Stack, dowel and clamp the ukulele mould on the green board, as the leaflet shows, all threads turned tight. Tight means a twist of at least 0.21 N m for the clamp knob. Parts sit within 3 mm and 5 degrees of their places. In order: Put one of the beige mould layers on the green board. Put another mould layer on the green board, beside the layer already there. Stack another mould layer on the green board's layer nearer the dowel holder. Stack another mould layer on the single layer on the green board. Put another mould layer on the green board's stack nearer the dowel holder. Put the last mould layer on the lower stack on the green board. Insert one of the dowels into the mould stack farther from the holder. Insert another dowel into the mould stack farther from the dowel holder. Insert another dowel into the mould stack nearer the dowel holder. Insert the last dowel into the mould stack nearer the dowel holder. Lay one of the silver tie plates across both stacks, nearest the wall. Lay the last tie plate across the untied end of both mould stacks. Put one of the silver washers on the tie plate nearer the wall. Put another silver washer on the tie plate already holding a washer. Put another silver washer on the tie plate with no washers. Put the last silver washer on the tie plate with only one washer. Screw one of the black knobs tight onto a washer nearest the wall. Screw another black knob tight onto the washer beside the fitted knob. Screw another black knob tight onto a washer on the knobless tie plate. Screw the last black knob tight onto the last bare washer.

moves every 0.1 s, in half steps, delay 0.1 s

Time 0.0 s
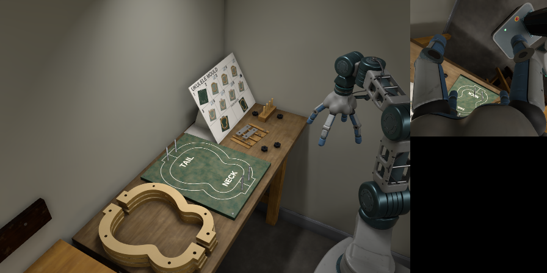C537 R617696519500600500437500422160t500407658i593500658m500593658r407500658e637640452

hold
B500500496
B500500485
B500500470
R502500500 B500500455
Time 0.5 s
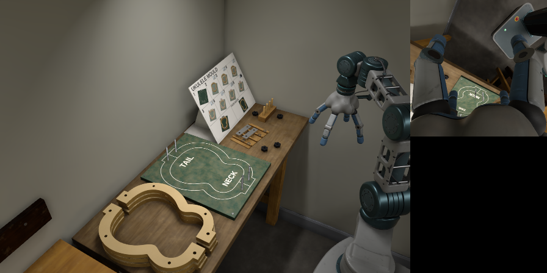C537 R622696519500600500434500425160t500407658i593500658m500593658r407500658e639640451

B500500444
R502500500 B500500436
B500500431
B500500429
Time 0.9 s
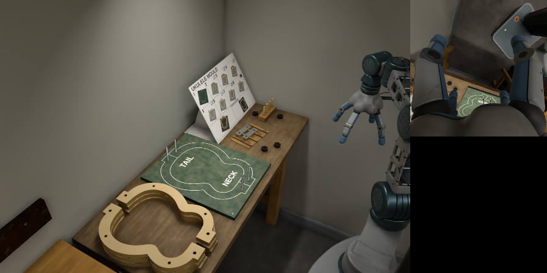C537 R646696519500600500421500439160t500407658i593500658m500593658r407500658e649640449

B500500430
B500500434
R500500498 B500500441
B500500452
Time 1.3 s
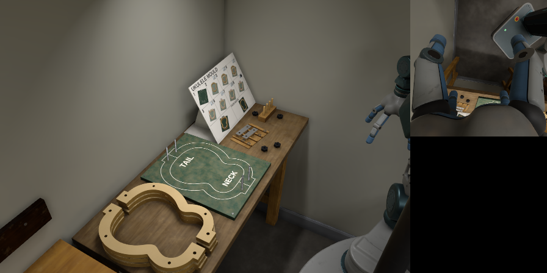C537 R671696514500600500410500456160t500407658i593500658m500593658r407500658e660640444

B500500464
R498500502 B500500478
B501500490
R498498502 B505500490
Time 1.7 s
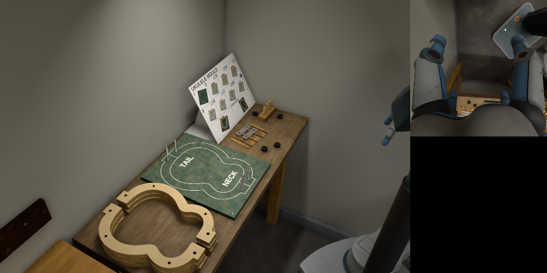C537 R680696510500600500407500464160t500407658i593500658m500593658r407500658e663640442

R498498502 B512500477
R500500502 B520499460
B527499446
R502502500 B532498438
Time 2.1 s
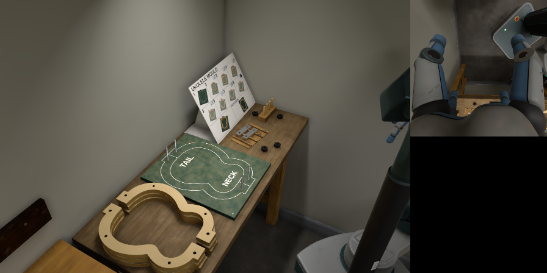C537 R689696512500600500403500474160t500407658i593500658m500593658r407500658e665640447

B534498434
B534498434
B532498439
B528499447
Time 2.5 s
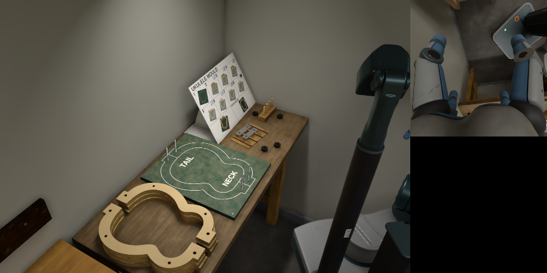C537 R707696513500600500400500494160t500407658i593500658m500593658r407500658e671640453

B522499460
B514499474
hold
R498498500 B503500505
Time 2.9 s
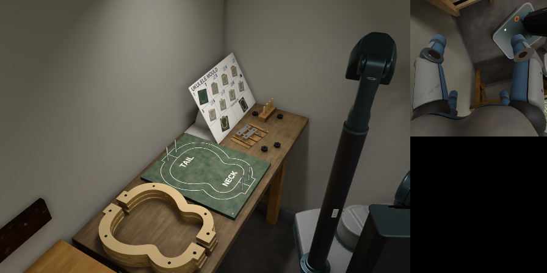C537 R715696512500600500400500503160t500407658i593500658m500593658r407500658e673640456

B507500517
B512500527
B517500538
R498498500 B521501548
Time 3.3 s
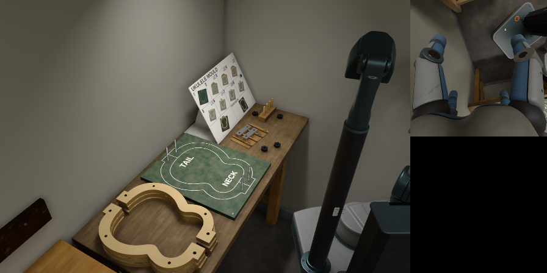C537 R708696523500600500400500495160t500407658i593500658m500593658r407500658e671640464

B525501557
R497498504 B529502563
B532502568
R498500502 B534502573
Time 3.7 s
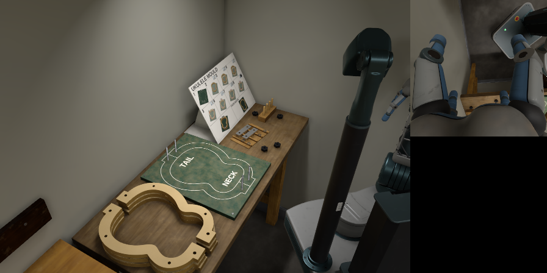C537 R687696550500600500403500476160t500407658i593500658m500593658r407500658e662640484

B535502576
B536503579
B536503578
B535503575
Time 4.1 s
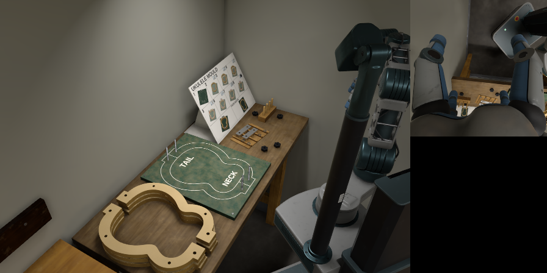C537 R654696576500600500411500454160t500407658i593500658m500593658r407500658e646640507

B534502570
B531502566
B528502560
B525502553
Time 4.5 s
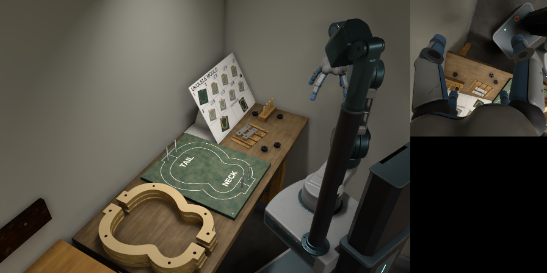C537 R622696593500600500423500437160t500407658i593500658m500593658r407500658e627640523

B521501543
R502500500 B516501533
B511501523
B506501513
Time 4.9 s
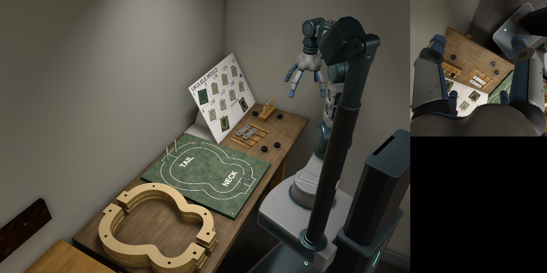C537 R603696599500600500430500429160t500407658i593500658m500593658r407500658e617640530

R504500499
hold
hold
hold
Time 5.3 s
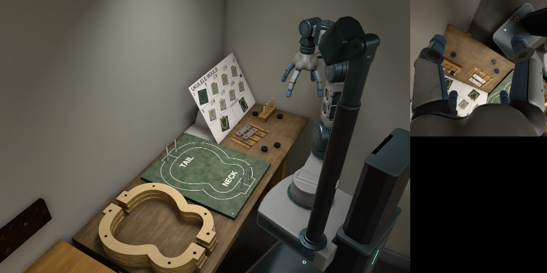C537 R603696599500600500430500428160t500407658i593500658m500593658r407500658e616640530

R492490499t500504500i496500500m500496500r504500500e466498485 B500500500
R486480488500498500500t500512500i488500500m500488500r512500500e444496471
R477472476500496500500e455498473
R463474464500494500500t500511500i489500500m500489500r511500500
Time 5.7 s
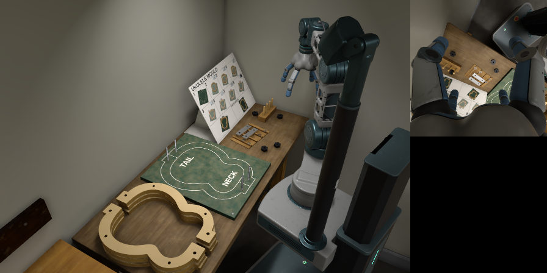C537 R600693597500600500431500427148t500417658i584500658m500584658r416500658e609639526

R447490450500490500500t500511499i490500499m500490499r510500499
R429506437500488500500t500511500i489500500m500489500r511500500
R425514432500490500500t500511500i489500500m500489500r511500500
R429518435498492500500t500512500i489500500m500489500r511500500
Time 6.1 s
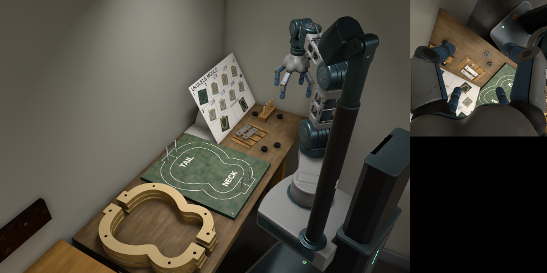C537 R587693584500600501437501423124t500430658i572500658m500572658r428500658e608640516

R429520435498492500500t500512500i489500500m500489500r511500500
R427520434498490500500t500511500i489500500m500489500r511500500
R429520433498490500500t500512500i489500500m500489500r511500500
R429520435500492500500t500512500i488500500m500489500r511500500
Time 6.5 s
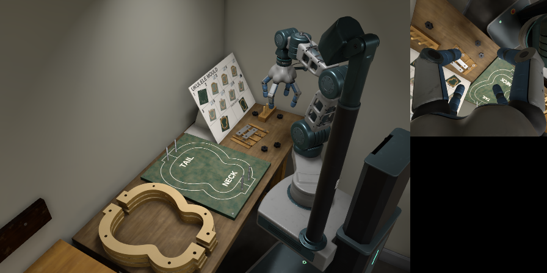C537 R572698571500600500442500419097t500444658i560500658m500560658r440500658e609643510

R427520434500492500500t500505500i488500500m500488500r512500500
R427518432500492500500t500505500i495500500m500495500r505500500
R427518432498492500500i495500500m500495500r505500500e506506511
R429516433498492500500t500505499i495500499m500495499r505500499e501504518
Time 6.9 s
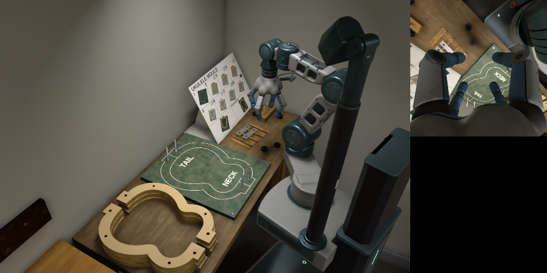C537 R556703557500600500446500416080t500452658i550500658m500551658r449500658e611645510

R429518433500492500500t500501500i498500500m500498500r502500500
R425522434500490500500i499500500m500498500r502500500
R427522434500490500500
R429520437500492502500
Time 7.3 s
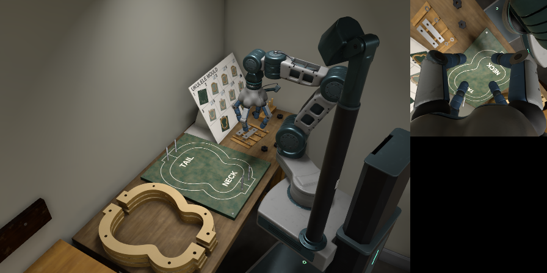C537 R541707543501600501452501412076t500453658i548500658m500548658r452500658e607646515

R429520435498492502500
R427522434498492502500
R429522437500492500500
R429522437500492500500
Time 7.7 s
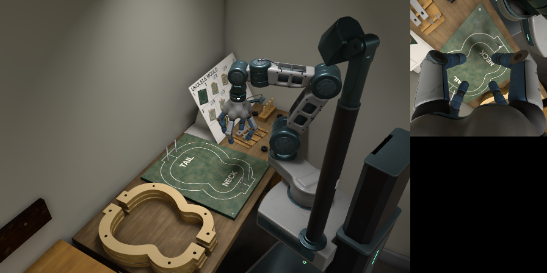C537 R526712529501600501457501410076t500453658i548500658m500547658r453500658e597644518

R427522434498490502500
R427522434498490502500
R427520434500492502500
R427520434500492502500
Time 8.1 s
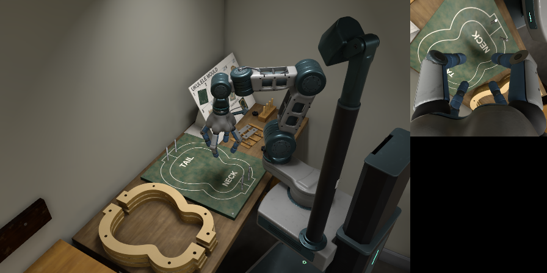C537 R511716515501600500463501407076t500453658i548500658m500547658r453500658e582641517

R429520437500492502500
R429522437498492502500
R427522434498492502500
R427522434500492502500
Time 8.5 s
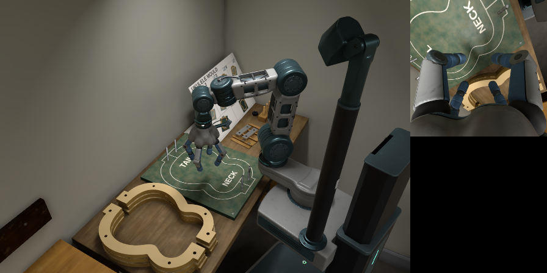C537 R496721501501600500468500405076t500453658i548500658m500547658r453500658e565640512

R429524437500490502500
R430528439500490502500
R430536441500490502500
R443548451500492502500
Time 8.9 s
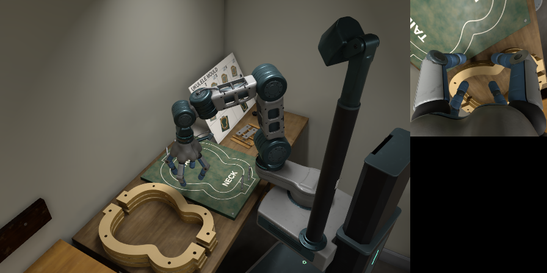C537 R481727487501600500475500403076t500453658i548500658m500547658r453500658e547641504

R461560466500494502500
R480558483
R493550495
R498532500
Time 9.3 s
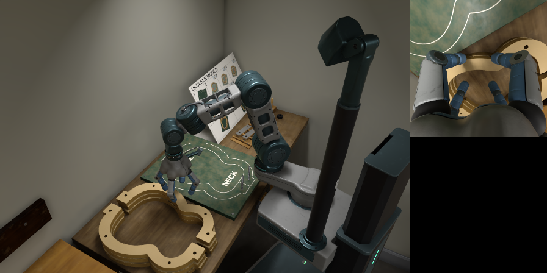C537 R475739482501600500478500402076t500453658i548500658m500547658r453500658e538643500

R502514502
R502502502
hold
hold
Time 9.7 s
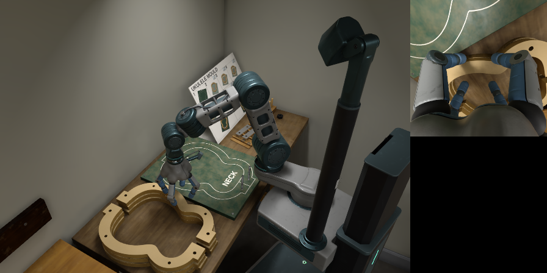C537 R475741482500600500478500402076t500453658i548500658m500547658r453500658e538644500

R500516502
R502534502498498502500
R502542502
R502536502500500500500
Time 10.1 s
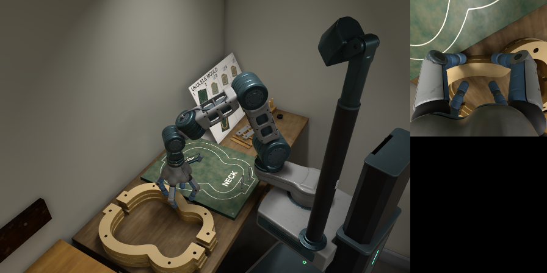C537 R475746483500600499479499402076t500453658i548500658m500547658r453500658e536645500

R500520500
R500508498
hold
Rt500505500i495500500m500495500r505500500
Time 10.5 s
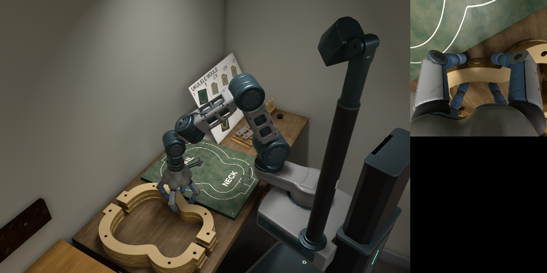C537 R475749482500600500479499402076t500453658i548500658m500547658r453500658e534645499

hold
Rt500505500i495500500m500495500r505500500
Rt500505500i494500500m500494500r506500500
Rt500505500i494500500m500494500r500500499
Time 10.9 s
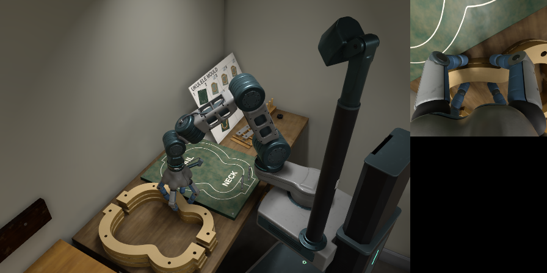C537 R475749482500600499479499402065t500459658i542500658m500542658r457500658e534645499

Rt500505500i495500500m500498500r499500500
Rt500505500i494500500m500501500
Rt500505500i494500500r499500500
Rt500505500i499500500
Rt500501499i498500499m500497499r502500499
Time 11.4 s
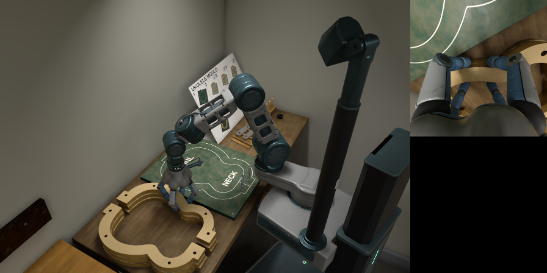C537 R475749483500600500478499402057t500466658i537500658m500541658r457500658e534645499

Rt500503499i493500498m500491498r507500499
Rt500506497i487500496m500486496r512500497
Rt500509497i485500495m500485496r514500497
Rr511500497
hold
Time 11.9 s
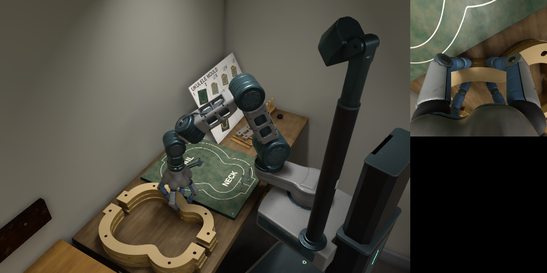C537 R475749482500600499479499402053t500466657i535500657m500538657r461500657e534645499

hold
R503478507
R508458517
R522448542
R537448566
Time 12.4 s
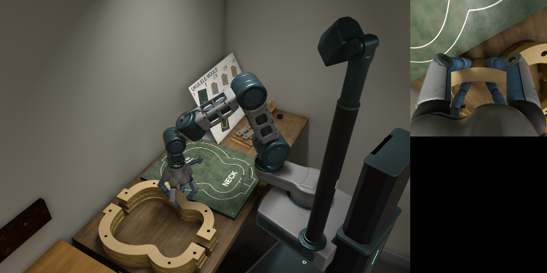C537 R477744485500600500479500402053t500466657i535500657m500538657r461500657e540643502

R546458584498500502500
R549468588
R549476590m501488496
R547478590m502488496
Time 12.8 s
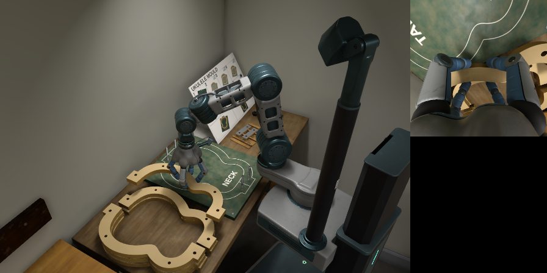C537 R486736502499600499479498402053t500466657i535500657m500538657r461500657e554640512

R549480590m502488496
R549480592m502488496
R549478592m502488496
R549478590m502488496
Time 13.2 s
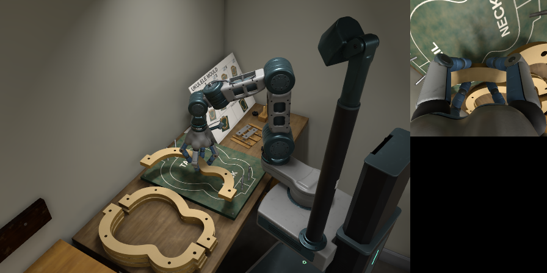C537 R496732522499600499479498402053t500466657i535500657m500538657r461500657e565640519

R551480591500502502500m502488496
R549482590m502488496
R549484592m503488496
R547490590498500500500m503488496r508499497
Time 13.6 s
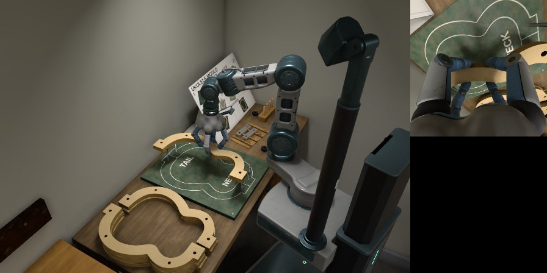C537 R507728541498600498478498402053t500466657i535500657m500538657r461500657e574640523

R544506581m503488496r508499498
R537520566i486499495m503488496r508499498
R521522537i486499495m503488496r508499498
R508518513i486499495m503488496r508499498
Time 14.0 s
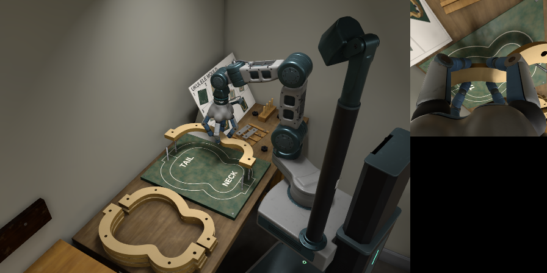C537 R515730557498600497478497402053t500466657i535500657m500538657r461500657e576640527

R502514502i486499495m503488496r508499498
R500510500i486499495m503488496r508499498
R500504500i486499495m503488496r508499498
R500500498500500502500i486499495m503488496r508499498
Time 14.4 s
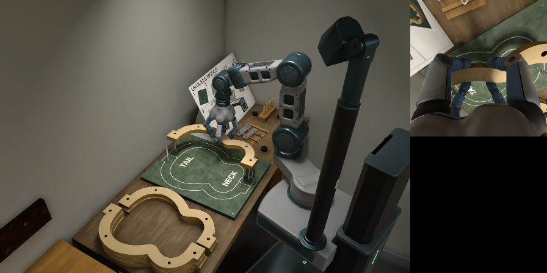C537 R516733558498600498478497402053t500466657i535500657m500538657r461500657e575640528

Ri486499495m503488496r508499498
Ri486499495m503488496r508499498
Ri486499495m503488496r508499498
R498502500i486499495m503488496r508499498
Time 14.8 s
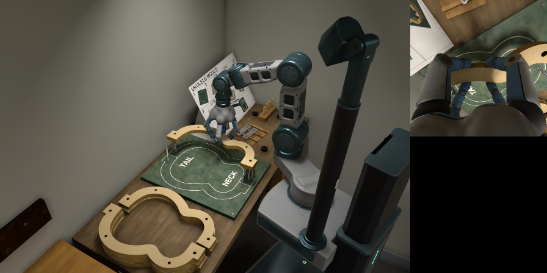C537 R516734558497600498478497402053t500466657i535500657m500538657r461500657e576640527

R498508500500500500500i486499495m503488496r508499498
R498518500i486499495m504488496r507499498
R498524500i486499495m504488496r507499498
R500534500500500500500i486499495m504488496r507499498
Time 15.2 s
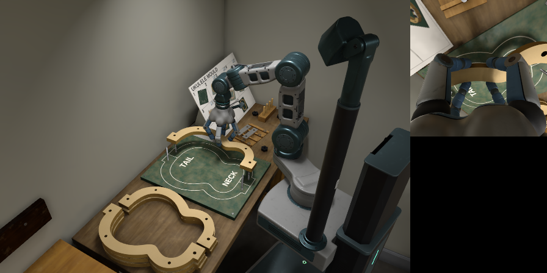C537 R515737558498600498478497402053t500466657i535500657m500538657r461500657e574640528

R500550500i486499495m504488496r507499498
R500560500i486499495m504488496r507499498
R500560498i486499495m504488496r507499498
R500550498i486499495m504488496r507499498
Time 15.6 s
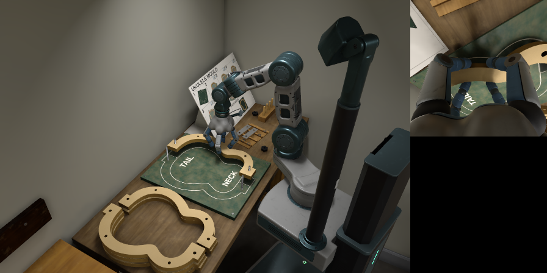C537 R515749558498600498478497402053t500467657i535500657m500538657r461500657e568641532

R502532500i486499495m504488496r507499498
R502516500i486499495m504488496r507499498
Ri486499495m504488496r507499498
Ri486499495m504488496r507499498
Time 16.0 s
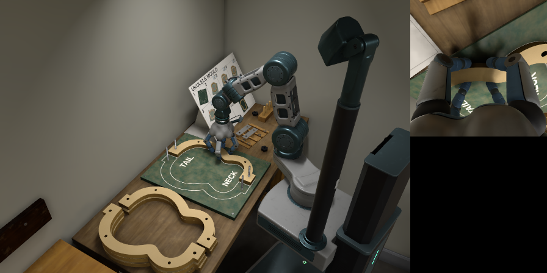C537 R515754558498600498478497402053t500467657i535500657m500538657r461500657e565642533

R500498500i486499495m504488496r506499498
Ri486499495m504488496r506499498
R500500500500500500500t500506498i490499497m503491497r505499499
Rt500502499i496500499m501497499r502500499
Rt500499500i501500500m500501500r499500500
Rt500497500i503500500m500503500r497500500
Rt500495500i505500500m500505500r495500500
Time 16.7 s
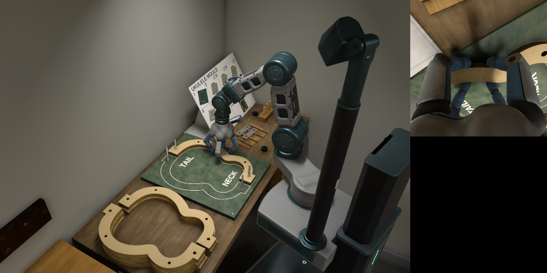C537 R515754558498600498478498402056t500465657i537500658m500540657r460500657e565642533

Rt500490500i509500500m500508500r491500500
Ri508500500m500507500r491500501
Ri505500500m500502500r497500501
Rt500499500i501500500m500499500r502500500
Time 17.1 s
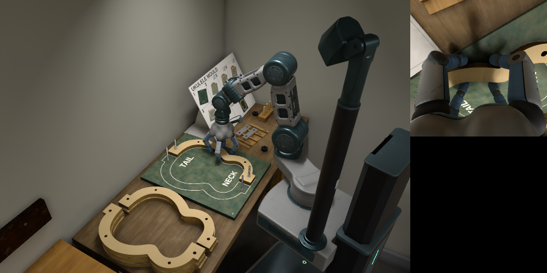C537 R515754558498600498478497402073t500455657i545500658m500547657r451500658e565642533

Rr504500500
hold
hold
R500478500t500497501i502500500m500502500r498500500
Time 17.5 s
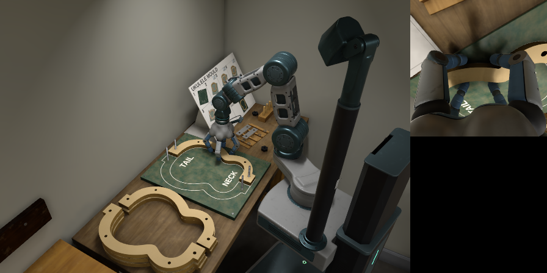C537 R515754558498600498478497402071t500456657i545500658m500545657r455500658e565642533

R497456495500502500500
R484444471502506500500
R470446445500508498500t500499500
R457458423500510498500i501500500m500501500
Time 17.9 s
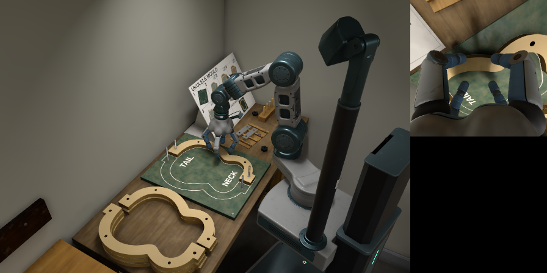C537 R512744552498600499475498403075t500453658i547500658m500547657r453500658e569640528

R451474412500512500500
R449486405500512500500
R448492403498512498500
R448494403498512500500
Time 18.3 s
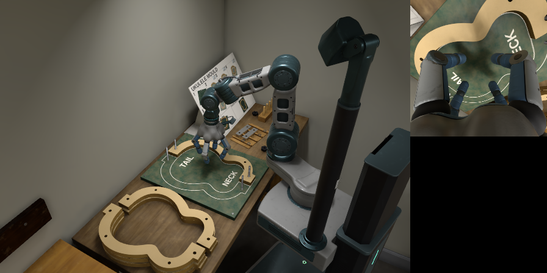C537 R502740532498600499466499406076t500453658i547500658m500547657r453500658e565640521

R448494403500510500500
R447492405500510500500
R447492405500510500500
R447494405500510500500
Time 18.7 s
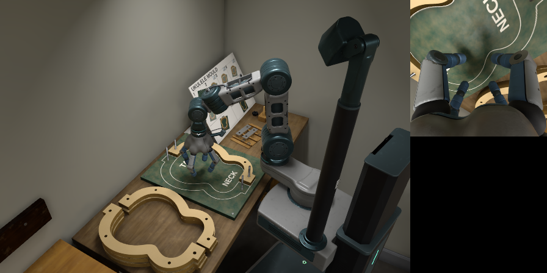C537 R491738512499600500458499409076t500453658i547500658m500547657r453500658e556640514

R448492403498510500500
R447492405498510500500
R449494405500510500500
R449494405500510500500
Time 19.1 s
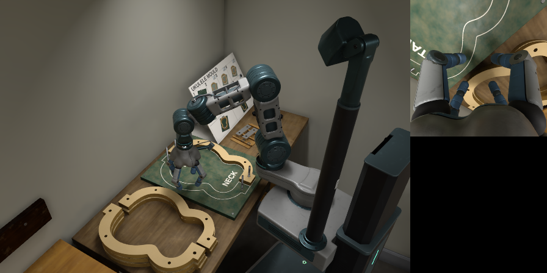C537 R480737492499600500451499413076t500453658i547500658m500547657r453500658e545642504

R448492403500510502500
R447492405500512502500
R447494405500512500500
R448494403498510500500
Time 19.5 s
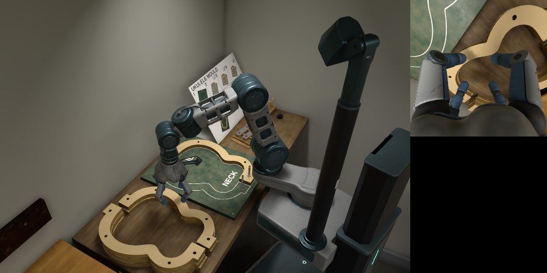C537 R469735471500600500444500417076t500453658i547500658m500547657r453500658e533645492

R448494403498510502500
R449492405500510502500
R449492405500510500500
R447496405500510500500
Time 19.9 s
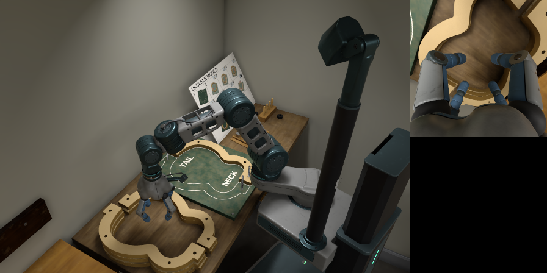C537 R458734451500600500438500422076t500453658i547500658m500547657r453500658e522651479

R447500405500512502500
R449508405500512502500
R453518412500512502500
R466532440500510502500
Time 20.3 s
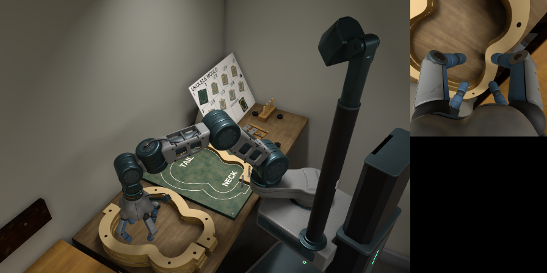C537 R447735431500600500431501427076t500453658i547500658m500547657r453500658e511661463

R482538469500506502500
R493526491
hold
hold
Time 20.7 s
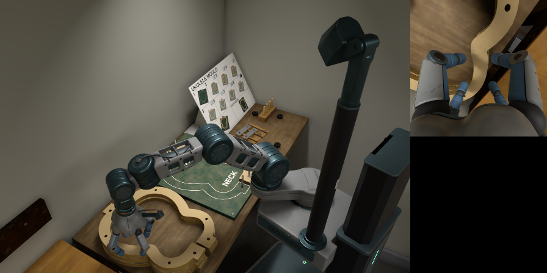C537 R444741427500600500429500429076t500453658i547500658m500547657r453500658e508665459

hold
hold
R502514498498500500500
R504530499
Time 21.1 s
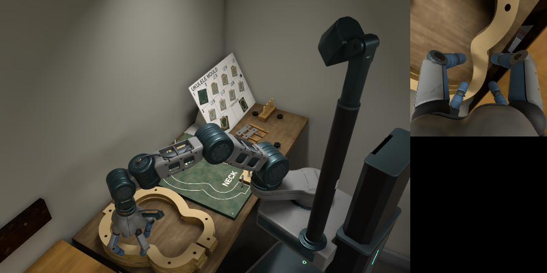C537 R445742427500600500429500429076t500453658i547500658m500547657r453500658e508665460

R504540499
R502540498
R502526500
hold
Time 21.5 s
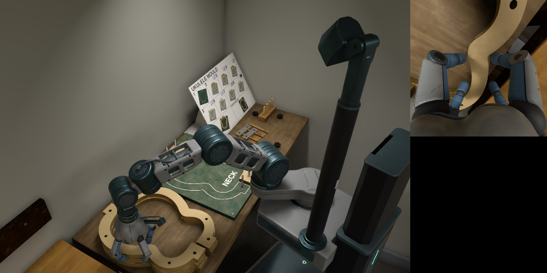C537 R445749426500600500429500429076t500453658i547500658m500547657r453500658e507667460

hold
Rt500506500i495500500m500495500r505500500
hold
R500500500t500506500i495500500m500495500r505500500
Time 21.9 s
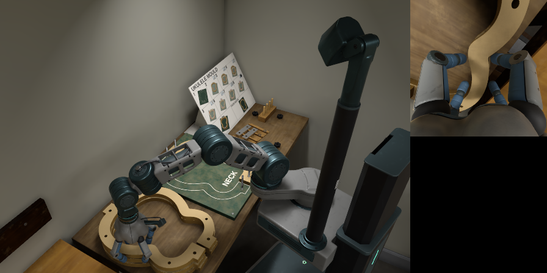C537 R445749427500600499429499429069t500457658i544500658m500544657r456500658e507667460

Rt500506500i495500500m500495500r505500500
Rt500506500i495500500m500495500r505500500
Rt500506500i495500500m500495500r505500500
Rt500501500i495500500m500495500r505500500
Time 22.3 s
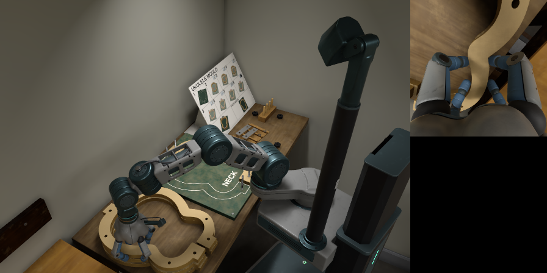C537 R445749427500600499429500429058t500463658i540500658m500539657r461500657e507667460

Ri500500499m500499500r505500500
Rr505500500
Rt500503499i497500499m500498499r501500499
Rt500506498i491500498m500492498r505500498
Rt500509497i485500496m500487496r509500496
Rt500510497i484500496m500485496r513500496
Rr512500496
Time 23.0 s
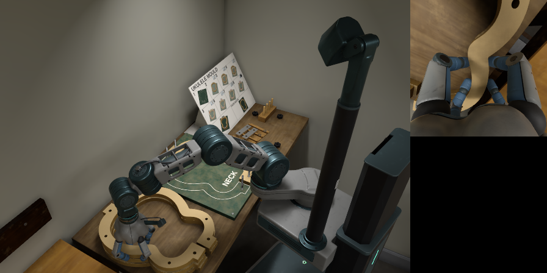C537 R445749427500600499429499429053t500465657i538500657m500537657r467500657e507667460

Rr511500497
Ri486500496
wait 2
R503476507
R509456518
R525446546
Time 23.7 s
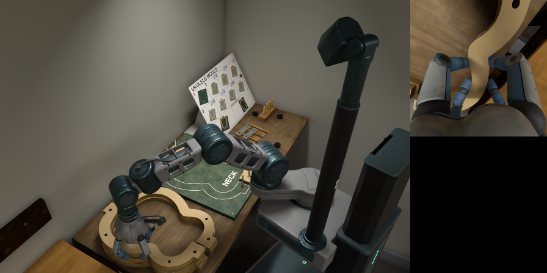C537 R446745428500600499429499429053t500465657i538500657m500537657r467500657e509664461

R540448573m501486495
R547458590
R551468595
R552476597m501487496
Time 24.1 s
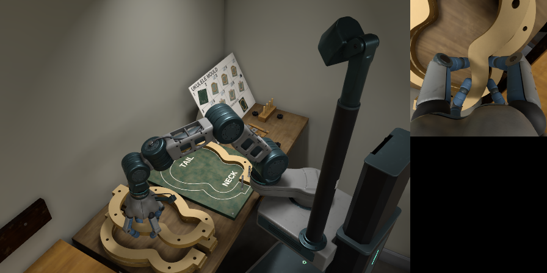C537 R455737445499600499429499429053t500465657i538500657m500537657r467500657e519653475

R552478597502500498500m501487496
R552478597m501487496
R552478597502502498500i486501496m502487496
R552480597i486501496m502486496
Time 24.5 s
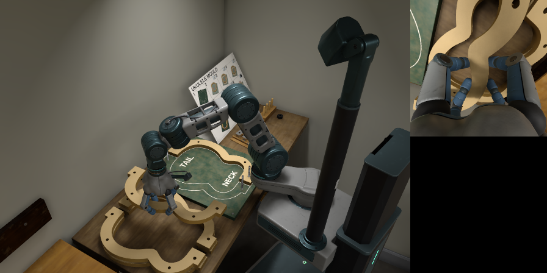C537 R466733466499600500429499430053t500465657i538500657m500537657r467500657e531645489

R552480597i486501495m502486495r510501496
R551478595502500498500i486501495m502486495r510501496
R552478597i486501495m502486495r510501496
R552482597i486501496m502486496r510501497
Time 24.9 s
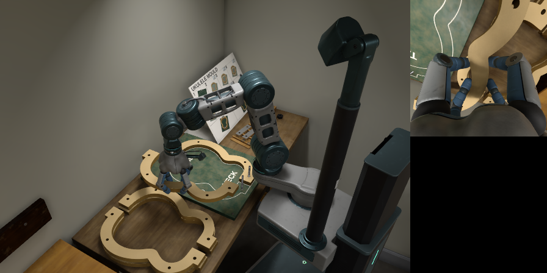C537 R477728486499600500429499430052t500465657i538500657m500537657r467500657e545641501

R551488595i486501496m502487496r510501497
R547504588502500498500i486501496m502487496r510501497
R541518575i486501496m502486496r510501497
R525522546i486501496m502486496r510501497
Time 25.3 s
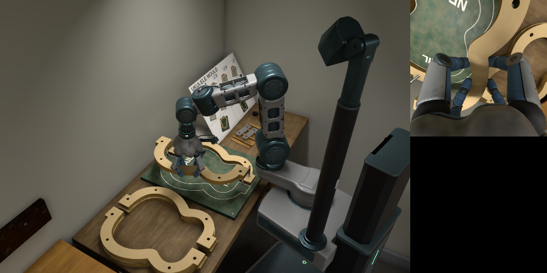C537 R487729505499600500429500430053t500465657i538500657m500537657r467500657e555640509

R509520518i486501496m502486496r510501497
R502516502t500507498i486501496m502486495r510501496
R500512500i486501496m502486495r510501496
Ri486501496m502486495r510501496
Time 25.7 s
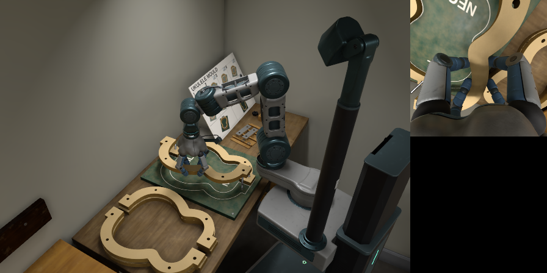C537 R488733507500600501429500430053t500465657i538500657m500536657r467500657e555640510

Ri486501496m502486496r510501497
Ri485501496m503486496r510501497
R500498500502500500500i485501496m503486496r510501497
Ri486501496m503486495r510501496
Ri486501496m503486495r510501497
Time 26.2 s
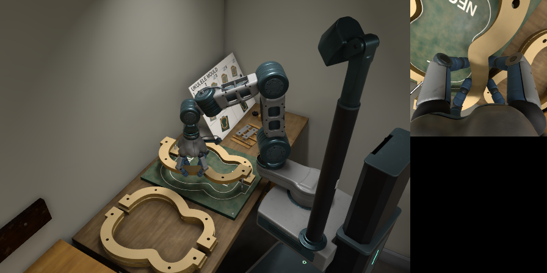C537 R488734507500600501429501430053t500465657i538500658m500537657r466500657e555640510

R500502500i486501495m503486495r510501496
R498510500i486501495m503486495r510501496
R498518500500500498500i486501495m503486495r510501496
R500524500i486501496m503486496r510501497
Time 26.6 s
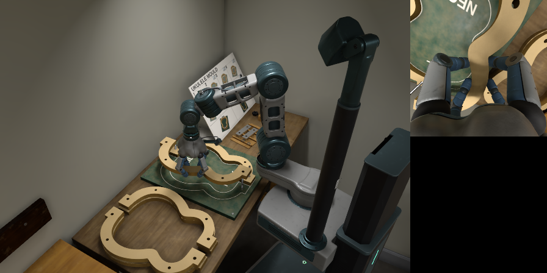C537 R488735507500600501429501430053t500465657i538500657m500536657r467500657e553640510

R500534500i486501496m503486495r509501497
R502548500i486501496m503486495r509501497
R500558500i486501496m503486495r510501497
R500560500i486501496m503486495r510501497
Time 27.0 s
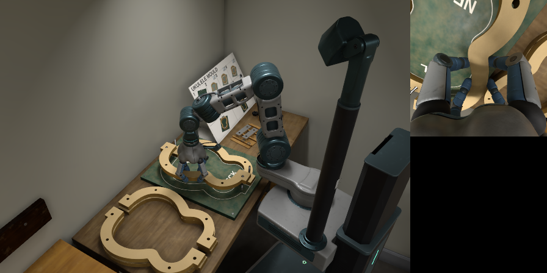C537 R488744507501600501429501430053t500465657i538500657m500536657r466500657e548641509

R500550500i486501496m503486496r509501497
R502534500i486501496m503486496r509501497
R502516500i486501496m503486495r509501497
Ri486501496m503486495r509501497
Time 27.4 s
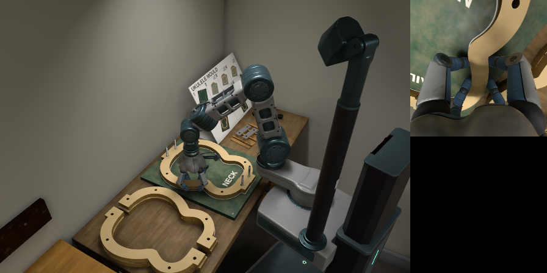C537 R488754507501600501429501430053t500465657i538500657m500537657r466500657e543643509

Ri486501496m503486495r509501497
Ri485501495m503486495r509501496
Ri485501495m503486495r509501496
R500500500t500505499i489501497m503490497r507501498
Rt500502499i496500499m501496499r502500499
Rt500499500i501500500m500501500r499500500
Rt500497500i503500500m500503500r497500500
Rt500495500i505500500m500505500r495500500
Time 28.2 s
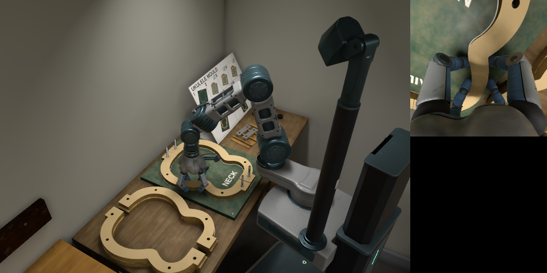C537 R488754507500600501429501430056t500463657i540500658m500538657r465500657e543643509

Rt500491500i508500500m500508500r490500500
Rt500492500r489500501
Rt500496500i502500500m500503500r493500501
Rr498500500
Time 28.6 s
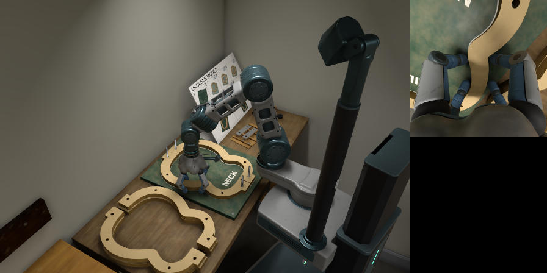C537 R488754507500600501429501430072t500455657i546500658m500545657r455500658e543643509

Ri498500500r501500500
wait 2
R500480500t500498500i503500500m500502500r497500500
R498460498500496500500i503500500r497500500
R492454483500486502500t500498500
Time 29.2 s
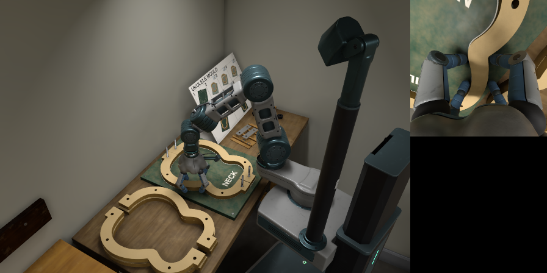C537 R488752507500600502429501430072t500454657i546500658m500546657r454500657e545642509

R487462466498478500500i501500500
R479472450498470500500m500501500
R474480442500466500500
R472486433500464500500
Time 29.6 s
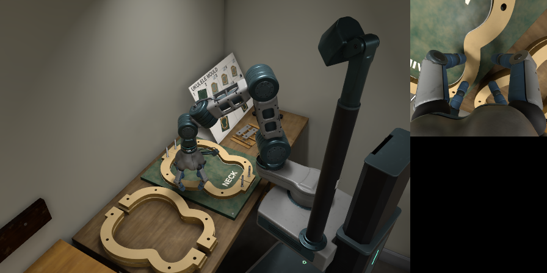C537 R484744499500600501443500418075t500453657i547500658m500547657r453500657e545642506

R470490431500464500500
R473496437500464500500
R478502446498468500500
R484514461498476500500
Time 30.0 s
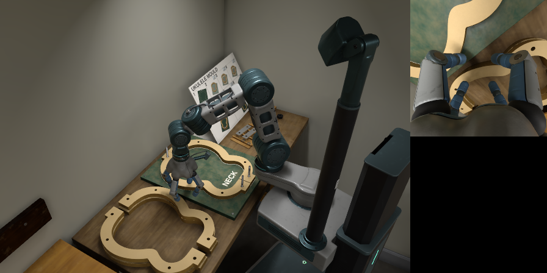C537 R479742485500600501466501406075t500453657i547500658m500547657r453500657e539643500

R489522476500482500500
R496518489
hold
hold
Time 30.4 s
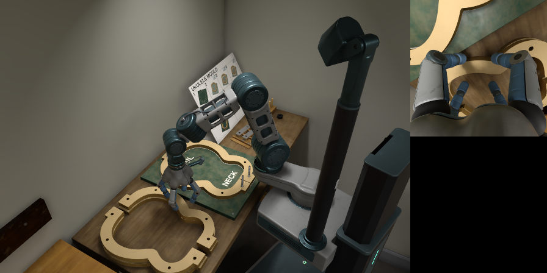C537 R477746481500600501476501403075t500453657i547500658m500547657r453500657e536644498

hold
R500516502498500502500
R500532502
R500540502498500500500
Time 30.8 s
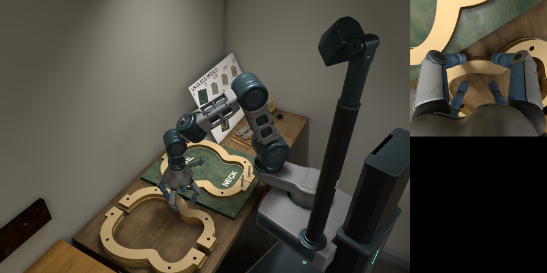C537 R477748481499600500476500403075t500453657i547500658m500547657r453500657e535645498

R500536502
R500522502
hold
hold
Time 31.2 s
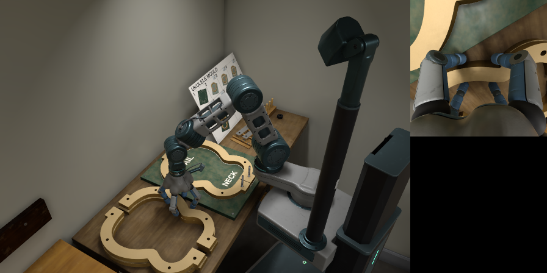C537 R476754481500600499476499403075t500453657i547500658m500547657r453500657e532646498

Rt500505500i495500500m500495500r505500500
hold
Rt500505500i495500500m500495500r505500500
Rt500505500i495500500m500495500r505500500
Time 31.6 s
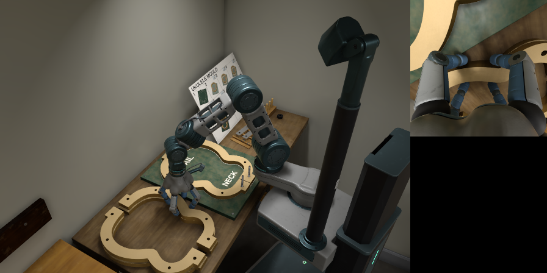C537 R476754481500600499476499403066t500458657i543500658m500543657r457500657e532646498

Rt500505500i495500500m500495500r505500500
Rt500505500i495500500m500495500r505500500
Rt500505500i495500500m500495500r501500500
Rt500505500i495500500m500501500r499500500
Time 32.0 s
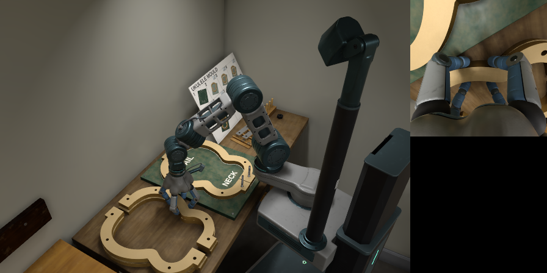C537 R476754481500600499476499403056t500464658i538500658m500539658r460500658e532646498

Rt500501500i498500500m500499500r502500500
Rt500503499i494500498m500493498r508500498
Rt500505498i489500496m500487496r514500496
Rt500508497i486500495m500484495r515500495
Rm500486496r513500496
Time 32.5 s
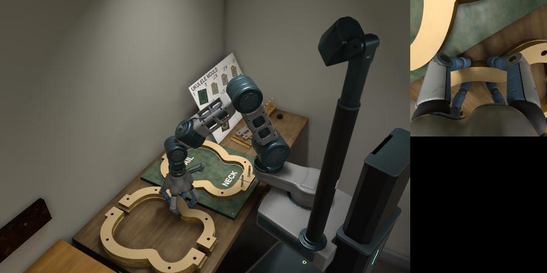C537 R476754481500600499476499403053t500465657i536500657m500536657r464500657e532646498

Rm500488496
Rm500488496r510500497
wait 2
R503478507
R510456516
R522444542
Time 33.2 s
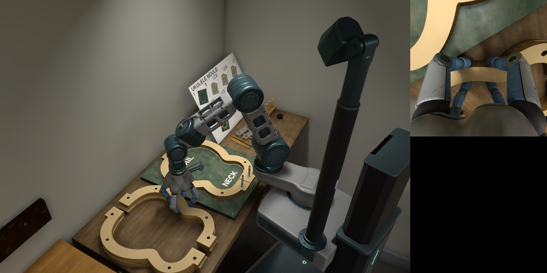C537 R477750482500600499476499403053t500465657i536500657m500536657r464500657e535645499

R535446566
R544454583
R547464590498498502500
R547470592
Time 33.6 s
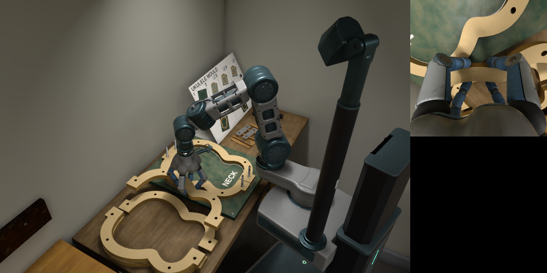C537 R485741498499600499477498403053t500465657i536500657m500536657r464500657e549641509

R549472592
R549474592
R547474592
R547474592500500500500
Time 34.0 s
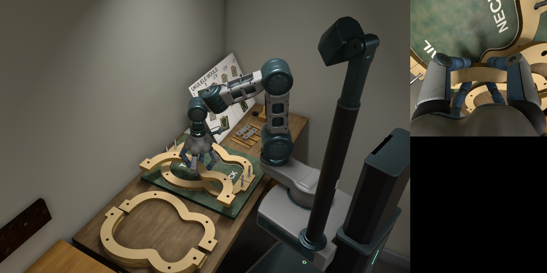C537 R496735518499600498477498403053t500465657i536500657m500536657r464500657e562640516

R547474592
R547474592500500502500
R547474592
R549478592
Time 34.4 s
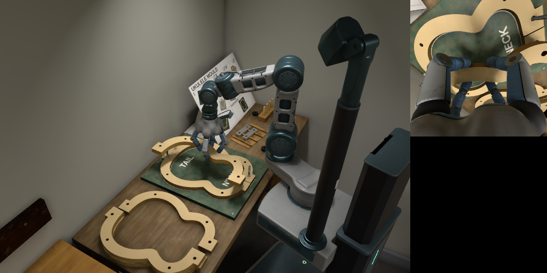C537 R505730538498600498478497403053t500465657i536500657m500536657r464500657e572640521

R549484592500500500500
R542500583
R536514570
R522522542500500500500
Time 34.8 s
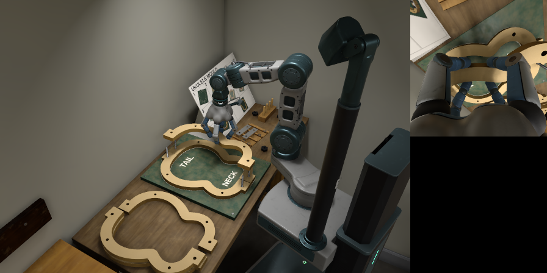C537 R515730555498600497478497403053t500465657i536500657m500536657r464500657e576640526

R509520518m501488496
R502514502m501488496
R498510498m501488496
Rm502488496
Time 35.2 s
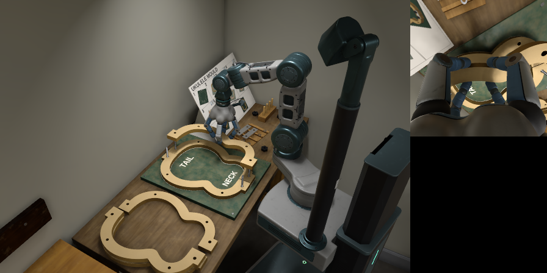C537 R516734558498600498478497403053t500465657i536500657m500536657r464500657e575640527

Rm502488496
Rm502488496
Rm502488496
Rm502488496
R500502500m502488496
R498508500500498500500m502488496
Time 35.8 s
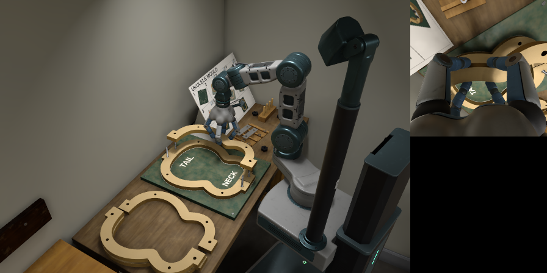C537 R516734557498600498478497403053t500465657i536500657m500536657r464500657e575640527

R498514500m502488496
R498516500i487499495m502488496
R500524500i487499495m502488496
R500536500i487499495m502488496
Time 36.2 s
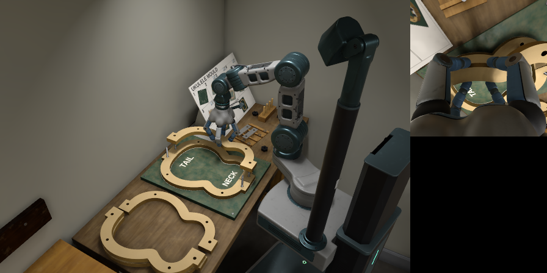C537 R515737557498600498479497402053t500465657i536500657m500536657r464500657e573640528

R500546500m502488496
R500548500m502488496
R500538500i487499496m502488496
R500526498i487499496m502488496
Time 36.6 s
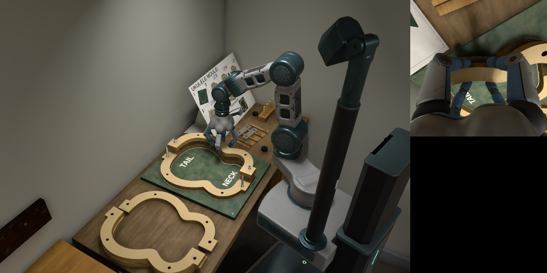C537 R515747558498600498479497402052t500465657i536500657m500536657r464500657e568641531

R500512498i487499496m502488496r509499498
Ri487499496m502488496r509499498
Ri487499496m502488496r509499498
Rm502488496r509499497
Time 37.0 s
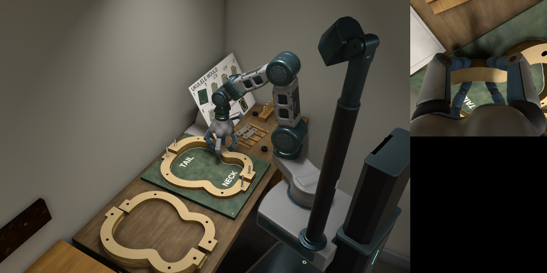C537 R515750557498600498479498402053t500465657i536500657m500536657r464500657e567641531

Ri487499496m502488496r509499497
R500500500t500506498i490499497m502491497r507499498
Rt500502499i497500499m501497499r502500499
Rt500499500i501500500m500501500r499500500
Rt500497500i503500500m500503500r497500500
Rt500495500i505500500m500505500r495500500
Rt500492500i507500500m500508500r492500500
Rt500493500i507500500m500507500r492500500
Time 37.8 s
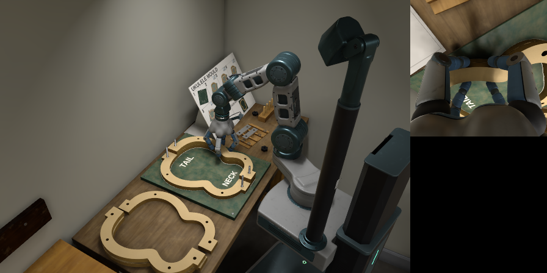C537 R515750557498600498479497402061t500461657i541500657m500540657r460500657e567641531

Rt500496500i503500500m500503500r495500500
Rr499500500
hold
hold
R500478500t500497500i502500500m500503500r498500500
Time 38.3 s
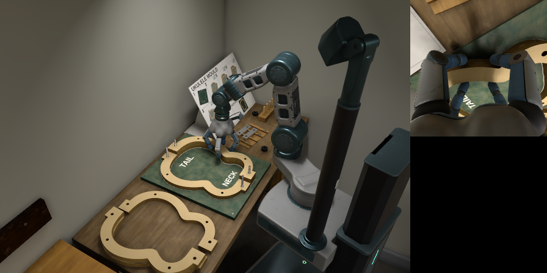C537 R515750557498600498479497402071t500455657i545500657m500545657r455500657e567641531

R499456496500502498500
R486446472500506498500
R468450445500510500500m500501500
R455464420500512500500
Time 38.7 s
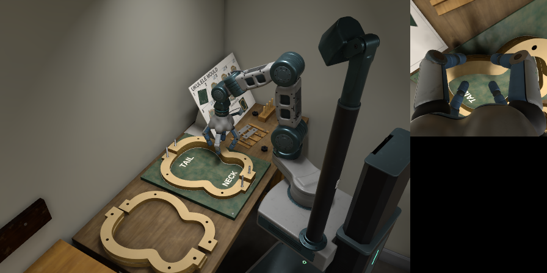C537 R513741553498600498476498403076t500453657i547500657m500547657r453500657e571640526

R451480410500512498500
R447494405500512498500
R448498403500512500500
R448500403498512500500
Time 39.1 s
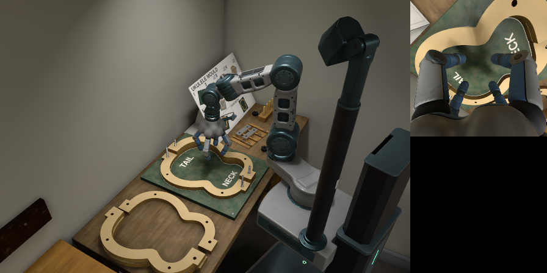C537 R503737534499600499467499406076t500452657i547500657m500547657r453500657e566640520

R448500403498510500500
R448500403500510500500
R450500403500510500500
R448498403500510500500
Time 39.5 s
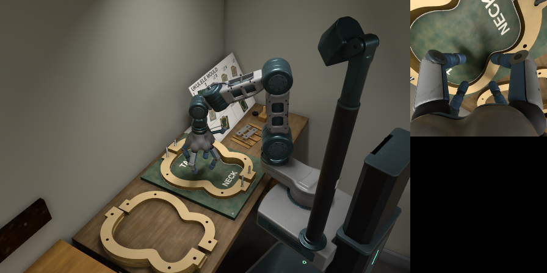C537 R492737514499600499459499409076t500452657i547500657m500547657r453500657e556640513

R447500405498512500500
R447500405498512502500
R449500405500510502500
R450500403500510500500
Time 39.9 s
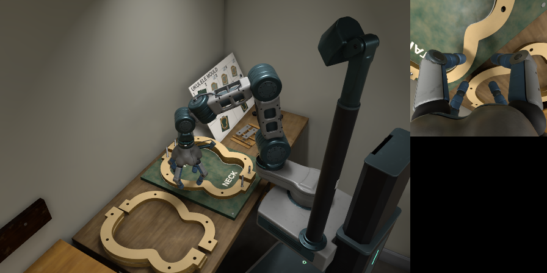C537 R481737493499600499451499413076t500452657i547500657m500547657r453500657e544641504

R448500403500510500500
R447500405500512502500
R447498405500512502500
R448498403498510500500
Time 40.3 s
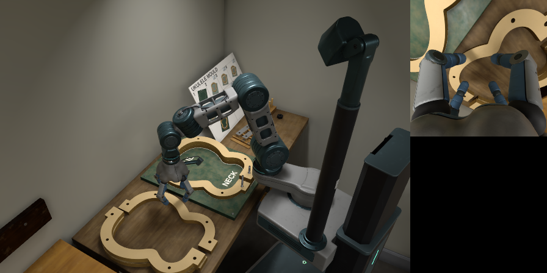C537 R470737473499600500444499417076t500452657i547500657m500547657r453500657e532645492

R448500403498510500500
R449502405500512502500
R450500403500512502500
R448500403500510502500
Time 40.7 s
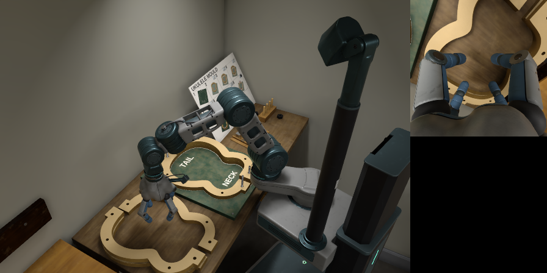C537 R459737452500600499437499422076t500452657i547500657m500547657r453500657e521651478

R447506405500510502500
R449516407500512502500
R454526414500514500500
R468536441500510500500
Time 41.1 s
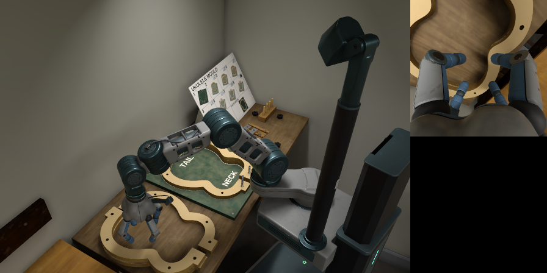C537 R448739432500600500431500428076t500452657i547500657m500547657r453500657e510662462

R484540469500506502500
R493524491
R498508498
hold
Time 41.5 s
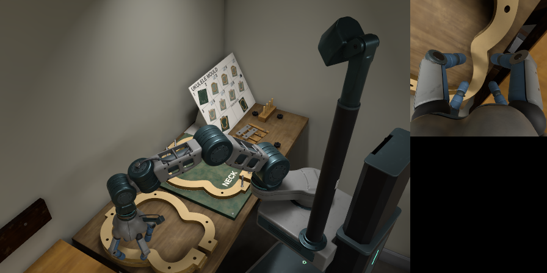C537 R445745426500600500428500431076t500452657i547500657m500547657r453500657e508666459

hold
hold
R500516500
R502532500
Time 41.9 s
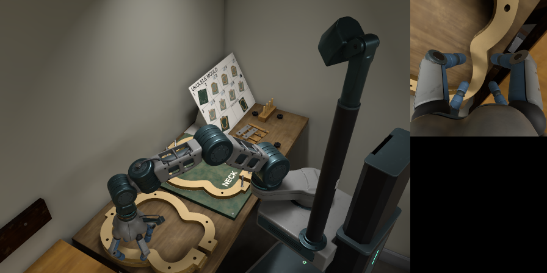C537 R445746426499600500428499431076t500452657i547500657m500547657r453500657e508666459

R502542500498502500500
R500538500
R500524500
hold
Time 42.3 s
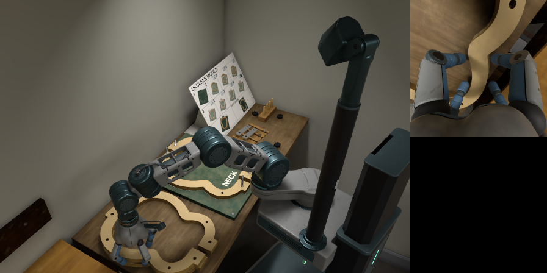C537 R445754426500600499427499431076t500452657i547500657m500547657r453500657e506668459

hold
Rt500504500i496500500m500495500r505500500
hold
Ri496500500
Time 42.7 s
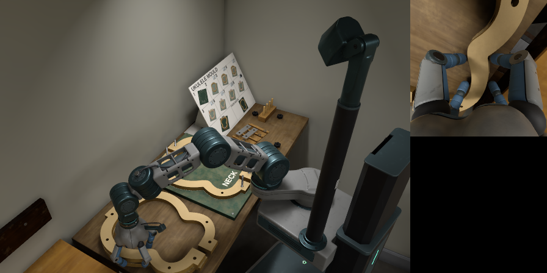C537 R445754426500600499427499431070t500455657i545500657m500544657r456500657e506668459

Rt500504500i496500500m500495500r504500500
Rt500504500i496500500m500496500r504500500
Ri496500500m500496500r504500500
Rt500504500i496500500m500496500r504500500
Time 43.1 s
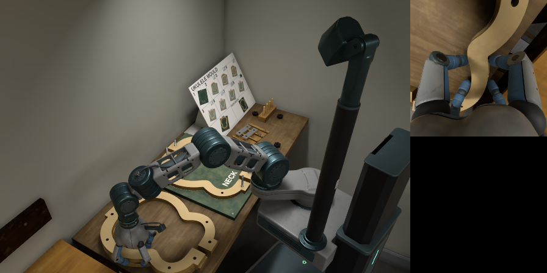C537 R445754426500600499427499431061t500459657i540500657m500540657r461500657e506668459

Rt500504500i496500500m500496500r504500500
Ri496500500m500496500r504500500
Rt500499500i499500500m500499500r501500500
Rt500502499i494500498m500495498r505500498
Rt500506498i489500497m500490497r510500497
Rt500508498i487500496m500487496r513500496
hold
Ri488500496r510500497
hold
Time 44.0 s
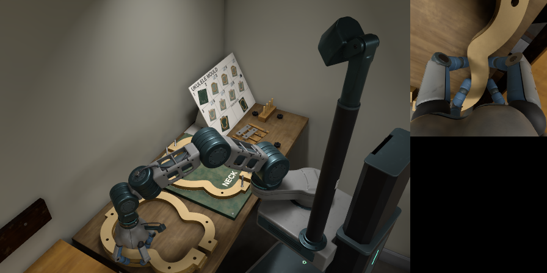C537 R445754426500600499427499431054t500463656i537500657m500536657r466500657e506668459

hold
R505476507
R511454520
R525444548
R538446572502498500500
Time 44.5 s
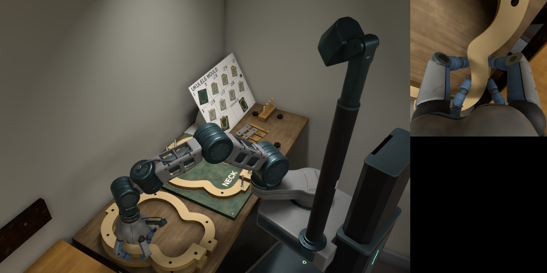C537 R447747430499600499427499431054t500464657i537500657m500536657r466500657e510663463

R545454588
R551462593
R552470597
R552472599
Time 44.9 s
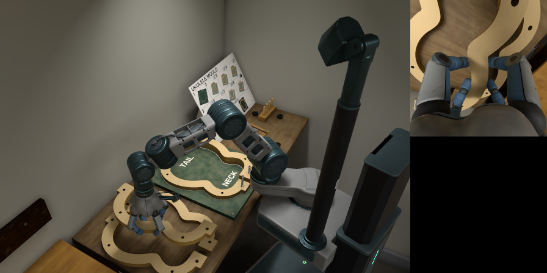C537 R457739449499600499428498431054t500464657i537500657m500536657r466500657e521651478

R552474597502500498500
R552474597
R552474597m501488496
R552474597
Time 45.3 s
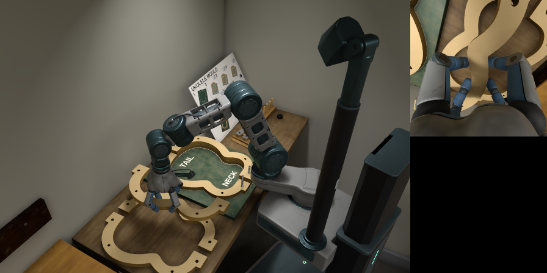C537 R468734470498600500428499431054t500464657i537500657m500536657r466500657e534644491

R550474597502500498500m501488496
R550474597m501488496
R552476597m501488496
R552482597502500498500m502488496
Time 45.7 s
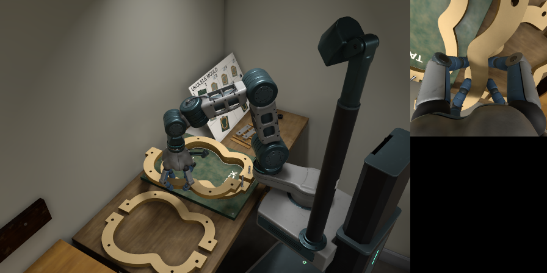C537 R479729491499600500428499430054t500463657i537500657m500536657r466500657e547641503

R547498590m502488496
R541512577m502488496
R525520548m502488496
R511520520502500498500m502488496
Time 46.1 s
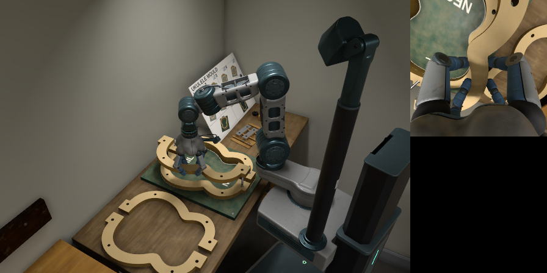C537 R487731506499600500428499430054t500463657i537500657m500536657r466500657e555640509

R502516502m502488496
R500512500m502488496
Rm502488496
Rm502488496
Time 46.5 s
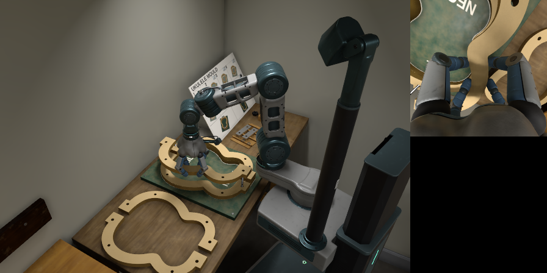C537 R488734507499600501428500430054t500463657i537500657m500536657r466500657e554640509

Rm502488496
Rm502488496
Ri488501496m502488496
R500502500m502488496
R498508500m502488496
R498514500i487501496m502488496r509501497
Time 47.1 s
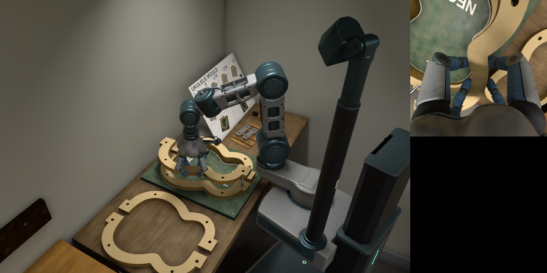C537 R487735507500600501428500430054t500463657i537500657m500536657r466500657e554640509

R500516500m503488496
R500524500m503488496
R500538500m503488496
R500546498m503488496r508501497
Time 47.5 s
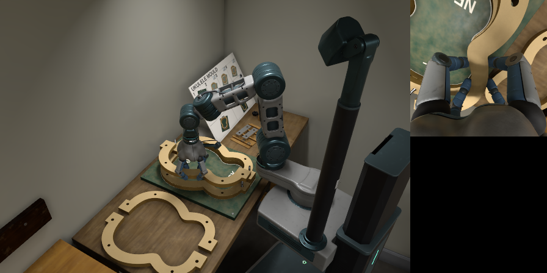C537 R487741507500600501428501430054t500463657i537500657m500536657r466500657e550641509

R500546498i487501496m503488496r508501497
R502536500i487501496m503488496r508501497
R500524500i487501496m503488496r508501497
R500512500i487501496m503488496
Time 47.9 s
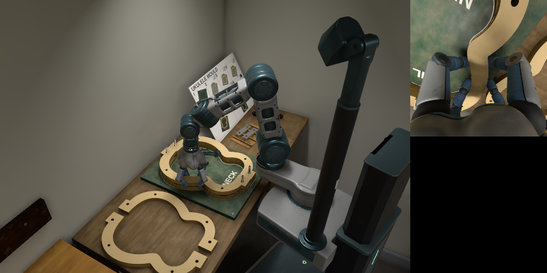C537 R487749507500600501428501430054t500463657i537500657m500536657r466500657e546642509

Ri487501496m503488496
Rm503488496
Rm503488496
Ri487501496m503488496r508501498
Ri487501496m503488496r508501498
R502498500i487501496m503488496r508501498
Rm503488496r508501497
Rm503488496r508501497
Rm503488496r508501497
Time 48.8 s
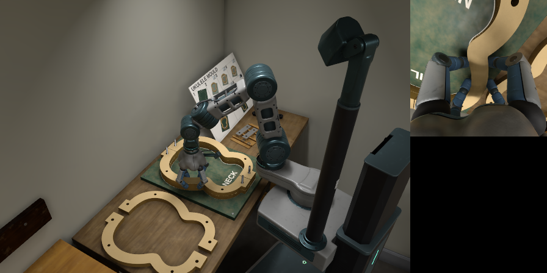C537 R487750507500600501428501430054t500463657i537500657m500536657r466500657e546642509

Rm503488496r508501497
Rm503488496
Rm503488496
Rm503488496
R500498500500502500500i487501496m503488496r507501498
Ri487501496m503488496r507501498
Ri486501495m503488496r507501498
Ri486501495m503488496r507501498
Ri486501495m503488496
Ri487501496m503488496r507501498
R500500500t500504499i491501497m503491497r505501498
Rt500501499i497500499m501497499r502500499
Rt500499500i501500500m500501500r499500500
Rt500497500i503500500m500503500r497500500
Rt500495500i505500500m500505500r495500500
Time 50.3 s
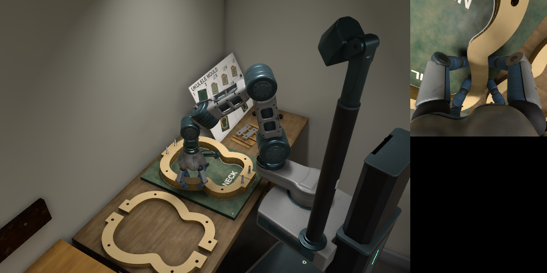C537 R487750507500600501428500431057t500462657i539500657m500538657r464500657e546642509

Rt500493500i506500500m500507500r491500500
Rt500493500i506500500r490500500
Rt500497501i503500501r494500501
Rt500500501r498500501
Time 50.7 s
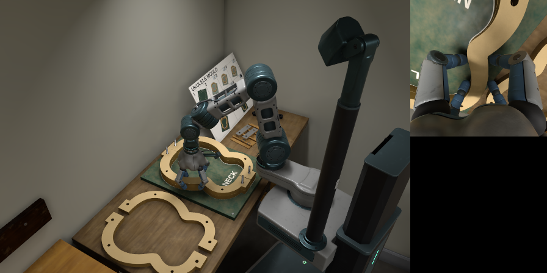C537 R487750507500600501428501431071t500454657i545500657m500544657r455500657e546642509

hold
Rr501500500
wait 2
R500478500t500497500i503500500m500503501r497500500
R498458498500496500500
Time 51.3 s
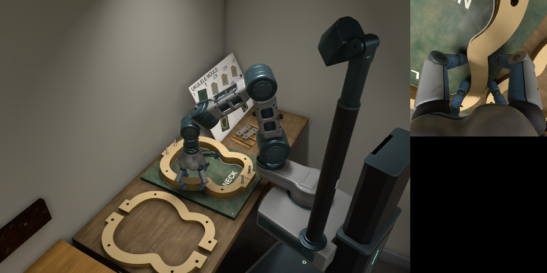C537 R487748507500600501428501431071t500455658i545500658m500545657r455500658e547641509

R493456481500484500500
R484470461500474500500m500501500
R474486442500466500500
R472498433500464500500
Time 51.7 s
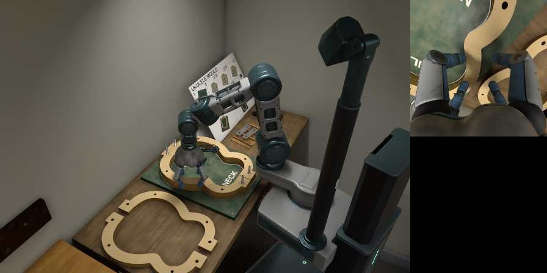C537 R484741499499600501440500420076t500453658i547500658m500547658r453500658e547641507

R470506431500462498500
R472510433498462500500
R475518440498464500500
R479524450500466500500
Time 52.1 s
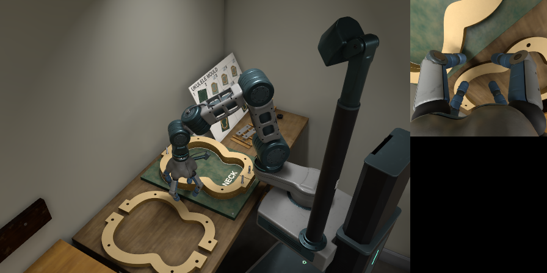C537 R478743485500600500464500407076t500453658i547500658m500547658r453500658e539643500

R485536465500472500500
R491542480498478502500
R497528493
R500508498500496500500
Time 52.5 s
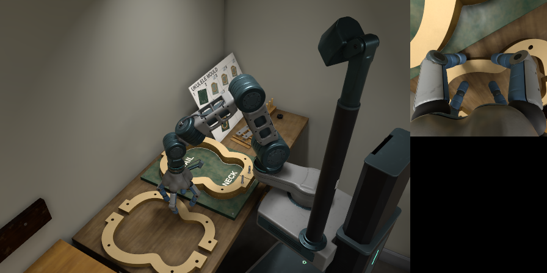C537 R476751480500600500480500402076t500453658i548500658m500547658r453500658e534645497

hold
hold
hold
R502516502500502502500
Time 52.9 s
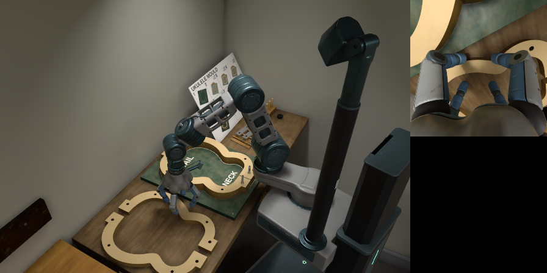C537 R476751480500600500480500402076t500453658i548500658m500547658r453500658e533645497

R501532504
R499540504498502500500
R500538500
R500524500
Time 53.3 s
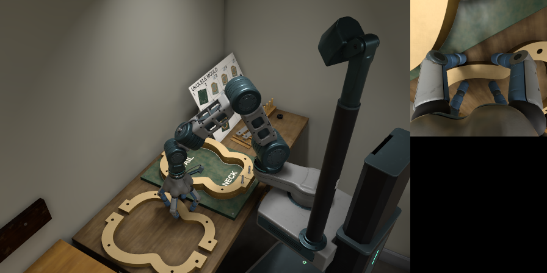C537 R476758480500600499479499402074t500454657i548500658m500547658r453500658e530647496

hold
hold
R502502502500500500500t500504501i494500500m500495500r505500500
hold
R502500502t500505500m500495500r505500500
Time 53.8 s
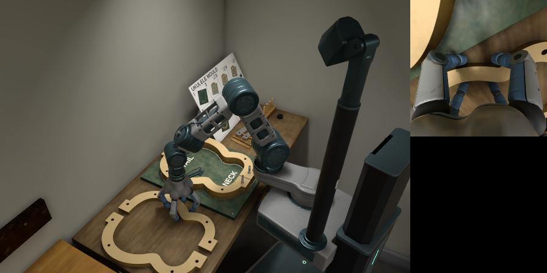C537 R476759480500600500480500402070t500457658i546500658m500546658r454500658e529647496

Rt500506500i494500500m500495500r505500500
Rt500506500i494500500m500495500r505500500
Rt500505500i494500500m500495500r505500500
Rt500506500i494500500m500495500r500500499
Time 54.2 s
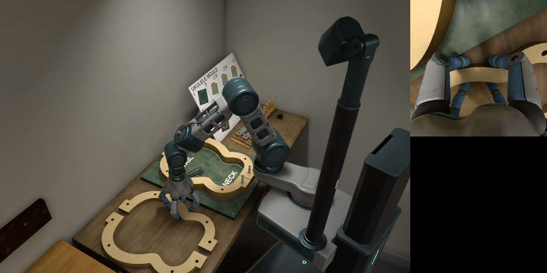C537 R476759480500600500479500402058t500463658i539500658m500540658r460500658e529647496

Rt500502499i498500499m500498499r502500499
Rt500505498i493500498m500493498r508500498
Rt500507497i488500496m500488496r514500497
Rt500509497i486500495m500486495r515500496
Rm500487496r513500496
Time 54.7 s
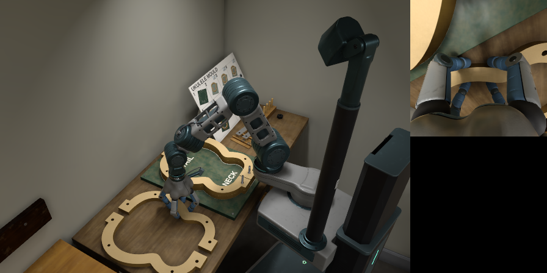C537 R476759481500600500479500402053t500465657i537500658m500537657r463500657e529647496

Rr511500496
Rm500489497r511500497
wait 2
R502478502
R503454505
R509428518
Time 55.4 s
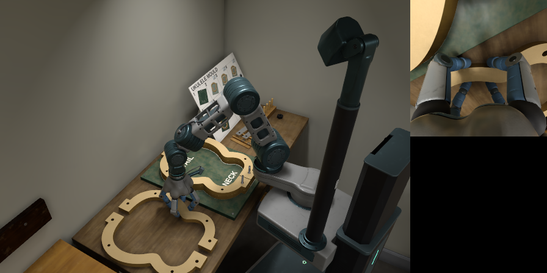C537 R476755481500600500479500402052t500465657i536500657m500536657r463500657e532646497

R517416533
R527420553
R536434570498502502500
R542454581
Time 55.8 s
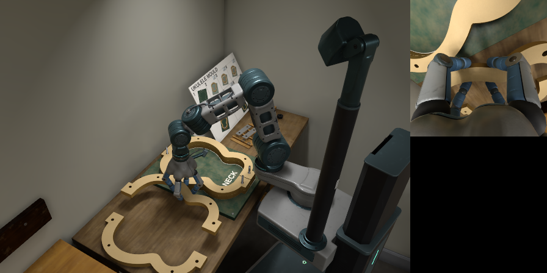C537 R482739491499600499479499402052t500465657i536500657m500536657r463500657e546641505

R545466588
R545476590
R547480590
R547482590
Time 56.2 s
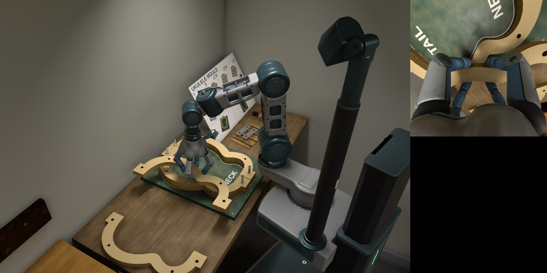C537 R491734510498600499479498402052t500465657i536500657m500536657r463500657e559640513

R547482590
R547482592
R547482592500502502500
R547482590
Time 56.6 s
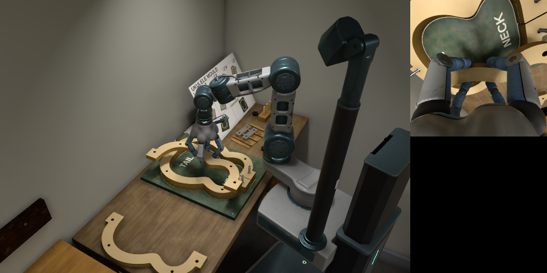C537 R501730529498600499478498402052t500465657i536500657m500536657r463500657e569640519

R547482590
R545486592i487499496m501488496r511499496
R545494590i487499496m501488496r511499496
R541510579i487499496m501488496r511499496
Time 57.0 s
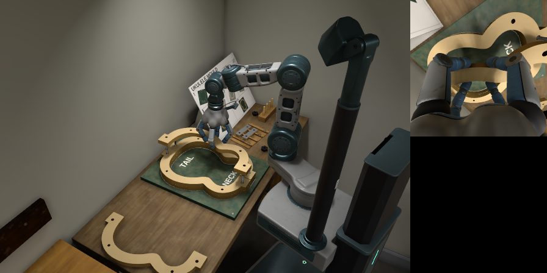C537 R511728549498600498478498402052t500465657i536500657m500536657r464500657e575640523

R533522564i487499496m501489496r510499497
R519524537498502500500i487499496m501489496r510499497
R506518513i487499496m502489496r510499497
R502514500i487499496m502489496r510499497
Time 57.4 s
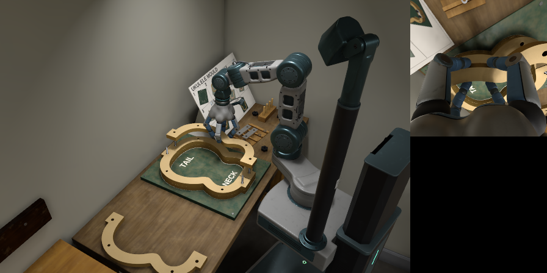C537 R515732558498600497477497403052t500465657i536500657m500536657r464500657e575640527

R500508498i487498496m502489496r510498497
R500504500i487498496m502489496r510498497
Ri487498496m502489497r510498497
Ri487498496m502489497r510498497
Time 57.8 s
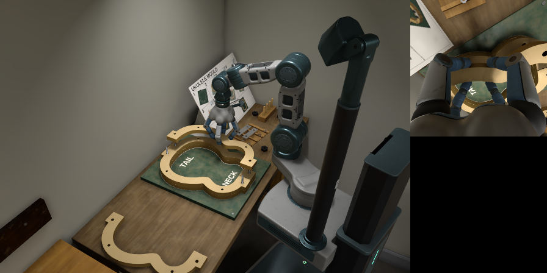C537 R515734558498600498477497403052t500465657i536500657m500536657r464500657e574640527

R500498500500500502500i487498496m502489497r510498497
Ri487498496m502489496r510498497
Ri487498496m502489496r510498497
R500500500500498500500i487498496m502489496r510498497
R498508500502498500500i487498496m502489496r510498497
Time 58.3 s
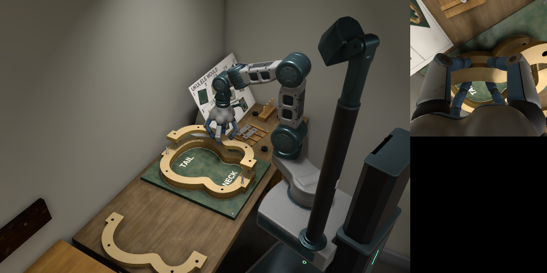C537 R515734558497600498477497403052t500465657i536500657m500536657r464500657e575640527

R498516498i487498496m502489496r510498497
R500520498i487498496m502489496r510498497
R500526500i487498496m502489496r510498497
R500536500i487498496m502489497r510498497
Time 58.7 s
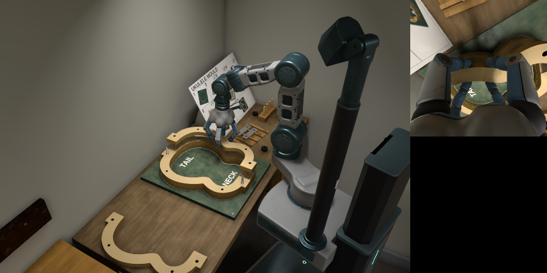C537 R515738557497600499478498402052t500465657i536500657m500536657r464500657e573640528

R500536500i487498496m502489497r510498497
R500526500i487498496m502489496r510498497
R500512500i487498496m502489496r510498497
R500504500i486498496m502489496r510498497
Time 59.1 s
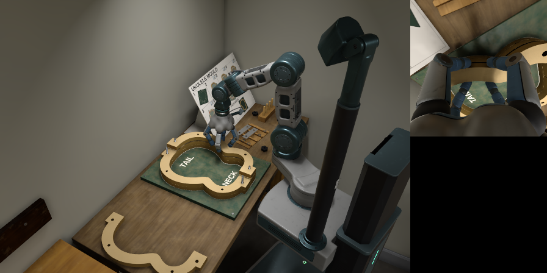C537 R515745557498600498478498402052t500465657i536500657m500536657r464500657e570640529

Ri487498496m502489496r510498497
Ri487498496m502489496r510498497
Ri487498496m502489496r510498497
Rt500506498i490498497m502492498r507498498
Rt500502499i497499499m501497499r502499499
Rt500499500i501500500m500501500r499500500
Rt500497500i503500500m500503500r497500500
Rt500495500i505500500m500505500r495500500
Rt500491500i508500500m500508500r492500500
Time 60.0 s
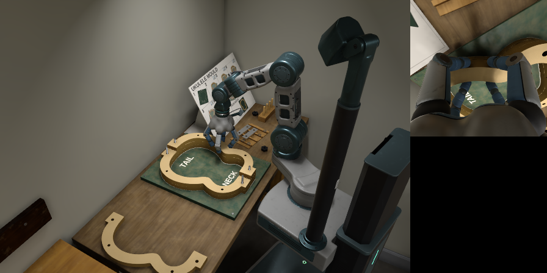C537 R515745557497600499478498402057t500463657i539500657m500539657r461500657e570640529

Rm500508500r491500500
Rt500496500i503500500m500504500r496500500
Rm500501500r499500500
Rm500499500r502500500
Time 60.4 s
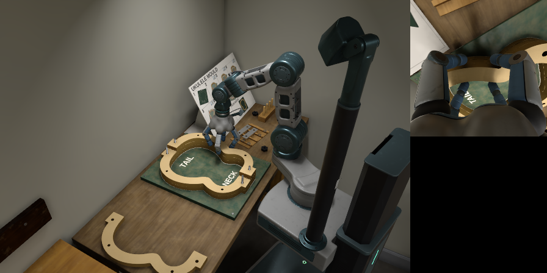C537 R515745558497600498478498402071t500455657i545500657m500545657r455500657e570640529

hold
Rm500499500
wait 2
R500480498t500497500i502500500m500502500r497500500
R499458494
R484448469500504500500
R468452441500508498500
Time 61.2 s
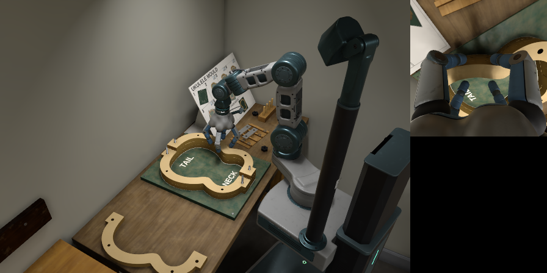C537 R515739556497600499478498403075t500453657i546500657m500546657r453500657e573640526

R456470419500512498500i501500500m500501500
R451488408500514498500
R452502404500512500500
R448506403500510500500
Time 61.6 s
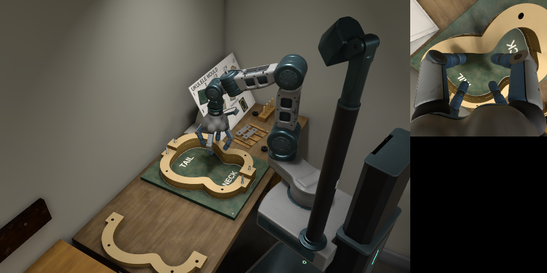C537 R506734539498600500469499405076t500452657i547500657m500547657r453500657e570640520

R450506403498510500500
R450506402498510500500
R450506402500510500500
R448506401500510500500
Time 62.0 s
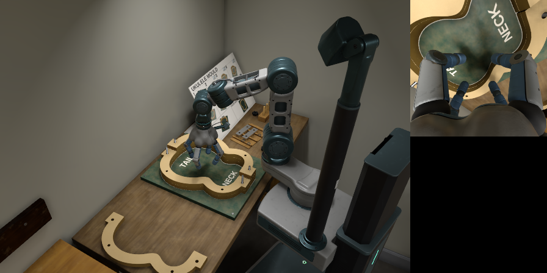C537 R495735518498600500462499408076t500452657i547500657m500547657r453500657e560640514

R448508403498510500500
R449508405498510500500
R450506403500510500500
R450506403500510502500
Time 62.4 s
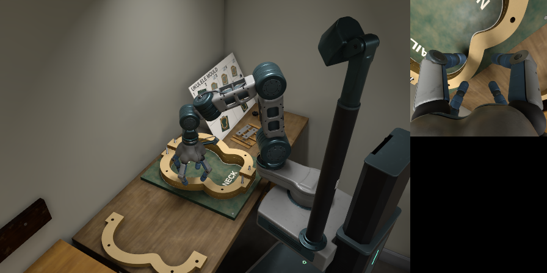C537 R484737497499600500455499411076t500452657i547500657m500547657r453500657e548641505

R450506403500510502500
R450506403500510500500
R450506402498510500500
R450508402498510500500
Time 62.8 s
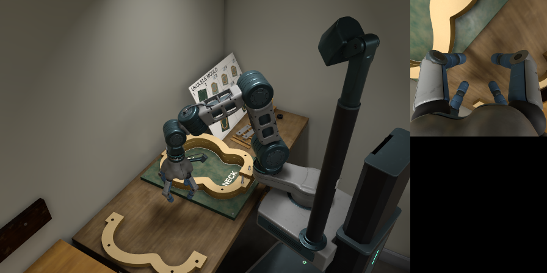C537 R473738477499600500448500415076t500452657i547500657m500547657r453500657e535644494

R450506403500510502500
R448506403500510502500
R448506403500510502500
R450508403500510500500
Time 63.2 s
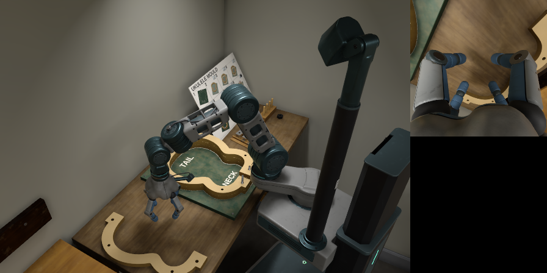C537 R462740456499600500441500419076t500452657i547500657m500547657r453500657e524649480

R450510403500512500500
R450512403498512502500
R451522408498512502500
R456532415500512502500
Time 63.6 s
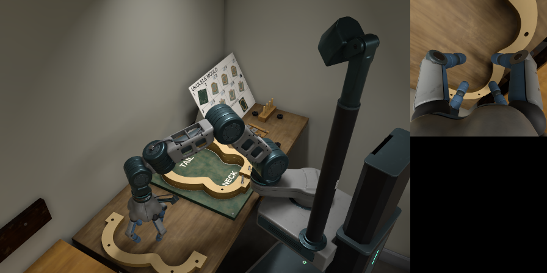C537 R452742435500600500435500424076t500452657i547500657m500547657r453500657e513659465

R468540441500508502500
R484540471500506502500
R495526493
hold
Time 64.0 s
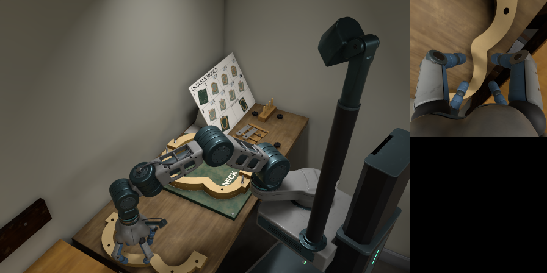C537 R446750425500600501430501429076t500452657i547500657m500547657r453500657e508667457

hold
R500498502
hold
R500510502
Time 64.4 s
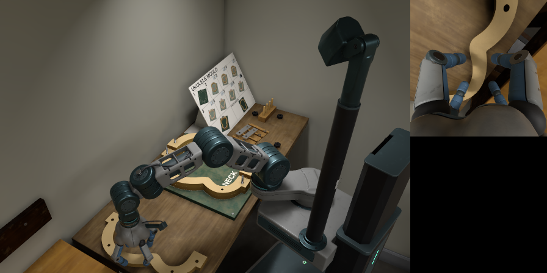C537 R446750424500600500430500428076t500452657i547500657m500547657r453500657e508667458

R500526500498498500500
R500538500
R500540502
R500530502
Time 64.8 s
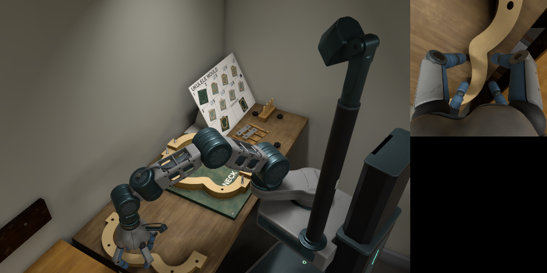C537 R446756424500600500431500428076t500452657i547500657m500547657r453500657e506669458

R500512500
R500502500
hold
Rt500505500i495500500m500495500r505500500
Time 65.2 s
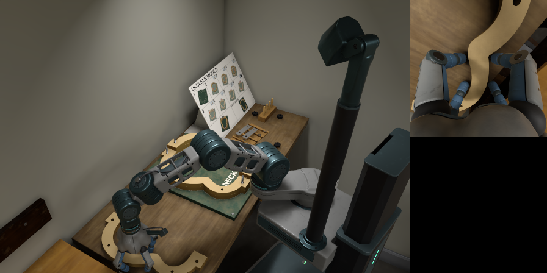C537 R446759424500600500431500428076t500452657i547500657m500547657r453500657e506670457

hold
Ri495500500m500495500
Rt500505500i495500500m500495500r505500500
Rt500505500i495500500m500495500r505500500
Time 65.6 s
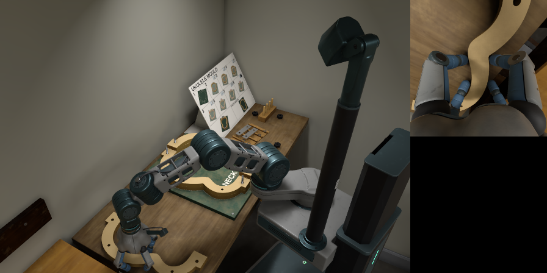C537 R446759425500600499431499428065t500458657i542500657m500542657r458500657e506670457

Ri495500500m500495500
Rt500505500i499500500m500495500r505500500
Rt500504500i501500500m500495500r505500500
Rt500501500m500499500r499500500
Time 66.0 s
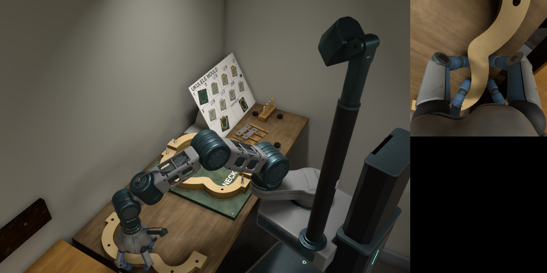C537 R446759425500600499431499428055t500464657i541500658m500537658r463500658e506670457

Rt500502499i493500498m500495498r504500499
Rt500505498i486500496m500490496r508500497
Rt500508497i483500495m500486495r513500496
Ri486500496
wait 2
Rr510500497
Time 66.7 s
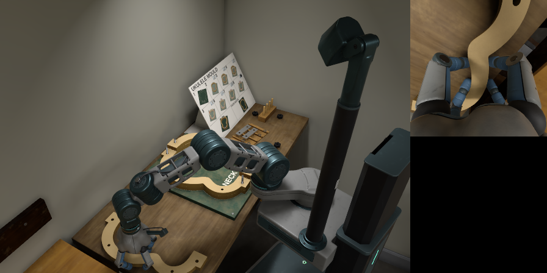C537 R446759425500600499431499428052t500465656i538500657m500536657r465500657e506670457

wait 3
R505474507
R509452520
R523438546
R538440572500502500500
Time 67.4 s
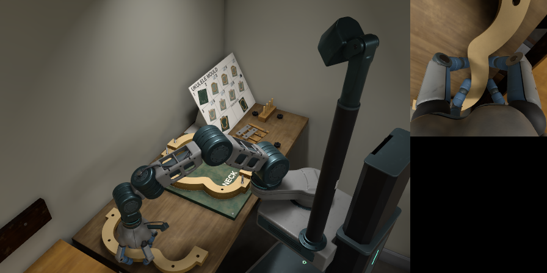C537 R448751429499600499431499428052t500465656i538500657m500536657r465500657e509664462

R545448590
R548458596
R550466597502500498500m501487496
R550468598i487501496m501487496r510501497
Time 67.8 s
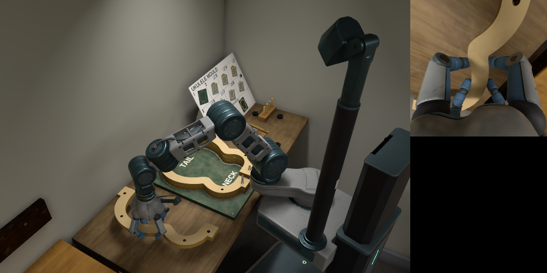C537 R458742449499600499430498429052t500465656i538500657m500536657r465500657e520651477

R550468598i487501496m501487496r510501497
R550468598502502498500i487501496m502487496r510501497
R550468598i487501496m502487496r510501497
R550468598i487501496m502487496r510501497
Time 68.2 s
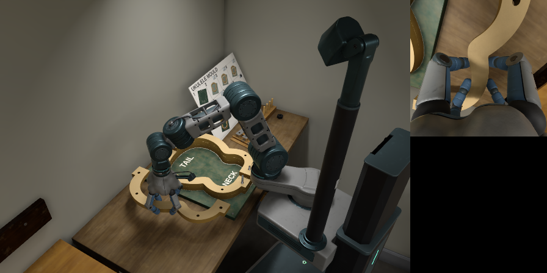C537 R468736469499600500430499429052t500465656i538500657m500536657r465500657e533644491

R548468598i487501496m502488496
R548470598i487501496m502487496
R550472598502500498500i487501496m502487496
R548476596i487501496m502487496r510501496
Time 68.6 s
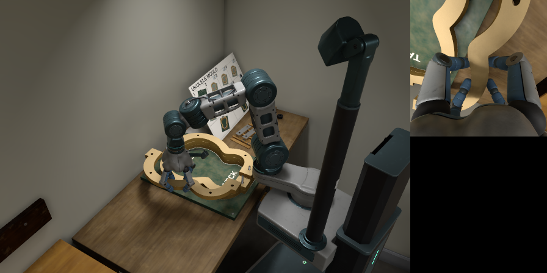C537 R479730490499600500430499429052t500465656i538500657m500536657r465500657e547641502

R547490592502502498500i487501496m502487496r510501496
R540506581i487501496m502487496r510501497
R525516552i487501496m502488496r509501497
R511520522502500498500t500506498i486501496m502487496r509501497
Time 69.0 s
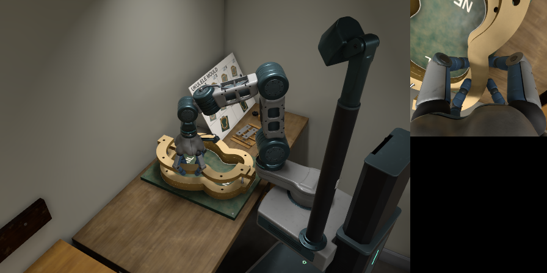C537 R487731507499600500429499430052t500465656i538500657m500536657r465500657e555640509

R501518504i486501496m502487496r509501497
R500510500i486501496m502487496r509501497
R500504500i487501496m502487496r509501497
Ri487501496m502487496r509501497
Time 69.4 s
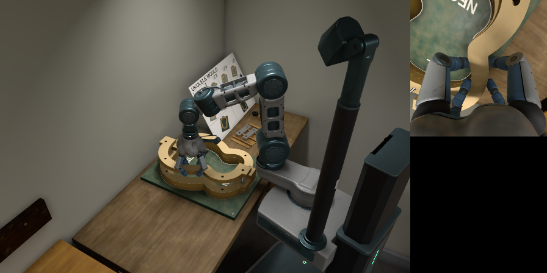C537 R487734507500600501429500429052t500465656i538500657m500536657r465500657e554640509

R500498498502500500500i486501496m502487496r509501497
Ri486501496m503487496r509501497
Ri486501496m503487496r509501497
R500502500i487501496m503487496r509501497
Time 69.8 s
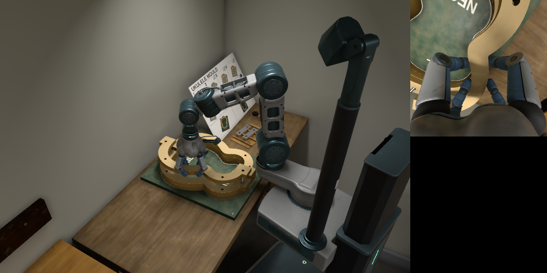C537 R487734507499600501429501429052t500465656i538500657m500536657r465500657e554640509

R500510498500502498500i487501496m503487496r509501497
R502516498i486501496m503487496r509501497
R500518498i486501496m503487496r509501497
R500524500i486501496m503487496r509501497
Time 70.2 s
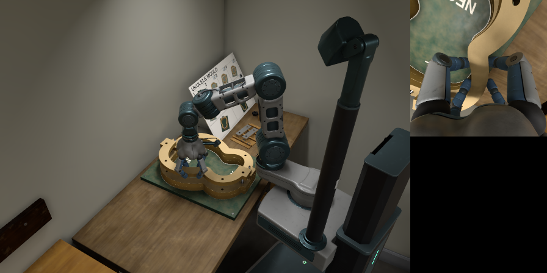C537 R487737507500600501429501430052t500465656i537500657m500536657r465500657e552640509

R500538500i487501496m503487496r509501497
R500540500i487501496m503487496r509501497
R500528500i487501496m503487496r509501497
R502514500i487501496m503487496r509501497
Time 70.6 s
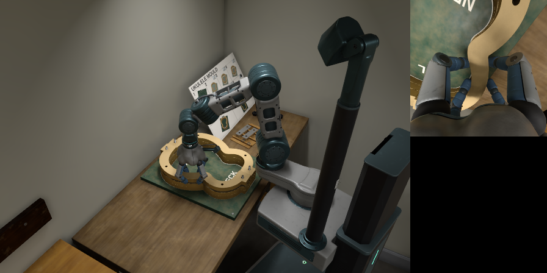C537 R487744507500600501429501430052t500465656i537500657m500536657r465500657e548641509

Ri487501496m503487496r509501497
Rt500505499i487501496m503487496r508501497
Ri487501496m503487496r508501497
R500498500i487501496m503487496r508501497
R500500500500500500500t500504499i490501497m502490497r506501498
Rt500501499i497500499m501497499r502500499
Rt500499500i501500500m500501500r499500500
Rt500497500i503500500m500503500r497500500
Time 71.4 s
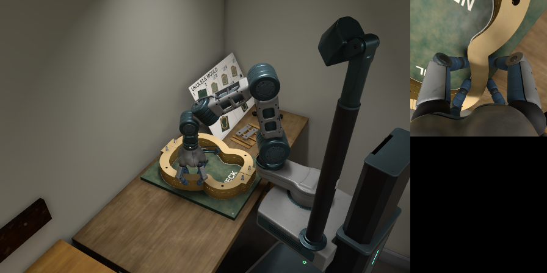C537 R487745507500600501429501430054t500464657i538500657m500537657r464500657e548641509

Rt500495500i505500500m500505500r495500500
Rt500492500i507500500m500507500r492500500
Rt500492500m500506500r491500500
Rt500496501i502500501r495500501
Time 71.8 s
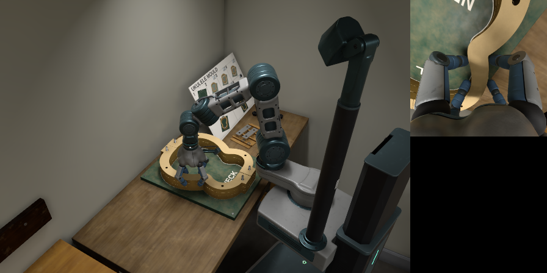C537 R487745507500600501429501430068t500456657i545500657m500543657r457500657e548641509

hold
Ri499500500
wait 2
R500478500t500512500i488500500m500489501r512500500
R503456505
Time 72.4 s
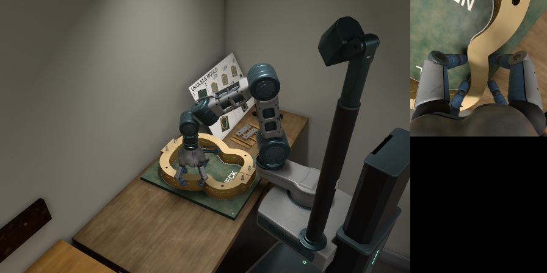C537 R487745507500600501429501430070t500455658i544500657m500545657r455500658e549641509

R518444527500504500500t500513500i488500500m500489500r512500500
R536448554500510500500t500513500i488500500m500487500r513500500
R549462576498512500500t500512500i488500500m500487500r512500500
R558478586498512500500t500506500i493500500m500489500r507500500
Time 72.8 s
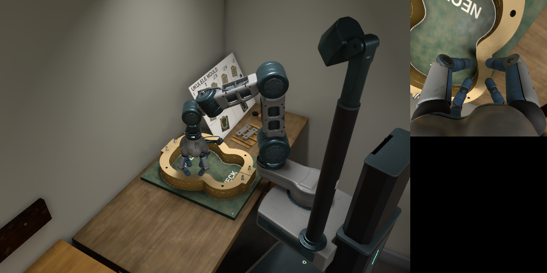C537 R492734514499600501426500433039t500472658i530500658m500530658r470500658e560640512

R561490590500512498500t500504500i494500500m500494500r506500500
R561494590500512498500t500504498i496500498m500496498r504500498
R561496590500512500500t500507497i492500496m500493496r509500496
R561498592500512500500t500501500i499500500m500499500r501500500
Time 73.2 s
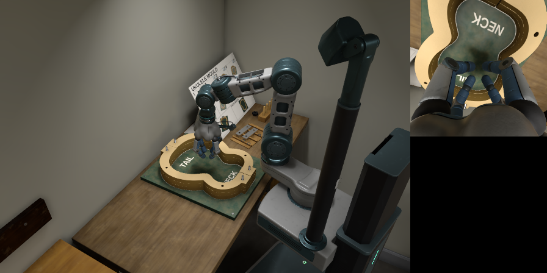C537 R505731533500600500420500440023t500479657i522500657m500521657r478500657e571640517

R561496592500510498500t500498501m500501501
R561496590500510498500
R561496590502512500500
R561498590502512500500
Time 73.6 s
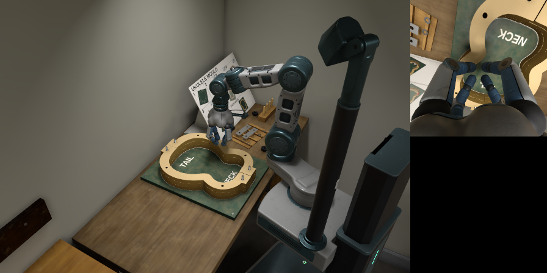C537 R518731553500600500416500446023t500479657i521500657m500521657r479500657e578640521

R561498592502510500500
R561498592500510500500
R561496590500512500500
R559496590500512498500
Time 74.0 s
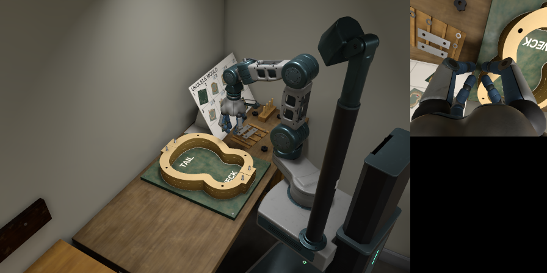C537 R531730572500600500412500453024t500479657i522500657m500521657r479500657e581640527

R559496590502510498500
R561496590502510500500
R561496590502512500500
R561498590502512500500
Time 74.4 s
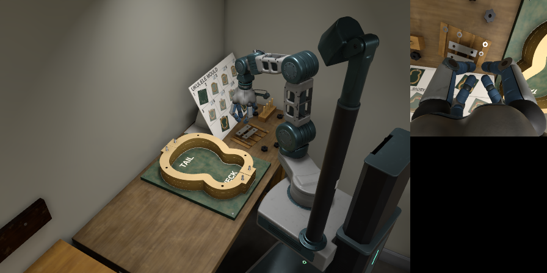C537 R544729591500600500408500461024t500479657i522500657m500521657r479500657e582640536

R559498590500510500500
R561496592500510500500
R561498592502512500500
R559502590502512500500
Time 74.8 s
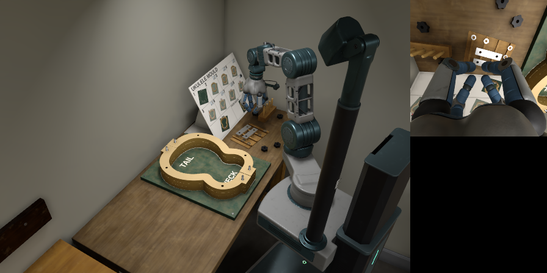C537 R557729611500600499405500468024t500479657i522500657m500521657r479500657e583644549

R560512588502512500500
R555524581502512500500
R538536556502510500500
R518538529502506498500
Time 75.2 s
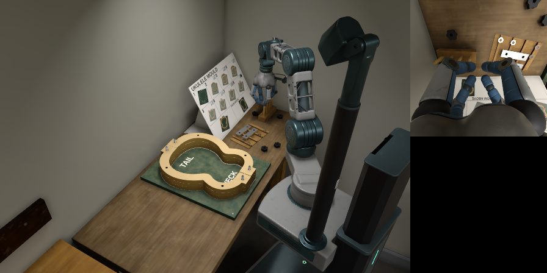C537 R569732628499600499403499476024t500479657i522500657m500521657r478500657e586650562

R505524509502504498500
R498508502
hold
hold
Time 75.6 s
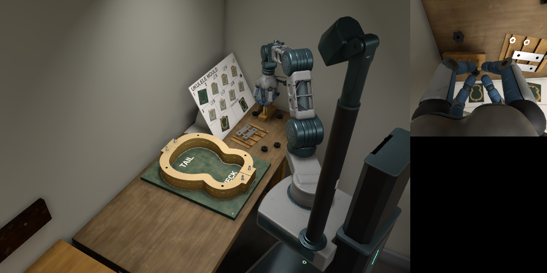C537 R570736631500600500402500479024t500479657i522500657m500521657r478500657e586651563

hold
hold
R500502500
hold
hold
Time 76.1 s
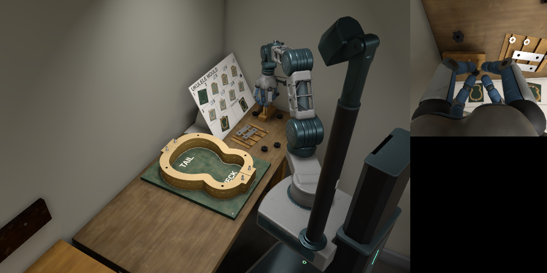C537 R570737631500600500402500479024t500479657i522500657m500521657r478500657e585651563

hold
R500512500
R498524500
R498530500
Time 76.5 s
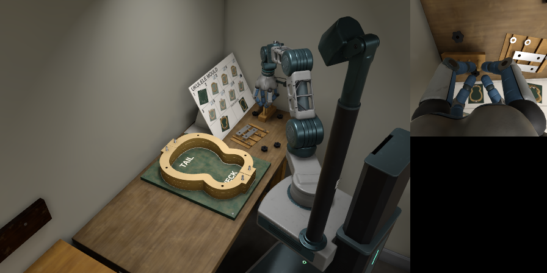C537 R570739631500600500402500479024t500479657i522500657m500521657r478500657e585651564

R500526500
R500514498
hold
R500500500
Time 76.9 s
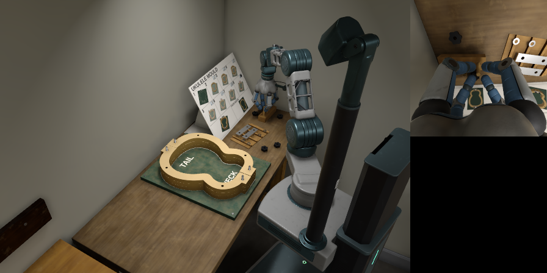C537 R570743631500600500402500479024t500479657i522500657m500521657r478500657e585652565

Rt500505500i495500500m500496500r505500500
hold
Rt500505500i495500500m500495500r505500500
Rt500505500i495500500m500495500r505500500
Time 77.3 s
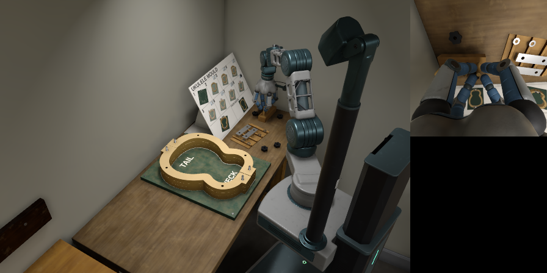C537 R570743631500600500402500479015t500483657i517500657m500518657r483500657e585652565

Rt500505500i495500500m500495500r505500500
Rt500505500i495500500m500495500r505500500
Rt500505500i495500500m500495500r505500500
Rt500501500i495500500m500500499r501500500
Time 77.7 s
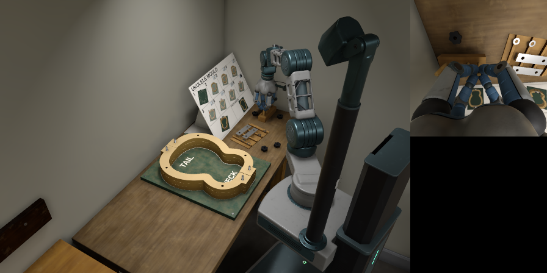C537 R570743631500600500402500479007t500488658i513500658m500514658r487500658e585652565

Rt500503499i496500498m500496498r504500498
Rt500506496i491500494m500491494r510500494
Rt500509494i487500491m500485492r515500491
hold
hold
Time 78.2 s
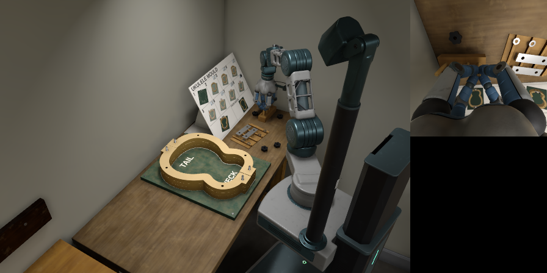C537 R570743631500600500402500479004t500489657i511500657m500512657r488500657e585652565

Rt500508496r513500493
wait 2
R500478500
R498456498
R486440486
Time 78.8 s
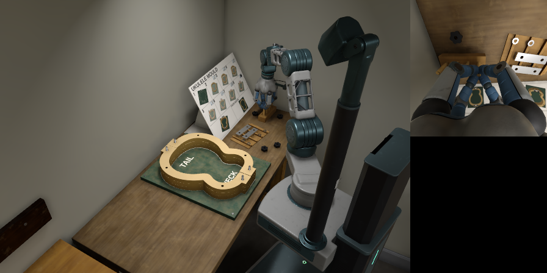C537 R570738631500600501402500479004t500489657i511500657m500512657r488500657e585651563

R470438471498500500500
R449450450
R435466434
R426478426
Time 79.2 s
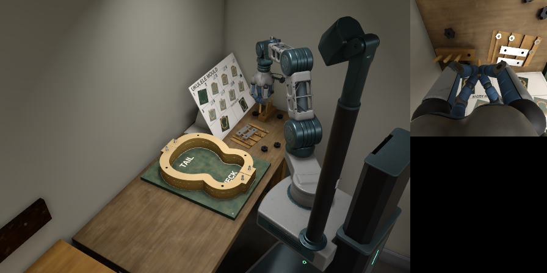C537 R560728621500600500402500479004t500489657i511500657m500512657r488500657e582646554

R424486424
R424490424
R424490424
R424490424e486490459
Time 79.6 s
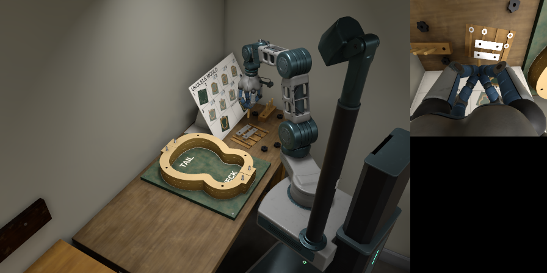C537 R544725605500600500402500479004t500489657i511500657m500512657r488500657e577642543

R424492424
R426490424
R422490424
R422490424
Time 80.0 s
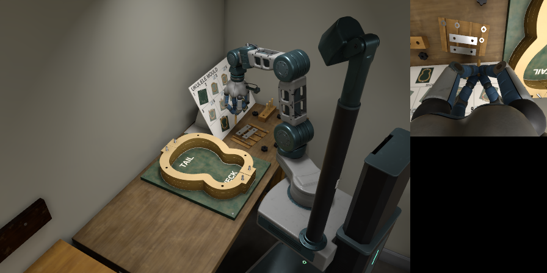C537 R528723588500600500402500479004t500489657i511500657m500512657r488500657e574641535

R424490424
R426492424
R424492424
R424490424
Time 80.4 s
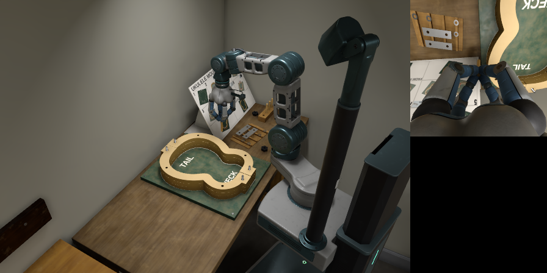C537 R512721572500600500402500479004t500489657i511500657m500512657r488500657e568640529

R424490424
R424490424
R424490424
R426492424
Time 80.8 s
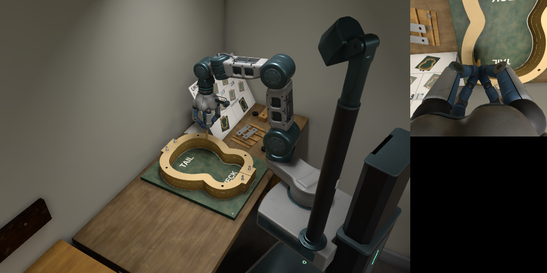C537 R496719556500600500402500479004t500489657i511500657m500512657r488500657e559641524

R424492424
R424490424
R424490424
R424492424
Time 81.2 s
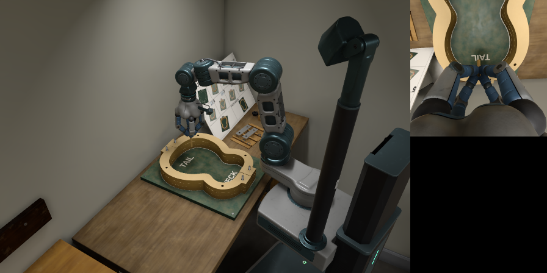C537 R480717540500600500402500479004t500489657i511500657m500512657r488500657e548642519

R424496424
R426502426
R429512431
R447524448
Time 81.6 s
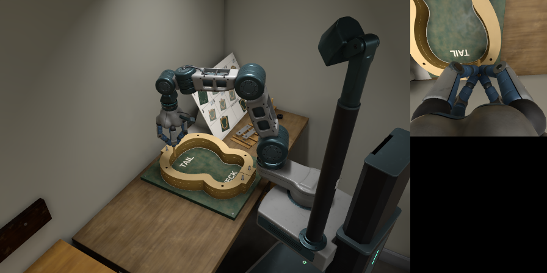C537 R464718524501600500402501479004t500489657i511500657m500512657r488500657e535645513

R469532467
R488526486
R496518497
R500512502
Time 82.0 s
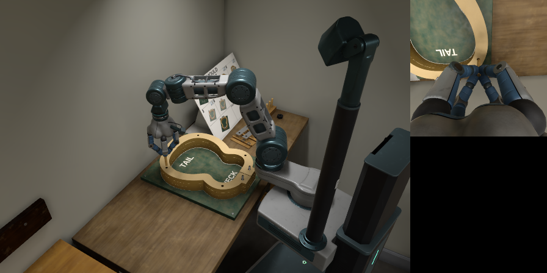C537 R460723519500600500402500479004t500489657i511500657m500512657r488500657e531647511

R502508502500500502500
R502504500
hold
hold
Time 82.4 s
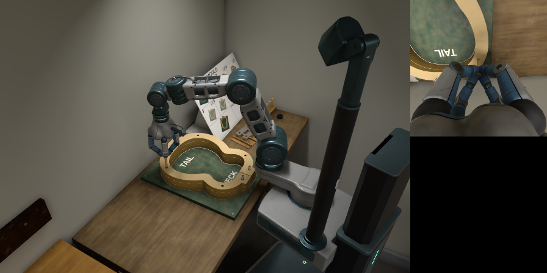C537 R460724519499600500402499479004t500489657i511500657m500512657r488500657e531647512

R498504502
R498506502
R498508502
R500508502
R502508502
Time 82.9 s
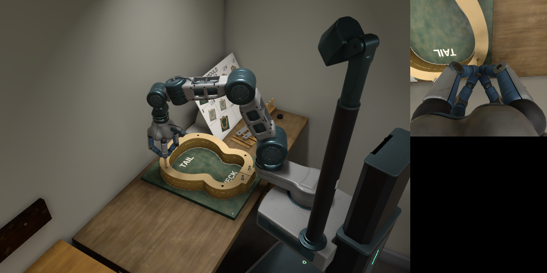C537 R460726520499600500402499479004t500489657i511500657m500512657r488500657e530647512

R502508500
R500506500
hold
hold
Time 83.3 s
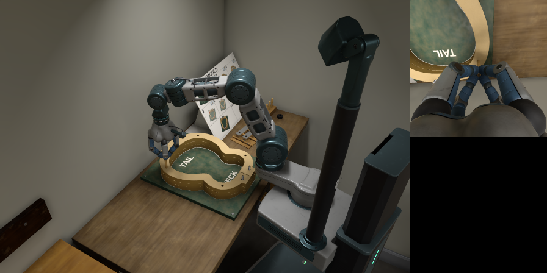C537 R460727520500600500402500479004t500489657i511500657m500512657r488500657e530647512

hold
R500510498
R500520498
R500526500r514500492
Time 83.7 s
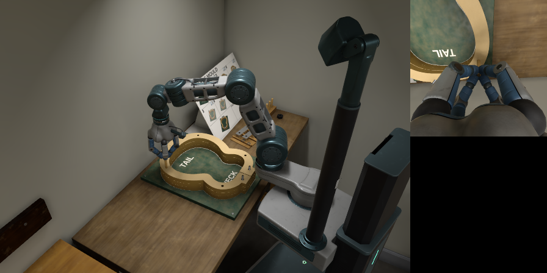C537 R460729520499600500402499479004t500489657i511500657m500512657r488500657e530647512

R502528500
R502528500
R500528500
R500526500
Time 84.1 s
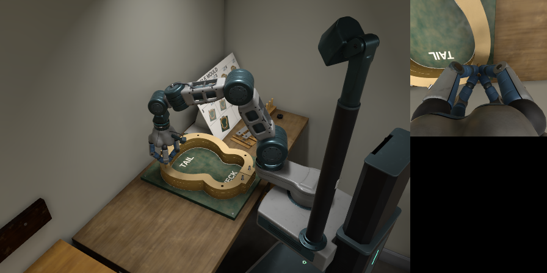C537 R460735520500600500402500479004t500489657i511500657m500512657r488500657e529648512

R500526500
R500522500
R500516500
hold
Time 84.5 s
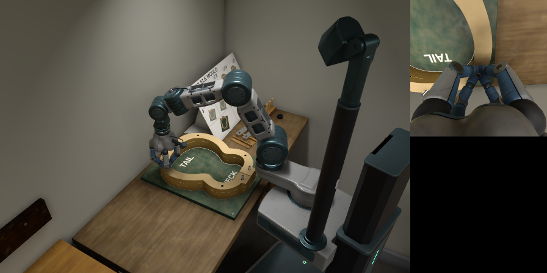C537 R460740520500600500402500479004t500489657i511500657m500512657r488500657e527649512

hold
R500500500
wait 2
Rt500504498i494500497m500494497r507500496
Rt500500499i501500500m500499500r501500500
Rt500498500i502500500m500502500r498500500
Rt500496500i504500500m500504500r496500500
Rt500496500i504500499m500504499r496500499
Ri503500500
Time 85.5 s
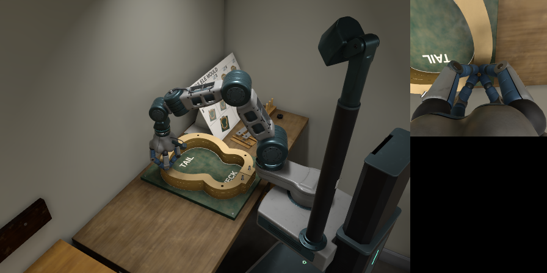C537 R460740520499600500402499479010t500486657i514500657m500515657r486500657e527649512

Rt500497500i502500500m500502500r497500500
Ri502500501
Rt500498501m500501501
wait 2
R500478500t500497500i504500500m500503500r496500500
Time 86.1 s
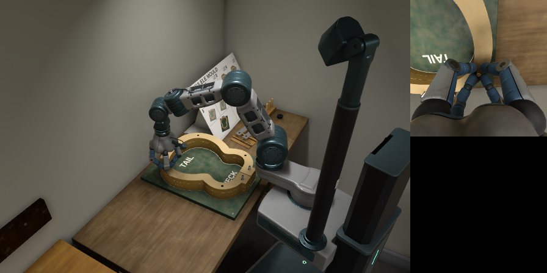C537 R460740520499600500402499479018t500482658i518500657m500518657r482500657e527649512

R503456505m500503500
R523444522m500503500
R544446545
R563462566
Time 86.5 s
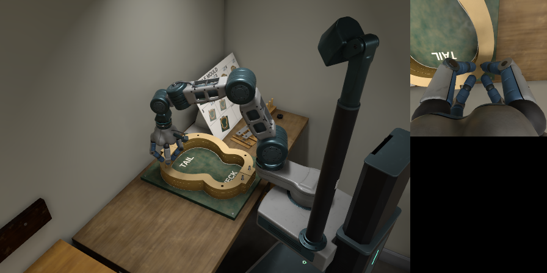C537 R464730524499600500402499479023t500479657i521500657m500521657r479500657e534646514

R574480576
R577494578
R577498578
R577500578
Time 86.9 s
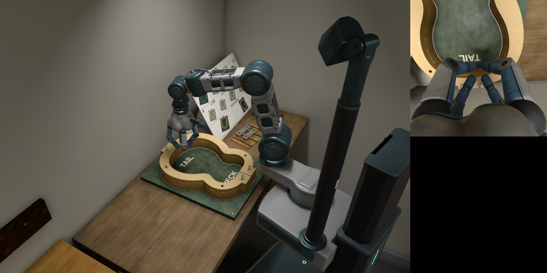C537 R480727541499600500402499479024t500479657i522500657m500521657r478500657e547642520

R579500581
R579500581
R577500580
R577502580
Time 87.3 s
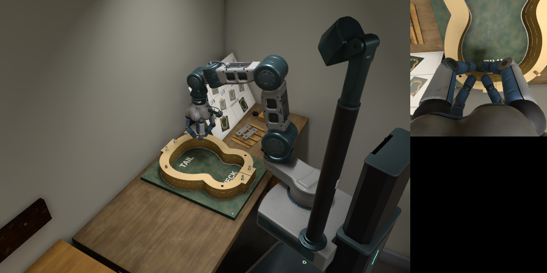C537 R497727558499600499402499479024t500479657i522500657m500521657r478500657e558641526

R577502580
R577500580
R577500578
R577500578
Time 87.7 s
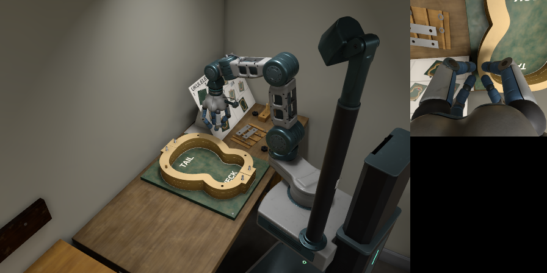C537 R513728575499600499402499479024t500479657i522500657m500521657r478500657e567641531

R577500580
R577500580
R577502580
R577500580
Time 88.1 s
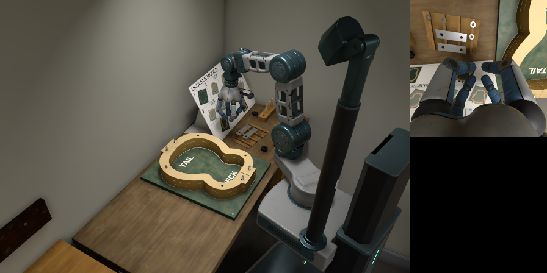C537 R530728592499600499402499479024t500479657i522500657m500521657r478500657e573641538

R577500580
R577500578
R577502578
R579502581
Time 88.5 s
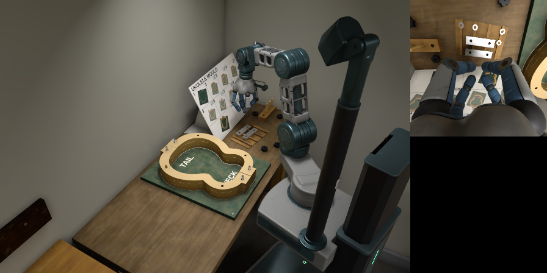C537 R546728609499600499402499478024t500479657i522500657m500521657r478500657e578643547

R577502580
R577502580
R577504578
R576514576
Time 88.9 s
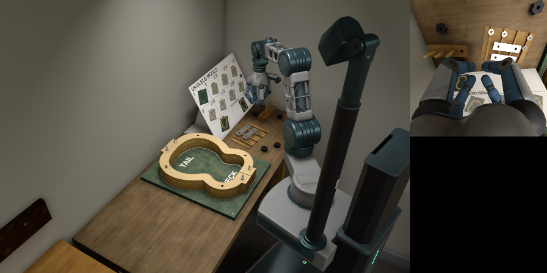C537 R563728626499600499402499479024t500479657i522500657m500521657r478500657e583648559

R568526571
R547538550
R524540526
R509526509
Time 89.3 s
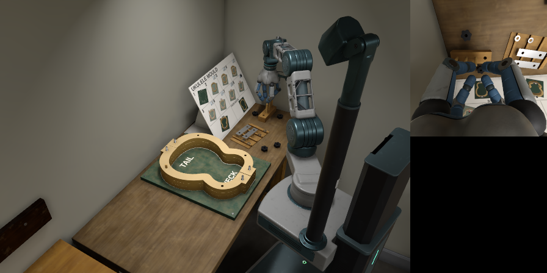C537 R573735637499600499402499479024t500479657i522500657m500521657r478500657e587654568

hold
hold
hold
R498514500502498498500
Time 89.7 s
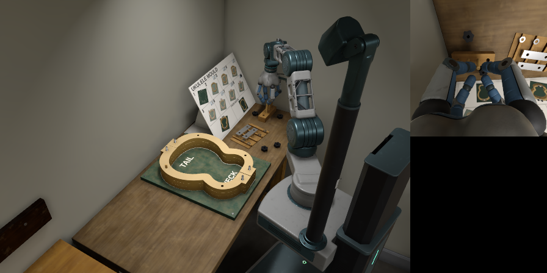C537 R574737637499600500402499479024t500479657i522500657m500521657r478500657e587654569

R498526500
R500530498
R500526498
R500514500
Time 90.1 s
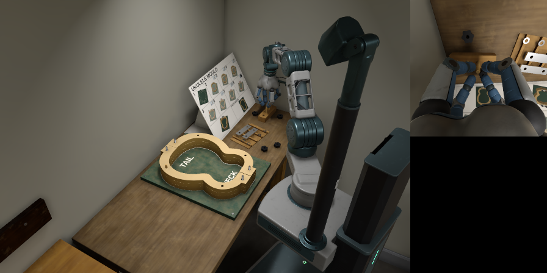C537 R573742637500600500402500478024t500479657i522500657m500521657r478500657e586655569

R500504500
R500500500
Rt500505500i495500500m500495500r504500500
hold
Rt500505500m500495500
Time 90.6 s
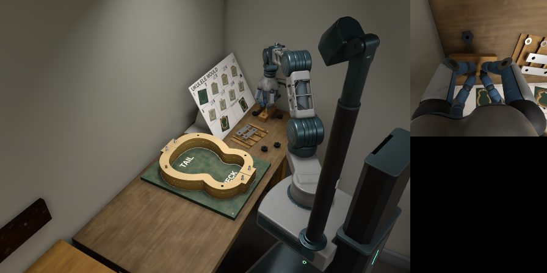C537 R573743637500600500402500478020t500481658i520500657m500520657r480500657e586655569

Rt500505500i495500500m500495500r504500500
Rt500505500i495500500m500495500r504500500
Rt500505500i495500500m500495500r504500500
Rt500505500i495500500m500495500r504500500
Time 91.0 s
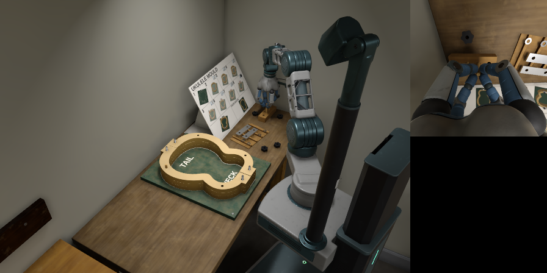C537 R573743637500600500402500478008t500487658i514500657m500514658r484500657e586655569

Rt500501500i495500500m500500499r504500501
Rt500500499i499500499m500500499r504500500
Rt500504498i497500498m500495498r502500499
Rt500508496i492500495m500489495r507500495
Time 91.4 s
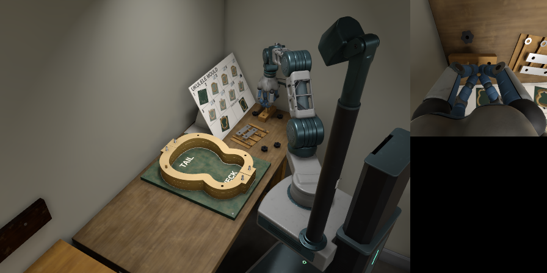C537 R573743637500600501402500478007t500488658i513500658m500514658r487500658e586655569

Rt500511495i486500493m500484493r511500493
Ri487500493m500486493
Ri488500494
Rr511500494
Rm500486493
hold
Ri487500493
R500488500m500485492r512500493
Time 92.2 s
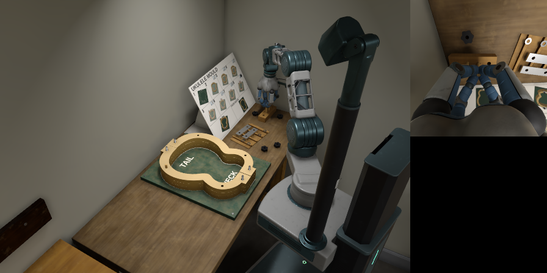C537 R573743637500600500402500478004t500489658i511500657m500512658r488500657e586655569

R500466500t500510495
R496446487
R487436468
R474442442
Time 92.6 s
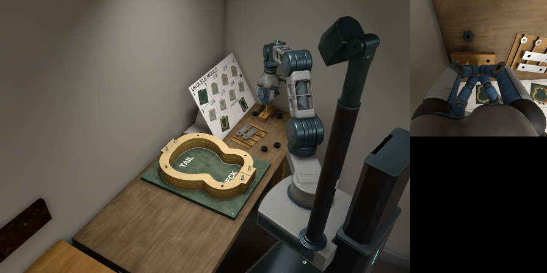C537 R573735635500600501402500478004t500489658i511500657m500512658r488500657e586651565

R466460416
R460474401
R459484397e506466418
R457488394
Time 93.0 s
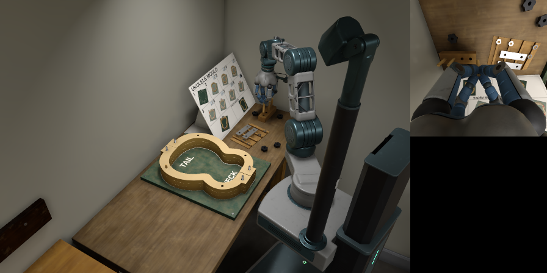C537 R566727618500600501402500478004t500489658i511500657m500512658r488500657e586643548

R459490395
R455490394
R455492394
R459492395
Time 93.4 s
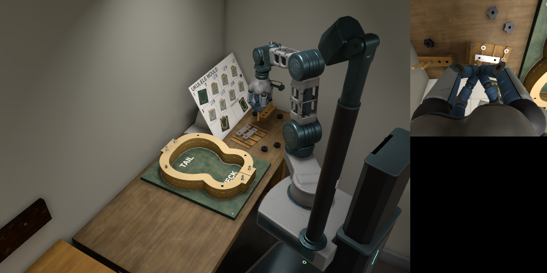C537 R557725595500600502402501478004t500489658i511500657m500512658r488500657e588639530

R459490395
R457490394
R455490394
R457490394
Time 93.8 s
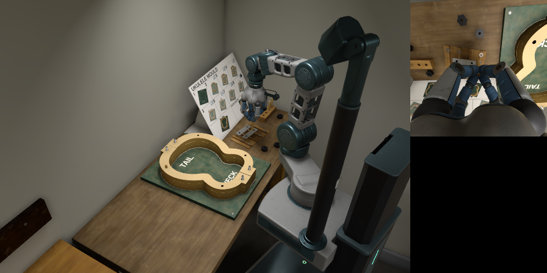C537 R548723573500600502402500478004t500489658i511500657m500512658r488500657e592641516

R457490394
R457490394
R455490394
R457492394
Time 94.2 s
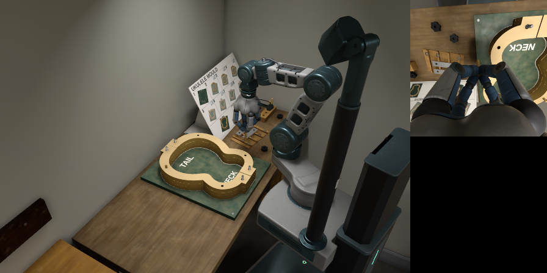C537 R539721551500600502402500478004t500489658i511500657m500512658r488500657e597645508

R457492394
R457490394
R455490394
R455490394
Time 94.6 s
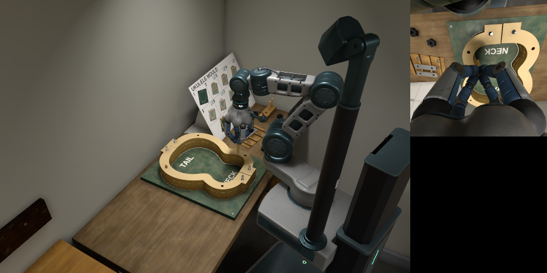C537 R530719529500600501402500478004t500489658i511500657m500512658r488500657e599649507

R457490394
R457494394
R457502394
R461516407
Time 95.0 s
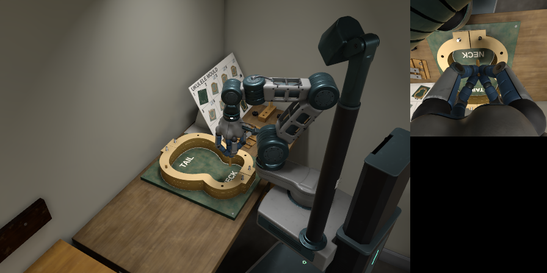C537 R521717507500600501402501478004t500489658i511500657m500512658r488500657e592648507

R472530431
R484532461
R492524485
R497514495
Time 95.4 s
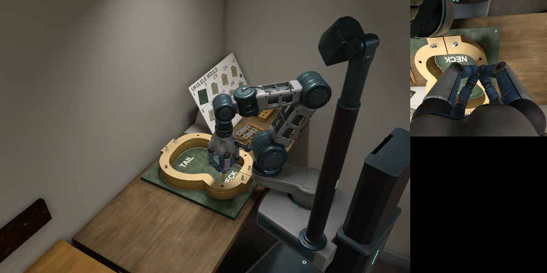C537 R516723494501600501402501478004t500489658i511500657m500512658r488500657e586646505

R500510500
R500508500
hold
hold
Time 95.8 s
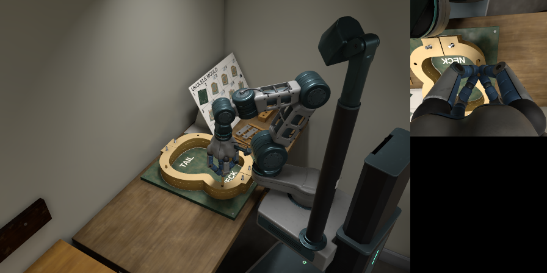C537 R516725494500600500402500478004t500489658i511500657m500512658r488500657e586646505

hold
R498502500
R498506498
R498510498
R500510498
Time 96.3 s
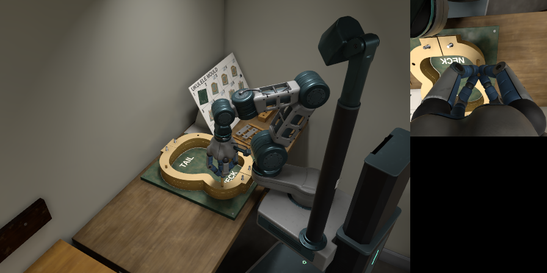C537 R516726494500600500402500478004t500489658i511500657m500512658r488500657e585646505

R500506500
Rt500509495m501484491r512501493
hold
hold
R500510500
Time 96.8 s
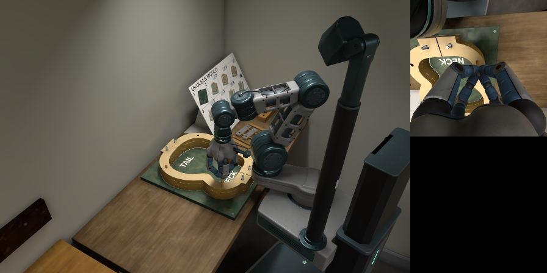C537 R516727494500600500402500478004t500489657i511500657m500512658r488500657e585646505

R502522502
R502528502
R502526502e489494517
R500526502e482490538
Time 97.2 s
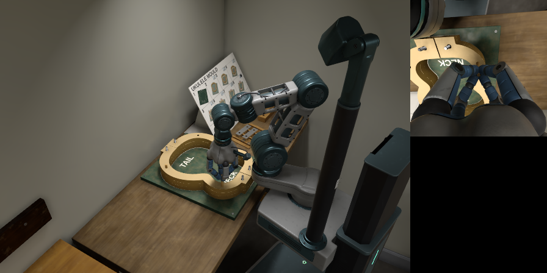C537 R516731494500600500402500478004t500489657i511500657m500512658r488500657e583645506

R502528502e477486547
R502528502e476486537
R502526502e480488525
R502522500e486492514
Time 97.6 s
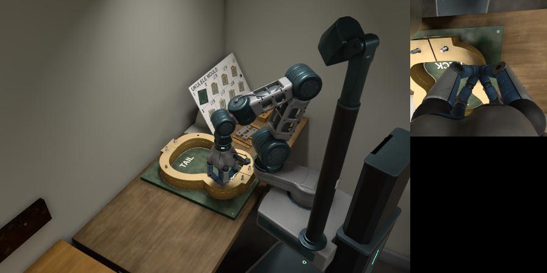C537 R516737494500600501402500478004t500489657i511500657m500512658r488500657e578642513

R502514500e491496509
R502506500
R500502502
hold
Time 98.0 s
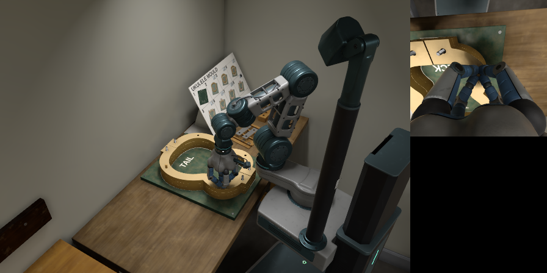C537 R516740494500600500402500478004t500489657i511500657m500512658r488500657e577642514

R500500500
hold
Rt500505498i493500497m500492496r506500497
Rt500501500i499500500m500499500r499500500
Rt500498500i502500500m500502500r498500500
Rt500496500i504500500m500504500r496500500
Rt500493499i506500499m500506499r494500500
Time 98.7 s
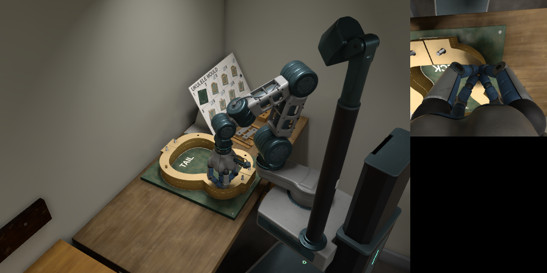C537 R516740494500600500402500478008t500488658i513500658m500514658r486500657e577642514

Ri506500499r494500500
Ri504500500m500503500r498500501
Rt500499500m500501500
hold
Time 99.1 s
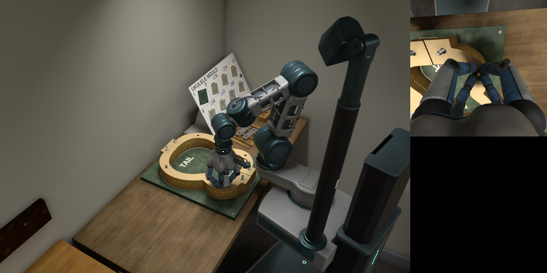C537 R516740494500600500402500478019t500481657i518500657m500519658r481500658e577642514

hold
R500478500t500497500i503500500m500503500r497500500
R501456504e519502523
R512444528e533500539
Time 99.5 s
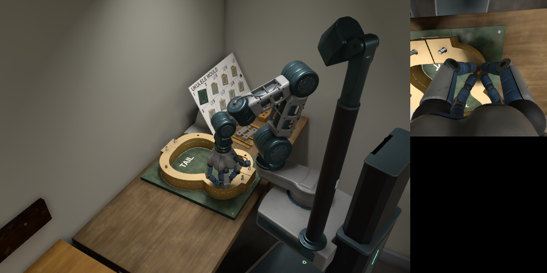C537 R516735494500600500402500478022t500479657i520500657m500521658r480500658e579642516

R524448558m500501500
R534462582
R541480593
R543494602
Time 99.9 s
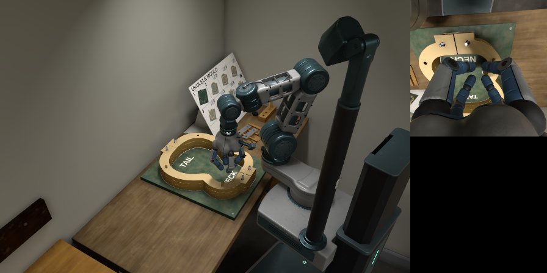C537 R523727510500600500403500478024t500478657i522500657m500522658r478500658e592643522

R543498604
R541500601
R541500601
R541502603
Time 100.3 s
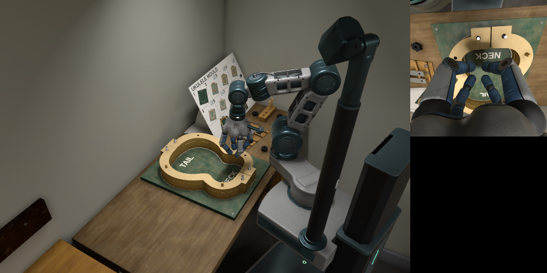C537 R532727532500600500403500478024t500478657i522500657m500522658r478500658e600643520

R543502604
R543502602
R541500601
R541500603
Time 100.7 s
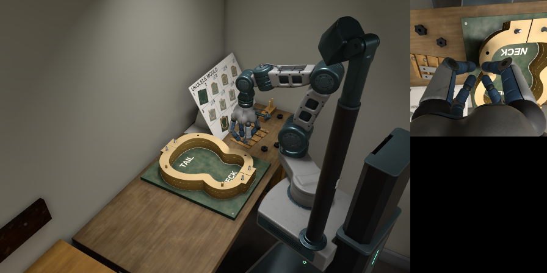C537 R541727553500600500403500478024t500478657i522500657m500522658r478500658e601641519

R541500603
R541502603
R539502603
R539502603
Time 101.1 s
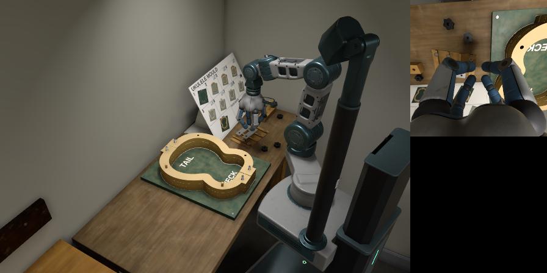C537 R550727575500600499403500478024t500478657i522500657m500522658r478500658e597639526

R541500603
R541500603
R541502603
R539502603502502500500
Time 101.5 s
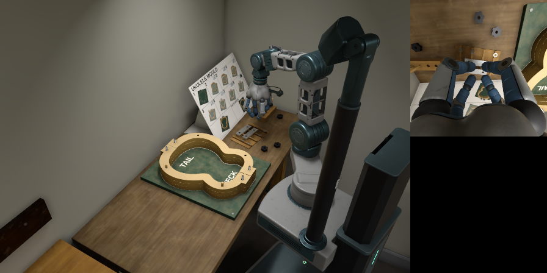C537 R559727597500600499403500478024t500478657i522500657m500522658r478500658e593640538

R539502603
R541502603
R541502603
R539504603502500500500
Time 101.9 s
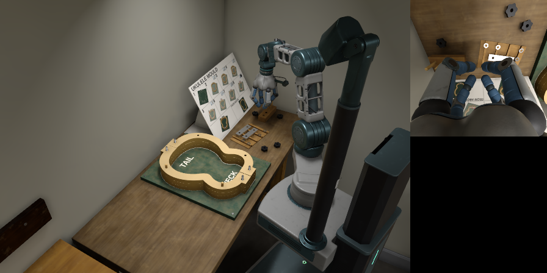C537 R568727618500600499402500478024t500478657i522500657m500522658r478500658e591645553

R539506603
R537516601
R535528592
R523538564
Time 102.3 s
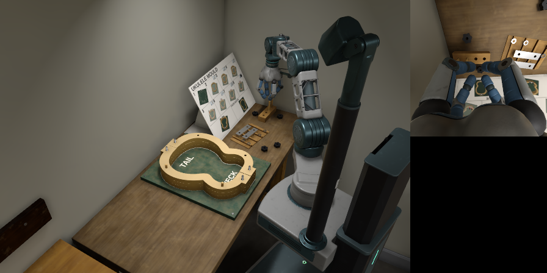C537 R576730639500600499402499478024t500478657i522500657m500522658r478500658e591655570

R509542534
R500528512
hold
hold
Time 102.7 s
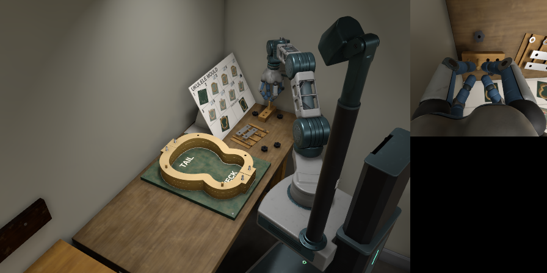C537 R578736643500600500402500478024t500478657i522500657m500522658r478500658e591659574

hold
R498512502
R498526502
R500532500
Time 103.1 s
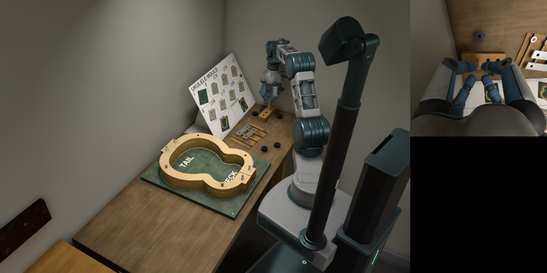C537 R577739644500600500402500478024t500478657i522500657m500522658r478500658e591659574

R500528498
R500516500
R500506500
hold
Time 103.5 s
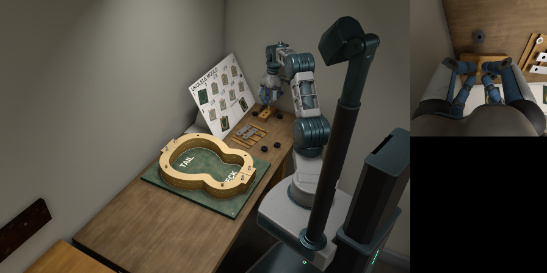C537 R577743644500600500402500478024t500478657i522500657m500522658r478500658e591660575

Rt500505500i495500500m500495500r506500500
hold
Rt500505500i495500500m500495500r506500500
Rt500505500i495500500m500494500r506500500
Rt500505500i495500500m500494500r506500500
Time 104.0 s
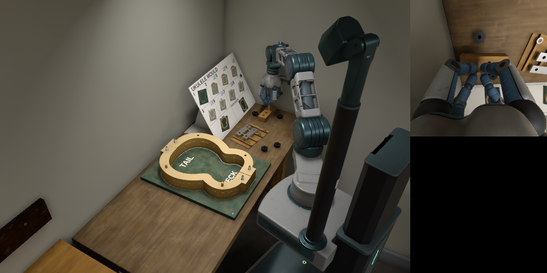C537 R578743644500600500402500478015t500483657i517500657m500517658r484500658e591660575

Rt500505500i495500500m500494500r506500500
Rt500505500i495500500m500494500r506500500
Rt500502499i497500498m500497498r504500498
Rt500505497i492500496m500491495r509500495
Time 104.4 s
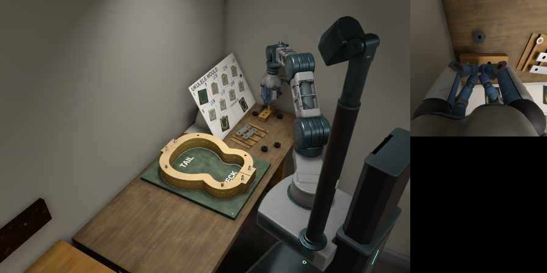C537 R578742644500600500402500478006t500488658i513500659m500513659r488500659e591660575

Rt500508494i487500492m500486491r514500491
Rt500509495i486500492r515500491
hold
Rt500508496
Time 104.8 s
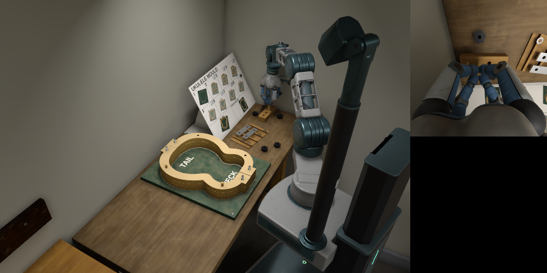C537 R577743644500600500402500478004t500488657i512500657m500512657r489500658e591660575

Rr513500492
hold
hold
R500478500
R496456497
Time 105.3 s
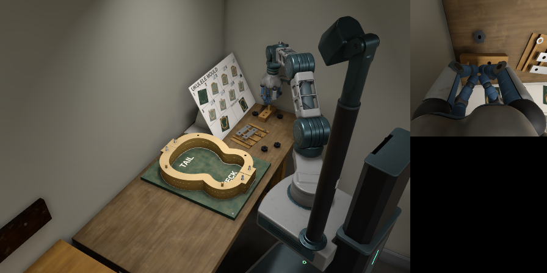C537 R578741644500600500402500478004t500488657i512500657m500511657r489500657e591660574

R484440487
R466436473
R442448455
R426462440e478470456
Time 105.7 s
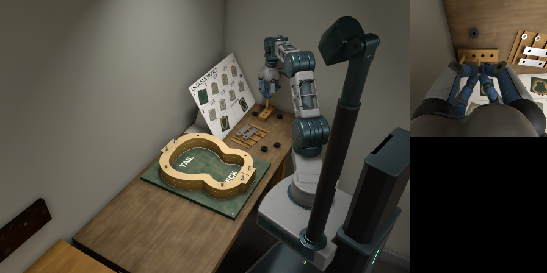C537 R571729638500600501402500478004t500488657i512500657m500511657r489500657e588654568

R417476435
R417482433
R415486433
R413488432
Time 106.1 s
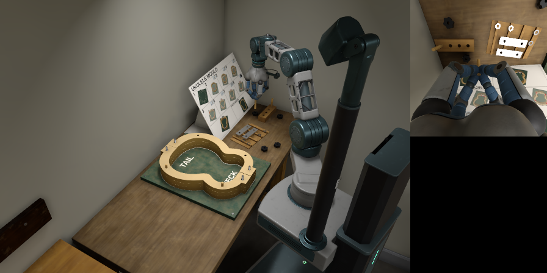C537 R553725624500600501402500478004t500488657i512500657m500511657r489500657e583649559

R415488433
R415488433
R415486433
R415486433
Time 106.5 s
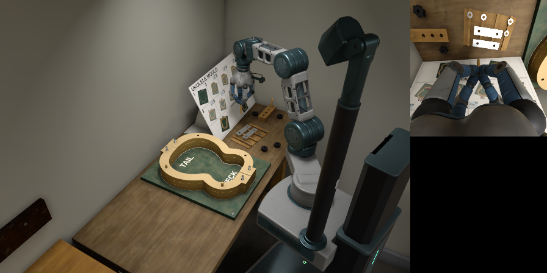C537 R535722610500600501402500478004t500488657i512500657m500511657r489500657e576646551

R415488433
R415488433
R415486433
R415486433
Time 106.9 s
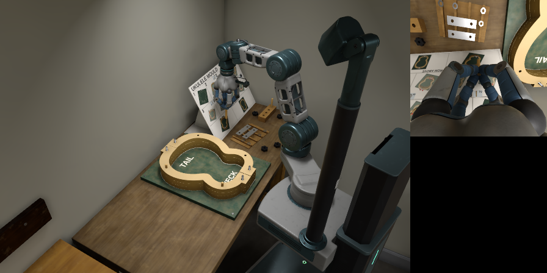C537 R517719595500600500402500478004t500488657i512500657m500511657r489500657e568645545

R415488433
R415490433
R415498433
R420508438
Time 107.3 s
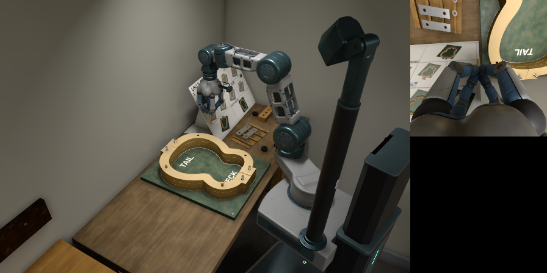C537 R499717581500600500402500478004t500488657i512500657m500511657r489500657e558645540

R440522453
R462532470
R482526487
R495518495
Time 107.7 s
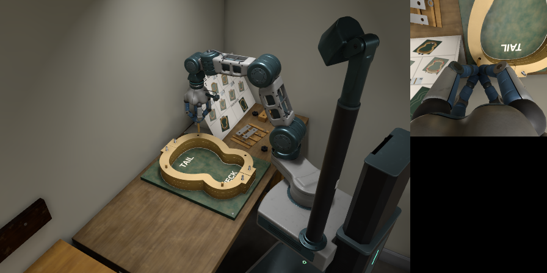C537 R489723573500600500402500478004t500488657i512500657m500511657r489500657e552647538

R500512500
R502508500
R500504500
hold
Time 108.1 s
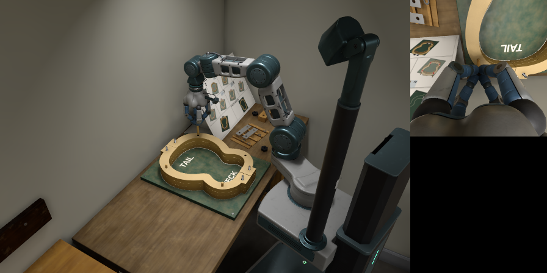C537 R489725573500600500402500478004t500488657i512500657m500511657r489500657e551647538

hold
R500504502
R499506504
R499508504
R500508502
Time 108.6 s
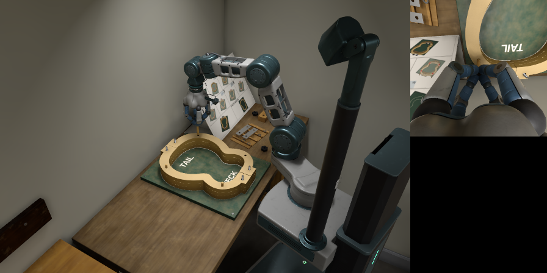C537 R489726574500600500402500478004t500488657i512500657m500511657r489500657e551647539

R500508500
R500508500e503504507
R500506500
hold
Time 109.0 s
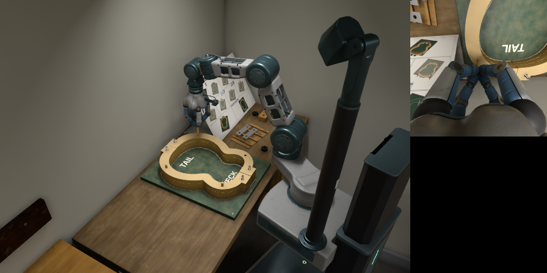C537 R489727574500600500402500478004t500488657i512500657m500511657r489500657e551648540

hold
R500510500
R502520500
R502526500
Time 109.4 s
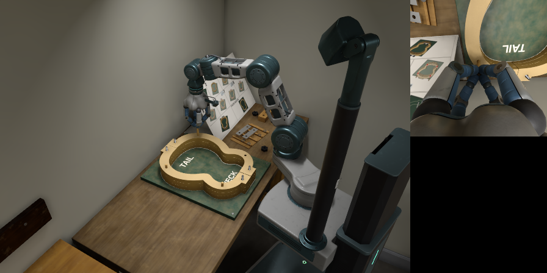C537 R489729574500600500402500478004t500488657i512500657m500511657r489500657e551648540

R502528500
R502528500
R502528500
R502526500
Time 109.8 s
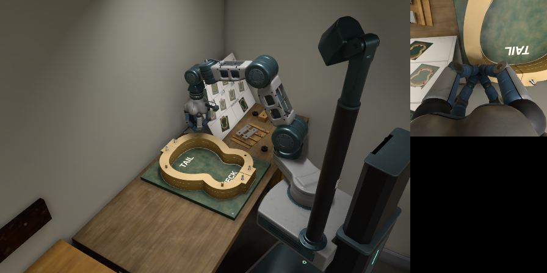C537 R490735574500600500402500478004t500488657i512500657m500511657r489500657e550649541

R500526500
R500522500
R500516500
hold
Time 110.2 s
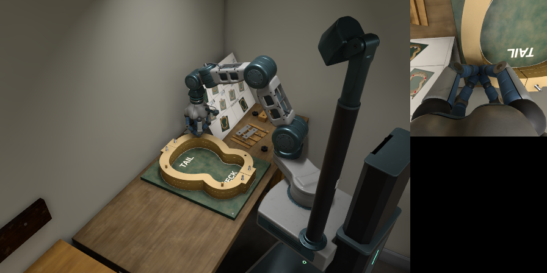C537 R490740574500600500402500478004t500488657i512500657m500511657r489500657e549650541

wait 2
Rt500505497i490500494m500490495r510500495
Rt500502499i496500498m500497498r503500498
Rt500499500i501500500m500501500r499500500
Rt500497500i503500500m500503500r497500500
Rt500495500i505500500m500505500r495500500
hold
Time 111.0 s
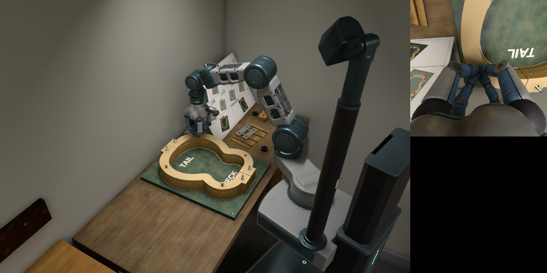C537 R490740574500600500402500478009t500486657i515500657m500514657r487500658e549650542

Rr495500500
R500500500m500502500
Rt500499500
Rm500501500
hold
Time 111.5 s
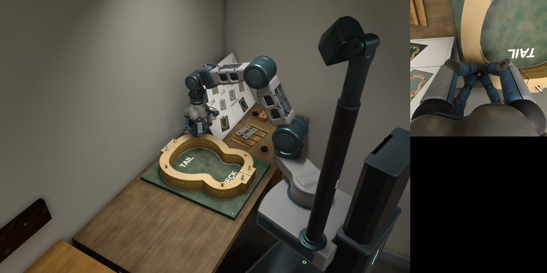C537 R490740574500600500402500478017t500482657i518500657m500518657r482500657e549650542

hold
R500478500t500497500i502500500m500502500r498500500
R500452500
R504426501502500498500i502500500m500502500
R506408503
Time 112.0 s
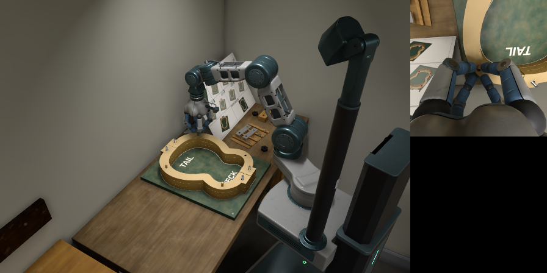C537 R490731574500600501402500478021t500479657i520500657m500520657r480500658e551648540

R513398510505498497500
R523400520505498497500
R538416532505498497500
R550434544505498495500
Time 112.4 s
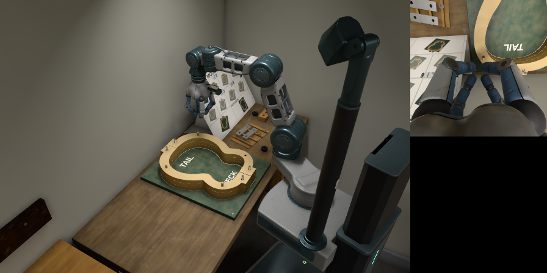C537 R495711578501600504403502477022t500479657i520500657m500520657r480500658e554645537

R565464550505500495500
R577496556505500495500
R589520568505498495500
R587530570505498497500
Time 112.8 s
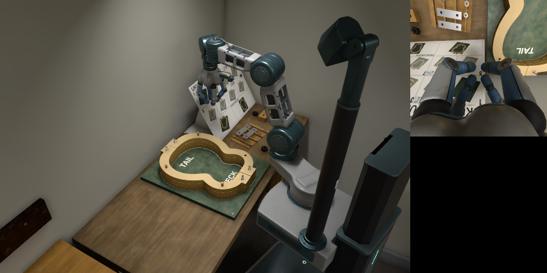C537 R510707591504600507403505476022t500479657i520500657m500520657r480500658e557644538

R583534565505500497500
R583532565505500497500
R583530567504498499500
R583530569504498499500
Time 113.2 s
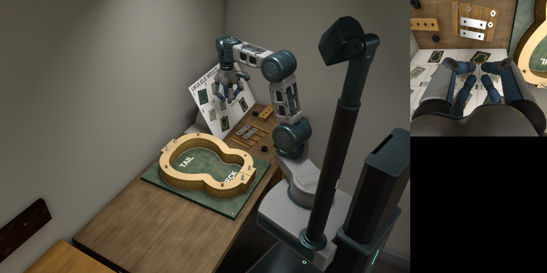C537 R528714605505599510403508476022t500479657i520500657m500520657r480500658e567644543

R583530567504500499500
R581530567504500499500
R583530567504500499500
R583528567505498497500
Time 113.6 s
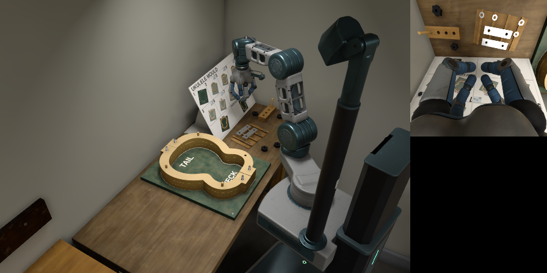C537 R545721620506599512404509475022t500479657i520500657m500520657r480500658e574645549

R583530567505498497500
R581530567504500499500e534516542
R583530567506500499500e536518542
R583530567
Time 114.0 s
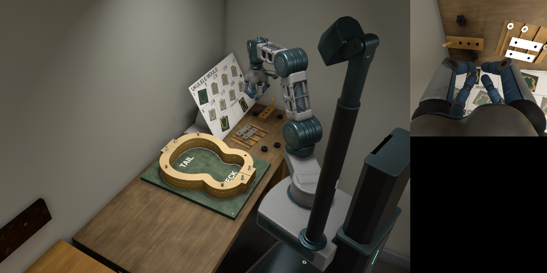C537 R563727634508599515404512475022t500479657i520500657m500520657r480500658e580648558

R581530567504498499500
R579530566505498497500
R565530552505500497500
R541530535504500499500
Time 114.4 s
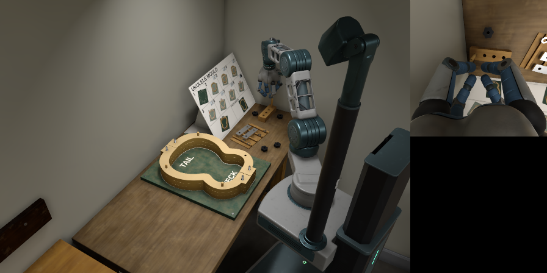C537 R579734647510598517404514474022t500479657i520500657m500520657r480500658e586654568

R520522517
R507510505
hold
hold
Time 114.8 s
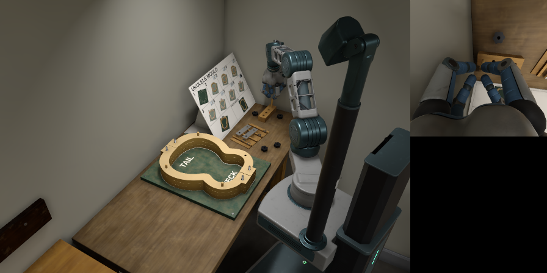C537 R582737650510598518404514474022t500479657i520500657m500520657r480500658e587655569

hold
R498512500
R498526500
R498530500500498500500
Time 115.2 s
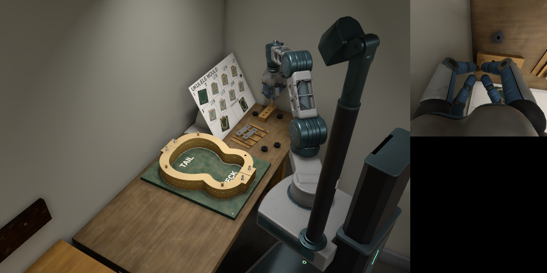C537 R581739650510598518404514474022t500479657i520500657m500520657r480500658e587656570

R500526500
R500516500
hold
hold
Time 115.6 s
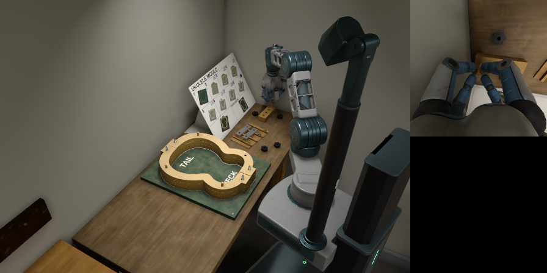C537 R581743650510598518405514474022t500479657i520500657m500520657r480500658e587656571

Rt500504500i496500500m500495500r505500500
hold
Ri496500500m500495500r505500500
Rt500504500i495500500m500495500r505500500
Rt500504500m500495500r505500500
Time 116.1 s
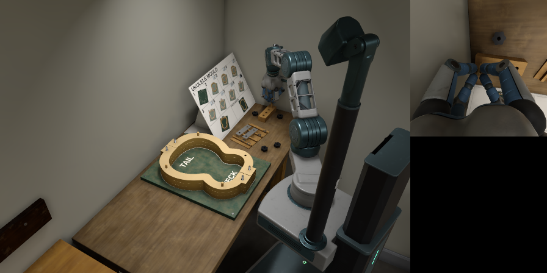C537 R581743650509598518405514473013t500483657i516500657m500515657r485500658e587656571

Ri495500500m500495500r505500500
Rt500504500i495500500m500495500r505500500
Rt500501500i499500499m500498499r502500499
Rt500503498i494500496m500493496r507500496
Rt500506496i489500493m500488493r513500492
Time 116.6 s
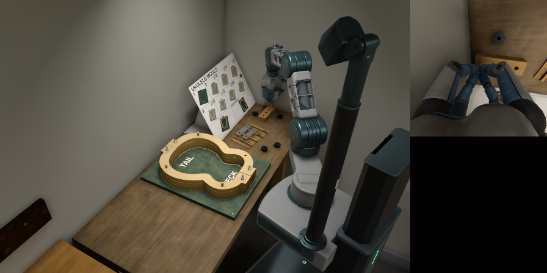C537 R581743650509598518405514473007t500486658i514500658m500512658r488500659e587656571

Rt500508495i486500492m500486491r515500491
Ri487500493m500487492r514500492
Rr513500493
hold
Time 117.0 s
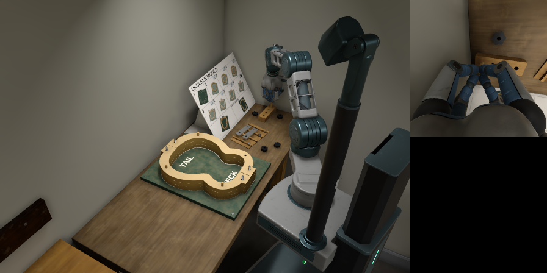C537 R581743650509598518405514473005t500487656i512500657m500511657r489500657e587656571

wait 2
Re514504500
Re522508501
Re522510501
Re520512501
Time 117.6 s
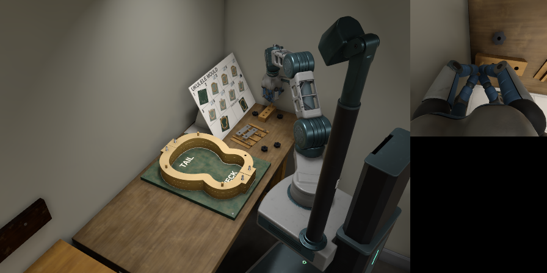C537 R582743650510598518405514474005t500487656i512500657m500511657r489500657e590658571

Re518514501
R502496500e518514499
R500478500e509502495
R499458496e502490488
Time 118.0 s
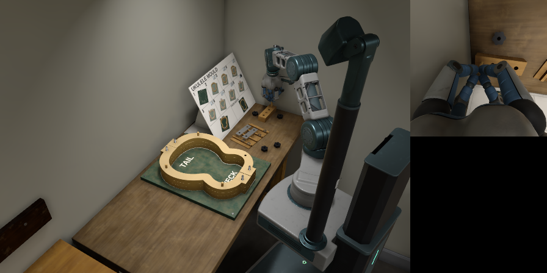C537 R582741650510598518405514474005t500487656i512500657m500511657r489500657e593660571

R493442481e502478476
R488438462
R477448436
R466464414
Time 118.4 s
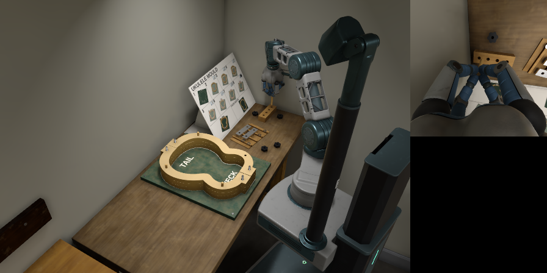C537 R579729642509598519405514474004t500487656i512500657m500511657r489500657e594653563

R464476404
R464484402
R464488402
R462490401
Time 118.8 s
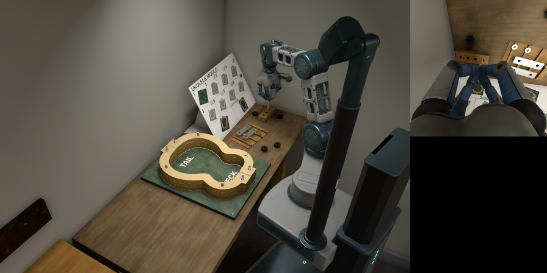C537 R571725621509598519405514474004t500487656i512500657m500511657r489500657e596645547

R463488399
R462488401
R462490401
R462490401
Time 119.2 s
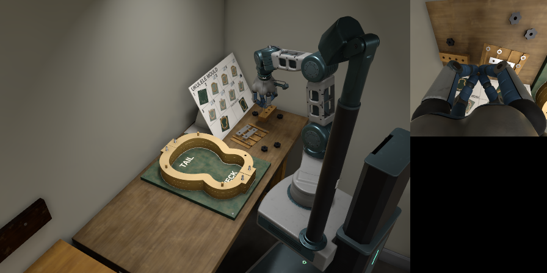C537 R563723601509598519405514474004t500487656i512500657m500511657r489500657e600641535

R462490401
R462488401t500506497i487499493m501488493r513499492
R463488399
R461490399
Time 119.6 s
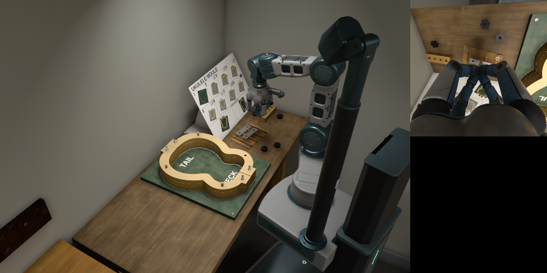C537 R556720580509598519405514474004t500487656i512500657m500511657r489500657e605639527

R460490401
R462490401498500498500
R462490401
R460494401
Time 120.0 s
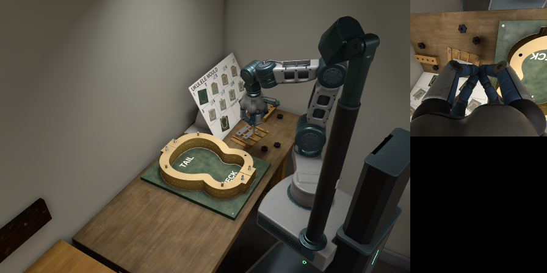C537 R548718559510598519405515474004t500487656i512500657m500511657r489500657e607640527

R462502401
R465512408e476496509
R476524434
R488532462
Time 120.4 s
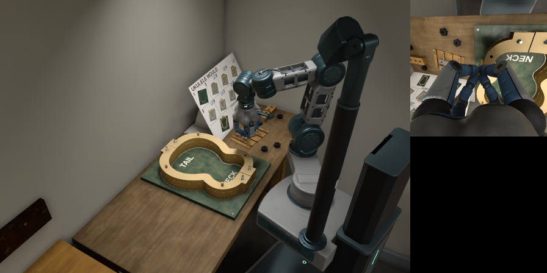C537 R541720541510598520405515474004t500487656i512500657m500511657r489500657e602640529

R492526485
R495516495
R500510500
R500508500
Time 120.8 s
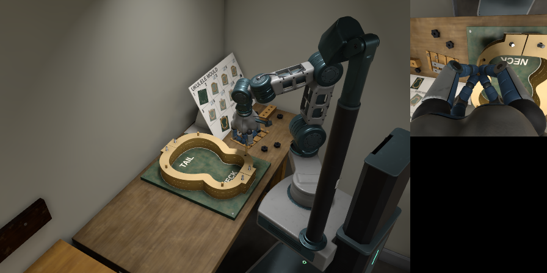C537 R540724539510598519405515474004t500487656i512500657m500511657r489500657e601640529

R500504500
hold
hold
R500498502491500505500
R499498504484500510500i487499493m501488494r513499493
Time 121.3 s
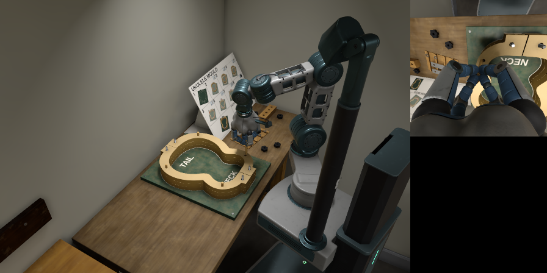C537 R540725539510598518405514473004t500487656i512500657m500511657r489500657e602640528

hold
R500498502495500503500
R498500500
hold
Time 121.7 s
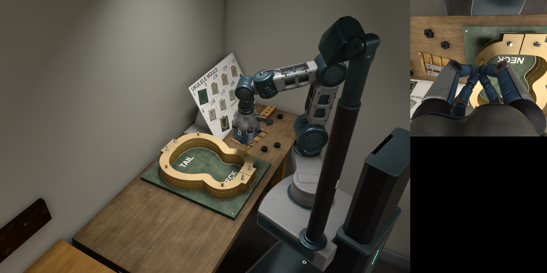C537 R540725539506599511404509473005t500487656i512500657m500511657r489500657e605640528

hold
hold
R500504498
R498508498i487499493m501488493r513499493
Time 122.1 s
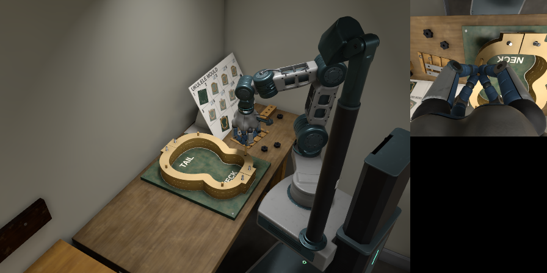C537 R540725539506599511404508473005t500487656i512500657m500511657r489500657e605640528

R498512498i487499493m501488493r513499493
R500510500i487499493m501488493r513499493
R500506500i487499492m501488493r513499493
Ri487499492m501488493r513499493
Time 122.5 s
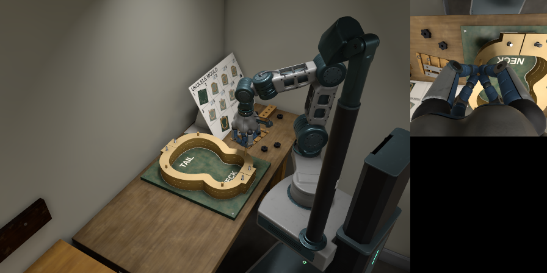C537 R540727539506599511404509473004t500487656i512500657m500511657r489500657e604640528

Ri487499493m501488493r513499493
Ri487499493m501488493r513499493
Ri487499493m501488493r513499493
R500506500i487499493m501488493r513499493
R502516500i487499493m501488493r513499493
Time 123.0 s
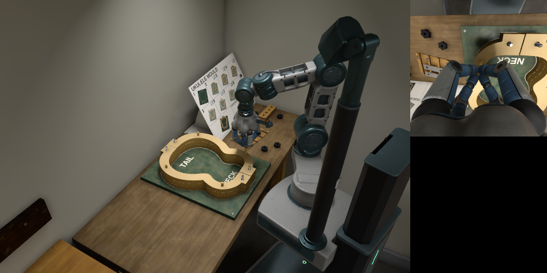C537 R540728539506599511404508473004t500487656i512500656m500511657r489500657e604640528

R502524500i487499493m501488493r513499493
R500526500i487499493m501488493r513499493
R500526500i487499493m501488493r513499493
R500528500i487499493m501488493r513498493
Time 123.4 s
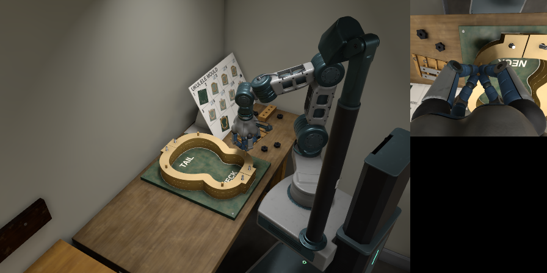C537 R540733539506599511404509473004t500487656i512500656m500511657r489500657e602640528

R500528500i487498493m501488493r513498493
R500526500i487498493m501488493r513498493
R500522500i487498493m501488493r513498493
R500518500i487498493m501488493r513498493
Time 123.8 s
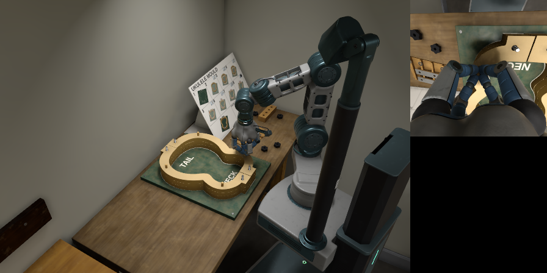C537 R540739539506599511404509473004t500487656i512500656m500511657r489500657e599639528

R500512500i487498493m501488493r513498493
Ri487498493m501488493r513498493
Ri487498493m501488493r513498493
Ri487498493m501488494r513498493
Ri487498493m501488494r513498493
Rt500505498i490499495m501491495r510499495
Rt500502499i497500498m500497498r503500498
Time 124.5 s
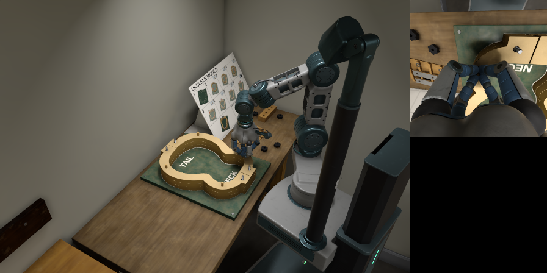C537 R540740539506599511404509473008t500486656i514500657m500513657r487500657e599639528

Rt500499500i501500500m500501500r499500500
Rt500497500i503500500m500503500r497500500
Rt500496500i503500500m500503500r497500500
hold
Rt500499500i502500500m500504500r496500500
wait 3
R500478500
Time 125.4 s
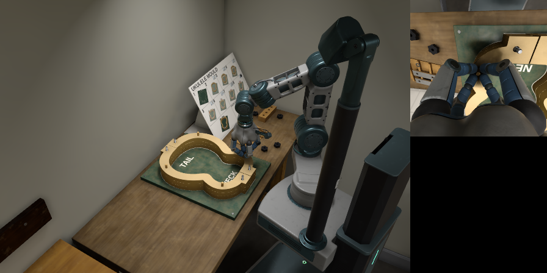C537 R540740539506599511404509473014t500483656i517500657m500517657r483500657e599639528

R501458504500498500500t500494500i507500500m500508500r494500500
R501454518498486500500t500491501i509500500m500509500r491500500
R501462535498474500500
R500478542498468500500t500495501i505500501
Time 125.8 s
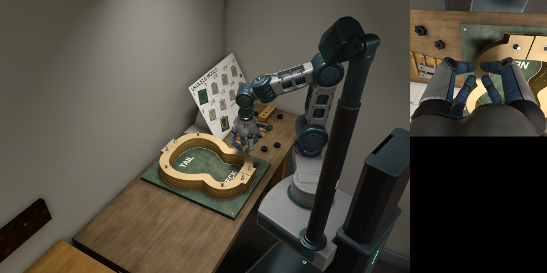C537 R540731543504599511407508464030t500476657i524500657m500524657r476500657e603640527

R500492542498466502500
R499502544498466502500
R499504548498466500500
R500508555498464500500m500501500
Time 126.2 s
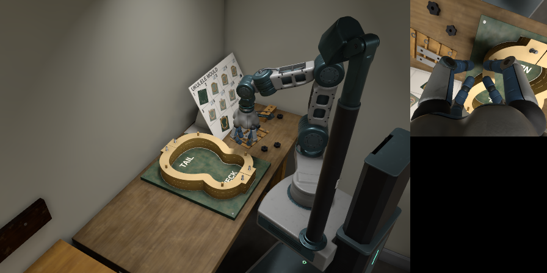C537 R540731552502600509419506441033t500474657i526500658m500526657r474500657e603639527

R499512561498464500500
R500516567496464501500
R500518569496462501500
R500518571498462500500
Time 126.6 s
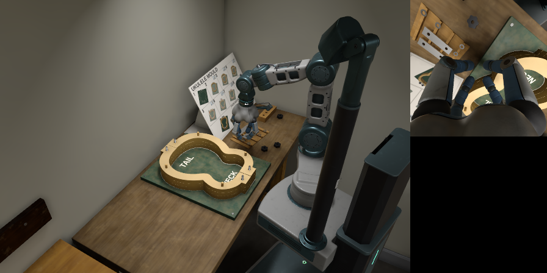C537 R540734566499600506438504421034t500474657i526500658m500527657r474500657e598640530

R500518569498464500500
R500518569498464500500
R500518567498464500500
R499518563500464500500
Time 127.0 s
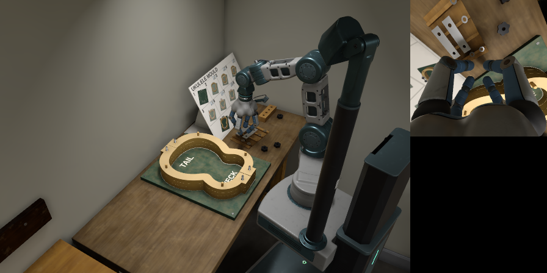C537 R540738580499600503462502408034t500474657i526500658m500527657r474500657e592642538

R499518559500464500500
R500518553498464500500
R499520546498464498500
R499526544498466498500
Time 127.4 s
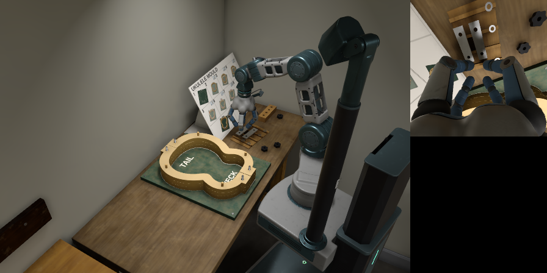C537 R540742592499600501488500401034t500474657i526500658m500527657r474500657e587646546

R499532544500470498500
R499540534500476500500
R499542520500482500500
R499526508500490500500
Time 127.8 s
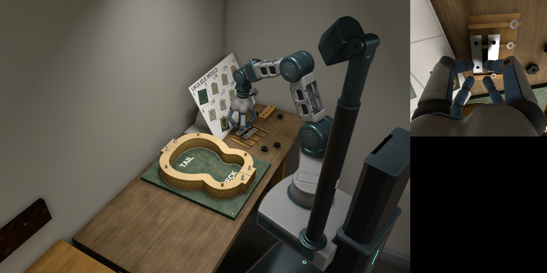C537 R539750599500600499507499400034t500474657i526500658m500527657r474500657e582650553

hold
hold
hold
hold
R502510500
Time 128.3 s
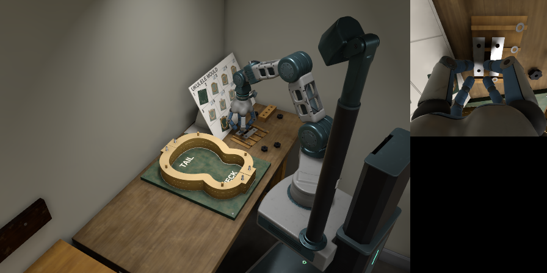C537 R539751599500600500508500400034t500474657i526500658m500527657r474500657e582650553

R502518498
R502522498
R500518500502498500500
R500510500
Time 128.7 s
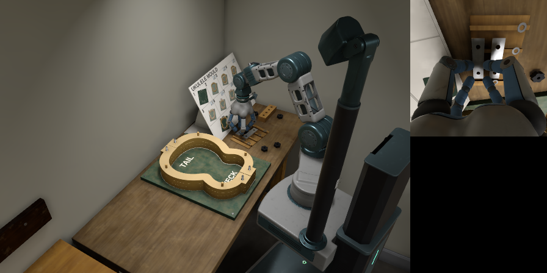C537 R540755599500600500508500400034t500474657i526500658m500527657r474500657e581651554

R500504500
hold
Rt500505500i494500500m500496500r504500500
hold
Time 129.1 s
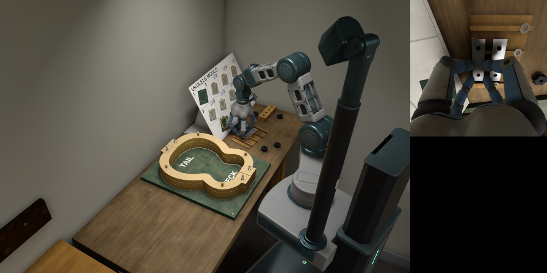C537 R540756599500600500509500400033t500475658i526500658m500526657r474500657e581651554

Rt500505500r504500500
Rt500505500i494500499m500496500r505500500
Rt500500499i493500499m500496500
Rt500502499i497500499m500499500r501500500
Rt500505497i492500496m500495497r505500497
Rt500509497i488500494m500491495r510500495
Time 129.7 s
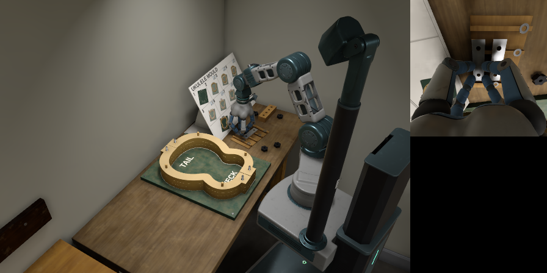C537 R540755599500600501509501400026t500477658i522500658m500523657r478500658e581651554

Rt500511496i485500493m500488494r513500494
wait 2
R498478498
R493452495e514492486
R474430486500498500500
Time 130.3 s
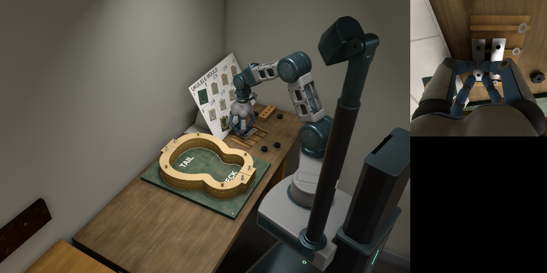C537 R539751599500600501509501400026t500477658i522500658m500523657r478500658e582650552

R452424473500496500500
R429434459498494500500
R418446451498494500500
R415458449500494500500
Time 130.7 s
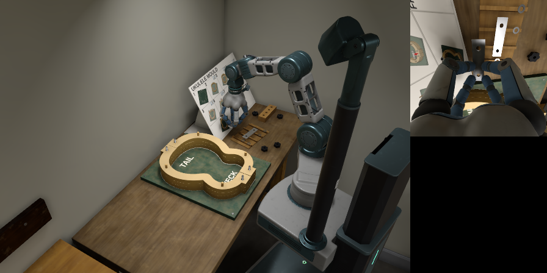C537 R526737591500600500512500401026t500477658i522500658m500523657r478500658e579648547

R411466446500494500500
R409470444500494500500
R409470446
R411470446500496500500
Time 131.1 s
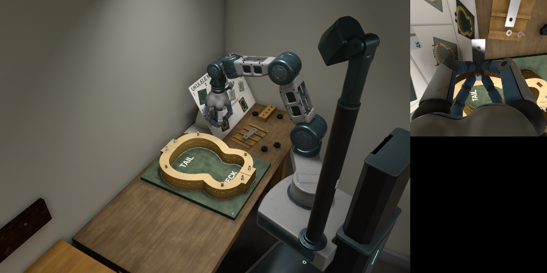C537 R507730579500600501516501401026t500477658i522500658m500523657r478500658e568648544

R411470446498494500500
R409470446498494500500
R409472446500496500500
R409472444500496500500
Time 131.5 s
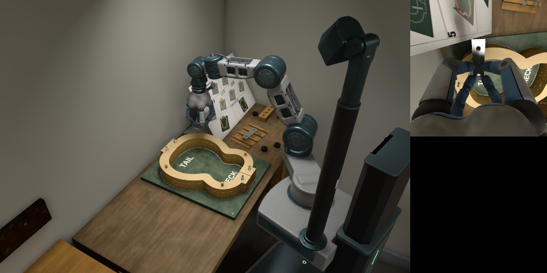C537 R488723568500600500519500402026t500477658i522500658m500523657r478500658e554650541

R409472446500494500500
R409480446500494500500e424528481
R409494446500494500500e422534478
R419524449500494500500e428534479
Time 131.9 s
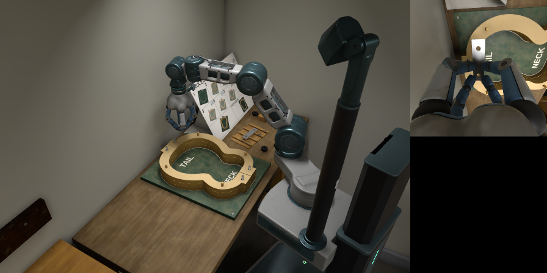C537 R469719556501600500523500403026t500477658i522500658m500523657r478500658e538656536

R432552457502494502500e442534481
R457562475502494502500e465526489
R481556489
R494538497500498502500
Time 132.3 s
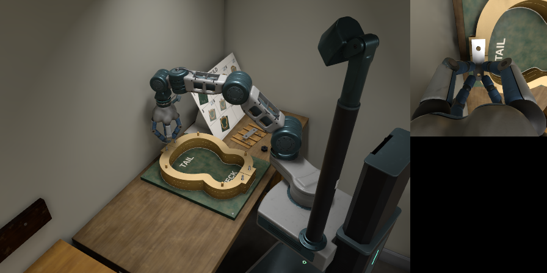C537 R459730550501600500527500404026t500477658i522500658m500523657r478500658e529661534

R500522500
R502510500
R502508500
hold
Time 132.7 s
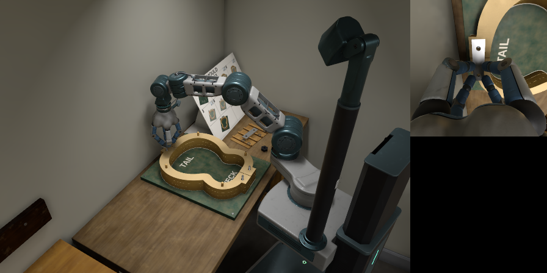C537 R459734550500600500528500404026t500477658i522500658m500523657r478500658e529662534

R500502500
R500500500
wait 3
R502506502
R502510502502500500500
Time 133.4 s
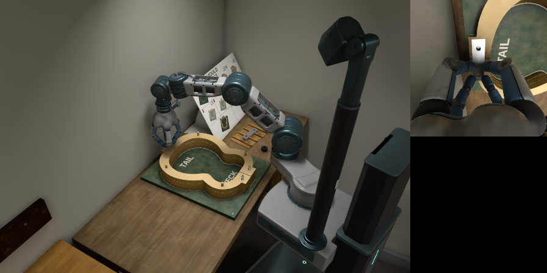C537 R459735550500600500528500404026t500477658i522500658m500523657r478500658e529662534

R500514502
R500516500
R500520500
R500520500
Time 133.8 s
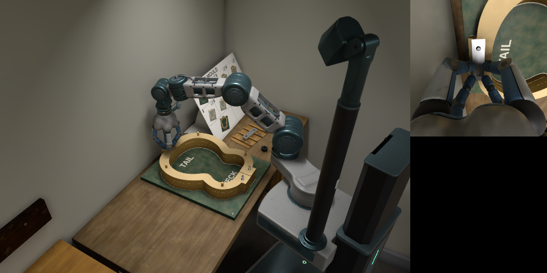C537 R459738550500600501528501404026t500477658i522500658m500523657r478500658e529663534

R500512498
hold
R500500500
hold
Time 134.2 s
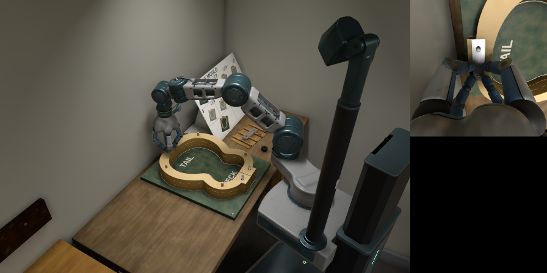C537 R459740550500600501528501404026t500477658i522500658m500523657r478500658e528663534

R500500500
hold
Rt500509496i487500494m500490495r511500495
Rt500503497i495500496m500496497r504500497
Rt500496499i503500499m500503500r497500500
Rt500494499i506500499m500506500r494500500
Rt500494500i507500500m500507501r493500500
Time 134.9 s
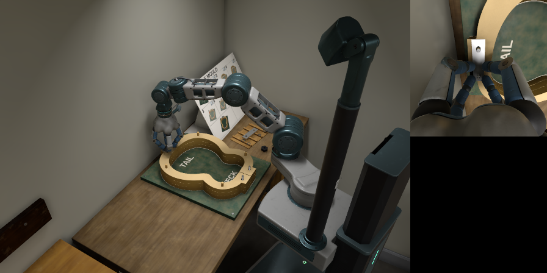C537 R459740550500600501528501404031t500475657i524500657m500525657r476500657e529663534

Rm500504501r495500501
Ri502500500r498500500
hold
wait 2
R500478500t500501500i497500499m500497499r503500499
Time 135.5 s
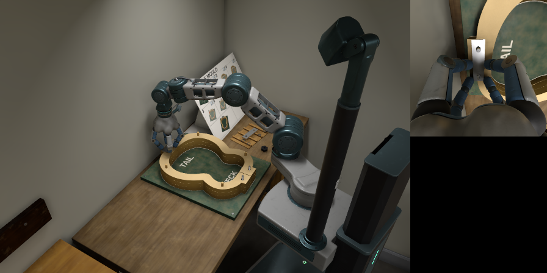C537 R459740550500600501528501404039t500471657i529500657m500529658r471500657e529663534

R506458503500502500500t500504498i493500497m500492497r507500497
R532450515500504500500t500501500i498500499m500497499r502500499
R562456530500504498500t500503499i495500498m500494498r505500498
R585472543500506500500t500505499i493500498m500492497r507500498
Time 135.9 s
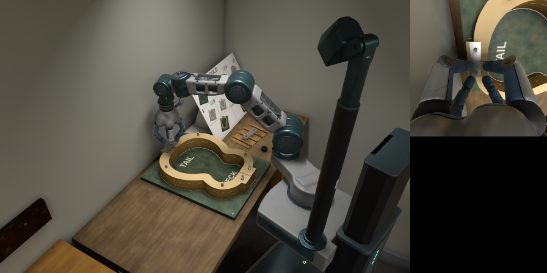C537 R465731553500600501526501403032t500473656i525500656m500524656r475500656e535658535

R594492546500506500500t500506498i491500497m500491497r509500497
R598504547498506500500t500498501i503500502m500503502r497500502
R598508547498506498500t500496502i507500503m500508503r493500503
R598510547
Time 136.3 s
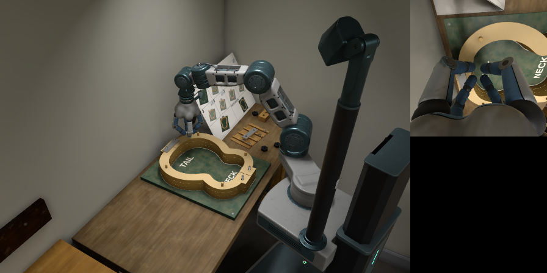C537 R485731563500600501521501402028t500475656i522500656m500521656r478500656e552651539

R596510547500504500500t500499501
R598510547500506500500e577490516
R598510547498506498500e573490513
R598510547498506498500
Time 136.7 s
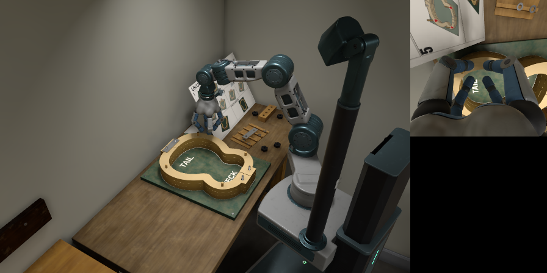C537 R506733573500600501518501402033t500474657i526500657m500526657r474500657e569648542

R596510547
R598510547500504500500
R598512547500506500500
R596518545500506500500
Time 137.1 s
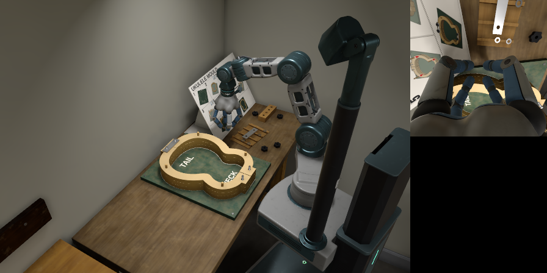C537 R527735583500600501514501401033t500474657i526500657m500526657r474500657e582645543

R592526544498506500500
R585544541498508500500
R572558535500506498500
R545560521500504498500
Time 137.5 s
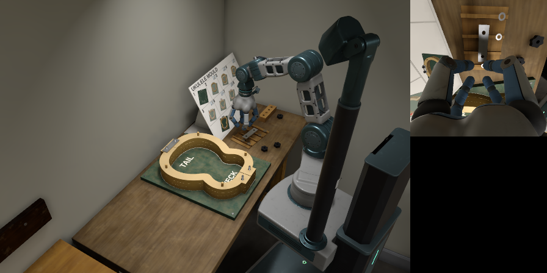C537 R545744592500600499510499400033t500474657i526500657m500526657r474500657e590646546

R521550509
R504528503502502500500
R500508500
R500500500
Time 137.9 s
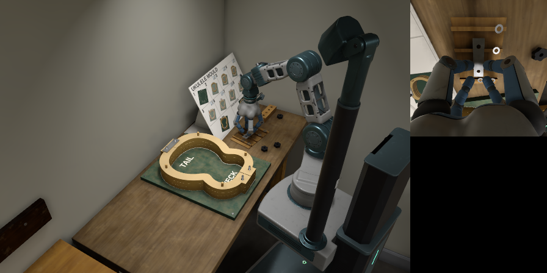C537 R547751593500600500508500400033t500474657i526500657m500526657r474500657e589647548

R500500500
hold
R500504500
R498514500
R498522500
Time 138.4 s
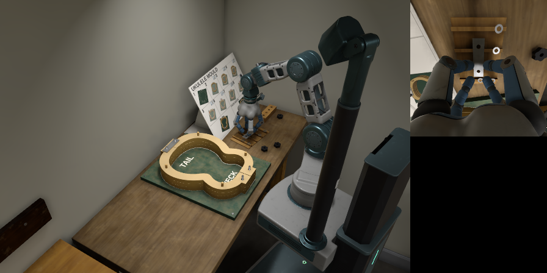C537 R547752593500600500508500400033t500474657i526500657m500526657r474500657e588648549

R498522498
R500514498
R500506500
hold
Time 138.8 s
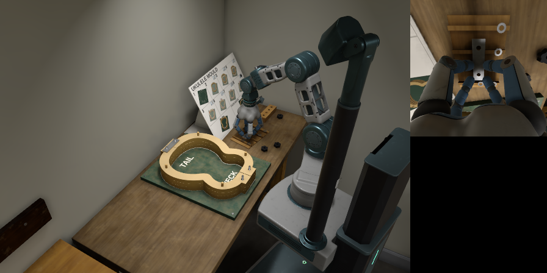C537 R547755593500600500508500400033t500474657i526500657m500526657r474500657e587648550

R500500500
Rt500505500i496500500m500496500r504500500
hold
Rt500505500r504500500
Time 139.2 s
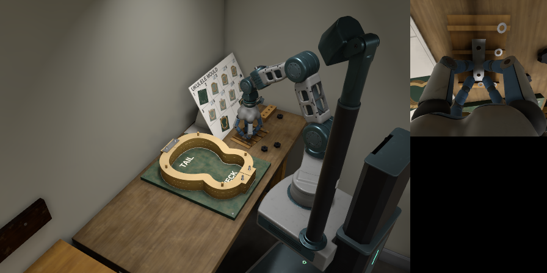C537 R547755593500600500508500400028t500477658i524500657m500524657r476500657e587648550

Rt500505500i496500500m500496500r504500500
Rt500501500i501500500m500496500r504500500
Rm500501500r502500500
Rt500504498i495500498m500495498r504500498
Rt500507497i490500496m500491496r509500496
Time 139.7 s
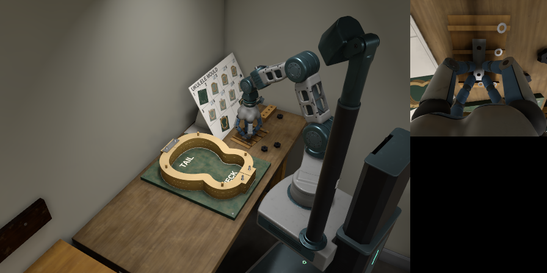C537 R547755593500600500508500400026t500478658i524500657m500523658r478500658e587648550

Rt500509496i486500495m500487494r512500494
hold
Ri487500494
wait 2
R501480496
R498456488498498500500
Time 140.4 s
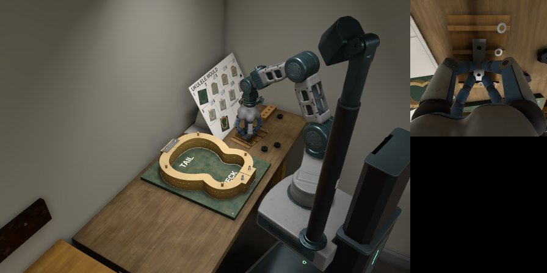C537 R547754593500600500508500400026t500478658i523500658m500523658r478500658e588648549

R494442461498496500500
R490442432500496500500
R489448411500494500500
R488458403500494500500
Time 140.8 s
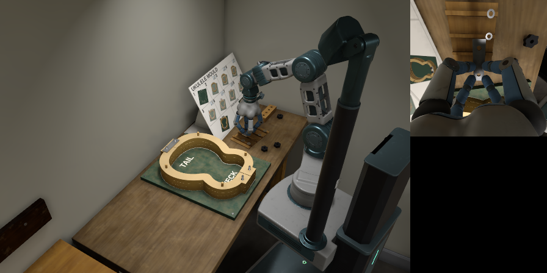C537 R546742580500600500512500401026t500478658i523500658m500523658r478500658e594643539

R489466399498494500500
R487468397498494500500
R487468397498494500500
R487470399498494500500
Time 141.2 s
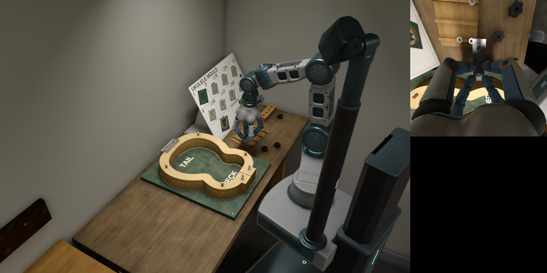C537 R543735559499600501516501401026t500478658i523500658m500523658r478500658e602640529

R487470399498494500500
R487470397498494500500
R487470397498494500500
R487470397498494498500
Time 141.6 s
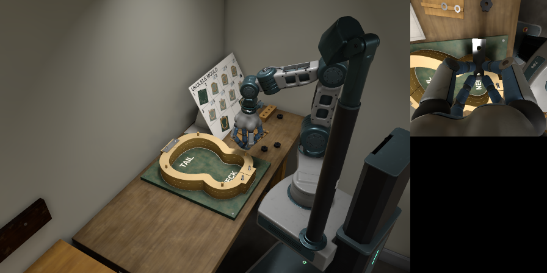C537 R541729537499600501520501402026t500478658i523500658m500523658r478500658e608640526

R485474397498494498500
R485480397498494500500e487498508
R487496397498492500500e473498504
R490516403498492500500
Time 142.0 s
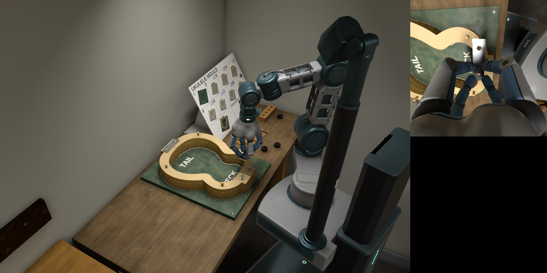C537 R538725516500600501524501403026t500478658i523500658m500523658r478500658e606640529

R490534434498494500500
R495542467
R500532488498498500500
R499518496
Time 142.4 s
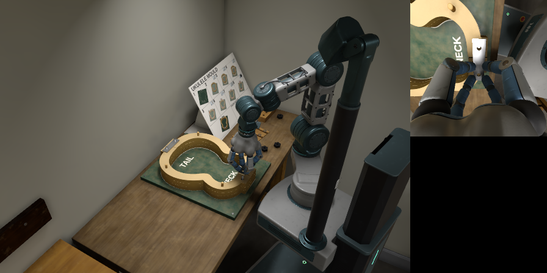C537 R537732506500600501527501404026t500478658i523500658m500523658r478500658e600640528

R498510500
R500508500
R500506500
hold
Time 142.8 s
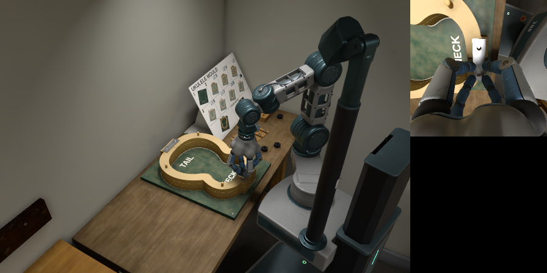C537 R537734506500600500528500404026t500478658i523500658m500523658r478500658e599639528

hold
hold
R500506502
R500512502500498500500
R500514500
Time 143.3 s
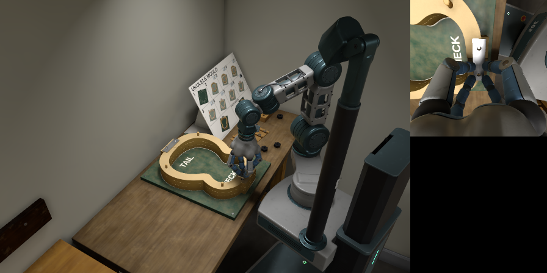C537 R537735506500600500528500404026t500478658i523500658m500523658r478500658e598639528

R500516500
R500520500
R500520500
R502512500
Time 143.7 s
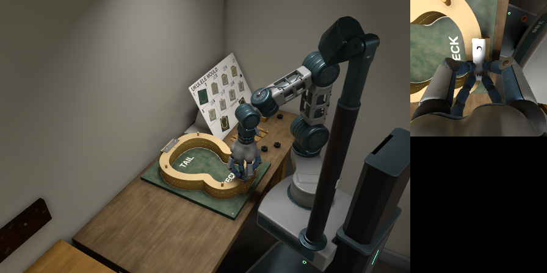C537 R537739506500600500528500404026t500478658i523500658m500523658r478500658e597640527

hold
R500500500
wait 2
Rt500508496i488500495m500489495r511500495
Rt500502498i495500497m500495497r504500497
Rt500495499i502500499m500503499r496500499
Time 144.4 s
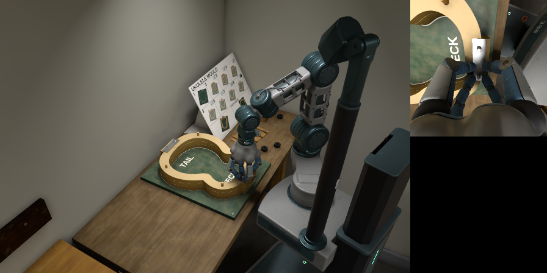C537 R537740506500600500528500404026t500478658i523500658m500523658r478500658e596640527

Rt500493500i505500500m500505500r494500500
Rt500493501i506500501m500506501r493500501
Ri504500501m500504501
Rt500499500r498500500
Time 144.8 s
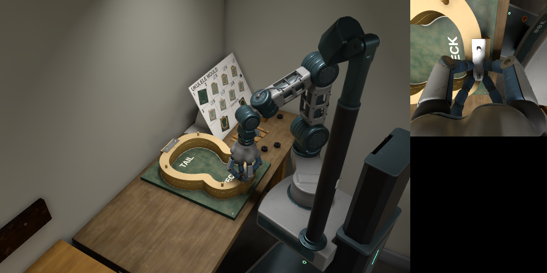C537 R537740506500600500528500404037t500472657i528500657m500527657r472500657e596640527

hold
hold
R500490500
R500480500
R500476500
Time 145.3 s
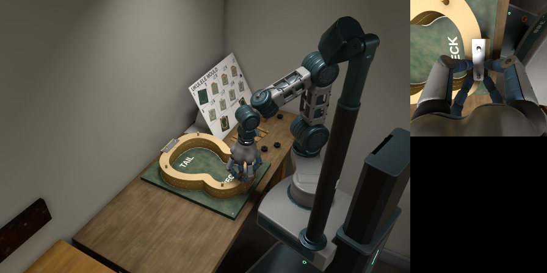C537 R537738506500600500528500404038t500472657i528500658m500528658r471500657e598639527

R500480500
R498488500
hold
R500500500
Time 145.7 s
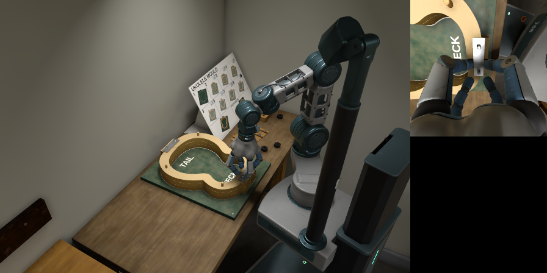C537 R537735506500600500528500404038t500472657i528500658m500528658r471500657e599639528

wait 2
Rt500497501i505500502m500504501r495500502
Rt500481505i520500505m500519505r476500506
Rt500458505i565500499m500542505r446500503
Rt500445500i577500489m500556500r420500487
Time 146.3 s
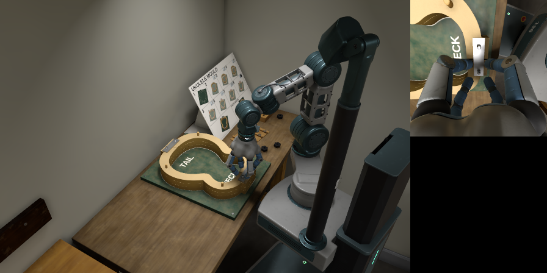C537 R537735506500600500528500404057t500461661i538500661m500537661r460500661e599639528

Rt500456496i568500482m500547496r434500483
Rt500473494m500531494r458500482
Ri519500488
Ri513500490r487500490
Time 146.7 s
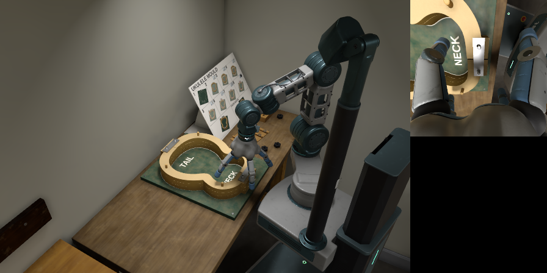C537 R537735506500600500528500404160t500409658i613500647m500590659r388500647e599639528

Ri510500492r490500492
R500494502500502500500t500512500m500489499
R501484506500508500500m500489500
R502478514500512500500t500512500i501500499m500489500
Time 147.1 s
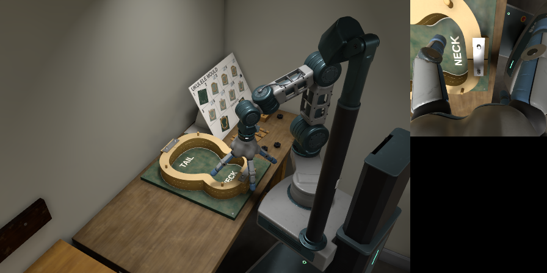C537 R537734507500600500527500404156t500413658i624500639m500588658r377500639e600639528

R505480521500512500500t500511500m500489500
R504484527500512500500t500512500m500489500
R504490529500514500500t500512500m500490500
R503494531500516500500t500511500m500490500
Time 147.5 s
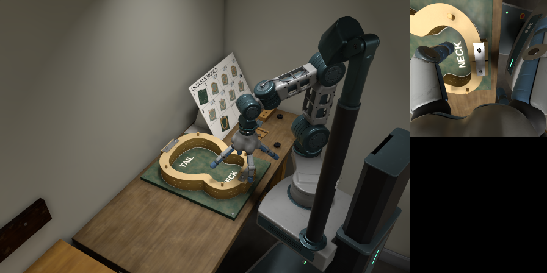C537 R538730511500600500518500402128t500428658i624500638m500575658r376500639e603640528

R505496531500518500500t500512500m500489500
R505498531500518500500t500512500m500489500
R505500531500516498500t500512500m500489500
R505500531500516498500t500512500m500489500
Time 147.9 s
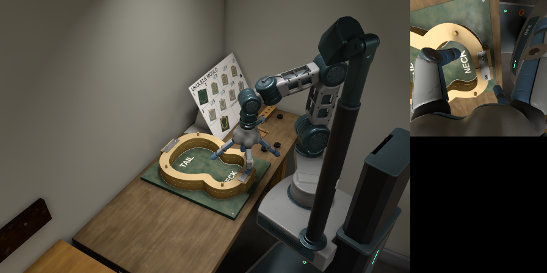C537 R539730518500600499505499400101t500442658i624500638m500563658r376500639e606640528

R505500531502514500500t500512496m500489500
R505502531502514500500t500512486m500488499
R505504531500514500500t500511479m500488493
R503504531500512500500t500512475m500487484
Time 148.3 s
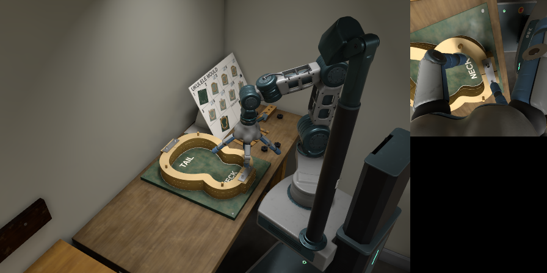C537 R540730525500600500494500400073t500458649i624500638m500550658r376500639e607640527

R503504531500512500500t500511482m500488478
R503504531500512500500t500511490m500488475
R505504531500512500500t500510497m500489483
R505502531502512500500t500506499m500490490
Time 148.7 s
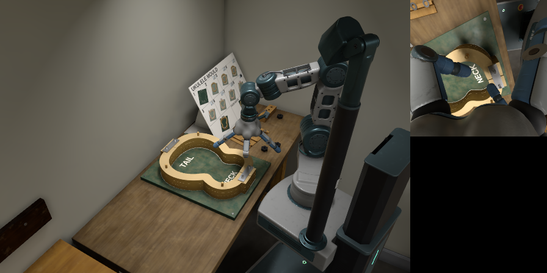C537 R541731531500600499486499401043t500472628i624500638m500534634r376500639e607640527

R505502531502512500500t500505500m500491496
R505504531500512500500
R505504531500512500500m500494499
R503504531502512500500t500502499i499500501m500497498r501500501
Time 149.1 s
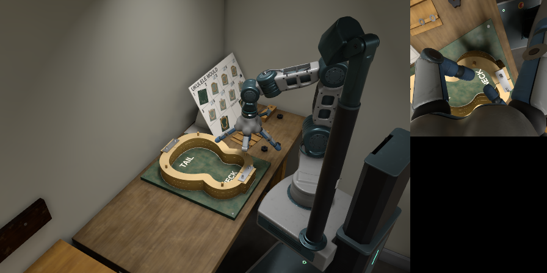C537 R542731538500600499477499403027t500478628i624500638m500524627r376500639e607639526

R503504531502512500500t500500499i500500499m500498500r499500499
R505504531500512500500t500499500i500500499
R505504531500512500500t500499501i500500499r499500499
R505504531500512500500
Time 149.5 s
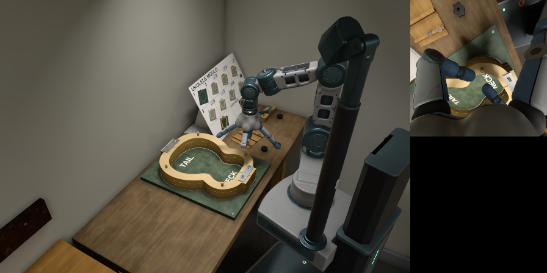C537 R543732545500600499468499405025t500478627i624500638m500522627r376500638e606639527

R503504531500512500500
R506504529502512500500i501500500
R505502531502512500500
R503502531500512500500
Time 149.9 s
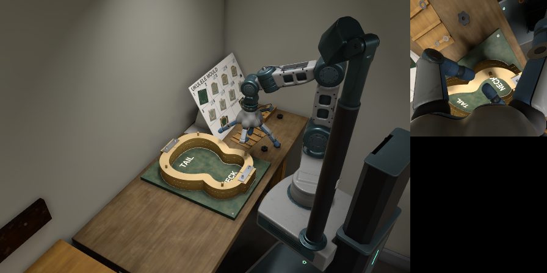C537 R544733551500600500460500408025t500478628i624500638m500522627r376500638e605640527

R503504531500512500500
R506506529500512500500
R506506529502514500500
R505506531502514500500
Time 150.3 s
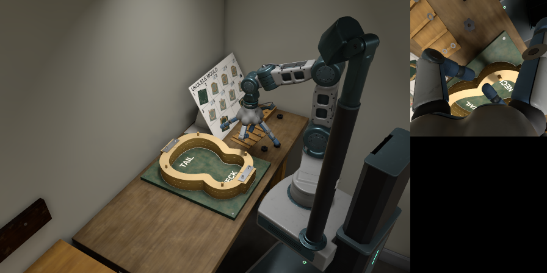C537 R545734558500600499452499412025t500478628i624500638m500522627r376500638e603640529

R503508531500514500500
R505510531500514500500
R504512529500514500500
R504512529502516500500
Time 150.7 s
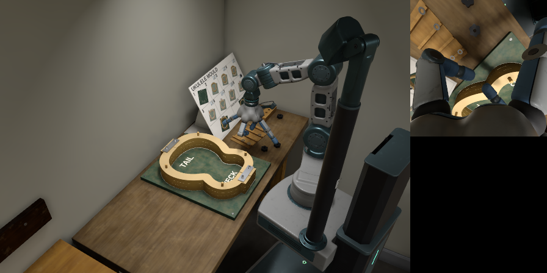C537 R546736564500600499443500418025t500478628i624500638m500522627r376500638e601640531

R504512527502516500500
R504514527500516500500
R504518525500516500500
R504520525500516500500
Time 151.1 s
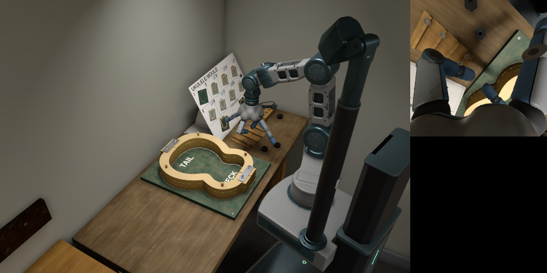C537 R547739570500600499434500425025t500478628i624500638m500522627r376500638e599641534

R505522523500516500500
R503522521502516500500
R501524518502514500500
R502526514500514500500
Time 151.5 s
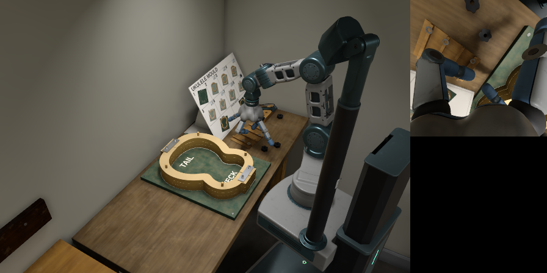C537 R547744575500600500425500433025t500478628i624500638m500522627r376500638e596642537

R502528512500514500500
R500530510502512500500e492512515
R501530506502512500500
R503530505500514500500
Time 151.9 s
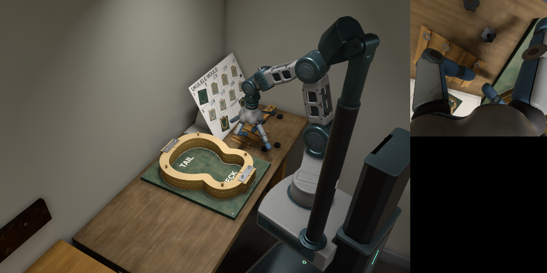C537 R547750577500600500419500441025t500478628i624500638m500522627r376500638e593644540

R501532504500512500500
R500534502500508500500
R500536500
R500532498
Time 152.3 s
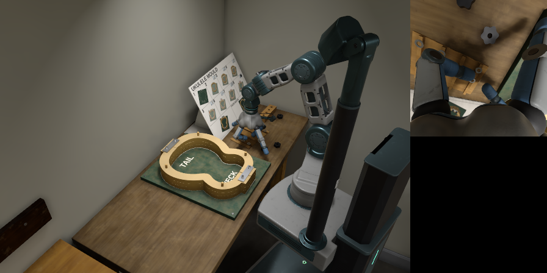C537 R548757578500600500415500447025t500478628i624500638m500522627r376500638e590646543

hold
hold
hold
R500500500
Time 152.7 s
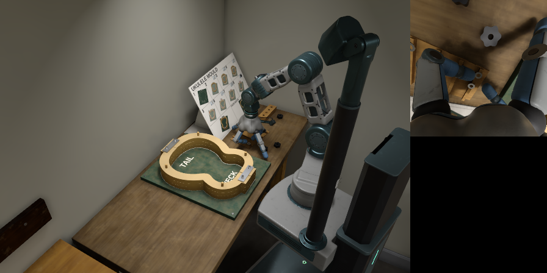C537 R548760578500600500415500447025t500478628i624500638m500522627r376500638e589647544

R500502500
R500508500
R498516502
R498520502
R500518500
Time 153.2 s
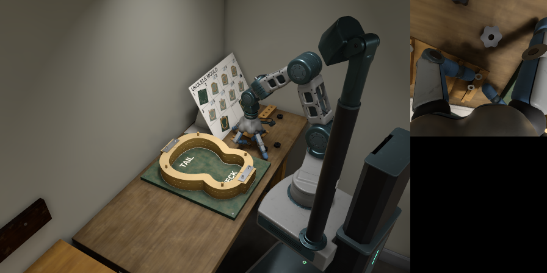C537 R548762578500600500415500447025t500478628i624500638m500522627r376500638e587648545

hold
R500502500
hold
Rt500505499m500495500
hold
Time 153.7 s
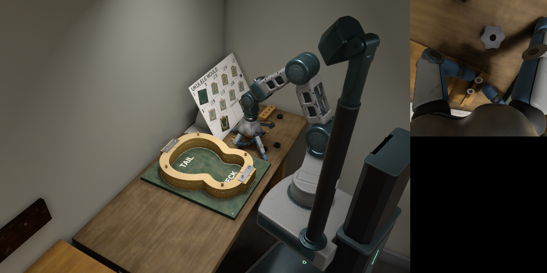C537 R548764578500600500415500447025t500478628i624500638m500522627r376500638e587648546

Rt500505500m500495500
Rt500505500m500495500
Rt500505500m500495500
Rt500505500m500495500
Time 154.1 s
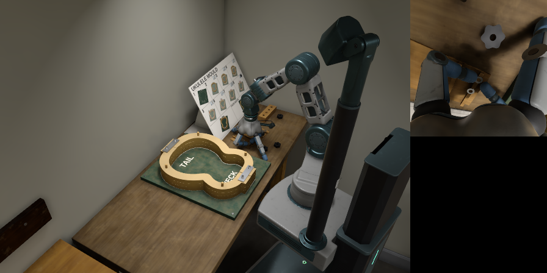C537 R548764578500600500415500447012t500485627i624500638m500516627r376500638e587648546

Rt500505500m500495500
Rt500500499m500500499r501500501
Rt500499499i498500502m500500499r504500503
Ri497500503r505500504
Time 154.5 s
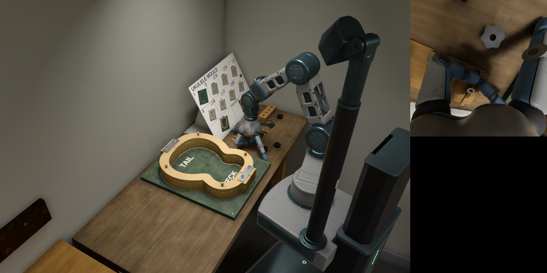C537 R548764578500600500415500447006t500488627i624500638m500513627r376500638e587648546

Rr505500505
Ri497500502
Ri498500502r505500504
R500502500500500500500i498500502r503500502
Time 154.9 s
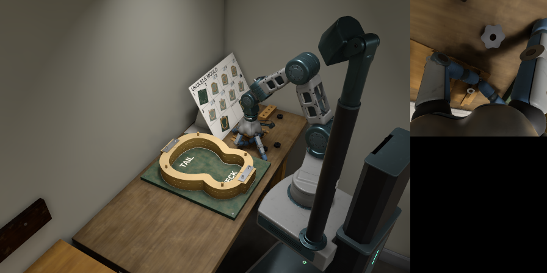C537 R548764578500600500415500447007t500487627i621500641m500513627r379500641e587648545

Ri495500504r502500501
R500500498i497500502r504500504
R500490500i498500502
R500476500500502500500i496500503
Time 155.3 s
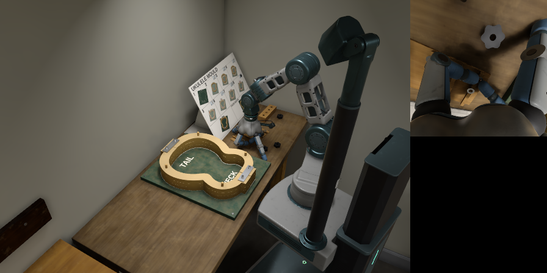C537 R548764578500600500415500447007t500487627i620500642m500513627r380500642e587648545

R498452498500506500500r501500501
R493430493500510500500r498500498
R482416483500514500500
R470412473500516500500
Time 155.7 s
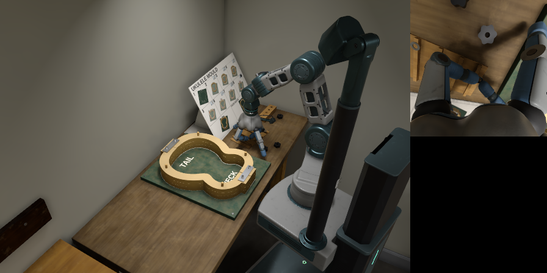C537 R547752577500600500412500452007t500487627i616500644m500513627r382500644e593643539

R454422459498516500500
R442438445498516500500
R431460435498516500500
R426478430500514500500t500504501i508500493m500496501r495500496
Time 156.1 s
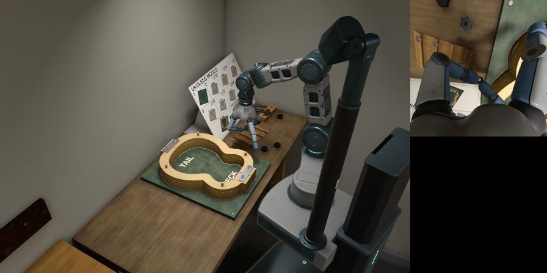C537 R536737567499600500407499463007t500487627i616500645m500513627r381500642e593641534

R421490432500514500500
R414494437498514500500t500499500m500500501
R408496450498514500500t500499498i501500500m500499497r500500499
R402498465498514500500i498500502r502500502
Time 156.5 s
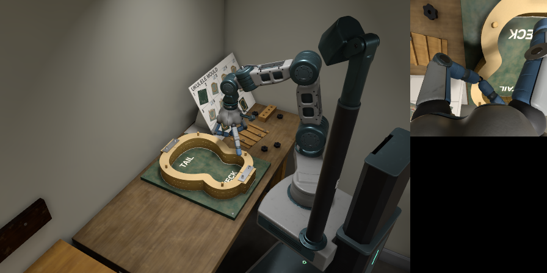C537 R519735553500600500404500473005t500488628i623500638m500512629r377500639e581642533

R400498481500514500500t500501500i496500504m500498499r503500503
R398498495500514500500t500502500i495500504m500499500r505500504e416528510
R397498511500514502500
R399498523500514502500
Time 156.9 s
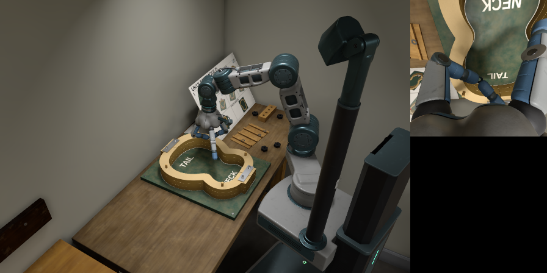C537 R498734550501600500401501484005t500488628i619500642m500512628r381500642e562647535

R400498532502514502500i497500502r502500502
R402502536502514502500
R405510538502514502500
R412520535500514502500r500500499
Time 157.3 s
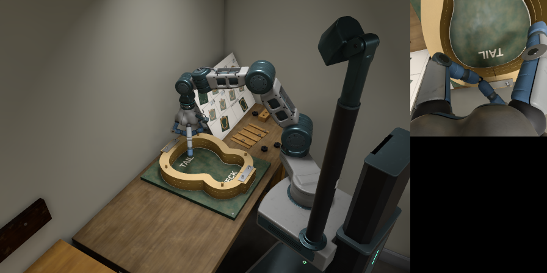C537 R477734557501600500400501494005t500488628i616500644m500513628r383500644e542656538

R436532525500512502500r498500498
R463536515502508502500
R485526508r501500501
R495514503
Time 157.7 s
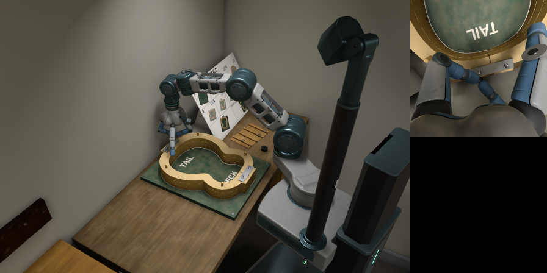C537 R465740561501600499400501502005t500488628i616500645m500513628r382500643e532662540

R500510502
R502508500
R502506500
hold
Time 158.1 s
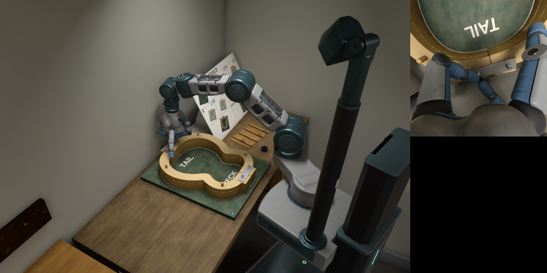C537 R465742561500600500400500502005t500488628i616500645m500513628r384500645e532662540

hold
hold
R500502500
R502506498
R502510498
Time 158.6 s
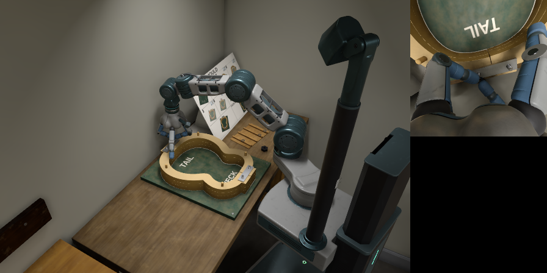C537 R465743561500600500400500502005t500488628i616500645m500513628r384500645e532663540

R502510500
R500512500
R500512500
hold
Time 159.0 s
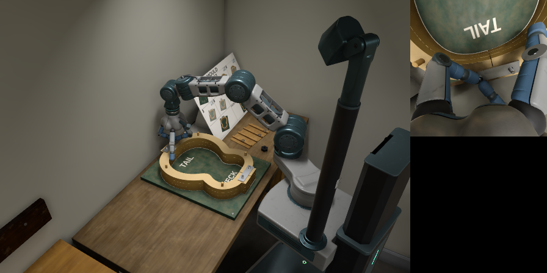C537 R465746561500600500400500502005t500488628i616500645m500513628r384500645e532663540

R500502500
hold
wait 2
Rt500501500m500500501
Rt500498500m500502500
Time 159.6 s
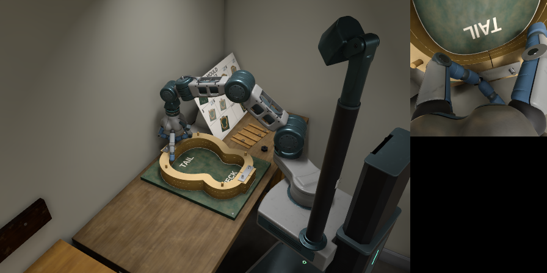C537 R465746561500600500400500502005t500488628i616500645m500513628r384500645e532663540

Rt500495500m500505500
Rt500493500i502500498m500506499r498500498
Ri505500496r495500496
Ri506500495m500502499r494500495
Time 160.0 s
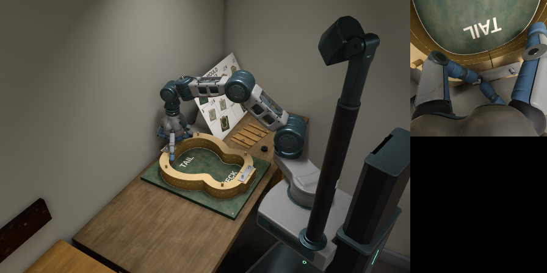C537 R465746561500600500400500502017t500482628i617500643m500518628r383500644e532663540

Rr494500495
Ri504500497
hold
Ri502500498r499500499
Rr499500499
hold
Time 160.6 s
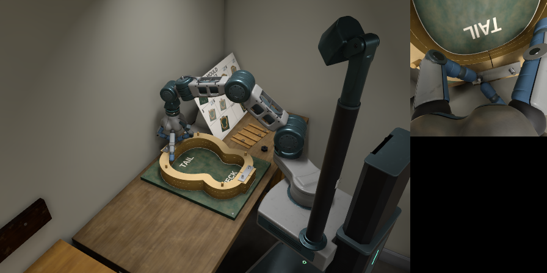C537 R465746561500600500400500502018t500482628i623500639m500518627r377500639e532663540

R500496500t500497500m500503500
R500478500500498500500
R507456497500494500500m500503500
R528442490500486500500
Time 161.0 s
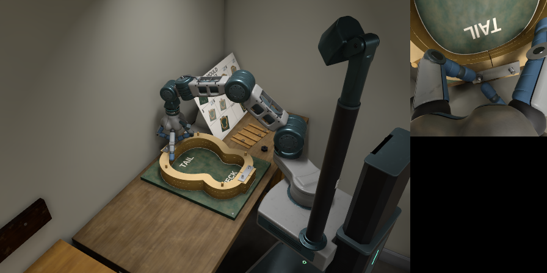C537 R465743561500600500400500501022t500479628i624500638m500520627r376500638e533662540

R554442480500478500500
R577458471500472500500
R590480465500470498500
R597500462500472498500
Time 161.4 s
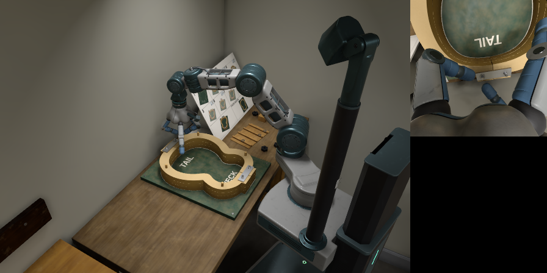C537 R477733557499600501401499484024t500479628i624500638m500521628r376500638e548652537

R600508464498474498500e593470488
R603512473498474498500
R605514485498474498500
R603516499498474498500
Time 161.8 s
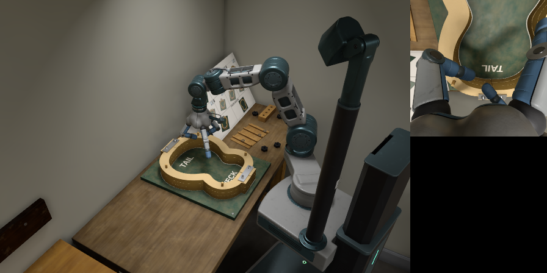C537 R499735550499600501406500465024t500479628i624500638m500521628r376500638e568645534

R603518515498474500500
R598516533498472500500
R594516544500472498500
R586516557500474498500
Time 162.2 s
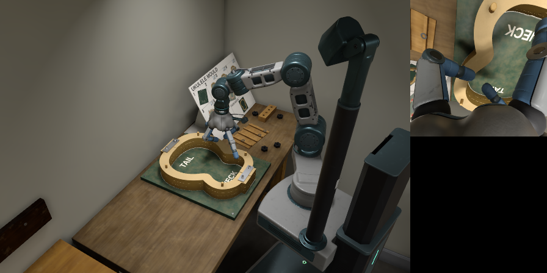C537 R520738555499600500415499447024t500479628i624500638m500521628r376500638e584642534

R581514567500476498500
R578514574500478498500
R574514576500478500500
R574514576500478500500
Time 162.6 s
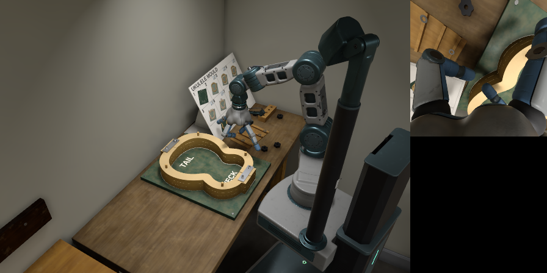C537 R537742569499600500426500432024t500479628i624500638m500521628r376500638e592642536

R574516574500476498500
R572522573502474498500
R568532571502472500500
R561546564502472500500
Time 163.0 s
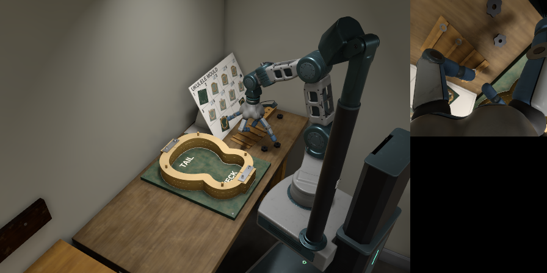C537 R552746585500600500440500420024t500479628i624500638m500521628r376500638e597644542

R551560552502474500500e506526541
R531560533502482500500
R514550512502488500500
R502528502
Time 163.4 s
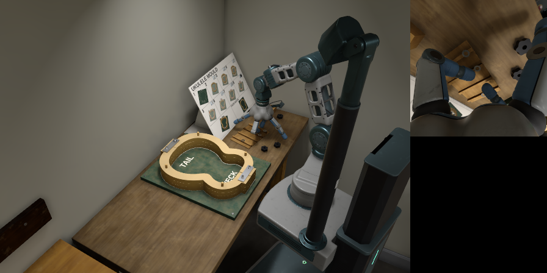C537 R562758594499600500454499411024t500479628i624500638m500521628r376500638e596649549

hold
hold
hold
hold
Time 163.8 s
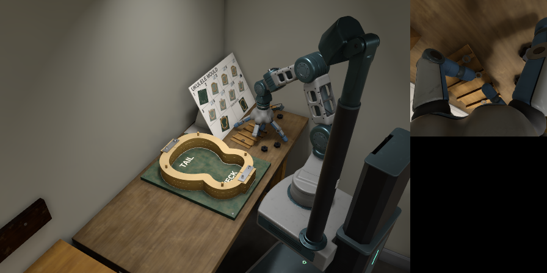C537 R562760594499600500456500410024t500479628i624500638m500521628r376500638e596649550

R498508500498500498500
R498518500
R498522500
R500518500
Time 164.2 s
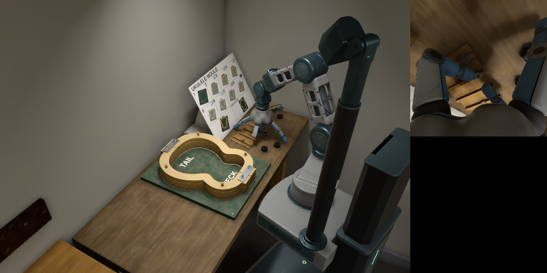C537 R561762594500600499456500410024t500479628i624500638m500521628r376500638e594650551

R500510500
hold
hold
Rt500505500m500495500
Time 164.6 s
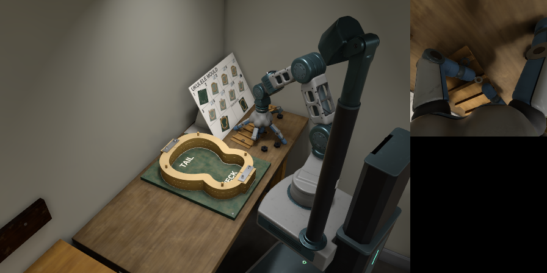C537 R561764594500600500456500410024t500479628i624500638m500521628r376500638e594651552

hold
Rt500505500m500495500
Rt500505500m500495500
Rt500505500m500495500
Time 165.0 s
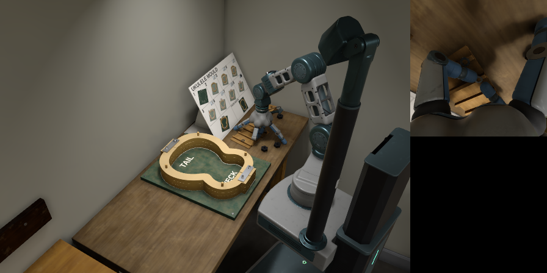C537 R562764594500600500456500410013t500484628i624500638m500516628r376500638e594651552

Rt500505500m500495500
Rt500501500m500499500
Rt500500498i499500501m500499498r502500502
Ri498500502r504500504
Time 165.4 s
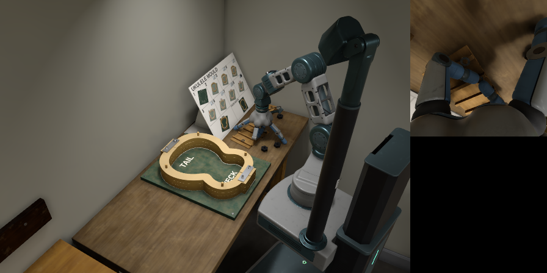C537 R561764594500600500456500410007t500488627i624500638m500513627r376500638e594651552

Rt500501499m500498499
Ri498500502
Ri497500503
Ri497500503
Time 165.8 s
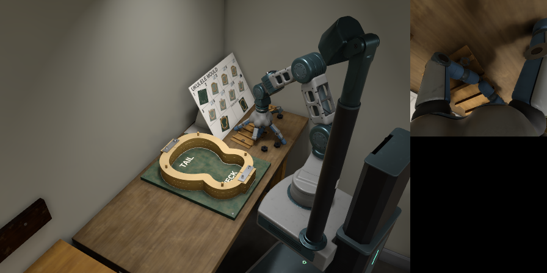C537 R561764594500600500456500410006t500488627i621500640m500512627r379500641e594651552

Ri496500504
R500496500i495500504
R500484500i496500503r502500502
R498460500500494500500i498500501
R492432497500486500500i499500501
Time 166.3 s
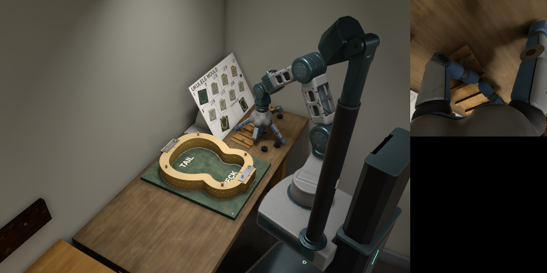C537 R562762594500600500456500410006t500488627i617500644m500512627r380500642e595649550

R481414491500478500500
R464408484500474500500
R445418476500472500500
R426434469498470500500i501500499
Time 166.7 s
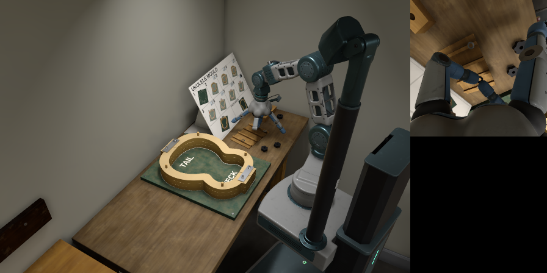C537 R556744592500600500471500404006t500488627i617500645m500512627r380500642e598644542

R411456462498472498500
R401476457498474498500
R398488454500476500500i499500501
R398494454500478502500
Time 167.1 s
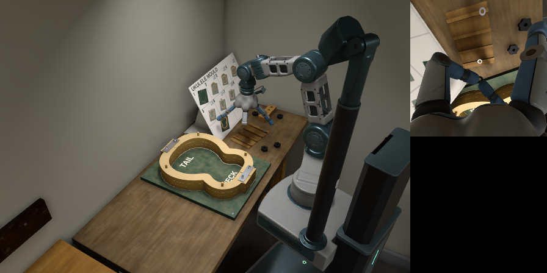C537 R537735584501600500491500400005t500488627i617500644m500512627r380500642e588644541

R400496455500478500500
R400498455500478500500i502500499
R399498457500478502500e435520502
R399498457500478502500
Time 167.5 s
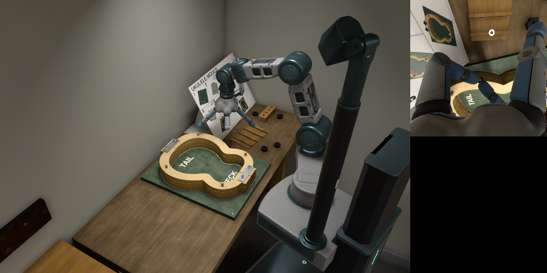C537 R516735574501600500507500400005t500488627i617500644m500512627r380500642e574647541

R402498455500478500500
R398498454500478500500
R398498454500478502500
R401498457500478502500
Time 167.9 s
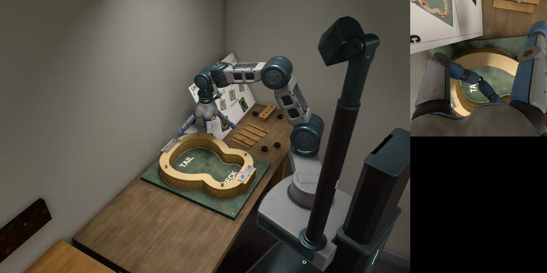C537 R494734564501600500523500403005t500488627i618500643m500512627r380500642e557651540

R401498457500478502500
R400498455500478502500
R400502455500476500500
R401512457500472500500
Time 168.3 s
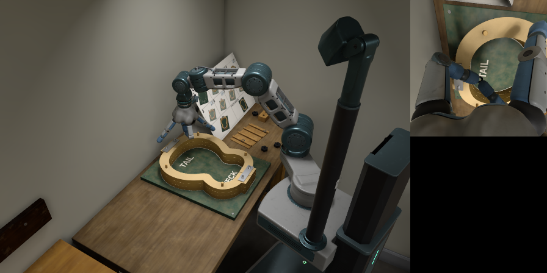C537 R473734555501600499539499408005t500488627i618500643m500512627r380500642e539658537

R417524463502474502500
R441536473502482502500
R470534485500490502500
R486524496500496502500
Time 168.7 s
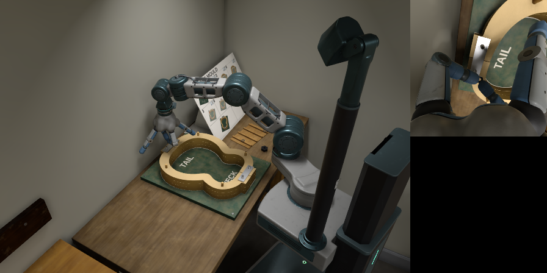C537 R458739548501600500553499415005t500488627i618500643m500512627r380500642e527665534

R498512500
R502508500
R502508500
hold
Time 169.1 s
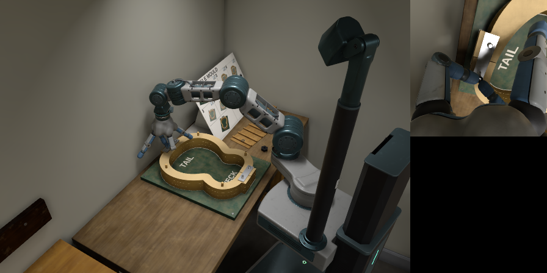C537 R457742548500600500554499416005t500488627i618500643m500512627r380500642e527665534

R500500500
hold
hold
R500504500
R500508500
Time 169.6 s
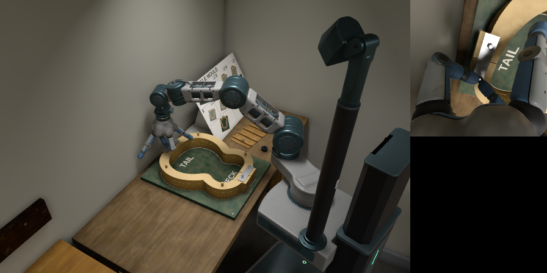C537 R457743548500600500554500416005t500488627i618500643m500512627r380500642e527665534

R500510500e502508502
R500510500e502508502
R502512500e502506502
R500516500
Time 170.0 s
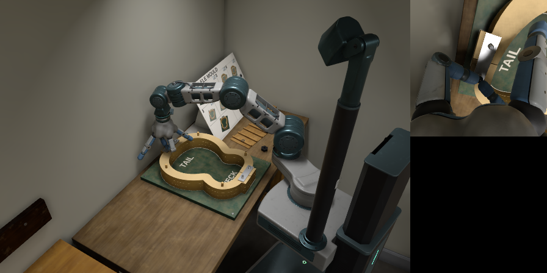C537 R457745548500600500554500416005t500488627i618500643m500512627r380500642e527667534

hold
hold
hold
Ri501500499
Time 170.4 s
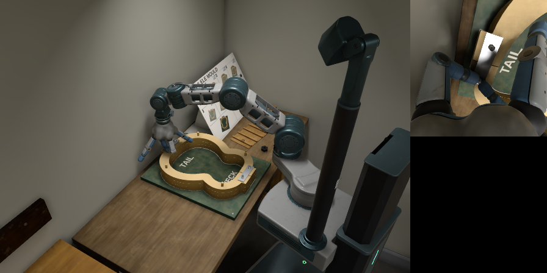C537 R457746547500600500554500416005t500488627i618500643m500512627r380500642e526667535

Rt500499500i502500498m500501500r499500499
Rt500496500i504500496m500504500r497500497
Rt500494501i505500495m500506501r496500496
hold
Rm500503500
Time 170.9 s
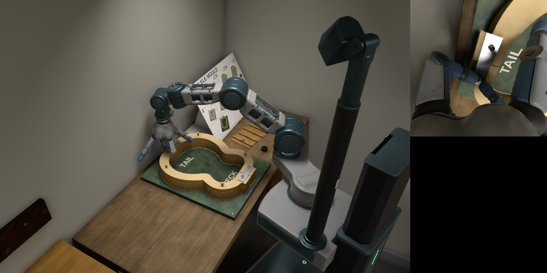C537 R457746548500600500554500416014t500484627i622500640m500516627r378500640e526667535

Rt500499500r499500499
R500500500
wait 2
R502476500500502500500t500495499m500504500
R508452501500506500500
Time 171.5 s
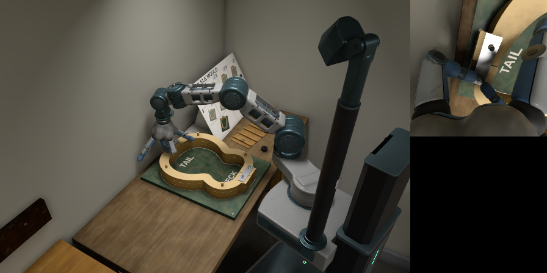C537 R457746547500600500554500416017t500482628i624500638m500518627r376500638e527667534

R530438500500514500500t500495500m500503500
R560442503500524500500
R586460505500530500500t500500501
R602480505500534498500t500501500
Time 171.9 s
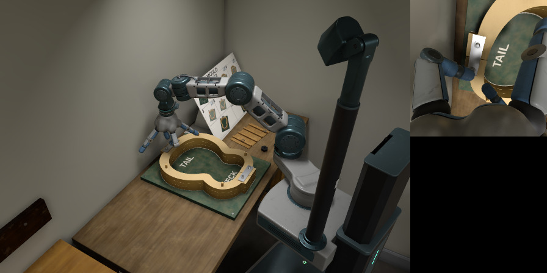C537 R466734548499600500543500410026t500477627i624500638m500521627r376500638e539657535

R608498506498532498500
R611508504498528498500t500501500
R613512505498526498500
R610512506500526498500
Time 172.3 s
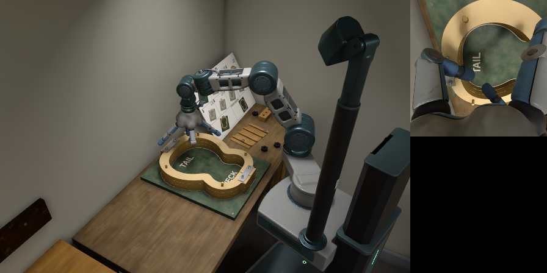C537 R489734549500600500521500402024t500478627i624500638m500521627r376500638e559649535

R610512510500526500500
R609514516498526500500
R607514526498526498500
R602514535498526498500
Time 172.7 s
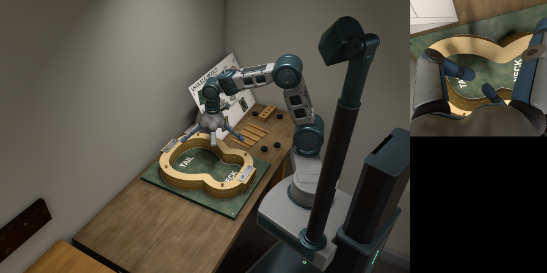C537 R512737552499600500502500400024t500478627i624500638m500521627r376500638e579644534

R598514545498528498500
R595514555500528498500
R590514564500528498500
R582512571500526500500
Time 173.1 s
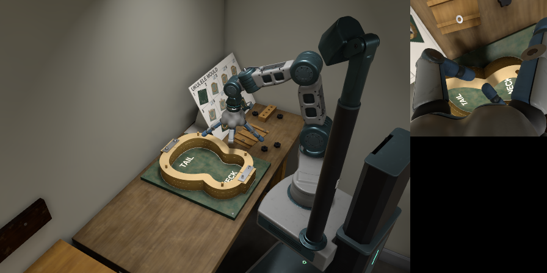C537 R532740562500600500482500402024t500478627i624500638m500521627r376500638e592642535

R577512578500526500500e534506515
R573514582500526498500e527512522
R570514583500526498500
R570514583502526500500
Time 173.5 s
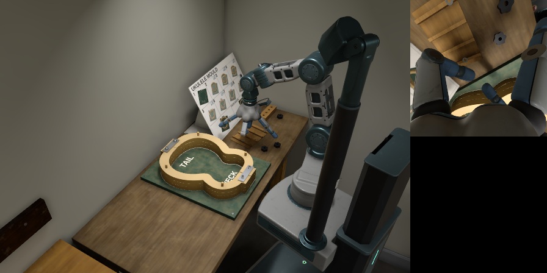C537 R549743579500600499463499407024t500478627i624500638m500521627r376500638e598644539

R568520583502530500500
R567528579502532500500
R560546572500530500500
R552558558500528500500
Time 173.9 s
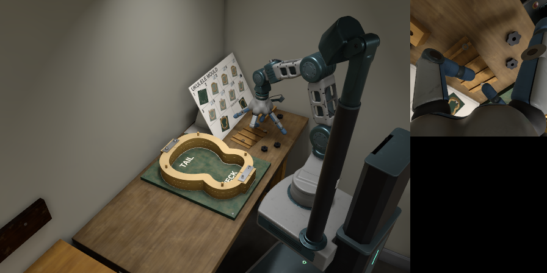C537 R563748596500600499444499417024t500478627i624500638m500521627r376500638e600647548

R533560537502520498500
R514550516502514498500
R502530502
R500510500502502500500
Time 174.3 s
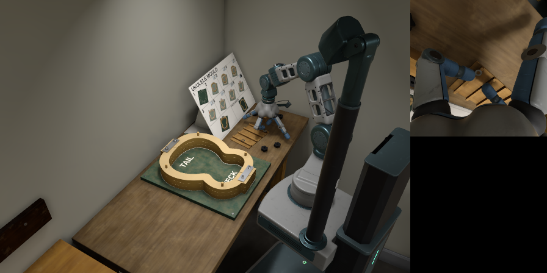C537 R569759603500600499433499426024t500478627i624500638m500521627r376500638e598651554

hold
hold
hold
R498508500
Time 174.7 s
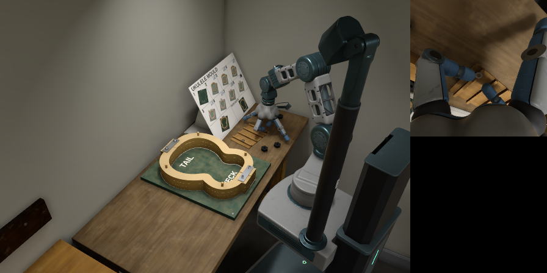C537 R569760603500600500433500426024t500478627i624500638m500521627r376500638e598651554

R496518497
R498522498
R500518500
R500510500
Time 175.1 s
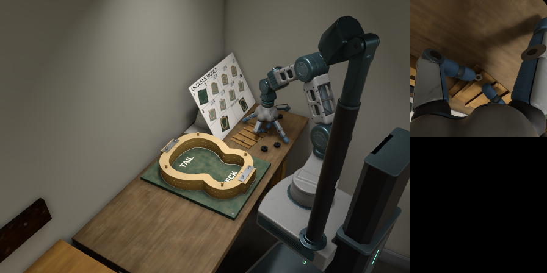C537 R568763602500600500433500426024t500478627i624500638m500521627r376500638e597652555

hold
hold
Rt500505500m500495500
hold
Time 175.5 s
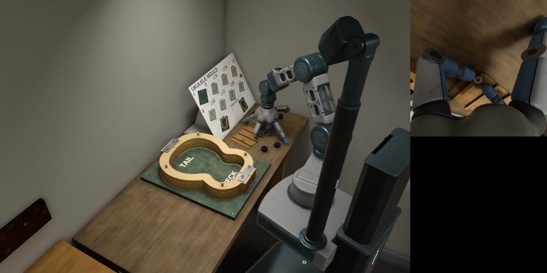C537 R568764602500600500433500426023t500479628i624500638m500521627r376500638e597652556

Rt500505500m500495500
Rt500505500m500495500
Rt500505500m500495500
Rt500505500m500495500
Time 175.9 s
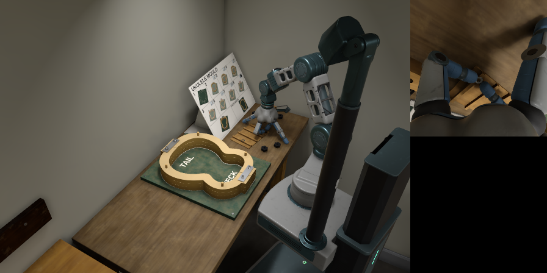C537 R568764603500600500433500426010t500486628i624500638m500515627r376500638e597652556

Rt500500499m500500499
Rt500500499i499500501m500499499r503500502
Ri497500502m500500499r504500504
Rt500501500i497500503m500499500r505500505
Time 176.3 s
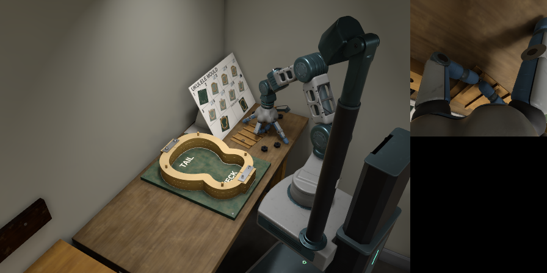C537 R568764603500600500433500426008t500487627i623500639m500513627r378500640e597652556

Ri497500503r505500504
Ri495500505r503500503
Ri497500503
Ri498500502r504500503
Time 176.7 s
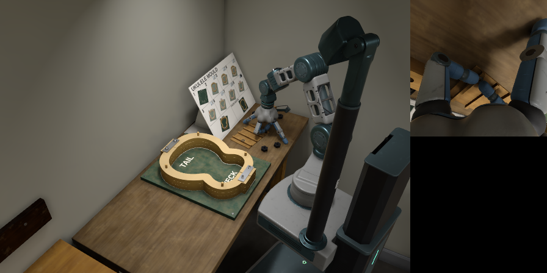C537 R568764602500600500433500426007t500487627i621500641m500513627r379500641e597652555

R500496500r502500501
R500484500500502500500
R494466485500504500500r504500503
R486450461500508500500
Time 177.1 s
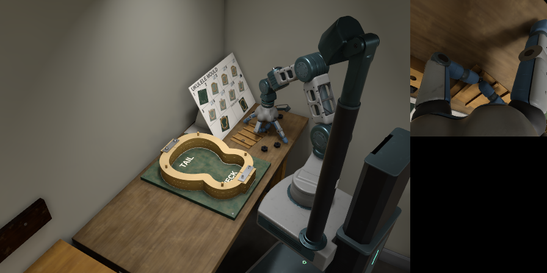C537 R568760602500600500432500427007t500487627i620500642m500513627r382500643e598650553

R478448434500514500500
R470456415500518500500
R468466404498520500500
R465472398498518500500
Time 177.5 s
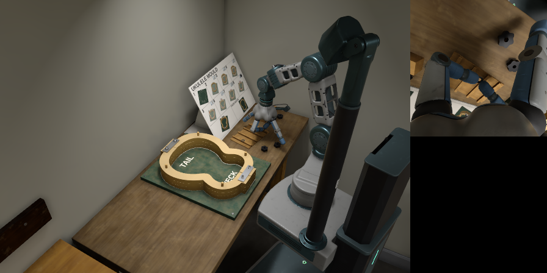C537 R562751585500600501423500436007t500487627i619500642m500513627r384500645e601643540

R465476396498518500500
R465478396498518500500
R465478396498516500500
R463478395498516500500
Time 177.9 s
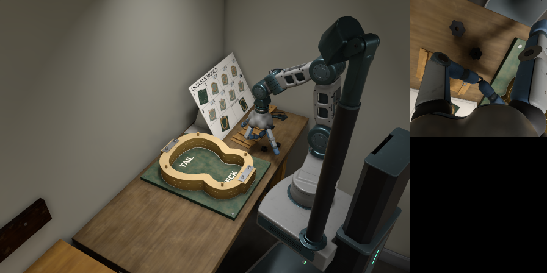C537 R555746563500600501416500446007t500487627i619500642m500513627r384500645e605640529

R463478395496516499500
R463478395496516499500
R465478396498516500500
R465478394498516500500
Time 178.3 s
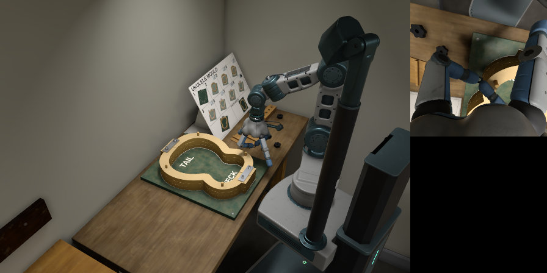C537 R548741541500600501410500457007t500487627i619500642m500513627r384500645e609639526

R463476393498516500500
R463478395498516500500e480500501
R463482395498518500500
R466490392498522500500
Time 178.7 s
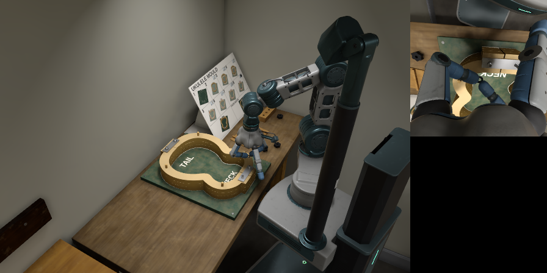C537 R541737519500600501405501470007t500487627i619500642m500513627r384500645e605639527

R466504406496520501500
R476524432496514499500
R488528460498508500500
R494522483
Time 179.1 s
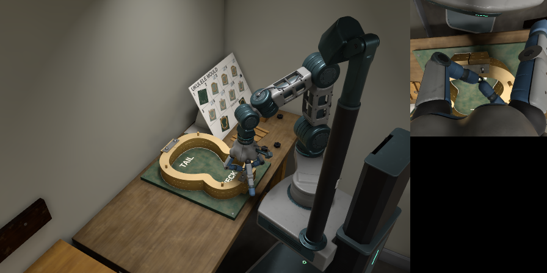C537 R536740504501600501402501481007t500487627i619500642m500513627r384500645e595640525

R499514496
R500510500
R498508500
hold
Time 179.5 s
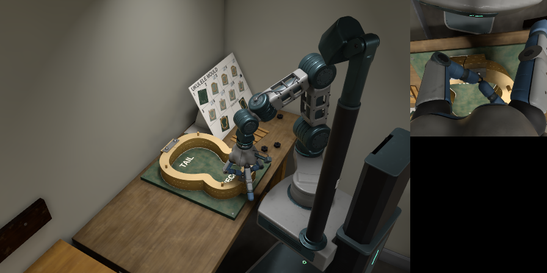C537 R535742504500600500402500481007t500487627i619500642m500513627r384500645e593640525

hold
hold
R502504502
R501508504
R501510504
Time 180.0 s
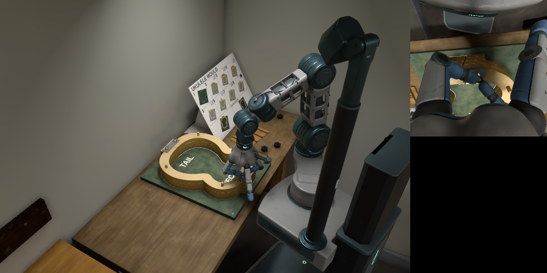C537 R536743504500600500402500481007t500487627i619500642m500513627r384500645e593640525

R500510502
R500512500
R502512500
hold
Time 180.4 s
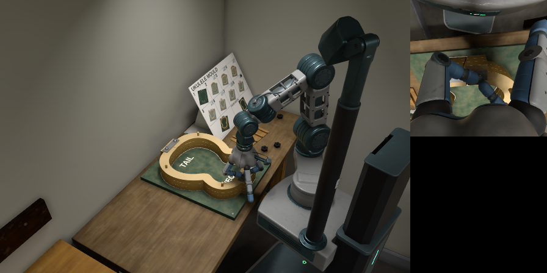C537 R536745504500600500402500481007t500487627i619500642m500513627r384500645e592640524

R500502500
Rm500498499
hold
hold
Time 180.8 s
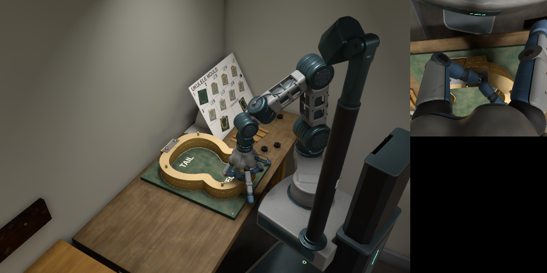C537 R536746504500600500402500481006t500487627i619500642m500513627r384500645e592640524

Rm500499499
Rm500501500
Rt500498500m500503500
Rt500495500m500505500
hold
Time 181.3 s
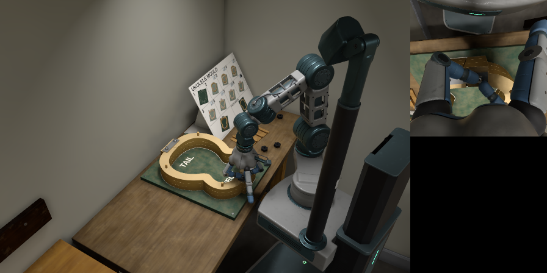C537 R536746504500600500402500481009t500487627i619500642m500514627r384500645e592640524

Ri502500498r497500497
Ri503500497r494500495
Ri504500497r493500495
Ri503500497
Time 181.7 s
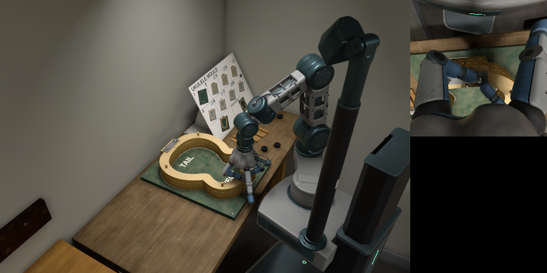C537 R536746504500600500402500481016t500483627i621500641m500518627r381500642e592640524

Rr497500497
hold
Rr499500499
hold
R500496500t500496500m500504500
R500482500500504500500
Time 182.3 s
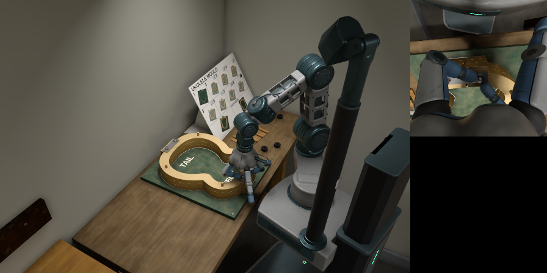C537 R536746504500600500402500481018t500482627i624500639m500518627r376500639e592640524

R501466504500510502500
R510460516500520500500
R516464529502530500500
R517476533502534500500
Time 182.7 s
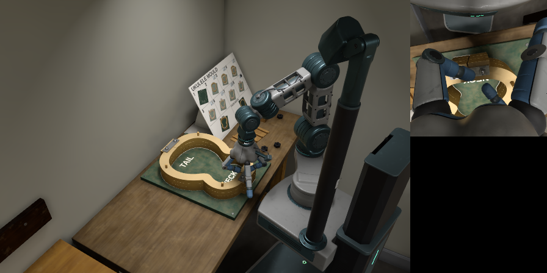C537 R538738508500600501400500495024t500479627i624500639m500522627r376500639e599640526

R516488529502534500500
R516494529500534498500
R516496529500536498500
R517496533502536498500
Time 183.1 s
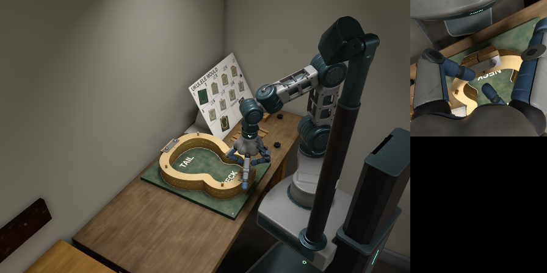C537 R541736514500600501402500520024t500479627i624500639m500522627r376500639e604639526

R519498535502536498500
R521500537502536500500
R522500540502536500500
R524502542502536498500
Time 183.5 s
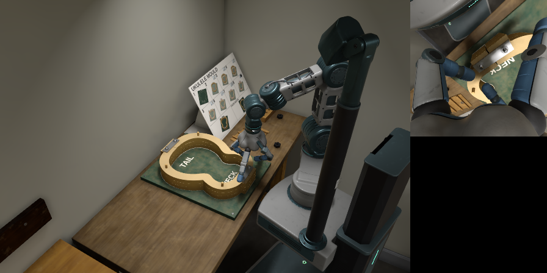C537 R545736522501600502411500546024t500479627i624500639m500522627r376500639e610639526

R524502544502536498500
R524502544502536498500
R526502544500536498500
R523504546500536498500
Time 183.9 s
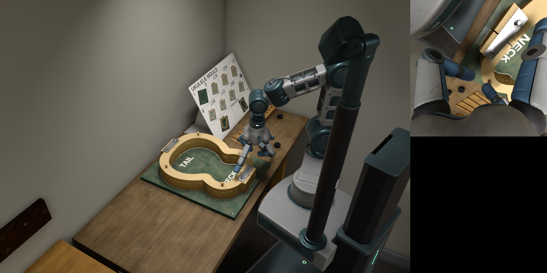C537 R551737531503600502426500568024t500479627i624500639m500522627r376500639e613639525

R523504546502536498500
R524502544502538498500
R526502544502538498500
R525502546502536498500
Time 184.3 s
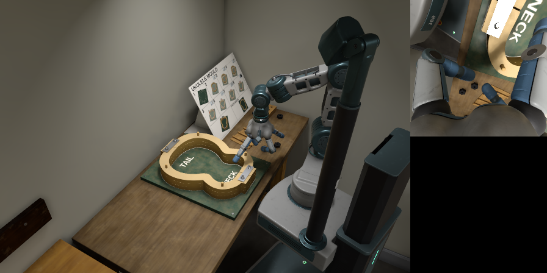C537 R556737541505600502448501585024t500479627i624500639m500522627r376500639e615639523

R523504546502536498500
R522504544500536498500
R522504542500536498500
R522504540502536498500
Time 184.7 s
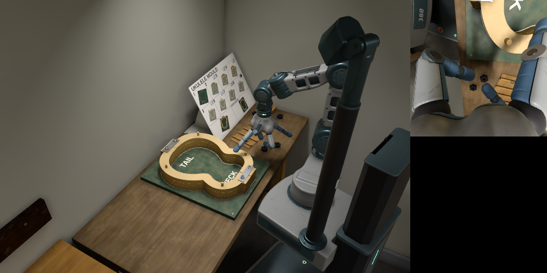C537 R561738550506600501472501596024t500479627i624500639m500522627r376500639e615639523

R521506537502536498500
R519508535500536498500
R517510533500536498500
R516510531500536498500
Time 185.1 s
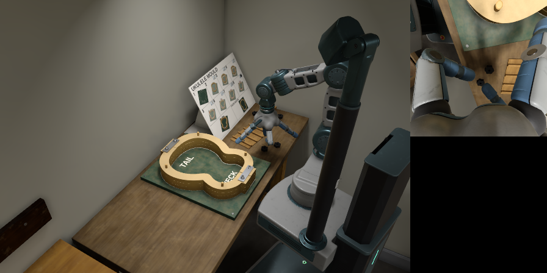C537 R565740558508600499499501600024t500479627i624500639m500522627r376500639e613640525

R514512528500536498500
R516516529500536498500
R518522529500534498500
R516530529500534498500
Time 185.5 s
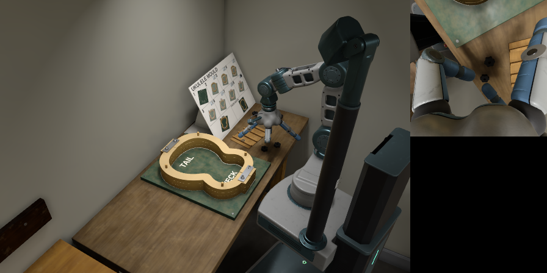C537 R568743564509600497525501597024t500479627i624500639m500522627r376500639e610640528

R513538524500536498500
R508540515500532500500e487514522
R505536507500524500500
R502520502502514500500
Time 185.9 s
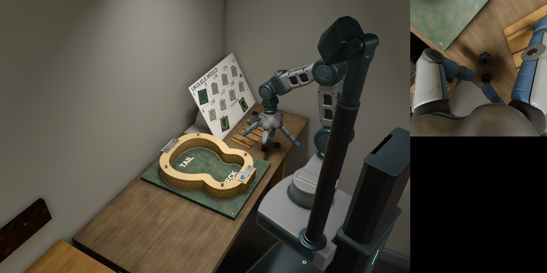C537 R571751568509599494547501588024t500479627i624500639m500522627r376500639e607643533

R498508500
hold
hold
hold
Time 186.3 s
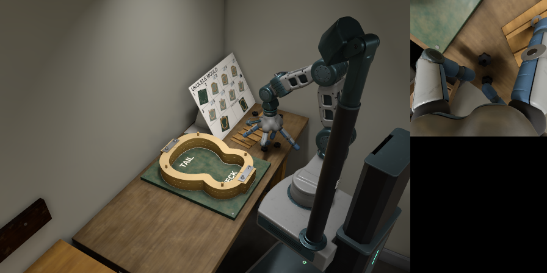C537 R570752568508600495549501587024t500479627i624500639m500522627r376500639e606643533

R493512505
R489526506500498498500
R489530506
R498526502
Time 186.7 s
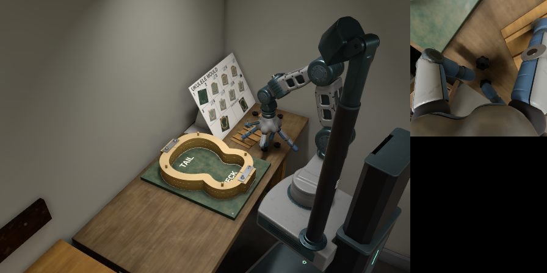C537 R569757569509599495548500588024t500479627i624500639m500522627r376500639e603644536

R509514491
R519506483
R524502477i499500501
R526500478
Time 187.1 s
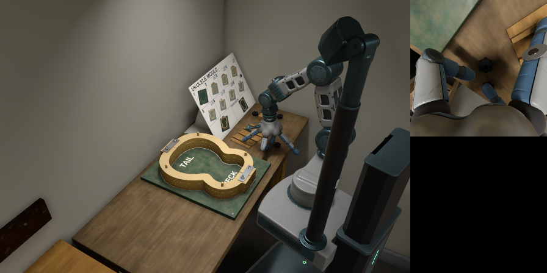C537 R572758566509600495548500588024t500479627i625500637m500522627r376500639e605643534

R523500479
R521500481
R514500488
hold
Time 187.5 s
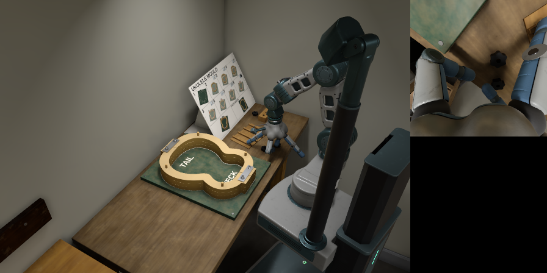C537 R576758562509600495548500588024t500479627i625500637m500522627r376500639e608642531

hold
hold
R493484503500504500500
R485468508500508502500i498500501
R463472521501516504500i499500500
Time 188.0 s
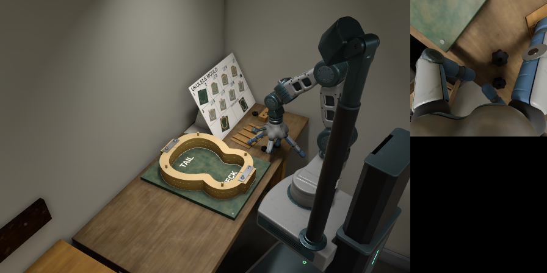C537 R575756562508600495550500587024t500479627i624500638m500522627r376500639e609642530

R440486534503524505500
R423498543505526505500
R418506546505526505500i500500501
R422514545505528507500i499500502
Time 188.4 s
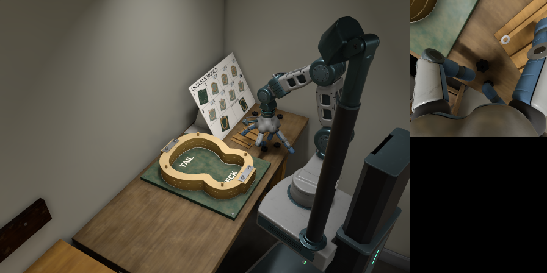C537 R562753570504600496563500577024t500479627i623500638m500522627r376500638e600644537

R429520540507528507500i500500501
R451526527505520505500i501500500e466520523
R474528514504512503500
R491520505
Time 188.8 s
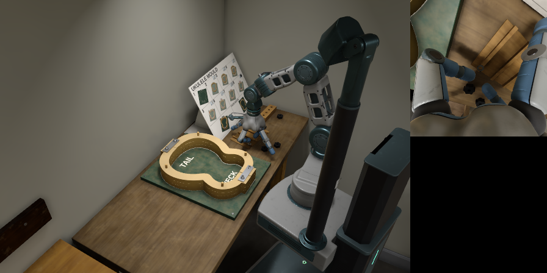C537 R549758577501600499576500565024t500479627i624500638m500522627r376500639e592648543

hold
R500500500502500502500
hold
hold
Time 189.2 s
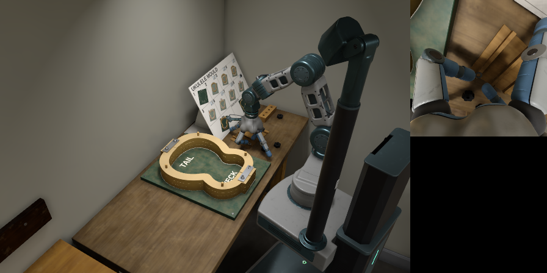C537 R548760577500600500577500564024t500479627i624500638m500522627r376500638e592648543

R500508500
R502518498
R502522500
R502520500
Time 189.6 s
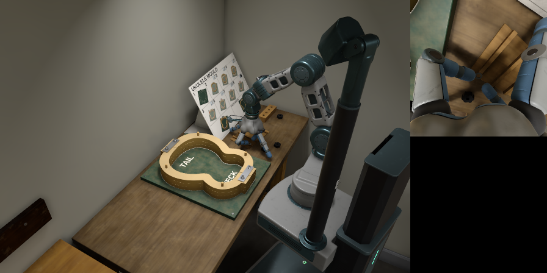C537 R549762577500600500577500564024t500479627i624500638m500522627r376500638e590649544

hold
R500504500
hold
Rt500505500m500495500
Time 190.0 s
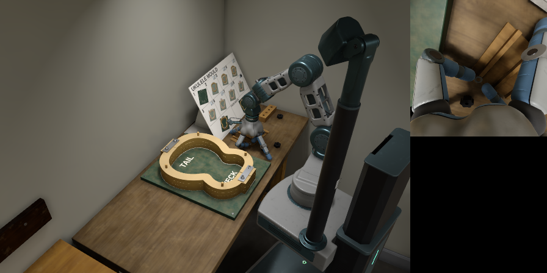C537 R549764577500600500577500564024t500479627i624500638m500522627r376500638e590649544

hold
Rt500505500m500495500
Rt500505500m500495500
Rt500505500m500495500
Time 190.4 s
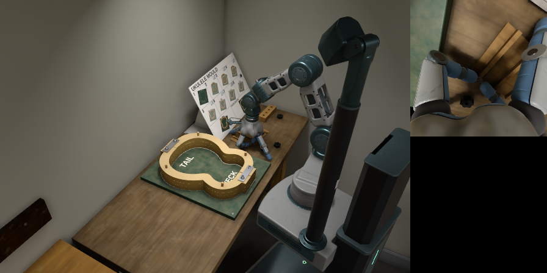C537 R549764577500600500577500564013t500484627i624500638m500516627r376500638e590649544

Rt500505500m500495500
Rt500500499m500500499
Ri498500501m500500499r501500501
Ri497500503r503500502
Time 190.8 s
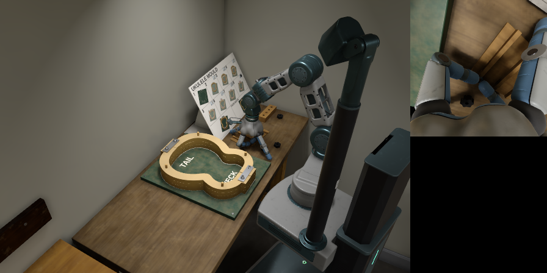C537 R549764577500600500577500564008t500487626i624500638m500514627r376500638e590649544

Rt500501500i496500503m500498500r503500503
Ri494500505r503500503
Ri495500504r506500505
Ri495500504r504500503
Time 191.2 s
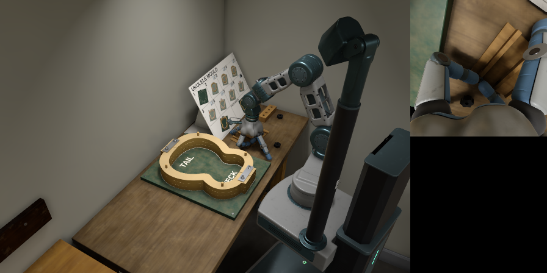C537 R549764577500600500577500564007t500487627i620500641m500513627r378500640e590649544

R500500500r502500502
R500490500r504500503
R501476496500498500500r505500504
R497456477500492500500r503500502
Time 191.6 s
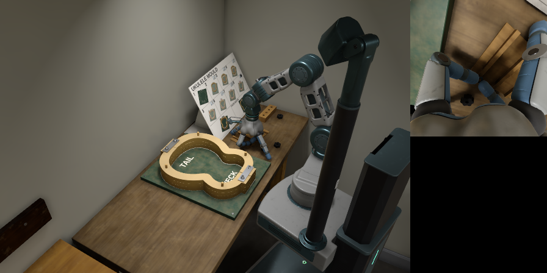C537 R549762577500600500576500565007t500487627i617500644m500513627r382500643e591648543

R495440455500486500500r502500502
R494438432500480500500
R492442416500474500500
R492448406500474498500m500499499r499500499
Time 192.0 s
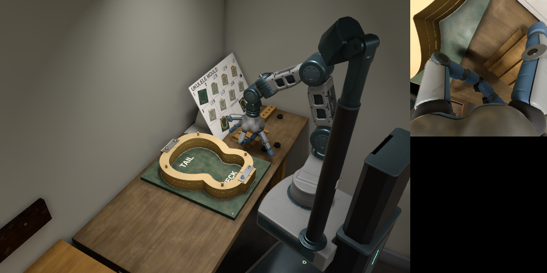C537 R548749564499600501567500575006t500487627i617500644m500513627r384500645e599643533

R490452402498476498500r497500497
R491456400498476500500
R491456400498476500500
R489458399498476498500r502500502
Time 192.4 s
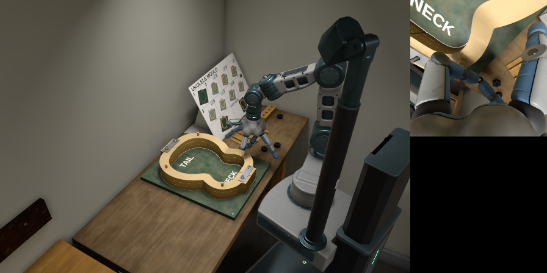C537 R546739543499600501552500585006t500487627i617500644m500513627r381500642e608640526

R489464399498474498500
R489480399498470500500e507498495
R492498406498470500500r501500500
R494522432498476500500r497500498
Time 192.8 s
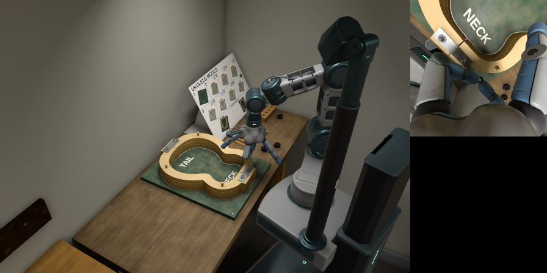C537 R544735522499600501534499594006t500487627i617500644m500513627r383500645e610639525

R495540463498482498500
R498536486498490500500
R499520496
R500510500
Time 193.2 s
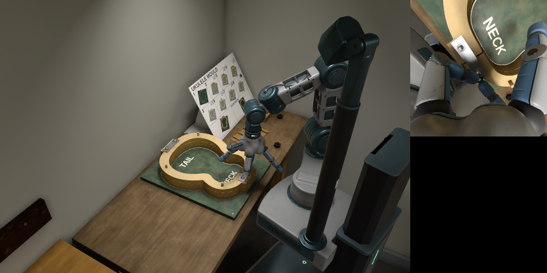C537 R544741518500600501526499597006t500487627i617500644m500513627r381500643e606640525

R500510500
hold
hold
hold
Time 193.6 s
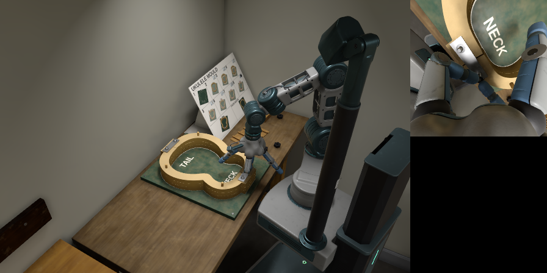C537 R544742518499600500526500597006t500487627i617500644m500513627r381500642e605640525

R500504502
R498508502
R498510500
R500512500
R502512500
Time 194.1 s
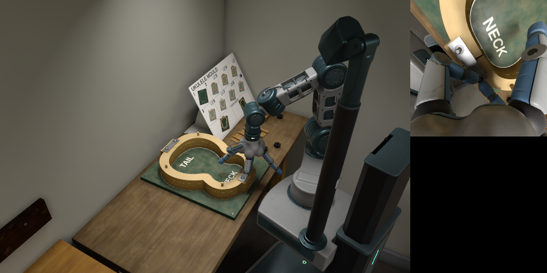C537 R543744518500600500526500597006t500487627i617500644m500513627r381500642e604640525

R500512500
R500508500
R500504500
hold
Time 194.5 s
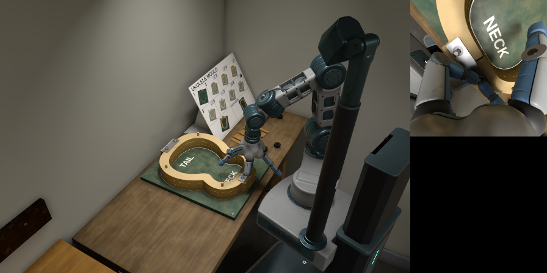C537 R543746518499600500526500597006t500487627i617500644m500513627r381500642e603640524

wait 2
Rm500500499
Rt500498500m500502500
Rt500495500m500505500
hold
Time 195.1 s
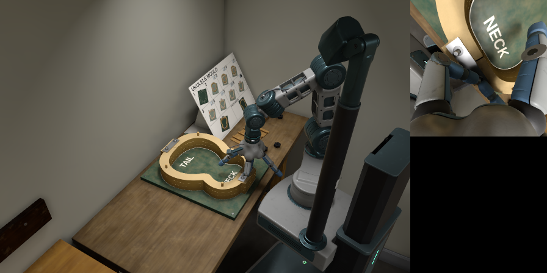C537 R543746518499600500526500597008t500487627i617500644m500513627r381500642e603640524

Ri503500498r498500499
Ri505500496r497500497
Ri506500495r496500497
Rr497500497
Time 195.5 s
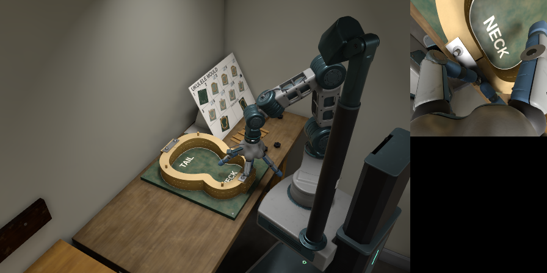C537 R543746518499600500526500597016t500483627i620500642m500517627r379500641e603640524

Ri503500497r498500498
hold
Rt500500501r499500499
Ri501500499
R500498500
R500484500
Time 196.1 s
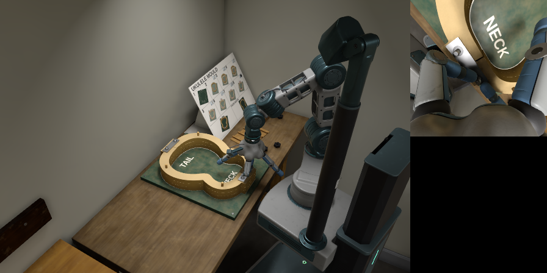C537 R543746518499600500526500597016t500482628i624500638m500518627r376500638e603640524

R500470500
R500464500
R500468500
R500482500
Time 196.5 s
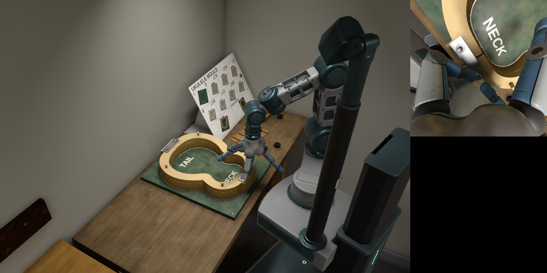C537 R543740518499600500526500597016t500482628i624500638m500518627r376500638e607639525

R500494500
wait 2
Rt500497503i499500501m500503504r501500501
Rt500483519i492500507m500517520r508500507
Rt500459531i481500514m500545532r519500514
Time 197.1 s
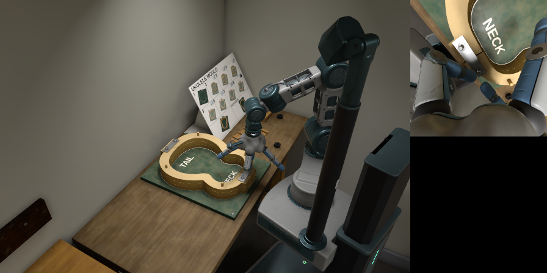C537 R543739518499600500526500597019t500481630i623500638m500519629r377500639e607639525

Rt500435526i474500517m500563528r526500517
Rt500443512i476500514m500558514r524500514
Rt500465500m500537501
Rt500485497m500520497
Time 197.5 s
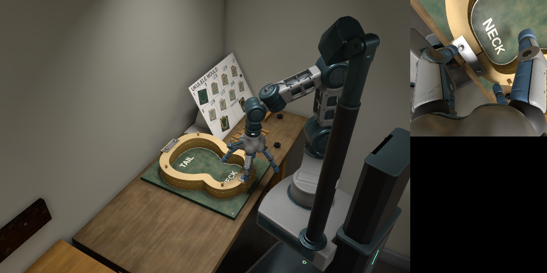C537 R543739518499600500526500597145t500415660i598500655m500580661r402500656e607639525

Rr503500501
hold
R500494502500496500500t500511499i488500500m500490499r512500500
R501484504500492500500i488500500
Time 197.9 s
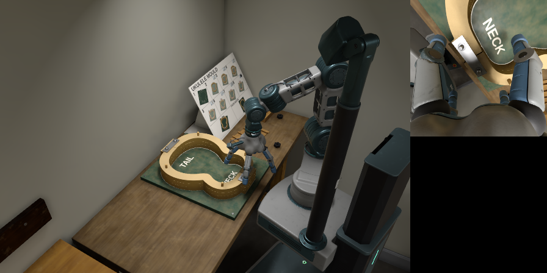C537 R543739518499600500526500597160t500407658i594500658m500593658r407500658e607639525

R504478511500490500500t500511499i489500499m500490499r511500499
R508478517500488500500t500511499i490500499m500490499r510500499
R509484522500488500500t500512500i489500499m500489499r510500499
R511488524500488498500t500513500i488500500m500488500r512500500
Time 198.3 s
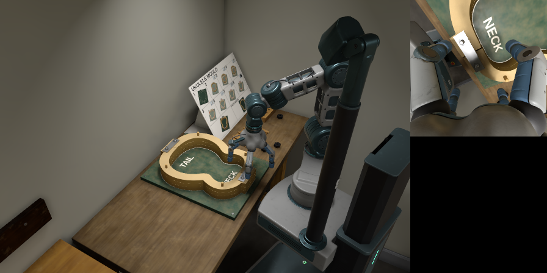C537 R544735520499600500518500598136t500423657i579500657m500579658r421500658e611639525

R510490526500486498500t500513500i487500500m500488500r512500500
R510492526500482500500t500513500i487500500m500487500r512500500
R512496526500482500500t500513500i487500500m500488500r512500500
R512496528500482500500t500512500i488500500m500488500r512500500
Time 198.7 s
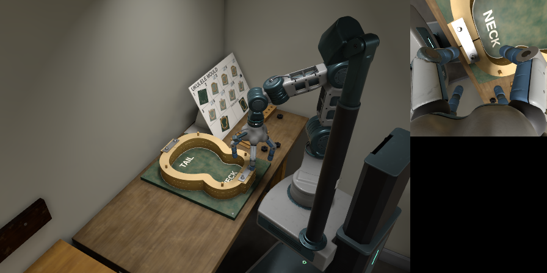C537 R547733526499600500506500600106t500440657i564500657m500564657r435500657e614639525

R510498528502482500500t500512500i488500500m500488500r512500500
R510498528502484500500t500512500i488500500m500488500r512500500
R512498526500484500500t500512500i488500500m500488500r512500500
R512498528500486498500t500512500i488500500m500488500r512500500
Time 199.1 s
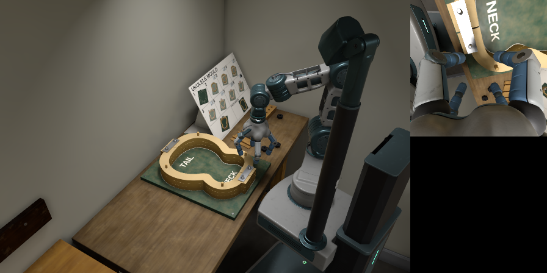C537 R549732532499600500494500600077t500454657i550500657m500551658r449500658e616640524

R510500528500486498500t500512500i488500500m500488500r512500500
R510500526500486500500t500510500i488500500m500488500r512500500
R512500526500488500500t500505500i488500500m500488500r512500500
R512500526502488500500i498500499m500497499r503500499
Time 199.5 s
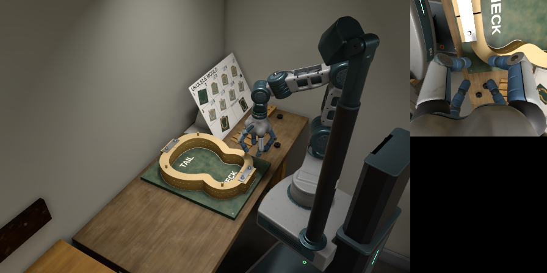C537 R552732537500600499483501599050t500468657i537500657m500537658r462500658e617640523

R510502528502488500500t500503499i498500499m500497499r503500499
R510502528500488500500t500501500i498500500m500498500r502500500
R512500528500488500500t500502500i496500500m500496500r504500500
R512500528500488500500
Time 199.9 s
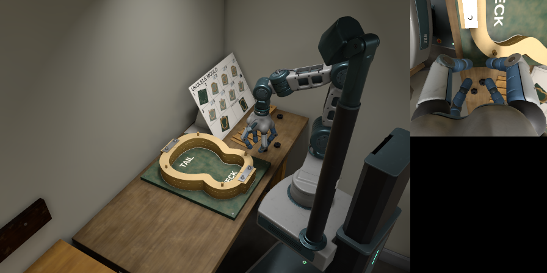C537 R554732543500600500474500597043t500470657i533500657m500532657r467500657e618640523

R512500526500486500500t500500501i498500500m500498500
R510502526502486500500t500501499i498500499m500498499r502500499
R510502526502486500500t500499500i500500501m500500501r501500500
R510502528500486498500
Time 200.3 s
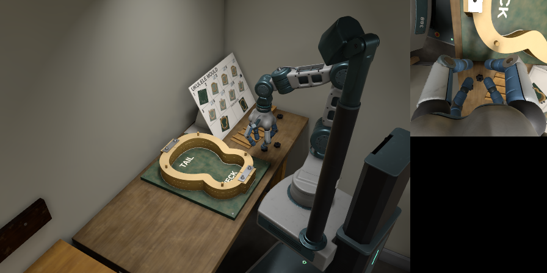C537 R556733549499600500464500593040t500471657i530500657m500530657r470500657e618639522

R512504528500486498500r500500501
R512504526500486500500
R512504526500486500500
R510506528502484500500
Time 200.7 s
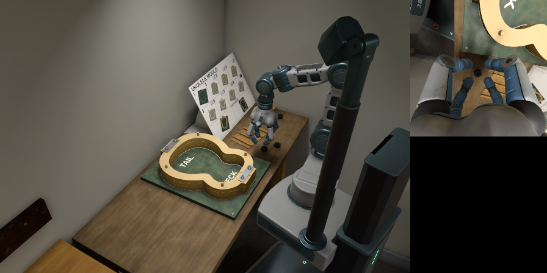C537 R559733555500600499455500589041t500470657i530500658m500530658r470500657e616639523

R508508527502482500500
R510506526500482500500
R513508524500482500500
R511512524500482500500
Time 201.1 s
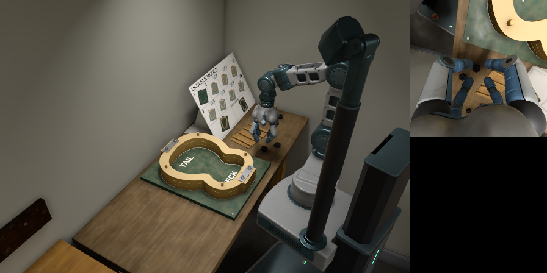C537 R561735561500600499443500582041t500470657i530500658m500530658r470500658e615639524

R511514524502482500500
R509514524502486500500
R509518522500488500500
R509520520500488498500
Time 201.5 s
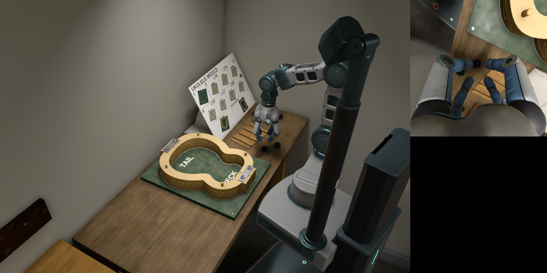C537 R563738566499600500434500575041t500470657i530500658m500530658r470500658e613640526

R508524515500486498500
R504524511502486500500
R503528507500488500500
R501530504500490500500
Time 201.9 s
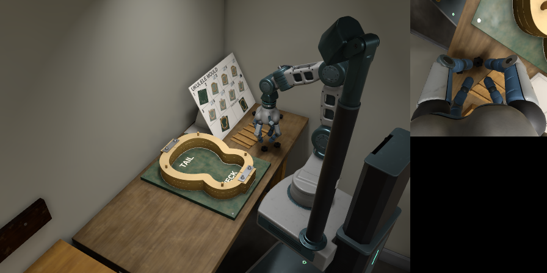C537 R564743569500600500427500568041t500470657i530500658m500530658r470500658e610640528

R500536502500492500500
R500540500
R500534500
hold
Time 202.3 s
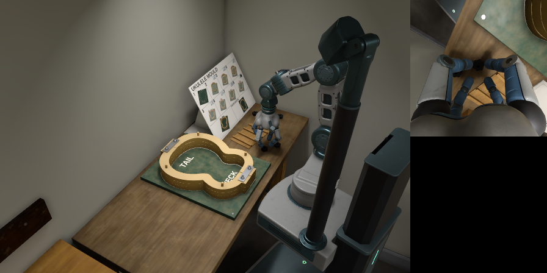C537 R565751569500600499424501565041t500470657i530500658m500530658r470500658e606641532

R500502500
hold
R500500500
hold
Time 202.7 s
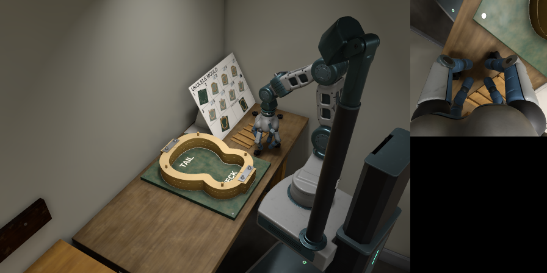C537 R565752569500600500424500565041t500470657i530500658m500530658r470500658e606641532

hold
R495494495500486500500
R489490490500470500500
R484490487502462500500
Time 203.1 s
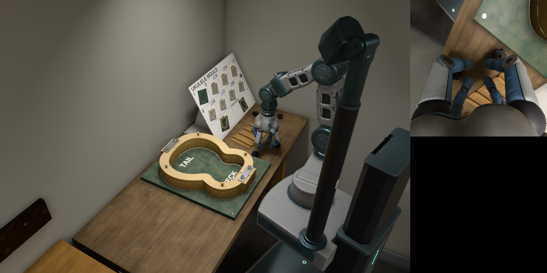C537 R564751568500600500420500559041t500470657i530500658m500530658r470500658e606641531

R482494485500462500500
R478496483500462500500
R476498482500462500500
R478498483500462500500
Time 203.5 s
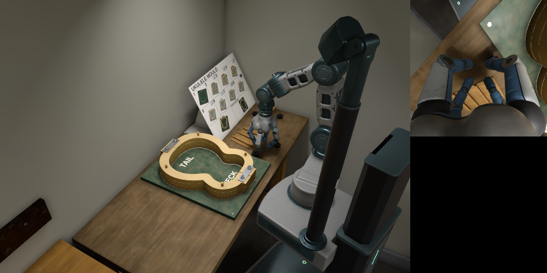C537 R560750565500600500406500534041t500470657i530500658m500530658r470500658e605641531

R478498483500462500500
R480500483500462502500
R482502485500462502500
R487508490500466500500
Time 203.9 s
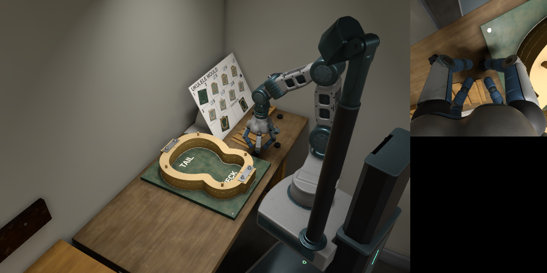C537 R555750561499600500400499507041t500470657i530500658m500530658r470500658e604641530

R489514492500474500500
R495512495500486500500
R498504498
hold
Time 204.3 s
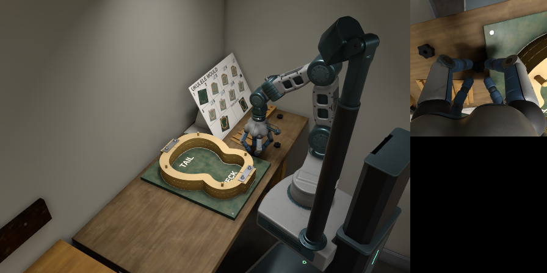C537 R554752560499600500400499491041t500470657i530500658m500530658r470500658e602641531

hold
R500514500
R500528500498500500500
R498532500e482512513
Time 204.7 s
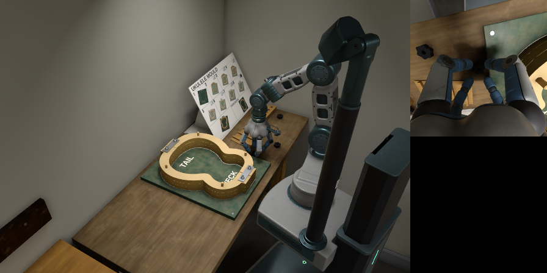C537 R554755560500600500400500491041t500470657i530500658m500530658r470500658e600641532

R500528500
R500528502t500505500i498500501m500494500r505500500
Ri500500502
Rt500505500i501500503m500496500r505500500
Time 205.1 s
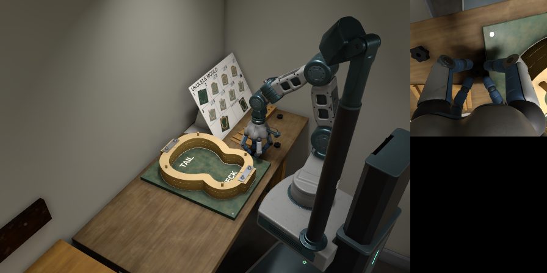C537 R553756559499600497400499491032t500473657i527500654m500525657r473500658e599642533

Rt500505500m500495500r505500500
Rt500505500m500495500r505500500
Rt500505500i507500504r505500500
Rt500505500m500495500r506500500
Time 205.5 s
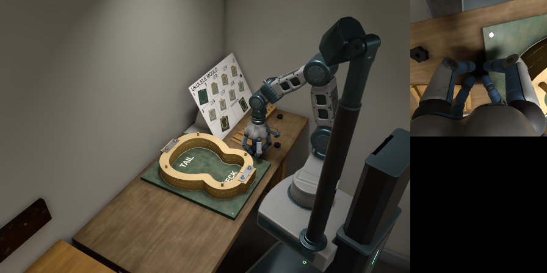C537 R553756559500600497400499490023t500478658i527500654m500520658r477500658e599643534

Rt500502499i503500502m500496498r505500498
Rt500504497i499500501m500493496r508500496
Rm500493496
hold
hold
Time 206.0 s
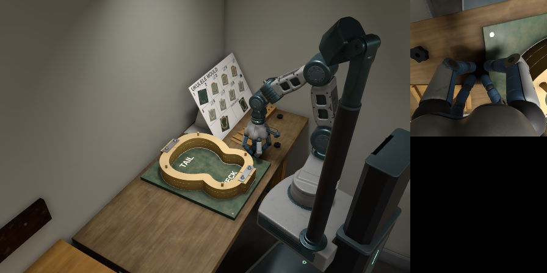C537 R553756559500600497400499490020t500480656i528500653m500519657r479500657e599643533

hold
R499498504506496499500
R497474504504488499500
R486446500504476501500t500502500i498500501m500497499r502500499
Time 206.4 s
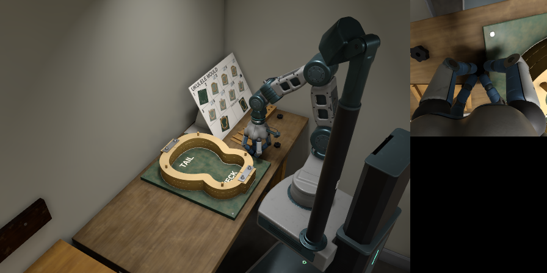C537 R553755560500600499401500488014t500482655i527500654m500515655r485500655e600642532

R476430500502468500500t500503499i497500499m500496498r503500498
R462436500502464500500i496500499m500495498r503500498
R451448503500464500500t500504498i495500499m500494497r504500498
R443458502500464500500t500505497i495500498m500493496r504500498
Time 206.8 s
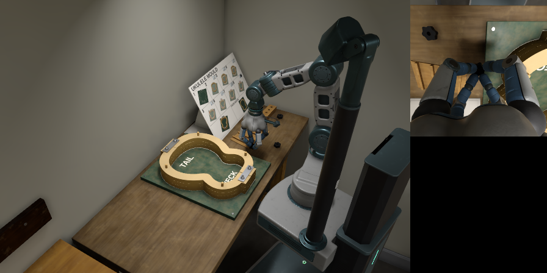C537 R547742560500600500406500466013t500482656i524500654m500514655r488500653e602641530

R437466501500464500500t500506497i496500498m500491495r504500498
R429474501500464500500
R421480500500464500500
R415484501500464500500i499500500
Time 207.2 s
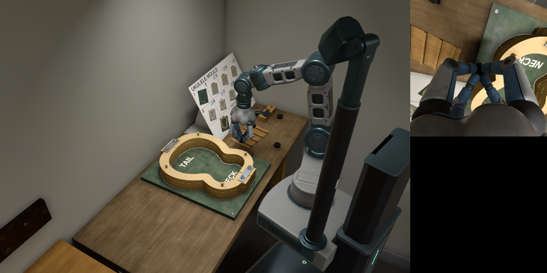C537 R533735560500600500418500442013t500483655i520500652m500515655r491500651e592642533

R411486503500462500500
R409488502500464500500
R407488500502464500500
R407488500502464502500
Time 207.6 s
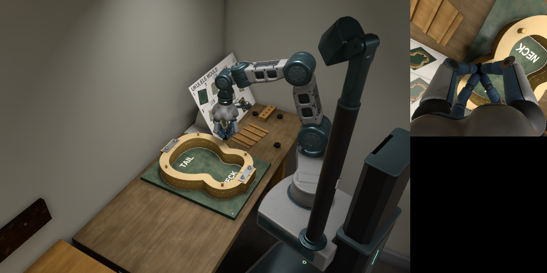C537 R514732561501600499437500422013t500483655i519500652m500515655r491500651e576645537

R409488501502464502500
R409488502500464502500
R409486501500464500500
R411488501502464500500e424534507
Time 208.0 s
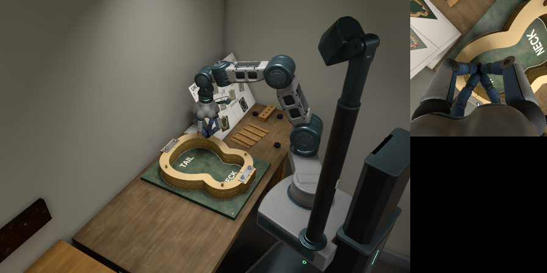C537 R495729561500600499460499408013t500483655i519500652m500515655r491500651e559650539

R413490501502464502500
R421494500500464502500
R427498501500464502500
R437504501502466502500
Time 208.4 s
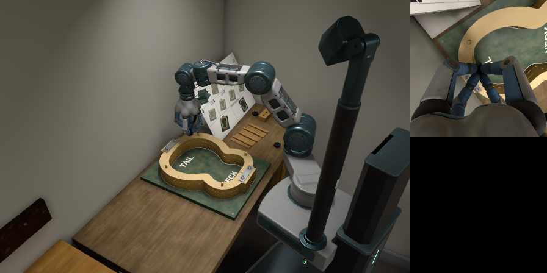C537 R477727561500600499486499401013t500482655i519500652m500515655r491500651e544657540

R447508502502470502500
R455520501500474500500
R465530501500480500500
R482528499502488502500
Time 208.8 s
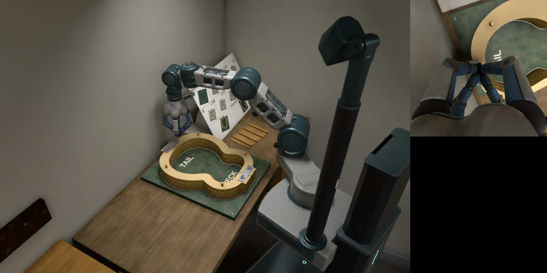C537 R466730561501600499508499400013t500482655i519500652m500515655r491500651e534663541

R496516499502496502500
R502510500
R500510500
hold
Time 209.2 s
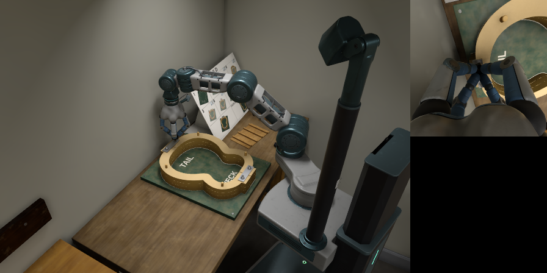C537 R465734561500600500511500401011t500485654i519500652m500515655r491500651e534663540

hold
hold
R499506504
R499508506500500498500
R497512506
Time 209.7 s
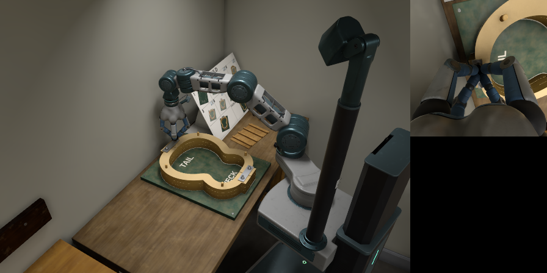C537 R465734561500600500511500401009t500487653i519500652m500514654r491500651e533664540

R499516506t500501500
R499520506
R499524506
hold
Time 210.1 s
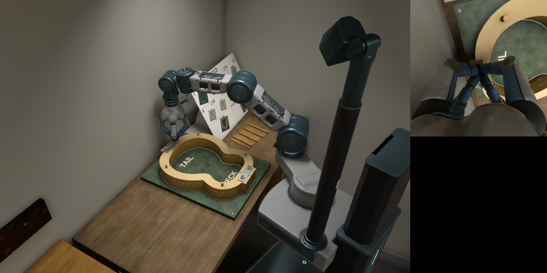C537 R465734561500600500512500401009t500487653i519500652m500515655r491500651e533664540

R499524504
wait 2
R499518506
R499514506
R499508506
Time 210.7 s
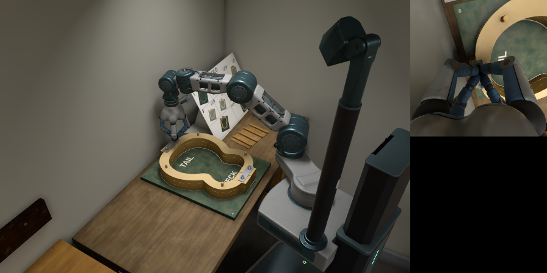C537 R465734561500600500512500401009t500487653i519500652m500515654r492500651e533664540

R499504504
R499502504
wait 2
R499506504
R499510504
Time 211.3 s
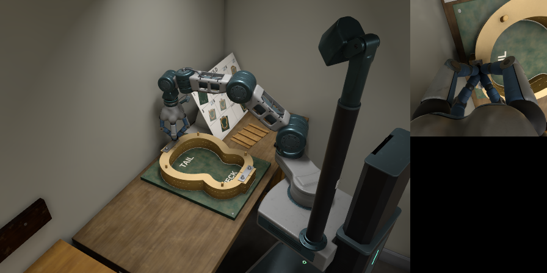C537 R465734561501600500512500401009t500487653i519500652m500515655r491500651e533664540

R499514504
R499516504
R499522506
R499524506
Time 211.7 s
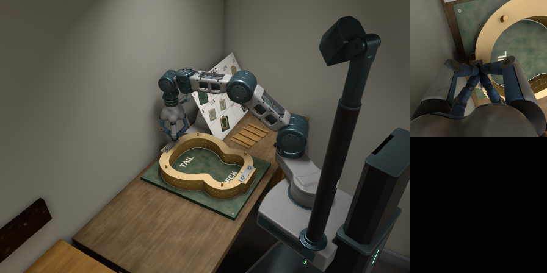C537 R465734561500600500511500401009t500487653i519500652m500515655r491500651e533664540

R499526506
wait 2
R499520506
R499514504
R499508504
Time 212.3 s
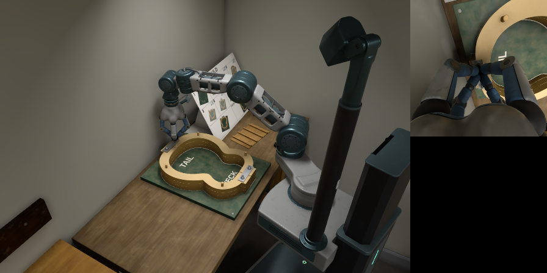C537 R465734561500600500511500401009t500487653i519500652m500515654r491500651e533664540

R499504504
hold
R499504504
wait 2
R499506504500502502500
R501510504
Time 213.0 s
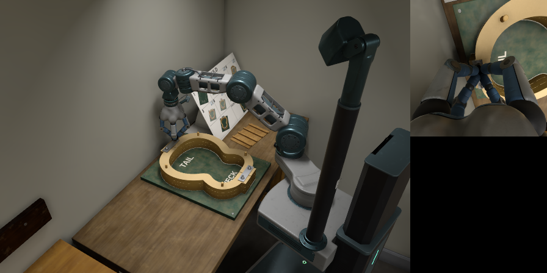C537 R465734561501600500511500401009t500487653i519500652m500515655r491500651e533663540

R499514504
R499518504
R499522504
R499526504
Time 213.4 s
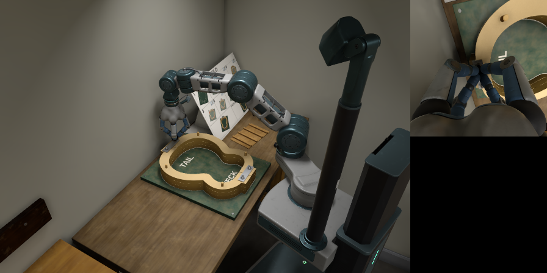C537 R465734561499600500511500401009t500487653i519500652m500515655r491500651e534663540

hold
hold
R499520504
R499514504
R499508504
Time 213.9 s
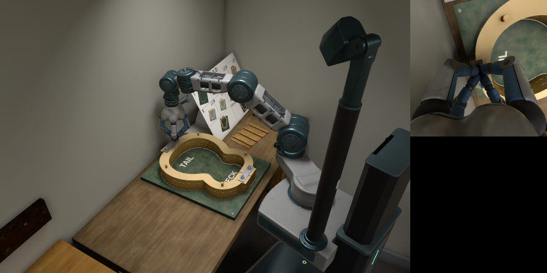C537 R465734561499600500511500401009t500487653i519500652m500515654r491500651e534663540

R499504504
hold
hold
R501508504
R502510502498500502500
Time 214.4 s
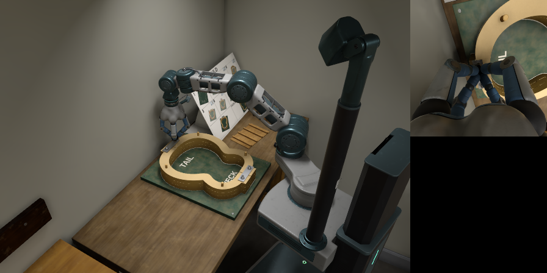C537 R465734561500600500511500401009t500487653i519500652m500515655r491500651e534663540

R502514502
R502518502
R499522504
R499526504
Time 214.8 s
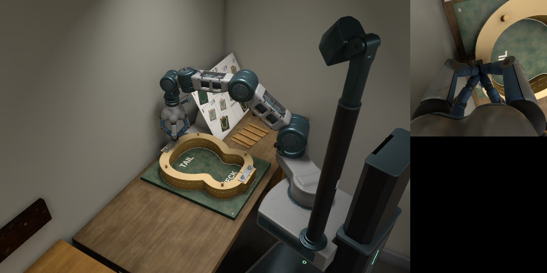C537 R465734561498600500511500401009t500487653i519500652m500515655r491500651e534663541

hold
hold
R501520504
R501514504
R502510502
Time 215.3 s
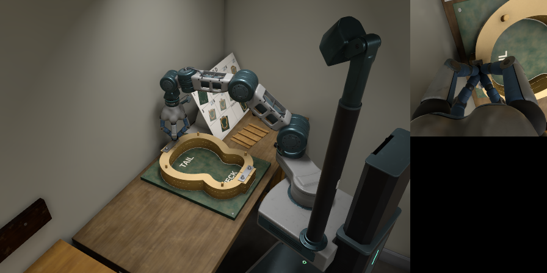C537 R465734561498600500511500401009t500487653i519500652m500515654r491500651e534663541

R502506502
R502504502
hold
hold
R501502504500500498500t500499501i501500501m500493497r499500501
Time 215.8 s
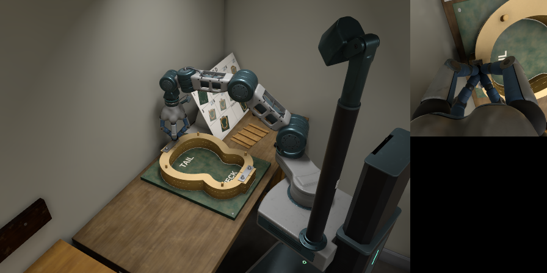C537 R465734561499600500511500401009t500487653i519500652m500515655r491500651e534663541

R501498506t500493502i505500502m500502499r491500503
Rt500486504i509500505m500512502r482500506
Rt500484504i510500505m500515503r480500506
Rm500514503
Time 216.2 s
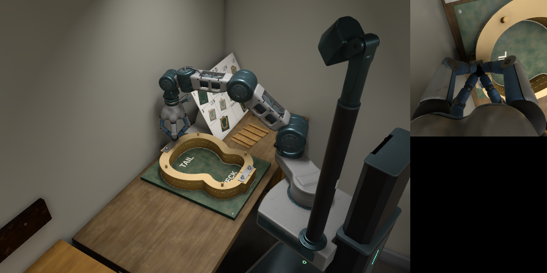C537 R465734562500600500511500401029t500475657i526500656m500523656r478500656e534663541

Rm500508502
Rm500503500r497500500
hold
hold
R498508498500488500500
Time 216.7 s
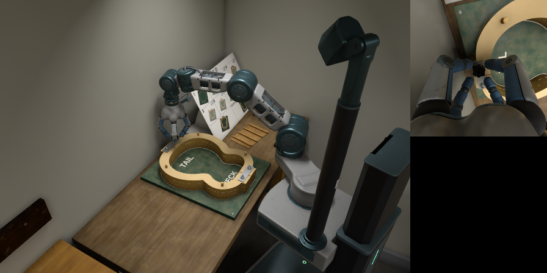C537 R465734562500600500511500401041t500470658i530500658m500530657r470500657e534663541

R498514498500476500500
R498516498500472500500
R500514498500476500500e500510502
R501508496500484500500e500510502
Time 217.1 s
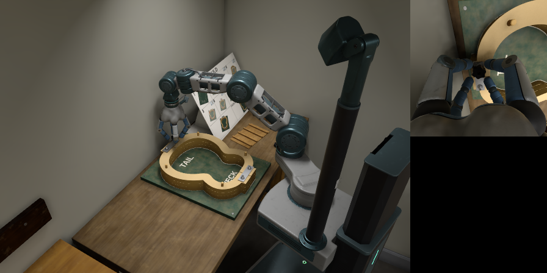C537 R465736561500600500527500404041t500470658i530500658m500530657r470500657e534664541

R500504498
hold
Rt500505500i494500500m500496500r505500500
hold
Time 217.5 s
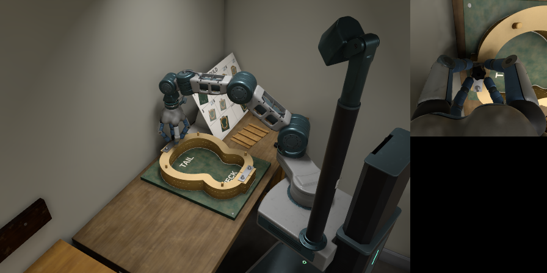C537 R465737561500600500531500405041t500470658i530500658m500530657r470500657e534665541

Rt500506499m500496500
Rt500506499i494500499m500496500r505500500
Rt500501500i494500500m500496500r505500500
Rm500496500
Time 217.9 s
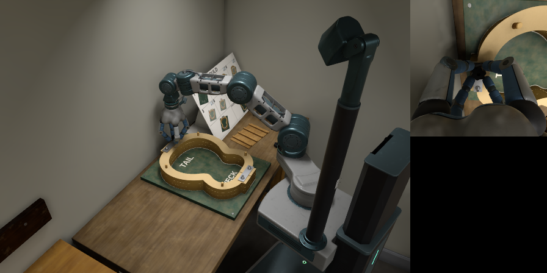C537 R465737561500600500531500405030t500476657i523500658m500525657r476500657e534665541

Ri500500499m500499500r505500500
Rt500502499i496500498m500498499r502500499
Rt500506498i491500496m500493497r507500497
Rt500508497i487500495m500490496r509500496
Rm500491496
Rr508500496
Ri489500495
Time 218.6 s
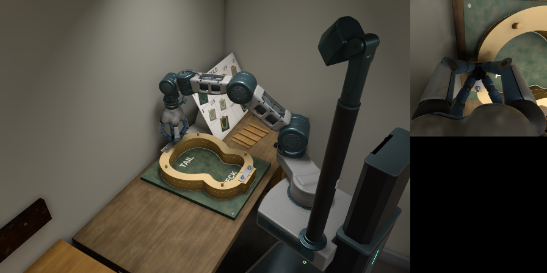C537 R465737561500600500531500405028t500476657i521500658m500523657r479500657e534665541

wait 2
R500498500500546500500
R500498500500594500500
R500500498500614500500
R500500498500614500500t500508497i487500494m500490496r510500495
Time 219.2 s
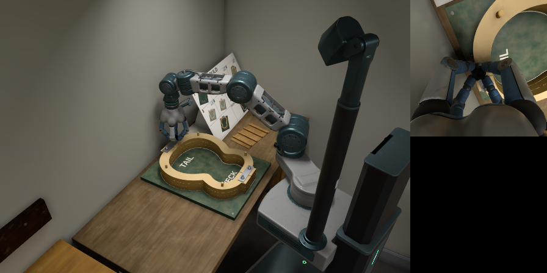C537 R465737561500600500478500402028t500476657i521500658m500523657r479500657e534664541

R500498498500614500500t500509496i486500493m500488495r512500494
R500498498500614500500i485500493r513500494e498500500
R500500498500614500500
R500498498498614500500
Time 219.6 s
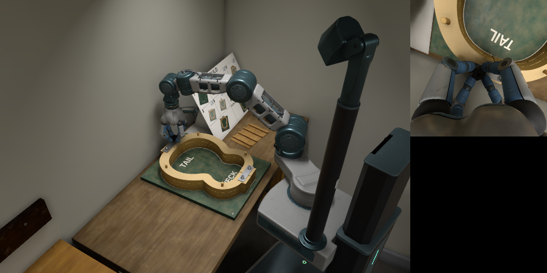C537 R465738561500600500413500451027t500477657i521500657m500523657r479500657e533663540

R500498498498614500500
R500498498500614500500
R500498498500614500500
R500500498500614500500
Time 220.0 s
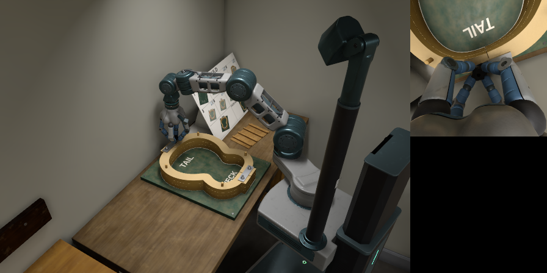C537 R465738561500600500405500532027t500477657i521500657m500523657r479500657e533661539

R498500498500614500500
R498498498500614500500e496502499
R498498498498612500500
R500498498498612500500
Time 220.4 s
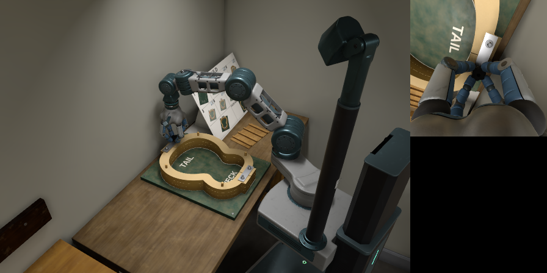C537 R465738561500600500460500592027t500477657i521500657m500523657r479500657e532660539

R498500498500614500500
R498500498500608500500
R498498498500568500500
hold
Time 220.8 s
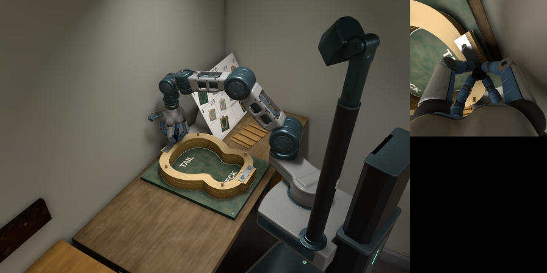C537 R465738561500600500529500596027t500477657i521500657m500523657r479500657e531659538

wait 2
Rt500504498i493500497m500493497r507500497
Rt500499500i501500500m500499500r501500500
Rt500498500i502500500m500502500r498500500
R498500498500490500500t500496500i504500500m500504500r496500500
R498500498500454500500t500496500m500504500r496500500
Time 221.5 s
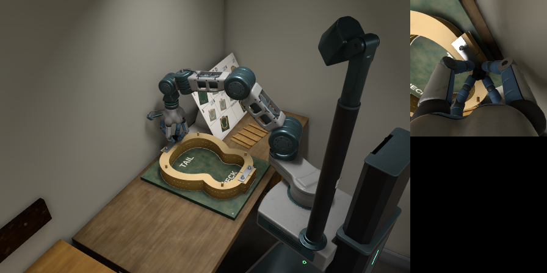C537 R465737561500600500528500596032t500475657i523500658m500526658r477500657e531659538

R500500500500416502500t500498500i503500500
R502500502500398502500r498500500
R502500502500394500500i503500500r497500500
R500500502500394500500
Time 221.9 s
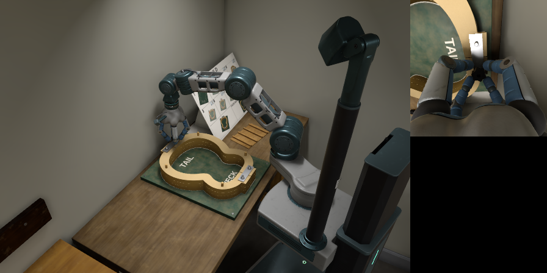C537 R465737561500600500461500592037t500473657i526500658m500528658r474500658e532659538

R500500500500394500500t500499500e503512507
R500500500500394500500
R502500500500394500500
R500500500500394500500
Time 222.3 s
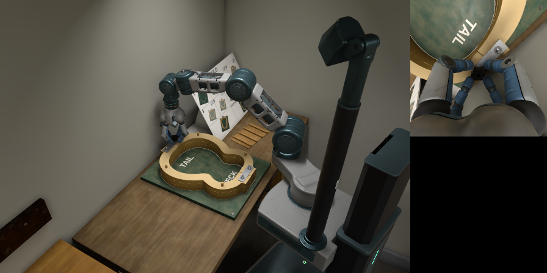C537 R465738561500600500408500538038t500472657i528500658m500528658r472500658e533661539

R500500500500396500500
R500500500500396500500
R500500500500394500500
R500500500500394500500
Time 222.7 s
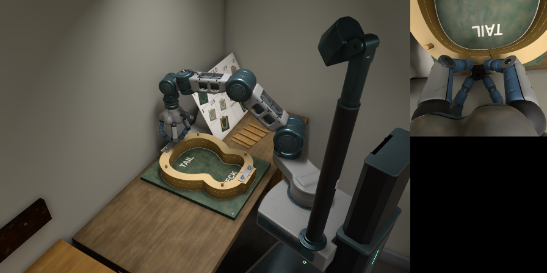C537 R465738561500600499407500463038t500472657i528500658m500528658r472500658e533662540

R500500500500394500500e503512505
R500500500500394500500
R502500500500394500500
R500500500500394502500
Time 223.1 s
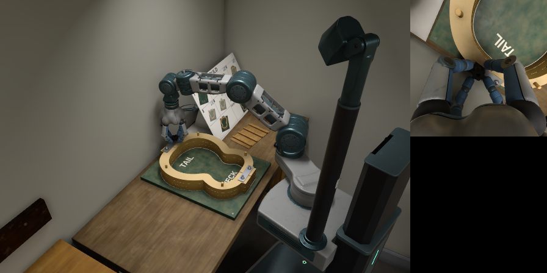C537 R465738561500600499460500408038t500472657i528500658m500528658r472500658e533664541

R500500500500394502500
R500500500502394500500
R498500498502394500500t500504500i494500500m500495500r505500500
R500500498500394500500
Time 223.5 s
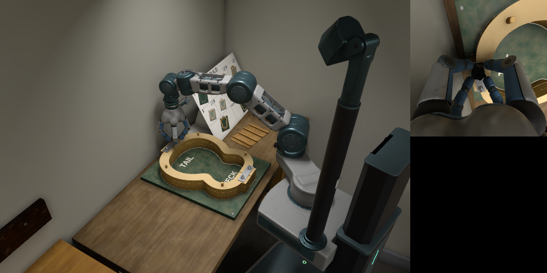C537 R465738561500600500537500407037t500472657i527500658m500528658r472500658e533665541

R502500502500402500500t500504500m500495500r505500500e504510503
R500500502500438500500t500504501i494500500m500495500r505500500
R500498498500484500500t500499500i494500500m500499500r505500500
R498500500500542500500i499500500r505500500
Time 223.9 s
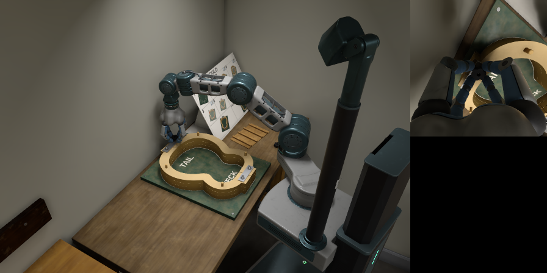C537 R465737561500600500574500432029t500475658i522500659m500524658r478500658e534666541

R498500500500584500500t500503499i496500498m500496499r502500499
R500500500500602500500t500508498i490500495m500490496r507500496
R500500500500606500500t500511497i485500493m500485494r512500494
R500500500500608500500t500511496i483500492m500484493r514500493e500498500
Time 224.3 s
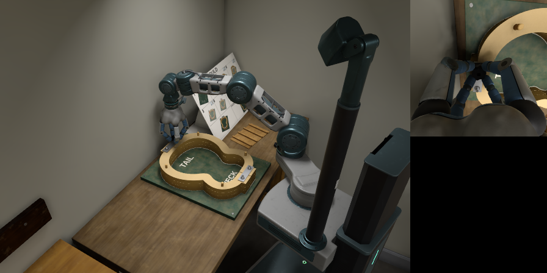C537 R465738561500600500515500401027t500477658i522500658m500523658r479500657e533664541

R500500498500608500500
R500500498500606500500
R500500498500606500500
R500500498500606500500
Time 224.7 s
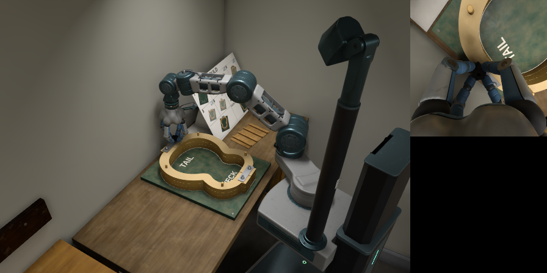C537 R465738561500600500441500420027t500477658i521500658m500523658r480500657e533663540

R500500498500606500500
R500500498498606500500e498498502
R500500498498606500500
R500500498500606500500
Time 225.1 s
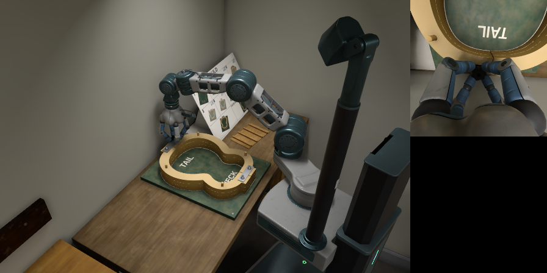C537 R465738561500600500401500485027t500477658i521500658m500523658r480500657e533662540

R500500498500606500500
R500500498500606500500
R498500498498606500500e498500502
R498500498500606500500
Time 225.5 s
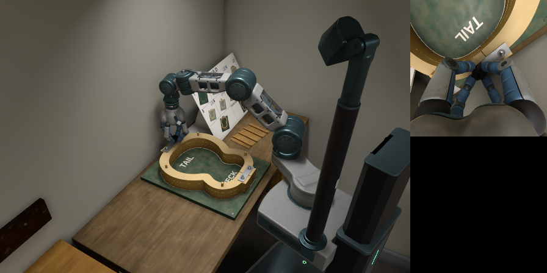C537 R465738561500600500419500559027t500477658i521500658m500523658r480500657e533661539

R498500498500606500500
R498500498500606500500
R498500498500606500500
R498500498500606500500t500510495i485501493m499484493
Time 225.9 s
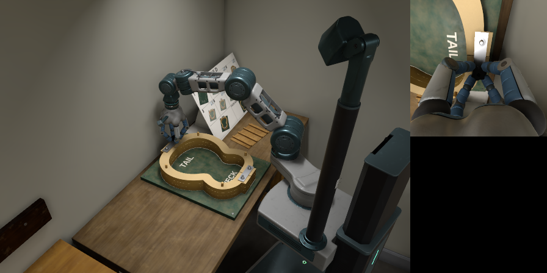C537 R465738561500600500484500599027t500477658i521500658m500523658r480500657e532659538

R498500498500598500500
R498500498500562500500
R498500498500524500500
hold
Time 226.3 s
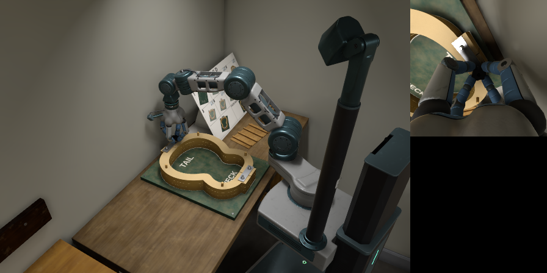C537 R465738561500600500531500595027t500477657i521500658m500523658r480500657e531658538

hold
Rt500508497i489501495m499488495r509501496
Rt500503499i496500499m500496499r503500499
R498500498500496502500t500499500i501500500m500501500r499500500
R498500498500490502500t500497500i503500500m500503500r497500500
R498500500500454500500t500495500i505500500m500505500r495500500e503510507
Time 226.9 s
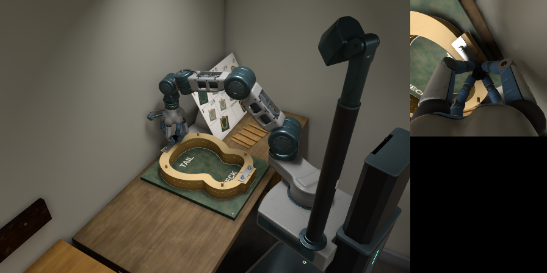C537 R465738561500600500529500596031t500476657i523500658m500525659r478500658e532658538

R498500500500416500500t500494500i507500499m500505499r493500500
R502500502500398500500t500497500i505500499r493500499
R500500500500394500500m500501499r496500500
R500500500500394500500r499500500
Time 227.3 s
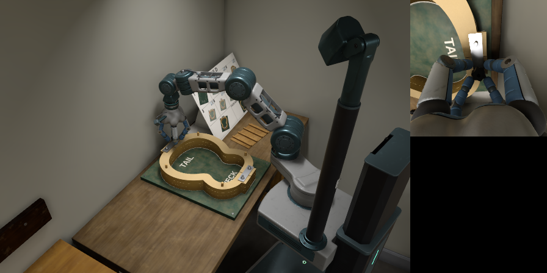C537 R465738561500600500462500592040t500471657i529500657m500530658r471500657e532660539

R500500500500394500500
R502500500500394500500m500499500r501500500
R500500500500394500500
R500498500500394500500i499500500e501512506
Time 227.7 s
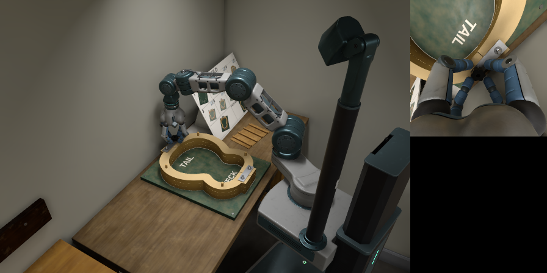C537 R465738561500600500408500539039t500471657i529500657m500529658r471500657e533660539

R500498500500394500500
R500500500500394500500
R500500500500394500500
R500500500500394500500
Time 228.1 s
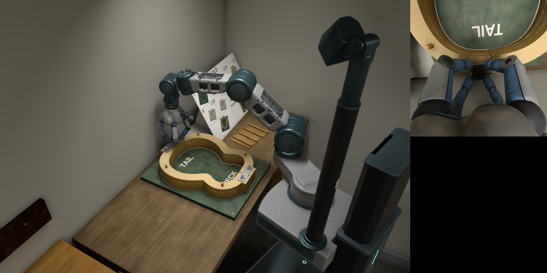C537 R465738561500600500407500463038t500471657i528500657m500528658r471500657e533662540

R500500500500394500500
R500500500500394500500
R500500500500394500500
R500500500502394500500e502512500
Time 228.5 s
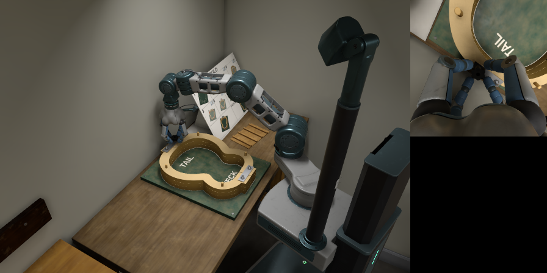C537 R465738561500600499460499408038t500471657i528500657m500528658r471500657e533663541

R500500500502394500500
R500500500500394500500
R500500500500394500500t500505500i495500500m500495500r505500500
R500500500500394500500
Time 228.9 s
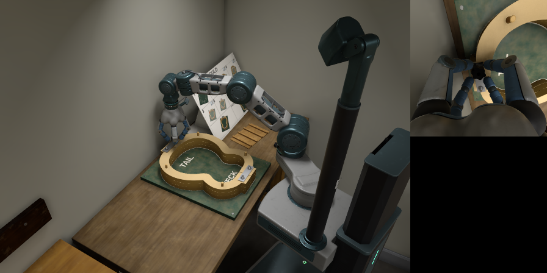C537 R465738561500600500537500407037t500472657i528500657m500528658r472500657e533665541

R502498500500402500500t500505500m500495500r505500500
R500498500500438500500t500505500i495500500m500494500r505500500e502508502
R500500500500484502500t500500499i495500500m500499500r505500500
R500500500500540502500t500499500i500500499r505500500
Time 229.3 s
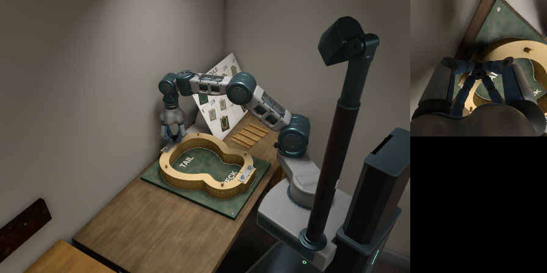C537 R465737561500600500574500432029t500476658i523500658m500524658r478500658e534666541

R500500500500584500500i501500500r505500500
R500502500500604500500t500505499i495500498m500493497r504500498
R500500500500608500500t500509497i488500496m500487495r508500496
R502500500500606500500t500512495i483500493m500484493r512500493
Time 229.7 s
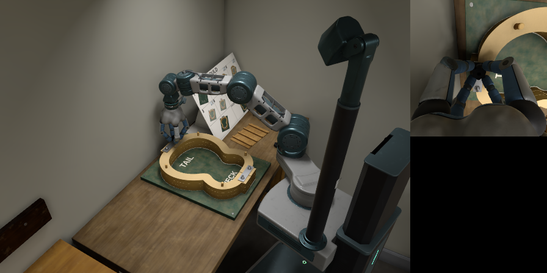C537 R465738561499600500515500401027t500476658i523500658m500522657r480500658e534664541

R500500500500606498500m500486494r513500493e496500497
R500500500498606500500
R500500498498606500500t500510496
R500498498500606500500
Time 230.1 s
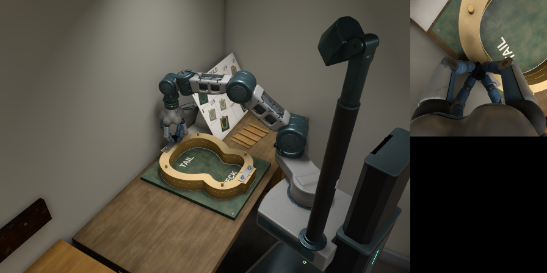C537 R465738561500600500441499419025t500477657i522500658m500521657r480500657e533663541

R500500498500606498500
R500500498500606500500
R500500498500606500500e500500500
R500500498500606500500
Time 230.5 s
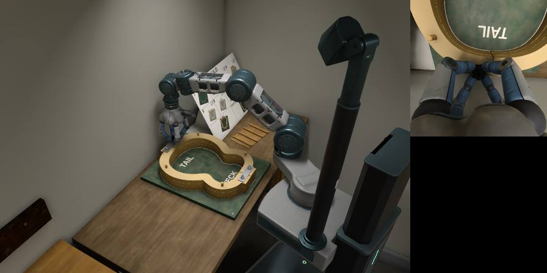C537 R465738561500600500401500484025t500477657i522500658m500521657r480500657e533662540

R500500498500606500500
R501500496500606500500
R501500496500606500500
R501500496500606500500
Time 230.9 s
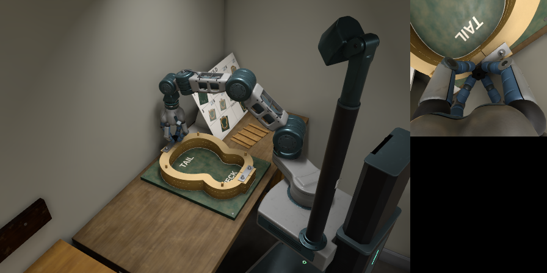C537 R465738562500600500419500558025t500477657i522500658m500521657r480500657e533661539

R499500496500606500500
R498500498500606500500
R498500498500606500500
R498500498500606500500e500498498
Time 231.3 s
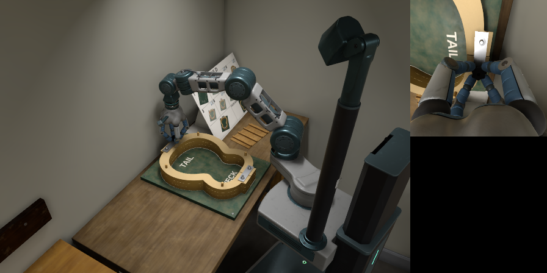C537 R465738561500600500484500599025t500477657i522500658m500521657r480500657e532659538

R498500498500598500500
R498500498500562500500
R496500497500524500500
hold
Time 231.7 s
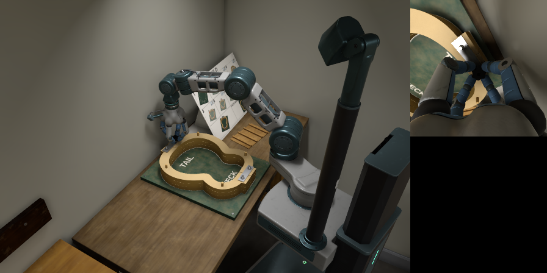C537 R465738561501600500531500595025t500477657i522500658m500521657r480500657e532659538

hold
Rt500507497i489499495m501490495r510499495
Rt500502499i496500498m500496498r503500498
R496500497500496502500t500499500i501500500m500501500r499500500
R498500498500488502500t500497500i503500500m500503500r497500500
R498500498500454500500t500495500i505500500m500505500r495500500
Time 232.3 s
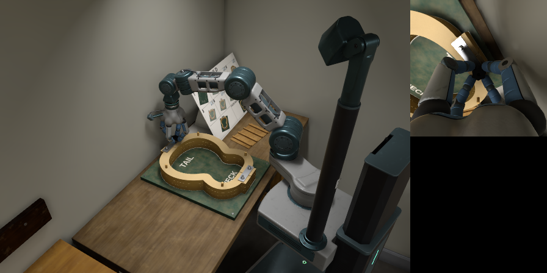C537 R465738561500600500528500596029t500476657i524500658m500524658r478500657e532659538

R498500500500416500500t500495500i506500500m500506500r493500500
R498500500500398500500t500497500i504500500m500505499
R502498502500394500500m500502500r497500500
R500498500500394500500e503512507
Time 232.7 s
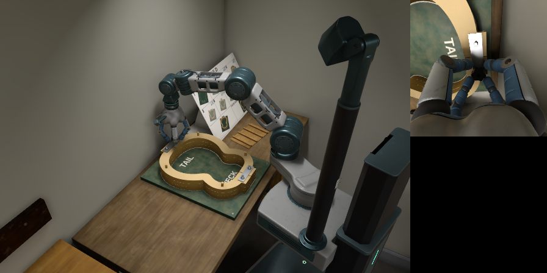C537 R465738561500600500462500592039t500471657i529500658m500529657r472500657e532659538

R500500500500394500500m500499500
R502502500500394500500
R500500500500394500500
R500500500500394500500
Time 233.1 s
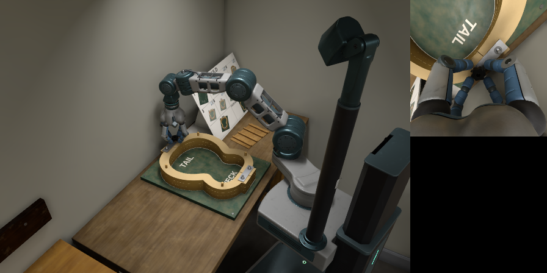C537 R465738561500600500408500539039t500471657i529500658m500529657r472500657e533661539

R500500500500394500500
R500498500500394500500
R500498500500394500500
R500500500500394500500e499512506
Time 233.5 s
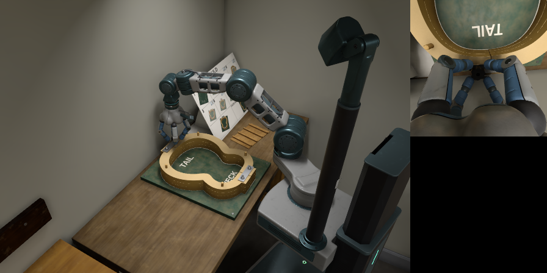C537 R465737561500600500407499463039t500471657i529500658m500529657r472500657e533662540

R500500500500394500500
R500500500500394500500
R500500498500394500500
R500500500502394500500
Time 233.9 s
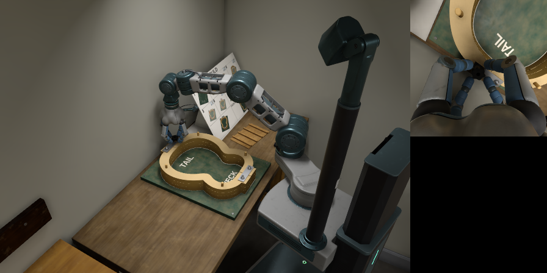C537 R465738561500600499461499408039t500471657i529500658m500529657r472500657e533664541

R500500502502394500500
R500500500500394500500e502510502
R500500498500394500500t500505500i494500500m500495500r505500500
R502500500500394500500
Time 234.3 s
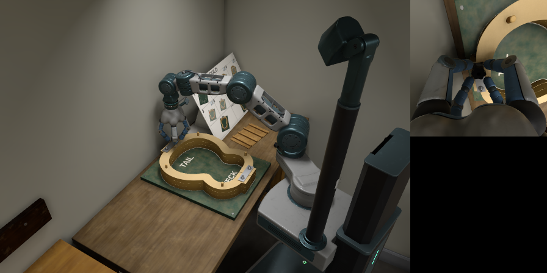C537 R465738561500600500537500407037t500472657i528500658m500528657r472500657e534665541

R500498500500402502500t500505500m500495500r505500500
R498500500500438500500t500505500i494500500m500495500r505500500
R500500500500484500500t500501500i499500500m500495500r505500500
R500500498500540500500m500500499r505500500
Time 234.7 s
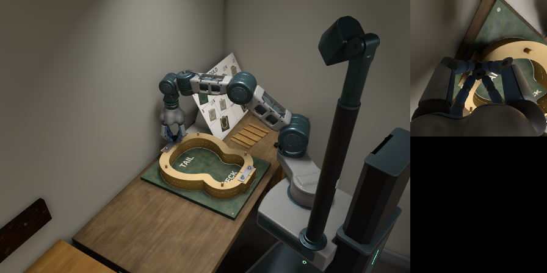C537 R465737561500600500574500432029t500476658i523500658m500524658r478500658e534665541

R500500500500584500500t500503499i496500498m500498499r501500499e502500500
R500500500500604500500t500507497i490500496m500493497r505500497
R500500500500606500500t500510496i484500493m500488495r510500495
R500500500500606500500t500511495i483500492m500485493r514500493
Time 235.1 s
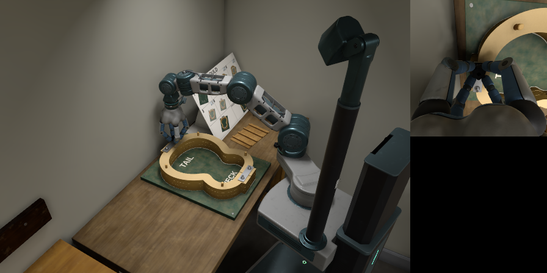C537 R465738561500600500515500401026t500477657i522500658m500522657r479500657e534665541

R500500498500606500500t500510496m500487494
R500500498500606500500r513500494
R500498498500606500500e498502500
R500498498500608500500
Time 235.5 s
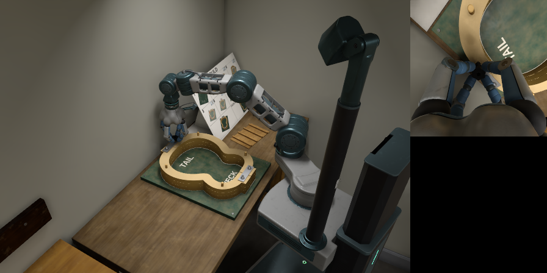C537 R465738561500600500441500419025t500478657i522500658m500521657r479500657e533664540

R500500498498606500500
R500500498498606500500
R500498498500606500500
R500500498500606500500
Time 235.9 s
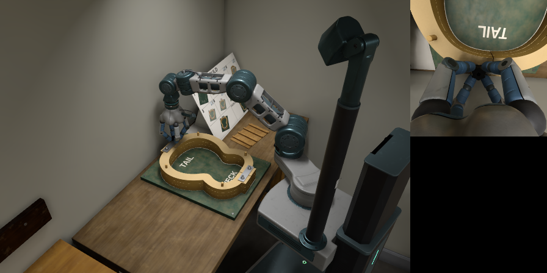C537 R465738561500600500401500484025t500478657i522500658m500521657r479500657e533662540

R500500498500606500500
R498500498500606500500
R498500498500606500500
R498500498500606500500
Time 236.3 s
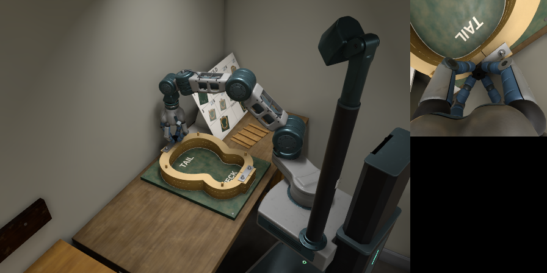C537 R465738561500600500419500558025t500478657i522500658m500521657r479500657e532661539

R498498498500606500500e500498498
R498500498500606500500
R498500498500606502500
R498500498500606502500
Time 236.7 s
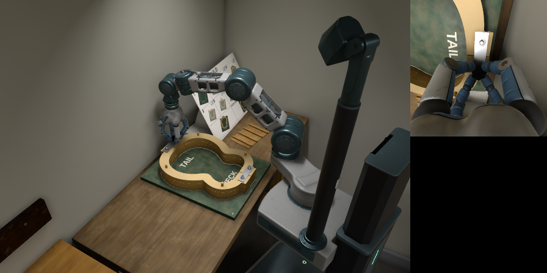C537 R465738561500600500483500599025t500478657i522500658m500522657r479500657e532660538

R498500498500598500500
R498500498500562500500
R498498498500524500500
hold
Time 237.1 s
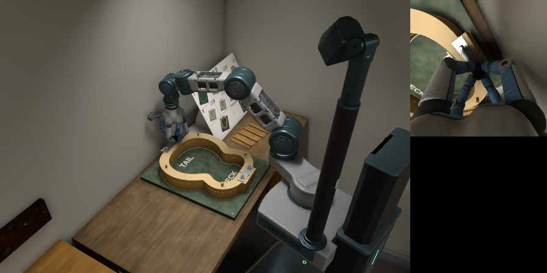C537 R465738561500600500531500595025t500478657i522500658m500522657r479500657e532659538

hold
Rt500507497i488500495m501490495r510500495
Rt500502499i496500498m500496498r503500498
R498500498500496502500t500499500i501500500m500501500r499500500
R498500498500490502500t500497500i503500500m500503500r497500500
R498500500500454500500t500495500i505500500m500505500r495500500
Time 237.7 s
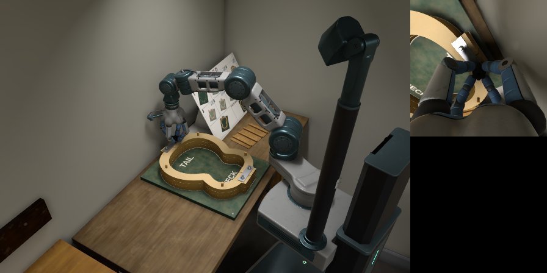C537 R465738561500600500528500596029t500476657i524500658m500524657r478500657e532658538

R498500500500416500500t500494500i506500500m500505500r493500500
R500500500500396500500t500496500i504500500m500505500r495500500
R502498502500394500500t500499500m500502500e505510507
R500500502500394500500
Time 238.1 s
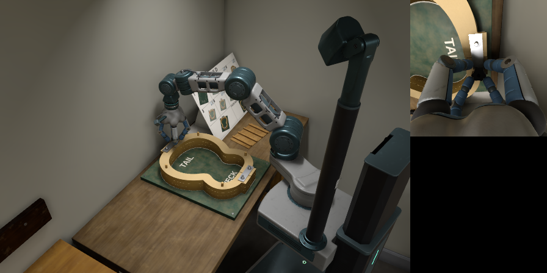C537 R465738561500600500461500592039t500471657i529500658m500529657r472500657e532660539

R500500500500394500500m500499500
R500500500500394500500
R500500500500394500500
R500500500500394500500
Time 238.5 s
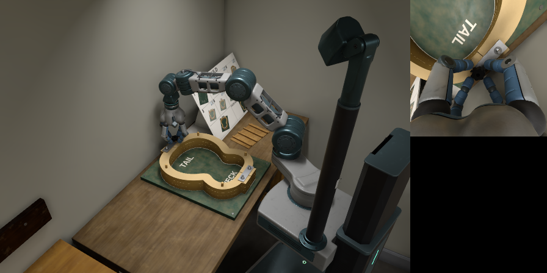C537 R465738561500600500408500538038t500472657i529500658m500529657r471500657e533661539

R500500500500394500500e503510505
R500500500500394500500
R500500500500394500500
R500500498500394500500
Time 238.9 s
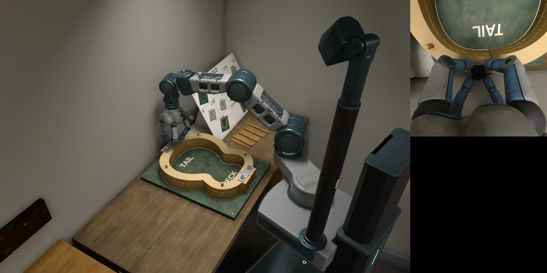C537 R465738561500600500407500462038t500472657i529500658m500529657r471500657e533663540

R500500500500394500500
R502500502500396500500
R500500500500394500500e504510503
R500500498502394500500
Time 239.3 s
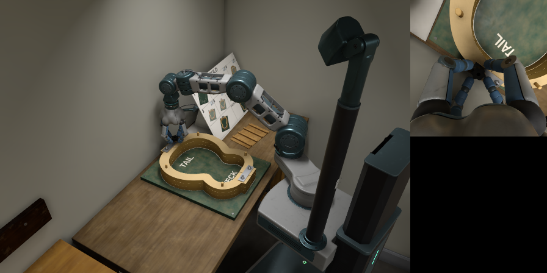C537 R465738561500600499461500408038t500472657i529500658m500529657r471500657e533664541

R500500500500394500500
R500500500500394500500
R500500500500394500500t500505500i494500499m500495500r504500500
R500500500500394502500e503510505
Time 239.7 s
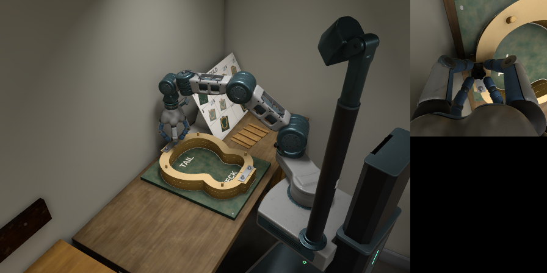C537 R465738561500600500537500407036t500473657i528500658m500528657r472500657e533665541

R500500500500402502500t500505500i494500500r504500500
R500500500500438500500t500505500i501500500m500495500r504500500
R500500498500484500500t500501500i502500500m500495500r504500500
R498500498500540500500m500501500r504500500
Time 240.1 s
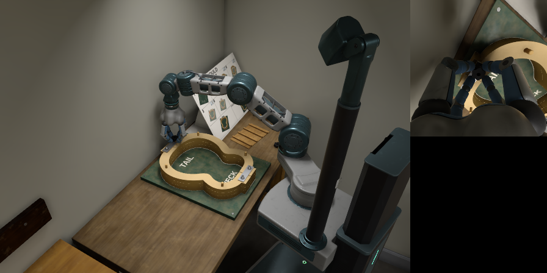C537 R465738561500600500574500433028t500477658i525500658m500523658r477500657e534666541

R500500500500584500500t500500499m500501499r504500500
R500500500500604500500t500502499i498500500m500497499r501500500
R502500500500606500500t500506498i492500497m500491497r506500497
R502500502500606500500t500509497i487500495m500486495r511500495e500498500
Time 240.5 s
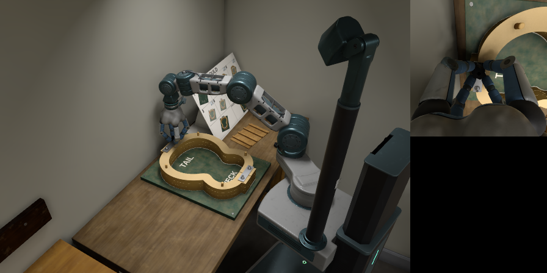C537 R465738561500600500515500401025t500477658i526500658m500521657r478500658e534664541

R500500500500606498500t500510496i485500493m500486494r514500493
R502500500500608498500i486500494
R502500500500608500500m500488495
R502500500500606500500
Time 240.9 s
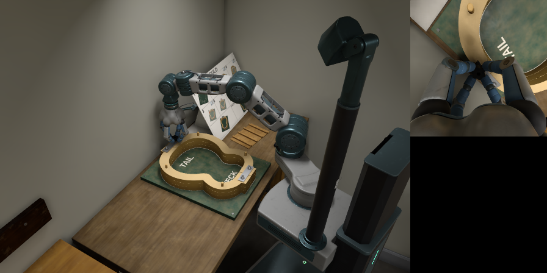C537 R464738561500600500441500419023t500478657i524500657m500519657r479500657e533663540

R502500498500606500500
R502500498500606500500e500496498
R502500498498606500500
R502500498498606500500
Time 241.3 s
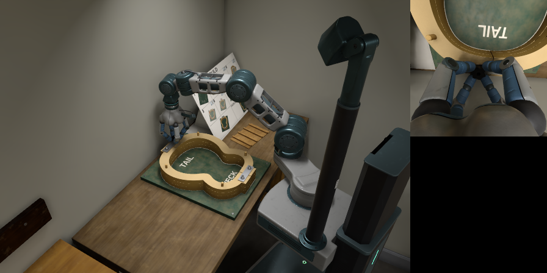C537 R464738562500600500401500484023t500478657i524500657m500520657r479500657e533662540

R503500496500606500500
R501500496500606500500
R501500496498606500500e500498500
R501500496498606500500
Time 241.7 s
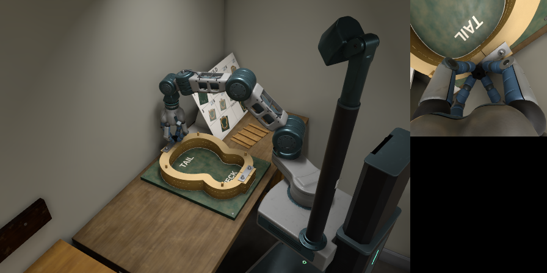C537 R465738562500600500419500559023t500478657i524500657m500520657r479500657e533661539

R501500496500606500500
R499500496500606500500
R499500496500604500500
R499500496498604500500
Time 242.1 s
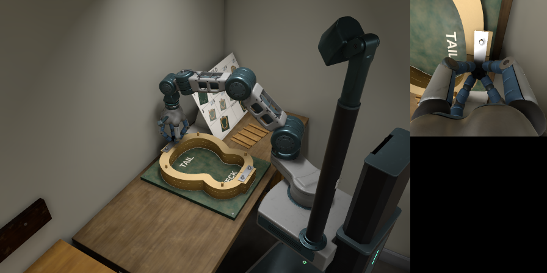C537 R465738562500600500483500599023t500478657i524500657m500520657r479500657e532659538

R497500495500598500500e498500498
R497500495500562500500
R497500495500524500500
hold
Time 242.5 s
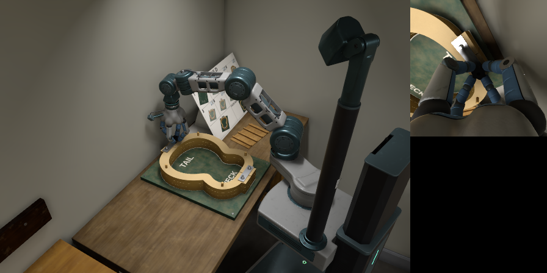C537 R465738561501600500531500595023t500478657i524500657m500520657r479500657e532659538

hold
Rt500506497i490499496m500490495r510499495
R496500497500496502500t500502500i497500499m500497499r504500499
Rt500499500i501500500m500501500r499500500
R496500497500490500500t500497500i503500500m500503500r497500500
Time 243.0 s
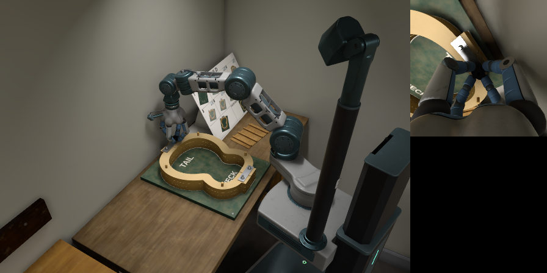C537 R465738561500600500530500595025t500477658i525500657m500521657r478500658e532659538

R496500497500454500500t500495500i505500500m500505500r495500500
R496500497500416500500t500496500
R498500498500398502500i501500500
R500500500500394502500
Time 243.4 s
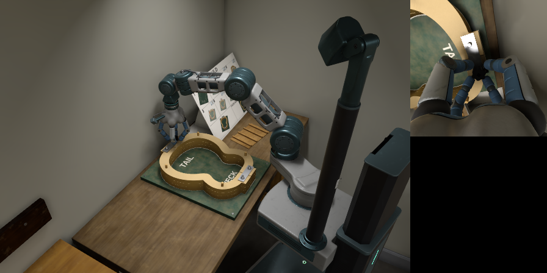C537 R465738561500600500481500598035t500473658i529500657m500526658r473500658e532660538

R500500500500394500500
R500500500500396500500t500499500m500502500r499500500
R500500500500396500500
R500500500500396500500e503512507
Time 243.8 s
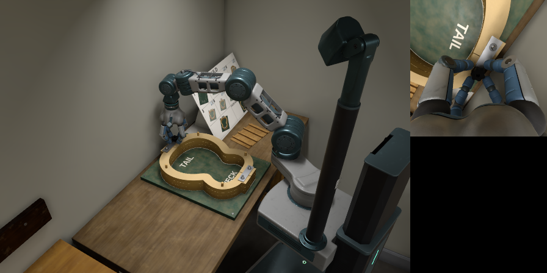C537 R465738561500600500418500557036t500472658i528500657m500527657r472500658e533660539

R500500500500396500500
R500500500500396500500m500501500
R500500500500394500500
R500500500500394500500
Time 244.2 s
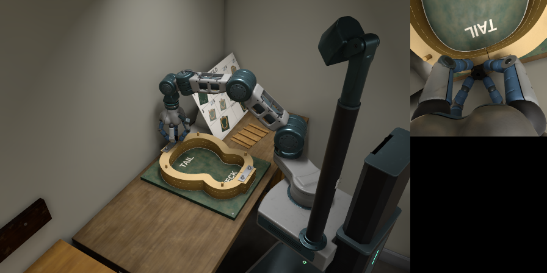C537 R465738561500600499401500483038t500472658i528500657m500528657r472500658e533662540

R500500500500396500500
R500500500500396500500
R500500500502396500500
R500500500502396500500e504512501
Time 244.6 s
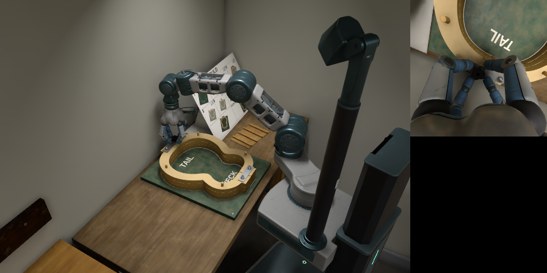C537 R465738561500600500441500420038t500472658i528500657m500528657r472500658e533663540

R500498498500396500500
R502500500500396500500
R500500500500396500500
R500500500500394500500t500505500i496500500m500495500r505500500
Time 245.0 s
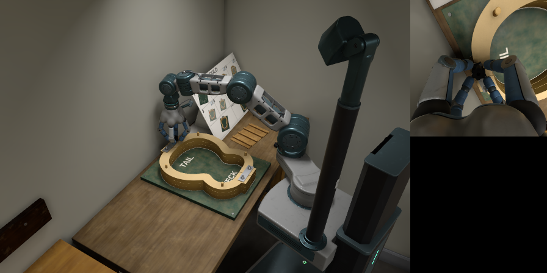C537 R465738561500600500513500401038t500472658i528500657m500528657r472500658e533665541

R500500500500394500500
R500500500500402500500t500505500i495500500m500495500r505500500
R500498500500440500500t500506500i495500500m500495500r506500500
R500500500500486502500t500505500i500500499m500495500r506500500
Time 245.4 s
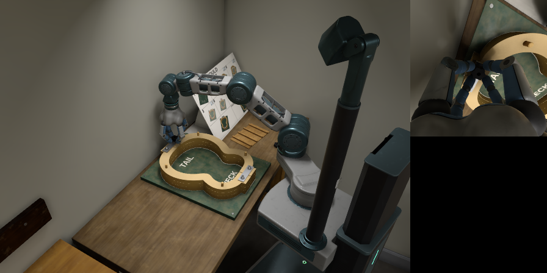C537 R465738561500600500570500429027t500477658i525500658m500523657r477500658e533665541

R500500500500540500500t500501500m500495500r501500500e504504501
R500500500500582500500t500503498i495500498m500497498r505500498
R500502500500602500500t500507496i488500496m500492496r510500495
R500500500500606500500t500511495i484500494m500488494r515500493
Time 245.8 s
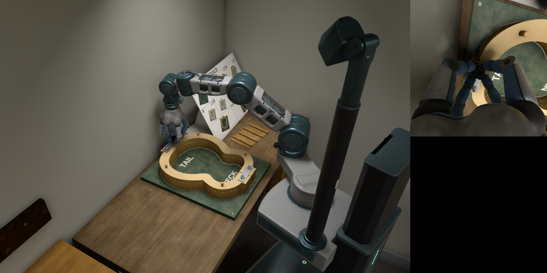C537 R465738561500600500529500404024t500478658i525500657m500521657r478500658e534665541

R500500500500604500500i484500493m500487493r516500492
R500500500500604500500i485500494m500488494
R500500498500606500500e498500500
R500500498500606500500
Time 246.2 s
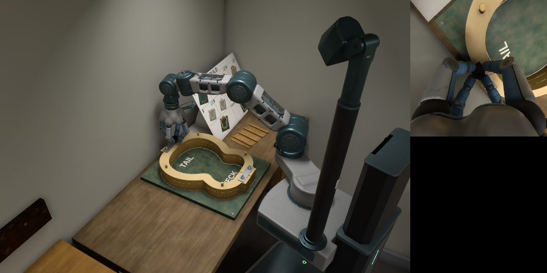C537 R465738561500600500454500411023t500478658i524500657m500520657r479500658e533664541

R502500498500604500500
R500500498498604500500
R500500498498604500500
R500500498500604500500
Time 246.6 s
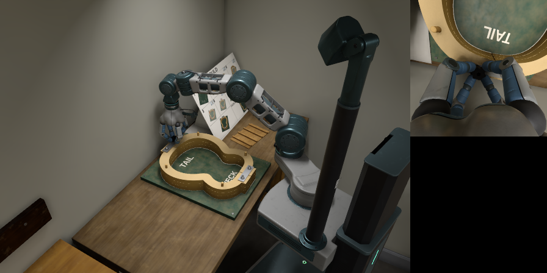C537 R465738561500600500405500468023t500479657i524500657m500520657r478500658e533663540

R500500498500604500500
R500500498500606500500
R501500496498606500500e498500502
R501500496500604500500
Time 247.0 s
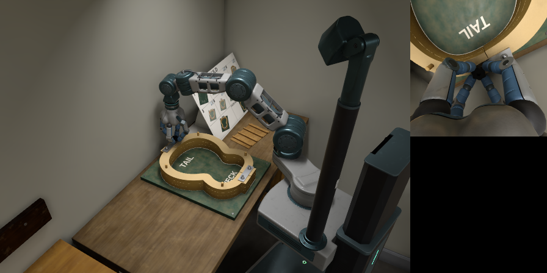C537 R465738562500600500410500543023t500479657i523500657m500520657r478500658e533661540

R499500496500604500500
R499500496500604500500
R498500498500604500500
R498500498500604500500
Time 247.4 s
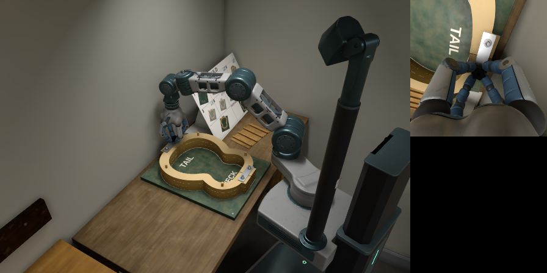C537 R465738561500600500465500594023t500479657i524500657m500521657r478500658e532660539

R498500498500604500500
R498500498500598500500
R498500498500562500500
R496500497500524500500
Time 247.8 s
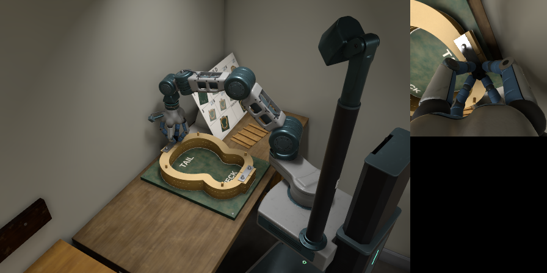C537 R465738561500600500529500596023t500479657i524500657m500521657r478500658e531659538

hold
hold
Rt500507497i489499496m500490496r512499495
R498500498500496502500t500502499i496500499m500497499r504500498
Rt500499500i501500500m500501500r499500500
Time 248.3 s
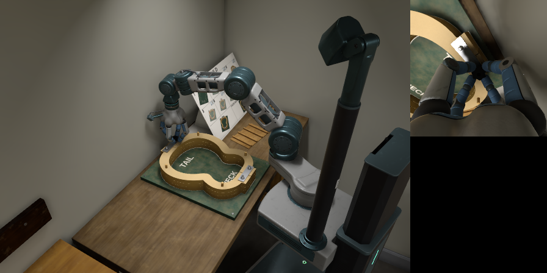C537 R465738561500600500531500595023t500479657i524500658m500521657r478500658e532658538

R498500498500490500500t500497500i503500500m500503500r497500500e501508504
R496500497500454500500t500495500i505500500m500505500r495500500
R498500500500414500500t500494500i506500500m500506500r494500500
R500500500500394500500i502500500m500505499r495500499
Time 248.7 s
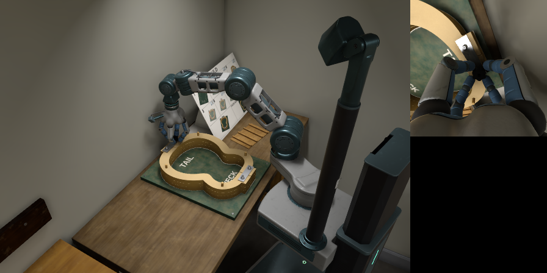C537 R465738561500600500499500600034t500474658i528500658m500527658r473500658e532660538

R500500502500392500500m500504499r498500499
R500500502500392500500m500501500
R500500500500392500500
R500500500500392500500
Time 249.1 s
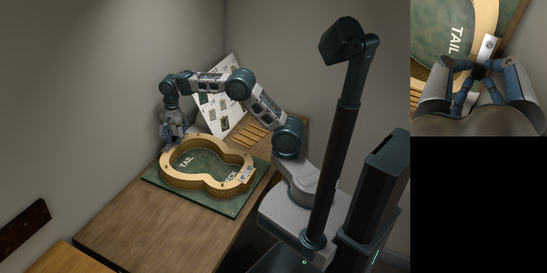C537 R465738561500600500428500569039t500472658i529500658m500530657r471500657e532661539

R500500500500392500500m500499500e503514507
R500500500500392500500
R502500500500392500500
R500500500500392500500
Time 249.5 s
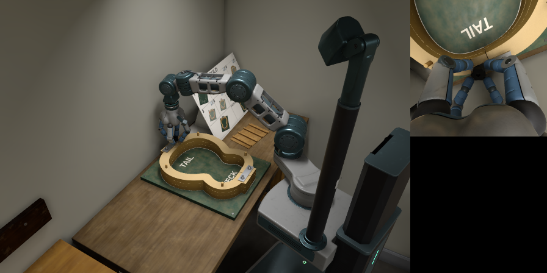C537 R465738561500600500400500497039t500472658i529500658m500529657r471500657e533662540

R500500500500392500500
R500500500500392500500
R500500500500392500500
R500500500500392500500
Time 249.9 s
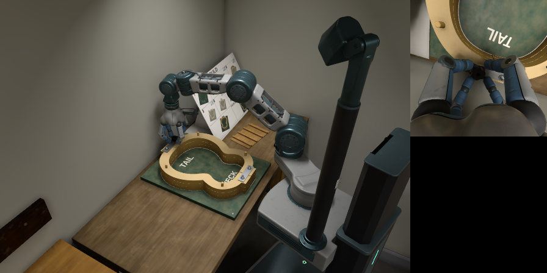C537 R465738561500600500432500426038t500472658i529500658m500529657r471500657e533663540

R500500500500392500500t500505500i495500500m500495500r504500500e501512504
R500500500500392500500
R500500500500400500500t500505500i494500500m500495500r504500500
R500500500500438500500t500505500i494500500m500495500r504500500
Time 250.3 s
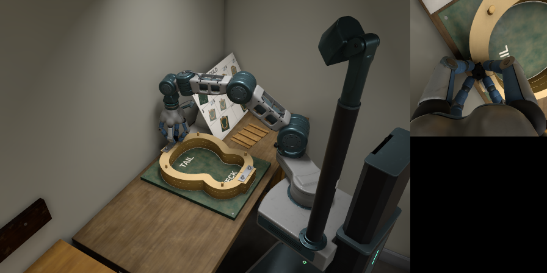C537 R465738561500600499503499400030t500476658i524500658m500525657r475500657e533665541

R500498498500484500500t500501500i494500500m500495500r504500500
R500500498500540500500i499500499m500500499r504500500
R500500500500582500500t500500499i500500499m500500499r504500500
R500500500502602500500t500503499i496500499m500497499r501500500
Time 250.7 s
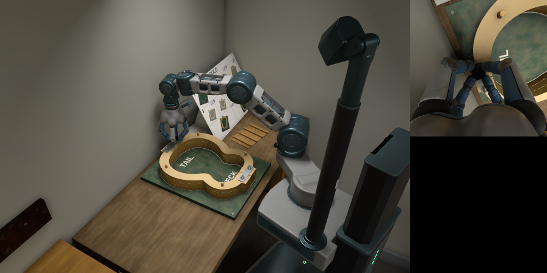C537 R465738561500600499483499401030t500475658i523500658m500524658r478500658e533664541

R500500500502606500500t500508496i488500495m500489496r508500496e501498496
R500500498500606500500t500513494i480500491m500482492r516500492
R500500500498606500500t500516492i476500487m500478489r521500488
R500500500500606500500t500515493
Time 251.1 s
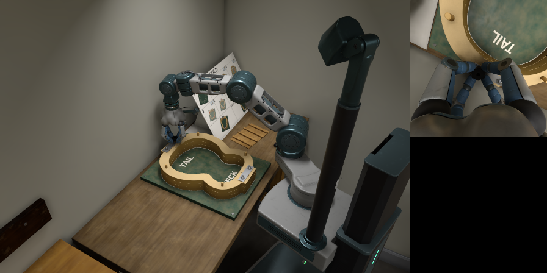C537 R465739561500600500419500441024t500478657i521500658m500521657r479500657e533663540

R500500500500606500500t500514494i477500488
R500498498500606500500
R500498498500606500500
R500500498500606500500e498500500
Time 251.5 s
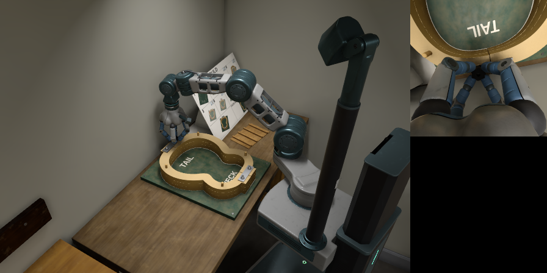C537 R465739561500600500401500515024t500478657i521500658m500521657r479500657e533661539

R500500498500606500500
R500498498500604500500
R500500498500602500500
R500500498500588500500
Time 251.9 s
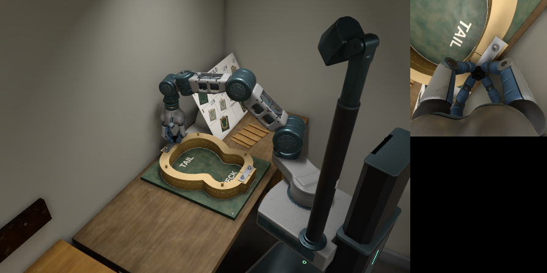C537 R465739561500600500438500579023t500479657i521500658m500521657r479500657e532661539

R500498498498572500500
R500498498498556500500
R500500498500544500500
R500500498500532500500
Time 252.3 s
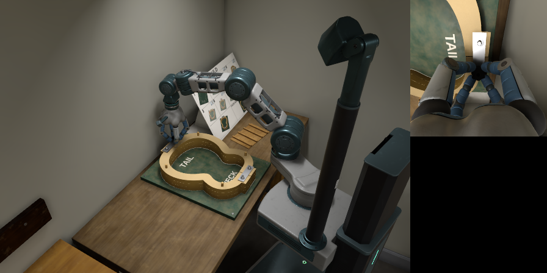C537 R465739561500600500476500597023t500479657i521500658m500521657r478500657e532660539

R500498498500522500500
hold
Rm499479489r520500490
hold
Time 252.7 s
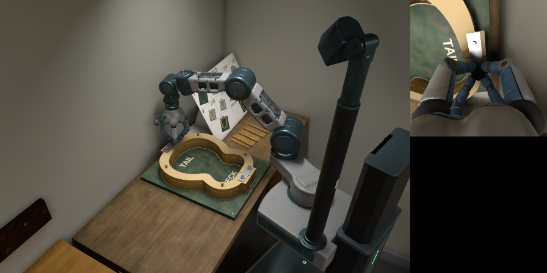C537 R465739561500600500484500599023t500479657i521500658m500521657r478500657e532660539

Ri476500488m499479489
Rm499479489
Rt500506497i488500494m499489495r510500495
Rt500499500i500500499m500499500r501500500
Rt500498500i502500500m500502500r498500500
R500500498t500496500i504500500m500504500r496500500
Rt500495500i507500500m500505500r495500500
Ri507500499m500506499r495500499
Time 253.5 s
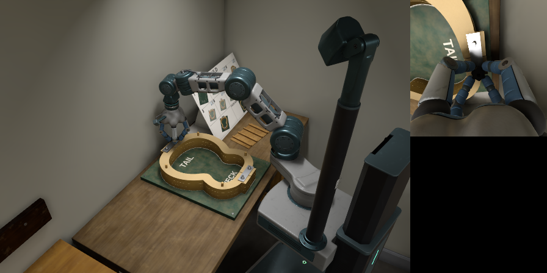C537 R465739561500600500485500599031t500475657i525500658m500525657r474500658e532660539

Ri504500500m500504500r497500500
Rm500502500r499500500
Rt500499500
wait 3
R500478500t500498500i501500499m500501500r499500500
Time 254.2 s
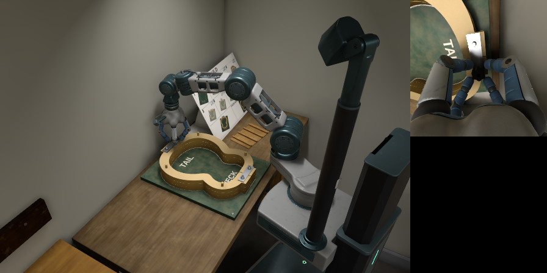C537 R465739561500600500485500599038t500472657i529500658m500529657r471500657e532660539

R504458501500498500500
R522452501500490500500i501500500
R546458505500480500500
R561474509500472500500
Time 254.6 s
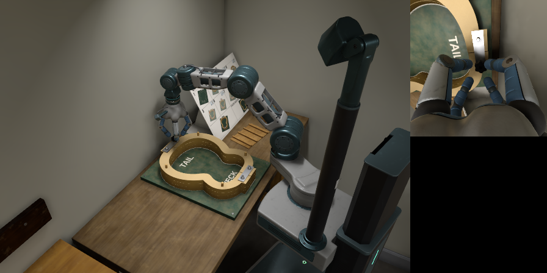C537 R469730561499600500478500598041t500470657i530500657m500530657r470500657e537655538

R567490510500466498500
R577502512500464498500e568480508
R587508511500464500500
R599510513498464500500
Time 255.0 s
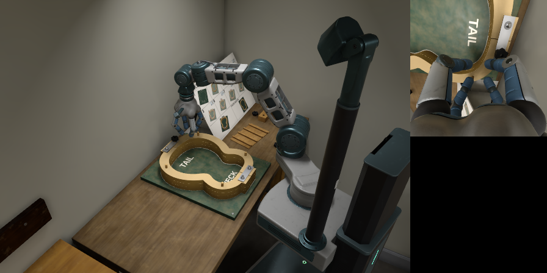C537 R486729564499600501454499589041t500470657i530500658m500530657r470500657e552650539

R601514513498464498500
R603516513498466498500
R605514514500466500500
R603514513500466500500
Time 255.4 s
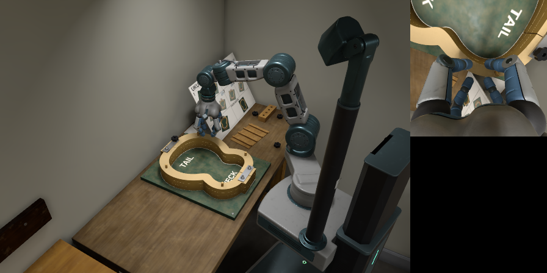C537 R507733567499600500432499574041t500470657i530500658m500530657r470500657e570645539

R603514513500466498500
R603516513498464498500
R603514513498464498500
R603514513500466498500
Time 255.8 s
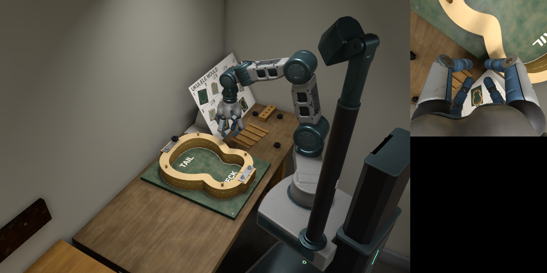C537 R529736570500600500415500553041t500470657i530500658m500530657r470500657e587642536

R603514513500466498500
R603516513500466500500
R603516513498464500500
R601516513500464498500
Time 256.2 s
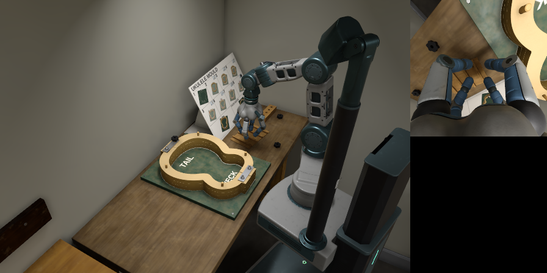C537 R551739573499600500405499530041t500470657i530500658m500530657r470500657e601640532

R597516513500464498500
R589518511500464498500
R581520510500466500500
R570526508500470500500
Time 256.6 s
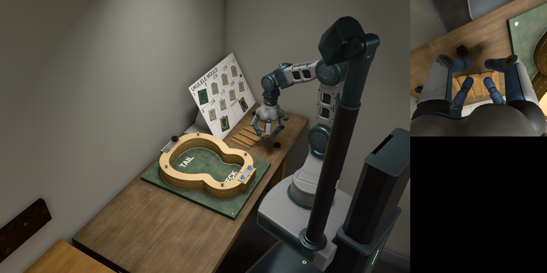C537 R570743575499600500400499504041t500470657i530500658m500530657r470500657e611640529

R559532509500474498500
R542538506500480498500
R524540504500486498500
R510526501500492500500
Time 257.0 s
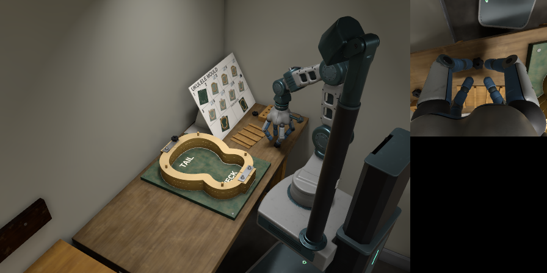C537 R580751576500600500401500489041t500470657i530500658m500530657r470500657e612641531

hold
hold
hold
hold
R499512496
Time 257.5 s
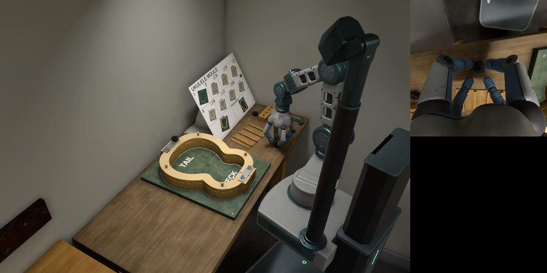C537 R580752577500600500401500487041t500470657i530500658m500530657r470500657e612641531

R497524493
R496530497
R500530500
R502518500
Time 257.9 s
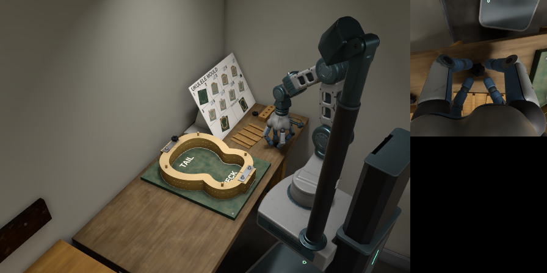C537 R580757576500600500401500487041t500470657i530500658m500530657r470500657e609641534

R500506498
hold
Rt500504500i494500500m500495500r505500500
hold
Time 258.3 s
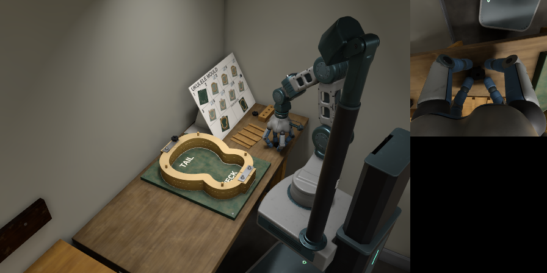C537 R580759576500600500401500487041t500470657i530500658m500530657r470500657e609642535

Rt500504500r505500500
Rt500504500i494500500m500495500r505500500
Rt500504500i494500500m500495500r505500500
Rt500504500i494500500r505500500
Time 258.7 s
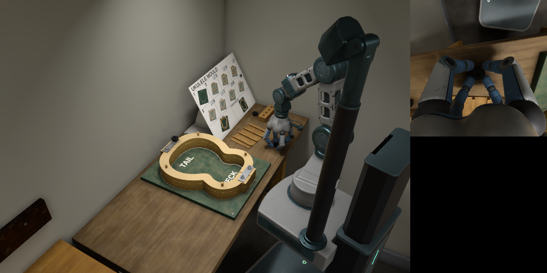C537 R580759576500600500401500487030t500475657i523500658m500524657r476500658e609642535

Rt500499500i494500500m500501500r501500500
Rt500503498i494500497m500494497r506500497
Rt500507496i489500494m500488494r512500494
Rt500509496i487500492m500485493r514500493
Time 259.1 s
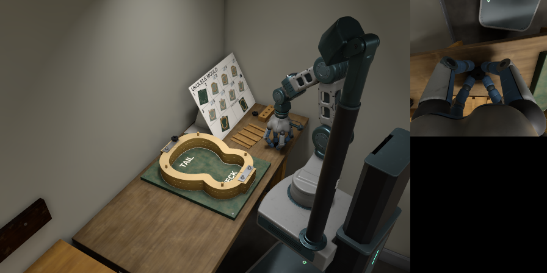C537 R580759576500600500401500487029t500475657i520500658m500523657r477500658e609642535

Rt500507498i490500495m500489496r511500495
Rt500506498
hold
Rm500489495
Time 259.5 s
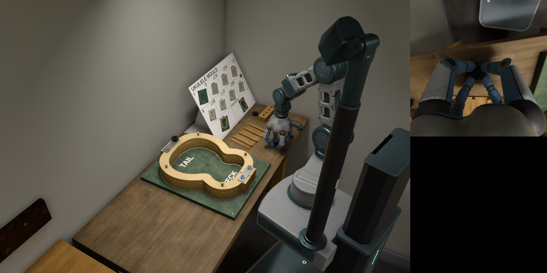C537 R580759576500600500401500487027t500476657i520500657m500522657r478500657e609642535

hold
hold
R498476500500494500500i489500495m500488495r512500495
R492454499500486500500t500507497r513500494
R475442494500478500500t500508497i488500494m499487494
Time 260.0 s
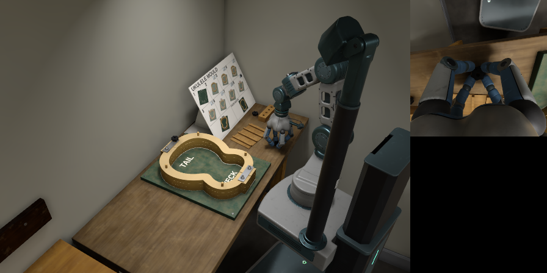C537 R579754576500600500402500483027t500476657i520500657m500522657r478500657e611641532

R457444490500472498500i486500493m499486493r515500493
R447454488500466498500t500509496m499485493r516500492
R443466487500464500500m499485493
R437476487498464500500m499485493
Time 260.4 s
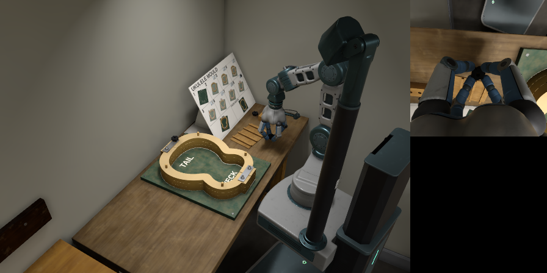C537 R569744573500600501408500460027t500477657i520500657m500522657r478500657e611640528

R430480483498464500500
R420482482500462500500
R414484481500462500500
R410486480500464500500
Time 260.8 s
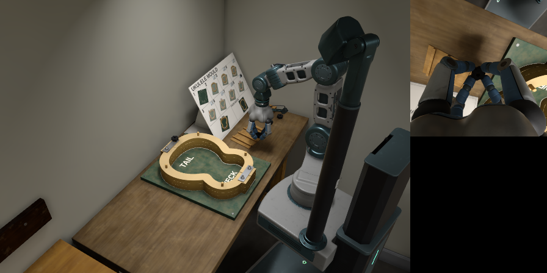C537 R553740569500600500422501437026t500477657i520500657m500522657r478500657e603640531

R408486478500464500500
R408486478500462502500
R408486478500462502500e445512516
R408486480500464500500
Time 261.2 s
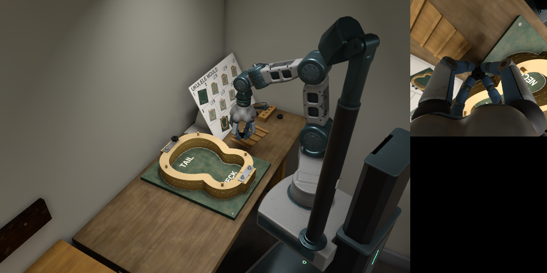C537 R533737565500600500443500418026t500477657i520500657m500522657r478500657e591642534

R410486480500464500500
R408486480500464502500
R410486478500464502500
R410486478500464500500
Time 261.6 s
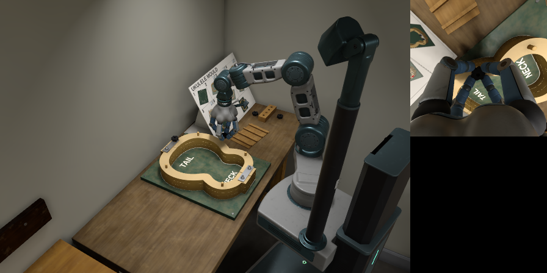C537 R514734560500600500466500406026t500477657i520500657m500522657r478500657e577644536

R408486478500462500500
R408486478500462500500m499485493
R410486478500464502500m499485493
R410488478500464502500m499485493
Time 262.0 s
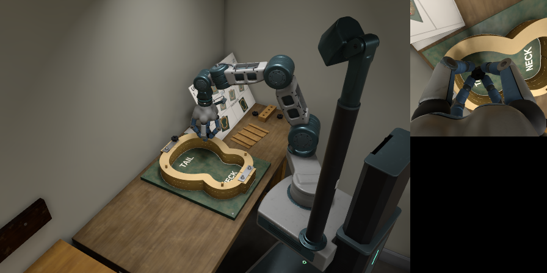C537 R495731556501600500493500400026t500477657i520500657m500522657r478500657e561648537

R410488480502464502500m499485493
R410486480502464500500m498485493
R412488479500464500500m498485493
R420492480500462502500m498485493
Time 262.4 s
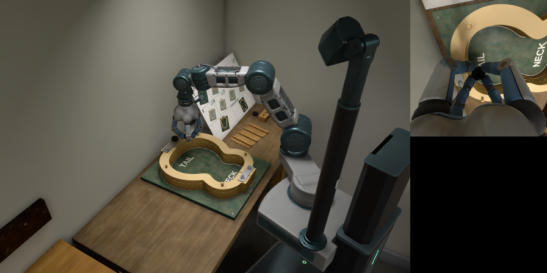C537 R475728551501600500520500402026t500477657i520500657m500522657r478500657e545653535

R430496483500464502500m498485493
R439500487500466502500m498485493
R443508487502470500500m498485493
R455522489502474500500m498485493
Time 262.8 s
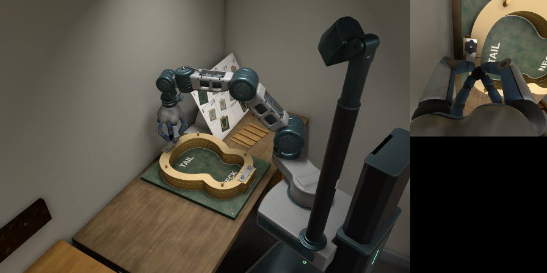C537 R462728548501600500544500410026t500477657i520500657m500522657r478500657e532659533

R465532491500478502500m498485493e470528500
R482526497500486502500m498485493e485522504
R494516499m498485493
R500510500m498485493
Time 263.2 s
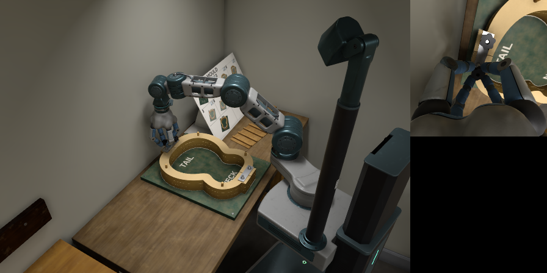C537 R457733547500600500554500416026t500477657i520500657m500522657r478500657e527664533

R500508500m498485493
R502506500m498485493
Rm498485493
Rt500508497m498485493
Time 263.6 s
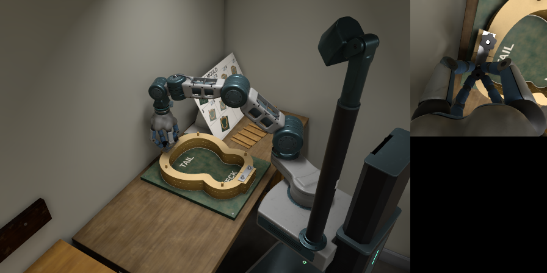C537 R457735547500600500554500416026t500477657i520500657m500522657r478500657e528664533

Rm498485493
Rm498485493
R500500502m498485493
R501502504498500500500m498485493
R503506505m498485493
R501508504m498485493
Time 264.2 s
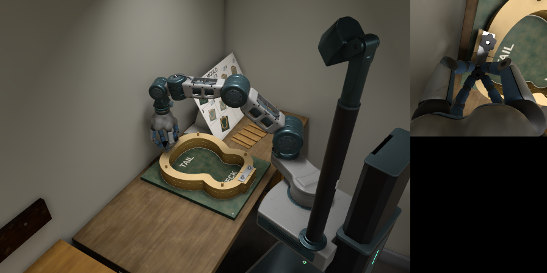C537 R457735548500600499554499416027t500476657i520500657m500522657r478500657e528664534

R500508500m498485493
R498510500m498485493
R500510500m498485493
Rm498485493
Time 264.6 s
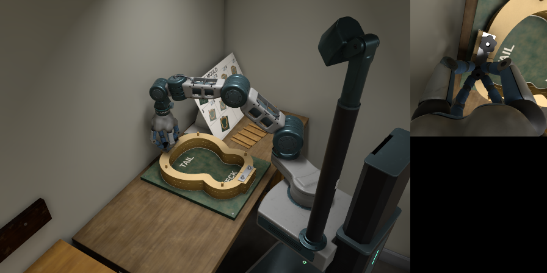C537 R457737548500600499554499416027t500476657i520500657m500522657r478500657e528665534

Rm498485493
Rm498485493
Rm498485493
R498500500500508500500m498485493
R498500500500546500500i487499494m498486493
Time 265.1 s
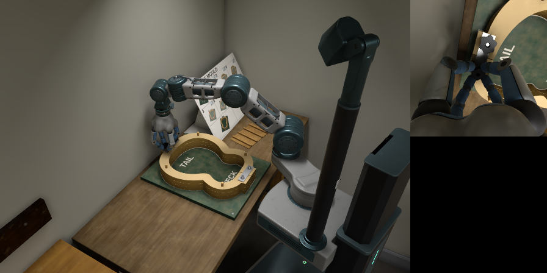C537 R458737548500600499552499414027t500477657i520500657m500522657r478500657e528664534

R498500500500584502500m498486493r515499493
R498500500500606502500m498486493
R498500502500610500500m498486494
R498500502500610500500i488499494m498486494
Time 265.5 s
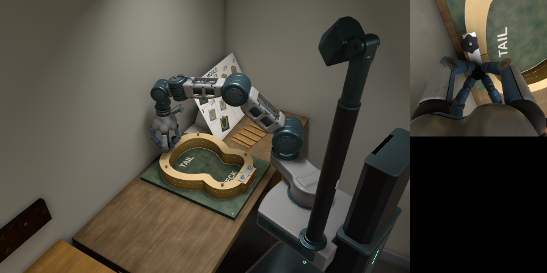C537 R457737547499600499486499401027t500477657i520500657m500522657r478500657e528662534

R498500502500612500500m498486494
R500500502500612500500m498486494
R500500502500612500500m498486494
R500500502500610500500m497486494e500498498
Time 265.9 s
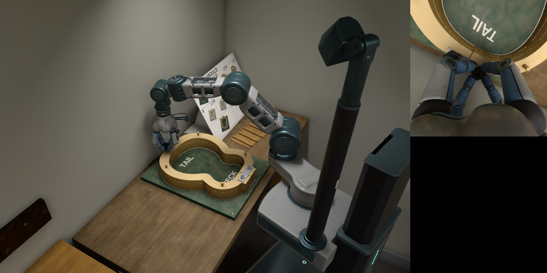C537 R457737547499600500419499442027t500477657i520500657m500522657r478500657e528660532

R500500502500610500500t500507497m497486493
R500500502500610500500m497486494
R502500502500610500500m497486494
R502500502500610500500m497486494
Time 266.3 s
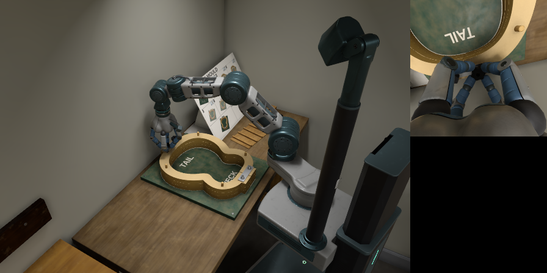C537 R457737547499600501402499518027t500476657i520500657m500522657r478500657e527659531

R502500502500610500500m497486494
R502500502500610500500m497486494
R502500500500610500500m497486494e498500498
R502500500500610500500m497486494
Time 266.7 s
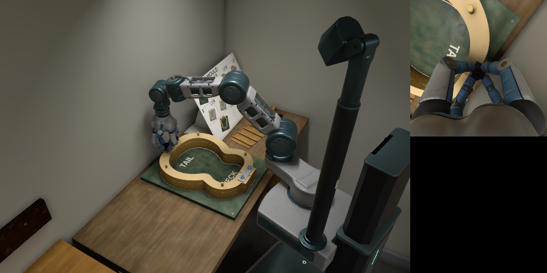C537 R457737548500600501445499584027t500476657i520500657m500522657r478500657e526659530

R502500500500610500500m497486493
R502500500500610500500m497486494
R502500500500602500500m497486493
R502500500500564500500m497486494
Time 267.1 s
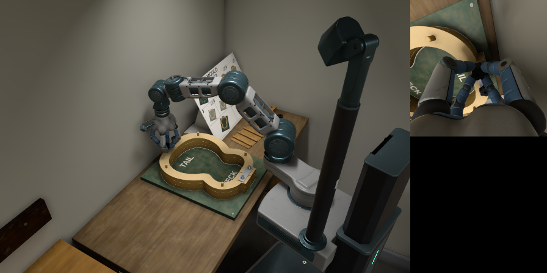C537 R457737548501600501521499598027t500476657i520500657m500522657r478500657e525658529

R502500498500524500500m497486494
Rm497486494
Rm497486494
Rm497486494
Rt500504499i494500497m499493497r508500497
Rt500499500i499500500m500499500r499500500
Rt500498500i502500500m500502500r498500500
R502502498500496500500t500496500i504500500m500504500r496500500
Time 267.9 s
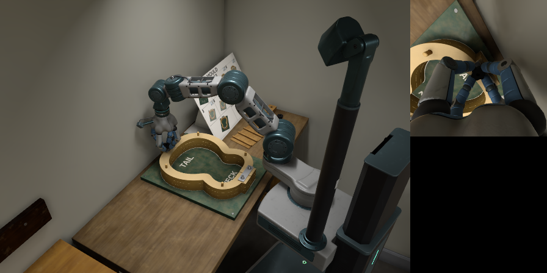C537 R457737548501600501531499595029t500475657i521500658m500523658r477500657e525658529

R502502498500474500500
R500500500500434500500t500498500
R500498500500404500500t500501500
R500500500500394500500t500501500i504500500m500502500r498500500
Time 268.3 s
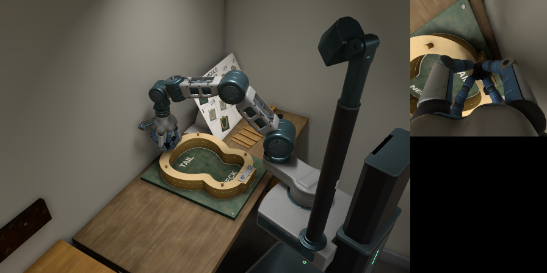C537 R457738548500600501500499600035t500472657i525500658m500526657r474500657e526658529

R500500502500392500500
R500500500500392500500m500501500e505508509
R500500500500394500500t500499500r499500500
R502500500500394500500r499500500
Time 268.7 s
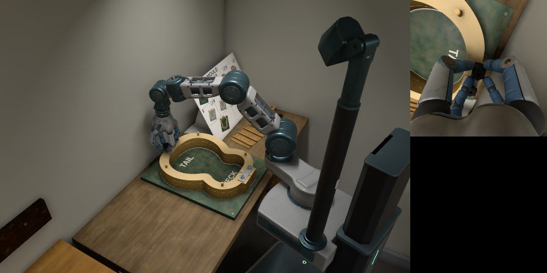C537 R457738548499600501429499570036t500473657i528500658m500528657r473500657e527659531

R500500500500392500500
R500500500500392500500
R500500500500394500500m500501500
R500500500500394500500
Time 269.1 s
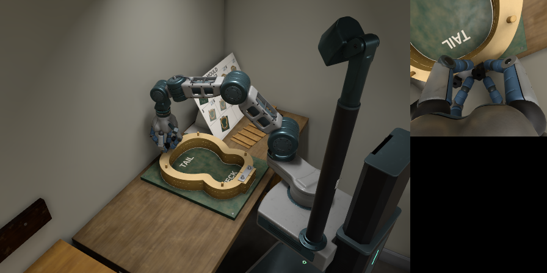C537 R457738548499600500400499499037t500472657i528500658m500528657r472500657e528660532

R500500500500394500500
R500500500500394500500
R500500500500394500500e501512508
R500498500502394500500
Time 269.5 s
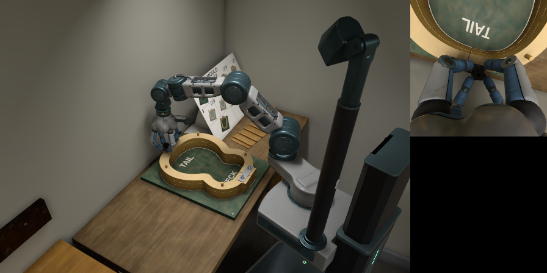C537 R457738548499600499430498429038t500472657i528500658m500529658r472500657e528661533

R500500500502392500500
R500500500500392500500
R500500500500394500500
R500500500500394500500
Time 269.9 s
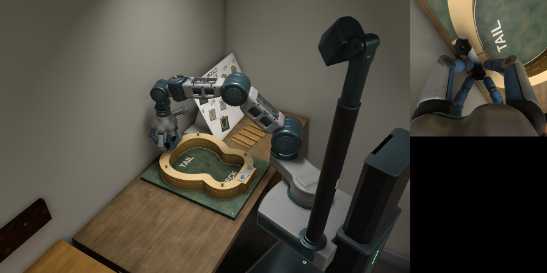C537 R457737548499600499501499400038t500472657i528500658m500529658r472500657e528663534

R500500498500394500500t500504501i495500500m500495500r505500500e501514504
R500500500500394500500
R500500502500418500500t500504500i495500500m500495500r505500500
R500500500500458500500t500506500i495500500m500495500r505500500
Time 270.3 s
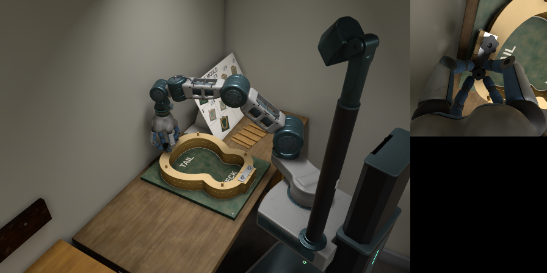C537 R457737548500600499570499428031t500475658i525500658m500525658r475500657e527665535

R500500500500512500500t500501500i495500500m500495500r505500500
R502500500500566500500i497500500m500500499r505500500
R500500500500598500500t500504498i497500498m500496498r503500498
R500500500500608500500t500509497i492500496m500491496r508500496
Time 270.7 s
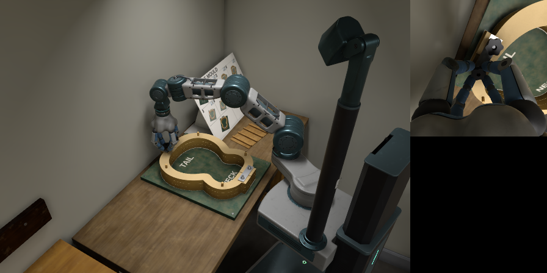C537 R457737548500600499554499416029t500476658i522500658m500524658r478500658e528664534

R500500500500608500500t500512495i487500493m500485494r513500493
R500500500500606500500i486500493m500484493r514500493e502496498
R500500500500606500500
R500498500500608500500
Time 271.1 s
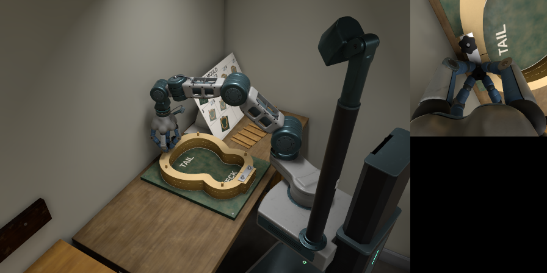C537 R457738548499600499478499402026t500478658i521500657m500523657r479500657e528662534

R500498500500608500500m500486494
R500500500500608500500
R500500500500606500500
R500498500500606500500
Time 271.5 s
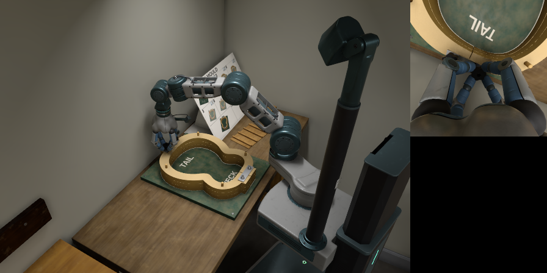C537 R457738548499600500415499447026t500478658i521500657m500523657r479500657e528660532

R500498500500608500500e498500498
R500500500500608500500
R500500500500606500500
R500500500500606500500
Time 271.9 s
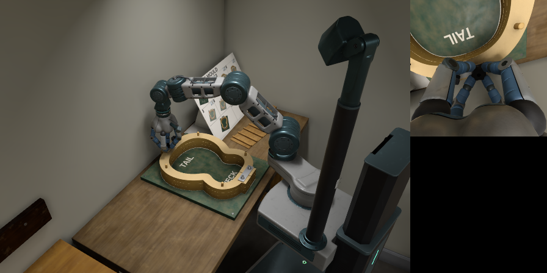C537 R457738548499600501403499522026t500478658i521500657m500523657r479500657e527660531

R500500500500608500500
R500498500500608500500
R500500500500608500500
R500500500500606502500
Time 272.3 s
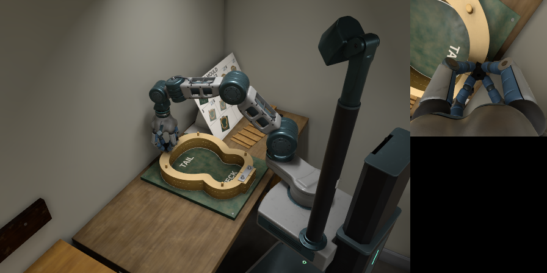C537 R457738548500600501447499585026t500478658i521500657m500523657r479500657e526658530

R500498500500606502500
R500500502500608500500
R500500500500584500500
R500498500500542500500
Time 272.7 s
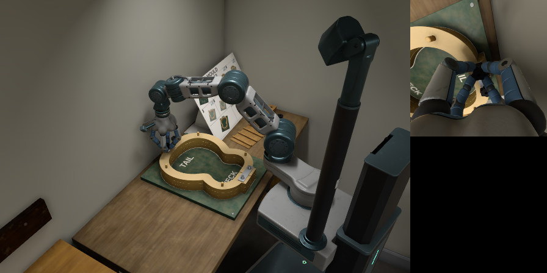C537 R457738548501600501521499598026t500478658i521500657m500523657r479500657e525657529

hold
hold
hold
hold
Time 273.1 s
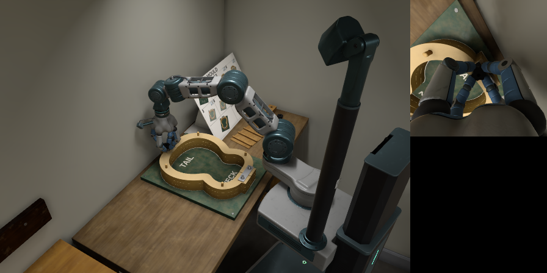C537 R457738548501600501531499595026t500478658i521500657m500523657r479500657e525657529

hold
R502498502
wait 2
Rt500505498i493500497m500492497r507500497
Rt500501500i499500500m500501500r499500500
Rt500498500i502500500m500502500r498500500
R502498500500492500500t500496500i504500500m500504500r496500500e503506505
R502498500500454500500t500494499i506500499m500506499r494500499
R500500500500416500500m500504500r495500500
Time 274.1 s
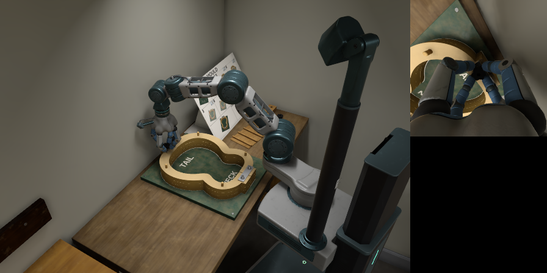C537 R457738548501600501525499597032t500474658i524500657m500526658r476500657e526658530

R500500498500398500500t500498500i503500500m500502500
R500500498500394500500
R502500500500392500500
R500500500500392500500
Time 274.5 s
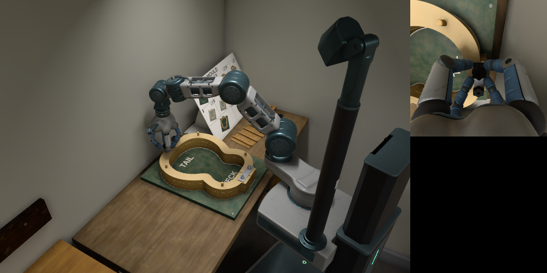C537 R458737548500600501453499588038t500471658i528500657m500529657r472500657e527658530

R498500500500392500500
R500500500500394500500
R500500500500394500500
R500500500500394500500
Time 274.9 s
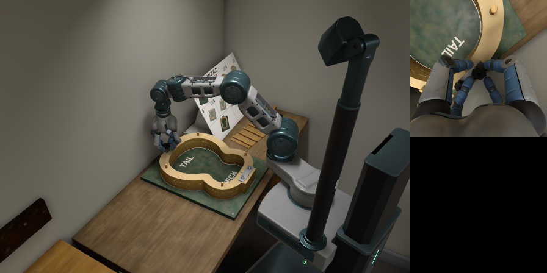C537 R457737548499600501404499529038t500471658i528500657m500529657r472500657e527659531

R500500500500394500500e504512511
R500498500500392500500
R502498502500392500500
R500500500500394500500
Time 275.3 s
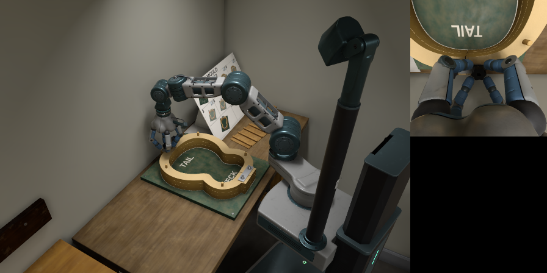C537 R457737548498600500412498452038t500471658i528500657m500529657r472500657e528661533

R500500500502394500500
R500500500502394500500
R500500500500394500500
R500500500500394500500
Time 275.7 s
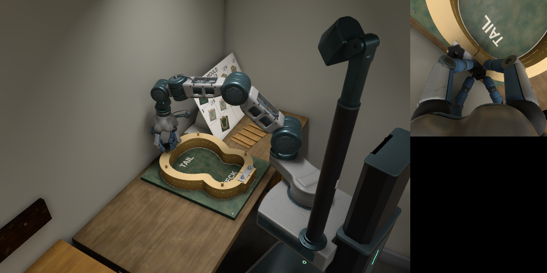C537 R457737548499600499471499404038t500471658i528500657m500529657r472500657e528662534

R500500500500392500500
R500500498500392500500t500506500i495500500m500495500r504500500e499516506
R500500500500394500500
R500500502500402500500t500506499m500495500r504500500
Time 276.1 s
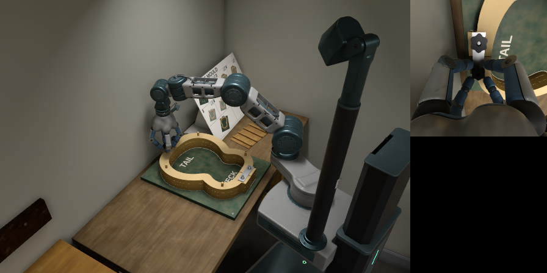C537 R457737548500600499548499412034t500474658i526500657m500527658r473500657e528665535

R500500500500438500500t500501499i495500500m500495500r504500500
R500500498500484500500i495500500m500495500r499500500
R502498500500540500500m500498500r499500500
R500500500500584500500t500503499i498500498m500497498r504500498
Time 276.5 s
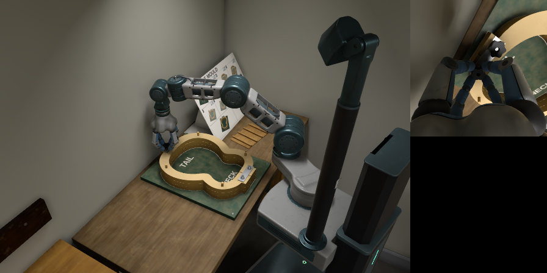C537 R458737548501600499573499431028t500476657i522500658m500522658r475500658e528665535

R498500500500604500500t500507497i494500496m500492495r510500496
R500500500500608500500t500510496i489500494m500486493r515500494
R500498500502608500500i488500494
R500498500502608500500m500486494r512500495e503496494
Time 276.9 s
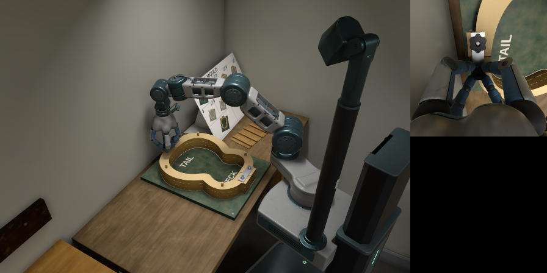C537 R457738548499600499507499400026t500478657i521500656m500522657r478500657e528662534

R500498500500608500500i489500495
R500498500500606500500
R500498502500606500500
R500498502500608500500
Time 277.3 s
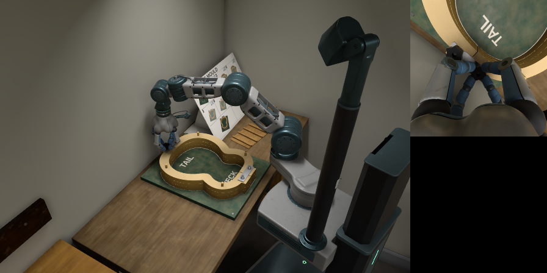C537 R457738548499600500435499424025t500478657i521500656m500522657r478500657e528661533

R500498502500608500500
R500498502500608500500
R500498502500608500500
R502498502500606500500
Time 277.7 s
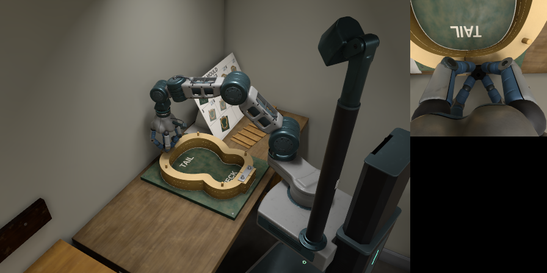C537 R457738547499600501400499493025t500478657i521500656m500522657r478500657e527660531

R502498502500606500500
R502498502500608500500e500500500
R502498502500608500500
R502498502500608500500
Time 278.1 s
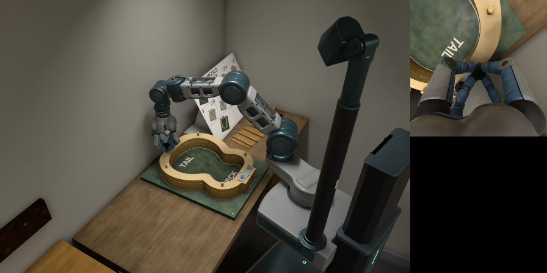C537 R457738548500600501425499566025t500478657i521500657m500522657r478500657e526659531

R502498502500608500500
R502498502500608500500
R502498500500606500500
R504498501500600500500
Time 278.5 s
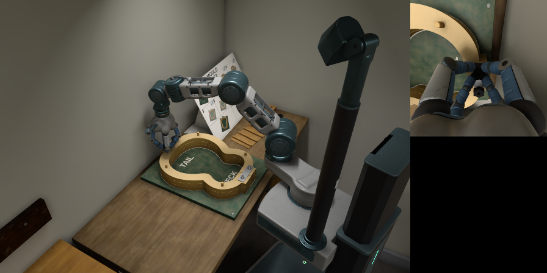C537 R457738548501600501494499600025t500478657i521500657m500522657r478500657e525658530

R504498501500564500500
R502498500500524500500
hold
hold
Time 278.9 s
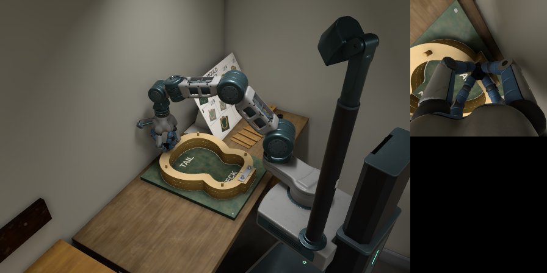C537 R457738548501600501532499595026t500477657i521500657m500522657r478500657e525658529

Rt500506497i492499496m500490495r509500496
Rt500502499i497500499m500496499r503500499
R504498501500498500500t500499500i501500500m500501500r499500500
R504498501500490500500t500497500i503500500m500503500r497500500
R502500500500454500500t500496500i504500500m500504500r496500500
R500500500500416500500
R500500498500398500500t500499500
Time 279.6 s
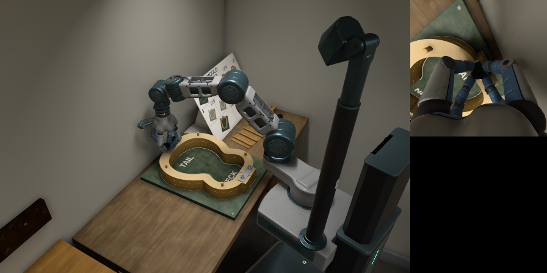C537 R457738548501600501510499600032t500474657i525500657m500525657r475500657e525658530

R500500498500394500500e507508507
R500500500500394500500i501500500m500502500
R502500502500394500500t500499500i502500500r499500500
R500500500500394500500
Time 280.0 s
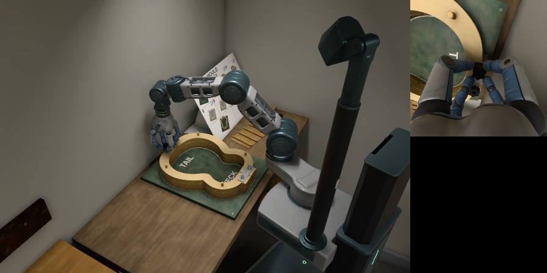C537 R457738548500600501437499578035t500473657i526500657m500527658r473500657e527659531

R500500500500394500500m500501500
R500500500500394500500t500499501r499500501
R500500500500394500500i501500501
R500498500500394500500i501500500r499500500
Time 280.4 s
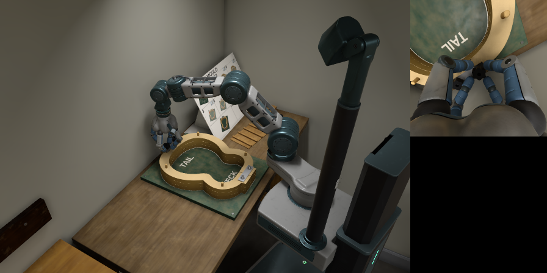C537 R457738548499600501401498511037t500472657i527500657m500528658r472500657e528659532

R500500500500394500500
R500500500500394500500e503512509
R500500500500394500500
R500500500500394500500
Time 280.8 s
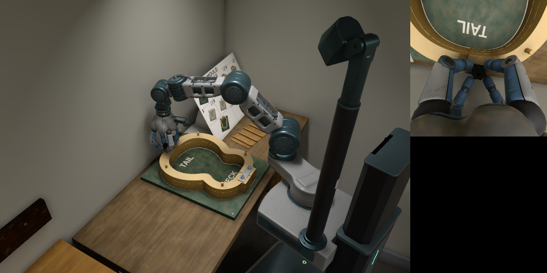C537 R457738548498600499422498438038t500471658i528500657m500528658r472500657e528661533

R500500500502394500500
R500500500502394500500
R502500500500394500500
R500500500500394500500
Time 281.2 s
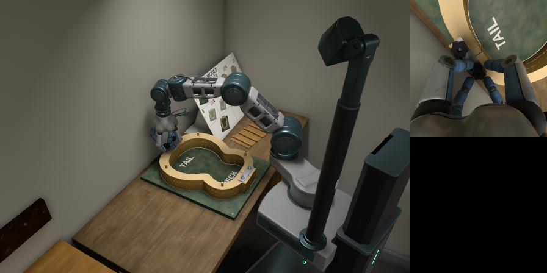C537 R457738548499600499488499401038t500471658i528500657m500528658r472500657e528662534

R500500500500394500500t500506500i496500501m500495500r504500501e499514506
R500500500500394500500
R500500502500402500500t500506500i496500500m500495500r505500500
R500500500500438500500t500501500i494500500m500495500r506500500
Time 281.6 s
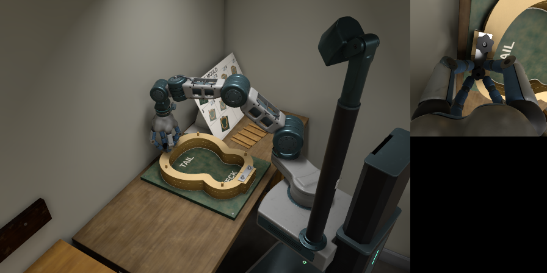C537 R457738548500600499561499421030t500476658i525500658m500525658r475500658e528665535

R500500498500484500500i494500500m500494500r506500500
R502500500500540500500m500499500r501500500
R500500500500584500500t500504498i497500498m500497498r504500498
R500500500500604500500t500508497i493500496m500492496r510500495
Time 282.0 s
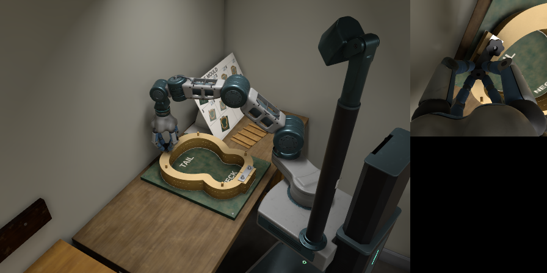C537 R457737548500600499559499419028t500476658i522500659m500523658r476500659e528664535

R500500500500606500500t500511495i488500493m500486493r515500492
R500500500500606500500i487500493m500485493r516500492e502496498
R500498500500606500500t500510496r515500493
R500498500500606500500
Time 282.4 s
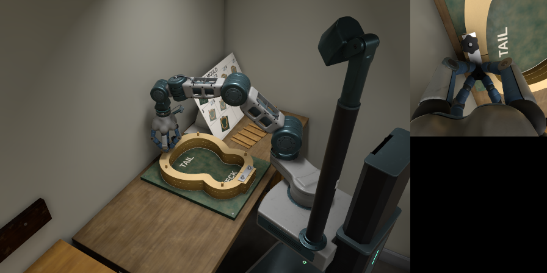C537 R457738548499600499485499401024t500478657i521500657m500522657r478500657e528663534

R500498500500608500500i488500494
R500498500500608500500
R500498502500606500500
R500498502500606500500
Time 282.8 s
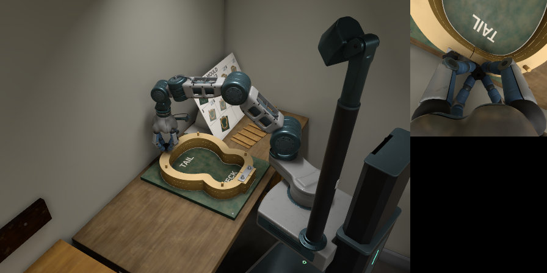C537 R457738548498600500420499440024t500478657i521500657m500522657r478500657e528660532

R500498502500606500500
R502498502500606500500e498500498
R502498502500606500500
R502498502500606500500
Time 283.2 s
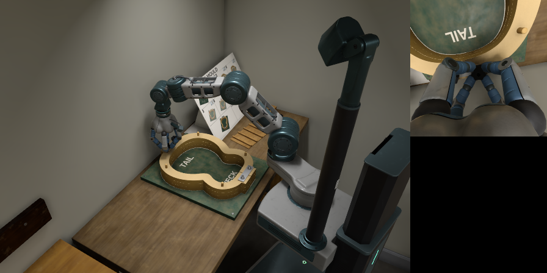C537 R457738548499600501401499513024t500478657i521500657m500522657r478500657e527660531

R502498502500608500500
R502498502500608500500
R502498502500606500500
R502498502500606500500
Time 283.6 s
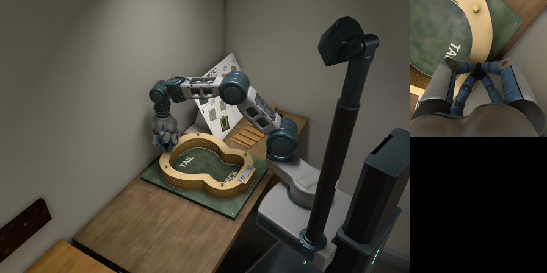C537 R457738548500600502439499580024t500478657i521500657m500522657r478500657e526659530

R502498500500606500500
R502498500500606500500
R502498500500600500500e500500502
R502498500500564500500
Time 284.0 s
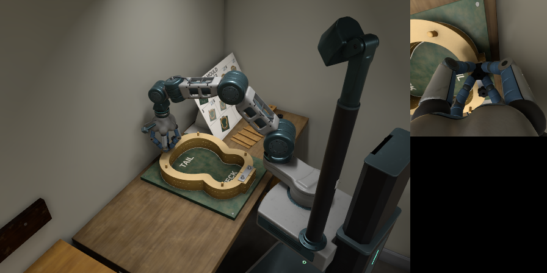C537 R457738548501600501512499599024t500478657i521500657m500522657r478500657e525658529

hold
R502498500500504500500
Rt500508497i490500496m499488495r512500495
Rt500506498i492500497m499490496r510500496
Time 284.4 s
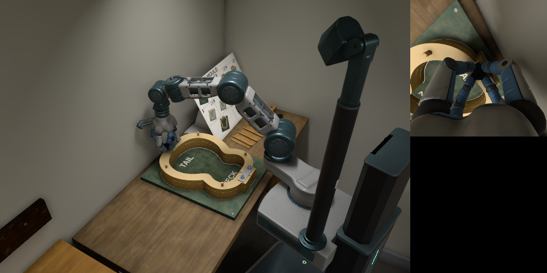C537 R457738548501600501531499595025t500478658i521500657m500522657r478500658e525658530

Rt500503499i496500498m500495498r505500498
R502498500500498500500t500501500i499500500m500499500r501500500
Rt500498500i502500500m500502500r498500500
R502500500t500496500i504500500m500504500r496500500
R502500500500474500500t500494499i506500499m500506499r494500499
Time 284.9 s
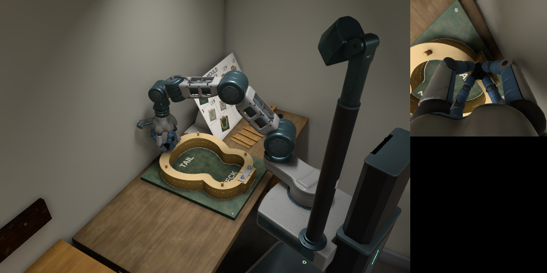C537 R457738548501600501531499595029t500476658i524500658m500524658r476500658e525658530

R502500500500430500500i506500499
R500500500500400500500i503500500m500503500r497500500
R498500500500390500500
R500500500500388500500
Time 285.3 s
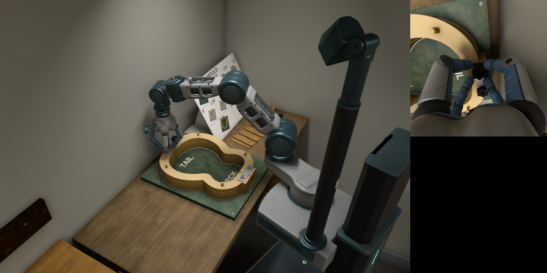C537 R457738548500600501468499595039t500471657i529500657m500528657r471500657e526658530

R500500500500388500500t500501500
R500500500500388500500
R500500500500388500500
R500498500500388500500
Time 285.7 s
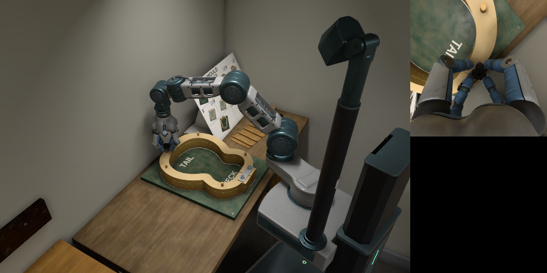C537 R457738548499600501409499541038t500472657i528500657m500529658r471500658e527659531

R500498500500388500500e505510509
R500500500500388500500
R500500500500388500500
R500500498500388500500
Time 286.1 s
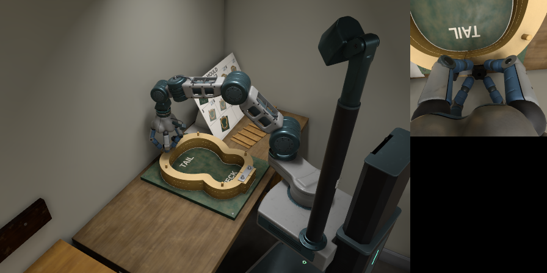C537 R457738548498600500408499461038t500472657i528500657m500528658r471500658e528660533

R500500500500390500500
R500500502500390500500
R500500500500388500500
R500500498500388500500
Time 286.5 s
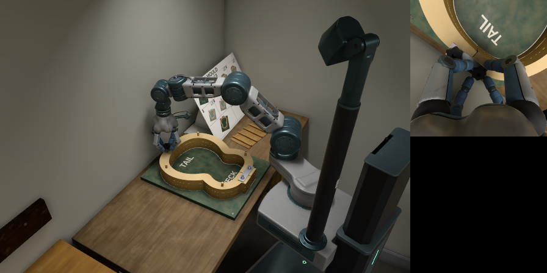C537 R457738548499600499465499406038t500472657i528500657m500528658r471500658e528662534

R502500500500388500500e501512506
R500500502500388500500t500504500i495500500m500495500r505500500
R500500500500388500500
R500500500500414500500t500504500i495500500m500495500r506500500
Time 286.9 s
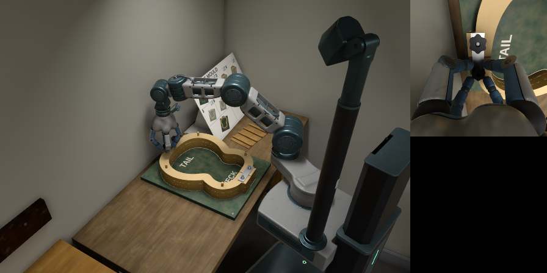C537 R457738548500600498546498411032t500475657i525500657m500526658r474500658e528664535

R500500500500458500500t500504500i495500500m500495500r506500500
R500500500500514500500t500499500i495500500m500494500r506500500
R500500498502568500500i495500500m500499499r501500499
R500500500502602500500t500501500i499500500m500497499r503500499
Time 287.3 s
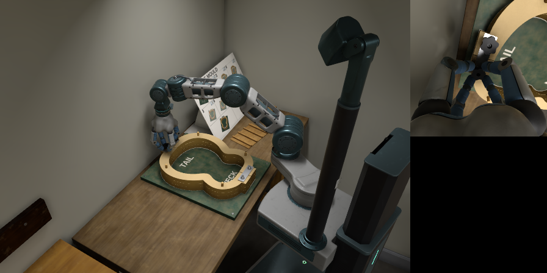C537 R457738548500600499542499409029t500475658i521500658m500523658r477500659e528664534

R500500502500612500500t500506498i494500497m500492496r508500496e506494499
R500500502500612500500t500509497i489500494m500487494r514500494
R500500500500612500500t500510496i486500493m500484493r516500493
R500500500500612500500m500484493r516500493
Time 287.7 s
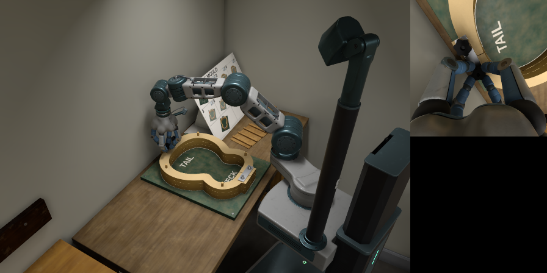C537 R457738548499600499463499407026t500477657i520500657m500522658r478500658e528662533

R500500502500612500500
R500500502500612500500
R500500502500614500500e500498498
R500500502500614500500
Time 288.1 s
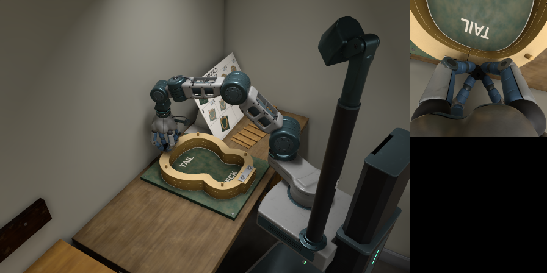C537 R457738547499600500407499464026t500477657i520500657m500522658r478500658e528660532

R502500502500612500500
R502500502500612500500
R502500502500612500500
R502500502500612500500
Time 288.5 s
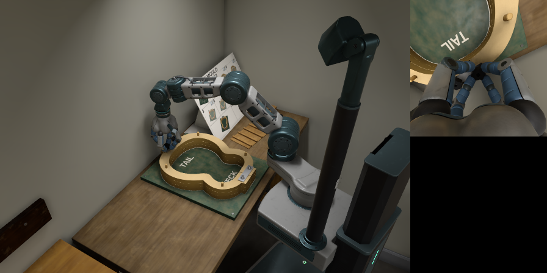C537 R457738547499600501410499544026t500477657i520500657m500522658r478500658e527659531

R502500502500612500500
R502500502500612500500
R502500502500612500500e498502500
R504500503500612500500
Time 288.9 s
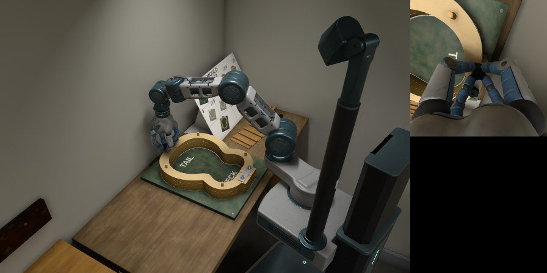C537 R457738548500600501471499596026t500477657i520500657m500522658r478500658e526658530

R504500503500612500500
R502500500500588500500
R504500501500544500500
R504500501500512500500
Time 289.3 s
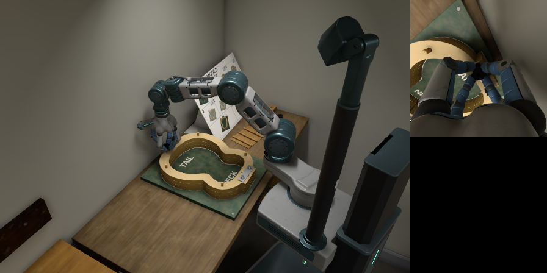C537 R457738548501600501530499595026t500477657i520500657m500522658r478500658e525658529

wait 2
Rt500504498i494500497m500492497r508500497
Rt500501500i501500500m500501500r501500500
Rt500498500i502500500m500502500r498500500
R502500500500490500500t500496500i504500500m500504500r496500500
R502500500500454500500t500495500i504500500m500504500r495500500
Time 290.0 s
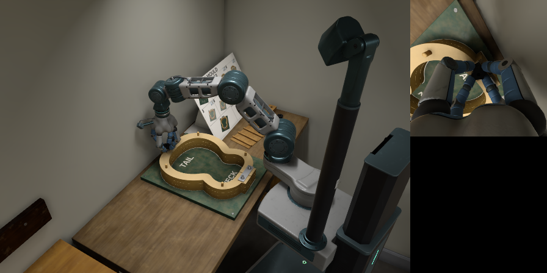C537 R457738548501600501529499596031t500475657i523500658m500525658r477500658e525658529

R500500500500418500500r496500500
R500500500500400500500t500499500
R500500500500394500500
R500500500500394500500i501500500m500501500r498500500
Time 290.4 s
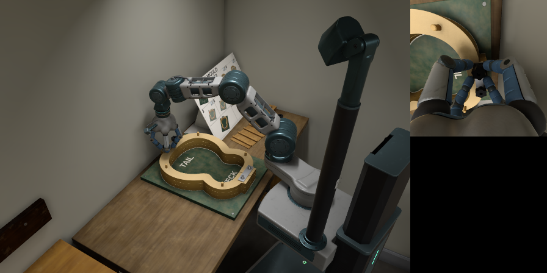C537 R457738548500600501463499593037t500472657i526500658m500528658r473500658e526658530

R500500500500396498500i502500500
R500500500500396498500
R500500500500396500500m500500499e505510509
R500498500500396500500r500500499
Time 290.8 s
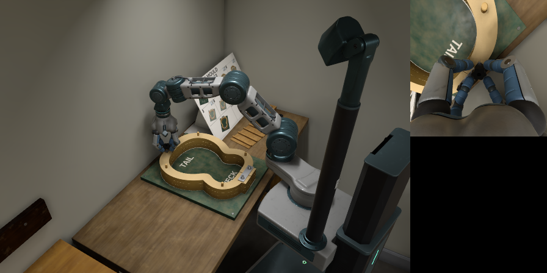C537 R457738548499600501409499541038t500472657i528500658m500528658r471500658e527659531

R502500500500396500500
R500500498500396500500
R500500500500396500500
R500500500500396500500
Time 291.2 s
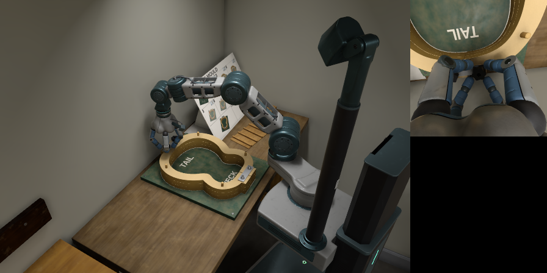C537 R457738548498600500406498467037t500472657i528500658m500528657r472500657e528660532

R500500500500396498500
R500500500500396500500
R500500500500398500500
R500500500500398500500e501514508
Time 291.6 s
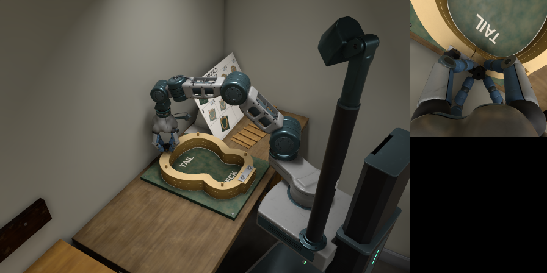C537 R457738548499600499455499411037t500472657i528500658m500528657r472500657e528661533

R500500500500396500500t500505500i494500500m500496500r504500500
R502500502500396500500
R500500500500402500500t500505500m500496500r504500500
R498500500500438500500t500505500i494500500m500496500r504500500
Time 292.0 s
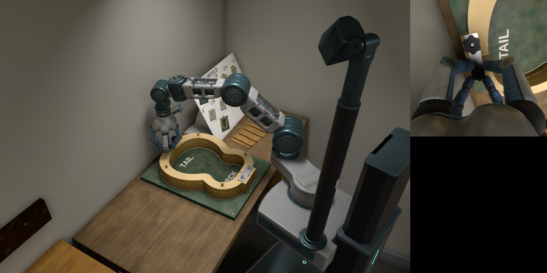C537 R457738548500600499528499404029t500476657i523500658m500525657r474500657e528664535

R500500500500486500500t500505500i494500499m500496500r505500500
R500500500500540500500t500499500i499500499m500501500
R500500498500582500500t500502498i495500497m500496498r504500498
R500500500500602500500t500506497i490500495m500491496r508500496
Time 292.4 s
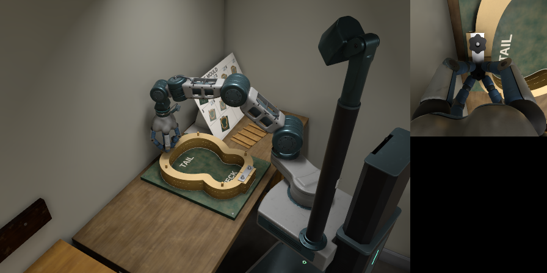C537 R457738548500600499508499400028t500477658i522500658m500524657r477500658e528663534

R500500500500604500500t500510496i484500493m500486494r513500494
R500500500500604500500r513500494e503496496
R500498500500606500500
R500498500500606500500
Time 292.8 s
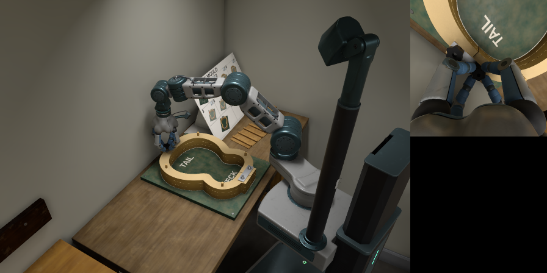C537 R457738548499600499436499423024t500479657i521500657m500522657r477500657e528662533

R500500500500604500500
R500498500500604500500
R500498502500604500500
R500500502500604500500e498498498
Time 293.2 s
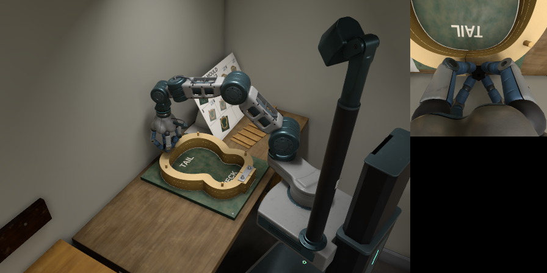C537 R457738548499600500401499488024t500479657i521500658m500522657r477500657e527660532

R500500502500604500500
R500500502500604500500
R500500502500606500500
R502498502500606500500
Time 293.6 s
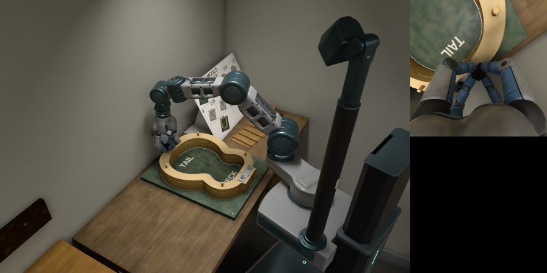C537 R457738547499600501420499561024t500479657i521500658m500522657r477500657e527659531

R502500502500604500500
R502500502500604500500e498500500
R502500502500604500500
R502500502500604500500
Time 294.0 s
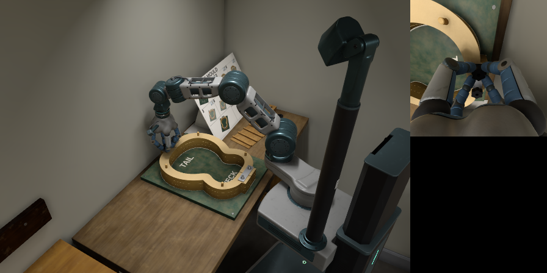C537 R457738547500600501484499599024t500479657i521500658m500522657r477500657e526658530

R502500502500598500500
R502500502500562500500
R502498502500524500500
hold
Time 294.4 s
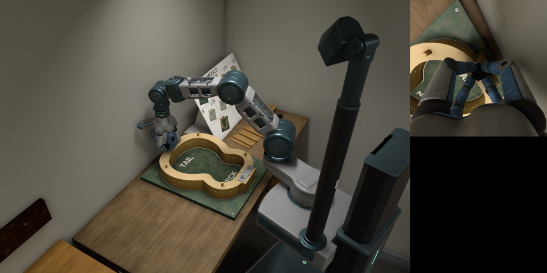C537 R457738548501600501531499595024t500479657i521500658m500522657r477500657e525658529

hold
Rt500506497i489500495m500491496r510500495
Rt500502499i496500499m500497499r503500499
R504500501500498498500t500499500i501500500m500501500r499500500
R504500501500490498500t500497500i503500500m500503500r497500500
R502500500500452500500t500495500i505500500m500505500r495500500
R502500500500410500500t500494500i507500499m500506500r494500500
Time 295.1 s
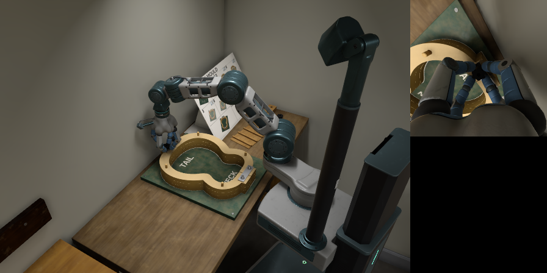C537 R457738548501600501525499597029t500476657i523500658m500524657r476500657e525658529

R502500500500390500500t500494500i505500499m500503500r497500500
R500500500500388500500t500497500
R500498500500388500500t500499500e505510509
R500498500500388500500t500501500
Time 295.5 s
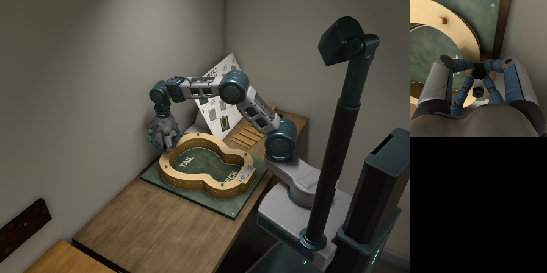C537 R457738548500600501450499586039t500470657i529500657m500528657r471500657e527659531

R500500500500388500500
R500500500500388500500
R500500500500388500500
R500500500500388500500
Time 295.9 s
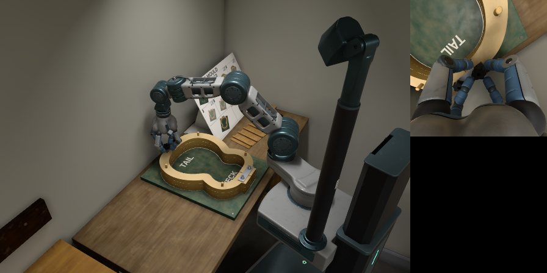C537 R457738548499600501402499522038t500471657i529500657m500528657r471500657e528660532

R500500500500386498500
R500500500500388498500t500505500i496500500m500496500r504500500
R500500500500388500500
R500500500500396502500t500505500m500496500r504500500e505510509
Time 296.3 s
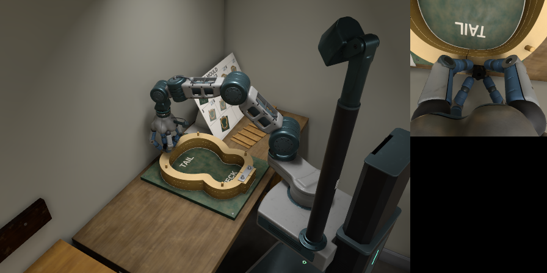C537 R457738548499600500418499443034t500473657i528500657m500527657r473500657e528661533

R500498500500434500500t500505500i496500500m500496500r504500500
R502500500500484500500t500505500i496500500m500496500r504500500
R500500498500540500500t500505500m500496500r500500501
R500500500500582500500t500501500i499500500m500499500r502500500
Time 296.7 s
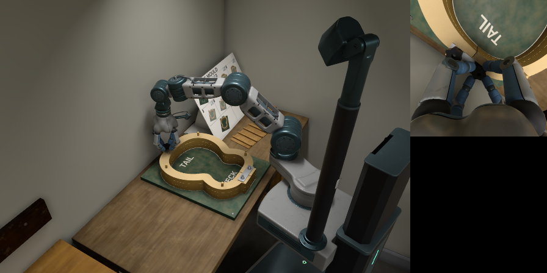C537 R457738548499600499442499419025t500479658i524500657m500523657r476500658e528661533

R500502500500600500500t500505497i492500496m500491496r510500495
R500502500500604500500t500510494i484500492m500483491r519500491
R500500500500604500500t500514492i479500489m500479488r522500488
R500500500500606500500t500513494
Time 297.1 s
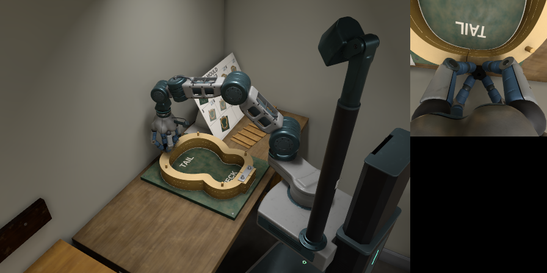C537 R458738548499600500403499477023t500480657i523500657m500522657r478500657e528660532

R500498500500606500500t500512494m500480490r520500490e496498497
R500498500500604500500
R500498502500604500500
R500498502500604500500
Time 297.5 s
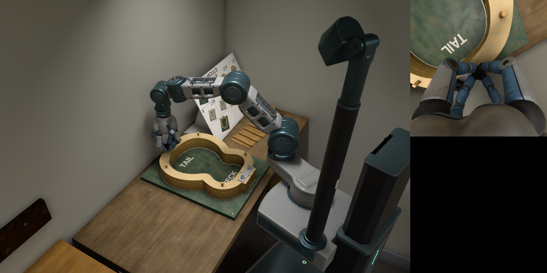C537 R458738548499600501414499551022t500481656i523500657m500522657r478500657e527659531

R500498502500604500500
R500498502500602500500
R500498502500588500500e498502500
R500498502500572500500
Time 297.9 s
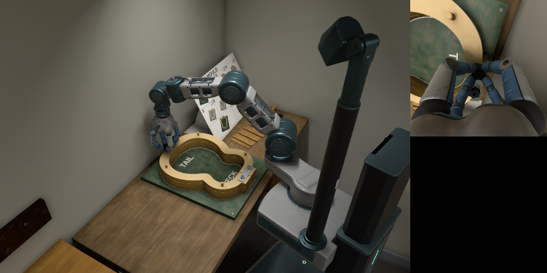C537 R457738547501600501470499595022t500480656i523500656m500522657r478500657e526658530

R502498502500556500500
R502498502500544500500
R502498502500532500500
R502498502500522500500
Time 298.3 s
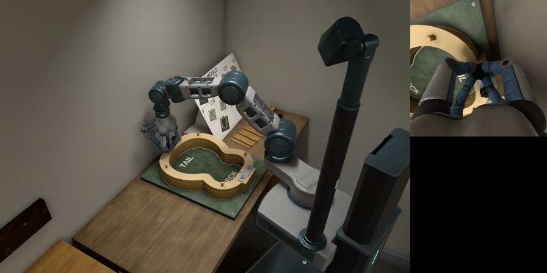C537 R457738548501600501507499600023t500480657i522500656m500521657r479500657e525658530

hold
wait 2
Rt500506497i490500496m500490495r509500496
Rt500500501i499500500m500501500r499500500
Rt500498500i502500500m500502500r498500500
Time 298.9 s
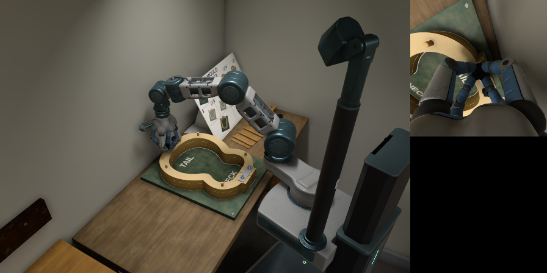C537 R457738548501600501512499599024t500479657i523500657m500522657r479500657e525658530

Rt500496500i504500500m500504500r496500500
Ri504500499m500504500r496500500
Rm500503500
Rt500499500i500500499
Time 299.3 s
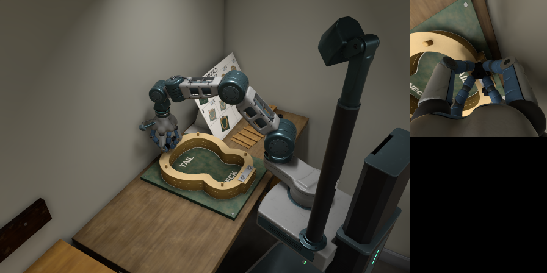C537 R458738548501600501514499599032t500475657i527500657m500526657r475500657e525658530

Ri499500500
hold
Rt500498500i500500501m500501500r499500500
Ri501500501
Rt500498500i502500501r498500500
Rm500501500
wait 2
R500478500t500498500i502500500m500502500r498500500
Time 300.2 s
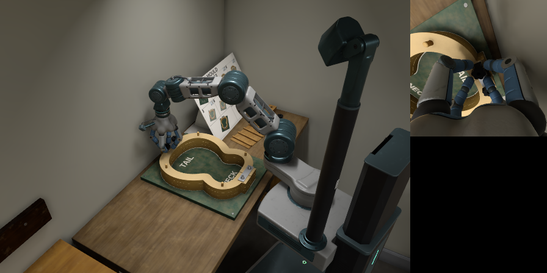C537 R458738548501600501514499599037t500472657i528500657m500528657r472500657e525658530

R502454500500496500500
R511430506500486500500
R522418515500474500500
R541430526500466500500
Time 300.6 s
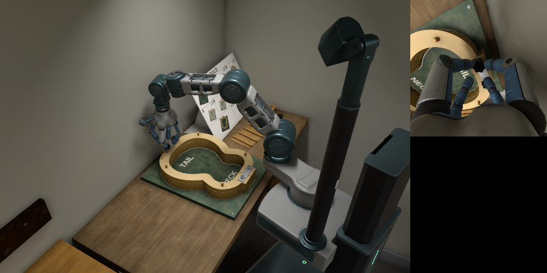C537 R459727549501600501507499600040t500470657i530500657m500529657r470500657e529655529

R557452537500464500500
R574476547500462500500
R585494555500464498500
R590508558500466498500
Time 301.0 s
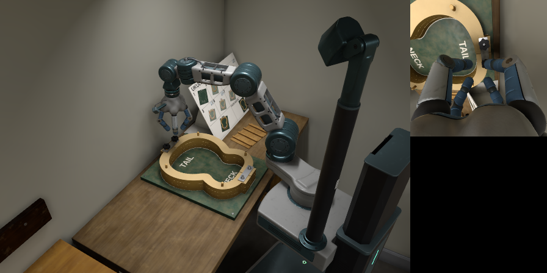C537 R472719557500600501480499598041t500470657i530500657m500530657r470500657e542649533

R590516558500468498500
R590518558500470500500
R592518558500470500500e571490527
R592520558498468500500
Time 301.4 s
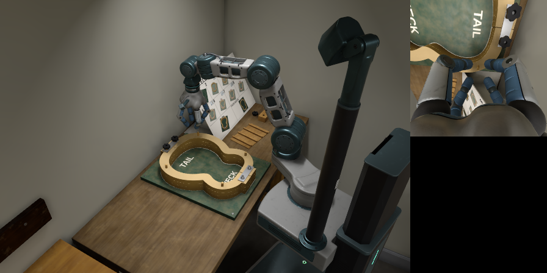C537 R491722570499600502458498591041t500470657i530500657m500530657r470500657e557646538

R592520558498470498500
R592520558500470498500
R590518558500470500500
R592518560500470500500
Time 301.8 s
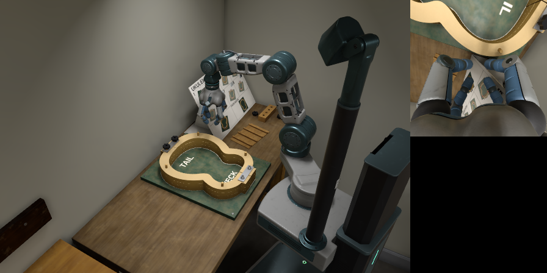C537 R511726582500600501438499578041t500470657i530500657m500530657r470500657e570644542

R592520560500470500500
R592520558500470498500
R592518558500470498500
R590518558500468500500
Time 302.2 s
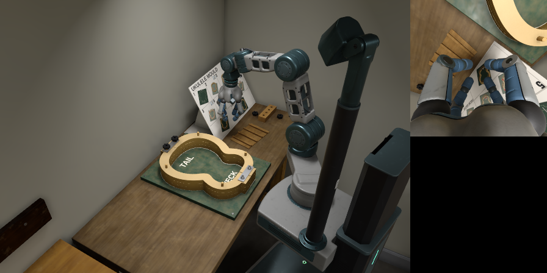C537 R530730595500600501422499562041t500470657i530500657m500530657r470500657e580644546

R590520558500468500500
R592520558500470500500
R592520560500470498500
R592518560502470498500
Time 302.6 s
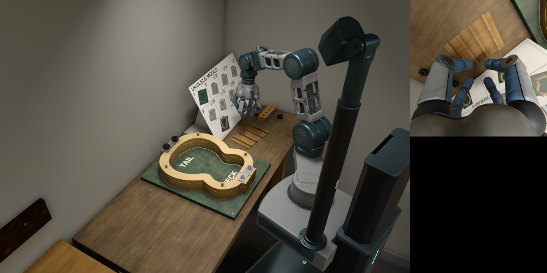C537 R550735607499600500410499543041t500470657i530500657m500530657r470500657e588646551

R590520558502470500500
R592520558500470500500e541518535
R590520558500468500500e541522536
R588522558500466500500e537522536
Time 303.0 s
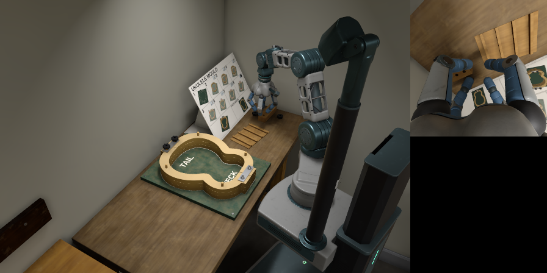C537 R569739620499600500402499521041t500470657i530500657m500530657r470500657e597649558

R585526555502466498500e535524536
R577532550502468498500
R567538540502472500500
R543544527500478500500
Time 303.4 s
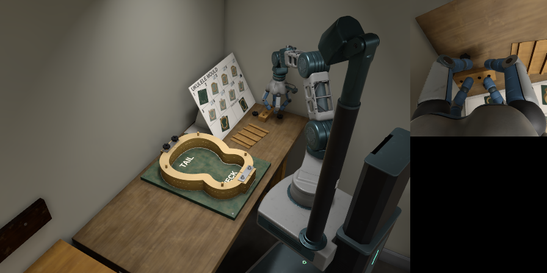C537 R587745631499600500400499497041t500470657i530500657m500530657r470500657e604655566

R522544515502486498500
R509528507502494498500
hold
R500500498500500500500
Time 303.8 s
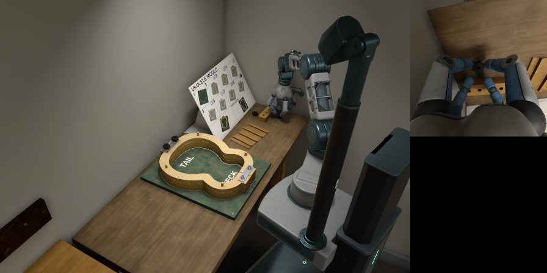C537 R591752634500600500401500488041t500470657i530500657m500530657r470500657e604658569

hold
hold
hold
R500512502
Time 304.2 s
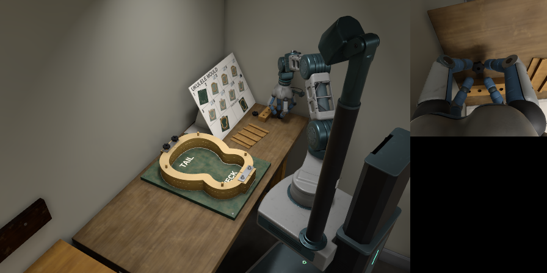C537 R591752634500600500401500488041t500470657i530500657m500530657r470500657e604658569

R498524502
R498530502
R500528500
R500516498
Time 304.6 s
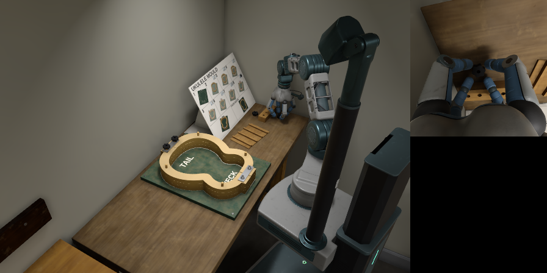C537 R591758634500600500401500488041t500470657i530500657m500530657r470500657e604660571

hold
R500500500
Rt500505500i495500500m500496500r504500500
hold
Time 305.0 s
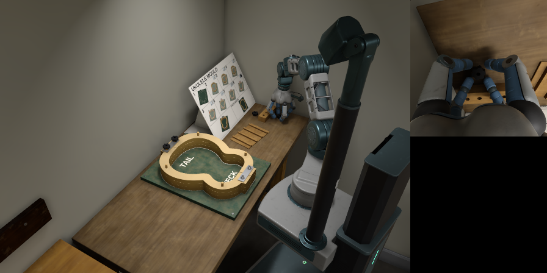C537 R591759634500600500401500488040t500471657i529500657m500529657r470500657e604660571

hold
Rt500505500i495500500m500496500r504500500
Rt500505500i495500500m500496500r504500500
Rt500505500r504500500
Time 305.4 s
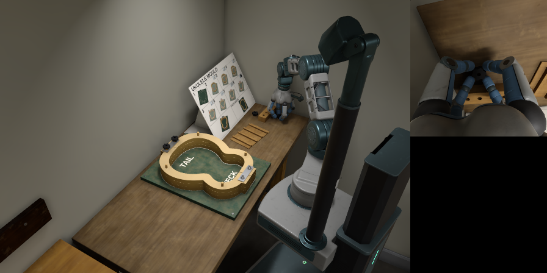C537 R591759634500600500401500488030t500477658i523500657m500525657r475500657e604660571

Rt500499500i498500500m500501500r504500500
Ri501500500r504500501
Rr504500500
Rt500504498i495500498m500495498r503500498
Rt500508498i489500496m500490497r507500496
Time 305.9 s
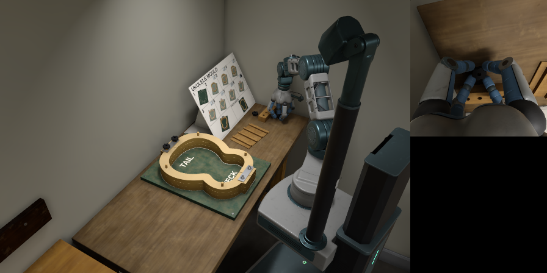C537 R591759634500600500401500488031t500476657i524500658m500526657r479500658e604660571

Rt500507498i491500497m500492498r505500497
Rt500506498i490500496m500491497r507500497
Rt500507497i489500495m500490496r508500496
Ri488500495m500489495r509500496
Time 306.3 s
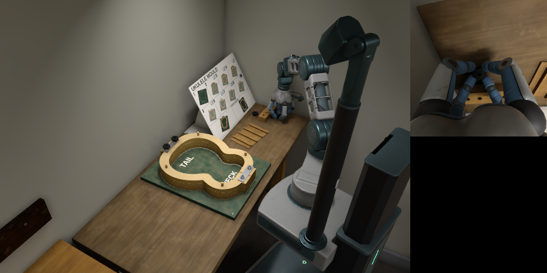C537 R591759634500600500401500488027t500478657i522500658m500524657r479500657e604660571

hold
Rt500507497
hold
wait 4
R497478495500492500500
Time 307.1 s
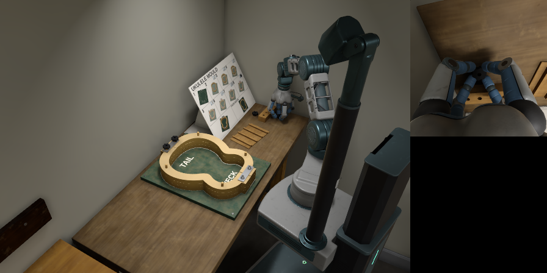C537 R591759634500600500401500488027t500478657i522500658m500524657r480500657e604660571

R494458487500486500500
R487452468500480500500
R481460453500474500500
R476470444500468500500
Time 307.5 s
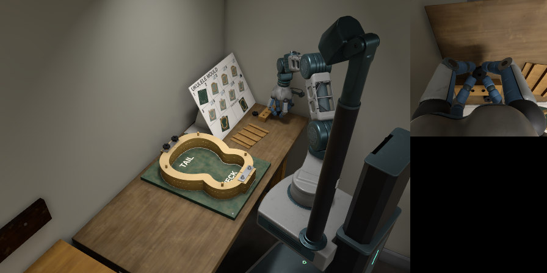C537 R588750628500600501403500474027t500478657i522500658m500524657r480500657e604654564

R475476440498464500500t500508496i487500494m499488495
R470480433498462500500m499488495r509500496
R467482424498462500500t500509496i486500493m499487494r510500495
R466482418500464500500i485500493m499486494r511500495
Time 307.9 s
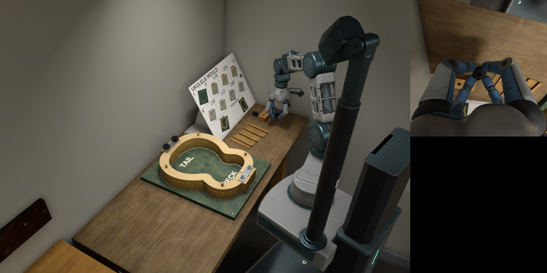C537 R582745614500600501414500449027t500478657i522500658m500524657r480500657e604647553

R464484414500464500500t500510496i484500492m499484493r512500494
R462484413498462500500m499484493
R462484413498462500500m499485493
R462484413498462500500m499485493
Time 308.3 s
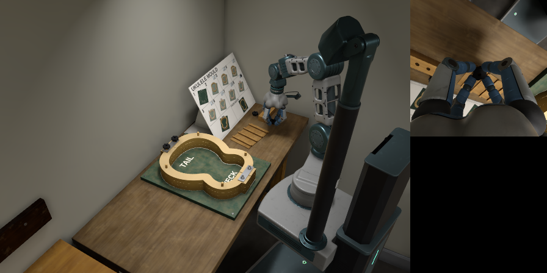C537 R575742596500600501431501428027t500478657i522500657m500524657r480500656e606642540

R462482413498462500500m499485493
R462482413498462500500m499485493
R462484413498462500500m499485493r511500495
R462484413498464500500m499484493
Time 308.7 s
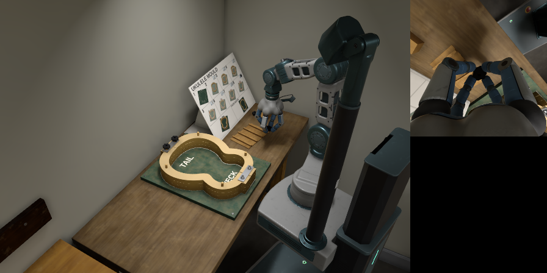C537 R567738577500600501454501411027t500478657i522500657m500524657r480500656e609640529

R460484413498464500500m498484493
R462484413498462500500m498484493
R462484413498462500500m498484493
R462484415498462500500m498484492
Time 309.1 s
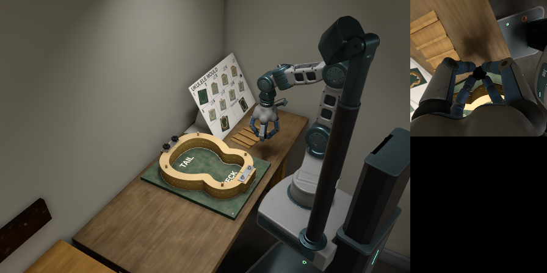C537 R559735559500600501480501402027t500478657i522500657m500524657r480500656e614639523

R462484413498462500500m498484492
R460484413498462500500m498484492
R462484413498462500500m498485493
R460484415498462500500m498485493
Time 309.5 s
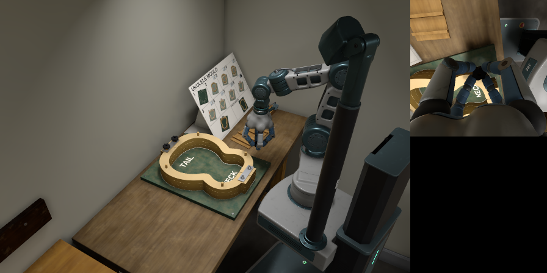C537 R551732540500600501508501400026t500478657i522500657m500524657r480500656e617640524

R462484413498464500500m498485493
R462484413498464500500m498485493e473496516
R464484418498462500500m498485493
R467488422498462500500m498484493
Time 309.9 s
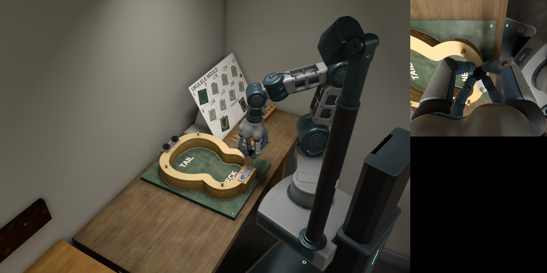C537 R544728522500600501534501406026t500478657i522500657m500524657r480500656e611640528

R468494430498462500500m498484493
R473500439498466500500m498484493
R477506448498468502500m498484492
R480520457498472502500m498484492
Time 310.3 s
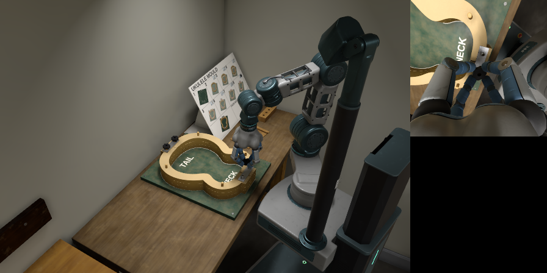C537 R538728509500600501557501418026t500478657i522500657m500524657r480500656e603640530

R485530465498476500500m498484492
R491526480500486500500m498484493r510500496
R497516493m498484493
R500510500m497484492
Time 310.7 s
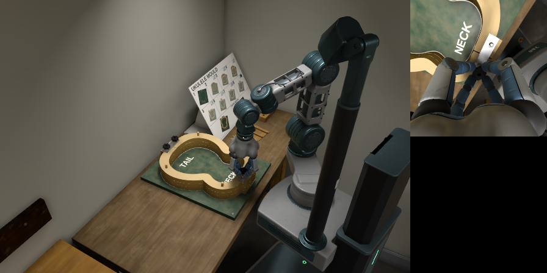C537 R535733504500600501566500425027t500478657i521500657m500524657r480500657e597639529

R500508500m497484492
R500506500m497484492
Rm497484492
Rm497484493
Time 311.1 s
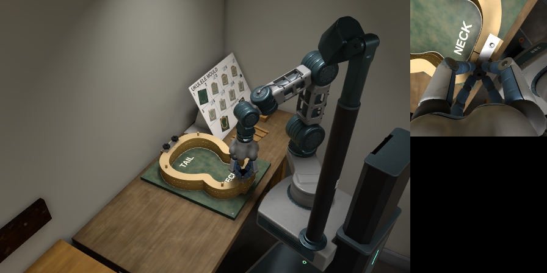C537 R535734504500600500566500425027t500478657i521500657m500524657r480500657e596639529

Rm497484493
Rm497484492
R500500500m497484492
R500504500500500498500m497484492
R498508500t499511495m497484492
R498508500m497484492
R500508500m497484492
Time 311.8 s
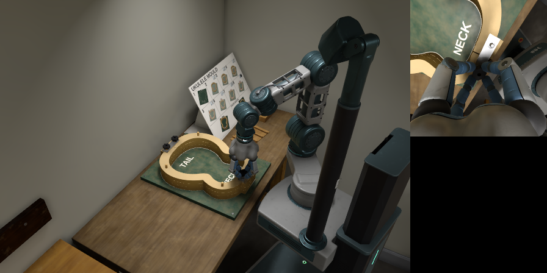C537 R535736504501600500566500425026t500478657i521500657m500524657r480500657e595639528

R502508500m497484492
R502508500m497484492r511500495
Rm497484492
Rm497484493
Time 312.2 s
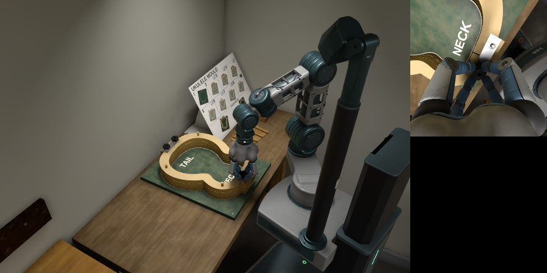C537 R535737504501600500566500425026t500478657i521500657m500524657r480500657e595639528

Rm497484493
Rm497484493
R502500500500506500500i485500493m497484493
R502500500500544500500t499510495m497485493
R502500500498586500500i486500493m497485493
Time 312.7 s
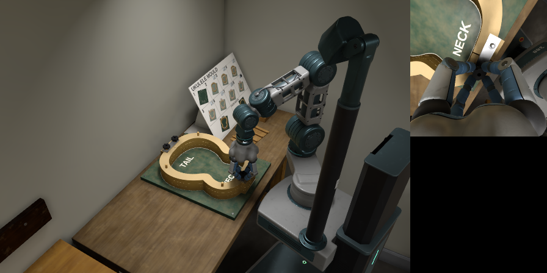C537 R535737504501600500556500417027t500478657i521500657m500524657r480500657e595639528

R502500500498606500500m497485493r510500495
R500500500500610498500m497485493
R500500498500610498500t499510496i487500494m497485493
R500500498500610500500t499510496m497485493
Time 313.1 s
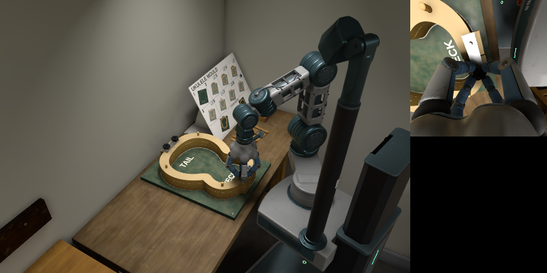C537 R536737504501600500481500402027t500478657i521500657m500524657r480500657e595639527

R500500498500610500500t499510496m497485493e508502489
R500500498500610500500t499510496m497485494
R500500498500610500500t499510496m496485494
R498500500498610500500t499510496m496485494
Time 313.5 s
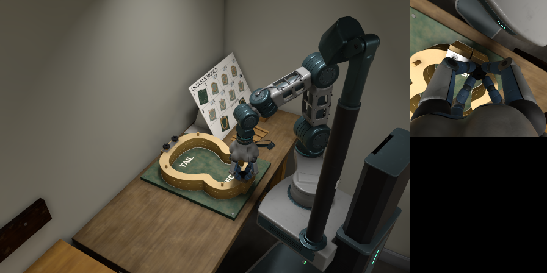C537 R536737504501600499416500446027t500478657i521500657m500524657r480500657e596640525

R498500498498610500500t499510496m496485493
R498500498500610500500t499510496m496486493
R498500500500610500500m496485493
R498500500500610500500t499510495m496486493
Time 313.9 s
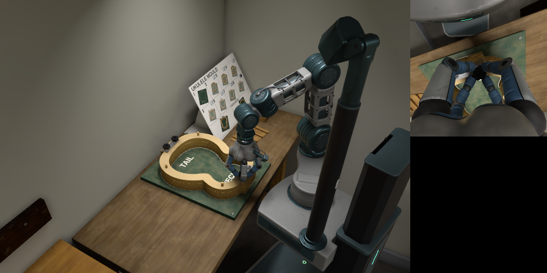C537 R536737504500600499403500524027t500478657i521500657m500523657r480500657e597640524

R498500500500610502500t499510495m496486493e499498504
R498500500500610502500t499510495m496486493
R496500499500610500500m496485493
R498500500500610500500t499510496m496486494
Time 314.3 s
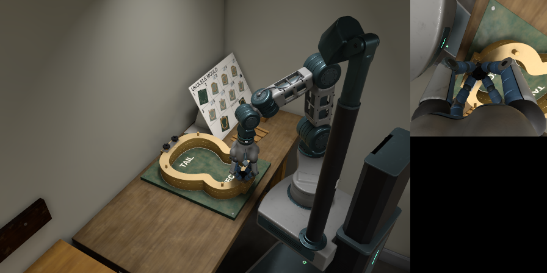C537 R536737504499600499450500586027t500478657i521500657m500524657r480500657e598640524

R498500502500610500500t499510496m496485493e497500504
R498500502500610500500t499510496m496485493r511500495
R498500502500610500500m496485493
R498500502500612500500i488500494m496485493
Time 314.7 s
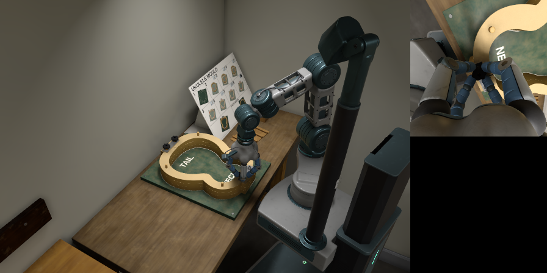C537 R536737504499600500527500596027t500478657i521500657m500524657r480500657e597640524

R498500502500612500500m496485493
R500500502500602500500m496485493
R500500502500564500500m496485493
R500500502500526500500m496485493
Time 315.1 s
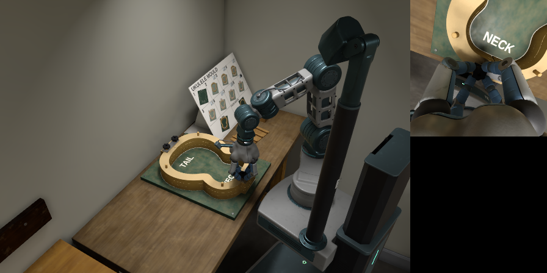C537 R536737504500600500581500558027t500478657i522500657m500524657r480500657e598640523

Rm496485493
Rm496485493
Rm496485493
Rt500505498i494500498m498492497r506500498
R500500502500498500500t500500501i501500500m500499500r501500500
R500500502500474500500t500498500i502500500m500502500r498500500
R500502502500430500500t500496500i504500500m500504500r496500500
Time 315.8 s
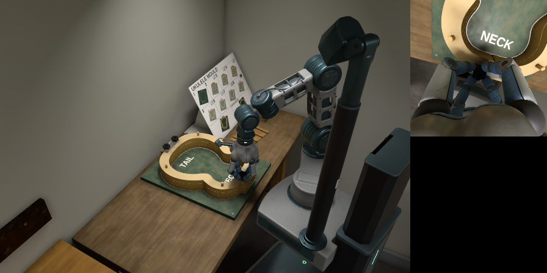C537 R536737504500600500582500558029t500477658i523500658m500525657r479500657e598640523

R500502502500398500500t500496499m500504499r496500499
R500500502500388500500i503500500m500502500
R500500500500388500500m500499500
R500500500500388500500
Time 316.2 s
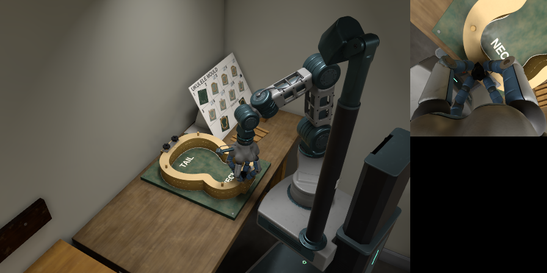C537 R535737504499600500523500597036t500473657i526500657m500528657r474500657e597640525

R500500500500388500500i502500500m500499500r498500500
R500500500500388500500t500499500m500501500r498500501
R500500500500388500500r498500501
R500500500500388500500r498500501
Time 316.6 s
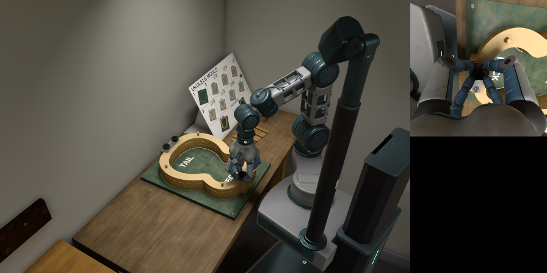C537 R535737504499600499445500583036t500472657i528500657m500527657r473500657e596639527

R502500500500388500500
R500500500500388500500
R500500500500388500500
R500500500500388500500
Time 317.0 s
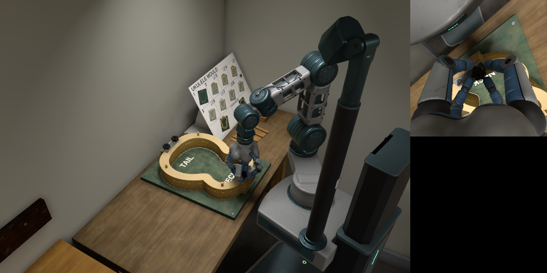C537 R536737504500600498401500516037t500472657i528500657m500528657r472500657e595639528

R500500500500388502500
R500500500500388502500
R500500500502388500500
R500500500502388500500
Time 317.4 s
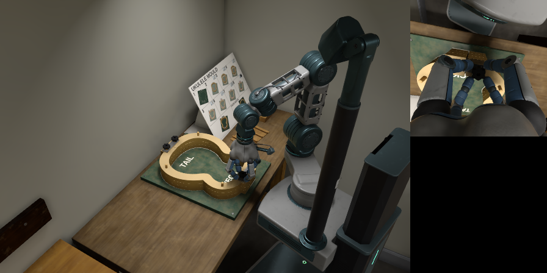C537 R536737504500600498421499438037t500472657i528500657m500528657r472500657e595640529

R500500500500388500500
R500500500500388500500
R500500500500388500500
R498500500500388500500
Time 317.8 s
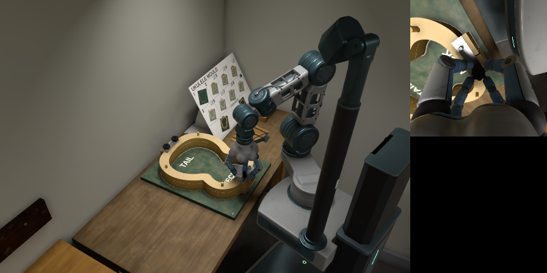C537 R536738504501600499492499400037t500472657i528500657m500528657r472500657e594640530

R500500500500388502500
R500500500500388502500e503498496
R500500500502388500500
R502498498502388500500
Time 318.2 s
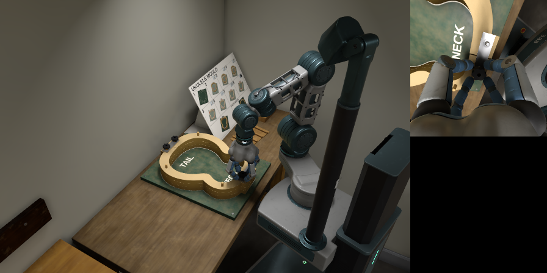C537 R536738504501600500568499426037t500472657i528500657m500528657r472500657e594640529

R498500500500388502500t500504500i495500500m500496500r505500500
R500500500500388500500
R500500500500412500500t500504501i495500500r505500500
R500500500500456500500t500504501i495500500m500496501r505500500
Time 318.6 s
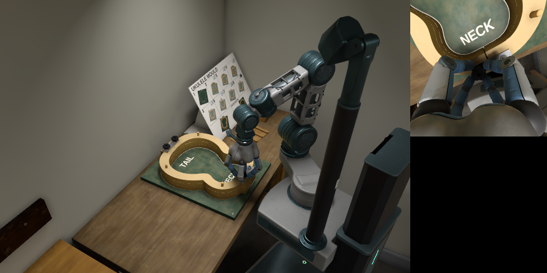C537 R536737504501600501600500498031t500475657i525500657m500525657r475500657e594640530

R502500500500514500500t500504501i499500500m500496501r501500500
R502500500500570500500t500506500m500496501r500500499
R500500500500602500500t500502499i498500499m500499499r502500499
R500500500500612500500t500505497i492500497m500494497r508500497
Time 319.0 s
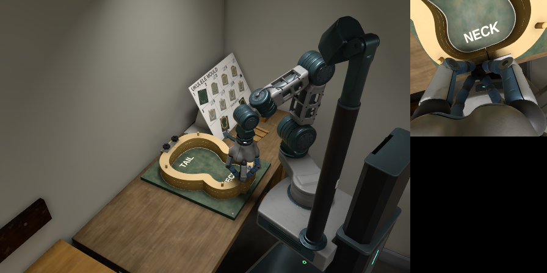C537 R536737504501600501597500476025t500479659i524500658m500523659r476500658e594640530

R500502500500612500500t500507496i486500495m500488494r513500496
R500500500500612500500t500510495i484500493m500485493r515500494
R500500500500614500500e501498490
R500500500500614500500
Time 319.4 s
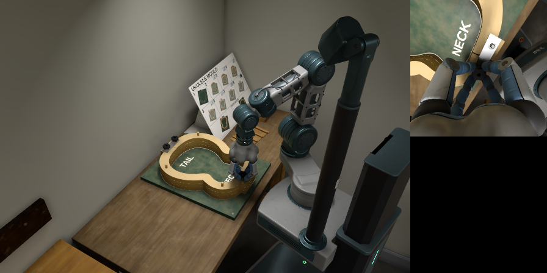C537 R536738504501600500549500413024t500479657i522500658m500522657r478500657e594640529

R500500500500612500500
R500500500498612498500
R500500500500614500500
R500500500500614500500
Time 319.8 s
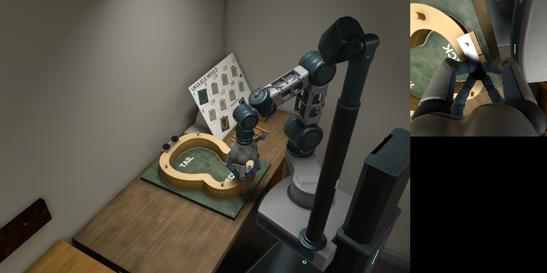C537 R536738504501600499468499405024t500479657i522500658m500522657r478500657e595639528

R498500500500612500500
R498500500500612500500
R498500500500612500500
R498500500498612500500e508500489
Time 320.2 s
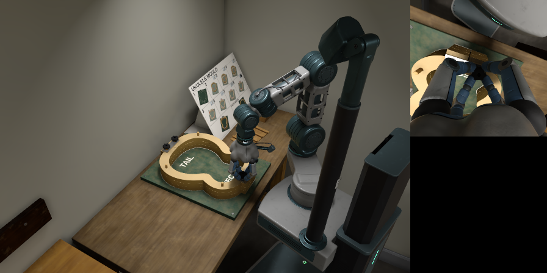C537 R536738504500600499409500459023t500479657i522500658m500522657r478500657e595639528

R498500500498614500500
R498500500500614500500
R498500500500612500500
R498500500500612500500
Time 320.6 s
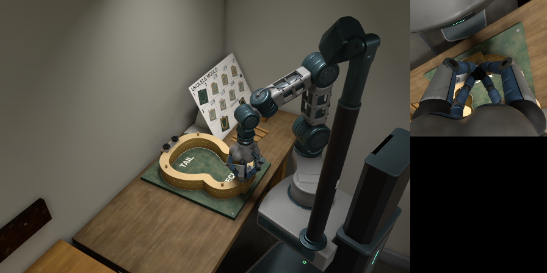C537 R536738504500600499408500539023t500479657i522500658m500522657r478500657e596640526

R498500500500614500500
R498500502500614500500
R498500502500612502500
R500500502500612502500
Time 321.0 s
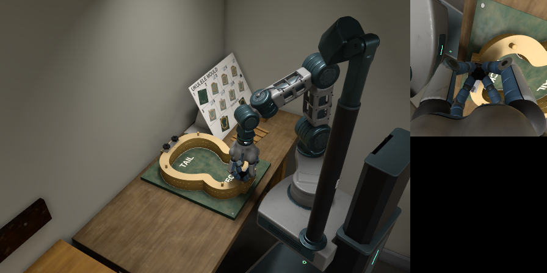C537 R536738504500600500467500594023t500479657i522500658m500522657r478500657e597640525

R500500502500614500500e499500504
R498500502500614500500
R498500502500612500500t500509496m501486493
R500500500500614500500m501486493r514500493
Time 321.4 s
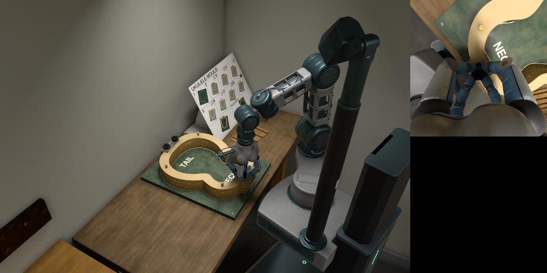C537 R536738504500600500547500588023t500479657i522500657m500522657r478500657e597640524

R500500502500590500500m501486493
R500500502500544500500m501486493
Rm502486493
Rm502486493
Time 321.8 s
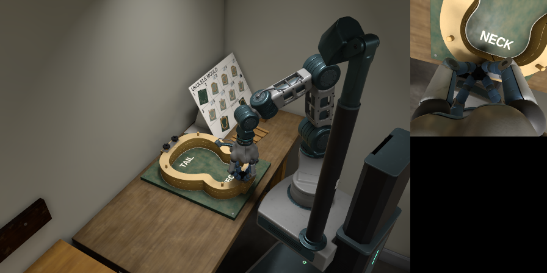C537 R536738504500600500584500554023t500479657i522500657m500522657r478500657e597640524

Rm502486493
Rt500506497i490500495m501489495r511500495
Rt500502499i496500498m500496498r504500498
R500500500500492500500t500499500i501500500m500501500r499500500
R500500500500454500500t500497500i503500500m500503500r497500500
R500500500500412500500t500495500i505500500m500505500r495500500
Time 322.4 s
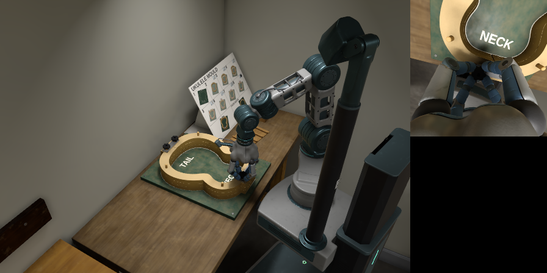C537 R536738504500600500581500559026t500478657i523500658m500523658r477500657e597640524

R500500502500390502500t500493500i506500500m500506500r494500500
R500500500500386502500t500495500i504500500m500504500r495500500
R500498500500386500500i502500500r498500500
R500500500500388500500
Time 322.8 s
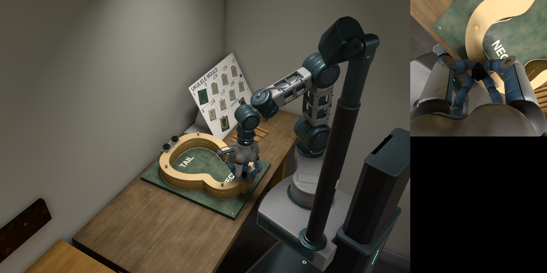C537 R536738504499600500515500599038t500471657i529500658m500528657r471500657e597640526

R500500500500388500500r501500500
R500500500500388500500
R500500500500388500500
R500500500500388500500
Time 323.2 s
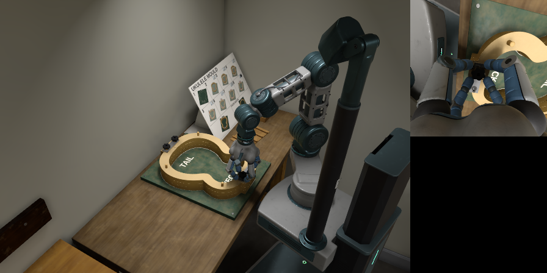C537 R535738504499600499438500578038t500471657i529500658m500528657r471500657e596640528

R500498500500388500500
R500500500500386500500
R500500500502386500500
R500500500502388502500
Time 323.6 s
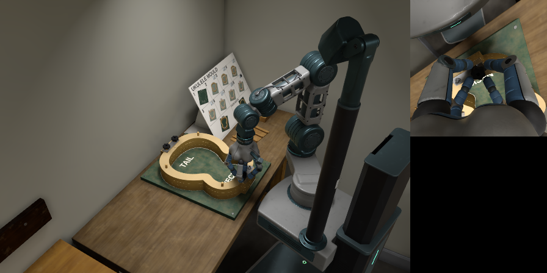C537 R536738504500600498400500506038t500471657i529500658m500528657r471500657e595640529

R500500500500388500500
R500500500500388500500
R500500500500388500500
R500500500500388500500
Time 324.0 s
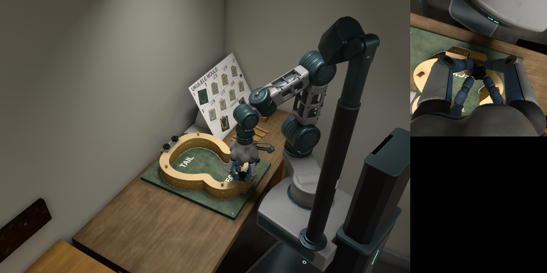C537 R535738504500600498428499431038t500471657i529500658m500528657r471500657e595640530

R500500500500388500500
R500500500502388500500
R500498500502388502500
R500498500500386502500e501498496
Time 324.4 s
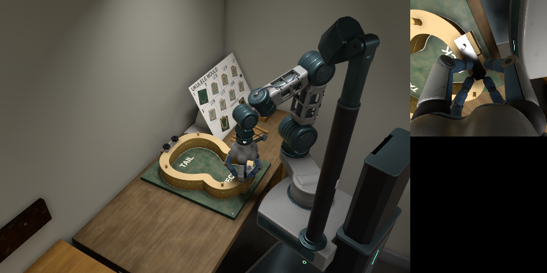C537 R536738504501600500502500400038t500471657i529500658m500528657r471500657e594640530

R500500500500386500500
R500500498500388500500
R498500498500388500500
R500500500500388500500t500505500i494500500m500495500r505500500
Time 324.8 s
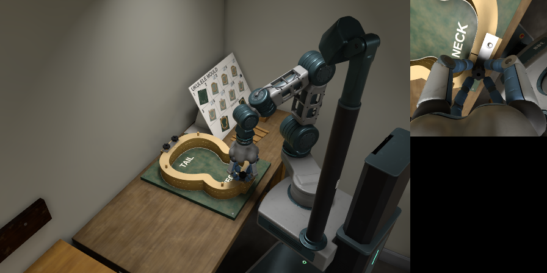C537 R535738504501600500575499434038t500471657i529500658m500528657r471500657e594640530

R502500502500388502500
R500500500500394502500m500495500r505500500
R500500500500434500500t500505500i494500500m500495500r505500500
R500498500500484500500t500505500i494500500m500495500r500500499
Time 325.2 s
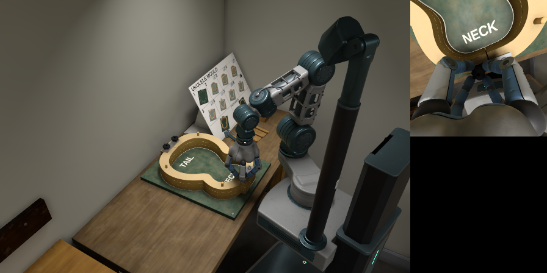C537 R536738504500600500600500505029t500476657i524500658m500524657r476500658e594640530

R500500500500544500500t500505500i499500500m500499500r499500500
R500500500500588500500t500502499i495500498m500496498r505500498
R500500500500608500500t500504497i490500495m500490495r512500496
R500500500500612500500t500507496i484500492m500485493r516500494
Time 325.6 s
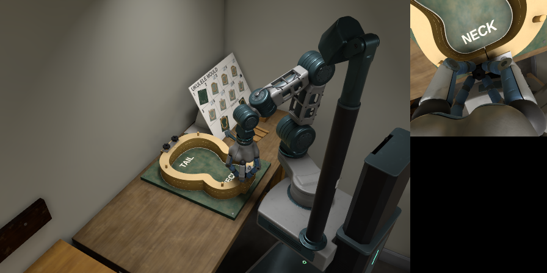C537 R535737504501600500594500467026t500478658i523500658m500523658r476500657e594640530

R500500500500614500500t500508496m500485493r514500494e500496490
R500500500500614498500
R500500500500614500500
R500500500500612500500
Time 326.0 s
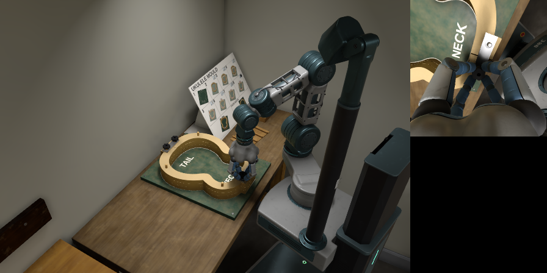C537 R536738504501600500539499408024t500479657i522500658m500522657r478500657e594639529

R500498500500612500500
R500500500500612498500
R498500500500614498500
R500498500500614500500
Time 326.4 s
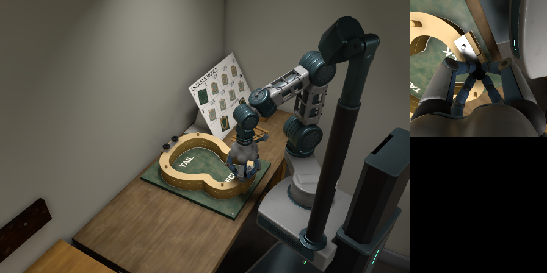C537 R536738504501600499459500409024t500479657i522500658m500522657r478500657e594639528

R500500500500612500500
R498500500498612500500
R498500500498614500500e507500491
R498500500500614500500
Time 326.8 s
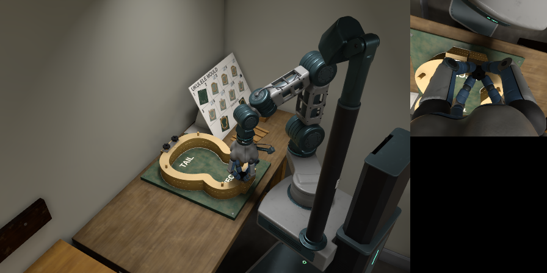C537 R536738504500600499405500469024t500479657i522500658m500522657r478500657e596639527

R498498500500612500500
R498500500500612500500m501486494
R498500500500612500500m501486494
R498500500500614500500m502486494
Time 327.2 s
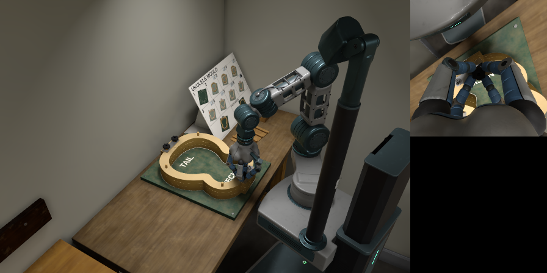C537 R536738504500600499413500549024t500479657i522500658m500522657r478500657e596640526

R498500502500614500500m502486494
R500500502500612502500m502486494
R500500502500612502500m502486494
R500500502500614500500i485501493m502486493
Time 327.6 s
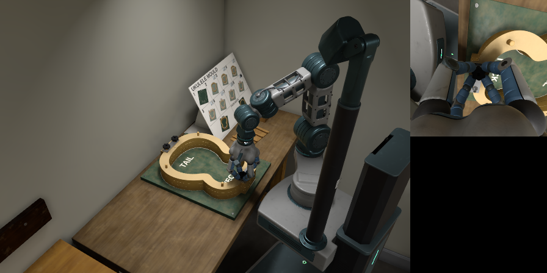C537 R536738504499600500476500597024t500479657i522500658m500522657r478500657e597640525

R500500502500614500500i485501493m502486493
R500500502500614500500i485501493m502486493e500500500
R500500500500612500500i485501493m502487494
R500500500500604500500i485501493m502487494
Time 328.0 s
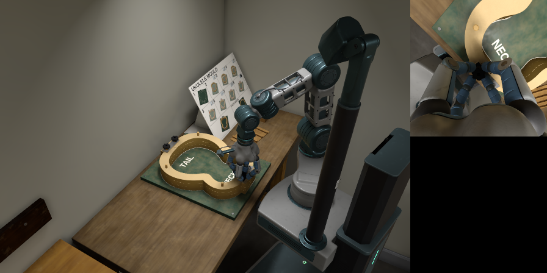C537 R536738504500600500556500583024t500479657i522500658m500522657r478500657e597640524

R500500500500568500500i485501493m502487494
Ri485501493m502486493
R500500502500504500500i485501493m502486493
Ri485501493m502486494
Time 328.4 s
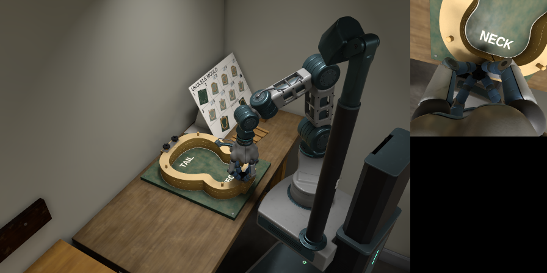C537 R536738504500600500584500554024t500479657i522500658m500522657r478500657e597640524

Ri485501493m503486494
Rt500504498i492500497m501493497r507500497
Rt500499500i501500500m500500499r501500500
R500500500500474500500t500498500i502500500m500502500r498500500
R500500500500430500500t500496500i504500500m500504500r496500500
R500500500500398502500t500494500i506500500m500506500r494500500
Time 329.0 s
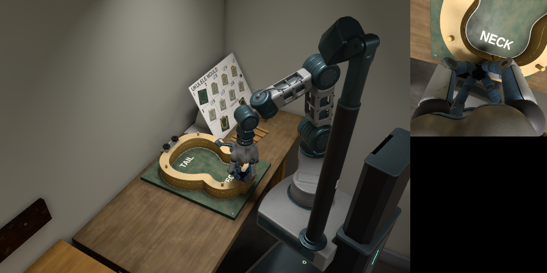C537 R536738504500600500576500565028t500477657i523500658m500524658r476500658e596640524

R500500500500388502500t500494500i505500500m500505500
R500500500500388500500r497500500
R500500500500388500500t500499501m500501500
R500500500500386500500
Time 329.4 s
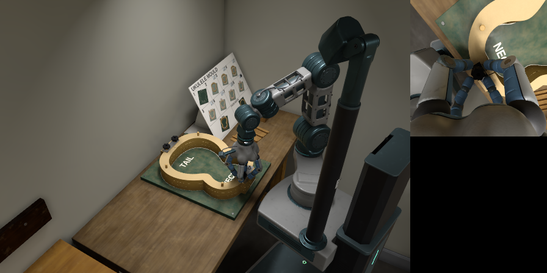C537 R536738504499600500505500600039t500471657i528500658m500529658r471500658e596640527

R500500500500386500500t500501500
R500500500500388500500
R500500500500388500500
R500498500500388500500
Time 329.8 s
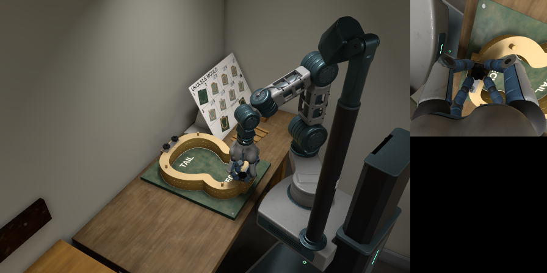C537 R536738504499600499430500571038t500472657i529500658m500529658r471500658e596639528

R500500500500388500500
R500500500500388500500
R500500500502388500500
R500500500502386500500
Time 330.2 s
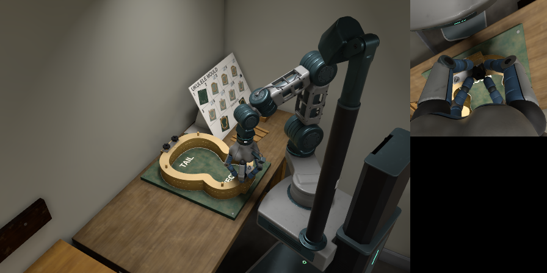C537 R536738504500600498400500497038t500472657i529500658m500529658r471500658e595640529

R500500500500386500500
R500500500500388500500
R500500500500388500500
R500500500500388500500
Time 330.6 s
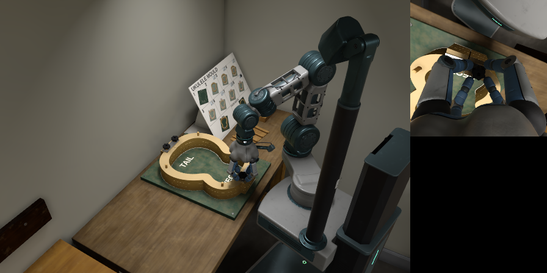C537 R536738504501600499435500424038t500472657i529500658m500529658r471500658e594640530

R500500500500388500500
R500500500500388502500
R500500500500388502500e501498494
R500500500500388500500
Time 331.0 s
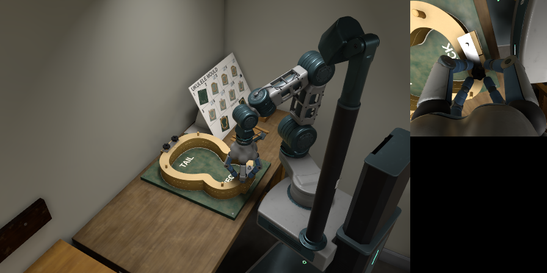C537 R536738504501600499512499401038t500472657i529500658m500529658r471500658e594640529

R500500498500388500500
R498500500500386502500
R500500500500386502500
R502498500500388502500t500504500i494500499m500495500r505500500
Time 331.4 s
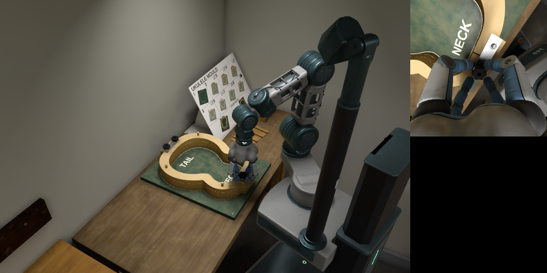C537 R536738504501600500581499442038t500472657i529500658m500529658r471500658e594640530

R500500500502388500500e501498496
R500500500502412500500t500505500i494500500m500495500r505500500
R502500500500458500500t500505500i495500500m500494500r505500500
R498500500498514500500t500500501i496500500m500494500r505500500
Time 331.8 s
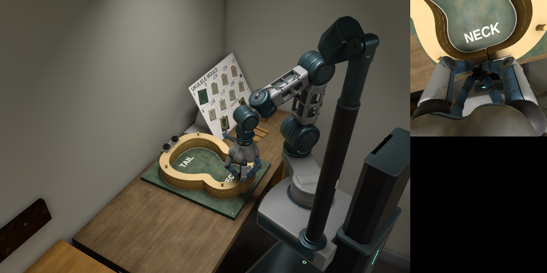C537 R536738504500600501600500507030t500476657i523500657m500524658r476500658e594640529

R500500500500568500500t500499500i499500500m500499500r505500500
R500500500500602500500t500503498i495500498m500494497r505500498
R498502500500612500500t500508496i490500495m500490494r509500495
R498502500500614500500t500511496i485500493m500485493r513500493
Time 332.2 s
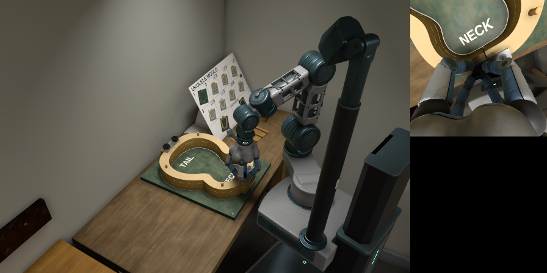C537 R536738504501600500590499457028t500476657i522500658m500523658r478500658e594640529

R500500500500614500500t500509496r513500493
R500500500500612500500
R498500500500612500500i487500494
R498500500500614498500
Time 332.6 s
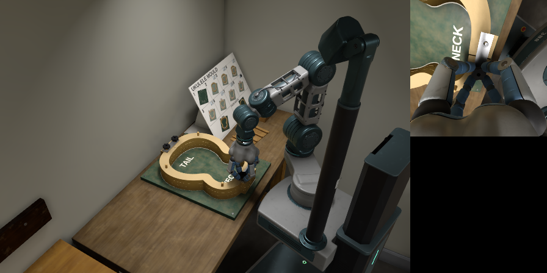C537 R536738504501600500530500405025t500478657i521500657m500522657r479500657e594639528

R498498500500614500500
R500500500500612500500
R500500500500612500500e508500489
R498500500500612500500
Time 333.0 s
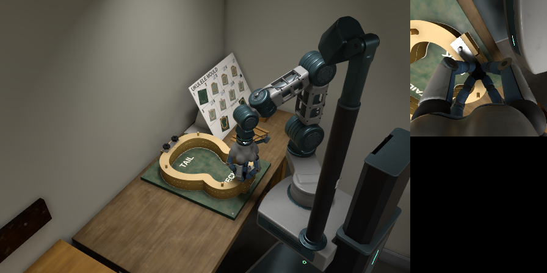C537 R536738504501600499450500414025t500478657i521500657m500522657r479500657e595639527

R500500500500614500500
R498500502498614500500
R500498502500612500500
R500500500500612500500
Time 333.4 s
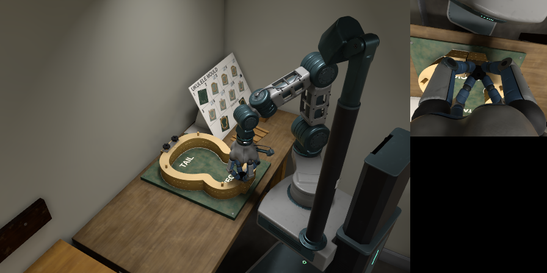C537 R536738504500600499402500479025t500478657i521500657m500522657r479500657e596640526

R500500500500614500500
R500500500500614500500
R500500500500612500500
R500500502500612500500
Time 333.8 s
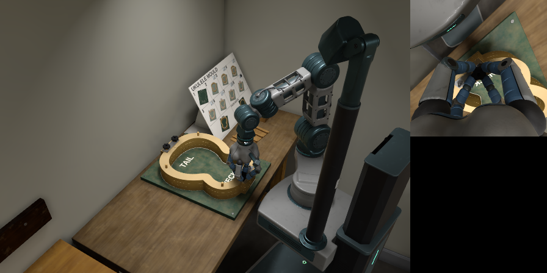C537 R536738504500600499418500558025t500478657i521500657m500522657r479500657e597640525

R500500500500612500500
R500500500500612500500e500500502
R500500500500614500500
R500500500500614500500
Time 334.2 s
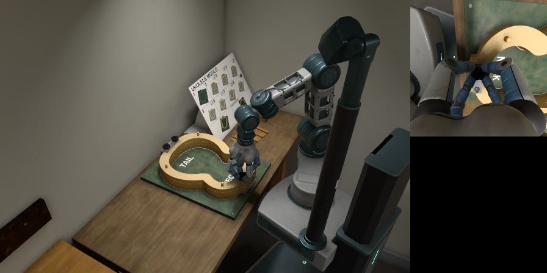C537 R536738504499600500487500599025t500478657i521500657m500522657r479500657e597640525

R500500500500612500500e500500500
R500500500500612500500
R500500500500612500500
R500500500500588500500
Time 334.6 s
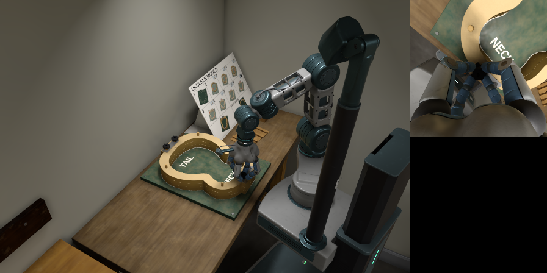C537 R536738504500600501564500577025t500478657i521500657m500522657r478500657e597640524

R500500500500544500500
hold
hold
hold
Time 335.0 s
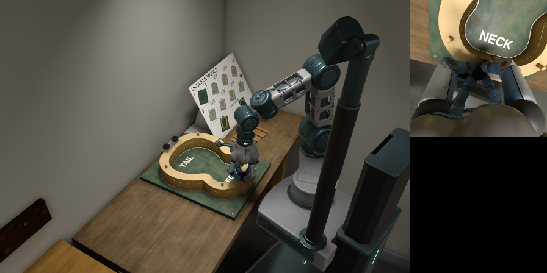C537 R536738504500600501584500554025t500478657i521500657m500522657r478500657e597640523

Rt500504499i493500497m500493497r506500497
R500500500500492500500t500499500i499500500m500501500r501500500
R500500500500456500500t500498500i502500500m500502500r498500500
R500500500500416500500t500496500i504500500m500504500r496500500
R500500500500396500500t500496500i504500500m500504500r496500500
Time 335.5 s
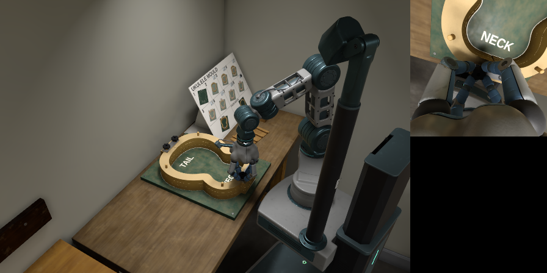C537 R536738504500600501570500571029t500476657i523500658m500524658r477500657e597640524

R500500500500392500500t500498500
R500500500500390500500
R500500500498390500500t500499500i503500500r498500500
R500500500500392500500m500501500
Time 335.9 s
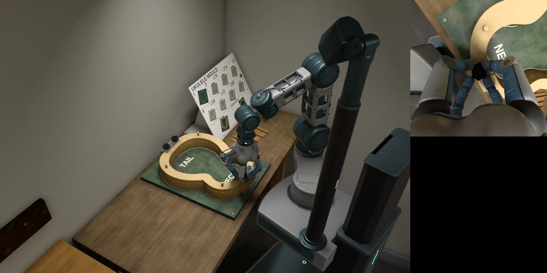C537 R536738504499600500498500600035t500473657i526500658m500527658r473500657e596640526

R500500500500392500500
R500500500500392500500
R500500502500392500500
R500500500500392500500
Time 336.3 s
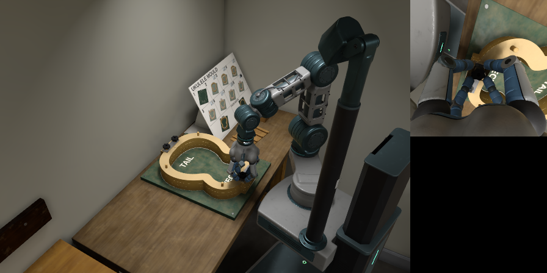C537 R536738504499600499427500569037t500472657i528500658m500528658r472500657e596640528

R498500500500392500500
R500500500500392500500
R500500500500392500500
R500500500500392500500
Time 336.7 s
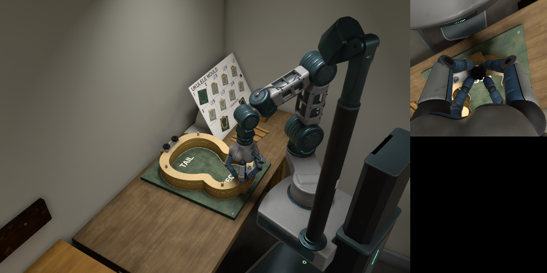C537 R536738504500600498400500496037t500472657i528500658m500528658r472500657e595640529

R500500500502392500500
R500498500502390502500
R500500500500390500500
R500500500500392500500
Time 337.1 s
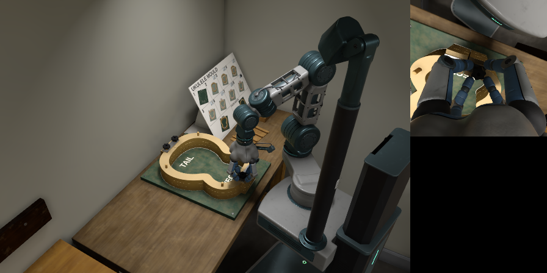C537 R536738504500600499433499425037t500472657i528500658m500528658r472500657e594640529

R500500500500392500500
R500500500500392500500
R500500500500392500500
R500500500502392502500e501496494
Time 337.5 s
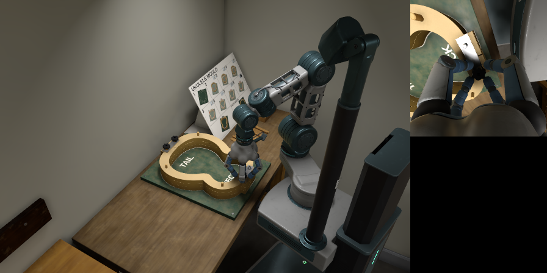C537 R536738504501600499507499400037t500472657i528500658m500528658r472500657e594640530

R500500500502392502500
R502500498500392500500
R498500500500392500500t500504501i494500500m500494500r505500500
R500500500500392500500
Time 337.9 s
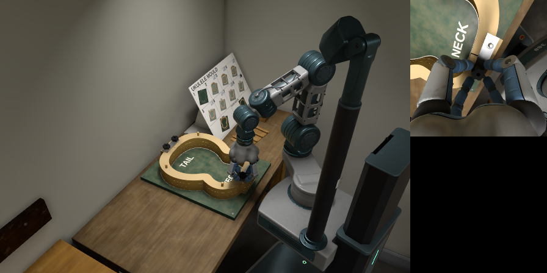C537 R535738504501600500576499435037t500472657i528500658m500528658r472500657e593640529

R502498500500398500500t500504500r505500500
R500500500500436500500t500506500i494500500m500494500r505500500
R498500500500484500500t500506500i497500500m500494500r505500500
R500500500500542502500t500505500i499500500m500499500r500500499e503498492
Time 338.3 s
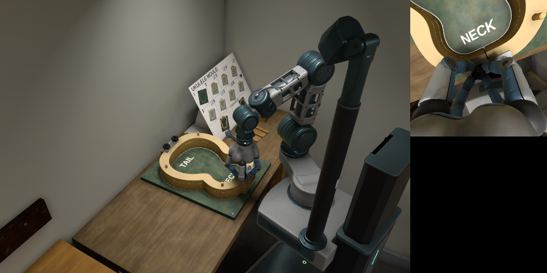C537 R536738504501600501599499487026t500478658i523500658m500523658r477500658e594640530

R500502500500586500500t500505497i491500496m500491496r508500496
R500502500500606500500t500509494i482500491m500482490r516500492
R500502500500608500500t500514492i476500488m500476487r523500489
R500500500500608500500i478500488r521500489
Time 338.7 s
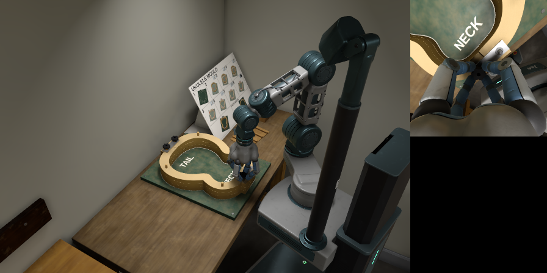C537 R536738504501600500574499433024t500479657i522500658m500521658r478500657e594639529

R500500500500608500500m500478488
R498500500500608500500
R498500500500608500500
R500500500500608500500
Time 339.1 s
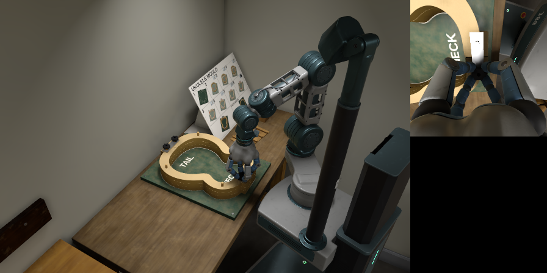C537 R536738504501600500504500400023t500479657i521500657m500521658r479500657e594639528

R500500500500608500500
R500500500500608500500
R498500500500608500500
R498500500498608500500
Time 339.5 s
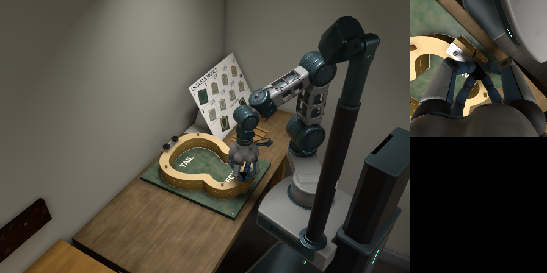C537 R536738504500600499432500427023t500479657i521500657m500521658r479500657e595639528

R500500500498610500500e508502489
R500500500500610500500
R500500500500608500500
R498500500500606500500
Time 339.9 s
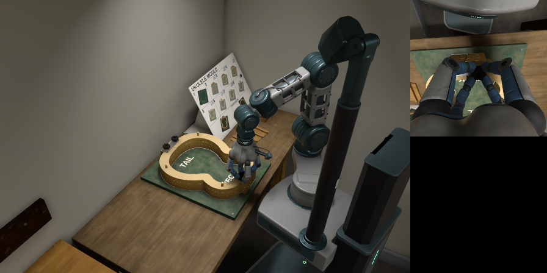C537 R536738504500600499400500498023t500479657i521500657m500521658r479500657e596640526

R500500500500608500500
R500500500500608500500
R500500500498608500500
R500500502498608500500
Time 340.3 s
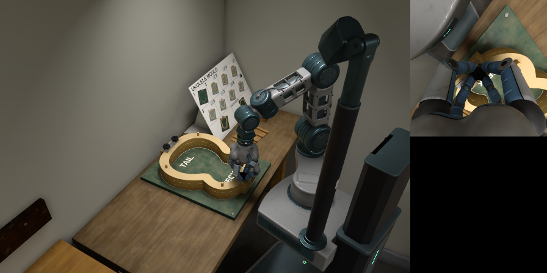C537 R536738504499600500428500569023t500479657i521500657m500521658r479500657e597640525

R500500500500608500500
R500500500500610500500e500500500
R500500500500610500500
R500500500500608500500e497500504
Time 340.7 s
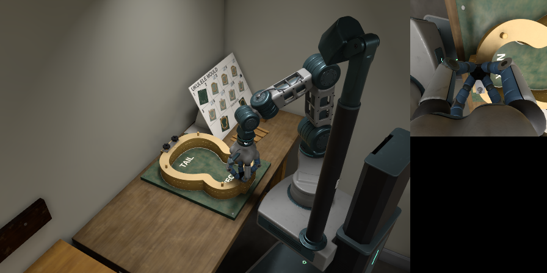C537 R536739504499600500499500600023t500479657i521500657m500521658r479500657e597640524

R500500500500606500500
R500500500500590500500
R500500500500570500500
R500500500500540500500
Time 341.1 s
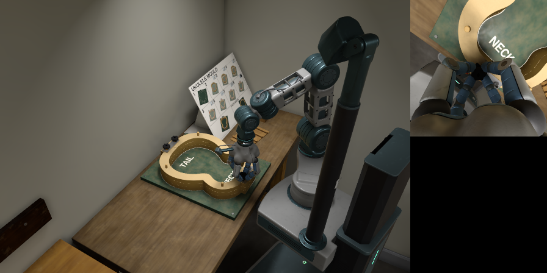C537 R536739504499600501563500578023t500479657i521500657m500521658r479500657e597640524

R500500500500516500500r519500490
hold
hold
R500500500500518500500
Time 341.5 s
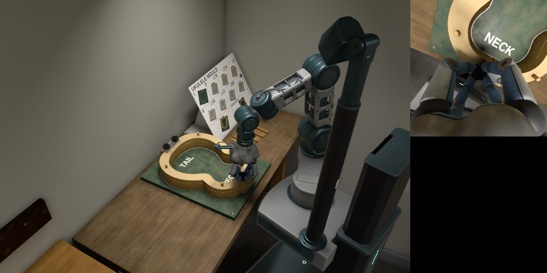C537 R536739504500600501571500570024t500479657i521500657m500521658r479500657e597640524

R500500500500534500500
R500500500500532500500
R500500500500522500500
hold
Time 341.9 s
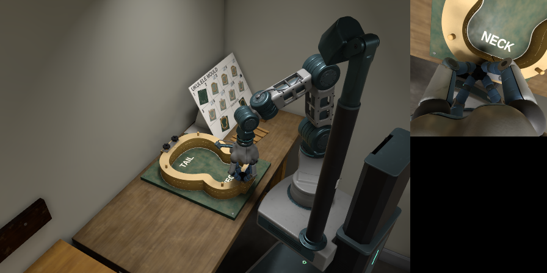C537 R536739504500600501582500558024t500479657i521500657m500521658r479500657e597640523

hold
hold
Rt500507497i489500495m500488495r510500496
Rt500499500i501500500m500501500r501500500
Rt500498500i502500500m500502500r498500500
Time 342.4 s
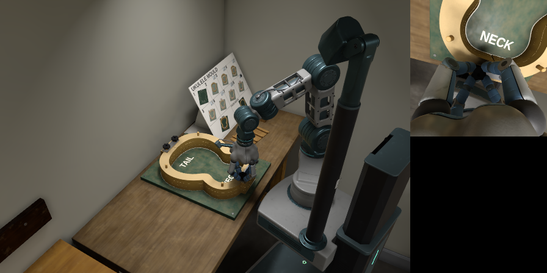C537 R536739504500600501583500556024t500478657i521500657m500522658r479500657e597640523

Rt500496500i504500500m500504500r496500500
Rt500495500i506500500m500506500r494500500
Rt500494500m500506499r494500500
R500500500500502500500t500497500m500503499r497500500
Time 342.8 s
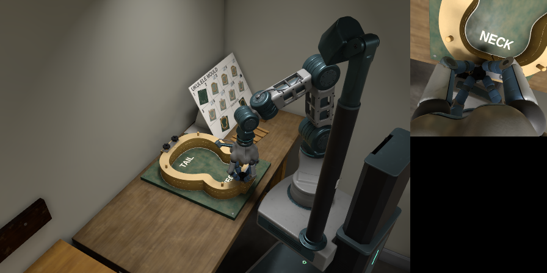C537 R536739504500600501584500555034t500473657i526500658m500527658r474500657e597640523

hold
hold
hold
R500476500t500499500i502500500m500501500r498500500
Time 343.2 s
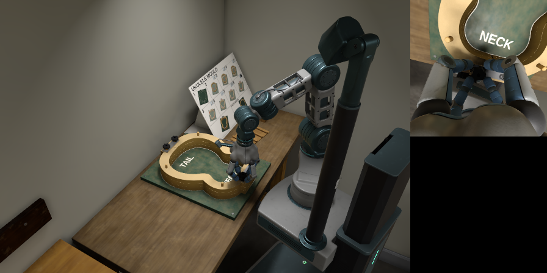C537 R536739504500600501584500554039t500471657i529500658m500529657r472500657e597640523

R501454506500496500500
R505450533500488500500i501500500
R511460564500480500500
R517478589500474500500
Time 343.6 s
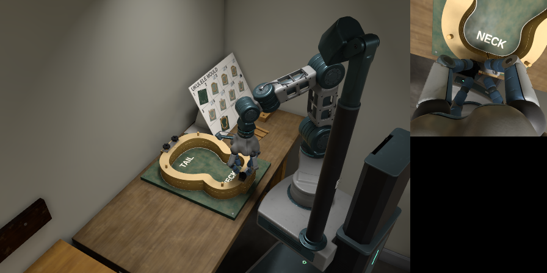C537 R537729511499600501579500561040t500470657i530500658m500530657r470500657e603640526

R519494604500470500500
R520506610500470500500
R520514610500472498500
R520516610502474498500
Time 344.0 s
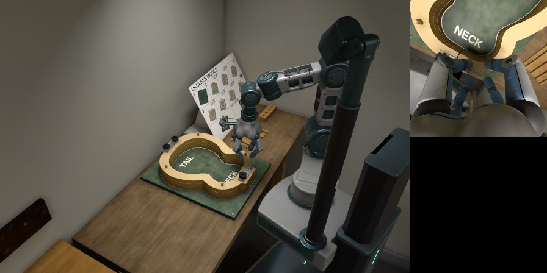C537 R541730533500600499565501576040t500470657i530500658m500530657r470500657e608639526

R518514610502476500500
R518514610502476500500
R520514610502474500500
R518514610502474500500
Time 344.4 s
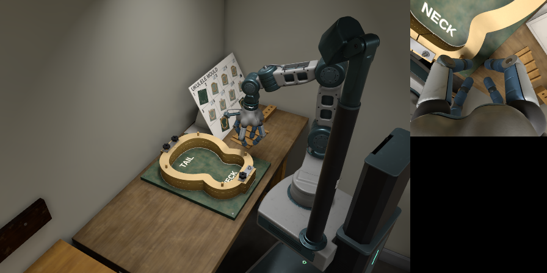C537 R545733557500600499549501587040t500470657i530500658m500530657r470500657e605640528

R520514610502476500500
R518516610502476500500
R518516610502474500500
R518514610502474500500
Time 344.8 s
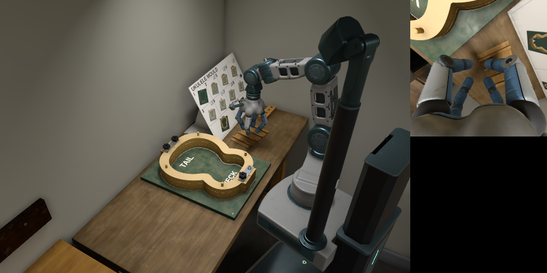C537 R549736580500600499532501595040t500470657i530500658m500530657r470500657e599642537

R518514610502476500500e479528558
R518514612502476500500
R518516610502474500500
R516516610502474500500
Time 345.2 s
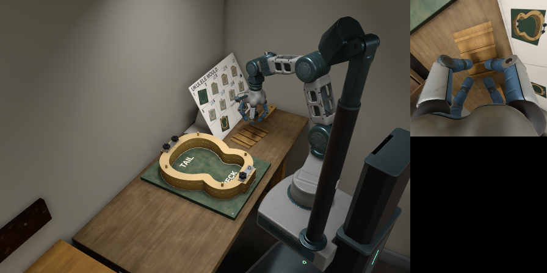C537 R553739603499600499514501599040t500470657i530500658m500530657r470500657e595649550

R516516610502474500500
R516516610504474501500
R516520610504472501500
R515530603502472500500
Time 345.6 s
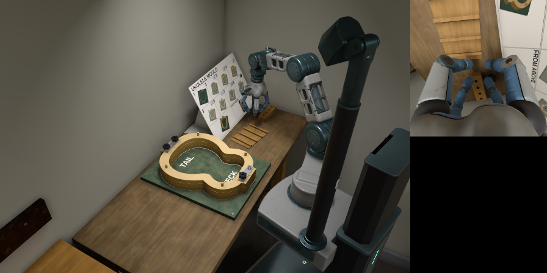C537 R558742626499600499495501600040t500470657i530500658m500530657r470500657e590658566

R512540593502474500500
R507546564502480498500
R501544533502486498500
R496528512
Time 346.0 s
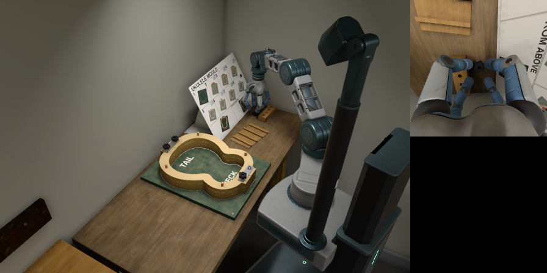C537 R560751641500600499479501598040t500470657i530500658m500530657r470500657e587668577

hold
hold
R498500500502500500500
hold
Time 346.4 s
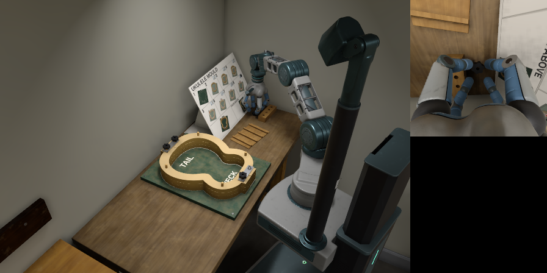C537 R560752641500600500479500598040t500470657i530500658m500530657r470500657e587669577

hold
R500510500
R502518498e506510501
R507516495
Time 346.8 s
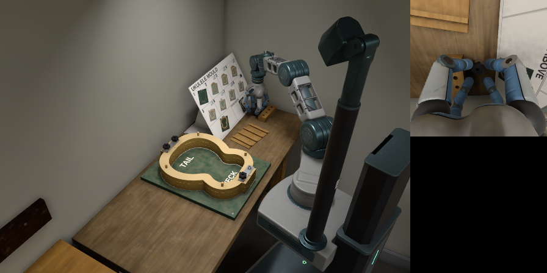C537 R560754641500600500479500598040t500470657i530500658m500530657r470500657e587670577

R511506492
R511500492
R509500495
R498500502
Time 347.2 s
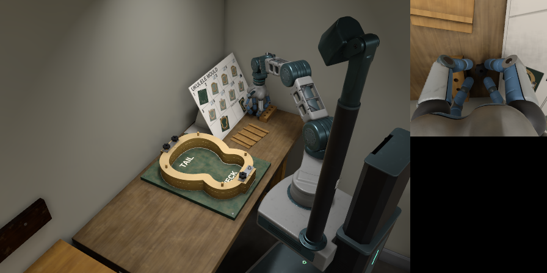C537 R562755640500600500479500598040t500470657i530500658m500530657r470500657e589669576

R487498508
R487498508
R493500503
hold
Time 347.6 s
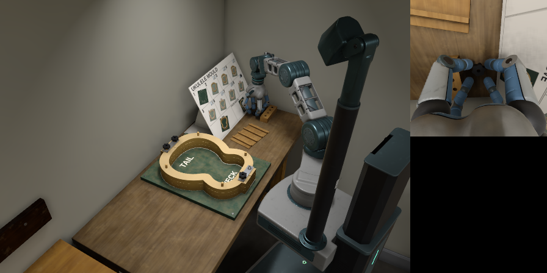C537 R560755641500600500479500598040t500470657i530500658m500530657r470500657e587670577

hold
R500508500
R502516500
R502518500
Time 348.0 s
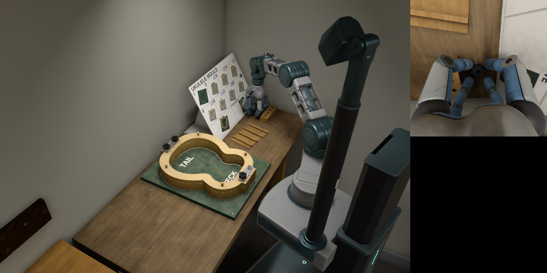C537 R560757641500600500479500598040t500470657i530500658m500530657r470500657e587671577

R500516500
hold
hold
hold
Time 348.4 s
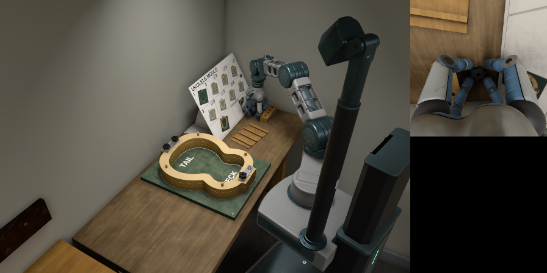C537 R560759641500600500479500598040t500470657i530500658m500530657r470500657e587671578

Rt500505500i494500500m500496500r504500500
hold
Rt500505500m500496500r504500500
Rt500505500i494500500m500496500r504500500
Rt500505500i494500500m500496500r504500500
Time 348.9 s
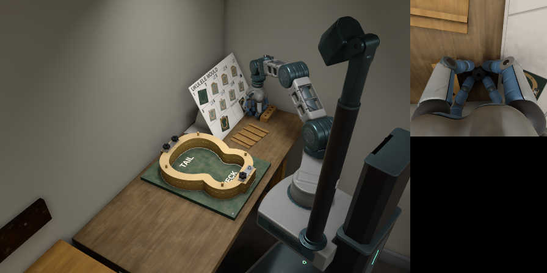C537 R560759641500600500479500598031t500476658i524500658m500526657r474500657e587671578

Rt500503500i494500500m500496500r504500500
Rt500499500i499500500m500501500r504500501
Rr504500500
Rt500505498i494500497m500495498r503500498
Rt500509497i488500495m500488496r508500496
Rt500508497m500489496
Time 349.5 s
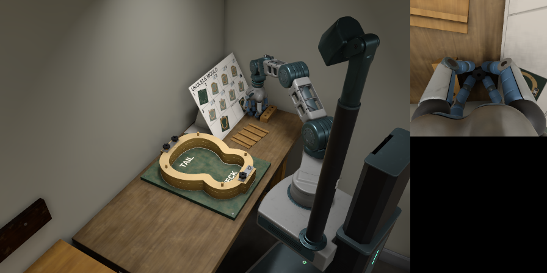C537 R560759641500600500479500598028t500478658i521500658m500525658r478500657e587671578

Rt500508497i488500495m500488496r510500496
Ri487500494m500488495r510500495
hold
hold
R499480496500492500500
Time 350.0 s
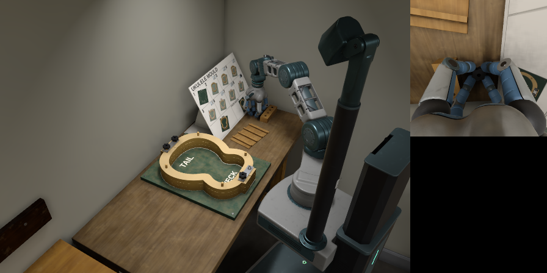C537 R560759641500600500479500598027t500478658i520500658m500524658r478500657e587671578

R498460488500484500500
R496454473502476500500
R496462461500472500500
R494472459500468500500t500508496m499487494
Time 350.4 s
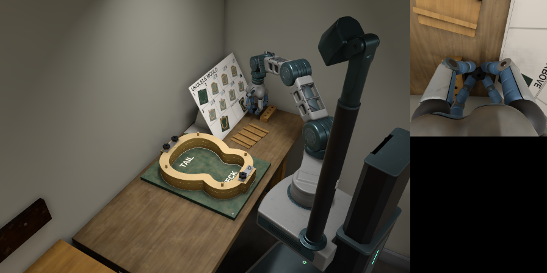C537 R559751636500600501463499593027t500478658i520500658m500524658r478500657e589665573

R496480461500464500500t500509496i485500493m499486494r512500495
R494484459498462500500t500510495i484500492m499484493r513500494
R495486455498462500500t500511495i483500491m499483492r514500493
R493488450498462500500i483500492
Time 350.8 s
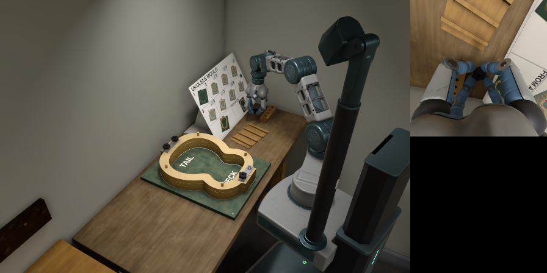C537 R558747627499600501440499580027t500479657i520500658m500524658r478500657e591660566

R492486446500462500500m499483492r514500494e513482466
R491486442500464500500m499483492
R491486440500464500500
R491488438498462500500t500509496i486500493m499485493r511500495
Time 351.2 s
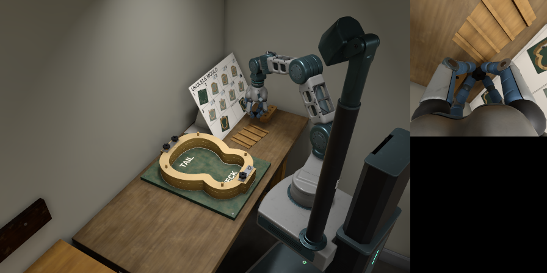C537 R556744615499600501420499560026t500479657i520500658m500524657r478500657e594655557

R491488438498462498500t500510496i484500493m499484493r513500494
R493488438500464498500i483500492m499483492
R491488438500462500500m499483492
R491486438498462500500t500509496i486500493m499485493r511500495
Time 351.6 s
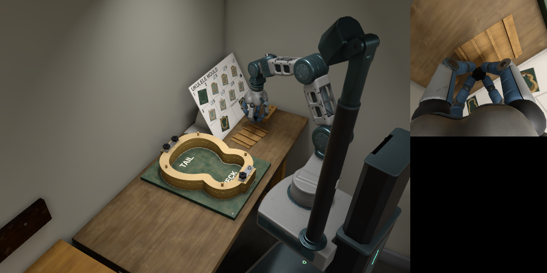C537 R555742602500600501407499536027t500478657i520500658m500524657r478500657e597650548

R491486440498462500500t500508497i487500494m499487494r510500496
R491488440498462500500i488500495m498488495r509500496
R493488438498462500500i487500494m498487494r510500496
R491488438500464500500i488500495m498488495r509500496
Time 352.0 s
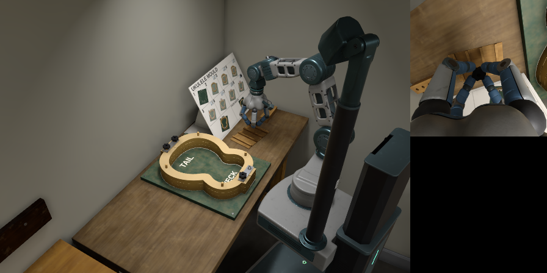C537 R553739589499600501400499508027t500478658i520500658m500524657r478500657e600646541

R491488438500464500500i488500494m498488495
R491488438498462498500m498488494
R491488438498462498500m498487494
R491488438498462500500m498487494
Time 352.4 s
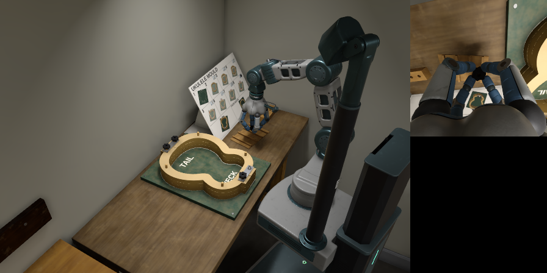C537 R551736576500600501402500481027t500478658i520500658m500524657r478500657e603643533

R491486438500462500500m498487495
R491488440500462500500m498487495
R491488440498462500500m498487495
R491488438498464500500m498487494
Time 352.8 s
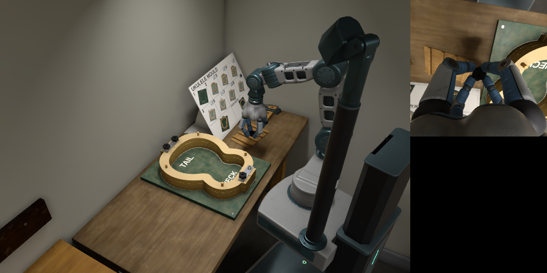C537 R549734562500600501411500454027t500478658i520500658m500524658r478500657e607641528

R491488438500464500500m498487494
R491488438500462498500m498487494
R491488440498462498500m498487495
R491488440498462500500m498487495
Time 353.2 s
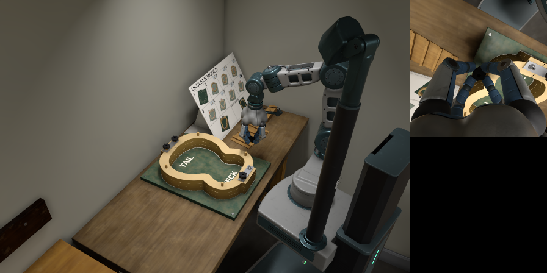C537 R547731549500600501427501432027t500478658i520500658m500524657r478500657e610640524

R491488438500462500500m498487495
R491488438500462500500m498487494e510500487
R492488442498464500500m498487494
R494490446498464500500m498487494
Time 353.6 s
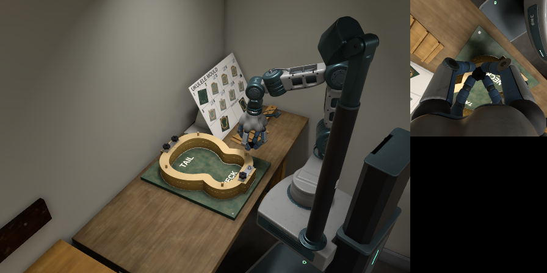C537 R546729536499600501448501414027t500478658i520500658m500524658r478500657e613640522

R493494450498462500500m497487494
R493498454500462500500i489500495m497487494
R494498457500464500500m497487494
R494502459500466500500m497487494
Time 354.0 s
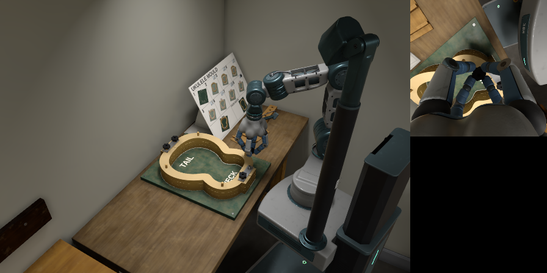C537 R545728526499600501474501403027t500478658i520500658m500524658r478500657e613640523

R494506461498466500500m497487494
R493518463498468500500m497487494
R495528469500470500500m497487494
R497524481500480500500m497487494
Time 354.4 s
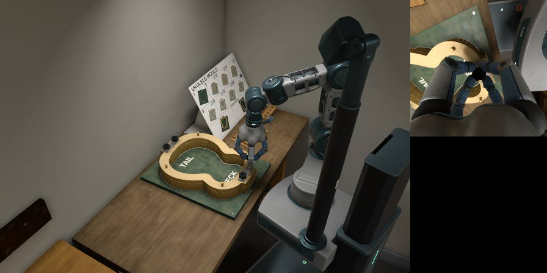C537 R543731519499600501497501400027t500478658i520500658m500524657r478500657e611640524

R499516494i488500495m497486494r510500496
R502512500i489500495m497487494
R502510500m497487494
R500504500m497487494
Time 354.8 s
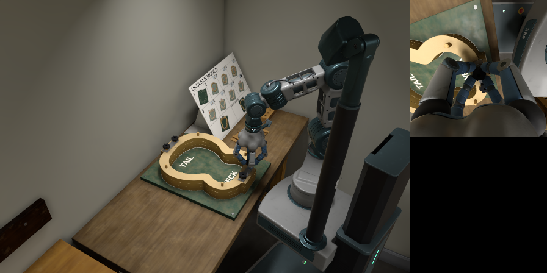C537 R543734518499600501501501400027t500478658i520500658m500524657r478500657e609640524

Rm497487494
Rm497487494
Rm497487494
Rm497487494
R500502500500500498500m497487494
R502504500m497487494
R502506502498500498500m497487494
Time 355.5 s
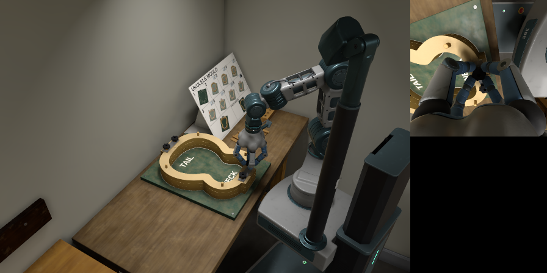C537 R543735518500600501501501400027t500478658i520500658m500524657r478500657e609640524

R502508500m497487494
R500508500t499508496m497487494
R498510498t499508496m497487494
R500508500t499508496m497487494
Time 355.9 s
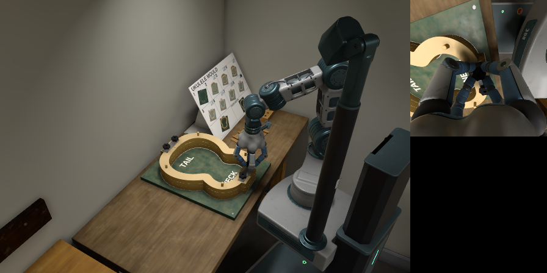C537 R543736518501600500501500400027t500478657i520500658m500524657r478500657e607640524

R500504500m497487494
Rm497486494
Rt499508497m497487494
Rt499508497m497487494
R500500498500506500500t499508497m497487494r509500496
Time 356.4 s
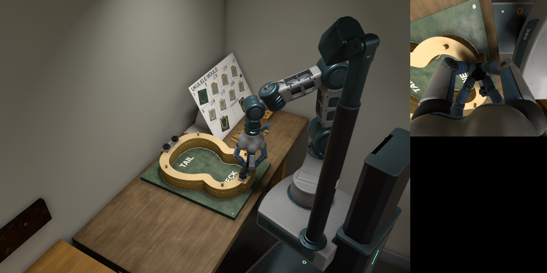C537 R543737518501600500501500400027t500478657i520500658m500524657r478500657e607640524

R500500498500544500500i490500495m497487494
R500502500500584500500t499509496i488500495m497486494r510500496
R500502500500604500500t499510496i487500494m497485493r511500495e497500504
R498500500500608500500t499511495i486500493m497484492r513500494
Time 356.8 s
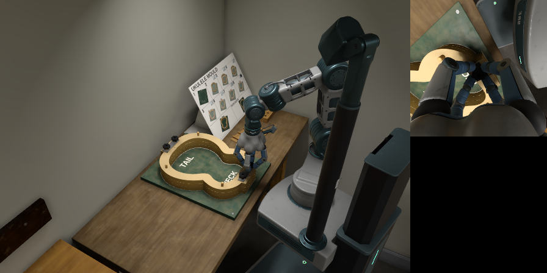C537 R544737518500600500452500412027t500478657i520500658m500524657r478500657e607640524

R498502500500608500500t499511495m497484492
R498500500500608500500t499510495m497484492
R498500500500608500500t499510496m497484493r511500496
R498500502500610500500t499510496m497484493e501498504
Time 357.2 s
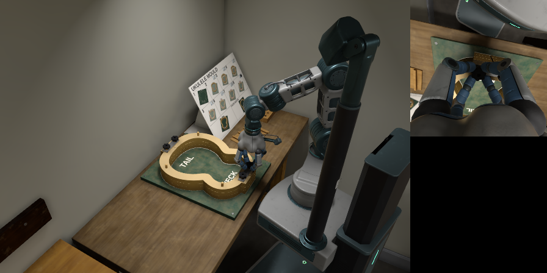C537 R544737518501600500404501472027t500478657i520500658m500524657r479500657e607640523

R500500502500610502500t499510496m497484493r512500495
R500502502500608502500t499510495m497484492
R500500502500608500500t499510495m497484492e500500502
R500502502500608500500t499510496i486500494m497484493r511500495
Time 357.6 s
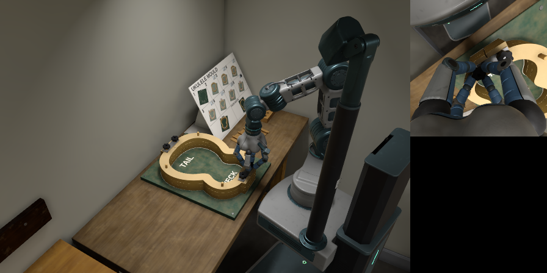C537 R543737517500600500413500549027t500478657i520500658m500524657r479500657e608640523

R500502502500608500500t499510496m497484493
R500500502500610500500t499510496m497484493e500500502
R500502502500610500500t499510496m497484493
R500502502500608500500t499510496m497484493e501498504
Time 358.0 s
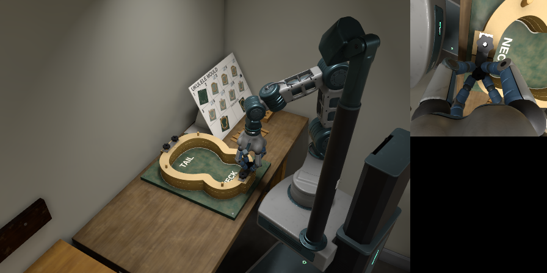C537 R543737517500600500474500597027t500478657i520500658m500524657r478500657e608640524

R502500502500608502500t499510496m496484493
R502502502500608500500t499510495m496484492r512500494
R502502502500610500500m496484493r511500495e498500500
R502502502500608500500m496484493
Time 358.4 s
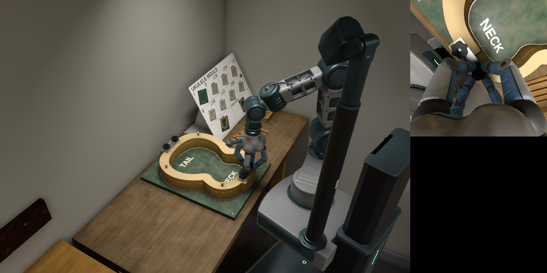C537 R543737517499600500551500586027t500478657i520500658m500524657r479500657e608640524

R502502502500608500500t499510495m496484492
R502502500502602500500t499510496i487500494m496484493
R502502500500564498500t499510496m496484493
R502500500500524500500t499510496m496484493
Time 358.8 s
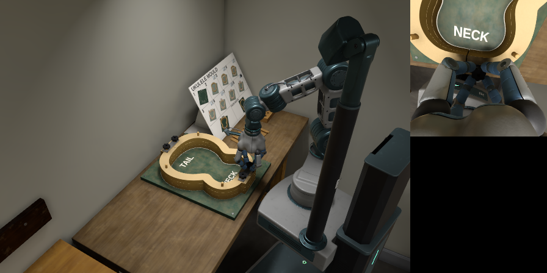C537 R543737518500600501593500536027t500478657i520500658m500524657r478500657e607640523

R502502500500504500500t499510496m496484493r512500495
Rt499510496m496484493r511500495
Rt499510496m496484493
Rt500505498i493500497m498492497r506500498
Rt500500499i501500500m500499500r501500500
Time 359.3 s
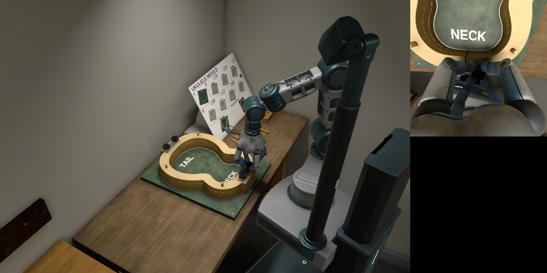C537 R543737518500600501594500534028t500477657i521500658m500524658r478500657e608640523

R502502500500498500500t500498500i502500500m500502500r498500500
Rt500496500i504500500m500504500r496500500
R502502500500474500500t500495500i508500499m500506499r494500499
R502500500500432498500t500495500m500505500r494500500
R500498500500402500500t500497500i505500499m500501500r497500500
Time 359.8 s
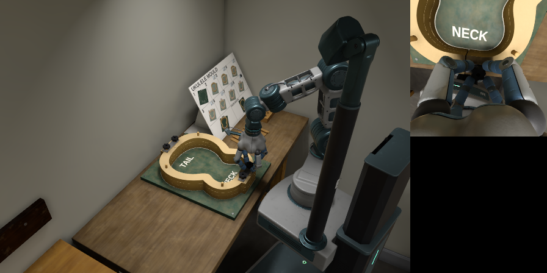C537 R544738518500600501584500555038t500472657i527500658m500529657r473500657e608640523

R498500500500392500500t500499500i501500500
R500500500500390500500
R500500500500392498500
R500500500500392498500
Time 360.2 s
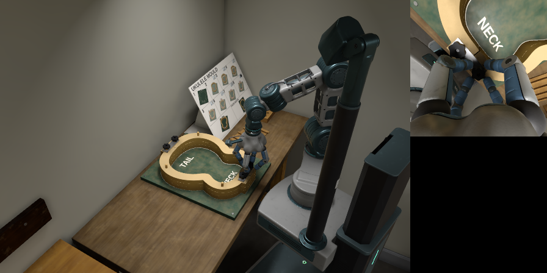C537 R543738518499600500519500598039t500471657i529500658m500529657r472500657e608639526

R500500500500392500500
R500500500500392500500
R500500500500390500500
R500500500500390498500
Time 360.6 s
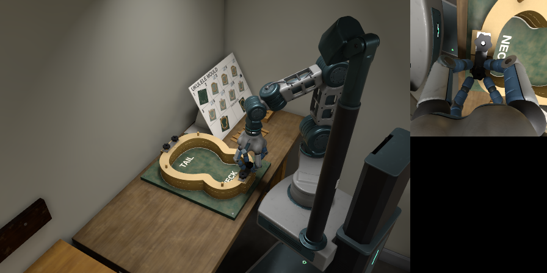C537 R543738518499600500443500582039t500471657i528500658m500528657r472500657e608639527

R500500500500392498500
R500500500500392500500
R500500500500392500500
R500500500500392500500
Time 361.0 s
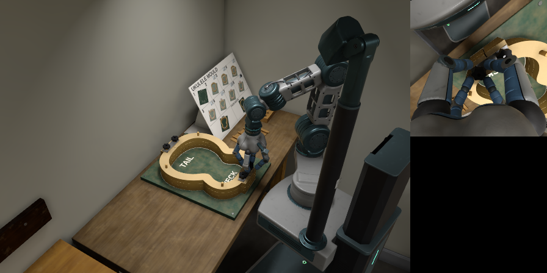C537 R543738518500600499401500517039t500471657i528500658m500528657r472500657e607640529

R498500500500392498500
R498500500500392500500
R500500500500390500500
R502500500500390500500e499498494
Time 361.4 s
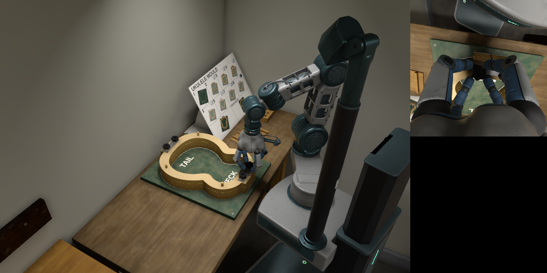C537 R543738518500600499419500441039t500471657i528500658m500528657r472500657e607640529

R500500500500392500500
R500500498500392500500
R498500500502392500500
R500500500502392500500
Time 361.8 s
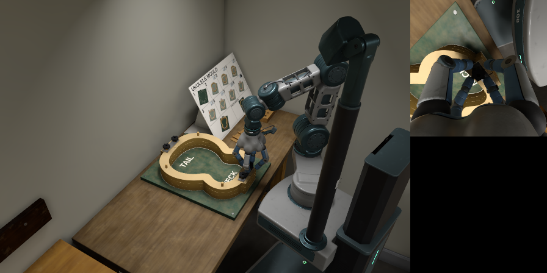C537 R543738518501600500486500401039t500471657i528500658m500528657r472500657e606640529

R502498500500392500500e501498494
R500500500500392500500t500505500i495500500m500495500r505500500
R500500500500390500500
R498500500500414500500t500505500i495500500m500495500
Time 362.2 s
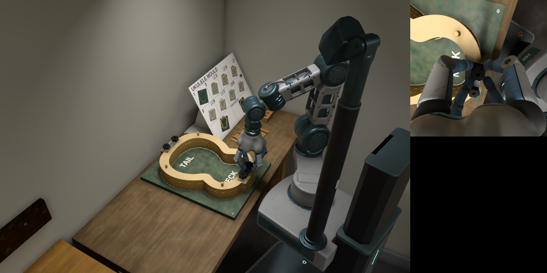C537 R543737518501600500561500421032t500474657i526500658m500526657r475500657e606640529

R500500500500458500500t500505500i495500500m500495500r505500500
R502500500500514500500t500503500i495500500m500499500r505500500
R500500500500568500500t500500499i495500500m500501500r505500500
R500500500500598500500t500503499i497500499m500496499r502500499
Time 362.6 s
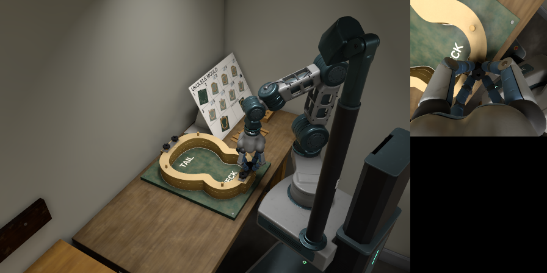C537 R543737518501600500559500419029t500476658i522500658m500524658r478500658e606640529

R500502500500608500500t500506497i493500496m500490496r507500496
R500502500500610500500t500510496i488500493m500486494r512500493
R500500502500610500500t500511496i486500493m500485494r515500493
R500500502500610500500t500510496
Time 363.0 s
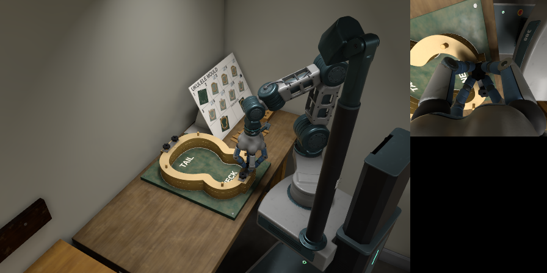C537 R543738518501600500483500401026t500478657i521500657m500523657r479500657e606640528

R500500500500610500500m500486494r514500494e502498488
R500500500500608500500
R500500500500608500500
R500500502500610500500
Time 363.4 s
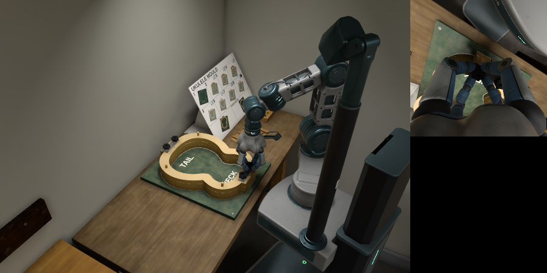C537 R543738518500600500418500443026t500478657i521500657m500522658r479500657e607639527

R500500502500610500500
R500500502500610500500
R500500500500608500500
R502500500500608500500
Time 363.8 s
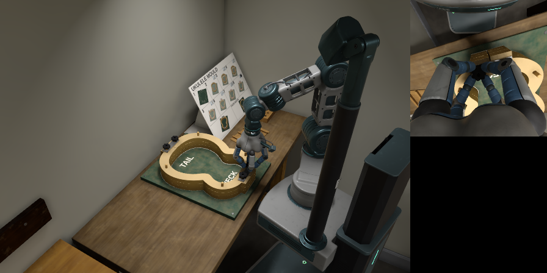C537 R543738518500600500402500520026t500478657i521500657m500522658r479500657e607639526

R502500502500610500500e506502487
R502500500500610500500
R502500500500610502500
R502500502500608502500
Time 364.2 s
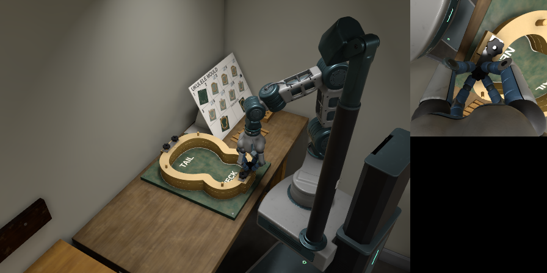C537 R543738518499600500446500584026t500478657i521500657m500522658r479500657e608640523

R502500500500608500500e500498502
R500500500500610500500
R500500500500610500500
R502500500500610500500e499500506
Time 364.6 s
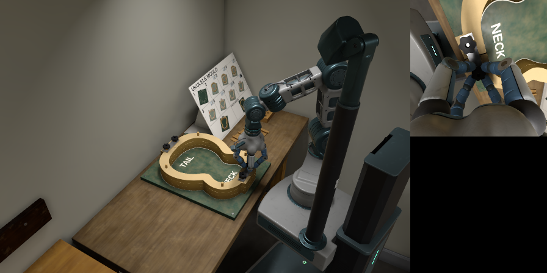C537 R543738518499600501523499597026t500478657i521500657m500522658r479500657e608640523

R502500500500608500500
R500500500500608500500
R502500500500610502500
R500500500500586500500
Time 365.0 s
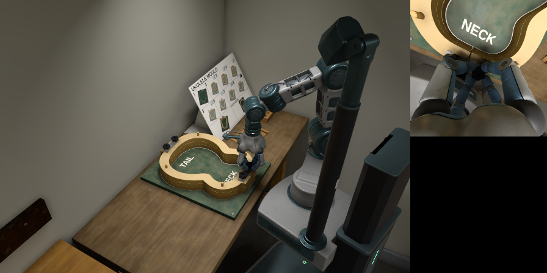C537 R543738518500600501586500551026t500478657i521500657m500522658r479500657e608640523

R500500500500542500500
hold
hold
Rt500506497i490499495m500489495r510499495
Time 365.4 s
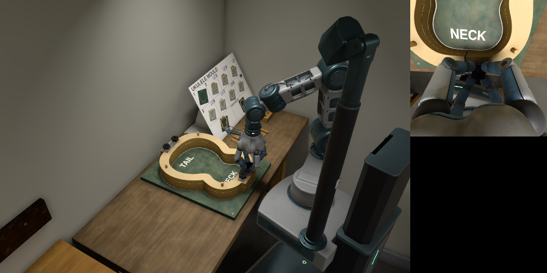C537 R543738518500600501594500534026t500477657i521500657m500522658r479500657e607640523

Rt500502499i497500498m500496498r504500498
Rt500499500i501500500m500501500r499500500
R500500500500492500500t500497500i503500500m500503500r497500500
R500500500500454500500t500495500i505500500m500505500r495500500
R500500500500416500500t500495500i507500500m500505500r494500500
R500500500500398500500i505500500
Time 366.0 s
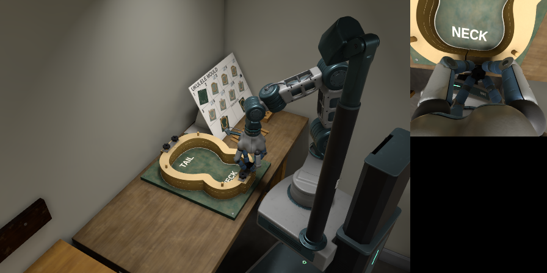C537 R543738518500600501584500554034t500473657i525500657m500526658r475500657e608640524

R500500500500394500500t500499500
R500500500500394500500r499500500
R500500500500394500500
R500500500500394500500
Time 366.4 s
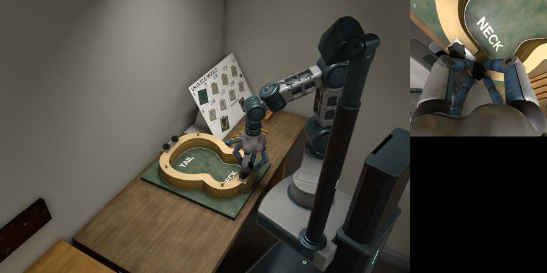C537 R543738518499600500522500598039t500471657i529500657m500529658r471500658e608639526

R500500500500394500500m500499500
R500498500500394500500
R500500500502394498500
R500500500502394498500
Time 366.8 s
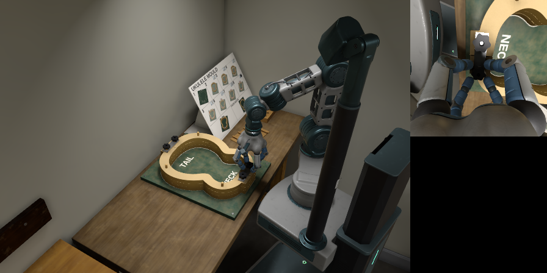C537 R543738518499600499447500585038t500471657i529500657m500528658r471500658e607640527

R500500500500394500500
R500500500500394500500
R500500500500394500500
R500500500500394498500
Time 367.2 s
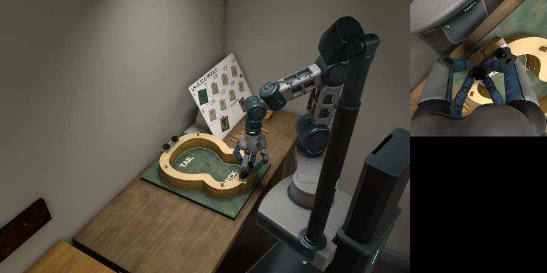C537 R543738518499600499403500523038t500471657i529500657m500528658r471500658e607640529

R500498500500394498500
R500500500500394500500
R500500500500394500500
R500500500500394500500e497496493
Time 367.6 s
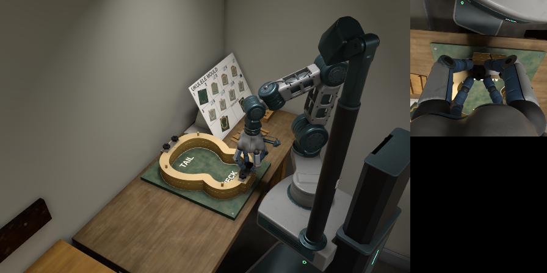C537 R543738518500600499415500448038t500471657i529500657m500528658r471500658e607640529

R498500500500396500500
R500500498500394500500
R498500500500394500500
R500500500500394500500
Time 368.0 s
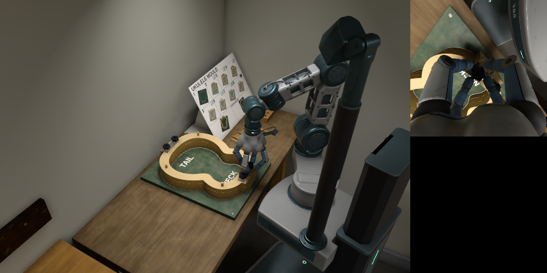C537 R543738518501600499476500403038t500471657i529500657m500528658r471500658e606640529

R502498500502394500500t500505500i495500500m500494500r505500500e501500496
R500498500502394500500
R500500500500402500500t500505500m500494500r505500500
R500500500500438500500t500505500i495500500m500494500r505500500
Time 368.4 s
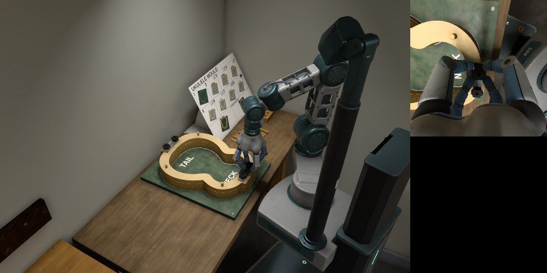C537 R543737518501600501551500414029t500475657i525500657m500524658r475500658e606640529

R500500500500484500500t500505500i495500500m500494500r500500499
R502500500500540500500t500503500i495500500m500499499r499500500
R500502502500584500500t500503498i495500498m500494497r506500498
R500502500500604500500t500506496i491500495m500488494r513500495
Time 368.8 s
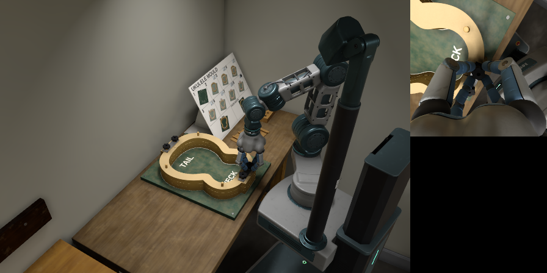C537 R543737518501600501549500413025t500478658i523500658m500522659r475500658e606640529

R500500500500606500500t500509495i487500493m500483492r517500493
R500500500500606500500r515500493
R500500500500608500500
R500500500500606500500e504498488
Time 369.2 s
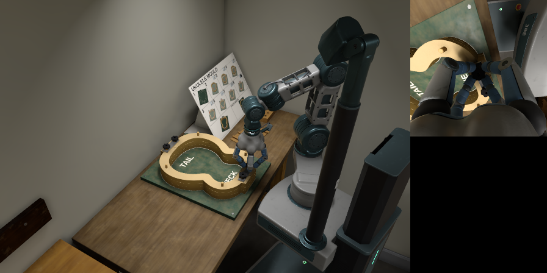C537 R543738518501600500473500404023t500479657i522500657m500521658r477500657e606640528

R500500500500606500500m500485493r514500494
R500500500500606500500
R500500502500606500500
R500500500500606500500
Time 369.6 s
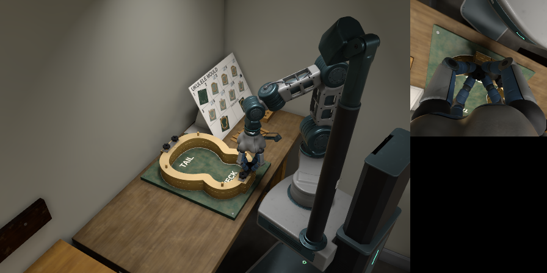C537 R543738518501600499413500450023t500479657i522500657m500521658r478500657e607639526

R500500500500608500500
R500500500500606500500
R502500500500606500500
R502500502500606500500
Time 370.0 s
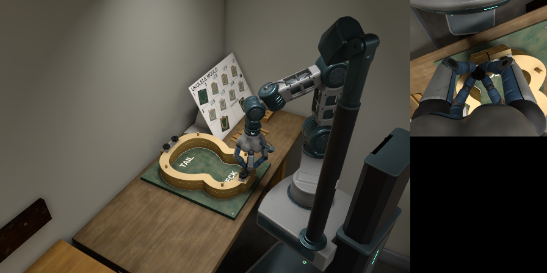C537 R543738518500600500403500526023t500479657i522500657m500521658r477500657e607640525

R500500502500606500500e504502486
R500500500500606500500
R502500500500608500500
R502500500500608500500
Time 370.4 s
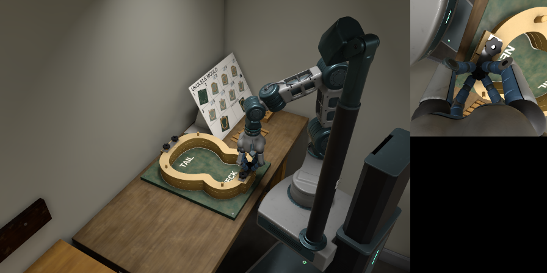C537 R543738518500600500450500586023t500479657i522500657m500521658r478500657e608640523

R502500500500606500500e501498506
R502500500500606502500
R500500500500606500500
R502500500500606500500e498500502
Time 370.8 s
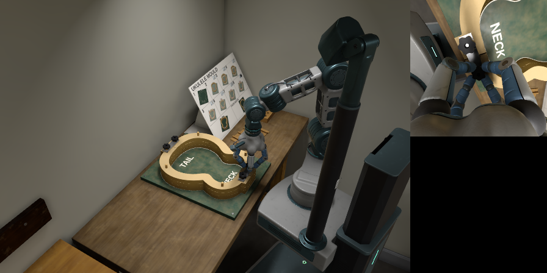C537 R543738518499600500525500597023t500479657i522500657m500521658r478500657e608640523

R500500500500606500500
R500500500500606500500
R502500500500600500500
R500500500500564500500
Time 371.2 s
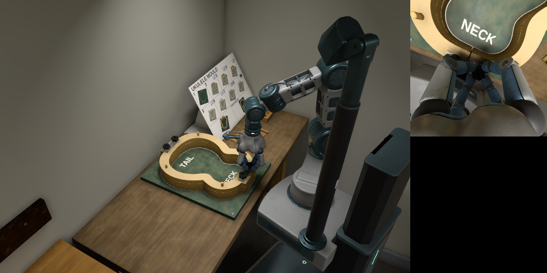C537 R543738518500600501586500551023t500479657i522500657m500521658r478500657e607640523

hold
hold
hold
Rt500504499i493500497m500492497r507500497
Rt500499500i501500500m500499500r499500500
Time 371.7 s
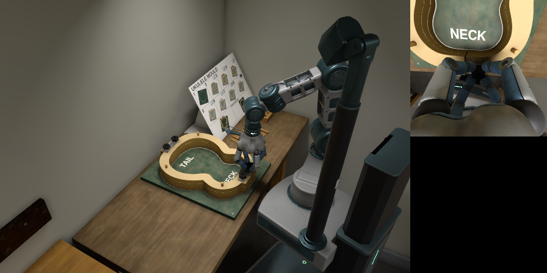C537 R543738518500600501594500534024t500478657i523500657m500522658r477500657e607640523

Rt500498500i502500500m500502500r498500500
R500500500500490500500t500496500i504500500m500504500r496500500
R500500500500452500500t500495500i505500500m500507499r495500500
R500500500500414500500t500494500i505500500m500507499
R500500500500394500500t500497500i503500500m500504499r498500500
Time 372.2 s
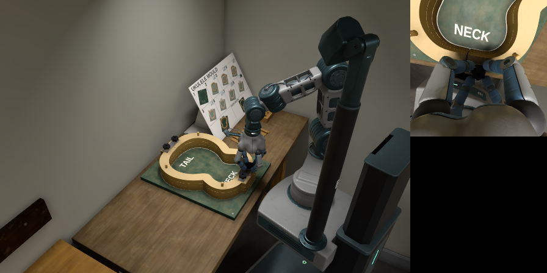C537 R543738518500600501578500563036t500473657i528500657m500527658r472500658e607640524

R500500500500390500500i501500500m500501500
R500500500500390500500
R500500500500390500500
R500500500500388500500
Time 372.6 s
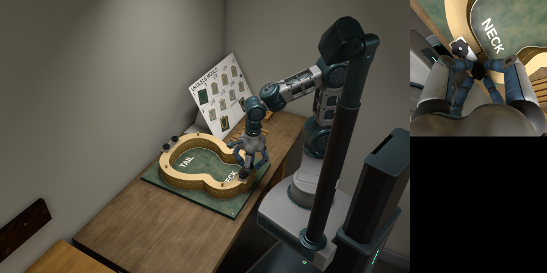C537 R543738518499600500508500600038t500472657i529500657m500529657r472500658e608640526

R500500500500388500500
R500500500500390498500
R500500500500390498500
R500500500500390500500
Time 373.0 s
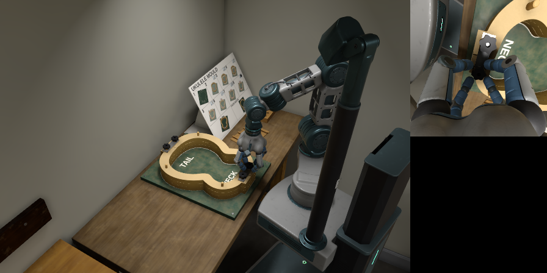C537 R543738518500600500433500574038t500472657i529500657m500529658r472500658e607640528

R500500500500390500500
R500500500500390500500
R500500500500390498500
R500500500500388500500
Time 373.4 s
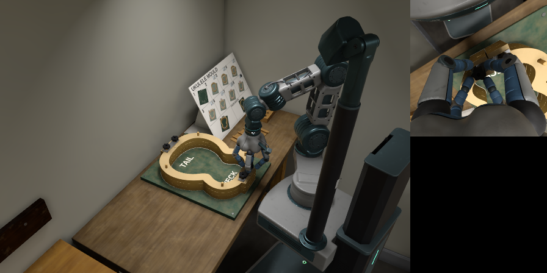C537 R543738518500600499400500502038t500472657i529500657m500529658r472500658e607640529

R500500500500388500500
R500500500500390500500
R500500500502390500500e497496493
R500500500502390500500
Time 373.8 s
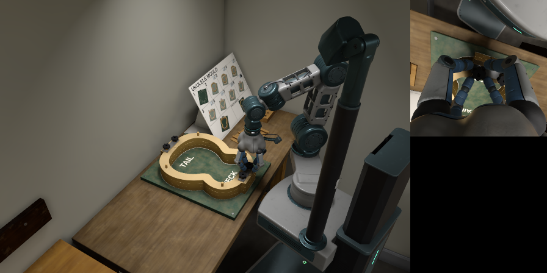C537 R543738518501600499430500429038t500472657i529500657m500529658r472500658e606640529

R502500500500390500500
R498500502500390500500
R498500500500390500500t500504500i495500500m500495500r505500500e498500498
R500500498500388500500
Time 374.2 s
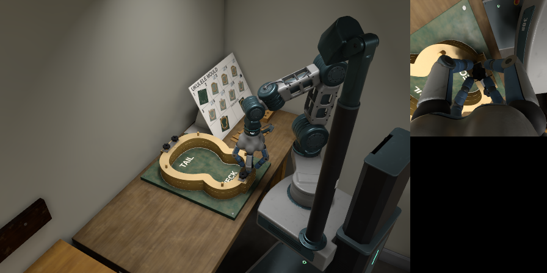C537 R543738518501600500503500400037t500472657i528500657m500528658r472500658e606640529

R502500500500396500500t500504500i495500500m500495500r505500500
R500500500500436500500t500504500i495500500m500495500r505500500
R500498500502484500500t500504500i495500500m500495500r505500500
R500500500502542500500t500504501i499500500m500494500r500500499
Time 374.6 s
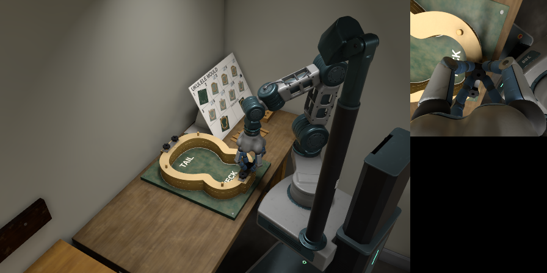C537 R543738518501600500549500413027t500477657i523500658m500523658r476500658e606640529

R500500500500586500500t500501499i497500498m500497498r504500498
R500500500500608500500t500504498i492500496m500491496r510500496
R500502500500612500500t500507496i486500494m500486493r515500494
R500500500500612500500t500508496i486500494m500485493r515500493e502498488
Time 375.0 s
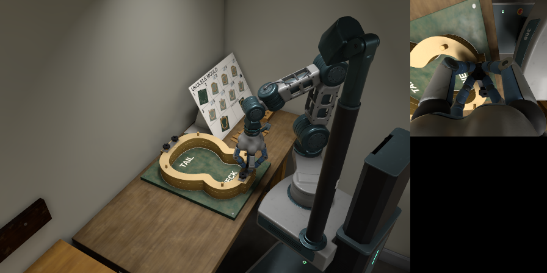C537 R543738518501600500480500402025t500478657i522500657m500522658r478500658e606640529

R500500500500612500500t500508496
R500500500500612500500
R500500502500610500500
R500500500500610500500
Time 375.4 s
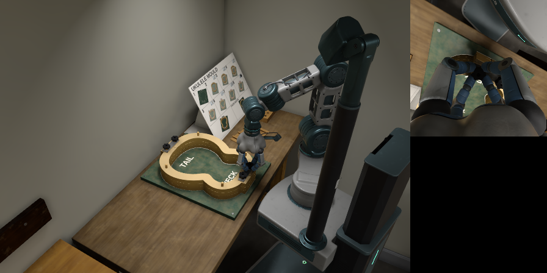C537 R543738518501600500415500447024t500479657i521500657m500521658r478500657e606639527

R500500500500612500500
R500500502500612500500
R502500500500610502500
R502500500500610502500
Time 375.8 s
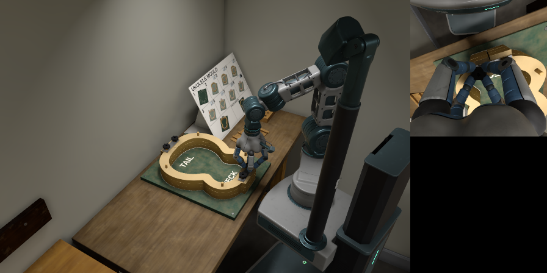C537 R543738518500600500403500525024t500479657i521500657m500521658r478500657e607639526

R500500502500610500500e504502486
R500500500500612500500
R502500500500612500500
R502500502500610500500
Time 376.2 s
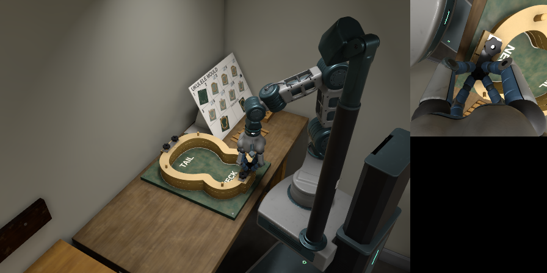C537 R543738518499600500452500588024t500478657i521500657m500521658r478500657e608640523

R502500500500610500500e499498504
R502500500500612500500
R500500500500612500500
R502500500500612500500e499500504
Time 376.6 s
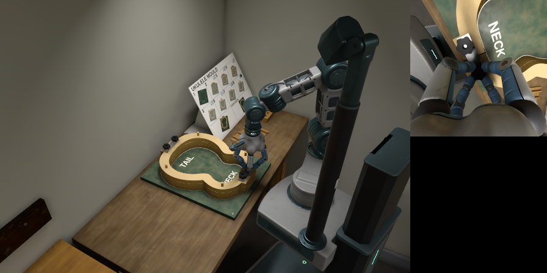C537 R543738518500600501531500595024t500478657i521500657m500521658r478500657e607640523

R502500500500610500500
R500500500500610500500
R502500500502604500500
R500500500500566500500
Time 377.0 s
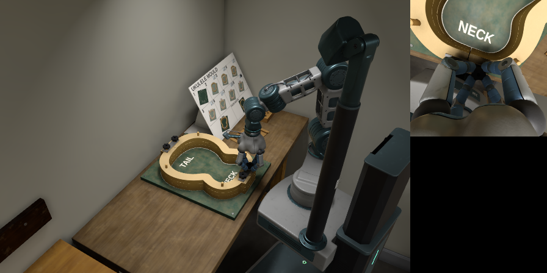C537 R543738518500600501590500544024t500478657i521500657m500521658r478500657e607640523

hold
R502500500500504500500t500506497i489500495m500488494r512500495
Rt500505498i491500496m500490495r509500496
hold
Rt500503499i496500498m500495498r505500498
R500500500500498500500t500501500i499500500m500500501r501500500
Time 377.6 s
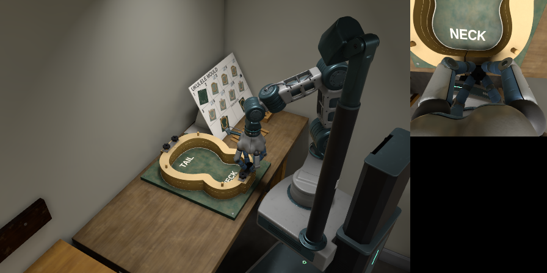C537 R543738518500600501594500534025t500478657i522500657m500521657r478500657e607640523

Rt500498500i502500500m500502500r498500500
Rt500496500i504500500m500504500r496500500
R500500500500476500500t500495499i504500499m500504499r496500499
R500500500500436500500t500497500i503500500
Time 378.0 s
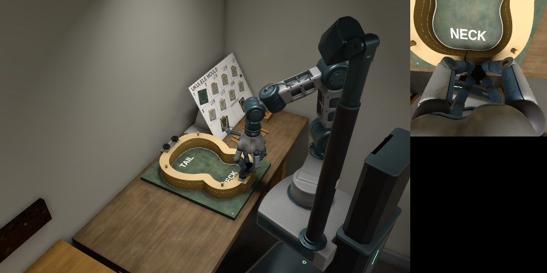C537 R543738518500600501593500537030t500475657i524500657m500524658r475500658e607640523

R500500500500406500500i503500500m500504500r497500500
R500498500500396500500t500499501
R500498500500396500500m500502500
R500500500500396500500
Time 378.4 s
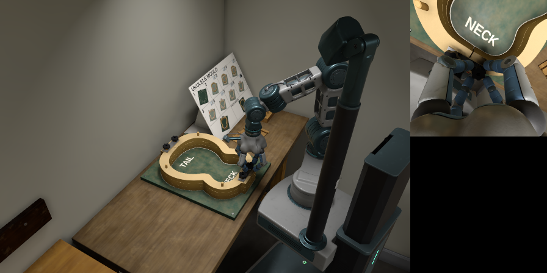C537 R543738518499600501550500587037t500472657i528500657m500528658r472500657e607639525

R500500500500396500500
R500500500500396498500
R498500500500396498500
R498500500500394498500
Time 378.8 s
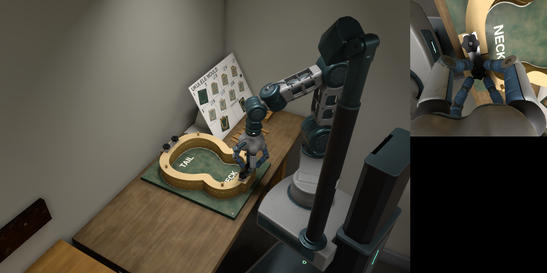C537 R543738518499600500476500597038t500472657i528500657m500529657r472500657e607639527

R500500500500394500500
R500500500500396500500
R500500500500396500500
R500498500500396498500
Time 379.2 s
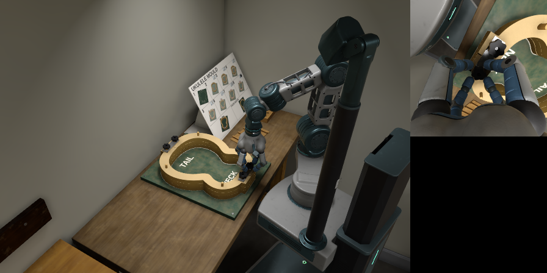C537 R543738518499600500415500553038t500472657i528500657m500529657r472500657e607640528

R500500500500396498500
R500500500500396500500
R500500500500396500500
R500500500500396500500
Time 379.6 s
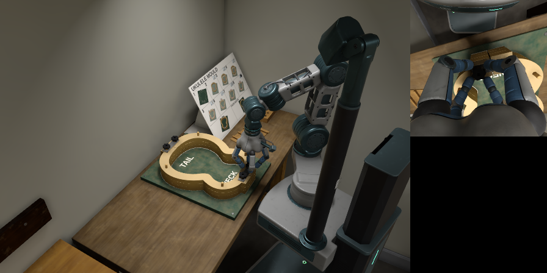C537 R543738518500600499402500479038t500472657i528500657m500529657r472500657e607640529

R500500500500396500500e497498493
R500500500500396500500
R502498500500396500500
R498500500500396500500
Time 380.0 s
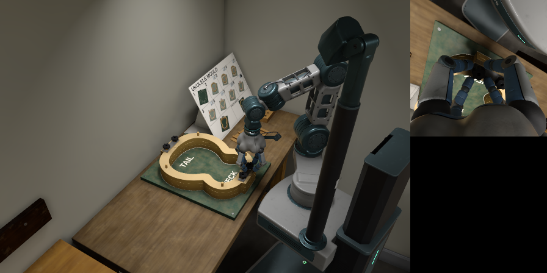C537 R544738518500600499444500417038t500472657i528500657m500529657r472500657e606640529

R498500500502396500500t500505500i495500500m500495500r505500500
R502500500502396500500e499498496
R500500500500418500500t500505500m500495500r505500500
R500500500500460500500t500505500i495500500m500495500r505500500
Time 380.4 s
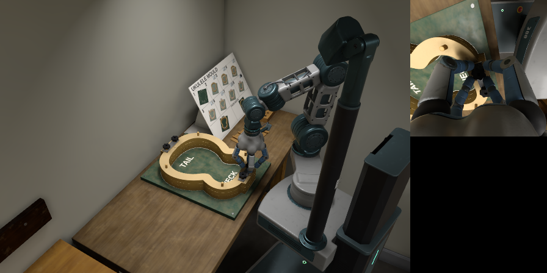C537 R543738518501600500515500401030t500476657i524500657m500525657r475500658e606640528

R500500500500512500500t500505500i495500500m500495500r500500499
R500500500500564500500t500500499i499500500m500498500r499500500
R500500500500596500500t500503498i495500497m500495497r506500497
R500500500500604500500t500506497i490500495m500490495r513500495
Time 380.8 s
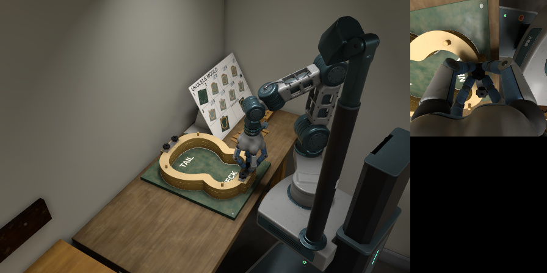C537 R543738518501600500495500400026t500478658i523500658m500523658r475500658e606640528

R500500500500604500500t500509496i486500493m500486493r517500493
R500500500500606500500
R500500500500606500500r515500494
R500498500500604500500r514500494
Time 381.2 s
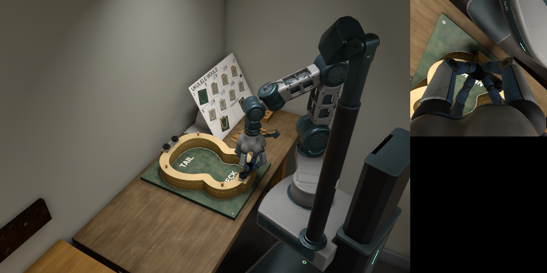C537 R543738518501600500427500432023t500480657i522500657m500522657r477500657e606639528

R500498500500604500500
R500500500500606500500
R500500500500606500500e504500488
R500500502500604500500
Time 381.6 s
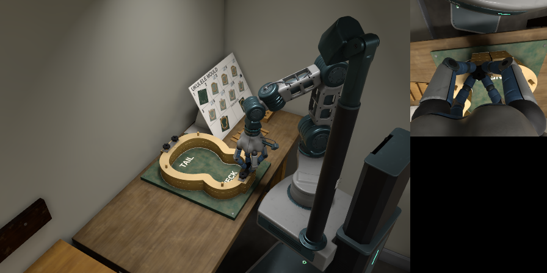C537 R543738518500600500400500502023t500480657i522500657m500522657r477500657e607639526

R500498502500604502500
R500500502500604502500
R500500502500606502500
R500500502500606500500
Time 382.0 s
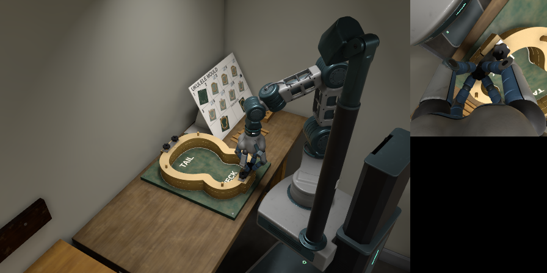C537 R543738517499600500429500570023t500480657i522500657m500522657r477500657e607640525

R500500502500606500500
R500500502500604500500
R502500502500604502500
R502500502500604502500
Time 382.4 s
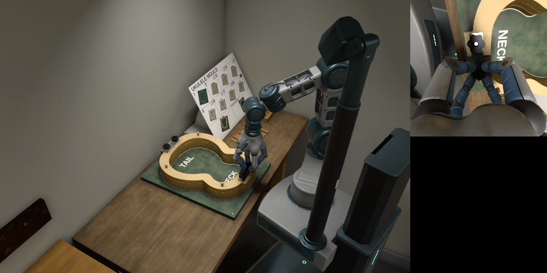C537 R543738517500600500498500600023t500479657i522500657m500522657r477500657e607640524

R502500502500606500500e500500502
R502500502500606500500
R502500502500604500500
R502500500500604500500
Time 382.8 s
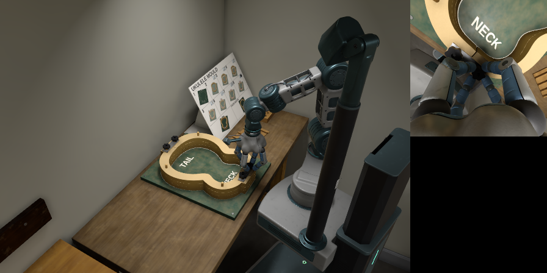C537 R543738518500600501568500573023t500479657i522500657m500522657r477500657e607640523

R502500500500582500500
R502500500500542500500
hold
hold
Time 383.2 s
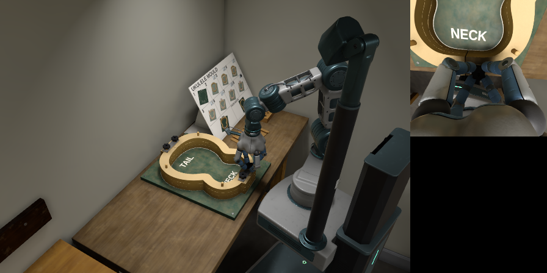C537 R543738518500600501594500534023t500479657i522500657m500522657r477500657e607640522

Rt500505498i490500496m500490496r511500496
Rt500502500i497500499m500497499r504500499
R502500500502498500500t500499500i501500500m500501500r499500500
R502500500502490500500t500497500i503500500m500503500r497500500
R502500500500454500500t500495500i505500500m500505500r495500500
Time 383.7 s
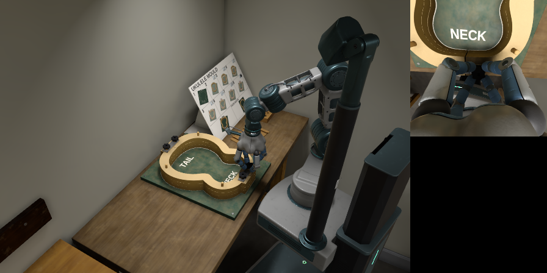C537 R543738518499600501594500535026t500478657i523500657m500523657r476500658e608640522

R500500500500414498500
R500500500500394498500i502500500
R500500500500390500500t500499500
R500500500500390500500i501500500m500501500
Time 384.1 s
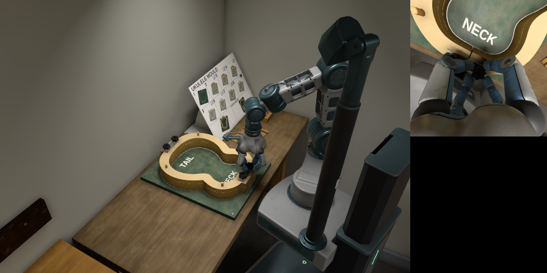C537 R543738518500600501556499583035t500473657i527500657m500527657r472500658e608640525

R498500500500390500500t500499500m500501500
R498500500500390500500t500499500
R500500500500392498500t500499500
R500498500500392498500t500499500
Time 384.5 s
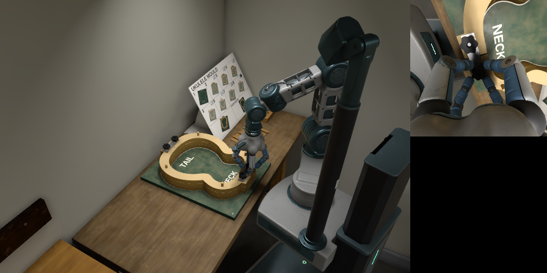C537 R543738518499600500479500598037t500472657i528500657m500528657r471500658e607639527

R500500500500390498500
R500500500500390500500
R500500502500390500500
R500500502500392500500
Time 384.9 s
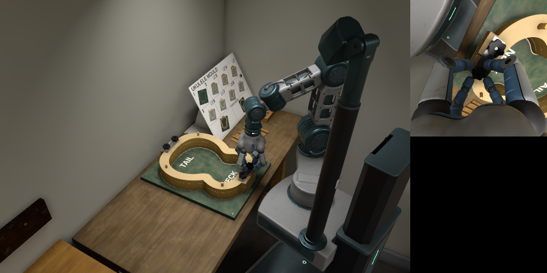C537 R543738518499600500415500552037t500472657i528500657m500528657r471500658e607640528

R500500500500392498500
R500500498500390498500
R500500500500390500500
R500500500500390500500e499498494
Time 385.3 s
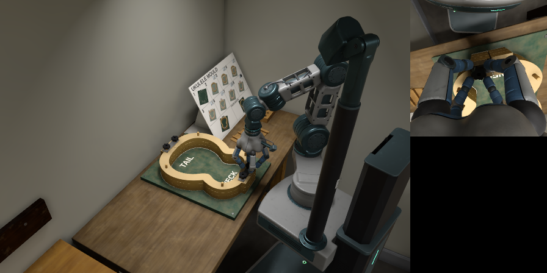C537 R543738518500600499403500475037t500472657i528500657m500528657r471500658e607640529

R500500500500390500500t500505500i495500500m500495500r506500500
R500500498500390500500
R498500500500398500500t500505500i495500500m500495500r506500500
R500500500502436500500t500505500i495500500m500495500r506500500
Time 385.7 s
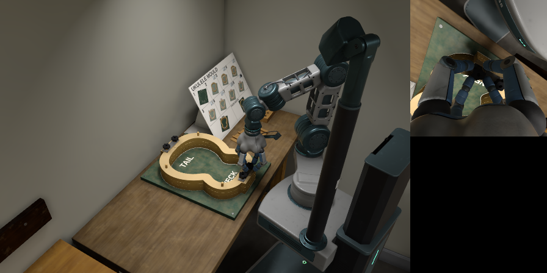C537 R543738518501600499451500413030t500476658i524500658m500524658r476500658e606640529

R502500500502484500500t500505500i499500500m500495500r501500499
R500500500500540500500t500505500m500499500
R500500500500582500500t500504497i491500496m500492496r511500495
R500500500500602500500t500509495i482500492m500484492r519500492
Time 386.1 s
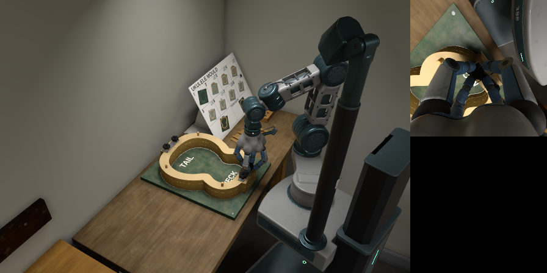C537 R543738518501600500449500414025t500479658i524500658m500523658r476500658e606640529

R500500500500606500500t500513492i476500488m500477488r525500488
R500500500500606500500i478500488
R500500500500604500500i478500489r522500489
R500500500500604500500t500512494e504498488
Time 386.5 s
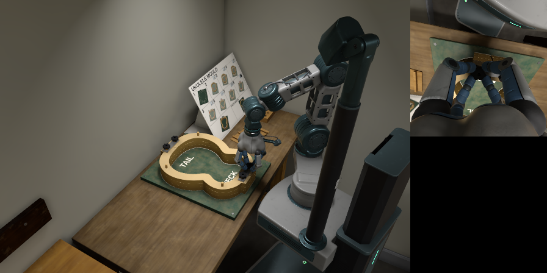C537 R543738518500600500404500474022t500480657i522500657m500521657r478500658e606640528

R500500500500604500500
R500500500500604502500
R500500502500604500500
R500500500500606500500
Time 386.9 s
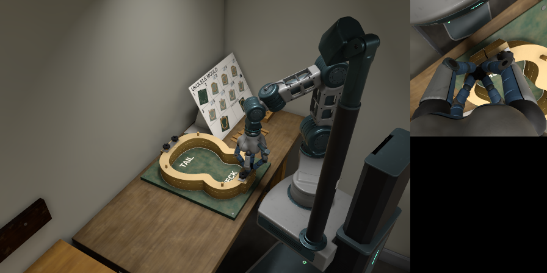C537 R543738518500600500412500547022t500480657i522500657m500521657r478500658e607640526

R500500502500606500500
R500500502500604502500
R500500502500604502500
R500500502500604502500
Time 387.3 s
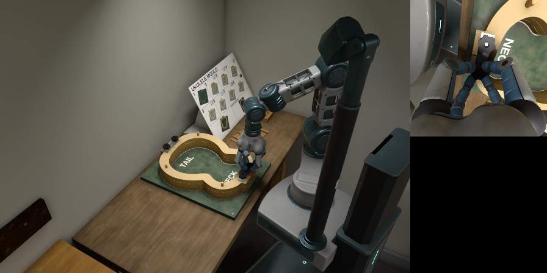C537 R543738518499600500469499595023t500480657i522500657m500521657r478500658e607640525

R500500502500602500500
R500500502500590500500
R500500502500572500500
R502500502500556502500
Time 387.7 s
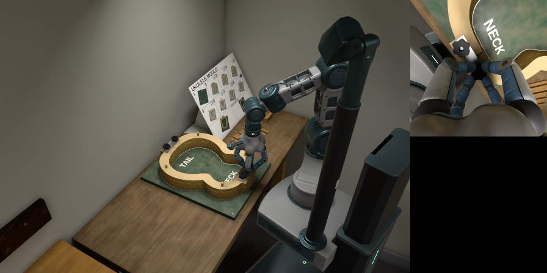C537 R543738518500600501536499593023t500479657i522500657m500521657r479500657e607640524

R502500500500544502500
R500500500500532500500
R500500500500520500500
R500500500500512500500
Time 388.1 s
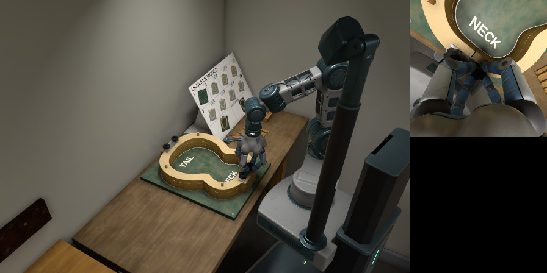C537 R543738518500600501560500580023t500479657i521500657m500521657r479500657e607640524

hold
hold
Rt500510496i485500493m500484492r516500493
Rt500503499i495500498m500494498r505500498
Rt500499500i501500500m500501500r499500500
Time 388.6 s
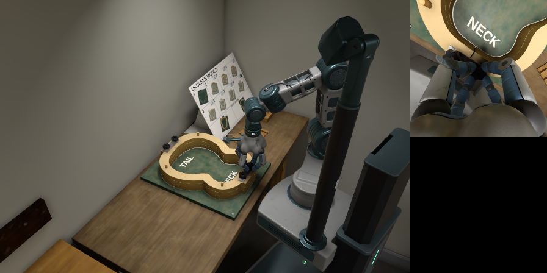C537 R543738518500600501562500579023t500479657i522500657m500521657r479500658e607640524

Rt500497500i503500500m500503500r497500500
Rt500495500i505500500m500505500r495500500
Rt500494500i506500500m500506500r494500500
Ri504500500m500505500
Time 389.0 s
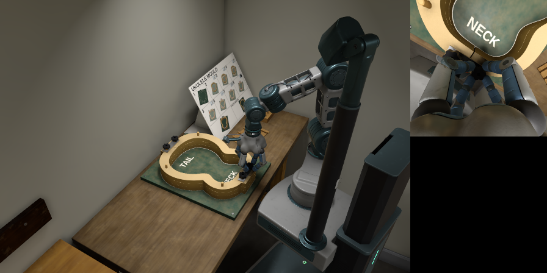C537 R543738518500600501563500578031t500475657i525500658m500525658r475500658e607640524

Rt500498500m500503500
Rm500501500r499500500
hold
hold
R500480500
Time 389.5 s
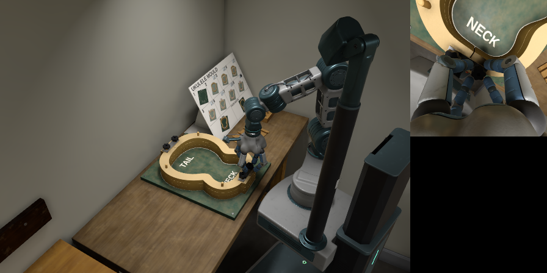C537 R543738518500600501563500578038t500472657i528500658m500529658r471500658e607640524

R500460500
R502440500
R502430500
R507424497
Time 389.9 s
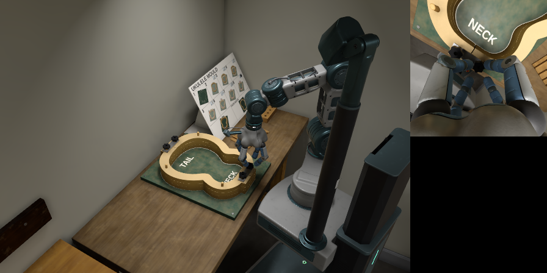C537 R544727518499600501563500578038t500472657i528500658m500529658r471500658e612640525

R511426492
R514440490
R513458492
R509480495
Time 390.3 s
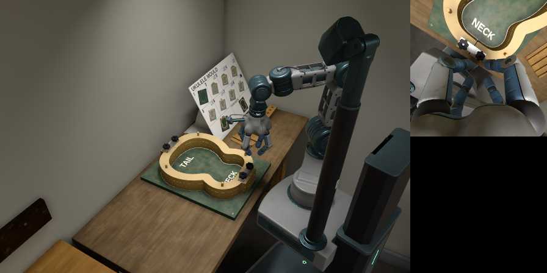C537 R546714516499600501563500578038t500472657i528500658m500529658r471500658e618640526

R502492498
hold
hold
hold
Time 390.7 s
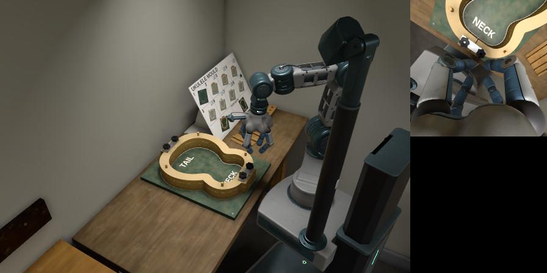C537 R547713516499600501563500578038t500472657i528500658m500529658r471500658e618640526

hold
hold
hold
hold
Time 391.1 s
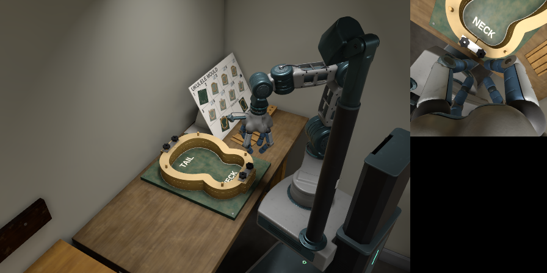C537 R547713516500600501563500578038t500472657i528500658m500529658r471500658e618640526

hold
hold
hold
hold
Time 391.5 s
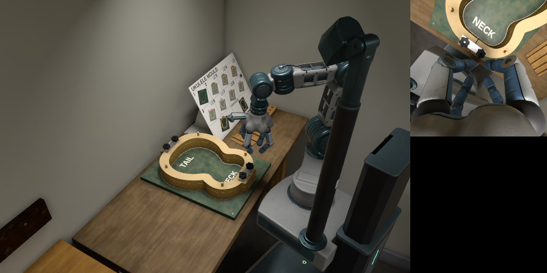C537 R547713516500600501563500578038t500472657i528500658m500529658r471500658e618640526

done
